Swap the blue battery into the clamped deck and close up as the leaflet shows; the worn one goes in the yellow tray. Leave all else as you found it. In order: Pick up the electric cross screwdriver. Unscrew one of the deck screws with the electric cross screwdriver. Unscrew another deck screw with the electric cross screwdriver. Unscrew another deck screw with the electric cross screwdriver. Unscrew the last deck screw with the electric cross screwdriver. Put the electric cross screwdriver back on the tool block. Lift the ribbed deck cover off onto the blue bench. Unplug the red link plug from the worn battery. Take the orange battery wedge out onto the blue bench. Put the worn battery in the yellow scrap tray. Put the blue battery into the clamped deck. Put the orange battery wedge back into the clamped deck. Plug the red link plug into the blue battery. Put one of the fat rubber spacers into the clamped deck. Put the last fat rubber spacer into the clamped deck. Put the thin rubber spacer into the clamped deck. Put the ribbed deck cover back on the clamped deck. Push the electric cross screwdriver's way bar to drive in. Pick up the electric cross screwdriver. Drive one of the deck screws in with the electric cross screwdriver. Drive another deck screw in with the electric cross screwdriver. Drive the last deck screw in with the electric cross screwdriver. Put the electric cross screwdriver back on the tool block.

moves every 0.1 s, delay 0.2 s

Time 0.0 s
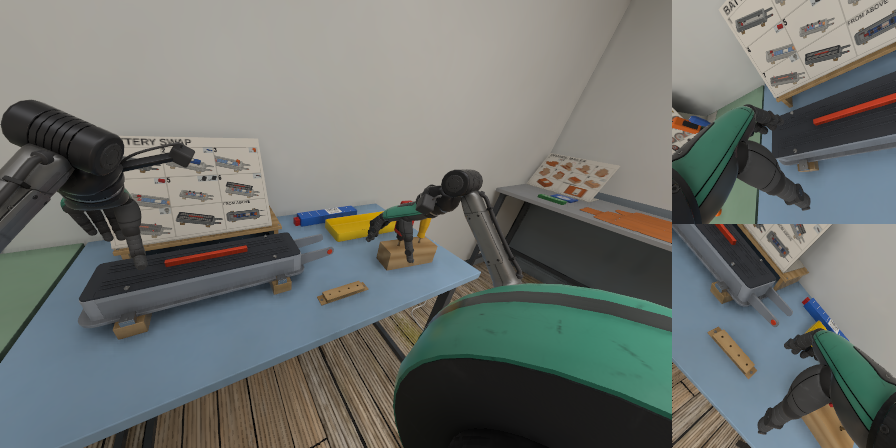C529 R539581362500600499429501570096t515488623i521606624m504606625r487607622l472604602e587589294 L415568329500600500572501430096t515512623i521394624m504394625r487393622l472396602e421565239 E454523

hold
R500496500 L500496500
R501489499e496495501 L501488499e508494501
R501481499e494488501 L501480499e514487501
R501474499e495481502 L502473499501500501500e515479500
R501473499500500500500e496479503 L501473498e513477500
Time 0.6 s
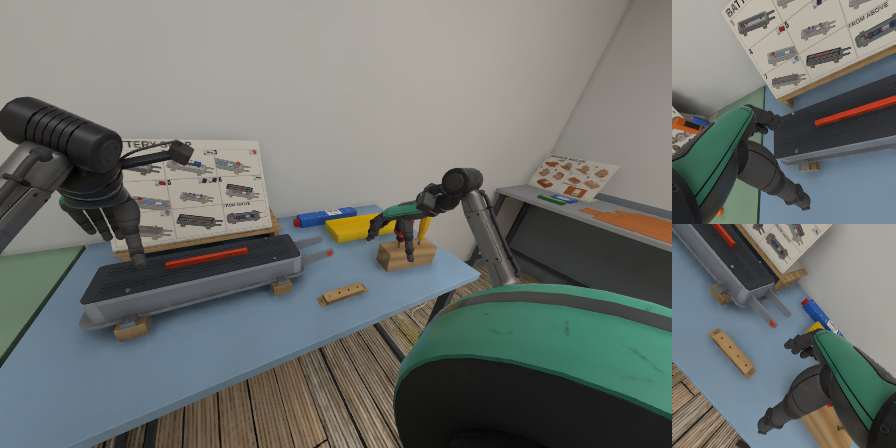C528 R538580363500600500429500570096t515488623i521606624m504606625r487607622l472604602e585590295 L414567330500600501572501430096t515512623i521394624m504394625r487393622l472396602e423565241 E454523

R500475500e497479501 L500476499500500500500e511477500
R499479500e498480500 L499481501e511478499
R499481500e498481499 L499482501e510479499
R499483501e498482498 L500484500e510481499
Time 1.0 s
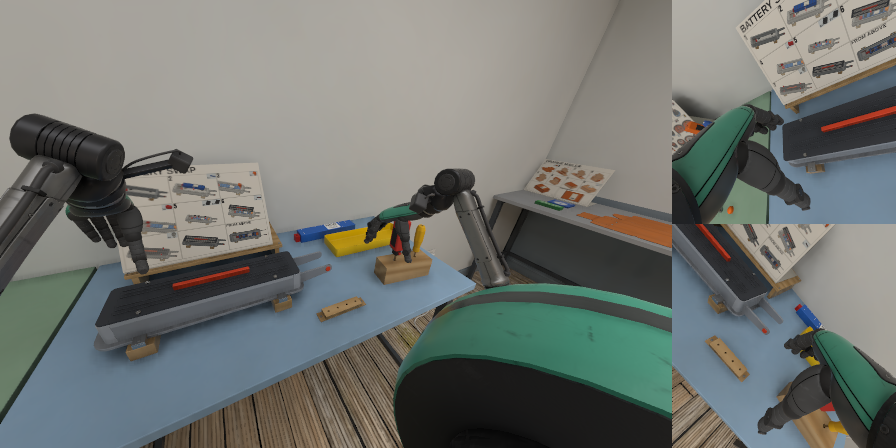C527 R534581367500600500428500570096t515488623i521606624m504606625r487607622l472604602e580592300 L411567333499600501572501430096t515512623i521394624m504394625r487393622l472396602e424566244 E454523

R500488500e497486497 L500490500e511486499
R500496500e497495498 L499497500500500500500e508495500
Le504501501
hold
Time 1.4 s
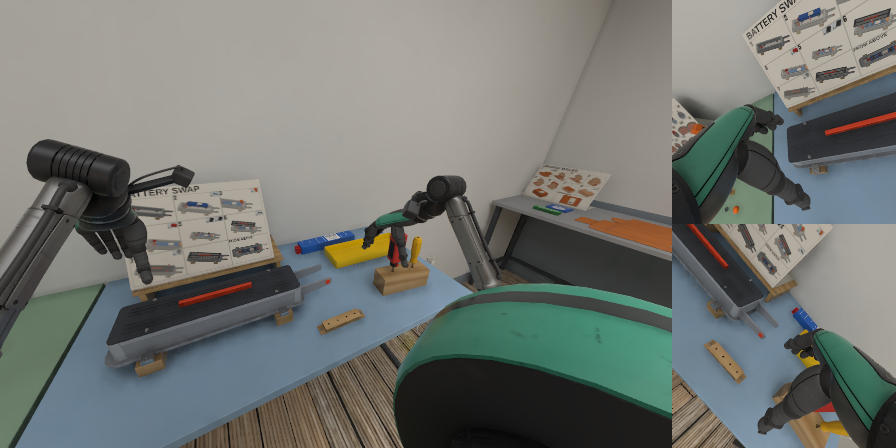C526 R532584369500600500428500570096t515488623i521606624m504606625r487607622l472604602e576594301 L408571335499600501572501430096t515512623i521394624m504394625r487393622l472396602e426569246 E454523

L500498501
hold
R500498499
R497498500500499500500
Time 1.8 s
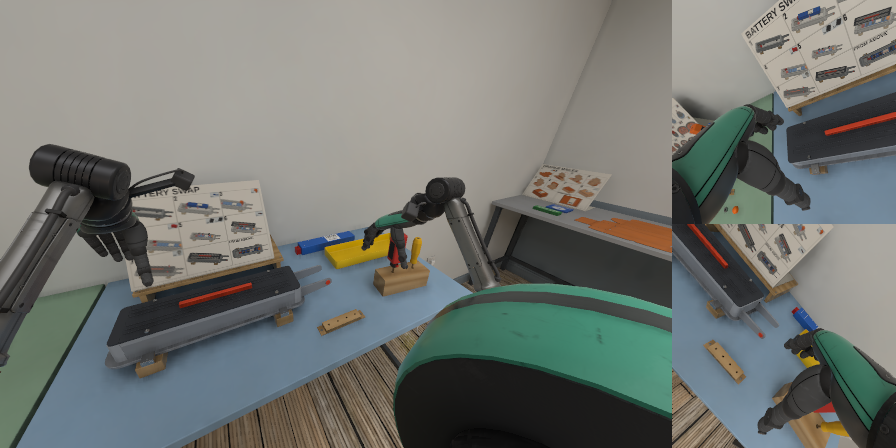C526 R532584369500600500428500570096t515488623i521606624m504606625r487607622l472604602e577594301 L408571335500600501572501430096t515512623i521394624m504394625r487393622l472396602e427569246 E454523

R491497501501497500500
R484494503501495501500
R476492504502493501500
R470490505502492501500
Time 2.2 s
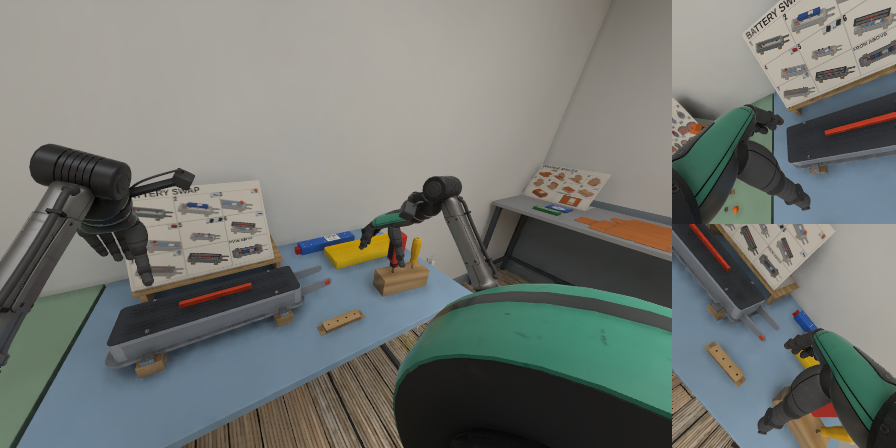C526 R528583369499600500426499567096t515488623i521606624m504606625r487607622l472604602e576593303 L408571335499600501572501430096t515512623i521394624m504394625r487393622l472396602e427569246 E454523

R465488504503490501500
R461487504503489501500
R458488503503488501500
R458488502502488501500
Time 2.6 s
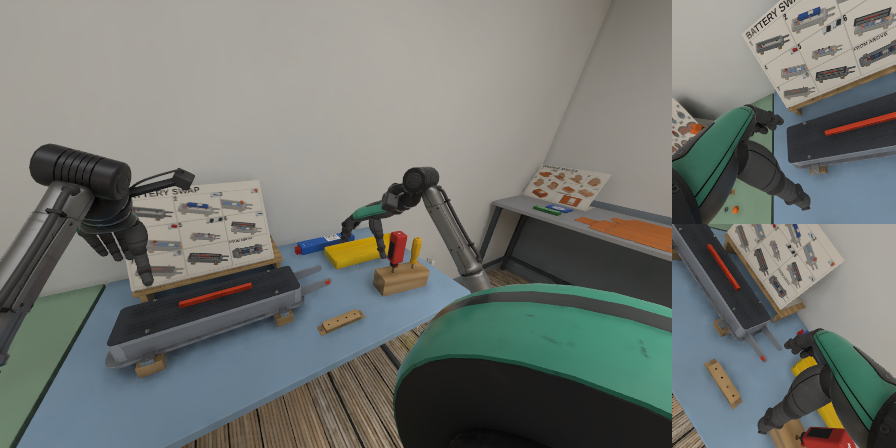C526 R513578372499600504417497555096t515488623i521606624m504606625r487607622l472604602e574586311 L408571335499600501572501430096t515512623i521394624m504394625r487393622l472396602e427569246 E454523

R460489501502489500500e497474519
R464491501502491499500e500471517
R470494502502492499500e500470515
R477496504501494499500e502469512
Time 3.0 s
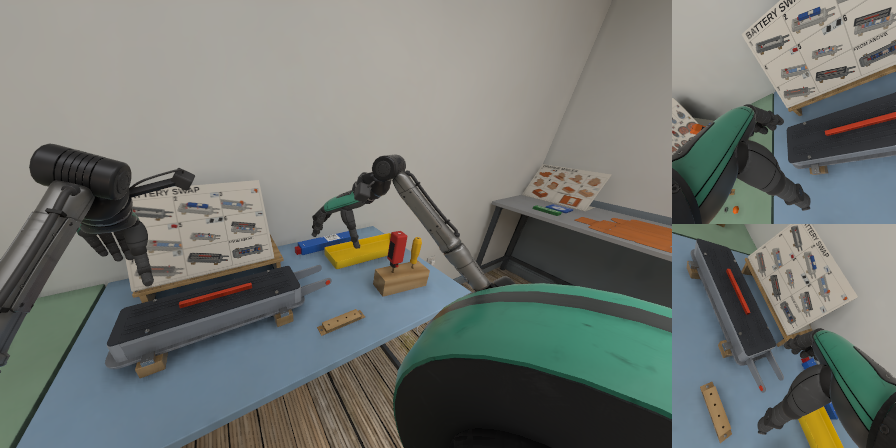C526 R497574372500600506409497541096t515488623i521606624m504606625r487607622l472604602e573575319 L408571335499600501572501430096t515512623i521394624m504394625r487393622l472396602e427569246 E454523

R484498507500497498500e504467509
R493501511499500498500e507466505
R503502515499503498500e509468501
R512503518499506499500e512469497
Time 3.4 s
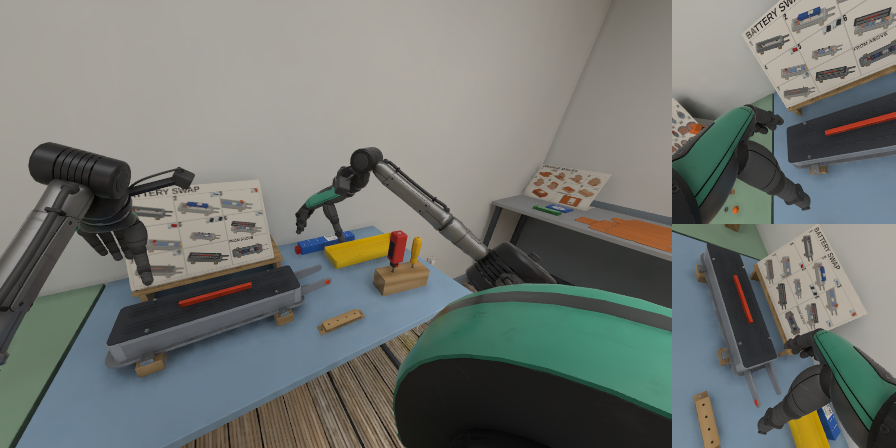C526 R490574375503600506407501536096t515488623i521606624m504606625r487607622l472604602e575560324 L408570335499600501572501430096t515512623i521394624m504394625r487393622l472396602e427569246 E454523

R520504521499509499500e515468494
R528505523499511500500e516470490
R534503524499512501500e517474488
R538503523499512501500e517477487
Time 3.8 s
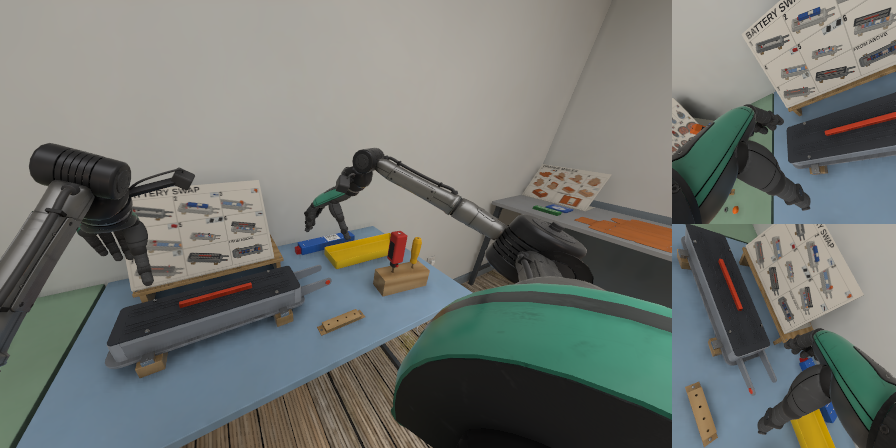C526 R498576384506600503412504547096t515488623i521606624m504606625r487607622l472604602e580548321 L408571335499600501572501430096t515512623i521394624m504394625r487393622l472396602e427569246 E454523

R541503521499513502500e515482487
R542502519499513502500e515487485
R540503516500512502500e514490485
R536504513500511502500e511492488
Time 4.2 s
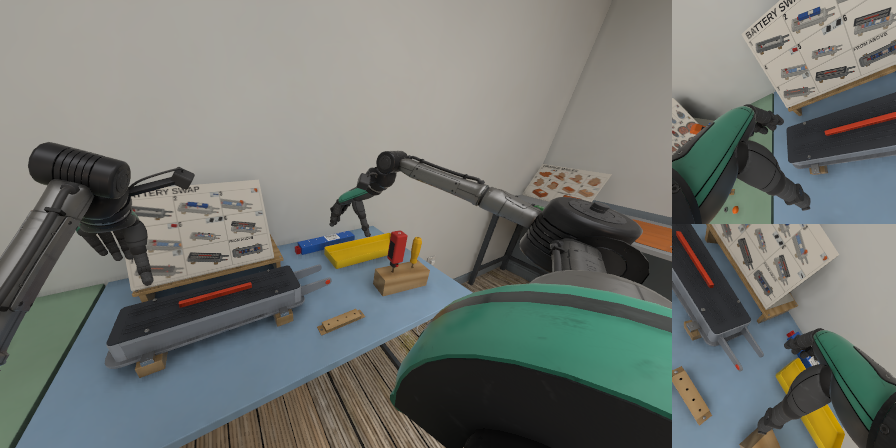C526 R515577393504600501422502563096t515488623i521606624m504606625r487607622l472604602e586540315 L408570335499600501572501430096t515512623i521394624m504394625r487393622l472396602e427569246 E454523

R530502510500509502500e509495490
R524502507500507502500
R516502504500505501500
R509501502500503500500
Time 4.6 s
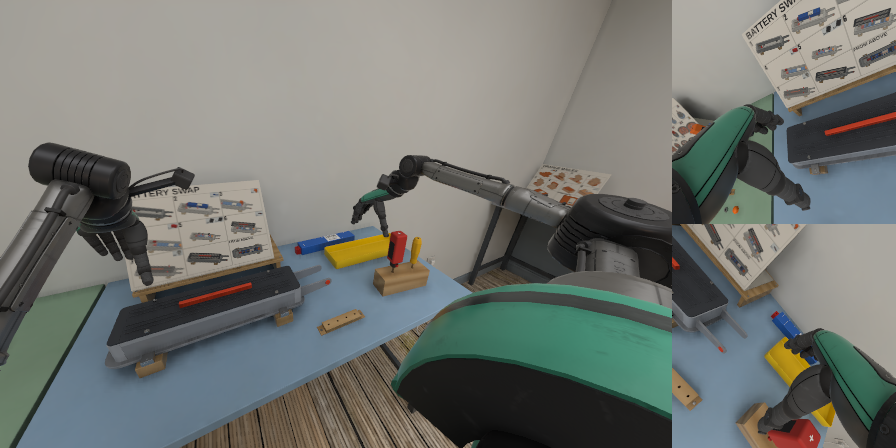C526 R528579398500600500431500573096t515488623i521606624m504606625r487607622l472604602e591537311 L408571335499600501572501430096t515512623i521394624m504394625r487393622l472396602e427569246 E454523

hold
hold
hold
hold
B501500499
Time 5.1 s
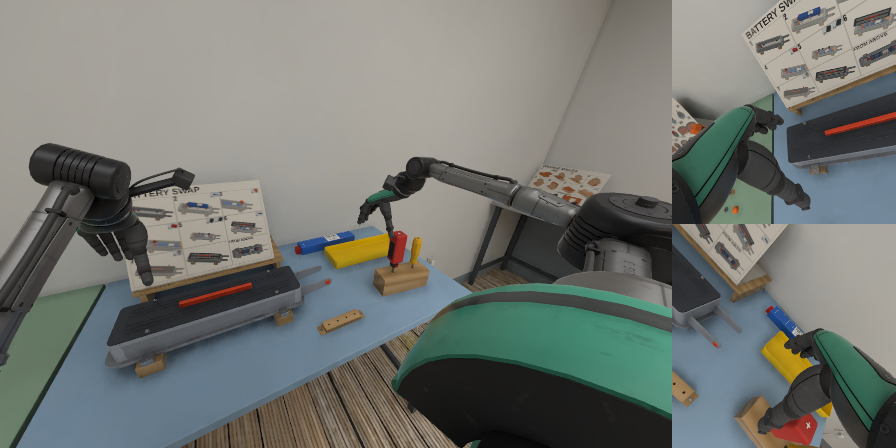C526 R531579398500600500433500575096t515488623i521606624m504606625r487607622l472604602e591536310 L408571335499600501572501430096t515512623i521394624m504394625r487393622l472396602e427569246 E454523

B506500494
B513500486
B521499477
B528498471
B534498466
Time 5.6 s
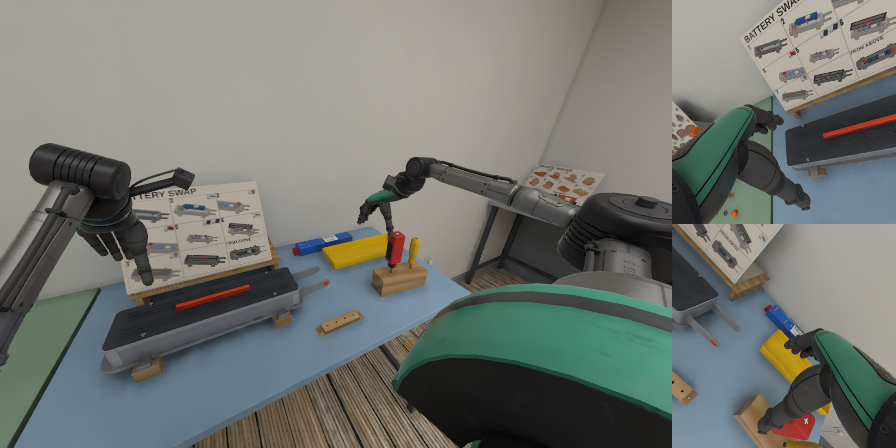C526 R530579399500600501433500575096t515488623i521606624m504606625r487607622l472604602e591536311 L408570335499600501572501430096t515512623i521394624m504394625r487393622l472396602e425569248 E454523

B536498462
B536498461
B534499464
B530499468
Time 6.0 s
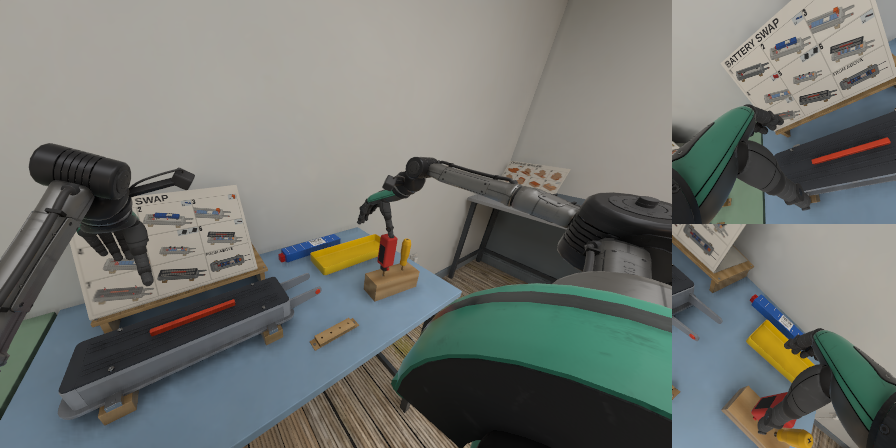C526 R531579398500600500433500575096t515488623i521606624m504606625r487607622l472604602e592536310 L408571335500600501572501430096t515512623i521394624m504394625r487393622l472396602e426569248 E454523

B525499474
B518499482
B509500491
L502498498500500500500
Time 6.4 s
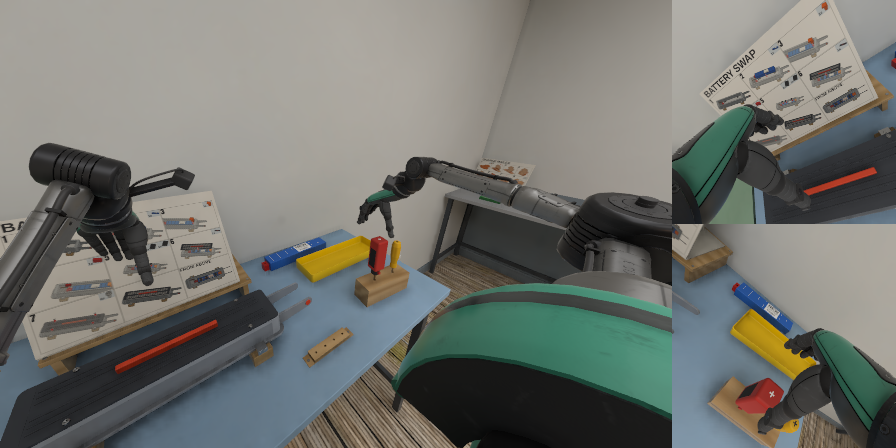C526 R531579398500600500433500575096t515488623i521606624m504606625r487607622l472604602e592536309 L408571335500600501572501430096t515512623i521394624m504394625r487393622l472396602e427569246 E454523

hold
hold
hold
hold
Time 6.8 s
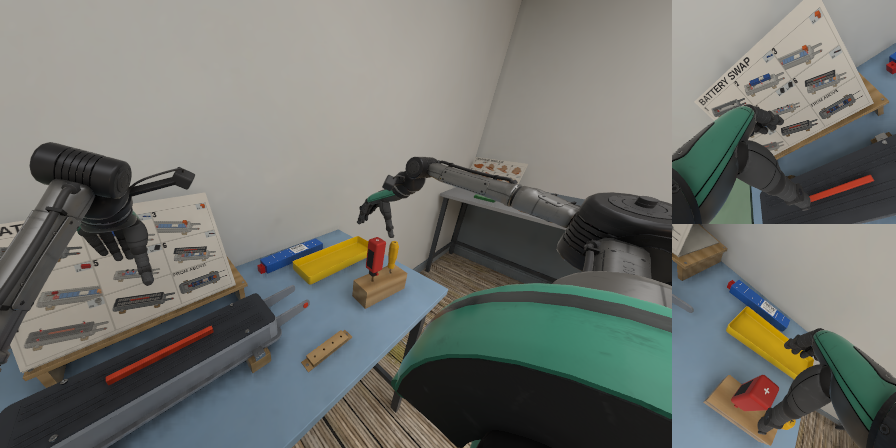C526 R530579399500600500433500575096t515488623i521606624m504606625r487607622l472604602e591536310 L408570335499600501572501430096t515512623i521394624m504394625r487393622l472396602e427569246 E454523

E504500
E524500
E555500
E586500
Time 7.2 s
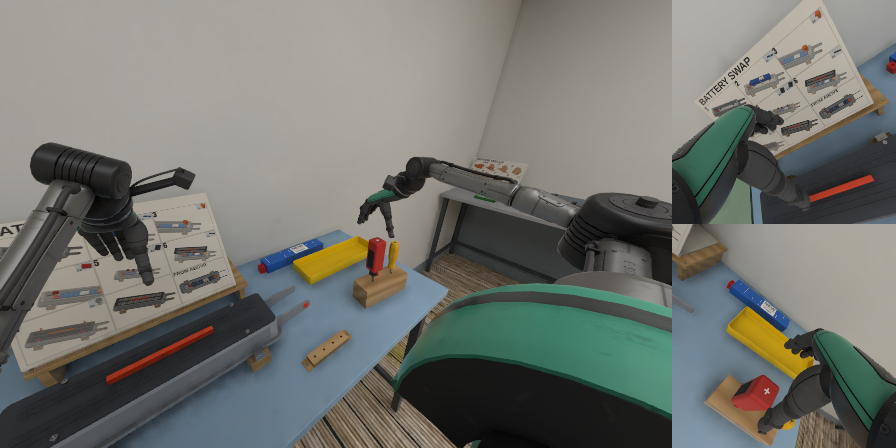C526 R532579398500600500434500575096t515488623i521606624m504606625r487607622l472604602e592536309 L410571335500600500571501430096t515512623i521394624m504394625r487393622l472396602e427569246 E455523

E603500
E599500
E574500
hold
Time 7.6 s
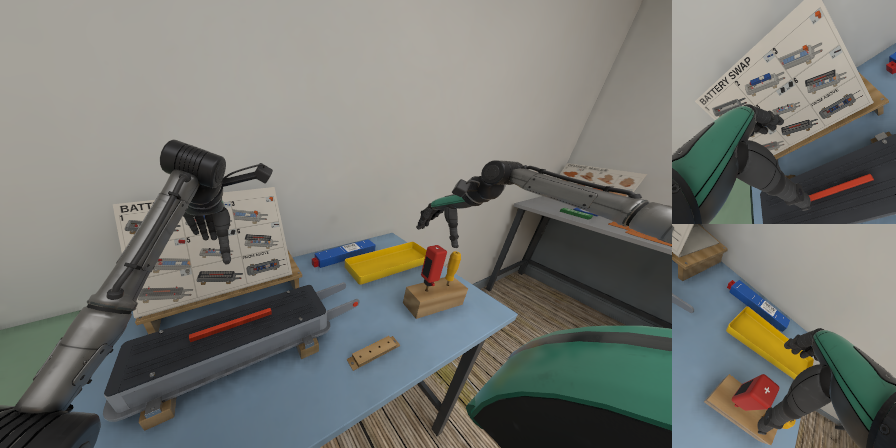C526 R590579376500600500464500593096t515488623i521606624m504606625r487607622l472604602e616536271 L453570359500600501543501410096t515512623i521394624m504394625r487393622l472396602e439569269 E475523

hold
hold
hold
hold
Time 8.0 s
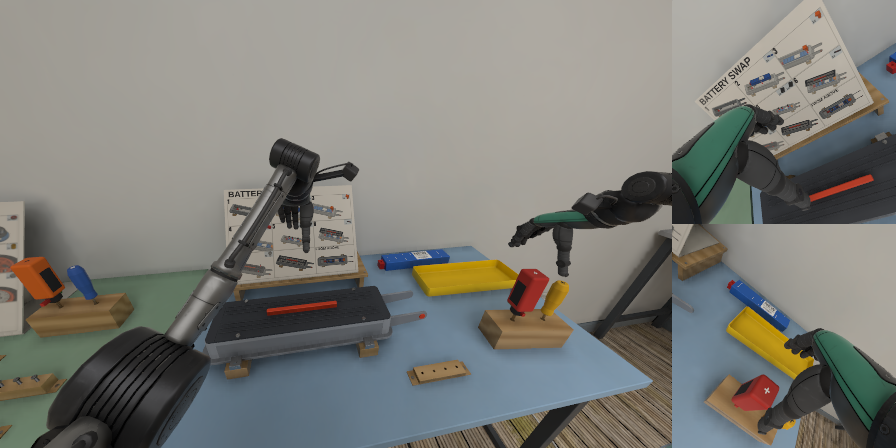C527 R618578355500600500483500598096t515488623i521606624m504606625r487607622l472604602e623536247 L481570365500600501524501403096t515512623i521394624m504394625r487393622l472396602e449568280 E486523

hold
hold
R503496494500501500500t500505501i500495501m500494500r500495500l500496502 L488501494e484505499
R506493490t500511501i500489501m500489500r500489500l500492504 L475504488e467510497
R503494492500501500500t500511501i500488501m500488500r500488500 L463506483500501500500e454512494
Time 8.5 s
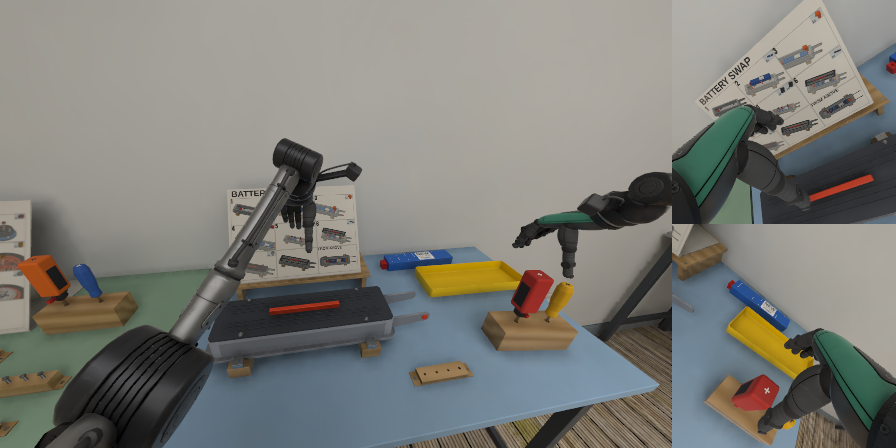C527 R619578353500600500483500599096t515489623i521604625m504605625r488605622l472603603e623535246 L479570364500600501524501403096t515512623i521394624m504394625r487393622l472396602e447569279 E486523

R500497497t500502500i500497500m500501500r500494500l500496502 L457507481e446510490
Rt500512501i500495501m500498500r500494500l501495502 L454508480500501499500e442506486
Rt500502500i500498500m500497500r500498500 L454509479499502499500e441502481
Rt500504500i500497500r500497500 L454508478499502500500e447502478
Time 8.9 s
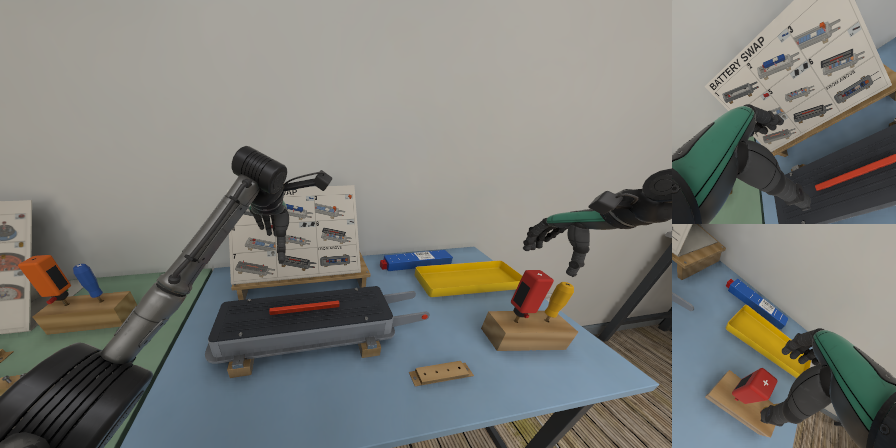C527 R620577352500600500484500599082t515499625i521594626m504598625r488594622l472596607e623534244 L462574356500600501523501403096t515512623i521394624m504394625r487393622l472396602e425574276 E486523

Ri500499499m500495500 L454508478e457507475
Rt500514500i500495500 L454508478499501500500
Rt500500499i500500499m500498500 L454508479
Rt500497500i500501500 L454509479499501500500
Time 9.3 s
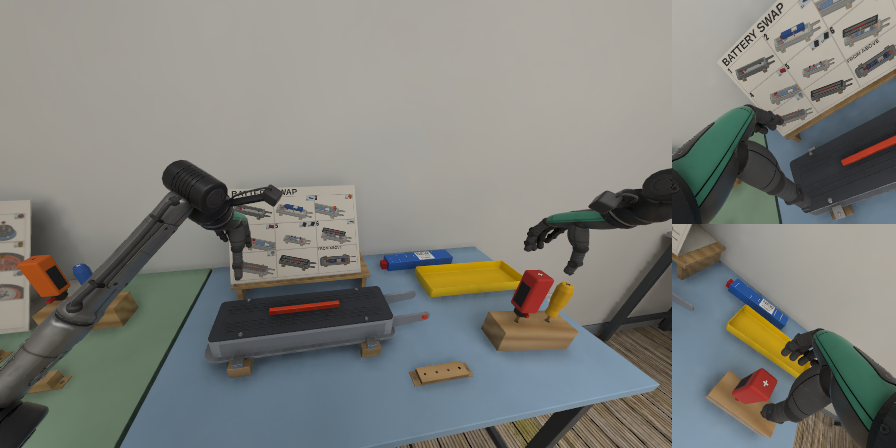C527 R620577352500600500484500599069t515506625i521590625m504591625r488591622l473593608e623534244 L443578347500600501521501402096t515512623i521394624m504394625r487393622l472396602e406576265 E486523

Ri500502500 L454509479499502500500
Rt500497500 L454509479
L454508479500501500500
L455508479500501500500
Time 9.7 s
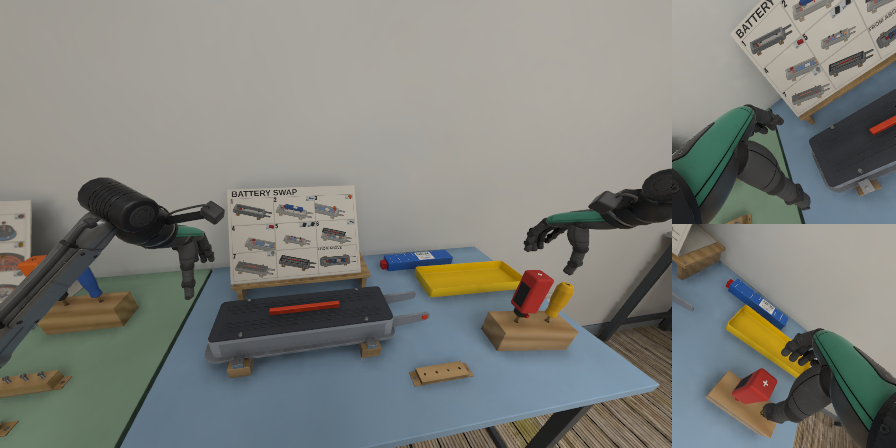C527 R620577352500600500484500599072t515503625i521591625m504591625r488591622l473593608e623534244 L423582338500600500518500402096t515512623i521394624m504394625r487393622l472396602e394580252 E486523

L455509479
L456509479500501500500
L458508481500502500500
L467506485
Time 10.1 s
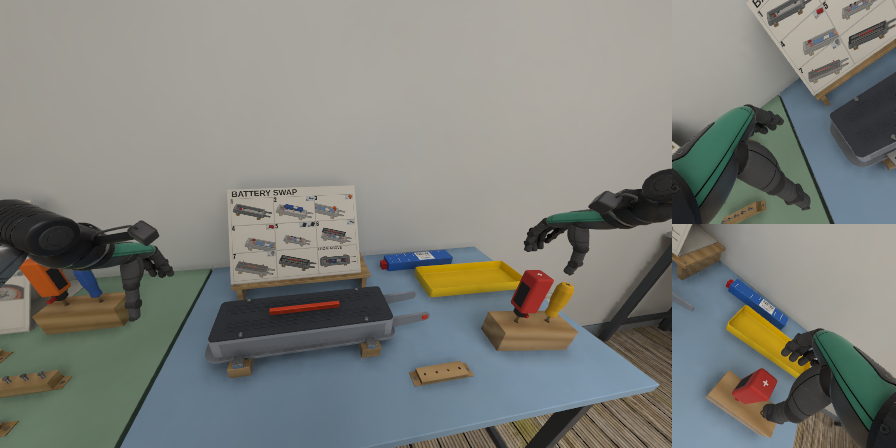C527 R620577352500600500484500599073t515503624i521590625m504591625r488591622l473593608e623534244 L404586329500600500517500401096t515512623i521394624m504394625r487393622l472396602e385581236 E486523

L477504489
L488502494
hold
hold
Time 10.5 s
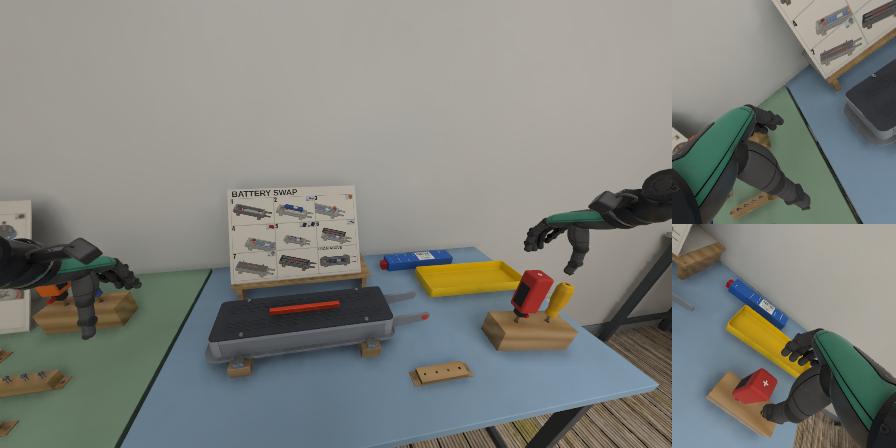C527 R620577352500600500484500599073t515503624i521590625m504591625r488591622l473593608e623534244 L393588325500600500515500401096t515512623i521394624m504394625r487393622l472396602e381580228 E486523

hold
R499507499500504500500t500505500i500495500m500495500r500495500l500492502
R498515499500508500500
R498523499500508500500i500495500m500495500r500495500l500494501
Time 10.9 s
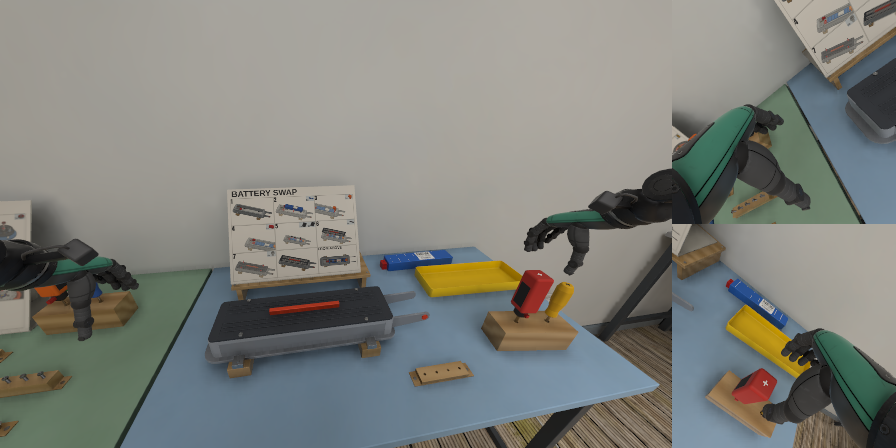C527 R620578352500600500487500599070t515504624i521589625m504589625r488590622l473591608e623534244 L393588325500600500516500401096t515512623i521394624m504394625r487393622l472396602e381580228 E486523

R498528499500507500500t500504500i500496500m500495500r500496500
R499531499i500498500m500499500
R500533500t501515499i500492500m500496500r500498500
R500533500t500501500i500499500m500499500
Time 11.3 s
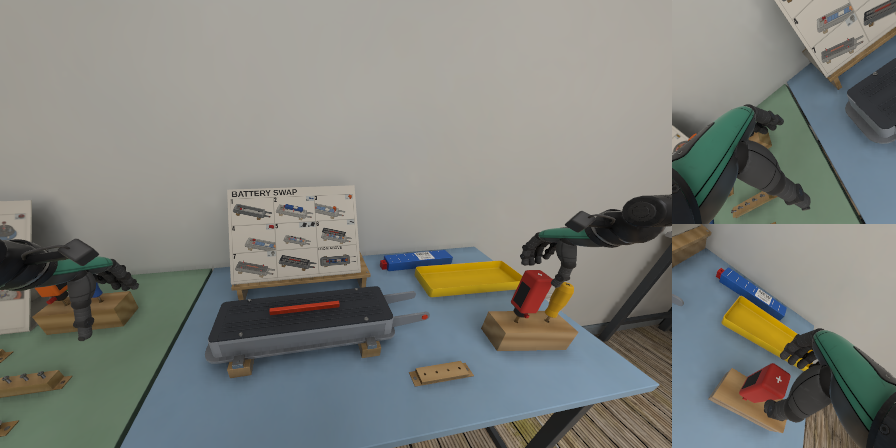C527 R619589351500600500496500600059t515510624i521584625m504583625r488584622l473585609e623533243 L393588325500600500516500401096t515512623i521394624m504394625r487393622l472396602e381580228 E486523

R500531500t500510499i500494499m500496499
R500524500t499494500i500503500m500501500
R500516500m500501500
R500508499500501500500
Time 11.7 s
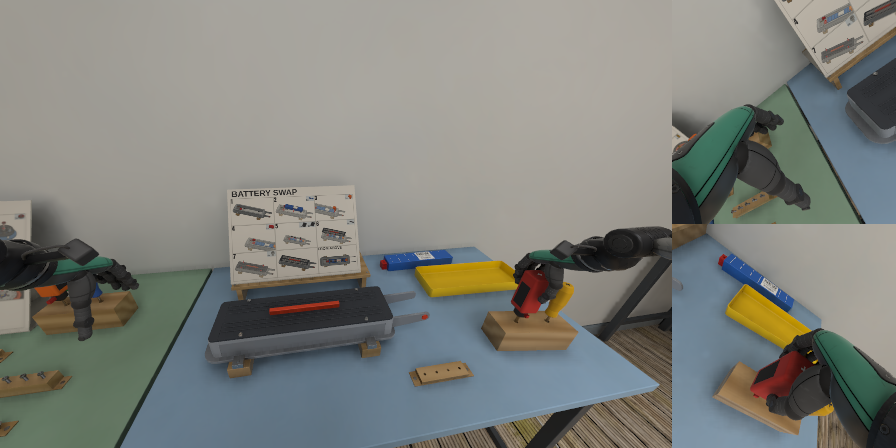C527 R619602351500600500496500600047t515518624i521579625m504581625r488583622l473585609e623535245 L393588325500600500516500401096t515512623i521394624m504394625r487393622l472396602e381580228 E486523

Ri500501500
R500500500500500500500
hold
hold
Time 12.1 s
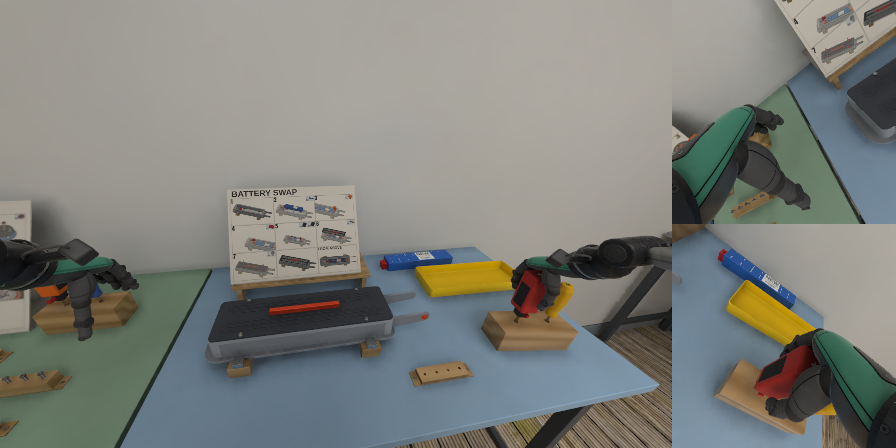C527 R619604351500600500497500600056t514511624i521582625m504582625r488583622l473585609e623535245 L393588325500600500516500401096t515512623i521394624m504394625r487393622l472396602e381580228 E486523

hold
R500501500
R500503500
R500505500
R500505500
R500505499
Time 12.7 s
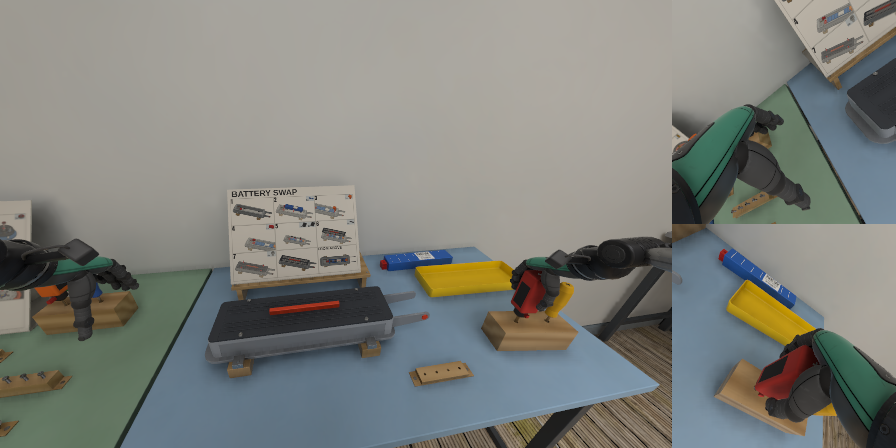C527 R619605351500600500497500600056t514511624i521582625m504582625r488583622l473585609e623535246 L393588325500600500516500401096t515512623i521394624m504394625r487393622l472396602e381580228 E486523

R500504499
R500504500
R500499500
Rt501500500
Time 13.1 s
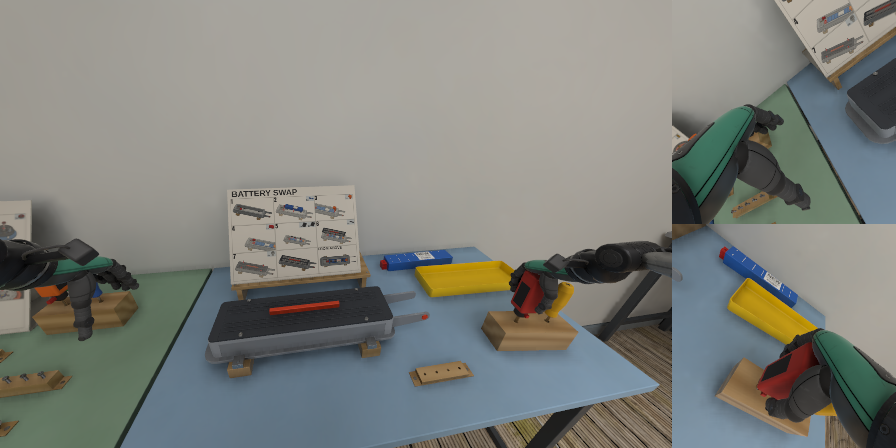C527 R619607351500600500497500600056t514511624i521582625m504582625r488583622l473585609e623535246 L393588325500600500516500401096t515512623i521394624m504394625r487393622l472396602e381580228 E486523

R501500500
hold
hold
hold
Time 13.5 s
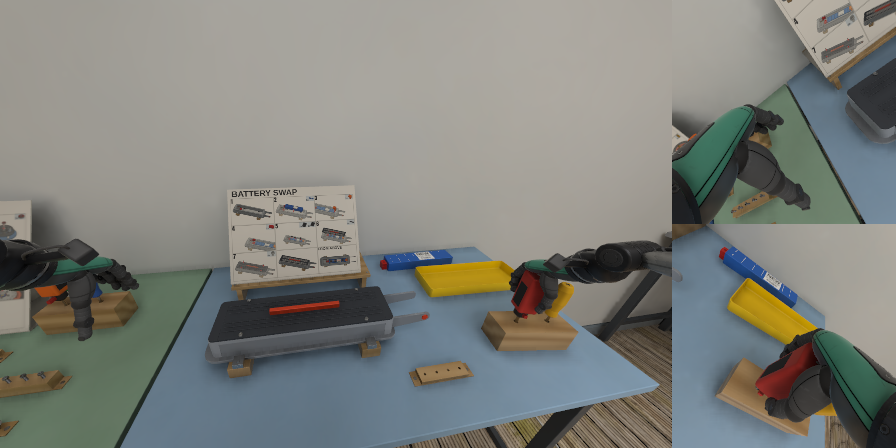C527 R619607351500600500497500600056t515511624i521582625m504582625r488583622l473585609e623535246 L393588325500600500516500401096t515512623i521394624m504394625r487393622l472396602e381580228 E486523

R500501500
Ri500497500m500497500r500497500l500498500
Ri500495500m500495500r500495500l500495500
Ri500495500m500495500r500495500
Ri500499500m500495500r500495500l500496500
Ri500501500m500495500r500495500l500495500
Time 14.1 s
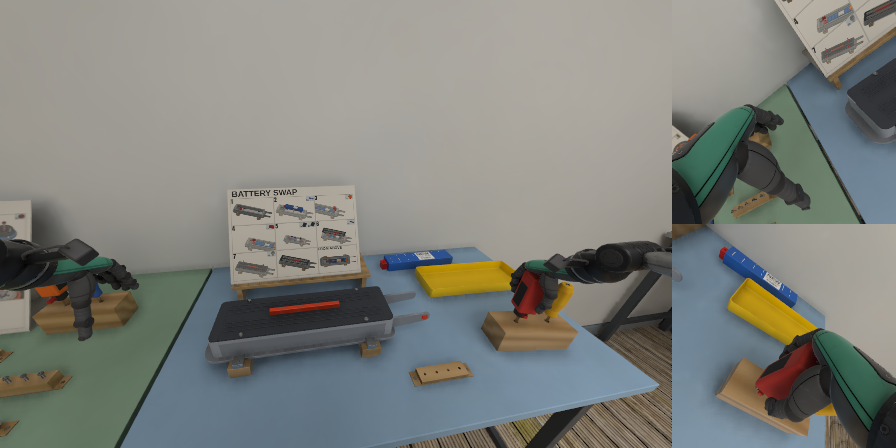C527 R619607351500600500497500600052t515511624i521578625m504578625r488579622l473580609e623535246 L393588325500600500516500401096t515512623i521394624m504394625r487393622l472396602e381580228 E486523

Rm500495500r500495500
Rm500495500r500495500l500496500
Rm500495500r500495500l500495500
Rt500502500m499500500r500497500l500497500
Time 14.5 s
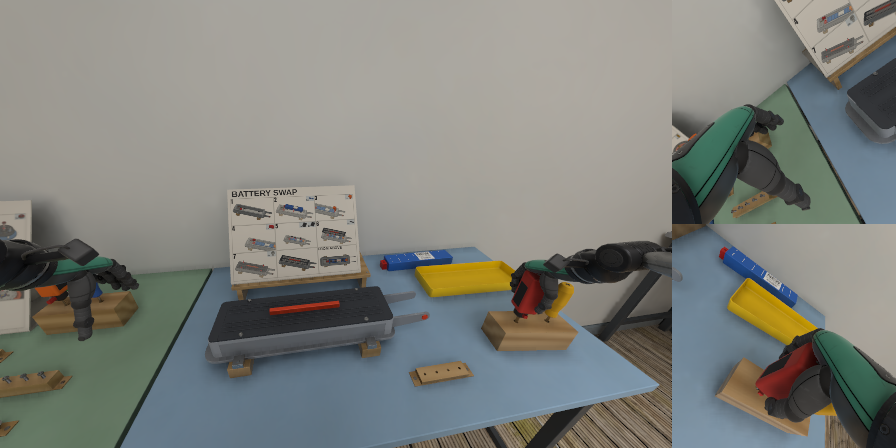C527 R619607351500600500497500600049t515511624i521579625m504572625r488573622l473575609e623535246 L393588325500600500516500401096t515512623i521394624m504394625r487393622l472396602e381580228 E486523

Rt500517498i500492499m500497499
Rt502531494i500484497m500493497
Rt503537489i499480496m501488496
Rt503532490m501487495
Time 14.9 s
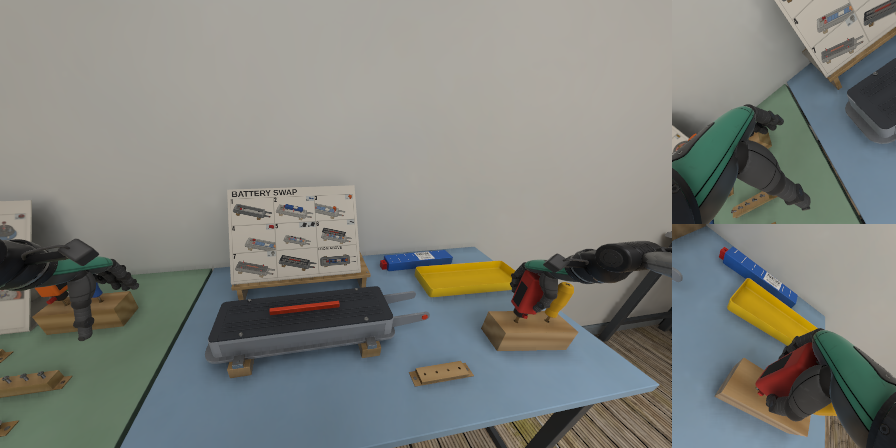C527 R619607351500600500497500600038t516520624i521575625m504571625r488570622l473572609e623535246 L393588325500600500516500401096t515512623i521394624m504394625r487393622l472396602e381580228 E486523

Rt503535489i499478495m501483495r500496500l500496500
R500501500
Rt502535488l500496500
Rr500494498
hold
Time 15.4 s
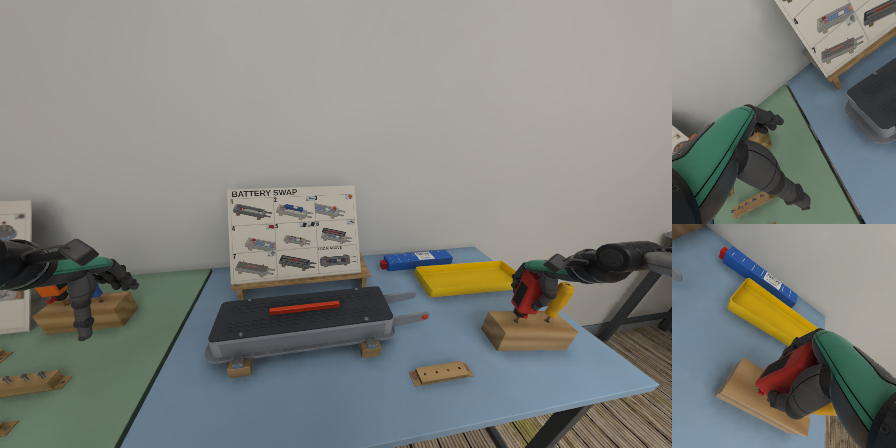C527 R619607351500600500497500600036t516521624i520573625m504570625r488567622l472569609e623535246 L393588325500600500516500401096t515512623i521394624m504394625r487393622l472396602e381580228 E486523

Re501505499
Re502510497
hold
Re501509498
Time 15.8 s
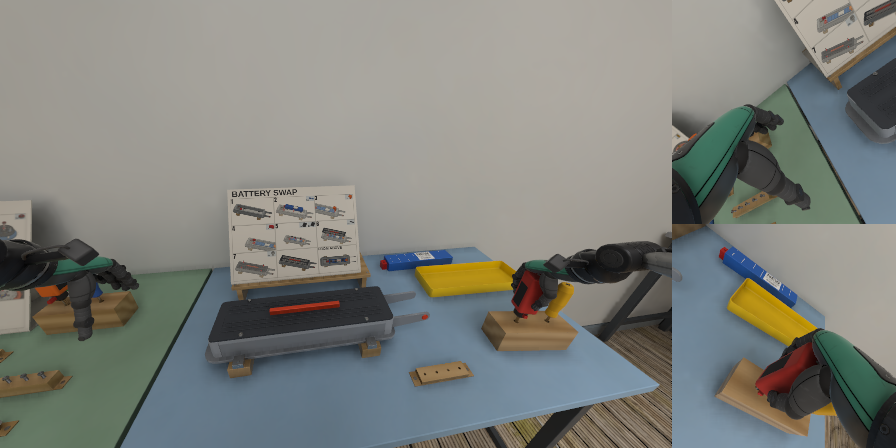C527 R619607351500600500497500600036t516521624i520573625m504570626r487565621l472568609e623537245 L393588325500600500516500401096t515512623i521394624m504394625r487393622l472396602e381580228 E486523

Re501511498
Re501511499
Re501510498
hold
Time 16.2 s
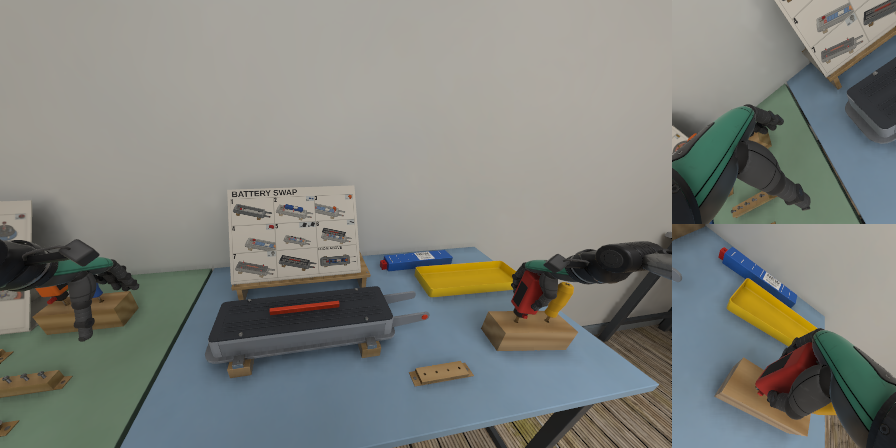C527 R619607351500600500497500600036t516521624i520573625m504570626r487565621l472568609e624541245 L393588325500600500516500401096t515512623i521394624m504394625r487393622l472396602e381580228 E486523

hold
hold
hold
Rt501536487i500479494r501497500
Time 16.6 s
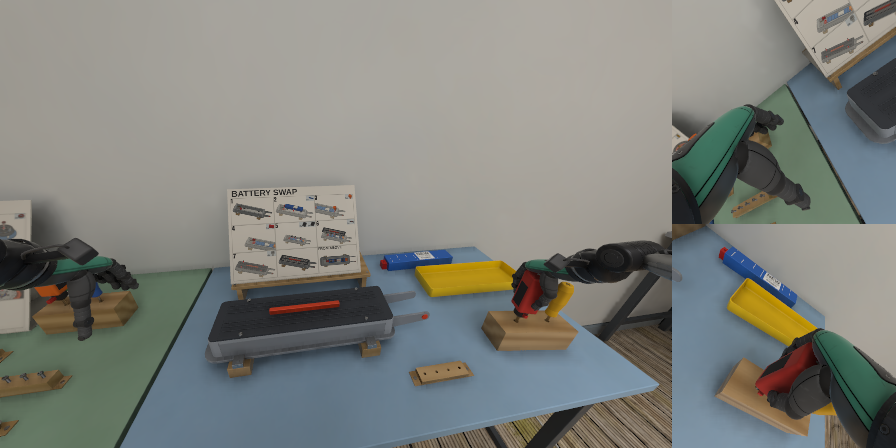C527 R619607351500600500497500600036t516521624i520573625m504570626r487565621l472568609e624542244 L393588325500600500516500401096t515512623i521394624m504394625r487393622l472396602e381580228 E486523

hold
R501497499
R501485500
R500469500
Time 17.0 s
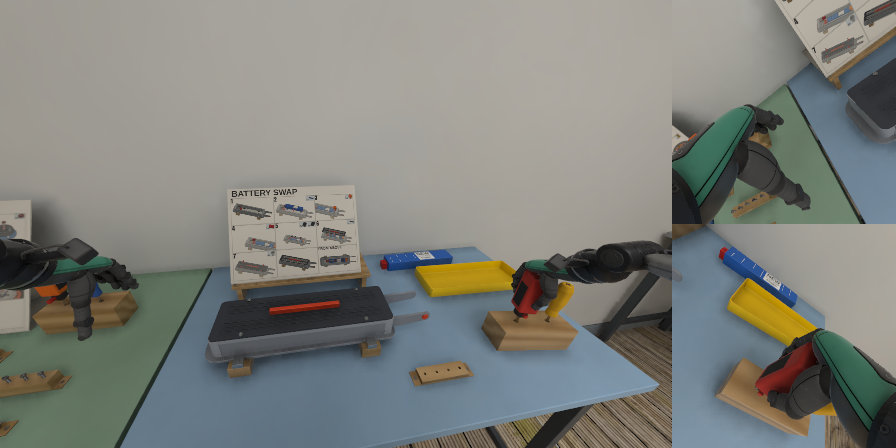C527 R619607351500600500497500600036t516521624i521573625m504570626r488566622l472568609e624542244 L393588325500600500516500401096t515512623i521394624m504394625r487393622l472396602e381580228 E486523

R500455499e501503496
R494452499m500483493r500498499e500501499
R479462498e500499500
R462477496
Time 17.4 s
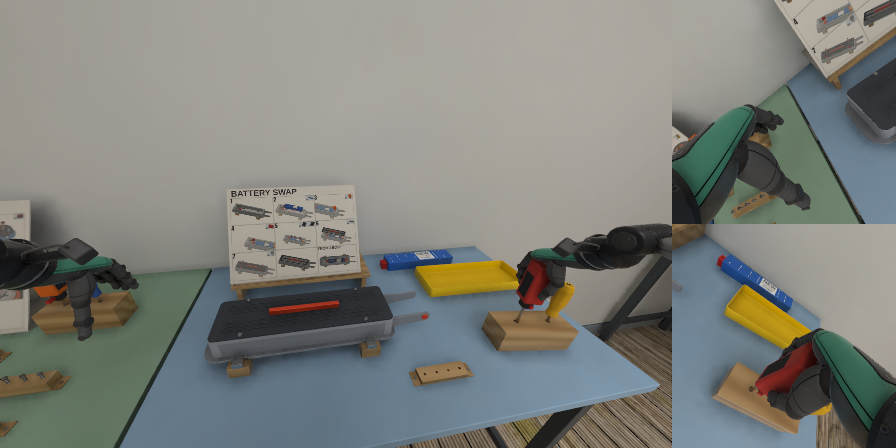C527 R619593351500600500497500600036t516521624i521573625m505570626r488566622l472567609e624543242 L393588325500600500516500401096t515512623i521394624m504394625r487393622l472396602e381580228 E486523

R452483497r500496499
R447490495
R446491494
R446490494500499501500
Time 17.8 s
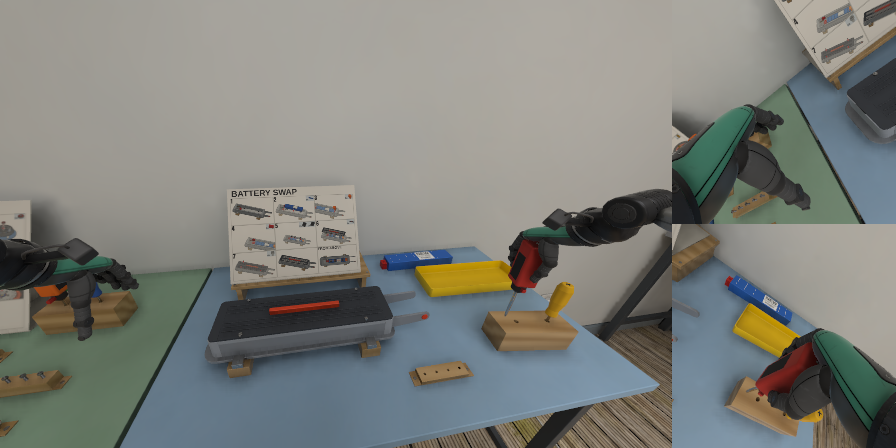C527 R603584350500600500497500600036t515521624i521573625m504570626r487566622l472567609e624542243 L393588324500600500516500401096t515512623i521394624m504394625r487393622l472396602e381580228 E486523

R446491495
R446492495
R446491495
R446491495
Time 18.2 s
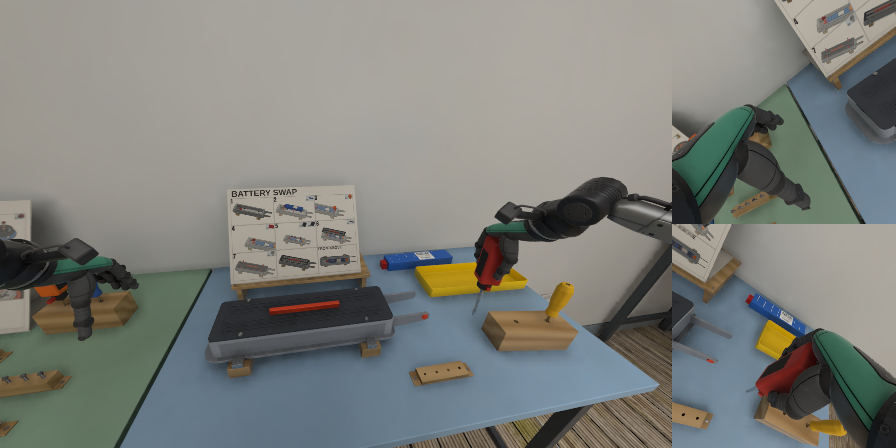C527 R579580347500600500496500600036t515521624i521573625m504570626r487566622l472567609e623543251 L393588325500600500516500401096t515512623i521394624m504394625r487393622l472396602e381580228 E486523

R446491495500499500500
R446491494
R446491494e483503540
R446492495
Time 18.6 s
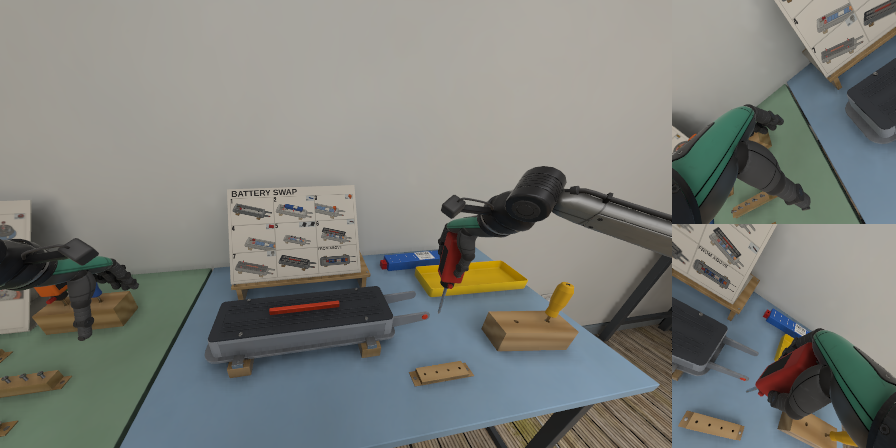C527 R556577345500600500496500600036t515521624i521573625m504570626r487566622l472567609e618545265 L393588325500600500516500401096t515512623i521394624m504394625r487393622l472396602e381580228 E486523

R446493495500499500500
R446495494
R446495495
R446496495
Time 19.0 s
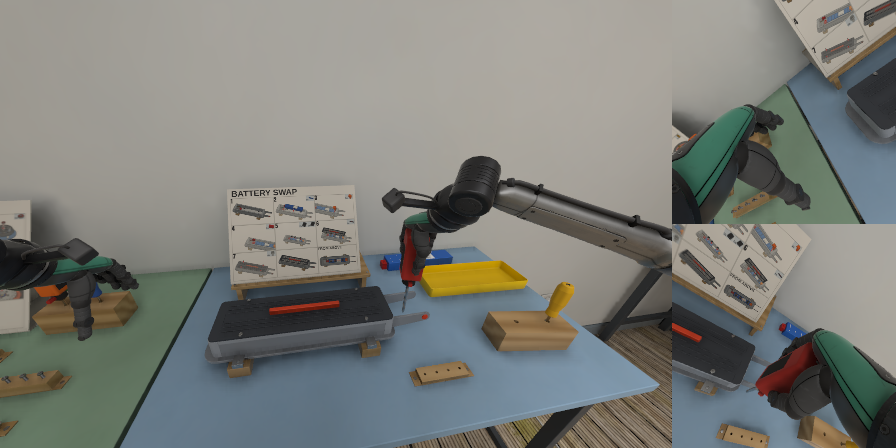C527 R533574343500600500495500600036t515521624i521573625m504570626r487566622l472567609e607546283 L393588325500600500516500401096t515512623i521394624m504394625r487393622l472396602e381580228 E486523

R445498494e460496534
R445499494
R446498494
R446499494500499501500
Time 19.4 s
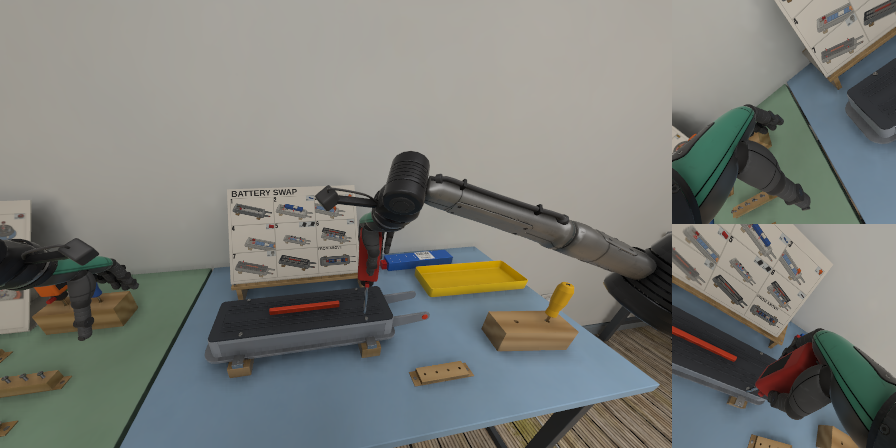C527 R509574341500600500495500600036t515521624i521573625m504570626r487565622l472567609e589546299 L393588325500600500516500401096t515512623i521394624m504394625r487393622l472396602e381580228 E486523

R446498494
R446498494
R446498494e450492511
R446499494
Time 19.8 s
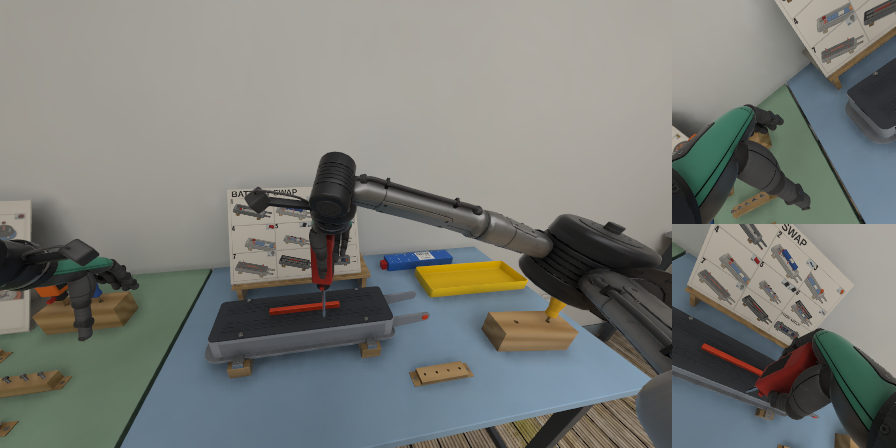C527 R486574339500600499494501600036t515521624i521573625m504570626r487565622l472567609e568545308 L393588325500600500516500401096t515512623i521394624m504394625r487393622l472396602e381580228 E486523

R446498494
R447499494500499500500
R449498495
R455500496t501536487r501497499
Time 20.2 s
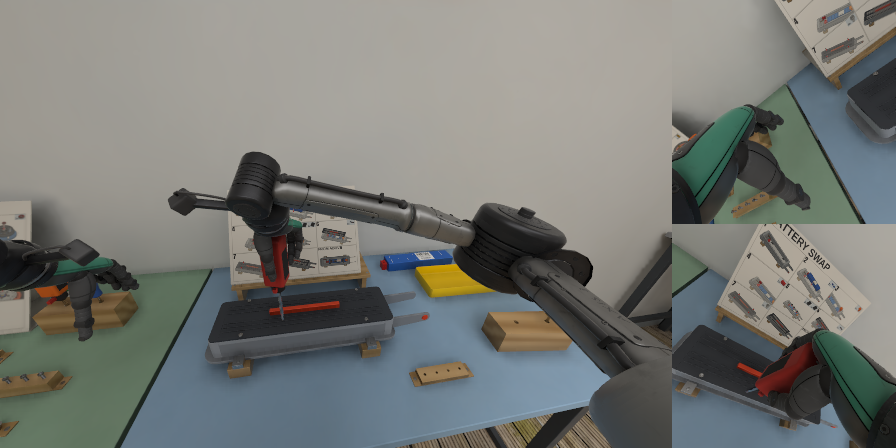C527 R462574337500600499494501600036t515521624i521573625m504570626r487565622l472567609e545543309 L393588325500600500516500401096t515512623i521394624m504394625r487393622l472396602e381580228 E486523

R470507497
R486511498
R497507500
R501501501
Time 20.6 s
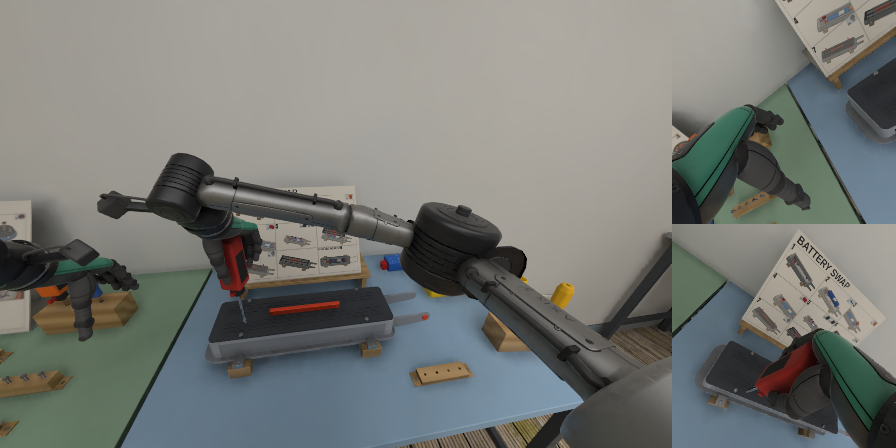C527 R446576335501600499493501600036t515521624i521573625m504570626r487566622l472567609e532543307 L393588325500600500516500401096t515512623i521394624m504394625r487393622l472396602e382580228 E486523

hold
hold
R499499499
R498500497501500500500
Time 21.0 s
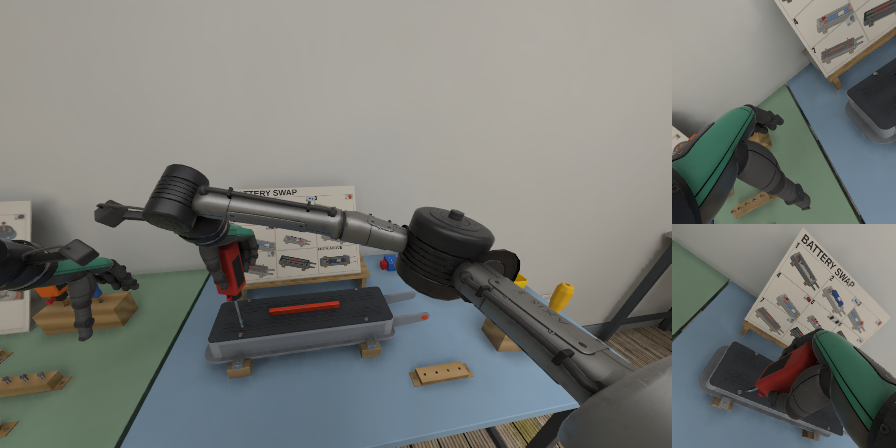C527 R445577335500600499493501600036t515521624i521573625m504570626r488566622l472567609e532544307 L393588325500600500516500401096t515512623i521394624m504394625r487393622l472396602e381580228 E486523

R497501496502500501500
R497503496502500501500
R497505497
R499505498
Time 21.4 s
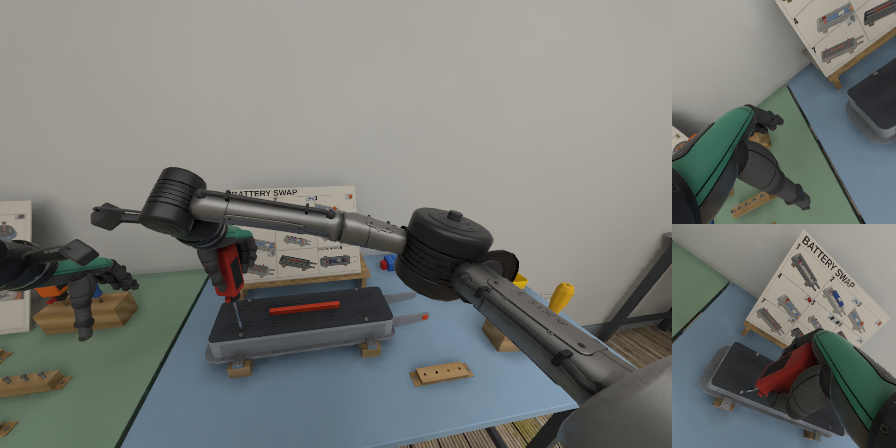C527 R444578334499600501493499600036t515521624i521573625m504570626r488566622l472567609e531545307 L393588325500600500516500401096t515512623i521394624m504394625r487393622l472396602e381580228 E486523

R500504499
R500503500
R500503500
R500503499
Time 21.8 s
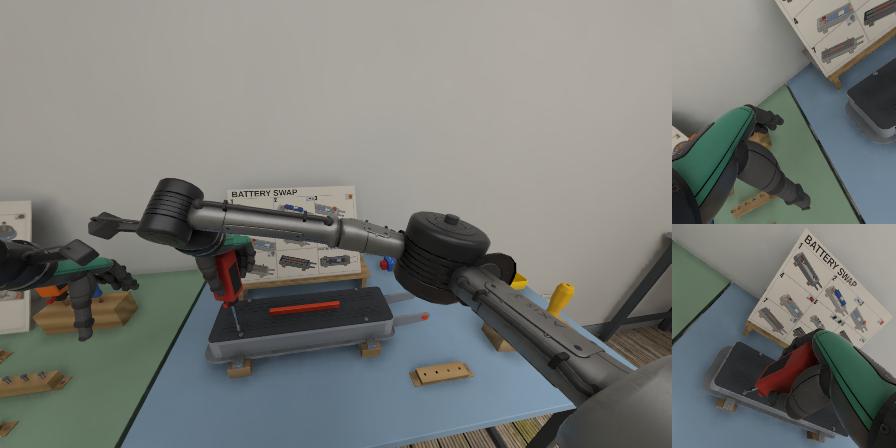C527 R444581334499600502493498600036t515521624i521573625m504570626r488566622l472567609e531546307 L393588325500600500516500401096t515512623i521394624m504394625r487393622l472396602e381580228 E486523

R501503499
R501504500
R500504500
hold
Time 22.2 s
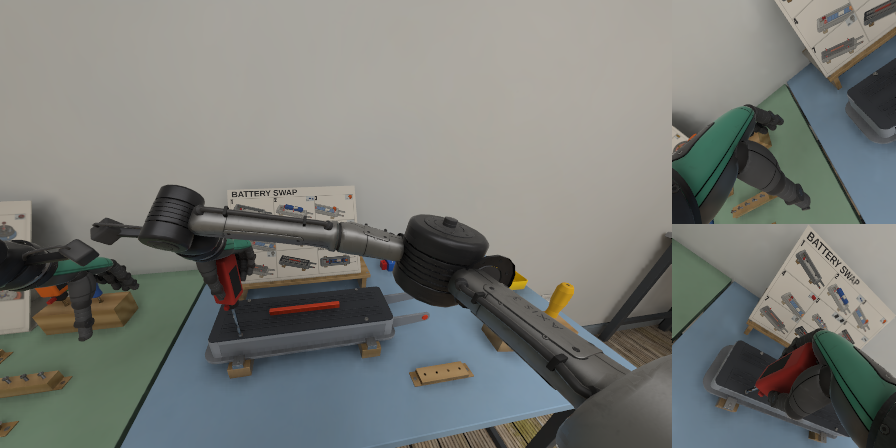C527 R444583334499600502493498600036t515521624i521573625m504570626r488566622l472567609e531547307 L393588325500600500516500401096t515512623i521394624m504394625r487393622l472396602e381580228 E486523

R500502499
hold
R500502500
R500503500
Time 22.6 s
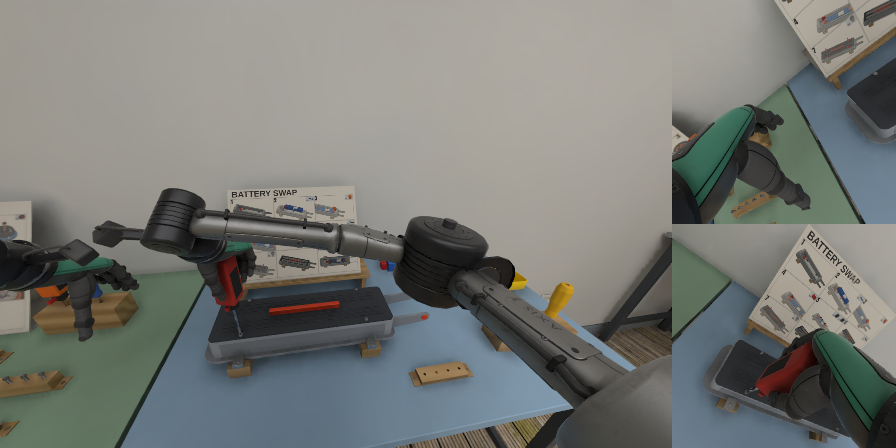C527 R444583334499600502493498600036t515521624i521573625m504570625r487566622l472567609e531547307 L393588325500600500516500401096t515512623i521394624m504394625r487393622l472396602e381580228 E486523

R500504500500500500500
R500505500
R500506500
R500507500
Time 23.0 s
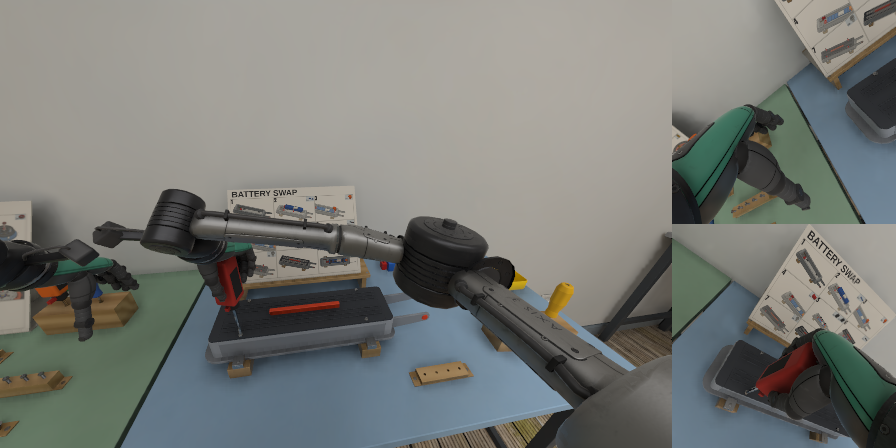C527 R444583334499600502493498600036t515520624i521573625m504570625r487566622l472567609e531547307 L393588325500600500516500401096t515512623i521394624m504394625r487393622l472396602e381580228 E486523

hold
hold
hold
R500508500
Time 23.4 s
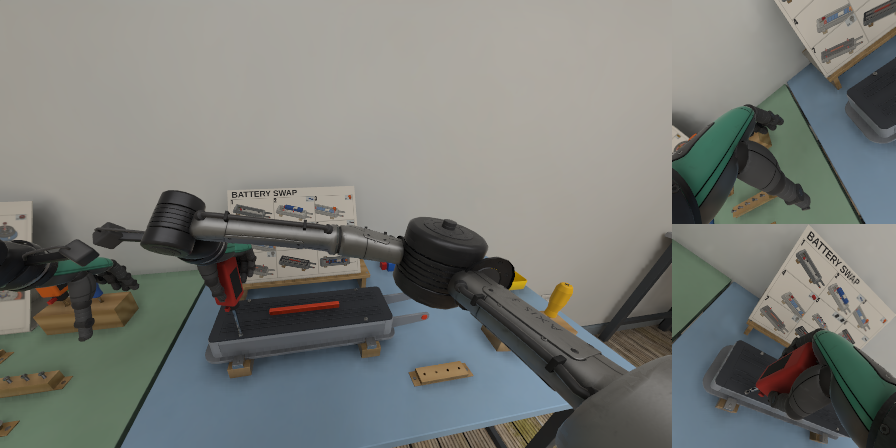C527 R443583334499600503493497600036t515520624i521573625m504570625r487566622l472567609e531547307 L393588325500600500516500401096t515512623i521394624m504394625r487393622l472396602e381580228 E486523

hold
hold
R500508501
R500508501
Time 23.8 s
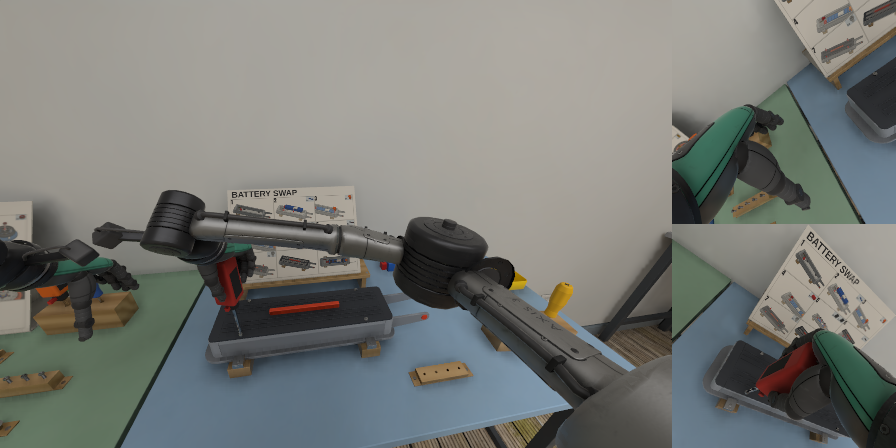C527 R443583334499600503493497600036t515520624i521573625m504570625r487566622l472567609e531547307 L393588325500600500516500401096t515512623i521394624m504394625r487393622l472396602e381580228 E486523

hold
hold
R500508500
hold
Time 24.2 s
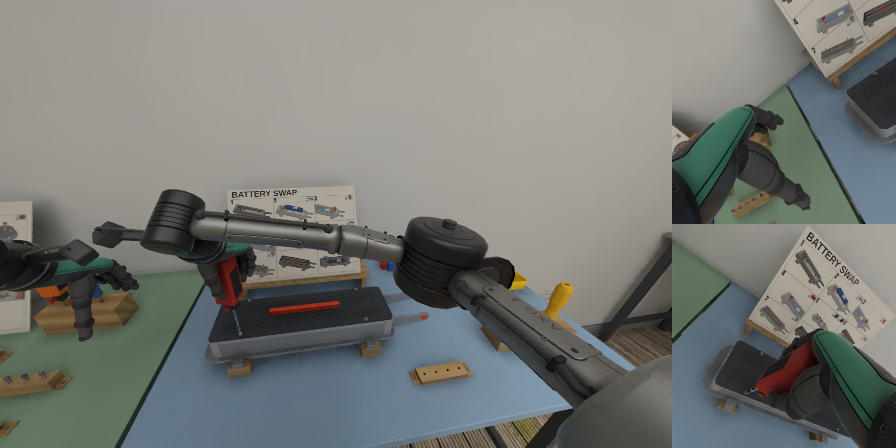C527 R443583334499600503493497600036t515520624i521573625m504570625r488566622l472567609e531547307 L393588325500600500516500401096t515512623i521394624m504394625r487393622l472396602e381580228 E486523

R500508501
hold
R500508501
hold
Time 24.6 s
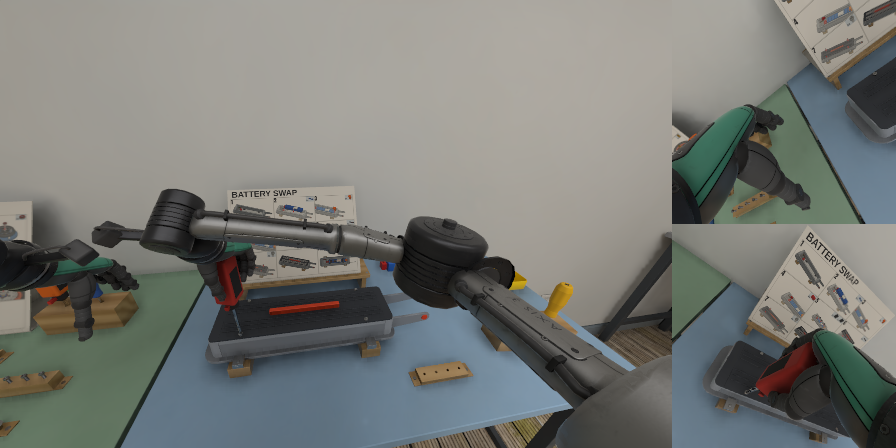C527 R443583334499600503493497600036t515520624i521573625m504570625r488566621l472567609e531547307 L393588325500600500516500401096t515512623i521394624m504394625r487393622l472396602e381580228 E486523

R500508500
hold
hold
R500508501
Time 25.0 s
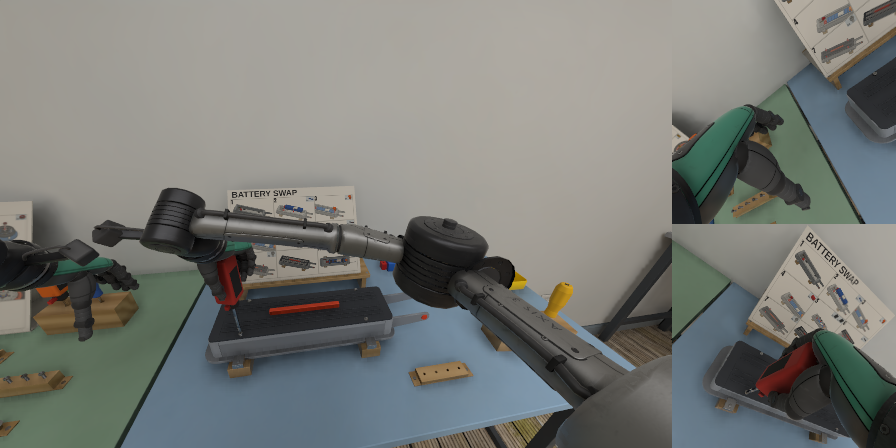C527 R443583334499600503493497600036t515520624i521573625m504570625r488566621l472567609e531547307 L393588325500600500516500401096t515512623i521394624m504394625r487393622l472396602e381580228 E486523

hold
hold
hold
hold
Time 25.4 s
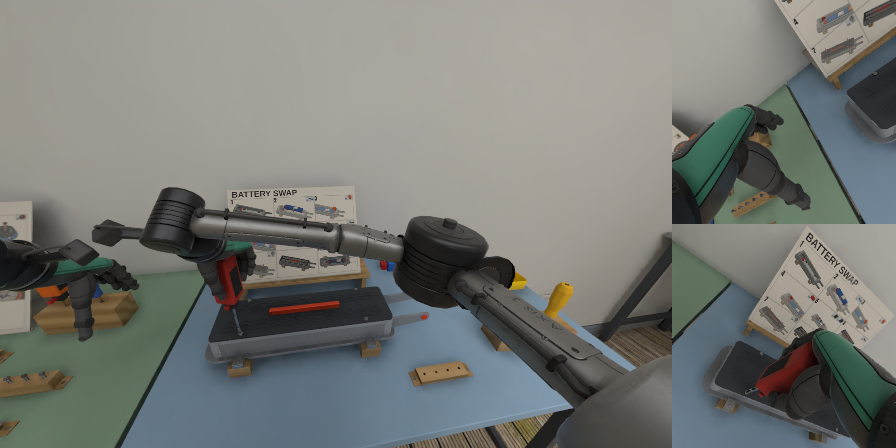C527 R443582334499600503493497600036t515520624i521573625m504570625r488566621l472567609e531547307 L393588325500600500516500401096t515512623i521394624m504394625r487393622l472396602e381580228 E486523

hold
R500505500
R500502500
R500500500
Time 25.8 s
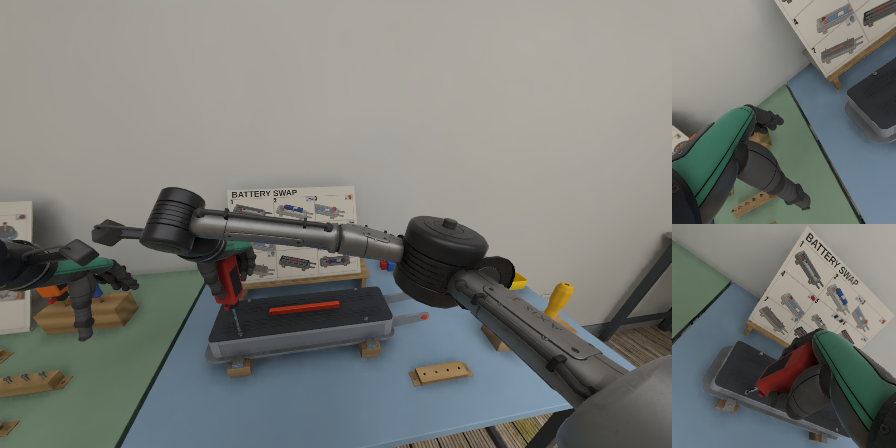C527 R443582334499600503493497600036t515520624i521573625m504570625r488566621l472567609e531547307 L393588325500600500516500401096t515512623i521394624m504394625r487393622l472396602e381580228 E486523

R500498500
R500496500
R500492500
R501483500
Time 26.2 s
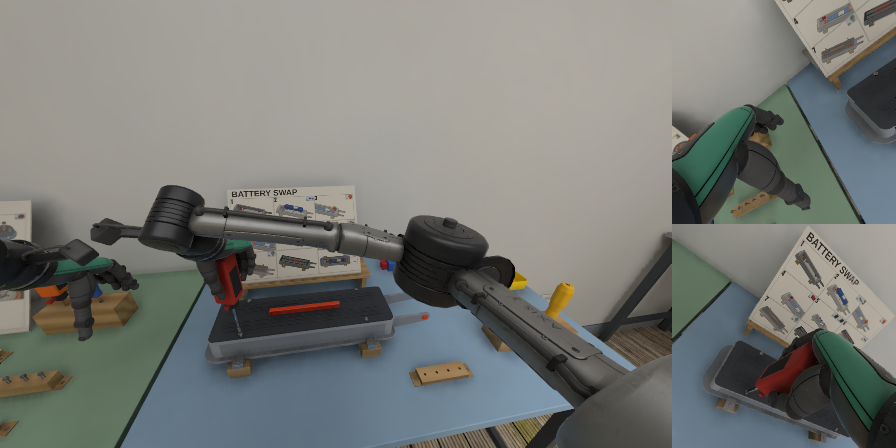C527 R444582334499600502493498600036t515520624i521573625m504570625r488566622l472567609e531547307 L393588325500600500516500401096t515512623i521394624m504394625r487393622l472396602e381580228 E486523

R500478504500499500500
R499482520500495500500
R498490537500491500500
R499496544500490500500
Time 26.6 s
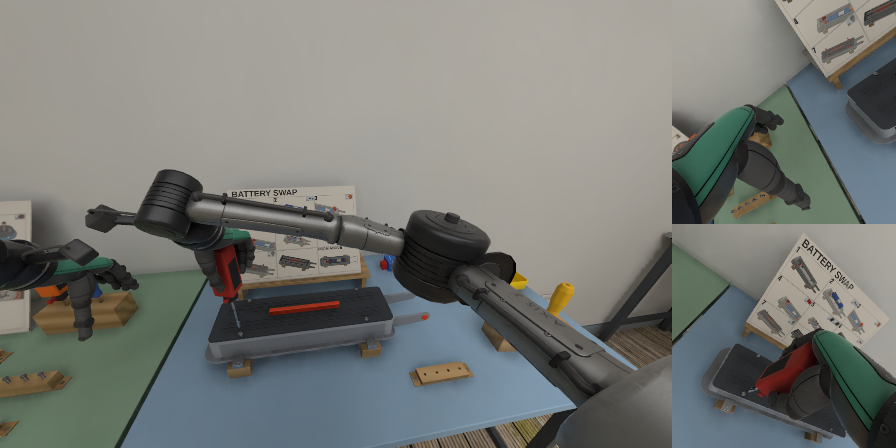C527 R443575336499600502492498600036t515520624i521573625m504570625r488566622l472567609e531544307 L393588325500600500516500401096t515512623i521394624m504394625r487393622l472396602e381580228 E486523

R499499540500490500500
R499505527500493500500t503536488i500480495m501482493r500496499
R499510513e500503500
R500508503501499501500e504503501
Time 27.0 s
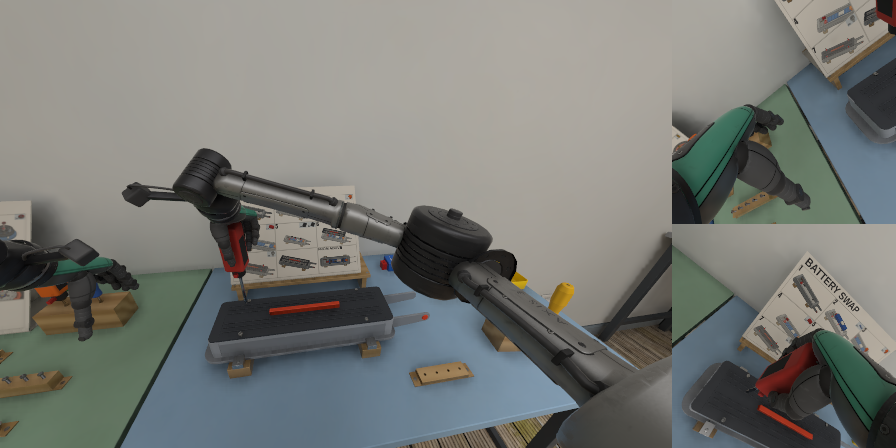C527 R443574352500600501478499597036t515520624i521573625m504570625r487566622l472567609e530544306 L393588325500600500516500401096t515512623i521394624m504394625r487393622l472396602e381580227 E486523

Re504501501
Rr501498499
R500499500
hold
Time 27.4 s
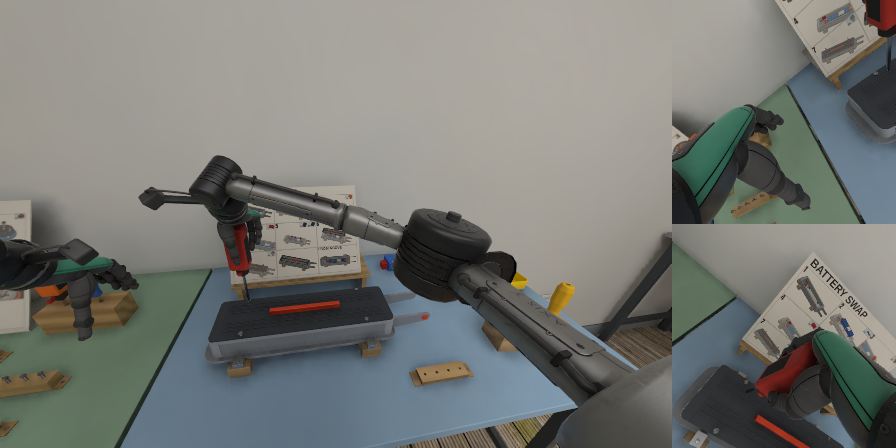C527 R443577354499600501476498597036t515520624i521573625m504570625r487565622l472567609e531544307 L393588325500600500516500401096t515512623i521394624m504394625r487393622l472396602e381580228 E486523

R500499500
R498498504
R497498508
R495498510
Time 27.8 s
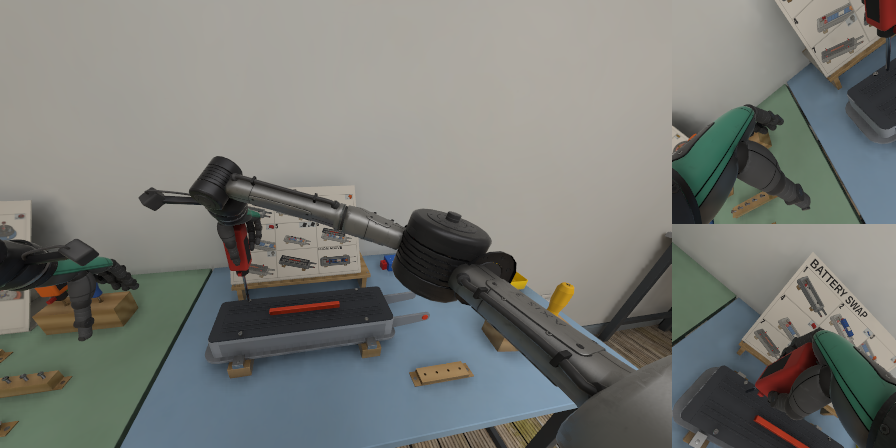C527 R442577355499600501476498597036t515520624i521573625m504570625r488566621l472567609e530544307 L393588325500600500516500401096t515512623i521394624m504394625r487393622l472396602e381580228 E486523

R494500511
R495502509
R498503506
R500504502
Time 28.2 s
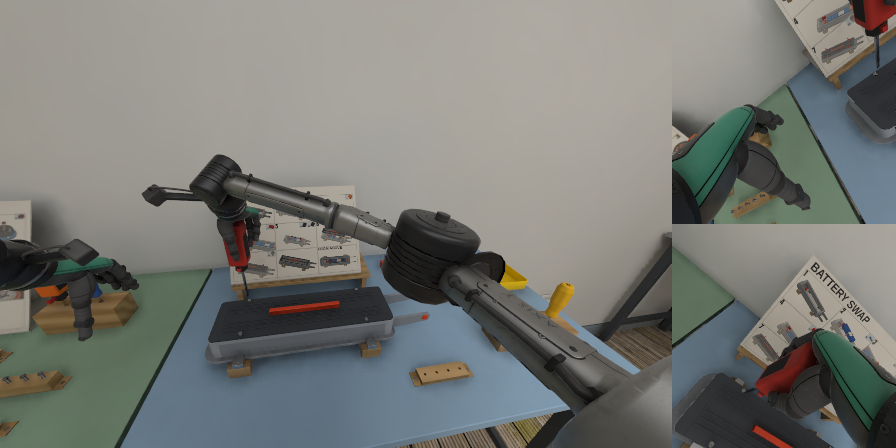C527 R440578360499600501476499597036t515520624i521573625m504570625r488566621l472567609e526544305 L393588325500600500516500401096t515512623i521394624m504394625r487393622l472396602e381580228 E486523

R501505500
R501505500
R500504499
R500503499
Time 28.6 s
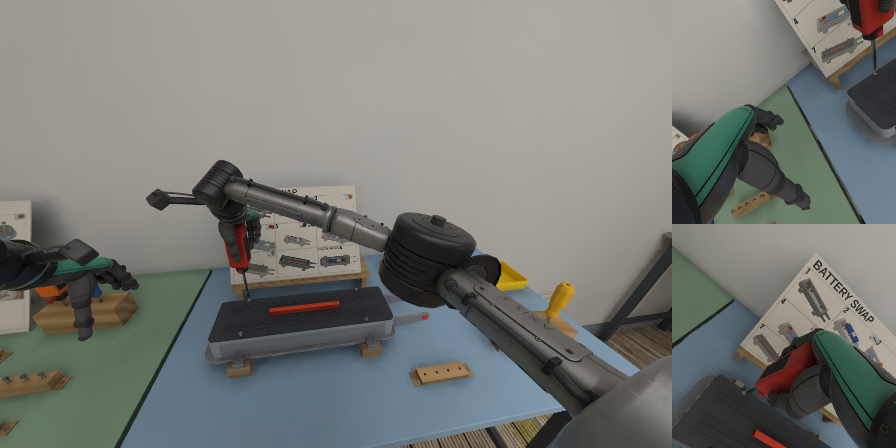C527 R440581360499600501476498597036t515520624i521573625m504570625r488566621l472567609e526545305 L393588325500600500516500401096t515512623i521394624m504394625r487393622l472396602e381580228 E486523

R500503499
R500504499
R500505499
hold
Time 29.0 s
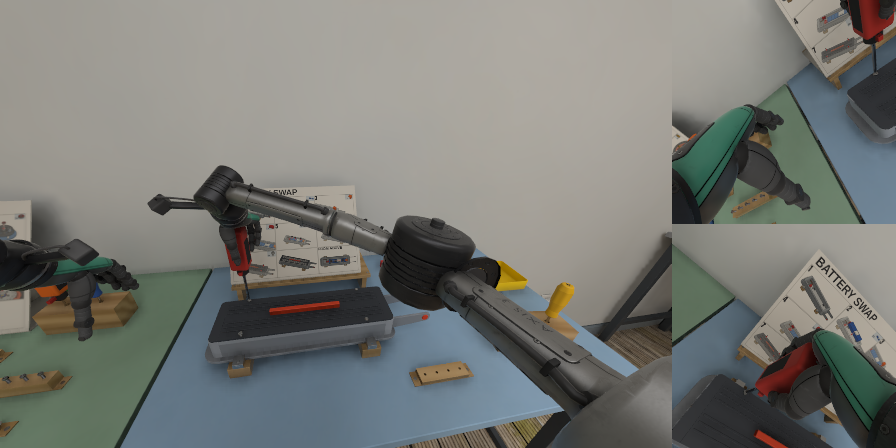C527 R440583360499600501476498597036t515520624i521573625m504570625r488566621l472567609e526547305 L393588325500600500516500401096t515512623i521394624m504394625r487393622l472396602e381580228 E486523

hold
R500502501
hold
hold
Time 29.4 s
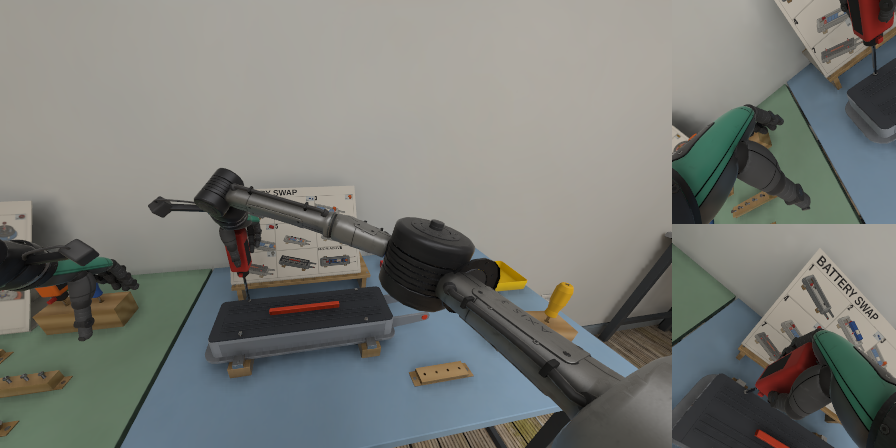C527 R440583360499600502476498597036t515520624i521573625m504570625r488566621l472567609e526547306 L393588325500600500516500401096t515512623i521394624m504394625r487393622l472396602e381580228 E486523

R500504500
R500506500
hold
R500507500
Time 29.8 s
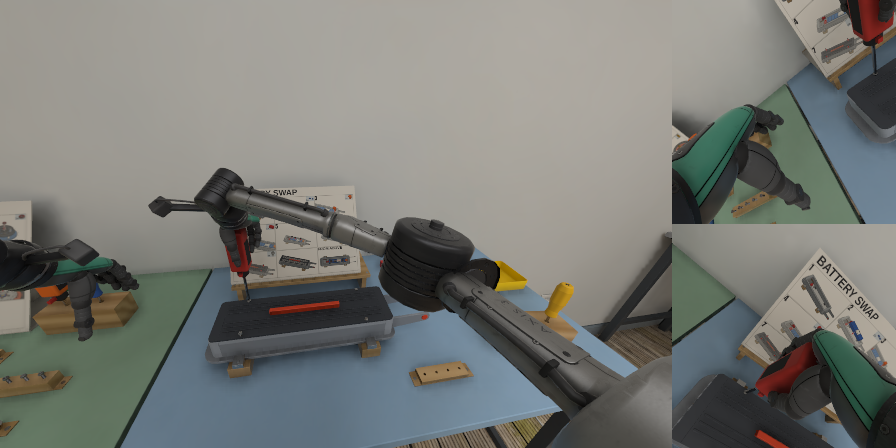C527 R440583360499600502476498597036t515520624i521573625m504570625r488566621l472567609e526547306 L393588325500600500516500401096t515512623i521394624m504394625r487393622l472396602e381580228 E486523

R500508501
Rt504536487m500482492
hold
hold
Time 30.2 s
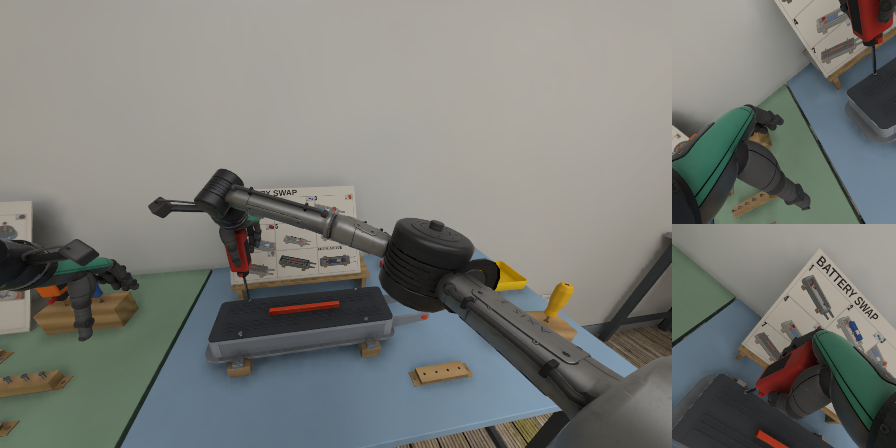C527 R440583361499600502476498597036t515520624i521573625m504570625r488566621l472567609e526547306 L393588325500600500516500401096t515512623i521394624m504394625r487393622l472396602e381580228 E486523

hold
hold
hold
hold
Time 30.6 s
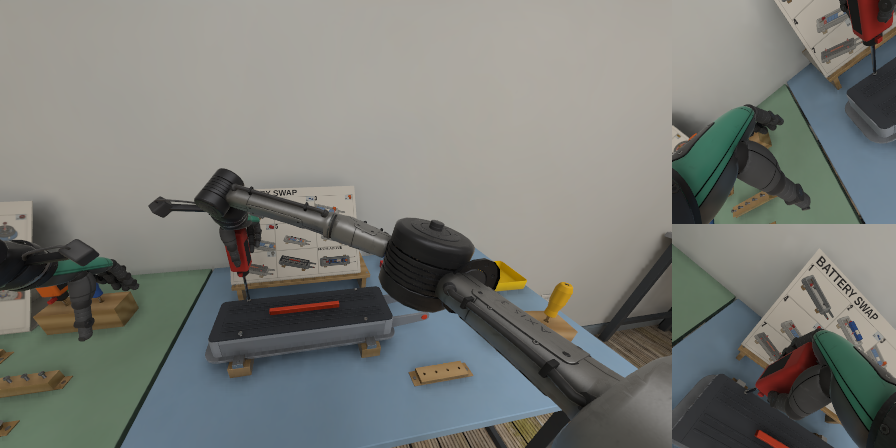C527 R440583361499600502476498597036t516520624i521573625m504570625r488565621l472567609e526547306 L393588325500600500516500401096t515512623i521394624m504394625r487393622l472396602e381580228 E486523

hold
R500508501
hold
hold
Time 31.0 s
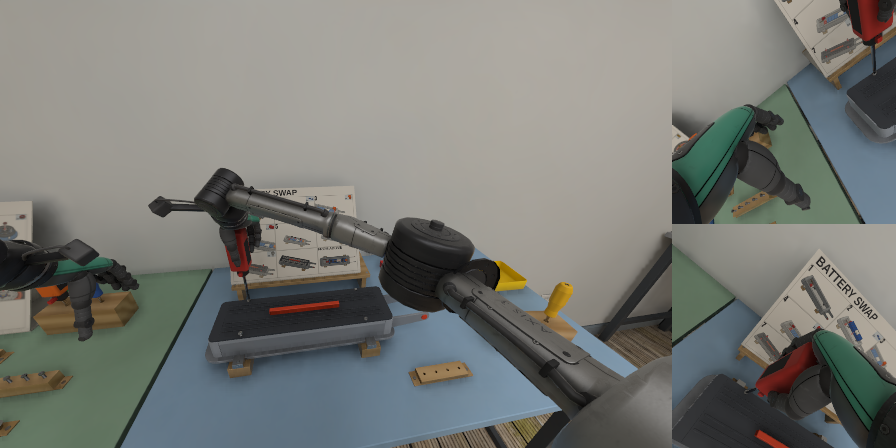C527 R440583361499600502476498597036t516520624i521573625m504570625r488565621l472567609e526547306 L393588325500600500516500401096t515512623i521394624m504394625r487393622l472396602e381580228 E486523

hold
hold
hold
R500508501
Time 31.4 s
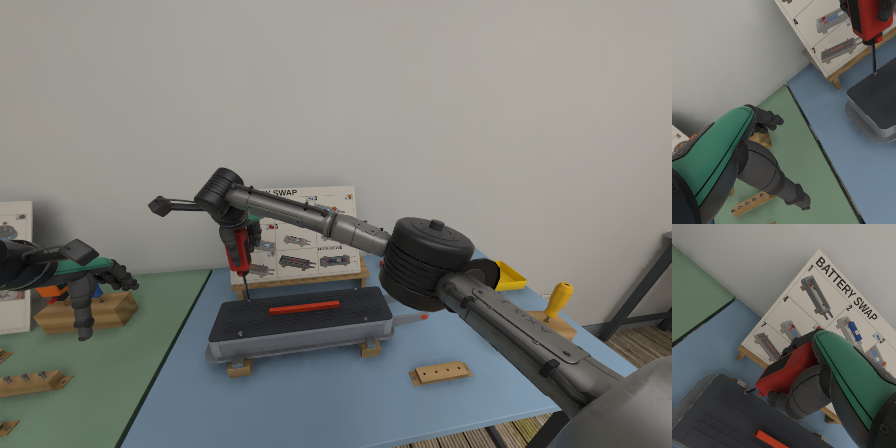C527 R440582361499600502476498597036t516520624i521573625m504570625r488565621l472567609e526547306 L393588325500600500516500401096t515512623i521394624m504394625r487393622l472396602e381580228 E486523

hold
hold
R500509501
hold
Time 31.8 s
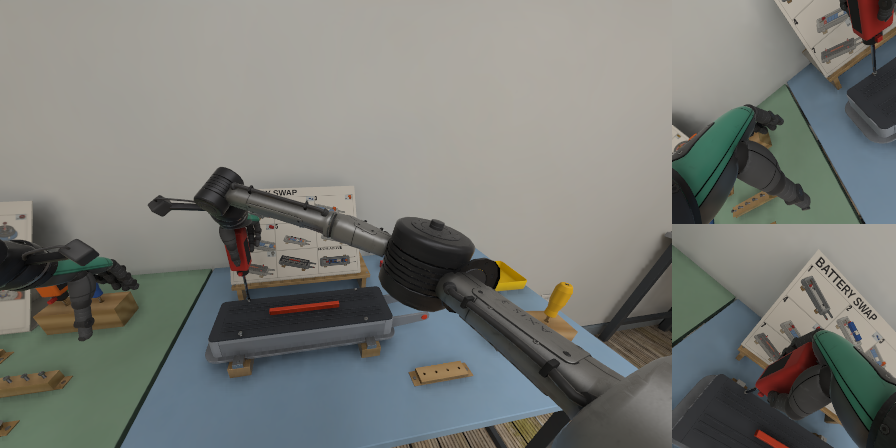C527 R440582361499600502476498597036t516520624i521573625m504570625r488565621l472567609e526547306 L393588325500600500516500401096t515512623i521394624m504394625r487393622l472396602e381580228 E486523

R500509501
hold
hold
hold
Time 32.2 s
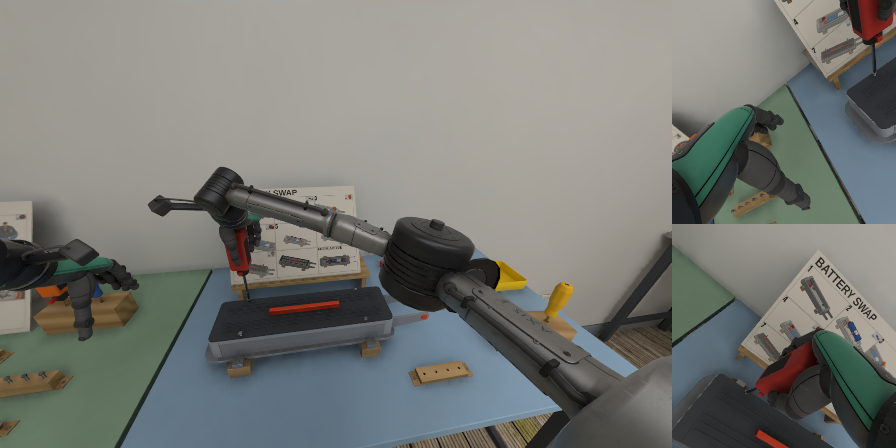C527 R440582361499600502476498597036t516520624i521573625m504570625r488565621l472567609e526547306 L393588325500600500516500401096t515512623i521394624m504394625r487393622l472396602e381580228 E486523

hold
hold
R500505501
R500501501
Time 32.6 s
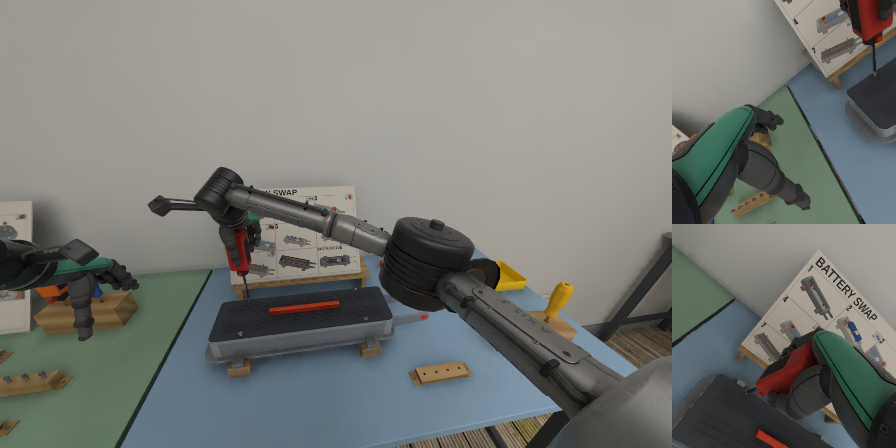C527 R440582361499600502476498597036t516520624i521573625m504570625r488565621l472567609e526547306 L393588325500600500516500401096t515512623i521394624m504394625r487393622l472396602e381580228 E486523

R500499501
R500497501
R501492500
R502486499
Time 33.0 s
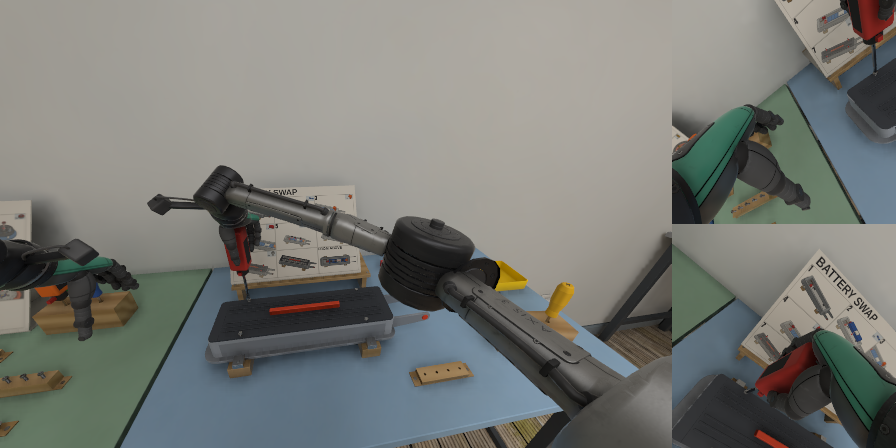C527 R440582360499600501476499597036t516520624i521573625m504569625r488565621l472567609e526546305 L393588325500600500516500401096t515512623i521394624m504394625r487393622l472396602e381580228 E486523

R511482500
R523481501
R539486503t502536488r500498500
R550494504
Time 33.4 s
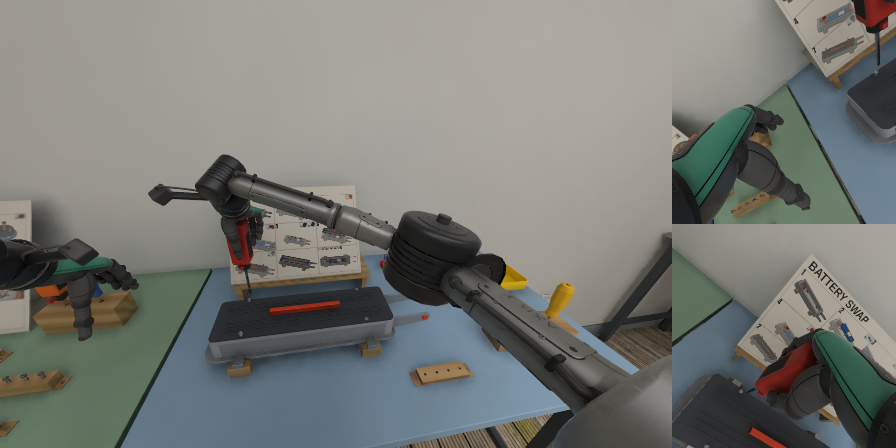C527 R445576361499600502476498597036t516520624i521573625m504569625r488565621l472567609e531544307 L393588325500600500516500401096t515512623i521394624m504394625r487393622l472396602e381580228 E486523

R555498505500500499500e552504507
R555499504e551502503
R554498503e550503499
R554498503e550503495
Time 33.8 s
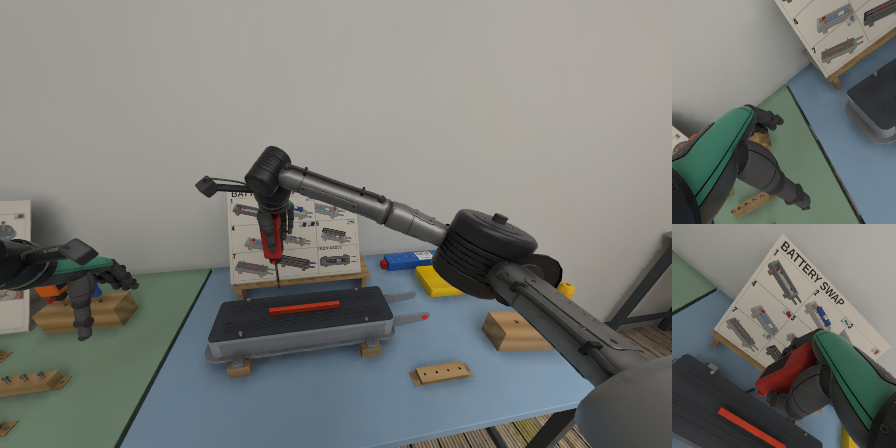C527 R466574362499600502476498597036t516520624i521573625m504569625r487565622l472567609e552546309 L393588324500600500516500401096t515512623i521394624m504394625r487393622l472396602e381580228 E486523

R555499504
R555499504
R555499504
R554498504
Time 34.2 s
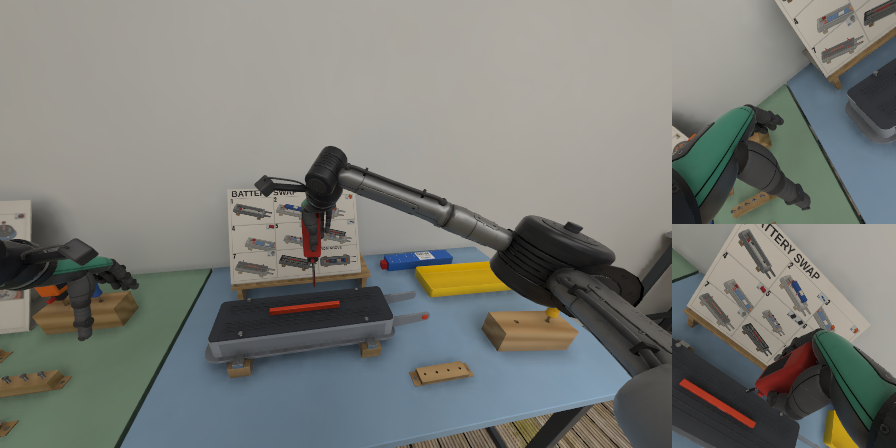C527 R490574364499600502476498597036t516520624i521573625m504569625r487565622l472567609e573548306 L393588325500600500516500401096t515512623i521394624m504394625r487393622l472396602e381580228 E486523

R552498504
R547499504e535499481
R533506502t501536488r501499500
R517510501
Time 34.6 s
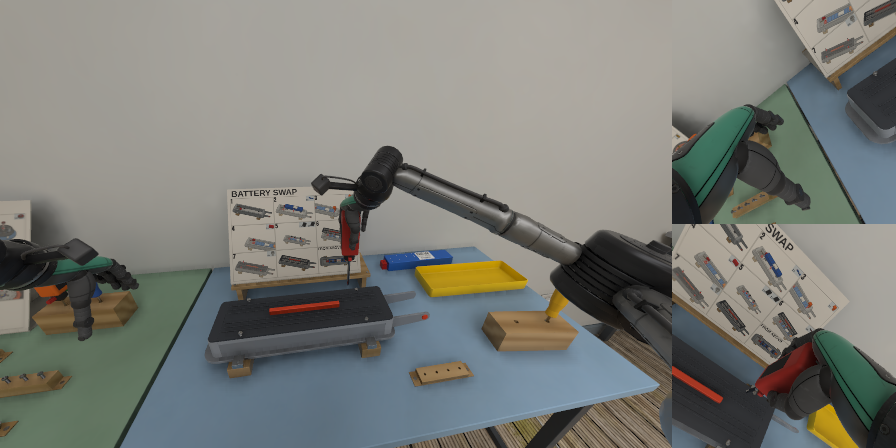C527 R512574366499600502476498597036t516520624i521573625m504569625r487565622l472567609e589549299 L393588325500600500516500401096t515512623i521394624m504394625r487393622l472396602e381580228 E486523

R506509500500500499500
hold
hold
hold
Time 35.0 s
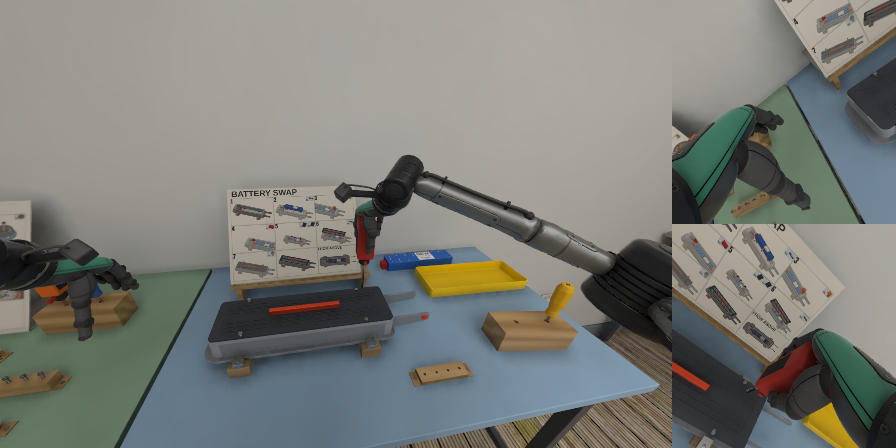C527 R517578366500600502476498597036t516520624i521573625m504570625r488566622l472567609e593550296 L393588325500600500516500401096t515512623i521394624m504394625r487393622l472396602e381580228 E486523

hold
hold
R498498502
R496498505
R494498508
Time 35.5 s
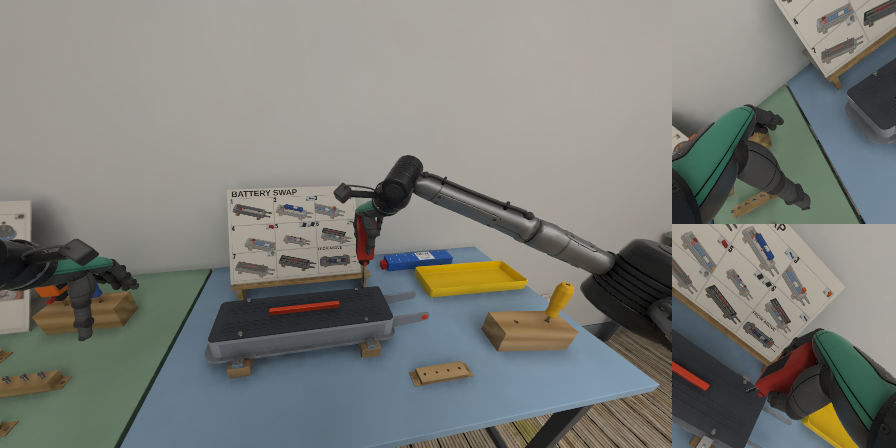C527 R516578366500600502476498597036t516520624i521573625m504570625r488566622l472567609e592550297 L393588325500600500516500401096t515512623i521394624m504394625r487393622l472396602e381580228 E486523

R493499511
R493500510
R496502506
R498503502
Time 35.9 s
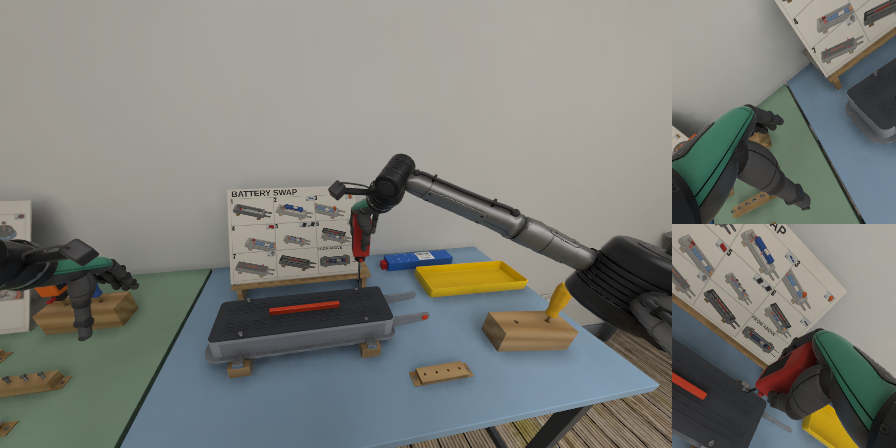C527 R514578371500600502476498597036t516520624i521573625m504570625r488566622l472567609e589550299 L393588325500600500516500401096t515512623i521394624m504394625r487393622l472396602e381580228 E486523

R500504500
R500504500
R500504500
R500504500
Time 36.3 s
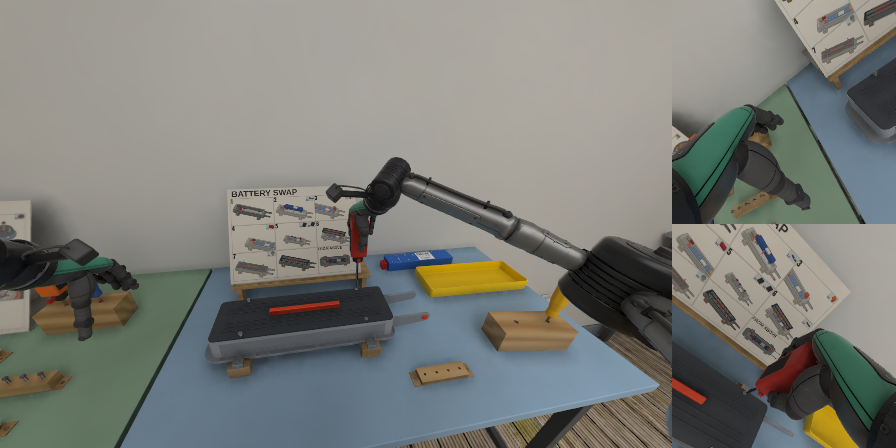C527 R513580371500600502476498597036t516520624i521573625m504570625r488566622l472567609e588551299 L393588325500600500516500401096t515512623i521394624m504394625r487393622l472396602e381580228 E486523

R500503499
R500503499
R500504499
R501503499
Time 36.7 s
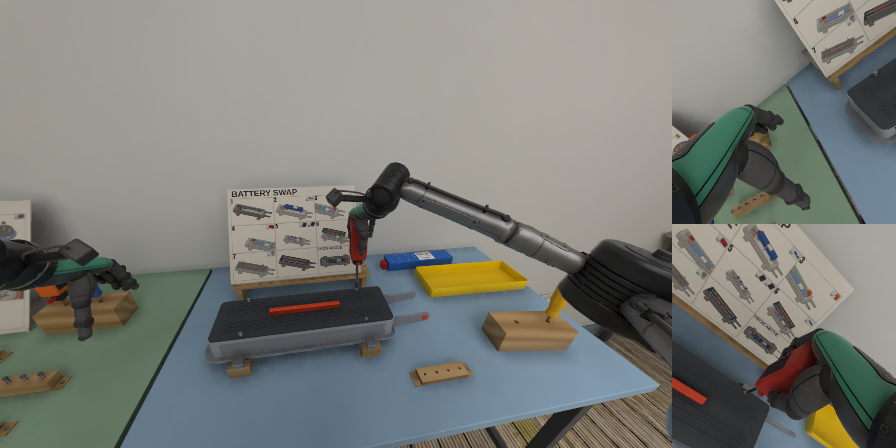C527 R513582371500600502476498597036t516520624i521573625m504570625r488566622l472567609e588552299 L393588325500600500516500401096t515512623i521394624m504394625r487393622l472396602e381580228 E486523

R500501500
R500501500
hold
hold
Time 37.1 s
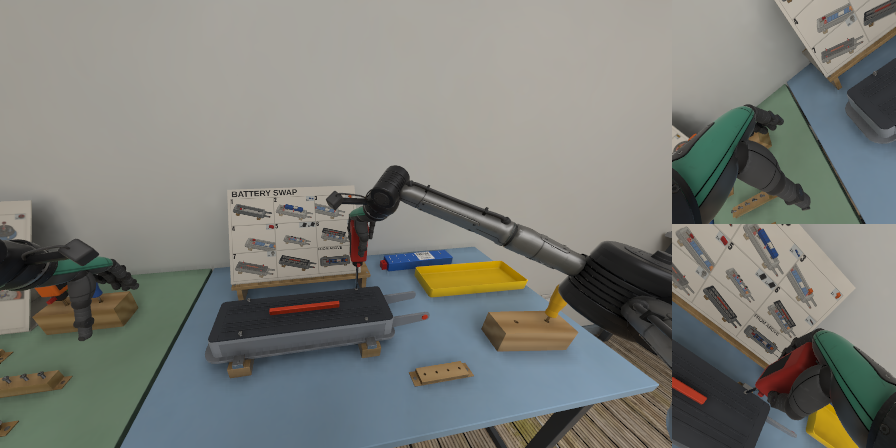C527 R513583372500600502476498597036t515520624i521573625m504570625r488566622l472567609e588552299 L393588325500600500516500401096t515512623i521394624m504394625r487393622l472396602e381580228 E486523

R500502500
R500504500
R500506500
R500507500
hold
R500508500
hold
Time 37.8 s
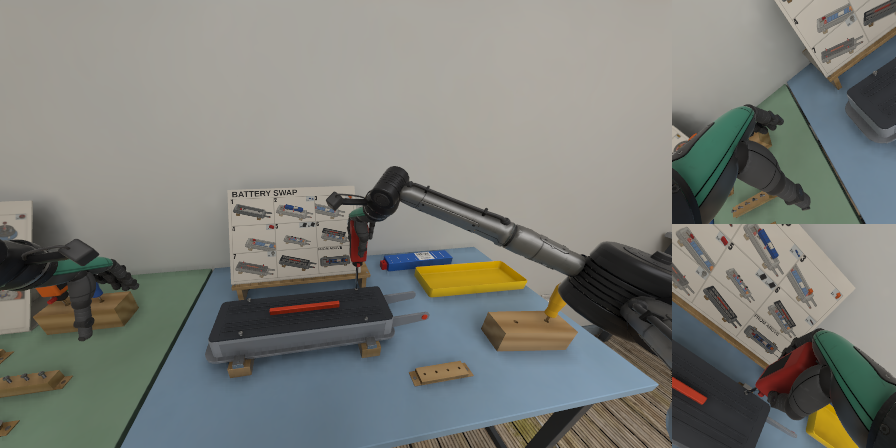C527 R513583372500600503476497597036t515520624i521573625m504570625r488566622l472567609e588553300 L393588325500600500516500401096t515512623i521394624m504394625r487393622l472396602e381580228 E486523

hold
R501509501
hold
hold
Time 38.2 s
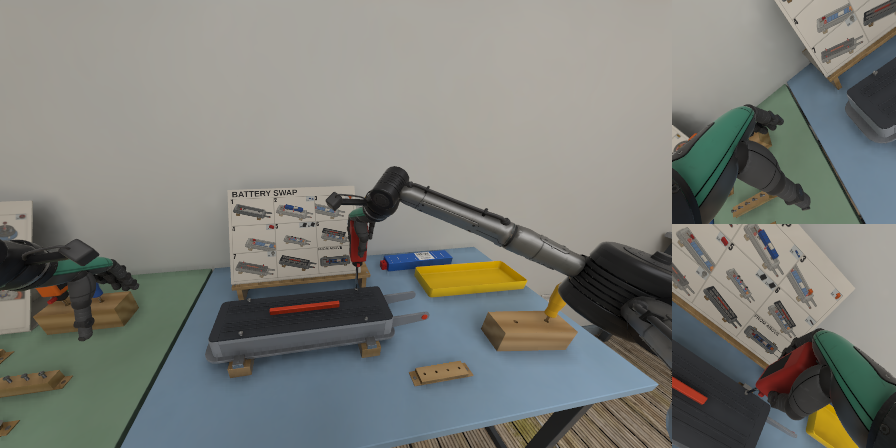C527 R513583372500600503476497597036t515520624i521573625m504570625r488566622l472567609e589553300 L393588325500600500516500401096t515512623i521394624m504394625r487393622l472396602e381580228 E486523

hold
R500509501
hold
hold
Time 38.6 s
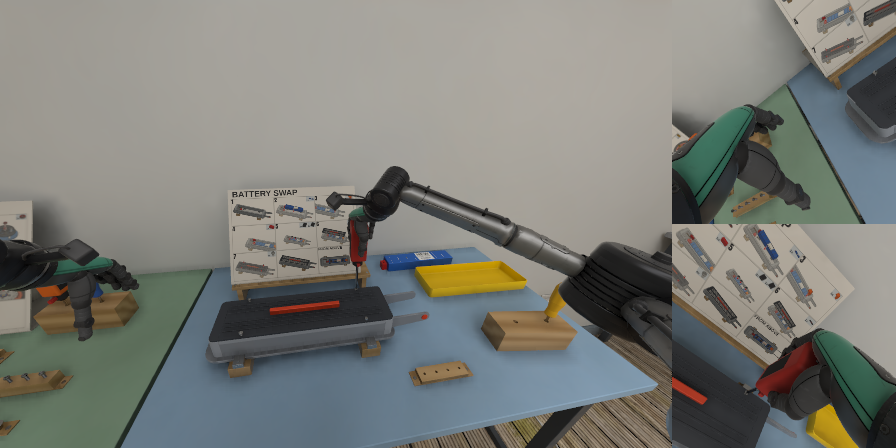C527 R513583372500600503476497597036t515520624i521573625m504569625r488566622l472567609e588553300 L393588325500600500516500401096t515512623i521394624m504394625r487393622l472396602e381580228 E486523

hold
R501509501
hold
hold
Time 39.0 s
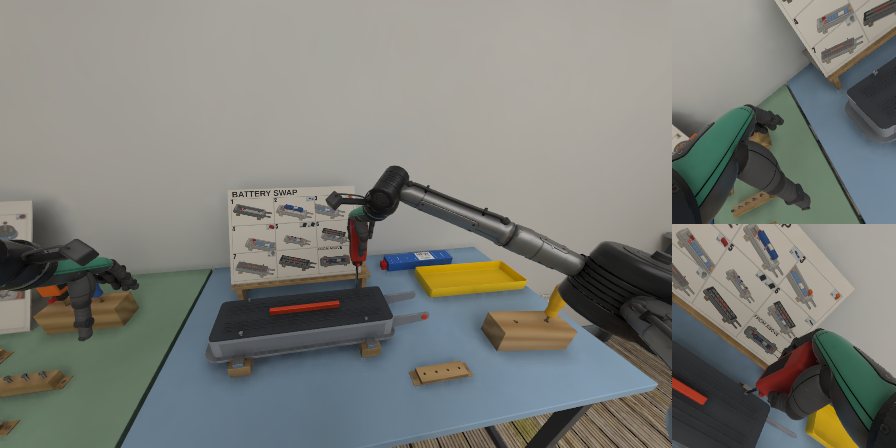C527 R513583372500600503476497597036t515520624i521573625m504569625r488566622l472567609e588553300 L393588325500600500516500401096t515512623i521394624m504394625r487393622l472396602e381580228 E486523

hold
hold
R500509501
hold
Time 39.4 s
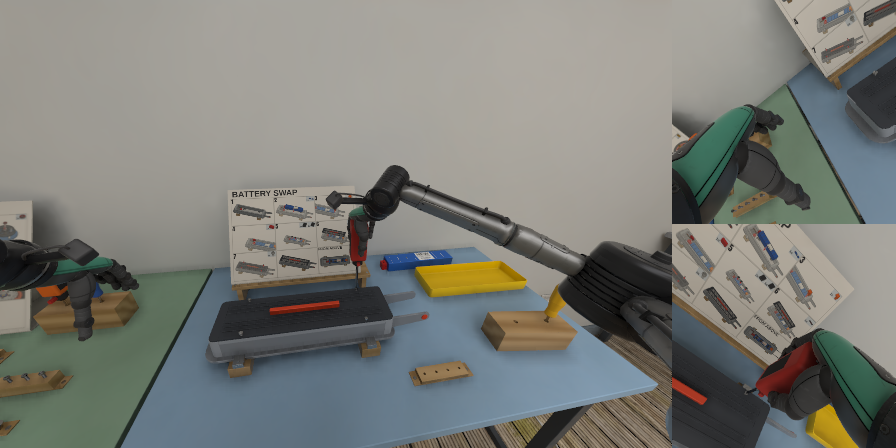C527 R513582372500600503476497597036t515520624i521573625m504569625r488566622l472567609e588553300 L393588325500600500516500401096t515512623i521394624m504394625r487393622l472396602e381580228 E486523

Ri498480494m501483493r500498499
hold
hold
Rr500497499
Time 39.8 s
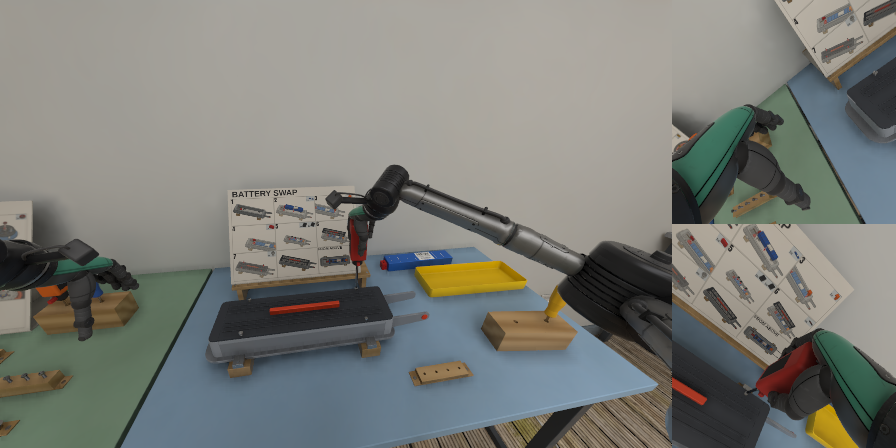C527 R513582372500600503476497597036t515520624i520572625m504569625r488565621l472567609e588552300 L393588325500600500516500401096t515512623i521394624m504394625r487393622l472396602e381580228 E486523

R501509501
hold
hold
hold
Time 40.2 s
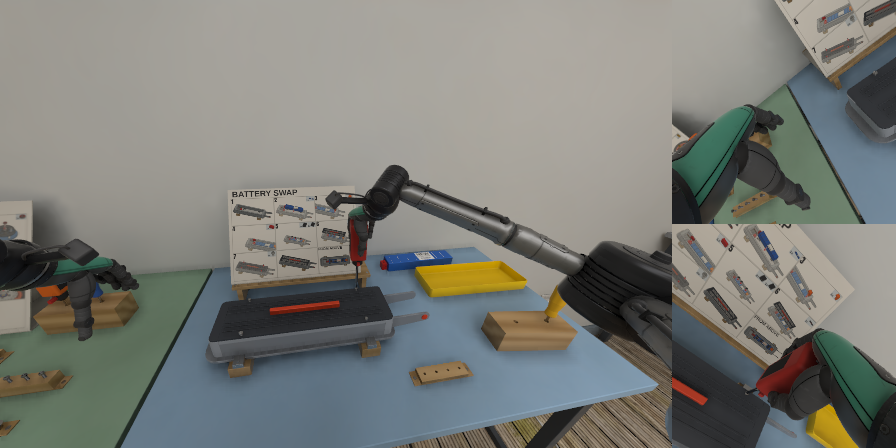C527 R513582372500600503476497597036t515520624i519572625m504569625r487565621l472567609e588552300 L393588325500600500516500401096t515512623i521394624m504394625r487393622l472396602e381580228 E486523

hold
R501505501
R501502500
R501500501
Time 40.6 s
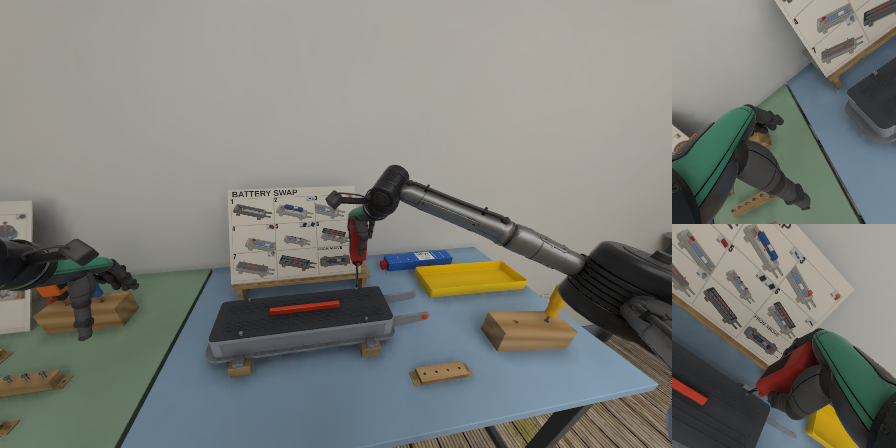C527 R513582372500600503476497597036t515520624i519572625m504570625r487565621l472567609e588552300 L393588325500600500516500401096t515512623i521394624m504394625r487393622l472396602e381580228 E486523

R501498500
R501494500
R501489498
R501482493
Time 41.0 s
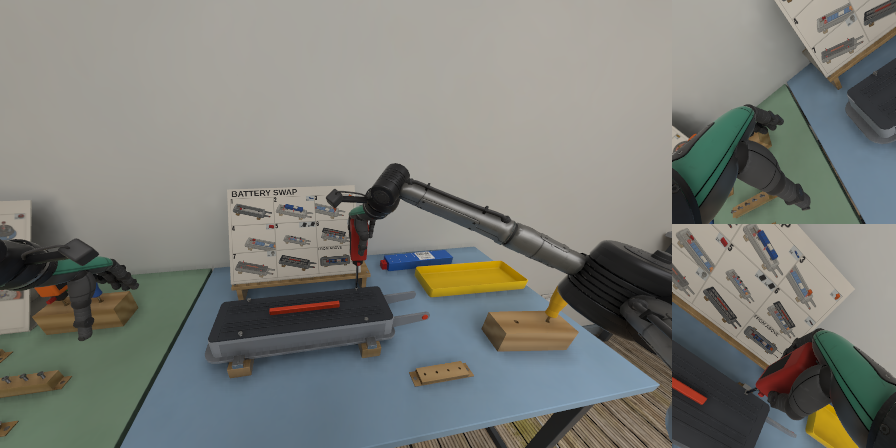C527 R513582371500600502476498597036t515520624i519572625m504570625r487565621l472567609e588552299 L393588325500600500516500401096t515512623i521394624m504394625r487393622l472396602e381580228 E486523

R503478484
R506484469
R509492456500500501500
R510497452
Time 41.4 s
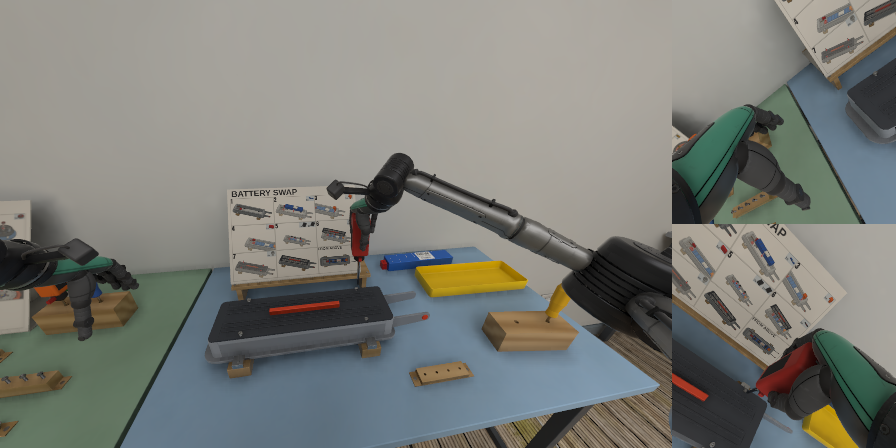C527 R514575367500600502476498597036t515520624i519572625m504570625r487565621l472567609e592550297 L393588325500600500516500401096t515512623i521394624m504394625r487393622l472396602e381580228 E486523

R510499456
R506506470e515498487
R503512484e510499491
R500509494
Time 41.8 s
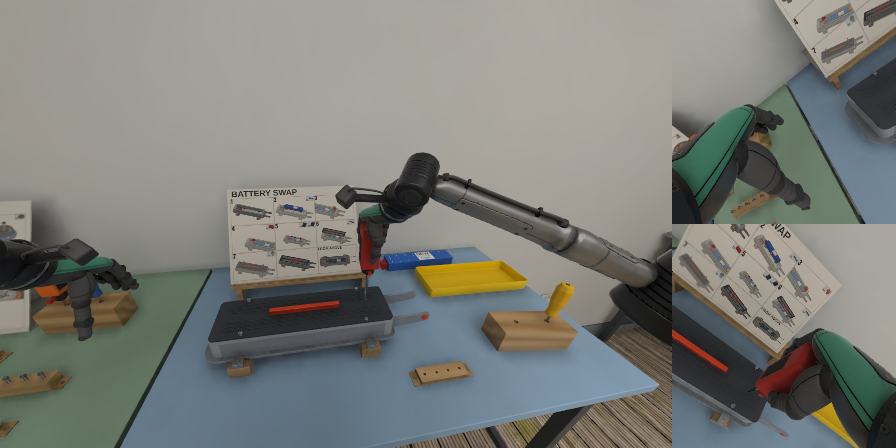C527 R518574348499600503476497597036t515520624i519572625m504569625r487565621l472567609e601550290 L393588325500600500516500401096t515512623i521394624m504394625r487393622l472396602e381580228 E486523

hold
hold
hold
hold
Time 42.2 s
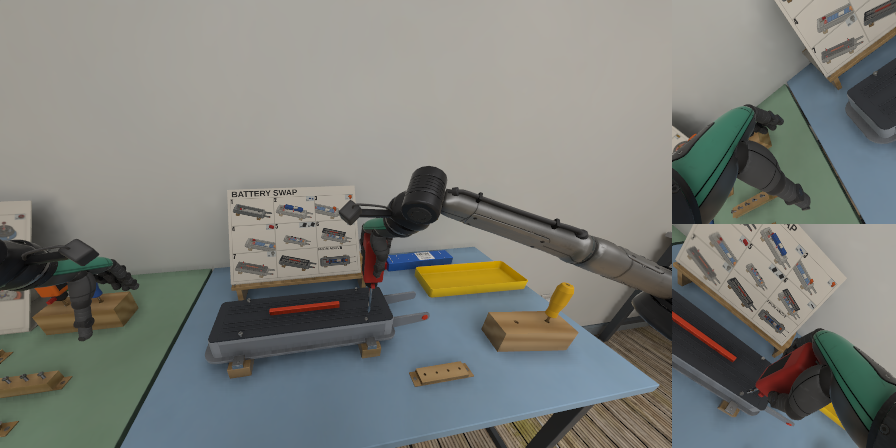C527 R518578346499600502476498597036t515520624i519572625m504569625r487565621l472567609e602550289 L393588325500600500516500401096t515512623i521394624m504394625r487393622l472396602e381580228 E486523

hold
Rt501536488i501480495r501498500
R498500499
R497502498
R498504498
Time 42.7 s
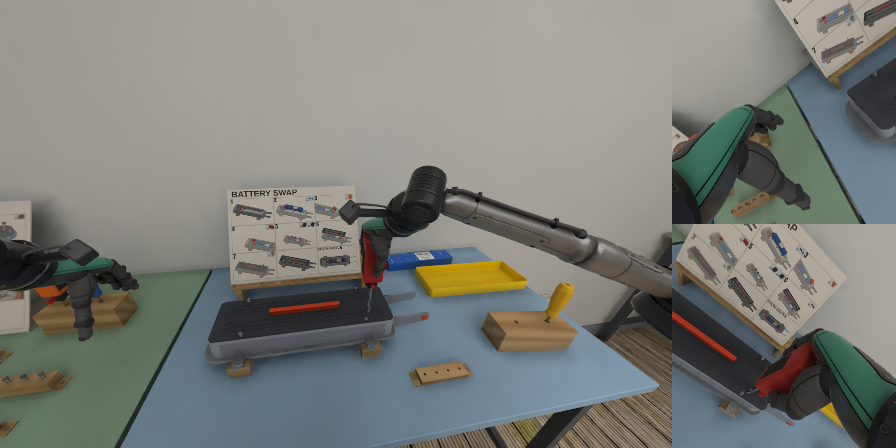C527 R518578345499600502476498597036t515520624i521573625m504570625r488566622l472567609e602550289 L393588325500600500516500401096t515512623i521394624m504394625r487393622l472396602e381580228 E486523

R499504499
R500504499
R500503499
R500503499
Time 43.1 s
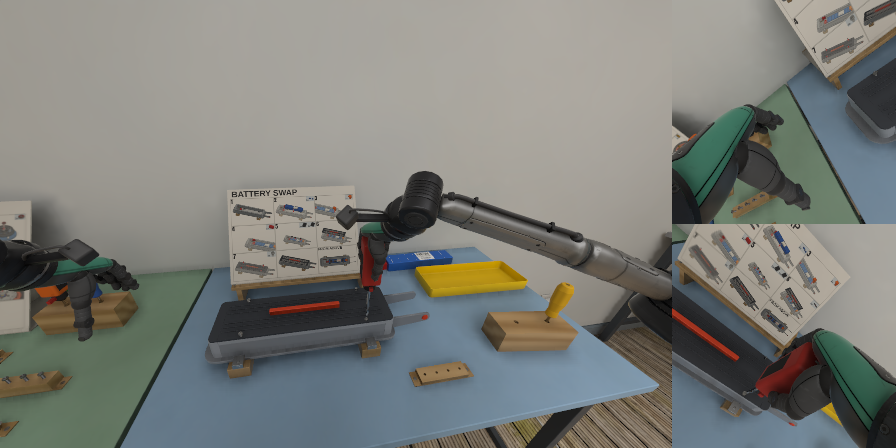C527 R517580345499600502476498597036t515520624i521572625m504570625r488566622l472567609e602551289 L393588325500600500516500401096t515512623i521394624m504394625r487393622l472396602e381580228 E486523

R500503500
R500503500
R500503500
R500504499
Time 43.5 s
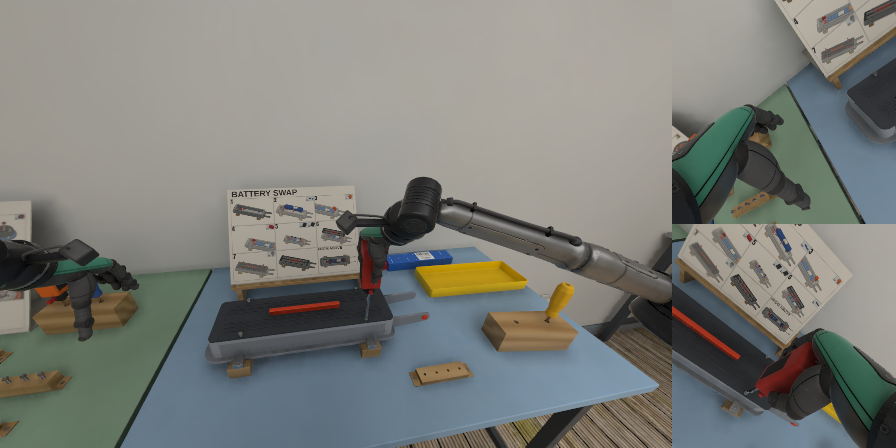C527 R517582345499600502476498597036t515520624i521572625m504570625r488566622l472567609e602552289 L393588325500600500516500401096t515512623i521394624m504394625r487393622l472396602e381580228 E486523

R500503499
hold
hold
hold
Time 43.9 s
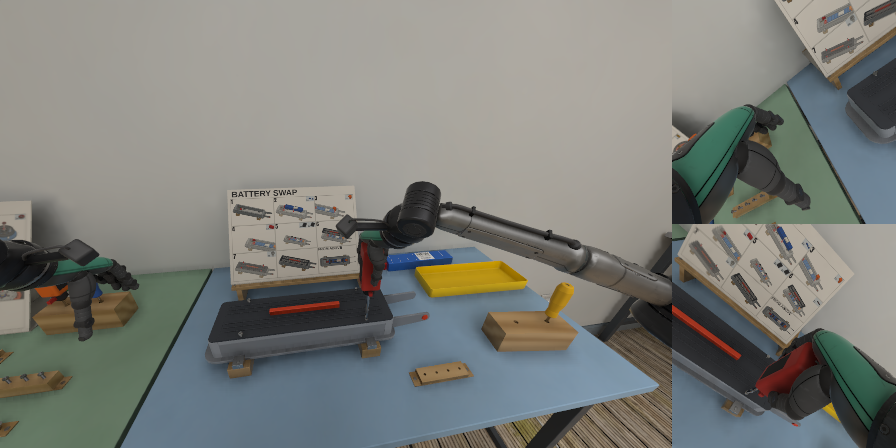C527 R517583345499600502476497597036t515520624i521573625m504570625r488566622l472567609e602552289 L393588325500600500516500401096t515512623i521394624m504394625r487393622l472396602e381580228 E486523

R500503500
R500505500
R500506500
hold
R501507500
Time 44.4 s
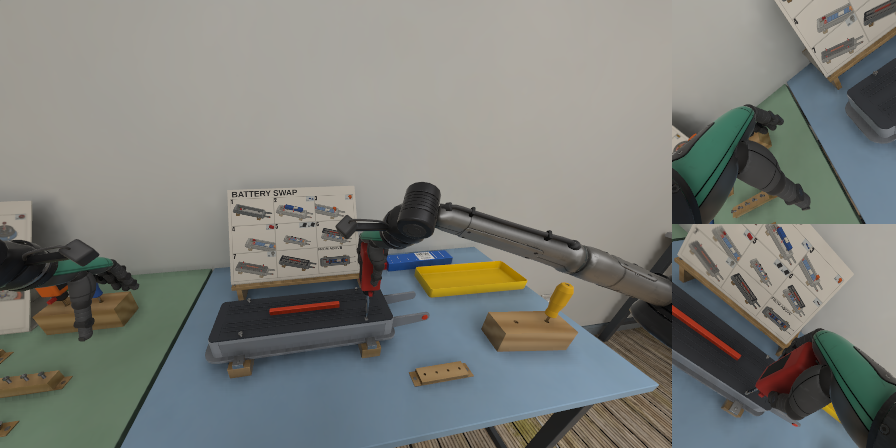C527 R517583345499600503476497597036t515520624i521572625m504570625r488566622l472567609e602552289 L393588325500600500516500401096t515512623i521394624m504394625r487393622l472396602e381580228 E486523

hold
hold
hold
R500508501
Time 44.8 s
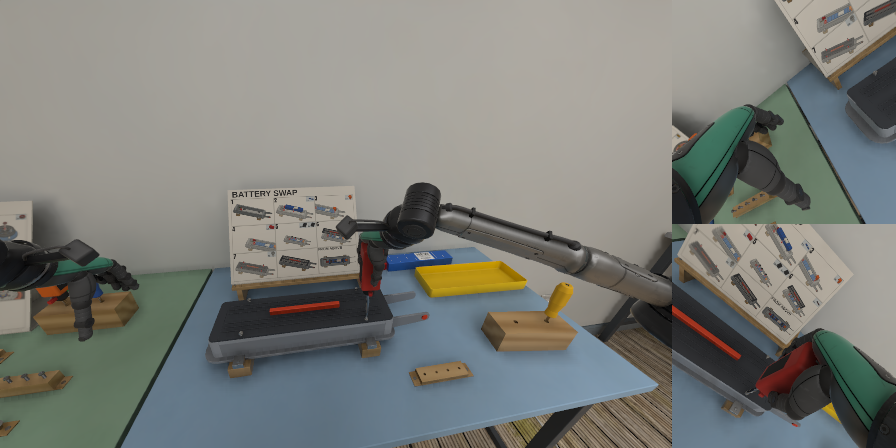C527 R517583345499600503476497597036t515520624i521572625m504570625r488566622l472567609e602552289 L393588325500600500516500401096t515512623i521394624m504394625r487393622l472396602e381580228 E486523

hold
R501508500
R501508500
hold
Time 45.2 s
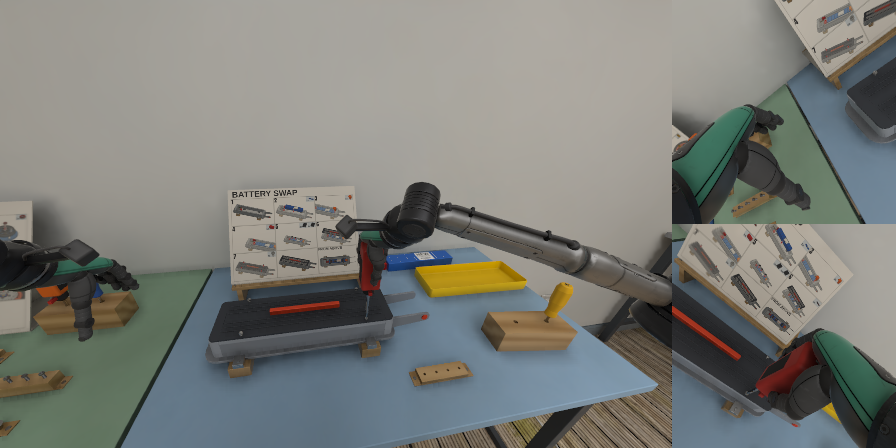C527 R517583346499600503476497597036t515520624i521572625m504570625r488566622l472567609e602552289 L393588325500600500516500401096t515512623i521394624m504394625r487393622l472396602e381580228 E486523

hold
hold
R501508501t503536488i499480494
hold
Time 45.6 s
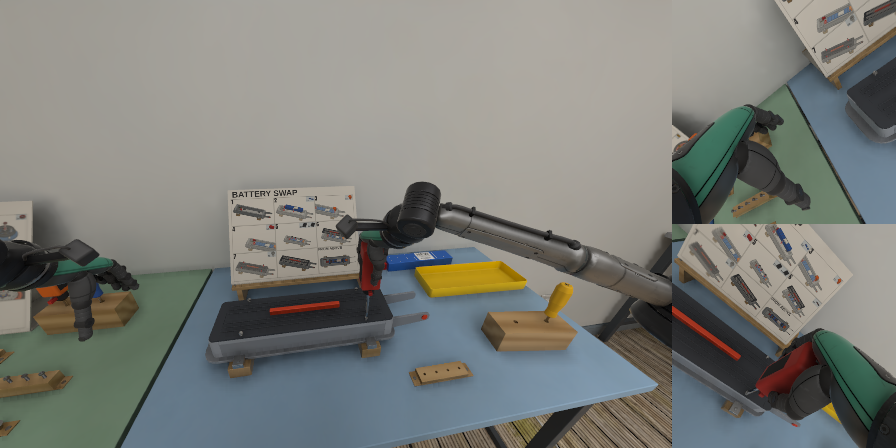C527 R517583345499600503476497597036t515520624i521572625m504570625r488566622l472567609e602552289 L393588325500600500516500401096t515512623i521394624m504394625r487393622l472396602e381580228 E486523

R500508500
R500508500
hold
hold
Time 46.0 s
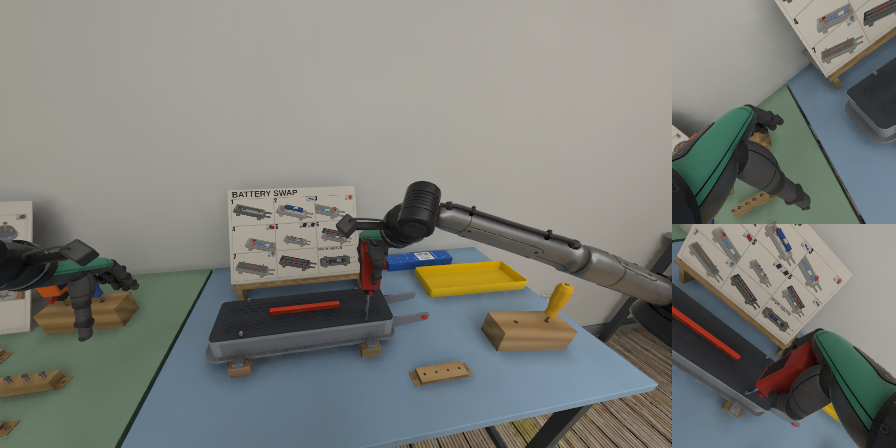C527 R517583345499600503476497597036t515520624i520572625m504570625r488565622l472567609e602552289 L393588325500600500516500401096t515512623i521394624m504394625r487393622l472396602e381580228 E486523

R501508500
hold
hold
hold
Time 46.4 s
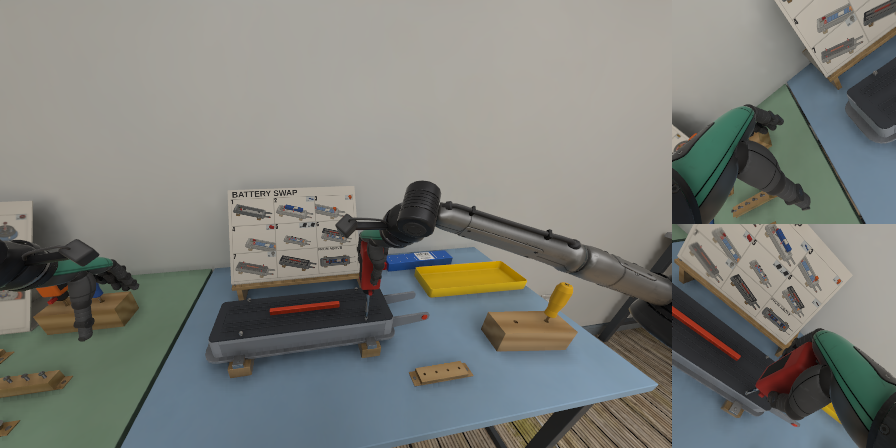C527 R517582345499600503476497597036t515520624i520572625m504570625r488565622l472567609e602552289 L393588325500600500516500401096t515512623i521394624m504394625r487393622l472396602e381580228 E486523

hold
hold
R501508501
hold
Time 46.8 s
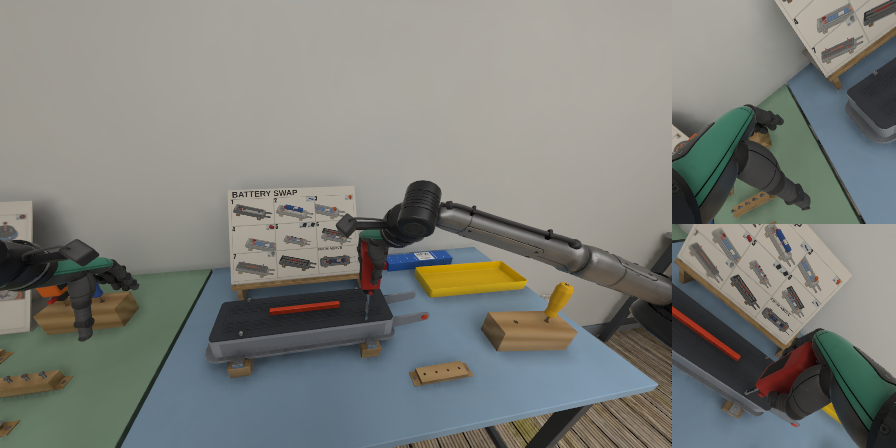C527 R517582345499600503476497597036t515520624i520572625m504570625r488565622l472567609e602552289 L393588325500600500516500401096t515512623i521394624m504394625r487393622l472396602e381580228 E486523

hold
hold
hold
hold
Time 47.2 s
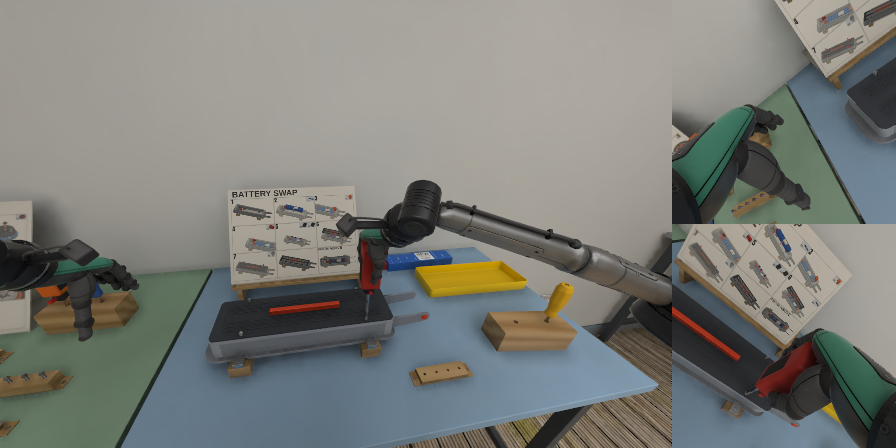C527 R517582346499600503476497597036t515520624i520572625m504570625r488565622l472567609e602552289 L393588325500600500516500401096t515512623i521394624m504394625r487393622l472396602e381580228 E486523

R500505500
R500502500
R501499500
R501497500
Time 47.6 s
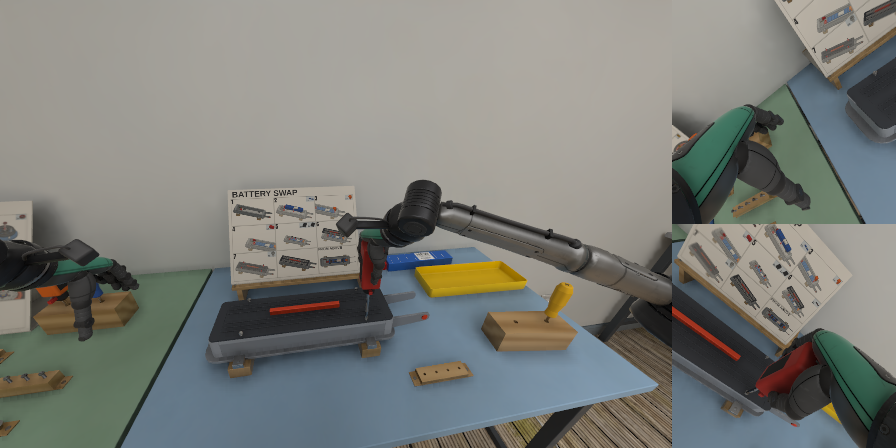C527 R517582345499600503476497597036t515520624i520572625m504570625r488565622l472567609e602552289 L393588325500600500516500401096t515512623i521394624m504394625r487393622l472396602e381580228 E486523

R500492500
R501487499
R510483499
R522483501
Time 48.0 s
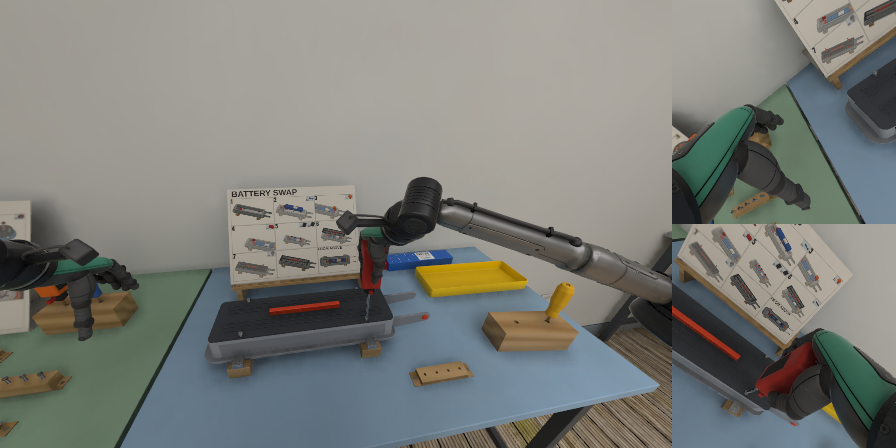C527 R517580345499600502476498597036t515520624i520572625m504570625r488565622l472567609e602551289 L393588325500600500516500401096t515512623i521394624m504394625r487393622l472396602e381580228 E486523

R537490502500500501500
R549498502
R554503502
R554503502
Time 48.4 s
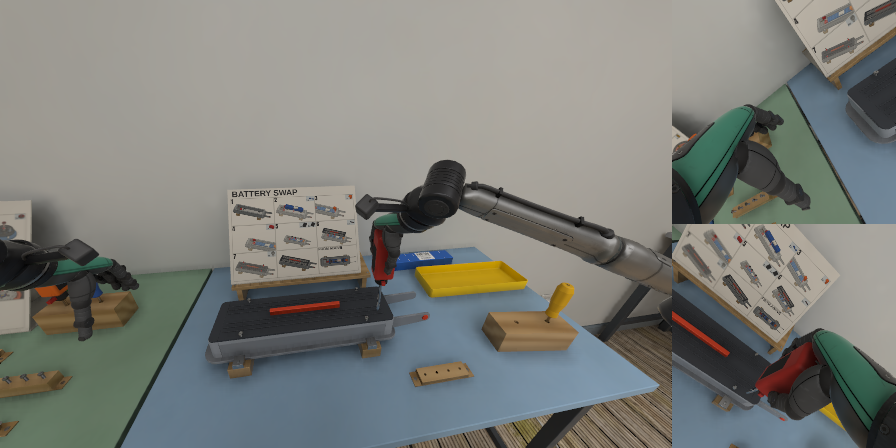C527 R529576346499600502476498597036t515520624i520572625m504569625r488565622l472567609e611549279 L393588325500600500516500401096t515512623i521394624m504394625r487393622l472396602e381580228 E486523

R553504503
R553503503
R553503503
R553503502
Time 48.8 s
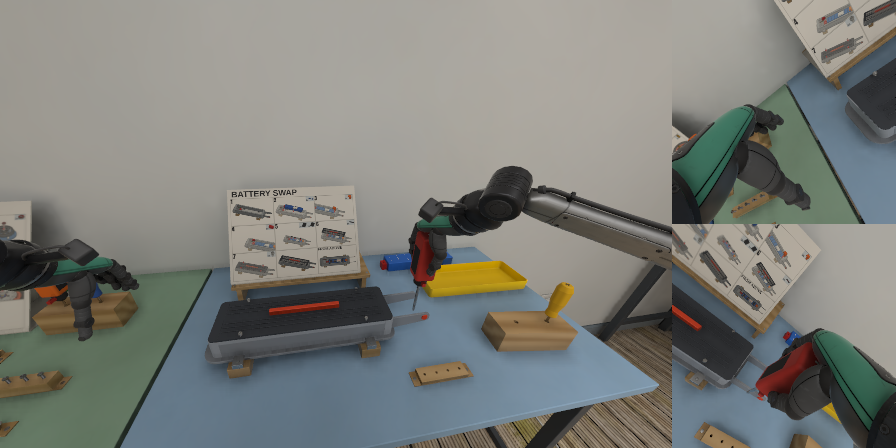C527 R552578347498600502476498597036t515520624i520572625m504570625r488565622l472567609e620545261 L393588325500600500516500401096t515512623i521394624m504394625r487393622l472396602e381580228 E486523

R553504502e507494472
R553504503
R553503503
R553504502
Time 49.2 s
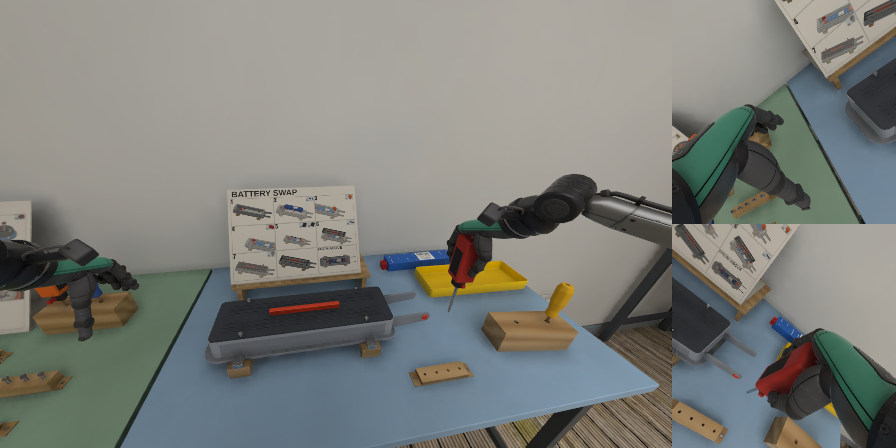C527 R575580348498600502476498597036t515520624i520572625m504570625r488565622l472567609e623542248 L393588325500600500516500401096t515512623i521394624m504394625r487393622l472396602e381580228 E486523

R553503502
R553503502
R552503503500501500500
R549503502
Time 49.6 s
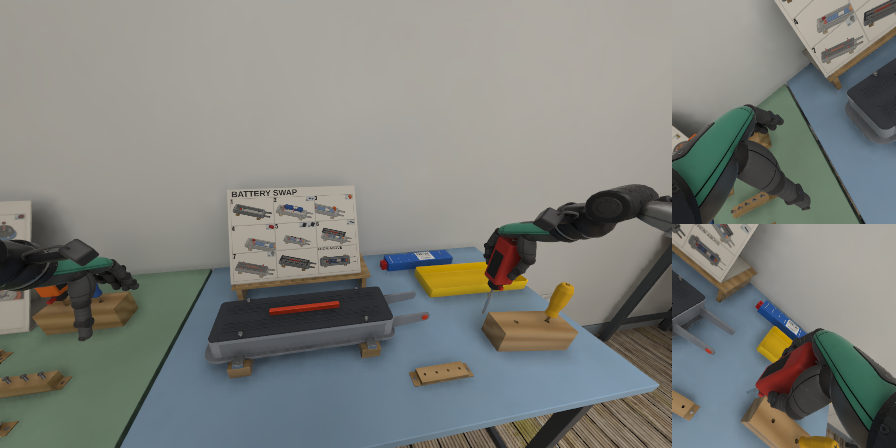C527 R598582349498600502476498597036t515520624i520572625m504570625r488565622l472567609e624540242 L393588325500600500516500401096t515512623i521394624m504394625r487393622l472396602e381580228 E486523

R539502502
R528501501
R514500500
hold
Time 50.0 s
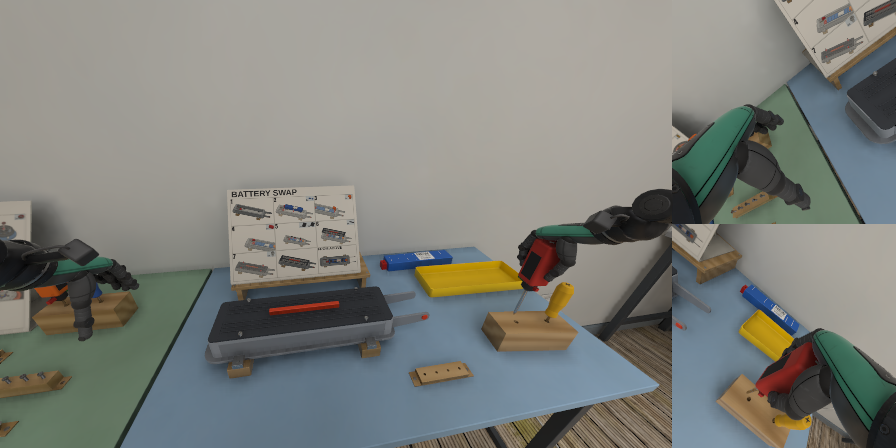C527 R617584350498600502477498597036t515520624i520572625m504570625r488565622l472567609e624540242 L393588325500600500516500401096t515512623i521394624m504394625r487393622l472396602e381580228 E486523

hold
hold
hold
R500498500
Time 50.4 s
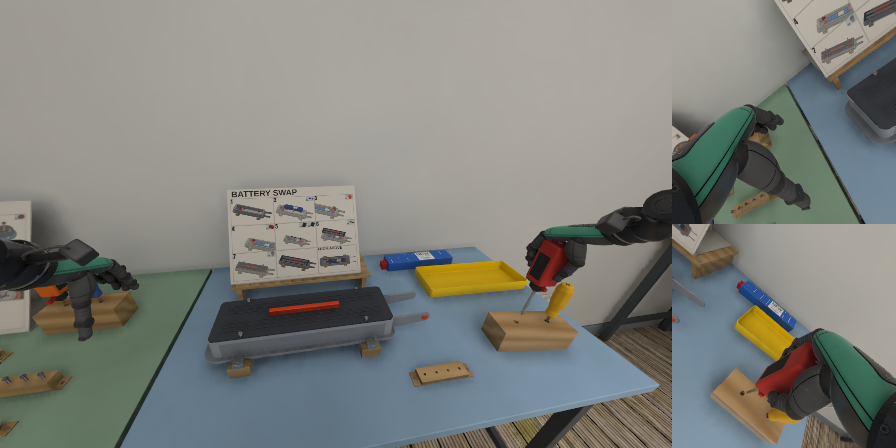C527 R620584350498600502477498597036t515520624i520572625m504570625r488565622l472567609e624540242 L393588325500600500516500401096t515512623i521394624m504394625r487393622l472396602e381580228 E486523

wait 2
R498506500
R497514500500502500500
R498516500
R499514500
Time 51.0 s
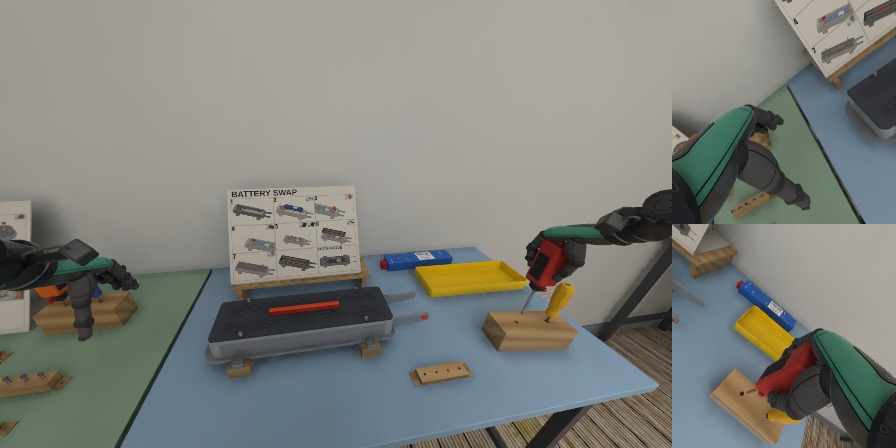C527 R619586350498600502477498597036t515520624i520572625m504570625r488565622l472567609e624540243 L393588325500600500516500401096t515512623i521394624m504394625r487393622l472396602e381580228 E486523

R499513500
R499514500
R499519499
R500523499
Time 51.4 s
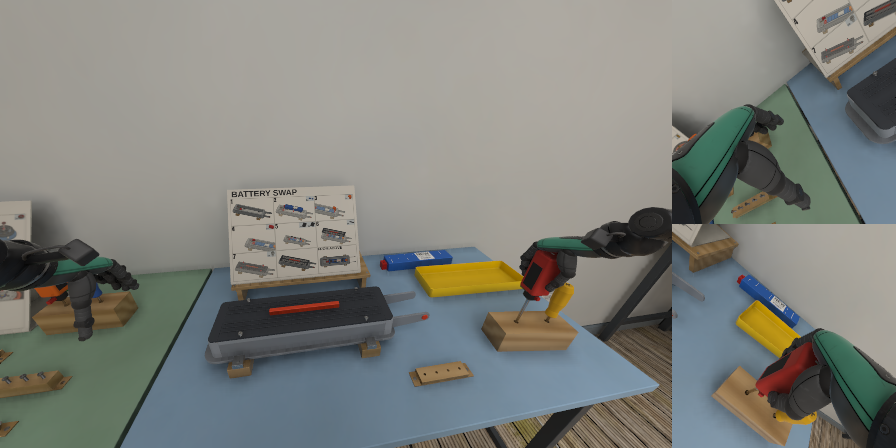C527 R619593351498600502479498598036t515520624i520572625m504570625r488565622l472567609e624540243 L393588325500600500516500401096t515512623i521394624m504394625r487393622l472396602e381580228 E486523

R500523500
R500520500
R499514499
R499510499t501528492i500485496m500487495r500499499
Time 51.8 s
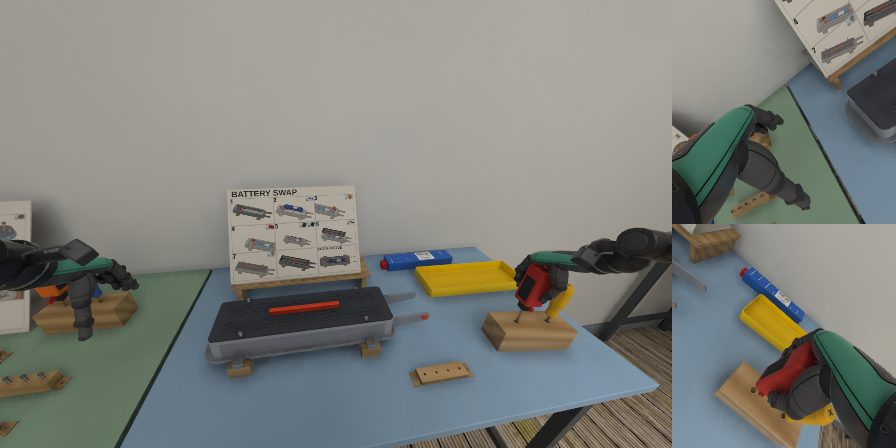C527 R619603351498600502479498598036t515520624i520572625m504570625r488565622l472567609e624541244 L393588325500600500516500401096t515512623i521394624m504394625r487393622l472396602e381580228 E486523

R499505499t500510499i500495499m500495499r500499500
Rt500499500i500501500m500501500r500501500l500501500
Rt500499500i500501500r500501500l500502500
Rt500498500i500501500m500501500r500502500l500503500
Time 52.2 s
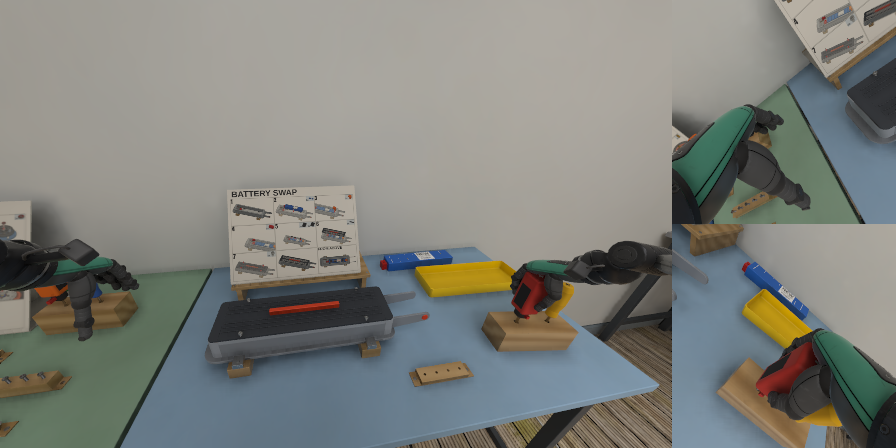C527 R619607350498600502479498598038t515519624i520573625m504570626r487566622l472567609e624541244 L393588325500600500516500401096t515512623i521394624m504394625r487393622l472396602e381580228 E486523

Rt500498500i500501500m500501500r500502500l500503500
Rt500494500i500505500m500505500r501507500l500507500
Rt500493500i500509500m500509499r501511500l501511500
Rt500496500m500507499r500512500
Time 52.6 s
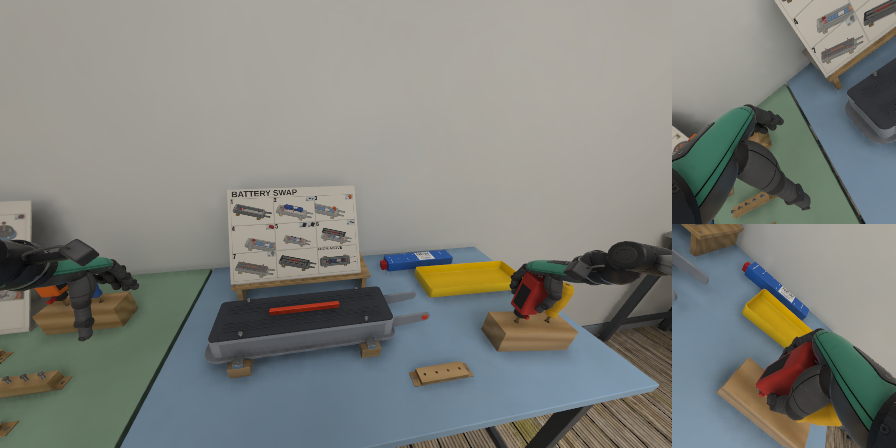C527 R619607350498600502479498598043t515516624i520576625m504573626r487569622l472571609e624541244 L393588325500600500516500401096t515512623i521394624m504394625r487393622l472396602e381580228 E486523

Rt500499500i500503500r500507500l500506500
Rt500502500i500498500
Ri501496500
hold
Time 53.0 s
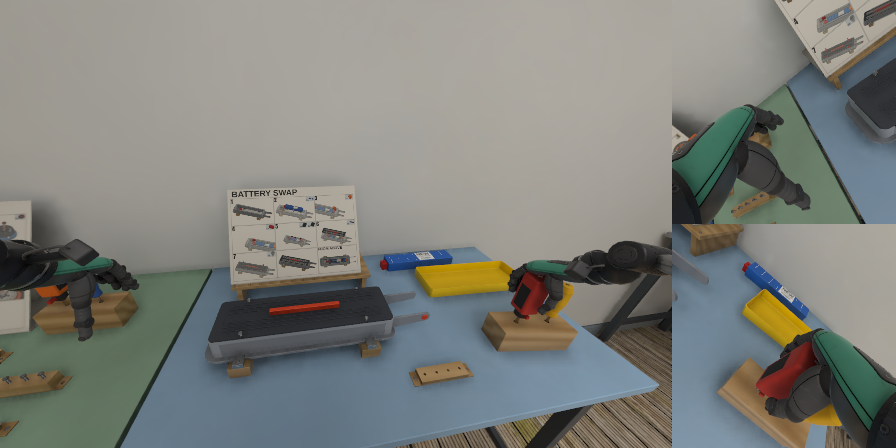C527 R619607350498600502479498598056t515512624i520584625m504581625r488581622l473582609e624541244 L393588325500600500516500401096t515512623i521394624m504394625r487393622l472396602e381580228 E486523

R500500500i500499500
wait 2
Lr500502500
Li501500500m501500500r500520501l501508504
Li502500500r501551487l503537506
Li502500500m502500500r502562457l507561486
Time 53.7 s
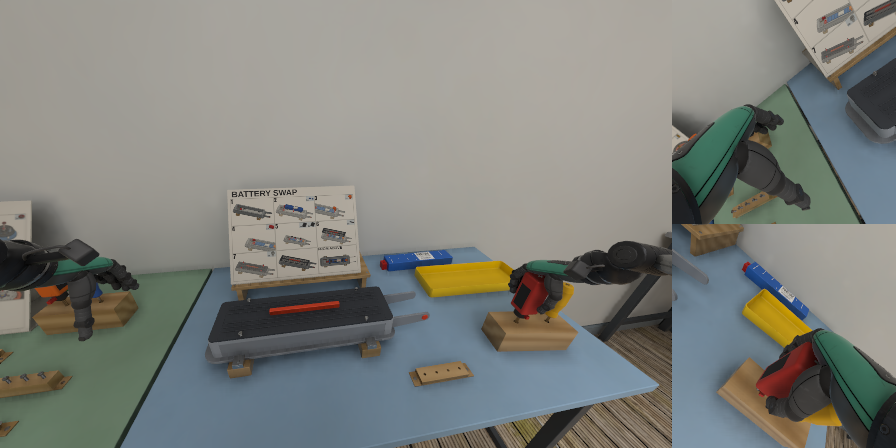C527 R619607350498600502479498598052t515513624i521580625m504581625r488581622l473582610e624541244 L393588325500600500516500401096t515512623i521394624m504394625r487395622l472396602e381580228 E486523

Lr502541448l506553460
Lr502514463l504526456
Lr501501487l500503475
Ll500500492
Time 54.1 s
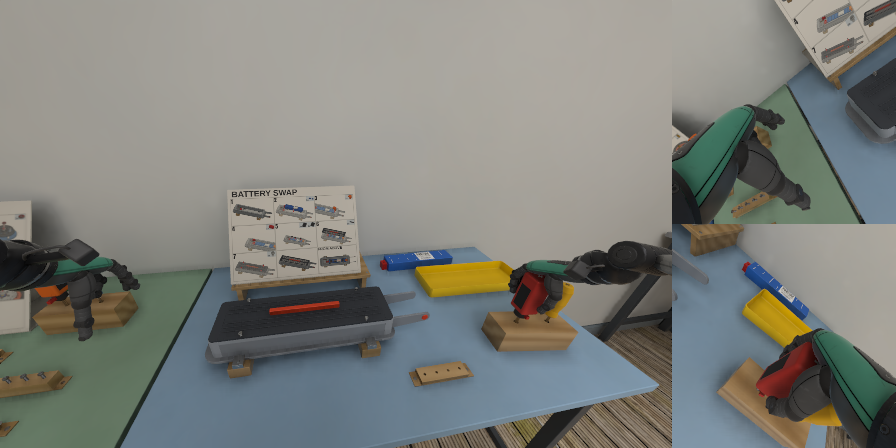C527 R619607350498600502479498598052t515513624i521580625m504581625r488581622l473582610e624541244 L393588325500600500516500401096t515512623i523394624m506394625r490460575l479461578e381580228 E486523

Rt500497500i500503500m500503500r499503500l500504500 L502500501t500498501i500506501m500503500r500500496l500499495
Rt500493500i500507500m500507500r499507500l500505500 L513502504t500492501i500511501m500508500
R500498500 L526505509t500489501i501514501m500512500
R500492500 L539508513t500488501i501512500m500512500
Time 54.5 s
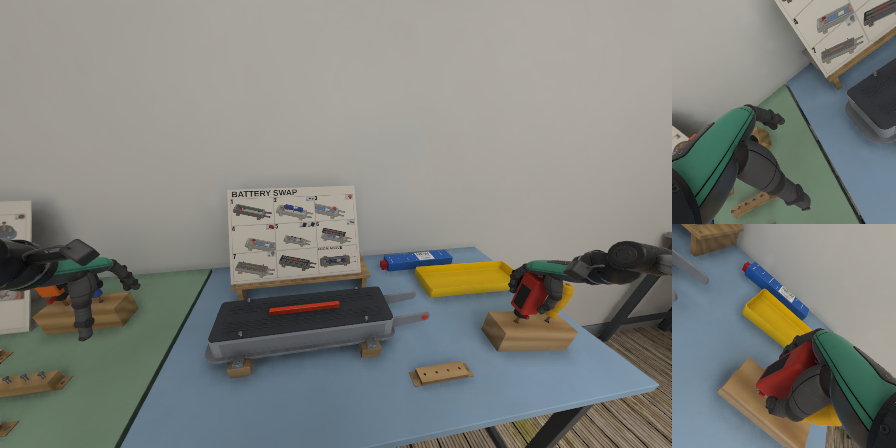C527 R619607350498600502479498598056t515512624i521582626m504582625r488583622l472585610e624541244 L394588325500600500516500401096t515511623i523399625m506396625r490460567l478461561e382581229 E486523

R501483500l500502500e501504497 L547509516t500488500i500511500m500512500
R501472500l500503499e500501496 L550510517t500488500i500511500m500512500
R500465500e500498497 L550510517t500488500i500512500m500512500
R499464499 L549511516t500488500i500512500m500512500
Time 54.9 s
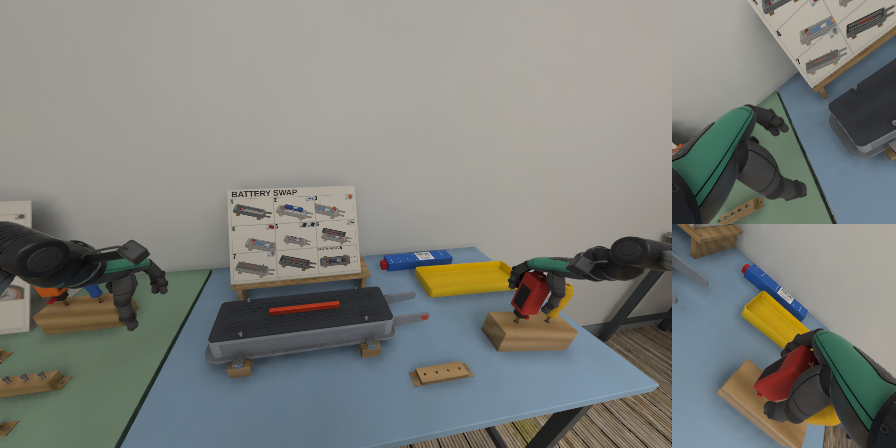C527 R619602351498600502479498598066t515506624i521587625m504588625r487588622l472589609e624541243 L411592331500600500516500401067t515495625i524415626m506411625r490460566l478461560e388585239 E486523

R500460501 L549508517t500489500i500512500m500512500
R501470499 L550511516t500491500i500511500m500512500
R501478500 L550509517500500500500t500491500i500506500m500511500
R500488500 L550510517t500491500i500504500m500505500
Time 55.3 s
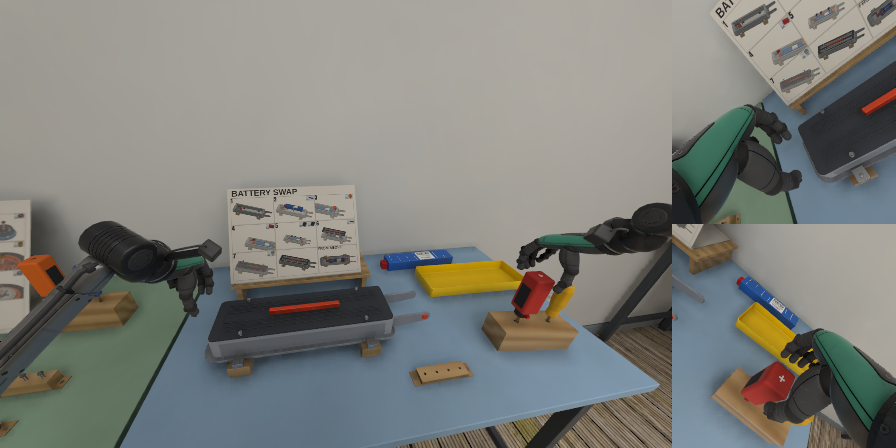C527 R619585350498600502479498598066t515506624i521587625m504588625r487588622l473587610e624540242 L433596338500600500516500401038t515481625i524430626m506427625r490460566l478461560e399588251 E486523

L550510517t500496500m500503500
L550510516
L549510516t500496499i500503499m500504499l501500499
L548509516t500498500i500500499m500501500l501500500
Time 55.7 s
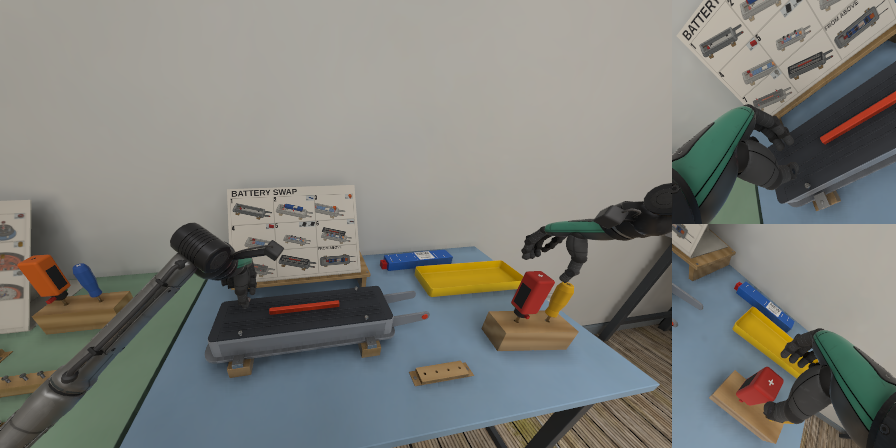C527 R619581350498600502479498598066t515506624i521587625m504588625r487588622l473587610e624540243 L454600345500600500516500401023t515473625i524436626m506435625r490460566l478461560e413589261 E486523

L546509515t500498500i500499500
L537507512
L526505509
L513502505
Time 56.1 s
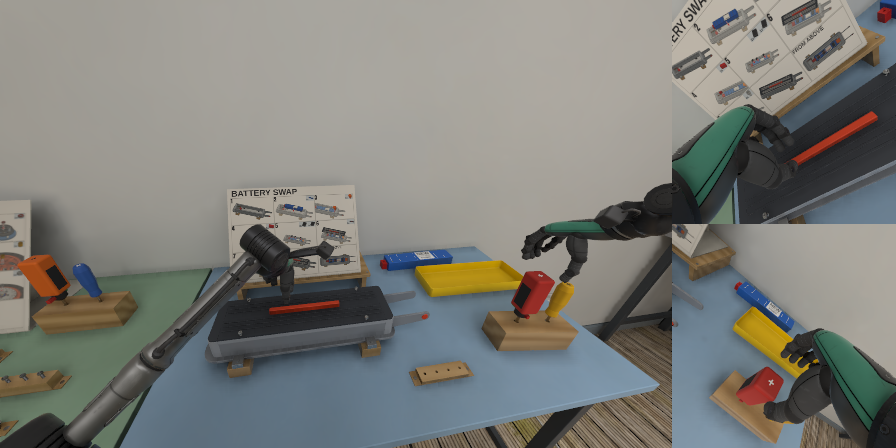C527 R619581350498600502479498598066t515506624i521587625m504588625r487588622l473587610e624540243 L475604351500600500516500401020t515471624i524436625m506436625r490460566l479461560e427587268 E486523

L504500501
hold
hold
L500508500i500501500e497500498
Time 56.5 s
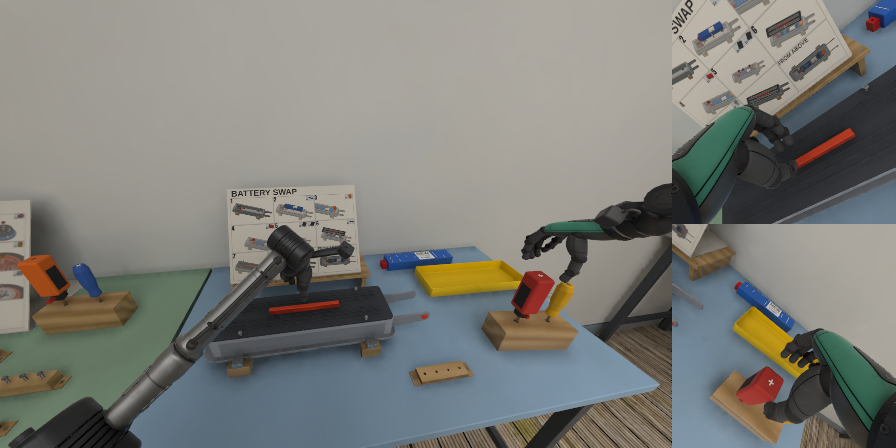C527 R619581350498600502479498598066t515506624i521587625m504588625r487588622l473587610e624540243 L480605353500600500516500401020t515471624i524435625m506436625r490460566l479461560e429587269 E486523

L501516499
L500518499
L500516499
L500513499
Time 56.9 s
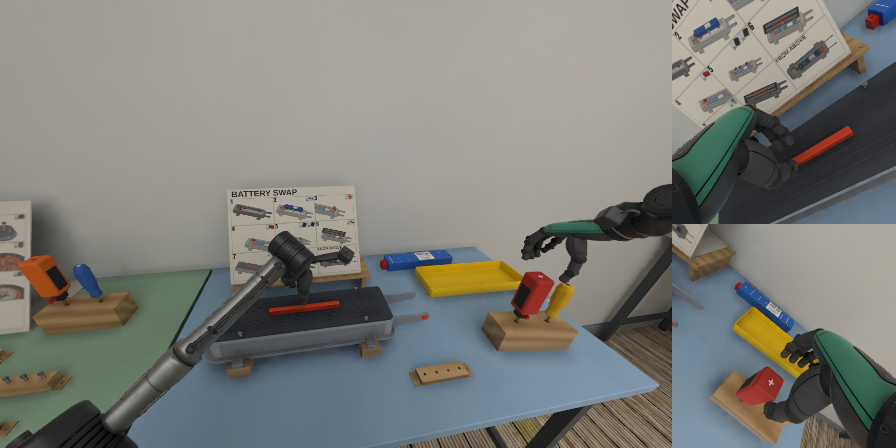C527 R619582350498600502479498598066t515506624i521587625m504588625r487588622l473587610e624540243 L480609353500600500516500401020t515471624i524436625m506436625r490460566l479461560e429588268 E486523

L500510500500501500500
L500506500
hold
hold
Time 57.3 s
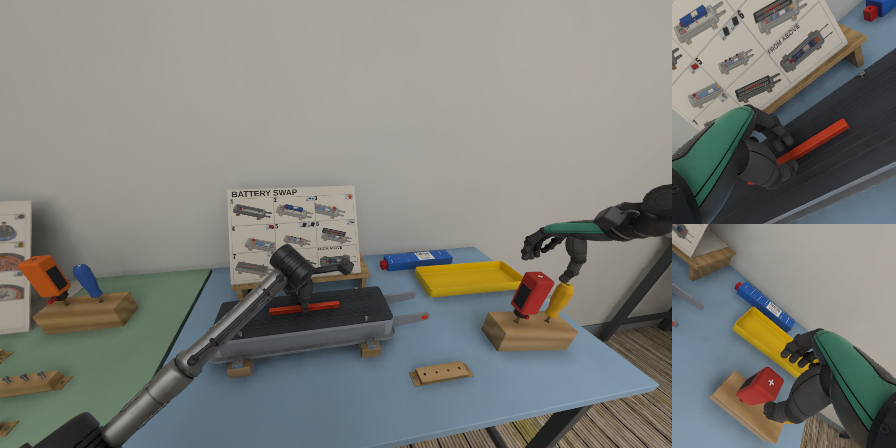C527 R619582350498600502479498598066t515506624i521587625m504588625r487588622l473587610e624540243 L480615353500600500515500401020t515471624i524436625m506436625r490460566l479461560e428590267 E486523

hold
L500501500
L500502500
L500504500
L500504500
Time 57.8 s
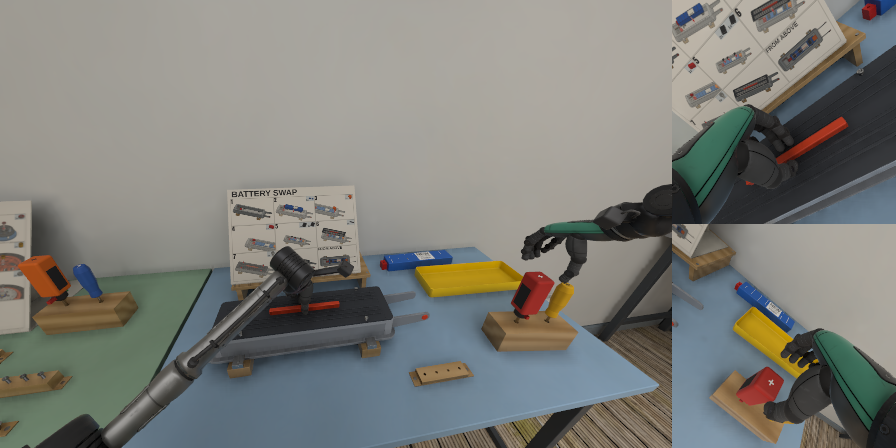C527 R619582350498600502479498598066t515506624i521587625m504588625r487588622l473587610e624540243 L480615353500600500515500401020t515471624i524436625m506436625r490460566l479461560e428590267 E486523

L499505500
L500499499
L500499499
hold
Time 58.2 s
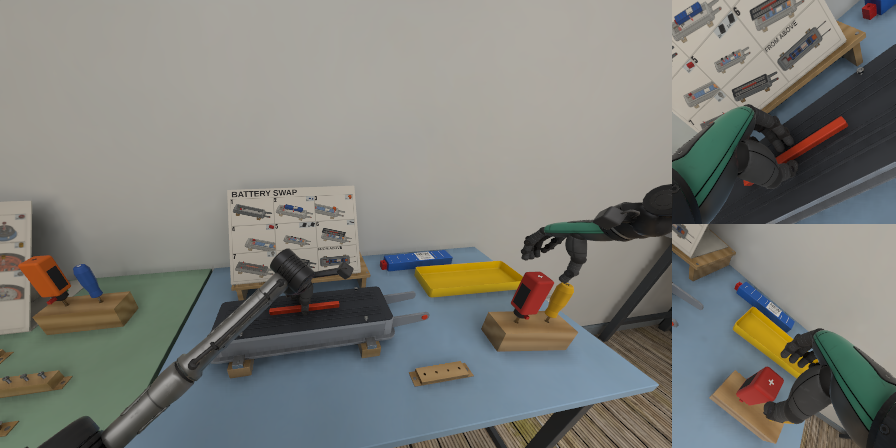C527 R619582350498600502479498598066t515506624i521587625m504588625r487588622l473587610e624540243 L480616353500600501515501401019t515471624i524436625m506436625r490460566l479461560e428591267 E486523

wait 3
L501499499
Lt500497500i500503500m500502500
L501499499t500495500i500505500m500505500
Lt500495500i500506500
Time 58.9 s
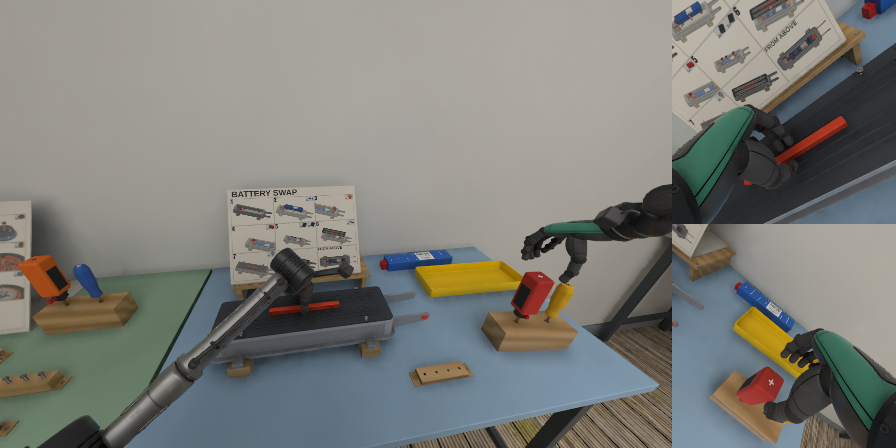C527 R619582350498600502479498598066t515506624i521587625m504588625r487588622l473587610e624540243 L480616353500600500515500401020t515471624i524436626m506436625r490460566l479461560e429591267 E486523

Lt500495500i500506500m500505500
L500500500t500495500i500501500m500501500
Lt500499499i499502499m500501499
Lt500494497i499504498m500503498r500499499l500500499
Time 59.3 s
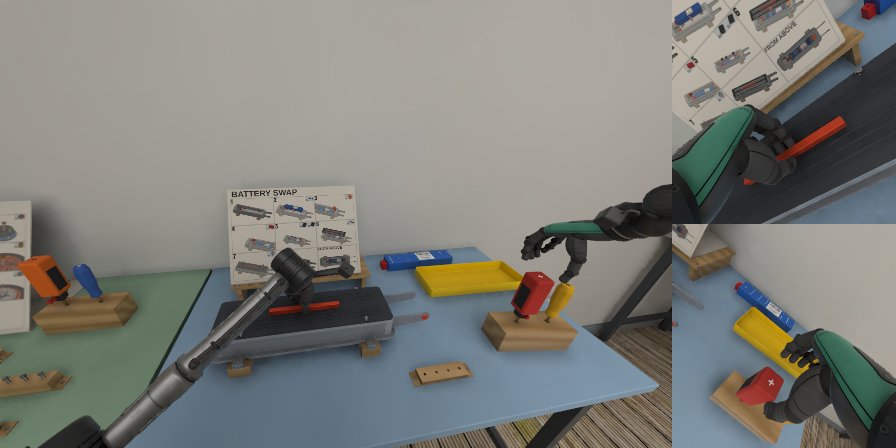C527 R619582350498600502479498598066t515506624i521587625m504588625r487588622l473587610e624540243 L480616353500600500515500401010t515466625i524441626m506441626r490460566l479461560e429590267 E486523

Lt501490496i499507497m500506497r500500497l500500497
Lt501487496i499508498
Lr500500497l501500497
Lr500500497l501499498
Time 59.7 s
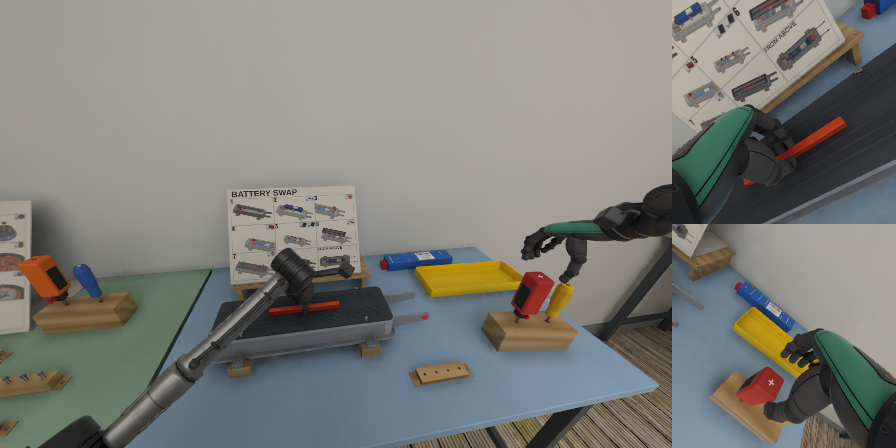C527 R619582350498600502479498598066t515506624i521587625m504588625r487588622l473587610e624540243 L480616353500600500515500401008t515465624i524442625m506442625r490460564l479461558e429591266 E486523

Lr500500497l501499498
Li498507497r500500497l500500498
hold
L500498499r500499497l500500498
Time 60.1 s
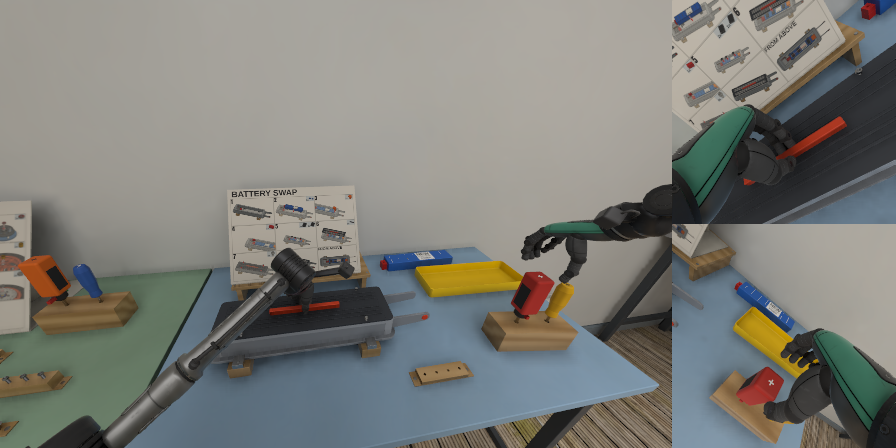C527 R619582350498600502479498598066t515506624i521587625m504588625r487588622l473587610e624540243 L480616353500600500515500401008t515464624i524442626m506442625r491460560l479460554e429591266 E486523

L500495499
L500493500
L500493500r499499499l500499498
L500495500
hold
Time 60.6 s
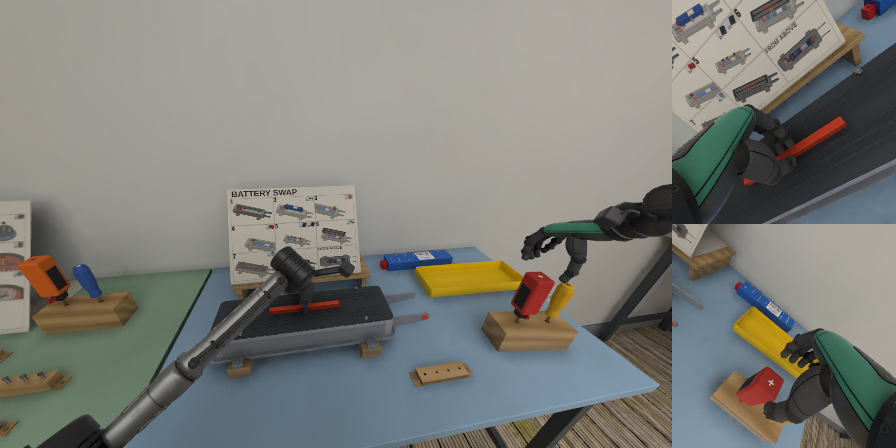C527 R619582350498600502479498598066t515506624i521587625m504588625r487588622l473587610e624540243 L480614353500600500515500401008t515464624i524442625m506442625r491459557l479460553e429590267 E486523

Lr500498499l500499499
hold
hold
hold
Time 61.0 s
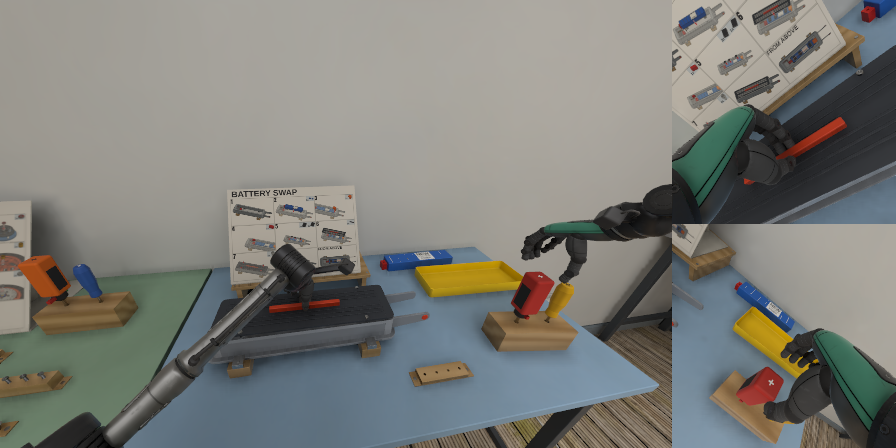C527 R619582350498600502479498598066t515506624i521587625m504588625r487588622l473587610e624540243 L480614353500600500515500401008t515464624i524442625m506441625r490458556l478458551e429590267 E486523

L499488499
L497479498
L490480496500505500500
L481488493500511500500
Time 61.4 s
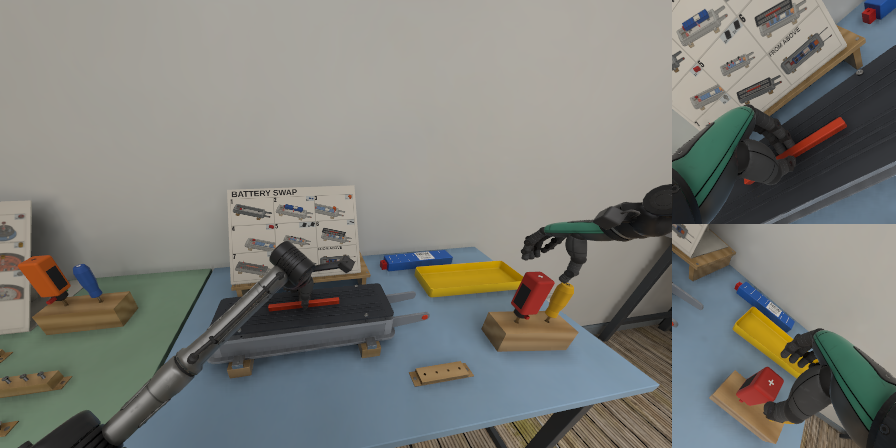C527 R619582350498600502479498598066t515506624i521587625m504588625r487588622l473587610e624540243 L480609353500600500515500401008t515464624i524442625m506441625r490457556l478458551e429589268 E486523

L472495490500514500500
L468498488500516500500
L467499488500517500500
L468498488500517500500
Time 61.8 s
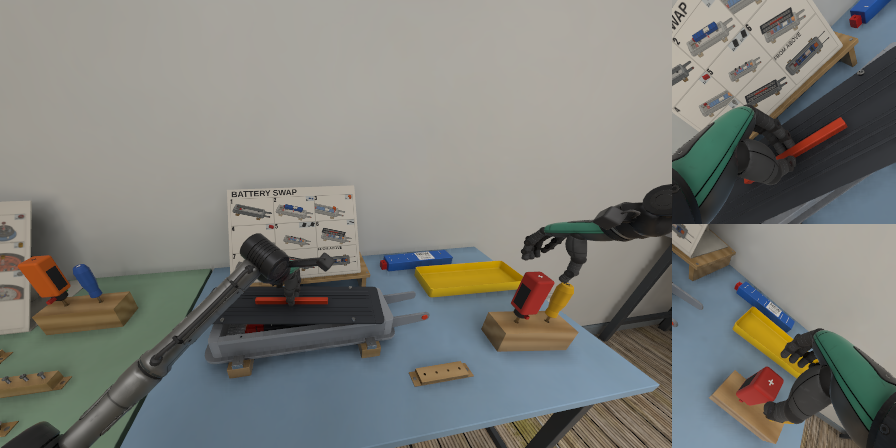C527 R619582350498600502479498598066t515506624i521587625m504588625r487588622l473587610e624540243 L469607349500600500495500400008t515464624i524442625m506441625r490457556l478458551e418590263 E486523

L468499488500517499500
L467499488500517499500
L467499488499517500500
L467499489499517500500
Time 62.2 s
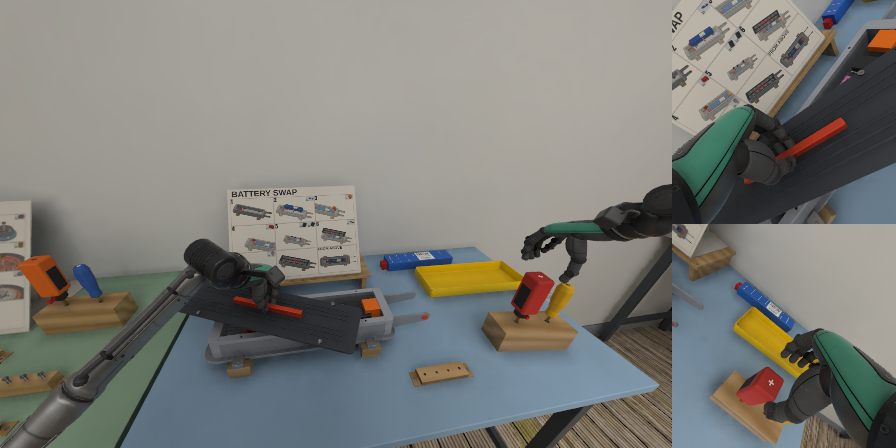C527 R619582350498600502479498598066t515506624i521587625m504588625r487588622l473587610e624540243 L455607344500600501470501405008t515464624i524442625m506441625r490457556l478458551e405590254 E486523

L467499490500517500500
L467500490500517500500
L470499492500516500500e483491488
L474499493500516500500
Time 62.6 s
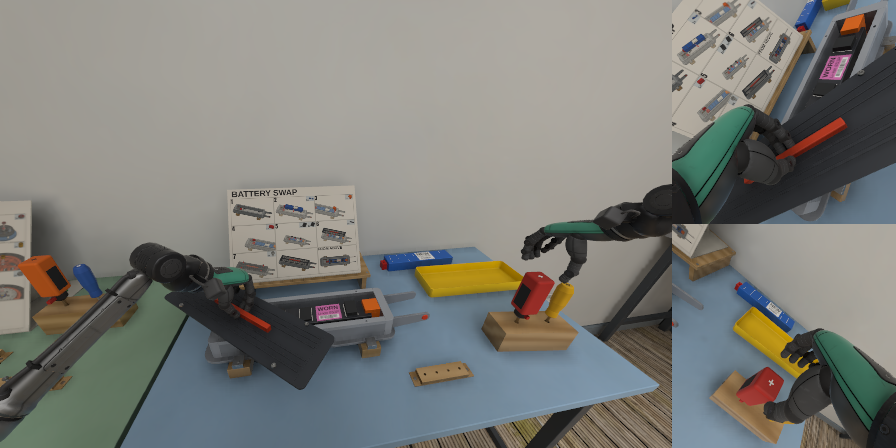C527 R619582350498600502479498598066t515506624i521587625m504588625r487588622l473587610e624540243 L441607339500600500447500415008t515464624i524442625m506441625r490457556l478458551e396588247 E486523

L476499495500516500500
L478500495500515500500
L478500496500515500500
L478500496500515500500
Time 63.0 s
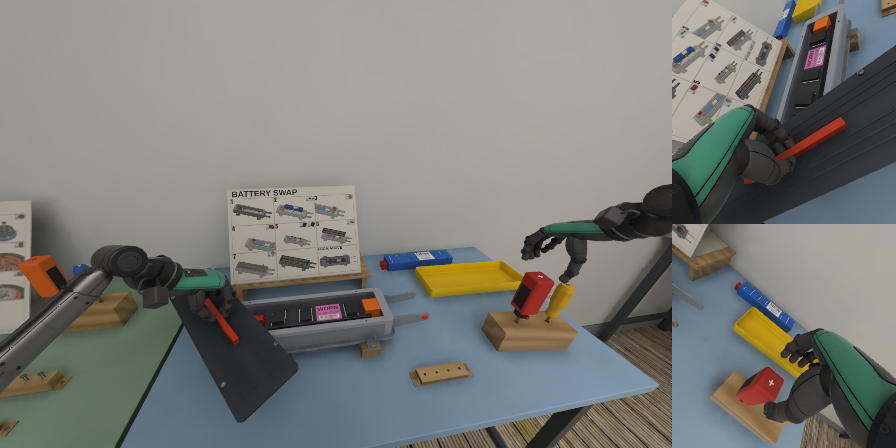C527 R619582350498600502479498598066t515506624i521587625m504588625r487588622l473587610e624540243 L431607337500600500428500430008t515464624i524442625m506441625r490457556l478458551e392585245 E486523

L478500496500515500500
L478500497500516500500
L478501497500516500500
L479501497500515500500
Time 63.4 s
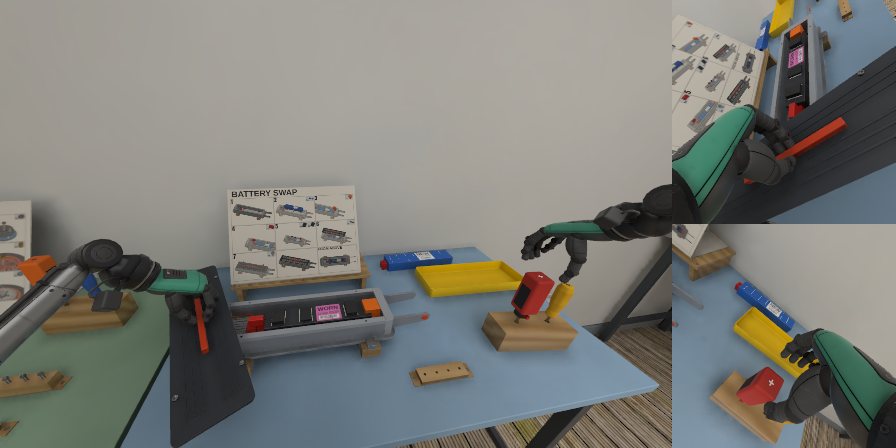C527 R619582350498600502479498598066t515506624i521587625m504588625r487588622l473587610e624540243 L421608336500600500414500449008t515464624i524442625m506441625r490457556l478458551e391582246 E486523

L479501497500515500500
L479501497500515500500
L482503497500515500500
L484506498500515501500
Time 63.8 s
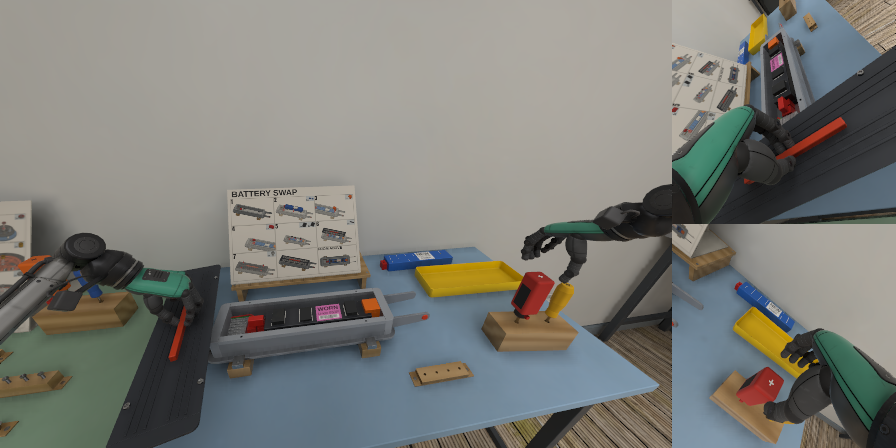C527 R619582350498600502479498598066t515506624i521587625m504588625r487588622l473587610e624540243 L412609334501600500405501469008t515464624i524442625m506441625r490457556l478458551e391579250 E486523

L487513498500510501500
L490521498499505501500
L494527499
L498529500
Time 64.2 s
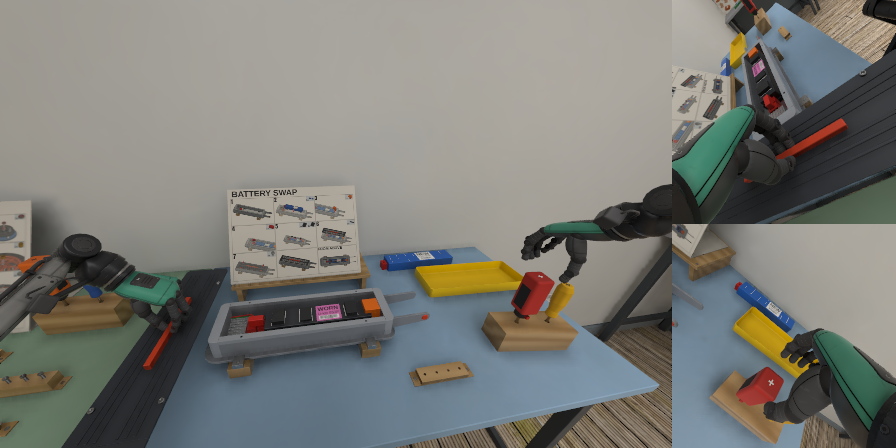C527 R619582350498600502479498598066t515506624i521587625m504588625r487588622l473587610e624540243 L406615334500600500401500485008t515464624i524442625m506441625r490457556l478458551e393577253 E486523

L499530499
L500530499
L500526500
L500523500
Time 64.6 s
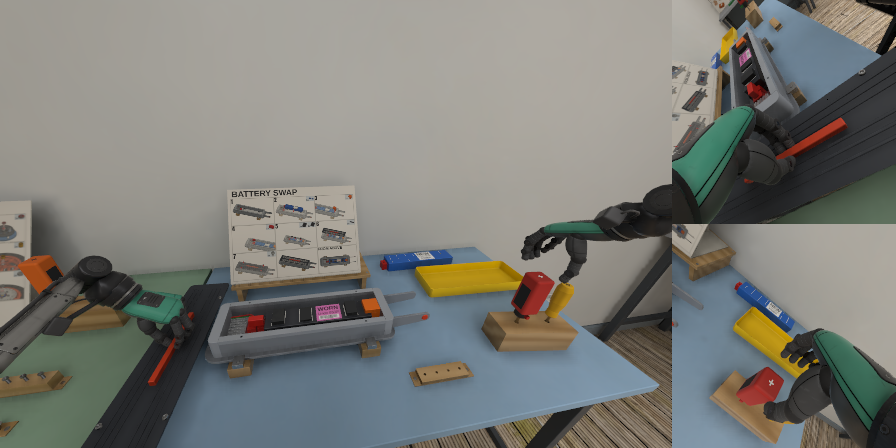C527 R619582350498600502479498598066t515506624i521587625m504588625r487588622l473587610e624540243 L405628334500600499401500485008t515464624i524442625m506441625r490457556l478458551e395581253 E486523

L500516499t503488496m499506498
L501510500
L500506500
L500506500t502491497i500505498m500504498
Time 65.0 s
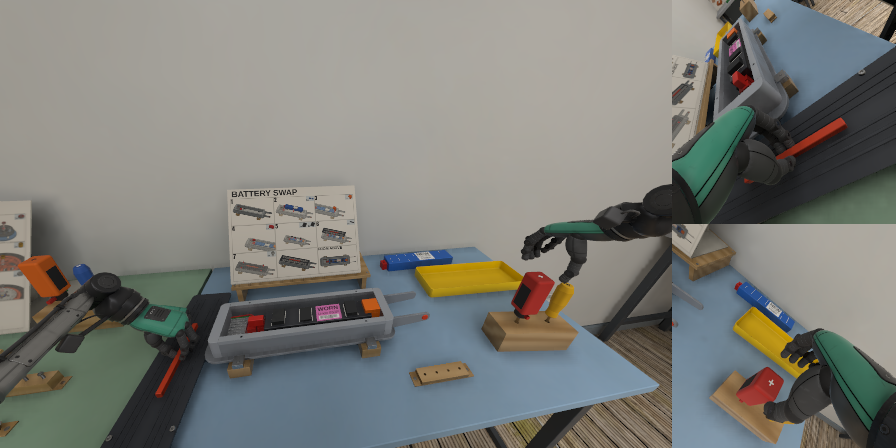C527 R619582350498600502479498598066t515506624i521587625m504588625r487588622l473587610e624540243 L405636334500600499401500485008t515464624i524442625m506442625r490457556l478458551e397583253 E486523

L500504499t500497499i500502499m500501499
Lt499500500i499500500m500499500
Lt499501500i499499500m500498500
Lt500501500i500498500m500497500
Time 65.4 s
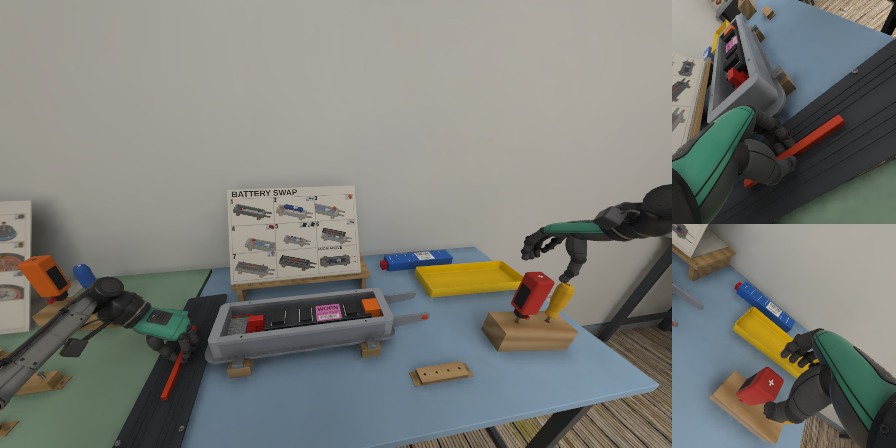C527 R619582350498600502479498598066t515506624i521587625m504588625r487588622l473587610e624540243 L405638334500600499401500485010t516466624i524441626m506441625r490457556l478458551e398583254 E486523

Lt500502500i500498500m500497500
Lt500505500i500495500m500495500r500501501l500501501
Lr500501502l501503503
Lr500502506l500501504
Lr500501504l500501503
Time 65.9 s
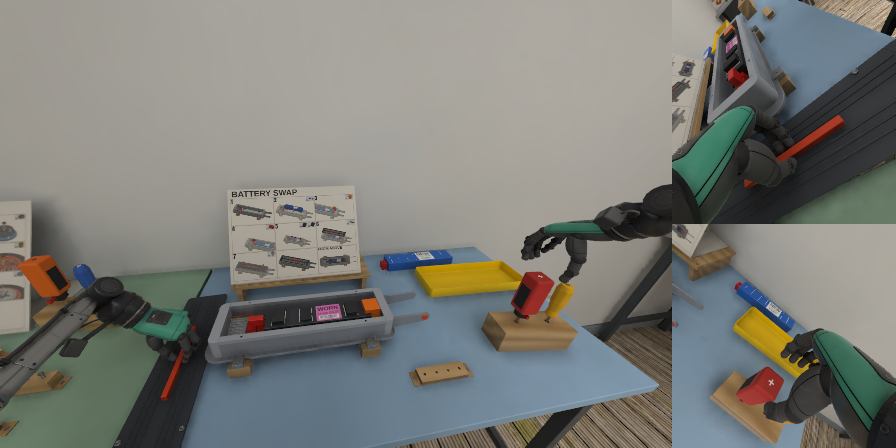C527 R619582350498600502479498598066t515506624i521587625m504588625r487588622l473587610e624540243 L405638334500600499401500485018t515469624i523437625m506436625r490458556l478459551e397583254 E486523

Lr500503504l501501505
Lr500502503l501501504
Lr500501503l501500504
Ll500500502
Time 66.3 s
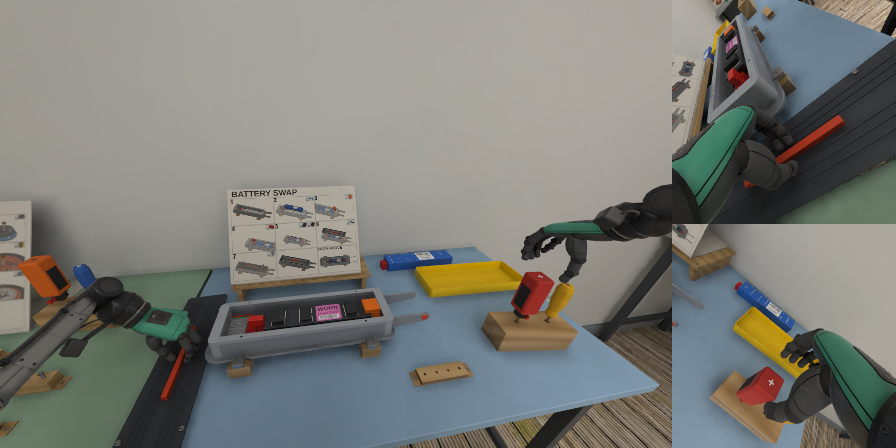C527 R619582350498600502479498598066t515506624i521587625m504588625r487588622l473587610e624540243 L405638334500600499401500485021t515471624i523435626m506435625r490461562l479461557e397583254 E486523

Lr500499501
L500498500r500499501
L500490501r500499501
L499480501
L499476500r500500501
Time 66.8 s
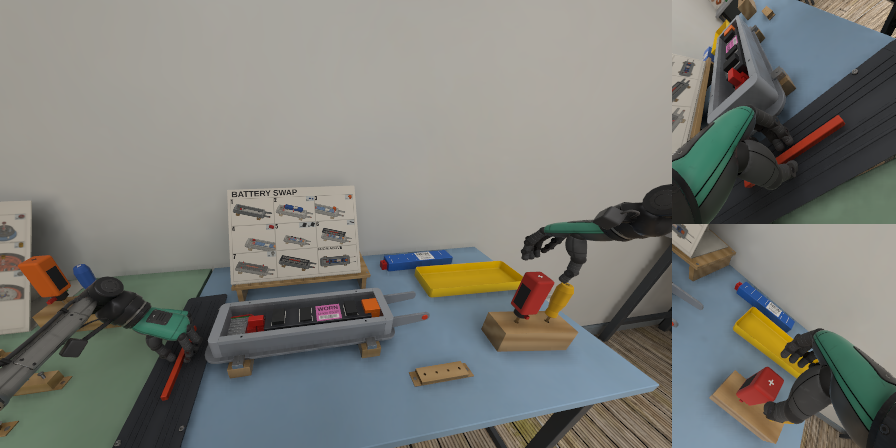C527 R619582350498600502479498598066t515506624i521587625m504588625r487588622l473587610e624540243 L405638334500600499401500485022t515471624i523435626m506435625r490460565l479461559e397583254 E486523

L500477500
L501485500
hold
hold
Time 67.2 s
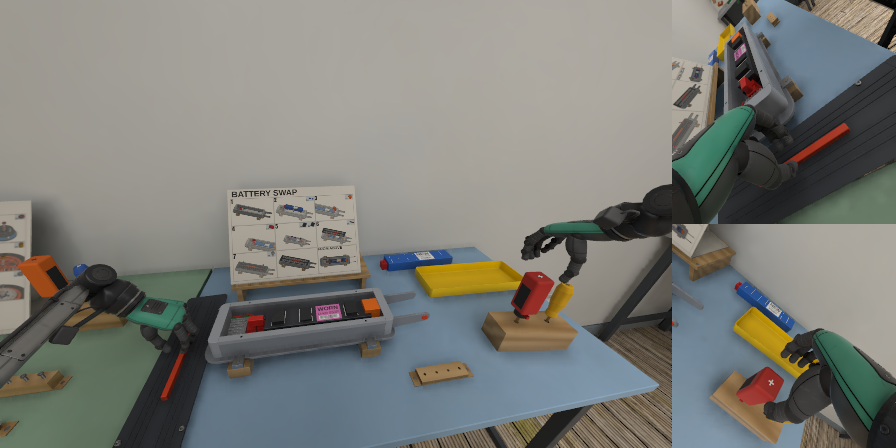C527 R619582350498600502479498598066t515506624i521587625m504588625r487588622l473587610e624540243 L405628334500600500401500485022t515471624i523435626m506435625r490460566l479461559e395581253 E486523

hold
Lt500502500i500498500
Lt499510502i499488502m500507496
Lt499524502i497473502m499520476
Lt500532500i496467499m500522459
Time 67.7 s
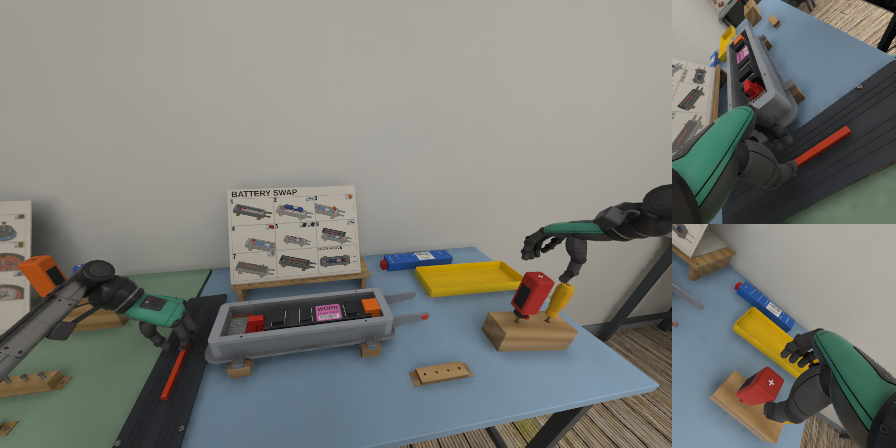C527 R619582350498600502479498598066t515506624i521587625m504588625r487588622l473587610e624540243 L405628334500600499401500485023t515473624i523434626m506435625r490460566l479461559e395581253 E486523

Lt501530497i493473496m500512462
Lm501501476
Lm501499489
hold
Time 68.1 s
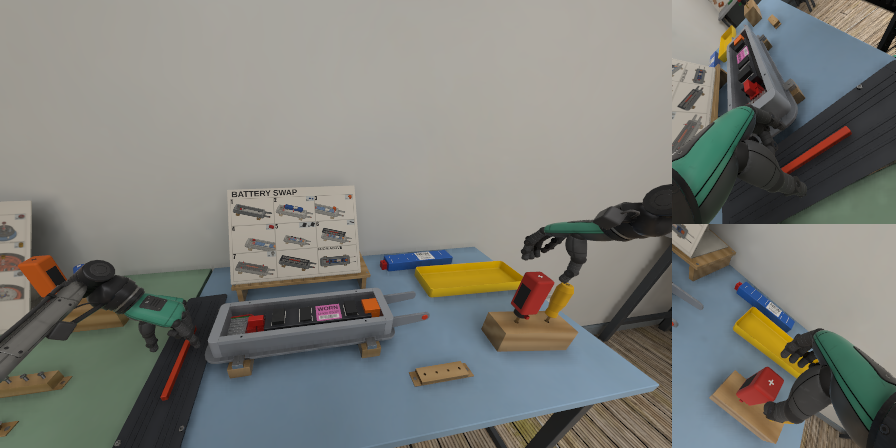C527 R619582350498600502479498598066t515506624i521587625m504588625r487588622l473587610e624540243 L405628334500600499401500485065t515507625i517397625m505458582r490460566l479461559e395581253 E486523

hold
Ri500501500 Lm500500499
Rt500496501i501506501m501503501r500493499l499503499
Rt500489500i502511500m501509501r501472489l502484501
Rt500485499i503515499m502515501r502455466l505459487
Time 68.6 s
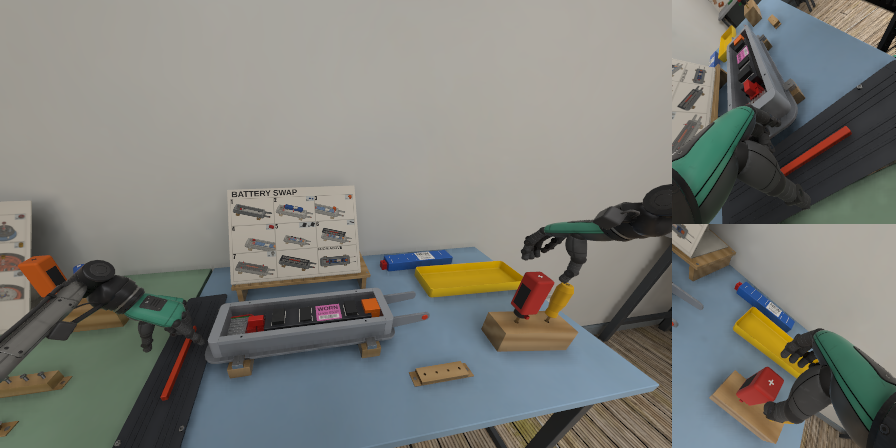C527 R619582350498600502479498598067t515506624i521588626m504588625r487587622l473587610e624540243 L405628334500600499401500485071t515512623i516395624m506457574r490460566l479461559e395581253 E486523

Rt500486498i502509499m502515500r503463451l506453462
Ri501507498r502483458l503473451
Ri500503499l500493468
Rl500501488
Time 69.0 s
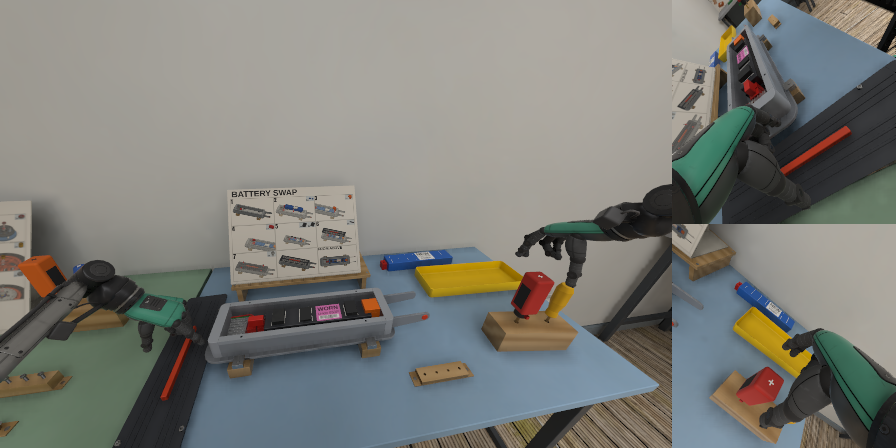C527 R619582350498600502479498598096t515489623i524603625m506604626r490540579l479539584e624540243 L405628334500600499401500485071t515512623i516395624m506457574r490460566l479461559e395581253 E486523

hold
R493500501t500506501i500490501m500495499l501501497 L499496500501497500500t500491501i500505501
R480500502t500511501i500485501m500489499 L499489500500493500500t500485501i500511501e492499492
R466501503t500512501i500486501m500489500l500501498 L499482500500488499500t500485501i500511501e489498488
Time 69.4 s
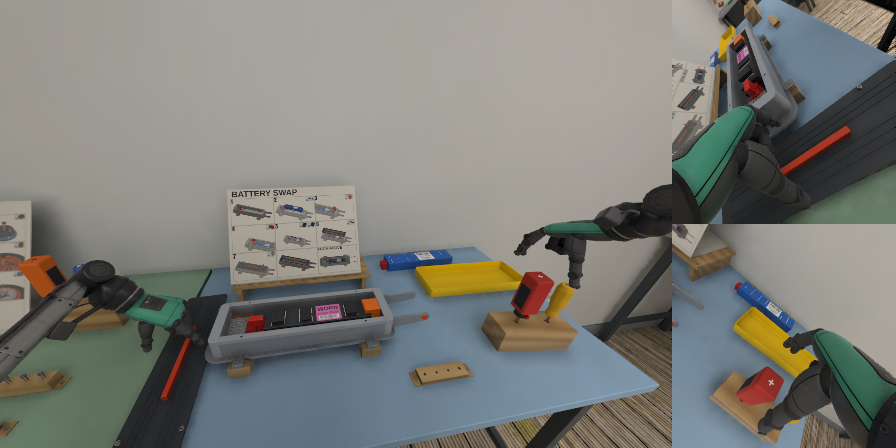C527 R619582350498600502479498598096t515487623i524606624m506606626r490540566l479538563e624540243 L405628334500600499401500484071t515512623i516395624m506457574r490460566l479461559e395581252 E486523

R456503504500501500500t500513500i500488500m500487500 L500476500500484499500t499488500i499512500
R451508504t500513500i500488500m500488500 L501474500500482500500t499488500i499513500
R450514504499501499500t500512500i500496500m500488500 L503477501500481500500t500487500i500513500
R451516505t500506500i500496500m500495500 L506480503500481500500t500488500i500513500
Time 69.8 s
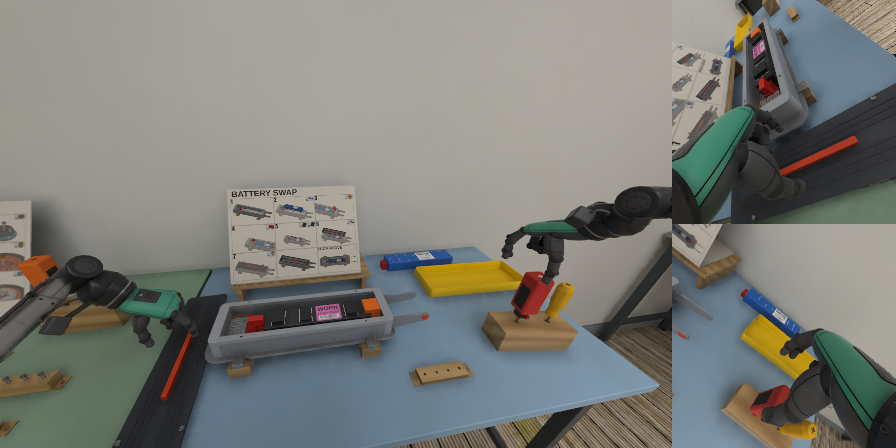C527 R603583352498600502480498598070t515503624i524587626m506591625r490540566l479539560e624540245 L405619334500600500406500465045t515494625i515410625m506457574r490460566l479461559e390581247 E486523

R452517505500501500500t500504500m500495500 L511485504500481500500t500490500i500512500
R452518505t501507500i500494500r500500499l500500499 L515489505500481500500t500499500i500504500
R452518505500501500500t500501500i500499500m500498500r500501500 L519494506500481499500i500501500
R452518505t500507500i500496500m500496500r500500499 L522496507500481499500t500498500i500502500
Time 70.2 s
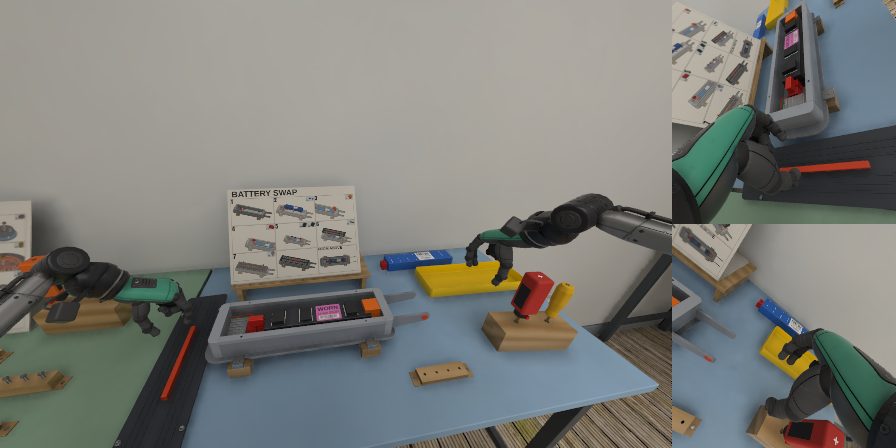C527 R582590354499600501481499598054t515512624i524581626m506582625r490540566l479539560e622543253 L409612335500600500420500440023t515480625i515427625m506457574r490460566l479461559e388582242 E486523

R452517504500501500500t500498500i500501500m500500501r500500501 L524499508500481500500t500496499i500505499
R451517504t500498500m500501500 L525499508500482500500t500498500i500502500
R452518505500501500500 L526500508500482500500t500497500i500502500
R452518505i500501500 L526500508500481500500t501493499i501506499m500500498r500499498l500499499
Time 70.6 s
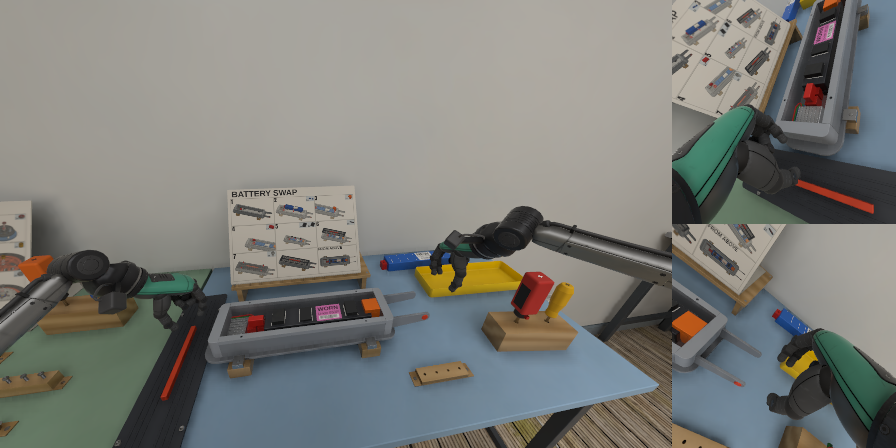C527 R561598356499600501482499598048t515516624i524578626m506579626r490540566l478539559e618549266 L418610338500600500440500420020t515478624i515429625m506457574r490460566l479461559e389584241 E486523

R452517505500501499500e479515533 L526500509500481500500t500498500i500502500m500499500r499500500l501500500
R452517504e475515533 L525500508500481500500t500502500i500498500m500500501r500500501l500500501
R454516505500501500500e474515530 L525500508500481500500r500500501l500500501
R460515503e475513525 L526499508500481500500
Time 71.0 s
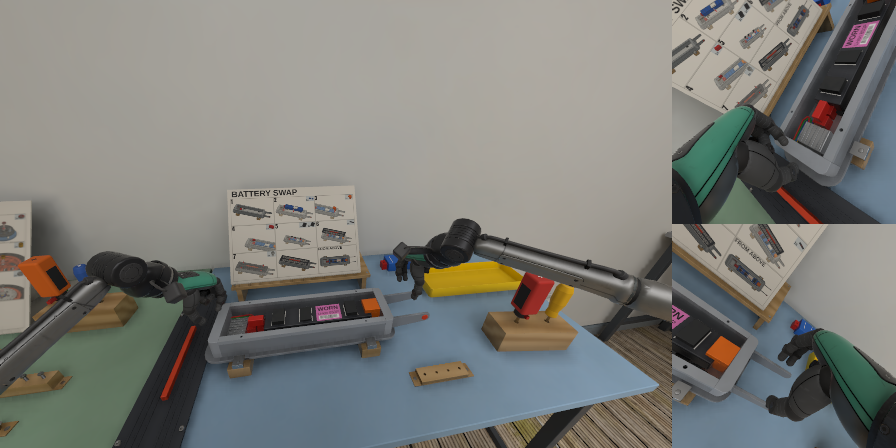C527 R540605358500600500484500599051t515514624i524580626m506581625r490540567l478539559e609556280 L429610342500600500464500407016t515475624i516432625m506456573r490460565l479461559e393587245 E486523

R470511502 L526500508500481500500
R481506501 L526499508500482500500
R492503501 L525500508500482500500
L522500507500484501500
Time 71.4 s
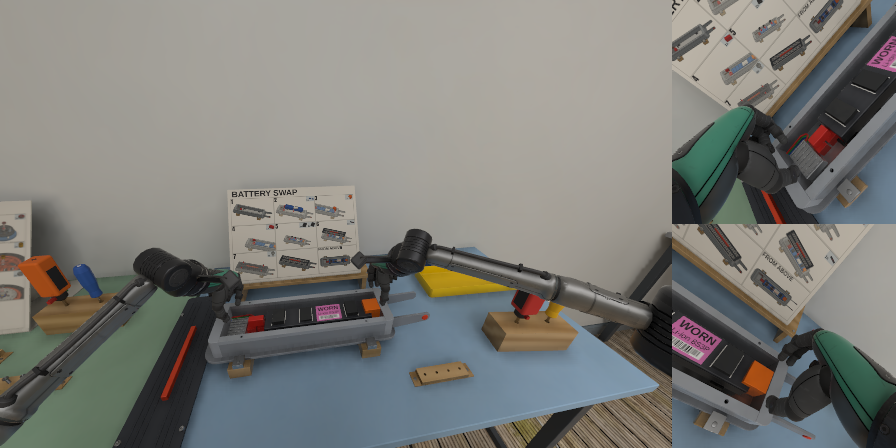C527 R525611360500600500484500599051t515514624i524580626m506581625r490540567l478539559e601561288 L440611345501600500492500400020t515478624i515429625m506457574r490460566l479461560e401589251 E486523

L517500505500488501500
L511500503500492500500
R500499499
hold
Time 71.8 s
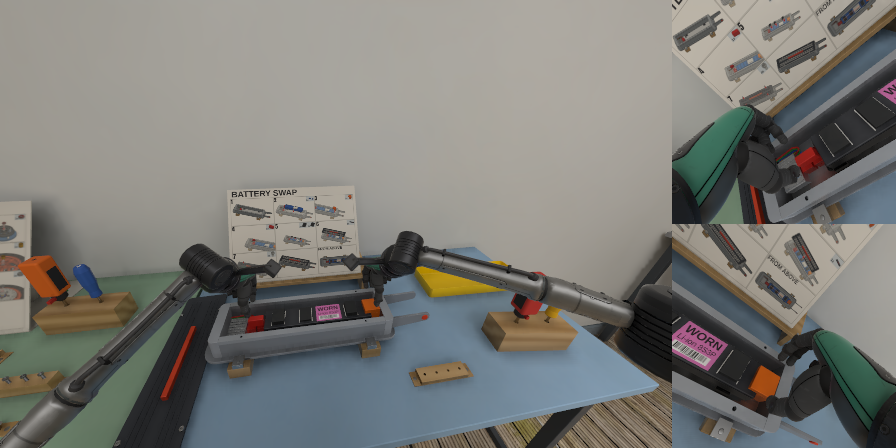C527 R524612360500600500484500599051t515514624i524580626m506581625r490540567l478539559e600561289 L449610348500600500513500401020t515478624i515429625m506457574r490460566l479461560e408590256 E486523

hold
hold
L500509499t500499500
L500519499t500493499i500505499m500500499r500500499l500500499
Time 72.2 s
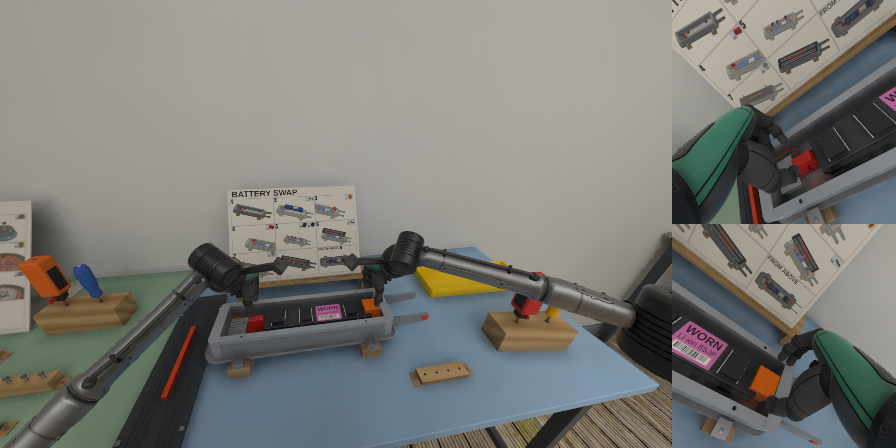C527 R524612360500600500484500599051t515514624i524580626m506581625r490540567l478539559e600561289 L449611348500600500515500401020t515478624i515429625m506457574r490460566l479461560e408590257 E486523

L499522499t500499500i499500500m500499500r500501500l501500500
L499518499t500496500i500503500r500501500
L499516499t501491498i501508499m500500497r500500498l500500498
L500513499t500499500i500500501m500501500r500499500l499500500
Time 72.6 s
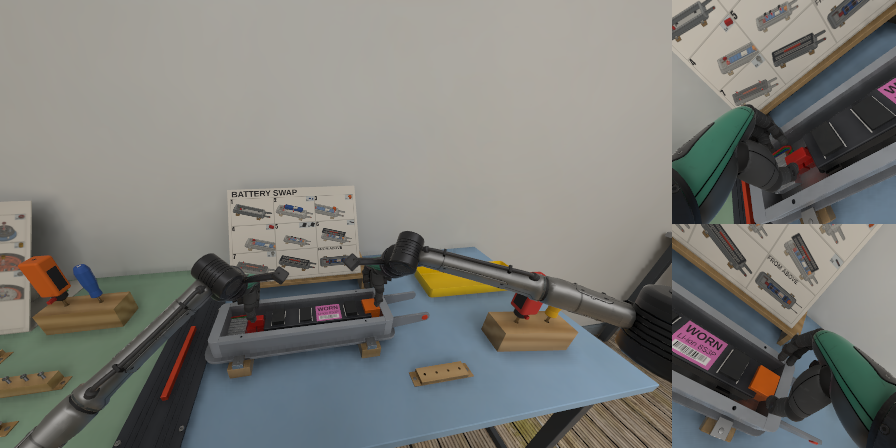C527 R524612360500600500484500599051t515514624i524580626m506581625r490540567l478539559e600561289 L449618348500600500515500401016t515474624i515430625m506456574r490460566l479461559e408593254 E486523

L500507500t499505501m500500501l500500501
L500502500t499508501i499495501
hold
Lt500497500i500504500
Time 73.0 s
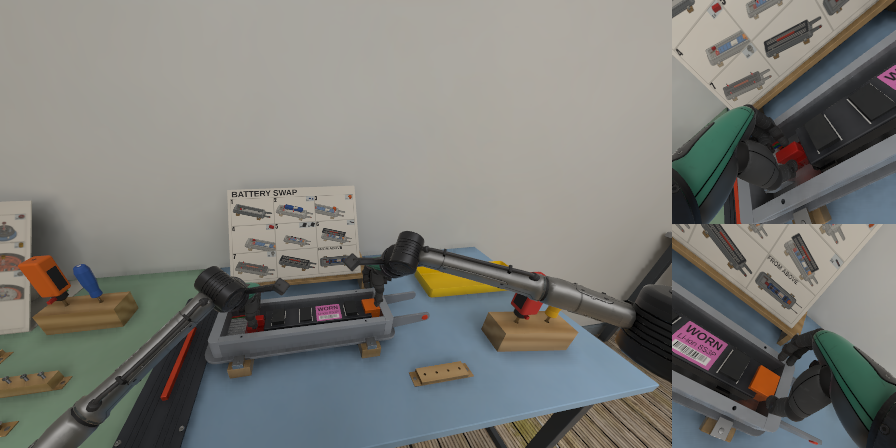C527 R524612360500600500484500599051t515514624i524580626m506581625r490540567l478539559e600561289 L449622348500600500515500401015t515474624i515431626m506457574r490459566l478461560e408594253 E486523

Lt500494500i500506500
Lt500495500i500506500
Lt500496500i500506500
Lt500496500i500506500
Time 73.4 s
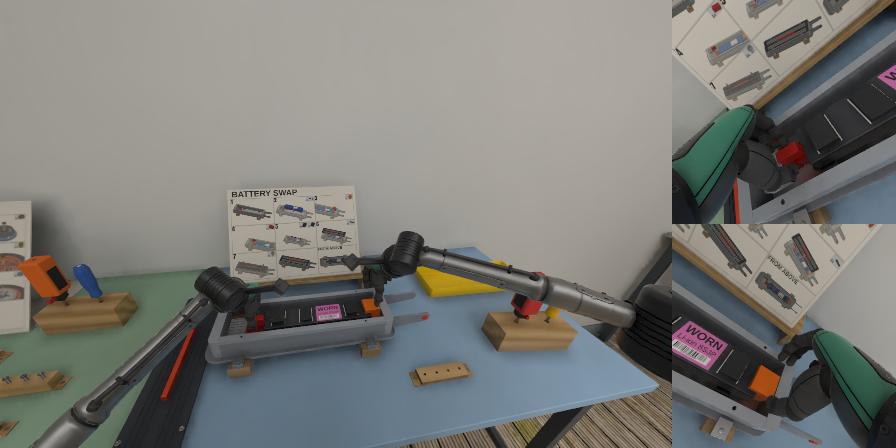C527 R524612360500600500484500599051t515514624i524580626m506581625r490540567l478539559e600561289 L449622348501600500515500401012t515472624i515434626m506456574r490459566l479461560e408594253 E486523

Li500506500
Lt500496500i500501499
Lt500496500i500501499
Lt500498500
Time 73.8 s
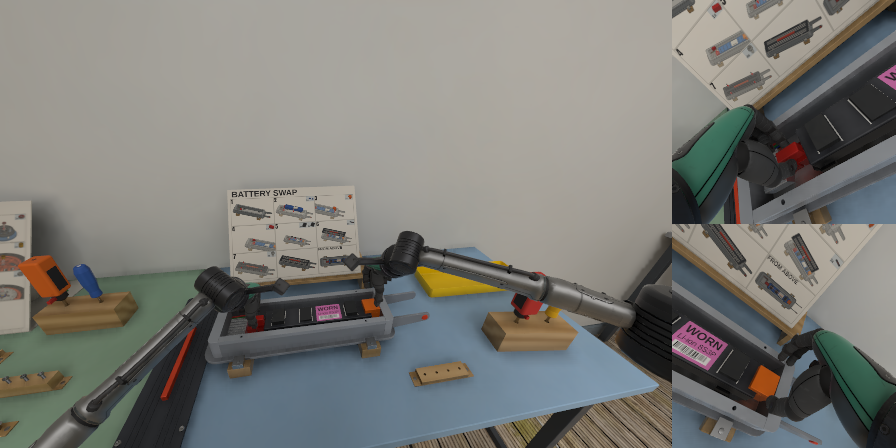C527 R524612360500600500484500599051t515514624i524580626m506581625r490540567l478539559e600561289 L449622348501600500515500401006t515468624i515439626m506456574r490459566l479461560e408594253 E486523

Lt501488496i503517495m500500498r500500499l500500499
Lt503475489i506531487m500500497r500500497l500500497
Lt505465482i508540478m500500497l501500497
Li508538478m500500497r500500497
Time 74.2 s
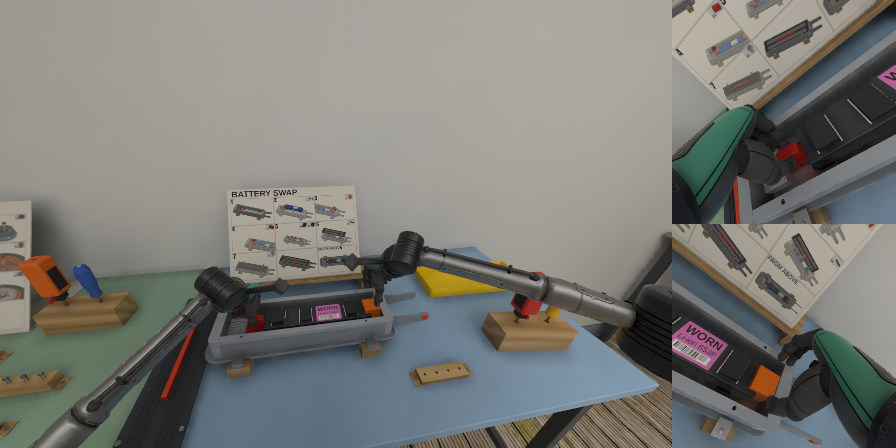C527 R524612360500600500484500599051t515514624i524580626m506581625r490540567l478539559e600561289 L449622348501600500515500401002t515465624i516440626m506456573r490459565l479461559e408594253 E486523

Lt505465482m500500497r500500497l501499498
Lm500500497l500500498
Lm500500497r500500497l500500498
Lm500500497r500500497l500500498
L501498499
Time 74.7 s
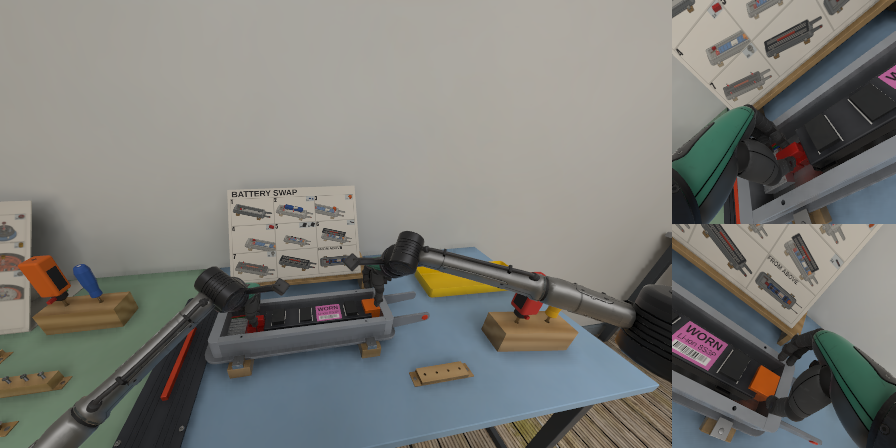C527 R524612360500600500484500599051t515514624i524580626m506581625r490540567l478539559e600561289 L449622348500600500515500401002t515465624i516441626m507456569r490460561l479460555e408594253 E486523

L501495499m500500497r500499497l500499498
L501490500
L501484500
L500477499m500499498r499499499l500499499
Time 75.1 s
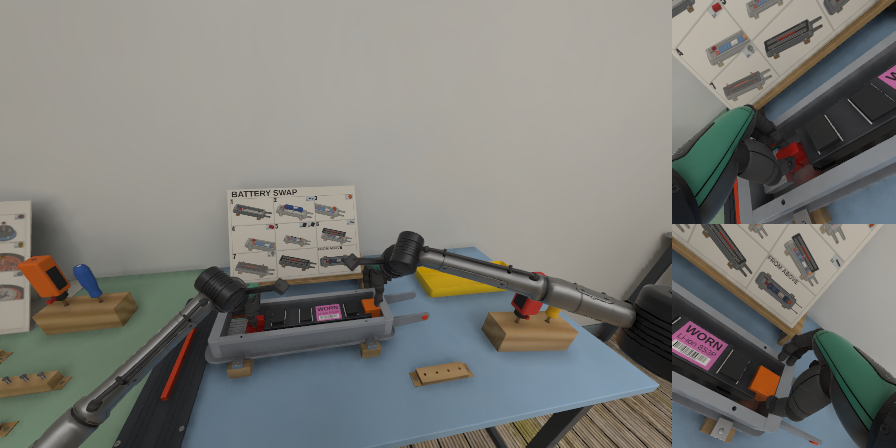C527 R524612360500600500484500599051t515514624i524580626m506581625r490540567l478539559e600561288 L449622348500600500515499401002t515465624i516441626m507456565r490459558l479460553e409594253 E486523

L495469497
L486471496
L470481495
L455495492e474494482
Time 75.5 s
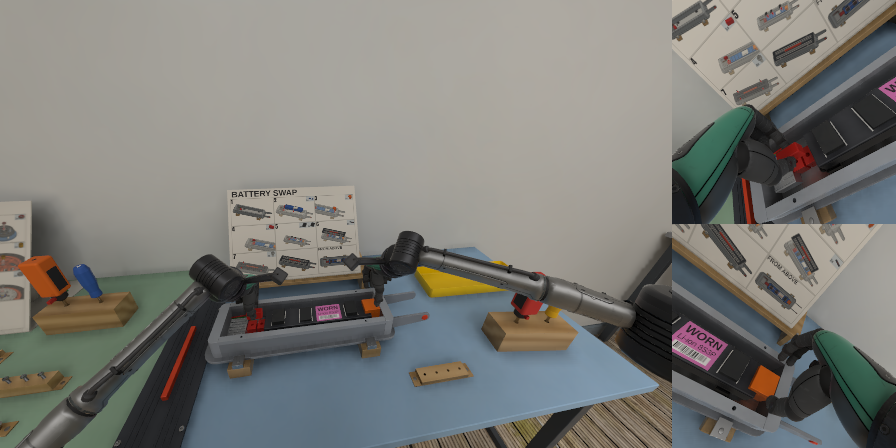C527 R524612360500600500484500599051t515514624i524580626m506581625r490540567l478539559e600561289 L447612348500600500515500401002t515465624i516441626m507455563r490458556l478459552e406591255 E486523

L448502489500500500500e471495475
L447503488e474495474
L449503488e477494474
L450504489
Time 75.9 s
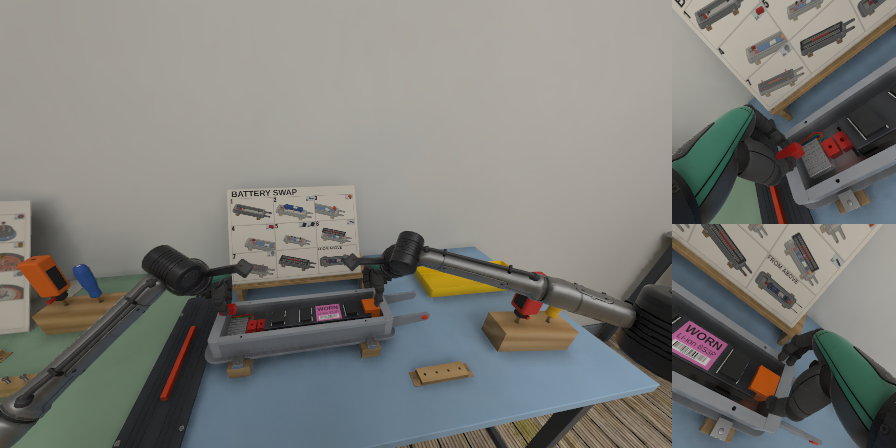C527 R524612360500600500484500599051t515514624i524580626m506581625r490540567l478539559e600561288 L429610344500600500515500401002t515465624i516441626m507455563r490458556l478458552e395589245 E486523

L455510491
L464518492
L478527495
L490531498
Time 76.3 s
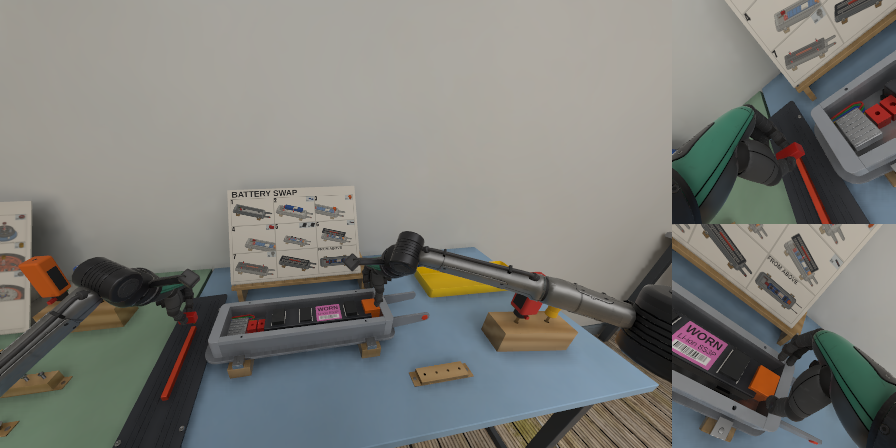C527 R524612360500600500484500599051t515514624i524580626m506581625r490540567l478539559e600561289 L408613340500600500515500401002t515465624i516441626m507455563r490458556l478458552e388587236 E486523

L497530499
L500524500
L500514500
hold
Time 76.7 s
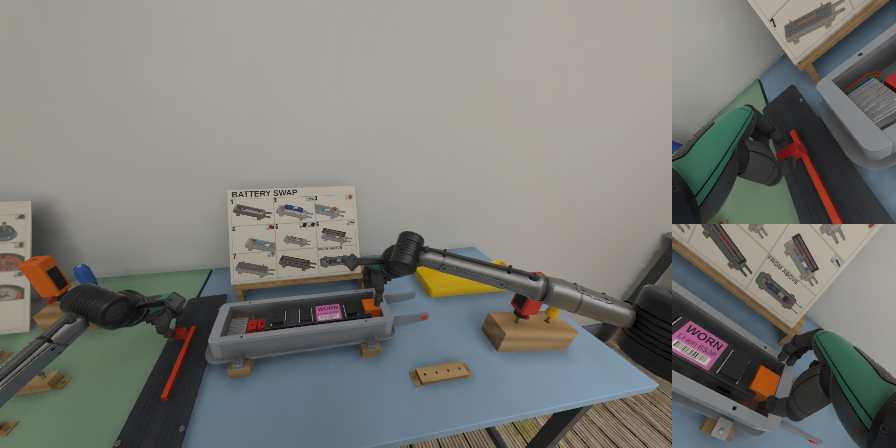C527 R524612360500600500484500599051t515514624i524580626m506581625r490540567l478539559e600561289 L404626339501600500515500401002t515465624i516441626m507455563r490458556l478458552e389590232 E486523

hold
hold
hold
R499510500m500499500 L501504499500497500500
R498520500 L502509498500495501500
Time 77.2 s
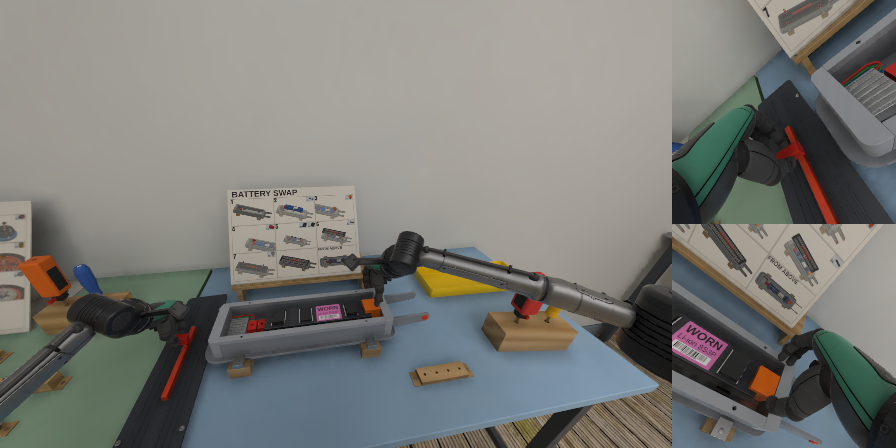C527 R524612360500600500484500599051t515514624i524580626m506581625r490540567l478539559e600561289 L404628339500600500515500401002t515465624i516441626m507455563r490458556l478458552e389590232 E486523

R498522500500499500500 L502509498
R499518500t500503500i500497500m500497500 L500506499500499500500
R500512500t500505500i500495500m500495500 L500506499
R500508500t500505500i500495500m500495500 L500506499t503473488i505529486r500499499
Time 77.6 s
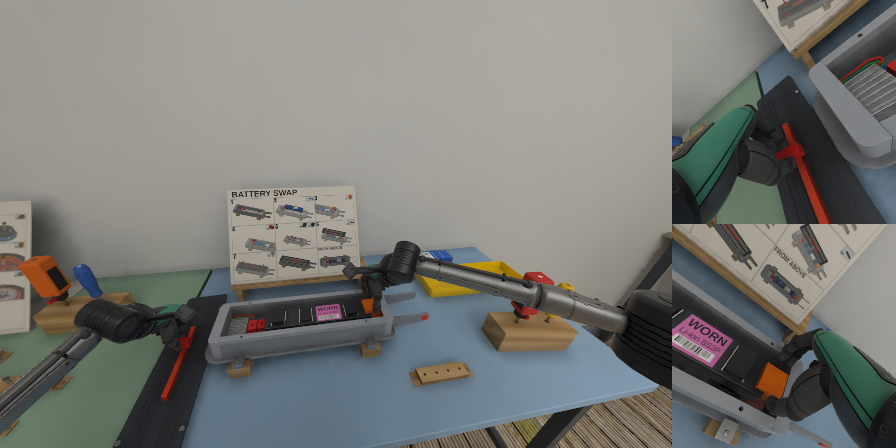C527 R523619360500600500483500599051t515514624i524580626m506580625r490540567l478539559e599564289 L405631338500600500519500402002t515465624i516441626m507455563r490458556l478458552e390592231 E486523

Rt500504500i500495500m500495500 L500505500t501490497i502511497r500499500
Rt500504500i500494500m500495500 L500504500t500501500i499500500r500501500
Rt500504500i500494500m500495500 Lt500501500i499499500r500501500
Rt500499500i500494500m501500500 Lt500501500i499499500
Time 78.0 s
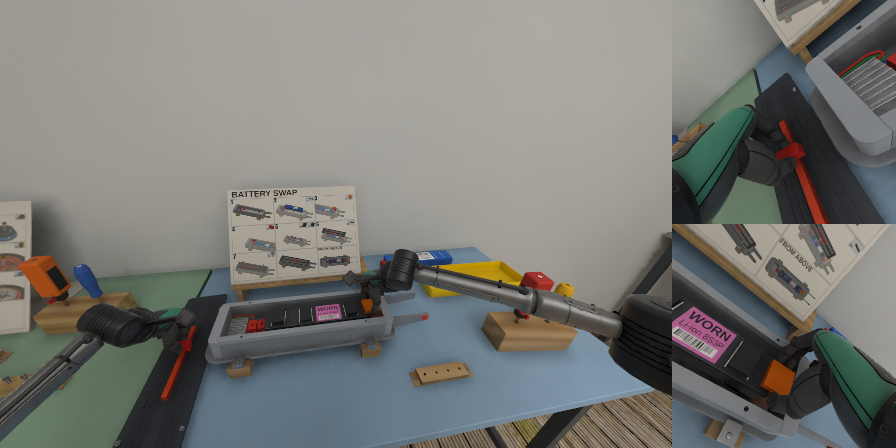C527 R523622360500600500483500599040t515519624i524574626m506573625r490540567l478539559e599564289 L405634338500600500519500402003t515466624i516440626m507455563r490457556l478458552e391592231 E486523

Rt500507499i500496499m500497499r500500499 Lt501502499i500498499
Rt502523494i499490497m499490496r500500497l501501498 L499500500t501505500i500495499m500500502r500500501l500501501
Rt504537488i498483495m499483494 Lt501511500i500489499m500499504r500501504l500502504
Rt504539486i498481494m499482493r500500497l501501497 Lt500508501i500492500m500501505l500501503
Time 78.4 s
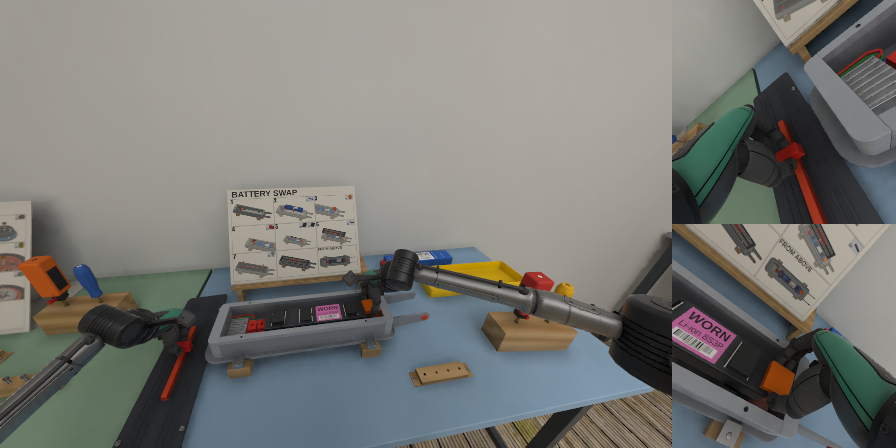C527 R523622360500600501483499599037t515519624i524571626m507571625r490540566l478539559e599564289 L405634338500600500519500402007t515468624i515438626m507455563r490459556l478458552e391592231 E486523

Rt504539485i497480494m499481493r500500497 Lm500502507r500501506l501502503
Rr500500497l500500498 Lt499500500i499500500m500502507l501502503
Rr500500497l500500498 Lr500500504l501501503
Rr500500497l500500498 Li500501500r500500502
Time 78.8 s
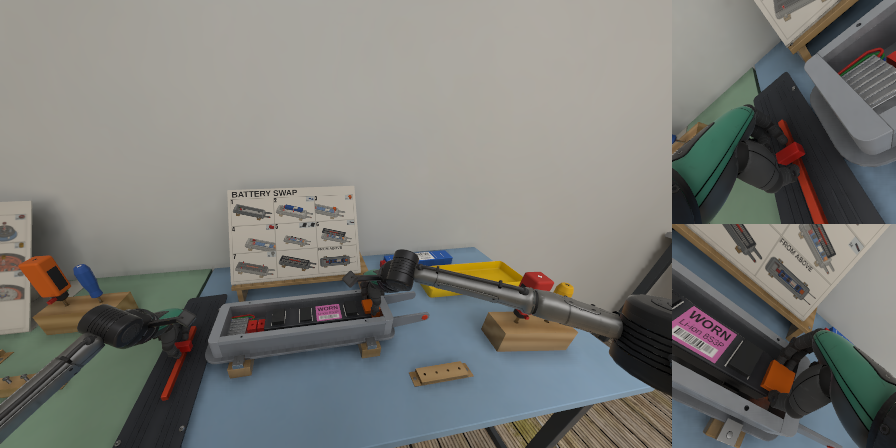C527 R523622360500600500483500599034t515522624i523570625m506570625r490540562l479540556e599564289 L405634338500600500519500402020t515477625i515429625m507456570r490460562l478461556e391592231 E486523

Lr500500502l500500501
Ri499479494r500501497l500501498 Ll500500501
L500498500
R500495500 L500487500l501499501
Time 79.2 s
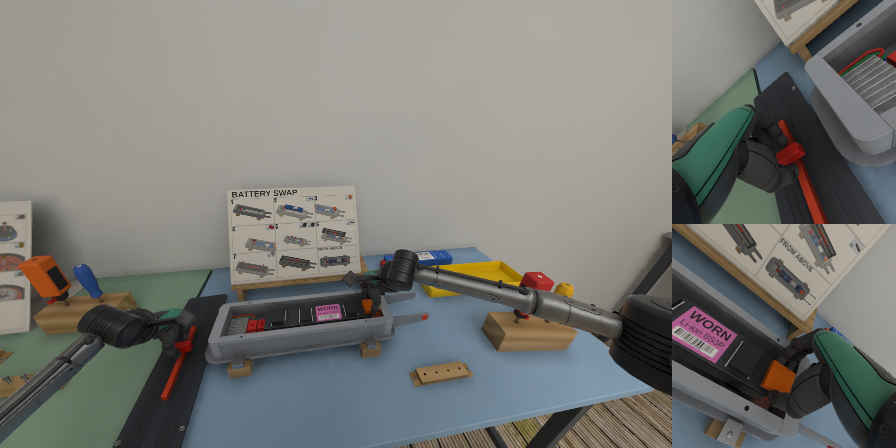C527 R523622360500600500483500599034t515522624i523570625m505570625r491540559l479540553e599564289 L405634338500600500519500402018t515476624i515430625m507457573r490460565l478462558e391592231 E486523

R500489500r499501499l500501499 L502475500t500503500i500497500m499500501
R500482500 L511469502500500499500
R500476499 L521467504500501498500
R500467500r500501499l500500499 L530467507500501498500
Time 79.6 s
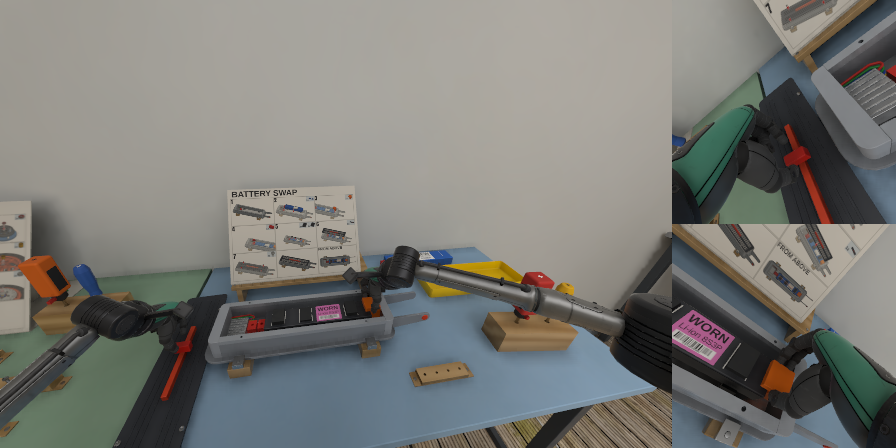C527 R523618360500600500483500599034t515522624i524570625m505570625r490541557l478542552e600563289 L406625338500600500519500402021t515478624i515428625m506457574r490460566l479461559e390591233 E486523

R502463503 L536470508500501498500
R510472517 L540475509500501497500
R518486532e496492506 L542480510501502497500
R523495541 L545489510501502497500e516501522
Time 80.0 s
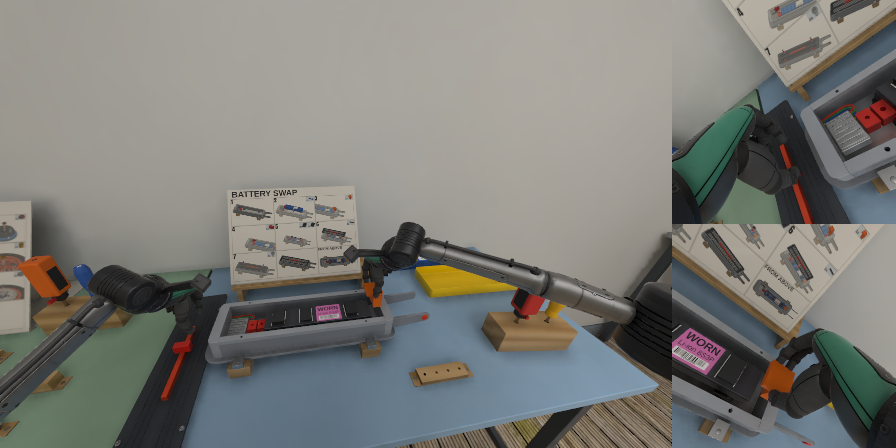C527 R525605363500600501483499599034t515522624i524570625m506570625r490542556l478542551e600560290 L421613342504600501518500402023t515479624i515427625m506457574r490460566l479461559e394590242 E486523

R525499544500501500500 L546499510500501497500e518502520
R525504544 L544506510500501497500
R524510543 L541511509
R522517540 L533510507501501498500
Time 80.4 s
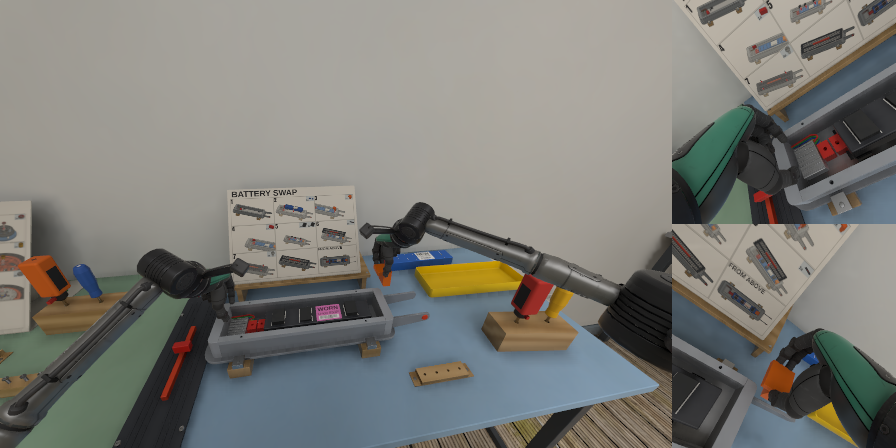C527 R535604381500600499484501599034t515522624i524570625m506570625r490542556l478542551e596558293 L440611346508600501516500401023t515479624i515427625m506457574r490460566l479461559e402591250 E486523

R521525537 L524507505
R519532534 L512504502
R518535532
R515535527
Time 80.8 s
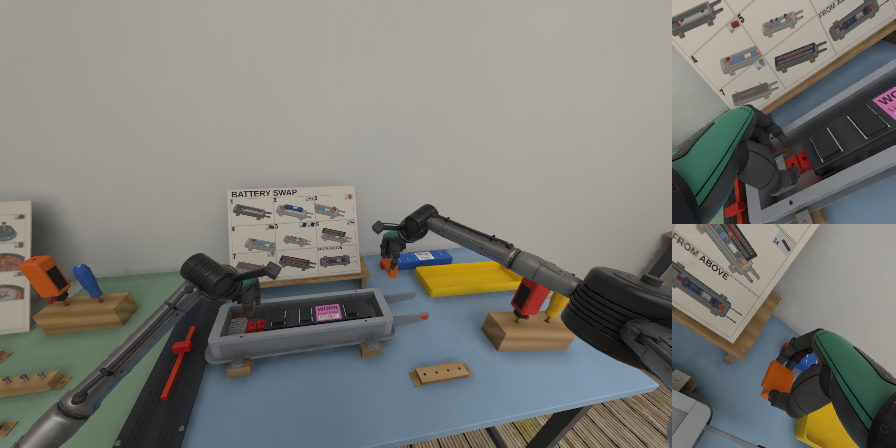C527 R544614397500600499484501599034t515522624i524570625m506570625r490542556l478542551e587562298 L451614348510600502515500401023t515479624i515427625m506457574r490460566l479461559e408593253 E486523

R512532522
R507528512501501499500
R502523504
R500516500
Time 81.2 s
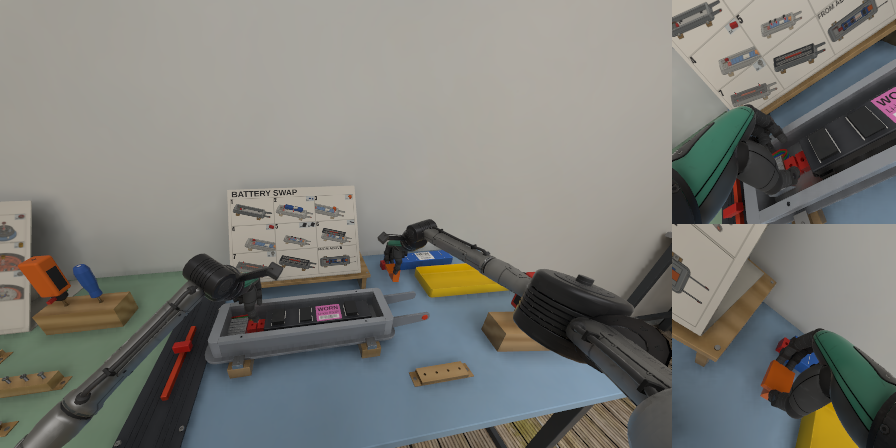C527 R550627407500600499484501599034t515522624i524570625m506570625r490542556l478542551e576566302 L451614348510599502515500401023t515479624i515427625m506457574r490460566l479461559e408593253 E486523

R500510500t502530491i497484496m500486495r500501500
R501506500t501510498i499494499m500495499
Rt500499500i501500500m500501500r500499500
Rt500499500i501501500r500499500
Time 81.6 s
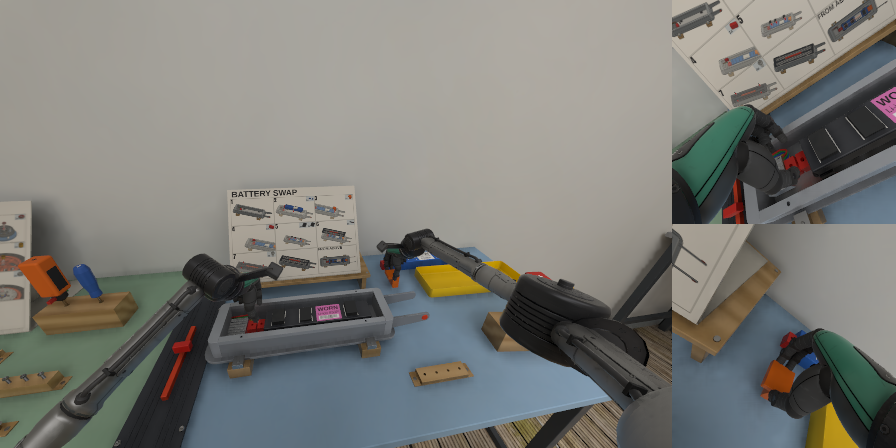C527 R550632407500600500485500599035t515521624i523571626m506571625r490543556l478542551e574568303 L451614348510599502515500401023t515479624i515427625m506457574r490460566l479461559e408593253 E486523

Rt500499500i500502500m500502500
Rt500499500i500503500m500502500
Rt500495500i500506500m500506500r500500501l500499501
Rt500492500i500508500m500509500r500498503
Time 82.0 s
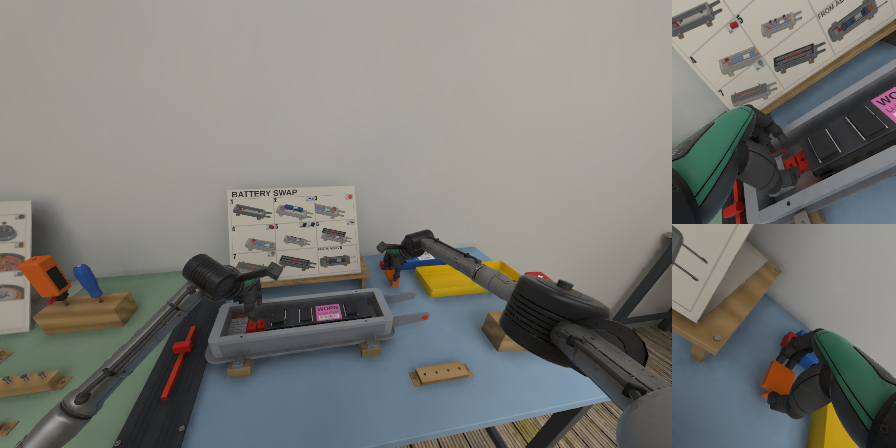C527 R550633407500600500485500599040t515518624i524573626m506573625r490542556l478542551e574568302 L451614348510599502515500401023t515479624i515427625m506457574r490460566l479461559e408593253 E486523

Rt500495500i499505500m500506500r500499506l500499504
Rr500499504l501499503
Rt500501500r500500503l501499506
Rr500500502
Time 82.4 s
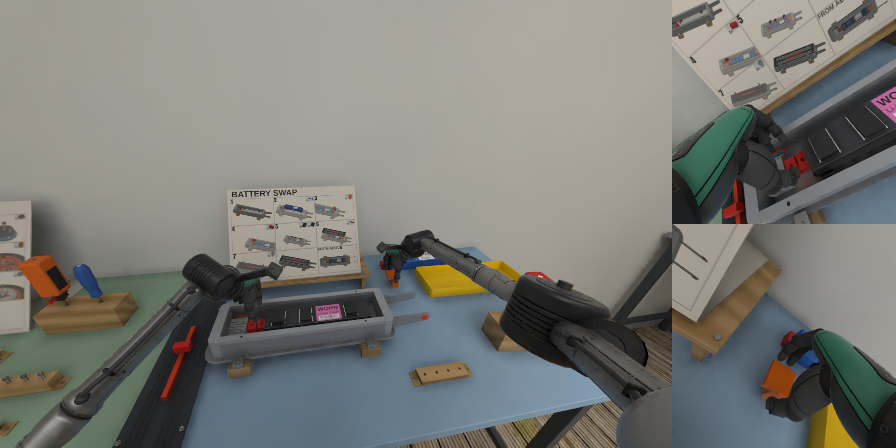C527 R550633407500600500485500599053t515512624i524580626m506581625r490540561l478540554e574568302 L451614348510599502515500401023t515479624i515427625m506457574r490460566l479461559e408593253 E486523

Rr500500502l500499504
Rr500500502l500500502
Rr500500502
R499497500t500497500i500503500m501502500r500500502 L500501500
R499485499t500492500i500509500m501508500r500500502 L500510500
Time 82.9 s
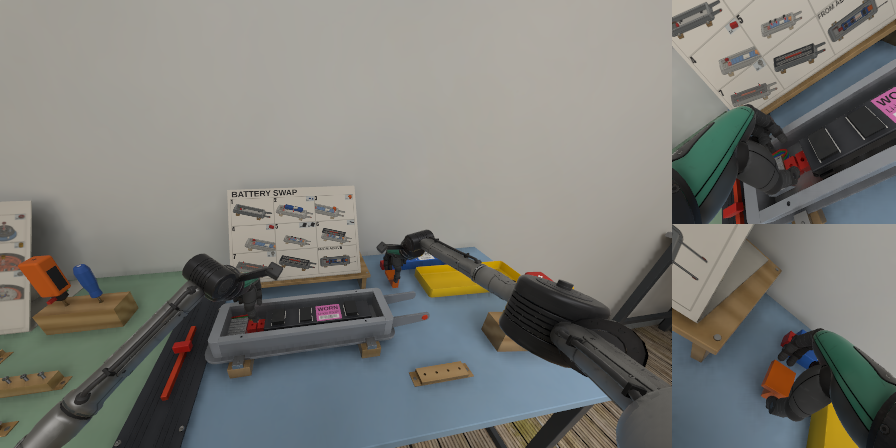C527 R550633407500600500485500599052t515513624i523580626m506581625r490540564l478539559e574568302 L451614348510599502515500401023t515479624i515427625m506457574r490460566l479461559e408593253 E486523

R497471497500500501500t500490500i500510500m500509500 L499519500
R490461490500500502500m500507500e523485495 L499521499
R482457482499500503500 L499519499
R477458476499500504500 L500517499
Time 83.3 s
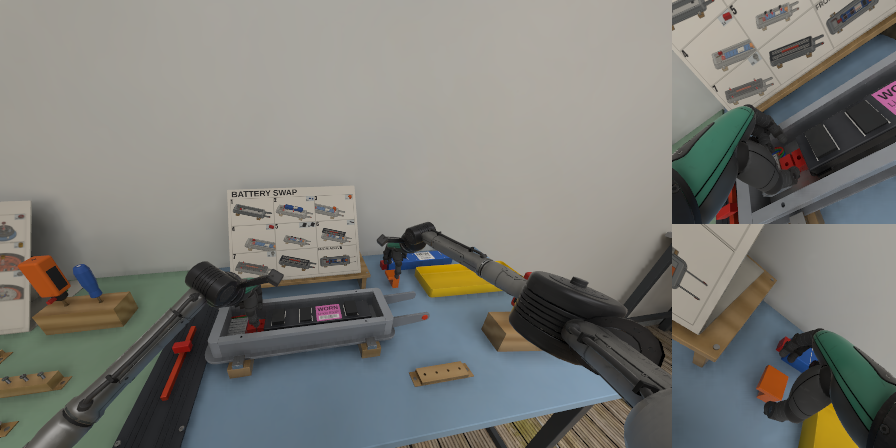C527 R547622405499600500485500599070t514504624i524590626m506589625r490540566l478539559e580564301 L451620348510599502515500401023t515479624i515427625m506457574r490460566l479461559e408595251 E486523

R473459475499499505500 L501513500t500497500i499502500
R470466471498499505500 L501510500t500495500i499504500
R466473468498500505500 L500508500i500504500
R462482466499500505500 L500504500t500496500i500505500
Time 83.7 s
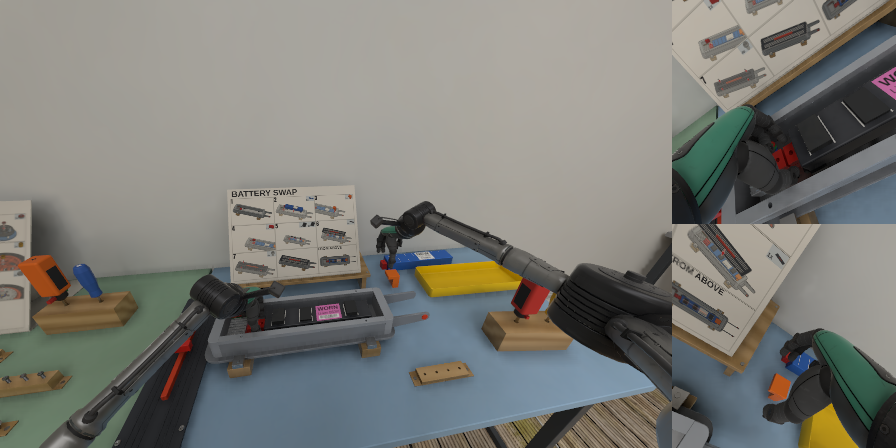C527 R536605394493600499484499599072t515503624i524590626m506590625r490540566l478539559e588560298 L451626348510599502515500401020t515477624i515428625m506457574r490460566l479461559e409597250 E486523

R460490464499499505500e506499496 Lt500496500i500505500
R460497463498499505500e504499497 Li500505500
R460500462498499505500 Lt500499500i500503500
R460504462498500504500 Lt501487496i502514496m500500499r500500499l500500499
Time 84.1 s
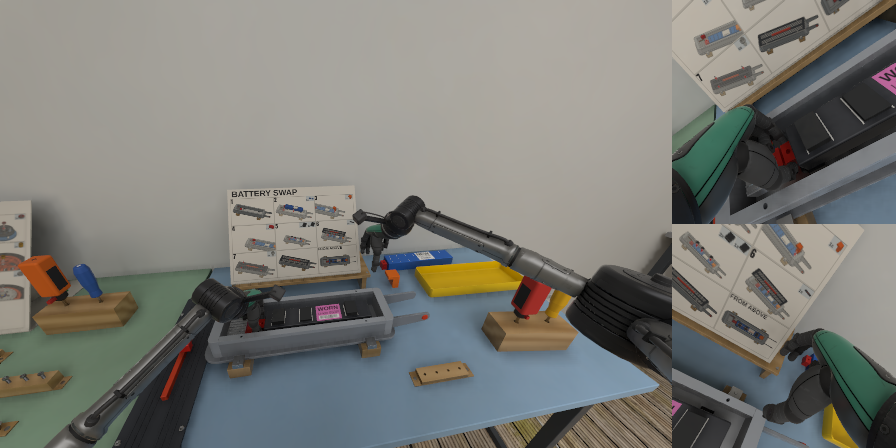C527 R519600379486599499484499599072t515503624i524590626m506590625r490540566l478539559e592559296 L451628348510599502515500401014t515473624i515432626m506457574r490460566l479461559e409597250 E486523

R460507463499500504500 Lt503473490i504527489m500500497r500500497l500500497
R461512465499499504500 Lt505463483i507537482
R465515467499499504500 Li507535483m500500497r500500497l501500497
R472514473499500504500 Li507536483m500500497r500500497l501499498
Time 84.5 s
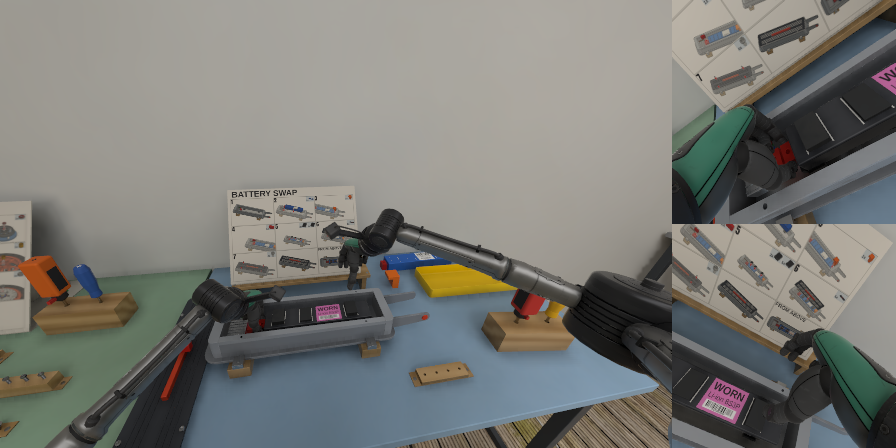C527 R502603363480598497484499599072t515503624i524590626m506590625r490540566l478539559e590563296 L451628348510599502515500401010t515471624i515435625m506457572r490460563l479461557e409597250 E486523

R480510481499500503500e494505502 Lt504464484m500500497l501499498
R489505490e497500502 Lm500500497r500500497l500500498
hold
Lm500500497r500499497l500500498
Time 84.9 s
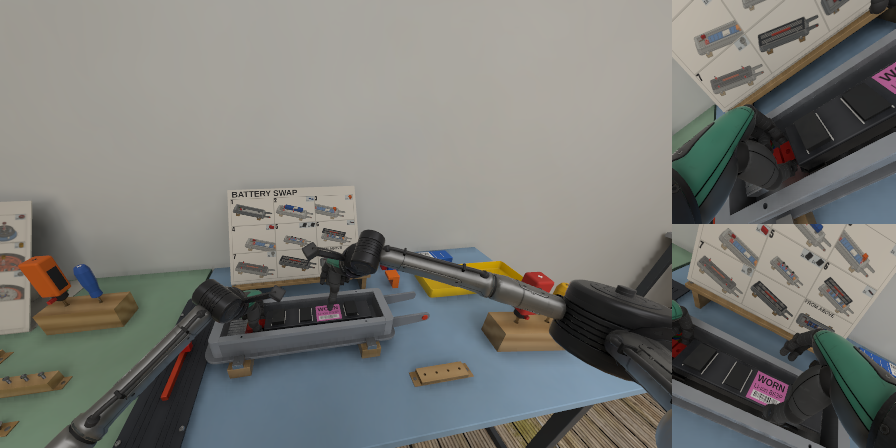C527 R493608355476597496484500599072t515503624i524590626m506590625r490540566l478539559e587566297 L451628348510599502515500401010t515471624i515435625m506457568r490460560l479460554e409597250 E486523

hold
Lm500500497l500499498
hold
Lm500499498r499499499l500499499
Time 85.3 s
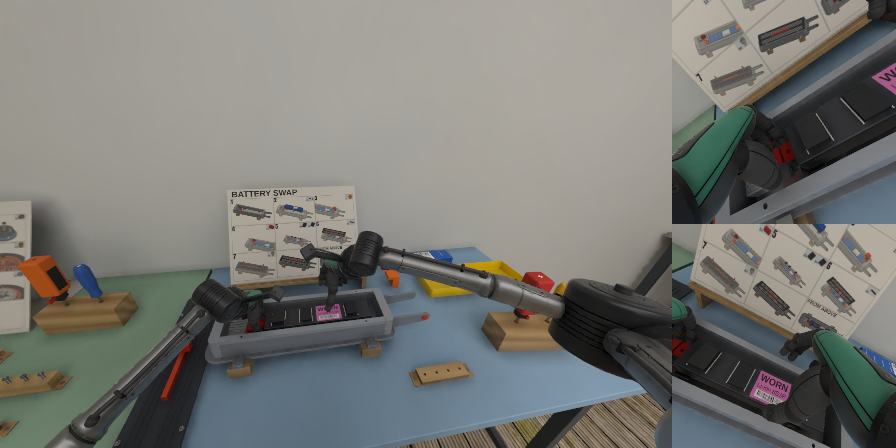C527 R493608355476597496484500599072t515503624i524590626m506590625r490540566l478539559e587565297 L451628348510599502515500401010t515471624i515435625m506457565r490459557l479460552e409597250 E486523

R501500500
hold
Lm500499499r500498499l500499500
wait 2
L501495500500500499500
L502490500500500498500
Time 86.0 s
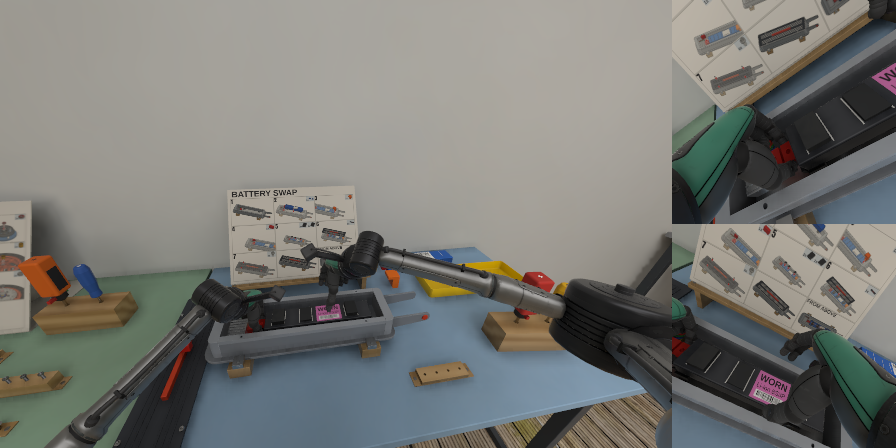C527 R493608355476597496484500599072t515503624i524590626m506590625r490540566l478539559e587565297 L451628348510599502515500401011t515471624i515435625m506455562r490457556l478458551e409597250 E486523

L503485500500500497500
L503482500
L504478500501501497500
L505476500501501496500
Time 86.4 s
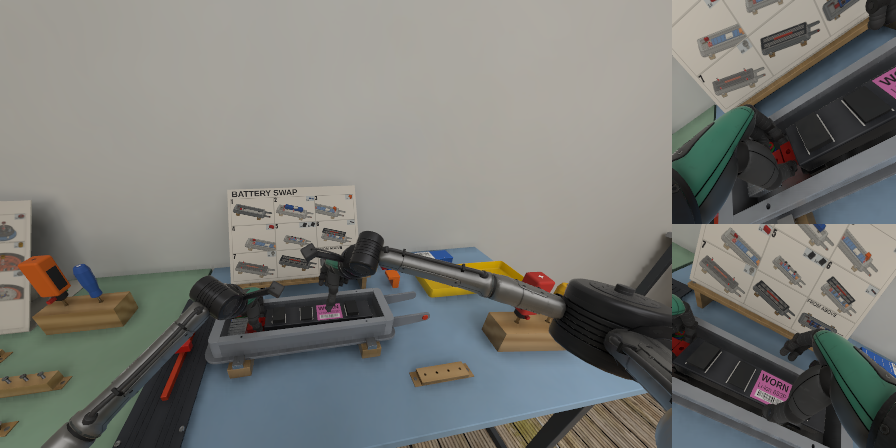C527 R493608355476597496484500599072t515503624i524590626m506590625r490540566l478539559e588565297 L452624348513599501515499401011t515471624i515434625m506455562r490457556l478458551e409597250 E486523

L504477500501500497500
L504478500500500497500
L505479501500500497500
L504481500501500497500
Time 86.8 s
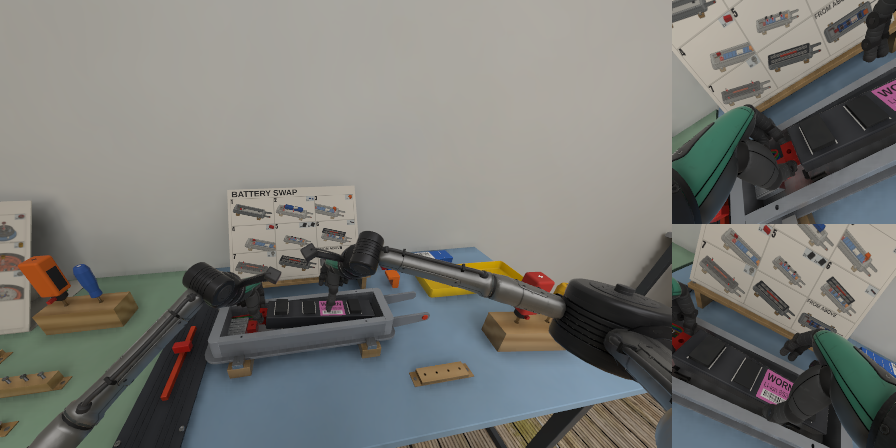C527 R493608355476597496484500599072t515503624i524590626m506590625r490540566l478539559e587565297 L454616348517598503515500401011t515471624i515434625m506455562r490457556l478458551e409595252 E486523

L503488500
L501494499
hold
hold
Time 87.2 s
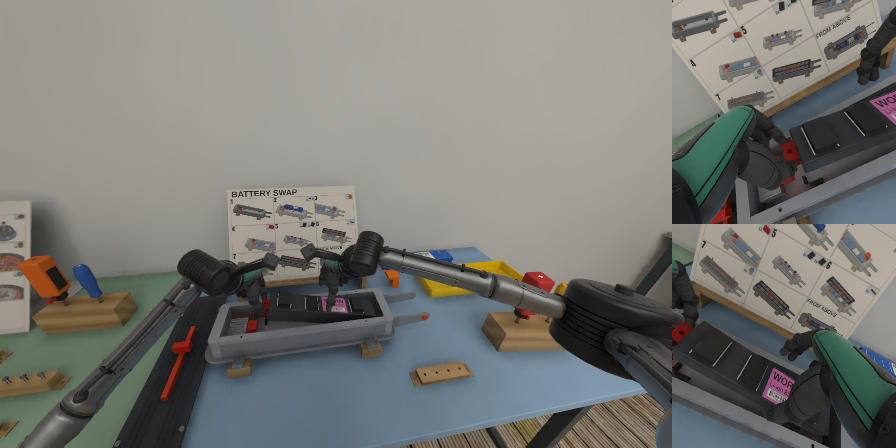C527 R493608355476597496484500599072t515503624i524590626m506590625r490540566l478539559e587565297 L455610349520598503515500401011t515471624i515434625m506455562r490457556l478458551e409594253 E486523

hold
hold
R498509499t501502500m500499500
R497517498t501507500i500498500m500497500r500500498l501500499
R497518498t500501500i500499500m500499500r499500500l501500500
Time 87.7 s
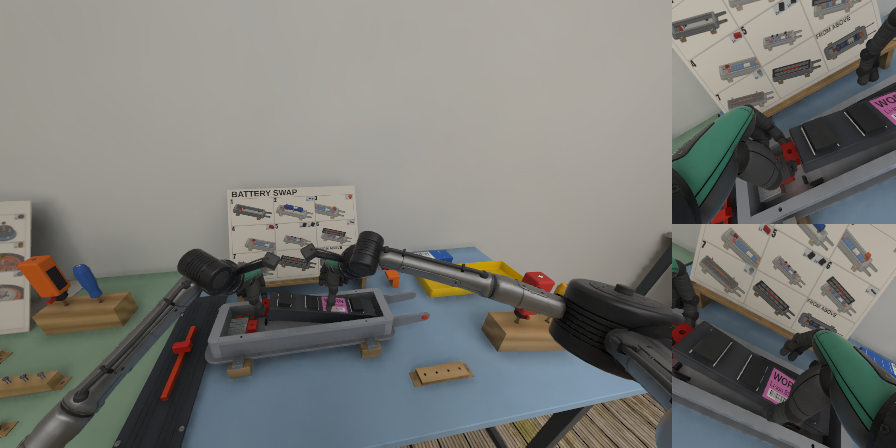C527 R493609355476597496484500599072t515503624i524590626m506590625r490540566l478539559e587566297 L455610349520598503515500401011t515471624i515434625m506455562r490457556l478458551e409594253 E486523

R497513499m500501500
R497511499r500500501
R497510499m500501500
R499506499t500499500
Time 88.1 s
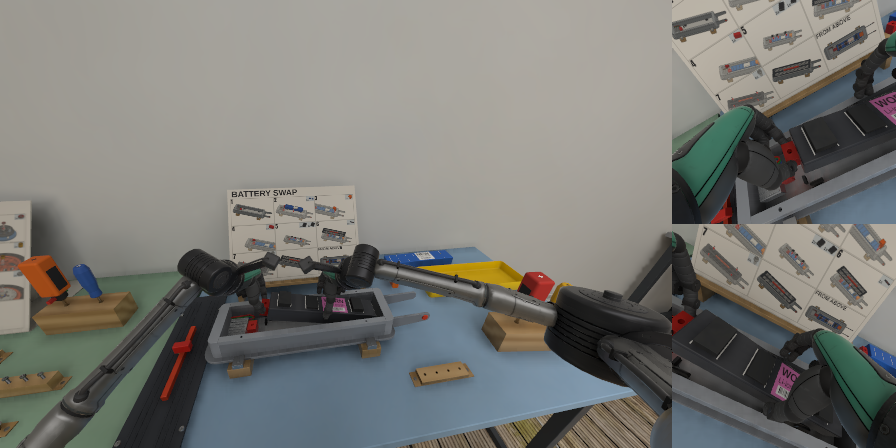C527 R491616354476597496484500599070t515505624i523589626m506590625r490540566l479539559e586569297 L455610349520598503515500401011t515471624i515434625m506455562r490457556l478458551e409594253 E486523

R500501499
hold
Rt500503500i500499500m500497500
Rt500505500i500497500m500495500
Rm500495500
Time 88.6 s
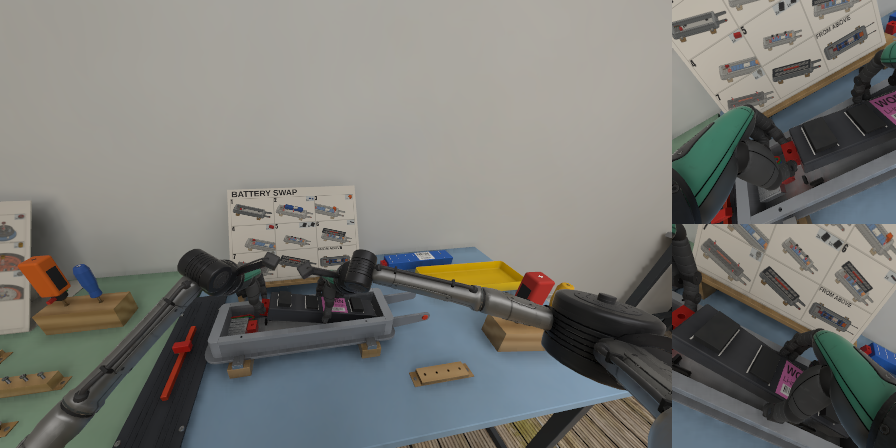C527 R491618354476597496484500599071t515504624i523589626m506590625r490540566l479539559e585570297 L455610349520598503515500401011t515471624i515434625m506455562r490457556l478458551e409594253 E486523

Rt500504500i500496500m500495500
Rt500504500i500496500m500495500
Rt500504500i500496500m500495500
Rt500504500i500496500m500499500
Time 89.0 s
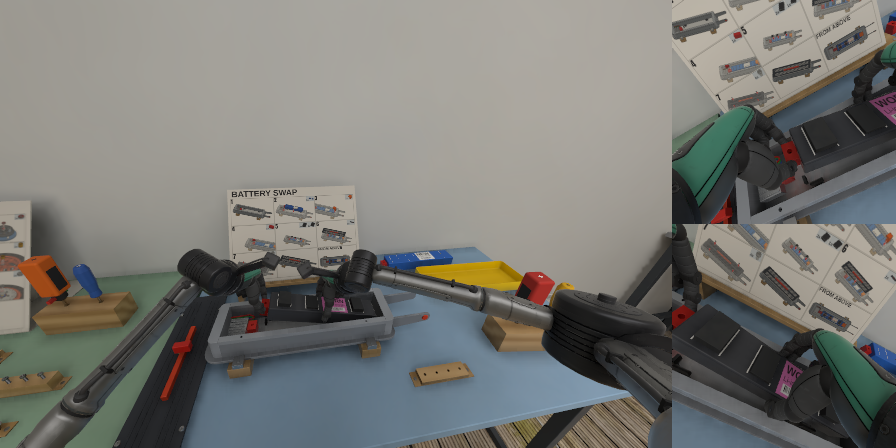C527 R491618354476597496484500599060t515509624i523585626m506584625r490540566l479539559e585570297 L455610349520598503515500401011t515471624i515434625m506455562r490457556l478458551e409594253 E486523

Rt500504500i500496500m500501500
Rt500501500i500500499m500499500
Rt501515498i500493499m500491498r500500499l500500499
Rt502530494i499486498m499483496r500500497l500500497
Rt503539489i498480497m499479494
Rr500500497
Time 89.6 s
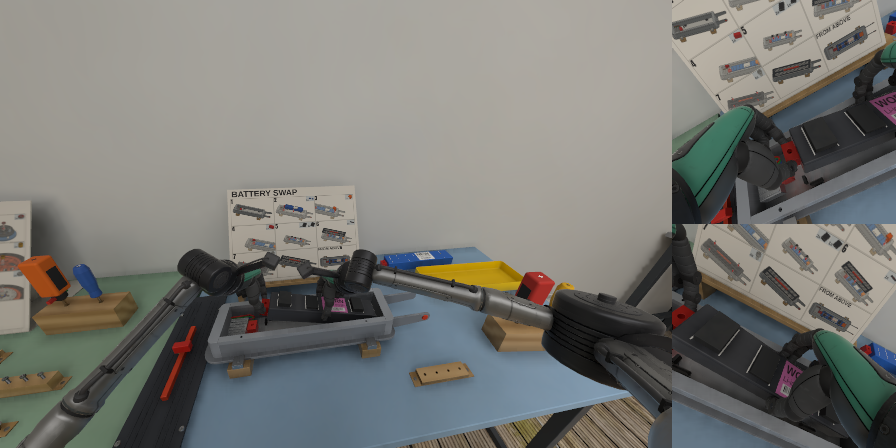C527 R491618354476597496484500599053t515514624i524582625m506581625r490540565l479539558e585570297 L455610349520598503515500401011t515471624i515434625m506455562r490457556l478458551e409594253 E486523

Rt503540488i499479496m500478494r500500497l501501498
Rl501501498
Rr500500497l500501498
hold
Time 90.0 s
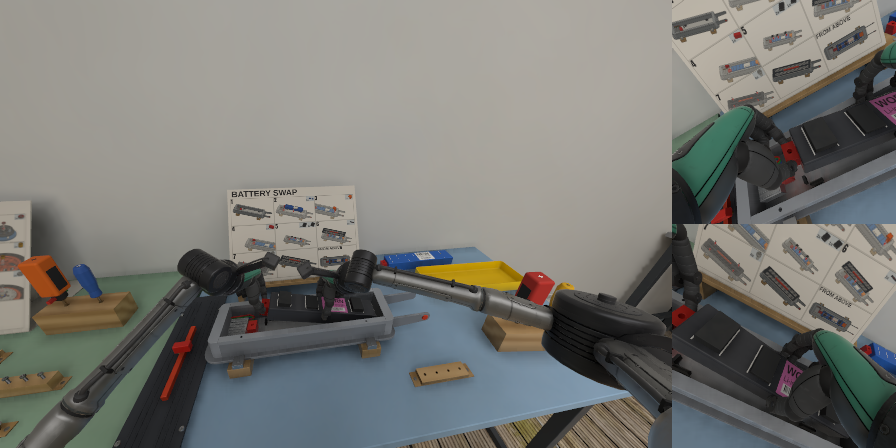C527 R491618354476597496484500599052t515514624i524581625m507581625r490540560l479541555e585570297 L455610349520598503515500401011t515471624i515434625m506455562r490457556l478458551e409594253 E486523

Rr500501497l500500498
hold
Ri498479497r500501498l500501498
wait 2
Rt504540488r499501499l500500499 L500499500t502481494i503520494
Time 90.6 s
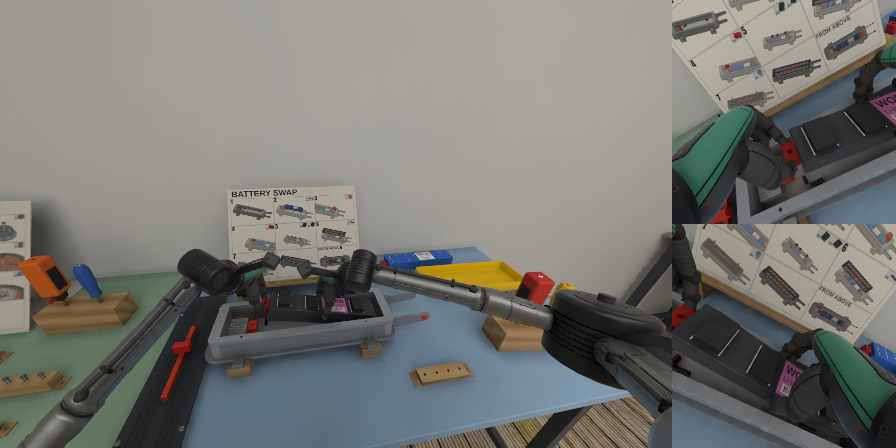C527 R491618354476597496484500599052t515514624i524581625m507581625r490541557l478542552e585570297 L455610349520598503515500401011t515471624i515434625m506455562r490457556l478458551e409594253 E486523

Lt501500500i500501500
L500499499t500501500i500499500
R500498498r500502499 Lt500501500i500499500
R500496499 Lt500501500i500498500
Lt500505500i500495500m500500502r500501502l500501501
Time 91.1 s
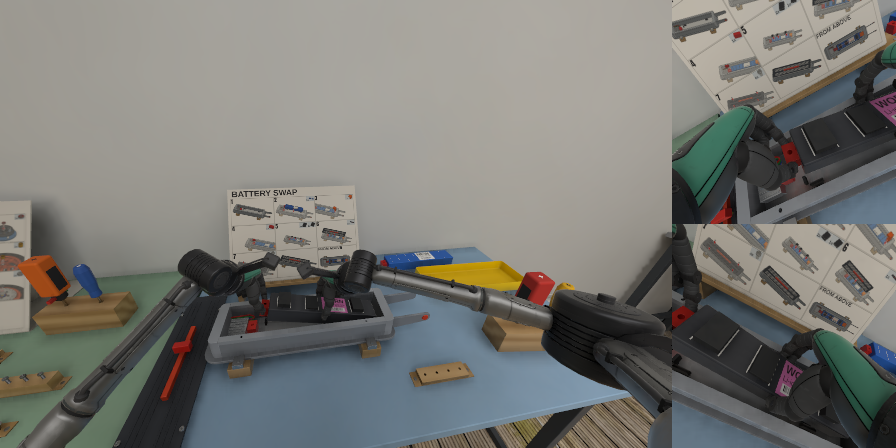C527 R491619354477597496484501599052t515514624i524581625m507581625r490542556l478542551e585570296 L455610349521598503515500401014t515473624i515433626m506455562r490457556l478458551e409594253 E486523

Lt500508500i500492500m500501506r500500504l501502505
Li500495500r500501504l500501503
Lm500500506r500503504l501501505
Lm500500506r500502504l501501504
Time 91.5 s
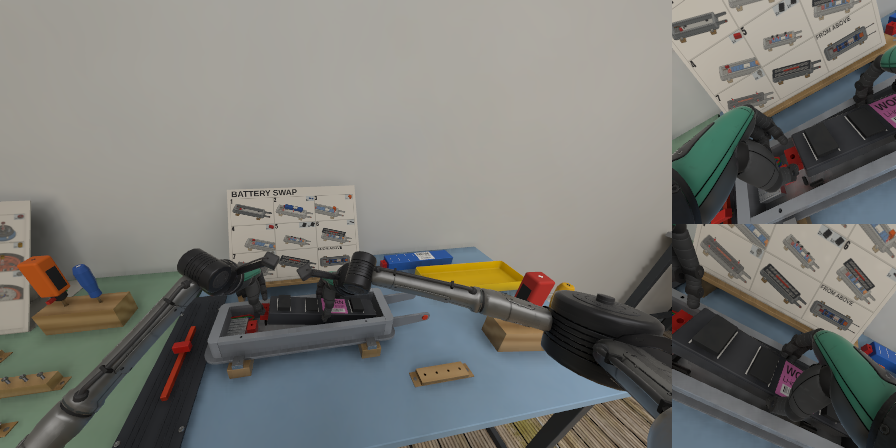C527 R491619354477597496484500599052t514514625i524581626m507581625r490543556l478542551e585570296 L455610349520598503515500401022t515479624i515427626m506456566r490457559l478460554e409594253 E486523

Lr500501505
Ll500500502
Lm500500502l500500501
Lr500500501
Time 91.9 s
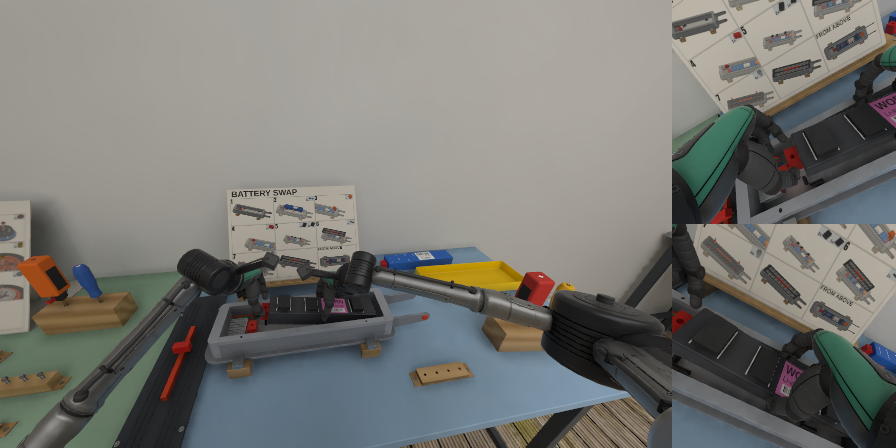C527 R491619354476597496484500599052t514514625i524581626m507581625r490543556l478542551e585570296 L455610349520598503515500401025t515481624i515426626m506456573r490460564l479461558e409594253 E486523

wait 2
R500494499 L497494498
R500491499 L490486497
R500487499 L481481495
R500484498500500499500 L473482492e482491494
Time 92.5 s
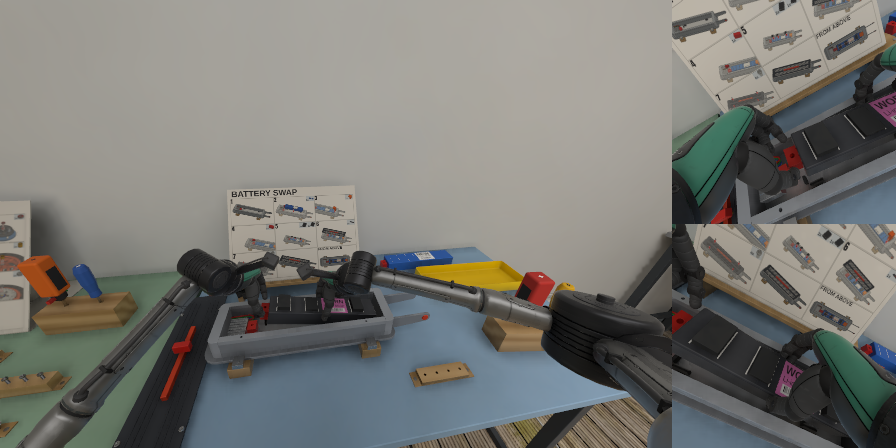C527 R491618354476597496484500599052t514514625i524581626m507581625r490543556l478542551e585570296 L454609348520598503515500401025t515481624i515426626m506456574r490460566l479461559e408593253 E486523

R500481498501500497500t506540487 L467485489
R500476499502500494500 L461487488
R500475499502500492500 L464490488
R500477498501500491500 L472492490
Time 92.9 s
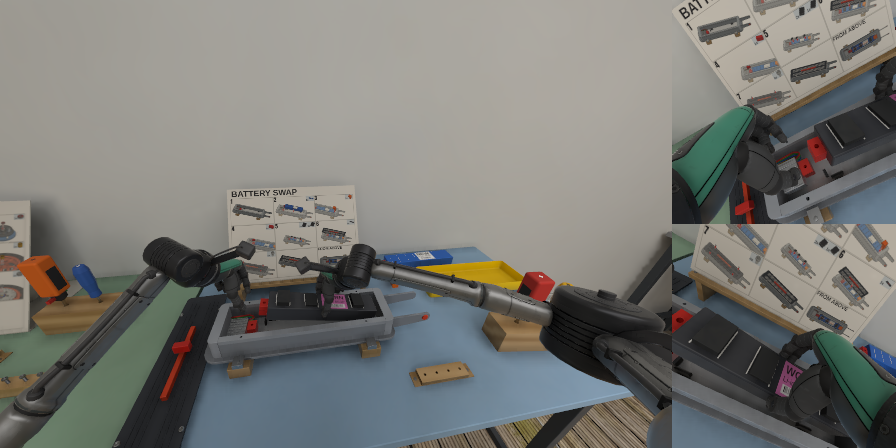C527 R491613354480598497484500599052t515514625i524581626m507581625r490543556l478542551e584567298 L442602345520598503515500401025t515481624i515426626m506456574r490460566l479461559e400590249 E486523

R506481498501500492500 L483495494
R518482499501501494500e507488500 L493498497
R532483499501503497500e520487493
R544484498500504498500e531489485
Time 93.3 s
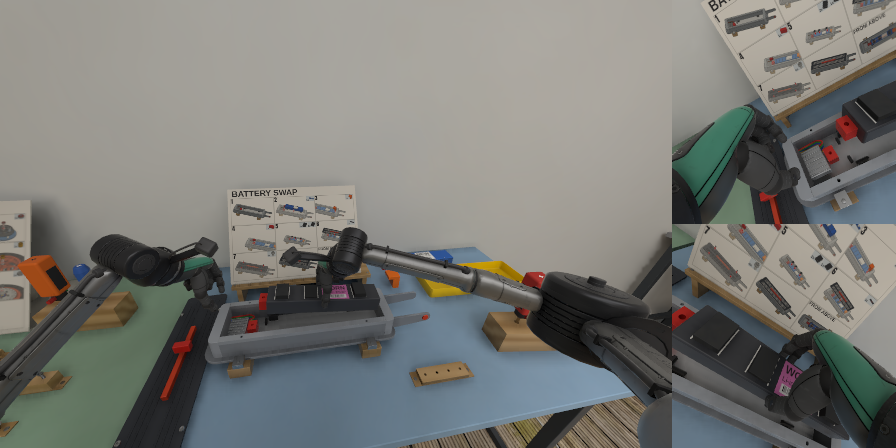C527 R493606354491600499484500599052t517514624i524581626m507581625r490543556l478542551e583563300 L431600343521598503515500401025t515481624i515426626m506456574r490460566l479461559e396589245 E486523

R549485498500504499500e535490480 L501498499500500500500
R550485498500504500500e535489477
R550486498500504499500t502540488i498479496e534488475
R550487498500504499500e531487473
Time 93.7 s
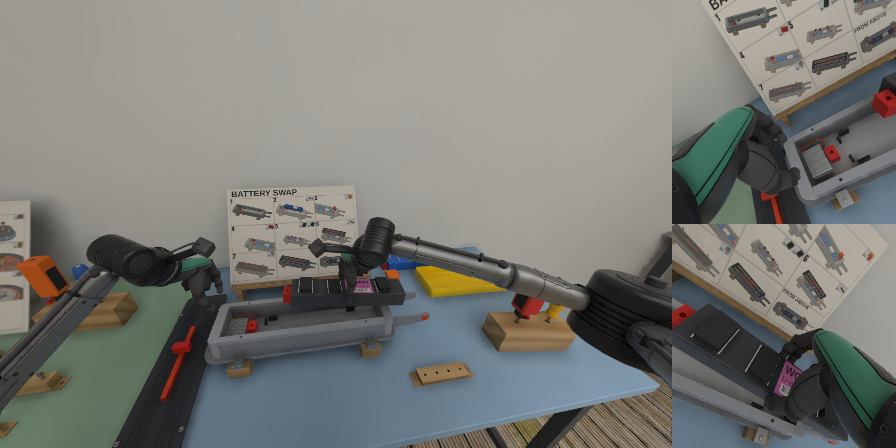C527 R511601354494600500489500599052t517514624i524581626m507580625r490543556l478542551e597559292 L431599343521598503515500401025t515481624i515426626m506456574r490460566l479461559e396589245 E486523

R549489498500504499500e530486471
R550491498500504499500 L500499498
R551492498499505499500
R551493498500505500500
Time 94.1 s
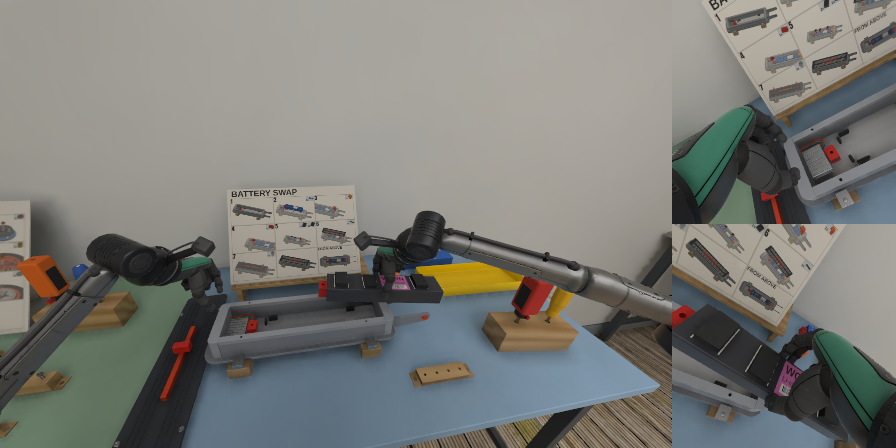C527 R533598353495600500495500600052t517514625i524581626m507580625r490543556l478542551e610554279 L431599343521598503515500401025t515481624i515426626m506456574r490460566l479461559e396589245 E486523

R550494498500504500500
R550496498500504499500
R544494498500504499500
R535495498500503499500
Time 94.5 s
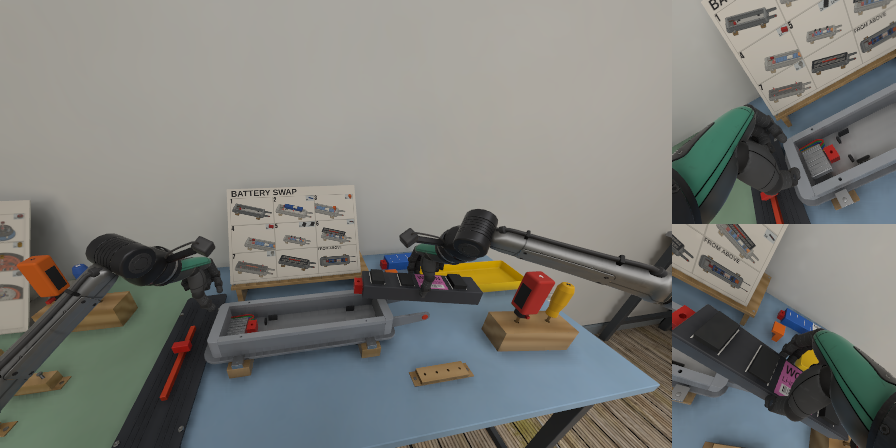C527 R555597353495600500502500600052t517514625i524581626m507580625r490543556l478542551e618548265 L431599342521598503515500401025t515481624i515426626m506456574r490460566l479461559e396589245 E486523

R521495499500502499500t501540487m499479494
R509495499
hold
hold
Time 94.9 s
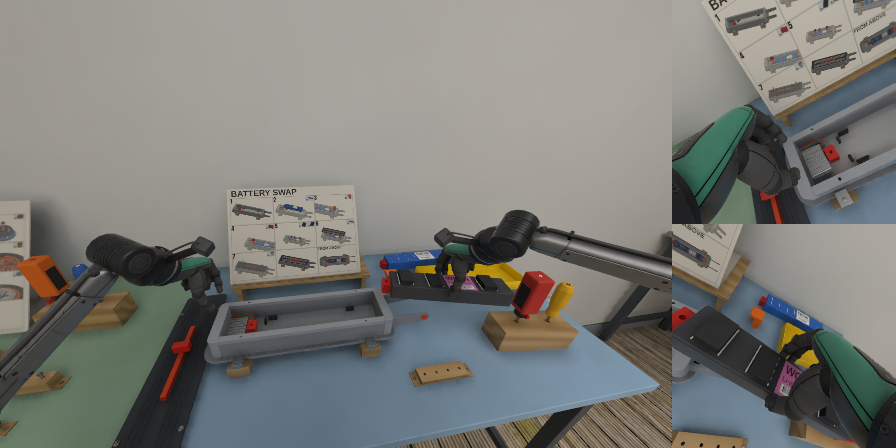C527 R568597353496600500506501600052t516514624i524581626m507581625r490543556l478542551e620546259 L431599343521598503515500401025t515481624i515426626m506456574r490460566l479461559e395589245 E486523

hold
hold
hold
L499499498
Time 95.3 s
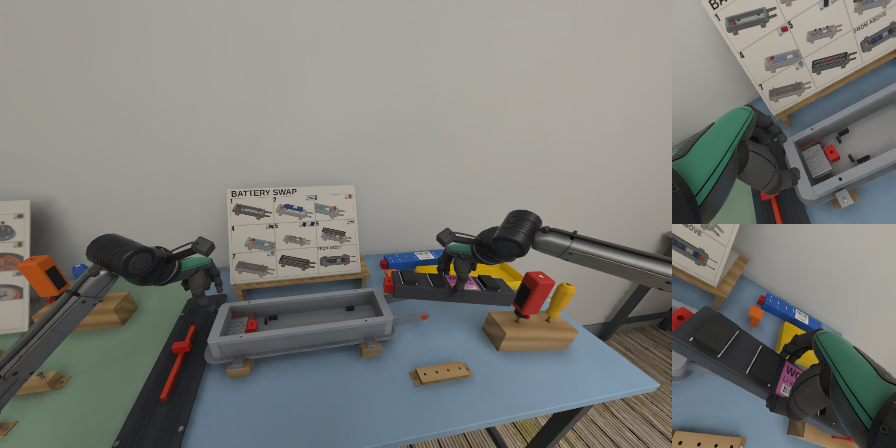C527 R568597353497600500506501600052t515514624i524581626m507581626r490543556l478542551e620546259 L431599342521598503515500401025t515481624i515426626m506456574r490460566l479461559e396589245 E486523

hold
hold
hold
B500498503
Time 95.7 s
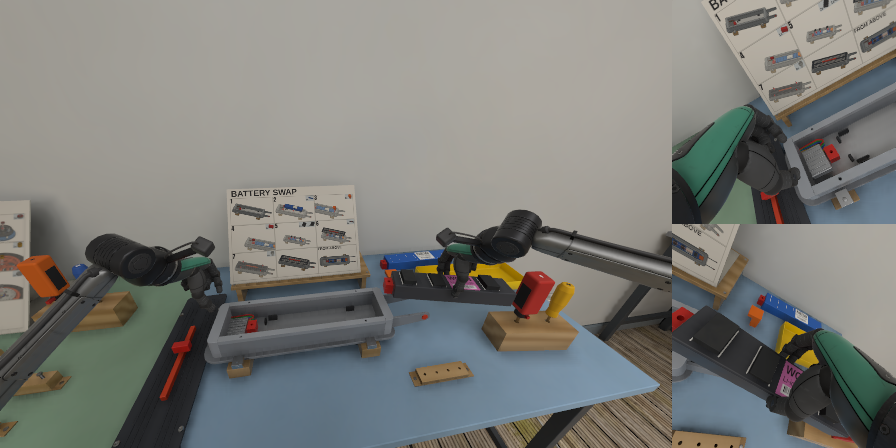C527 R568597353497600500506501600052t515514624i524581626m507581626r490543556l478542551e620546259 L431599342521598503515500401025t515481624i515426626m506456574r490460566l479461559e396589245 E486523

B498491511
B497482523
B496473535
Rt504540488 B494465544
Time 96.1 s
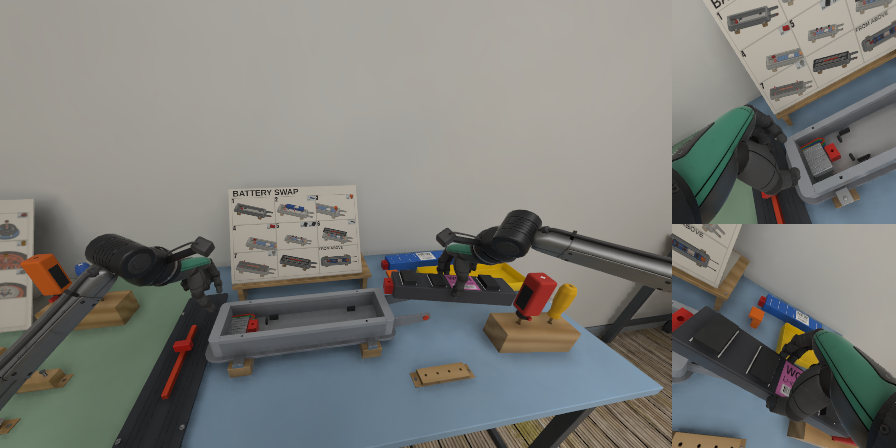C527 R569597353497600500506501600052t515514624i524581626m507581626r490543556l478542551e622546261 L431600342521598503515500401025t515481624i515426626m506456574r490460566l479461559e398589244 E486523

B493459552
B494455557
B494454559
B494455558
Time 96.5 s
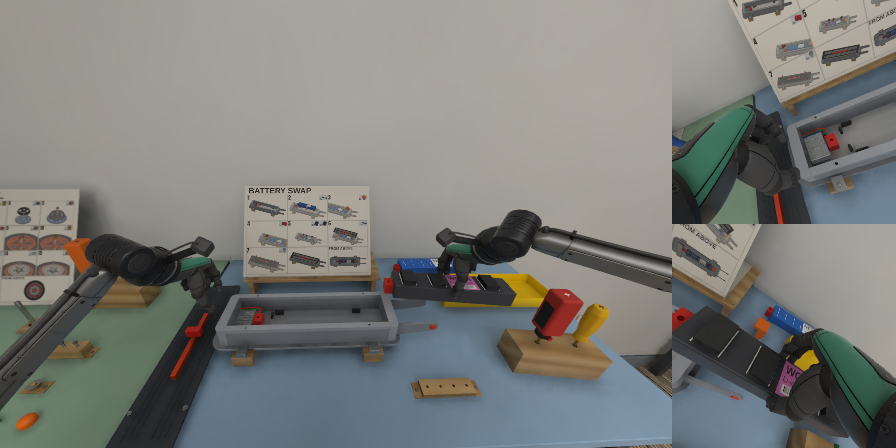C527 R568597353497600500506500600052t515514624i524581626m507581626r490543556l478542551e622546263 L431599342521598503515500401025t515481624i515426626m506456574r490460566l479461559e397589243 E486523

B494457555
B494462548
B495470539
B496478529
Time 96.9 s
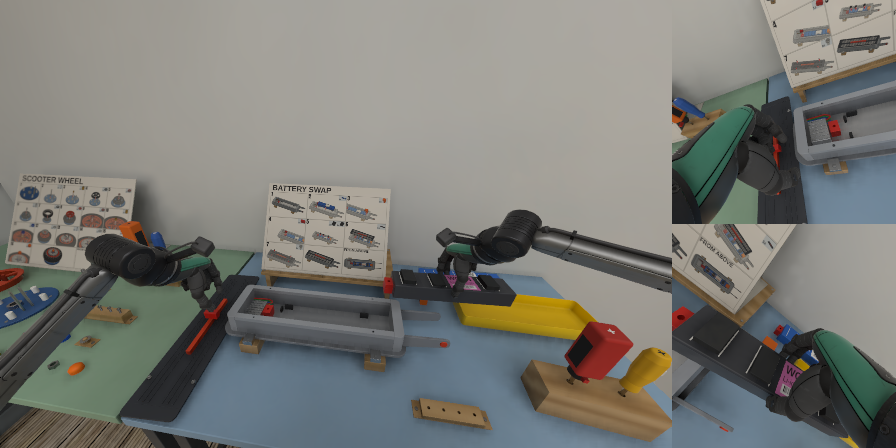C527 R568597353497600500506501600052t515514624i524581626m507581626r490543556l478542551e621546261 L431599342520598503515500401025t515481624i515426626m506456574r490460566l479461559e397589243 E486523

B497487517
hold
hold
hold
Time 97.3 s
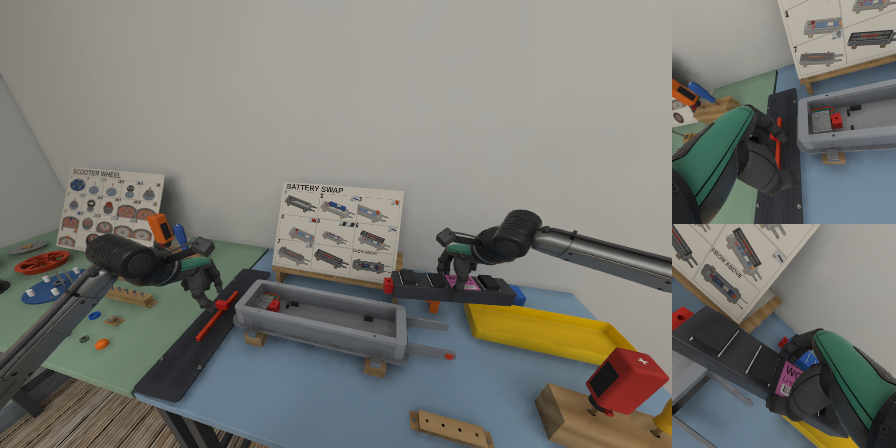C527 R568597353496600500506501600052t515514624i524581626m507581626r490543556l478542551e619546259 L431599342520598503515500401025t515481624i515426626m506456574r490460566l479461559e395589245 E486523

hold
hold
R513499499500501500500
R525502498500502500500
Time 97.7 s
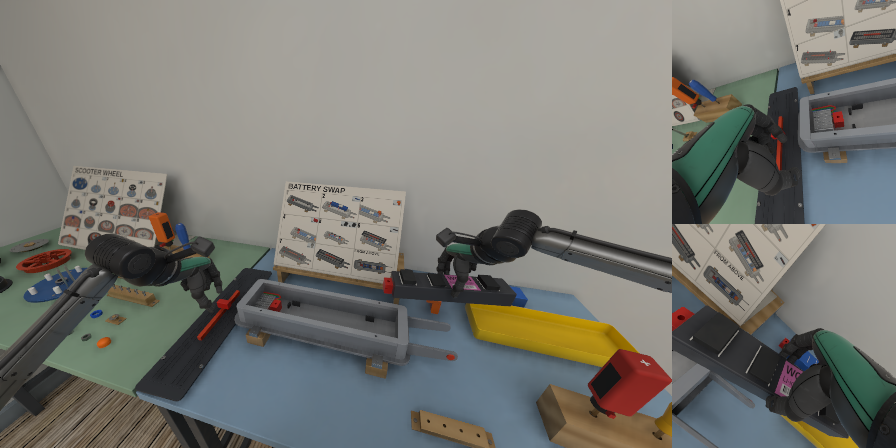C527 R568597353497600500506501600052t515514624i524581626m507581626r490543556l478542551e621546259 L431599342521598503515500401025t515481624i515426626m506456574r490460566l479461559e396589245 E486523

R536505498500503500500
R541507497500504499500
R544508498501504499500
R543508498501504499500
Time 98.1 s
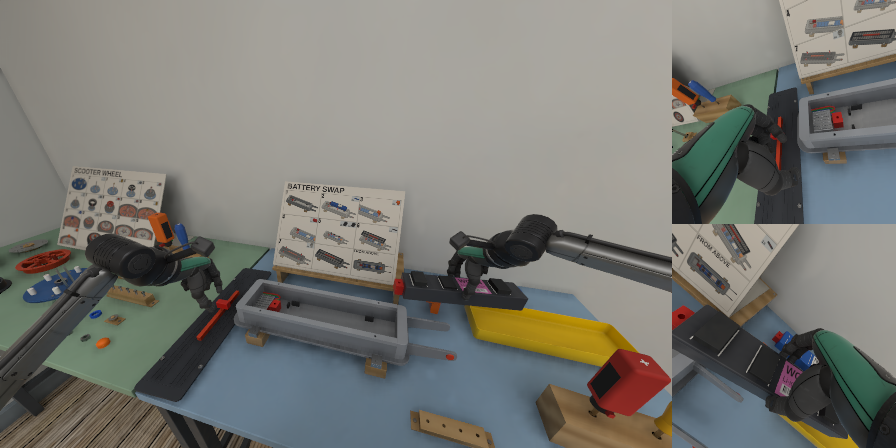C527 R580600352497600499509501600052t516514625i524581626m507581626r490543556l478542551e622543253 L431599342521598503515500401025t515481624i515426626m506456574r490460566l479461559e396589245 E486523

R544507498500504499500
R543507498500504500500
R543507498501504499500
R543506498501504499500
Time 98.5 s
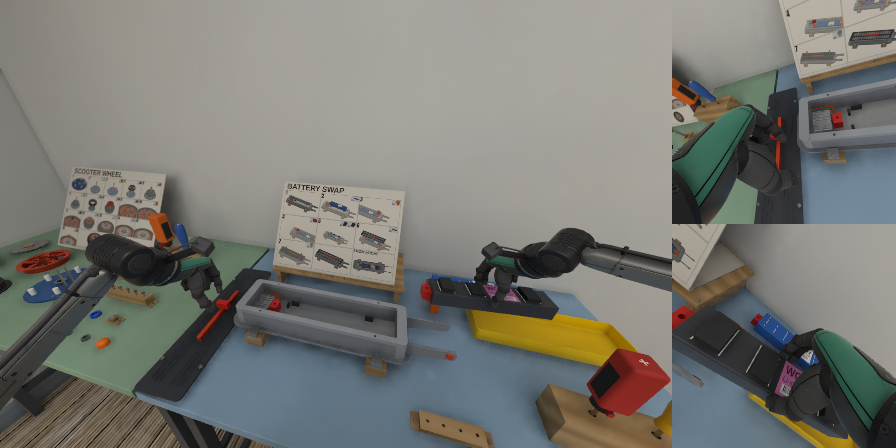C527 R599606352498600499515501599052t515514625i524581626m507581626r490543556l478542551e623540248 L431599342521598503515500401025t515481624i515426626m506456574r490460566l479461559e395589245 E486523

R544507498500504499500
R544507498500504499500
R543507498500504499500
R543507498500503499500
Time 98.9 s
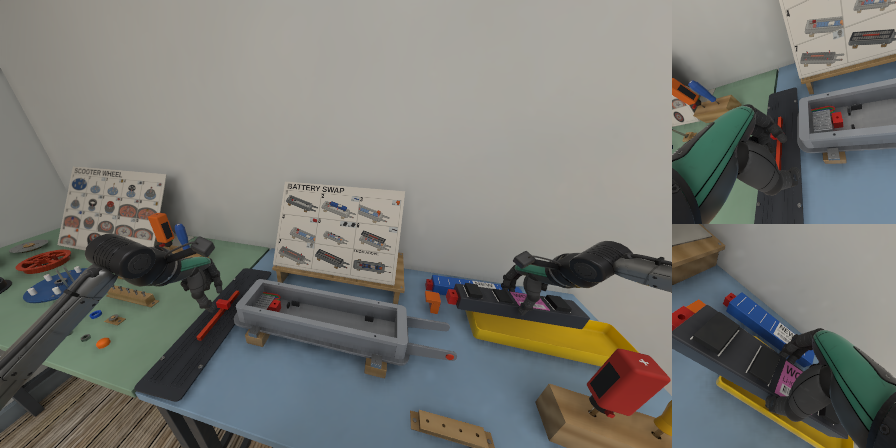C527 R618611352499600500521500598052t516514625i524581626m507581626r490543556l478542551e623539246 L431599342521598503515500401025t515481624i515426626m506456574r490460566l479461559e395589245 E486523

R542506498501503499500
R540506498501504499500
R532504498
R523502498500502499500
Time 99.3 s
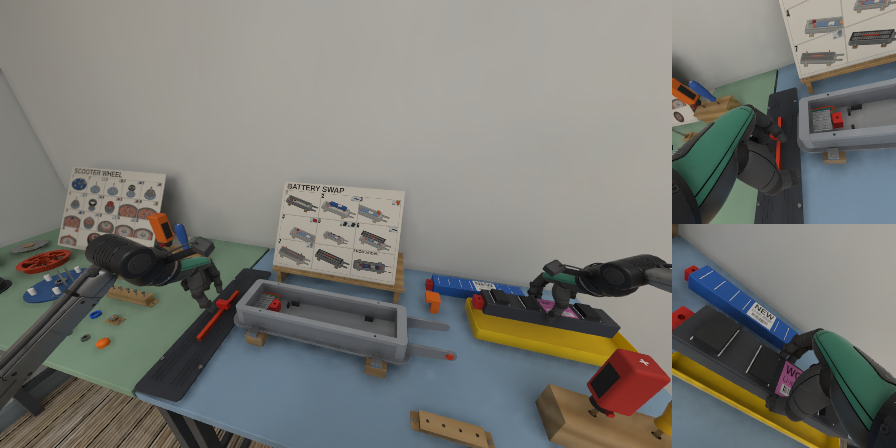C527 R637617351499600500526500597052t516514625i524581626m507581626r490543556l478542551e623541248 L431599342520598503515500401025t515481624i515426626m506456574r490460566l479461559e395589245 E486523

R511498499
R503494499
hold
hold
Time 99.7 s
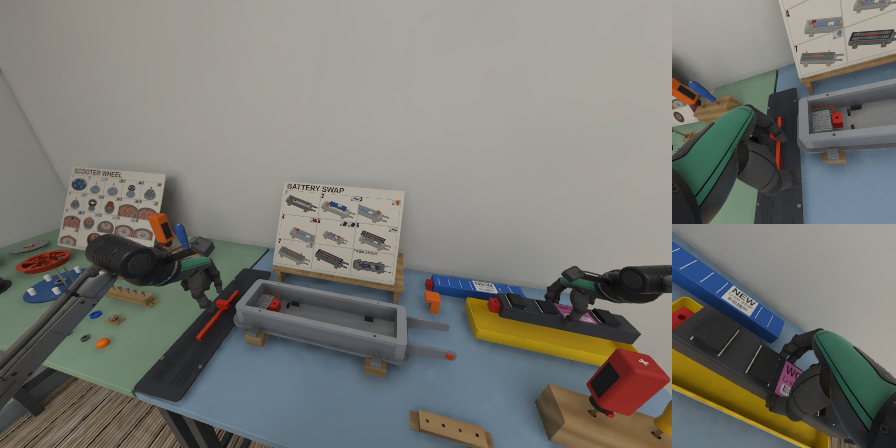C527 R645619351500600500528500596052t516514625i524581626m507581626r490543556l478542551e622542250 L431599342520598503515500401025t515481624i515426626m506456574r490460566l479461559e395589245 E486523

hold
hold
R498494499
R497494499
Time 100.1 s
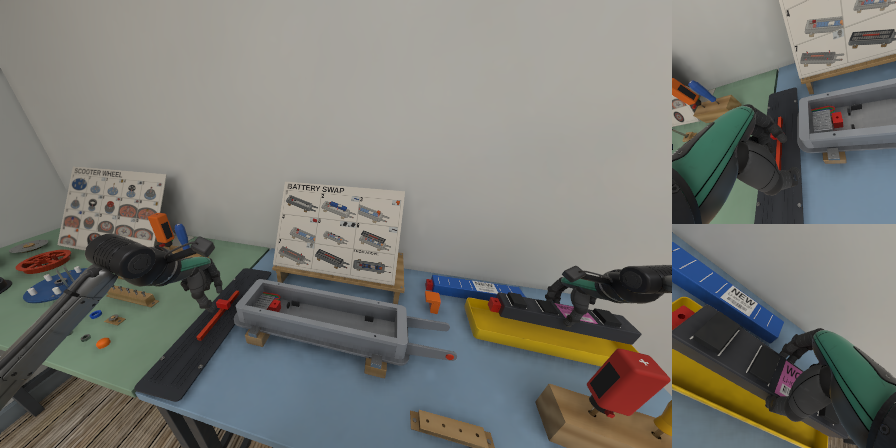C527 R646619351500600500528500596052t516514625i524581626m507581626r490543556l478542551e623542249 L431599342520598503515500401025t515481624i515426626m506456574r490460566l479461559e395589245 E486523

hold
hold
hold
R500503501
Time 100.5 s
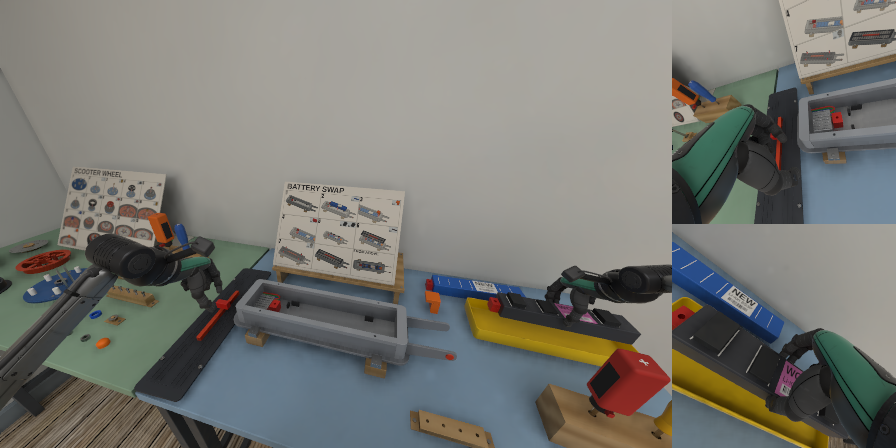C527 R645619351500600500528500596052t516514625i524581626m507581626r490543556l478542551e623542249 L431599342520598503515500401025t515481624i515426626m506456574r490460566l479461559e395589245 E486523

R500512504500499500500
R500517504500498500500
R500517503501498500500
R500516500
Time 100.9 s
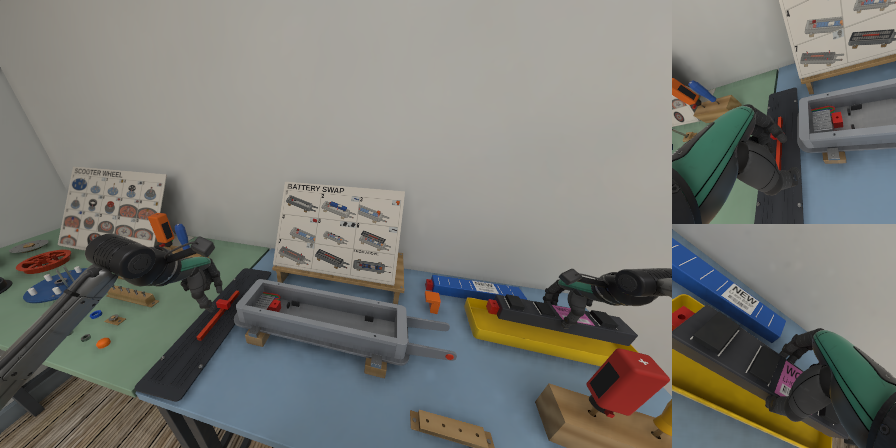C527 R646624352500600500527500596052t516514625i524581626m507581626r490543556l478542551e622544253 L431599342520598503515500401025t515481624i515426626m506456574r490460566l479461559e395589245 E486523

R499514498
R499509499
R499505499
R499502499
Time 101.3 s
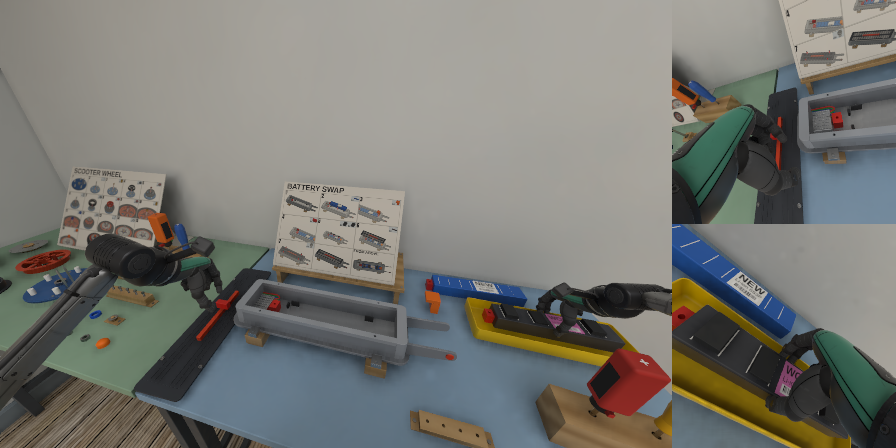C527 R646633353500600500526500597052t516514625i524581626m507581626r490543556l478542551e621547256 L431599342520598503515500401025t515481624i515426626m506456574r490460566l479461559e395589245 E486523

R499505499t501531493i499484498m499483496
Rt500511499i500495500m500494499
Rt500499500i500501500m500501500
Ri500501500m500501500
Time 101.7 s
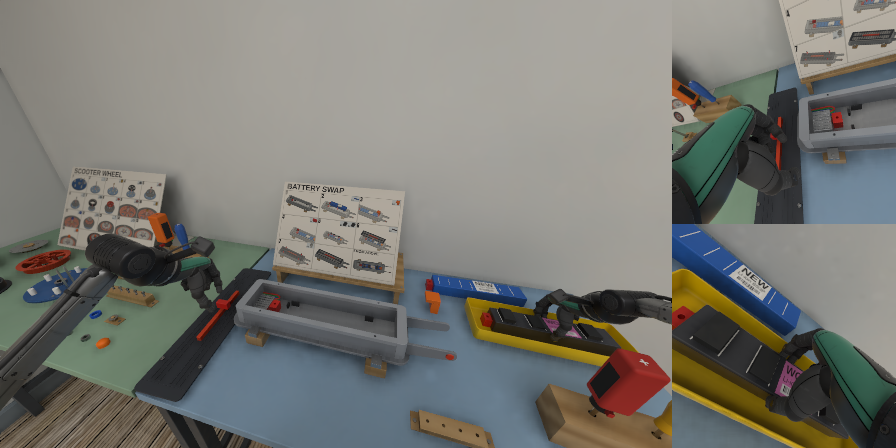C527 R646635353500600501526499597052t515514625i524581626m506581626r490543556l478542551e621548257 L431599342521598503515500401025t515481624i515426626m506456574r490460566l479461559e396589245 E486523

Rt500499500i500502500m500502500
Rt500498500i500502500m500502500
Rt500494500i500505500m500505500r500499501l500499501
Rt500489500i500510500m500510500r500499502
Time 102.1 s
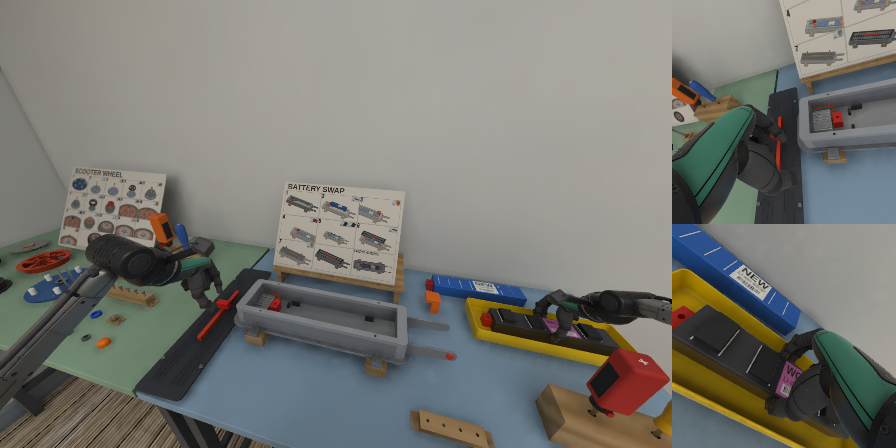C527 R646636353500600501526499597057t515511625i524584626m506583626r490543556l478542551e621548257 L431599342521598503515500401025t515481624i515426626m506456574r490460566l479461559e396589245 E486523

Rt500493500i500508500m500507500r500498506l501498505
Ri500503499m500502499r500499504l501499504
Rt500501499i500498499r500499506l501498504
Rt500501500i500497500r500499505l501499503
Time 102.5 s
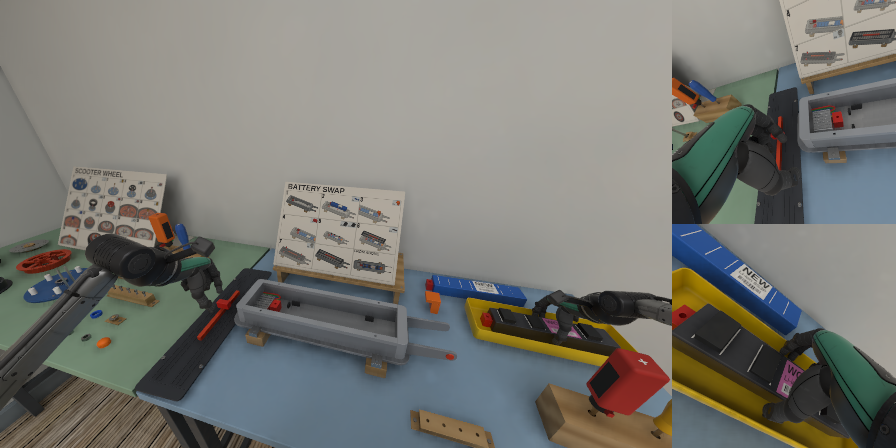C527 R646636353500600500526500597075t515503625i524593626m506591626r490541560l478540554e621548257 L431599342521598503515500401025t515481624i515426626m506456574r490460566l479461559e396589245 E486523

Rt500501500m500499500r500498503
Rr500500502l500500502
Rr500500501
hold
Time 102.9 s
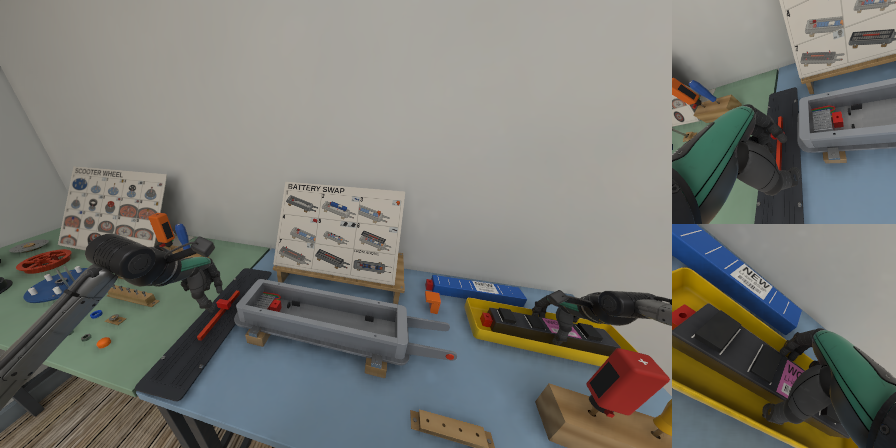C527 R646636353500600500526500597071t515504624i524590626m506590625r490540565l479538559e621548257 L431599342521598503515500401025t515481624i515426626m506456574r490460566l479461559e396589245 E486523

Rl500501501
hold
hold
R500500500
R501501500
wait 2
R500487501
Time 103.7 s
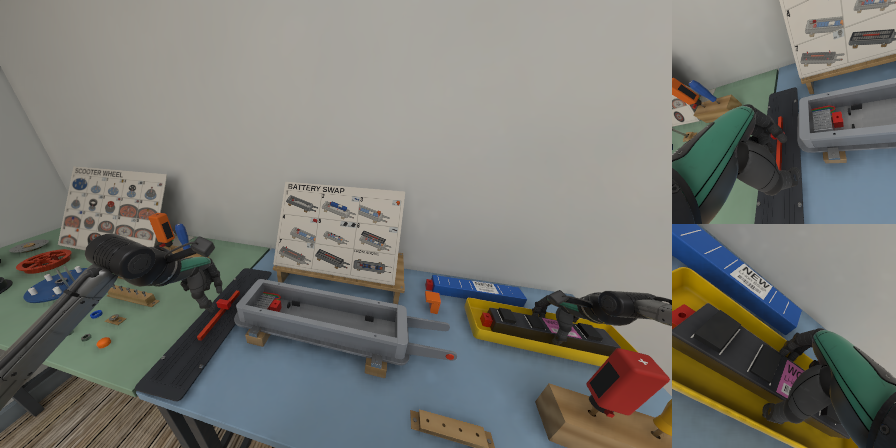C527 R646636353500600501526499597071t515504624i524590626m507589625r490540566l478539560e621548258 L431599342521598503515500401025t515481624i515426626m506456574r490460566l479461559e396589245 E486523

R498474503t500498500i500503500m500503500
R490471515
R481477528t500498500
R475485538
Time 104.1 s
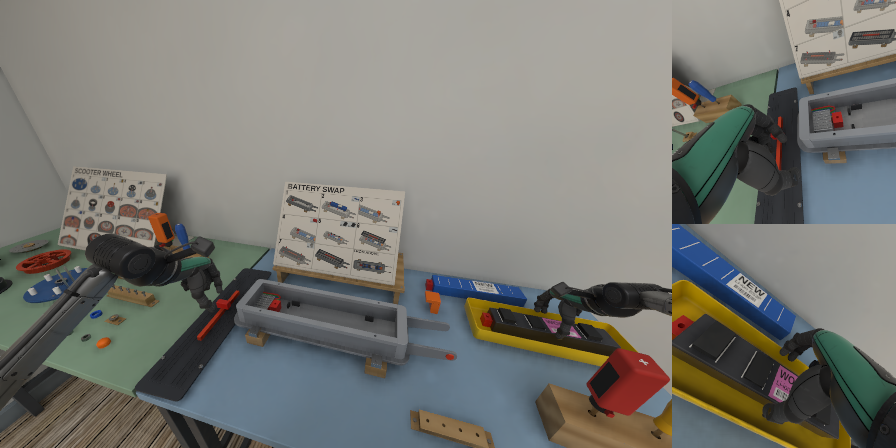C527 R645628356500600501526499597074t515503624i524592626m507591625r490540566l478539560e621546256 L431599343521598503515500401025t515481624i515426626m506456574r490460566l479461559e396589246 E486523

R472492542499499500500
R471497544e483515536
R472499543
R472498543
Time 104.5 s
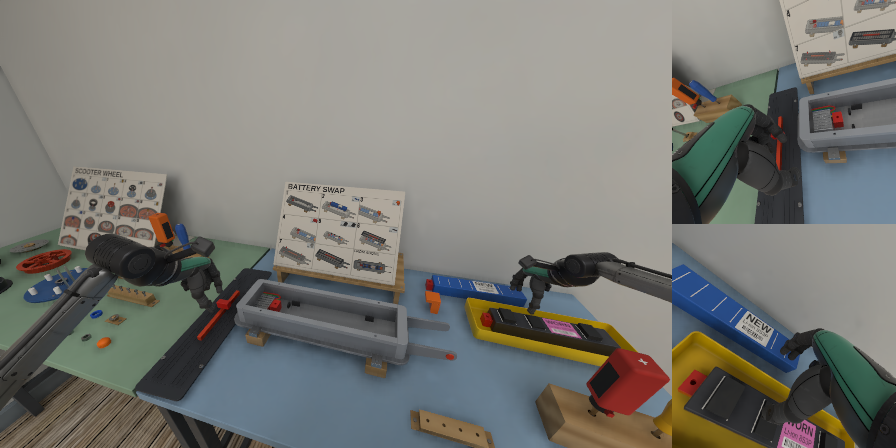C527 R633624373499600499525501597076t515502624i524592626m507592625r490540566l478539560e616553269 L431599342520598503515500401025t515481624i515426626m506456574r490460566l479461559e396589245 E486523

R473500539
R479500531
R485500522
R493500511
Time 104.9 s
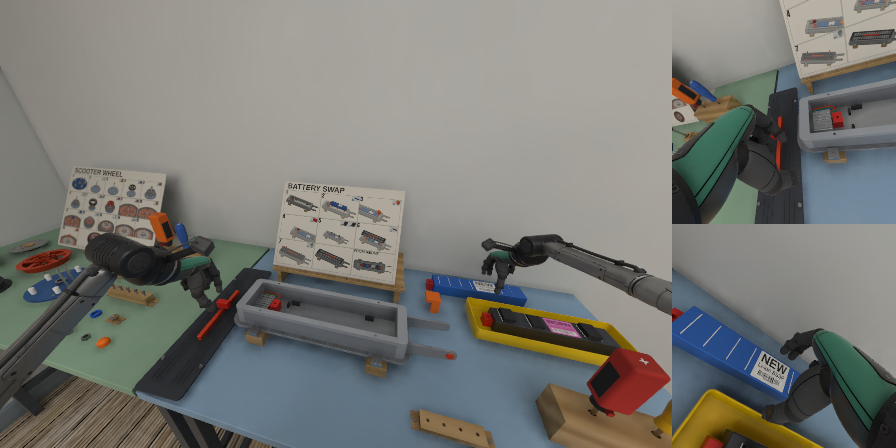C527 R622623390500600499525501597076t515502624i524592626m507592625r490540566l478539560e606557284 L431599342521598503515500401025t515481624i515426626m506456574r490460566l479461559e396589245 E486523

hold
hold
hold
R498511502500499500500t500501500i500498500m500498500
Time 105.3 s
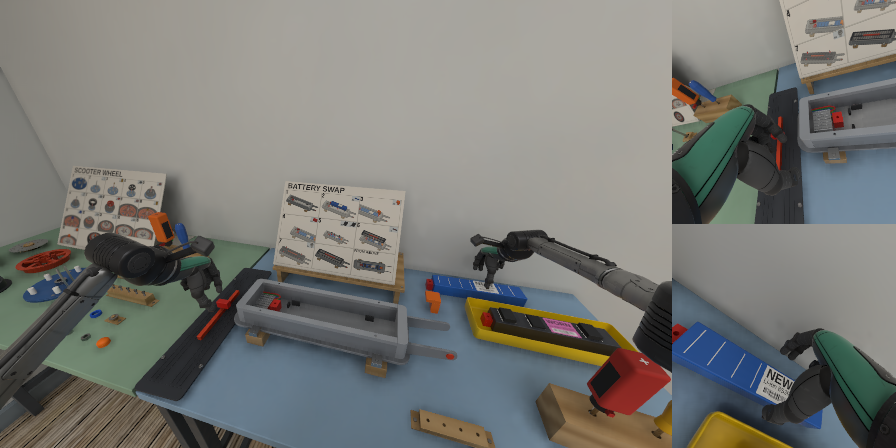C527 R620623393500600500525500597076t515502624i524592626m507592625r490540566l478539560e603558287 L431599342521598503515500401025t515481624i515426626m506456574r490460566l479461559e396589245 E486523

R496521503500498500500t500504500i500499500
R496524503500498500500t500510500i500496500m500495500r500500498l501500498
R498520502t500502500i500499500m500499500r500500501l501500500
R499517501501499500500t500497500m500501500r500500501
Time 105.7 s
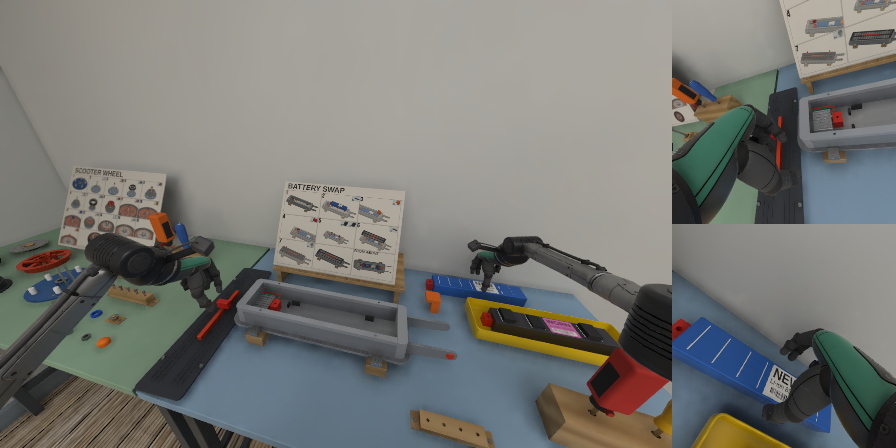C527 R619630393500600499523501597069t515506624i524591626m507590625r490540565l479539559e599561289 L431599342521598503515500401025t515481624i515426626m506456574r490460566l479461559e396589245 E486523

R500513500l500500501
R501507500
R500502500
hold
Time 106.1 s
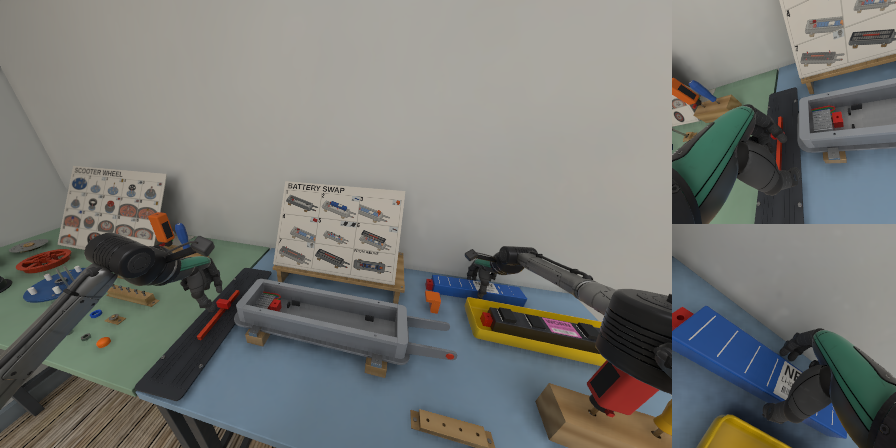C527 R619636394500600500522500598072t515504625i524590626m507590625r490540566l479539560e596564291 L431599342521598503515500401025t515481624i515426626m506456574r490460566l479461559e396589245 E486523

hold
Rt500502500i500498500m500497500
Rt500505500i500496500m500495500
Rm500495500
Rt500504500i500496500m500495500
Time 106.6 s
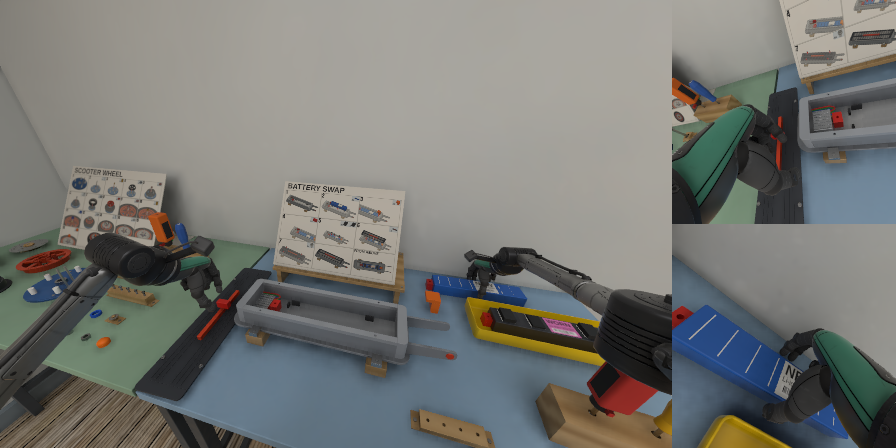C527 R619636394500600500522500598068t515505625i524588626m507588625r490540566l479539560e596564291 L431599342521598503515500401025t515481624i515426626m506456574r490460566l479461559e396589245 E486523

Rt500504500i500496500m500495500
Rt500504500i500496500m500495500
Rt500504500i500496500m500495500
Rt500504500i500495500m499500500
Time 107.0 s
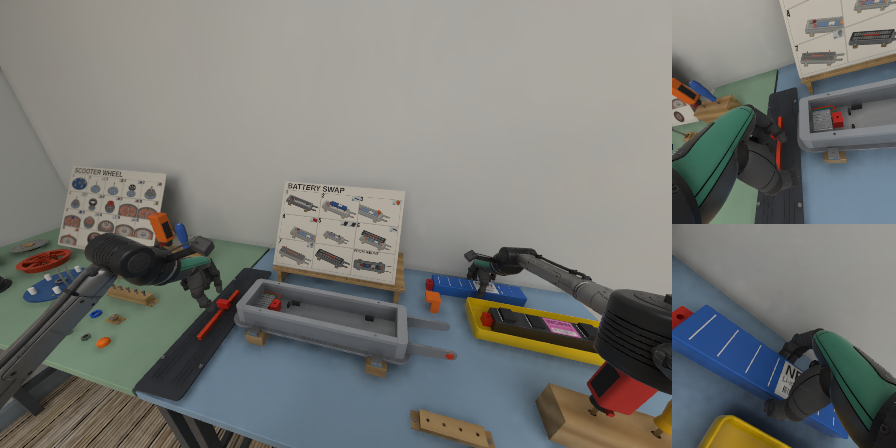C527 R619636394500600500522500598057t515511625i524583626m507582625r490540566l479539560e596564291 L431599342521598503515500401025t515481624i515426626m506456574r490460566l479461559e396589245 E486523

Rt500499500i500499500m500501500
Rt501514499i499494500m500493499r500500499l500500499
Rt502529494i499487498m500485496r500500497l500500497
Rt503540489i498480496m499480494l501500497
Rr500500497
Rt503540488i498478496m499478494r500500497l501501498
Rl500500498
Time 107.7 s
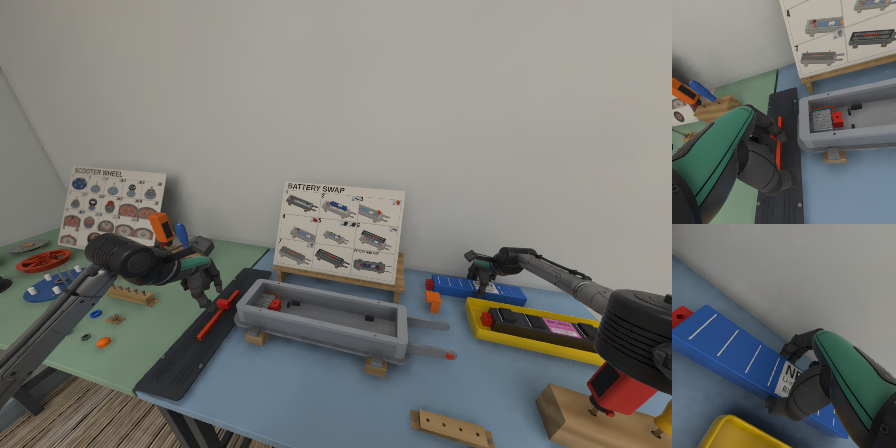C527 R619636394500600500522500598052t515514624i523580625m506580625r490540563l479539557e596564291 L431599342521598503515500401025t515481624i515426626m506456574r490460566l479461559e396589245 E486523

Rr500500497l500500498
Rm500479494r500500497l500500498
R500498500 L501500501500501500500
R500492500r500501497l500501498 L504500509500505500500
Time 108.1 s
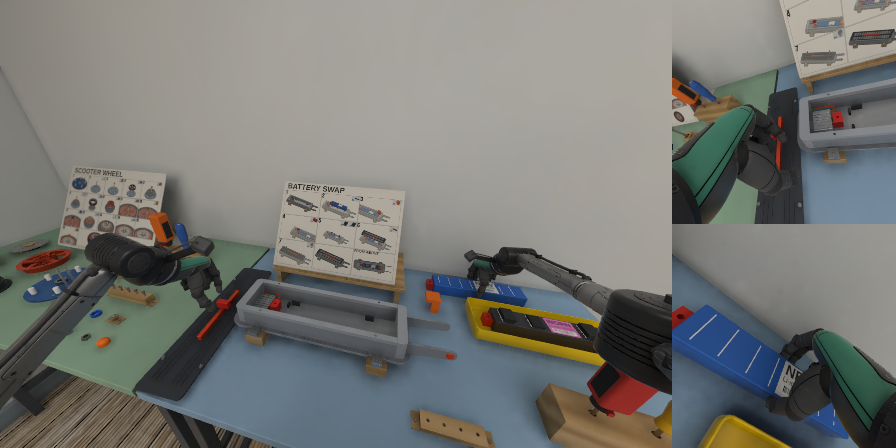C527 R619636394500600500522500598052t515514624i523580625m506580625r490540560l479540554e596564291 L431599342521598503515500401025t515481624i515426626m506456574r490460566l479461559e396589245 E486523

R500484500 L508499519500509500500
R500471501 L511498528500513500500
R499461500i499479496r499501499l500501499 L513498532501516500500
R499450498 L514498533501517500500
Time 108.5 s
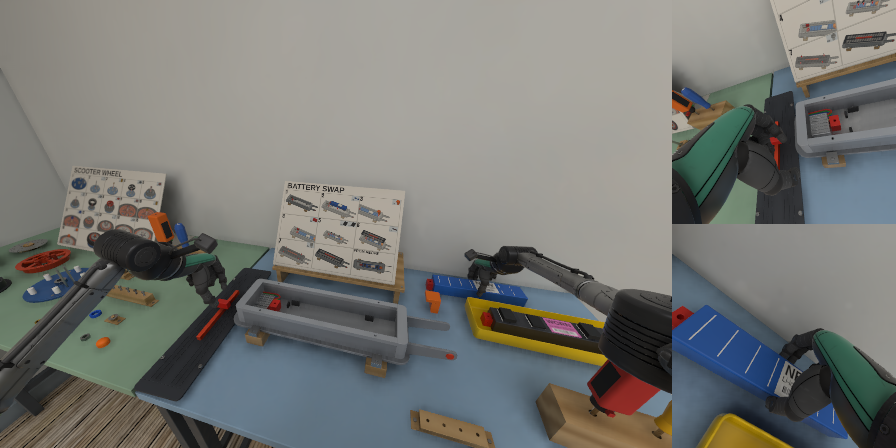C527 R619633393500600500522500598052t515514625i523580625m506580625r490541557l479541552e599562289 L433599348521598500505499400025t515481624i515426626m506456574r490460566l479461559e399587252 E486523

R497448497 L513499531501516500500
R491453490500500501500r500502499e517481486 L511499525501513499500
R483462481500500502500e522483478 L508499518501509499500
R477469473501500502500e525485471 L503499508502505500500
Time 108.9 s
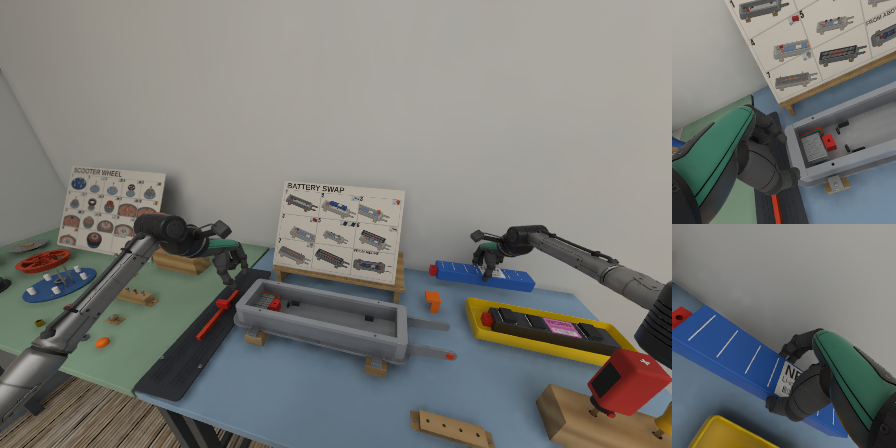C527 R618616393500600500522500598052t515514625i524580625m507580625r490542556l478541551e605555284 L439599362520598495481499402025t515481624i515426626m506456574r490460566l479461559e408579264 E486523

R473476468501500503500e523488469 L500499501
R470480467500500503500
R469481468500500503500
R467483471500500503500
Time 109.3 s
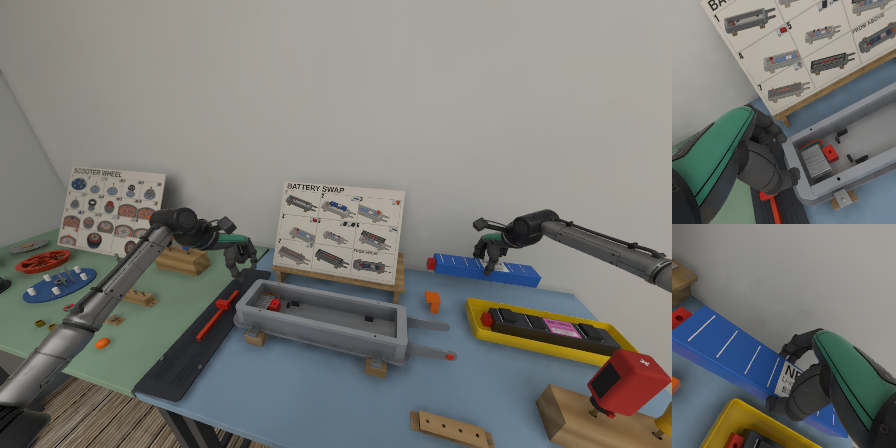C527 R609606382497600501522500597052t515514625i524580625m507580625r490543556l478541551e615550271 L441599366520598495474500403025t515481624i515426626m506456574r490460566l479461559e410578266 E486523

R465485474500500503500
R462486478500500503500
R459488481501500504500
R457490485
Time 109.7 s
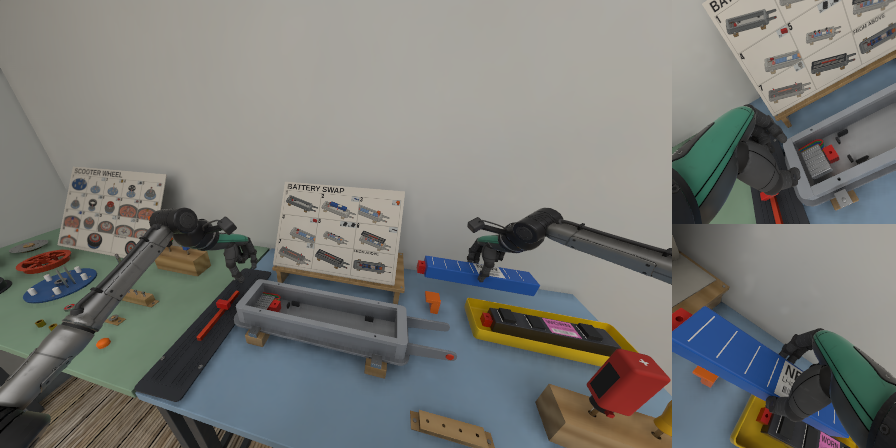C527 R594602370494600502523500597052t515514625i524580625m507580625r490543556l478541551e619547263 L441599366520598495475500403025t515481624i515426626m506456574r490460566l479461559e410578266 E486523

R457492488500500503500
R456494490500500503500
R456495492500500503500
R456495493501499503500
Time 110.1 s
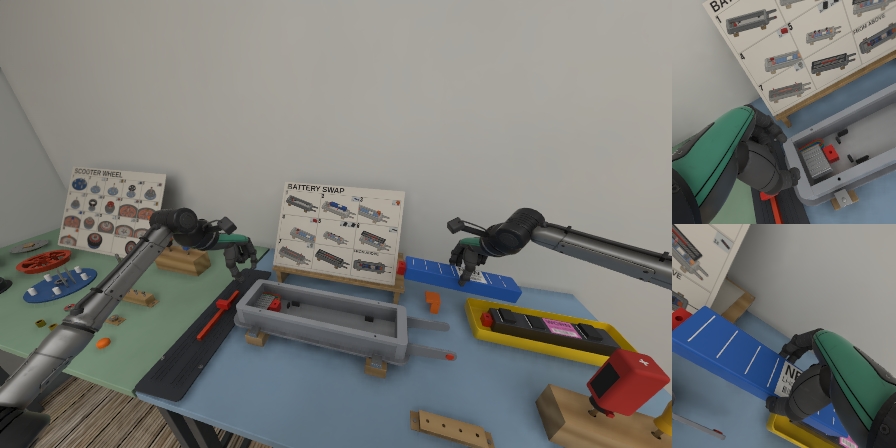C527 R577600364489599503523500597052t515514625i524580625m507580625r490543556l478541551e618548265 L441599366520598495475500403025t515481624i515426626m506456574r490460566l479461559e410578266 E486523

R456495493501500503500
R456495492500500503500
R456495492500500503500e489503519
R457495492501500503500t505541488e487502520
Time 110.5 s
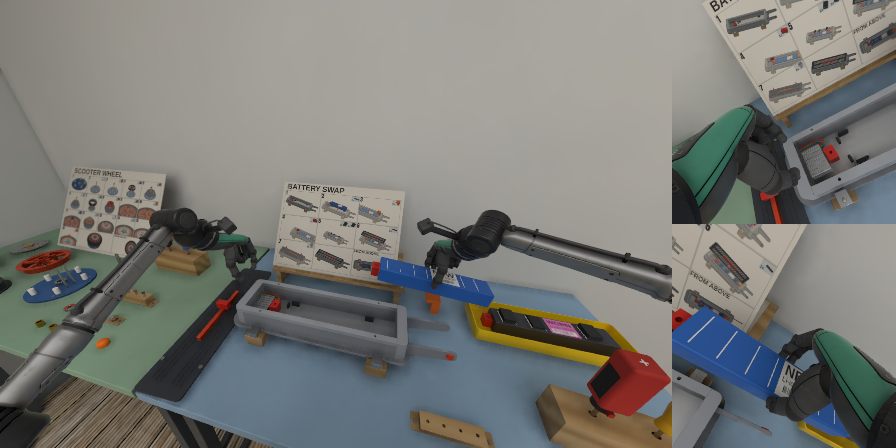C527 R557600362485599503523500597052t514514624i524580625m507580625r490543556l478541551e615550272 L441599366520598495475500403025t515481624i515426626m506456574r490460566l479461559e410578266 E486523

R456495492e486503521
R457495492501500502500e483506522
R457495492501500503500e483505521
R457495492501500503500e480505522
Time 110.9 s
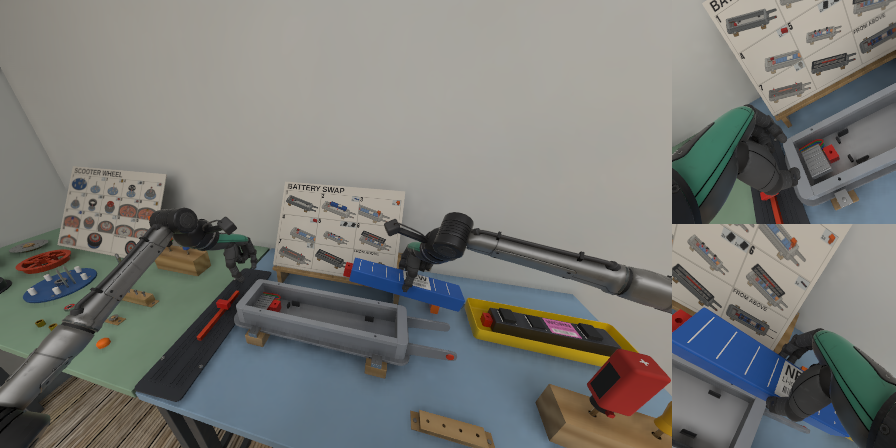C527 R539599359482598504523500597052t515514625i524580625m507580625r490543556l478541551e609552281 L441599366520598495475500403025t515481624i515426626m506456574r490460566l479461559e410578266 E486523

R457496492500500503500e477506523 L500500498
R457495492501500503500e476504522
R458496492501500503500e475504521
R459498492501500503500e473505520
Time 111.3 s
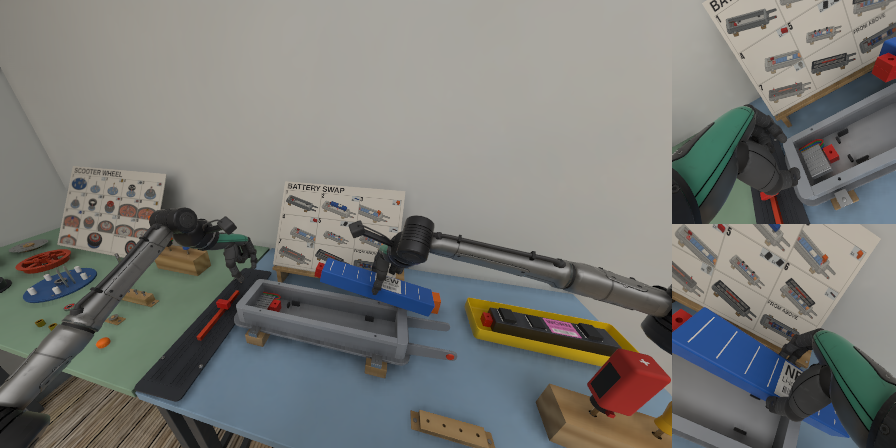C527 R520599356478597505524501597052t515514625i524580625m507580625r490543556l478541551e600555290 L441599366520598495475500403025t515481624i515426626m506456574r490460566l479461559e410578266 E486523

R463501493e475506517
R476509495e483507510
R488517497500500501500e492508504
R497519498e498507500
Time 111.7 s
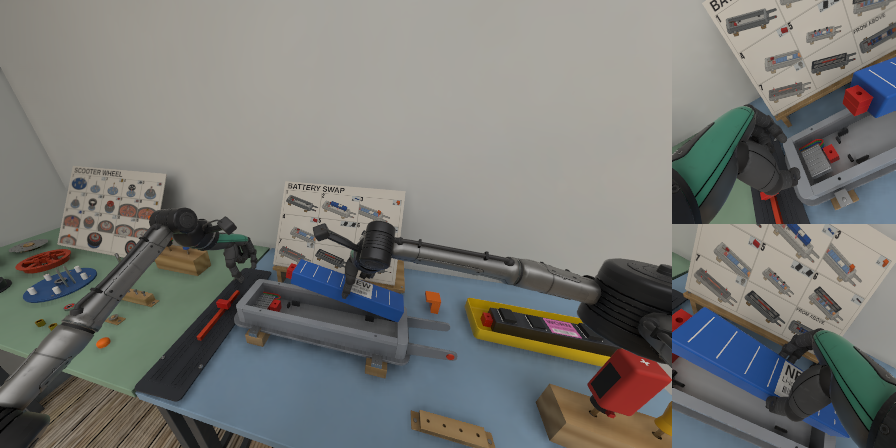C527 R503601354475597506524500597052t515513625i524580625m507580625r490543556l478541551e590558297 L441599366520598495475500403025t515481624i515426626m506456574r490460566l479461559e410578266 E486523

R500516498e500506499
R501507499e500503499 L500498499500500500500
Re501501499
R500495498t506541487m499479494
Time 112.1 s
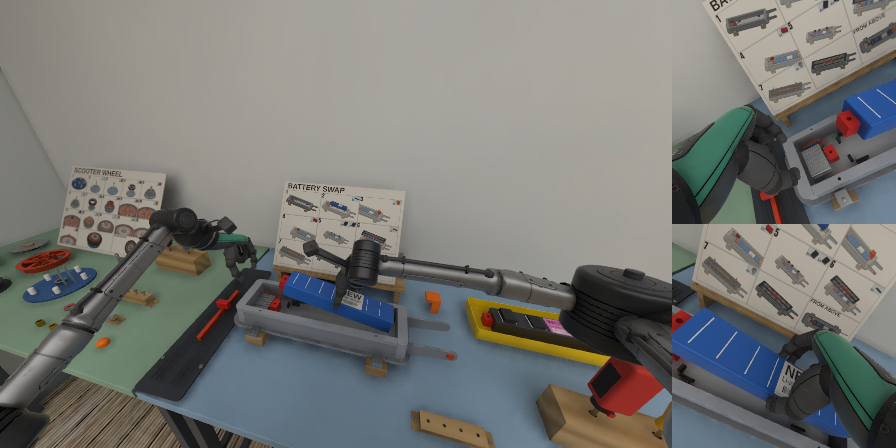C527 R501610353475597505524501597052t515514625i524580625m507580625r490543556l478541551e588561297 L441599366520598495475500403025t515481624i515426626m506456574r490460566l479461559e410578266 E486523

L500499498
hold
hold
R501494499
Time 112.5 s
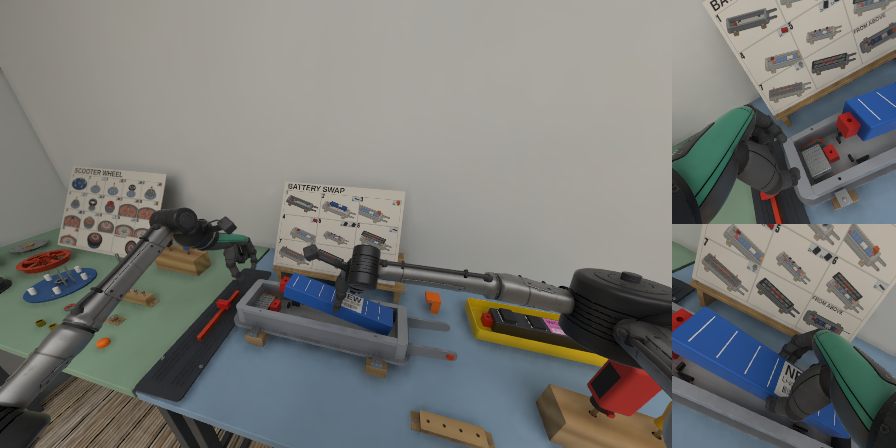C527 R501611353475597506524501597052t516513625i524580625m506580625r490543556l478541551e589561297 L441599366520598495475500403025t515481624i515426626m506456574r490460566l479461559e410578266 E486523

R501494498
hold
hold
hold
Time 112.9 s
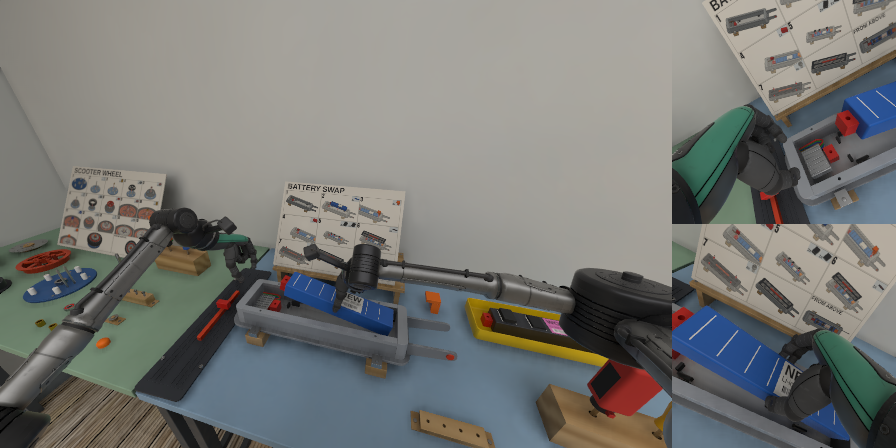C527 R501610353475597506524501597052t516514625i524580625m506580625r490543556l478541551e589561297 L441599366520598495475500403025t515481624i515426626m506456574r490460566l479461559e410578266 E486523

R501500498501499501500
R502505498501499502500
R503507498501499502500 L502499498
R502505499501499502500 L505499498
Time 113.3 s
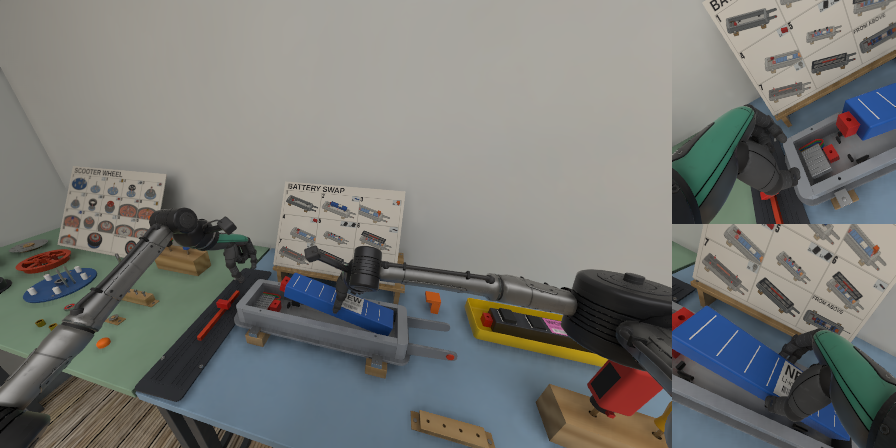C527 R502613353474596506523500597052t516514625i524580625m506580625r490543556l478541551e590562296 L441599366520598495475500403025t515481624i515426626m506456574r490460566l479461559e410578266 E486523

R502503498t503541488 L514499497
R501502499 L522499496
R501501499 L527500495
R500501498 L529500494
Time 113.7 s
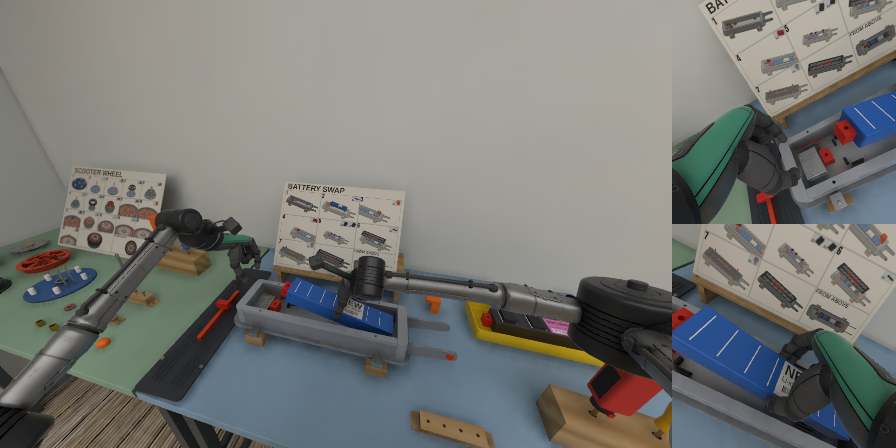C527 R502616353472596506522500598052t515513625i524580625m506580625r490543556l478541551e591563295 L447599365520598495475500403025t515481624i515426626m506456574r490460566l479461559e411579267 E486523

R500499498 L529500494
L528499495
L525499495
L520499496
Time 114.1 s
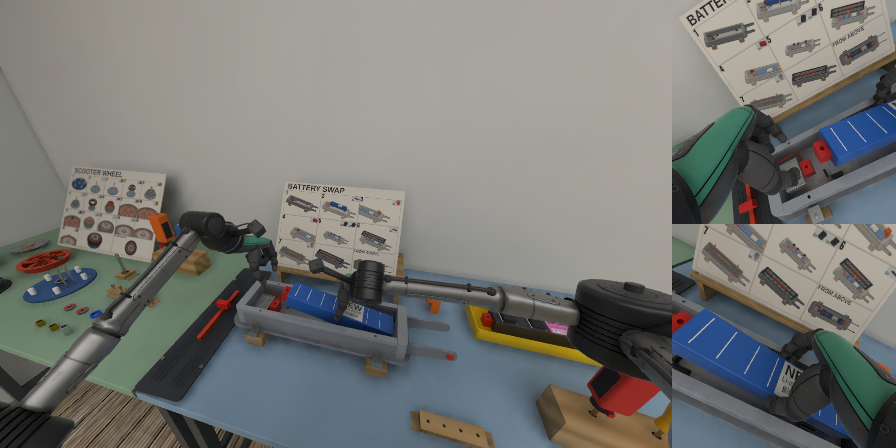C527 R502618353472596506522500598052t515514625i524580625m506580625r490543556l478541551e590564295 L459599363520598495475500403025t515481624i515426626m506456574r490460566l479461559e415581267 E486523

L511499497
L504499498
hold
hold
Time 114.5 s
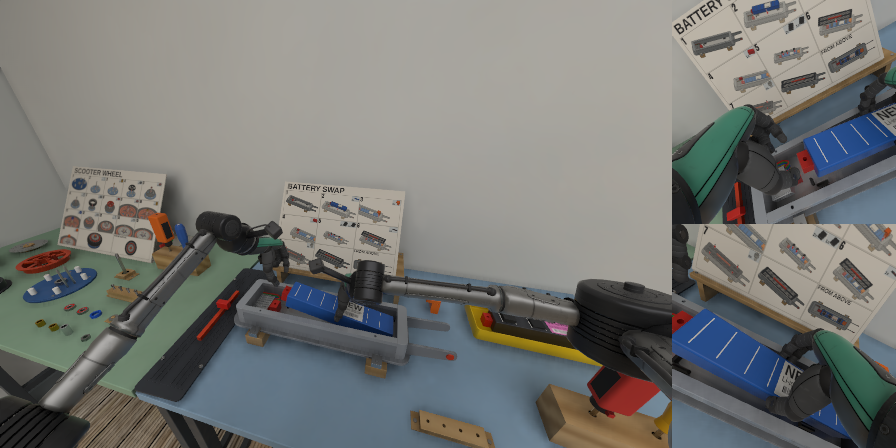C527 R502618353472596506522500598052t515514625i524580625m506580625r490543556l478541551e590564295 L464600363520598495475500403025t515481624i515426626m506456574r490460566l479461559e417582268 E486523

L502509497t500499500
L504519496
L504522496
L503518497
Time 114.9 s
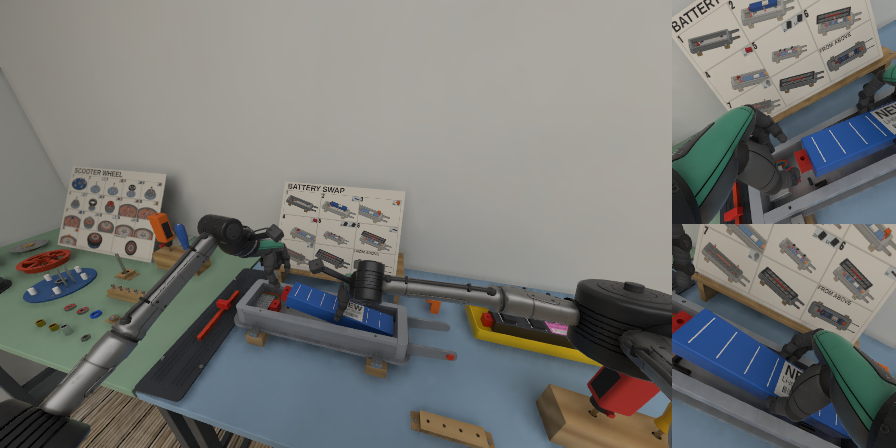C527 R502618353472596506522500598052t515514625i524580625m506580625r490543556l478541551e590564295 L465604362520598495475500403024t515480624i515426626m506456574r490460566l479461559e418584267 E486523

L502515497
L502512498500500500500
L501506498
L501501498
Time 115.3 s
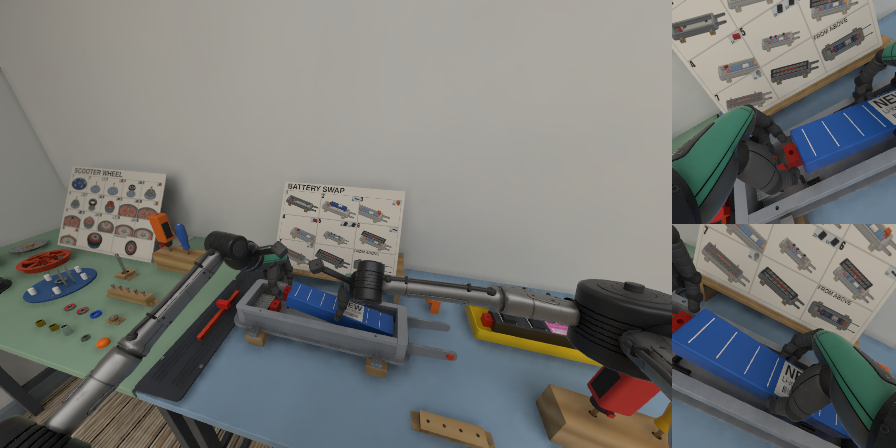C527 R502618353472596506522500598052t515514625i524580625m506580625r490543556l478541551e590564295 L466611361520598495475500403024t515480624i515426626m506456574r490460566l479461559e418587265 E486523

hold
Lt500498500i500504500
Lt500496500i500506500
Lt500496500i500506500
L500499499t500496500i500506500
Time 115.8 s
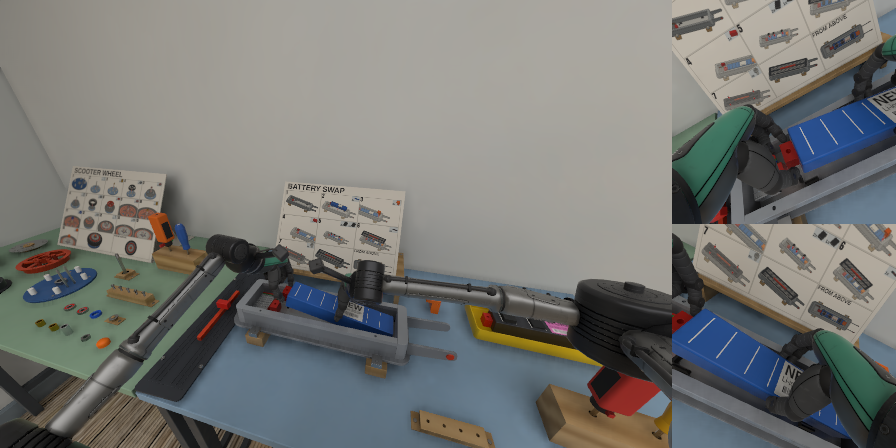C527 R502618353472596506522500598052t515514625i524580625m506580625r490543556l478541551e590564295 L467611361520598495475500403022t515479624i515428626m506456574r490460566l479461559e418587265 E486523

Lt500496500i500506500
Li500507500
Lt500499500i500502499
Lt501487497i502515495m500500499r500500499l500500499
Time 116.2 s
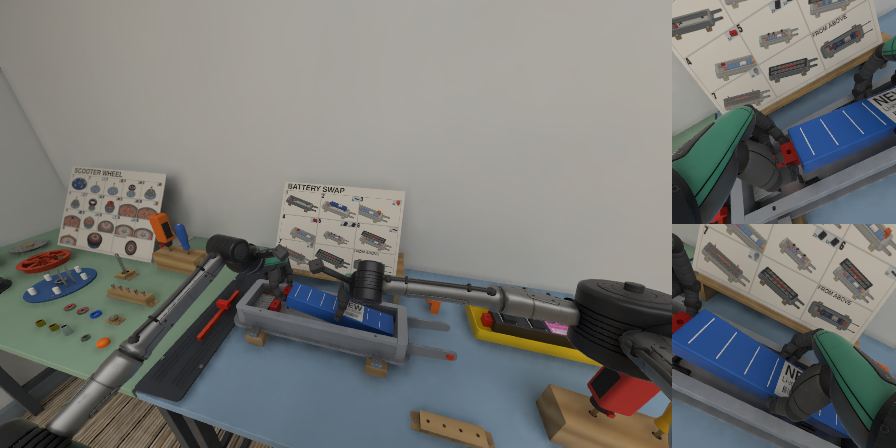C527 R502618353472596506522500598052t515514625i524580625m506580625r490543556l478541551e590564295 L467612361520598495475500403015t515475624i515434626m506456574r490460566l479461559e418587265 E486523

Rt506541487 Lt503472490i505528488m500500497r500500497l500500497
Lt504462483i507537481l501500497
Lt504463484m500500497r500500497
Lm500500497r500500497l501499498
Li506537481m500500497l501499498
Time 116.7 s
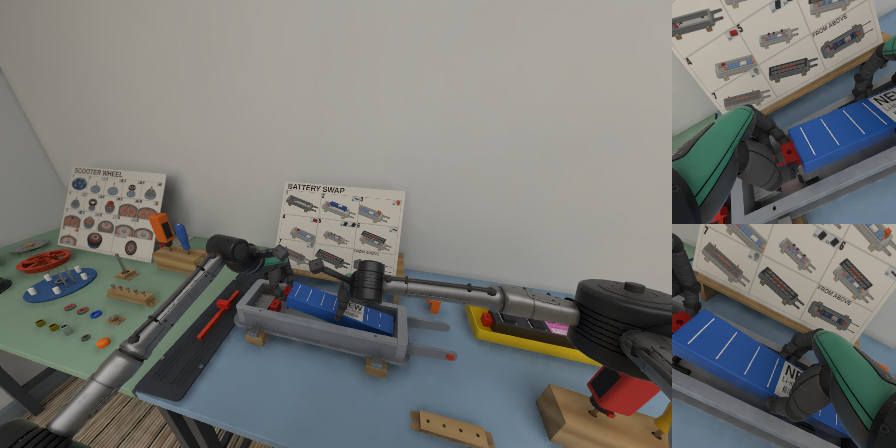C527 R502618353472596506522500598052t515513625i524580625m506580625r490543556l478541551e591564295 L467612361520598495475500403011t516472624i517436625m506456572r490460563l479461556e418587265 E486523

Lm500500497r500500497l500500498
Lm500500497l500500498
R500499499t504531493i499484498m499484497 Lm500500497r500499497l500500498
Rt501511499i499495500m500494499
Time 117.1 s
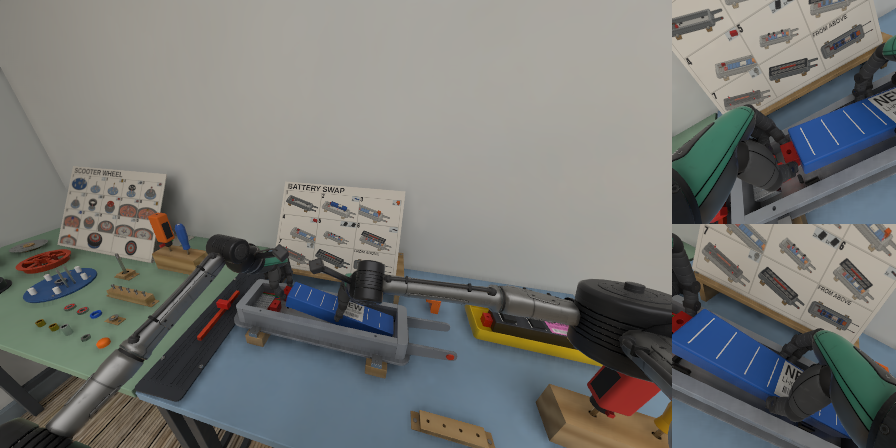C527 R502618353472596506522500598052t515513625i524580625m506580625r490543556l478541551e591564295 L467612361520598495475500403011t515472624i516436625m506456568r490460560l479460554e418587265 E486523

Rt500499500i500501500m500501500 Lm500500497r500499498l500499498
Rt500499500i500501500m500501500
Rt501499500i500502500m500502500
Rt501499500i500502500m500502500 Lm500499499r499499499l500499499
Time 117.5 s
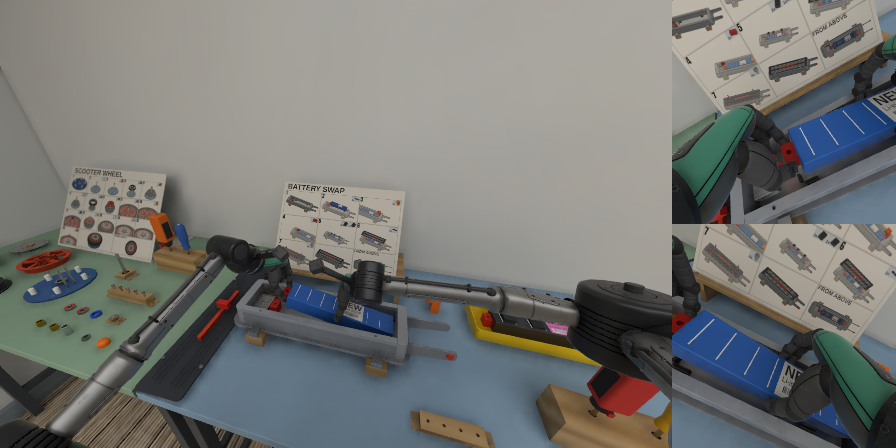C527 R502618353472596506522500598056t514511625i524581626m506581625r490543556l478541551e591564295 L467612361520598495475500403012t515472624i516436625m506456564r490459557l479459552e418587265 E486523

R501500499t501495500i500505500m500505500r500499501l500499501
Rt500490499i500510500m500510500r500499502l500499504
Rt500492500r500498506l500499503 Lr500498499
Rt500497500i500504500m500504500r500499504l501499506
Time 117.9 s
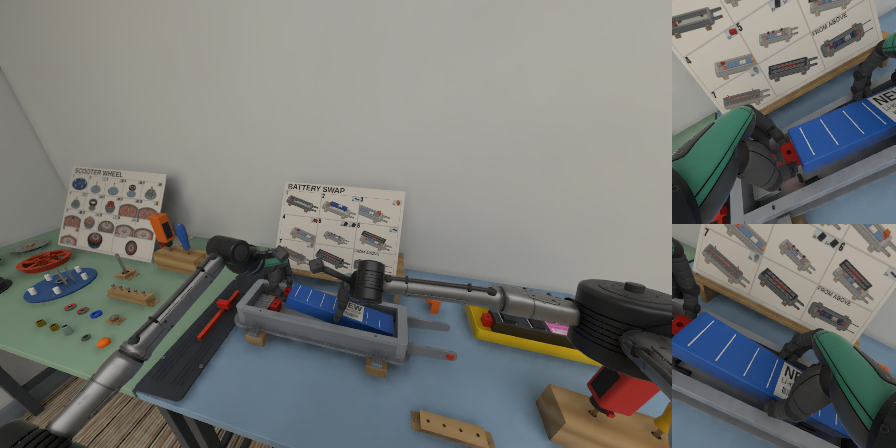C527 R502617353472596506522500598067t515506625i524587626m506587626r490542557l478541553e591564295 L467612361520598495475500403012t515472624i515436625m507455563r490458556l478458551e418587265 E486523

Ri500499500m500499500r500497504l501499504
Rr500498503l501499504
Rt500501500r500499503
hold
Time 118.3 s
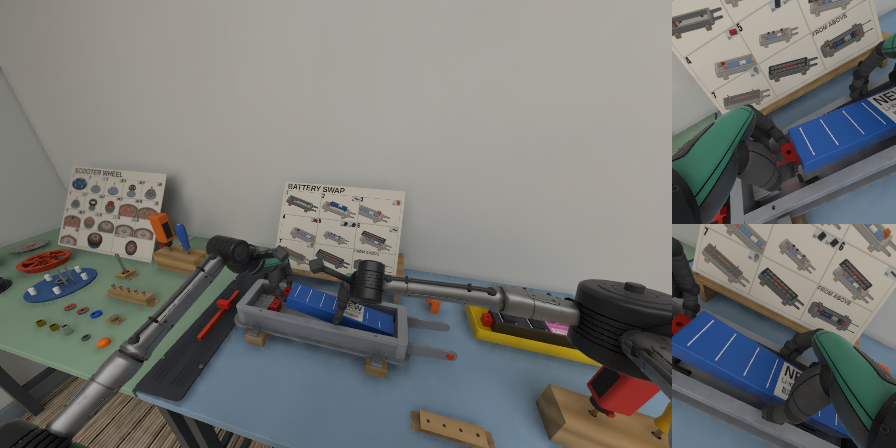C527 R502618353472596506522500598073t515502624i524591626m506591626r490539563l479539558e591564295 L467612361520598495475500403012t515472624i515436625m507455563r490457555l478458550e418587265 E486523

hold
Rr500501501
Rr500501501
Rr500501501
R501498499r500500501
R503489498e503493500
R507479498t500502500m500497500e506488499
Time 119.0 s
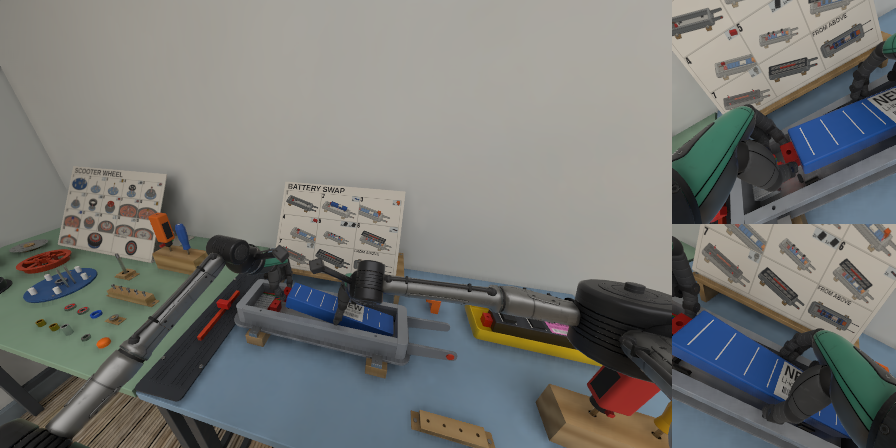C527 R502618353472596506522500598073t515503624i524590626m506590626r490540565l479539559e591564295 L467612361520598495475500403012t515472624i515436625m507455563r490457555l478458550e418587265 E486523

R514473501500500499500t500508500i500494500m500495500 L500501500500500501500
R521470504500500498500t500505500i500491500m500495500 L498505501500500502500
R529468509499500497500t500504500m500495500 L497511502501500503500
R537468513499500496500t500504500m500495500 L496516502501500504500
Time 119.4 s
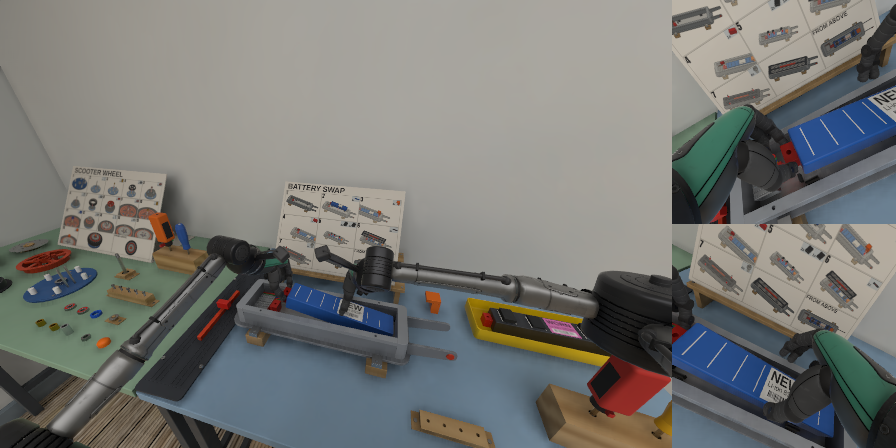C527 R508607354474596507522499597062t515508625i524585626m506586626r490540566l479539559e595558294 L466613362519598495475500403012t515472624i516436625m507455563r490457555l478458550e419587265 E486523

R543472516499501495500 L495517502501500504500
R546479516499501495500t500507500i500496499m500496499 L496515501501500503500
R547487517499500495500t500501500i500500499m500500499 L496511500501500503500
R549493518499500495500i500501500m500501500e516490484 L496508500
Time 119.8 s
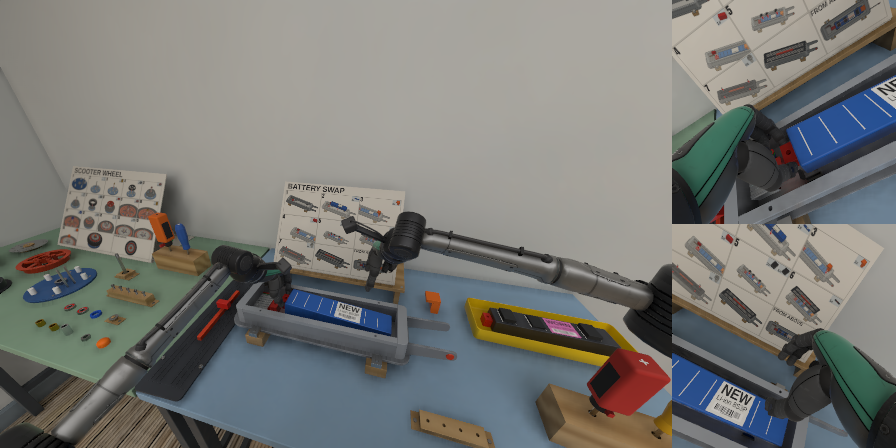C527 R526596360480598505523499597053t515513625i524581626m506581625r490540566l479539559e603553288 L464621363514599496475500403012t515472624i516436625m507455563r490457555l478458550e419589264 E486523

R550499518499501495500 L496505500
R549503518499501495500 L497505500500500501500
R547511517499501495500 L497504500
R545519517499501495500 L496506500500500502500
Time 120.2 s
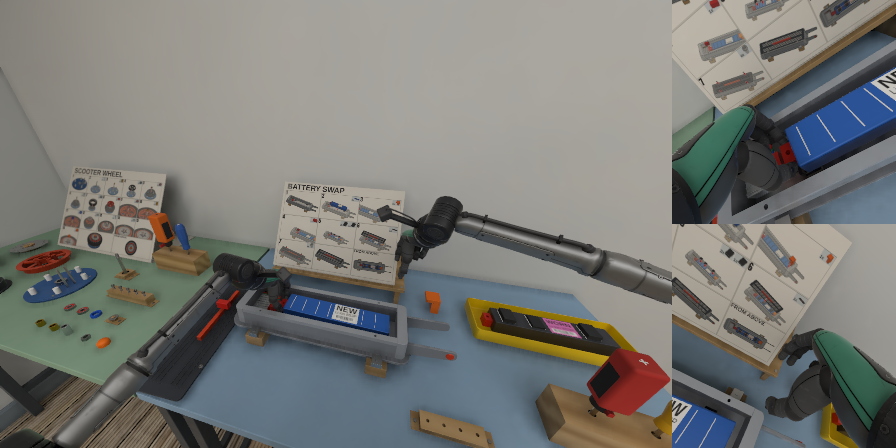C527 R547595368487599503523500597054t515512625i524582626m506582625r490540566l479539559e609550281 L463625363512599497475500403012t515473624i516436625m507455563r490457555l478458550e419590264 E486523

R540530516499500495500 L495508501
R534537514499500495500 L494509501
R529541513499501495500 L493510501
R525541512499501495500 L492512501
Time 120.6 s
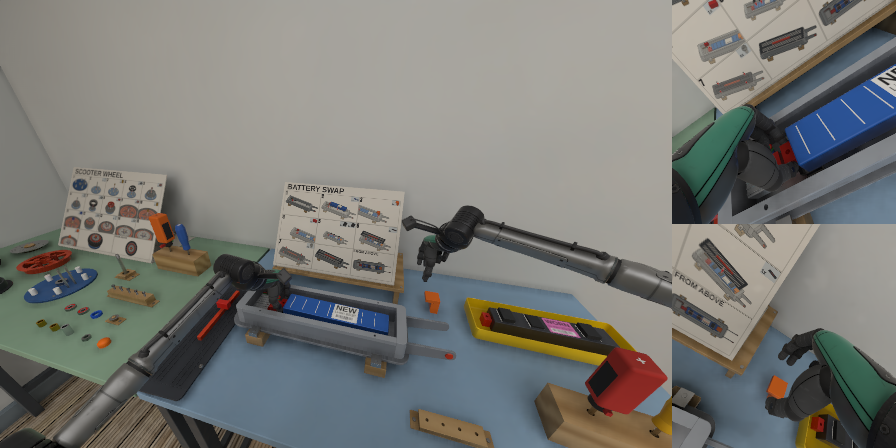C527 R565607375494600501524500597055t515512624i524582626m506582625r490540566l479539559e610552280 L463625364511599498474501403012t516472624i516436625m507455563r490457555l478458550e419590264 E486523

R519534509
R513524507500500497500 L493511500499499502500
R506513504
hold
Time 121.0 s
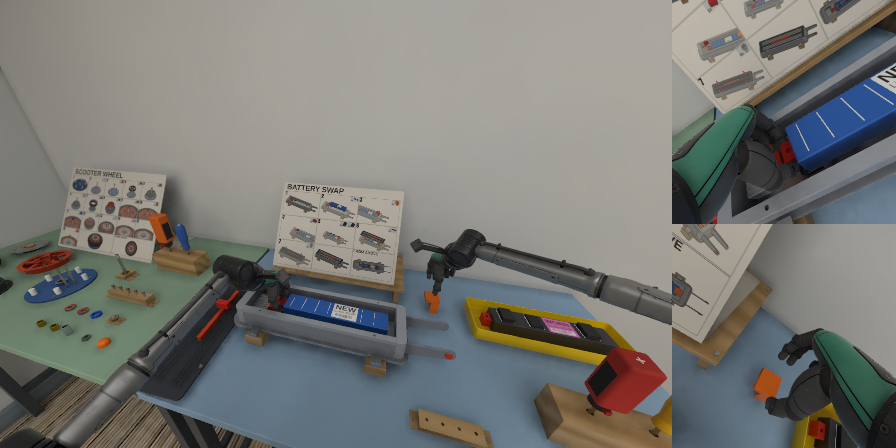C527 R574621379499600500524500597055t515512624i524582626m506582625r490540566l479539559e608556281 L462626364511599498474501403012t517472624i516436625m507455563r490457555l478458550e419590265 E486523

L493510500
hold
hold
hold
R498500503
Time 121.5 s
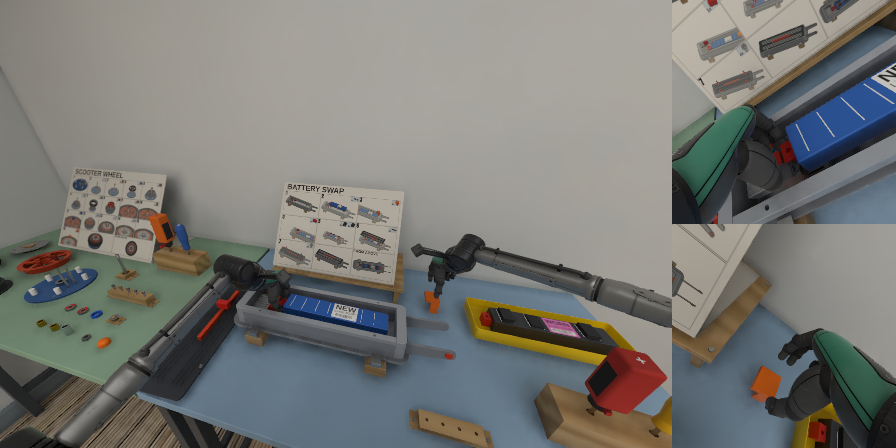C527 R575622379500600500524500597055t515512624i524582626m506582625r490540566l479539559e608556281 L462626364511599498474501403012t517472624i516436625m507455563r490457555l478458550e419590265 E486523

R497501504
R496501504
R497501502
hold
hold
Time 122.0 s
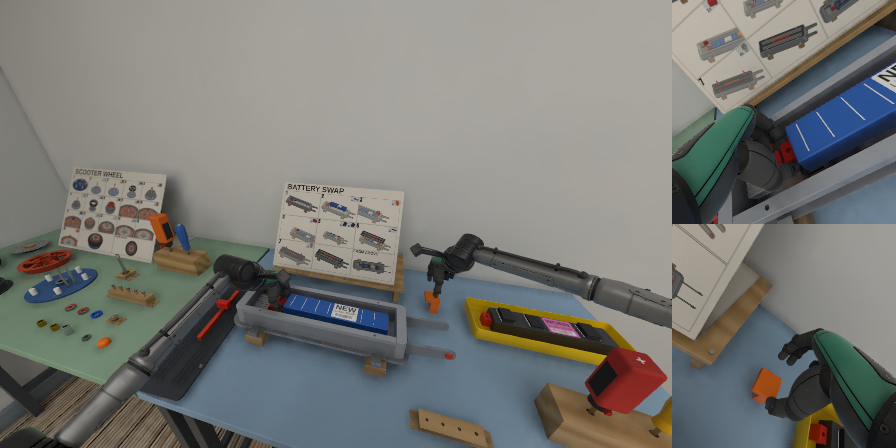C527 R574623380500600500524500597055t515512624i524582626m506582625r490540566l479539559e608556282 L462626364511599498474501403012t517472624i516436625m507455563r490457555l478458550e419589265 E486523

L495505499499499500500
L497500498499499499500
L499496498
L501491498499500499500
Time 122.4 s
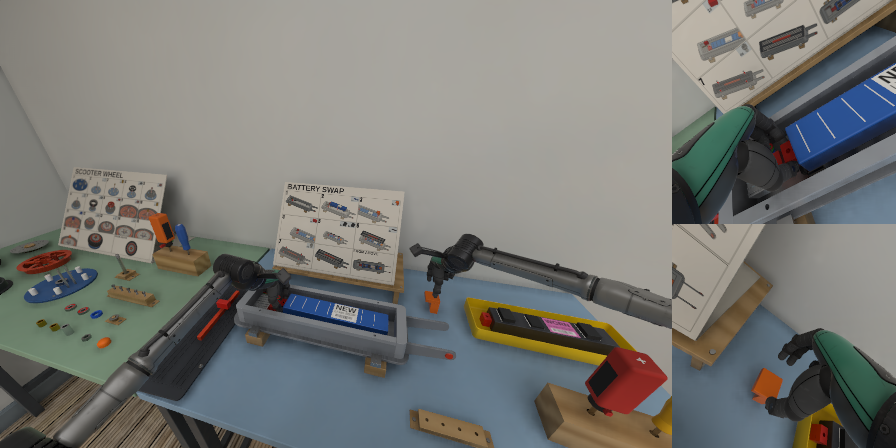C527 R574623379500600500524500597055t515512624i524582626m506582625r490540566l479539559e608556281 L462625364511599497474500403012t517472624i516436625m507455563r490457555l478458550e419590264 E486523

L503487498499500498500
L504485497500500498500
L503493497
L501502499
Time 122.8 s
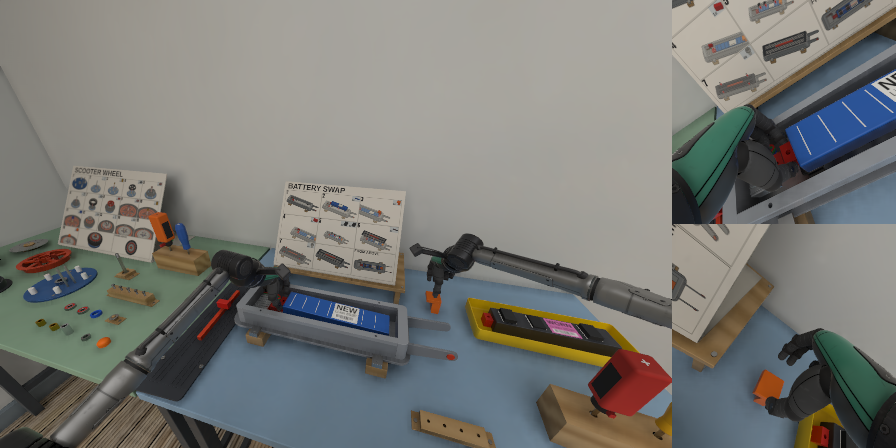C527 R575623379500600500524500597055t515512624i524582626m506582625r490540566l479539559e608556281 L464621363514599497475500403012t515472624i516436625m507455563r490457555l478458550e419589264 E486523

L500505500500500501500
L500505500500500502500
L499505500
L498505499500500501500
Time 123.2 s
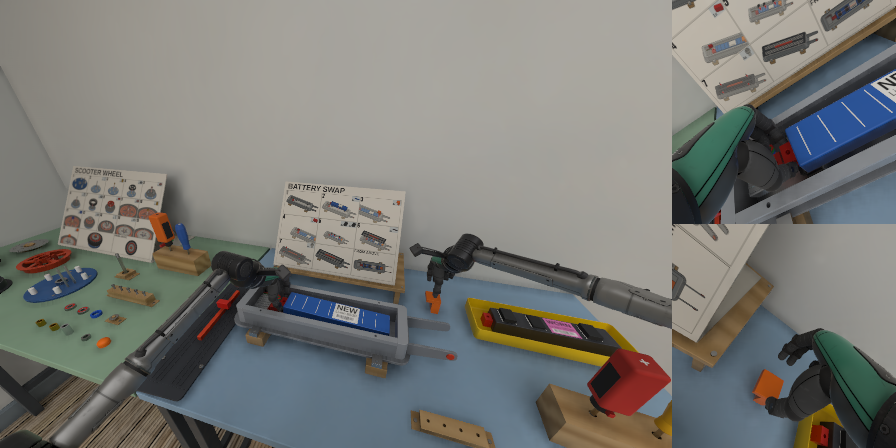C527 R575623379500600500524500597055t515512624i524582626m506582625r490540566l479539559e608556281 L463623363513599497475500403012t515472624i516436625m507455563r490457555l478458550e419590263 E486523

L497504499500500501500e497498500
L496505499
L495507500
L494508500499500502500
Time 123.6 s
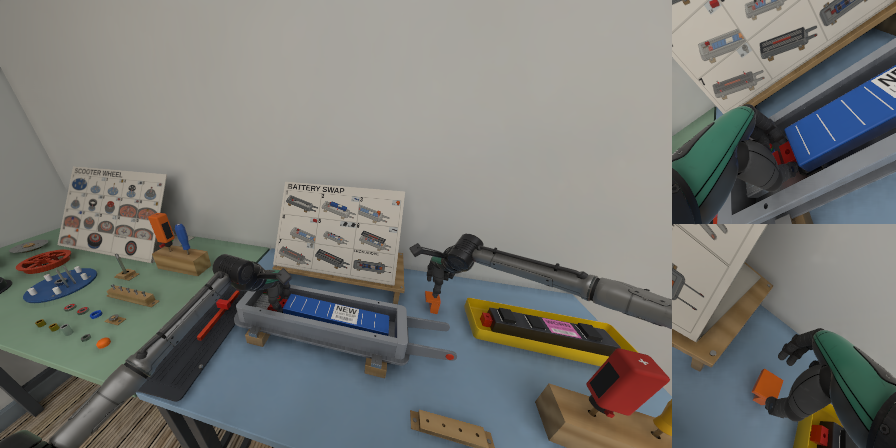C527 R574623379500600500524500597055t515512624i524582626m506582625r490540566l479539559e608556281 L463625363512599498475501403012t516472624i516436625m507455563r490457555l478458550e418590264 E486523

L493510500
L493511500
L493511499
hold
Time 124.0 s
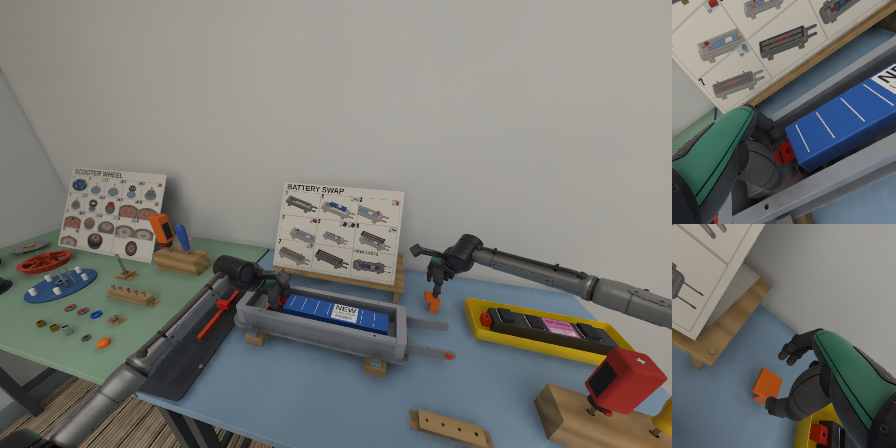C527 R574623379500600500524500597055t515512624i524582626m506582625r490540566l479539559e608557281 L462626364511599498474501403012t517472624i516436625m507455563r490457555l478458550e418589264 E486523

hold
L495505499499499500500
L497500499
L499496499499499499500
L501491499499500499500
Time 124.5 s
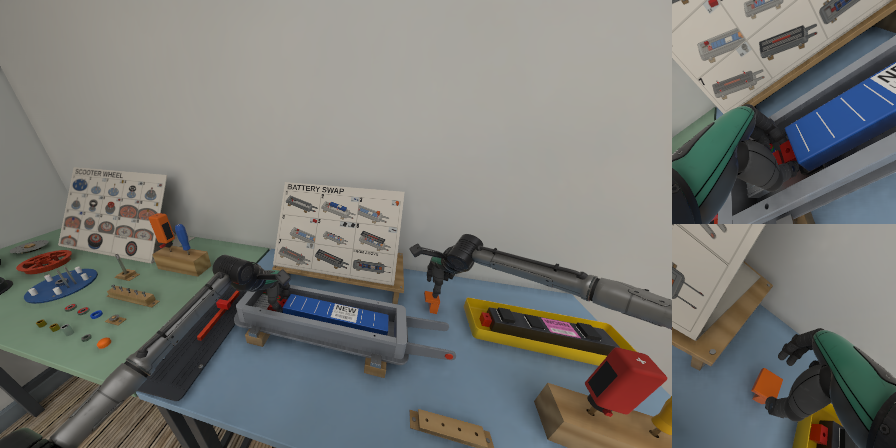C527 R574623379500600500524500597055t515512624i524582626m506582625r490540566l479539559e608557281 L462625364511599498474501403012t517472624i516436625m507455563r490457555l478458550e418589264 E486523

L502487499499500498500
L504485499
L503493499
L501501499
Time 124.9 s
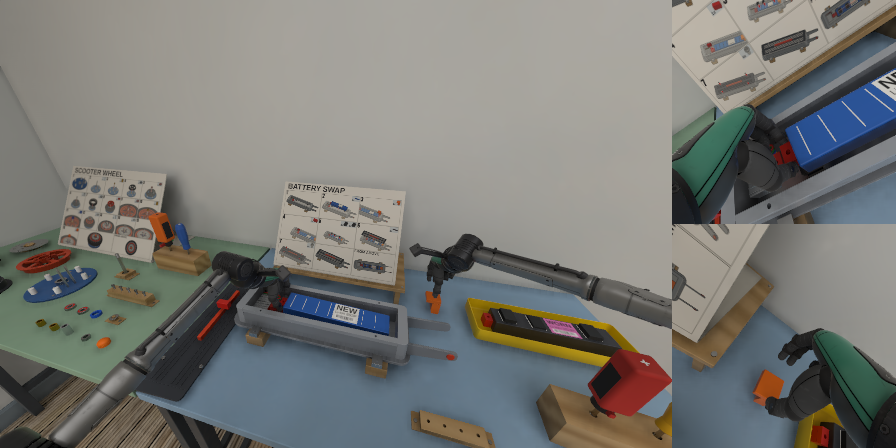C527 R575623379500600500524500597055t515512624i524582626m506582625r490540566l479539559e608556281 L464622363514599497475500403012t515472624i516436625m507455563r490457555l478458550e419589264 E486523

L499506499500500501500
L499506500
L499505500500500502500
L498504500
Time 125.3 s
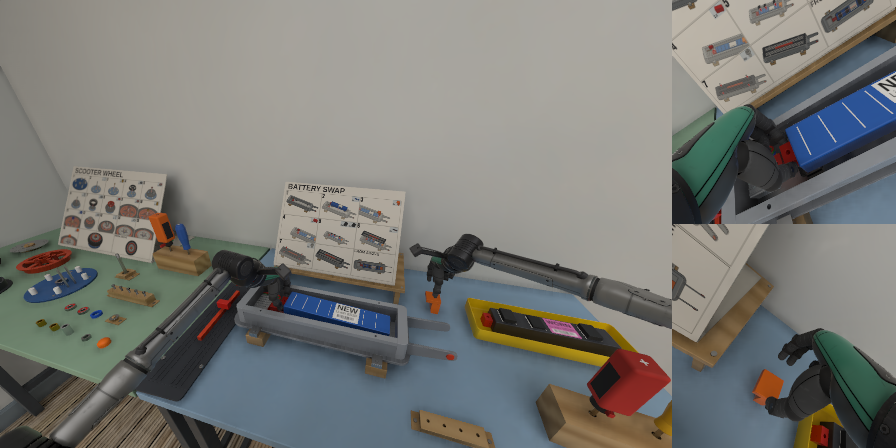C527 R575623379500600500524500597055t515512624i524582626m506582625r490540566l479539559e608556281 L464623363513599497475500403012t515472624i516436625m507455563r490457555l478458550e419589264 E486523

L497504500500500501500
L496505500500500501500
L495507500
L494508500
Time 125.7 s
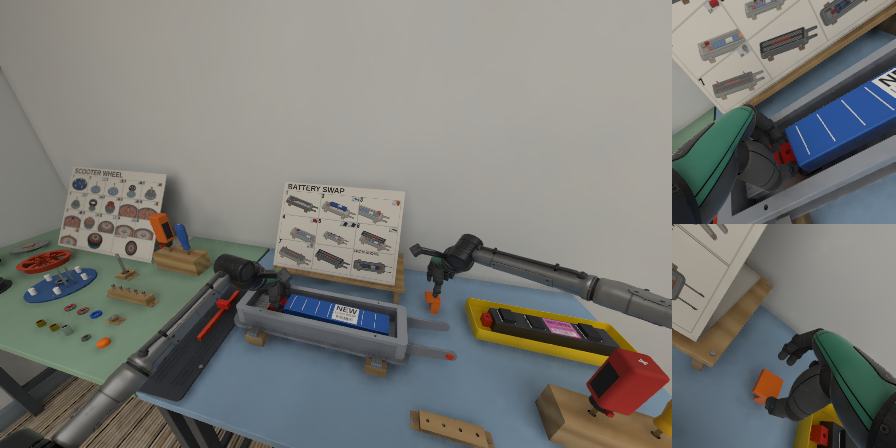C527 R575623379500600500524500597055t515512624i524582626m506582625r490540566l479539559e608556281 L463625364512599498475501403012t516472624i516436625m507455563r490457555l478458550e419590264 E486523

L493509500
R499500501 L493511500499500502500
hold
L493510500
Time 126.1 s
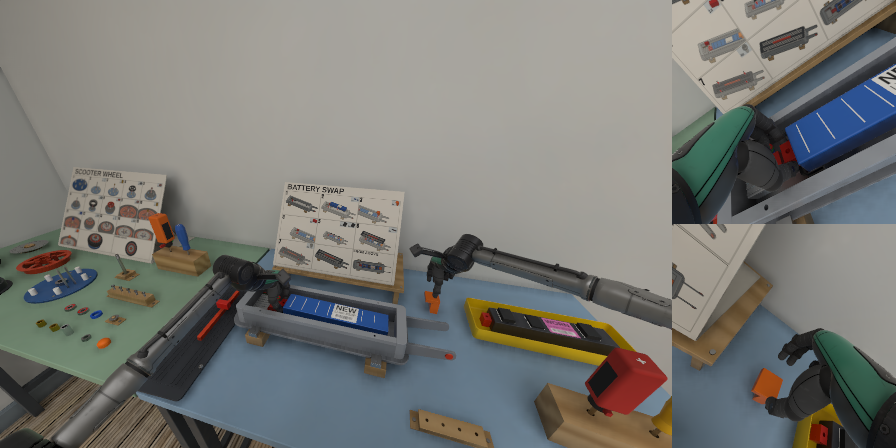C527 R574623379500600500524500597055t515512624i524582626m506582625r490540566l479539559e608557281 L462626364512599498474501403012t517472624i516436625m507455563r490457555l478458550e419589264 E486523

hold
hold
L496506499
L498502499
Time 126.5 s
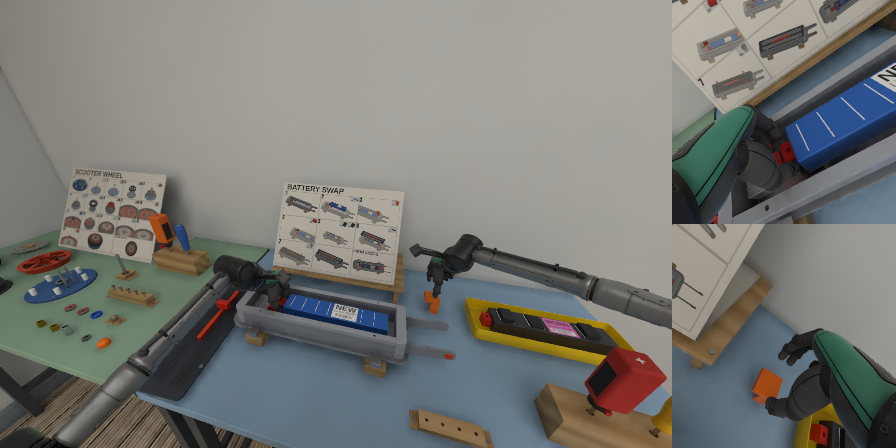C527 R574623380500600500524500597055t515512624i524582626m506582625r490540566l479539559e608557282 L462626364511599498474501404012t517472624i516436625m507455563r490457555l478458550e419589265 E486523

L499501500
L499500501
L499501501
L499503502
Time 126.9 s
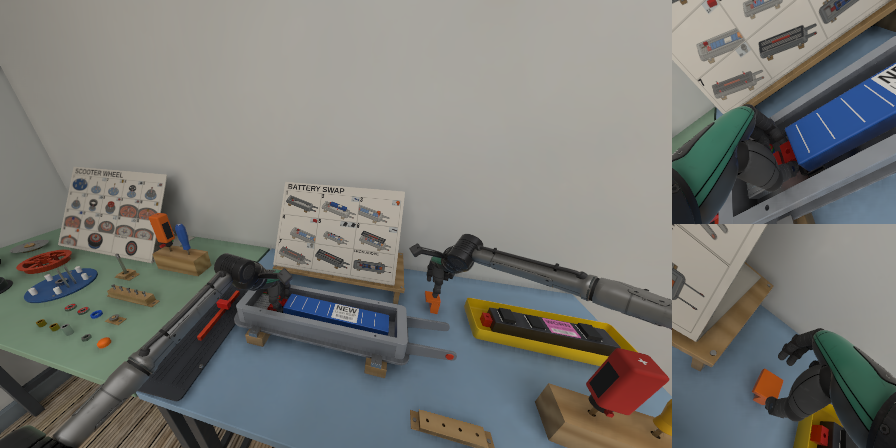C527 R574623379500600500524500597055t515512624i524582626m506582625r490540566l479539559e608556281 L463625364510599497474500403012t517472624i516436625m507455563r490457555l478458550e419589264 E486523

L499505501
L499505500
hold
Lt503463483i506535482
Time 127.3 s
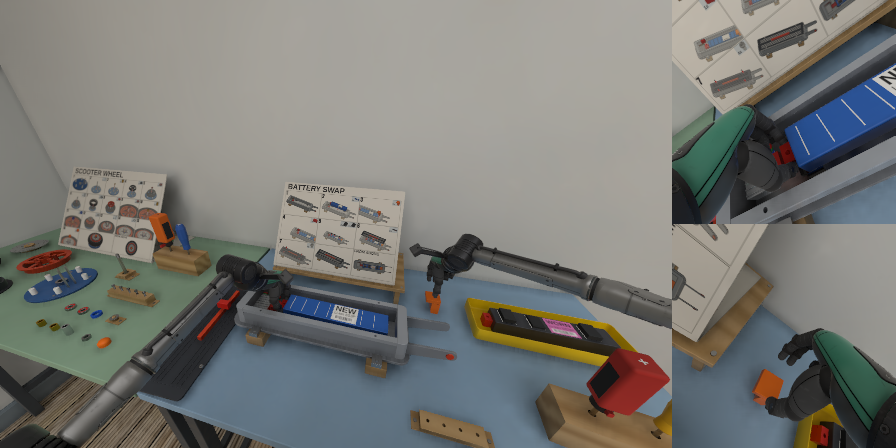C527 R575623379500600500524500597055t515512624i524582626m506582625r490540566l479539559e608556281 L463627364510599497474500403012t515473624i516437625m507455563r490457555l478458550e420589264 E486523

hold
hold
hold
hold
L499497500
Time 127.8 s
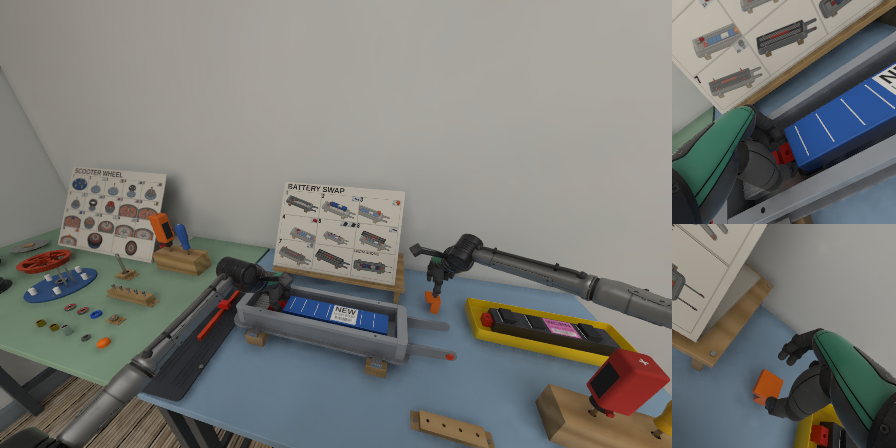C527 R575623379500600500524500597055t515512624i524582626m506582625r490540566l479539559e608556281 L463627364510599497474500403012t515473624i516436625m507455563r490457555l478458550e420590264 E486523

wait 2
L500497500
hold
L500497500500500500500
L499498500
L497499500t505463483
L495501500
L494502500
L495501500
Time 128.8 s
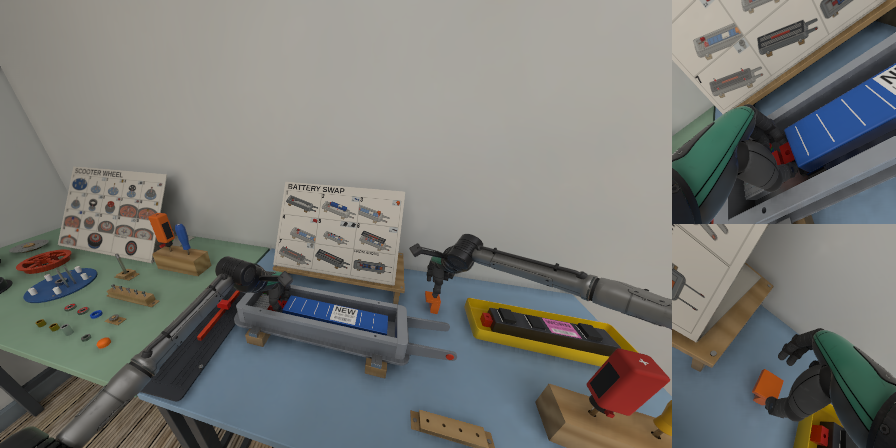C527 R575623379500600500524500597055t515512624i524582626m506582625r490540566l479539559e608556281 L462627364510599498475500403012t515473624i516437625m507455563r490457555l478458550e419590264 E486523

L497499500
hold
hold
L499500500500500500500
hold
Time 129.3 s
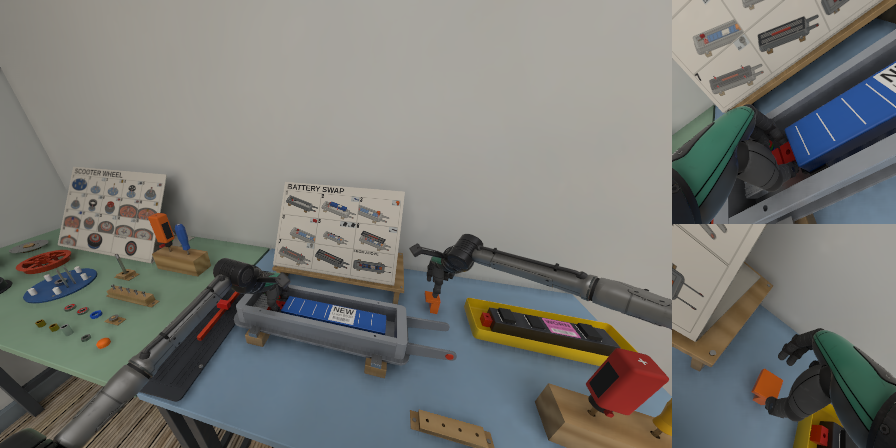C527 R574623379500600500524500597055t515512624i524582626m506582625r490540566l479539559e608556281 L461628365510599498474501403012t516473624i516437625m507455563r490457555l478458550e419590264 E486523

hold
hold
R501508499t500501500i500499500m500499500 Lt503467486i505531486
R501516498t500504500i500498500m500498500 Lt501486496i501513496
R501517498t500501500i500499500m500499500 Lt500501500i501500500
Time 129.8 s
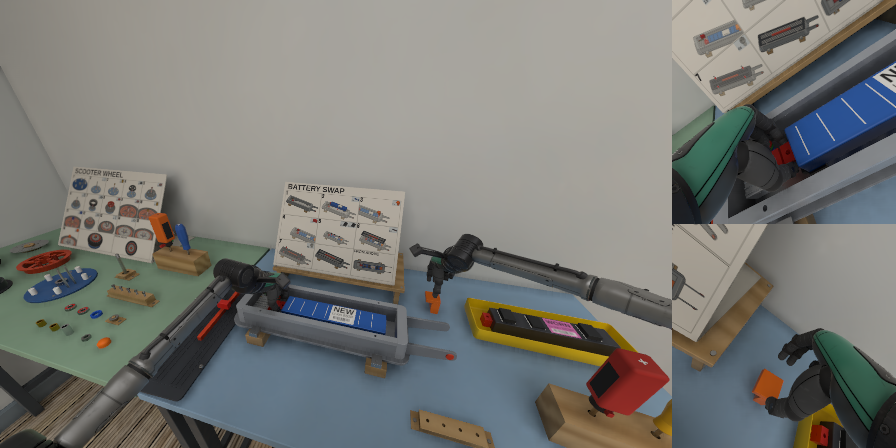C527 R575624379500600500524500597054t515512624i524581626m506581625r490540566l479539559e608557281 L461628365511599498474501403012t516473624i516437625m507455563r490457555l478458550e419590264 E486523

R501514499 Lt500501500i501499500
R500512500 Lt500501500i500498500
R499510500 Lt500501500i500498500
R500506499 L500500499t500504500i500496500m500500501
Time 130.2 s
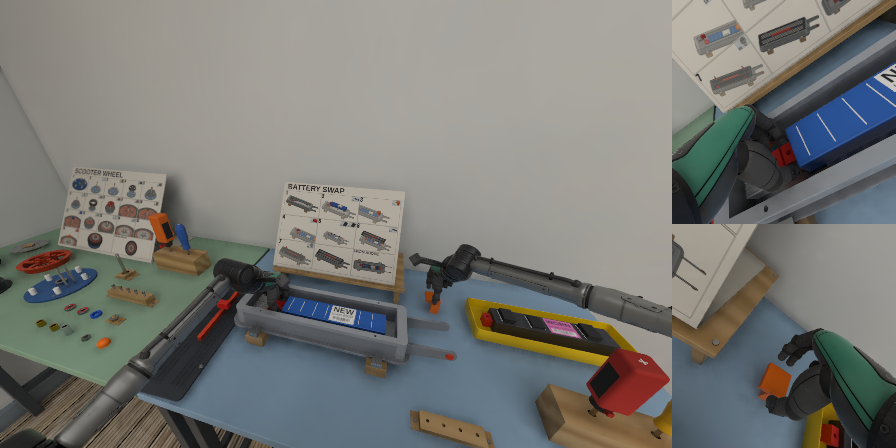C527 R575631379500600500524500597052t515514624i524580626m506580625r490540566l479539559e607559281 L461628365510599498474501403016t516476624i516434625m507455563r490457555l478458550e419590264 E486523

Li500494500m500501505r500501502l500501501
Lt499502500i499496500m500502507r500502506l501502505
Lm500502508r500502504l501503505
Lm500500506r500502506l501501506
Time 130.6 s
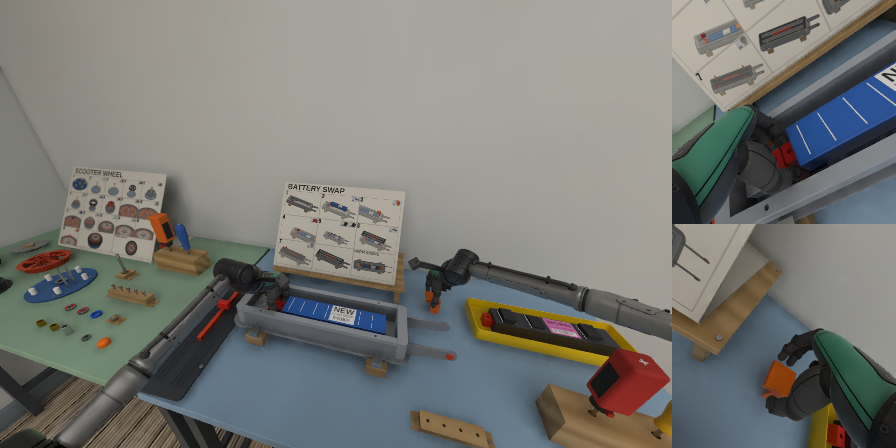C527 R575633379500600500524500597052t515514624i524580626m506580625r490540566l479539559e607559282 L461628365510599498474500403022t516479624i516429625m507456567r490458558l478459552e419590264 E486523

Lr500501505
Lr500501505
Lt500499500m500500501r500500502l500500502
R501499499 L501500500r500500501
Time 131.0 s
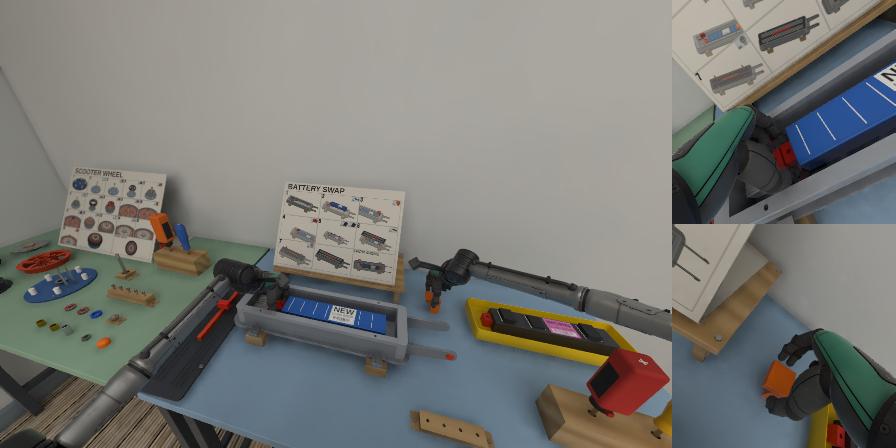C527 R575632379500600500524500597052t515514624i524580626m506580625r490540566l479539559e607559282 L461628365510599498474500403022t515479624i515429625m507456573r490460565l479460558e419590264 E486523

R502499498 L501501500
hold
Li500499500
hold
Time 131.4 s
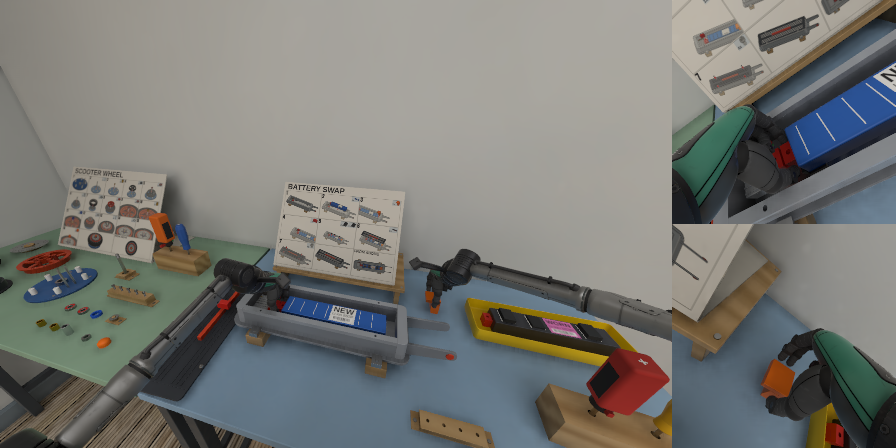C527 R576632378500600500524500597052t515514624i524580626m506580625r490540566l479539559e608559281 L461629365510599498474501403020t515478624i515429625m507457574r490460566l478461559e420590264 E486523

Li499499500
Rt500502500i500498500m500498500 L500499501
Rt500505500i500495500m500495500 L499490501i499498500
Ri500495500 L498478501i500499500
Rt500504500i500494500m500495500 L495468501
Rt500504500i500494500m500495500 L492463500499499500500i500501500
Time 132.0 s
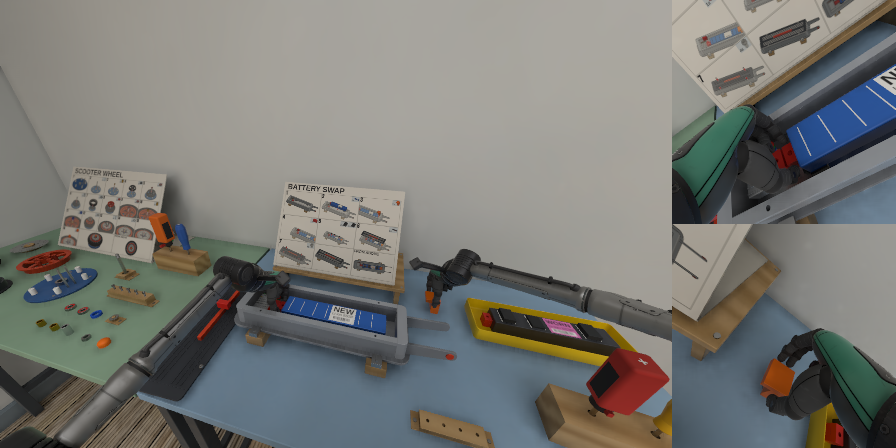C527 R576632378500600500524500597044t515517625i524576626m506576625r490540566l479539559e608559281 L461624365510599498474501403021t515478624i515428625m507456574r490460566l478461559e419589264 E486523

Rt500504500i500494500m500495500 L477466503500499501500
Rt500504500i500494500m500495500 L461475506500499503500
Rt500505499i500496499m500498499 L450486508500499503500
Rt502521495i499490497m500492497r500501498l500500498 L447495508501499503500
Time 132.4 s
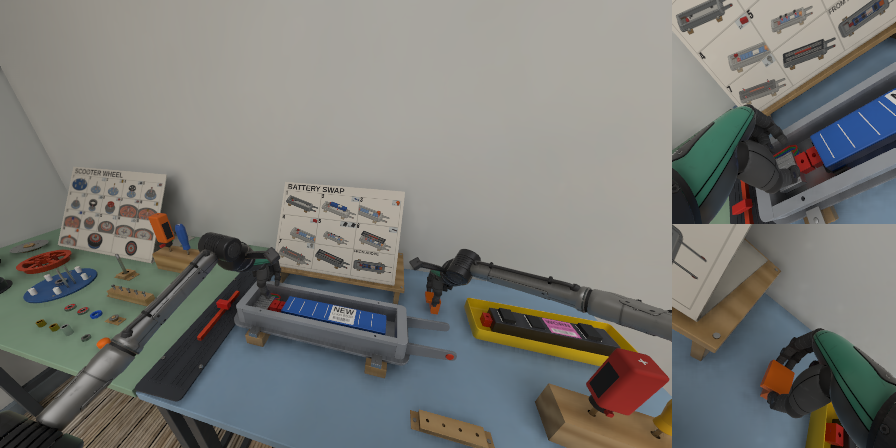C527 R576632378500600500524500597037t515519625i524571626m506571626r490540566l479539559e607559281 L451611366508600498476500403021t515478624i515428625m507456574r490460566l479461559e414583266 E486523

Rt503535488i498484495m500485494r500500497 L449510508501498503500
Rt504540485i498481494m499482493r500500497l501500497 L453522507501498503500
Ri497479494m499481493r500500497 L458530506501499503500
Rr500500497l501501497 L461533506501499503500
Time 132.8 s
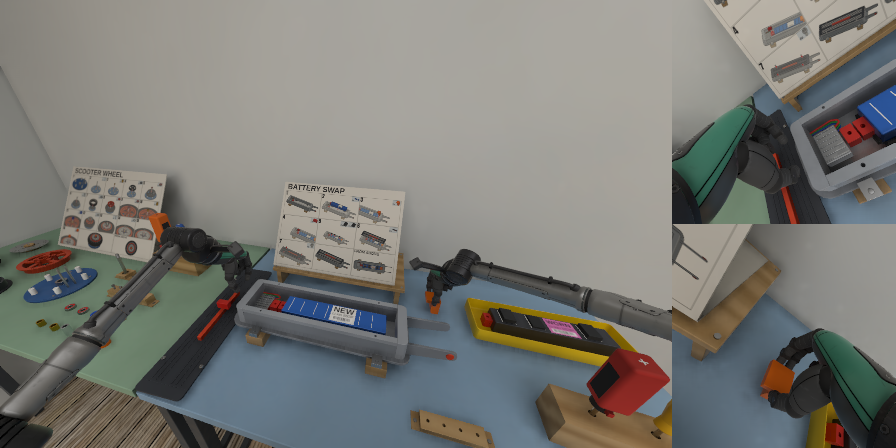C527 R576632378500600500524500597034t515522624i524570625m506571625r490540563l479539557e608559281 L430614370504600499478500402021t515478624i515428625m507456574r490460566l479461559e410581265 E486523

Rr500500497 L469529505501499503500
Ri498478493r500500497l500500498 L478521503501499502500
Rr500501497l500500498 L488510501
L496503500500499501500
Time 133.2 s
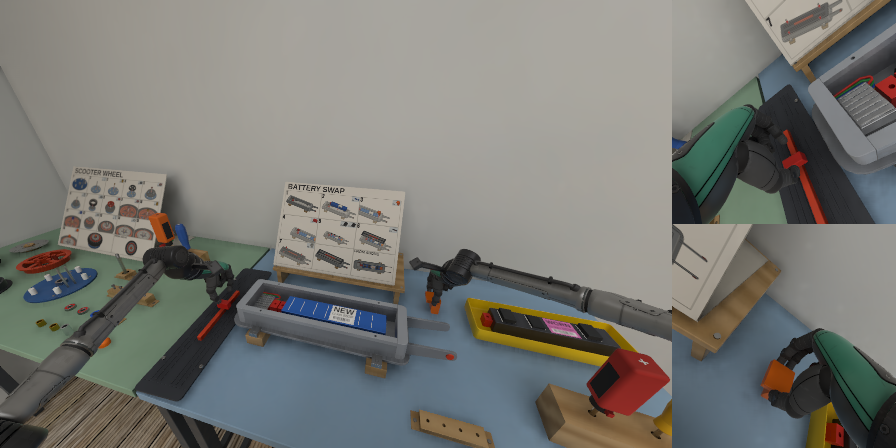C527 R576632378500600500524500597034t515522624i523570626m506571625r490540560l479540554e608559281 L416626372501600500479500402021t515478624i515428625m507456574r490460566l479461559e410580265 E486523

hold
Rr499501498l500501499
R500499500 L500500500t500499500i500502500
R500493500 L500507500t500496499i501505499
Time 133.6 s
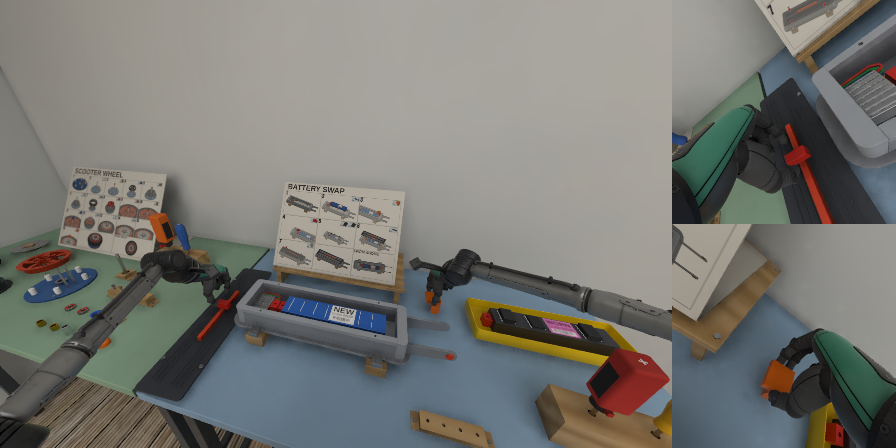C527 R576632378500600500524500597034t515522624i524570626m506571625r490541557l479540552e608559281 L415627372500600500480500402021t515478624i515428625m507456574r490460566l479461559e410580265 E486523

R500485500r500502499l500501499 L501514501500499500500t500499500i500502500
R500476499 L501515500t500496500i500504500
R499470498 L501511500
R491467493 L500507499t500496500i500505500
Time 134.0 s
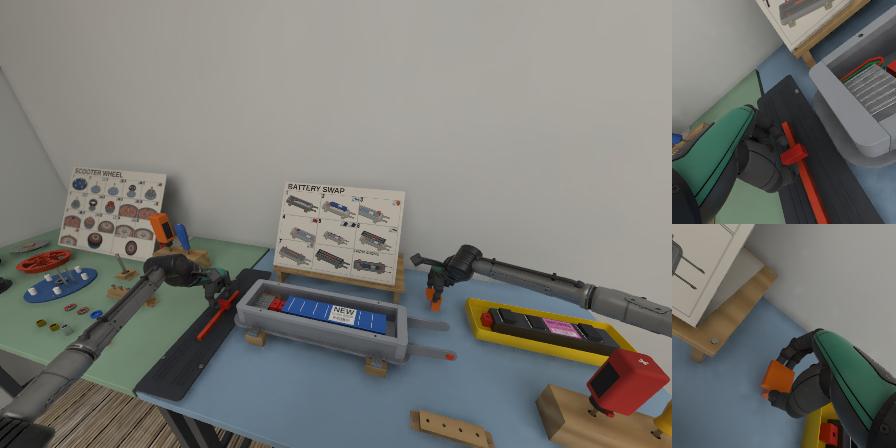C527 R576627378500600500524500597034t515522624i524570626m506571625r490543556l478542551e609557280 L415632373500600500481500402017t515476624i515431625m507456574r490460566l479461559e411581266 E486523

R481467486 Lt500496500i500505500
R472472479 Li500505500
R466476475 Lt499496500i500505500
R463479473499499500500 Lt499497500i500505500
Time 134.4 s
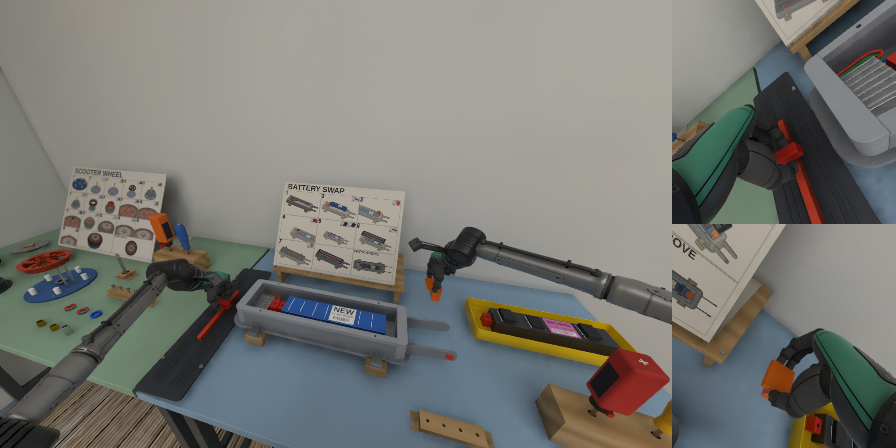C527 R569613373500600501524499597034t515522624i524570626m506571625r490543556l478542551e611554278 L415634373500600500480500402009t516471624i515437625m507456574r490460566l479461559e412582266 E486523

R463479473e499493503 Lt500496500i501505500
R463479473e497495505 Lt501496499i501505498
R463479472e495497507 Lt502482493i503519492m500500498r500500498l500500498
R462482472 Lt504469486i506530484m500500497r500500497
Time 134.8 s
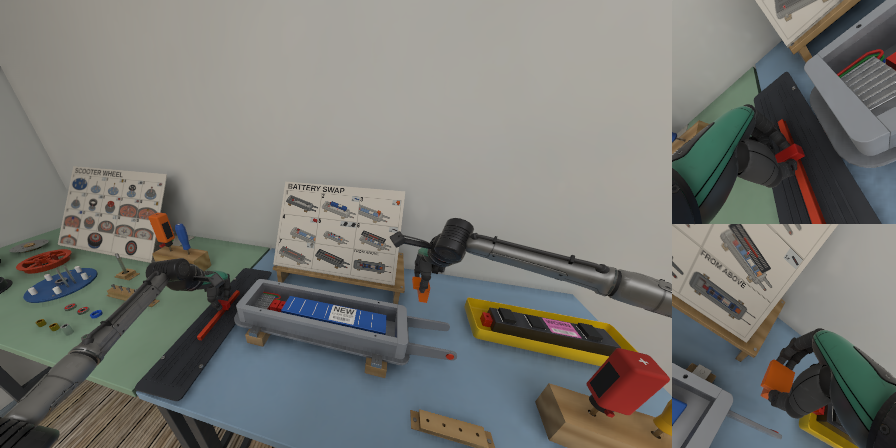C527 R553604361500600501524499597034t515522624i524570626m506571625r490543556l478542551e611552279 L415633373500600500481500402005t515469624i516441626m507456574r490460566l479461559e412582266 E486523

R463486472 Lt504463482i507534481m500500497l501500497
R466500475 Li507534480m500500497r500500497
R471514480 Lm500500497r500500497l501499498
R481521487 Lt505465483i507535480m500500497l501499498
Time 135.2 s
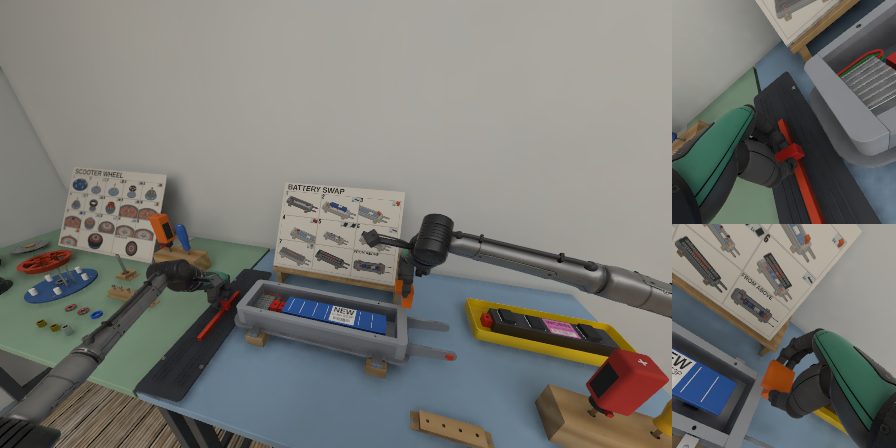C527 R538599350500600501524499597034t515522624i524570626m506571625r490543556l478542551e607553283 L415634373500600500481500402002t515466623i516442625m507456570r490460562l479461556e412582266 E486523

R491519493 Lm500500497r500500497l500500498
R497511497 Lm500500497l500500498
hold
R500500500 Lm500500497r500499498l500499498
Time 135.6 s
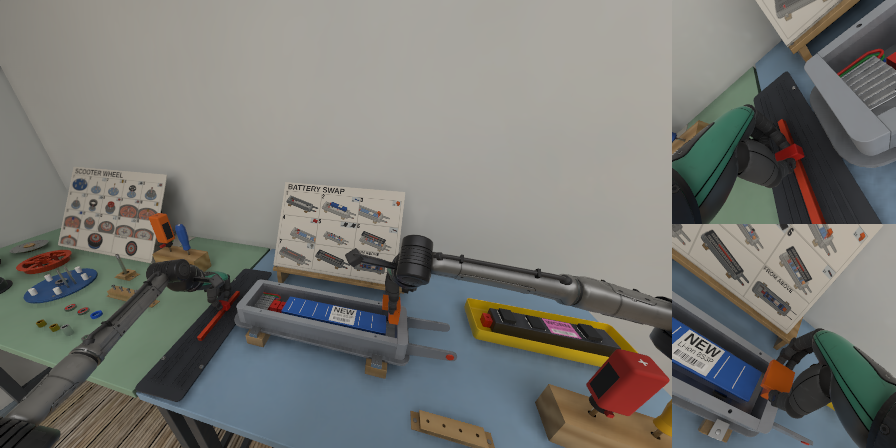C527 R532607346500600500524500597034t515522624i524570626m506571625r490543556l478542551e605556285 L415634373500600500481500402002t514466624i516442625m507456567r490460559l479460554e412582266 E486523

hold
hold
Lt506465482m500499498r499499499l500499499
R500502500 L500496500
R499508500500501500500 L500490500
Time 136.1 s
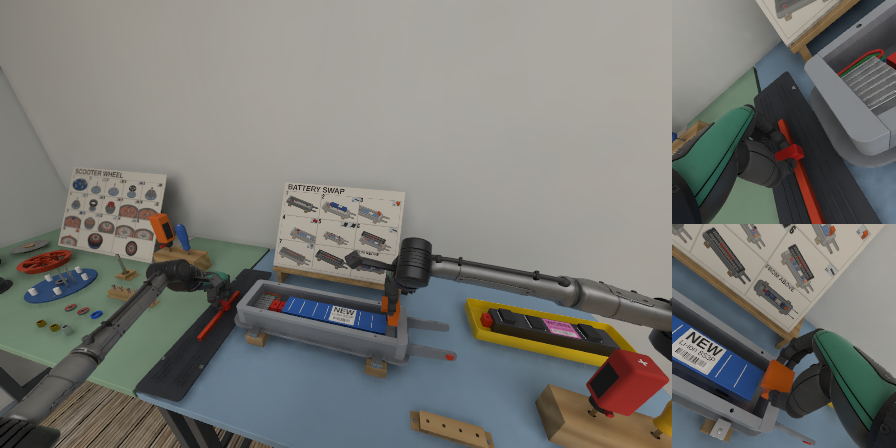C527 R532607346500600500524500597034t515522624i524570626m506571625r490543556l478542551e605556285 L415634373500600500481500402002t514466623i516442625m507456563r490459557l478459552e412582266 E486523

R499514500500502500500 L500482500r500498499
R499515499 L500475500
R500515499 L501468500
R501517499 L503463499
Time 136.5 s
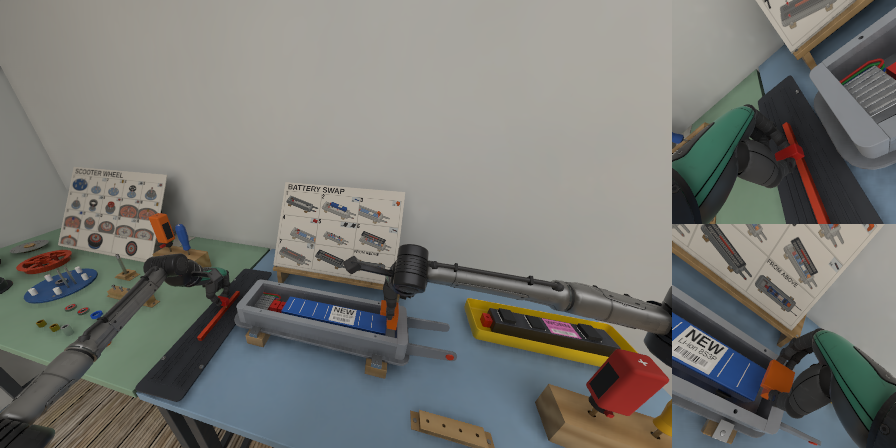C527 R532612346500600500525500597034t515522624i524570626m506571625r490543556l478542551e604558286 L415627373500600500481500402003t515466623i516442625m507455562r490457556l478458551e410581265 E486523

R502517499 L511464498
R501514500e499501501 L525470496500501500500e495496500
R500511500 L537477494500502500500
R500509500 L543485492499502500500
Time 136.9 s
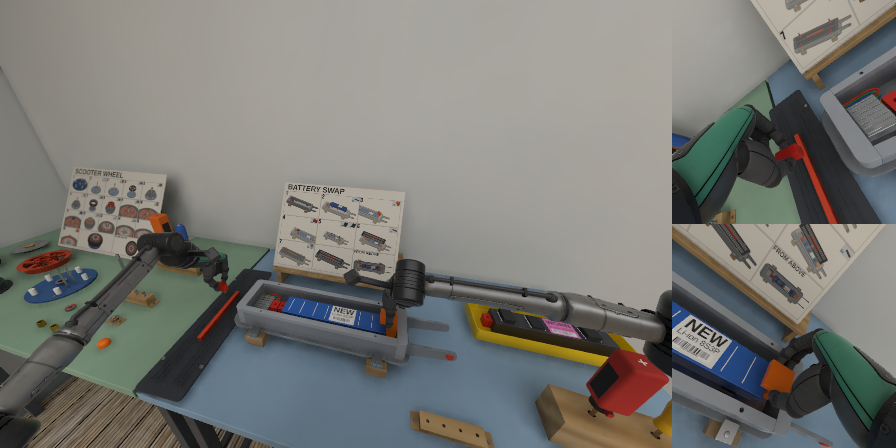C527 R532619346500600500525500597034t515522624i524570626m506571625r490543556l478542551e604559286 L420612372500600500480500402003t515466623i516442625m507455562r490457556l478458551e408578266 E486523

R500506500t505538485 L547491491499502500500
R500503500 L549496491500502500500
L548498492500502499500t507466483
L546499492499502499500
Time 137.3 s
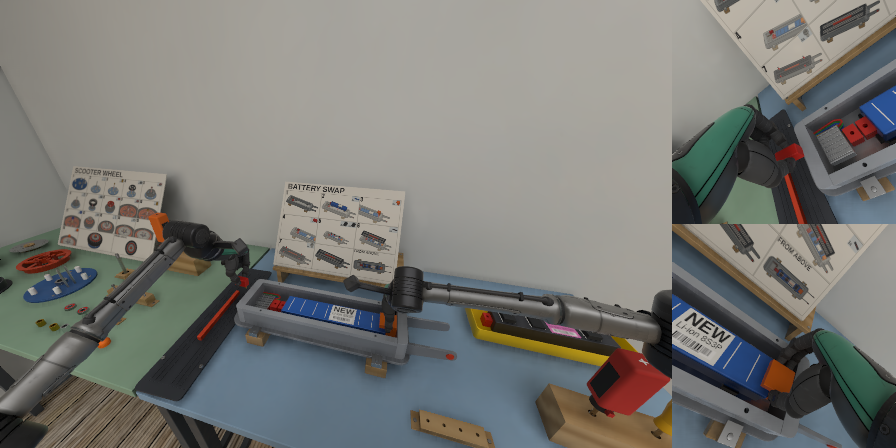C527 R532621346500600500525500597034t515522624i524570626m506571625r490543556l478542551e603560286 L440608368499600500478500403003t515466623i516442625m507455562r490457556l478458551e411580266 E486523

L541499493500502500500
L532500494500502500500
L520500496
hold
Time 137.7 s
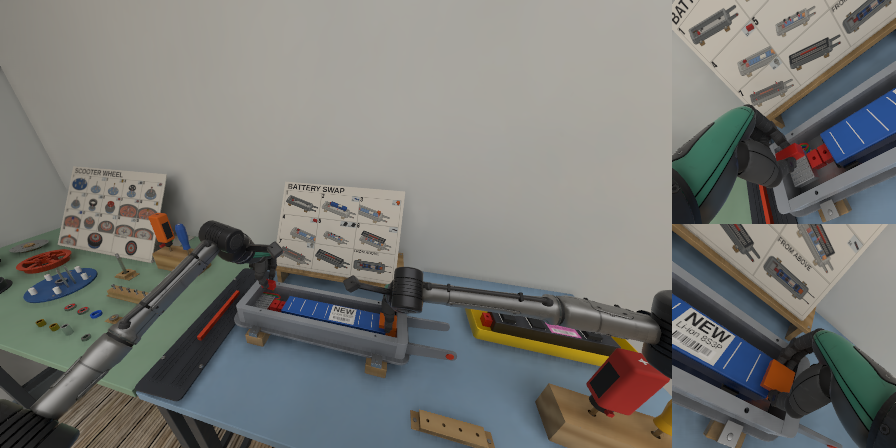C527 R532621346500600500525500597034t515522624i524570626m506571625r490543556l478542551e603560286 L457608365500600500475500403003t516466623i516442625m507455562r490457556l478458551e416582268 E486523

hold
L499500500
L500500500
Rt502522494i499488497m500489497 L500505500
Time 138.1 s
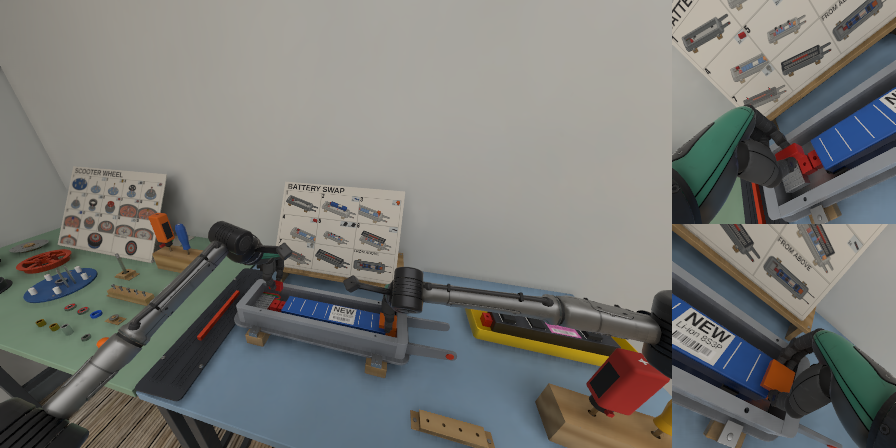C527 R532621346500600500525500597034t515522624i524570626m506571625r490543556l478542551e603560286 L459608364500600500475500403003t516466623i516442625m507455562r490457556l478458551e417583268 E486523

Rt500502500i500499500m500499500 L500516500500499499500
Rt500499500i500501500m500501500 L500524500
Rt500499500i500502500m500502500 L501524500
Rt500499500i500503500m500502500 L500519500500499500500
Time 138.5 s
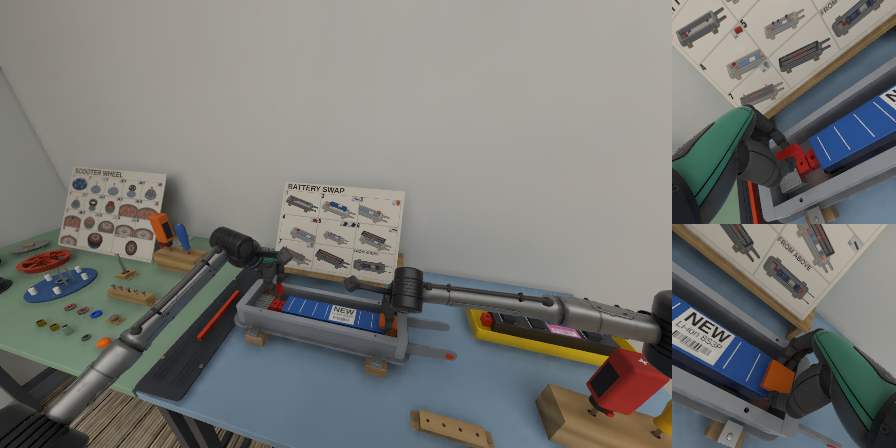C527 R532621346500600500525500597037t515519625i524571626m506572625r490543556l478542551e603560286 L459613365501600500475500403003t516466623i516442625m507455562r490457556l478458551e417585267 E486523

Rt500499500i500503500m500502500 L500514500
R500498500t500494500i500507500m500506500r500499502l500499501 L500509500
R500495500t500496500i500507500m500507500r500498506l500499503 L500506500
R500489500t500498500i500503500m500506500r500499504l500499503 L500505500
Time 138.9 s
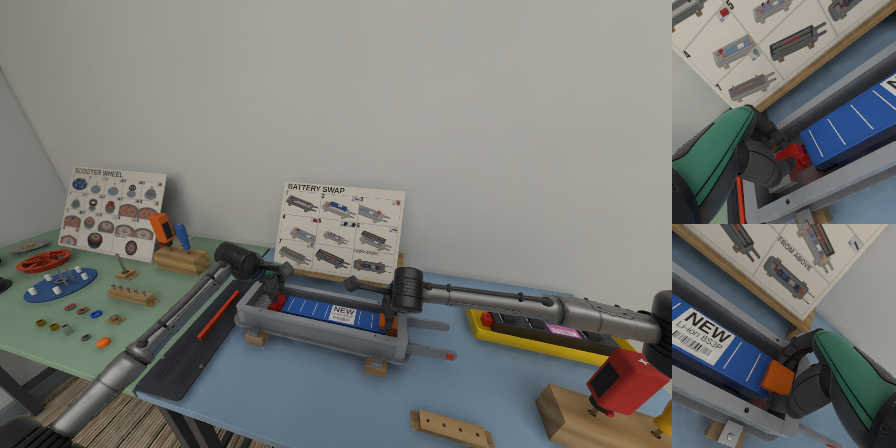C527 R532621346500600500525500597043t515517625i524575626m506575625r490543556l478541551e603560286 L459620365501600500476500403003t516466623i516442625m507455562r490457556l478458551e418587265 E486523

R500480499m500501500r500497504l501499506
R507475501t500499500i500501500m500501500r500498504l500500503
R520475505l500500503
R533481509l500500502
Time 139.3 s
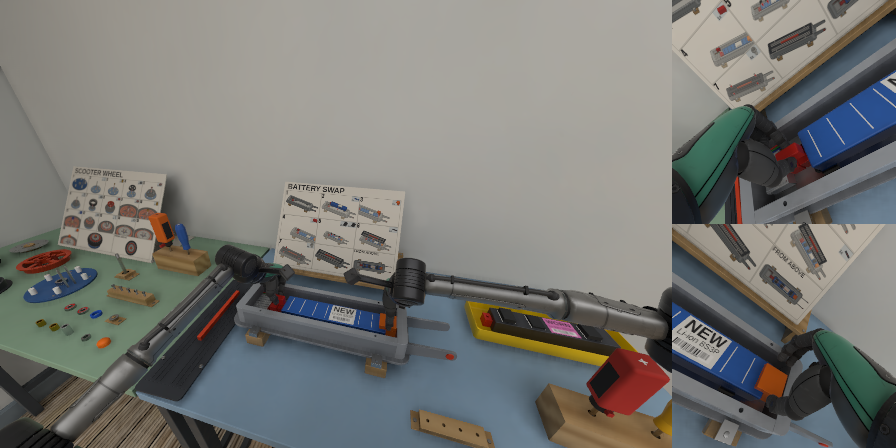C527 R533614346500600500525500597050t515515625i524579626m506580625r490539562l478540557e605557285 L460621365501600500476501403003t516466623i516442625m507455562r490457556l478458551e418587265 E486523

R544491512r500500502
R551498514
R552500514r500501501l501499501
R552499514r500501501
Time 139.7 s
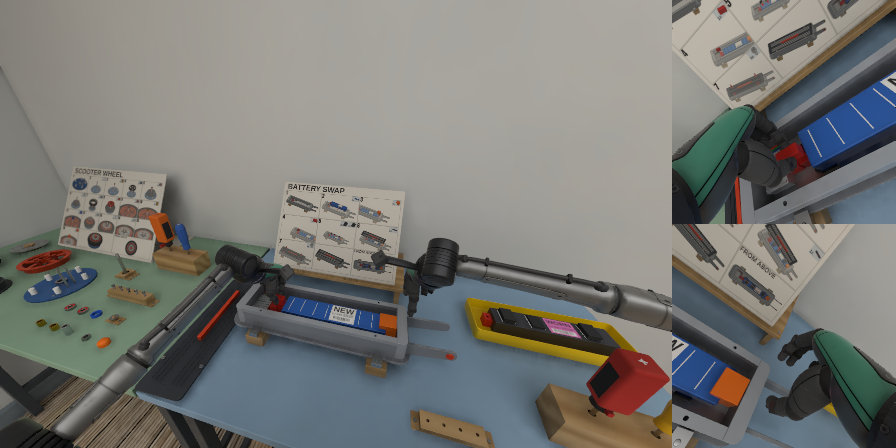C527 R551609351500600500525500597052t515514625i524580626m506581625r490539565l478540559e613553275 L459621365501600500476501403003t516466623i516442625m507455562r490457556l478458551e418587265 E486523

R552499514
R552500514
R552500514
R552500513
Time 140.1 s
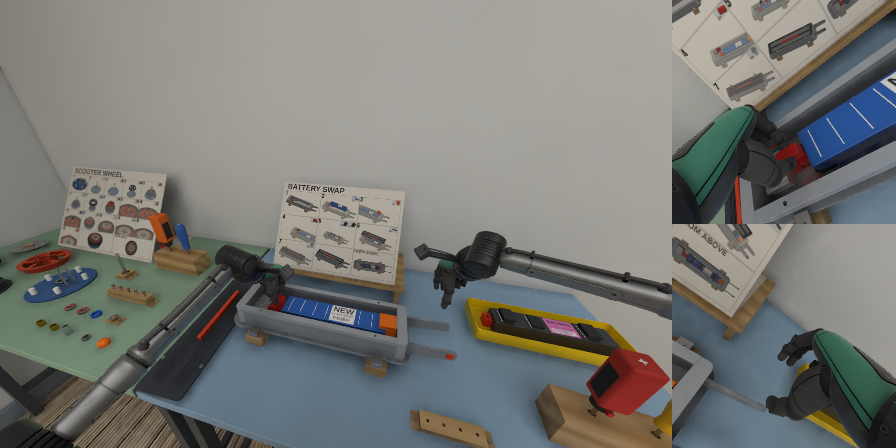C527 R573609357500600500525500597052t515514625i524580626m506581625r490540566l479539560e618549265 L460621365501600500476501403003t516466623i516442625m507455562r490457556l478458551e418587265 E486523

R552501510
R553502506
R553503503
R553505499
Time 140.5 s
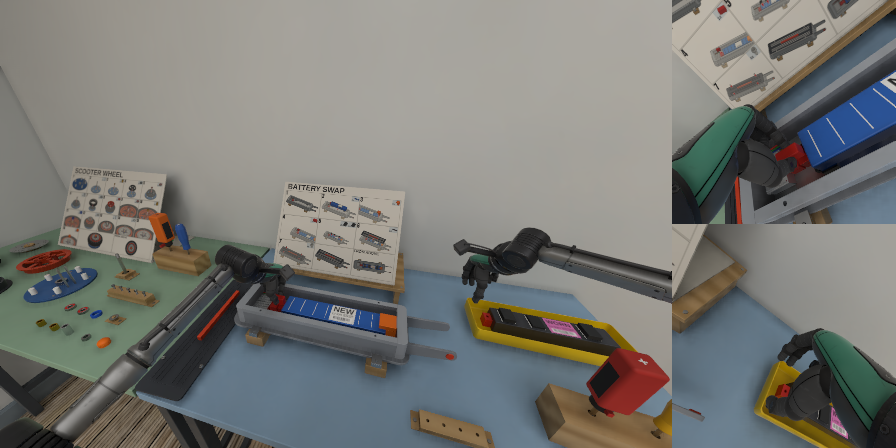C527 R596610361500600500525501597052t515514625i524580626m506581625r490540566l479539560e621547259 L460621365501600500476501403003t516466623i516442625m507455562r490457556l478458551e418587265 E486523

R552507494
R552508491
R552509489e503499488 Le500500500
R551509488
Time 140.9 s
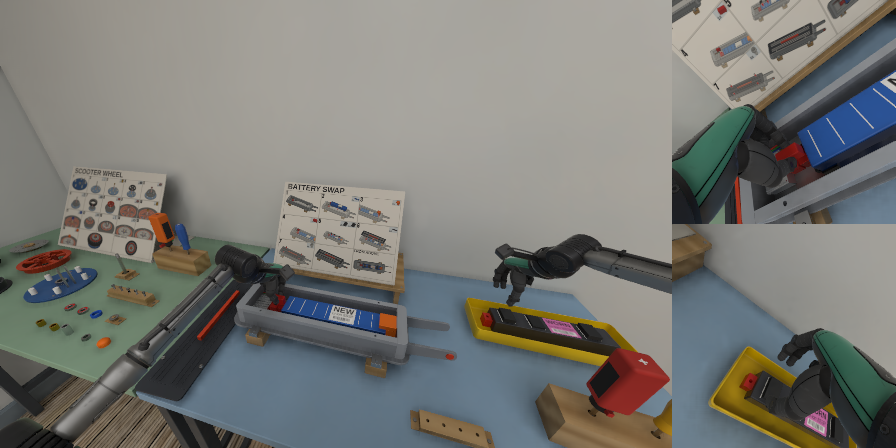C527 R619613359500600500525500597052t515514625i524580626m506581625r490540566l479539560e622544254 L460621365501600500476501403003t516466623i516442625m507455562r490457556l478458551e418587265 E486523

R550509488
R551510487
R551510487
R551510488
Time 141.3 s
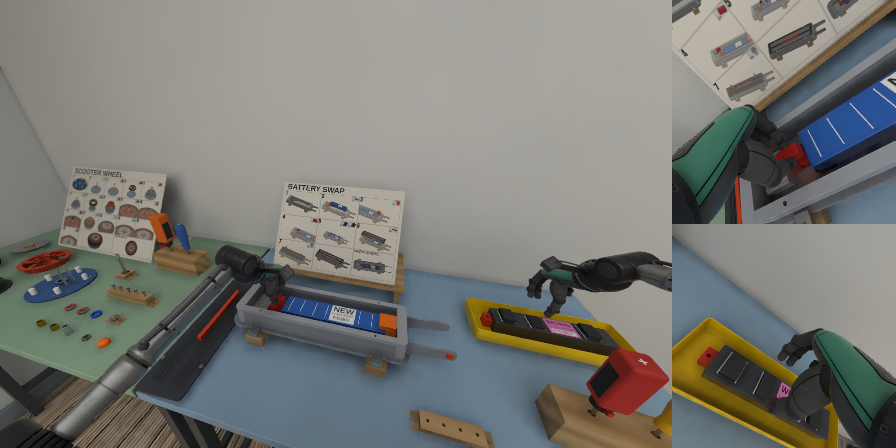C527 R641617354500600500525500597052t515514625i524580626m506581625r490540566l479539560e623544251 L460621365501600500476501403003t516466623i516442625m507455562r490457556l478458551e418587265 E486523

R550509488
R544507489
R534506492
R522504495
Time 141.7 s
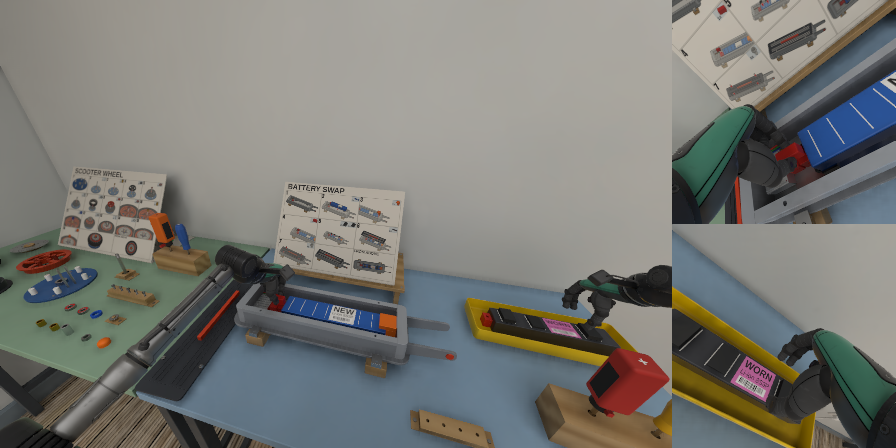C527 R662621349499600500525500597052t515514625i524580626m506581625r490540566l479539560e622546254 L459621365501600500476501403003t516466623i516442625m507455562r490457556l478458551e418587265 E486523

R509502498
hold
hold
hold
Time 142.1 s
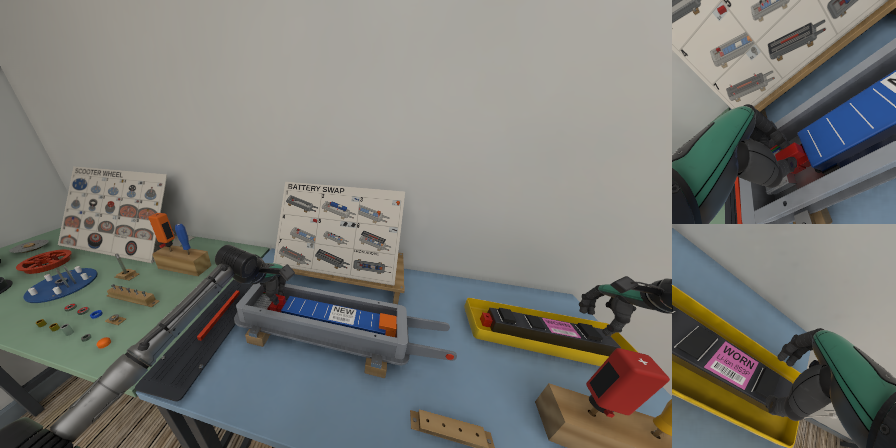C527 R668622348500600500525500597052t515514625i524580626m506581625r490540566l479539560e622548256 L459621365501600500476501403003t516466623i516442625m507455562r490457556l478458551e418587265 E486523

L500503499
L500506499
L500509499
L499510499
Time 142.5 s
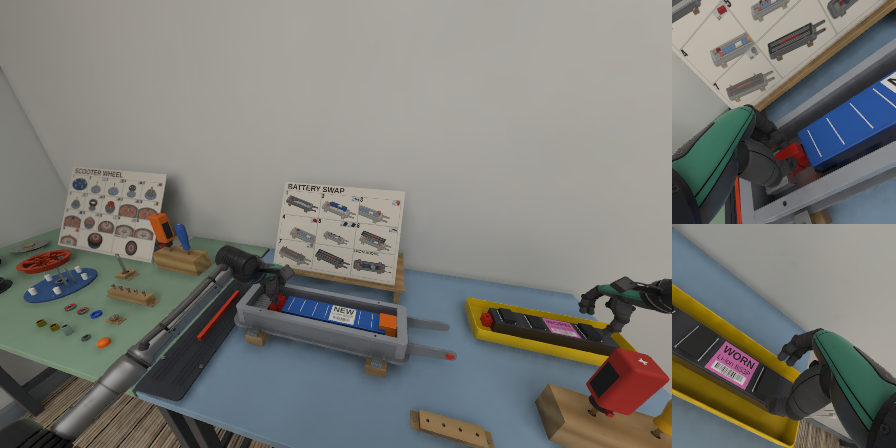C527 R668622348500600500525500597052t515514625i524580626m506581625r490540566l479539560e622547256 L460621365501600501476501403003t516466623i516442625m507455562r490457556l478458551e418587265 E486523

L499511499
L499512499
L499513499
L499512499
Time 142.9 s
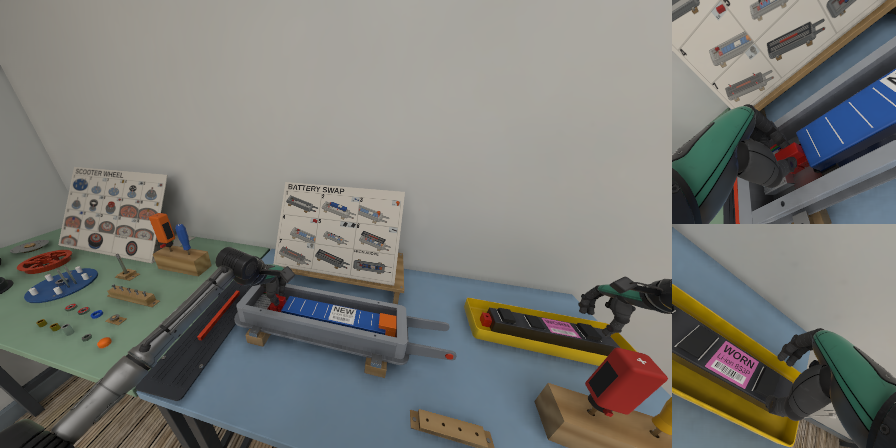C527 R668622348500600500525500597052t515514625i524580626m506581625r490540566l479539560e621548257 L460622365501600501476501403003t516466623i516442625m507455562r490457556l478458551e418588265 E486523

L499511499
L499512499
L499513499t504465483
hold
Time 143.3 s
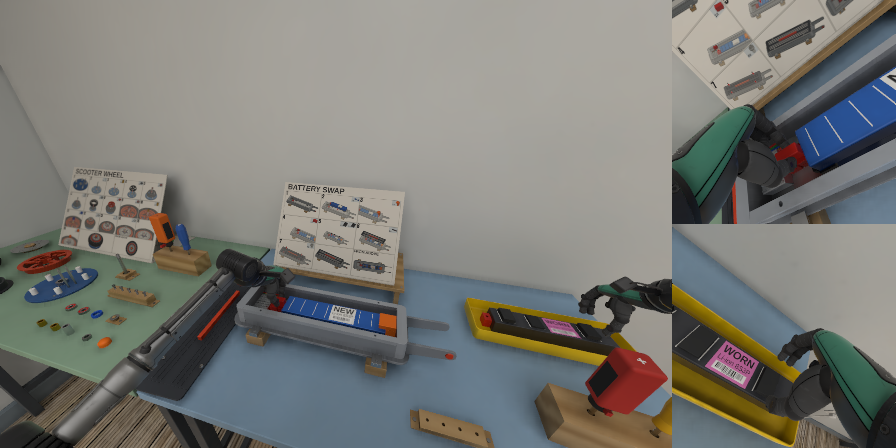C527 R668622348500600500525500597052t515514625i524580626m506581625r490540566l479539560e621548257 L460623366501600501476502403003t516466623i516442625m507455562r490457556l478458551e419588266 E486523

hold
L499501502500500500500
hold
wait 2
L500500500
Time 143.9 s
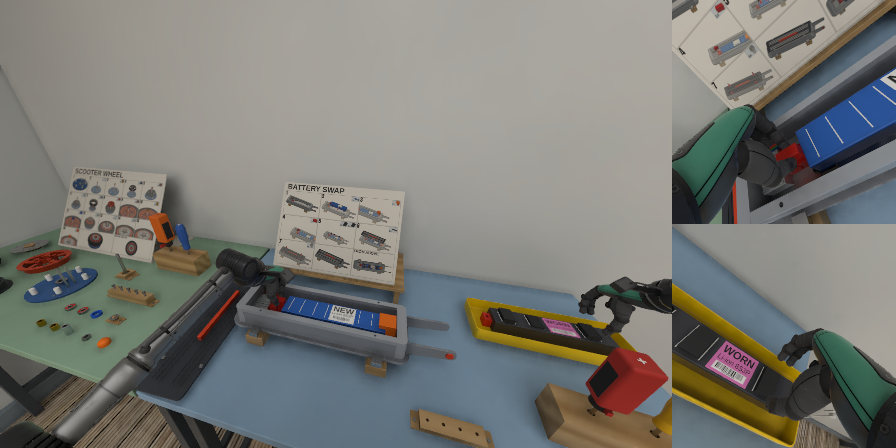C527 R668622348500600500525500597052t515514625i524580626m506581625r490540566l479539560e622547256 L460623365502600501476502403003t516467624i516443625m507455562r490457556l478458551e419588265 E486523

hold
hold
hold
hold
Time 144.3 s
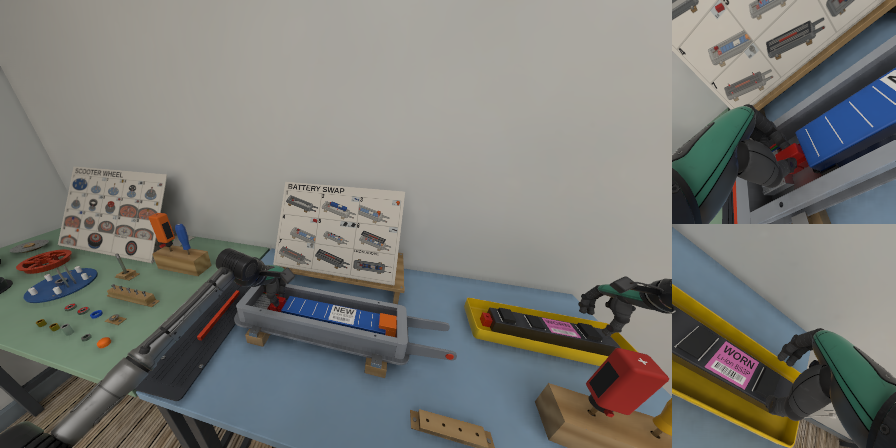C527 R668622348500600500525500597052t515514625i524580626m506581625r490540566l479539560e622547256 L460622365501600501476502403003t516467624i516443625m507455562r490457556l478458551e419588265 E486523

L500500500
R500500500
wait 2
R501510499500501500500 L500506499499500500500t502475490i504524489
R502519499 L500512499498500500500t500494498i501506498
R501519500500501500500 L500512499t500501500i500499500
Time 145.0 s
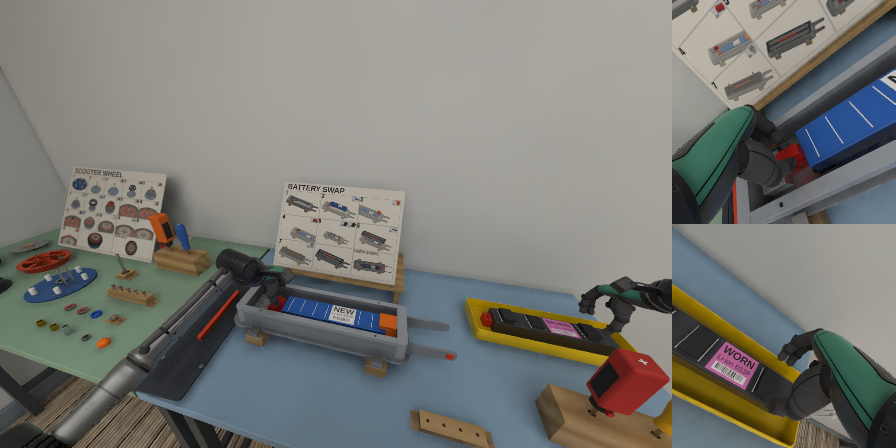C527 R668622348500600500526500597052t515514625i524580626m506581625r490540566l479539560e622548257 L460623365501600501476502403003t516467624i516443625m507455562r490457556l478458551e419588265 E486523

R501514501t500503500i500497500m500497500 Lt500502500i499499500
R499510502t500505500i500495500m500495500 L499507500t500502500i499499499
R500506501t500505500i500495500m500495500 L499504499t500502500
Rt500505500i500494500m500495500 L499503498t500506500i499492500m500500502r500501502l500501501
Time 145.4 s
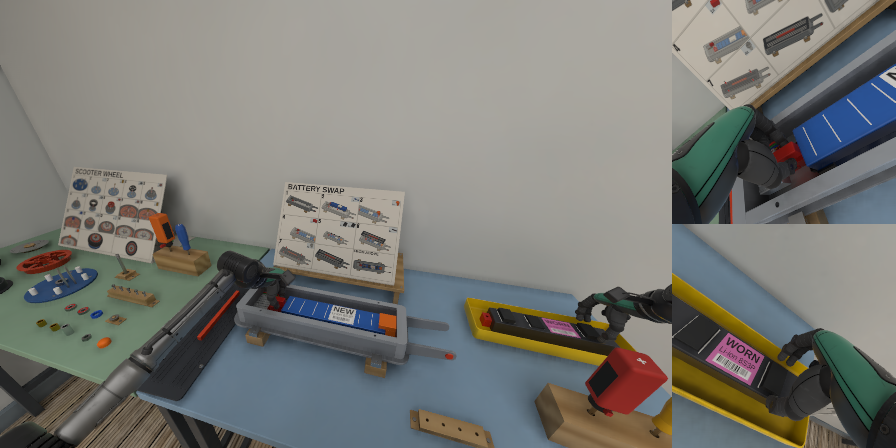C527 R668630347500600500527500596049t515515625i524578626m506579625r490540566l479539560e620550259 L460624365502600500476501403006t515469624i516441625m507455562r490457556l478458551e419588265 E486523

Rt500504500i500494500m500495500 L499500499t500509501i499488501m500501507r500500504l500500503
R499500500t500501500i500497500m500495500 L499489499t500507500i499487501m500501505r500501504l500501504
Rm500499500 L500476500t500502501i500493501m499501507r500503504
Rt501507499i499497499m500498499r500500499l500500499 L500472500t500499500i500500501m499500506r500502504l501503504
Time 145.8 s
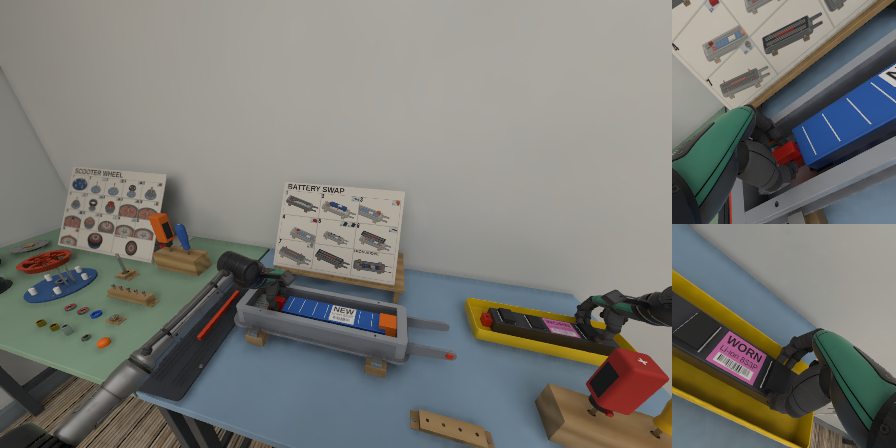C527 R668631347500600500527500596039t515519625i524573626m506573626r490540566l479539560e620550260 L460624365501600500476500403017t515476624i515432625m507456567r490457559l478459553e419588265 E486523

Rt501512498i499495499m500497499r500500497l500500497 L500477500i500503500r500501505l501502503
Rt501514497i499494498m500495498l501500497 L500487500l501501503
Rt501512498r500500497 L500495500m500500501
Rt501512498i500492499m500494498r500500497l501501497 Lm500500501r500500501l500500502
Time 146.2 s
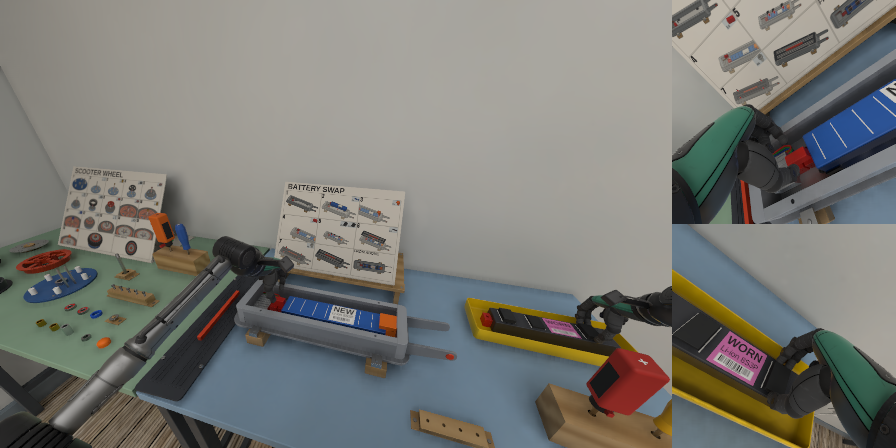C527 R668631347500600500527500596038t515520624i524572626m506573625r490540564l479539558e620550260 L460614365501600500476500403018t515476624i515429626m506456573r490460564l479461558e418585267 E486523

Ll500500501
Rr500500497l500500498
Rr500500497l500500498
hold
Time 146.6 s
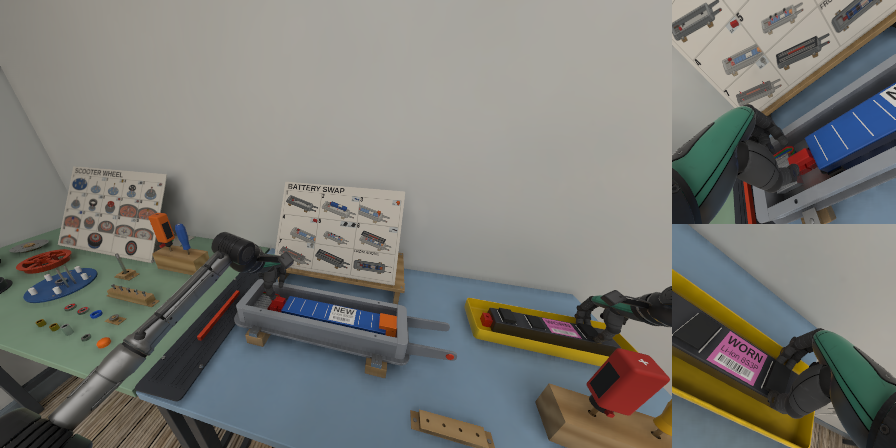C527 R668631347500600500527500596037t515520624i524572626m506572625r490540561l479540555e620550260 L460614365501600500476500403018t515476624i515430625m506457574r490460566l478461560e418585267 E486523

hold
Rr499501498l500501498
hold
L499500500
Rr500502499l500501499
hold
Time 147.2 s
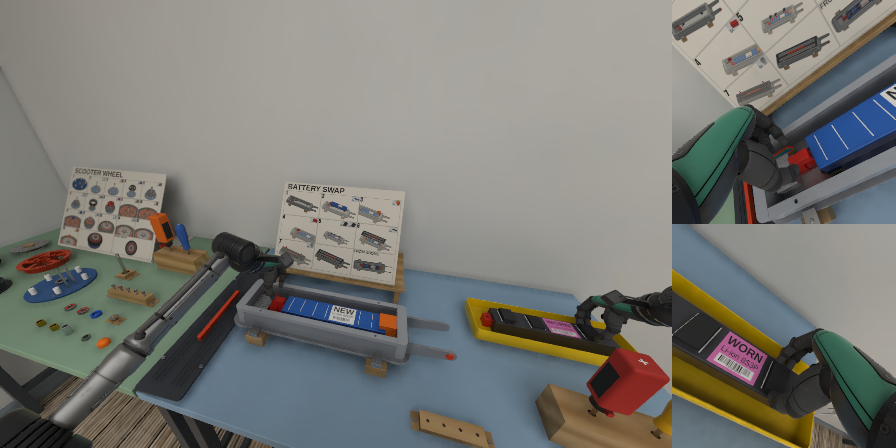C527 R668631347500600500527500596037t515520624i524572626m506572625r490541557l479541551e620550260 L460614365501600500476500403018t515476624i515430625m506457574r490460566l478461560e418585267 E486523

hold
R500493500 L488495500
R499486500 L475489499
R493476500 L463483499
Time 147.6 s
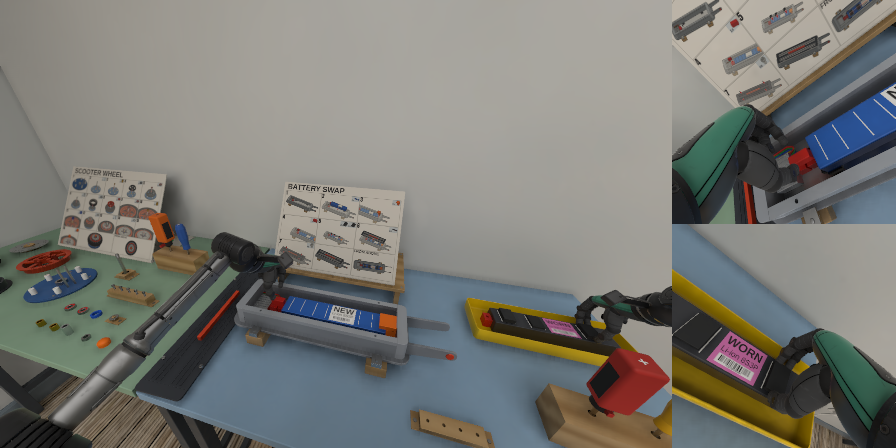C527 R668630347500600500527500596037t515520624i524572626m506572625r490542556l478542551e620550259 L458613365501600500476500403018t515476624i515430625m506457574r490460566l478461560e417585266 E486523

R484471501 L456481499
R469476504 L453479499
R454486506 L453479499500501501500
R447491507 L453480499
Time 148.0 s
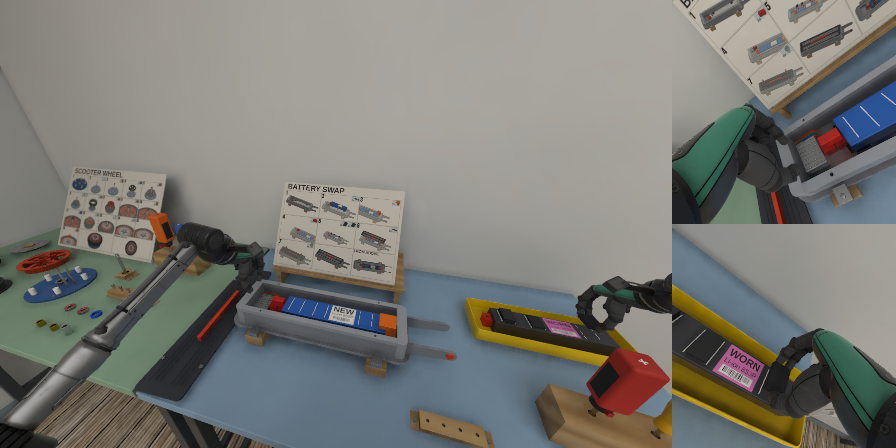C527 R661620348500600500527500596037t515520624i524572626m506572625r490542556l478542551e623545252 L440605365501600500476500403018t515476624i515430625m506457574r490460566l478461560e409582264 E486523

R446492508 L453480500
R446492508500499500500 L453479500
R446492508 L454480499
R447492507 L454481499
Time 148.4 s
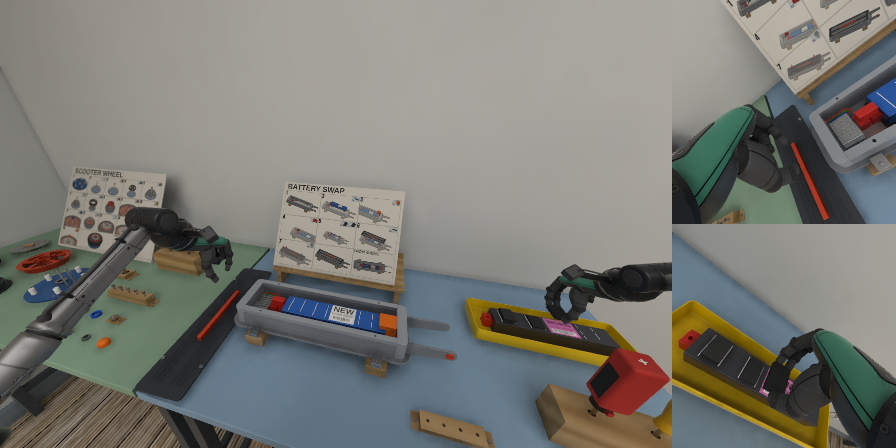C527 R638616352501600500526500597037t515520624i524572626m506572625r490542556l478542551e623542248 L420597365500600500475500403018t515476624i515430625m506457574r490460566l478461560e403576263 E486523

R447492507 L457481499501500500500
R446492507 L466485499
R446492508 L476489499
R447492508 L487494500
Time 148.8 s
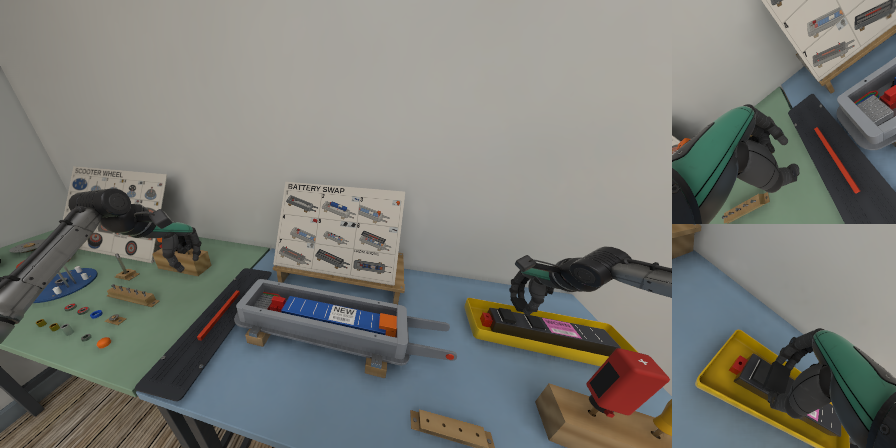C527 R615613355501600500526500597037t515520624i524572626m506572625r490542556l478542551e623542250 L402589364501600500475500403018t515476624i515430625m506457574r490460566l478461560e399570263 E486523

R447492508500499501500
R446492508
R446492507
R446492507
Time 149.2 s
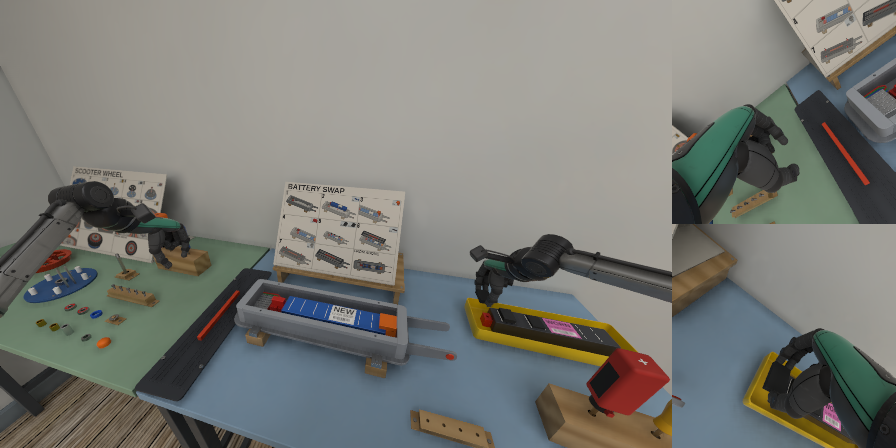C527 R592610358500600501525499597037t515520624i524572626m506572625r490542556l478542551e621546258 L399588364500600500475500403018t515476624i515430625m506457574r490460566l478461560e398568263 E486523

R446492507
R446492507499499500500e484510533
R447492507
R447491508
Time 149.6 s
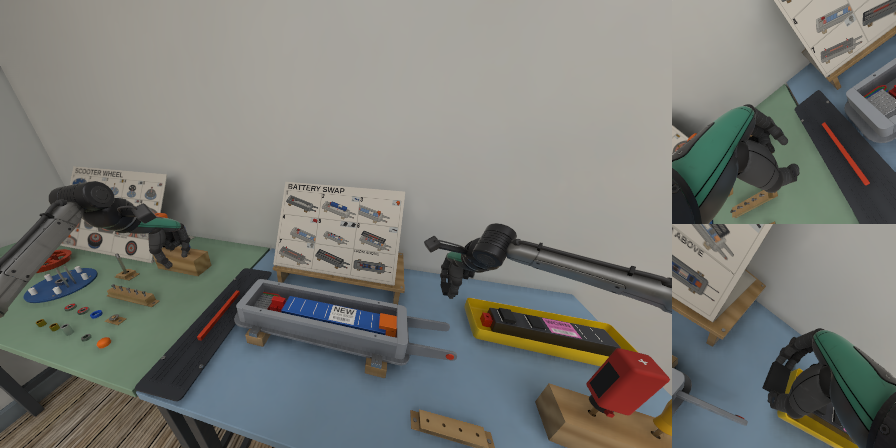C527 R568606361500600500525500597037t515520624i524572626m506572625r490542556l478542551e616551270 L399588364500600500475500403018t515476624i515430625m506457574r490460566l478461560e398568263 E486523

R447493507
R446494504
R447498500t502512498i498493498m500495499
R450505490
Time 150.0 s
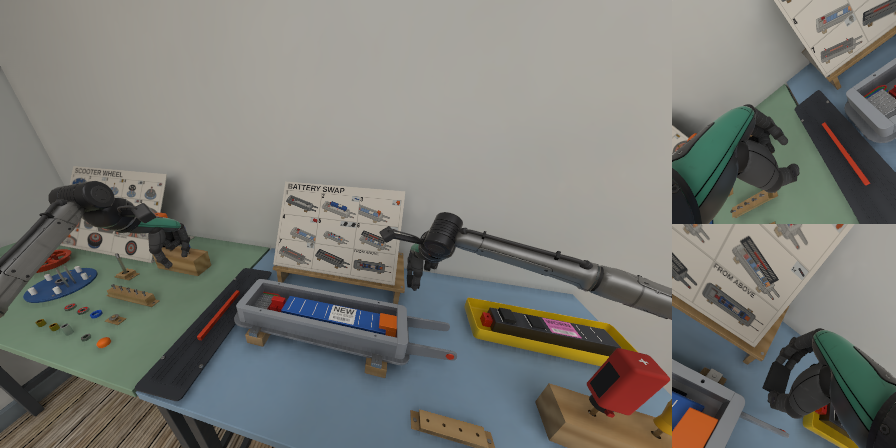C527 R545603364500600500524500597037t515520624i524572626m506572625r490542556l478542551e605555285 L399588364500600500475500403018t515476624i515430625m506457574r490460566l478461560e398568263 E486523

R454513479501499500500e479507517
R461520471
R468522469
R478522475
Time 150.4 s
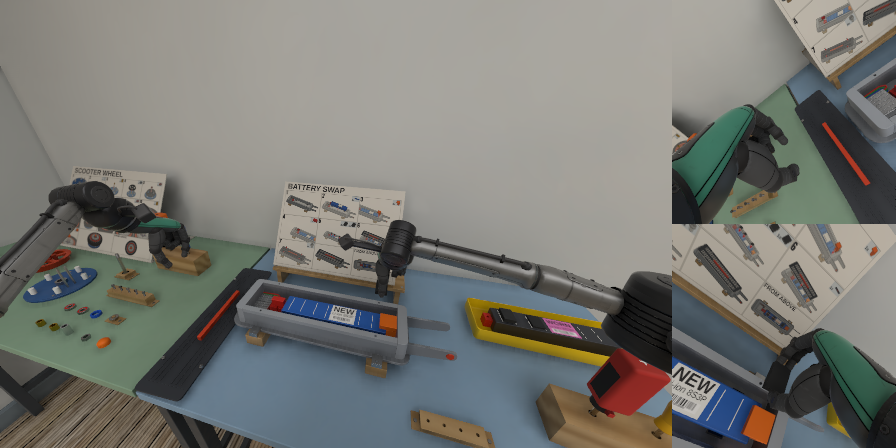C527 R526608357500600501524499597037t516520624i523572625m506572625r490542556l478542551e596559292 L399588364500600500475500403018t515476624i515430625m506457574r490460566l478461560e398568263 E486523

R487518484
R494511492
hold
hold
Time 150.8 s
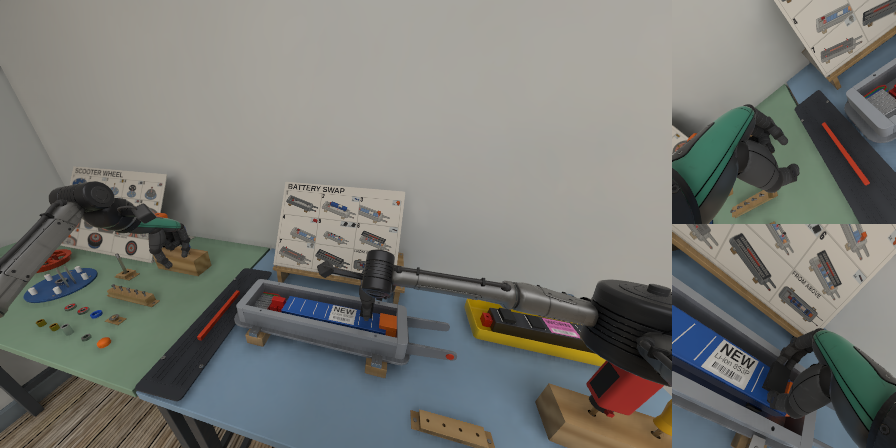C527 R519616349500600501524499597037t516520624i523572625m506572625r490542556l478542551e593563294 L399588364500600500475500403018t515476624i515430625m506457574r490460566l478461560e398568263 E486523

hold
Lt500501500i500499500m500500501
Lt499508502i501490502m500499510
Lt499521502i503478502m499486535
Lt500529500i506471500m499463547
Lt501527497i506479498m500442537
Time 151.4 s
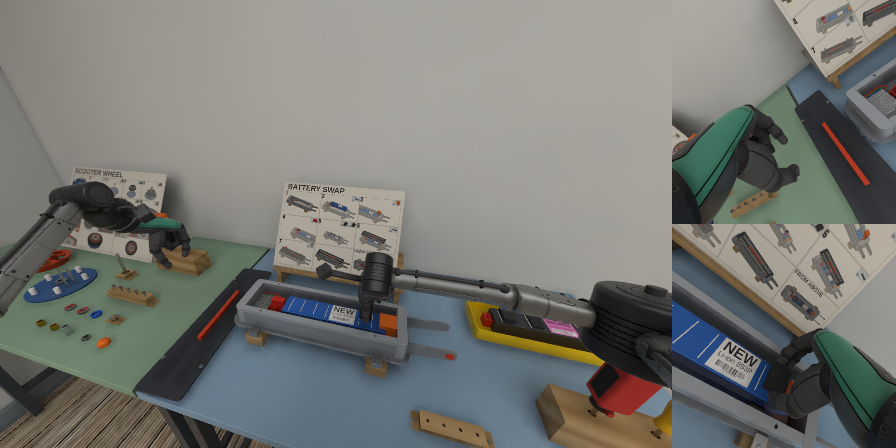C527 R519616349500600500524499597037t516520624i523572625m506572625r490542556l478542551e593563294 L399588364500600500475500403026t515481625i516423627m506457581r490460566l478461560e398568263 E486523

Rt500512498i500493499 Li506486497m501457516
Lt500507498m501474502
Lm501489499
hold
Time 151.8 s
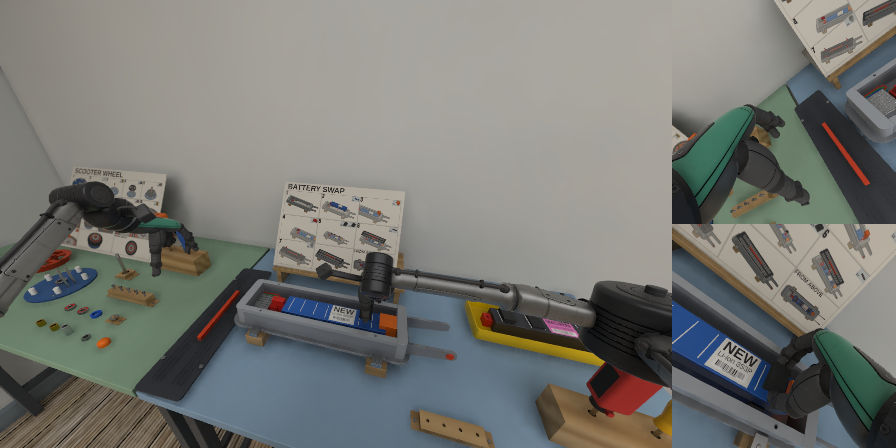C527 R519616349500600500524499597037t515520624i524572625m506572625r490542556l478542551e593563294 L399588364500600500475500403096t515511624i523396625m506402626r490460566l478461560e398568263 E486523

R500503500 Lt500495501i500506501m500508500
R501511500499501500500 Lt500489501i500512501m500512500
R501514499 Lt500487501i500512500m500512500
R500512500 Lt500488500i500511500m500511500
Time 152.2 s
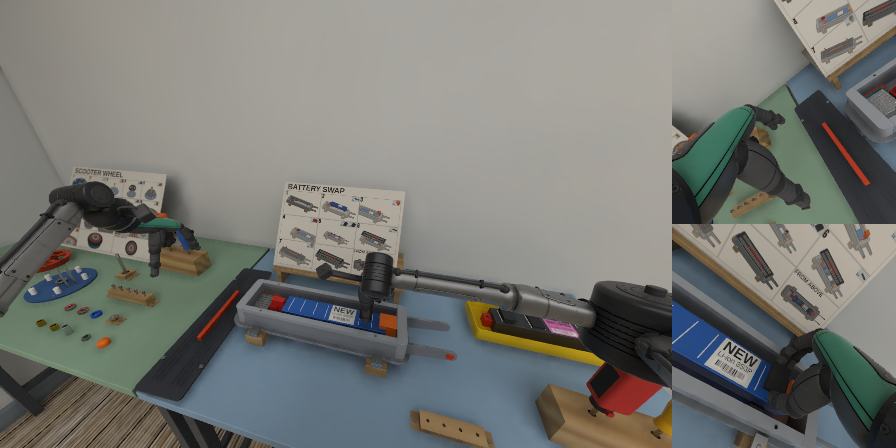C527 R519617349500600500524500597037t515520624i524572625m506572625r490542556l478542551e593564294 L399588364500600500475500403094t515509624i524399625m506400625r490460566l478461560e398568263 E486523

R500507500t500506499i500497499m500497499 Lt500488500i500512500m500512500
Rt501500500i500499500m500499500 Lt500488500i500512500m500512500
Rt500499500i500501500m500501500 Lt500488500i500511500m500512500
R500500500t500499500i500502500m500502500 Lt500489500i500512500m500512500
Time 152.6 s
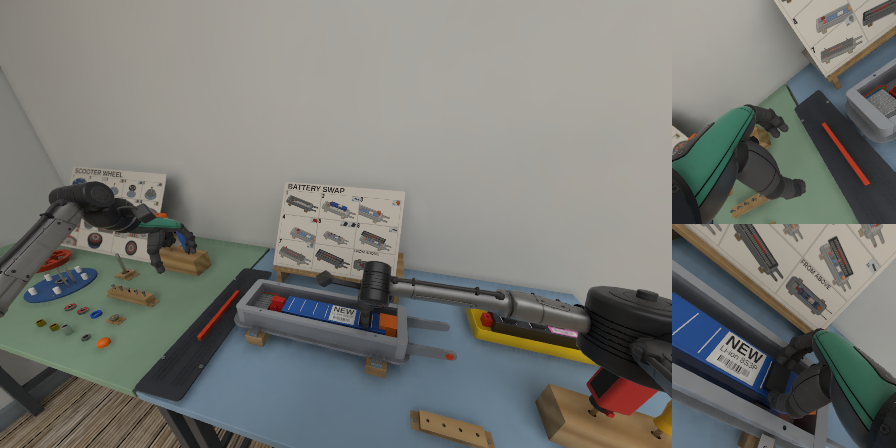C527 R519621349500600499524500597038t515520624i524572625m507572625r490542556l478542551e593565293 L399588364500600500475500403062t515492624i524415626m506415625r490460566l478461560e398568263 E486523

Rt500499500i500503500m500503500 Lt500490500i500512500m500512500
Rt500498500i500503500m500503500 Lt500491500i500511500m500510500
Rt500496500i500505500m500504500r500500503l500499503 Lt500491500i500506500m500505500
Rt500498500m500504500r500499504 Lt500499499
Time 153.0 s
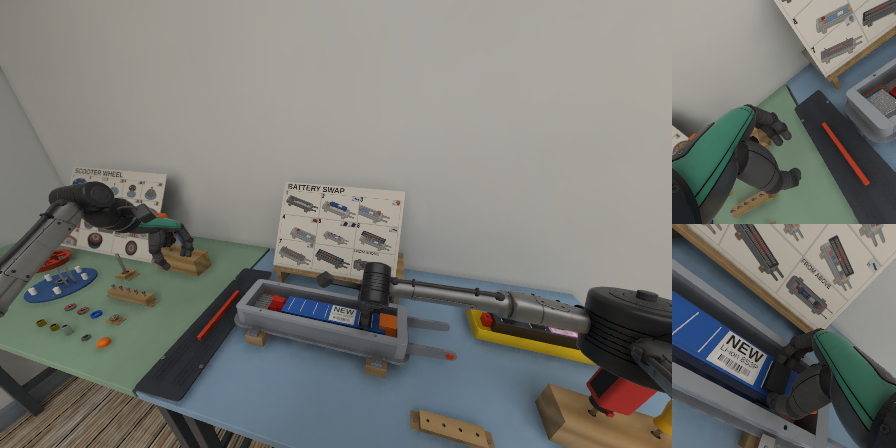C527 R519621349500600500524500597042t515517625i524575625m507575625r490542556l478542551e593565294 L399588364500600500475500403034t515479625i524430626m506430625r490460566l478461560e398568263 E486523

Rm500504500r500497504l501498506 Lt500494499i499505499m500505499r500500499l500500499
Ri499500500m500504500r500499505l500499504 Lt500497500i500501500m500502500r500500501l501500500
Rr500499505l500500503 Lt500497500i500502500m500501500r500499500
Rr500501503l500500502 Lt500501500i500498500r500500501
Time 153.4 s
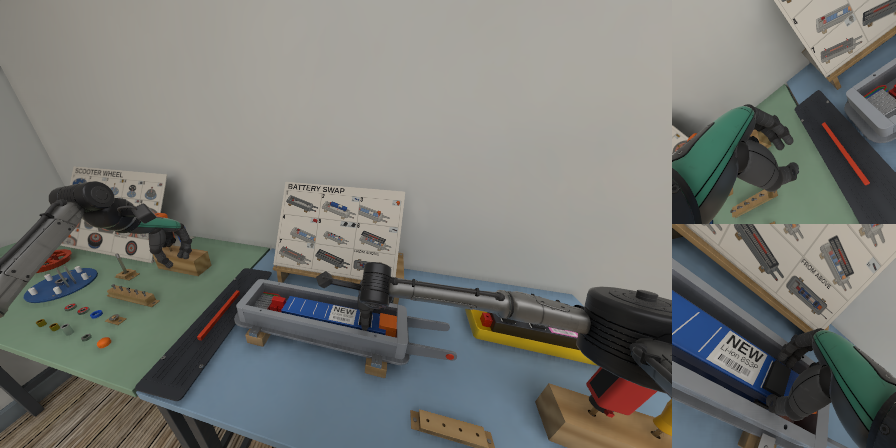C527 R519621349500600500524500597048t515515625i524579625m507577625r490540561l479540555e593565294 L399588364500600500475500403021t515472624i523437625m506436625r490460565l478461559e398568264 E486523

Rr500500502 Lt499500500i500499500m500499500
Rr500500502
R500499500m499502501l501500501
R500498500
R500494500
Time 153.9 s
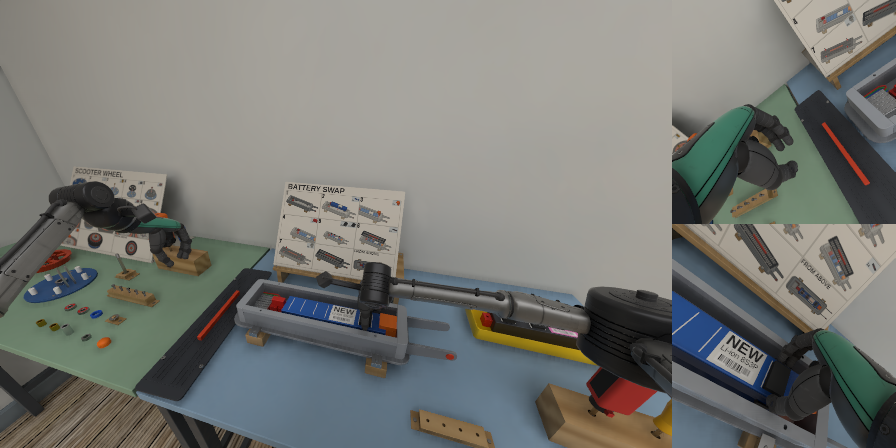C527 R519621349500600500524500597049t515515625i523578625m507579625r490540566l478540558e593565294 L399588364500600500475500403021t515471624i524435625m506435625r490460566l479461560e398568263 E486523

R500487500m500499500l500499501
R505480504t500498500i500502500m501500500
R513474511m501500499e509486498
R522473518e512484495
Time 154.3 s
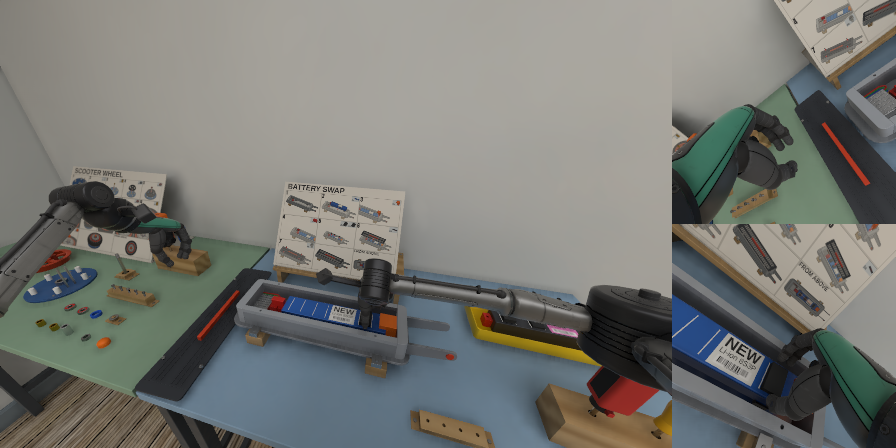C527 R519617349500600500524500597049t515515625i523578625m506580626r490540566l479539559e594564293 L399588364500600500475500403021t515471624i524435625m506435625r490460566l479461560e398568263 E486523

R531476526e514486492
R538480529
R542484528
R545488523
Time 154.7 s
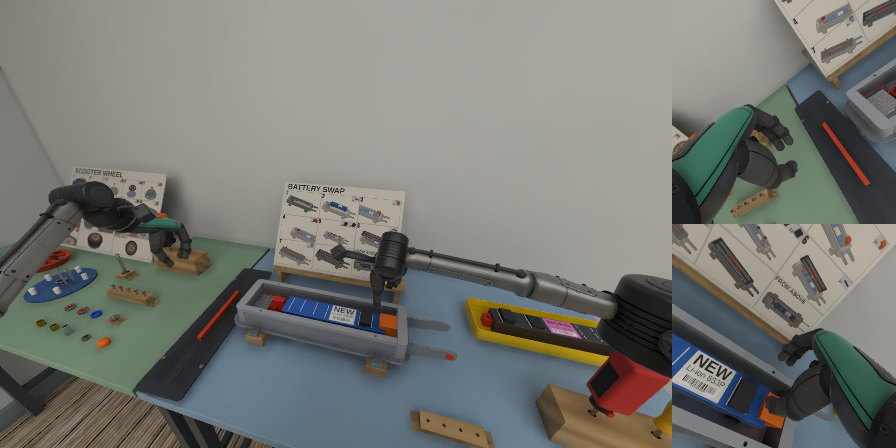C527 R530607358500600499524500597052t515513625i523580625m507580625r490540566l479539560e599558290 L399588364500600500475500403021t515471624i524435625m506435625r490460566l479461560e398568263 E486523

R548494516501501500500
R550501508
R551506502
R551511497
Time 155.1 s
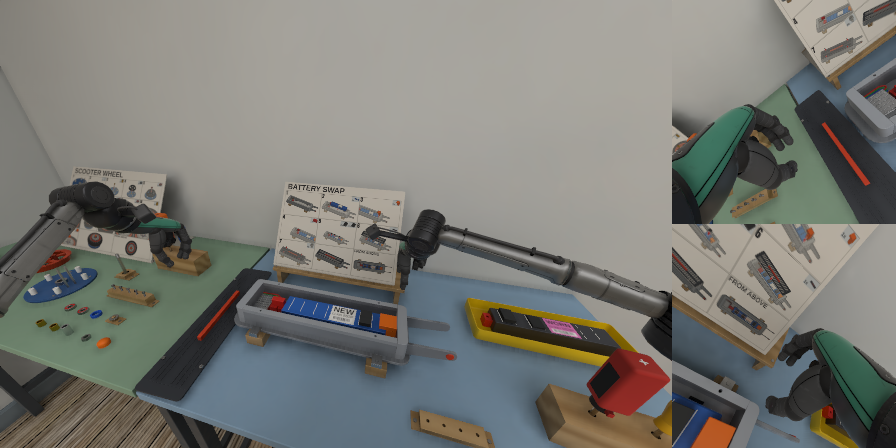C527 R550603367500600500525500597052t515513625i523580625m507580625r490540566l479539560e607555282 L399588364500600500475500403021t515471624i524435625m506435625r490460566l479461560e398568263 E486523

R551513495
R550513494
R550513494
R551513494
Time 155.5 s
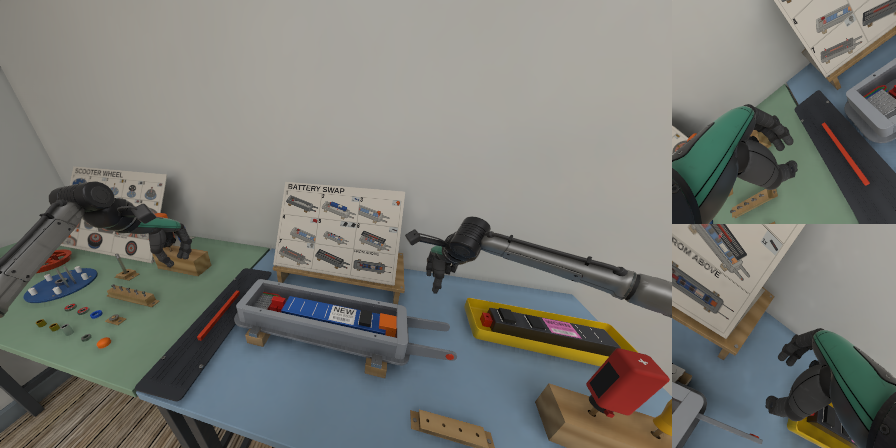C527 R572608366500600500525500597052t515513625i523580625m507580625r490540566l479539560e616552270 L399588364500600500475500403021t515471624i524435625m506435625r490460566l479461560e398568263 E486523

R551513494500501500500
R551513494
R550513494
R549513494
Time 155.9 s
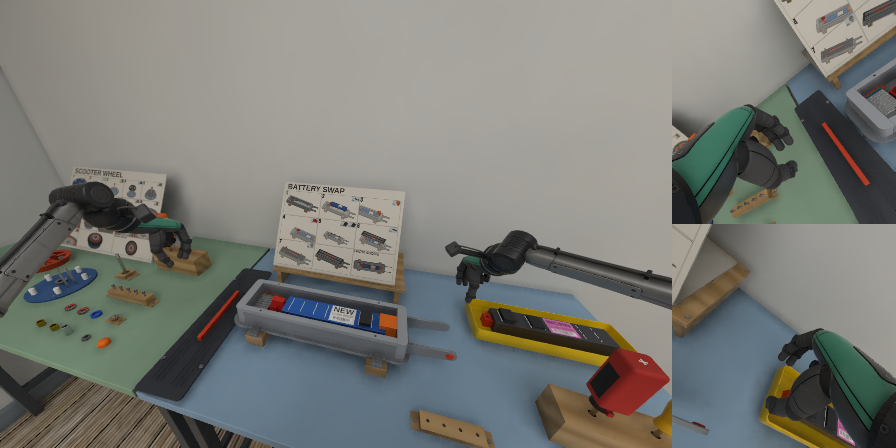C527 R594614363500600500526500597052t515513625i523580625m507580625r490540566l479539560e620548261 L399588364500600500475500403021t515471624i524435625m506435625r490460566l479461560e398568263 E486523

R548513494
R542511495
R533508496
R520505498
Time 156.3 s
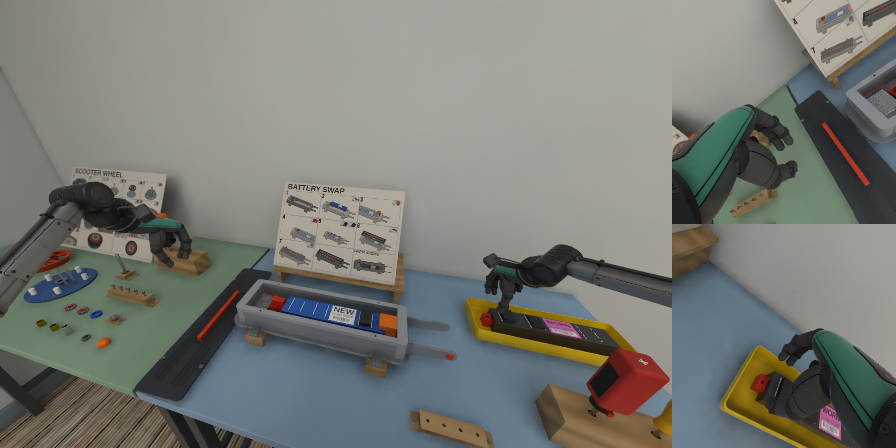C527 R615620361500600500526500597052t515513625i523580625m507580625r490540566l479539560e622546257 L399588364500600500475500403021t515471624i524435625m506435625r490460566l479461560e398568263 E486523

R509502499
hold
hold
hold
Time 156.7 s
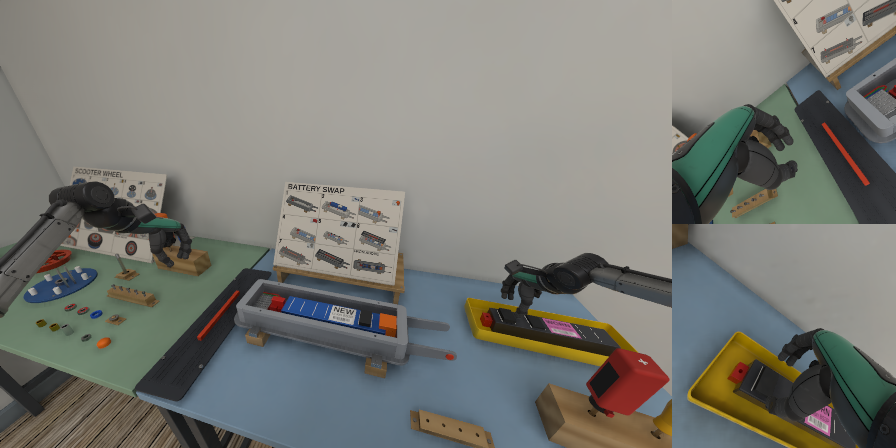C527 R622622360500600500526500597052t515513625i523580625m507580625r490540566l479539560e622546256 L399588364500600500475500403021t515471624i524435625m506435625r490460566l479461560e398568263 E486523

hold
hold
R499500500
hold
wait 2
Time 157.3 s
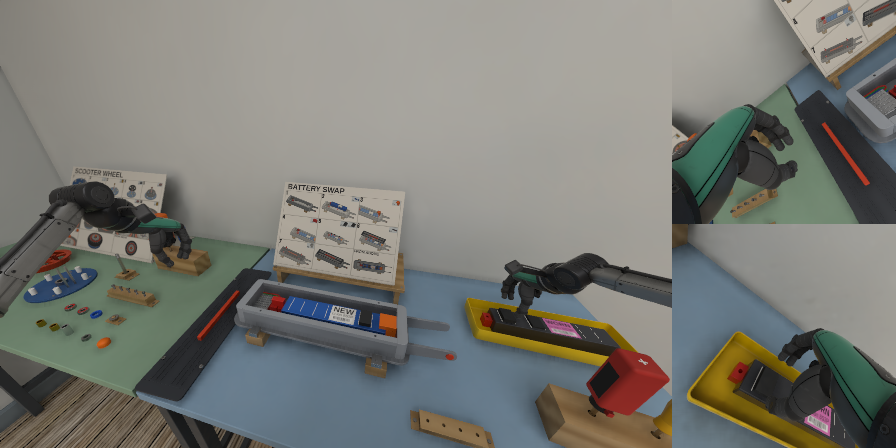C527 R622622360500600500526500597052t515513625i523580625m507580625r490540566l479539560e622546256 L399588364500600500475500403021t515471624i524435625m506435625r490460566l479461560e398568263 E486523

R500509500
R500518501
R500518501
R500514500
R500511499
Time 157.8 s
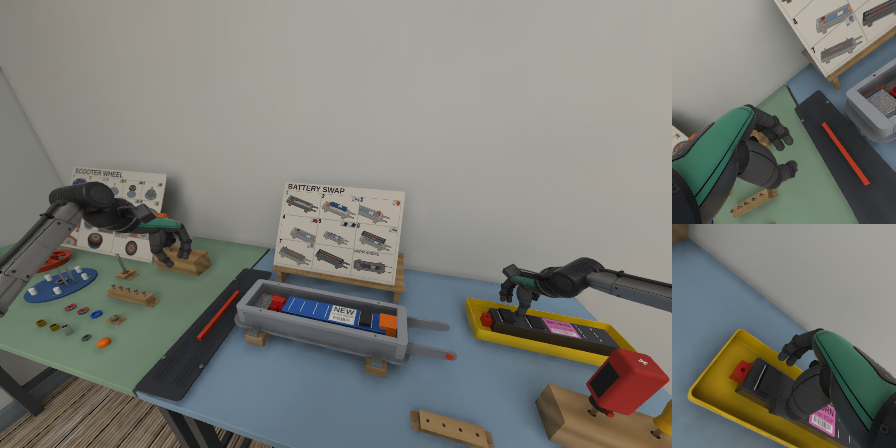C527 R622627360500600500526500597052t515513625i523580625m507580625r490540566l479539560e621547258 L399588364500600500475500403021t515471624i524435625m506435625r490460566l479461560e398568263 E486523

R500508500
R500505500
hold
hold
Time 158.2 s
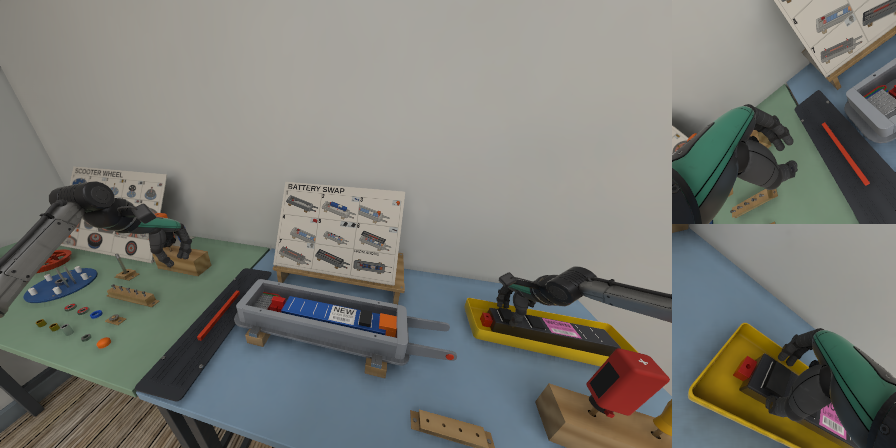C527 R622631360500600500526500597052t515513625i523580625m507580625r490540566l479539560e621548259 L399588364500600500475500403021t515471624i524435625m506435625r490460566l479461560e398568263 E486523

Rt500503500i500497500m500498500
Rt500505500i500495500m500495500
Rt500505500
Rt500505500i500495500m500496500
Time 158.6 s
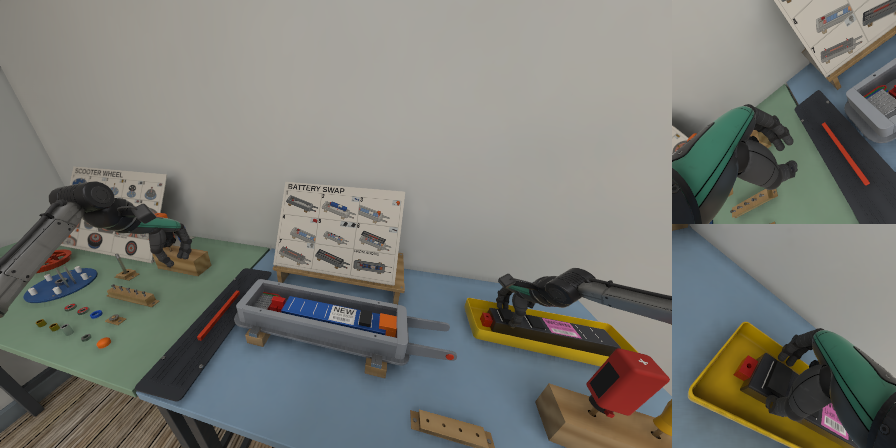C527 R622631360500600500526500597047t515516625i523577625m507578625r490540566l479539560e621548259 L399588364500600500475500403021t515471624i524435625m506435625r490460566l479461560e398568263 E486523

Rt500504500i500495500m500496500
Rt500504500i501500500m500496501
Rt500499500i500501500m500496501
Rt500504499i500497499m500499499
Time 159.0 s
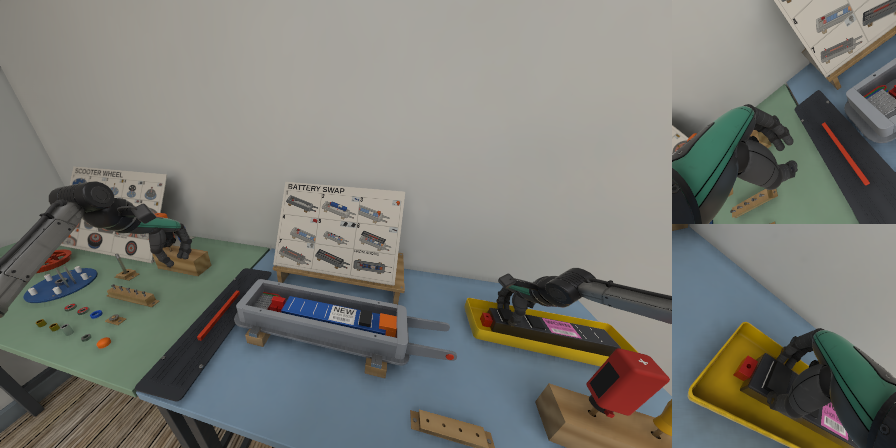C527 R622631360500600500526500597040t515519625i524574626m507573626r490540566l479539560e621548259 L399588364500600500475500403021t515471624i524435625m506435625r490460566l479461560e398568263 E486523

Rt500508498i499494499m500498498r500500498l500501498
Rt501513498i499493499m500496498r500500497l501500497
Rr500500497l501501497
Rm499495499r500500497l501501497
Ri500494499r500500497
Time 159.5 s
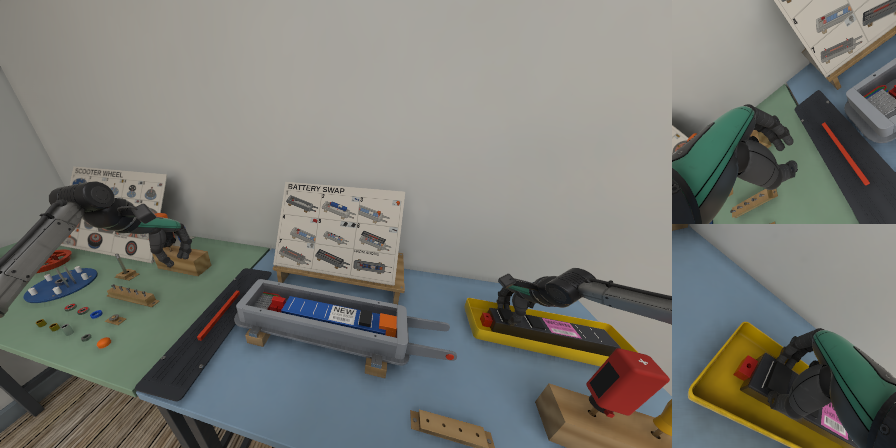C527 R622631360500600500526500597038t515520624i523573625m507573625r490540564l479539557e621548259 L399588364500600500475500403021t515471624i524435625m506435625r490460566l479461560e398568263 E486523

Rr500500497l500500498
Rm500495499r500500497l500500498
R500499500
R500493500r500501497l500501498
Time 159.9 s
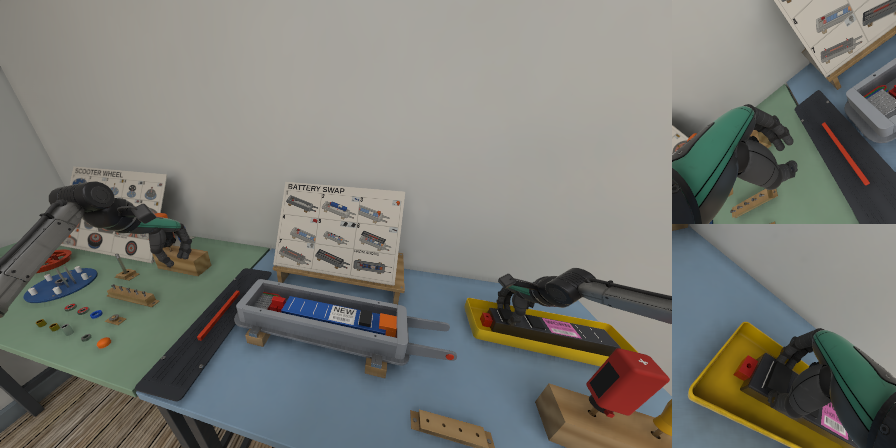C527 R622631360500600500526500597037t515521624i524573625m506573625r490540560l479540554e621548259 L399588364500600500475500403021t515471624i524435625m506435625r490460566l479461560e398568263 E486523

R499486500
R496477500
R489471500r499501499l500501499
R474473499
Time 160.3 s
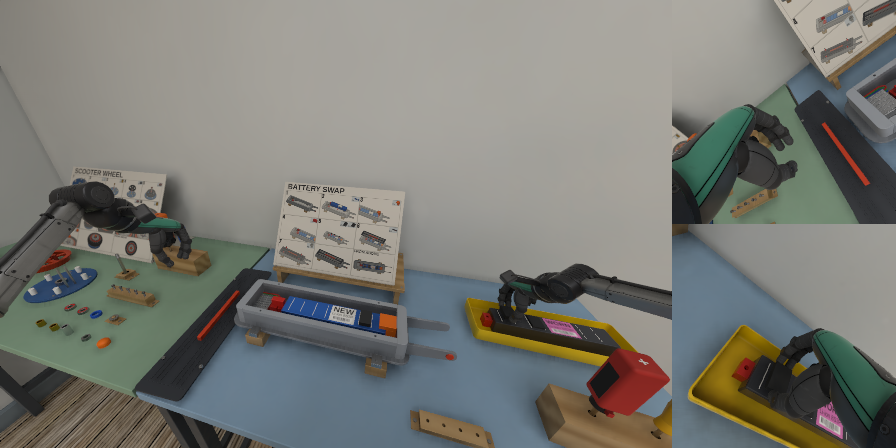C527 R621626360500600500526500597037t515521624i524573625m506573625r490541557l479541552e621547257 L399588364500600500475500403021t515471624i524435625m506435625r490460566l479461560e398568263 E486523

R458480500
R451483500r500501499l500500499
R449484500
R449485500
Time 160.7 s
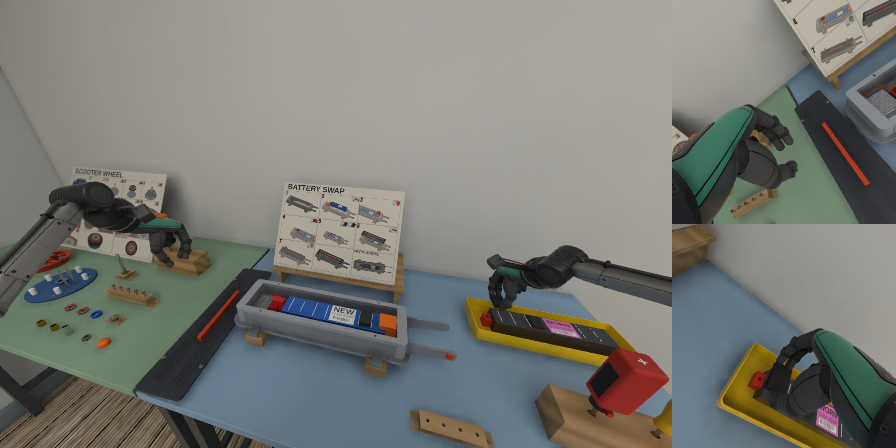C527 R606616360500600500526500596037t515521624i524573625m506573625r490542557l478542551e621545257 L399588364500600500475500403021t515471624i524435625m506435625r490460566l479461560e398568263 E486523

R449485500
R449485500
R449485500
R449485500500499500500e490506524
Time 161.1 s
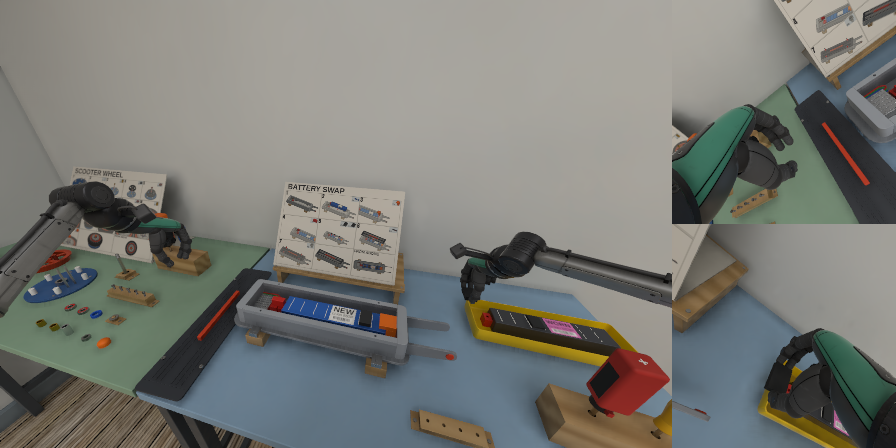C527 R583610360500600500526500596037t515521624i524573625m506573625r490542556l478542551e619548263 L399588364500600500475500403021t515471624i524435625m506435625r490460566l479461560e398568263 E486523

R450485500
R449485501
R448489500
R448492500
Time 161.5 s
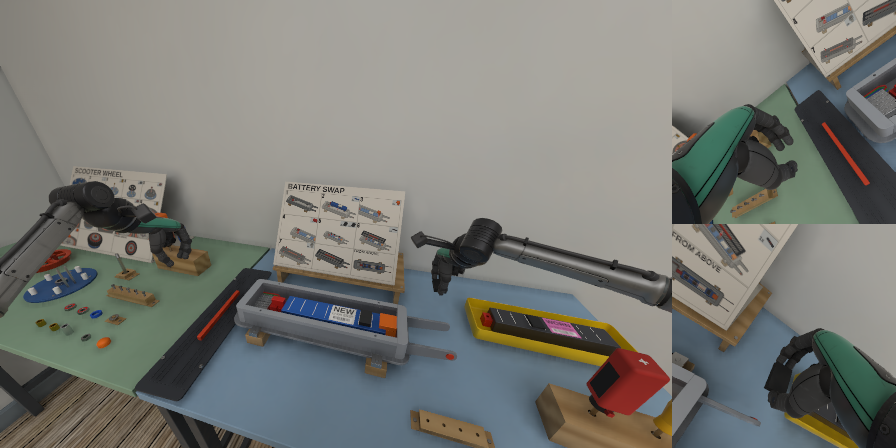C527 R562603361500600500525500597037t515521624i524573625m506573625r490542556l478542551e614551273 L399588364500600500475500403021t515471624i524435625m506435625r490460566l479461560e398568263 E486523

R448496499
R448500500
R448503500500499500500
R447506500e467507528
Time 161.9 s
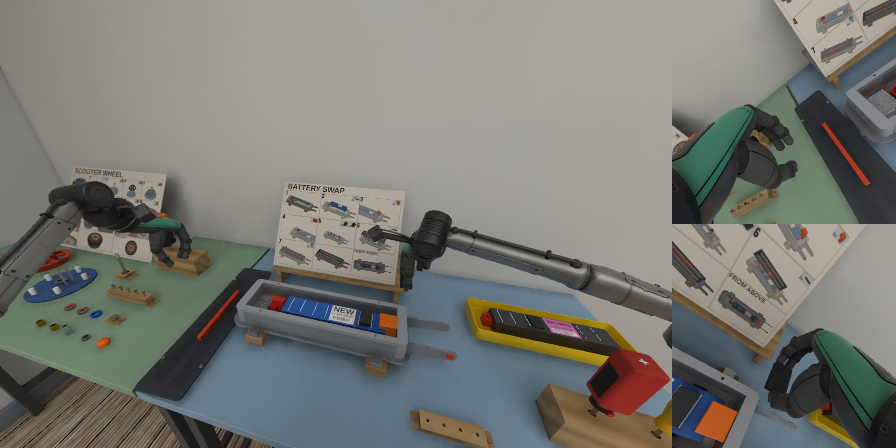C527 R539601361500600500526500597037t515521624i524573625m506573625r490542556l478542551e603556287 L399588364500600500475500403021t515471624i524435625m506435625r490460566l479461560e398568263 E486523

R448508500
R448509500
R448511499
R448511499500499501500
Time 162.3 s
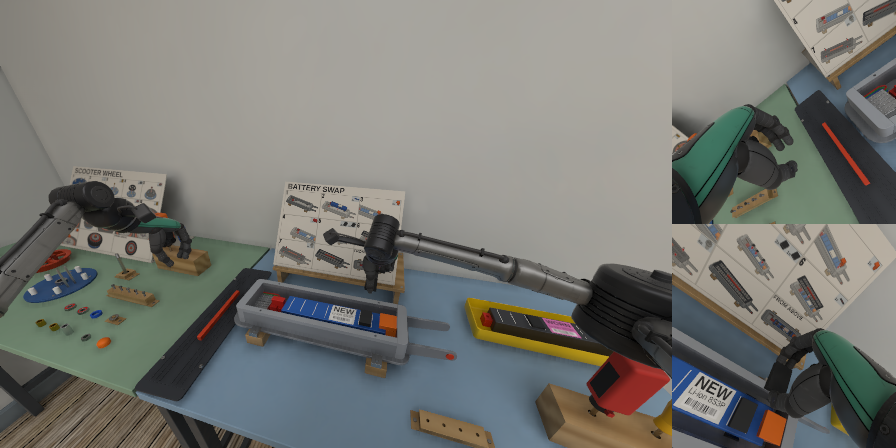C527 R517604361500600500525500597037t515521624i524573625m506573625r490542556l478542551e588560298 L399588364500600500475500403021t515471624i524435625m506435625r490460566l479461560e398568263 E486523

R448510500e457505516
R449510500
R449509500
R450510499
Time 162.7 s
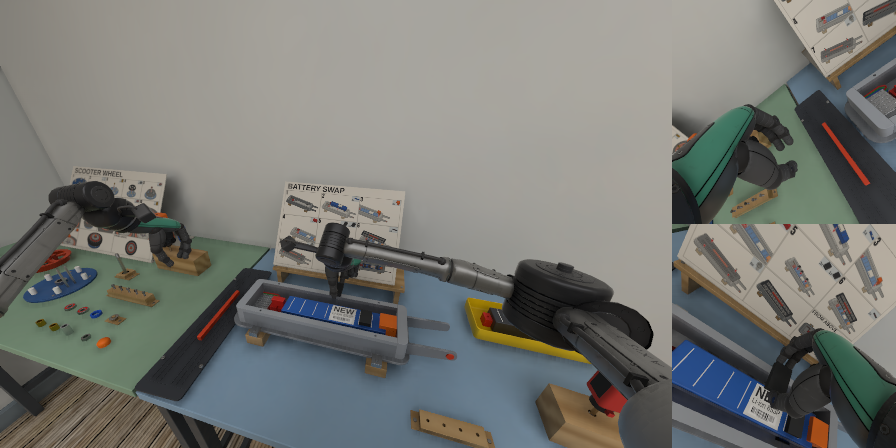C527 R494609361500600500524500597037t515521624i524573625m506573625r490542556l478542551e569563306 L399588364500600500475500403021t515471624i524435625m506435625r490460566l479461560e398568263 E486523

R453510499
R464510499
R478510500e478501499
R491507500
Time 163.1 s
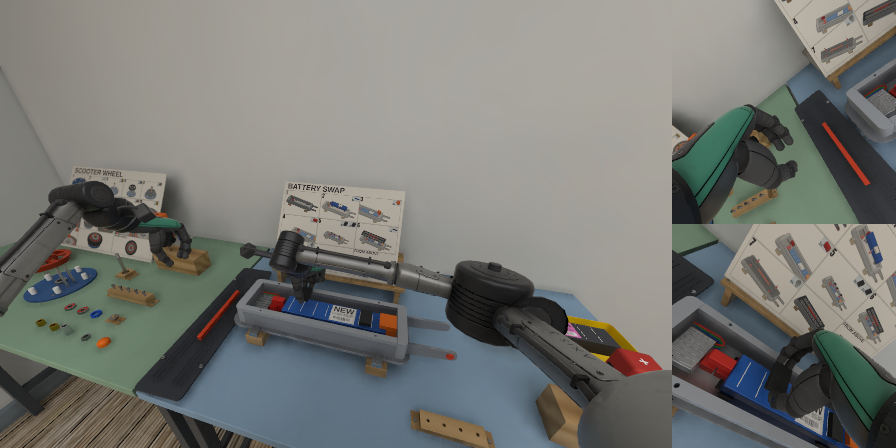C527 R475613361500600500524500597037t515521624i524573625m506573625r490542556l478542551e550565307 L399588364500600500475500403021t515471624i524435625m506435625r490460566l479461560e398568263 E486523

hold
R501501500500499500500
hold
R500499500500500500500
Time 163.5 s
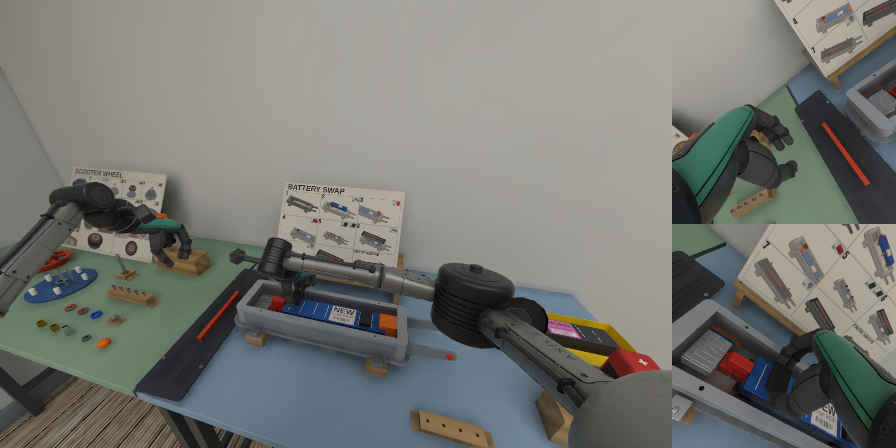C527 R472616361500600500523500597037t515521624i524573625m506573625r490542556l478542551e547566307 L399588364500600500475500403021t515471624i524435625m506435625r490460566l479461560e398568263 E486523

R500500499
R500507500
R500513501500501500500
R500513500
R500510500t501508499i499495499m500496499
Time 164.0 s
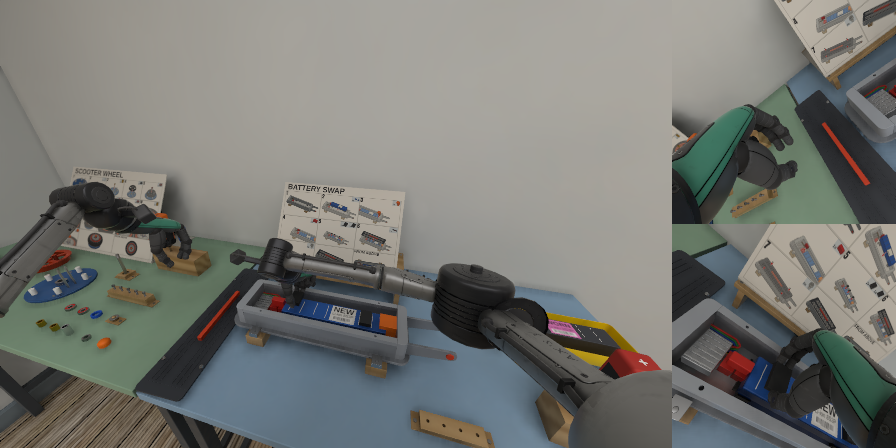C527 R472618361500600500524500597037t515521624i524573625m506573625r490542556l478542551e547567307 L399588364500600500475500403021t515471624i524435625m506435625r490460566l479461560e398568263 E486523

R500505500t500503500i500498500m500499500
Rt500499500i500501500m500501500
R501500500t500499500i500502500m500502500
Rt500499500i500502500m500502500
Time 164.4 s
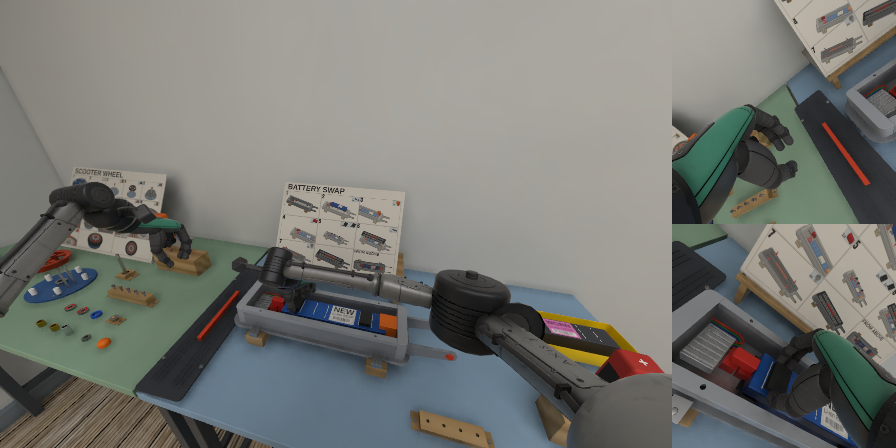C527 R472621361500600500524500597039t515520625i524573625m506573625r490542556l478542551e547568306 L399588364500600500475500403021t515471624i524435625m506435625r490460566l479461560e398568263 E486523

Rt500498500i500502500m500502500
Rt500496500i500504500m500504500
Rt500497500i500503500m500505500
hold
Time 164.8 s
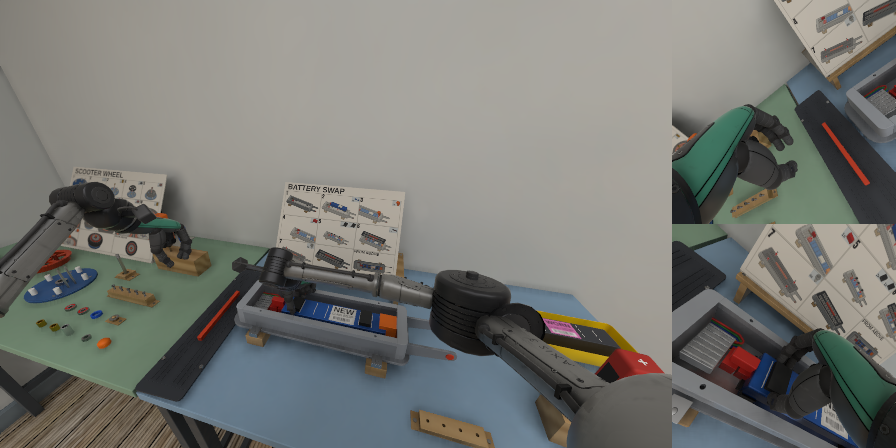C527 R472622361500600500524500597044t515517625i524576625m506575625r490542556l478542551e547568306 L399588364500600500475500403021t515471624i524435625m506435625r490460566l479461560e398568263 E486523

R500500500m500504500
hold
hold
hold
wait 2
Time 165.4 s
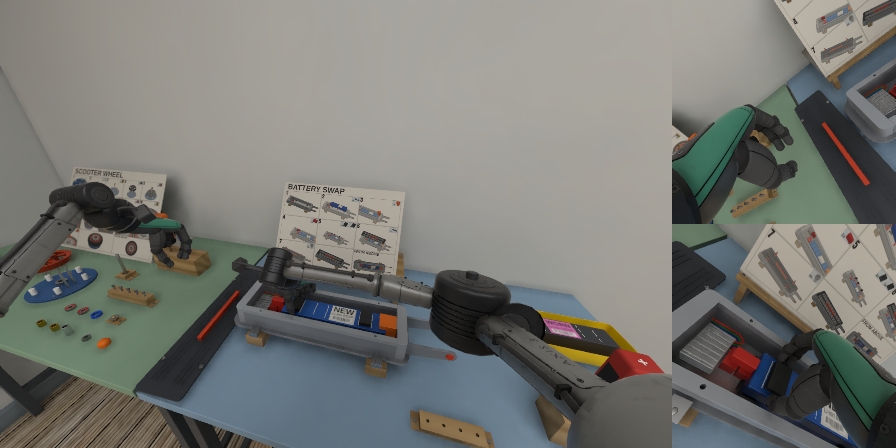C527 R472621361500600500524500597049t515515625i524578625m506579625r490542556l478542551e547568306 L399588364500600500475500403021t515471624i524435625m506435625r490460566l479461560e398568263 E486523

R500499500
R500497500
R500492500m500501501
R500486500m500498501r500499502l500499501
R500481500m500498500r500497503l501497503
R500480500r500499506l501498505
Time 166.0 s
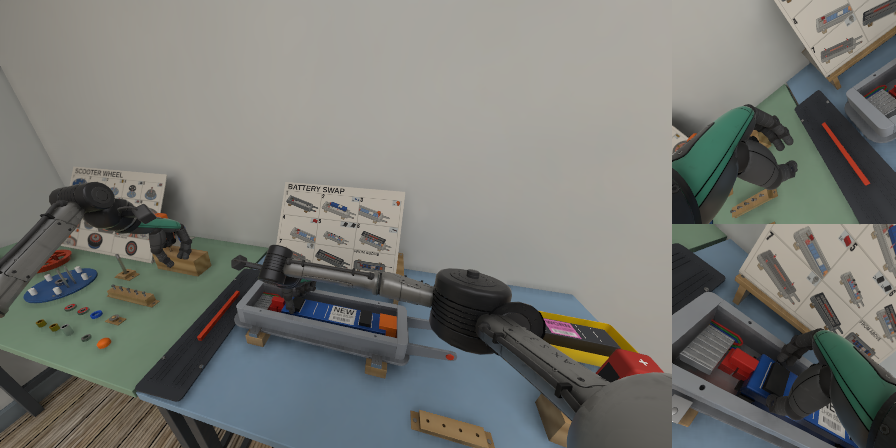C527 R472618361500600500524500597049t515515625i524578625m506580626r490542556l478541551e547567306 L399588364500600500475500403021t515471624i524435625m506435625r490460566l479461560e398568263 E486523

R500487500r500499504
R500495499r500500503l500500502
Rr500500502l500501503
Rr500500502
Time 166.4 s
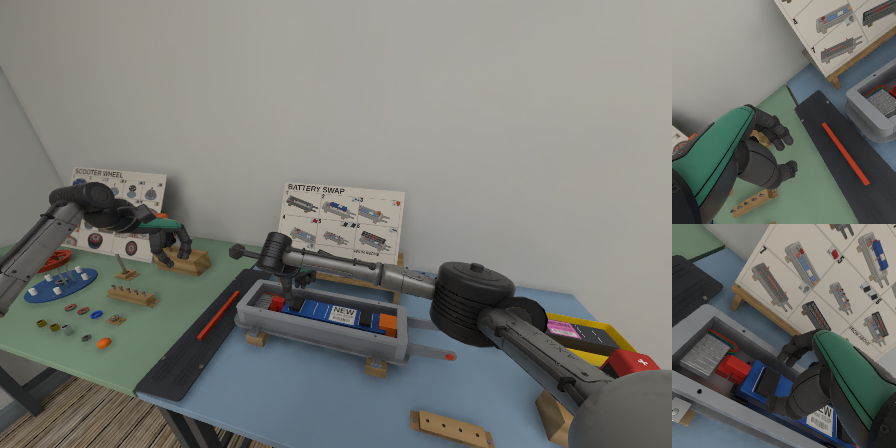C527 R472613361500600500524500597048t515515625i524578625m506578625r490540562l478539556e547565307 L399588364500600500475500403021t515471624i524435625m506435625r490460566l479461560e398568263 E486523

Rr500500502l501500501
Rt500497500i499505501m500496498r500500502
Rt500489501i497514502m499480488l501499500
Rt500480500i495519500m499468468l500499501
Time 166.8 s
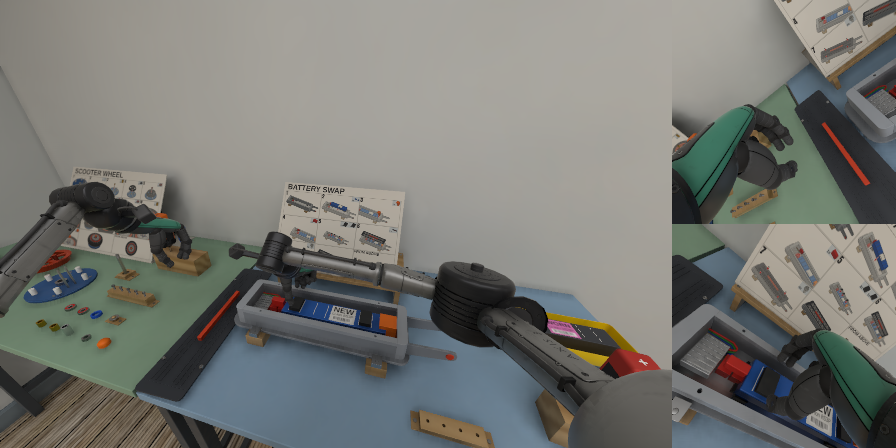C527 R472613361500600500524500597049t515515625i524579626m506577625r490540564l479540558e547565307 L399588364500600500475500403021t515471624i524435625m506435625r490460566l479461560e398568263 E486523

Rt500477498i494520497m500473459r500500501
Ri494514497m501486468l500500502
Rm501497486
Rm500498493
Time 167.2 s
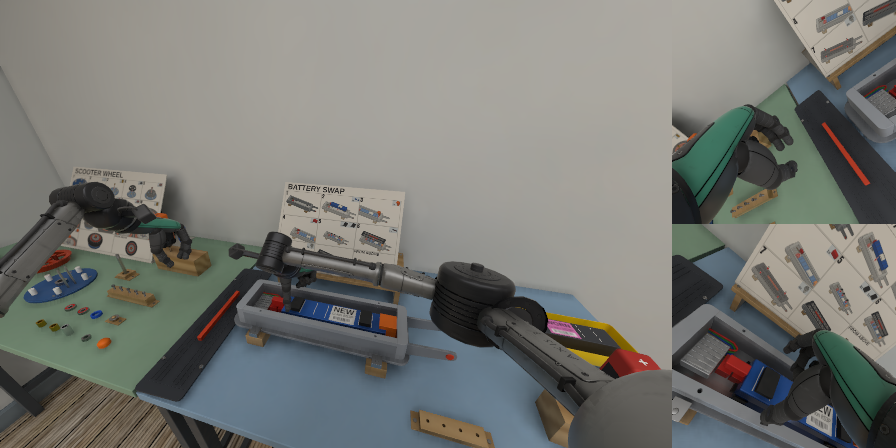C527 R472613361500600500524500597068t515491624i517603624m506544583r490540566l479539559e547565307 L399588364500600500475500403021t515471624i524435625m506435625r490460566l479461560e398568263 E486523

Rm500500495
hold
Rm500501498
hold
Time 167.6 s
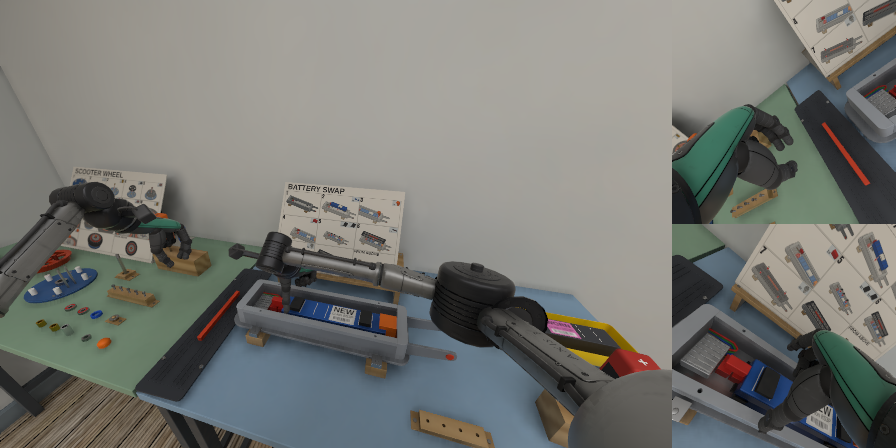C527 R472613361500600500524500597071t515488623i515606624m506544575r490540566l479539560e547565307 L399588364500600500475500403021t515471624i524435625m506435625r490460566l479461560e398568263 E486523

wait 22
R514497500t500506502i500492502e514496502
R529494499t500512501i500487502
R542492499t501515500i500484497
R549491498i500488494
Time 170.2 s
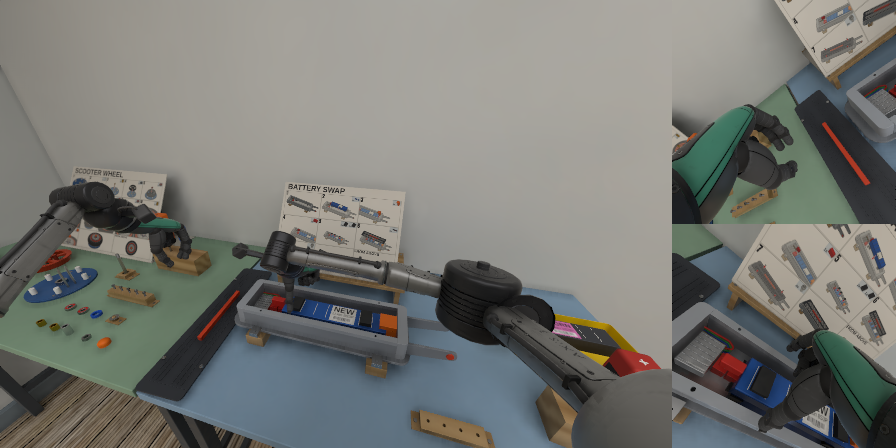C527 R478611361500600500524500597062t515494625i515598625m506544574r490540566l479539560e554564307 L399588364500600500475500403021t515471624i524435625m506435625r490460566l479461560e399568263 E486523

R553491498t500508494i500489487
R552491499t500510487i500494490e549492489
R552492499t500510484i500497492
R552493498t500504491i501498494
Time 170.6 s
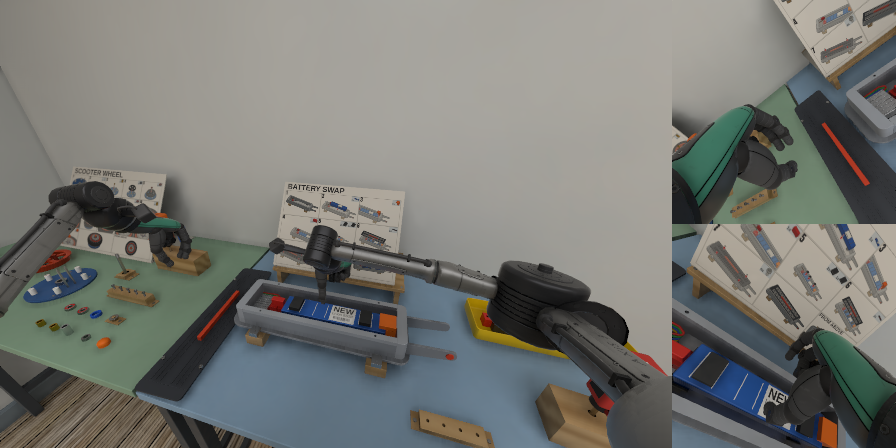C527 R499608360500600501524500597038t515509619i515581614m506544574r490540566l479539560e574563304 L399588364500600500475500403021t515471624i524435625m506435625r490460566l479461560e398568263 E486523

R553494498t499500499i500499499
R553496498t500502500i501495498m500500499r500500499l500500499
R553497498t500501499i500499500m501500500r500501500
R553498498500501500500t500504498i500497499m500500499r500500499e535489473
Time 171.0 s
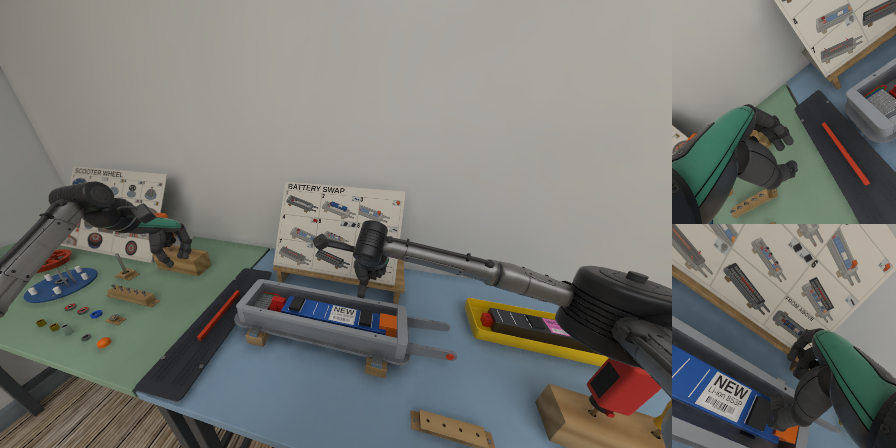C527 R522605359500600500524500597032t515514610i516578610m506544574r490540566l479539560e593560295 L399588364500600500475500403021t515471624i524435625m506435625r490460566l479461560e398568263 E486523

R553499498t500505499i500496500m500500497r500500497l501500497e533487471
R552499499t501506499i501495499r500500497e531487469
R552500498t501498499i500503499m500500501r500500502l500500501
R553500498m500500503r500500502l500500502
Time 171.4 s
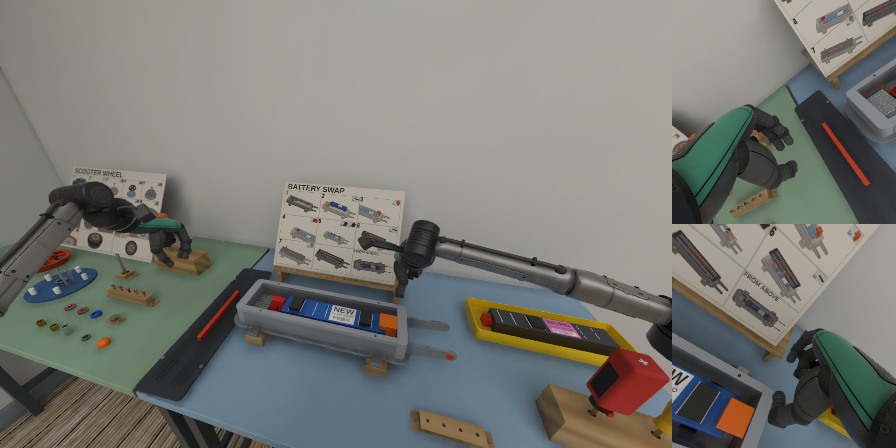C527 R545605359500600500525500597024t515520608i516573609m506544571r490540563l479539557e608555282 L399588364500600500475500403021t515471624i524435625m506435625r490460566l479461560e398568263 E486523

R553499498r500500502
R553499498r500500501l500500501
R553500498
R553501499500501499500
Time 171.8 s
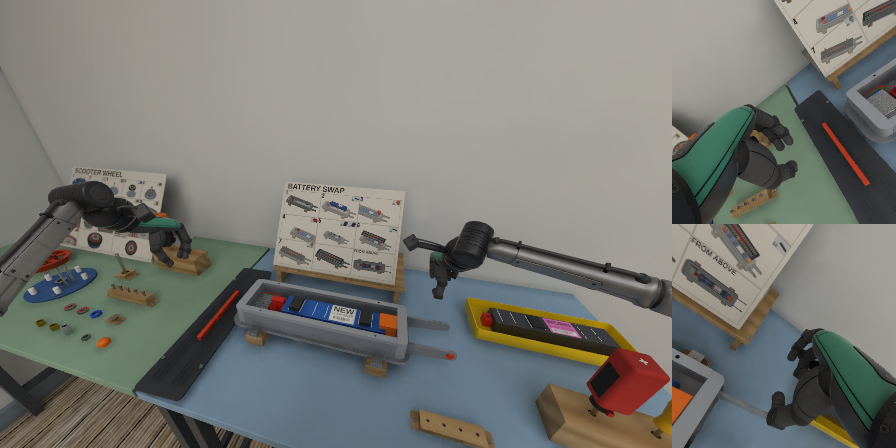C527 R568605358500600500525500597030t516516608i516578608m506544574r490540566l479539559e617550268 L399588364500600500475500403021t515471624i524435625m506435625r490460566l479461560e398568263 E486523

R552503499
R552505499
R552508498
R551512498
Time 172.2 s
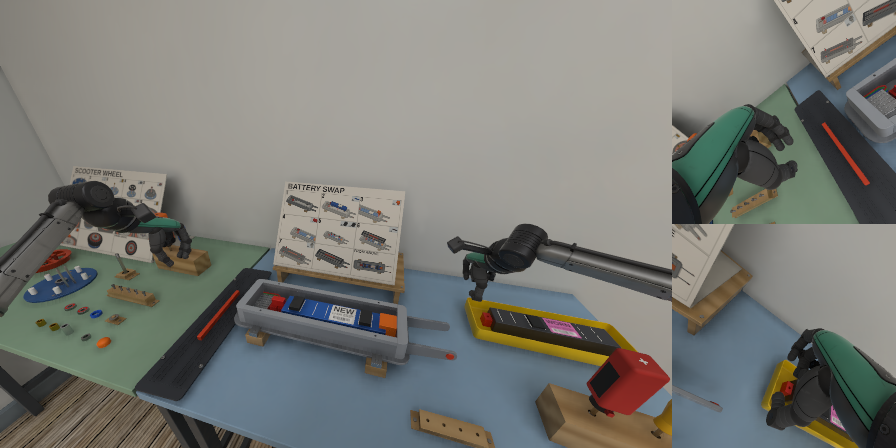C527 R591606357500600500526500597030t516516607i516578608m506544574r490540566l478539559e621545257 L399588364500600500475500403021t515471624i524435625m506435625r490460566l479461560e398568263 E486523

R550516498
R549519498
R548521499
R547523499500501500500
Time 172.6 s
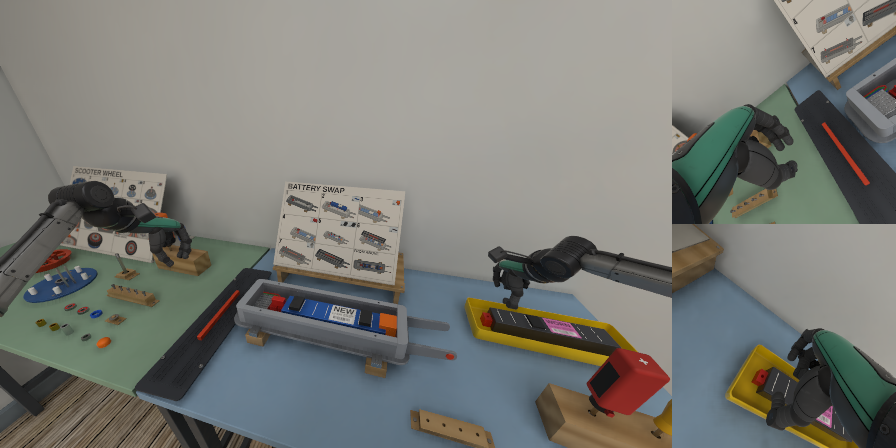C527 R612613356500600500526500597030t516516607i516578608m506544574r490540566l478539560e623543252 L399588364500600500475500403021t515471624i524435625m506435625r490460566l479461560e398568263 E486523

R546524498
R544522498
R535517499
R524512499
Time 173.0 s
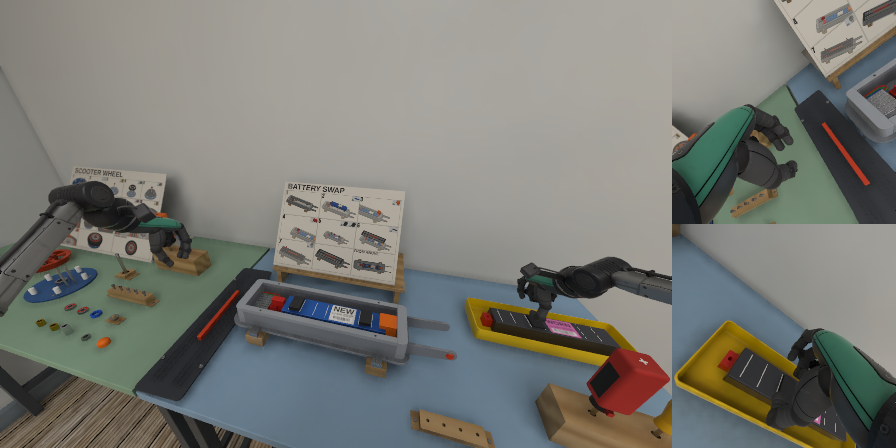C527 R632623356500600499526501596030t516516607i516578608m506544574r490540566l478539560e622544253 L399588364500600500475500403021t515471624i524435625m506435625r490460566l479461560e398568263 E486523

R513506499
hold
R500500500
hold
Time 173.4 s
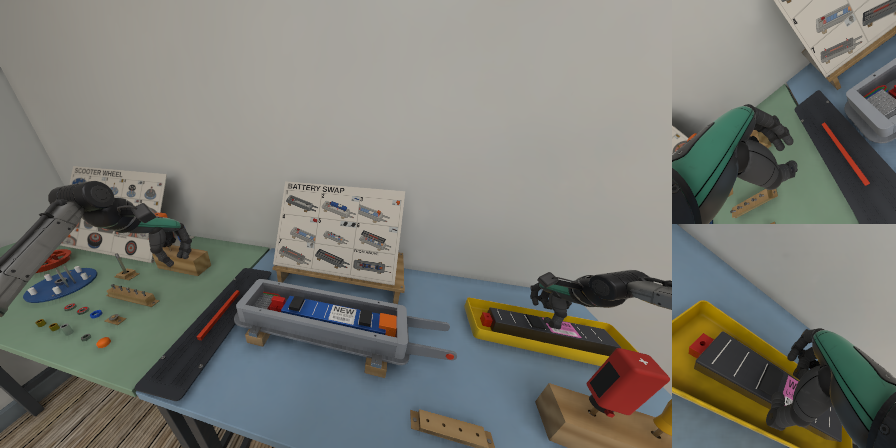C527 R639626355500600500526500596030t516516607i516578608m506544574r490540566l478539560e622545255 L399588364500600500475500403021t515471624i524435625m506435625r490460566l479461560e398568263 E486523

R500501500
R499509500
R499517500
R499518500
R500514500
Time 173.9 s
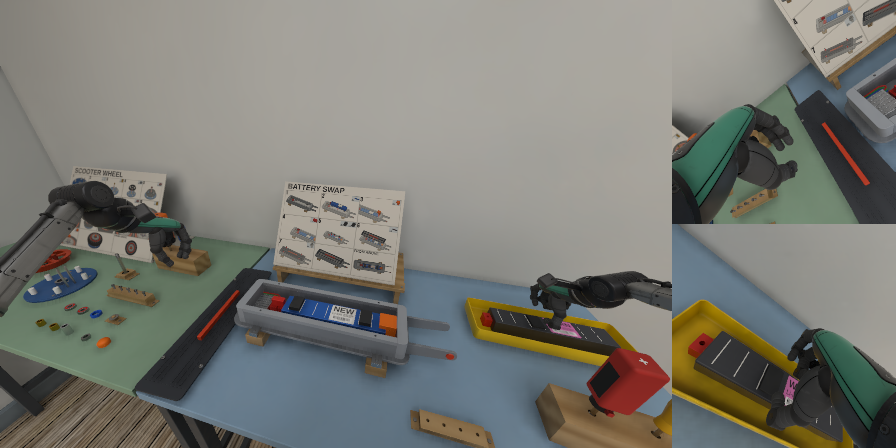C527 R639629355500600500527500596030t516516607i516578608m506544574r490540566l478539560e622546256 L399588364500600500475500403021t515471624i524435625m506435625r490460566l479461560e398568263 E486523

R500511500
R500508499
R500505499
Rt499500500
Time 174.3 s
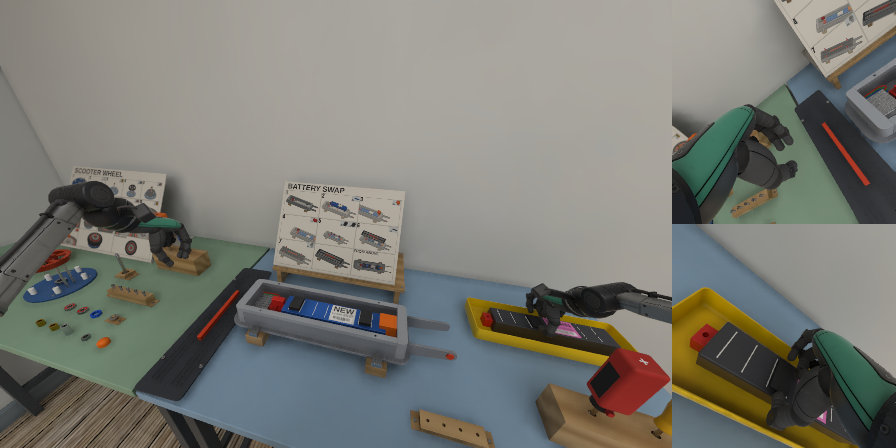C527 R638635355500600500526500596030t516516607i516578608m506544574r490540566l478539560e621548258 L399588364500600500475500403021t515471624i524435625m506435625r490460566l479461560e398568263 E486523

hold
Rt500501499i500497500
Rt500504499i500495500
Rt501505499
Rt501505500i501495500
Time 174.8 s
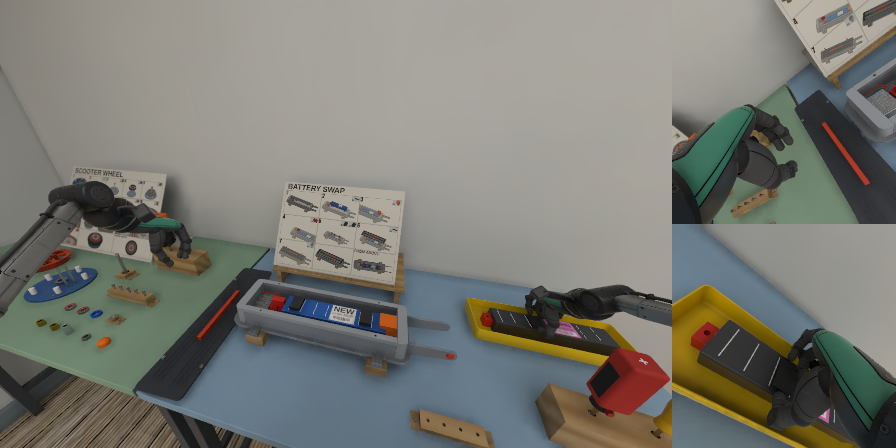C527 R639635355500600500527500596029t516517607i516577608m506544574r490540566l478539560e621548258 L399588364500600500475500403021t515471624i524435625m506435625r490460566l479461560e398568263 E486523

Ri501495500
Rt499499500i500499500
Rt499502499i500497499m500500497r500500498l501501498
Rt500503499i500496499r500500497
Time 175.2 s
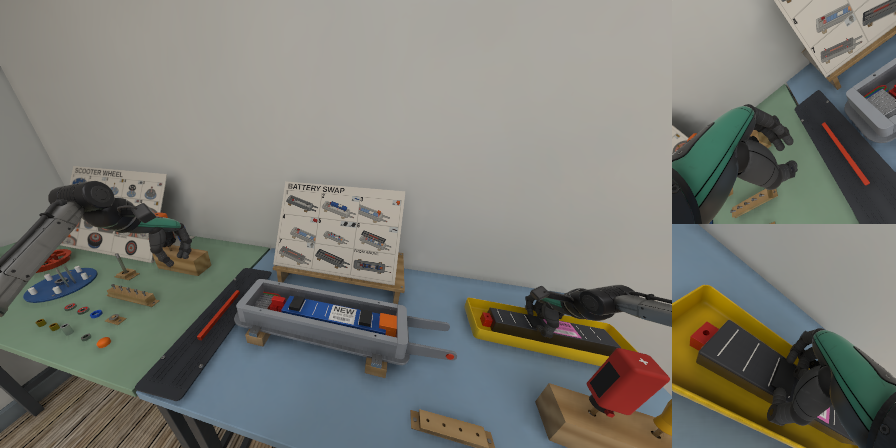C527 R639636356500600500527500596024t517520607i517573608m506544574r490540566l478539560e621548258 L399588364500600500475500403021t515471624i524435625m506435625r490460566l479461560e398568263 E486523

Rt501504499m500500497r500500497l501500497
Rt501505499i501495499m500500497r500500497l500500498
Rm500500497r500500497l500500498
Rm500500497r500500497l500500498
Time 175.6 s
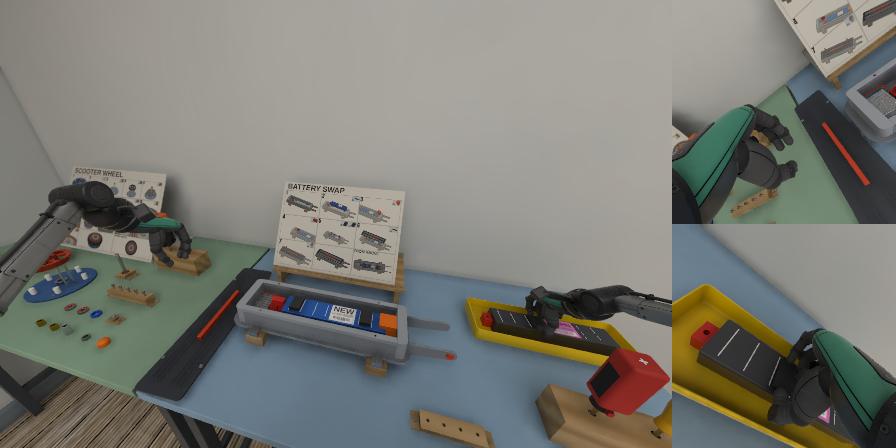C527 R639636355500600500526500596023t516521606i517573607m506544571r490540563l479539556e621548258 L399588364500600500475500403021t515471624i524435625m506435625r490460566l479461560e398568263 E486523

Rm500500497r500500497l501501498
R500499500
R500494500m500500497r500501497l500501498
R499486500
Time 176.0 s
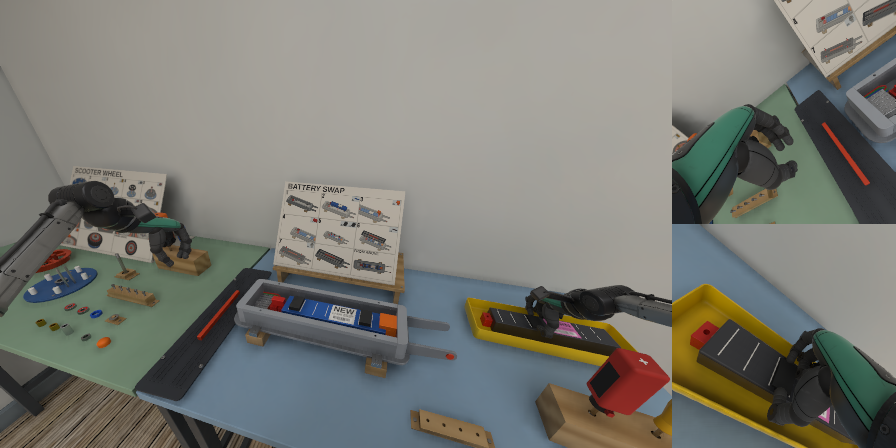C527 R639636355500600500527500596023t517521606i517573607m506544567r490540559l479540554e621548258 L399588364500600500475500403021t515471624i524435625m506435625r490460566l479461560e398568263 E486523

R495476500m500500497l500500498
R488469500
R473469500m500501498r499501499l500501499
R458474500e503495490
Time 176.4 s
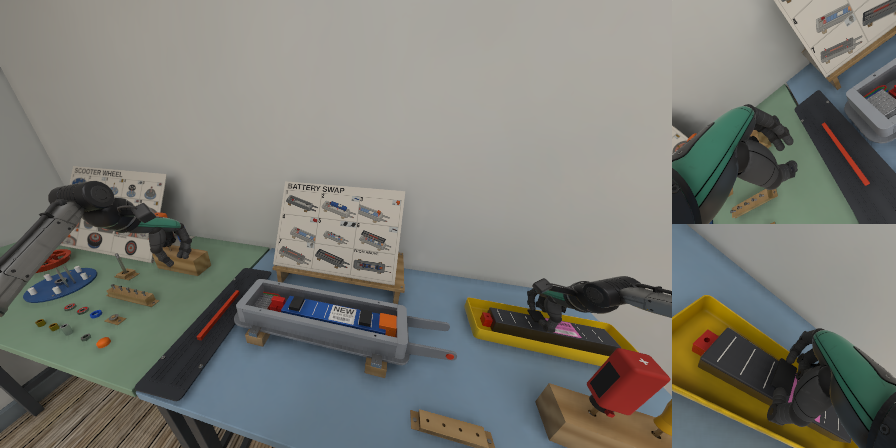C527 R636627355500600500527500596023t517521606i517573607m506544563r491541557l479541552e622545254 L399588364500600500475500403021t515471624i524435625m506435625r490460566l479461560e398568263 E486523

R451477501e502499493
R450478501r500502499
R450479500
R450479500500499500500
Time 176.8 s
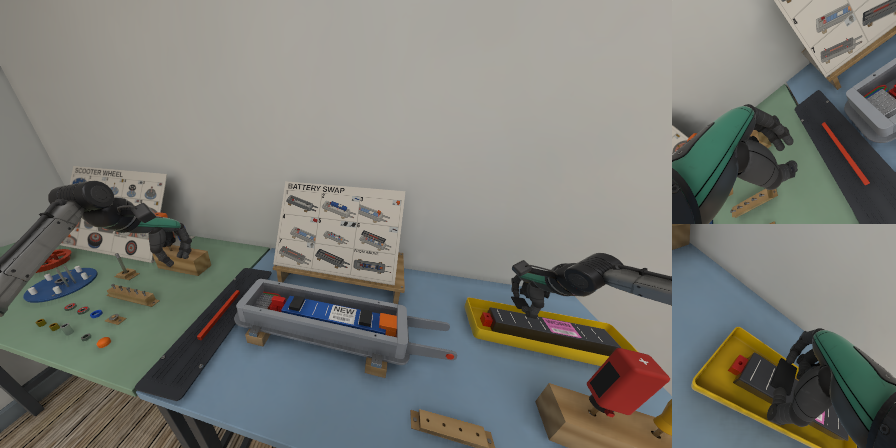C527 R617616356500600500527500596023t517521606i517573607m506545562r490542556l478542551e623543251 L399588364500600500475500403021t515471624i524435625m506435625r490460566l479461560e398568263 E486523

R450478500
R450478500
R450479501
R450479501499499501500
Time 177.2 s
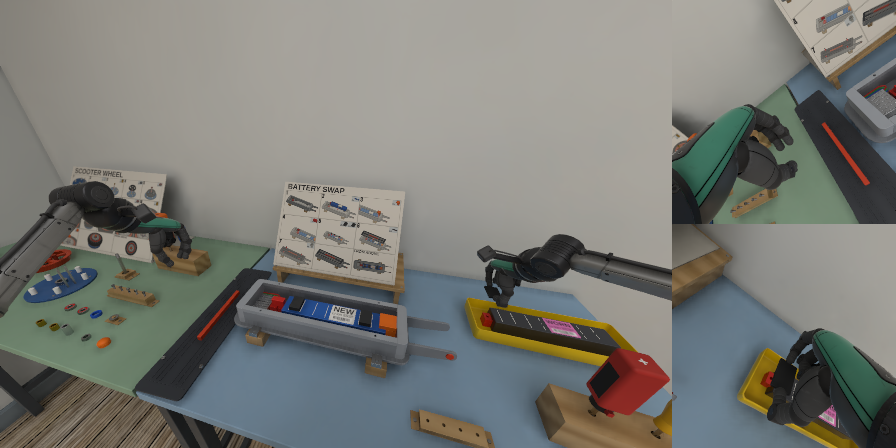C527 R595607356501600501526499597023t517521606i517573607m506545562r490543556l478542551e622544254 L399588364500600500475500403021t515471624i524435625m506435625r490460566l479461560e398568263 E486523

R449481500
R448483500
R447488501
R447494501
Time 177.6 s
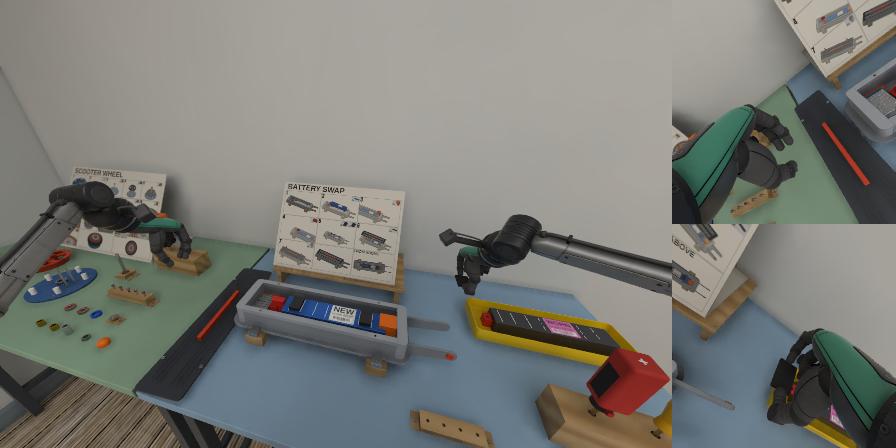C527 R573599356500600500525500597023t517521606i517573607m506545562r490543556l478542551e619547263 L399588364500600500475500403021t515471624i524435625m506435625r490460566l479461560e398568263 E486523

R447501501e481510534
R447507500500499500500
R447512500
R448516500
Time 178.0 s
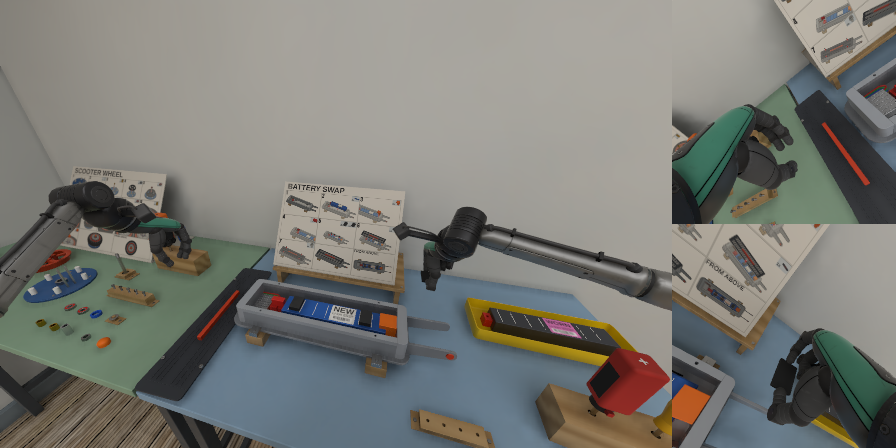C527 R550598356500600500525500597023t517521606i517573607m506545562r490543556l478542551e611552278 L399588364500600500475500403021t515471624i524435625m506435625r490460566l479461560e398568263 E486523

R448517501
R448517500
R449517500
R449517500e462511524
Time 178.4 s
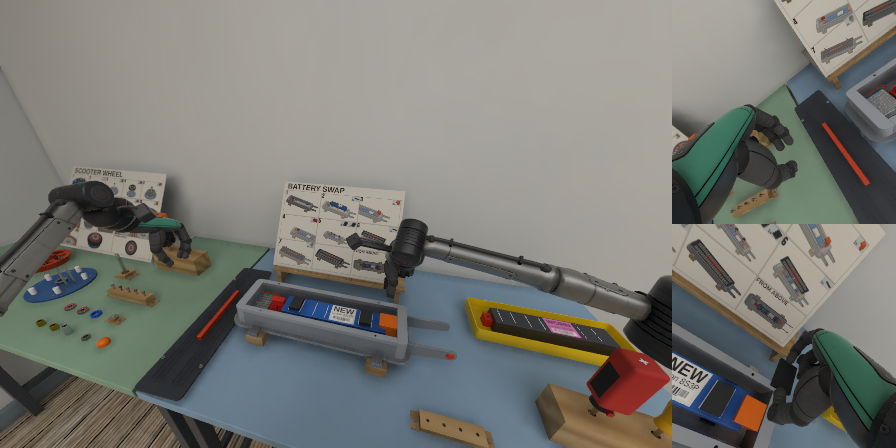C527 R528606357500600500525500597023t517521606i517573607m506545562r490543556l478542551e598559291 L399588364500600500475500403021t515471624i524435625m506435625r490460566l479461560e398568263 E486523

R449517500500499500500
R449516500
R449517500
R452516500
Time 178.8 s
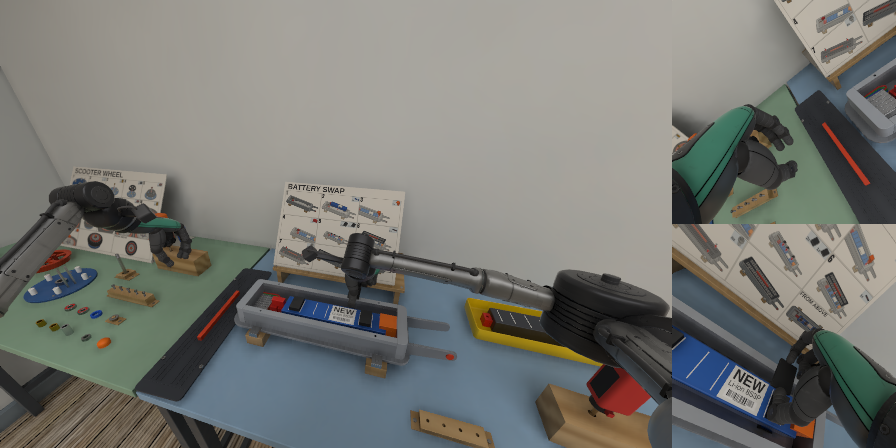C527 R506613357500600499524501597023t517521606i517573607m506545562r490543556l478542551e580565301 L399588364500600500475500403021t515471624i524435625m506435625r490460566l479461560e398568263 E486523

R465515500e469506507
R479513500
R491508500
hold
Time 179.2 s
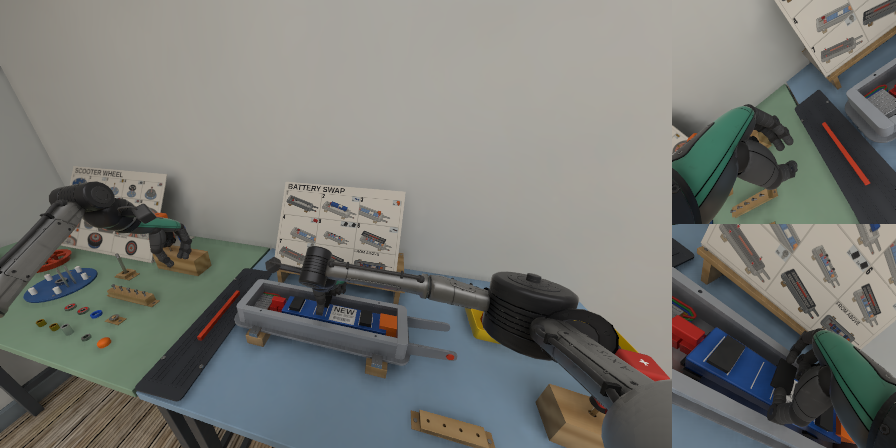C527 R490620357501600499524500597023t517521606i517573607m506545562r490543556l478542551e566568305 L399588364500600500475500403021t515471624i524435625m506435625r490460566l479461560e399568263 E486523

R501500500
hold
R500500500
R500504499499500501500
R500509499497500501500t500503499i500496500
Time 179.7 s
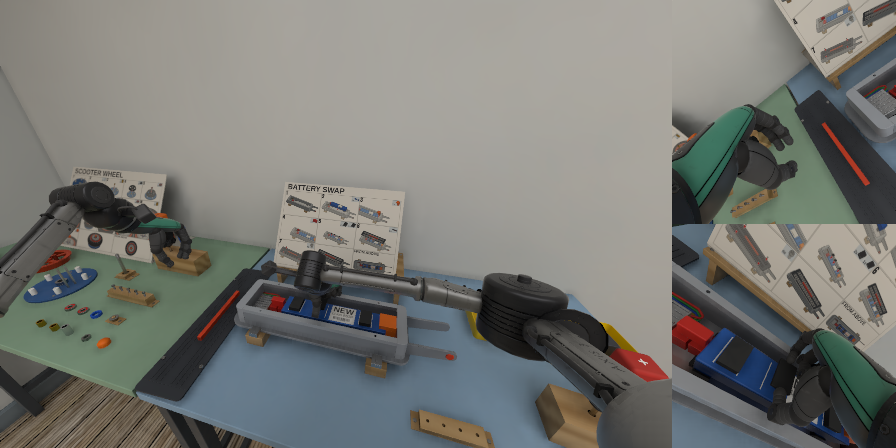C527 R489621357500600500524500597023t517521606i517573607m506545562r490543556l478542551e565569305 L399588364500600500475500403021t515471624i524435625m506435625r490460566l479461560e398568263 E486523

R501509499t500501500i500499500
R500507499t500499500i500501500
Rt500498500i500501499
Rt499498500i500502500
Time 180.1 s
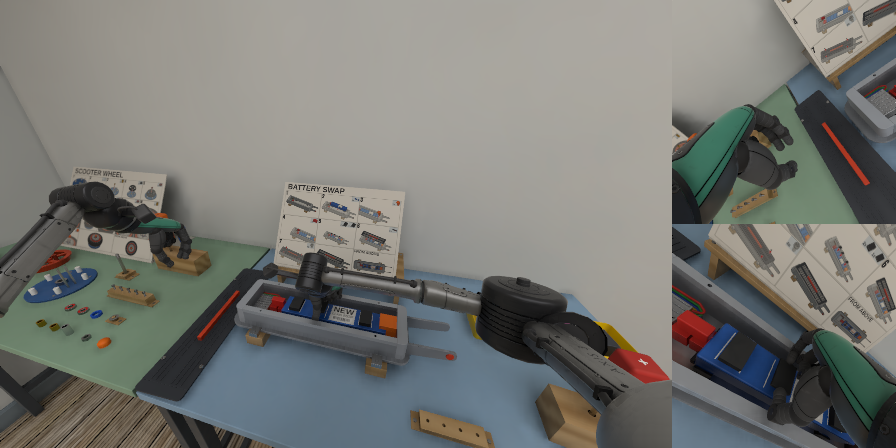C527 R489624357499600497524503597024t517521606i517573608m506545562r490543556l478542551e565570304 L399588364500600500475500403021t515471624i524435625m506435625r490460566l479461560e398568263 E486523

Rt498498500i500503500
Rt498496501i500505501
Rt498496501
Rt500496501i500505501
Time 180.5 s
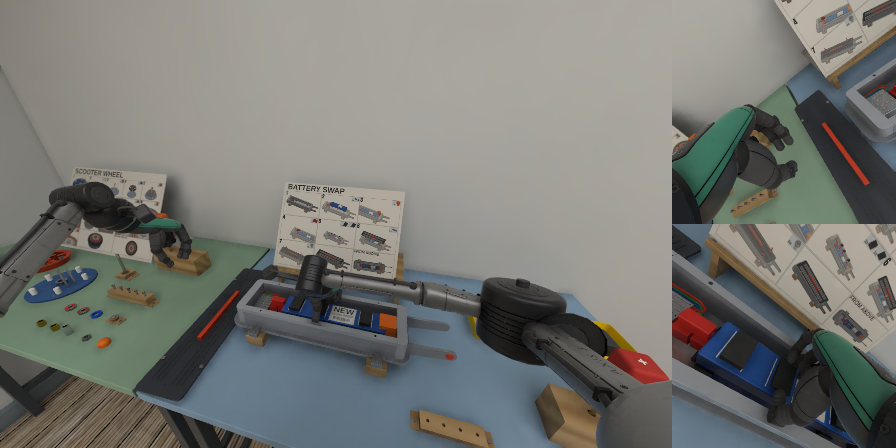C527 R489624357499600497524503597027t515518606i517575607m506545562r490543556l478542551e565570304 L399588364500600500475500403021t515471624i524435625m506435625r490460566l479461560e398568264 E486523

R501498501t501497500
R501494500499500500500
R500485500t501500500
R500477500i500499499m500499505r500498504l501498502
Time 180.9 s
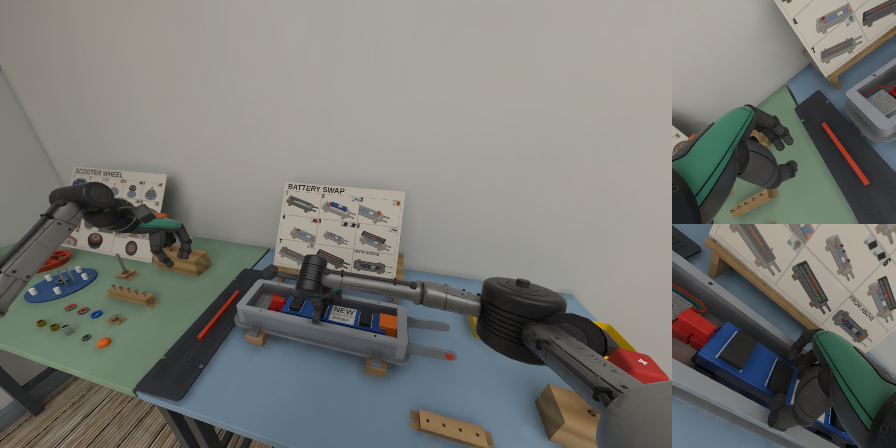C527 R489624357499600497524503597033t515514607i517580608m506545562r490543556l478542551e565570304 L399588364500600500475500403021t515471624i524435625m506435625r490460566l479461560e398568263 E486523

R500474500t500501500m500499506r500499503l500499503
R500477499i499499500m500500506r500498507l500498506
R500485500m500500506r500500504
Rm500500505r500500504l500500503
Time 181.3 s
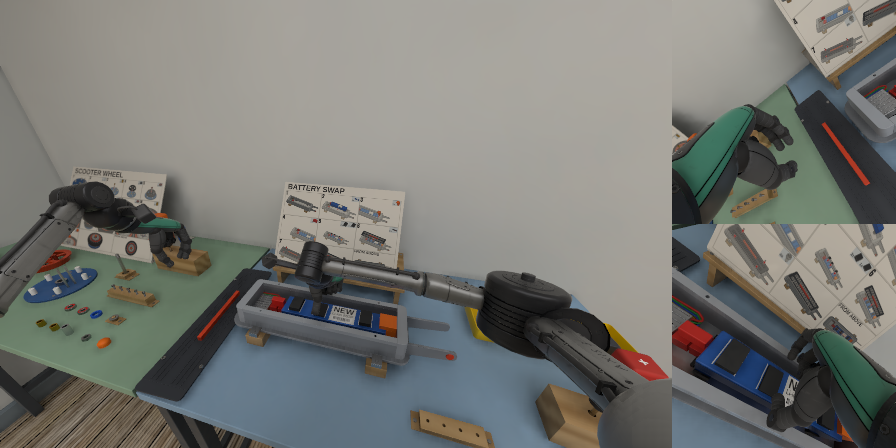C527 R489615357499600497524503597032t516515607i517579607m506544567r490542559l478540554e565567305 L399588364500600500475500403021t515471624i524435625m506435625r490460566l479461560e398568263 E486523

R500499500m500499504r500500502l501500502
Rr500500502
Rm500500501r500499502
Rt501499503i500503505m500500504r500499502
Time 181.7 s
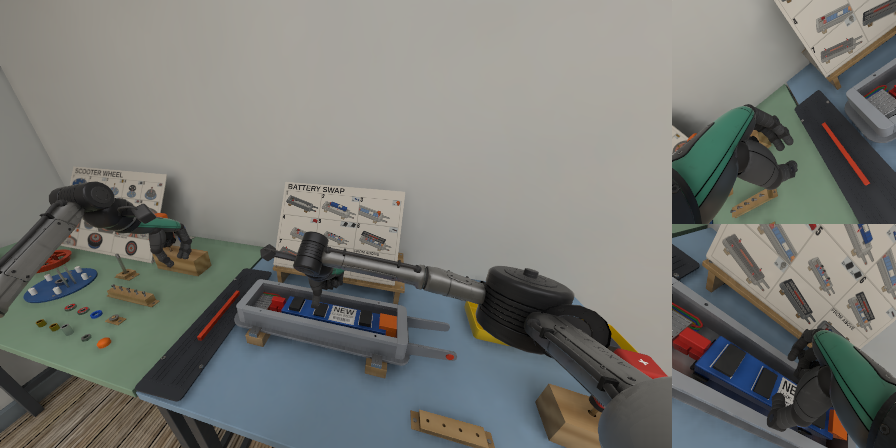C527 R489612357499600497524504597031t516515607i516579608m506543574r490541565l479539559e565566305 L399588364500600500475500403021t515471624i524435625m506435625r490460566l479461560e398568263 E486523

Rt502492512i501511514m499503521r500497513l500499504
Rt501483516i502521516m498523542r498512541l500500526
Rt497477511i504522509m498555544r497546554l497522546
Rt499483504i505512502m499552528r497564540l491557540
Rt499490499i504504499m500537508r499553514l492557518
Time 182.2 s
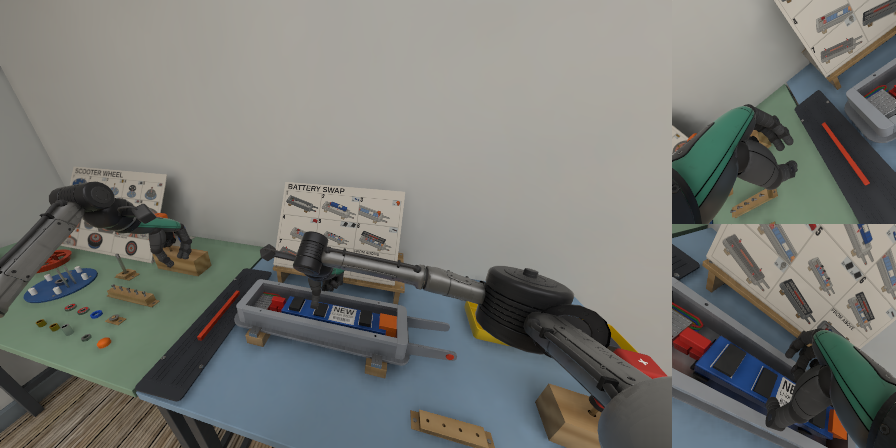C527 R489612357499600497524504597059t517502622i517598624m505555608r489543596l479536576e565566305 L399588364500600500475500403021t515471624i524435625m506435625r490460566l479461560e398568263 E486523

Rt500496499i502501500m500517500r500522499l496538498
Rr500509498l500517493
hold
Rl501504498
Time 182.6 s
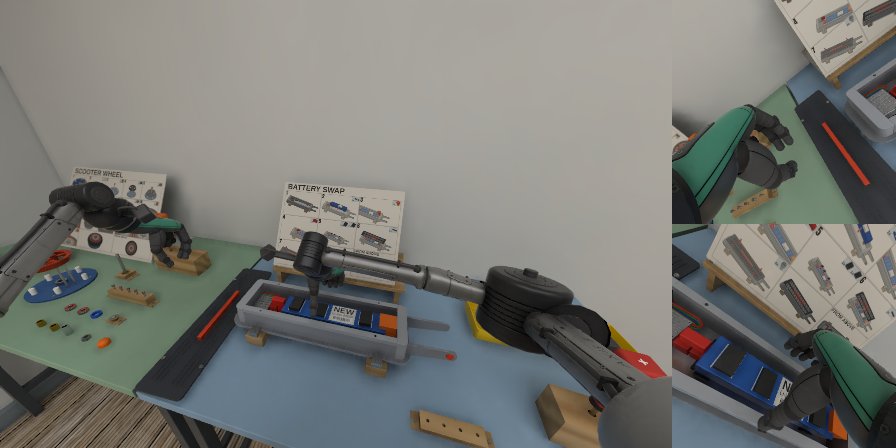C527 R489612357499600497524504597096t515488623i521606624m504604626r487603622l471598606e565566306 L399588364500600500475500403021t515471624i524435625m506435625r490460566l479461560e398568263 E486523

R502499500t500508502i500497501m500497500r500497500l501490505
R514494500500498500500t500513501i500492501m500492500r501491500l501492504e516494498
R527488499501495500500t500514501i500489501m500488500r500489500l500494503e530491495
R539482499501493500500t500505500i500489500m500488500r500489500l500497502e541489490
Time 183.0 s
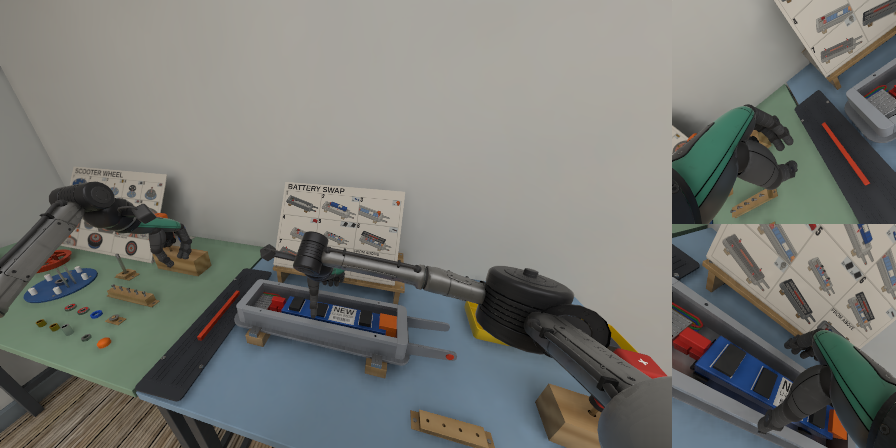C527 R490612357499600496523504597096t515492624i521604625m504604625r487604622l472598606e568565305 L399588364500600500475500403021t515471624i524435625m506435625r490460566l479461560e398568263 E486523

R547479500501492500500t500503500i500496500m500495500r500496500e546488485
R550477500500492500500i500501500m500501500r500496500
R550477499500492500500t500507500i500499500m500501500
R549477500500491500500t500501500m500497500r500499500
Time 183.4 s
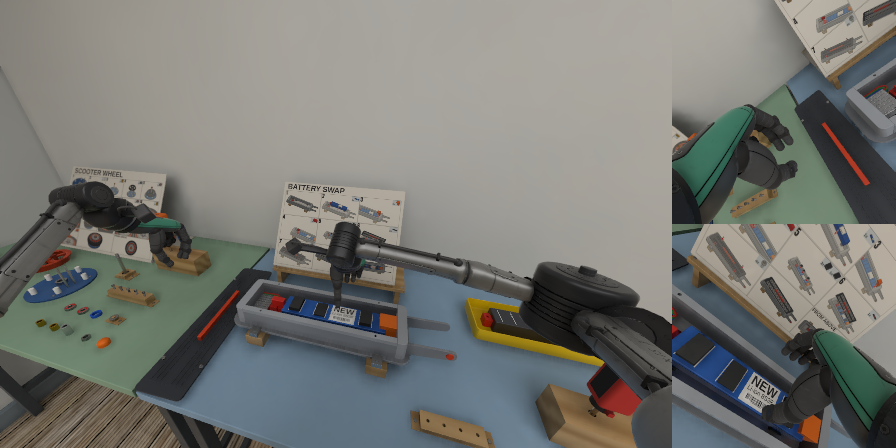C527 R508604357500600498513502599076t515502624i521593625m504593625r487593622l473592608e587560299 L399588364500600500475500403021t515471624i524435625m506435625r490460566l479461560e398568263 E486523

R549478500500491500500t500502500i500499500m500498500
R550478499501492500500t500498500i500498500m500497500
R550478499501492500500m500499500
R549478500500492500500
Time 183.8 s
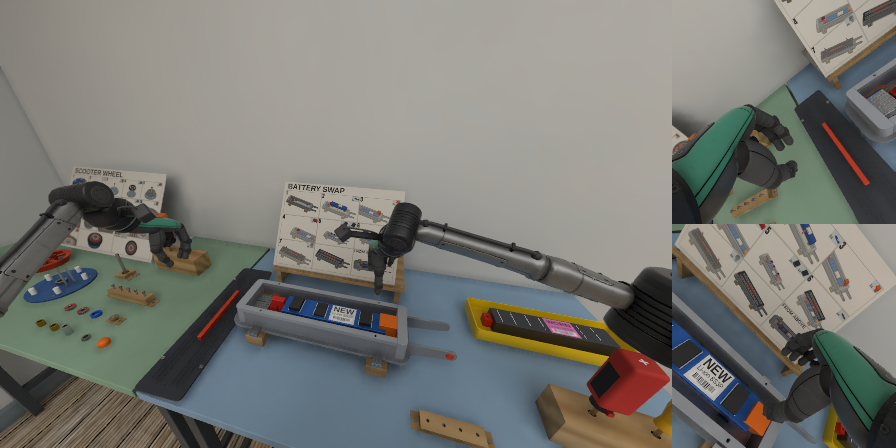C527 R529594357500600499500501600072t515505624i521592625m504592625r487591622l473591609e604554286 L399588364500600500475500403021t515471624i524435625m506435625r490460566l479461560e398568263 E486523

R546479500500492500500r500499500
R538482500501494500500
R527487500500496500500
R514493500500498500500
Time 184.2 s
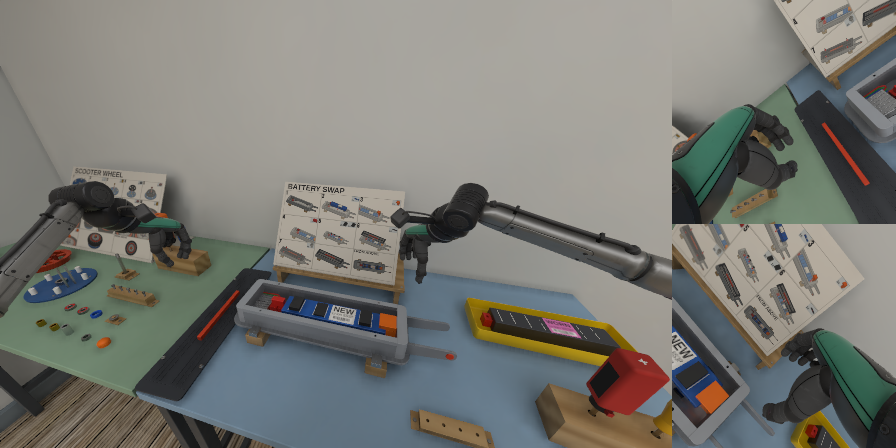C527 R549585356500600500488500599072t515504624i521590625m504591625r487591622l473591609e615549272 L399588364500600500475500403021t515471624i524435625m506435625r490460566l479461560e398568263 E486523

hold
hold
hold
B500501499
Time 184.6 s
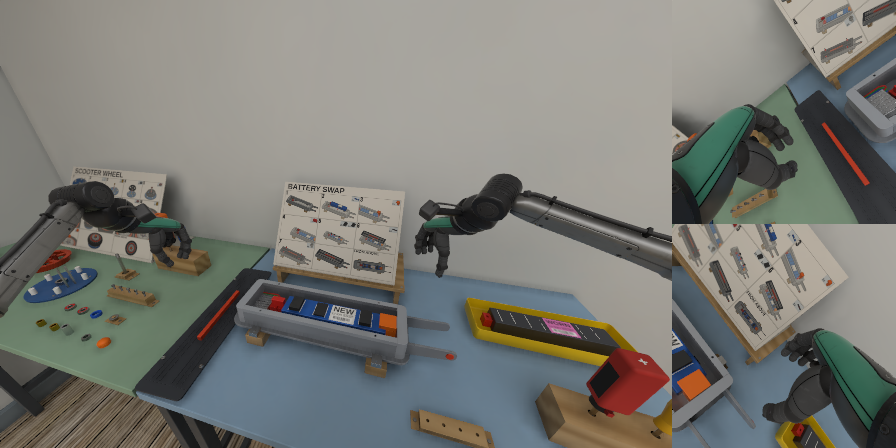C527 R555583356500600500486500599072t515504624i521590625m504591625r487591622l473591609e616548270 L399588364500600500475500403021t515471624i524435625m506435625r490460566l479461560e398568263 E486523

B501507491
B504518477
L498500500500500500500 B507531461
B510541448
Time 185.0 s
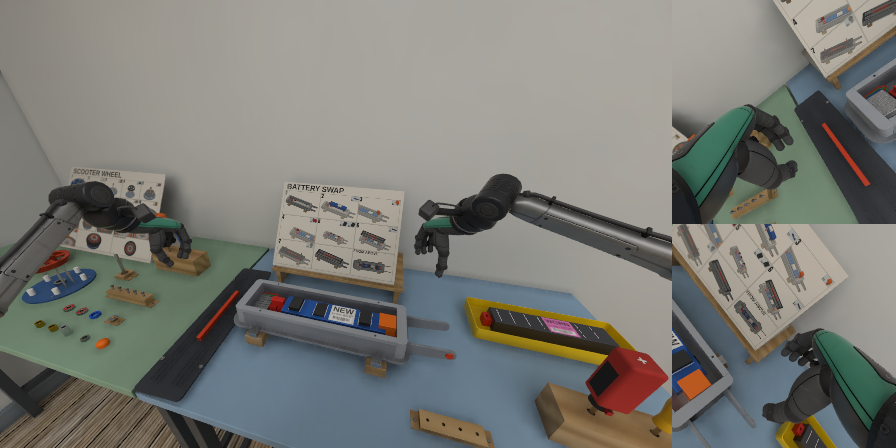C527 R554583356499600500486500599072t515504624i521590625m504591625r487591622l473591609e614548269 L398587364500600500475500403021t515471624i524435625m506435625r490460566l479461560e396568265 E486523

L494502499 B512549438
B514553432
B514553431
B513549436
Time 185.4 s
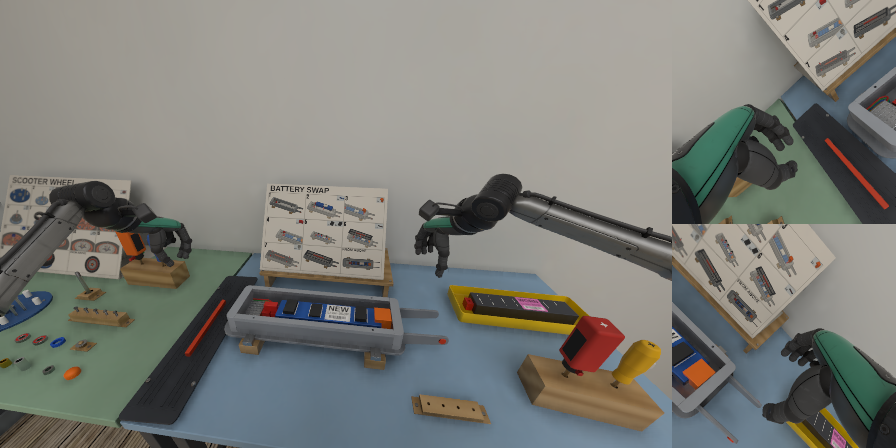C527 R555583357500600500486500599072t515504624i521590625m504591625r487591622l473591609e615548267 L399588364500600500475500403021t515471624i524435625m506435625r490460566l479461560e396568266 E486523

B511543444
B508533457
B504521472
B502509488
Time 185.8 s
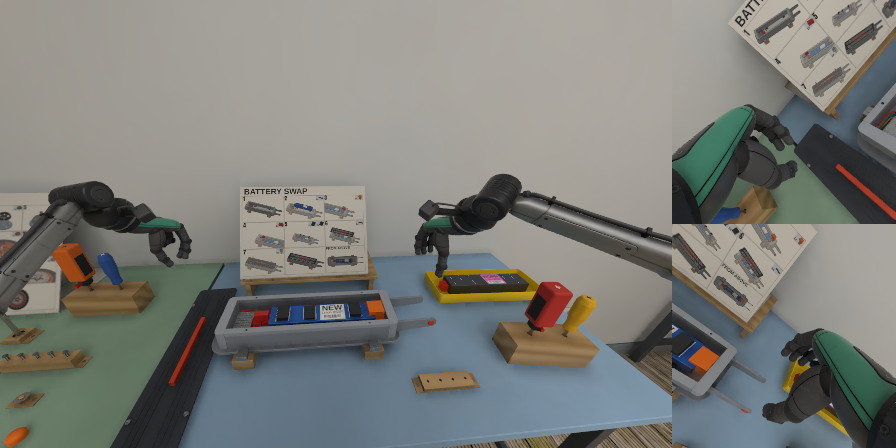C527 R555583357500600500486500599072t515504624i521590625m504591625r487591622l473591609e616548269 L399588364500600500475500403021t515471624i524435625m506435625r490460566l479461560e398568265 E486523

hold
hold
hold
hold
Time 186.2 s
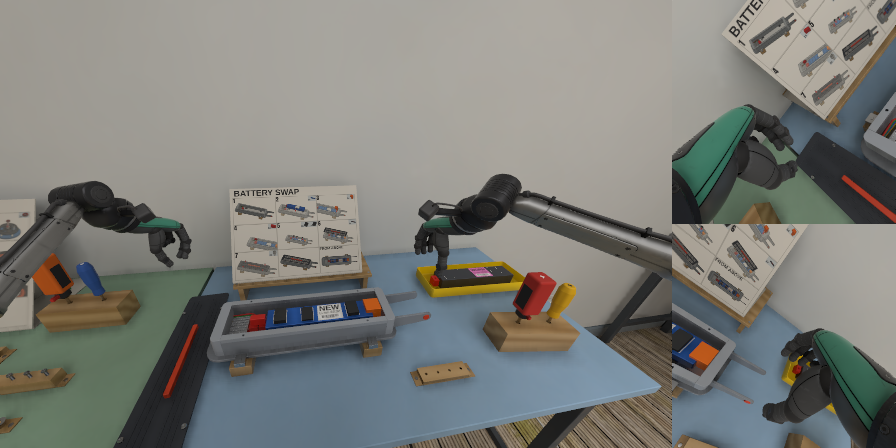C527 R554583356500600500486500599072t515504624i521590625m504591625r487591622l473591609e616548270 L399587364500600500475500403021t515471624i524435625m506435625r490460566l479461560e398568263 E486523

hold
hold
hold
L503500499
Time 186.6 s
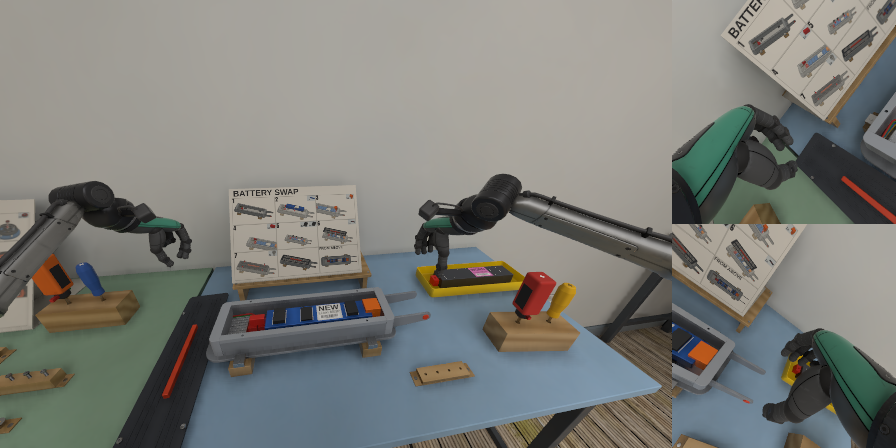C527 R555583357500600500486500599072t515504624i521590625m504591625r487591622l473591609e617548270 L399588364500600500475500403021t515471624i524435625m506435625r490460566l479461560e399568263 E486523

L513505496500497500500
L524511493500494500500
L536516489500492500500
L543519487500491500500
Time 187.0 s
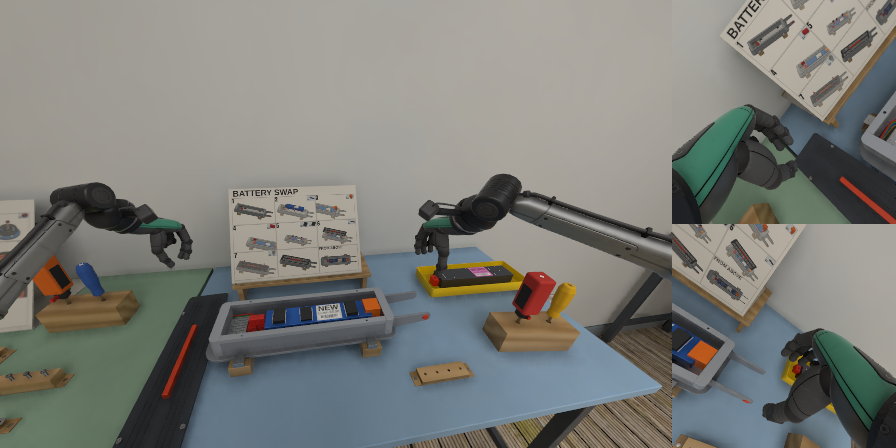C527 R554583356500600500486500599072t515504624i521590625m504591625r487591622l473591609e616548270 L402589363500600500478500402021t515471624i524435625m506435625r490460566l479461560e398572261 E486523

L547521486499490500500
L547521486499490500500
L547521486499490500500
L547521486499490500500
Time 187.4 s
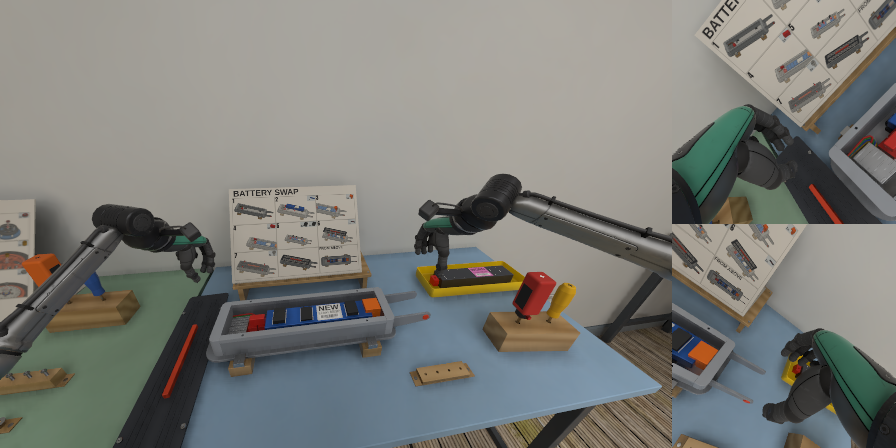C527 R555583356500600500486500599072t515504624i521590625m504591625r487591622l473591609e616548270 L421598357500600500492500400021t515471624i524435625m506435625r490460566l479461560e400582257 E486523

L546520487500490500500
L544519488500491500500
L536516490500493500500
L525511492499495500500
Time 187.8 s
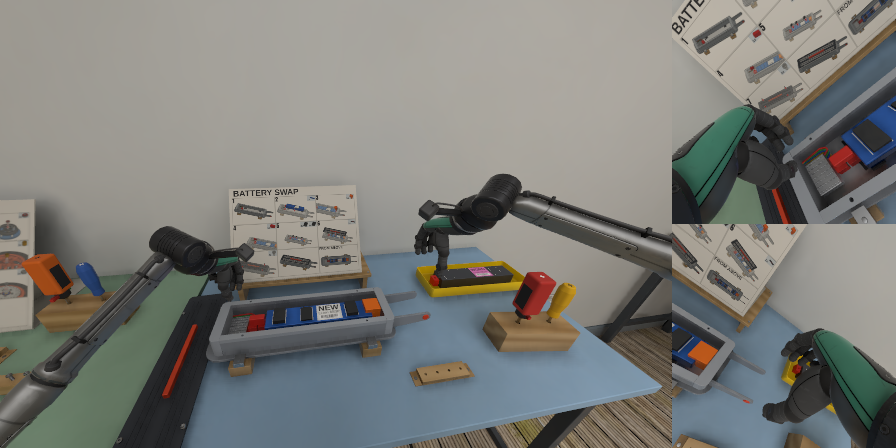C527 R555583356500600500486500599072t515504624i521590625m504591625r487591622l473591609e616548270 L441606351500600500507500400021t515471624i524435625m506435625r490460566l479461560e407590256 E486523

L512506496499497500500
L503501499
L500500500
hold
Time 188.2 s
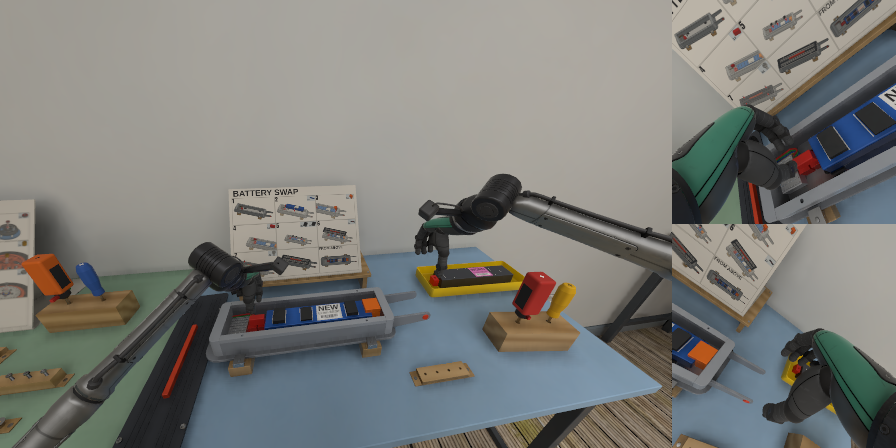C527 R554583356500600500486500599072t515504624i521590625m504591625r487591622l473591609e616548270 L450610349500600500514500401021t515471624i524435625m506435625r490460566l479461560e410592257 E486523

L499499499500501500500
L494499498500505500500
L488500496500510500500
L482500494500514500500
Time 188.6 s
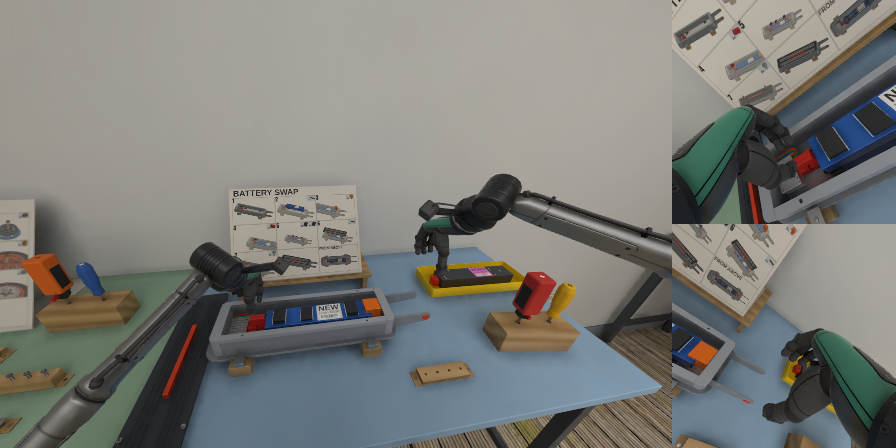C527 R554583356500600500486500599072t515504624i521590625m504591625r487591622l473591609e616548270 L449610348500600500513500401021t515471624i524435625m506435625r490460566l479461560e409592256 E486523

L479500493500517500500
L478499493500518500500
L478499493500518499500
L477499493500518499500
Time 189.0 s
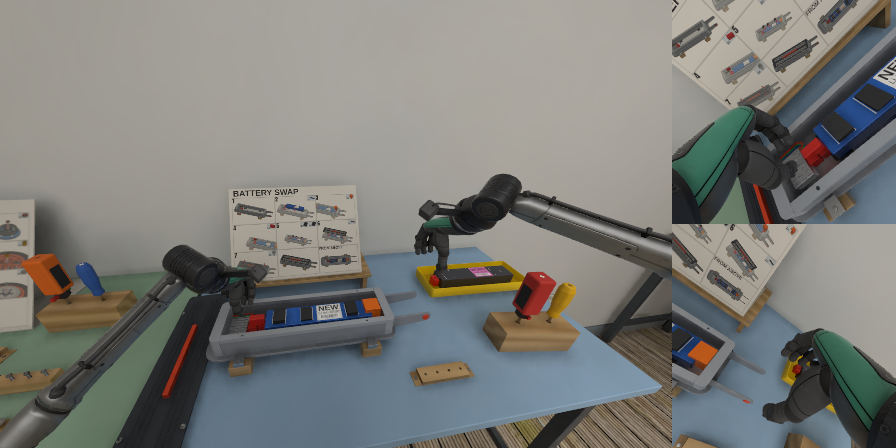C527 R555583356500600500486500599072t515504624i521590625m504591625r487591622l473591609e616548270 L442611346499600500491500400021t515471624i524435625m506435625r490460566l479461560e401590251 E486523

L477500492500518500500
L478500492500518500500
L478500493500518500500
L478500493500518500500e488491493
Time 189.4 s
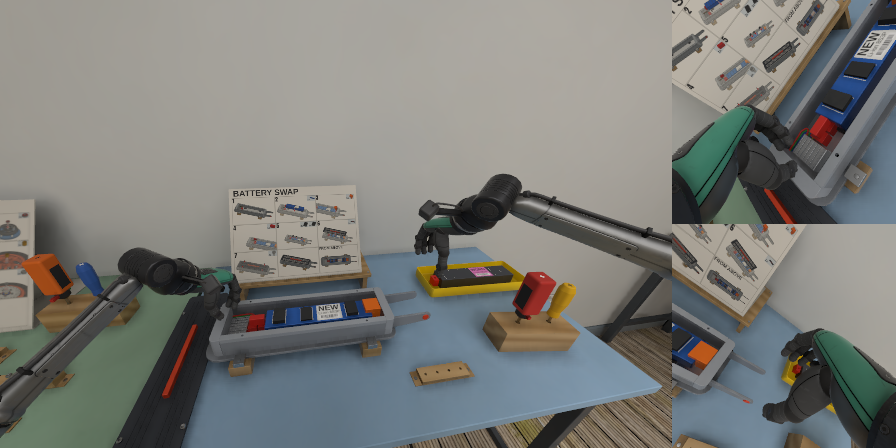C527 R555583356500600500486500599072t515504624i521590625m504591625r487591622l473591609e616548270 L432610343499600500464499407021t515471624i524435625m506435625r490460566l479461560e395588245 E486523

L479500493500518499500
L479502493500518499500
L480505493501519500500
L482507494501519500500
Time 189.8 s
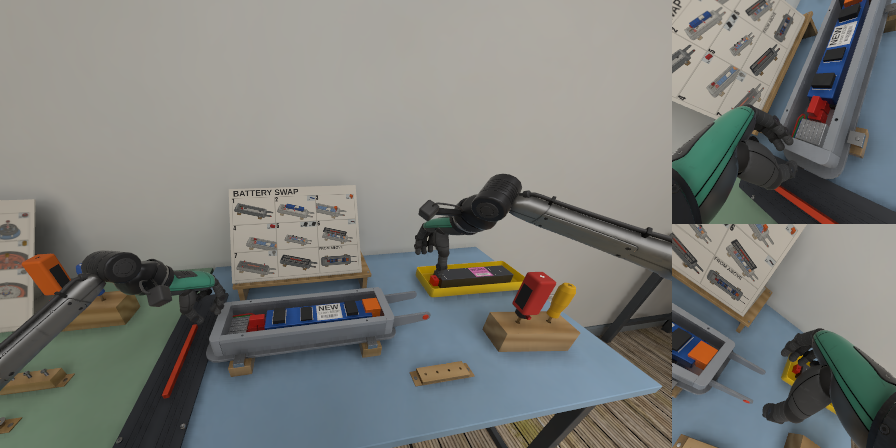C527 R555583356500600500486500599072t515504624i521590625m504591625r487591622l473591609e616548270 L423611340500600500440500420021t515471624i524435625m506435625r490460566l479461560e391585243 E486523

L484509495500518500500
L485512495500518500500
L486515495500518500500
L487517495499518500500
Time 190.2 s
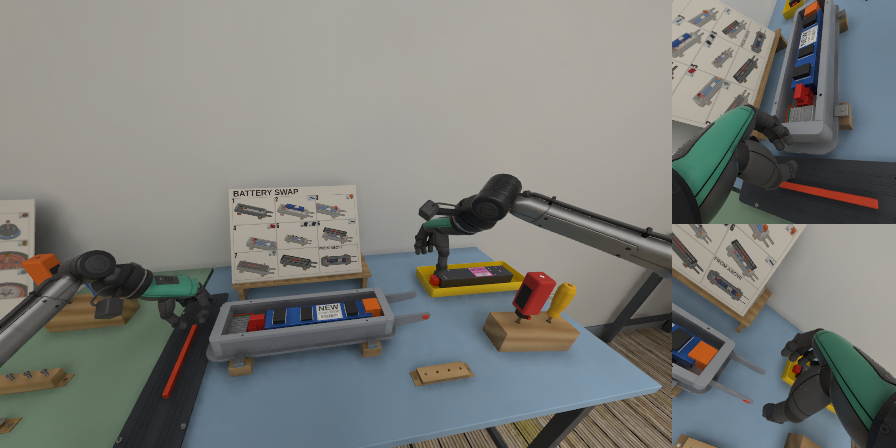C527 R555583356500600500486500599072t515504624i521590625m504591625r487591622l473591609e616548270 L415614338500600501421500439021t515471624i524435625m506435625r490460566l479461560e391584244 E486523

L488518496500519500500
L488519496500518501500
L489518496500517501500
L491514497500514501500
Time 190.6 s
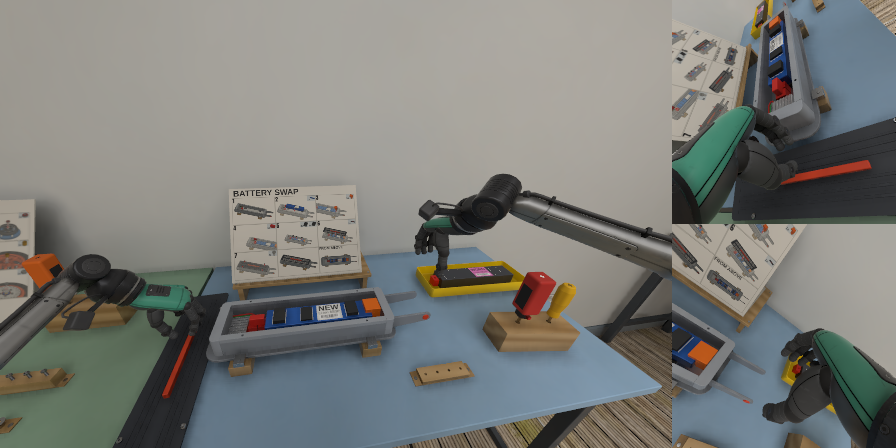C527 R555583356500600500486500599072t515504624i521590625m504591625r487591622l473591609e616548270 L410622336501600500407501463021t515471624i524435625m506435625r490460566l479461560e393582249 E486523

L494509498500510500500
L496505498500505500500
hold
hold
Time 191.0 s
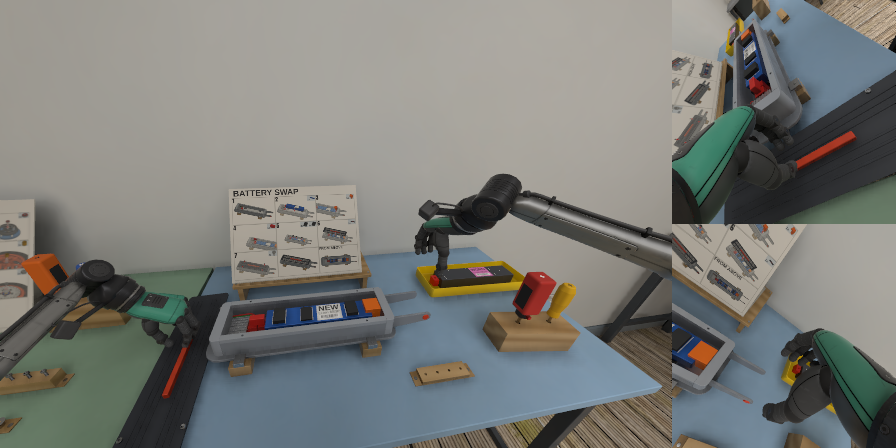C527 R554583356500600500486500599072t515504624i521590625m504591625r487591622l473591609e616548270 L406627334500600500402500481021t515471624i524435625m506435625r490460566l479461560e395581252 E486523

hold
L499508500t501497500i500501500m500501500r500500499
L499515500t501493499i500503499m500503499r500500498l500499498
L499517499t501500500i500501500m500501500r500500499l500499500
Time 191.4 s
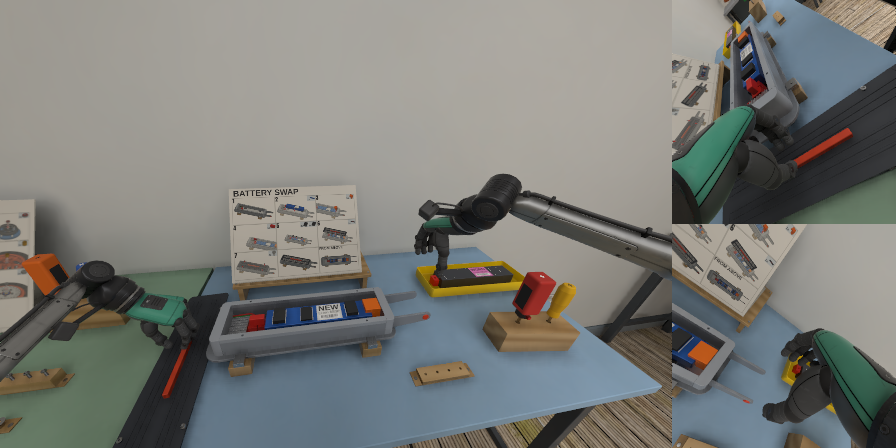C527 R554583357500600500486500599072t515504624i521590625m504591625r487591622l473591609e616548270 L405629334500600500402500481020t515470624i524436625m506435625r490460566l479461560e395581252 E486523

L499514499t500502500r500500501l500500501
L499512499r500500501
L500510500
L500506500
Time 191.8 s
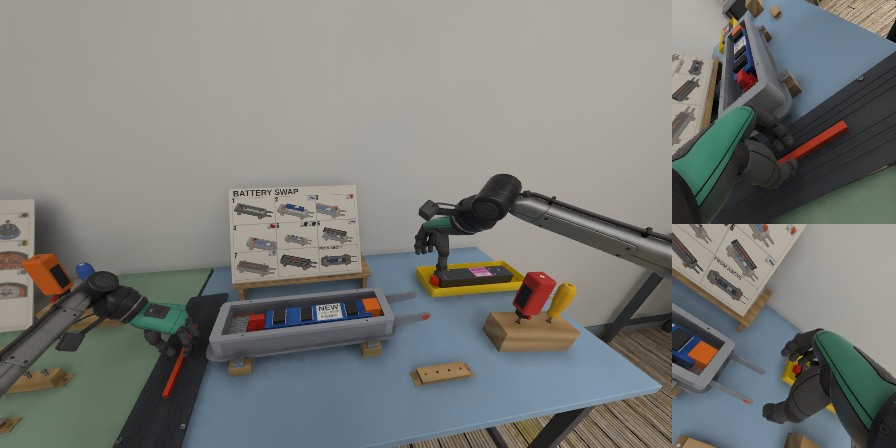C527 R555583356500600500486500599072t515504624i521590625m504591625r487591622l473591609e616548270 L405635334500600500402500481018t515470624i524437625m506437625r490460566l479461560e396583252 E486523

hold
hold
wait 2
L500500500
L500502500
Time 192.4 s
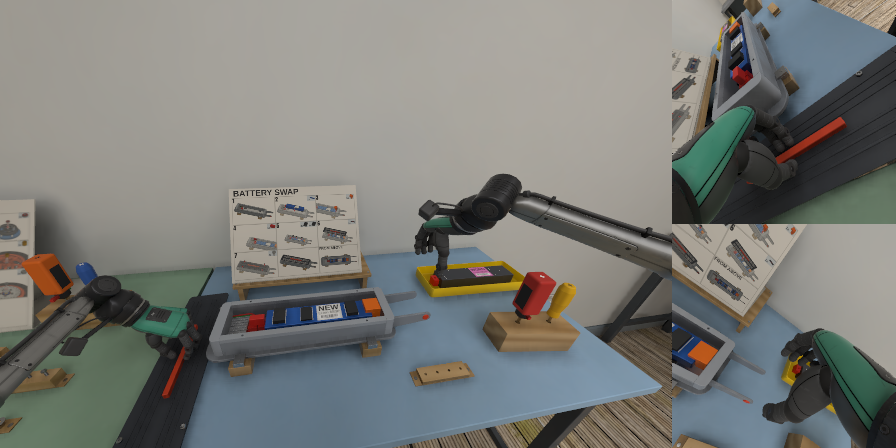C527 R555583356500600500486500599072t515504624i521590625m504591625r487591622l473591609e616548270 L405637334500600500402500481019t515470624i524436625m506437625r490460566l479461560e397583253 E486523

L500503500
L500504500
L500505500
L500505500
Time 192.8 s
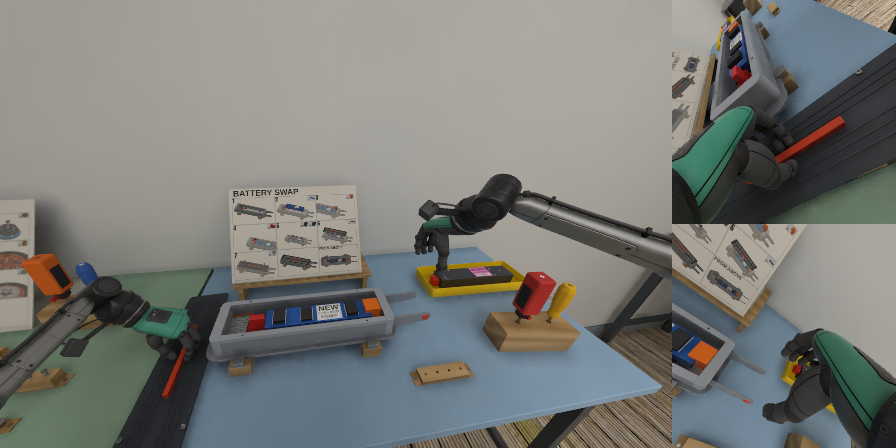C527 R555583356500600500486500599072t515504624i521590625m504591625r487591622l473591609e616548270 L405638334500600500402500481019t515470624i524436625m506437625r490460566l479461560e397583253 E486523

L499499500i500499500
hold
L499500500
hold
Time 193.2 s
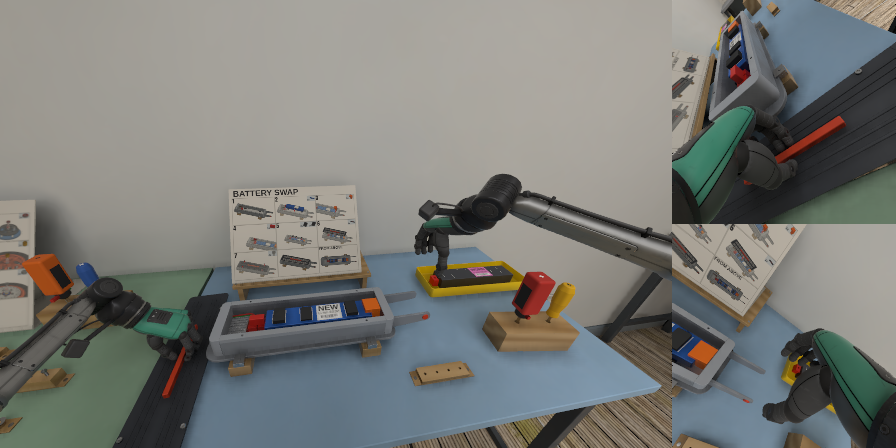C527 R554583356500600500486500599072t515504624i521590625m504591625r487591622l473591609e616548270 L405638334500600500402500481019t515470624i524436625m506437625r490460566l479461560e397583253 E486523

hold
hold
L501499499
L502499499t500498500i500502500m500502500
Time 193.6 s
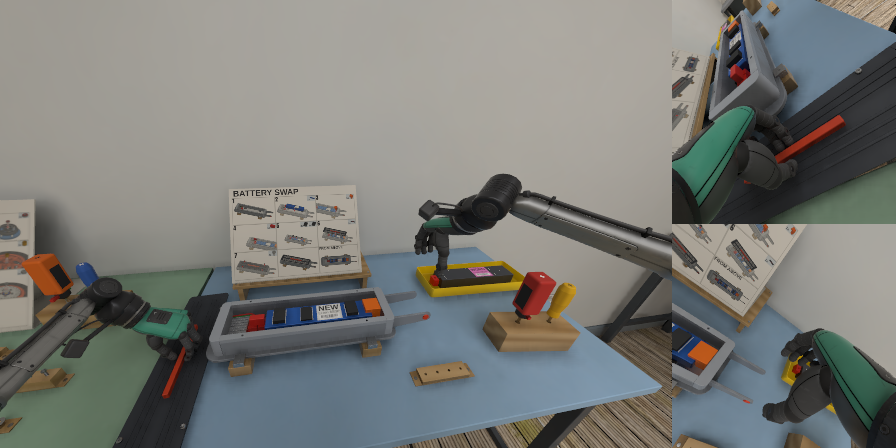C527 R554583356500600500486500599072t515504624i521590625m504591625r487591622l473591609e616548270 L405638334500600500402500481019t515470624i524436625m506437625r490460566l479461560e397583253 E486523

L501499499500501500500t500496500i500504500m500505500
hold
Lt500497500i500504500m500505500
Lt500497500i500504500m501500500
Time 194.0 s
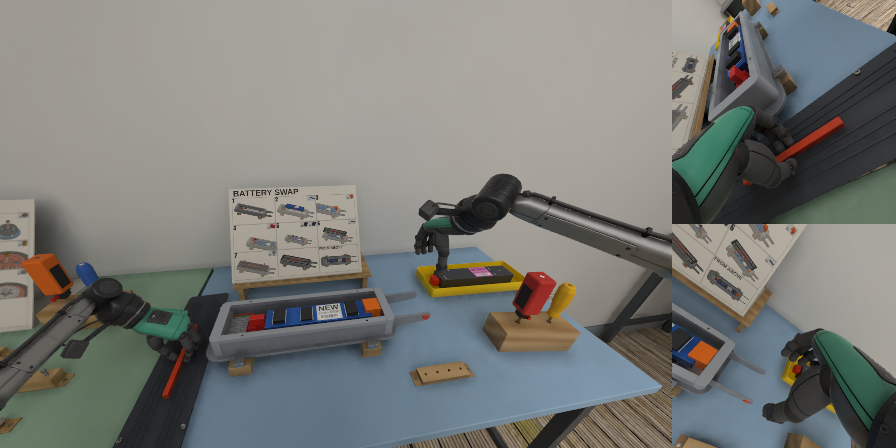C527 R555583356500600500486500599072t515504624i521590625m504591625r487591622l473591609e616548270 L405638334500600500402500482012t515467624i524439625m506440625r490460566l479461560e397584253 E486523

L500500500t500497500i500504500
Lt500499500i500501500m500502499
Lt500495498i499502498m499505498r500500499l500500499
L500500500t501490497i499505498m499507498r500500497l500500497
Lt501488496i499506498l501500497
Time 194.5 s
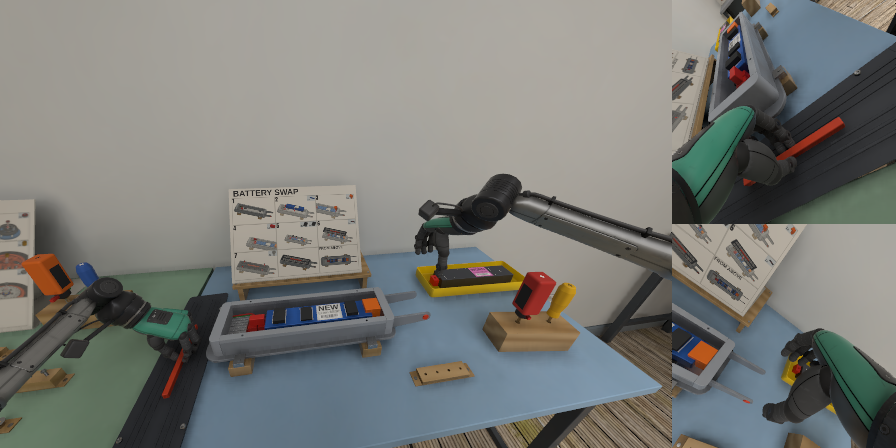C527 R554583356500600500486500599072t515504624i521590625m504591625r487591622l473591609e616548270 L405638334500600500402500482010t515466624i524441626m507441625r490460566l479461560e397584253 E486523

Lm500506498r500500497
Lr500500497l501499497
Lr500500497
Lm499506497r500500497l500500498
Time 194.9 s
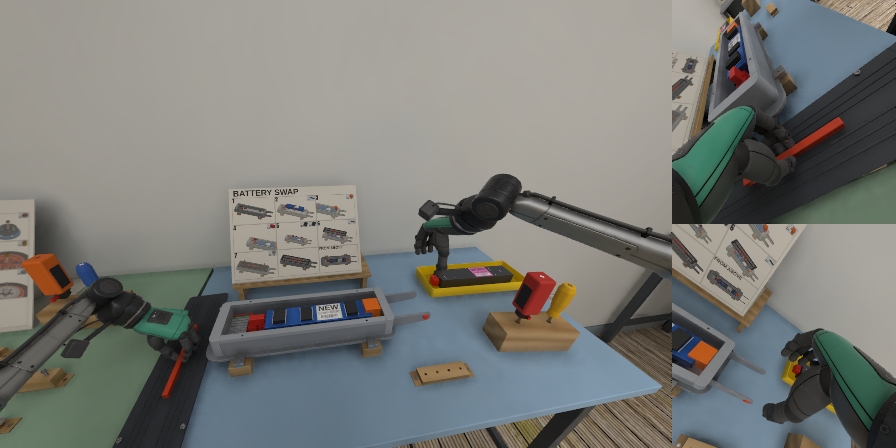C527 R554583356500600500486500599072t515504624i521590625m504591625r487591622l473591609e616548270 L406638334500600500402500482008t515465624i524442625m507442625r490460563l479461557e397584253 E486523

Lr500500497l500500498
hold
L500497500r500499498l500499498
L500495500
L500494500
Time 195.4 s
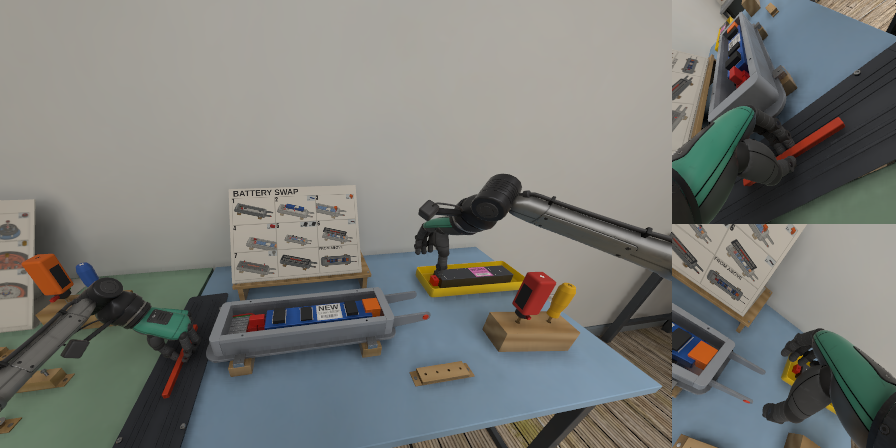C527 R554583356500600500486500599072t515504624i521590625m504591625r487591622l473591609e616548270 L406638334500600500402500482008t515465624i524442625m506442625r491460559l479460553e397584253 E486523

L500494500r499499499l500499499
L500495500
L500496500
Lt500489496i499506498r500499499
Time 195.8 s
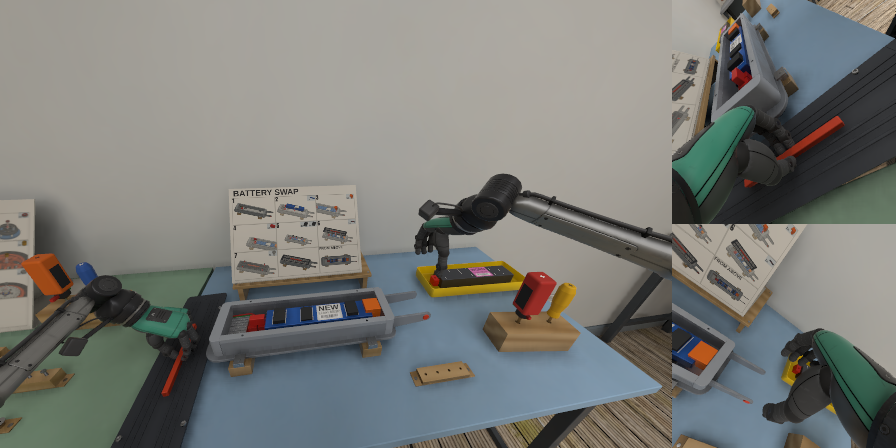C527 R555583356500600500486500599072t515504624i521590625m504591625r487591622l473591609e616548270 L405636334500600500402500482008t515465624i524442625m506442625r490459557l478459552e397583252 E486523

hold
hold
hold
hold
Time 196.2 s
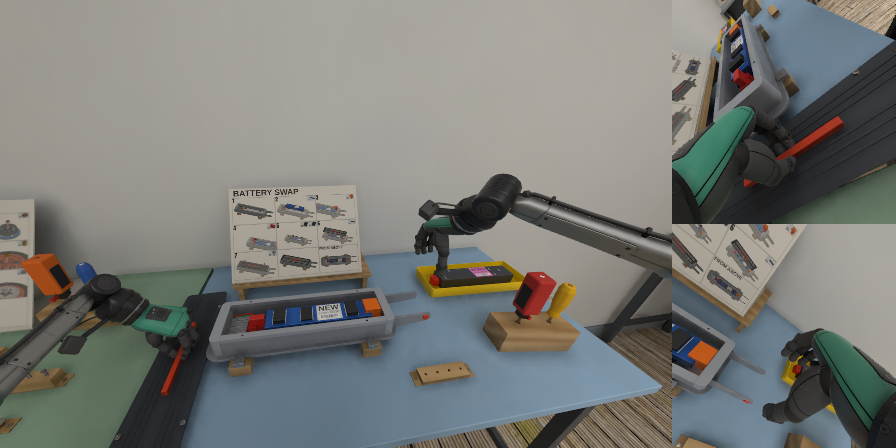C527 R555583356500600500486500599072t515504624i521590625m504591625r487591622l473591609e616548270 L405636334500600500402500482008t515465624i524442625m506442625r490458556l478458551e397583252 E486523

hold
hold
R511506504498501497500 L501488499
R524513508495502494500 L501476499
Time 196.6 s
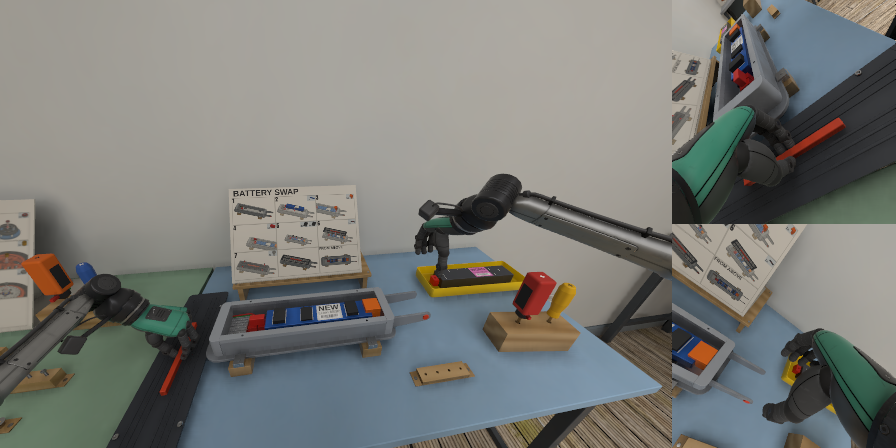C527 R555583356500600500486500599072t515504624i521590625m504591625r487591622l473591609e616548270 L405636334500600500402500482008t515465624i524443625m506442625r490458556l478458551e397583252 E486523

R534519512493504491500 L500467500
R539522515492504490500 L500463500
R542524516491504489500 L502458501
R543524516491504488500 L505457501500499500500
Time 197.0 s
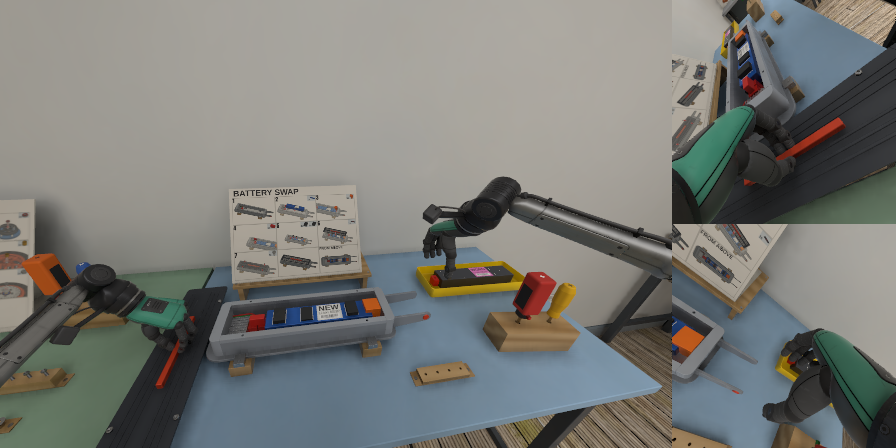C527 R566589360509599492490509599072t515504624i521590625m504591625r487591622l473591609e615550273 L406626334500600500402500482008t515465624i524443625m506442625r490458556l478458551e394581252 E486523

R543524516491505488500 L510465501499495500500
R542524515491505489500 L515476501499490500500
R542524515491504488500 L519486502500486499500
R543524516492504488500 L521492503500484499500
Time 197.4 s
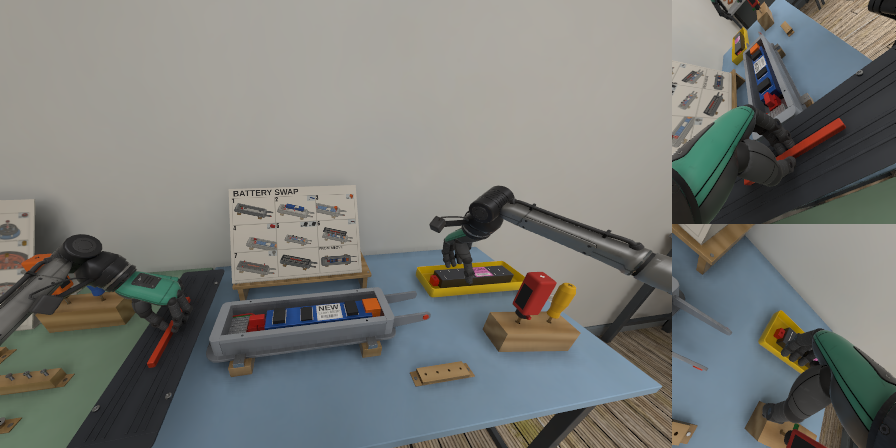C527 R585599367524594477500524597072t515504624i521590625m504591625r487591622l473591609e611553279 L409610334499600500403499477008t515465624i524443625m506442625r490458556l478458551e392578251 E486523

R543524516492504488500e482505521 L523496503500483500500
R543525516492504488500 L525497503500483500500
R541523516492504489500 L526498503500483500500
R537522514493503490500 L526498504500483500500e500505494
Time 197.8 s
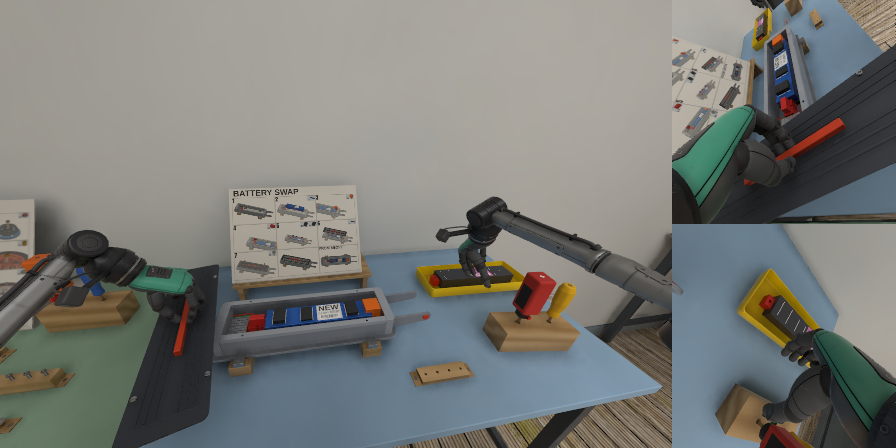C527 R604610373537585462510536593072t515504624i521590625m504591625r487591622l473591609e603556288 L418607336499600500411499454008t515465624i524443625m506442625r490458556l478458551e392582248 E486523

R528519507495502492500 L525498504500483500500
R520517499498501495500 L525498504500483500500
R514515494 L526498504501483499500
R510513493 L526497504501483500500
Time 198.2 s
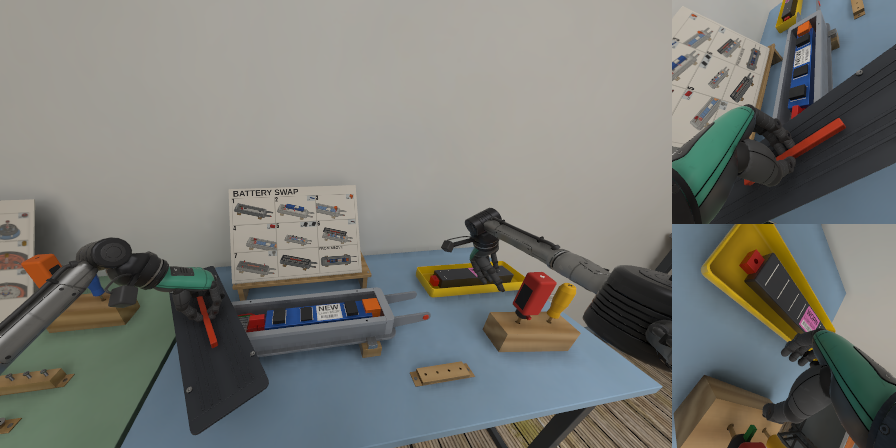C527 R618619376545575452520544588072t515504624i521590625m504591625r487591622l473591609e593559295 L429607337499600499426499433008t515465624i524443625m506442625r490458556l478458551e393585246 E486523

R505508495 L528498505500483500500
L531499508500483500500
L532499510500483500500
L533500510500483500500
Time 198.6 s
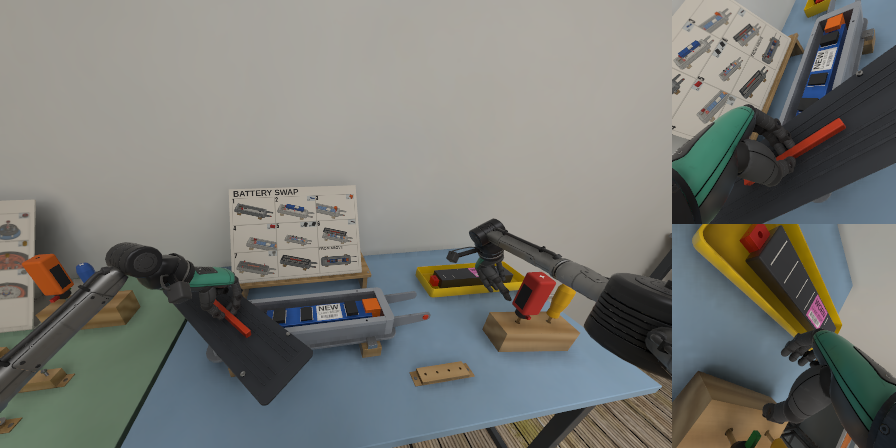C527 R622624374546575452520544588072t515504624i521590625m504591625r487591622l473591609e595560293 L441607340500600500445500416008t515465624i524443625m506442625r490458556l478458551e397587249 E486523

L533499510500483500500
L533499510500483500500
L533499511500483500500
L534499511500483500500t502488497i498506498r500499499
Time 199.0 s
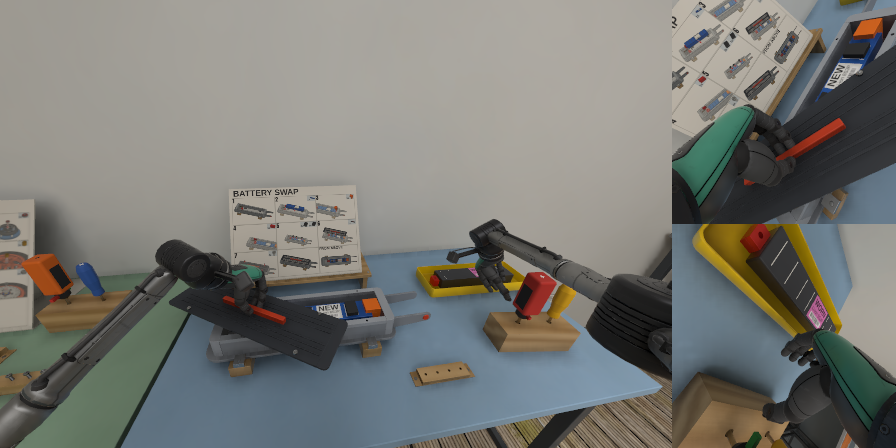C527 R622624374546575453520543588072t515504624i521590625m504591625r487591622l473591609e595560293 L455607344500600500468500405008t515465624i524443625m506442625r490458556l478458551e406589256 E486523

L533499511500483501500
L533500511500483501500
L532500511500483500500
L530500510501485500500
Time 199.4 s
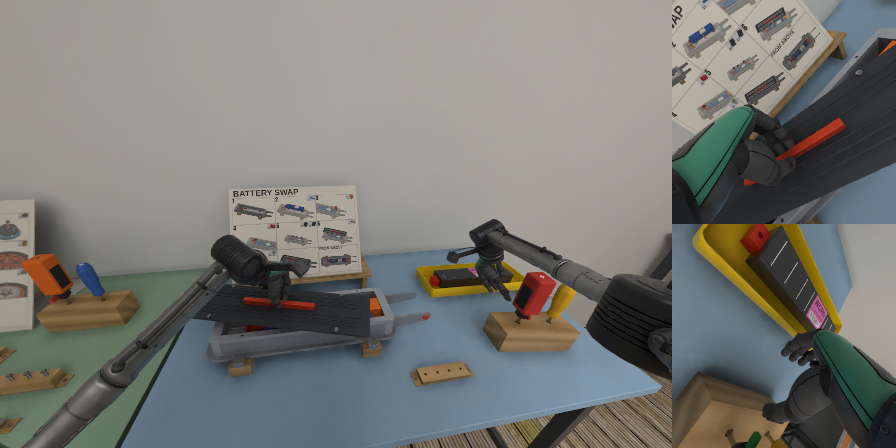C527 R622624374546575453520543588072t515504624i521590625m504591625r487591622l473591609e595560293 L469607349500600499493499400008t515465624i523442625m506442625r490457556l478458551e419589264 E486523

L522502507501489501500
L513505504500493501500
R500499499 L505504501500497500500
hold
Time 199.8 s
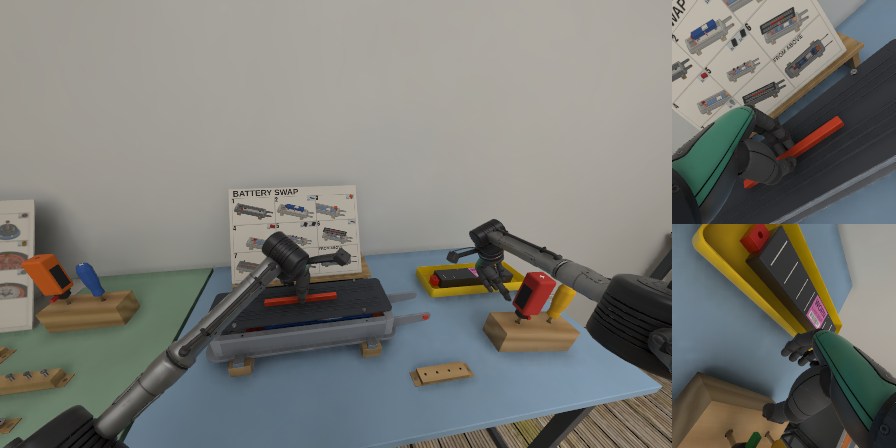C527 R622624374546575453520543588072t515504624i521590625m504591625r487591622l473591609e595560293 L480608353499600500513500401008t515465624i523442625m506443625r490457556l478458551e429588269 E486523

hold
hold
hold
R503500494 L501502500500501500500
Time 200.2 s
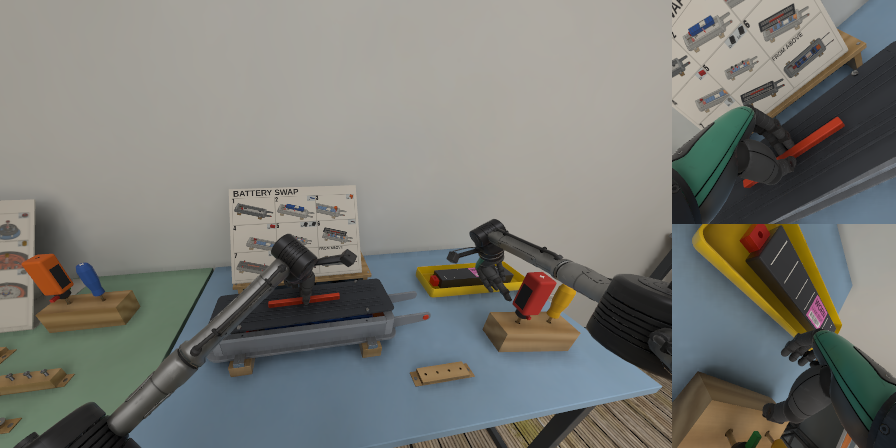C527 R622623374546575453520543588072t515504624i521590625m504591625r487591622l473591609e595560293 L481609353500600500514500401008t515465624i523442625m506442625r490457556l478458551e430588269 E486523

R504499489 L501505500t500488496
R504499487 L501506500500502500500
R503499488 L501505500
R502499490 L501504500
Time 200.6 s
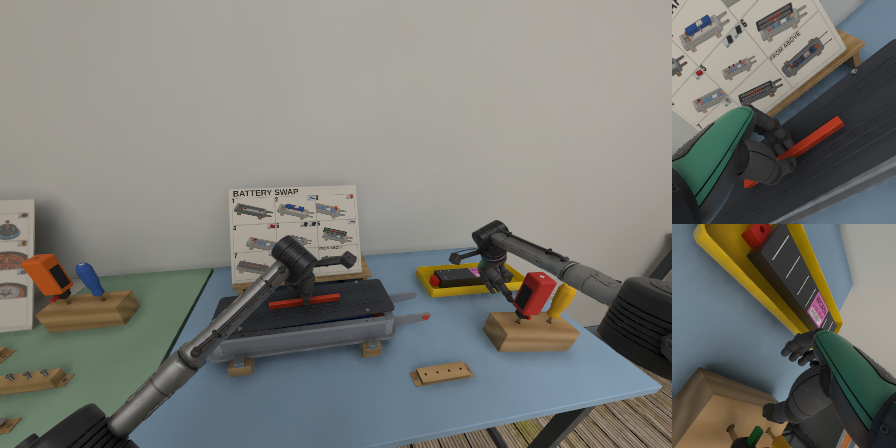C527 R623624371546575453520543588072t515504624i521590625m504591625r487591622l473591609e600560289 L481611353500600500513500401008t515465624i523442625m506442625r490457556l478458551e430589268 E486523

R501499491 L500503500
R500500490
R500500490t501496500 L499500499
R501499493
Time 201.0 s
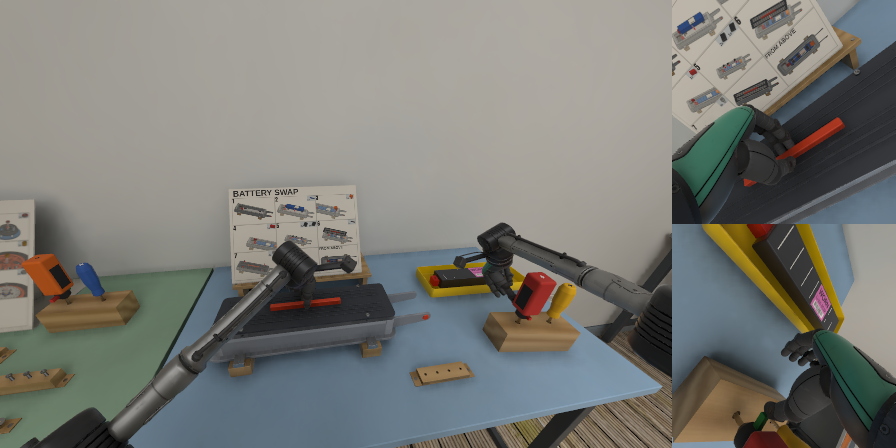C527 R623623367546575453520543588070t514506625i521590625m504591625r487591622l473591609e603559285 L482613353500600500512500401008t515465624i523442625m506442625r490457556l478458551e430589267 E486523

hold
R500499502t501495499
R499499507
R496495514t501495499
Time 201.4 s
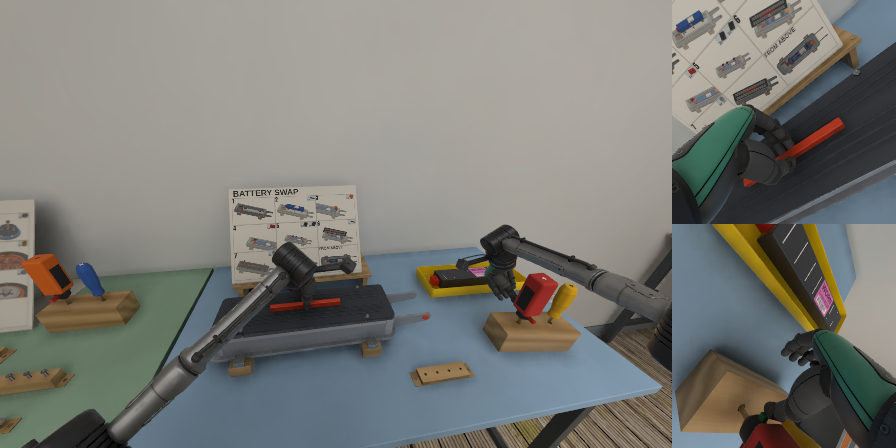C527 R624624365546575452520544588070t514506625i521590625m504591625r487591622l473591609e604559285 L481613354500600500512500401008t515465624i523442625m506442625r490457556l478458551e430589267 E486523

R493491519t501498500
R491487517t500501500
R491486512
R495490506500500499500
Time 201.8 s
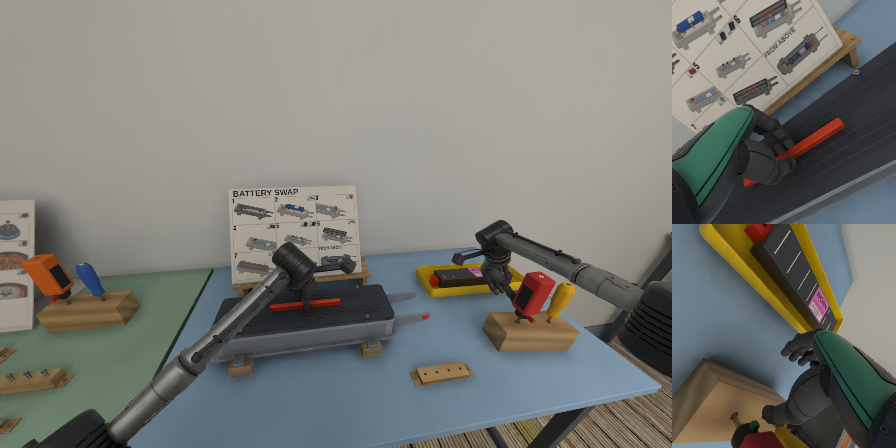C527 R622621372545575452520544588074t515501624i521590625m504591625r487591622l473591609e598559291 L481613354500600500512500401008t515465624i523442625m506442625r490457556l478458551e430589268 E486523

R498495502
hold
hold
hold
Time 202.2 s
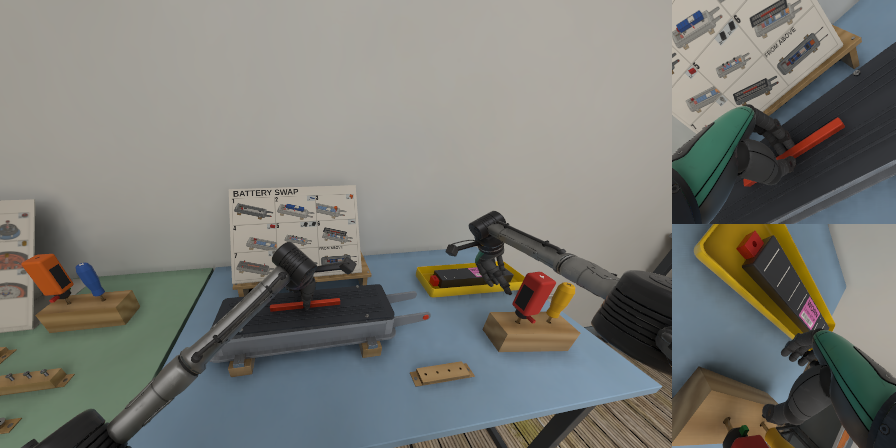C527 R620618374546575452520543588073t515503624i521590625m504591625r487591622l473591609e596559293 L481613354500600500512500401008t515465624i523442625m506442625r490457556l478458551e430589268 E486523

R500500499
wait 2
L501498499501499501500
hold
L500499500500499501500
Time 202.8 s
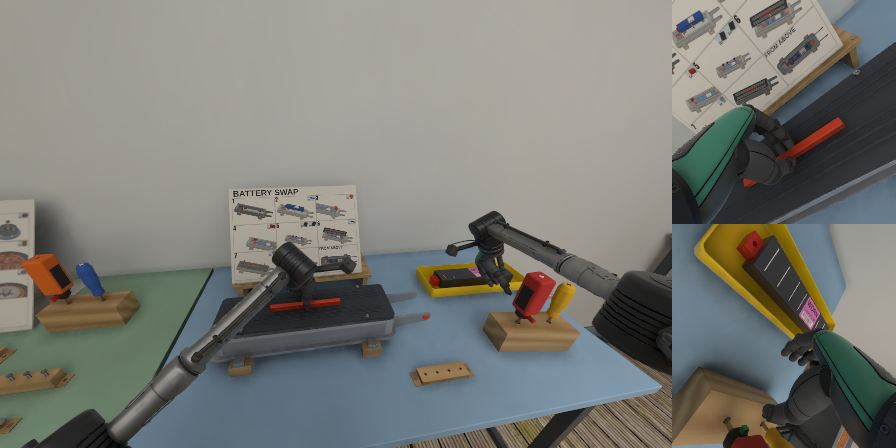C527 R620618374546575452520543588073t515503624i521590625m504591625r487591622l473591609e596559293 L482613354499600500513501401008t515465624i523442625m506442625r490457556l478458551e430589268 E486523

L500502500
L500503499
L500504499
L500503499
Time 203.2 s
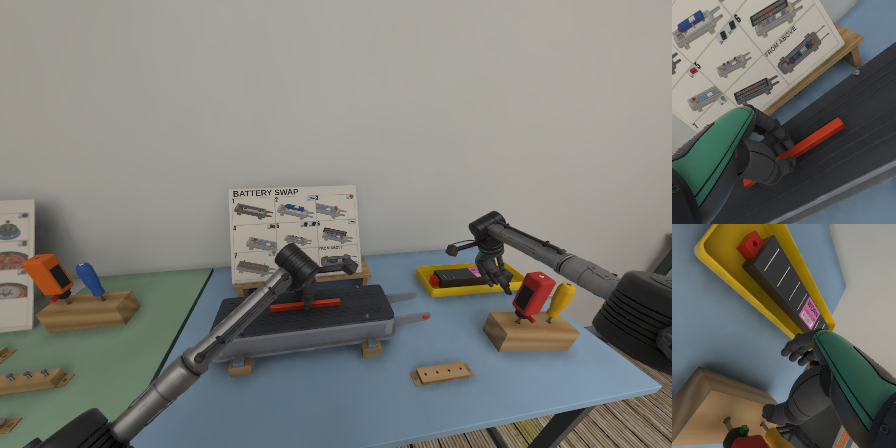C527 R620618374546575452520543588073t515503624i521590625m504591625r487591622l473591609e596559292 L482614353498600500513501401008t515465624i523442625m506442625r490457556l478458551e430590267 E486523

L500502499
hold
hold
L500499500
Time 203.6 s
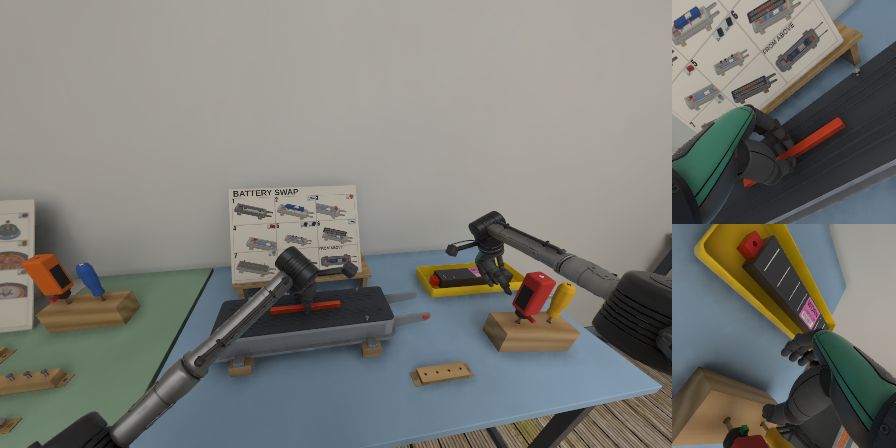C527 R620618374546575452520543588073t515503624i521590625m504591625r487591622l473591609e596559293 L482615353498600500513501401008t515465624i523442625m506442625r490457556l478458551e430590267 E486523

R499498499 L500500500t500491497i500504499m500504499
R491488498502499503500 Lt500497499i500501499m500501499
R483476497505499505500 Lt500501500i500499500m500499500
R475466495507498507500 Lt500501500
R470460494507498509500e518485485 Lt500502500i500498500m500498500
R468457494507498509500 Lt500502500i500497500m500497500
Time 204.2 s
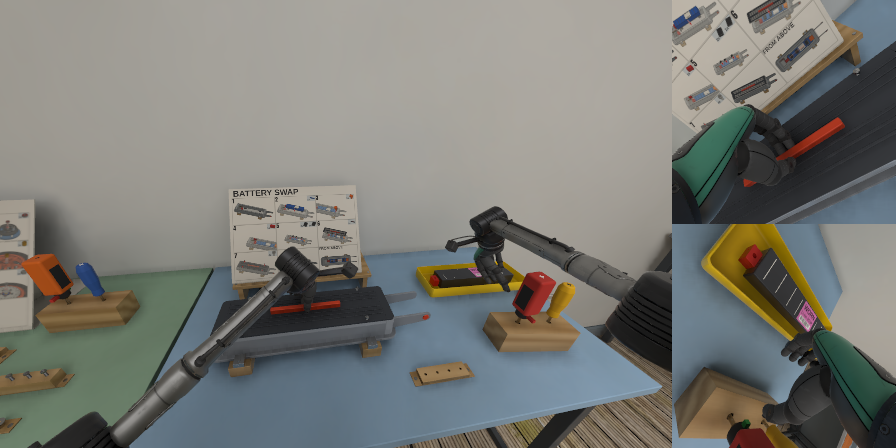C527 R615611373543579457517540590073t515503624i521590625m504591625r487591622l473591609e602556288 L482615354498600500513501401010t515466624i523441625m506441625r490457556l478458551e430590267 E486523

R468457494508498509500 L500498500t500505500i500494500m500494500r500501501l500501501
R470456492509498511500 L500489500t500505500m500494500r500501502l500501504
R476456488509498512500 L498480499i500496500r500502506l500501503
R492461482510497513500 L489474496r500501504l501501506
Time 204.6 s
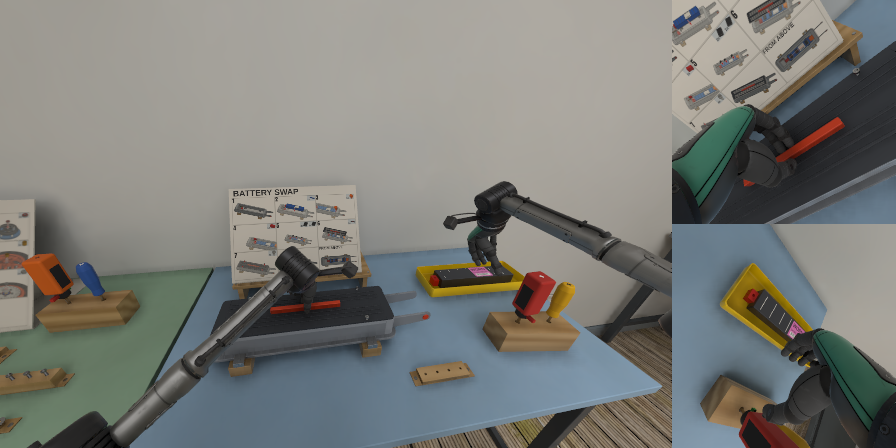C527 R601594371533589469509530595073t515503624i521590625m504591625r487591622l473591609e608551282 L482615354498600500513500401019t514470624i523437625m506437625r490458556l478459552e430589268 E486523

R509468475511497513500 L477473492e480494499
R527479470510497513500 L463479487r500500502l501501504
R539489469509497512500 L453485484500499500500l500500502
R545495470509498511500 L448489483r500500502l500500501
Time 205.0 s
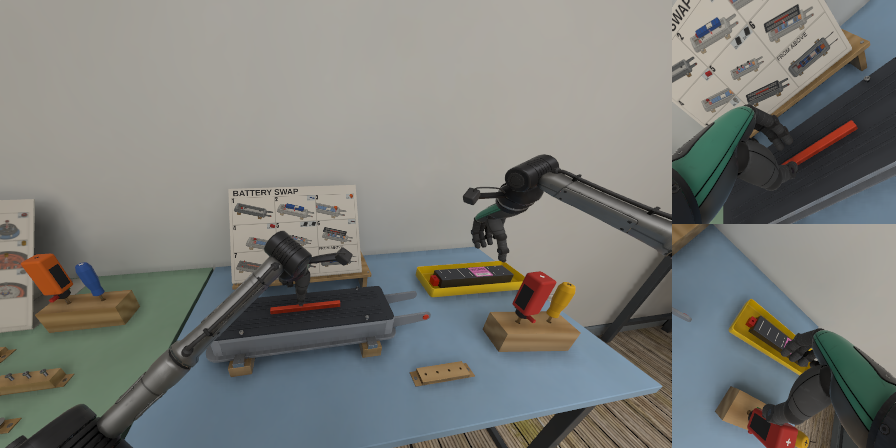C527 R599579363518597485500516599073t515503624i521590625m504591625r487591622l473591609e618546265 L475604351498600501513501401024t514472624i523434625m506434625r490459561l479460558e423588267 E486523

R544498472508498509500 L448490483r500500502
R536500477506498507500 L448490483t501500500r500500502
R526500484504499505500 L448489483499500499500r500500502
R514499492502500503500 L448490484r500500502e468495475
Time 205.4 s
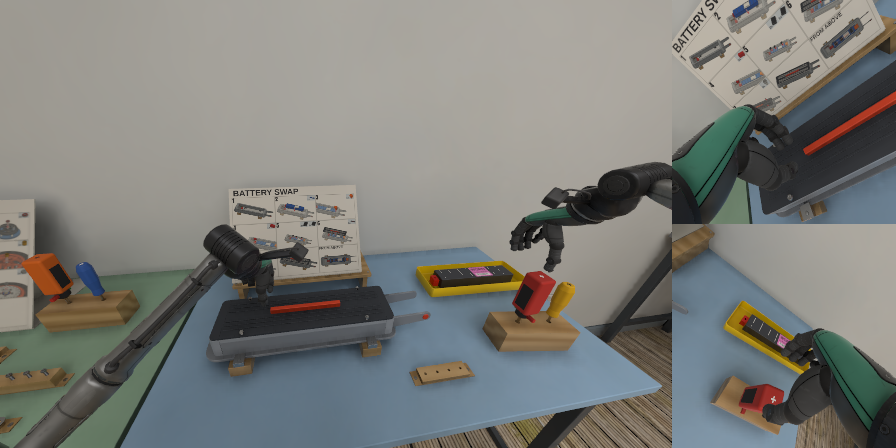C527 R617577352504600497495503600073t515503624i521590625m504591625r487591622l473591609e624540244 L453599344499600501514501401024t514473624i523434625m506434625r490459564l479461559e408589258 E486523

Re501503496 L448490484e469493474
R500500500 L448489484
R500500500500500500500 L449490483
R500500500 L449489483
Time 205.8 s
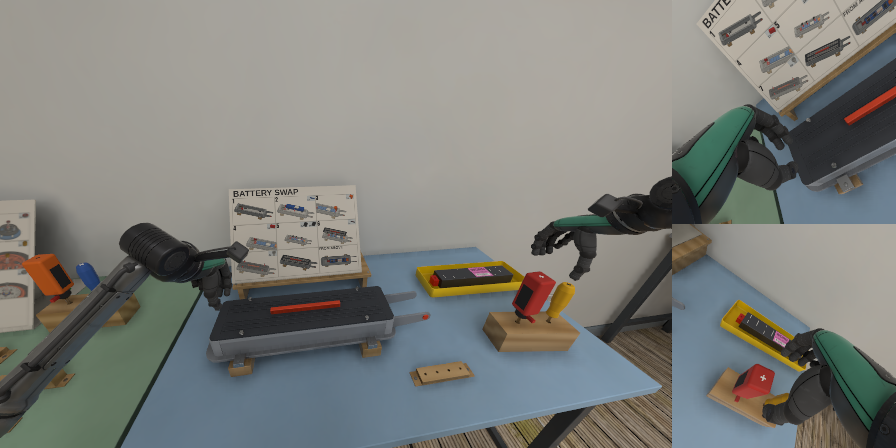C527 R621578349500600500495500600073t515503624i521590625m504591625r487591622l473591609e624540241 L431595337499600501514501401024t515473624i523434625m506434625r490459566l479461559e395587246 E486523

L449489483
L450489483
L452490484500499500500
L462492487
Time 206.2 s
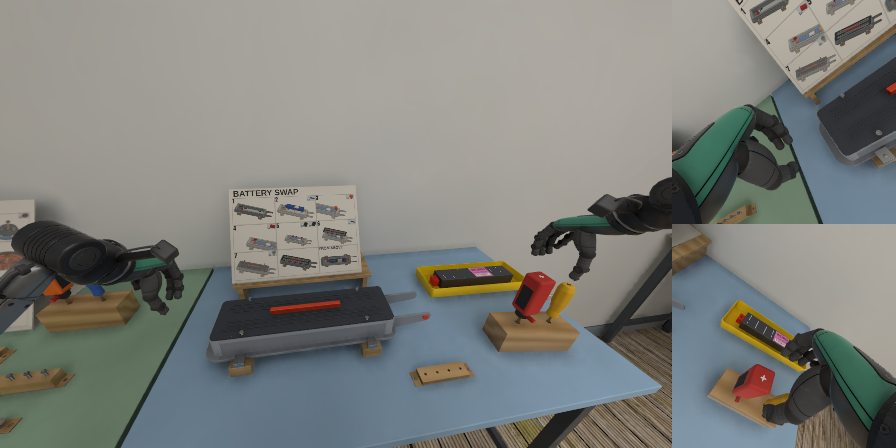C527 R621578349500600500495500600073t515503624i521590625m504591625r487591622l473591609e624540241 L409591330499600500514500401024t515473624i523434625m506434625r490459566l479461559e385583235 E486523

L473494491
L485496495500500500500
hold
hold
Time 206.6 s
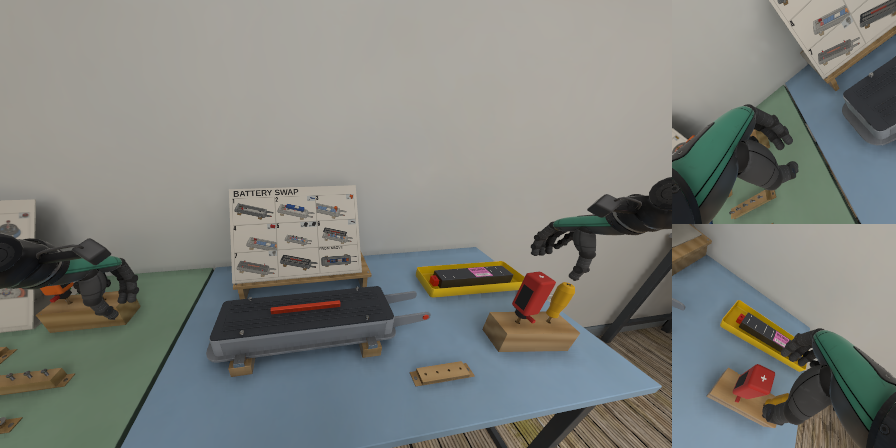C527 R621578349500600500495500600073t515503624i521590625m504591625r487591622l473591609e624540241 L394588325500600500515500401024t515473624i523434625m506434625r490459566l479461559e382581229 E486523

hold
R497507501500496500500t500507500i500495500m500495500r500496500l500495501
R495516502500492500500l500495501 L500500500
R495524502500492500500t500507500i500495500m500495500r500496500l499497500
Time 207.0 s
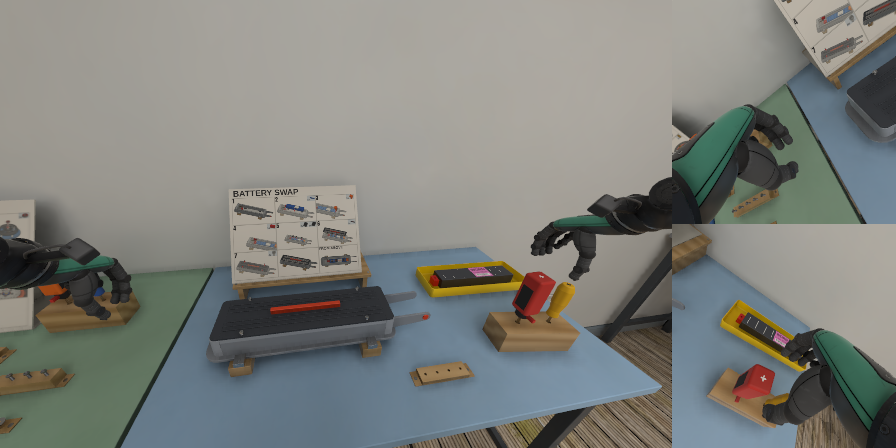C527 R621578349500600500494500600072t515503624i521590625m504591625r487590622l473591609e624540241 L393587325500600500515500401024t515473624i523434625m506434625r490459566l479461559e381580228 E486523

R496529502500494500500t500501500i500499500m500499500r500495500l499501499
R497532501t500505500i500498500m500499500l499502498
R499533500500499500500t500501500i500498500m500498500r500499500l499506498
R500532499t500503500m500499500r500499500l499501498
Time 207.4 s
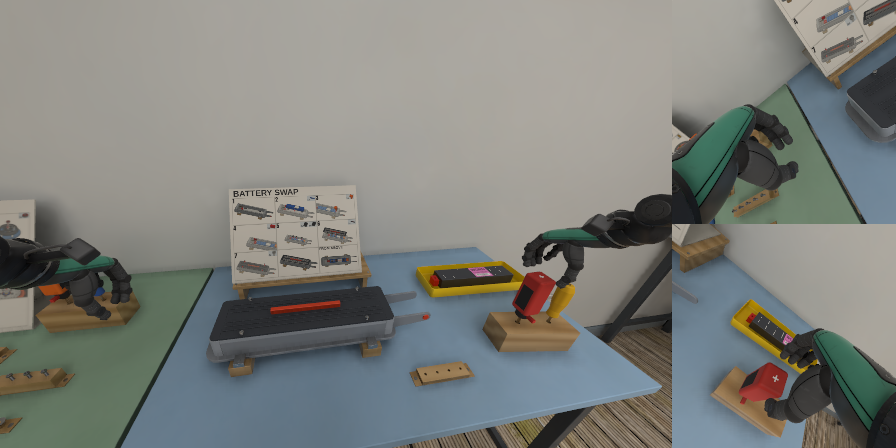C527 R619589350500600500484500599060t515510624i521585625m504586625r487584622l473583611e624541242 L393588325500600500515500401024t515473624i523434625m506434625r490459566l479461559e381581228 E486523

R500530499t500507500i500496500m500497500
R500523500t500499500i500499500m500498500
R500516500
R500509500
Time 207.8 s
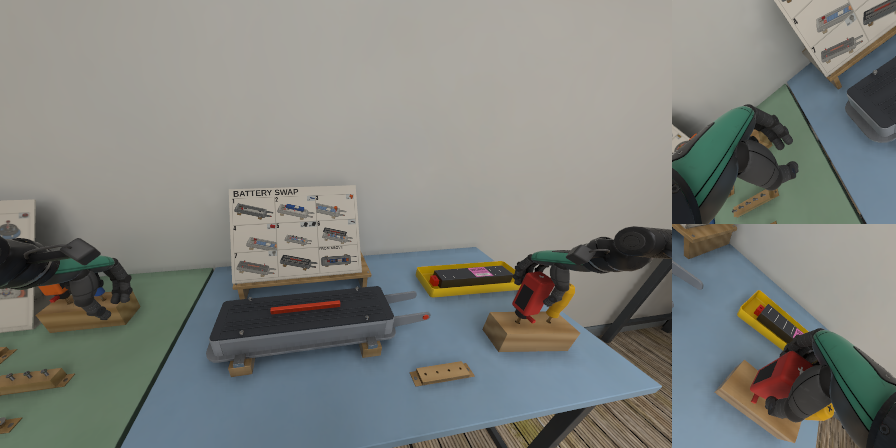C527 R619602350500600500483500599052t515515624i521581625m504583625r487583622l472584609e624541243 L393588325500600500515500401024t515473624i523434625m506434625r490459566l479461559e381581229 E486523

hold
hold
hold
R500500500
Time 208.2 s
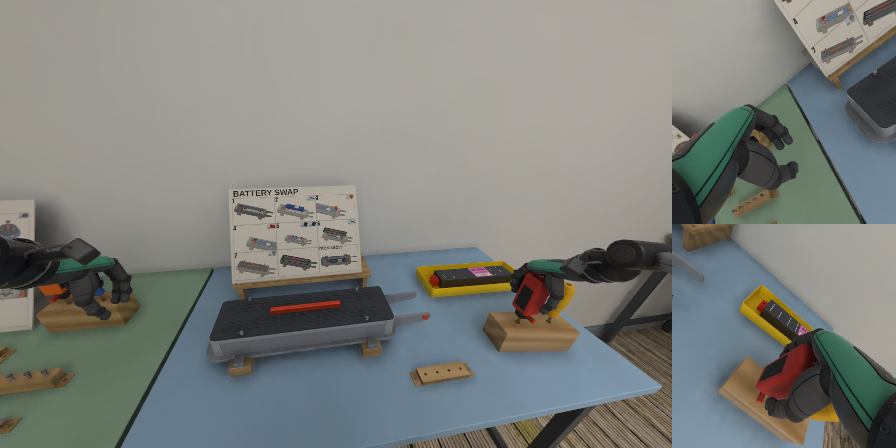C527 R619606350500600500483500599056t515511624i521582625m504582625r487583622l472584609e624541244 L393588325500600500515500401024t515473624i523434625m506434625r490459566l479461559e382581229 E486523

R500502500
R500504500
R500505500
R500505500
R500499500
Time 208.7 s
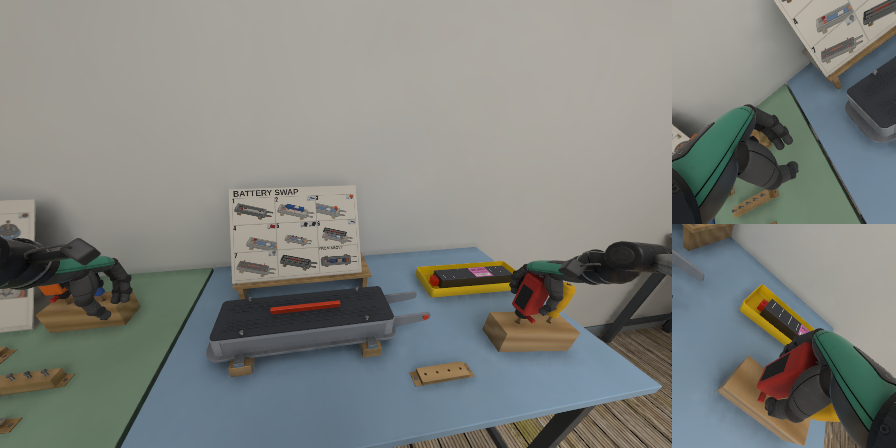C527 R619607350500600500483500599056t515511624i521582625m504582625r487583622l472584609e624541244 L393588325500600500515500401024t515473624i523434625m506434625r490459566l479461559e382580229 E486523

Rt500500501
R500500500
hold
hold
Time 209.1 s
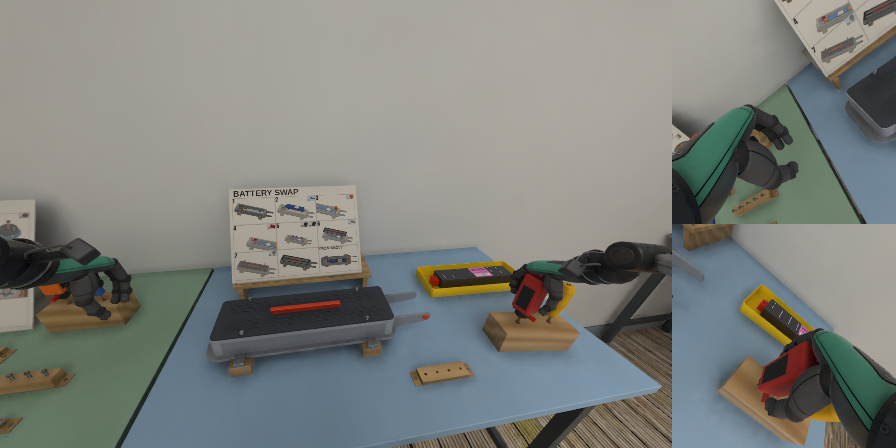C527 R619607350500600500483500599056t515511625i521582625m504582625r487583622l472584609e624541244 L393588325500600500515500401024t515473624i523434625m506434625r490459566l479461559e381580228 E486523

hold
R500501500
Rt500499500i500497500m500497500r500497500l500496500
R500501500i500495500m500495500r500495500l500493500
Ri500495500m500495500r500495500
Rt500499500i500495500m500495500r500495500l500493500
Ri500495500m500499500r500495500l500494500
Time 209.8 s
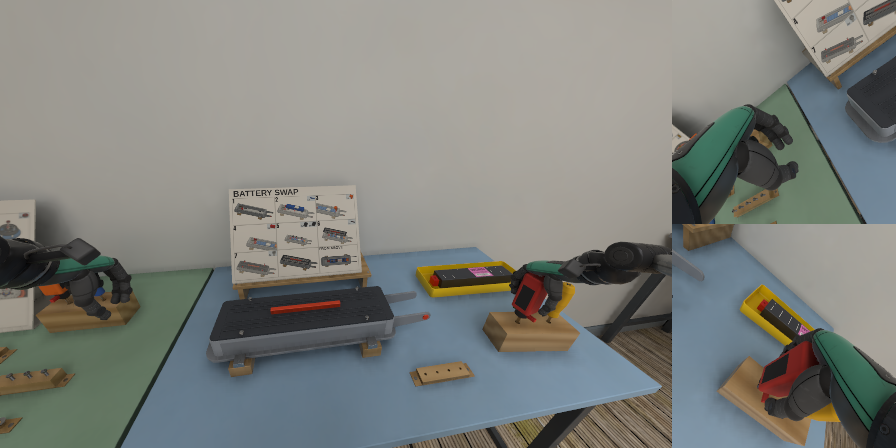C527 R619607350500600500483500599053t515510625i521578625m504579626r487579622l472579609e624541244 L393588325500600500515500401024t515473624i523434625m506434625r490459566l479461559e382580229 E486523

Ri500495500r500494500l500494500
Ri500499500m500499500l501498500
Rt501516498i500493498m500494498
Rt502531494i499485496m500490497
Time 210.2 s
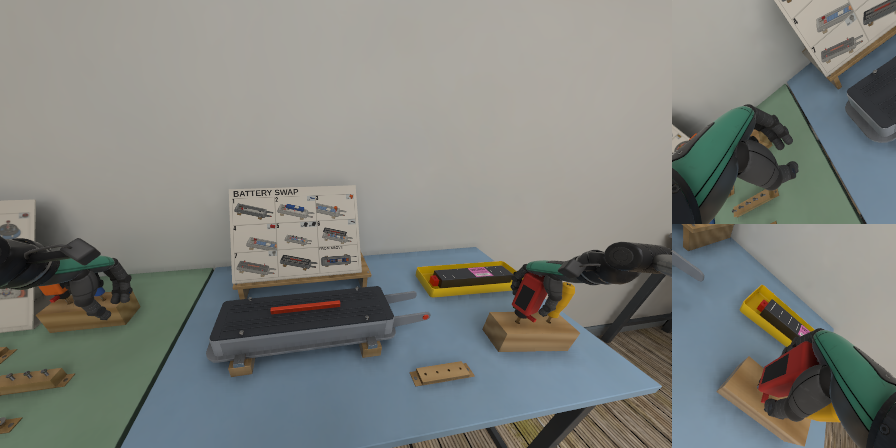C527 R619607350500600500483500599052t515509625i521575626m504578626r487573622l472572609e624541244 L393588325500600500515500401024t515473624i523434625m506434625r490459566l479461559e382581229 E486523

Rt503538490i499479495m500487497r500499500
Rt502526492i499478494m500486496
Rt502530490i499473492m500481495r500495500l500496500
Rr500494500l500494500
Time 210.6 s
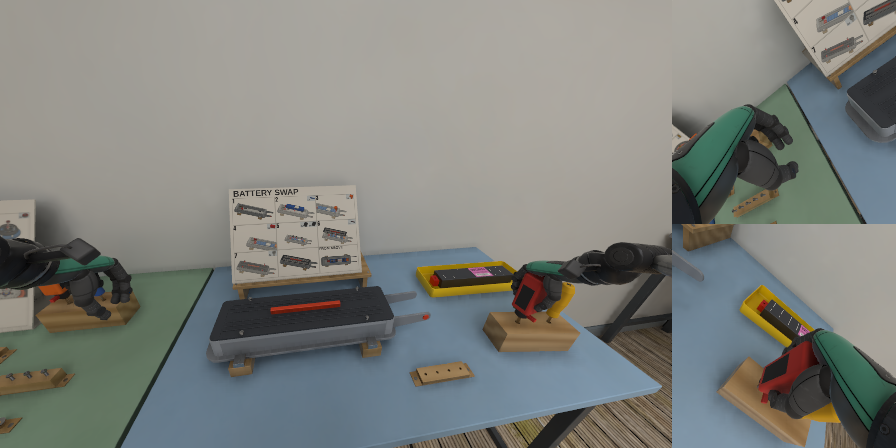C527 R619607350500600500483499599037t515522624i521573625m504576625r488571622l473572609e624541244 L393588325500600500515500401024t515473624i523434625m506434625r490459566l479461559e382581228 E486523

Ri500473492
Rt502532489
R500499499
R500487499
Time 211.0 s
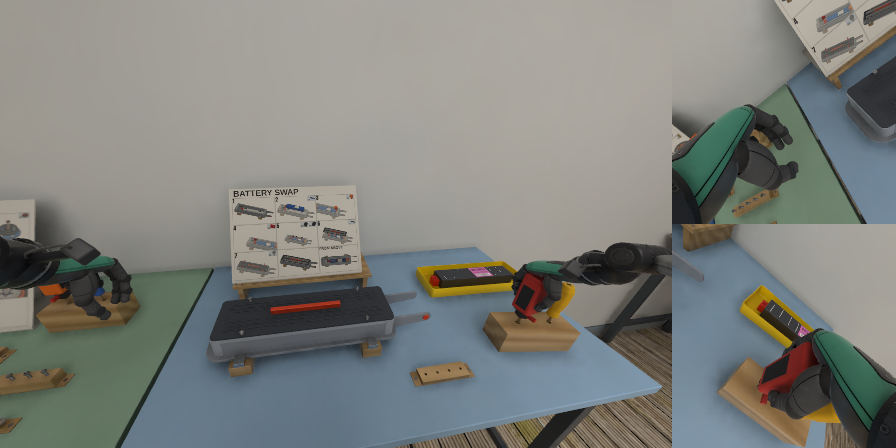C527 R619607350500600501483499599037t516522624i521572625m503574625r487566622l473567609e624541244 L393588325500600500515500401024t515473624i523434625m506434625r490459566l479461559e382581228 E486523

R500472499
R500458499
R497452499
R485459499499501500500
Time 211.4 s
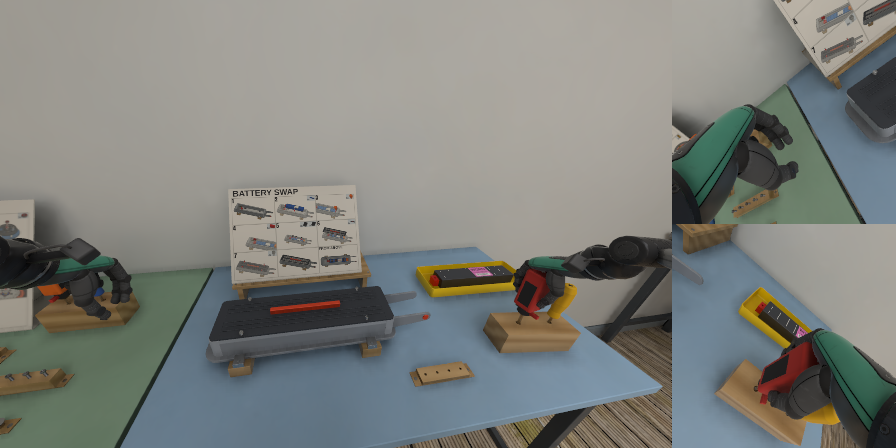C527 R619600350500600500483500599037t516521624i521572625m503574626r487565622l473566609e624540242 L393588325500600500515500401024t515473624i523434625m506434625r490459566l479461559e381580228 E486523

R470471498
R456483499500502500500
R450489499500503500500
R447492498499503500500
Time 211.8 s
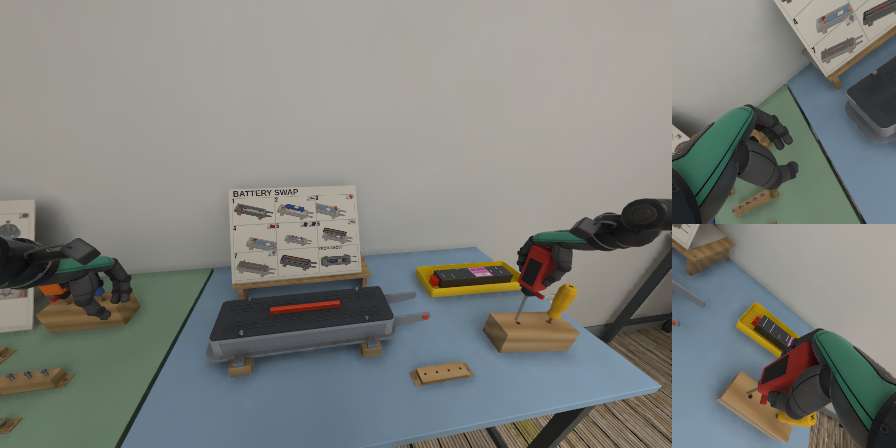C527 R610585349500600500485500599037t515521624i521571625m503574626r487565622l473566609e624539242 L393587325500600500515500401024t515473624i523434625m506434625r490459566l479461559e381580229 E486523

R447491498500503500500
R448491498500503501500
R448492498500503501500
R447492498500502500500
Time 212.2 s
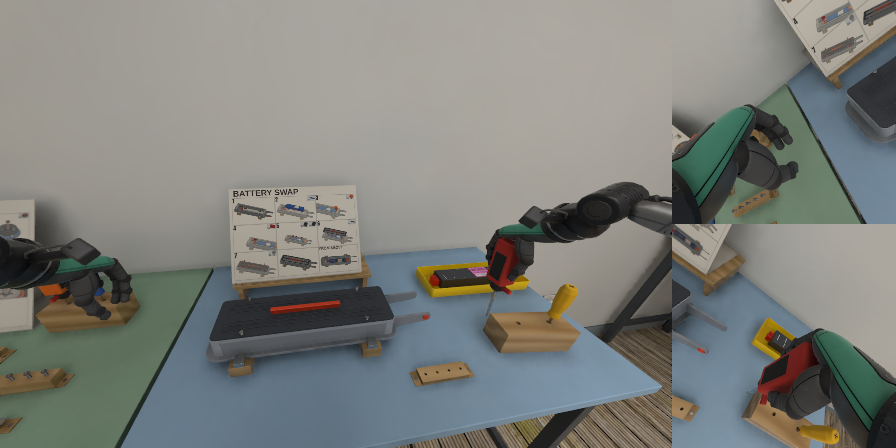C527 R588582349500600500489500599037t515521624i521571625m503574626r487565622l473566609e623540247 L393588325500600500515500401024t515473624i523434625m506434625r490459566l479461559e381580228 E486523

R447492498500502500500
R448492498500503500500
R448492498500503500500
R448491498500503500500e483511541
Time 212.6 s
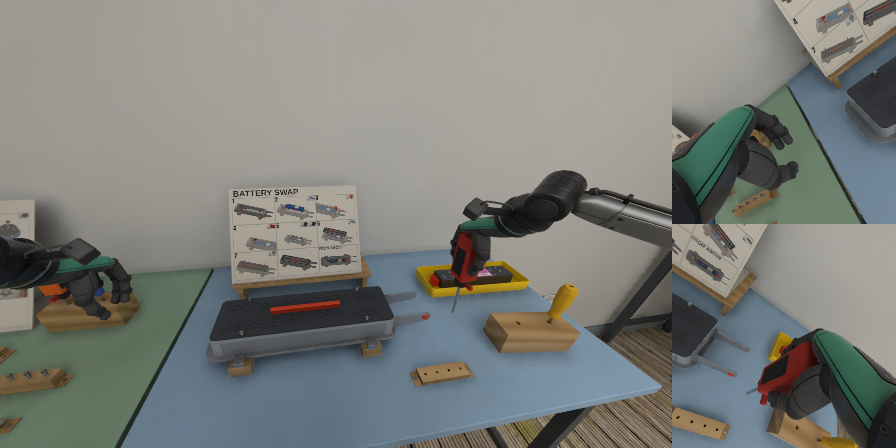C527 R565579348500600500493500600037t515521624i521571625m503574626r487565622l473566609e620544260 L393588325500600500515500401024t515473624i523434625m506434625r490459566l479461559e381580228 E486523

R448491498500503500500e478508542
R447491498500502500500
R447492498500502500500
R450493498500503500500
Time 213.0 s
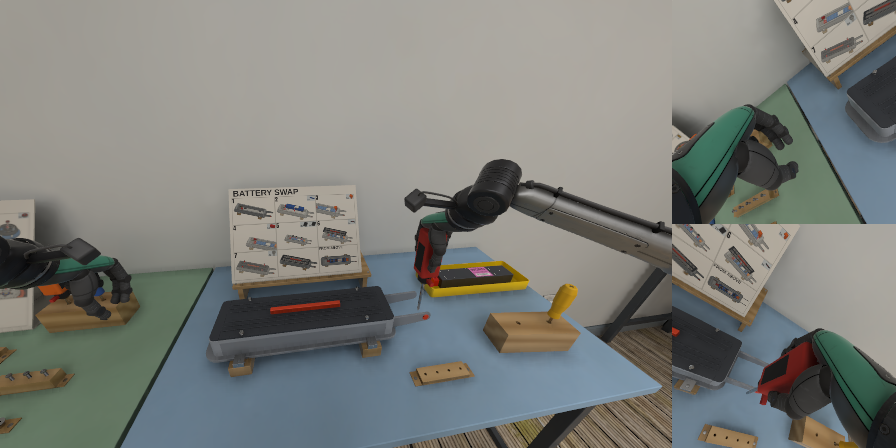C527 R543576347500600500498500600037t515521624i521571625m503574626r487565622l473566609e611549278 L393588325500600500515500401024t515473624i523434625m506434625r490459566l479461559e381580228 E486523

R455494498500503500500
R469501498t501533489m501483494
R483508498
R494507499
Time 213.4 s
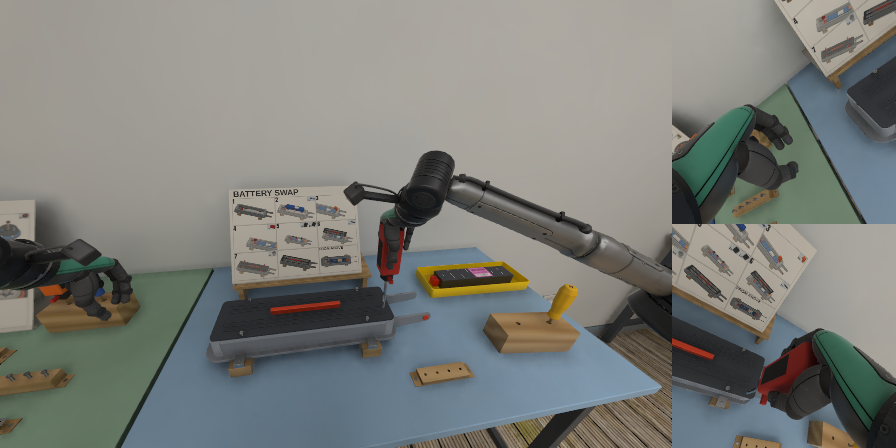C527 R523573347500600500502500600037t516521624i521571625m503574626r487565622l473566609e598551293 L393588325500600500515500401024t515473624i523434625m506434625r490459566l479461559e382581228 E486523

R499502500
hold
hold
R500499499501501501500
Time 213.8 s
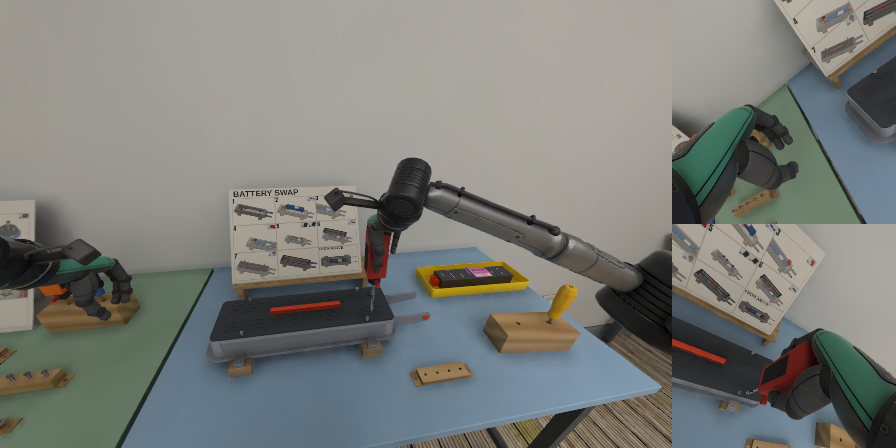C527 R520576347500600500502500600037t515521624i522571625m504574626r487565622l473566609e596552294 L393588325500600500515500401024t515473624i523434625m506434625r490459566l479461559e381581228 E486523

R498500497502501501500
R497501496503500501500
R496503496
R497505497502500501500
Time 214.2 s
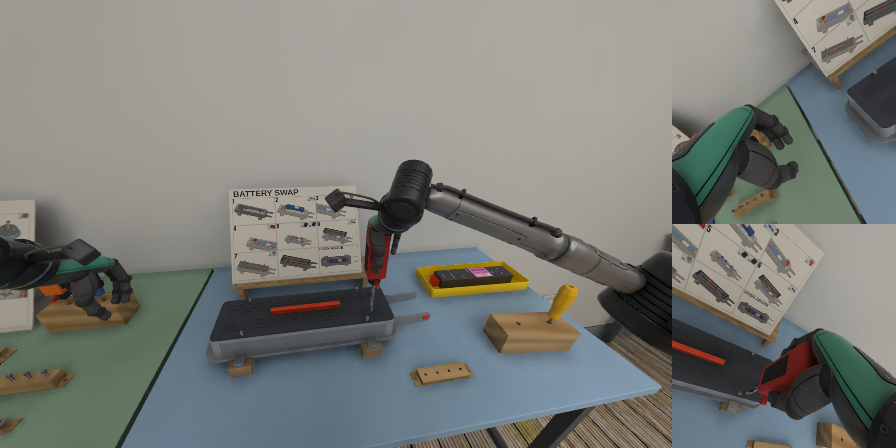C527 R519577346499600502503498600037t515521624i522571625m504574626r487565622l473566609e597553293 L393588325500600500515500401024t515473624i523434625m506434625r490459566l479461559e382581228 E486523

R498505498
R500505499
R501504500
R500503500
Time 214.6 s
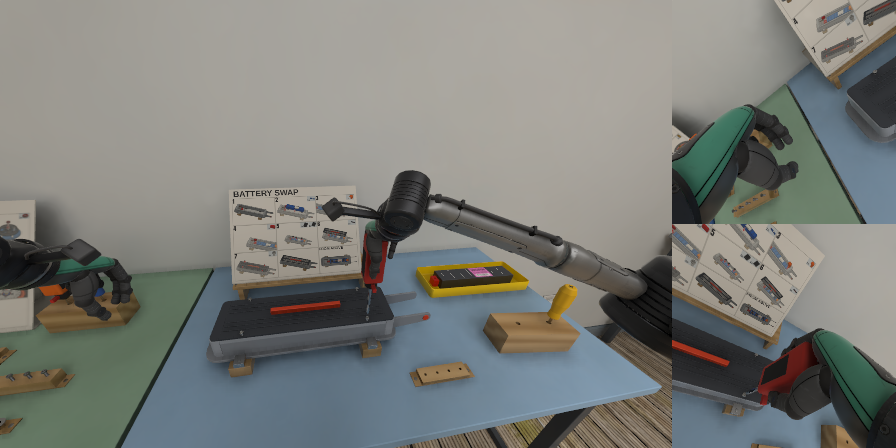C527 R518579345498600504503496600037t515521624i522571625m504574626r487565622l473566609e598554292 L393588325500600500515500401024t515473624i523434625m506434625r490459566l479461559e382581228 E486523

R500503499
R500503499
R500504500
R500505500t501532490
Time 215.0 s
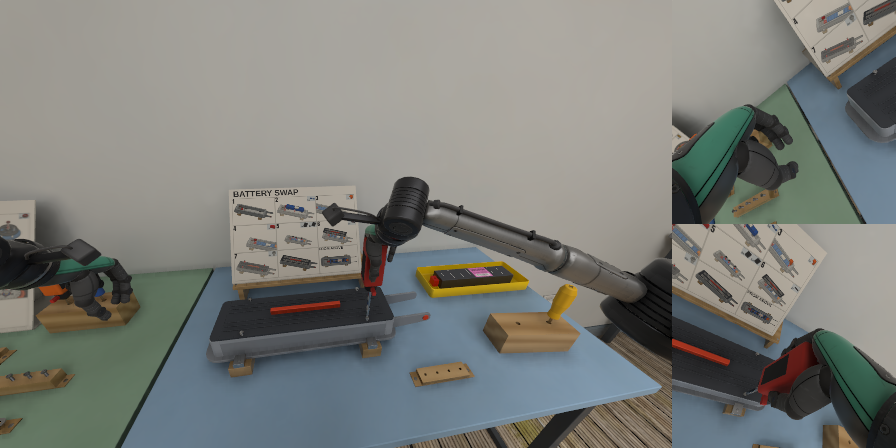C527 R518581345498600504503496600037t515521624i522571625m504574626r487565622l473566609e598555292 L393588325500600500515500401024t515473624i523434625m506434625r490459566l479461559e382581228 E486523

R500506500
R501508500
R501508500
hold
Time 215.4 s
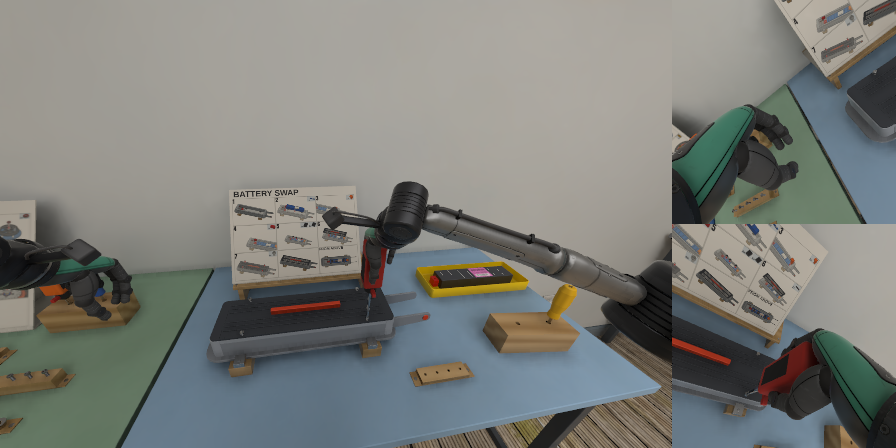C527 R518582346498600505503495600037t515521624i522571625m504574626r487565622l473566609e598555292 L393588325500600500515500401024t515473624i523434625m506434625r490459566l479461559e382581229 E486523

hold
R501509500
hold
R501508500
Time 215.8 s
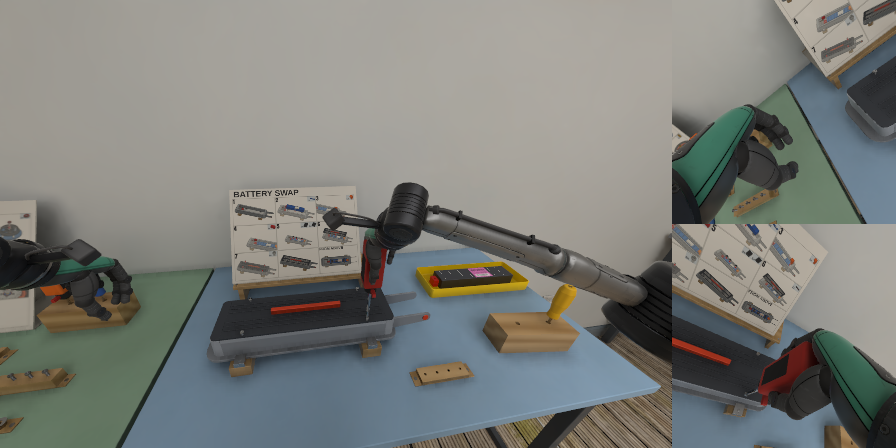C527 R518582346498600505503495600037t515521624i522571625m504574626r487565622l473566609e598555292 L393588325500600500515500401024t515473624i523434625m506434625r490459566l479461559e382581229 E486523

hold
R501508501
hold
R501509500
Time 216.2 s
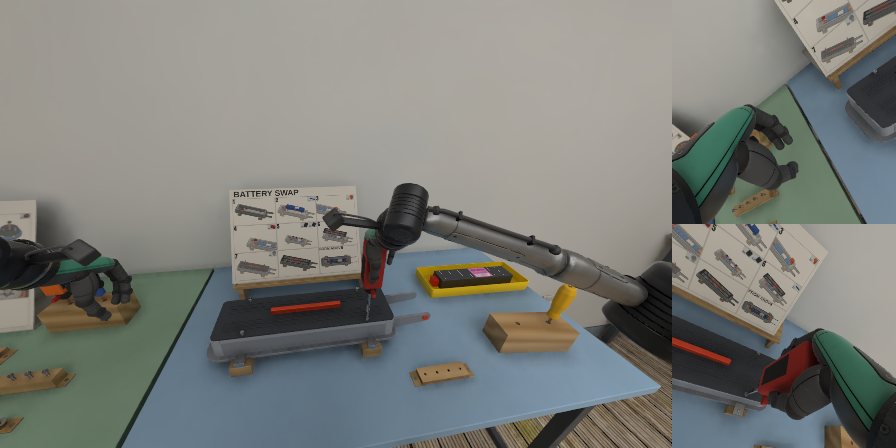C527 R518582346498600505503495600037t515521624i522571625m504574626r487565622l473566609e598555292 L393588325500600500515500401024t515473624i523434625m506434625r490459566l479461559e382581229 E486523

hold
hold
hold
hold
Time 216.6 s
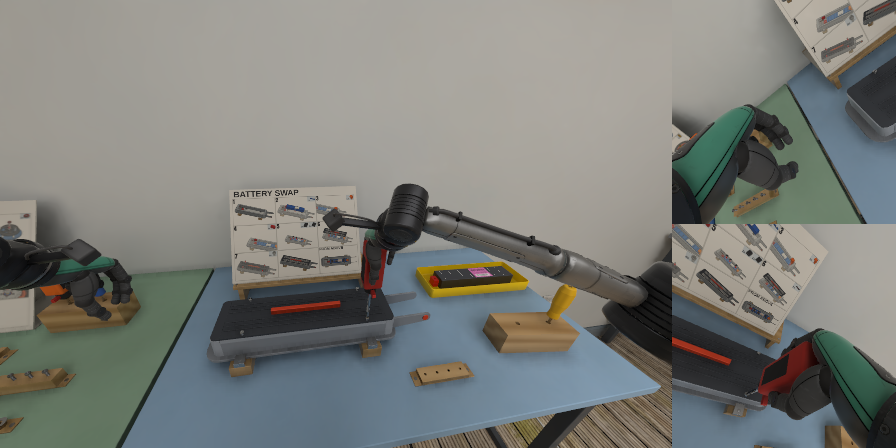C527 R518583346498600505503495600037t515521624i522571625m504574626r487565622l473566609e598555292 L393588325500600500515500401024t515473624i523434625m506434625r490459566l479461559e382581229 E486523

hold
hold
hold
hold
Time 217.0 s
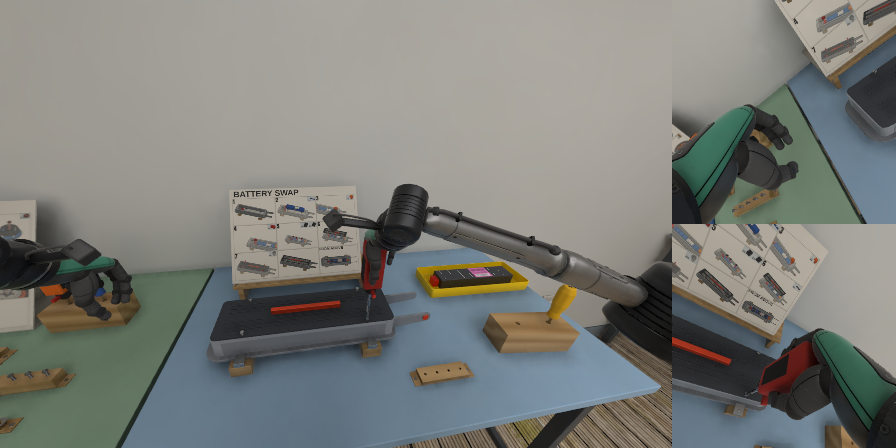C527 R518583346498600505503495600037t515521624i522571625m504574626r487565622l473566609e598555292 L393588325500600500515500401024t515473624i523434625m506434625r490459566l479461559e382581229 E486523

hold
hold
hold
hold
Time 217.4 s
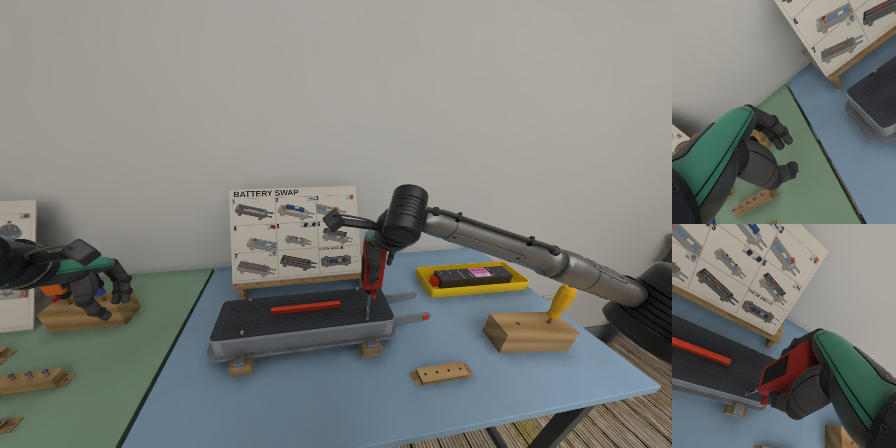C527 R518583346498600505503495600037t515521624i522571625m504574626r487565622l473566609e598555292 L393588325500600500515500401024t515473624i523434625m506434625r490459566l479461559e382581229 E486523

hold
hold
hold
R500506500
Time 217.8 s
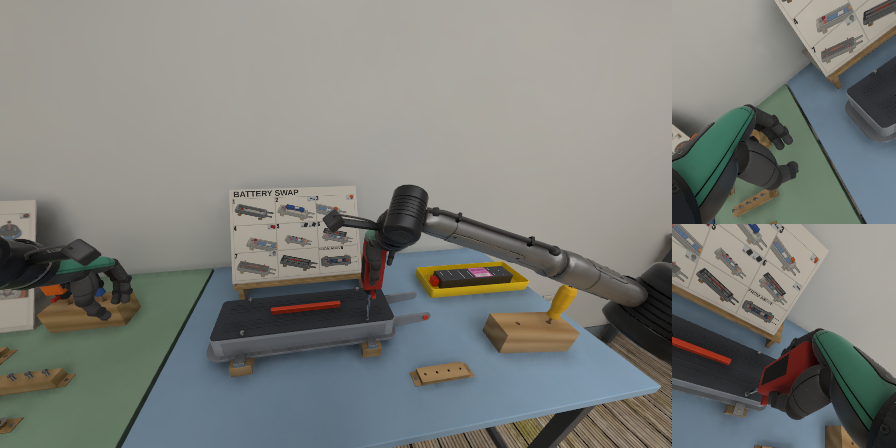C527 R518583346498600505503495600037t515521624i522571625m504574626r487565622l473566609e598555292 L393588325500600500515500401024t515473624i523434625m506434625r490459566l479461559e382581229 E486523

hold
hold
R501505500t503532490m501483494
hold
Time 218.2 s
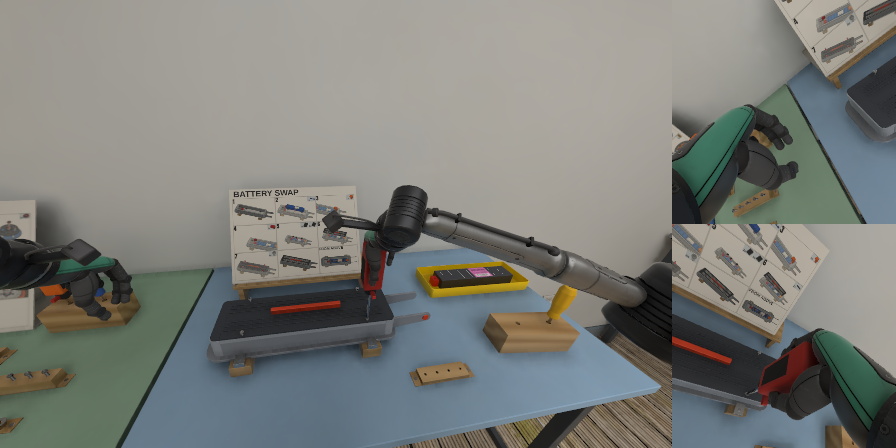C527 R518583346498600505503495600037t514521624i522571625m504574626r487565622l473566609e598556292 L393588325500600500515500401024t515473624i523434625m506434625r490459566l479461559e382581229 E486523

hold
R501506500
hold
Rt506532490
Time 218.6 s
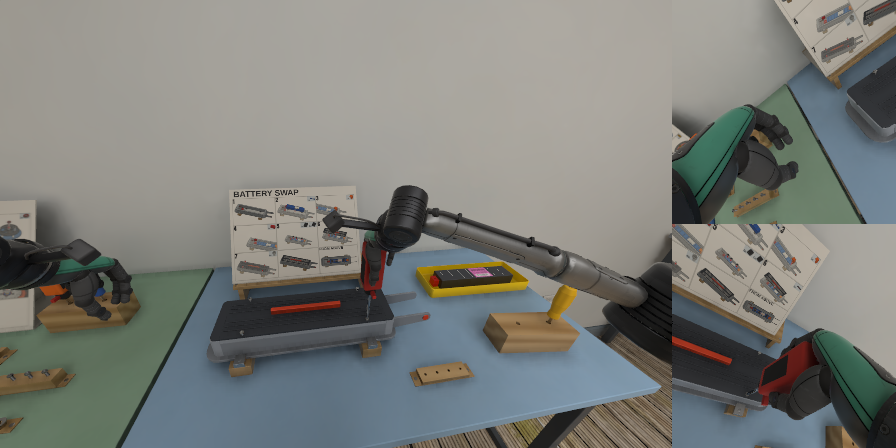C527 R518583346498600505502495600037t513521624i522570625m505574626r487565622l473566609e598556292 L393588325500600500515500401024t515473624i523434625m506434625r490459566l479461559e382581229 E486523

hold
hold
Rt509532490i497475491
hold
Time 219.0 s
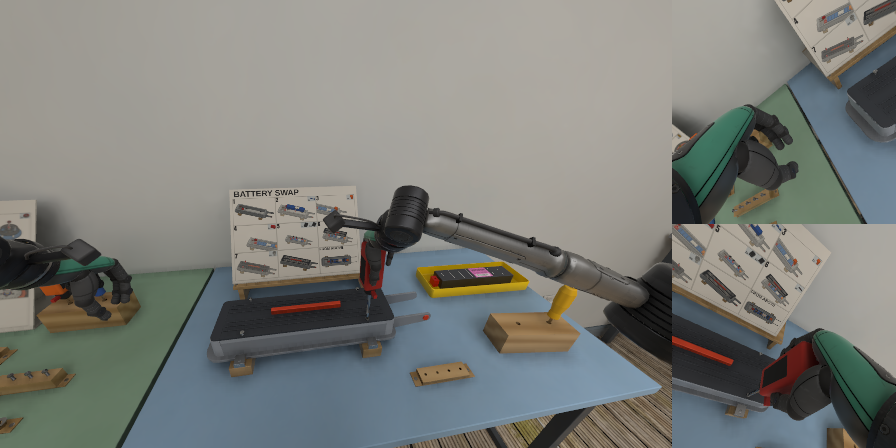C527 R518583346497600505501495600037t511521624i523570625m506575626r487565622l473566609e599555292 L393588325500600500515500401024t515473624i523434625m506434625r490459566l479461559e382581229 E486523

hold
R503507500t510532490
hold
Rt511532490
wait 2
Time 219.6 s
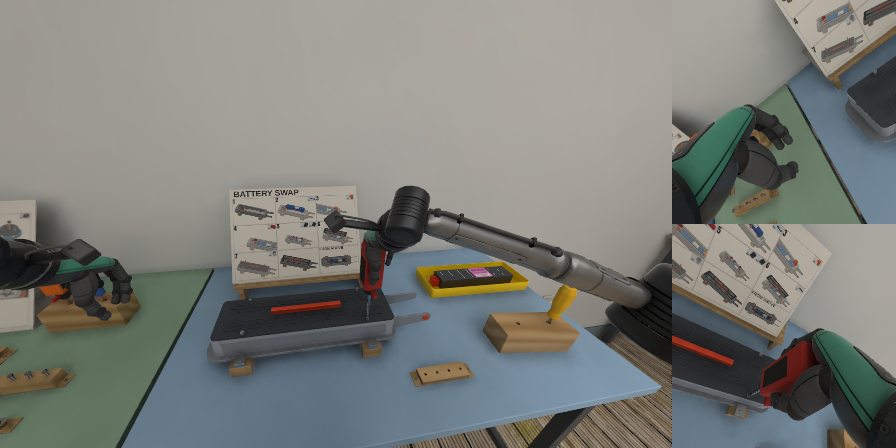C527 R518583346497600505500495600037t512521624i521570625m506575626r487565622l473566609e599556292 L393588325500600500515500401024t515473624i523434625m506434625r490459566l479461559e382581229 E486523

R503505500499498498500t512533490
R503504500499493498500
R503501499499488499500
R502499499499485499500
R501497499500483499500
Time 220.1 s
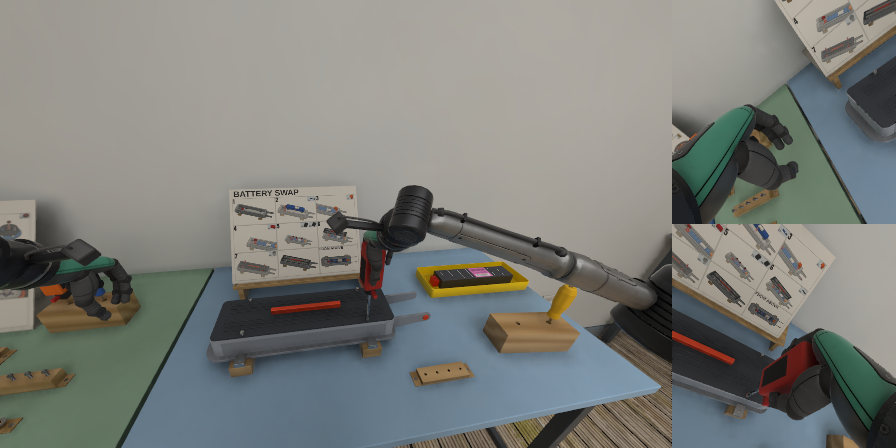C527 R518583346497600504491495600037t515520624i521570625m505574626r487565622l473566609e601555289 L393588325500600500515500401024t515473624i523434625m506434625r490459566l479461559e382581229 E486523

R500495499500484500500
R500494499500487501500t502533490
R499494499500491501500
R500496500500495501500t497533490m500487495
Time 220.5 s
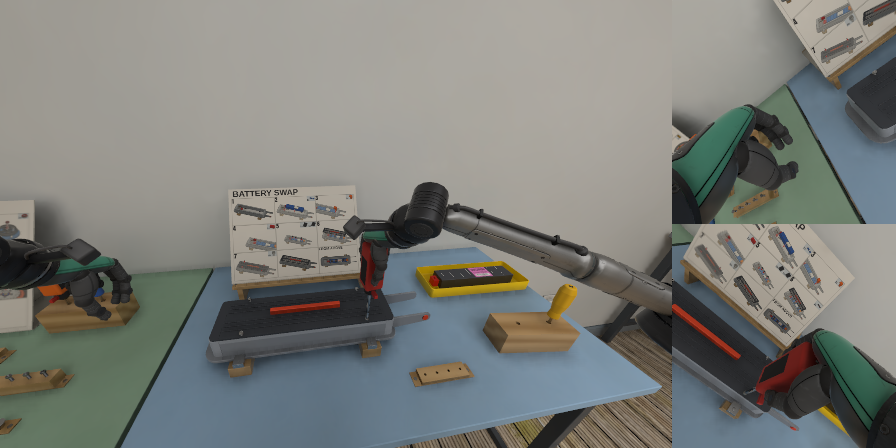C527 R518582345498600504468496595036t522520624i520570625m505571625r488565622l473566609e604554286 L393588325500600500515500401024t515473624i523434625m506434625r490459566l479461559e381581228 E486523

hold
hold
R500499499
R500497499t497533490
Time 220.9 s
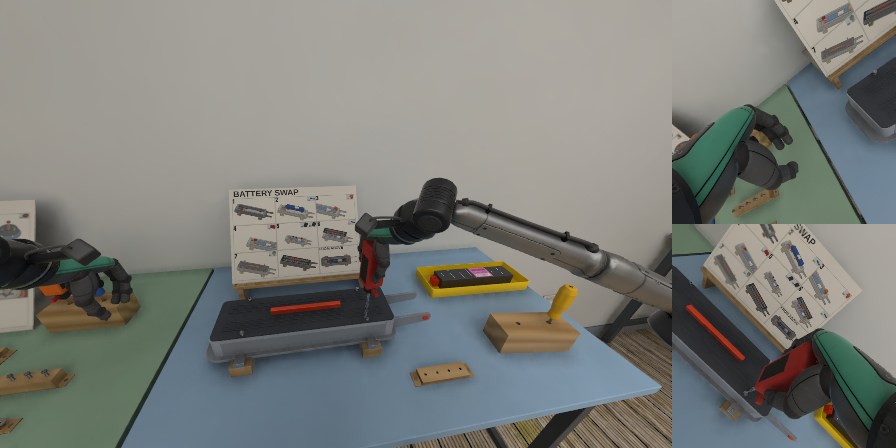C527 R518581345496600503462496592036t521520624i520570625m504571625r487565622l473566609e605554285 L393588325500600500515500401024t515473624i523434625m506434625r490459566l479461559e382581228 E486523

R499487499
R495477500t496533490
R478480502500501500500
R461490505500503500500
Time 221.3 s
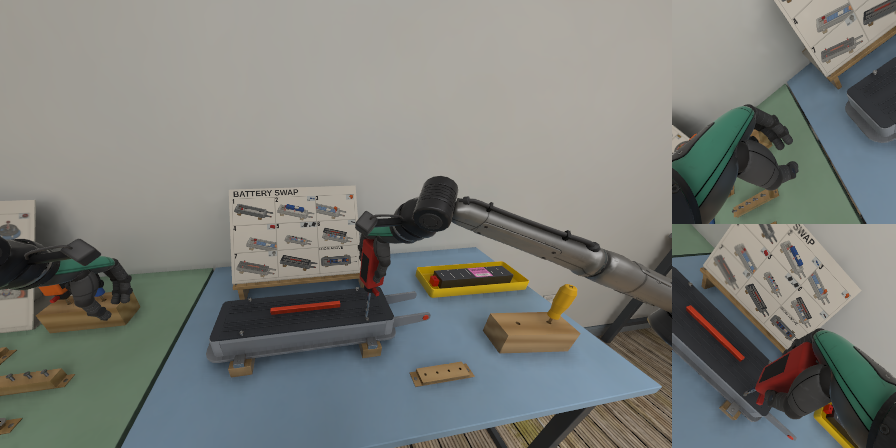C527 R518578345496600503462496592036t519520624i520570625m504571625r487565622l473566609e604553287 L393588325500600500515500401024t515473624i523434625m506434625r490459566l479461559e381581228 E486523

R451496506500503500500e457500533
R449497506500503500500e455498530
R450497506500503500500e454498526
R451497505500503501500t498533489m501485494r500499499e455499521
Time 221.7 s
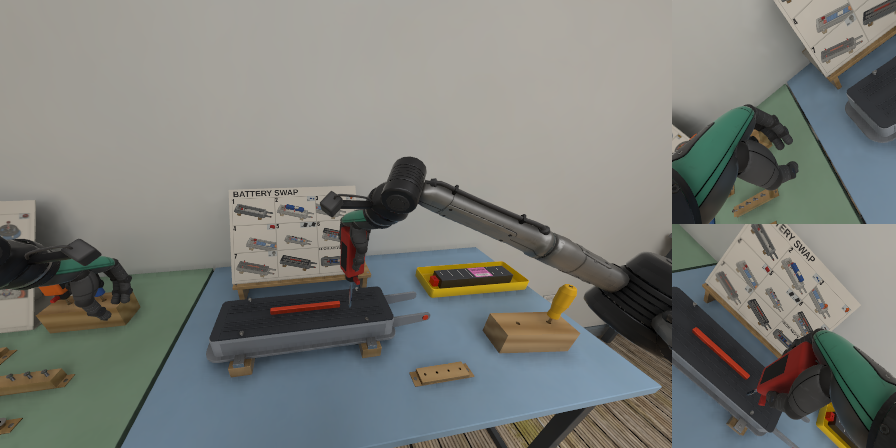C527 R502574347496600503465496594036t517520624i520570625m504572625r487565622l473566609e587553299 L393588325500600500515500401024t515473624i523434625m506434625r490459566l479461559e382581228 E486523

R451497505501503501500e454497517
R451498506501503501500e453496514
R451497506500503501500e451493511
R451498506500503501500
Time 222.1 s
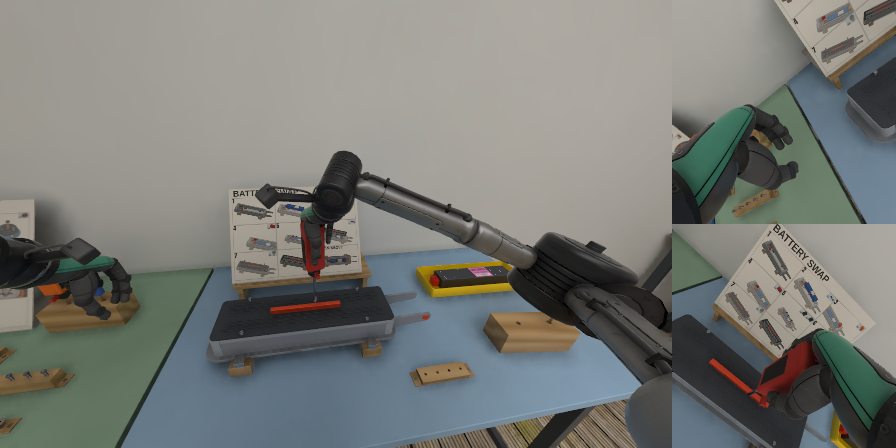C527 R480574350496600503469496595037t516520624i520570625m504572625r487565621l473566609e567552308 L393588325500600500515500401024t515473624i523434625m506434625r490459566l479461559e381581228 E486523

R450497506501503501500
R451498506501503501500
R453497505501503501500
R458499505501503501500
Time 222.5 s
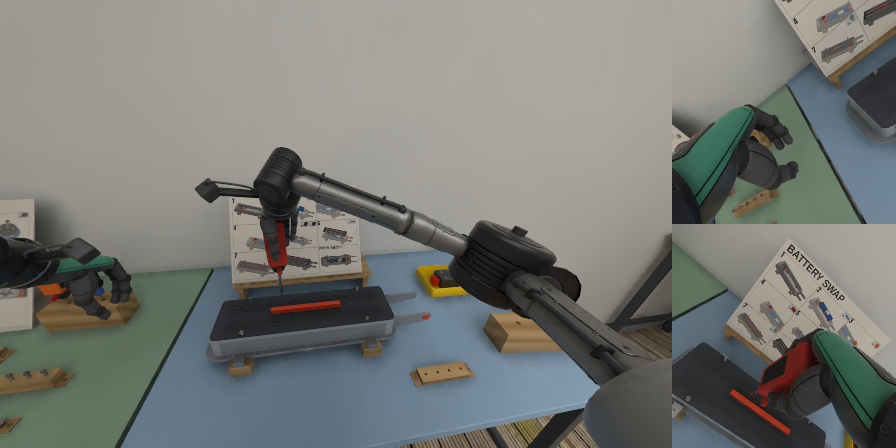C527 R459573353496600502474497596037t515520624i520570625m504572625r487565621l473566609e545549309 L393587325500600500515500401024t515473624i523434625m506434625r490459566l479461559e382580228 E486523

R472505503
R487510502t499533490
R497508501
hold
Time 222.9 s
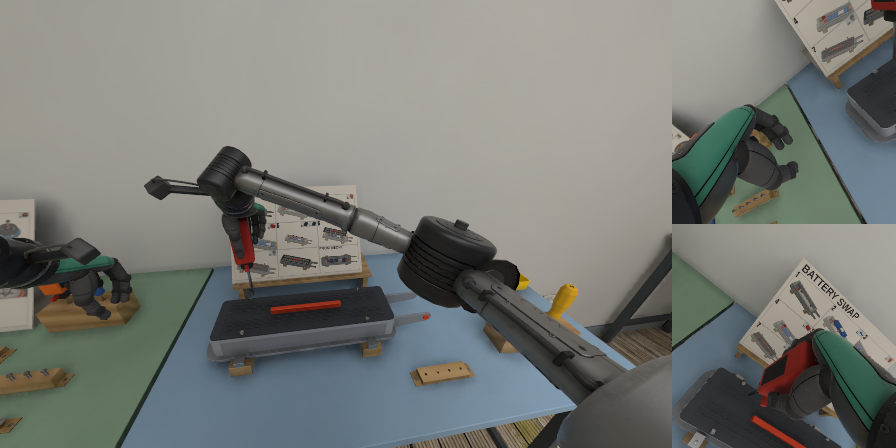C527 R444575355496600503477496597037t515520624i520570625m504572625r487565621l473566609e533548307 L393588325500600500515500401024t515473624i523434625m506434625r490459566l479461559e382580228 E486523

R501499500
hold
hold
R498498503
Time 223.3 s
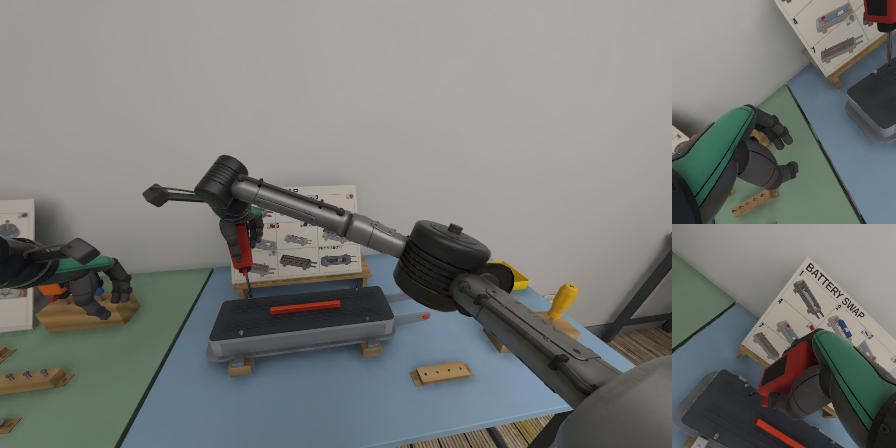C527 R443576355495600503477496597037t514520624i520570625m504572625r487565621l473566609e532549307 L393587325500600500515500401024t515473624i523434625m506434625r490459566l479461559e381580228 E486523

R497498507500500501500
R495498510500500502500
R494499511500500502500
R495501508
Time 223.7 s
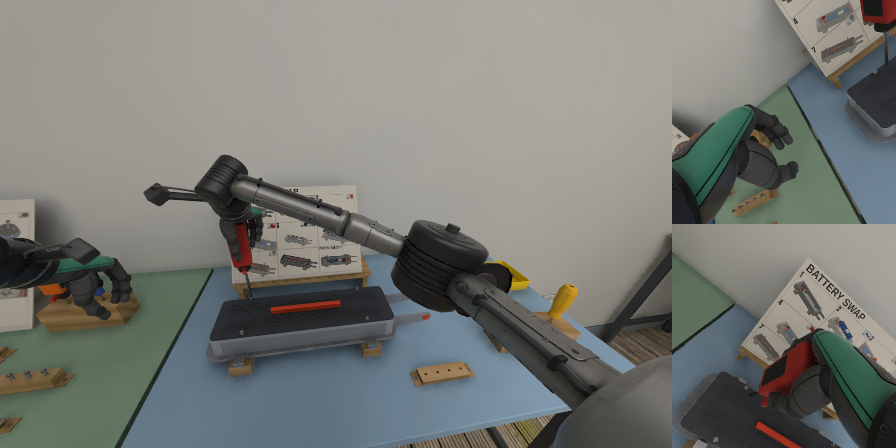C527 R442576357494600503477495597037t514520624i520570625m504572625r487565621l473566609e530549307 L393588325500600500515500401024t515473624i523434625m506434625r490459566l479461559e382580228 E486523

R497503504
R499505501
R501505500
R501505500500500501500
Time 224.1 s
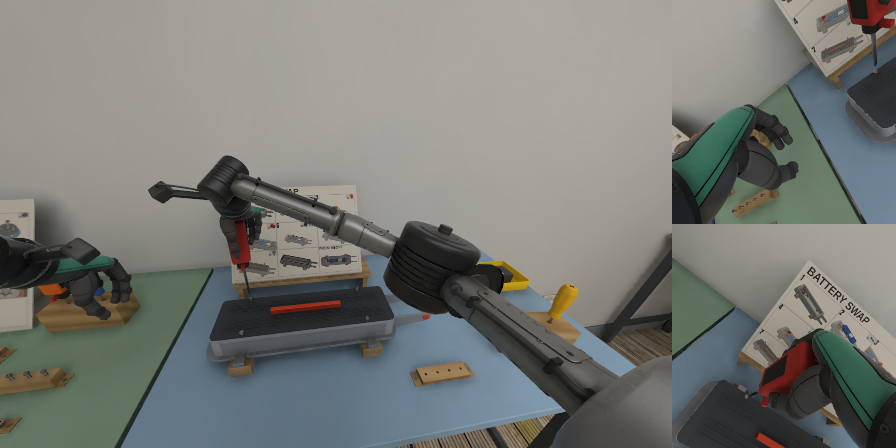C527 R440578360493600503477495597037t514520624i520570625m504572625r487565621l473566609e529549306 L393588325500600500515500401024t515473624i523434625m506434625r490459566l479461559e382580228 E486523

R501504500
R500504499
R500503499
R500504499
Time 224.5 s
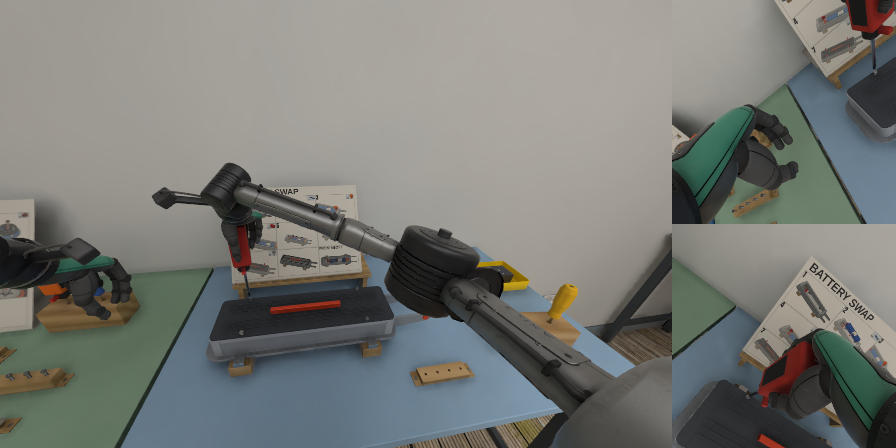C527 R440580360492600503477495597037t514520624i520570625m504572625r487565621l473566609e529551306 L393588325500600500515500401024t515473624i523434625m506434625r490459566l479461559e382580228 E486523

R501505500
R501506500
R500508500
R500508500
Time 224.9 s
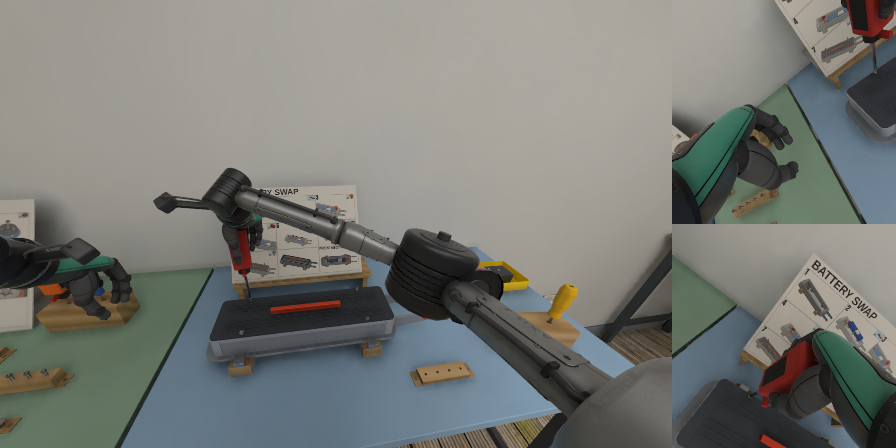C527 R440582361492600503477495597037t514520624i520570625m504572625r487565621l473566609e529552306 L393587325500600500515500401024t515473624i523434625m506434625r490459566l479461559e382580229 E486523

R500509501
hold
R500510501t502533490
hold
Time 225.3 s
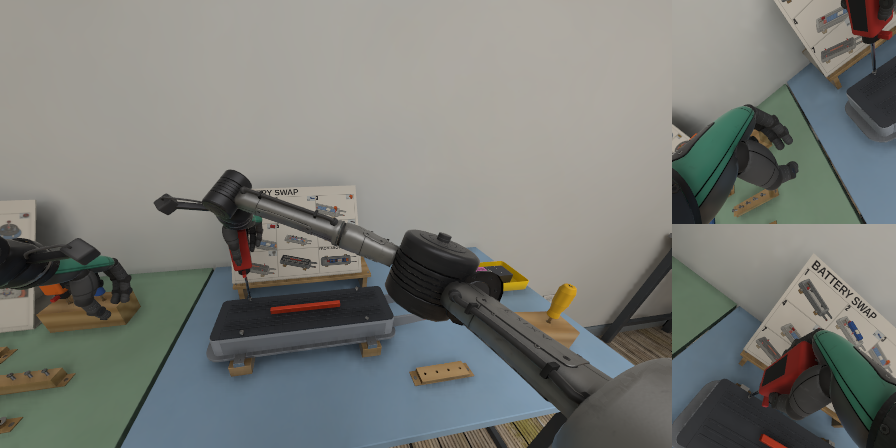C527 R440582361492600504477494597037t513520624i520570625m504572625r487565621l473566609e529552307 L393587325500600500515500401024t515473624i523434625m506434625r490459566l479461559e381581229 E486523

hold
hold
hold
R501510501
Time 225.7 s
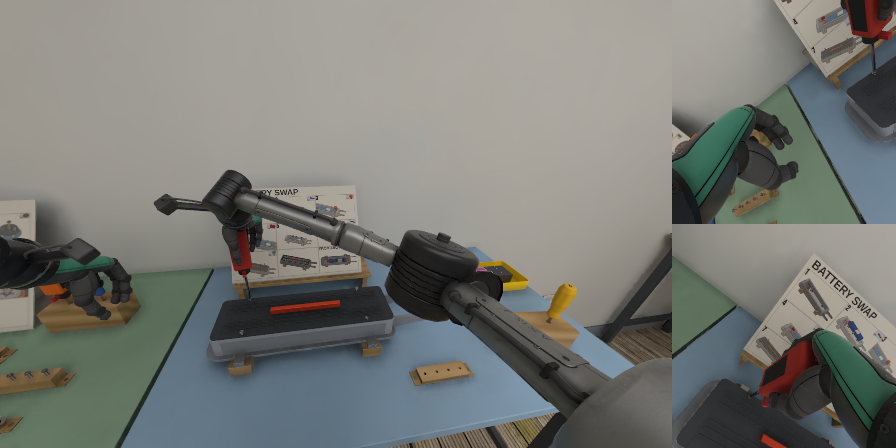C527 R440582361492600504477494597037t514520624i520570625m504573625r487565621l473566609e529552307 L393587325500600500515500401024t515473624i523434625m506434625r490459566l479461559e381581229 E486523

hold
hold
R500510501
hold
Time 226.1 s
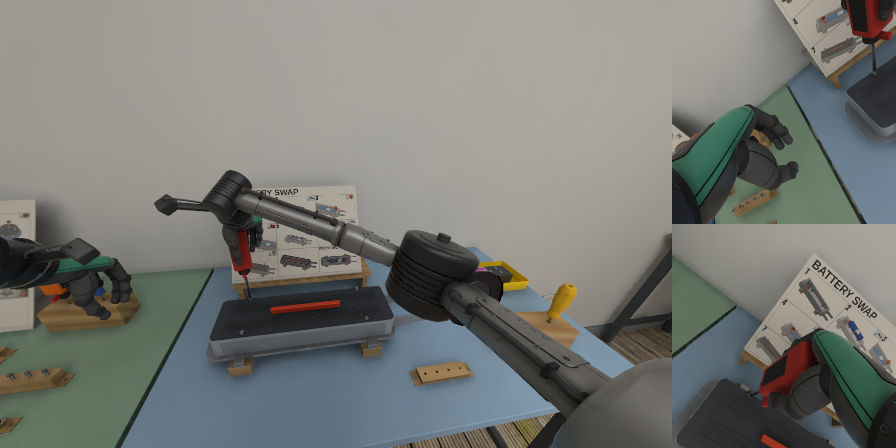C527 R440582361492600504477494597037t514520624i520570625m504573625r487565621l473566609e529552307 L393587325500600500515500401024t515473624i523434625m506434625r490459566l479461559e381581229 E486523

hold
hold
hold
R500510501
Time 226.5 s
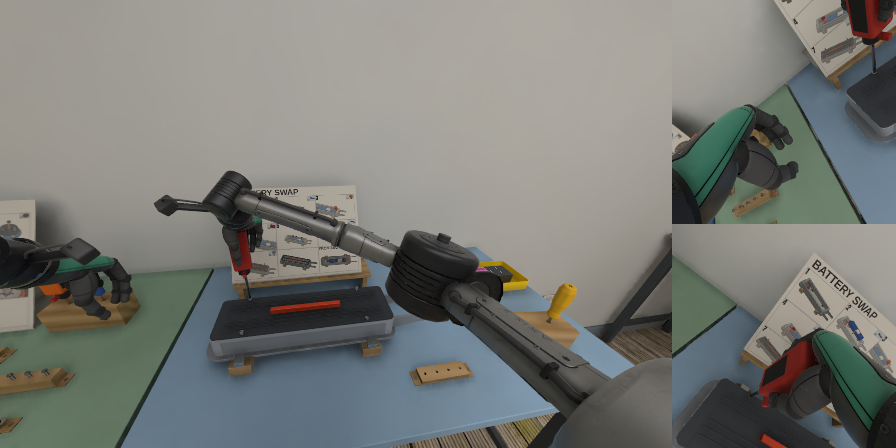C527 R440582361492600504477494597037t514520624i520570625m504573625r487565621l473566609e529552307 L393587325500600500515500401024t515473624i523434625m506434625r490459566l479461559e381581229 E486523

hold
hold
hold
hold
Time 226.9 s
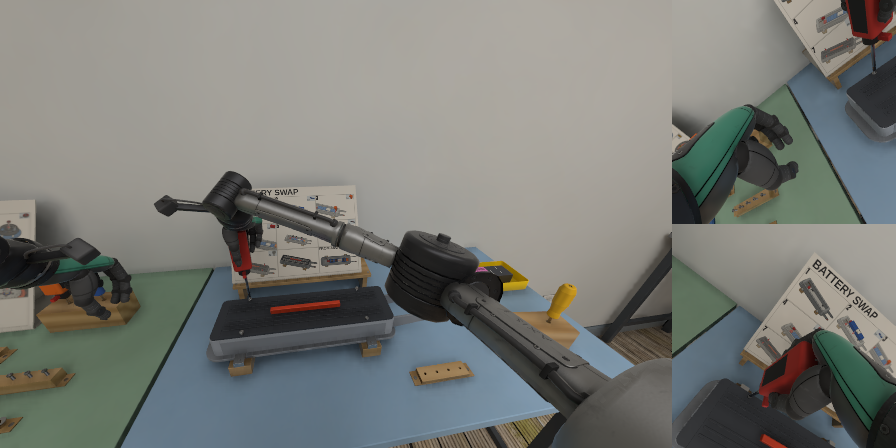C527 R440583361492600504477494597037t514520624i520570625m504573625r487565621l473566609e529552307 L393587325500600500515500401024t515473624i523434625m506434625r490459566l479461559e381581229 E486523

hold
R501508501
Rt503533490i501475491r500500501
R500507501
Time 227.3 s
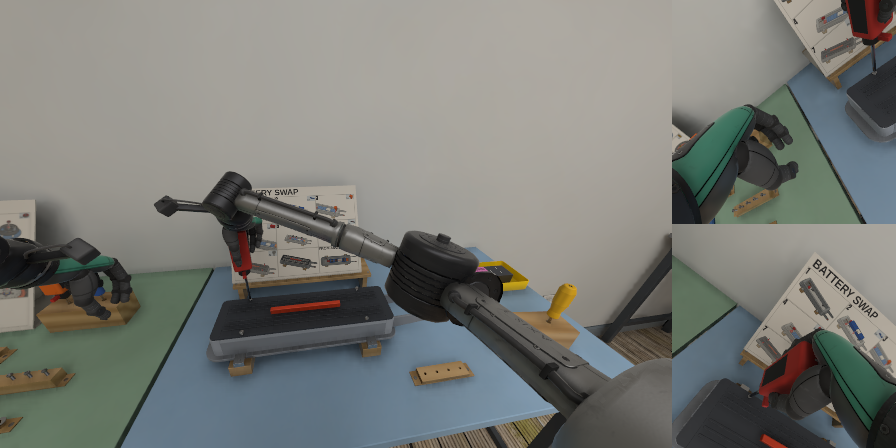C527 R440583361492600504477494597037t514520624i520570625m504573625r487565621l473566609e529552307 L393587325500600500515500401024t515473624i523434625m506434625r490459566l479461559e381581229 E486523

hold
hold
hold
hold
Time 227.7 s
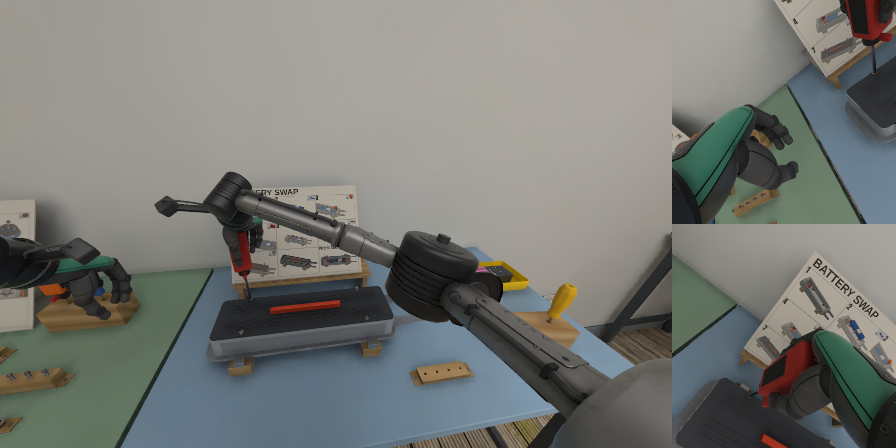C527 R440583361492600504477495597037t514520624i523570625m505573625r487565622l473566609e529552306 L393587325500600500515500401024t515473624i523434625m506434625r490459566l479461559e381580229 E486523

hold
hold
R501507501t505533490i498476491r500499499
R501507501
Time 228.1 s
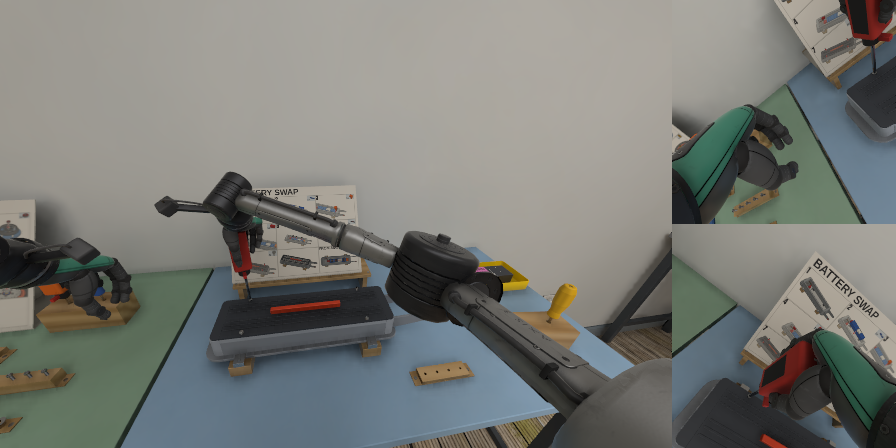C527 R440583361492600504476495597037t513520624i523569625m505573625r487565622l473566609e529552306 L393587325500600500515500401024t515473624i523434625m506434625r490459566l479461559e381580229 E486523

hold
Rt509533491m499482494
hold
Rt512533490
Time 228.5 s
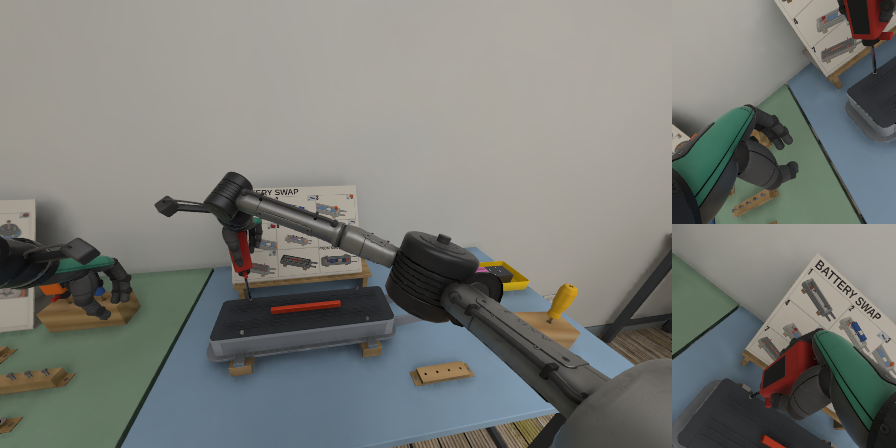C527 R439583360491600503475495597037t510520624i523569625m506575625r487564621l473566609e530552306 L393587325500600500515500401024t515473624i523434625m506434625r490459566l479461559e382580229 E486523

hold
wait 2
Rt513533490
hold
hold
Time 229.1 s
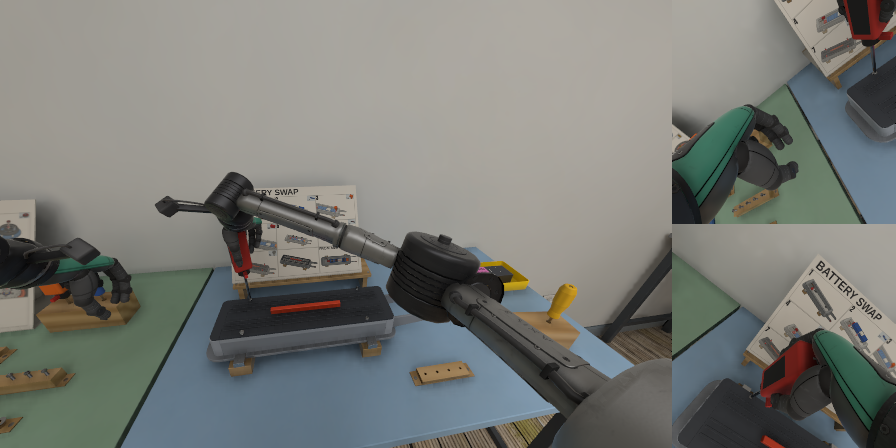C527 R439583360491600503474495596037t511520624i524569625m506575626r487564621l473566609e530553307 L393587325500600500515500401024t515473624i523434625m506434625r490459566l479461559e381581229 E486523

R502506501500499499500
R502504501500493499500t514534489
R502502501500488499500
R502499501500485499500
R501497500500484500500
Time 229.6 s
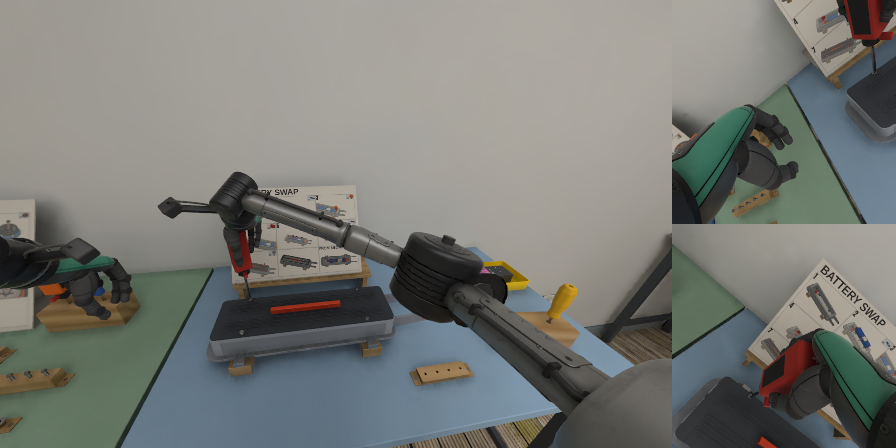C527 R440583360492600503463494593037t516520624i523570625m505573625r487564621l473566609e532553307 L393587325500600500515500401024t515473624i523434625m506434625r490459566l479461559e382580229 E486523

R501495500500484501500t506534489i497475491m499484494
R500494499500487501500
R500493499500491501500t502534489m500487495
Rt498534490
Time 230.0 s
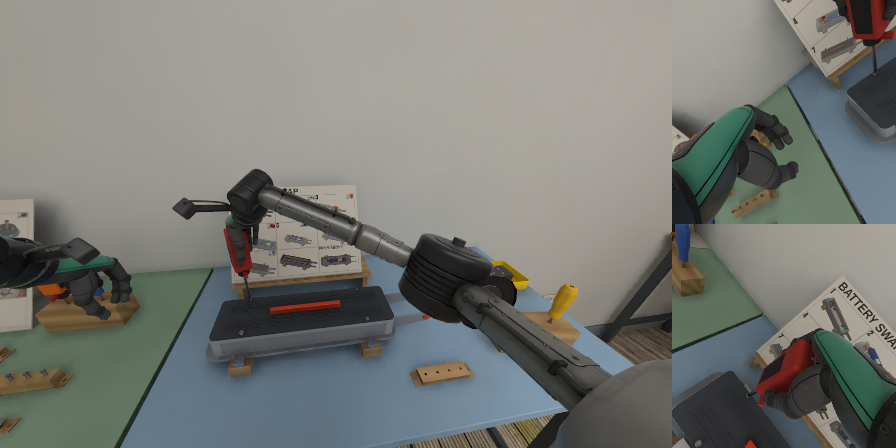C527 R440582360492600501443495582036t523519624i520570625m504570625r487564621l473566609e535554307 L393587325500600500515500401024t515473624i523434625m506434625r490459566l479461559e382580228 E486523

R500498500499499500500
R500499500t496534490
hold
Rt496534490
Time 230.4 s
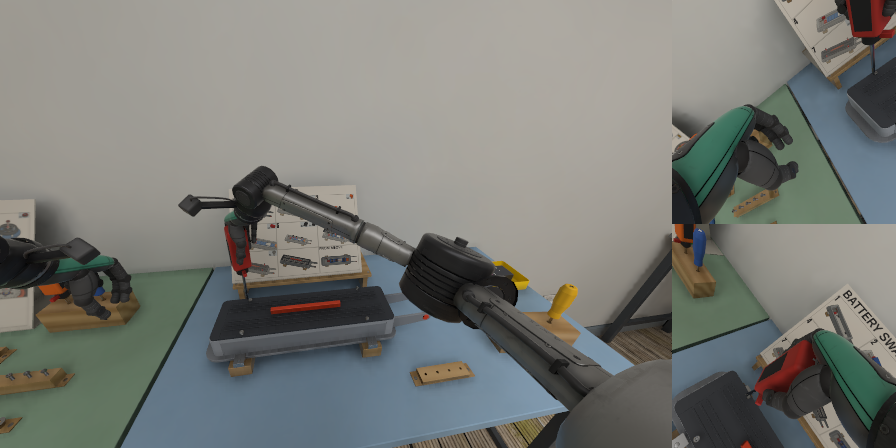C527 R440581360492600500440495580036t522519624i520570625m503570625r487564621l473566609e535554307 L393587325500600500515500401024t515473624i523434625m506434625r490459566l479461559e382580228 E486523

hold
R501499499
R502499499t497534489
hold
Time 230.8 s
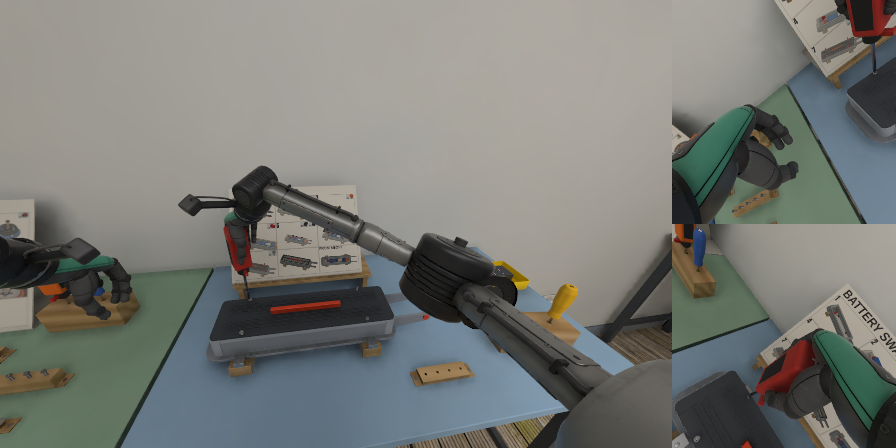C527 R440581360492600500440495580036t520519624i520570625m503570625r487564621l473566609e535554307 L393587325500600500515500401024t515473624i523434625m506434625r490459566l479461559e382580228 E486523

hold
Rt497534489
hold
R500492499
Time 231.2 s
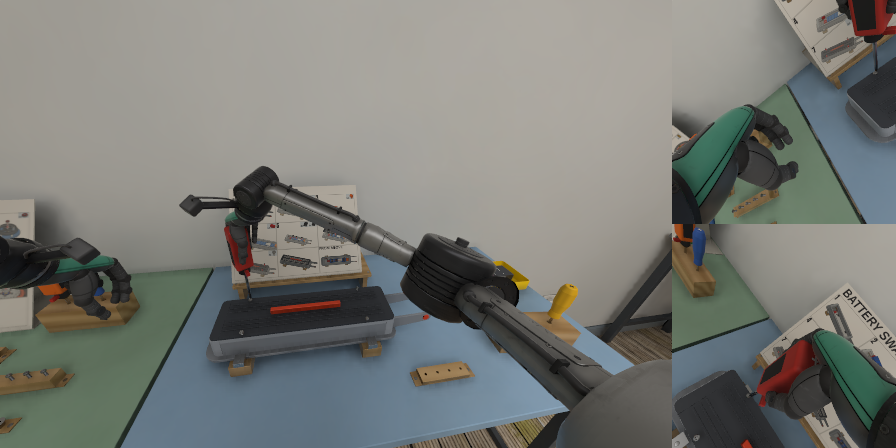C527 R441582360492600500440495580036t518519624i520570625m503571625r487564621l473566609e536554307 L393587325500600500515500401024t515473624i523434625m506434625r490459566l479461559e382580228 E486523

R500481498
R502477490500503500500
R504483476500508500500e510493502
R506490465500513501500e513498502
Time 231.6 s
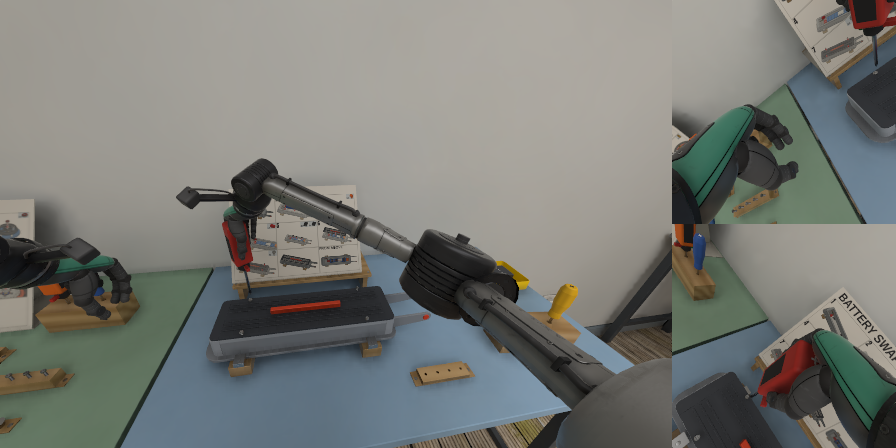C527 R441576358492600500441495581036t516519624i520570625m503571625r487564621l473566609e536552308 L393588325500600500515500401024t515473624i523434625m506434625r490459566l479461559e382580228 E486523

R508494459500515501500e511500502
R508495459499515501500t498534490m501486495e507500501
R507497462499514501500e502501500
R505500472499511500500e499502499
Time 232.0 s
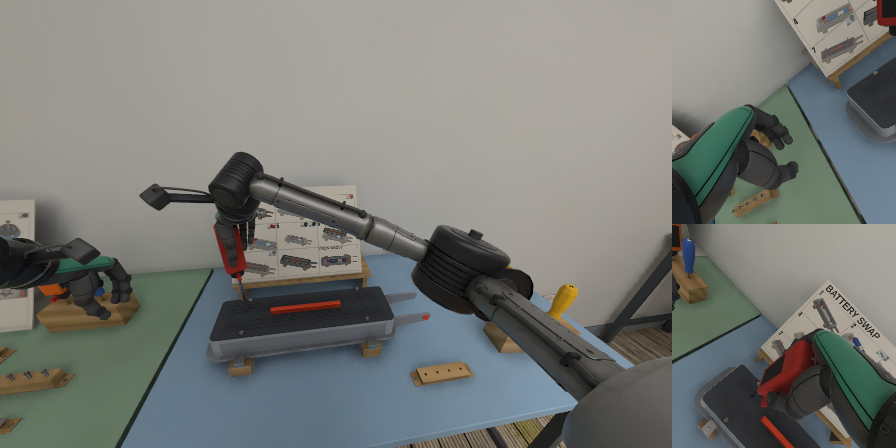C527 R443573343490599502459494591036t516519624i520570625m504571625r487564621l473566609e540551309 L393588325500600500515500401024t515473624i523434625m506434625r490459566l479461559e381580229 E486523

R503508484499506500500e499503500
R501510493
hold
R500500500
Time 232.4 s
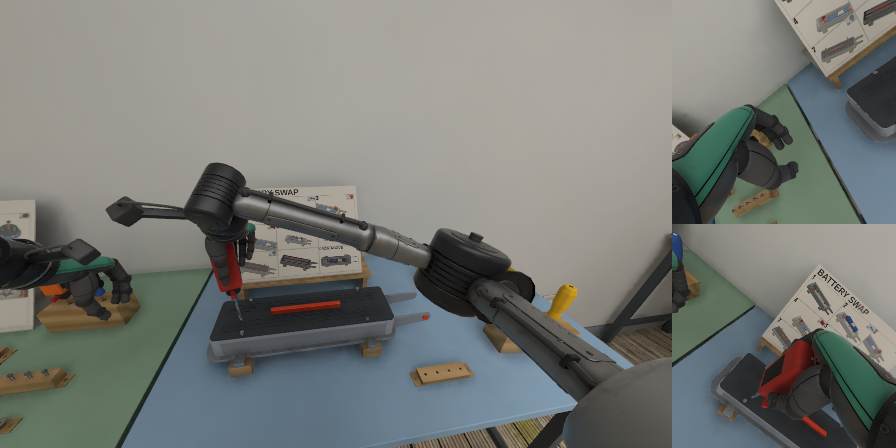C527 R445575335489599503469494595037t515519624i520569625m504572625r487564621l473566609e541553309 L393588325500600500515500401024t515473624i523434625m506434625r490459566l479461559e382581229 E486523

hold
hold
R500499498
R498500498
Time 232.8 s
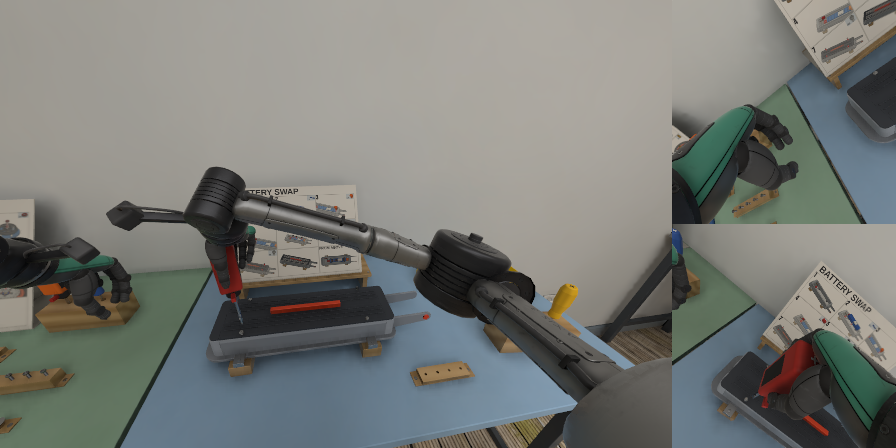C527 R445576335489599502468494595037t515519624i520569625m504572625r487564621l473566609e541553309 L393587325500600500515500401024t515473624i523434625m506434625r490459566l479461559e382580228 E486523

R497503497
R498505497
R499505498
R500504499
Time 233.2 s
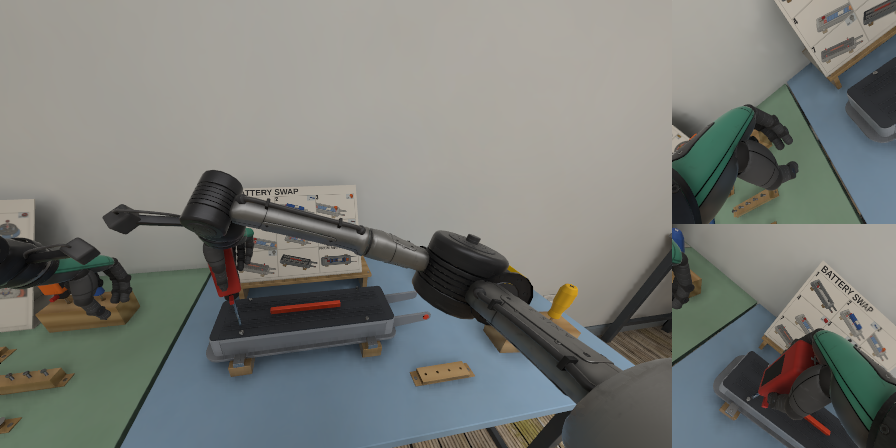C527 R444577334489599502468494595037t515519624i520569625m504572625r487564621l473566609e540554308 L393587325500600500515500401024t515473624i523434625m506434625r490459566l479461559e382580228 E486523

R500504500
R500504500
R501504500
R501504499
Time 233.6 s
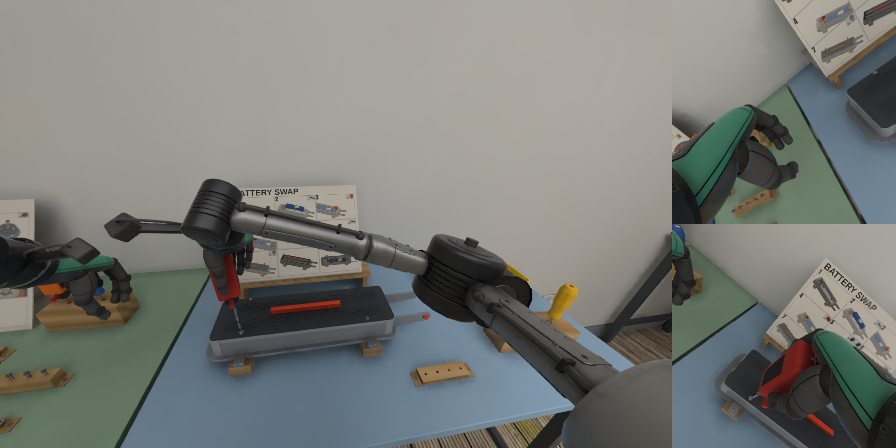C527 R444580334489599502468494595037t515519624i520569625m504572625r487564621l473566609e540555308 L393587325500600500515500401024t515473624i523434625m506434625r490459566l479461559e382580228 E486523

R500504499
R500504500
R501506500
R501507499
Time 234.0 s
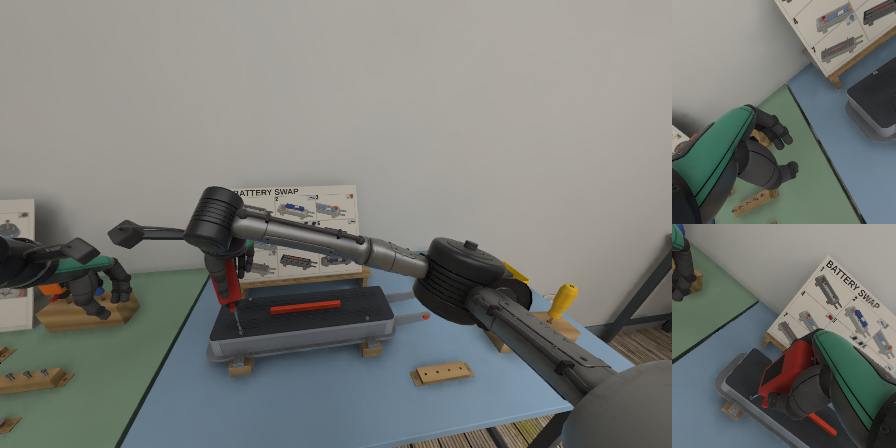C527 R443582334489599502468494595037t515519624i520569625m504572625r487564621l473566609e540556308 L393587325500600500515500401024t515473624i523434625m506434625r490459566l479461559e382580228 E486523

R500508500
R500508500
R500509501
hold
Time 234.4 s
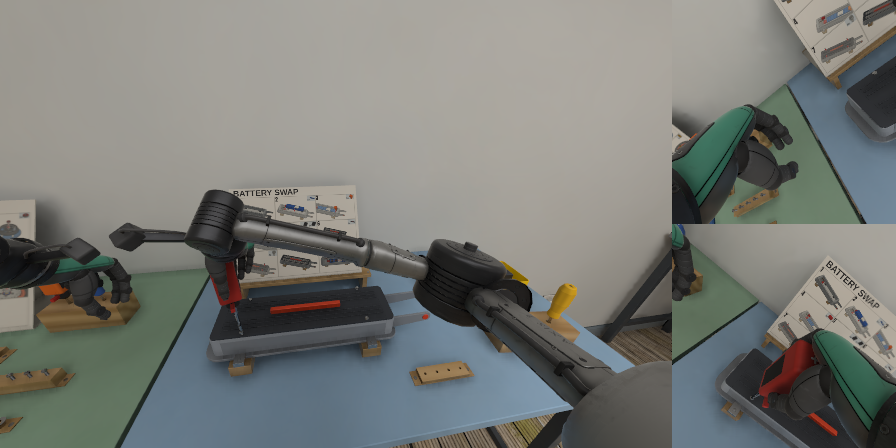C527 R443582334489599503468493595037t515519624i520569625m504572625r487564621l473566609e540557309 L393587325500600500515500401024t515473624i523434625m506434625r490459566l479461559e381581229 E486523

hold
hold
R501509500
hold
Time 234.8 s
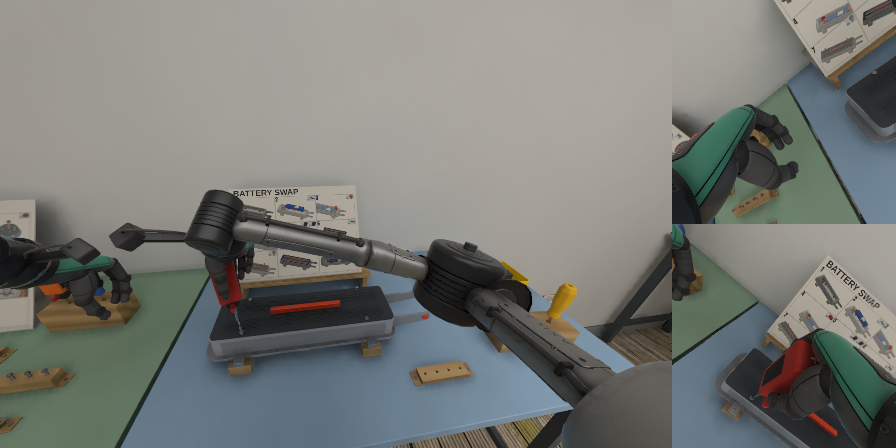C527 R443582334489599503468494595037t515519624i520569625m504572625r487564621l473566609e540557309 L393587325500600500515500401024t515473624i523434625m506434625r490459566l479461559e381581229 E486523

R500509501
R500509501
hold
hold
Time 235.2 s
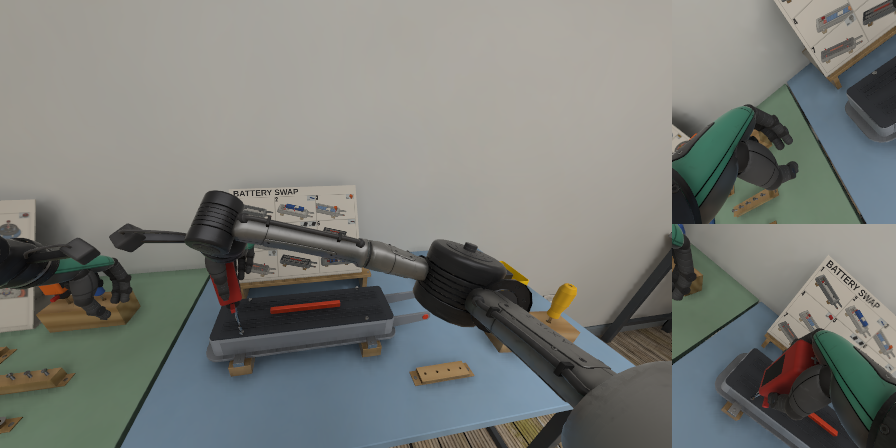C527 R443582334489599503468493595037t515519624i520569625m504572625r487564621l473566609e540557309 L393587325500600500515500401024t515473624i523434625m506434625r490459566l479461559e381580229 E486523

R500509501
hold
R501509500
hold
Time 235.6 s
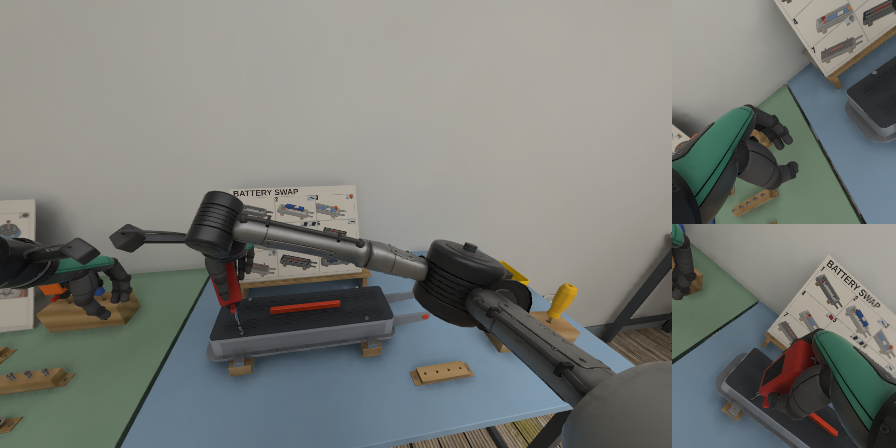C527 R443582334489599503468494595037t515519624i520569625m504572625r487564621l473566609e540557309 L393587325500600500515500401024t515473624i523434625m506434625r490459566l479461559e381580229 E486523

R500509501
R500509501
hold
hold
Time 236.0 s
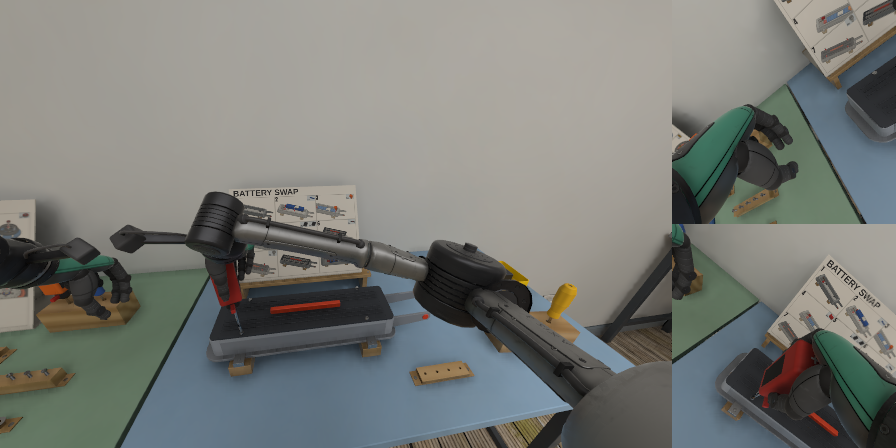C527 R443583334489599503468493595037t514519624i520569625m504572625r487564621l473566609e540557309 L393587325500600500515500401024t515473624i523434625m506434625r490459566l479461559e381580229 E486523

hold
hold
hold
R501507501
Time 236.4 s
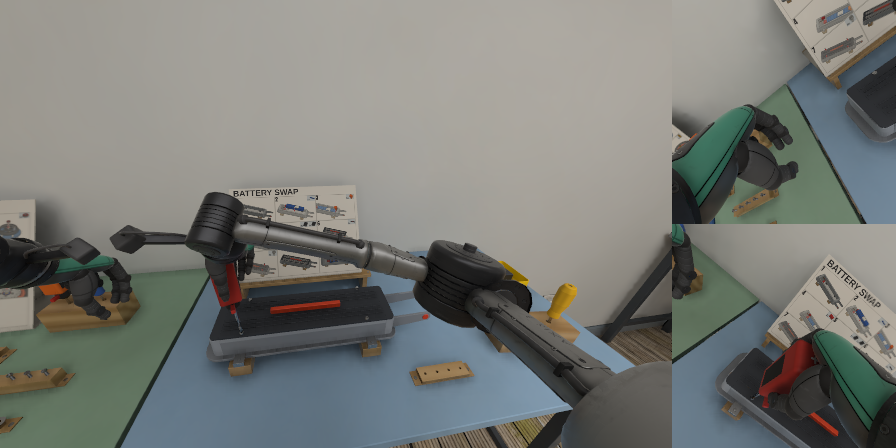C527 R443583334489599503468493595037t514519624i520569625m504572625r487564621l473566609e541557308 L393587325500600500515500401024t515473624i523434625m506434625r490459566l479461559e381580229 E486523

hold
hold
R500506500
R501506501
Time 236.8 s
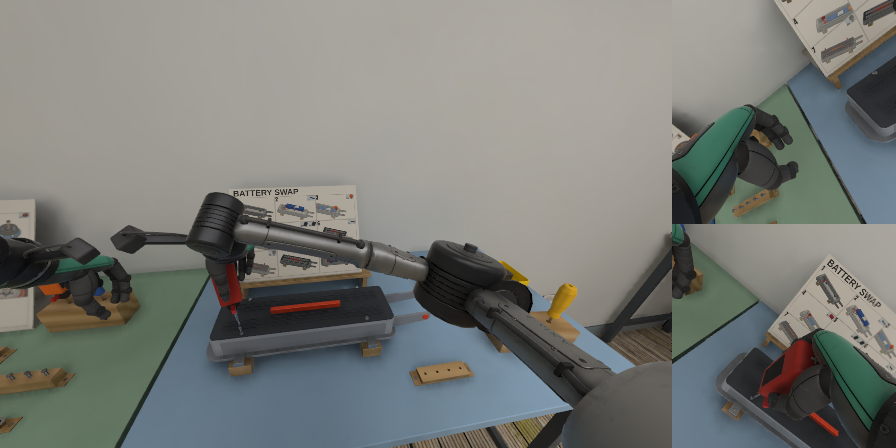C527 R443583334488599503468494594037t513519624i521569625m504572625r487564621l473566609e541557308 L393587325500600500515500401024t515473624i523434625m506434625r490459566l479461559e381580229 E486523

hold
Rt507533490i499477491
Rt510533491
Rt512533490
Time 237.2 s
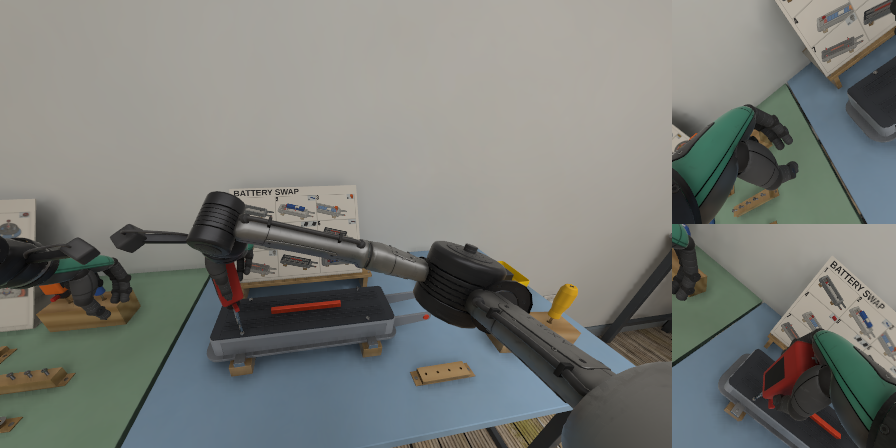C527 R443583333488599502466494594037t507520623i522569625m505575626r487564621l473566609e541557308 L393587325500600500515500401024t515473624i523434625m506434625r490459566l479461559e382580229 E486523

hold
Rt513533491
hold
Rt514533490
hold
R503507502
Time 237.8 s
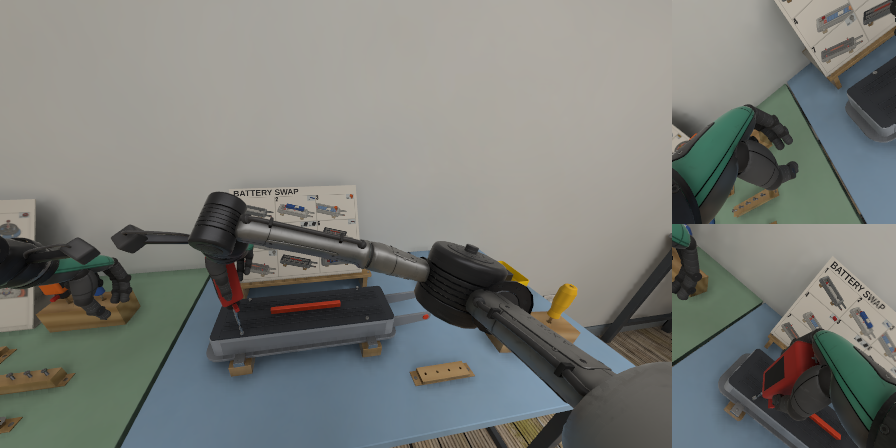C527 R443583333488599502466494594037t509520624i522569625m506575625r487564621l473566609e541557308 L393587325500600500515500401024t515473624i523434625m506434625r490459566l479461559e382580229 E486523

Rt515534490
hold
hold
Rt516534489
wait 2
R503505501500499498500
R503504501500494498500t517535489i498476491m498482494
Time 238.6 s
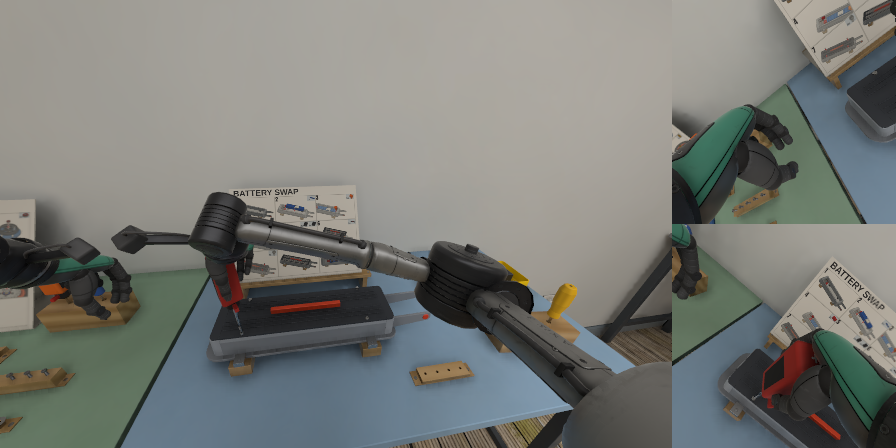C527 R443583333488599502466494594037t510520624i522569625m506575625r487564621l473566609e541557309 L393587325500600500515500401024t515473624i523434625m506434625r490459566l479461559e382580229 E486523

R502501501500489499500
R502499501499485499500
R502497500499484499500
R502495499500485500500t510535489m500485496
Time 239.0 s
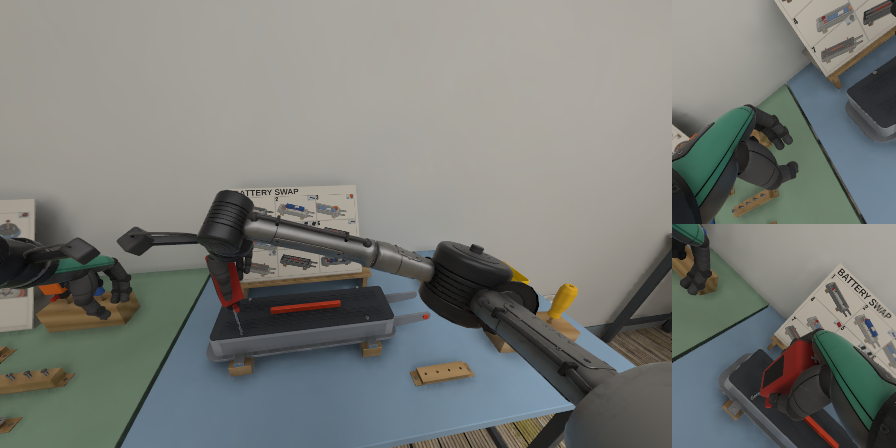C527 R444583333489599501452494588037t515519624i521570625m504573625r487564621l473566609e545558309 L393587325500600500515500401024t515473624i523434625m506434625r490459566l479461559e382580229 E486523

R501494498500487501500
R501493498499491501500t504534489m501488496
R500493498499495501500
Rt496534489i500474490m501491496
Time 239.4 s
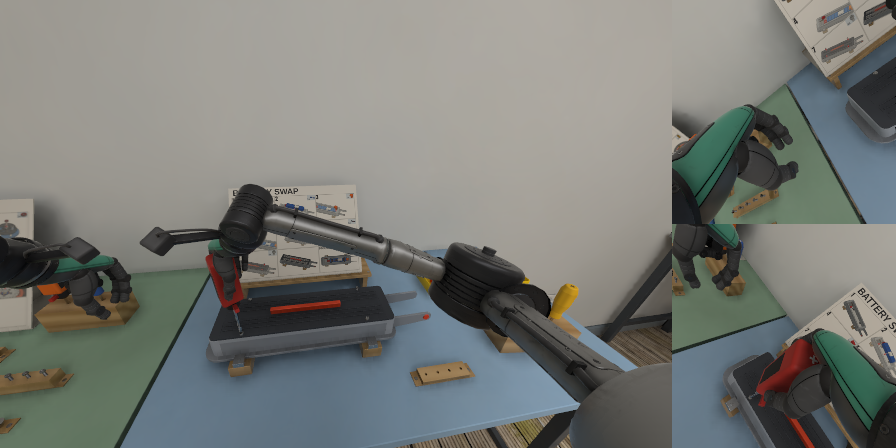C527 R444582333490599499434494575035t523519624i520570625m503570625r487564621l473566609e548558308 L393587325500600500515500401024t515473624i523434625m506434625r490459566l479461559e382580228 E486523

hold
Rt495534489
R501499500500501500500
Rt496534489m501490496
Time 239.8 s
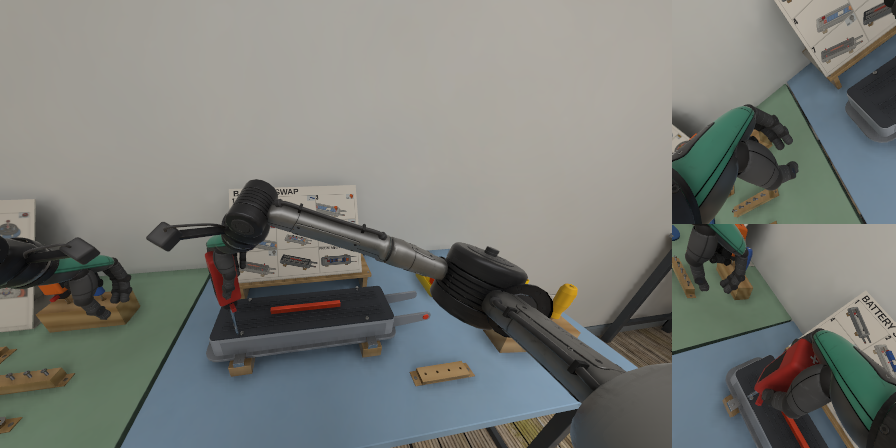C527 R444581333489599498432494573035t523519624i520570625m503570625r487564621l473566609e548558309 L393587325500600500515500401024t515473624i523434625m506434625r490459566l479461559e382580228 E486523

R501492499
R502480500t496534489m501489496e500487502
R513476505500501500500
R531485514500504500500t495534489
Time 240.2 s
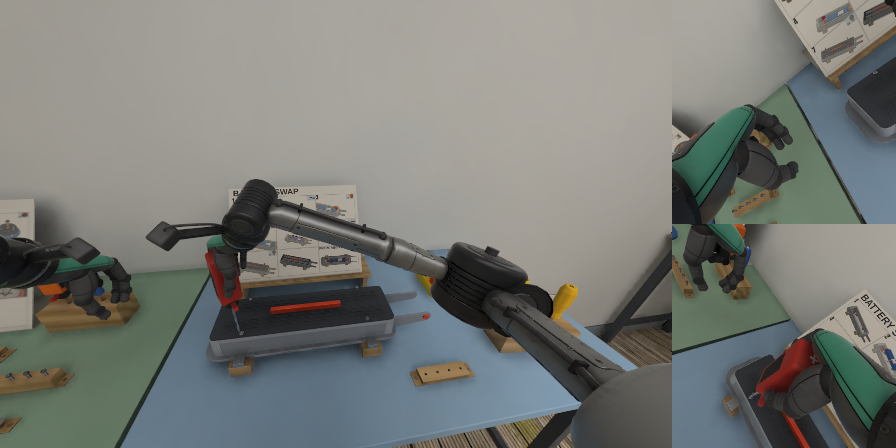C527 R444579333489599498433494574036t521519624i520570625m503570625r487564621l473566609e548556309 L393587325500600500515500401024t515473624i523434625m506434625r490459566l479461559e382580228 E486523

R545493520499506501500
R550497521499506501500
R549498521500506501500
R547497521500506500500e538500492
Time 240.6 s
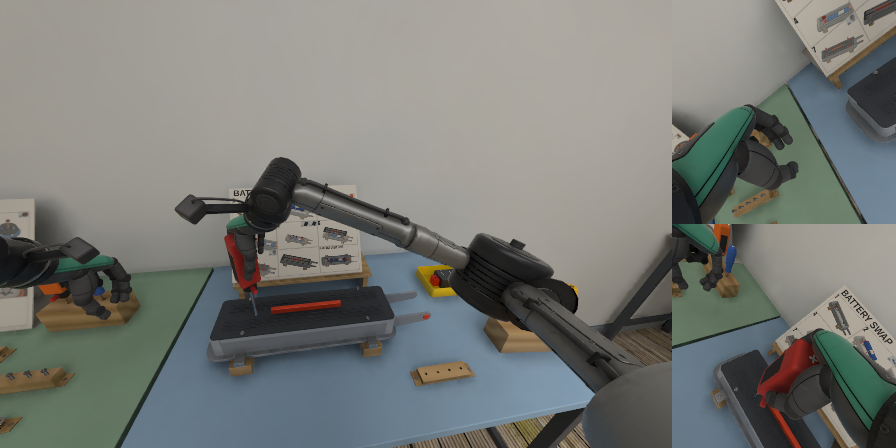C527 R458574339488599498438494578036t517519624i520570625m503571625r487564621l473566609e562556308 L393587325500600500515500401024t515473624i523434625m506434625r490459566l479461559e382580228 E486523

R547497521499506500500e536498490
R547497521499506500500e536499488
R548497521499506501500
R549498521500506500500t497534489i501475491
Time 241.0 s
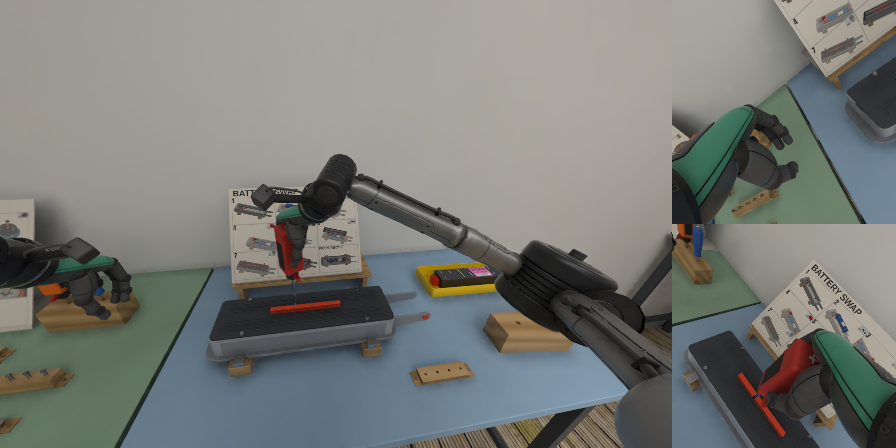C527 R479574349487599499445494583036t517519624i520570625m503571625r487565621l473566609e577557304 L393588325500600500515500401024t515473624i523434625m506434625r490459566l479461559e382581228 E486523

R548497521500506500500
R547497521499507501500
R546497520499506501500
R545497519500506500500i497477491m500486495
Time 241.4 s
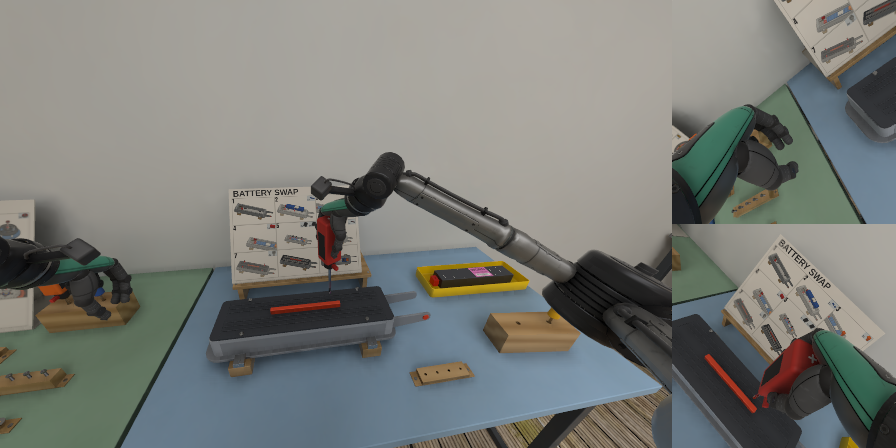C527 R499573358486599499453494588037t514519624i523569625m504572625r487564621l473566609e590557298 L393588325500600500515500401024t515473624i523434625m506434625r490459566l479461559e381580228 E486523

R536502515500505500500e517496488
R521508509500503500500
R509509504t502534490i500476491
R503505501
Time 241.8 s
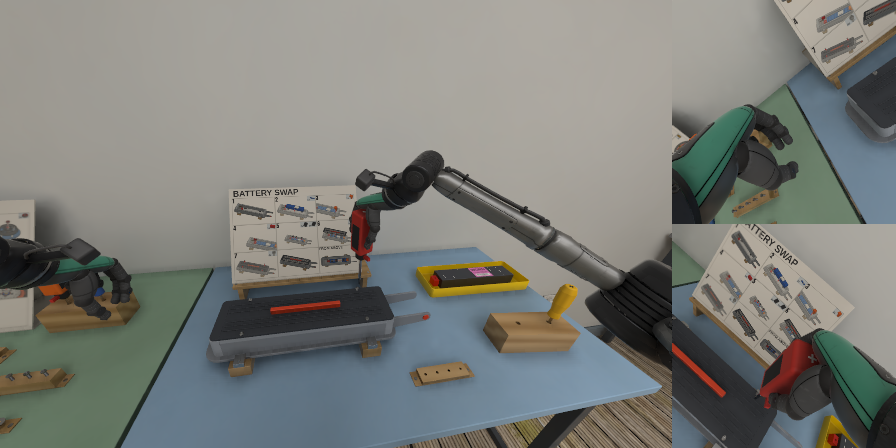C527 R516574365485599500460494592037t513519624i521569625m504572625r487564621l473566609e597556293 L393588325500600500515500401024t515473624i523434625m506434625r490459566l479461559e381581228 E486523

hold
hold
hold
hold
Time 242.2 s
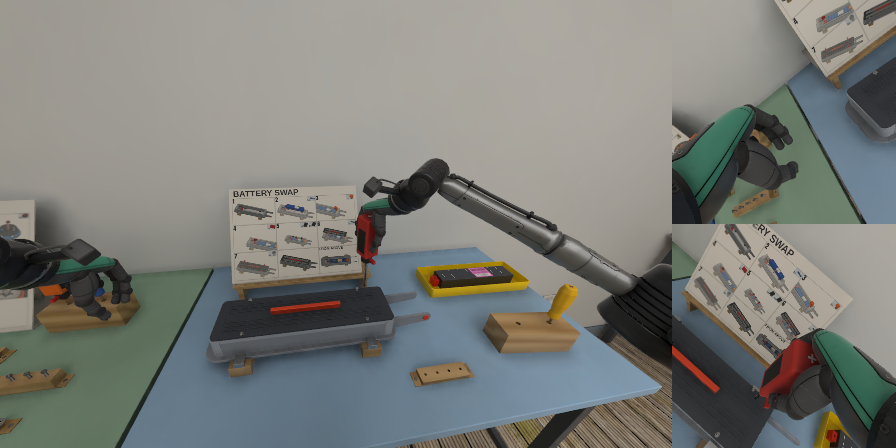C527 R518576366485599500461494592037t514519624i523569625m504572625r487564621l473566609e598556292 L393588325500600500515500401024t515473624i523434625m506434625r490459566l479461559e382581228 E486523

hold
R499498500
Rt503535489m501486496
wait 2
R499498501
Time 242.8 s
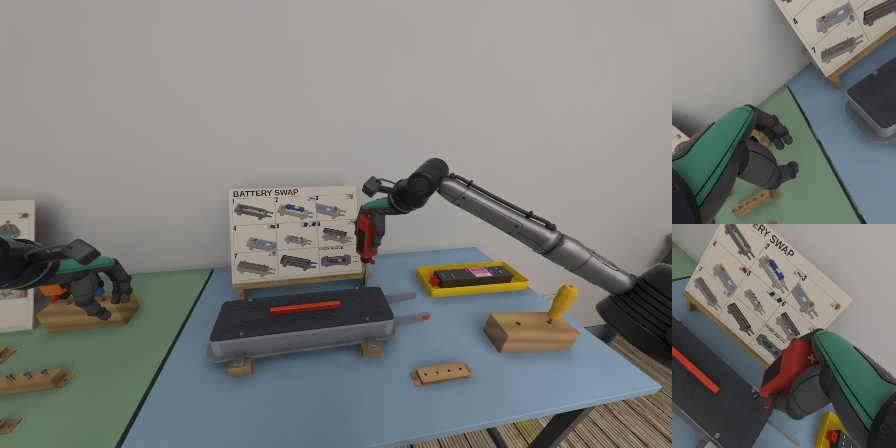C527 R518576366485599500461494592037t514519624i523569625m505572625r487564621l473566609e597556292 L393588325500600500515500401024t515473624i523434625m506434625r490459566l479461559e382581228 E486523

R497498505
R495498509499500501500
R493499511
R494501510499500501500
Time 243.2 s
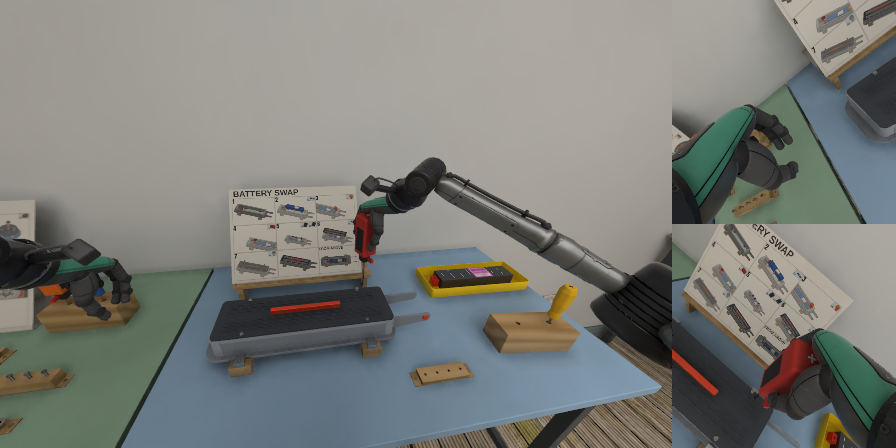C527 R516576368484599499461494592037t514519624i523569625m505572625r487564621l473566609e595557294 L393588325500600500515500401024t515473624i523434625m506434625r490459566l479461559e381581228 E486523

R496503507
R498504503t503535489
R500505500
R500505499
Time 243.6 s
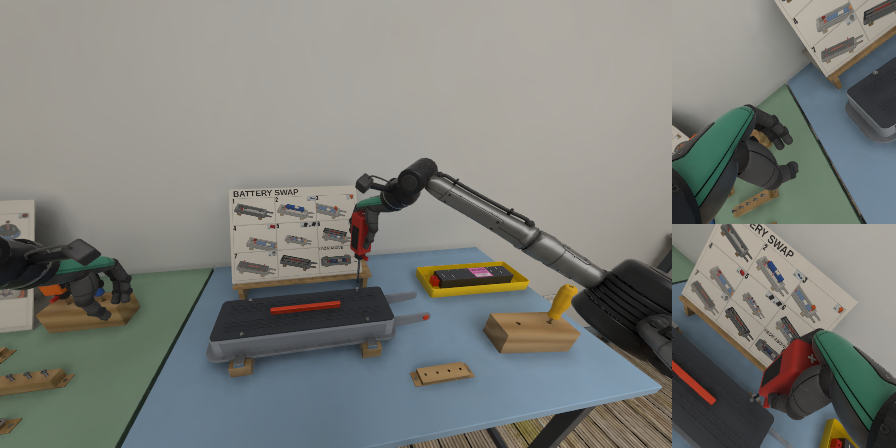C527 R514577371484599498461495592037t515519624i523569625m505572625r487564621l473566609e592557296 L393588325500600500515500401024t515473624i523434625m506434625r490459566l479461559e382581228 E486523

R500505499
R500505500
R501504500
R501504500
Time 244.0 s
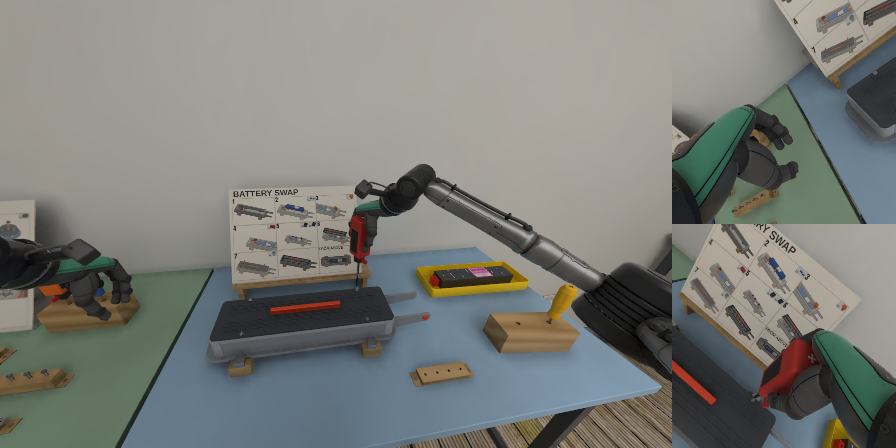C527 R514580372483599498461495592037t515519624i523569625m505572625r487564621l473566609e593558295 L393588325500600500515500401024t515473624i523434625m506434625r490459566l479461559e382581228 E486523

R500505499t504535490
R500505499
R500506499
R499508500
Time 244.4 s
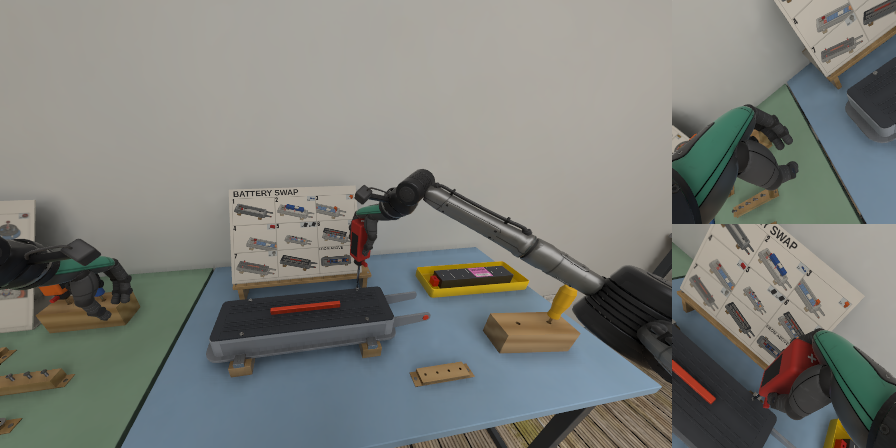C527 R514582372484599499461494592037t515519624i523569625m505572625r487564621l473566609e593559295 L393588325500600500515500401024t515473624i523434625m506434625r490459566l479461559e381581229 E486523

R499509500
hold
R500510500
hold
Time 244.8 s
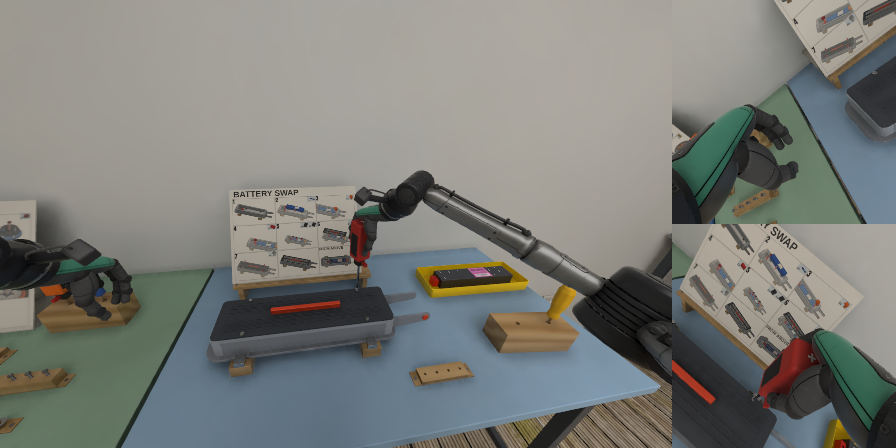C527 R514582372484599500461494592037t516519624i523569625m505572625r487564621l473566609e593559295 L393588325500600500515500401024t515473624i523434625m506434625r490459566l479461559e382581229 E486523

R500510500
R500511500
hold
hold
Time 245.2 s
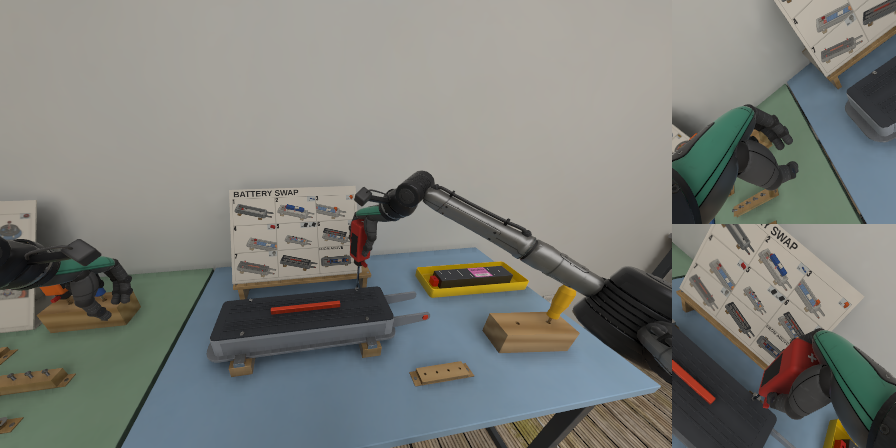C527 R514582372484599500461494592037t516519624i523569625m505572625r487564621l473566609e593560295 L393588325500600500515500401024t515473624i523434625m506434625r490459566l479461559e382581229 E486523

hold
hold
hold
R500511500
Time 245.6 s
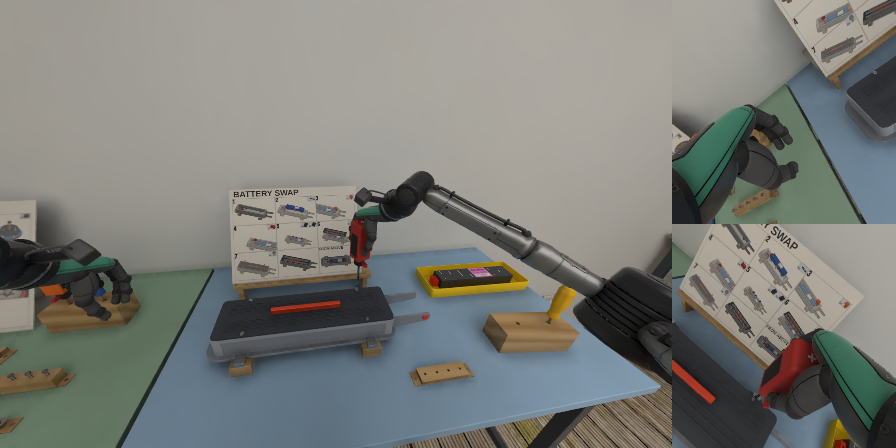C527 R514583372484599500461494592037t516519624i523569625m505572625r487564621l473566609e593560295 L393588325500600500515500401024t515473624i523434625m506434625r490459566l479461559e382581229 E486523

hold
hold
hold
hold
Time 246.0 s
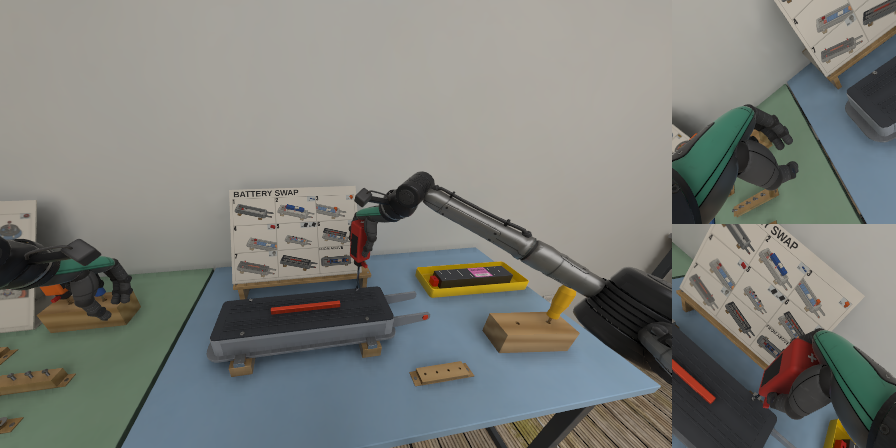C527 R514583372484599500461494592037t516519624i523569625m505572625r487564621l473566609e593560295 L393588325500600500515500401024t515473624i523434625m506434625r490459566l479461559e382581229 E486523

Rt504535489i497476491
hold
hold
hold
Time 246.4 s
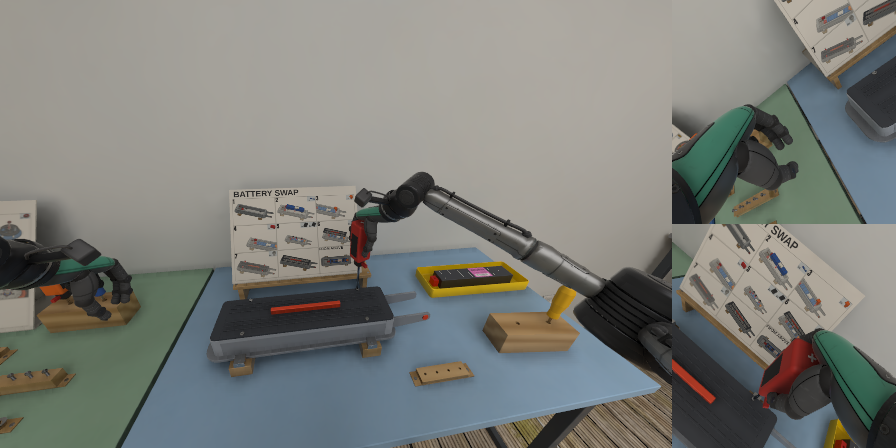C527 R514583372484599500461494592037t516519624i521569625m505572625r487564621l473566609e593560295 L393588325500600500515500401024t515473624i523434625m506434625r490459566l479461559e382581229 E486523

hold
R500509501498500500500
hold
R500508500
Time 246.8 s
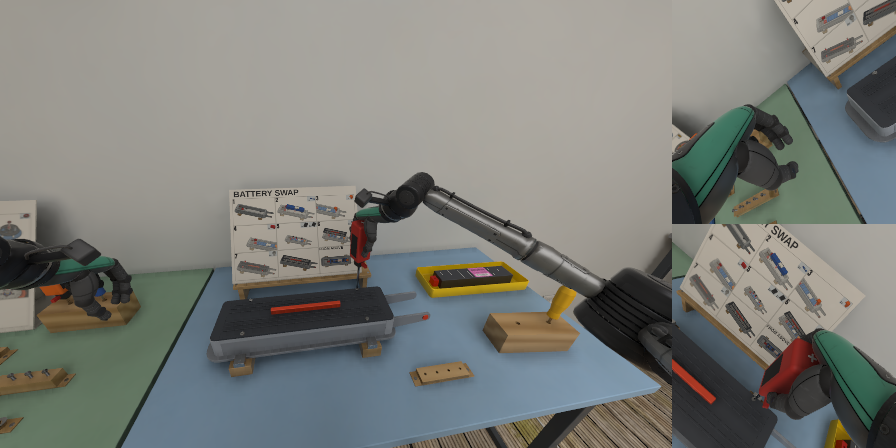C527 R514583372483599499461494592037t516519624i520569625m505572625r487564621l473566609e593560295 L393588325500600500515500401024t515473624i523434625m506434625r490459566l479461559e382581229 E486523

hold
hold
hold
hold
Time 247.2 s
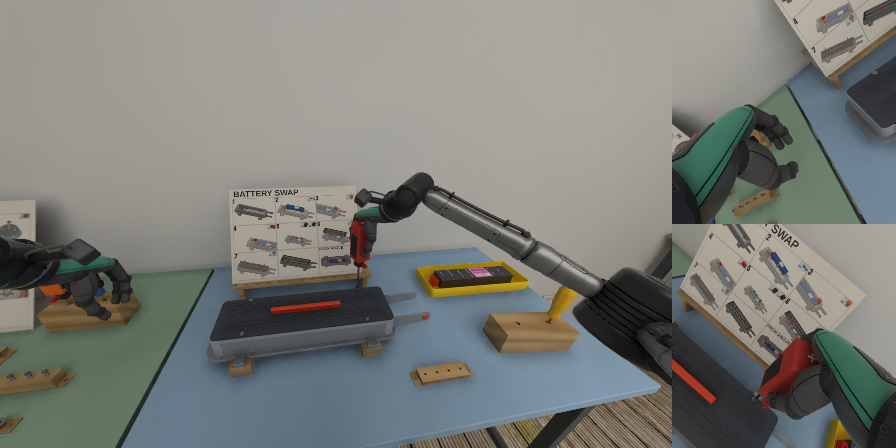C527 R514583372483599499460494592037t516519624i520569625m505572625r487564621l473566609e593560295 L393588325500600500515500401024t515473624i523434625m506434625r490459566l479461559e382581229 E486523

hold
hold
hold
hold
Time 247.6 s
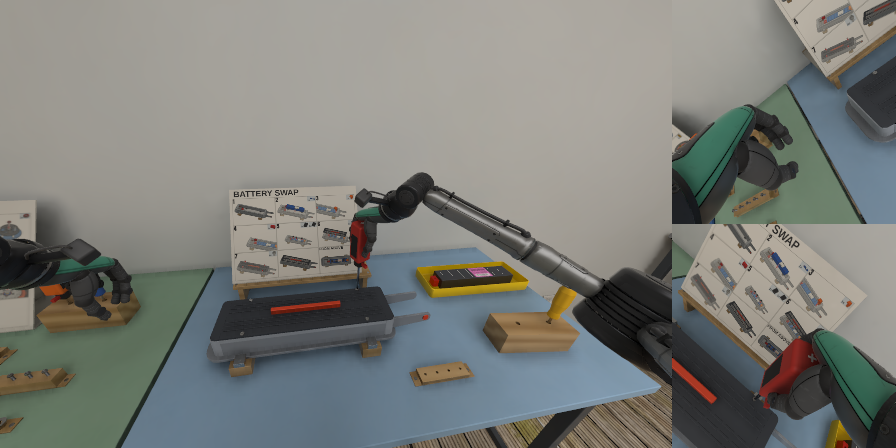C527 R514583372483599499460494591037t514519624i520569625m505572625r487564621l473566609e593560295 L393588325500600500515500401024t515473624i523434625m506434625r490459566l479461559e382581229 E486523

hold
hold
Rt512535490
Rt515535490
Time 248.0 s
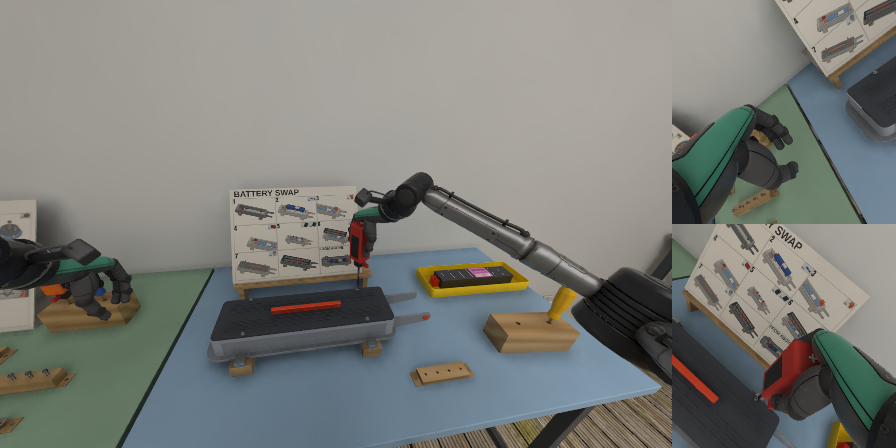C527 R514583372483599498459495591037t508519624i521568625m506574626r487564621l473566609e593560295 L393588325500600500515500401024t515473624i523434625m506434625r490459566l479461559e382581229 E486523

hold
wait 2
Rt515535489m498484495
hold
hold
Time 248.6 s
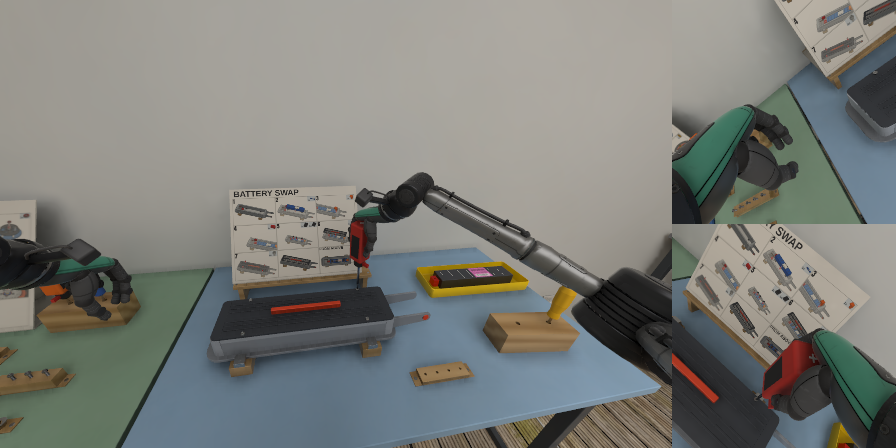C527 R514583372483599498458495591037t509519624i521568625m505574626r487564621l473566609e593560295 L393588325500600500515500401024t515473624i523434625m506434625r490459566l479461559e382581229 E486523

R503506502500498500500t516536489
R503504502500493499500
R503502501500489499500
R502500501499486500500
R501498501499484500500
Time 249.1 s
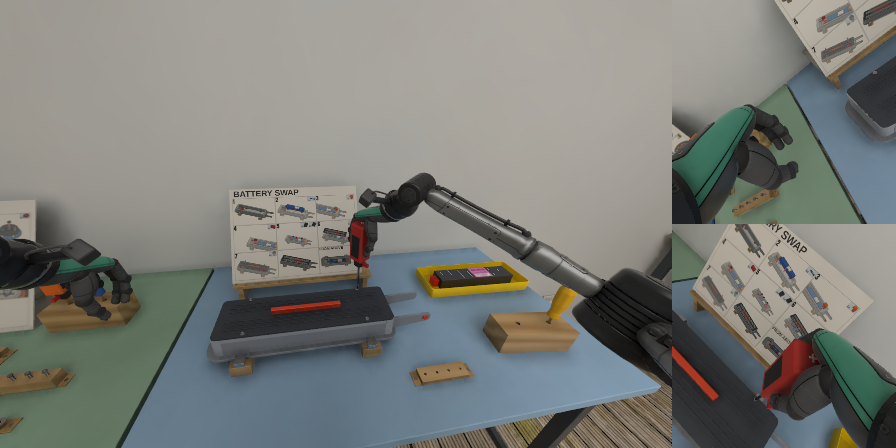C527 R514583372484599497450495586037t513519624i521569625m504573626r487564621l473566609e593560295 L393588325500600500515500401024t515473624i523434625m506434625r490459566l479461559e382581229 E486523

R501496500500484500500
R500494499500487500500t507535489i500474490m500487496
R500493498499491500500t504534489m501488496
Rt502534489m501489496
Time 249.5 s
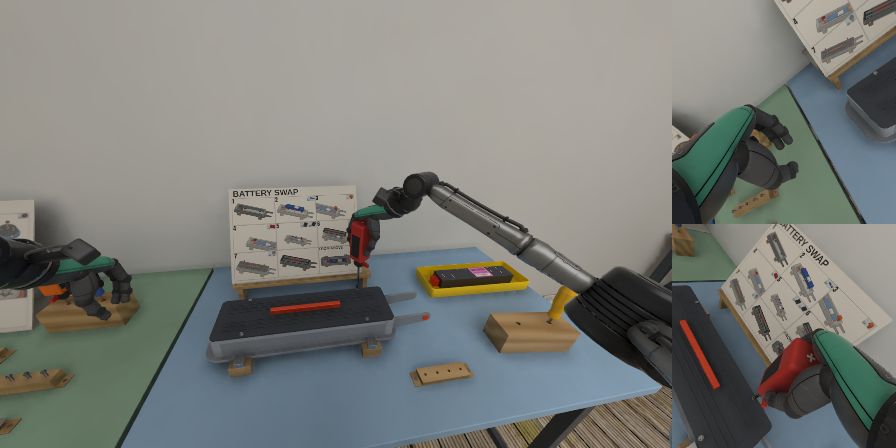C527 R515583371485599493431495572036t521519625i520570625m503571625r487564621l473566609e591560296 L393588325500600500515500401024t515473624i523434625m506434625r490459566l479461559e381581228 E486523

Rt497535489
hold
hold
Rt497535489
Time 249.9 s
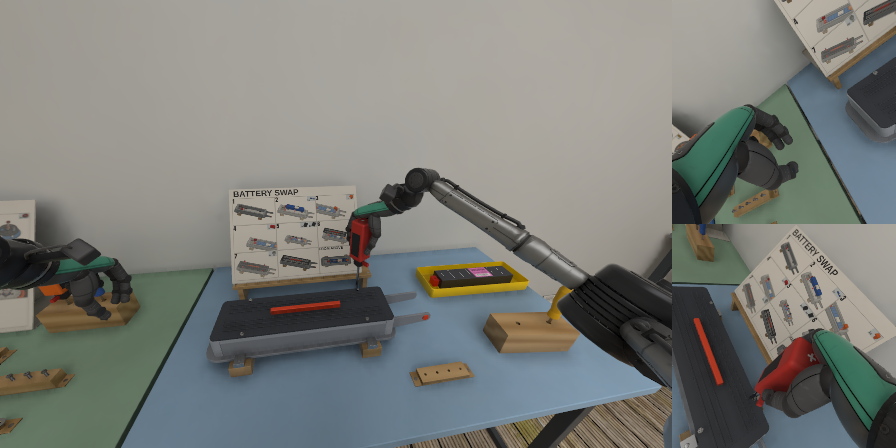C527 R515582371486599491427495568036t522519625i521570625m503570625r487564621l473566609e590560297 L393588325500600500515500401024t515473624i523434625m506434625r490459566l479461559e382581229 E486523

hold
R501492499t496535489
R503480499
R514478497500503500500
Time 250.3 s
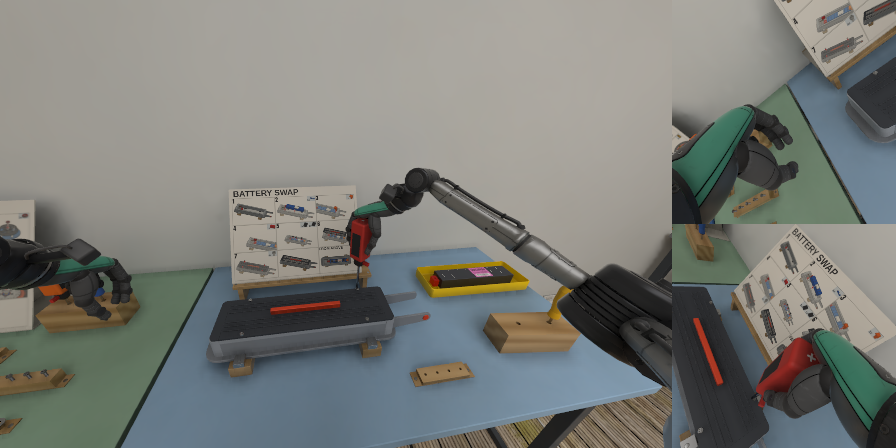C527 R515582371486599491427495568036t521519625i521570625m503570625r487564621l473566609e590560297 L393588325500600500515500401024t515473624i523434625m506434625r490459566l479461559e382581228 E486523

R533488492500508500500
R548498489500511501500t497534489
R553502488500512501500
R553502489500512500500
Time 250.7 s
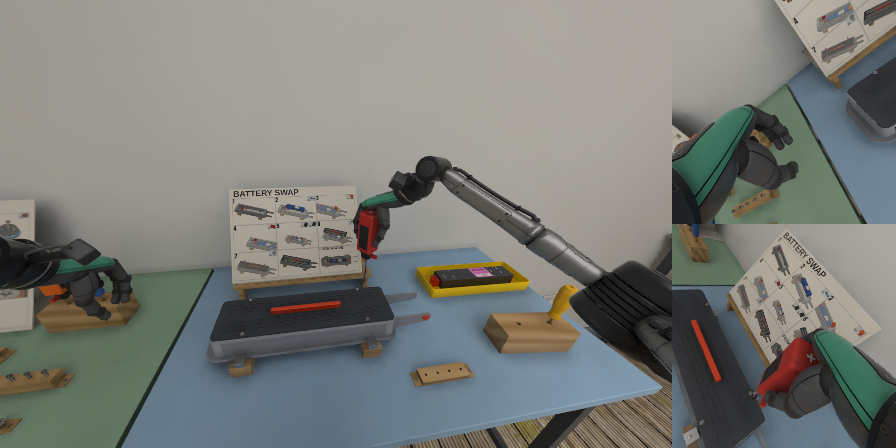C527 R524576369485599493433495574036t519519625i521570625m503571625r487564621l473566609e599558291 L393588325500600500515500401024t515473624i523434625m506434625r490459566l479461559e382581228 E486523

R551502489499511500500
R550502489499511500500t497534489m501488496
R551503489500512500500
R552503489500512500500
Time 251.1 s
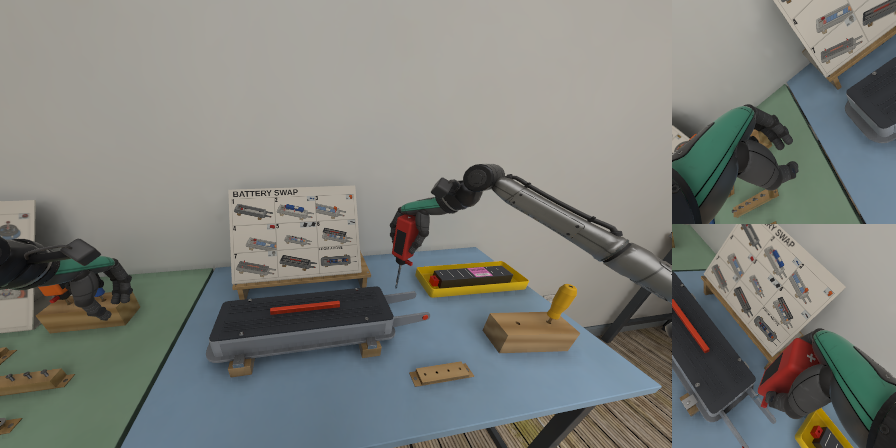C527 R546577365483598495447495584036t518519625i521570625m503571625r487564621l473566609e612554276 L393588325500600500515500401024t515473624i523434625m506434625r490459566l479461559e381581228 E486523

R552502488499512500500
R551502489499512501500
R550503489500512501500
R551503489500512500500e508481469
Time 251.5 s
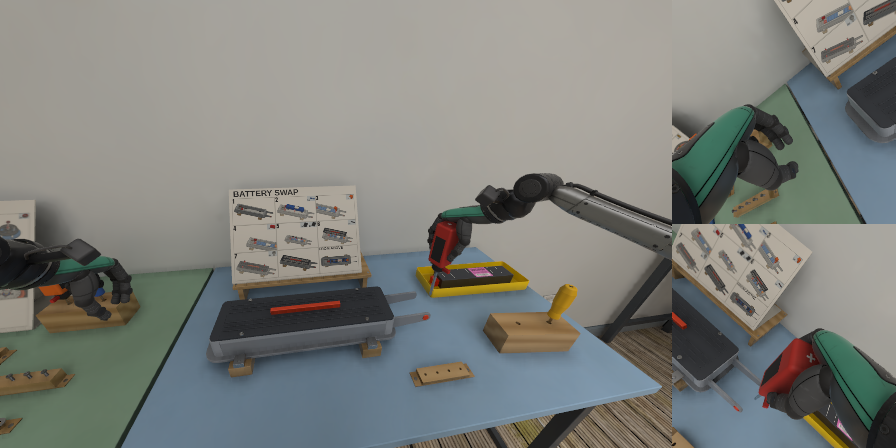C527 R569579360482598498463495593036t516519625i521569625m504571625r487564621l473566609e620545260 L393588325500600500515500401024t515473624i523434625m506434625r490459566l479461559e381581228 E486523

R551502489500512499500
R551502489500512500500
R552503488499512500500
R551502489499511500500
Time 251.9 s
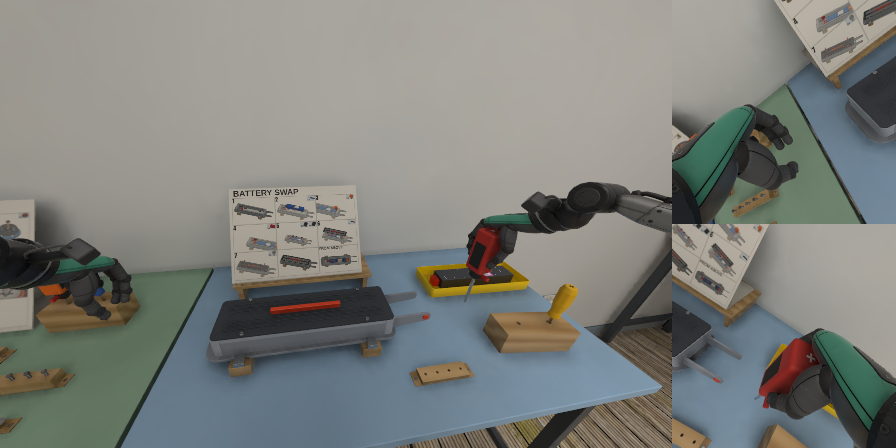C527 R591580356481598502480494598036t516519624i521569625m504571625r487564621l473566609e623536247 L393588325500600500515500401024t515473624i523434625m506434625r490459566l479461559e381580228 E486523

R549502490500511500500
R543502491500510500500
R533501492500508500500
R520500495500505500500
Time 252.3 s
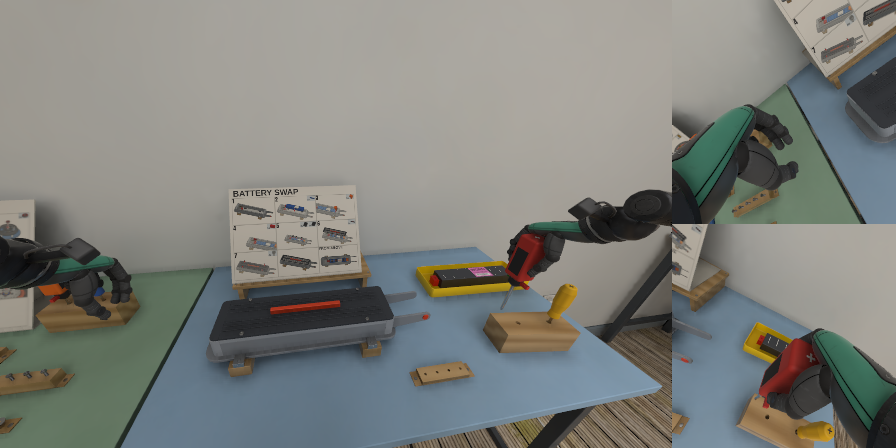C527 R612582351481598505497495600036t516519624i521569625m504571625r487564621l473566609e623532240 L393587325500600500515500401024t515473624i523434625m506434625r490459566l479461559e381580228 E486523

R508499498
hold
hold
Rt498535489i499475491
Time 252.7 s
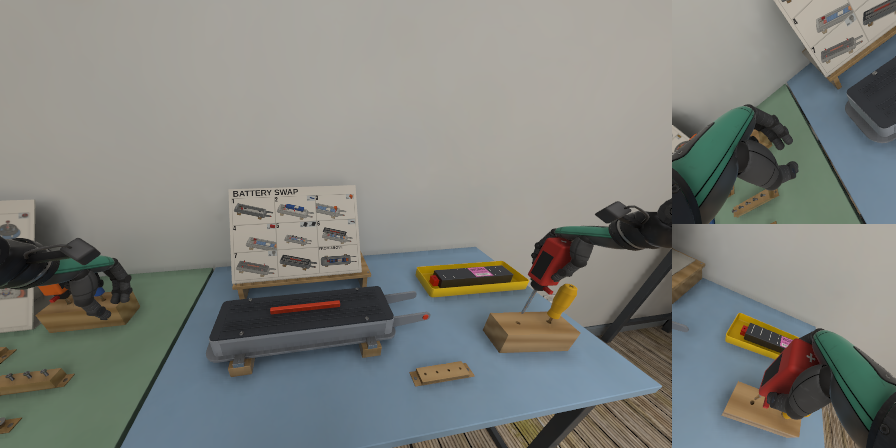C527 R620583349481598506503495600036t515519624i521569625m504571625r487564621l473566609e623532238 L393587325500600500515500401024t515473624i523434625m506434625r490459566l479461559e381580228 E486523

R500499499
R500504499500503499500
R499509500500506499500
R499511500500506499500
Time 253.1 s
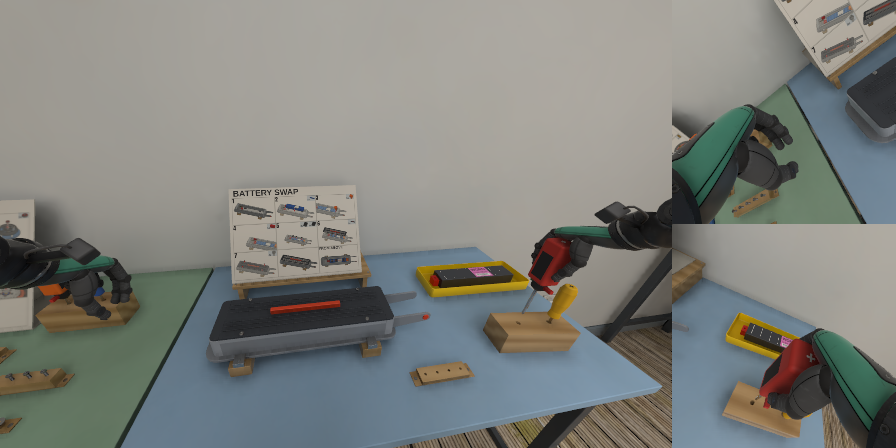C527 R620583349481598506504495600037t514519624i520569625m504572625r487564621l473566609e623531238 L393588325500600500515500401024t515473624i523434625m506434625r490459566l479461559e381580228 E486523

R499510499500506499500
R500511499
R500512499
R500513500
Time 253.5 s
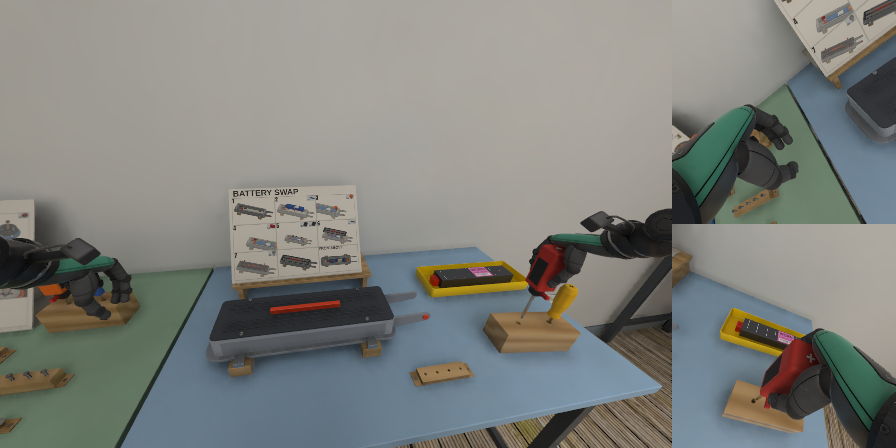C527 R619588349483598507513495599037t514519624i520569625m504572625r487564621l473566609e623530238 L393588325500600500515500401024t515473624i523434625m506434625r490459566l479461559e381580228 E486523

R500514500
R500519500
R500523500
R500523500
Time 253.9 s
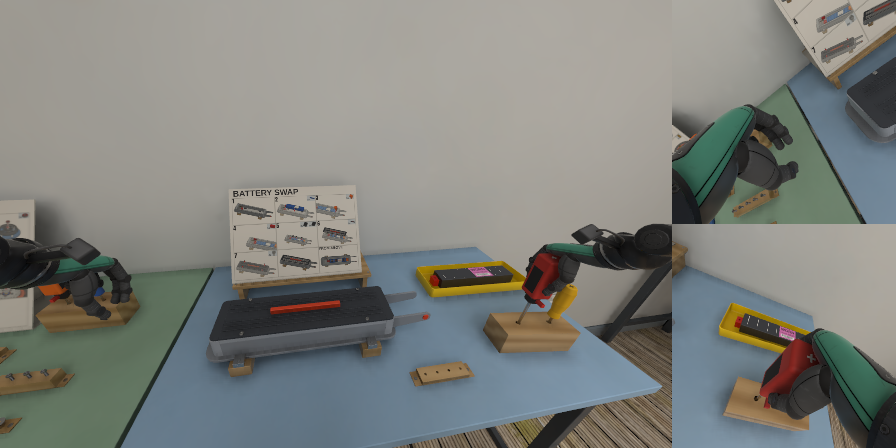C527 R619595350483598508513495599037t514519624i520569625m504572625r487564621l473566609e623531239 L393588325500600500515500401024t515473624i523434625m506434625r490459566l479461559e381580228 E486523

R500519499
R500514499
R500510499t500527493i500481494m501490497
R500505499t500509498i500493498m500497499
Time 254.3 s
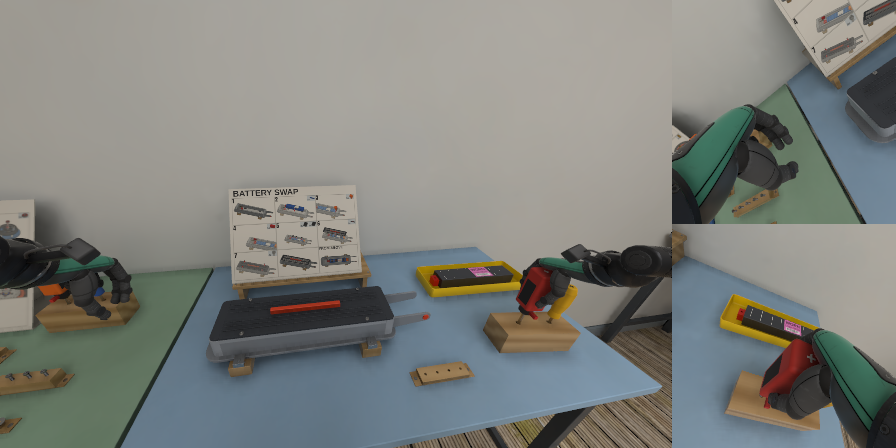C527 R619604349483598507513495599037t514519624i520569625m504572625r487564621l473566609e623533241 L393588325500600500515500401024t515473624i523434625m506434625r490459566l479461559e381580228 E486523

Rt500499500i500501500m500501500r500501500l500501500
Rt500499500i500501500m500501500r500502500l500502500
Rt500499500i500502500m500502500r500503500l500503500
Rt500499500i500502500m500502500r500503500l500503500
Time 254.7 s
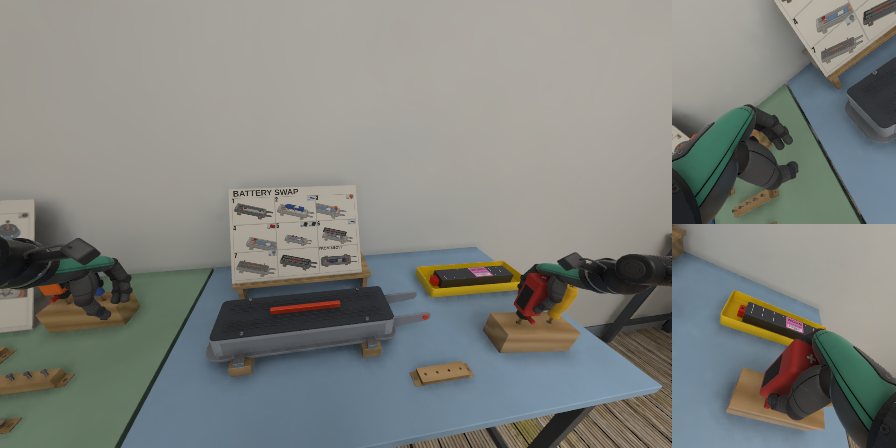C527 R619607349484598508513494599040t514517624i520571625m504573625r487565621l473567609e623533242 L393588325500600500515500401024t515473624i523434625m506434625r490459566l479461559e381580228 E486523

Rt500495500i500505500m500505500r500507500l500507500
Rt501493500i500508500m500507500r500512500l500511500
Rt501496500i501506500m500505500r500512500
Rt501500500m500502500l500507500
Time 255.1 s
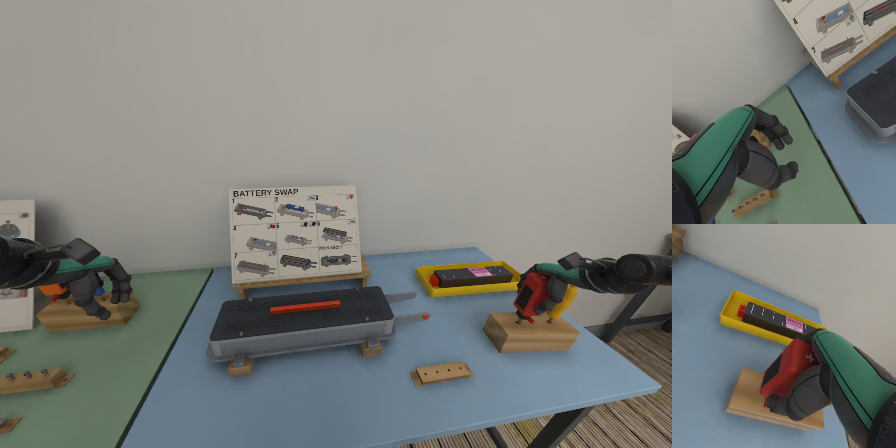C527 R620606349484598508513494599051t514512624i520577625m504579626r487573621l473575609e623533242 L393588325500600500515500401024t515473624i523434625m506434625r490459566l479461559e382581229 E486523

Rt500502500l500504500
Rt500502500
hold
Rt500501500
hold
Rt500498500i500503500m500502500r500503500l500503500
Rt500492500i500509500m500508500r500508500l500506500
Rt500491500i500509500m500508500r500508500l500506500
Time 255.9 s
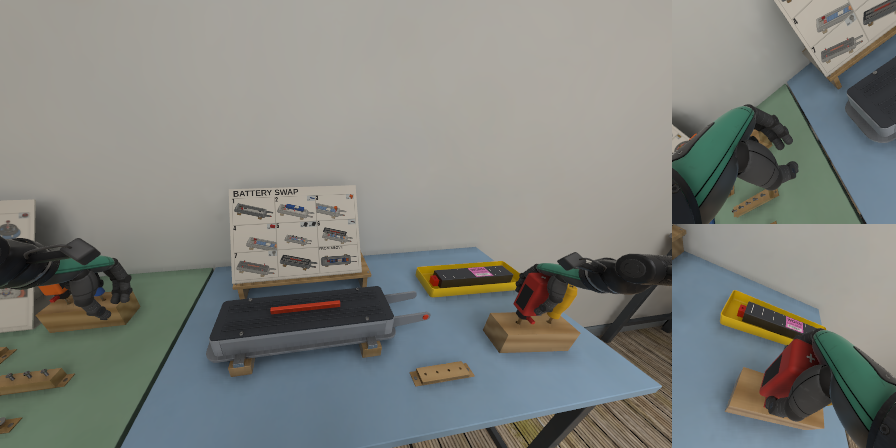C527 R619606349484598508513495599052t515513624i521580625m504581626r487581621l473583609e623533242 L393588325500600500515500401024t515473624i523434625m506434625r490459566l479461559e381580229 E486523

hold
hold
Rl500502500
R500498500
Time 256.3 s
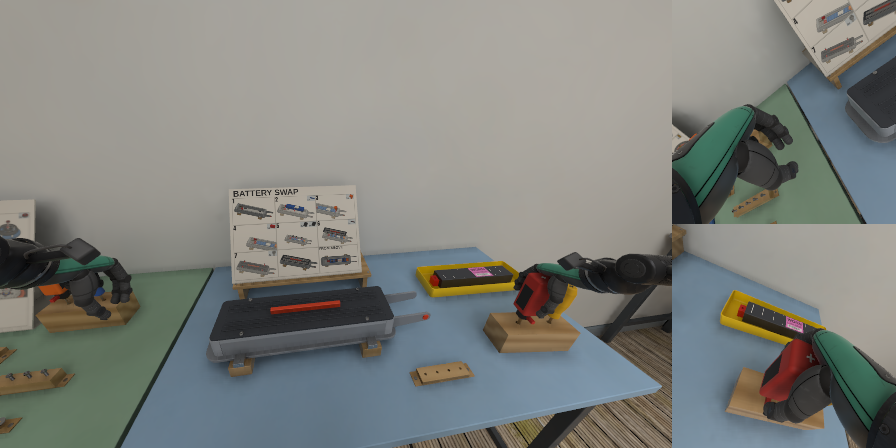C527 R619606349484598508513495599070t515504624i521589625m504589626r487589621l472589609e623533242 L393588325500600500515500401024t515473624i523434625m506434625r490459566l479461559e382580229 E486523

R500489500
R500478500
R500467500l500502499
R499461500
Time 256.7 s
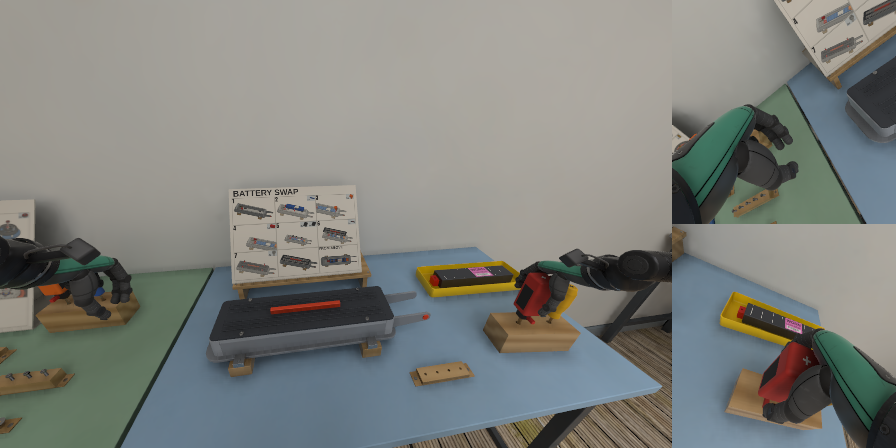C527 R620602349484598507513495599070t515504624i521589625m504589626r487589621l473589609e623532241 L393588325500600500515500401024t515473624i523434625m506434625r490459566l479461559e381580228 E486523

R500458500
R500460497
R501468485
R501478471
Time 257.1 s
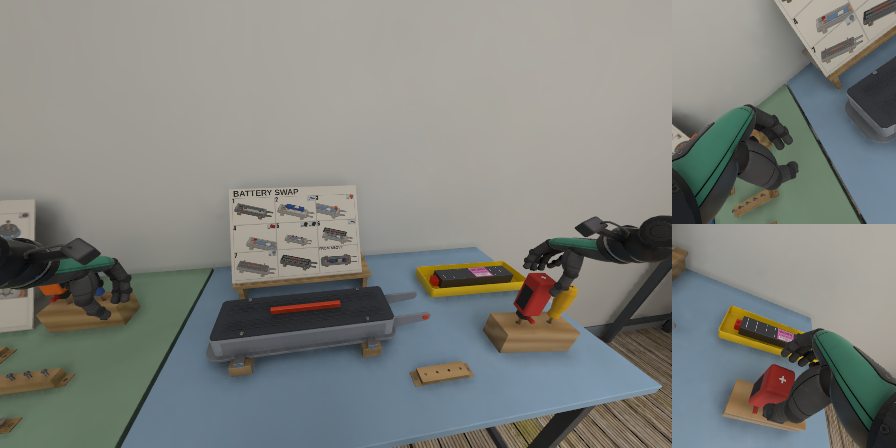C527 R620585349484598508513494599070t515504624i521589625m504589626r487589621l473588609e622529237 L393588325500600500515500401024t515473624i523434625m506434625r490459566l479461559e382580228 E486523

R501488460
R501496456
R501500463
R501501475
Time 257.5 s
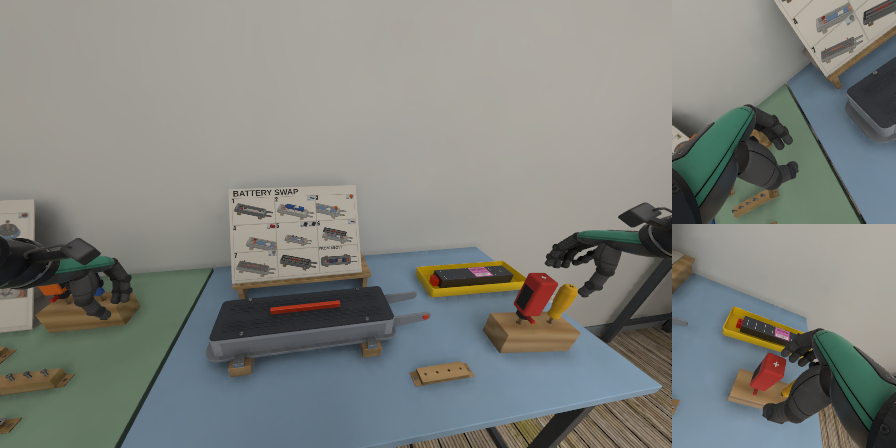C527 R620579334484598508513494599070t515504624i521589625m504589626r487589621l473588609e619524222 L393588325500600500515500401024t515473624i523434625m506434625r490459566l479461559e382581229 E486523

R500501488
hold
hold
hold
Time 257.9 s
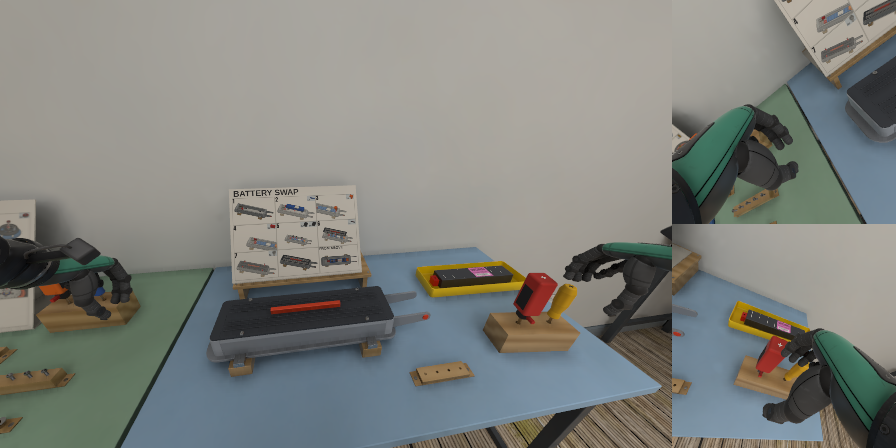C527 R620579327484598508513494599070t515504624i521589625m504589626r487589621l473588609e618523216 L393588325500600500515500401024t515473624i523434625m506434625r490459566l479461559e381580229 E486523

R500500499
hold
hold
hold
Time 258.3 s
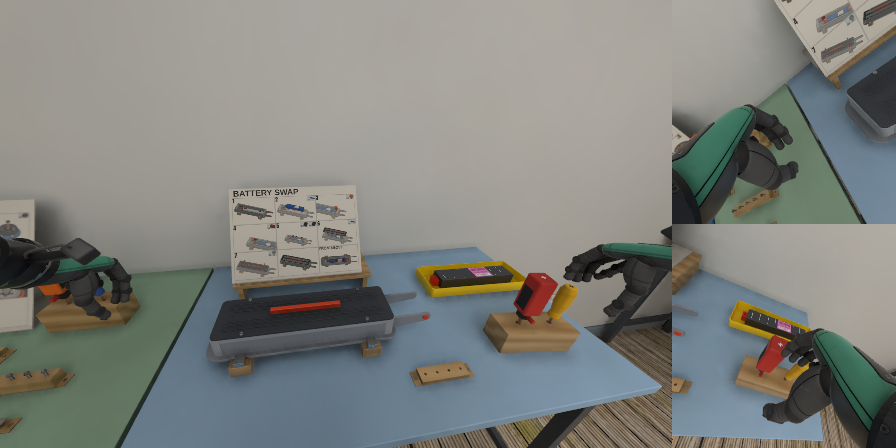C527 R620579327483598508513494599070t515504624i521589625m504589626r487589621l473588609e618523216 L393588325500600500515500401024t515473624i523434625m506434625r490459566l479461559e381580229 E486523

hold
hold
hold
hold
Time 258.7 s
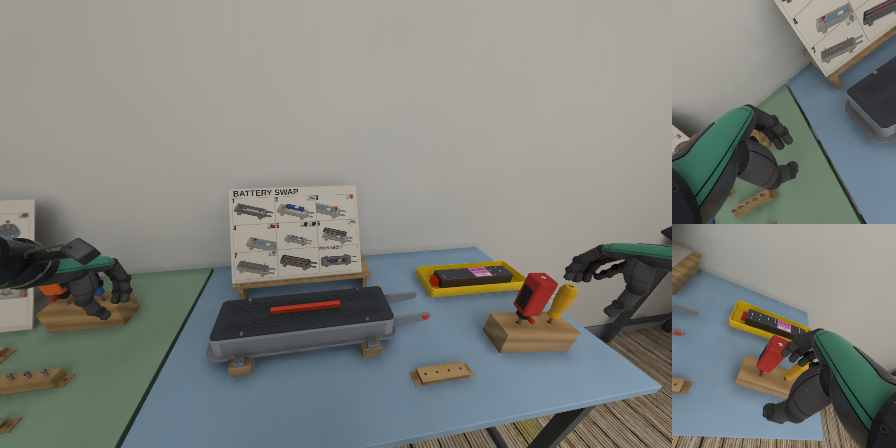C527 R620579327483598508513495599070t515504624i521589625m504589626r487589621l473588609e618523216 L393588325500600500515500401024t515473624i523434625m506434625r490459566l479461559e381580229 E486523

hold
hold
hold
hold
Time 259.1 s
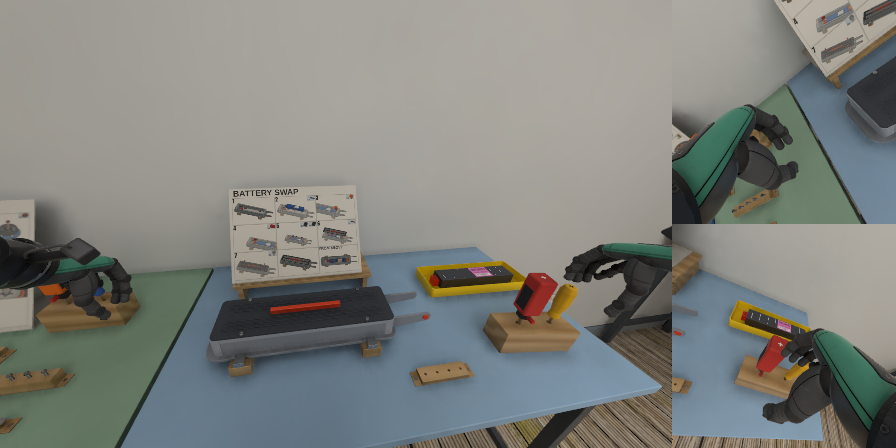C527 R620579327483598508513495599070t515504624i521589625m504589626r487589621l473588609e618523216 L393588325500600500515500401024t515473624i523434625m506434625r490459566l479461559e381580229 E486523

done
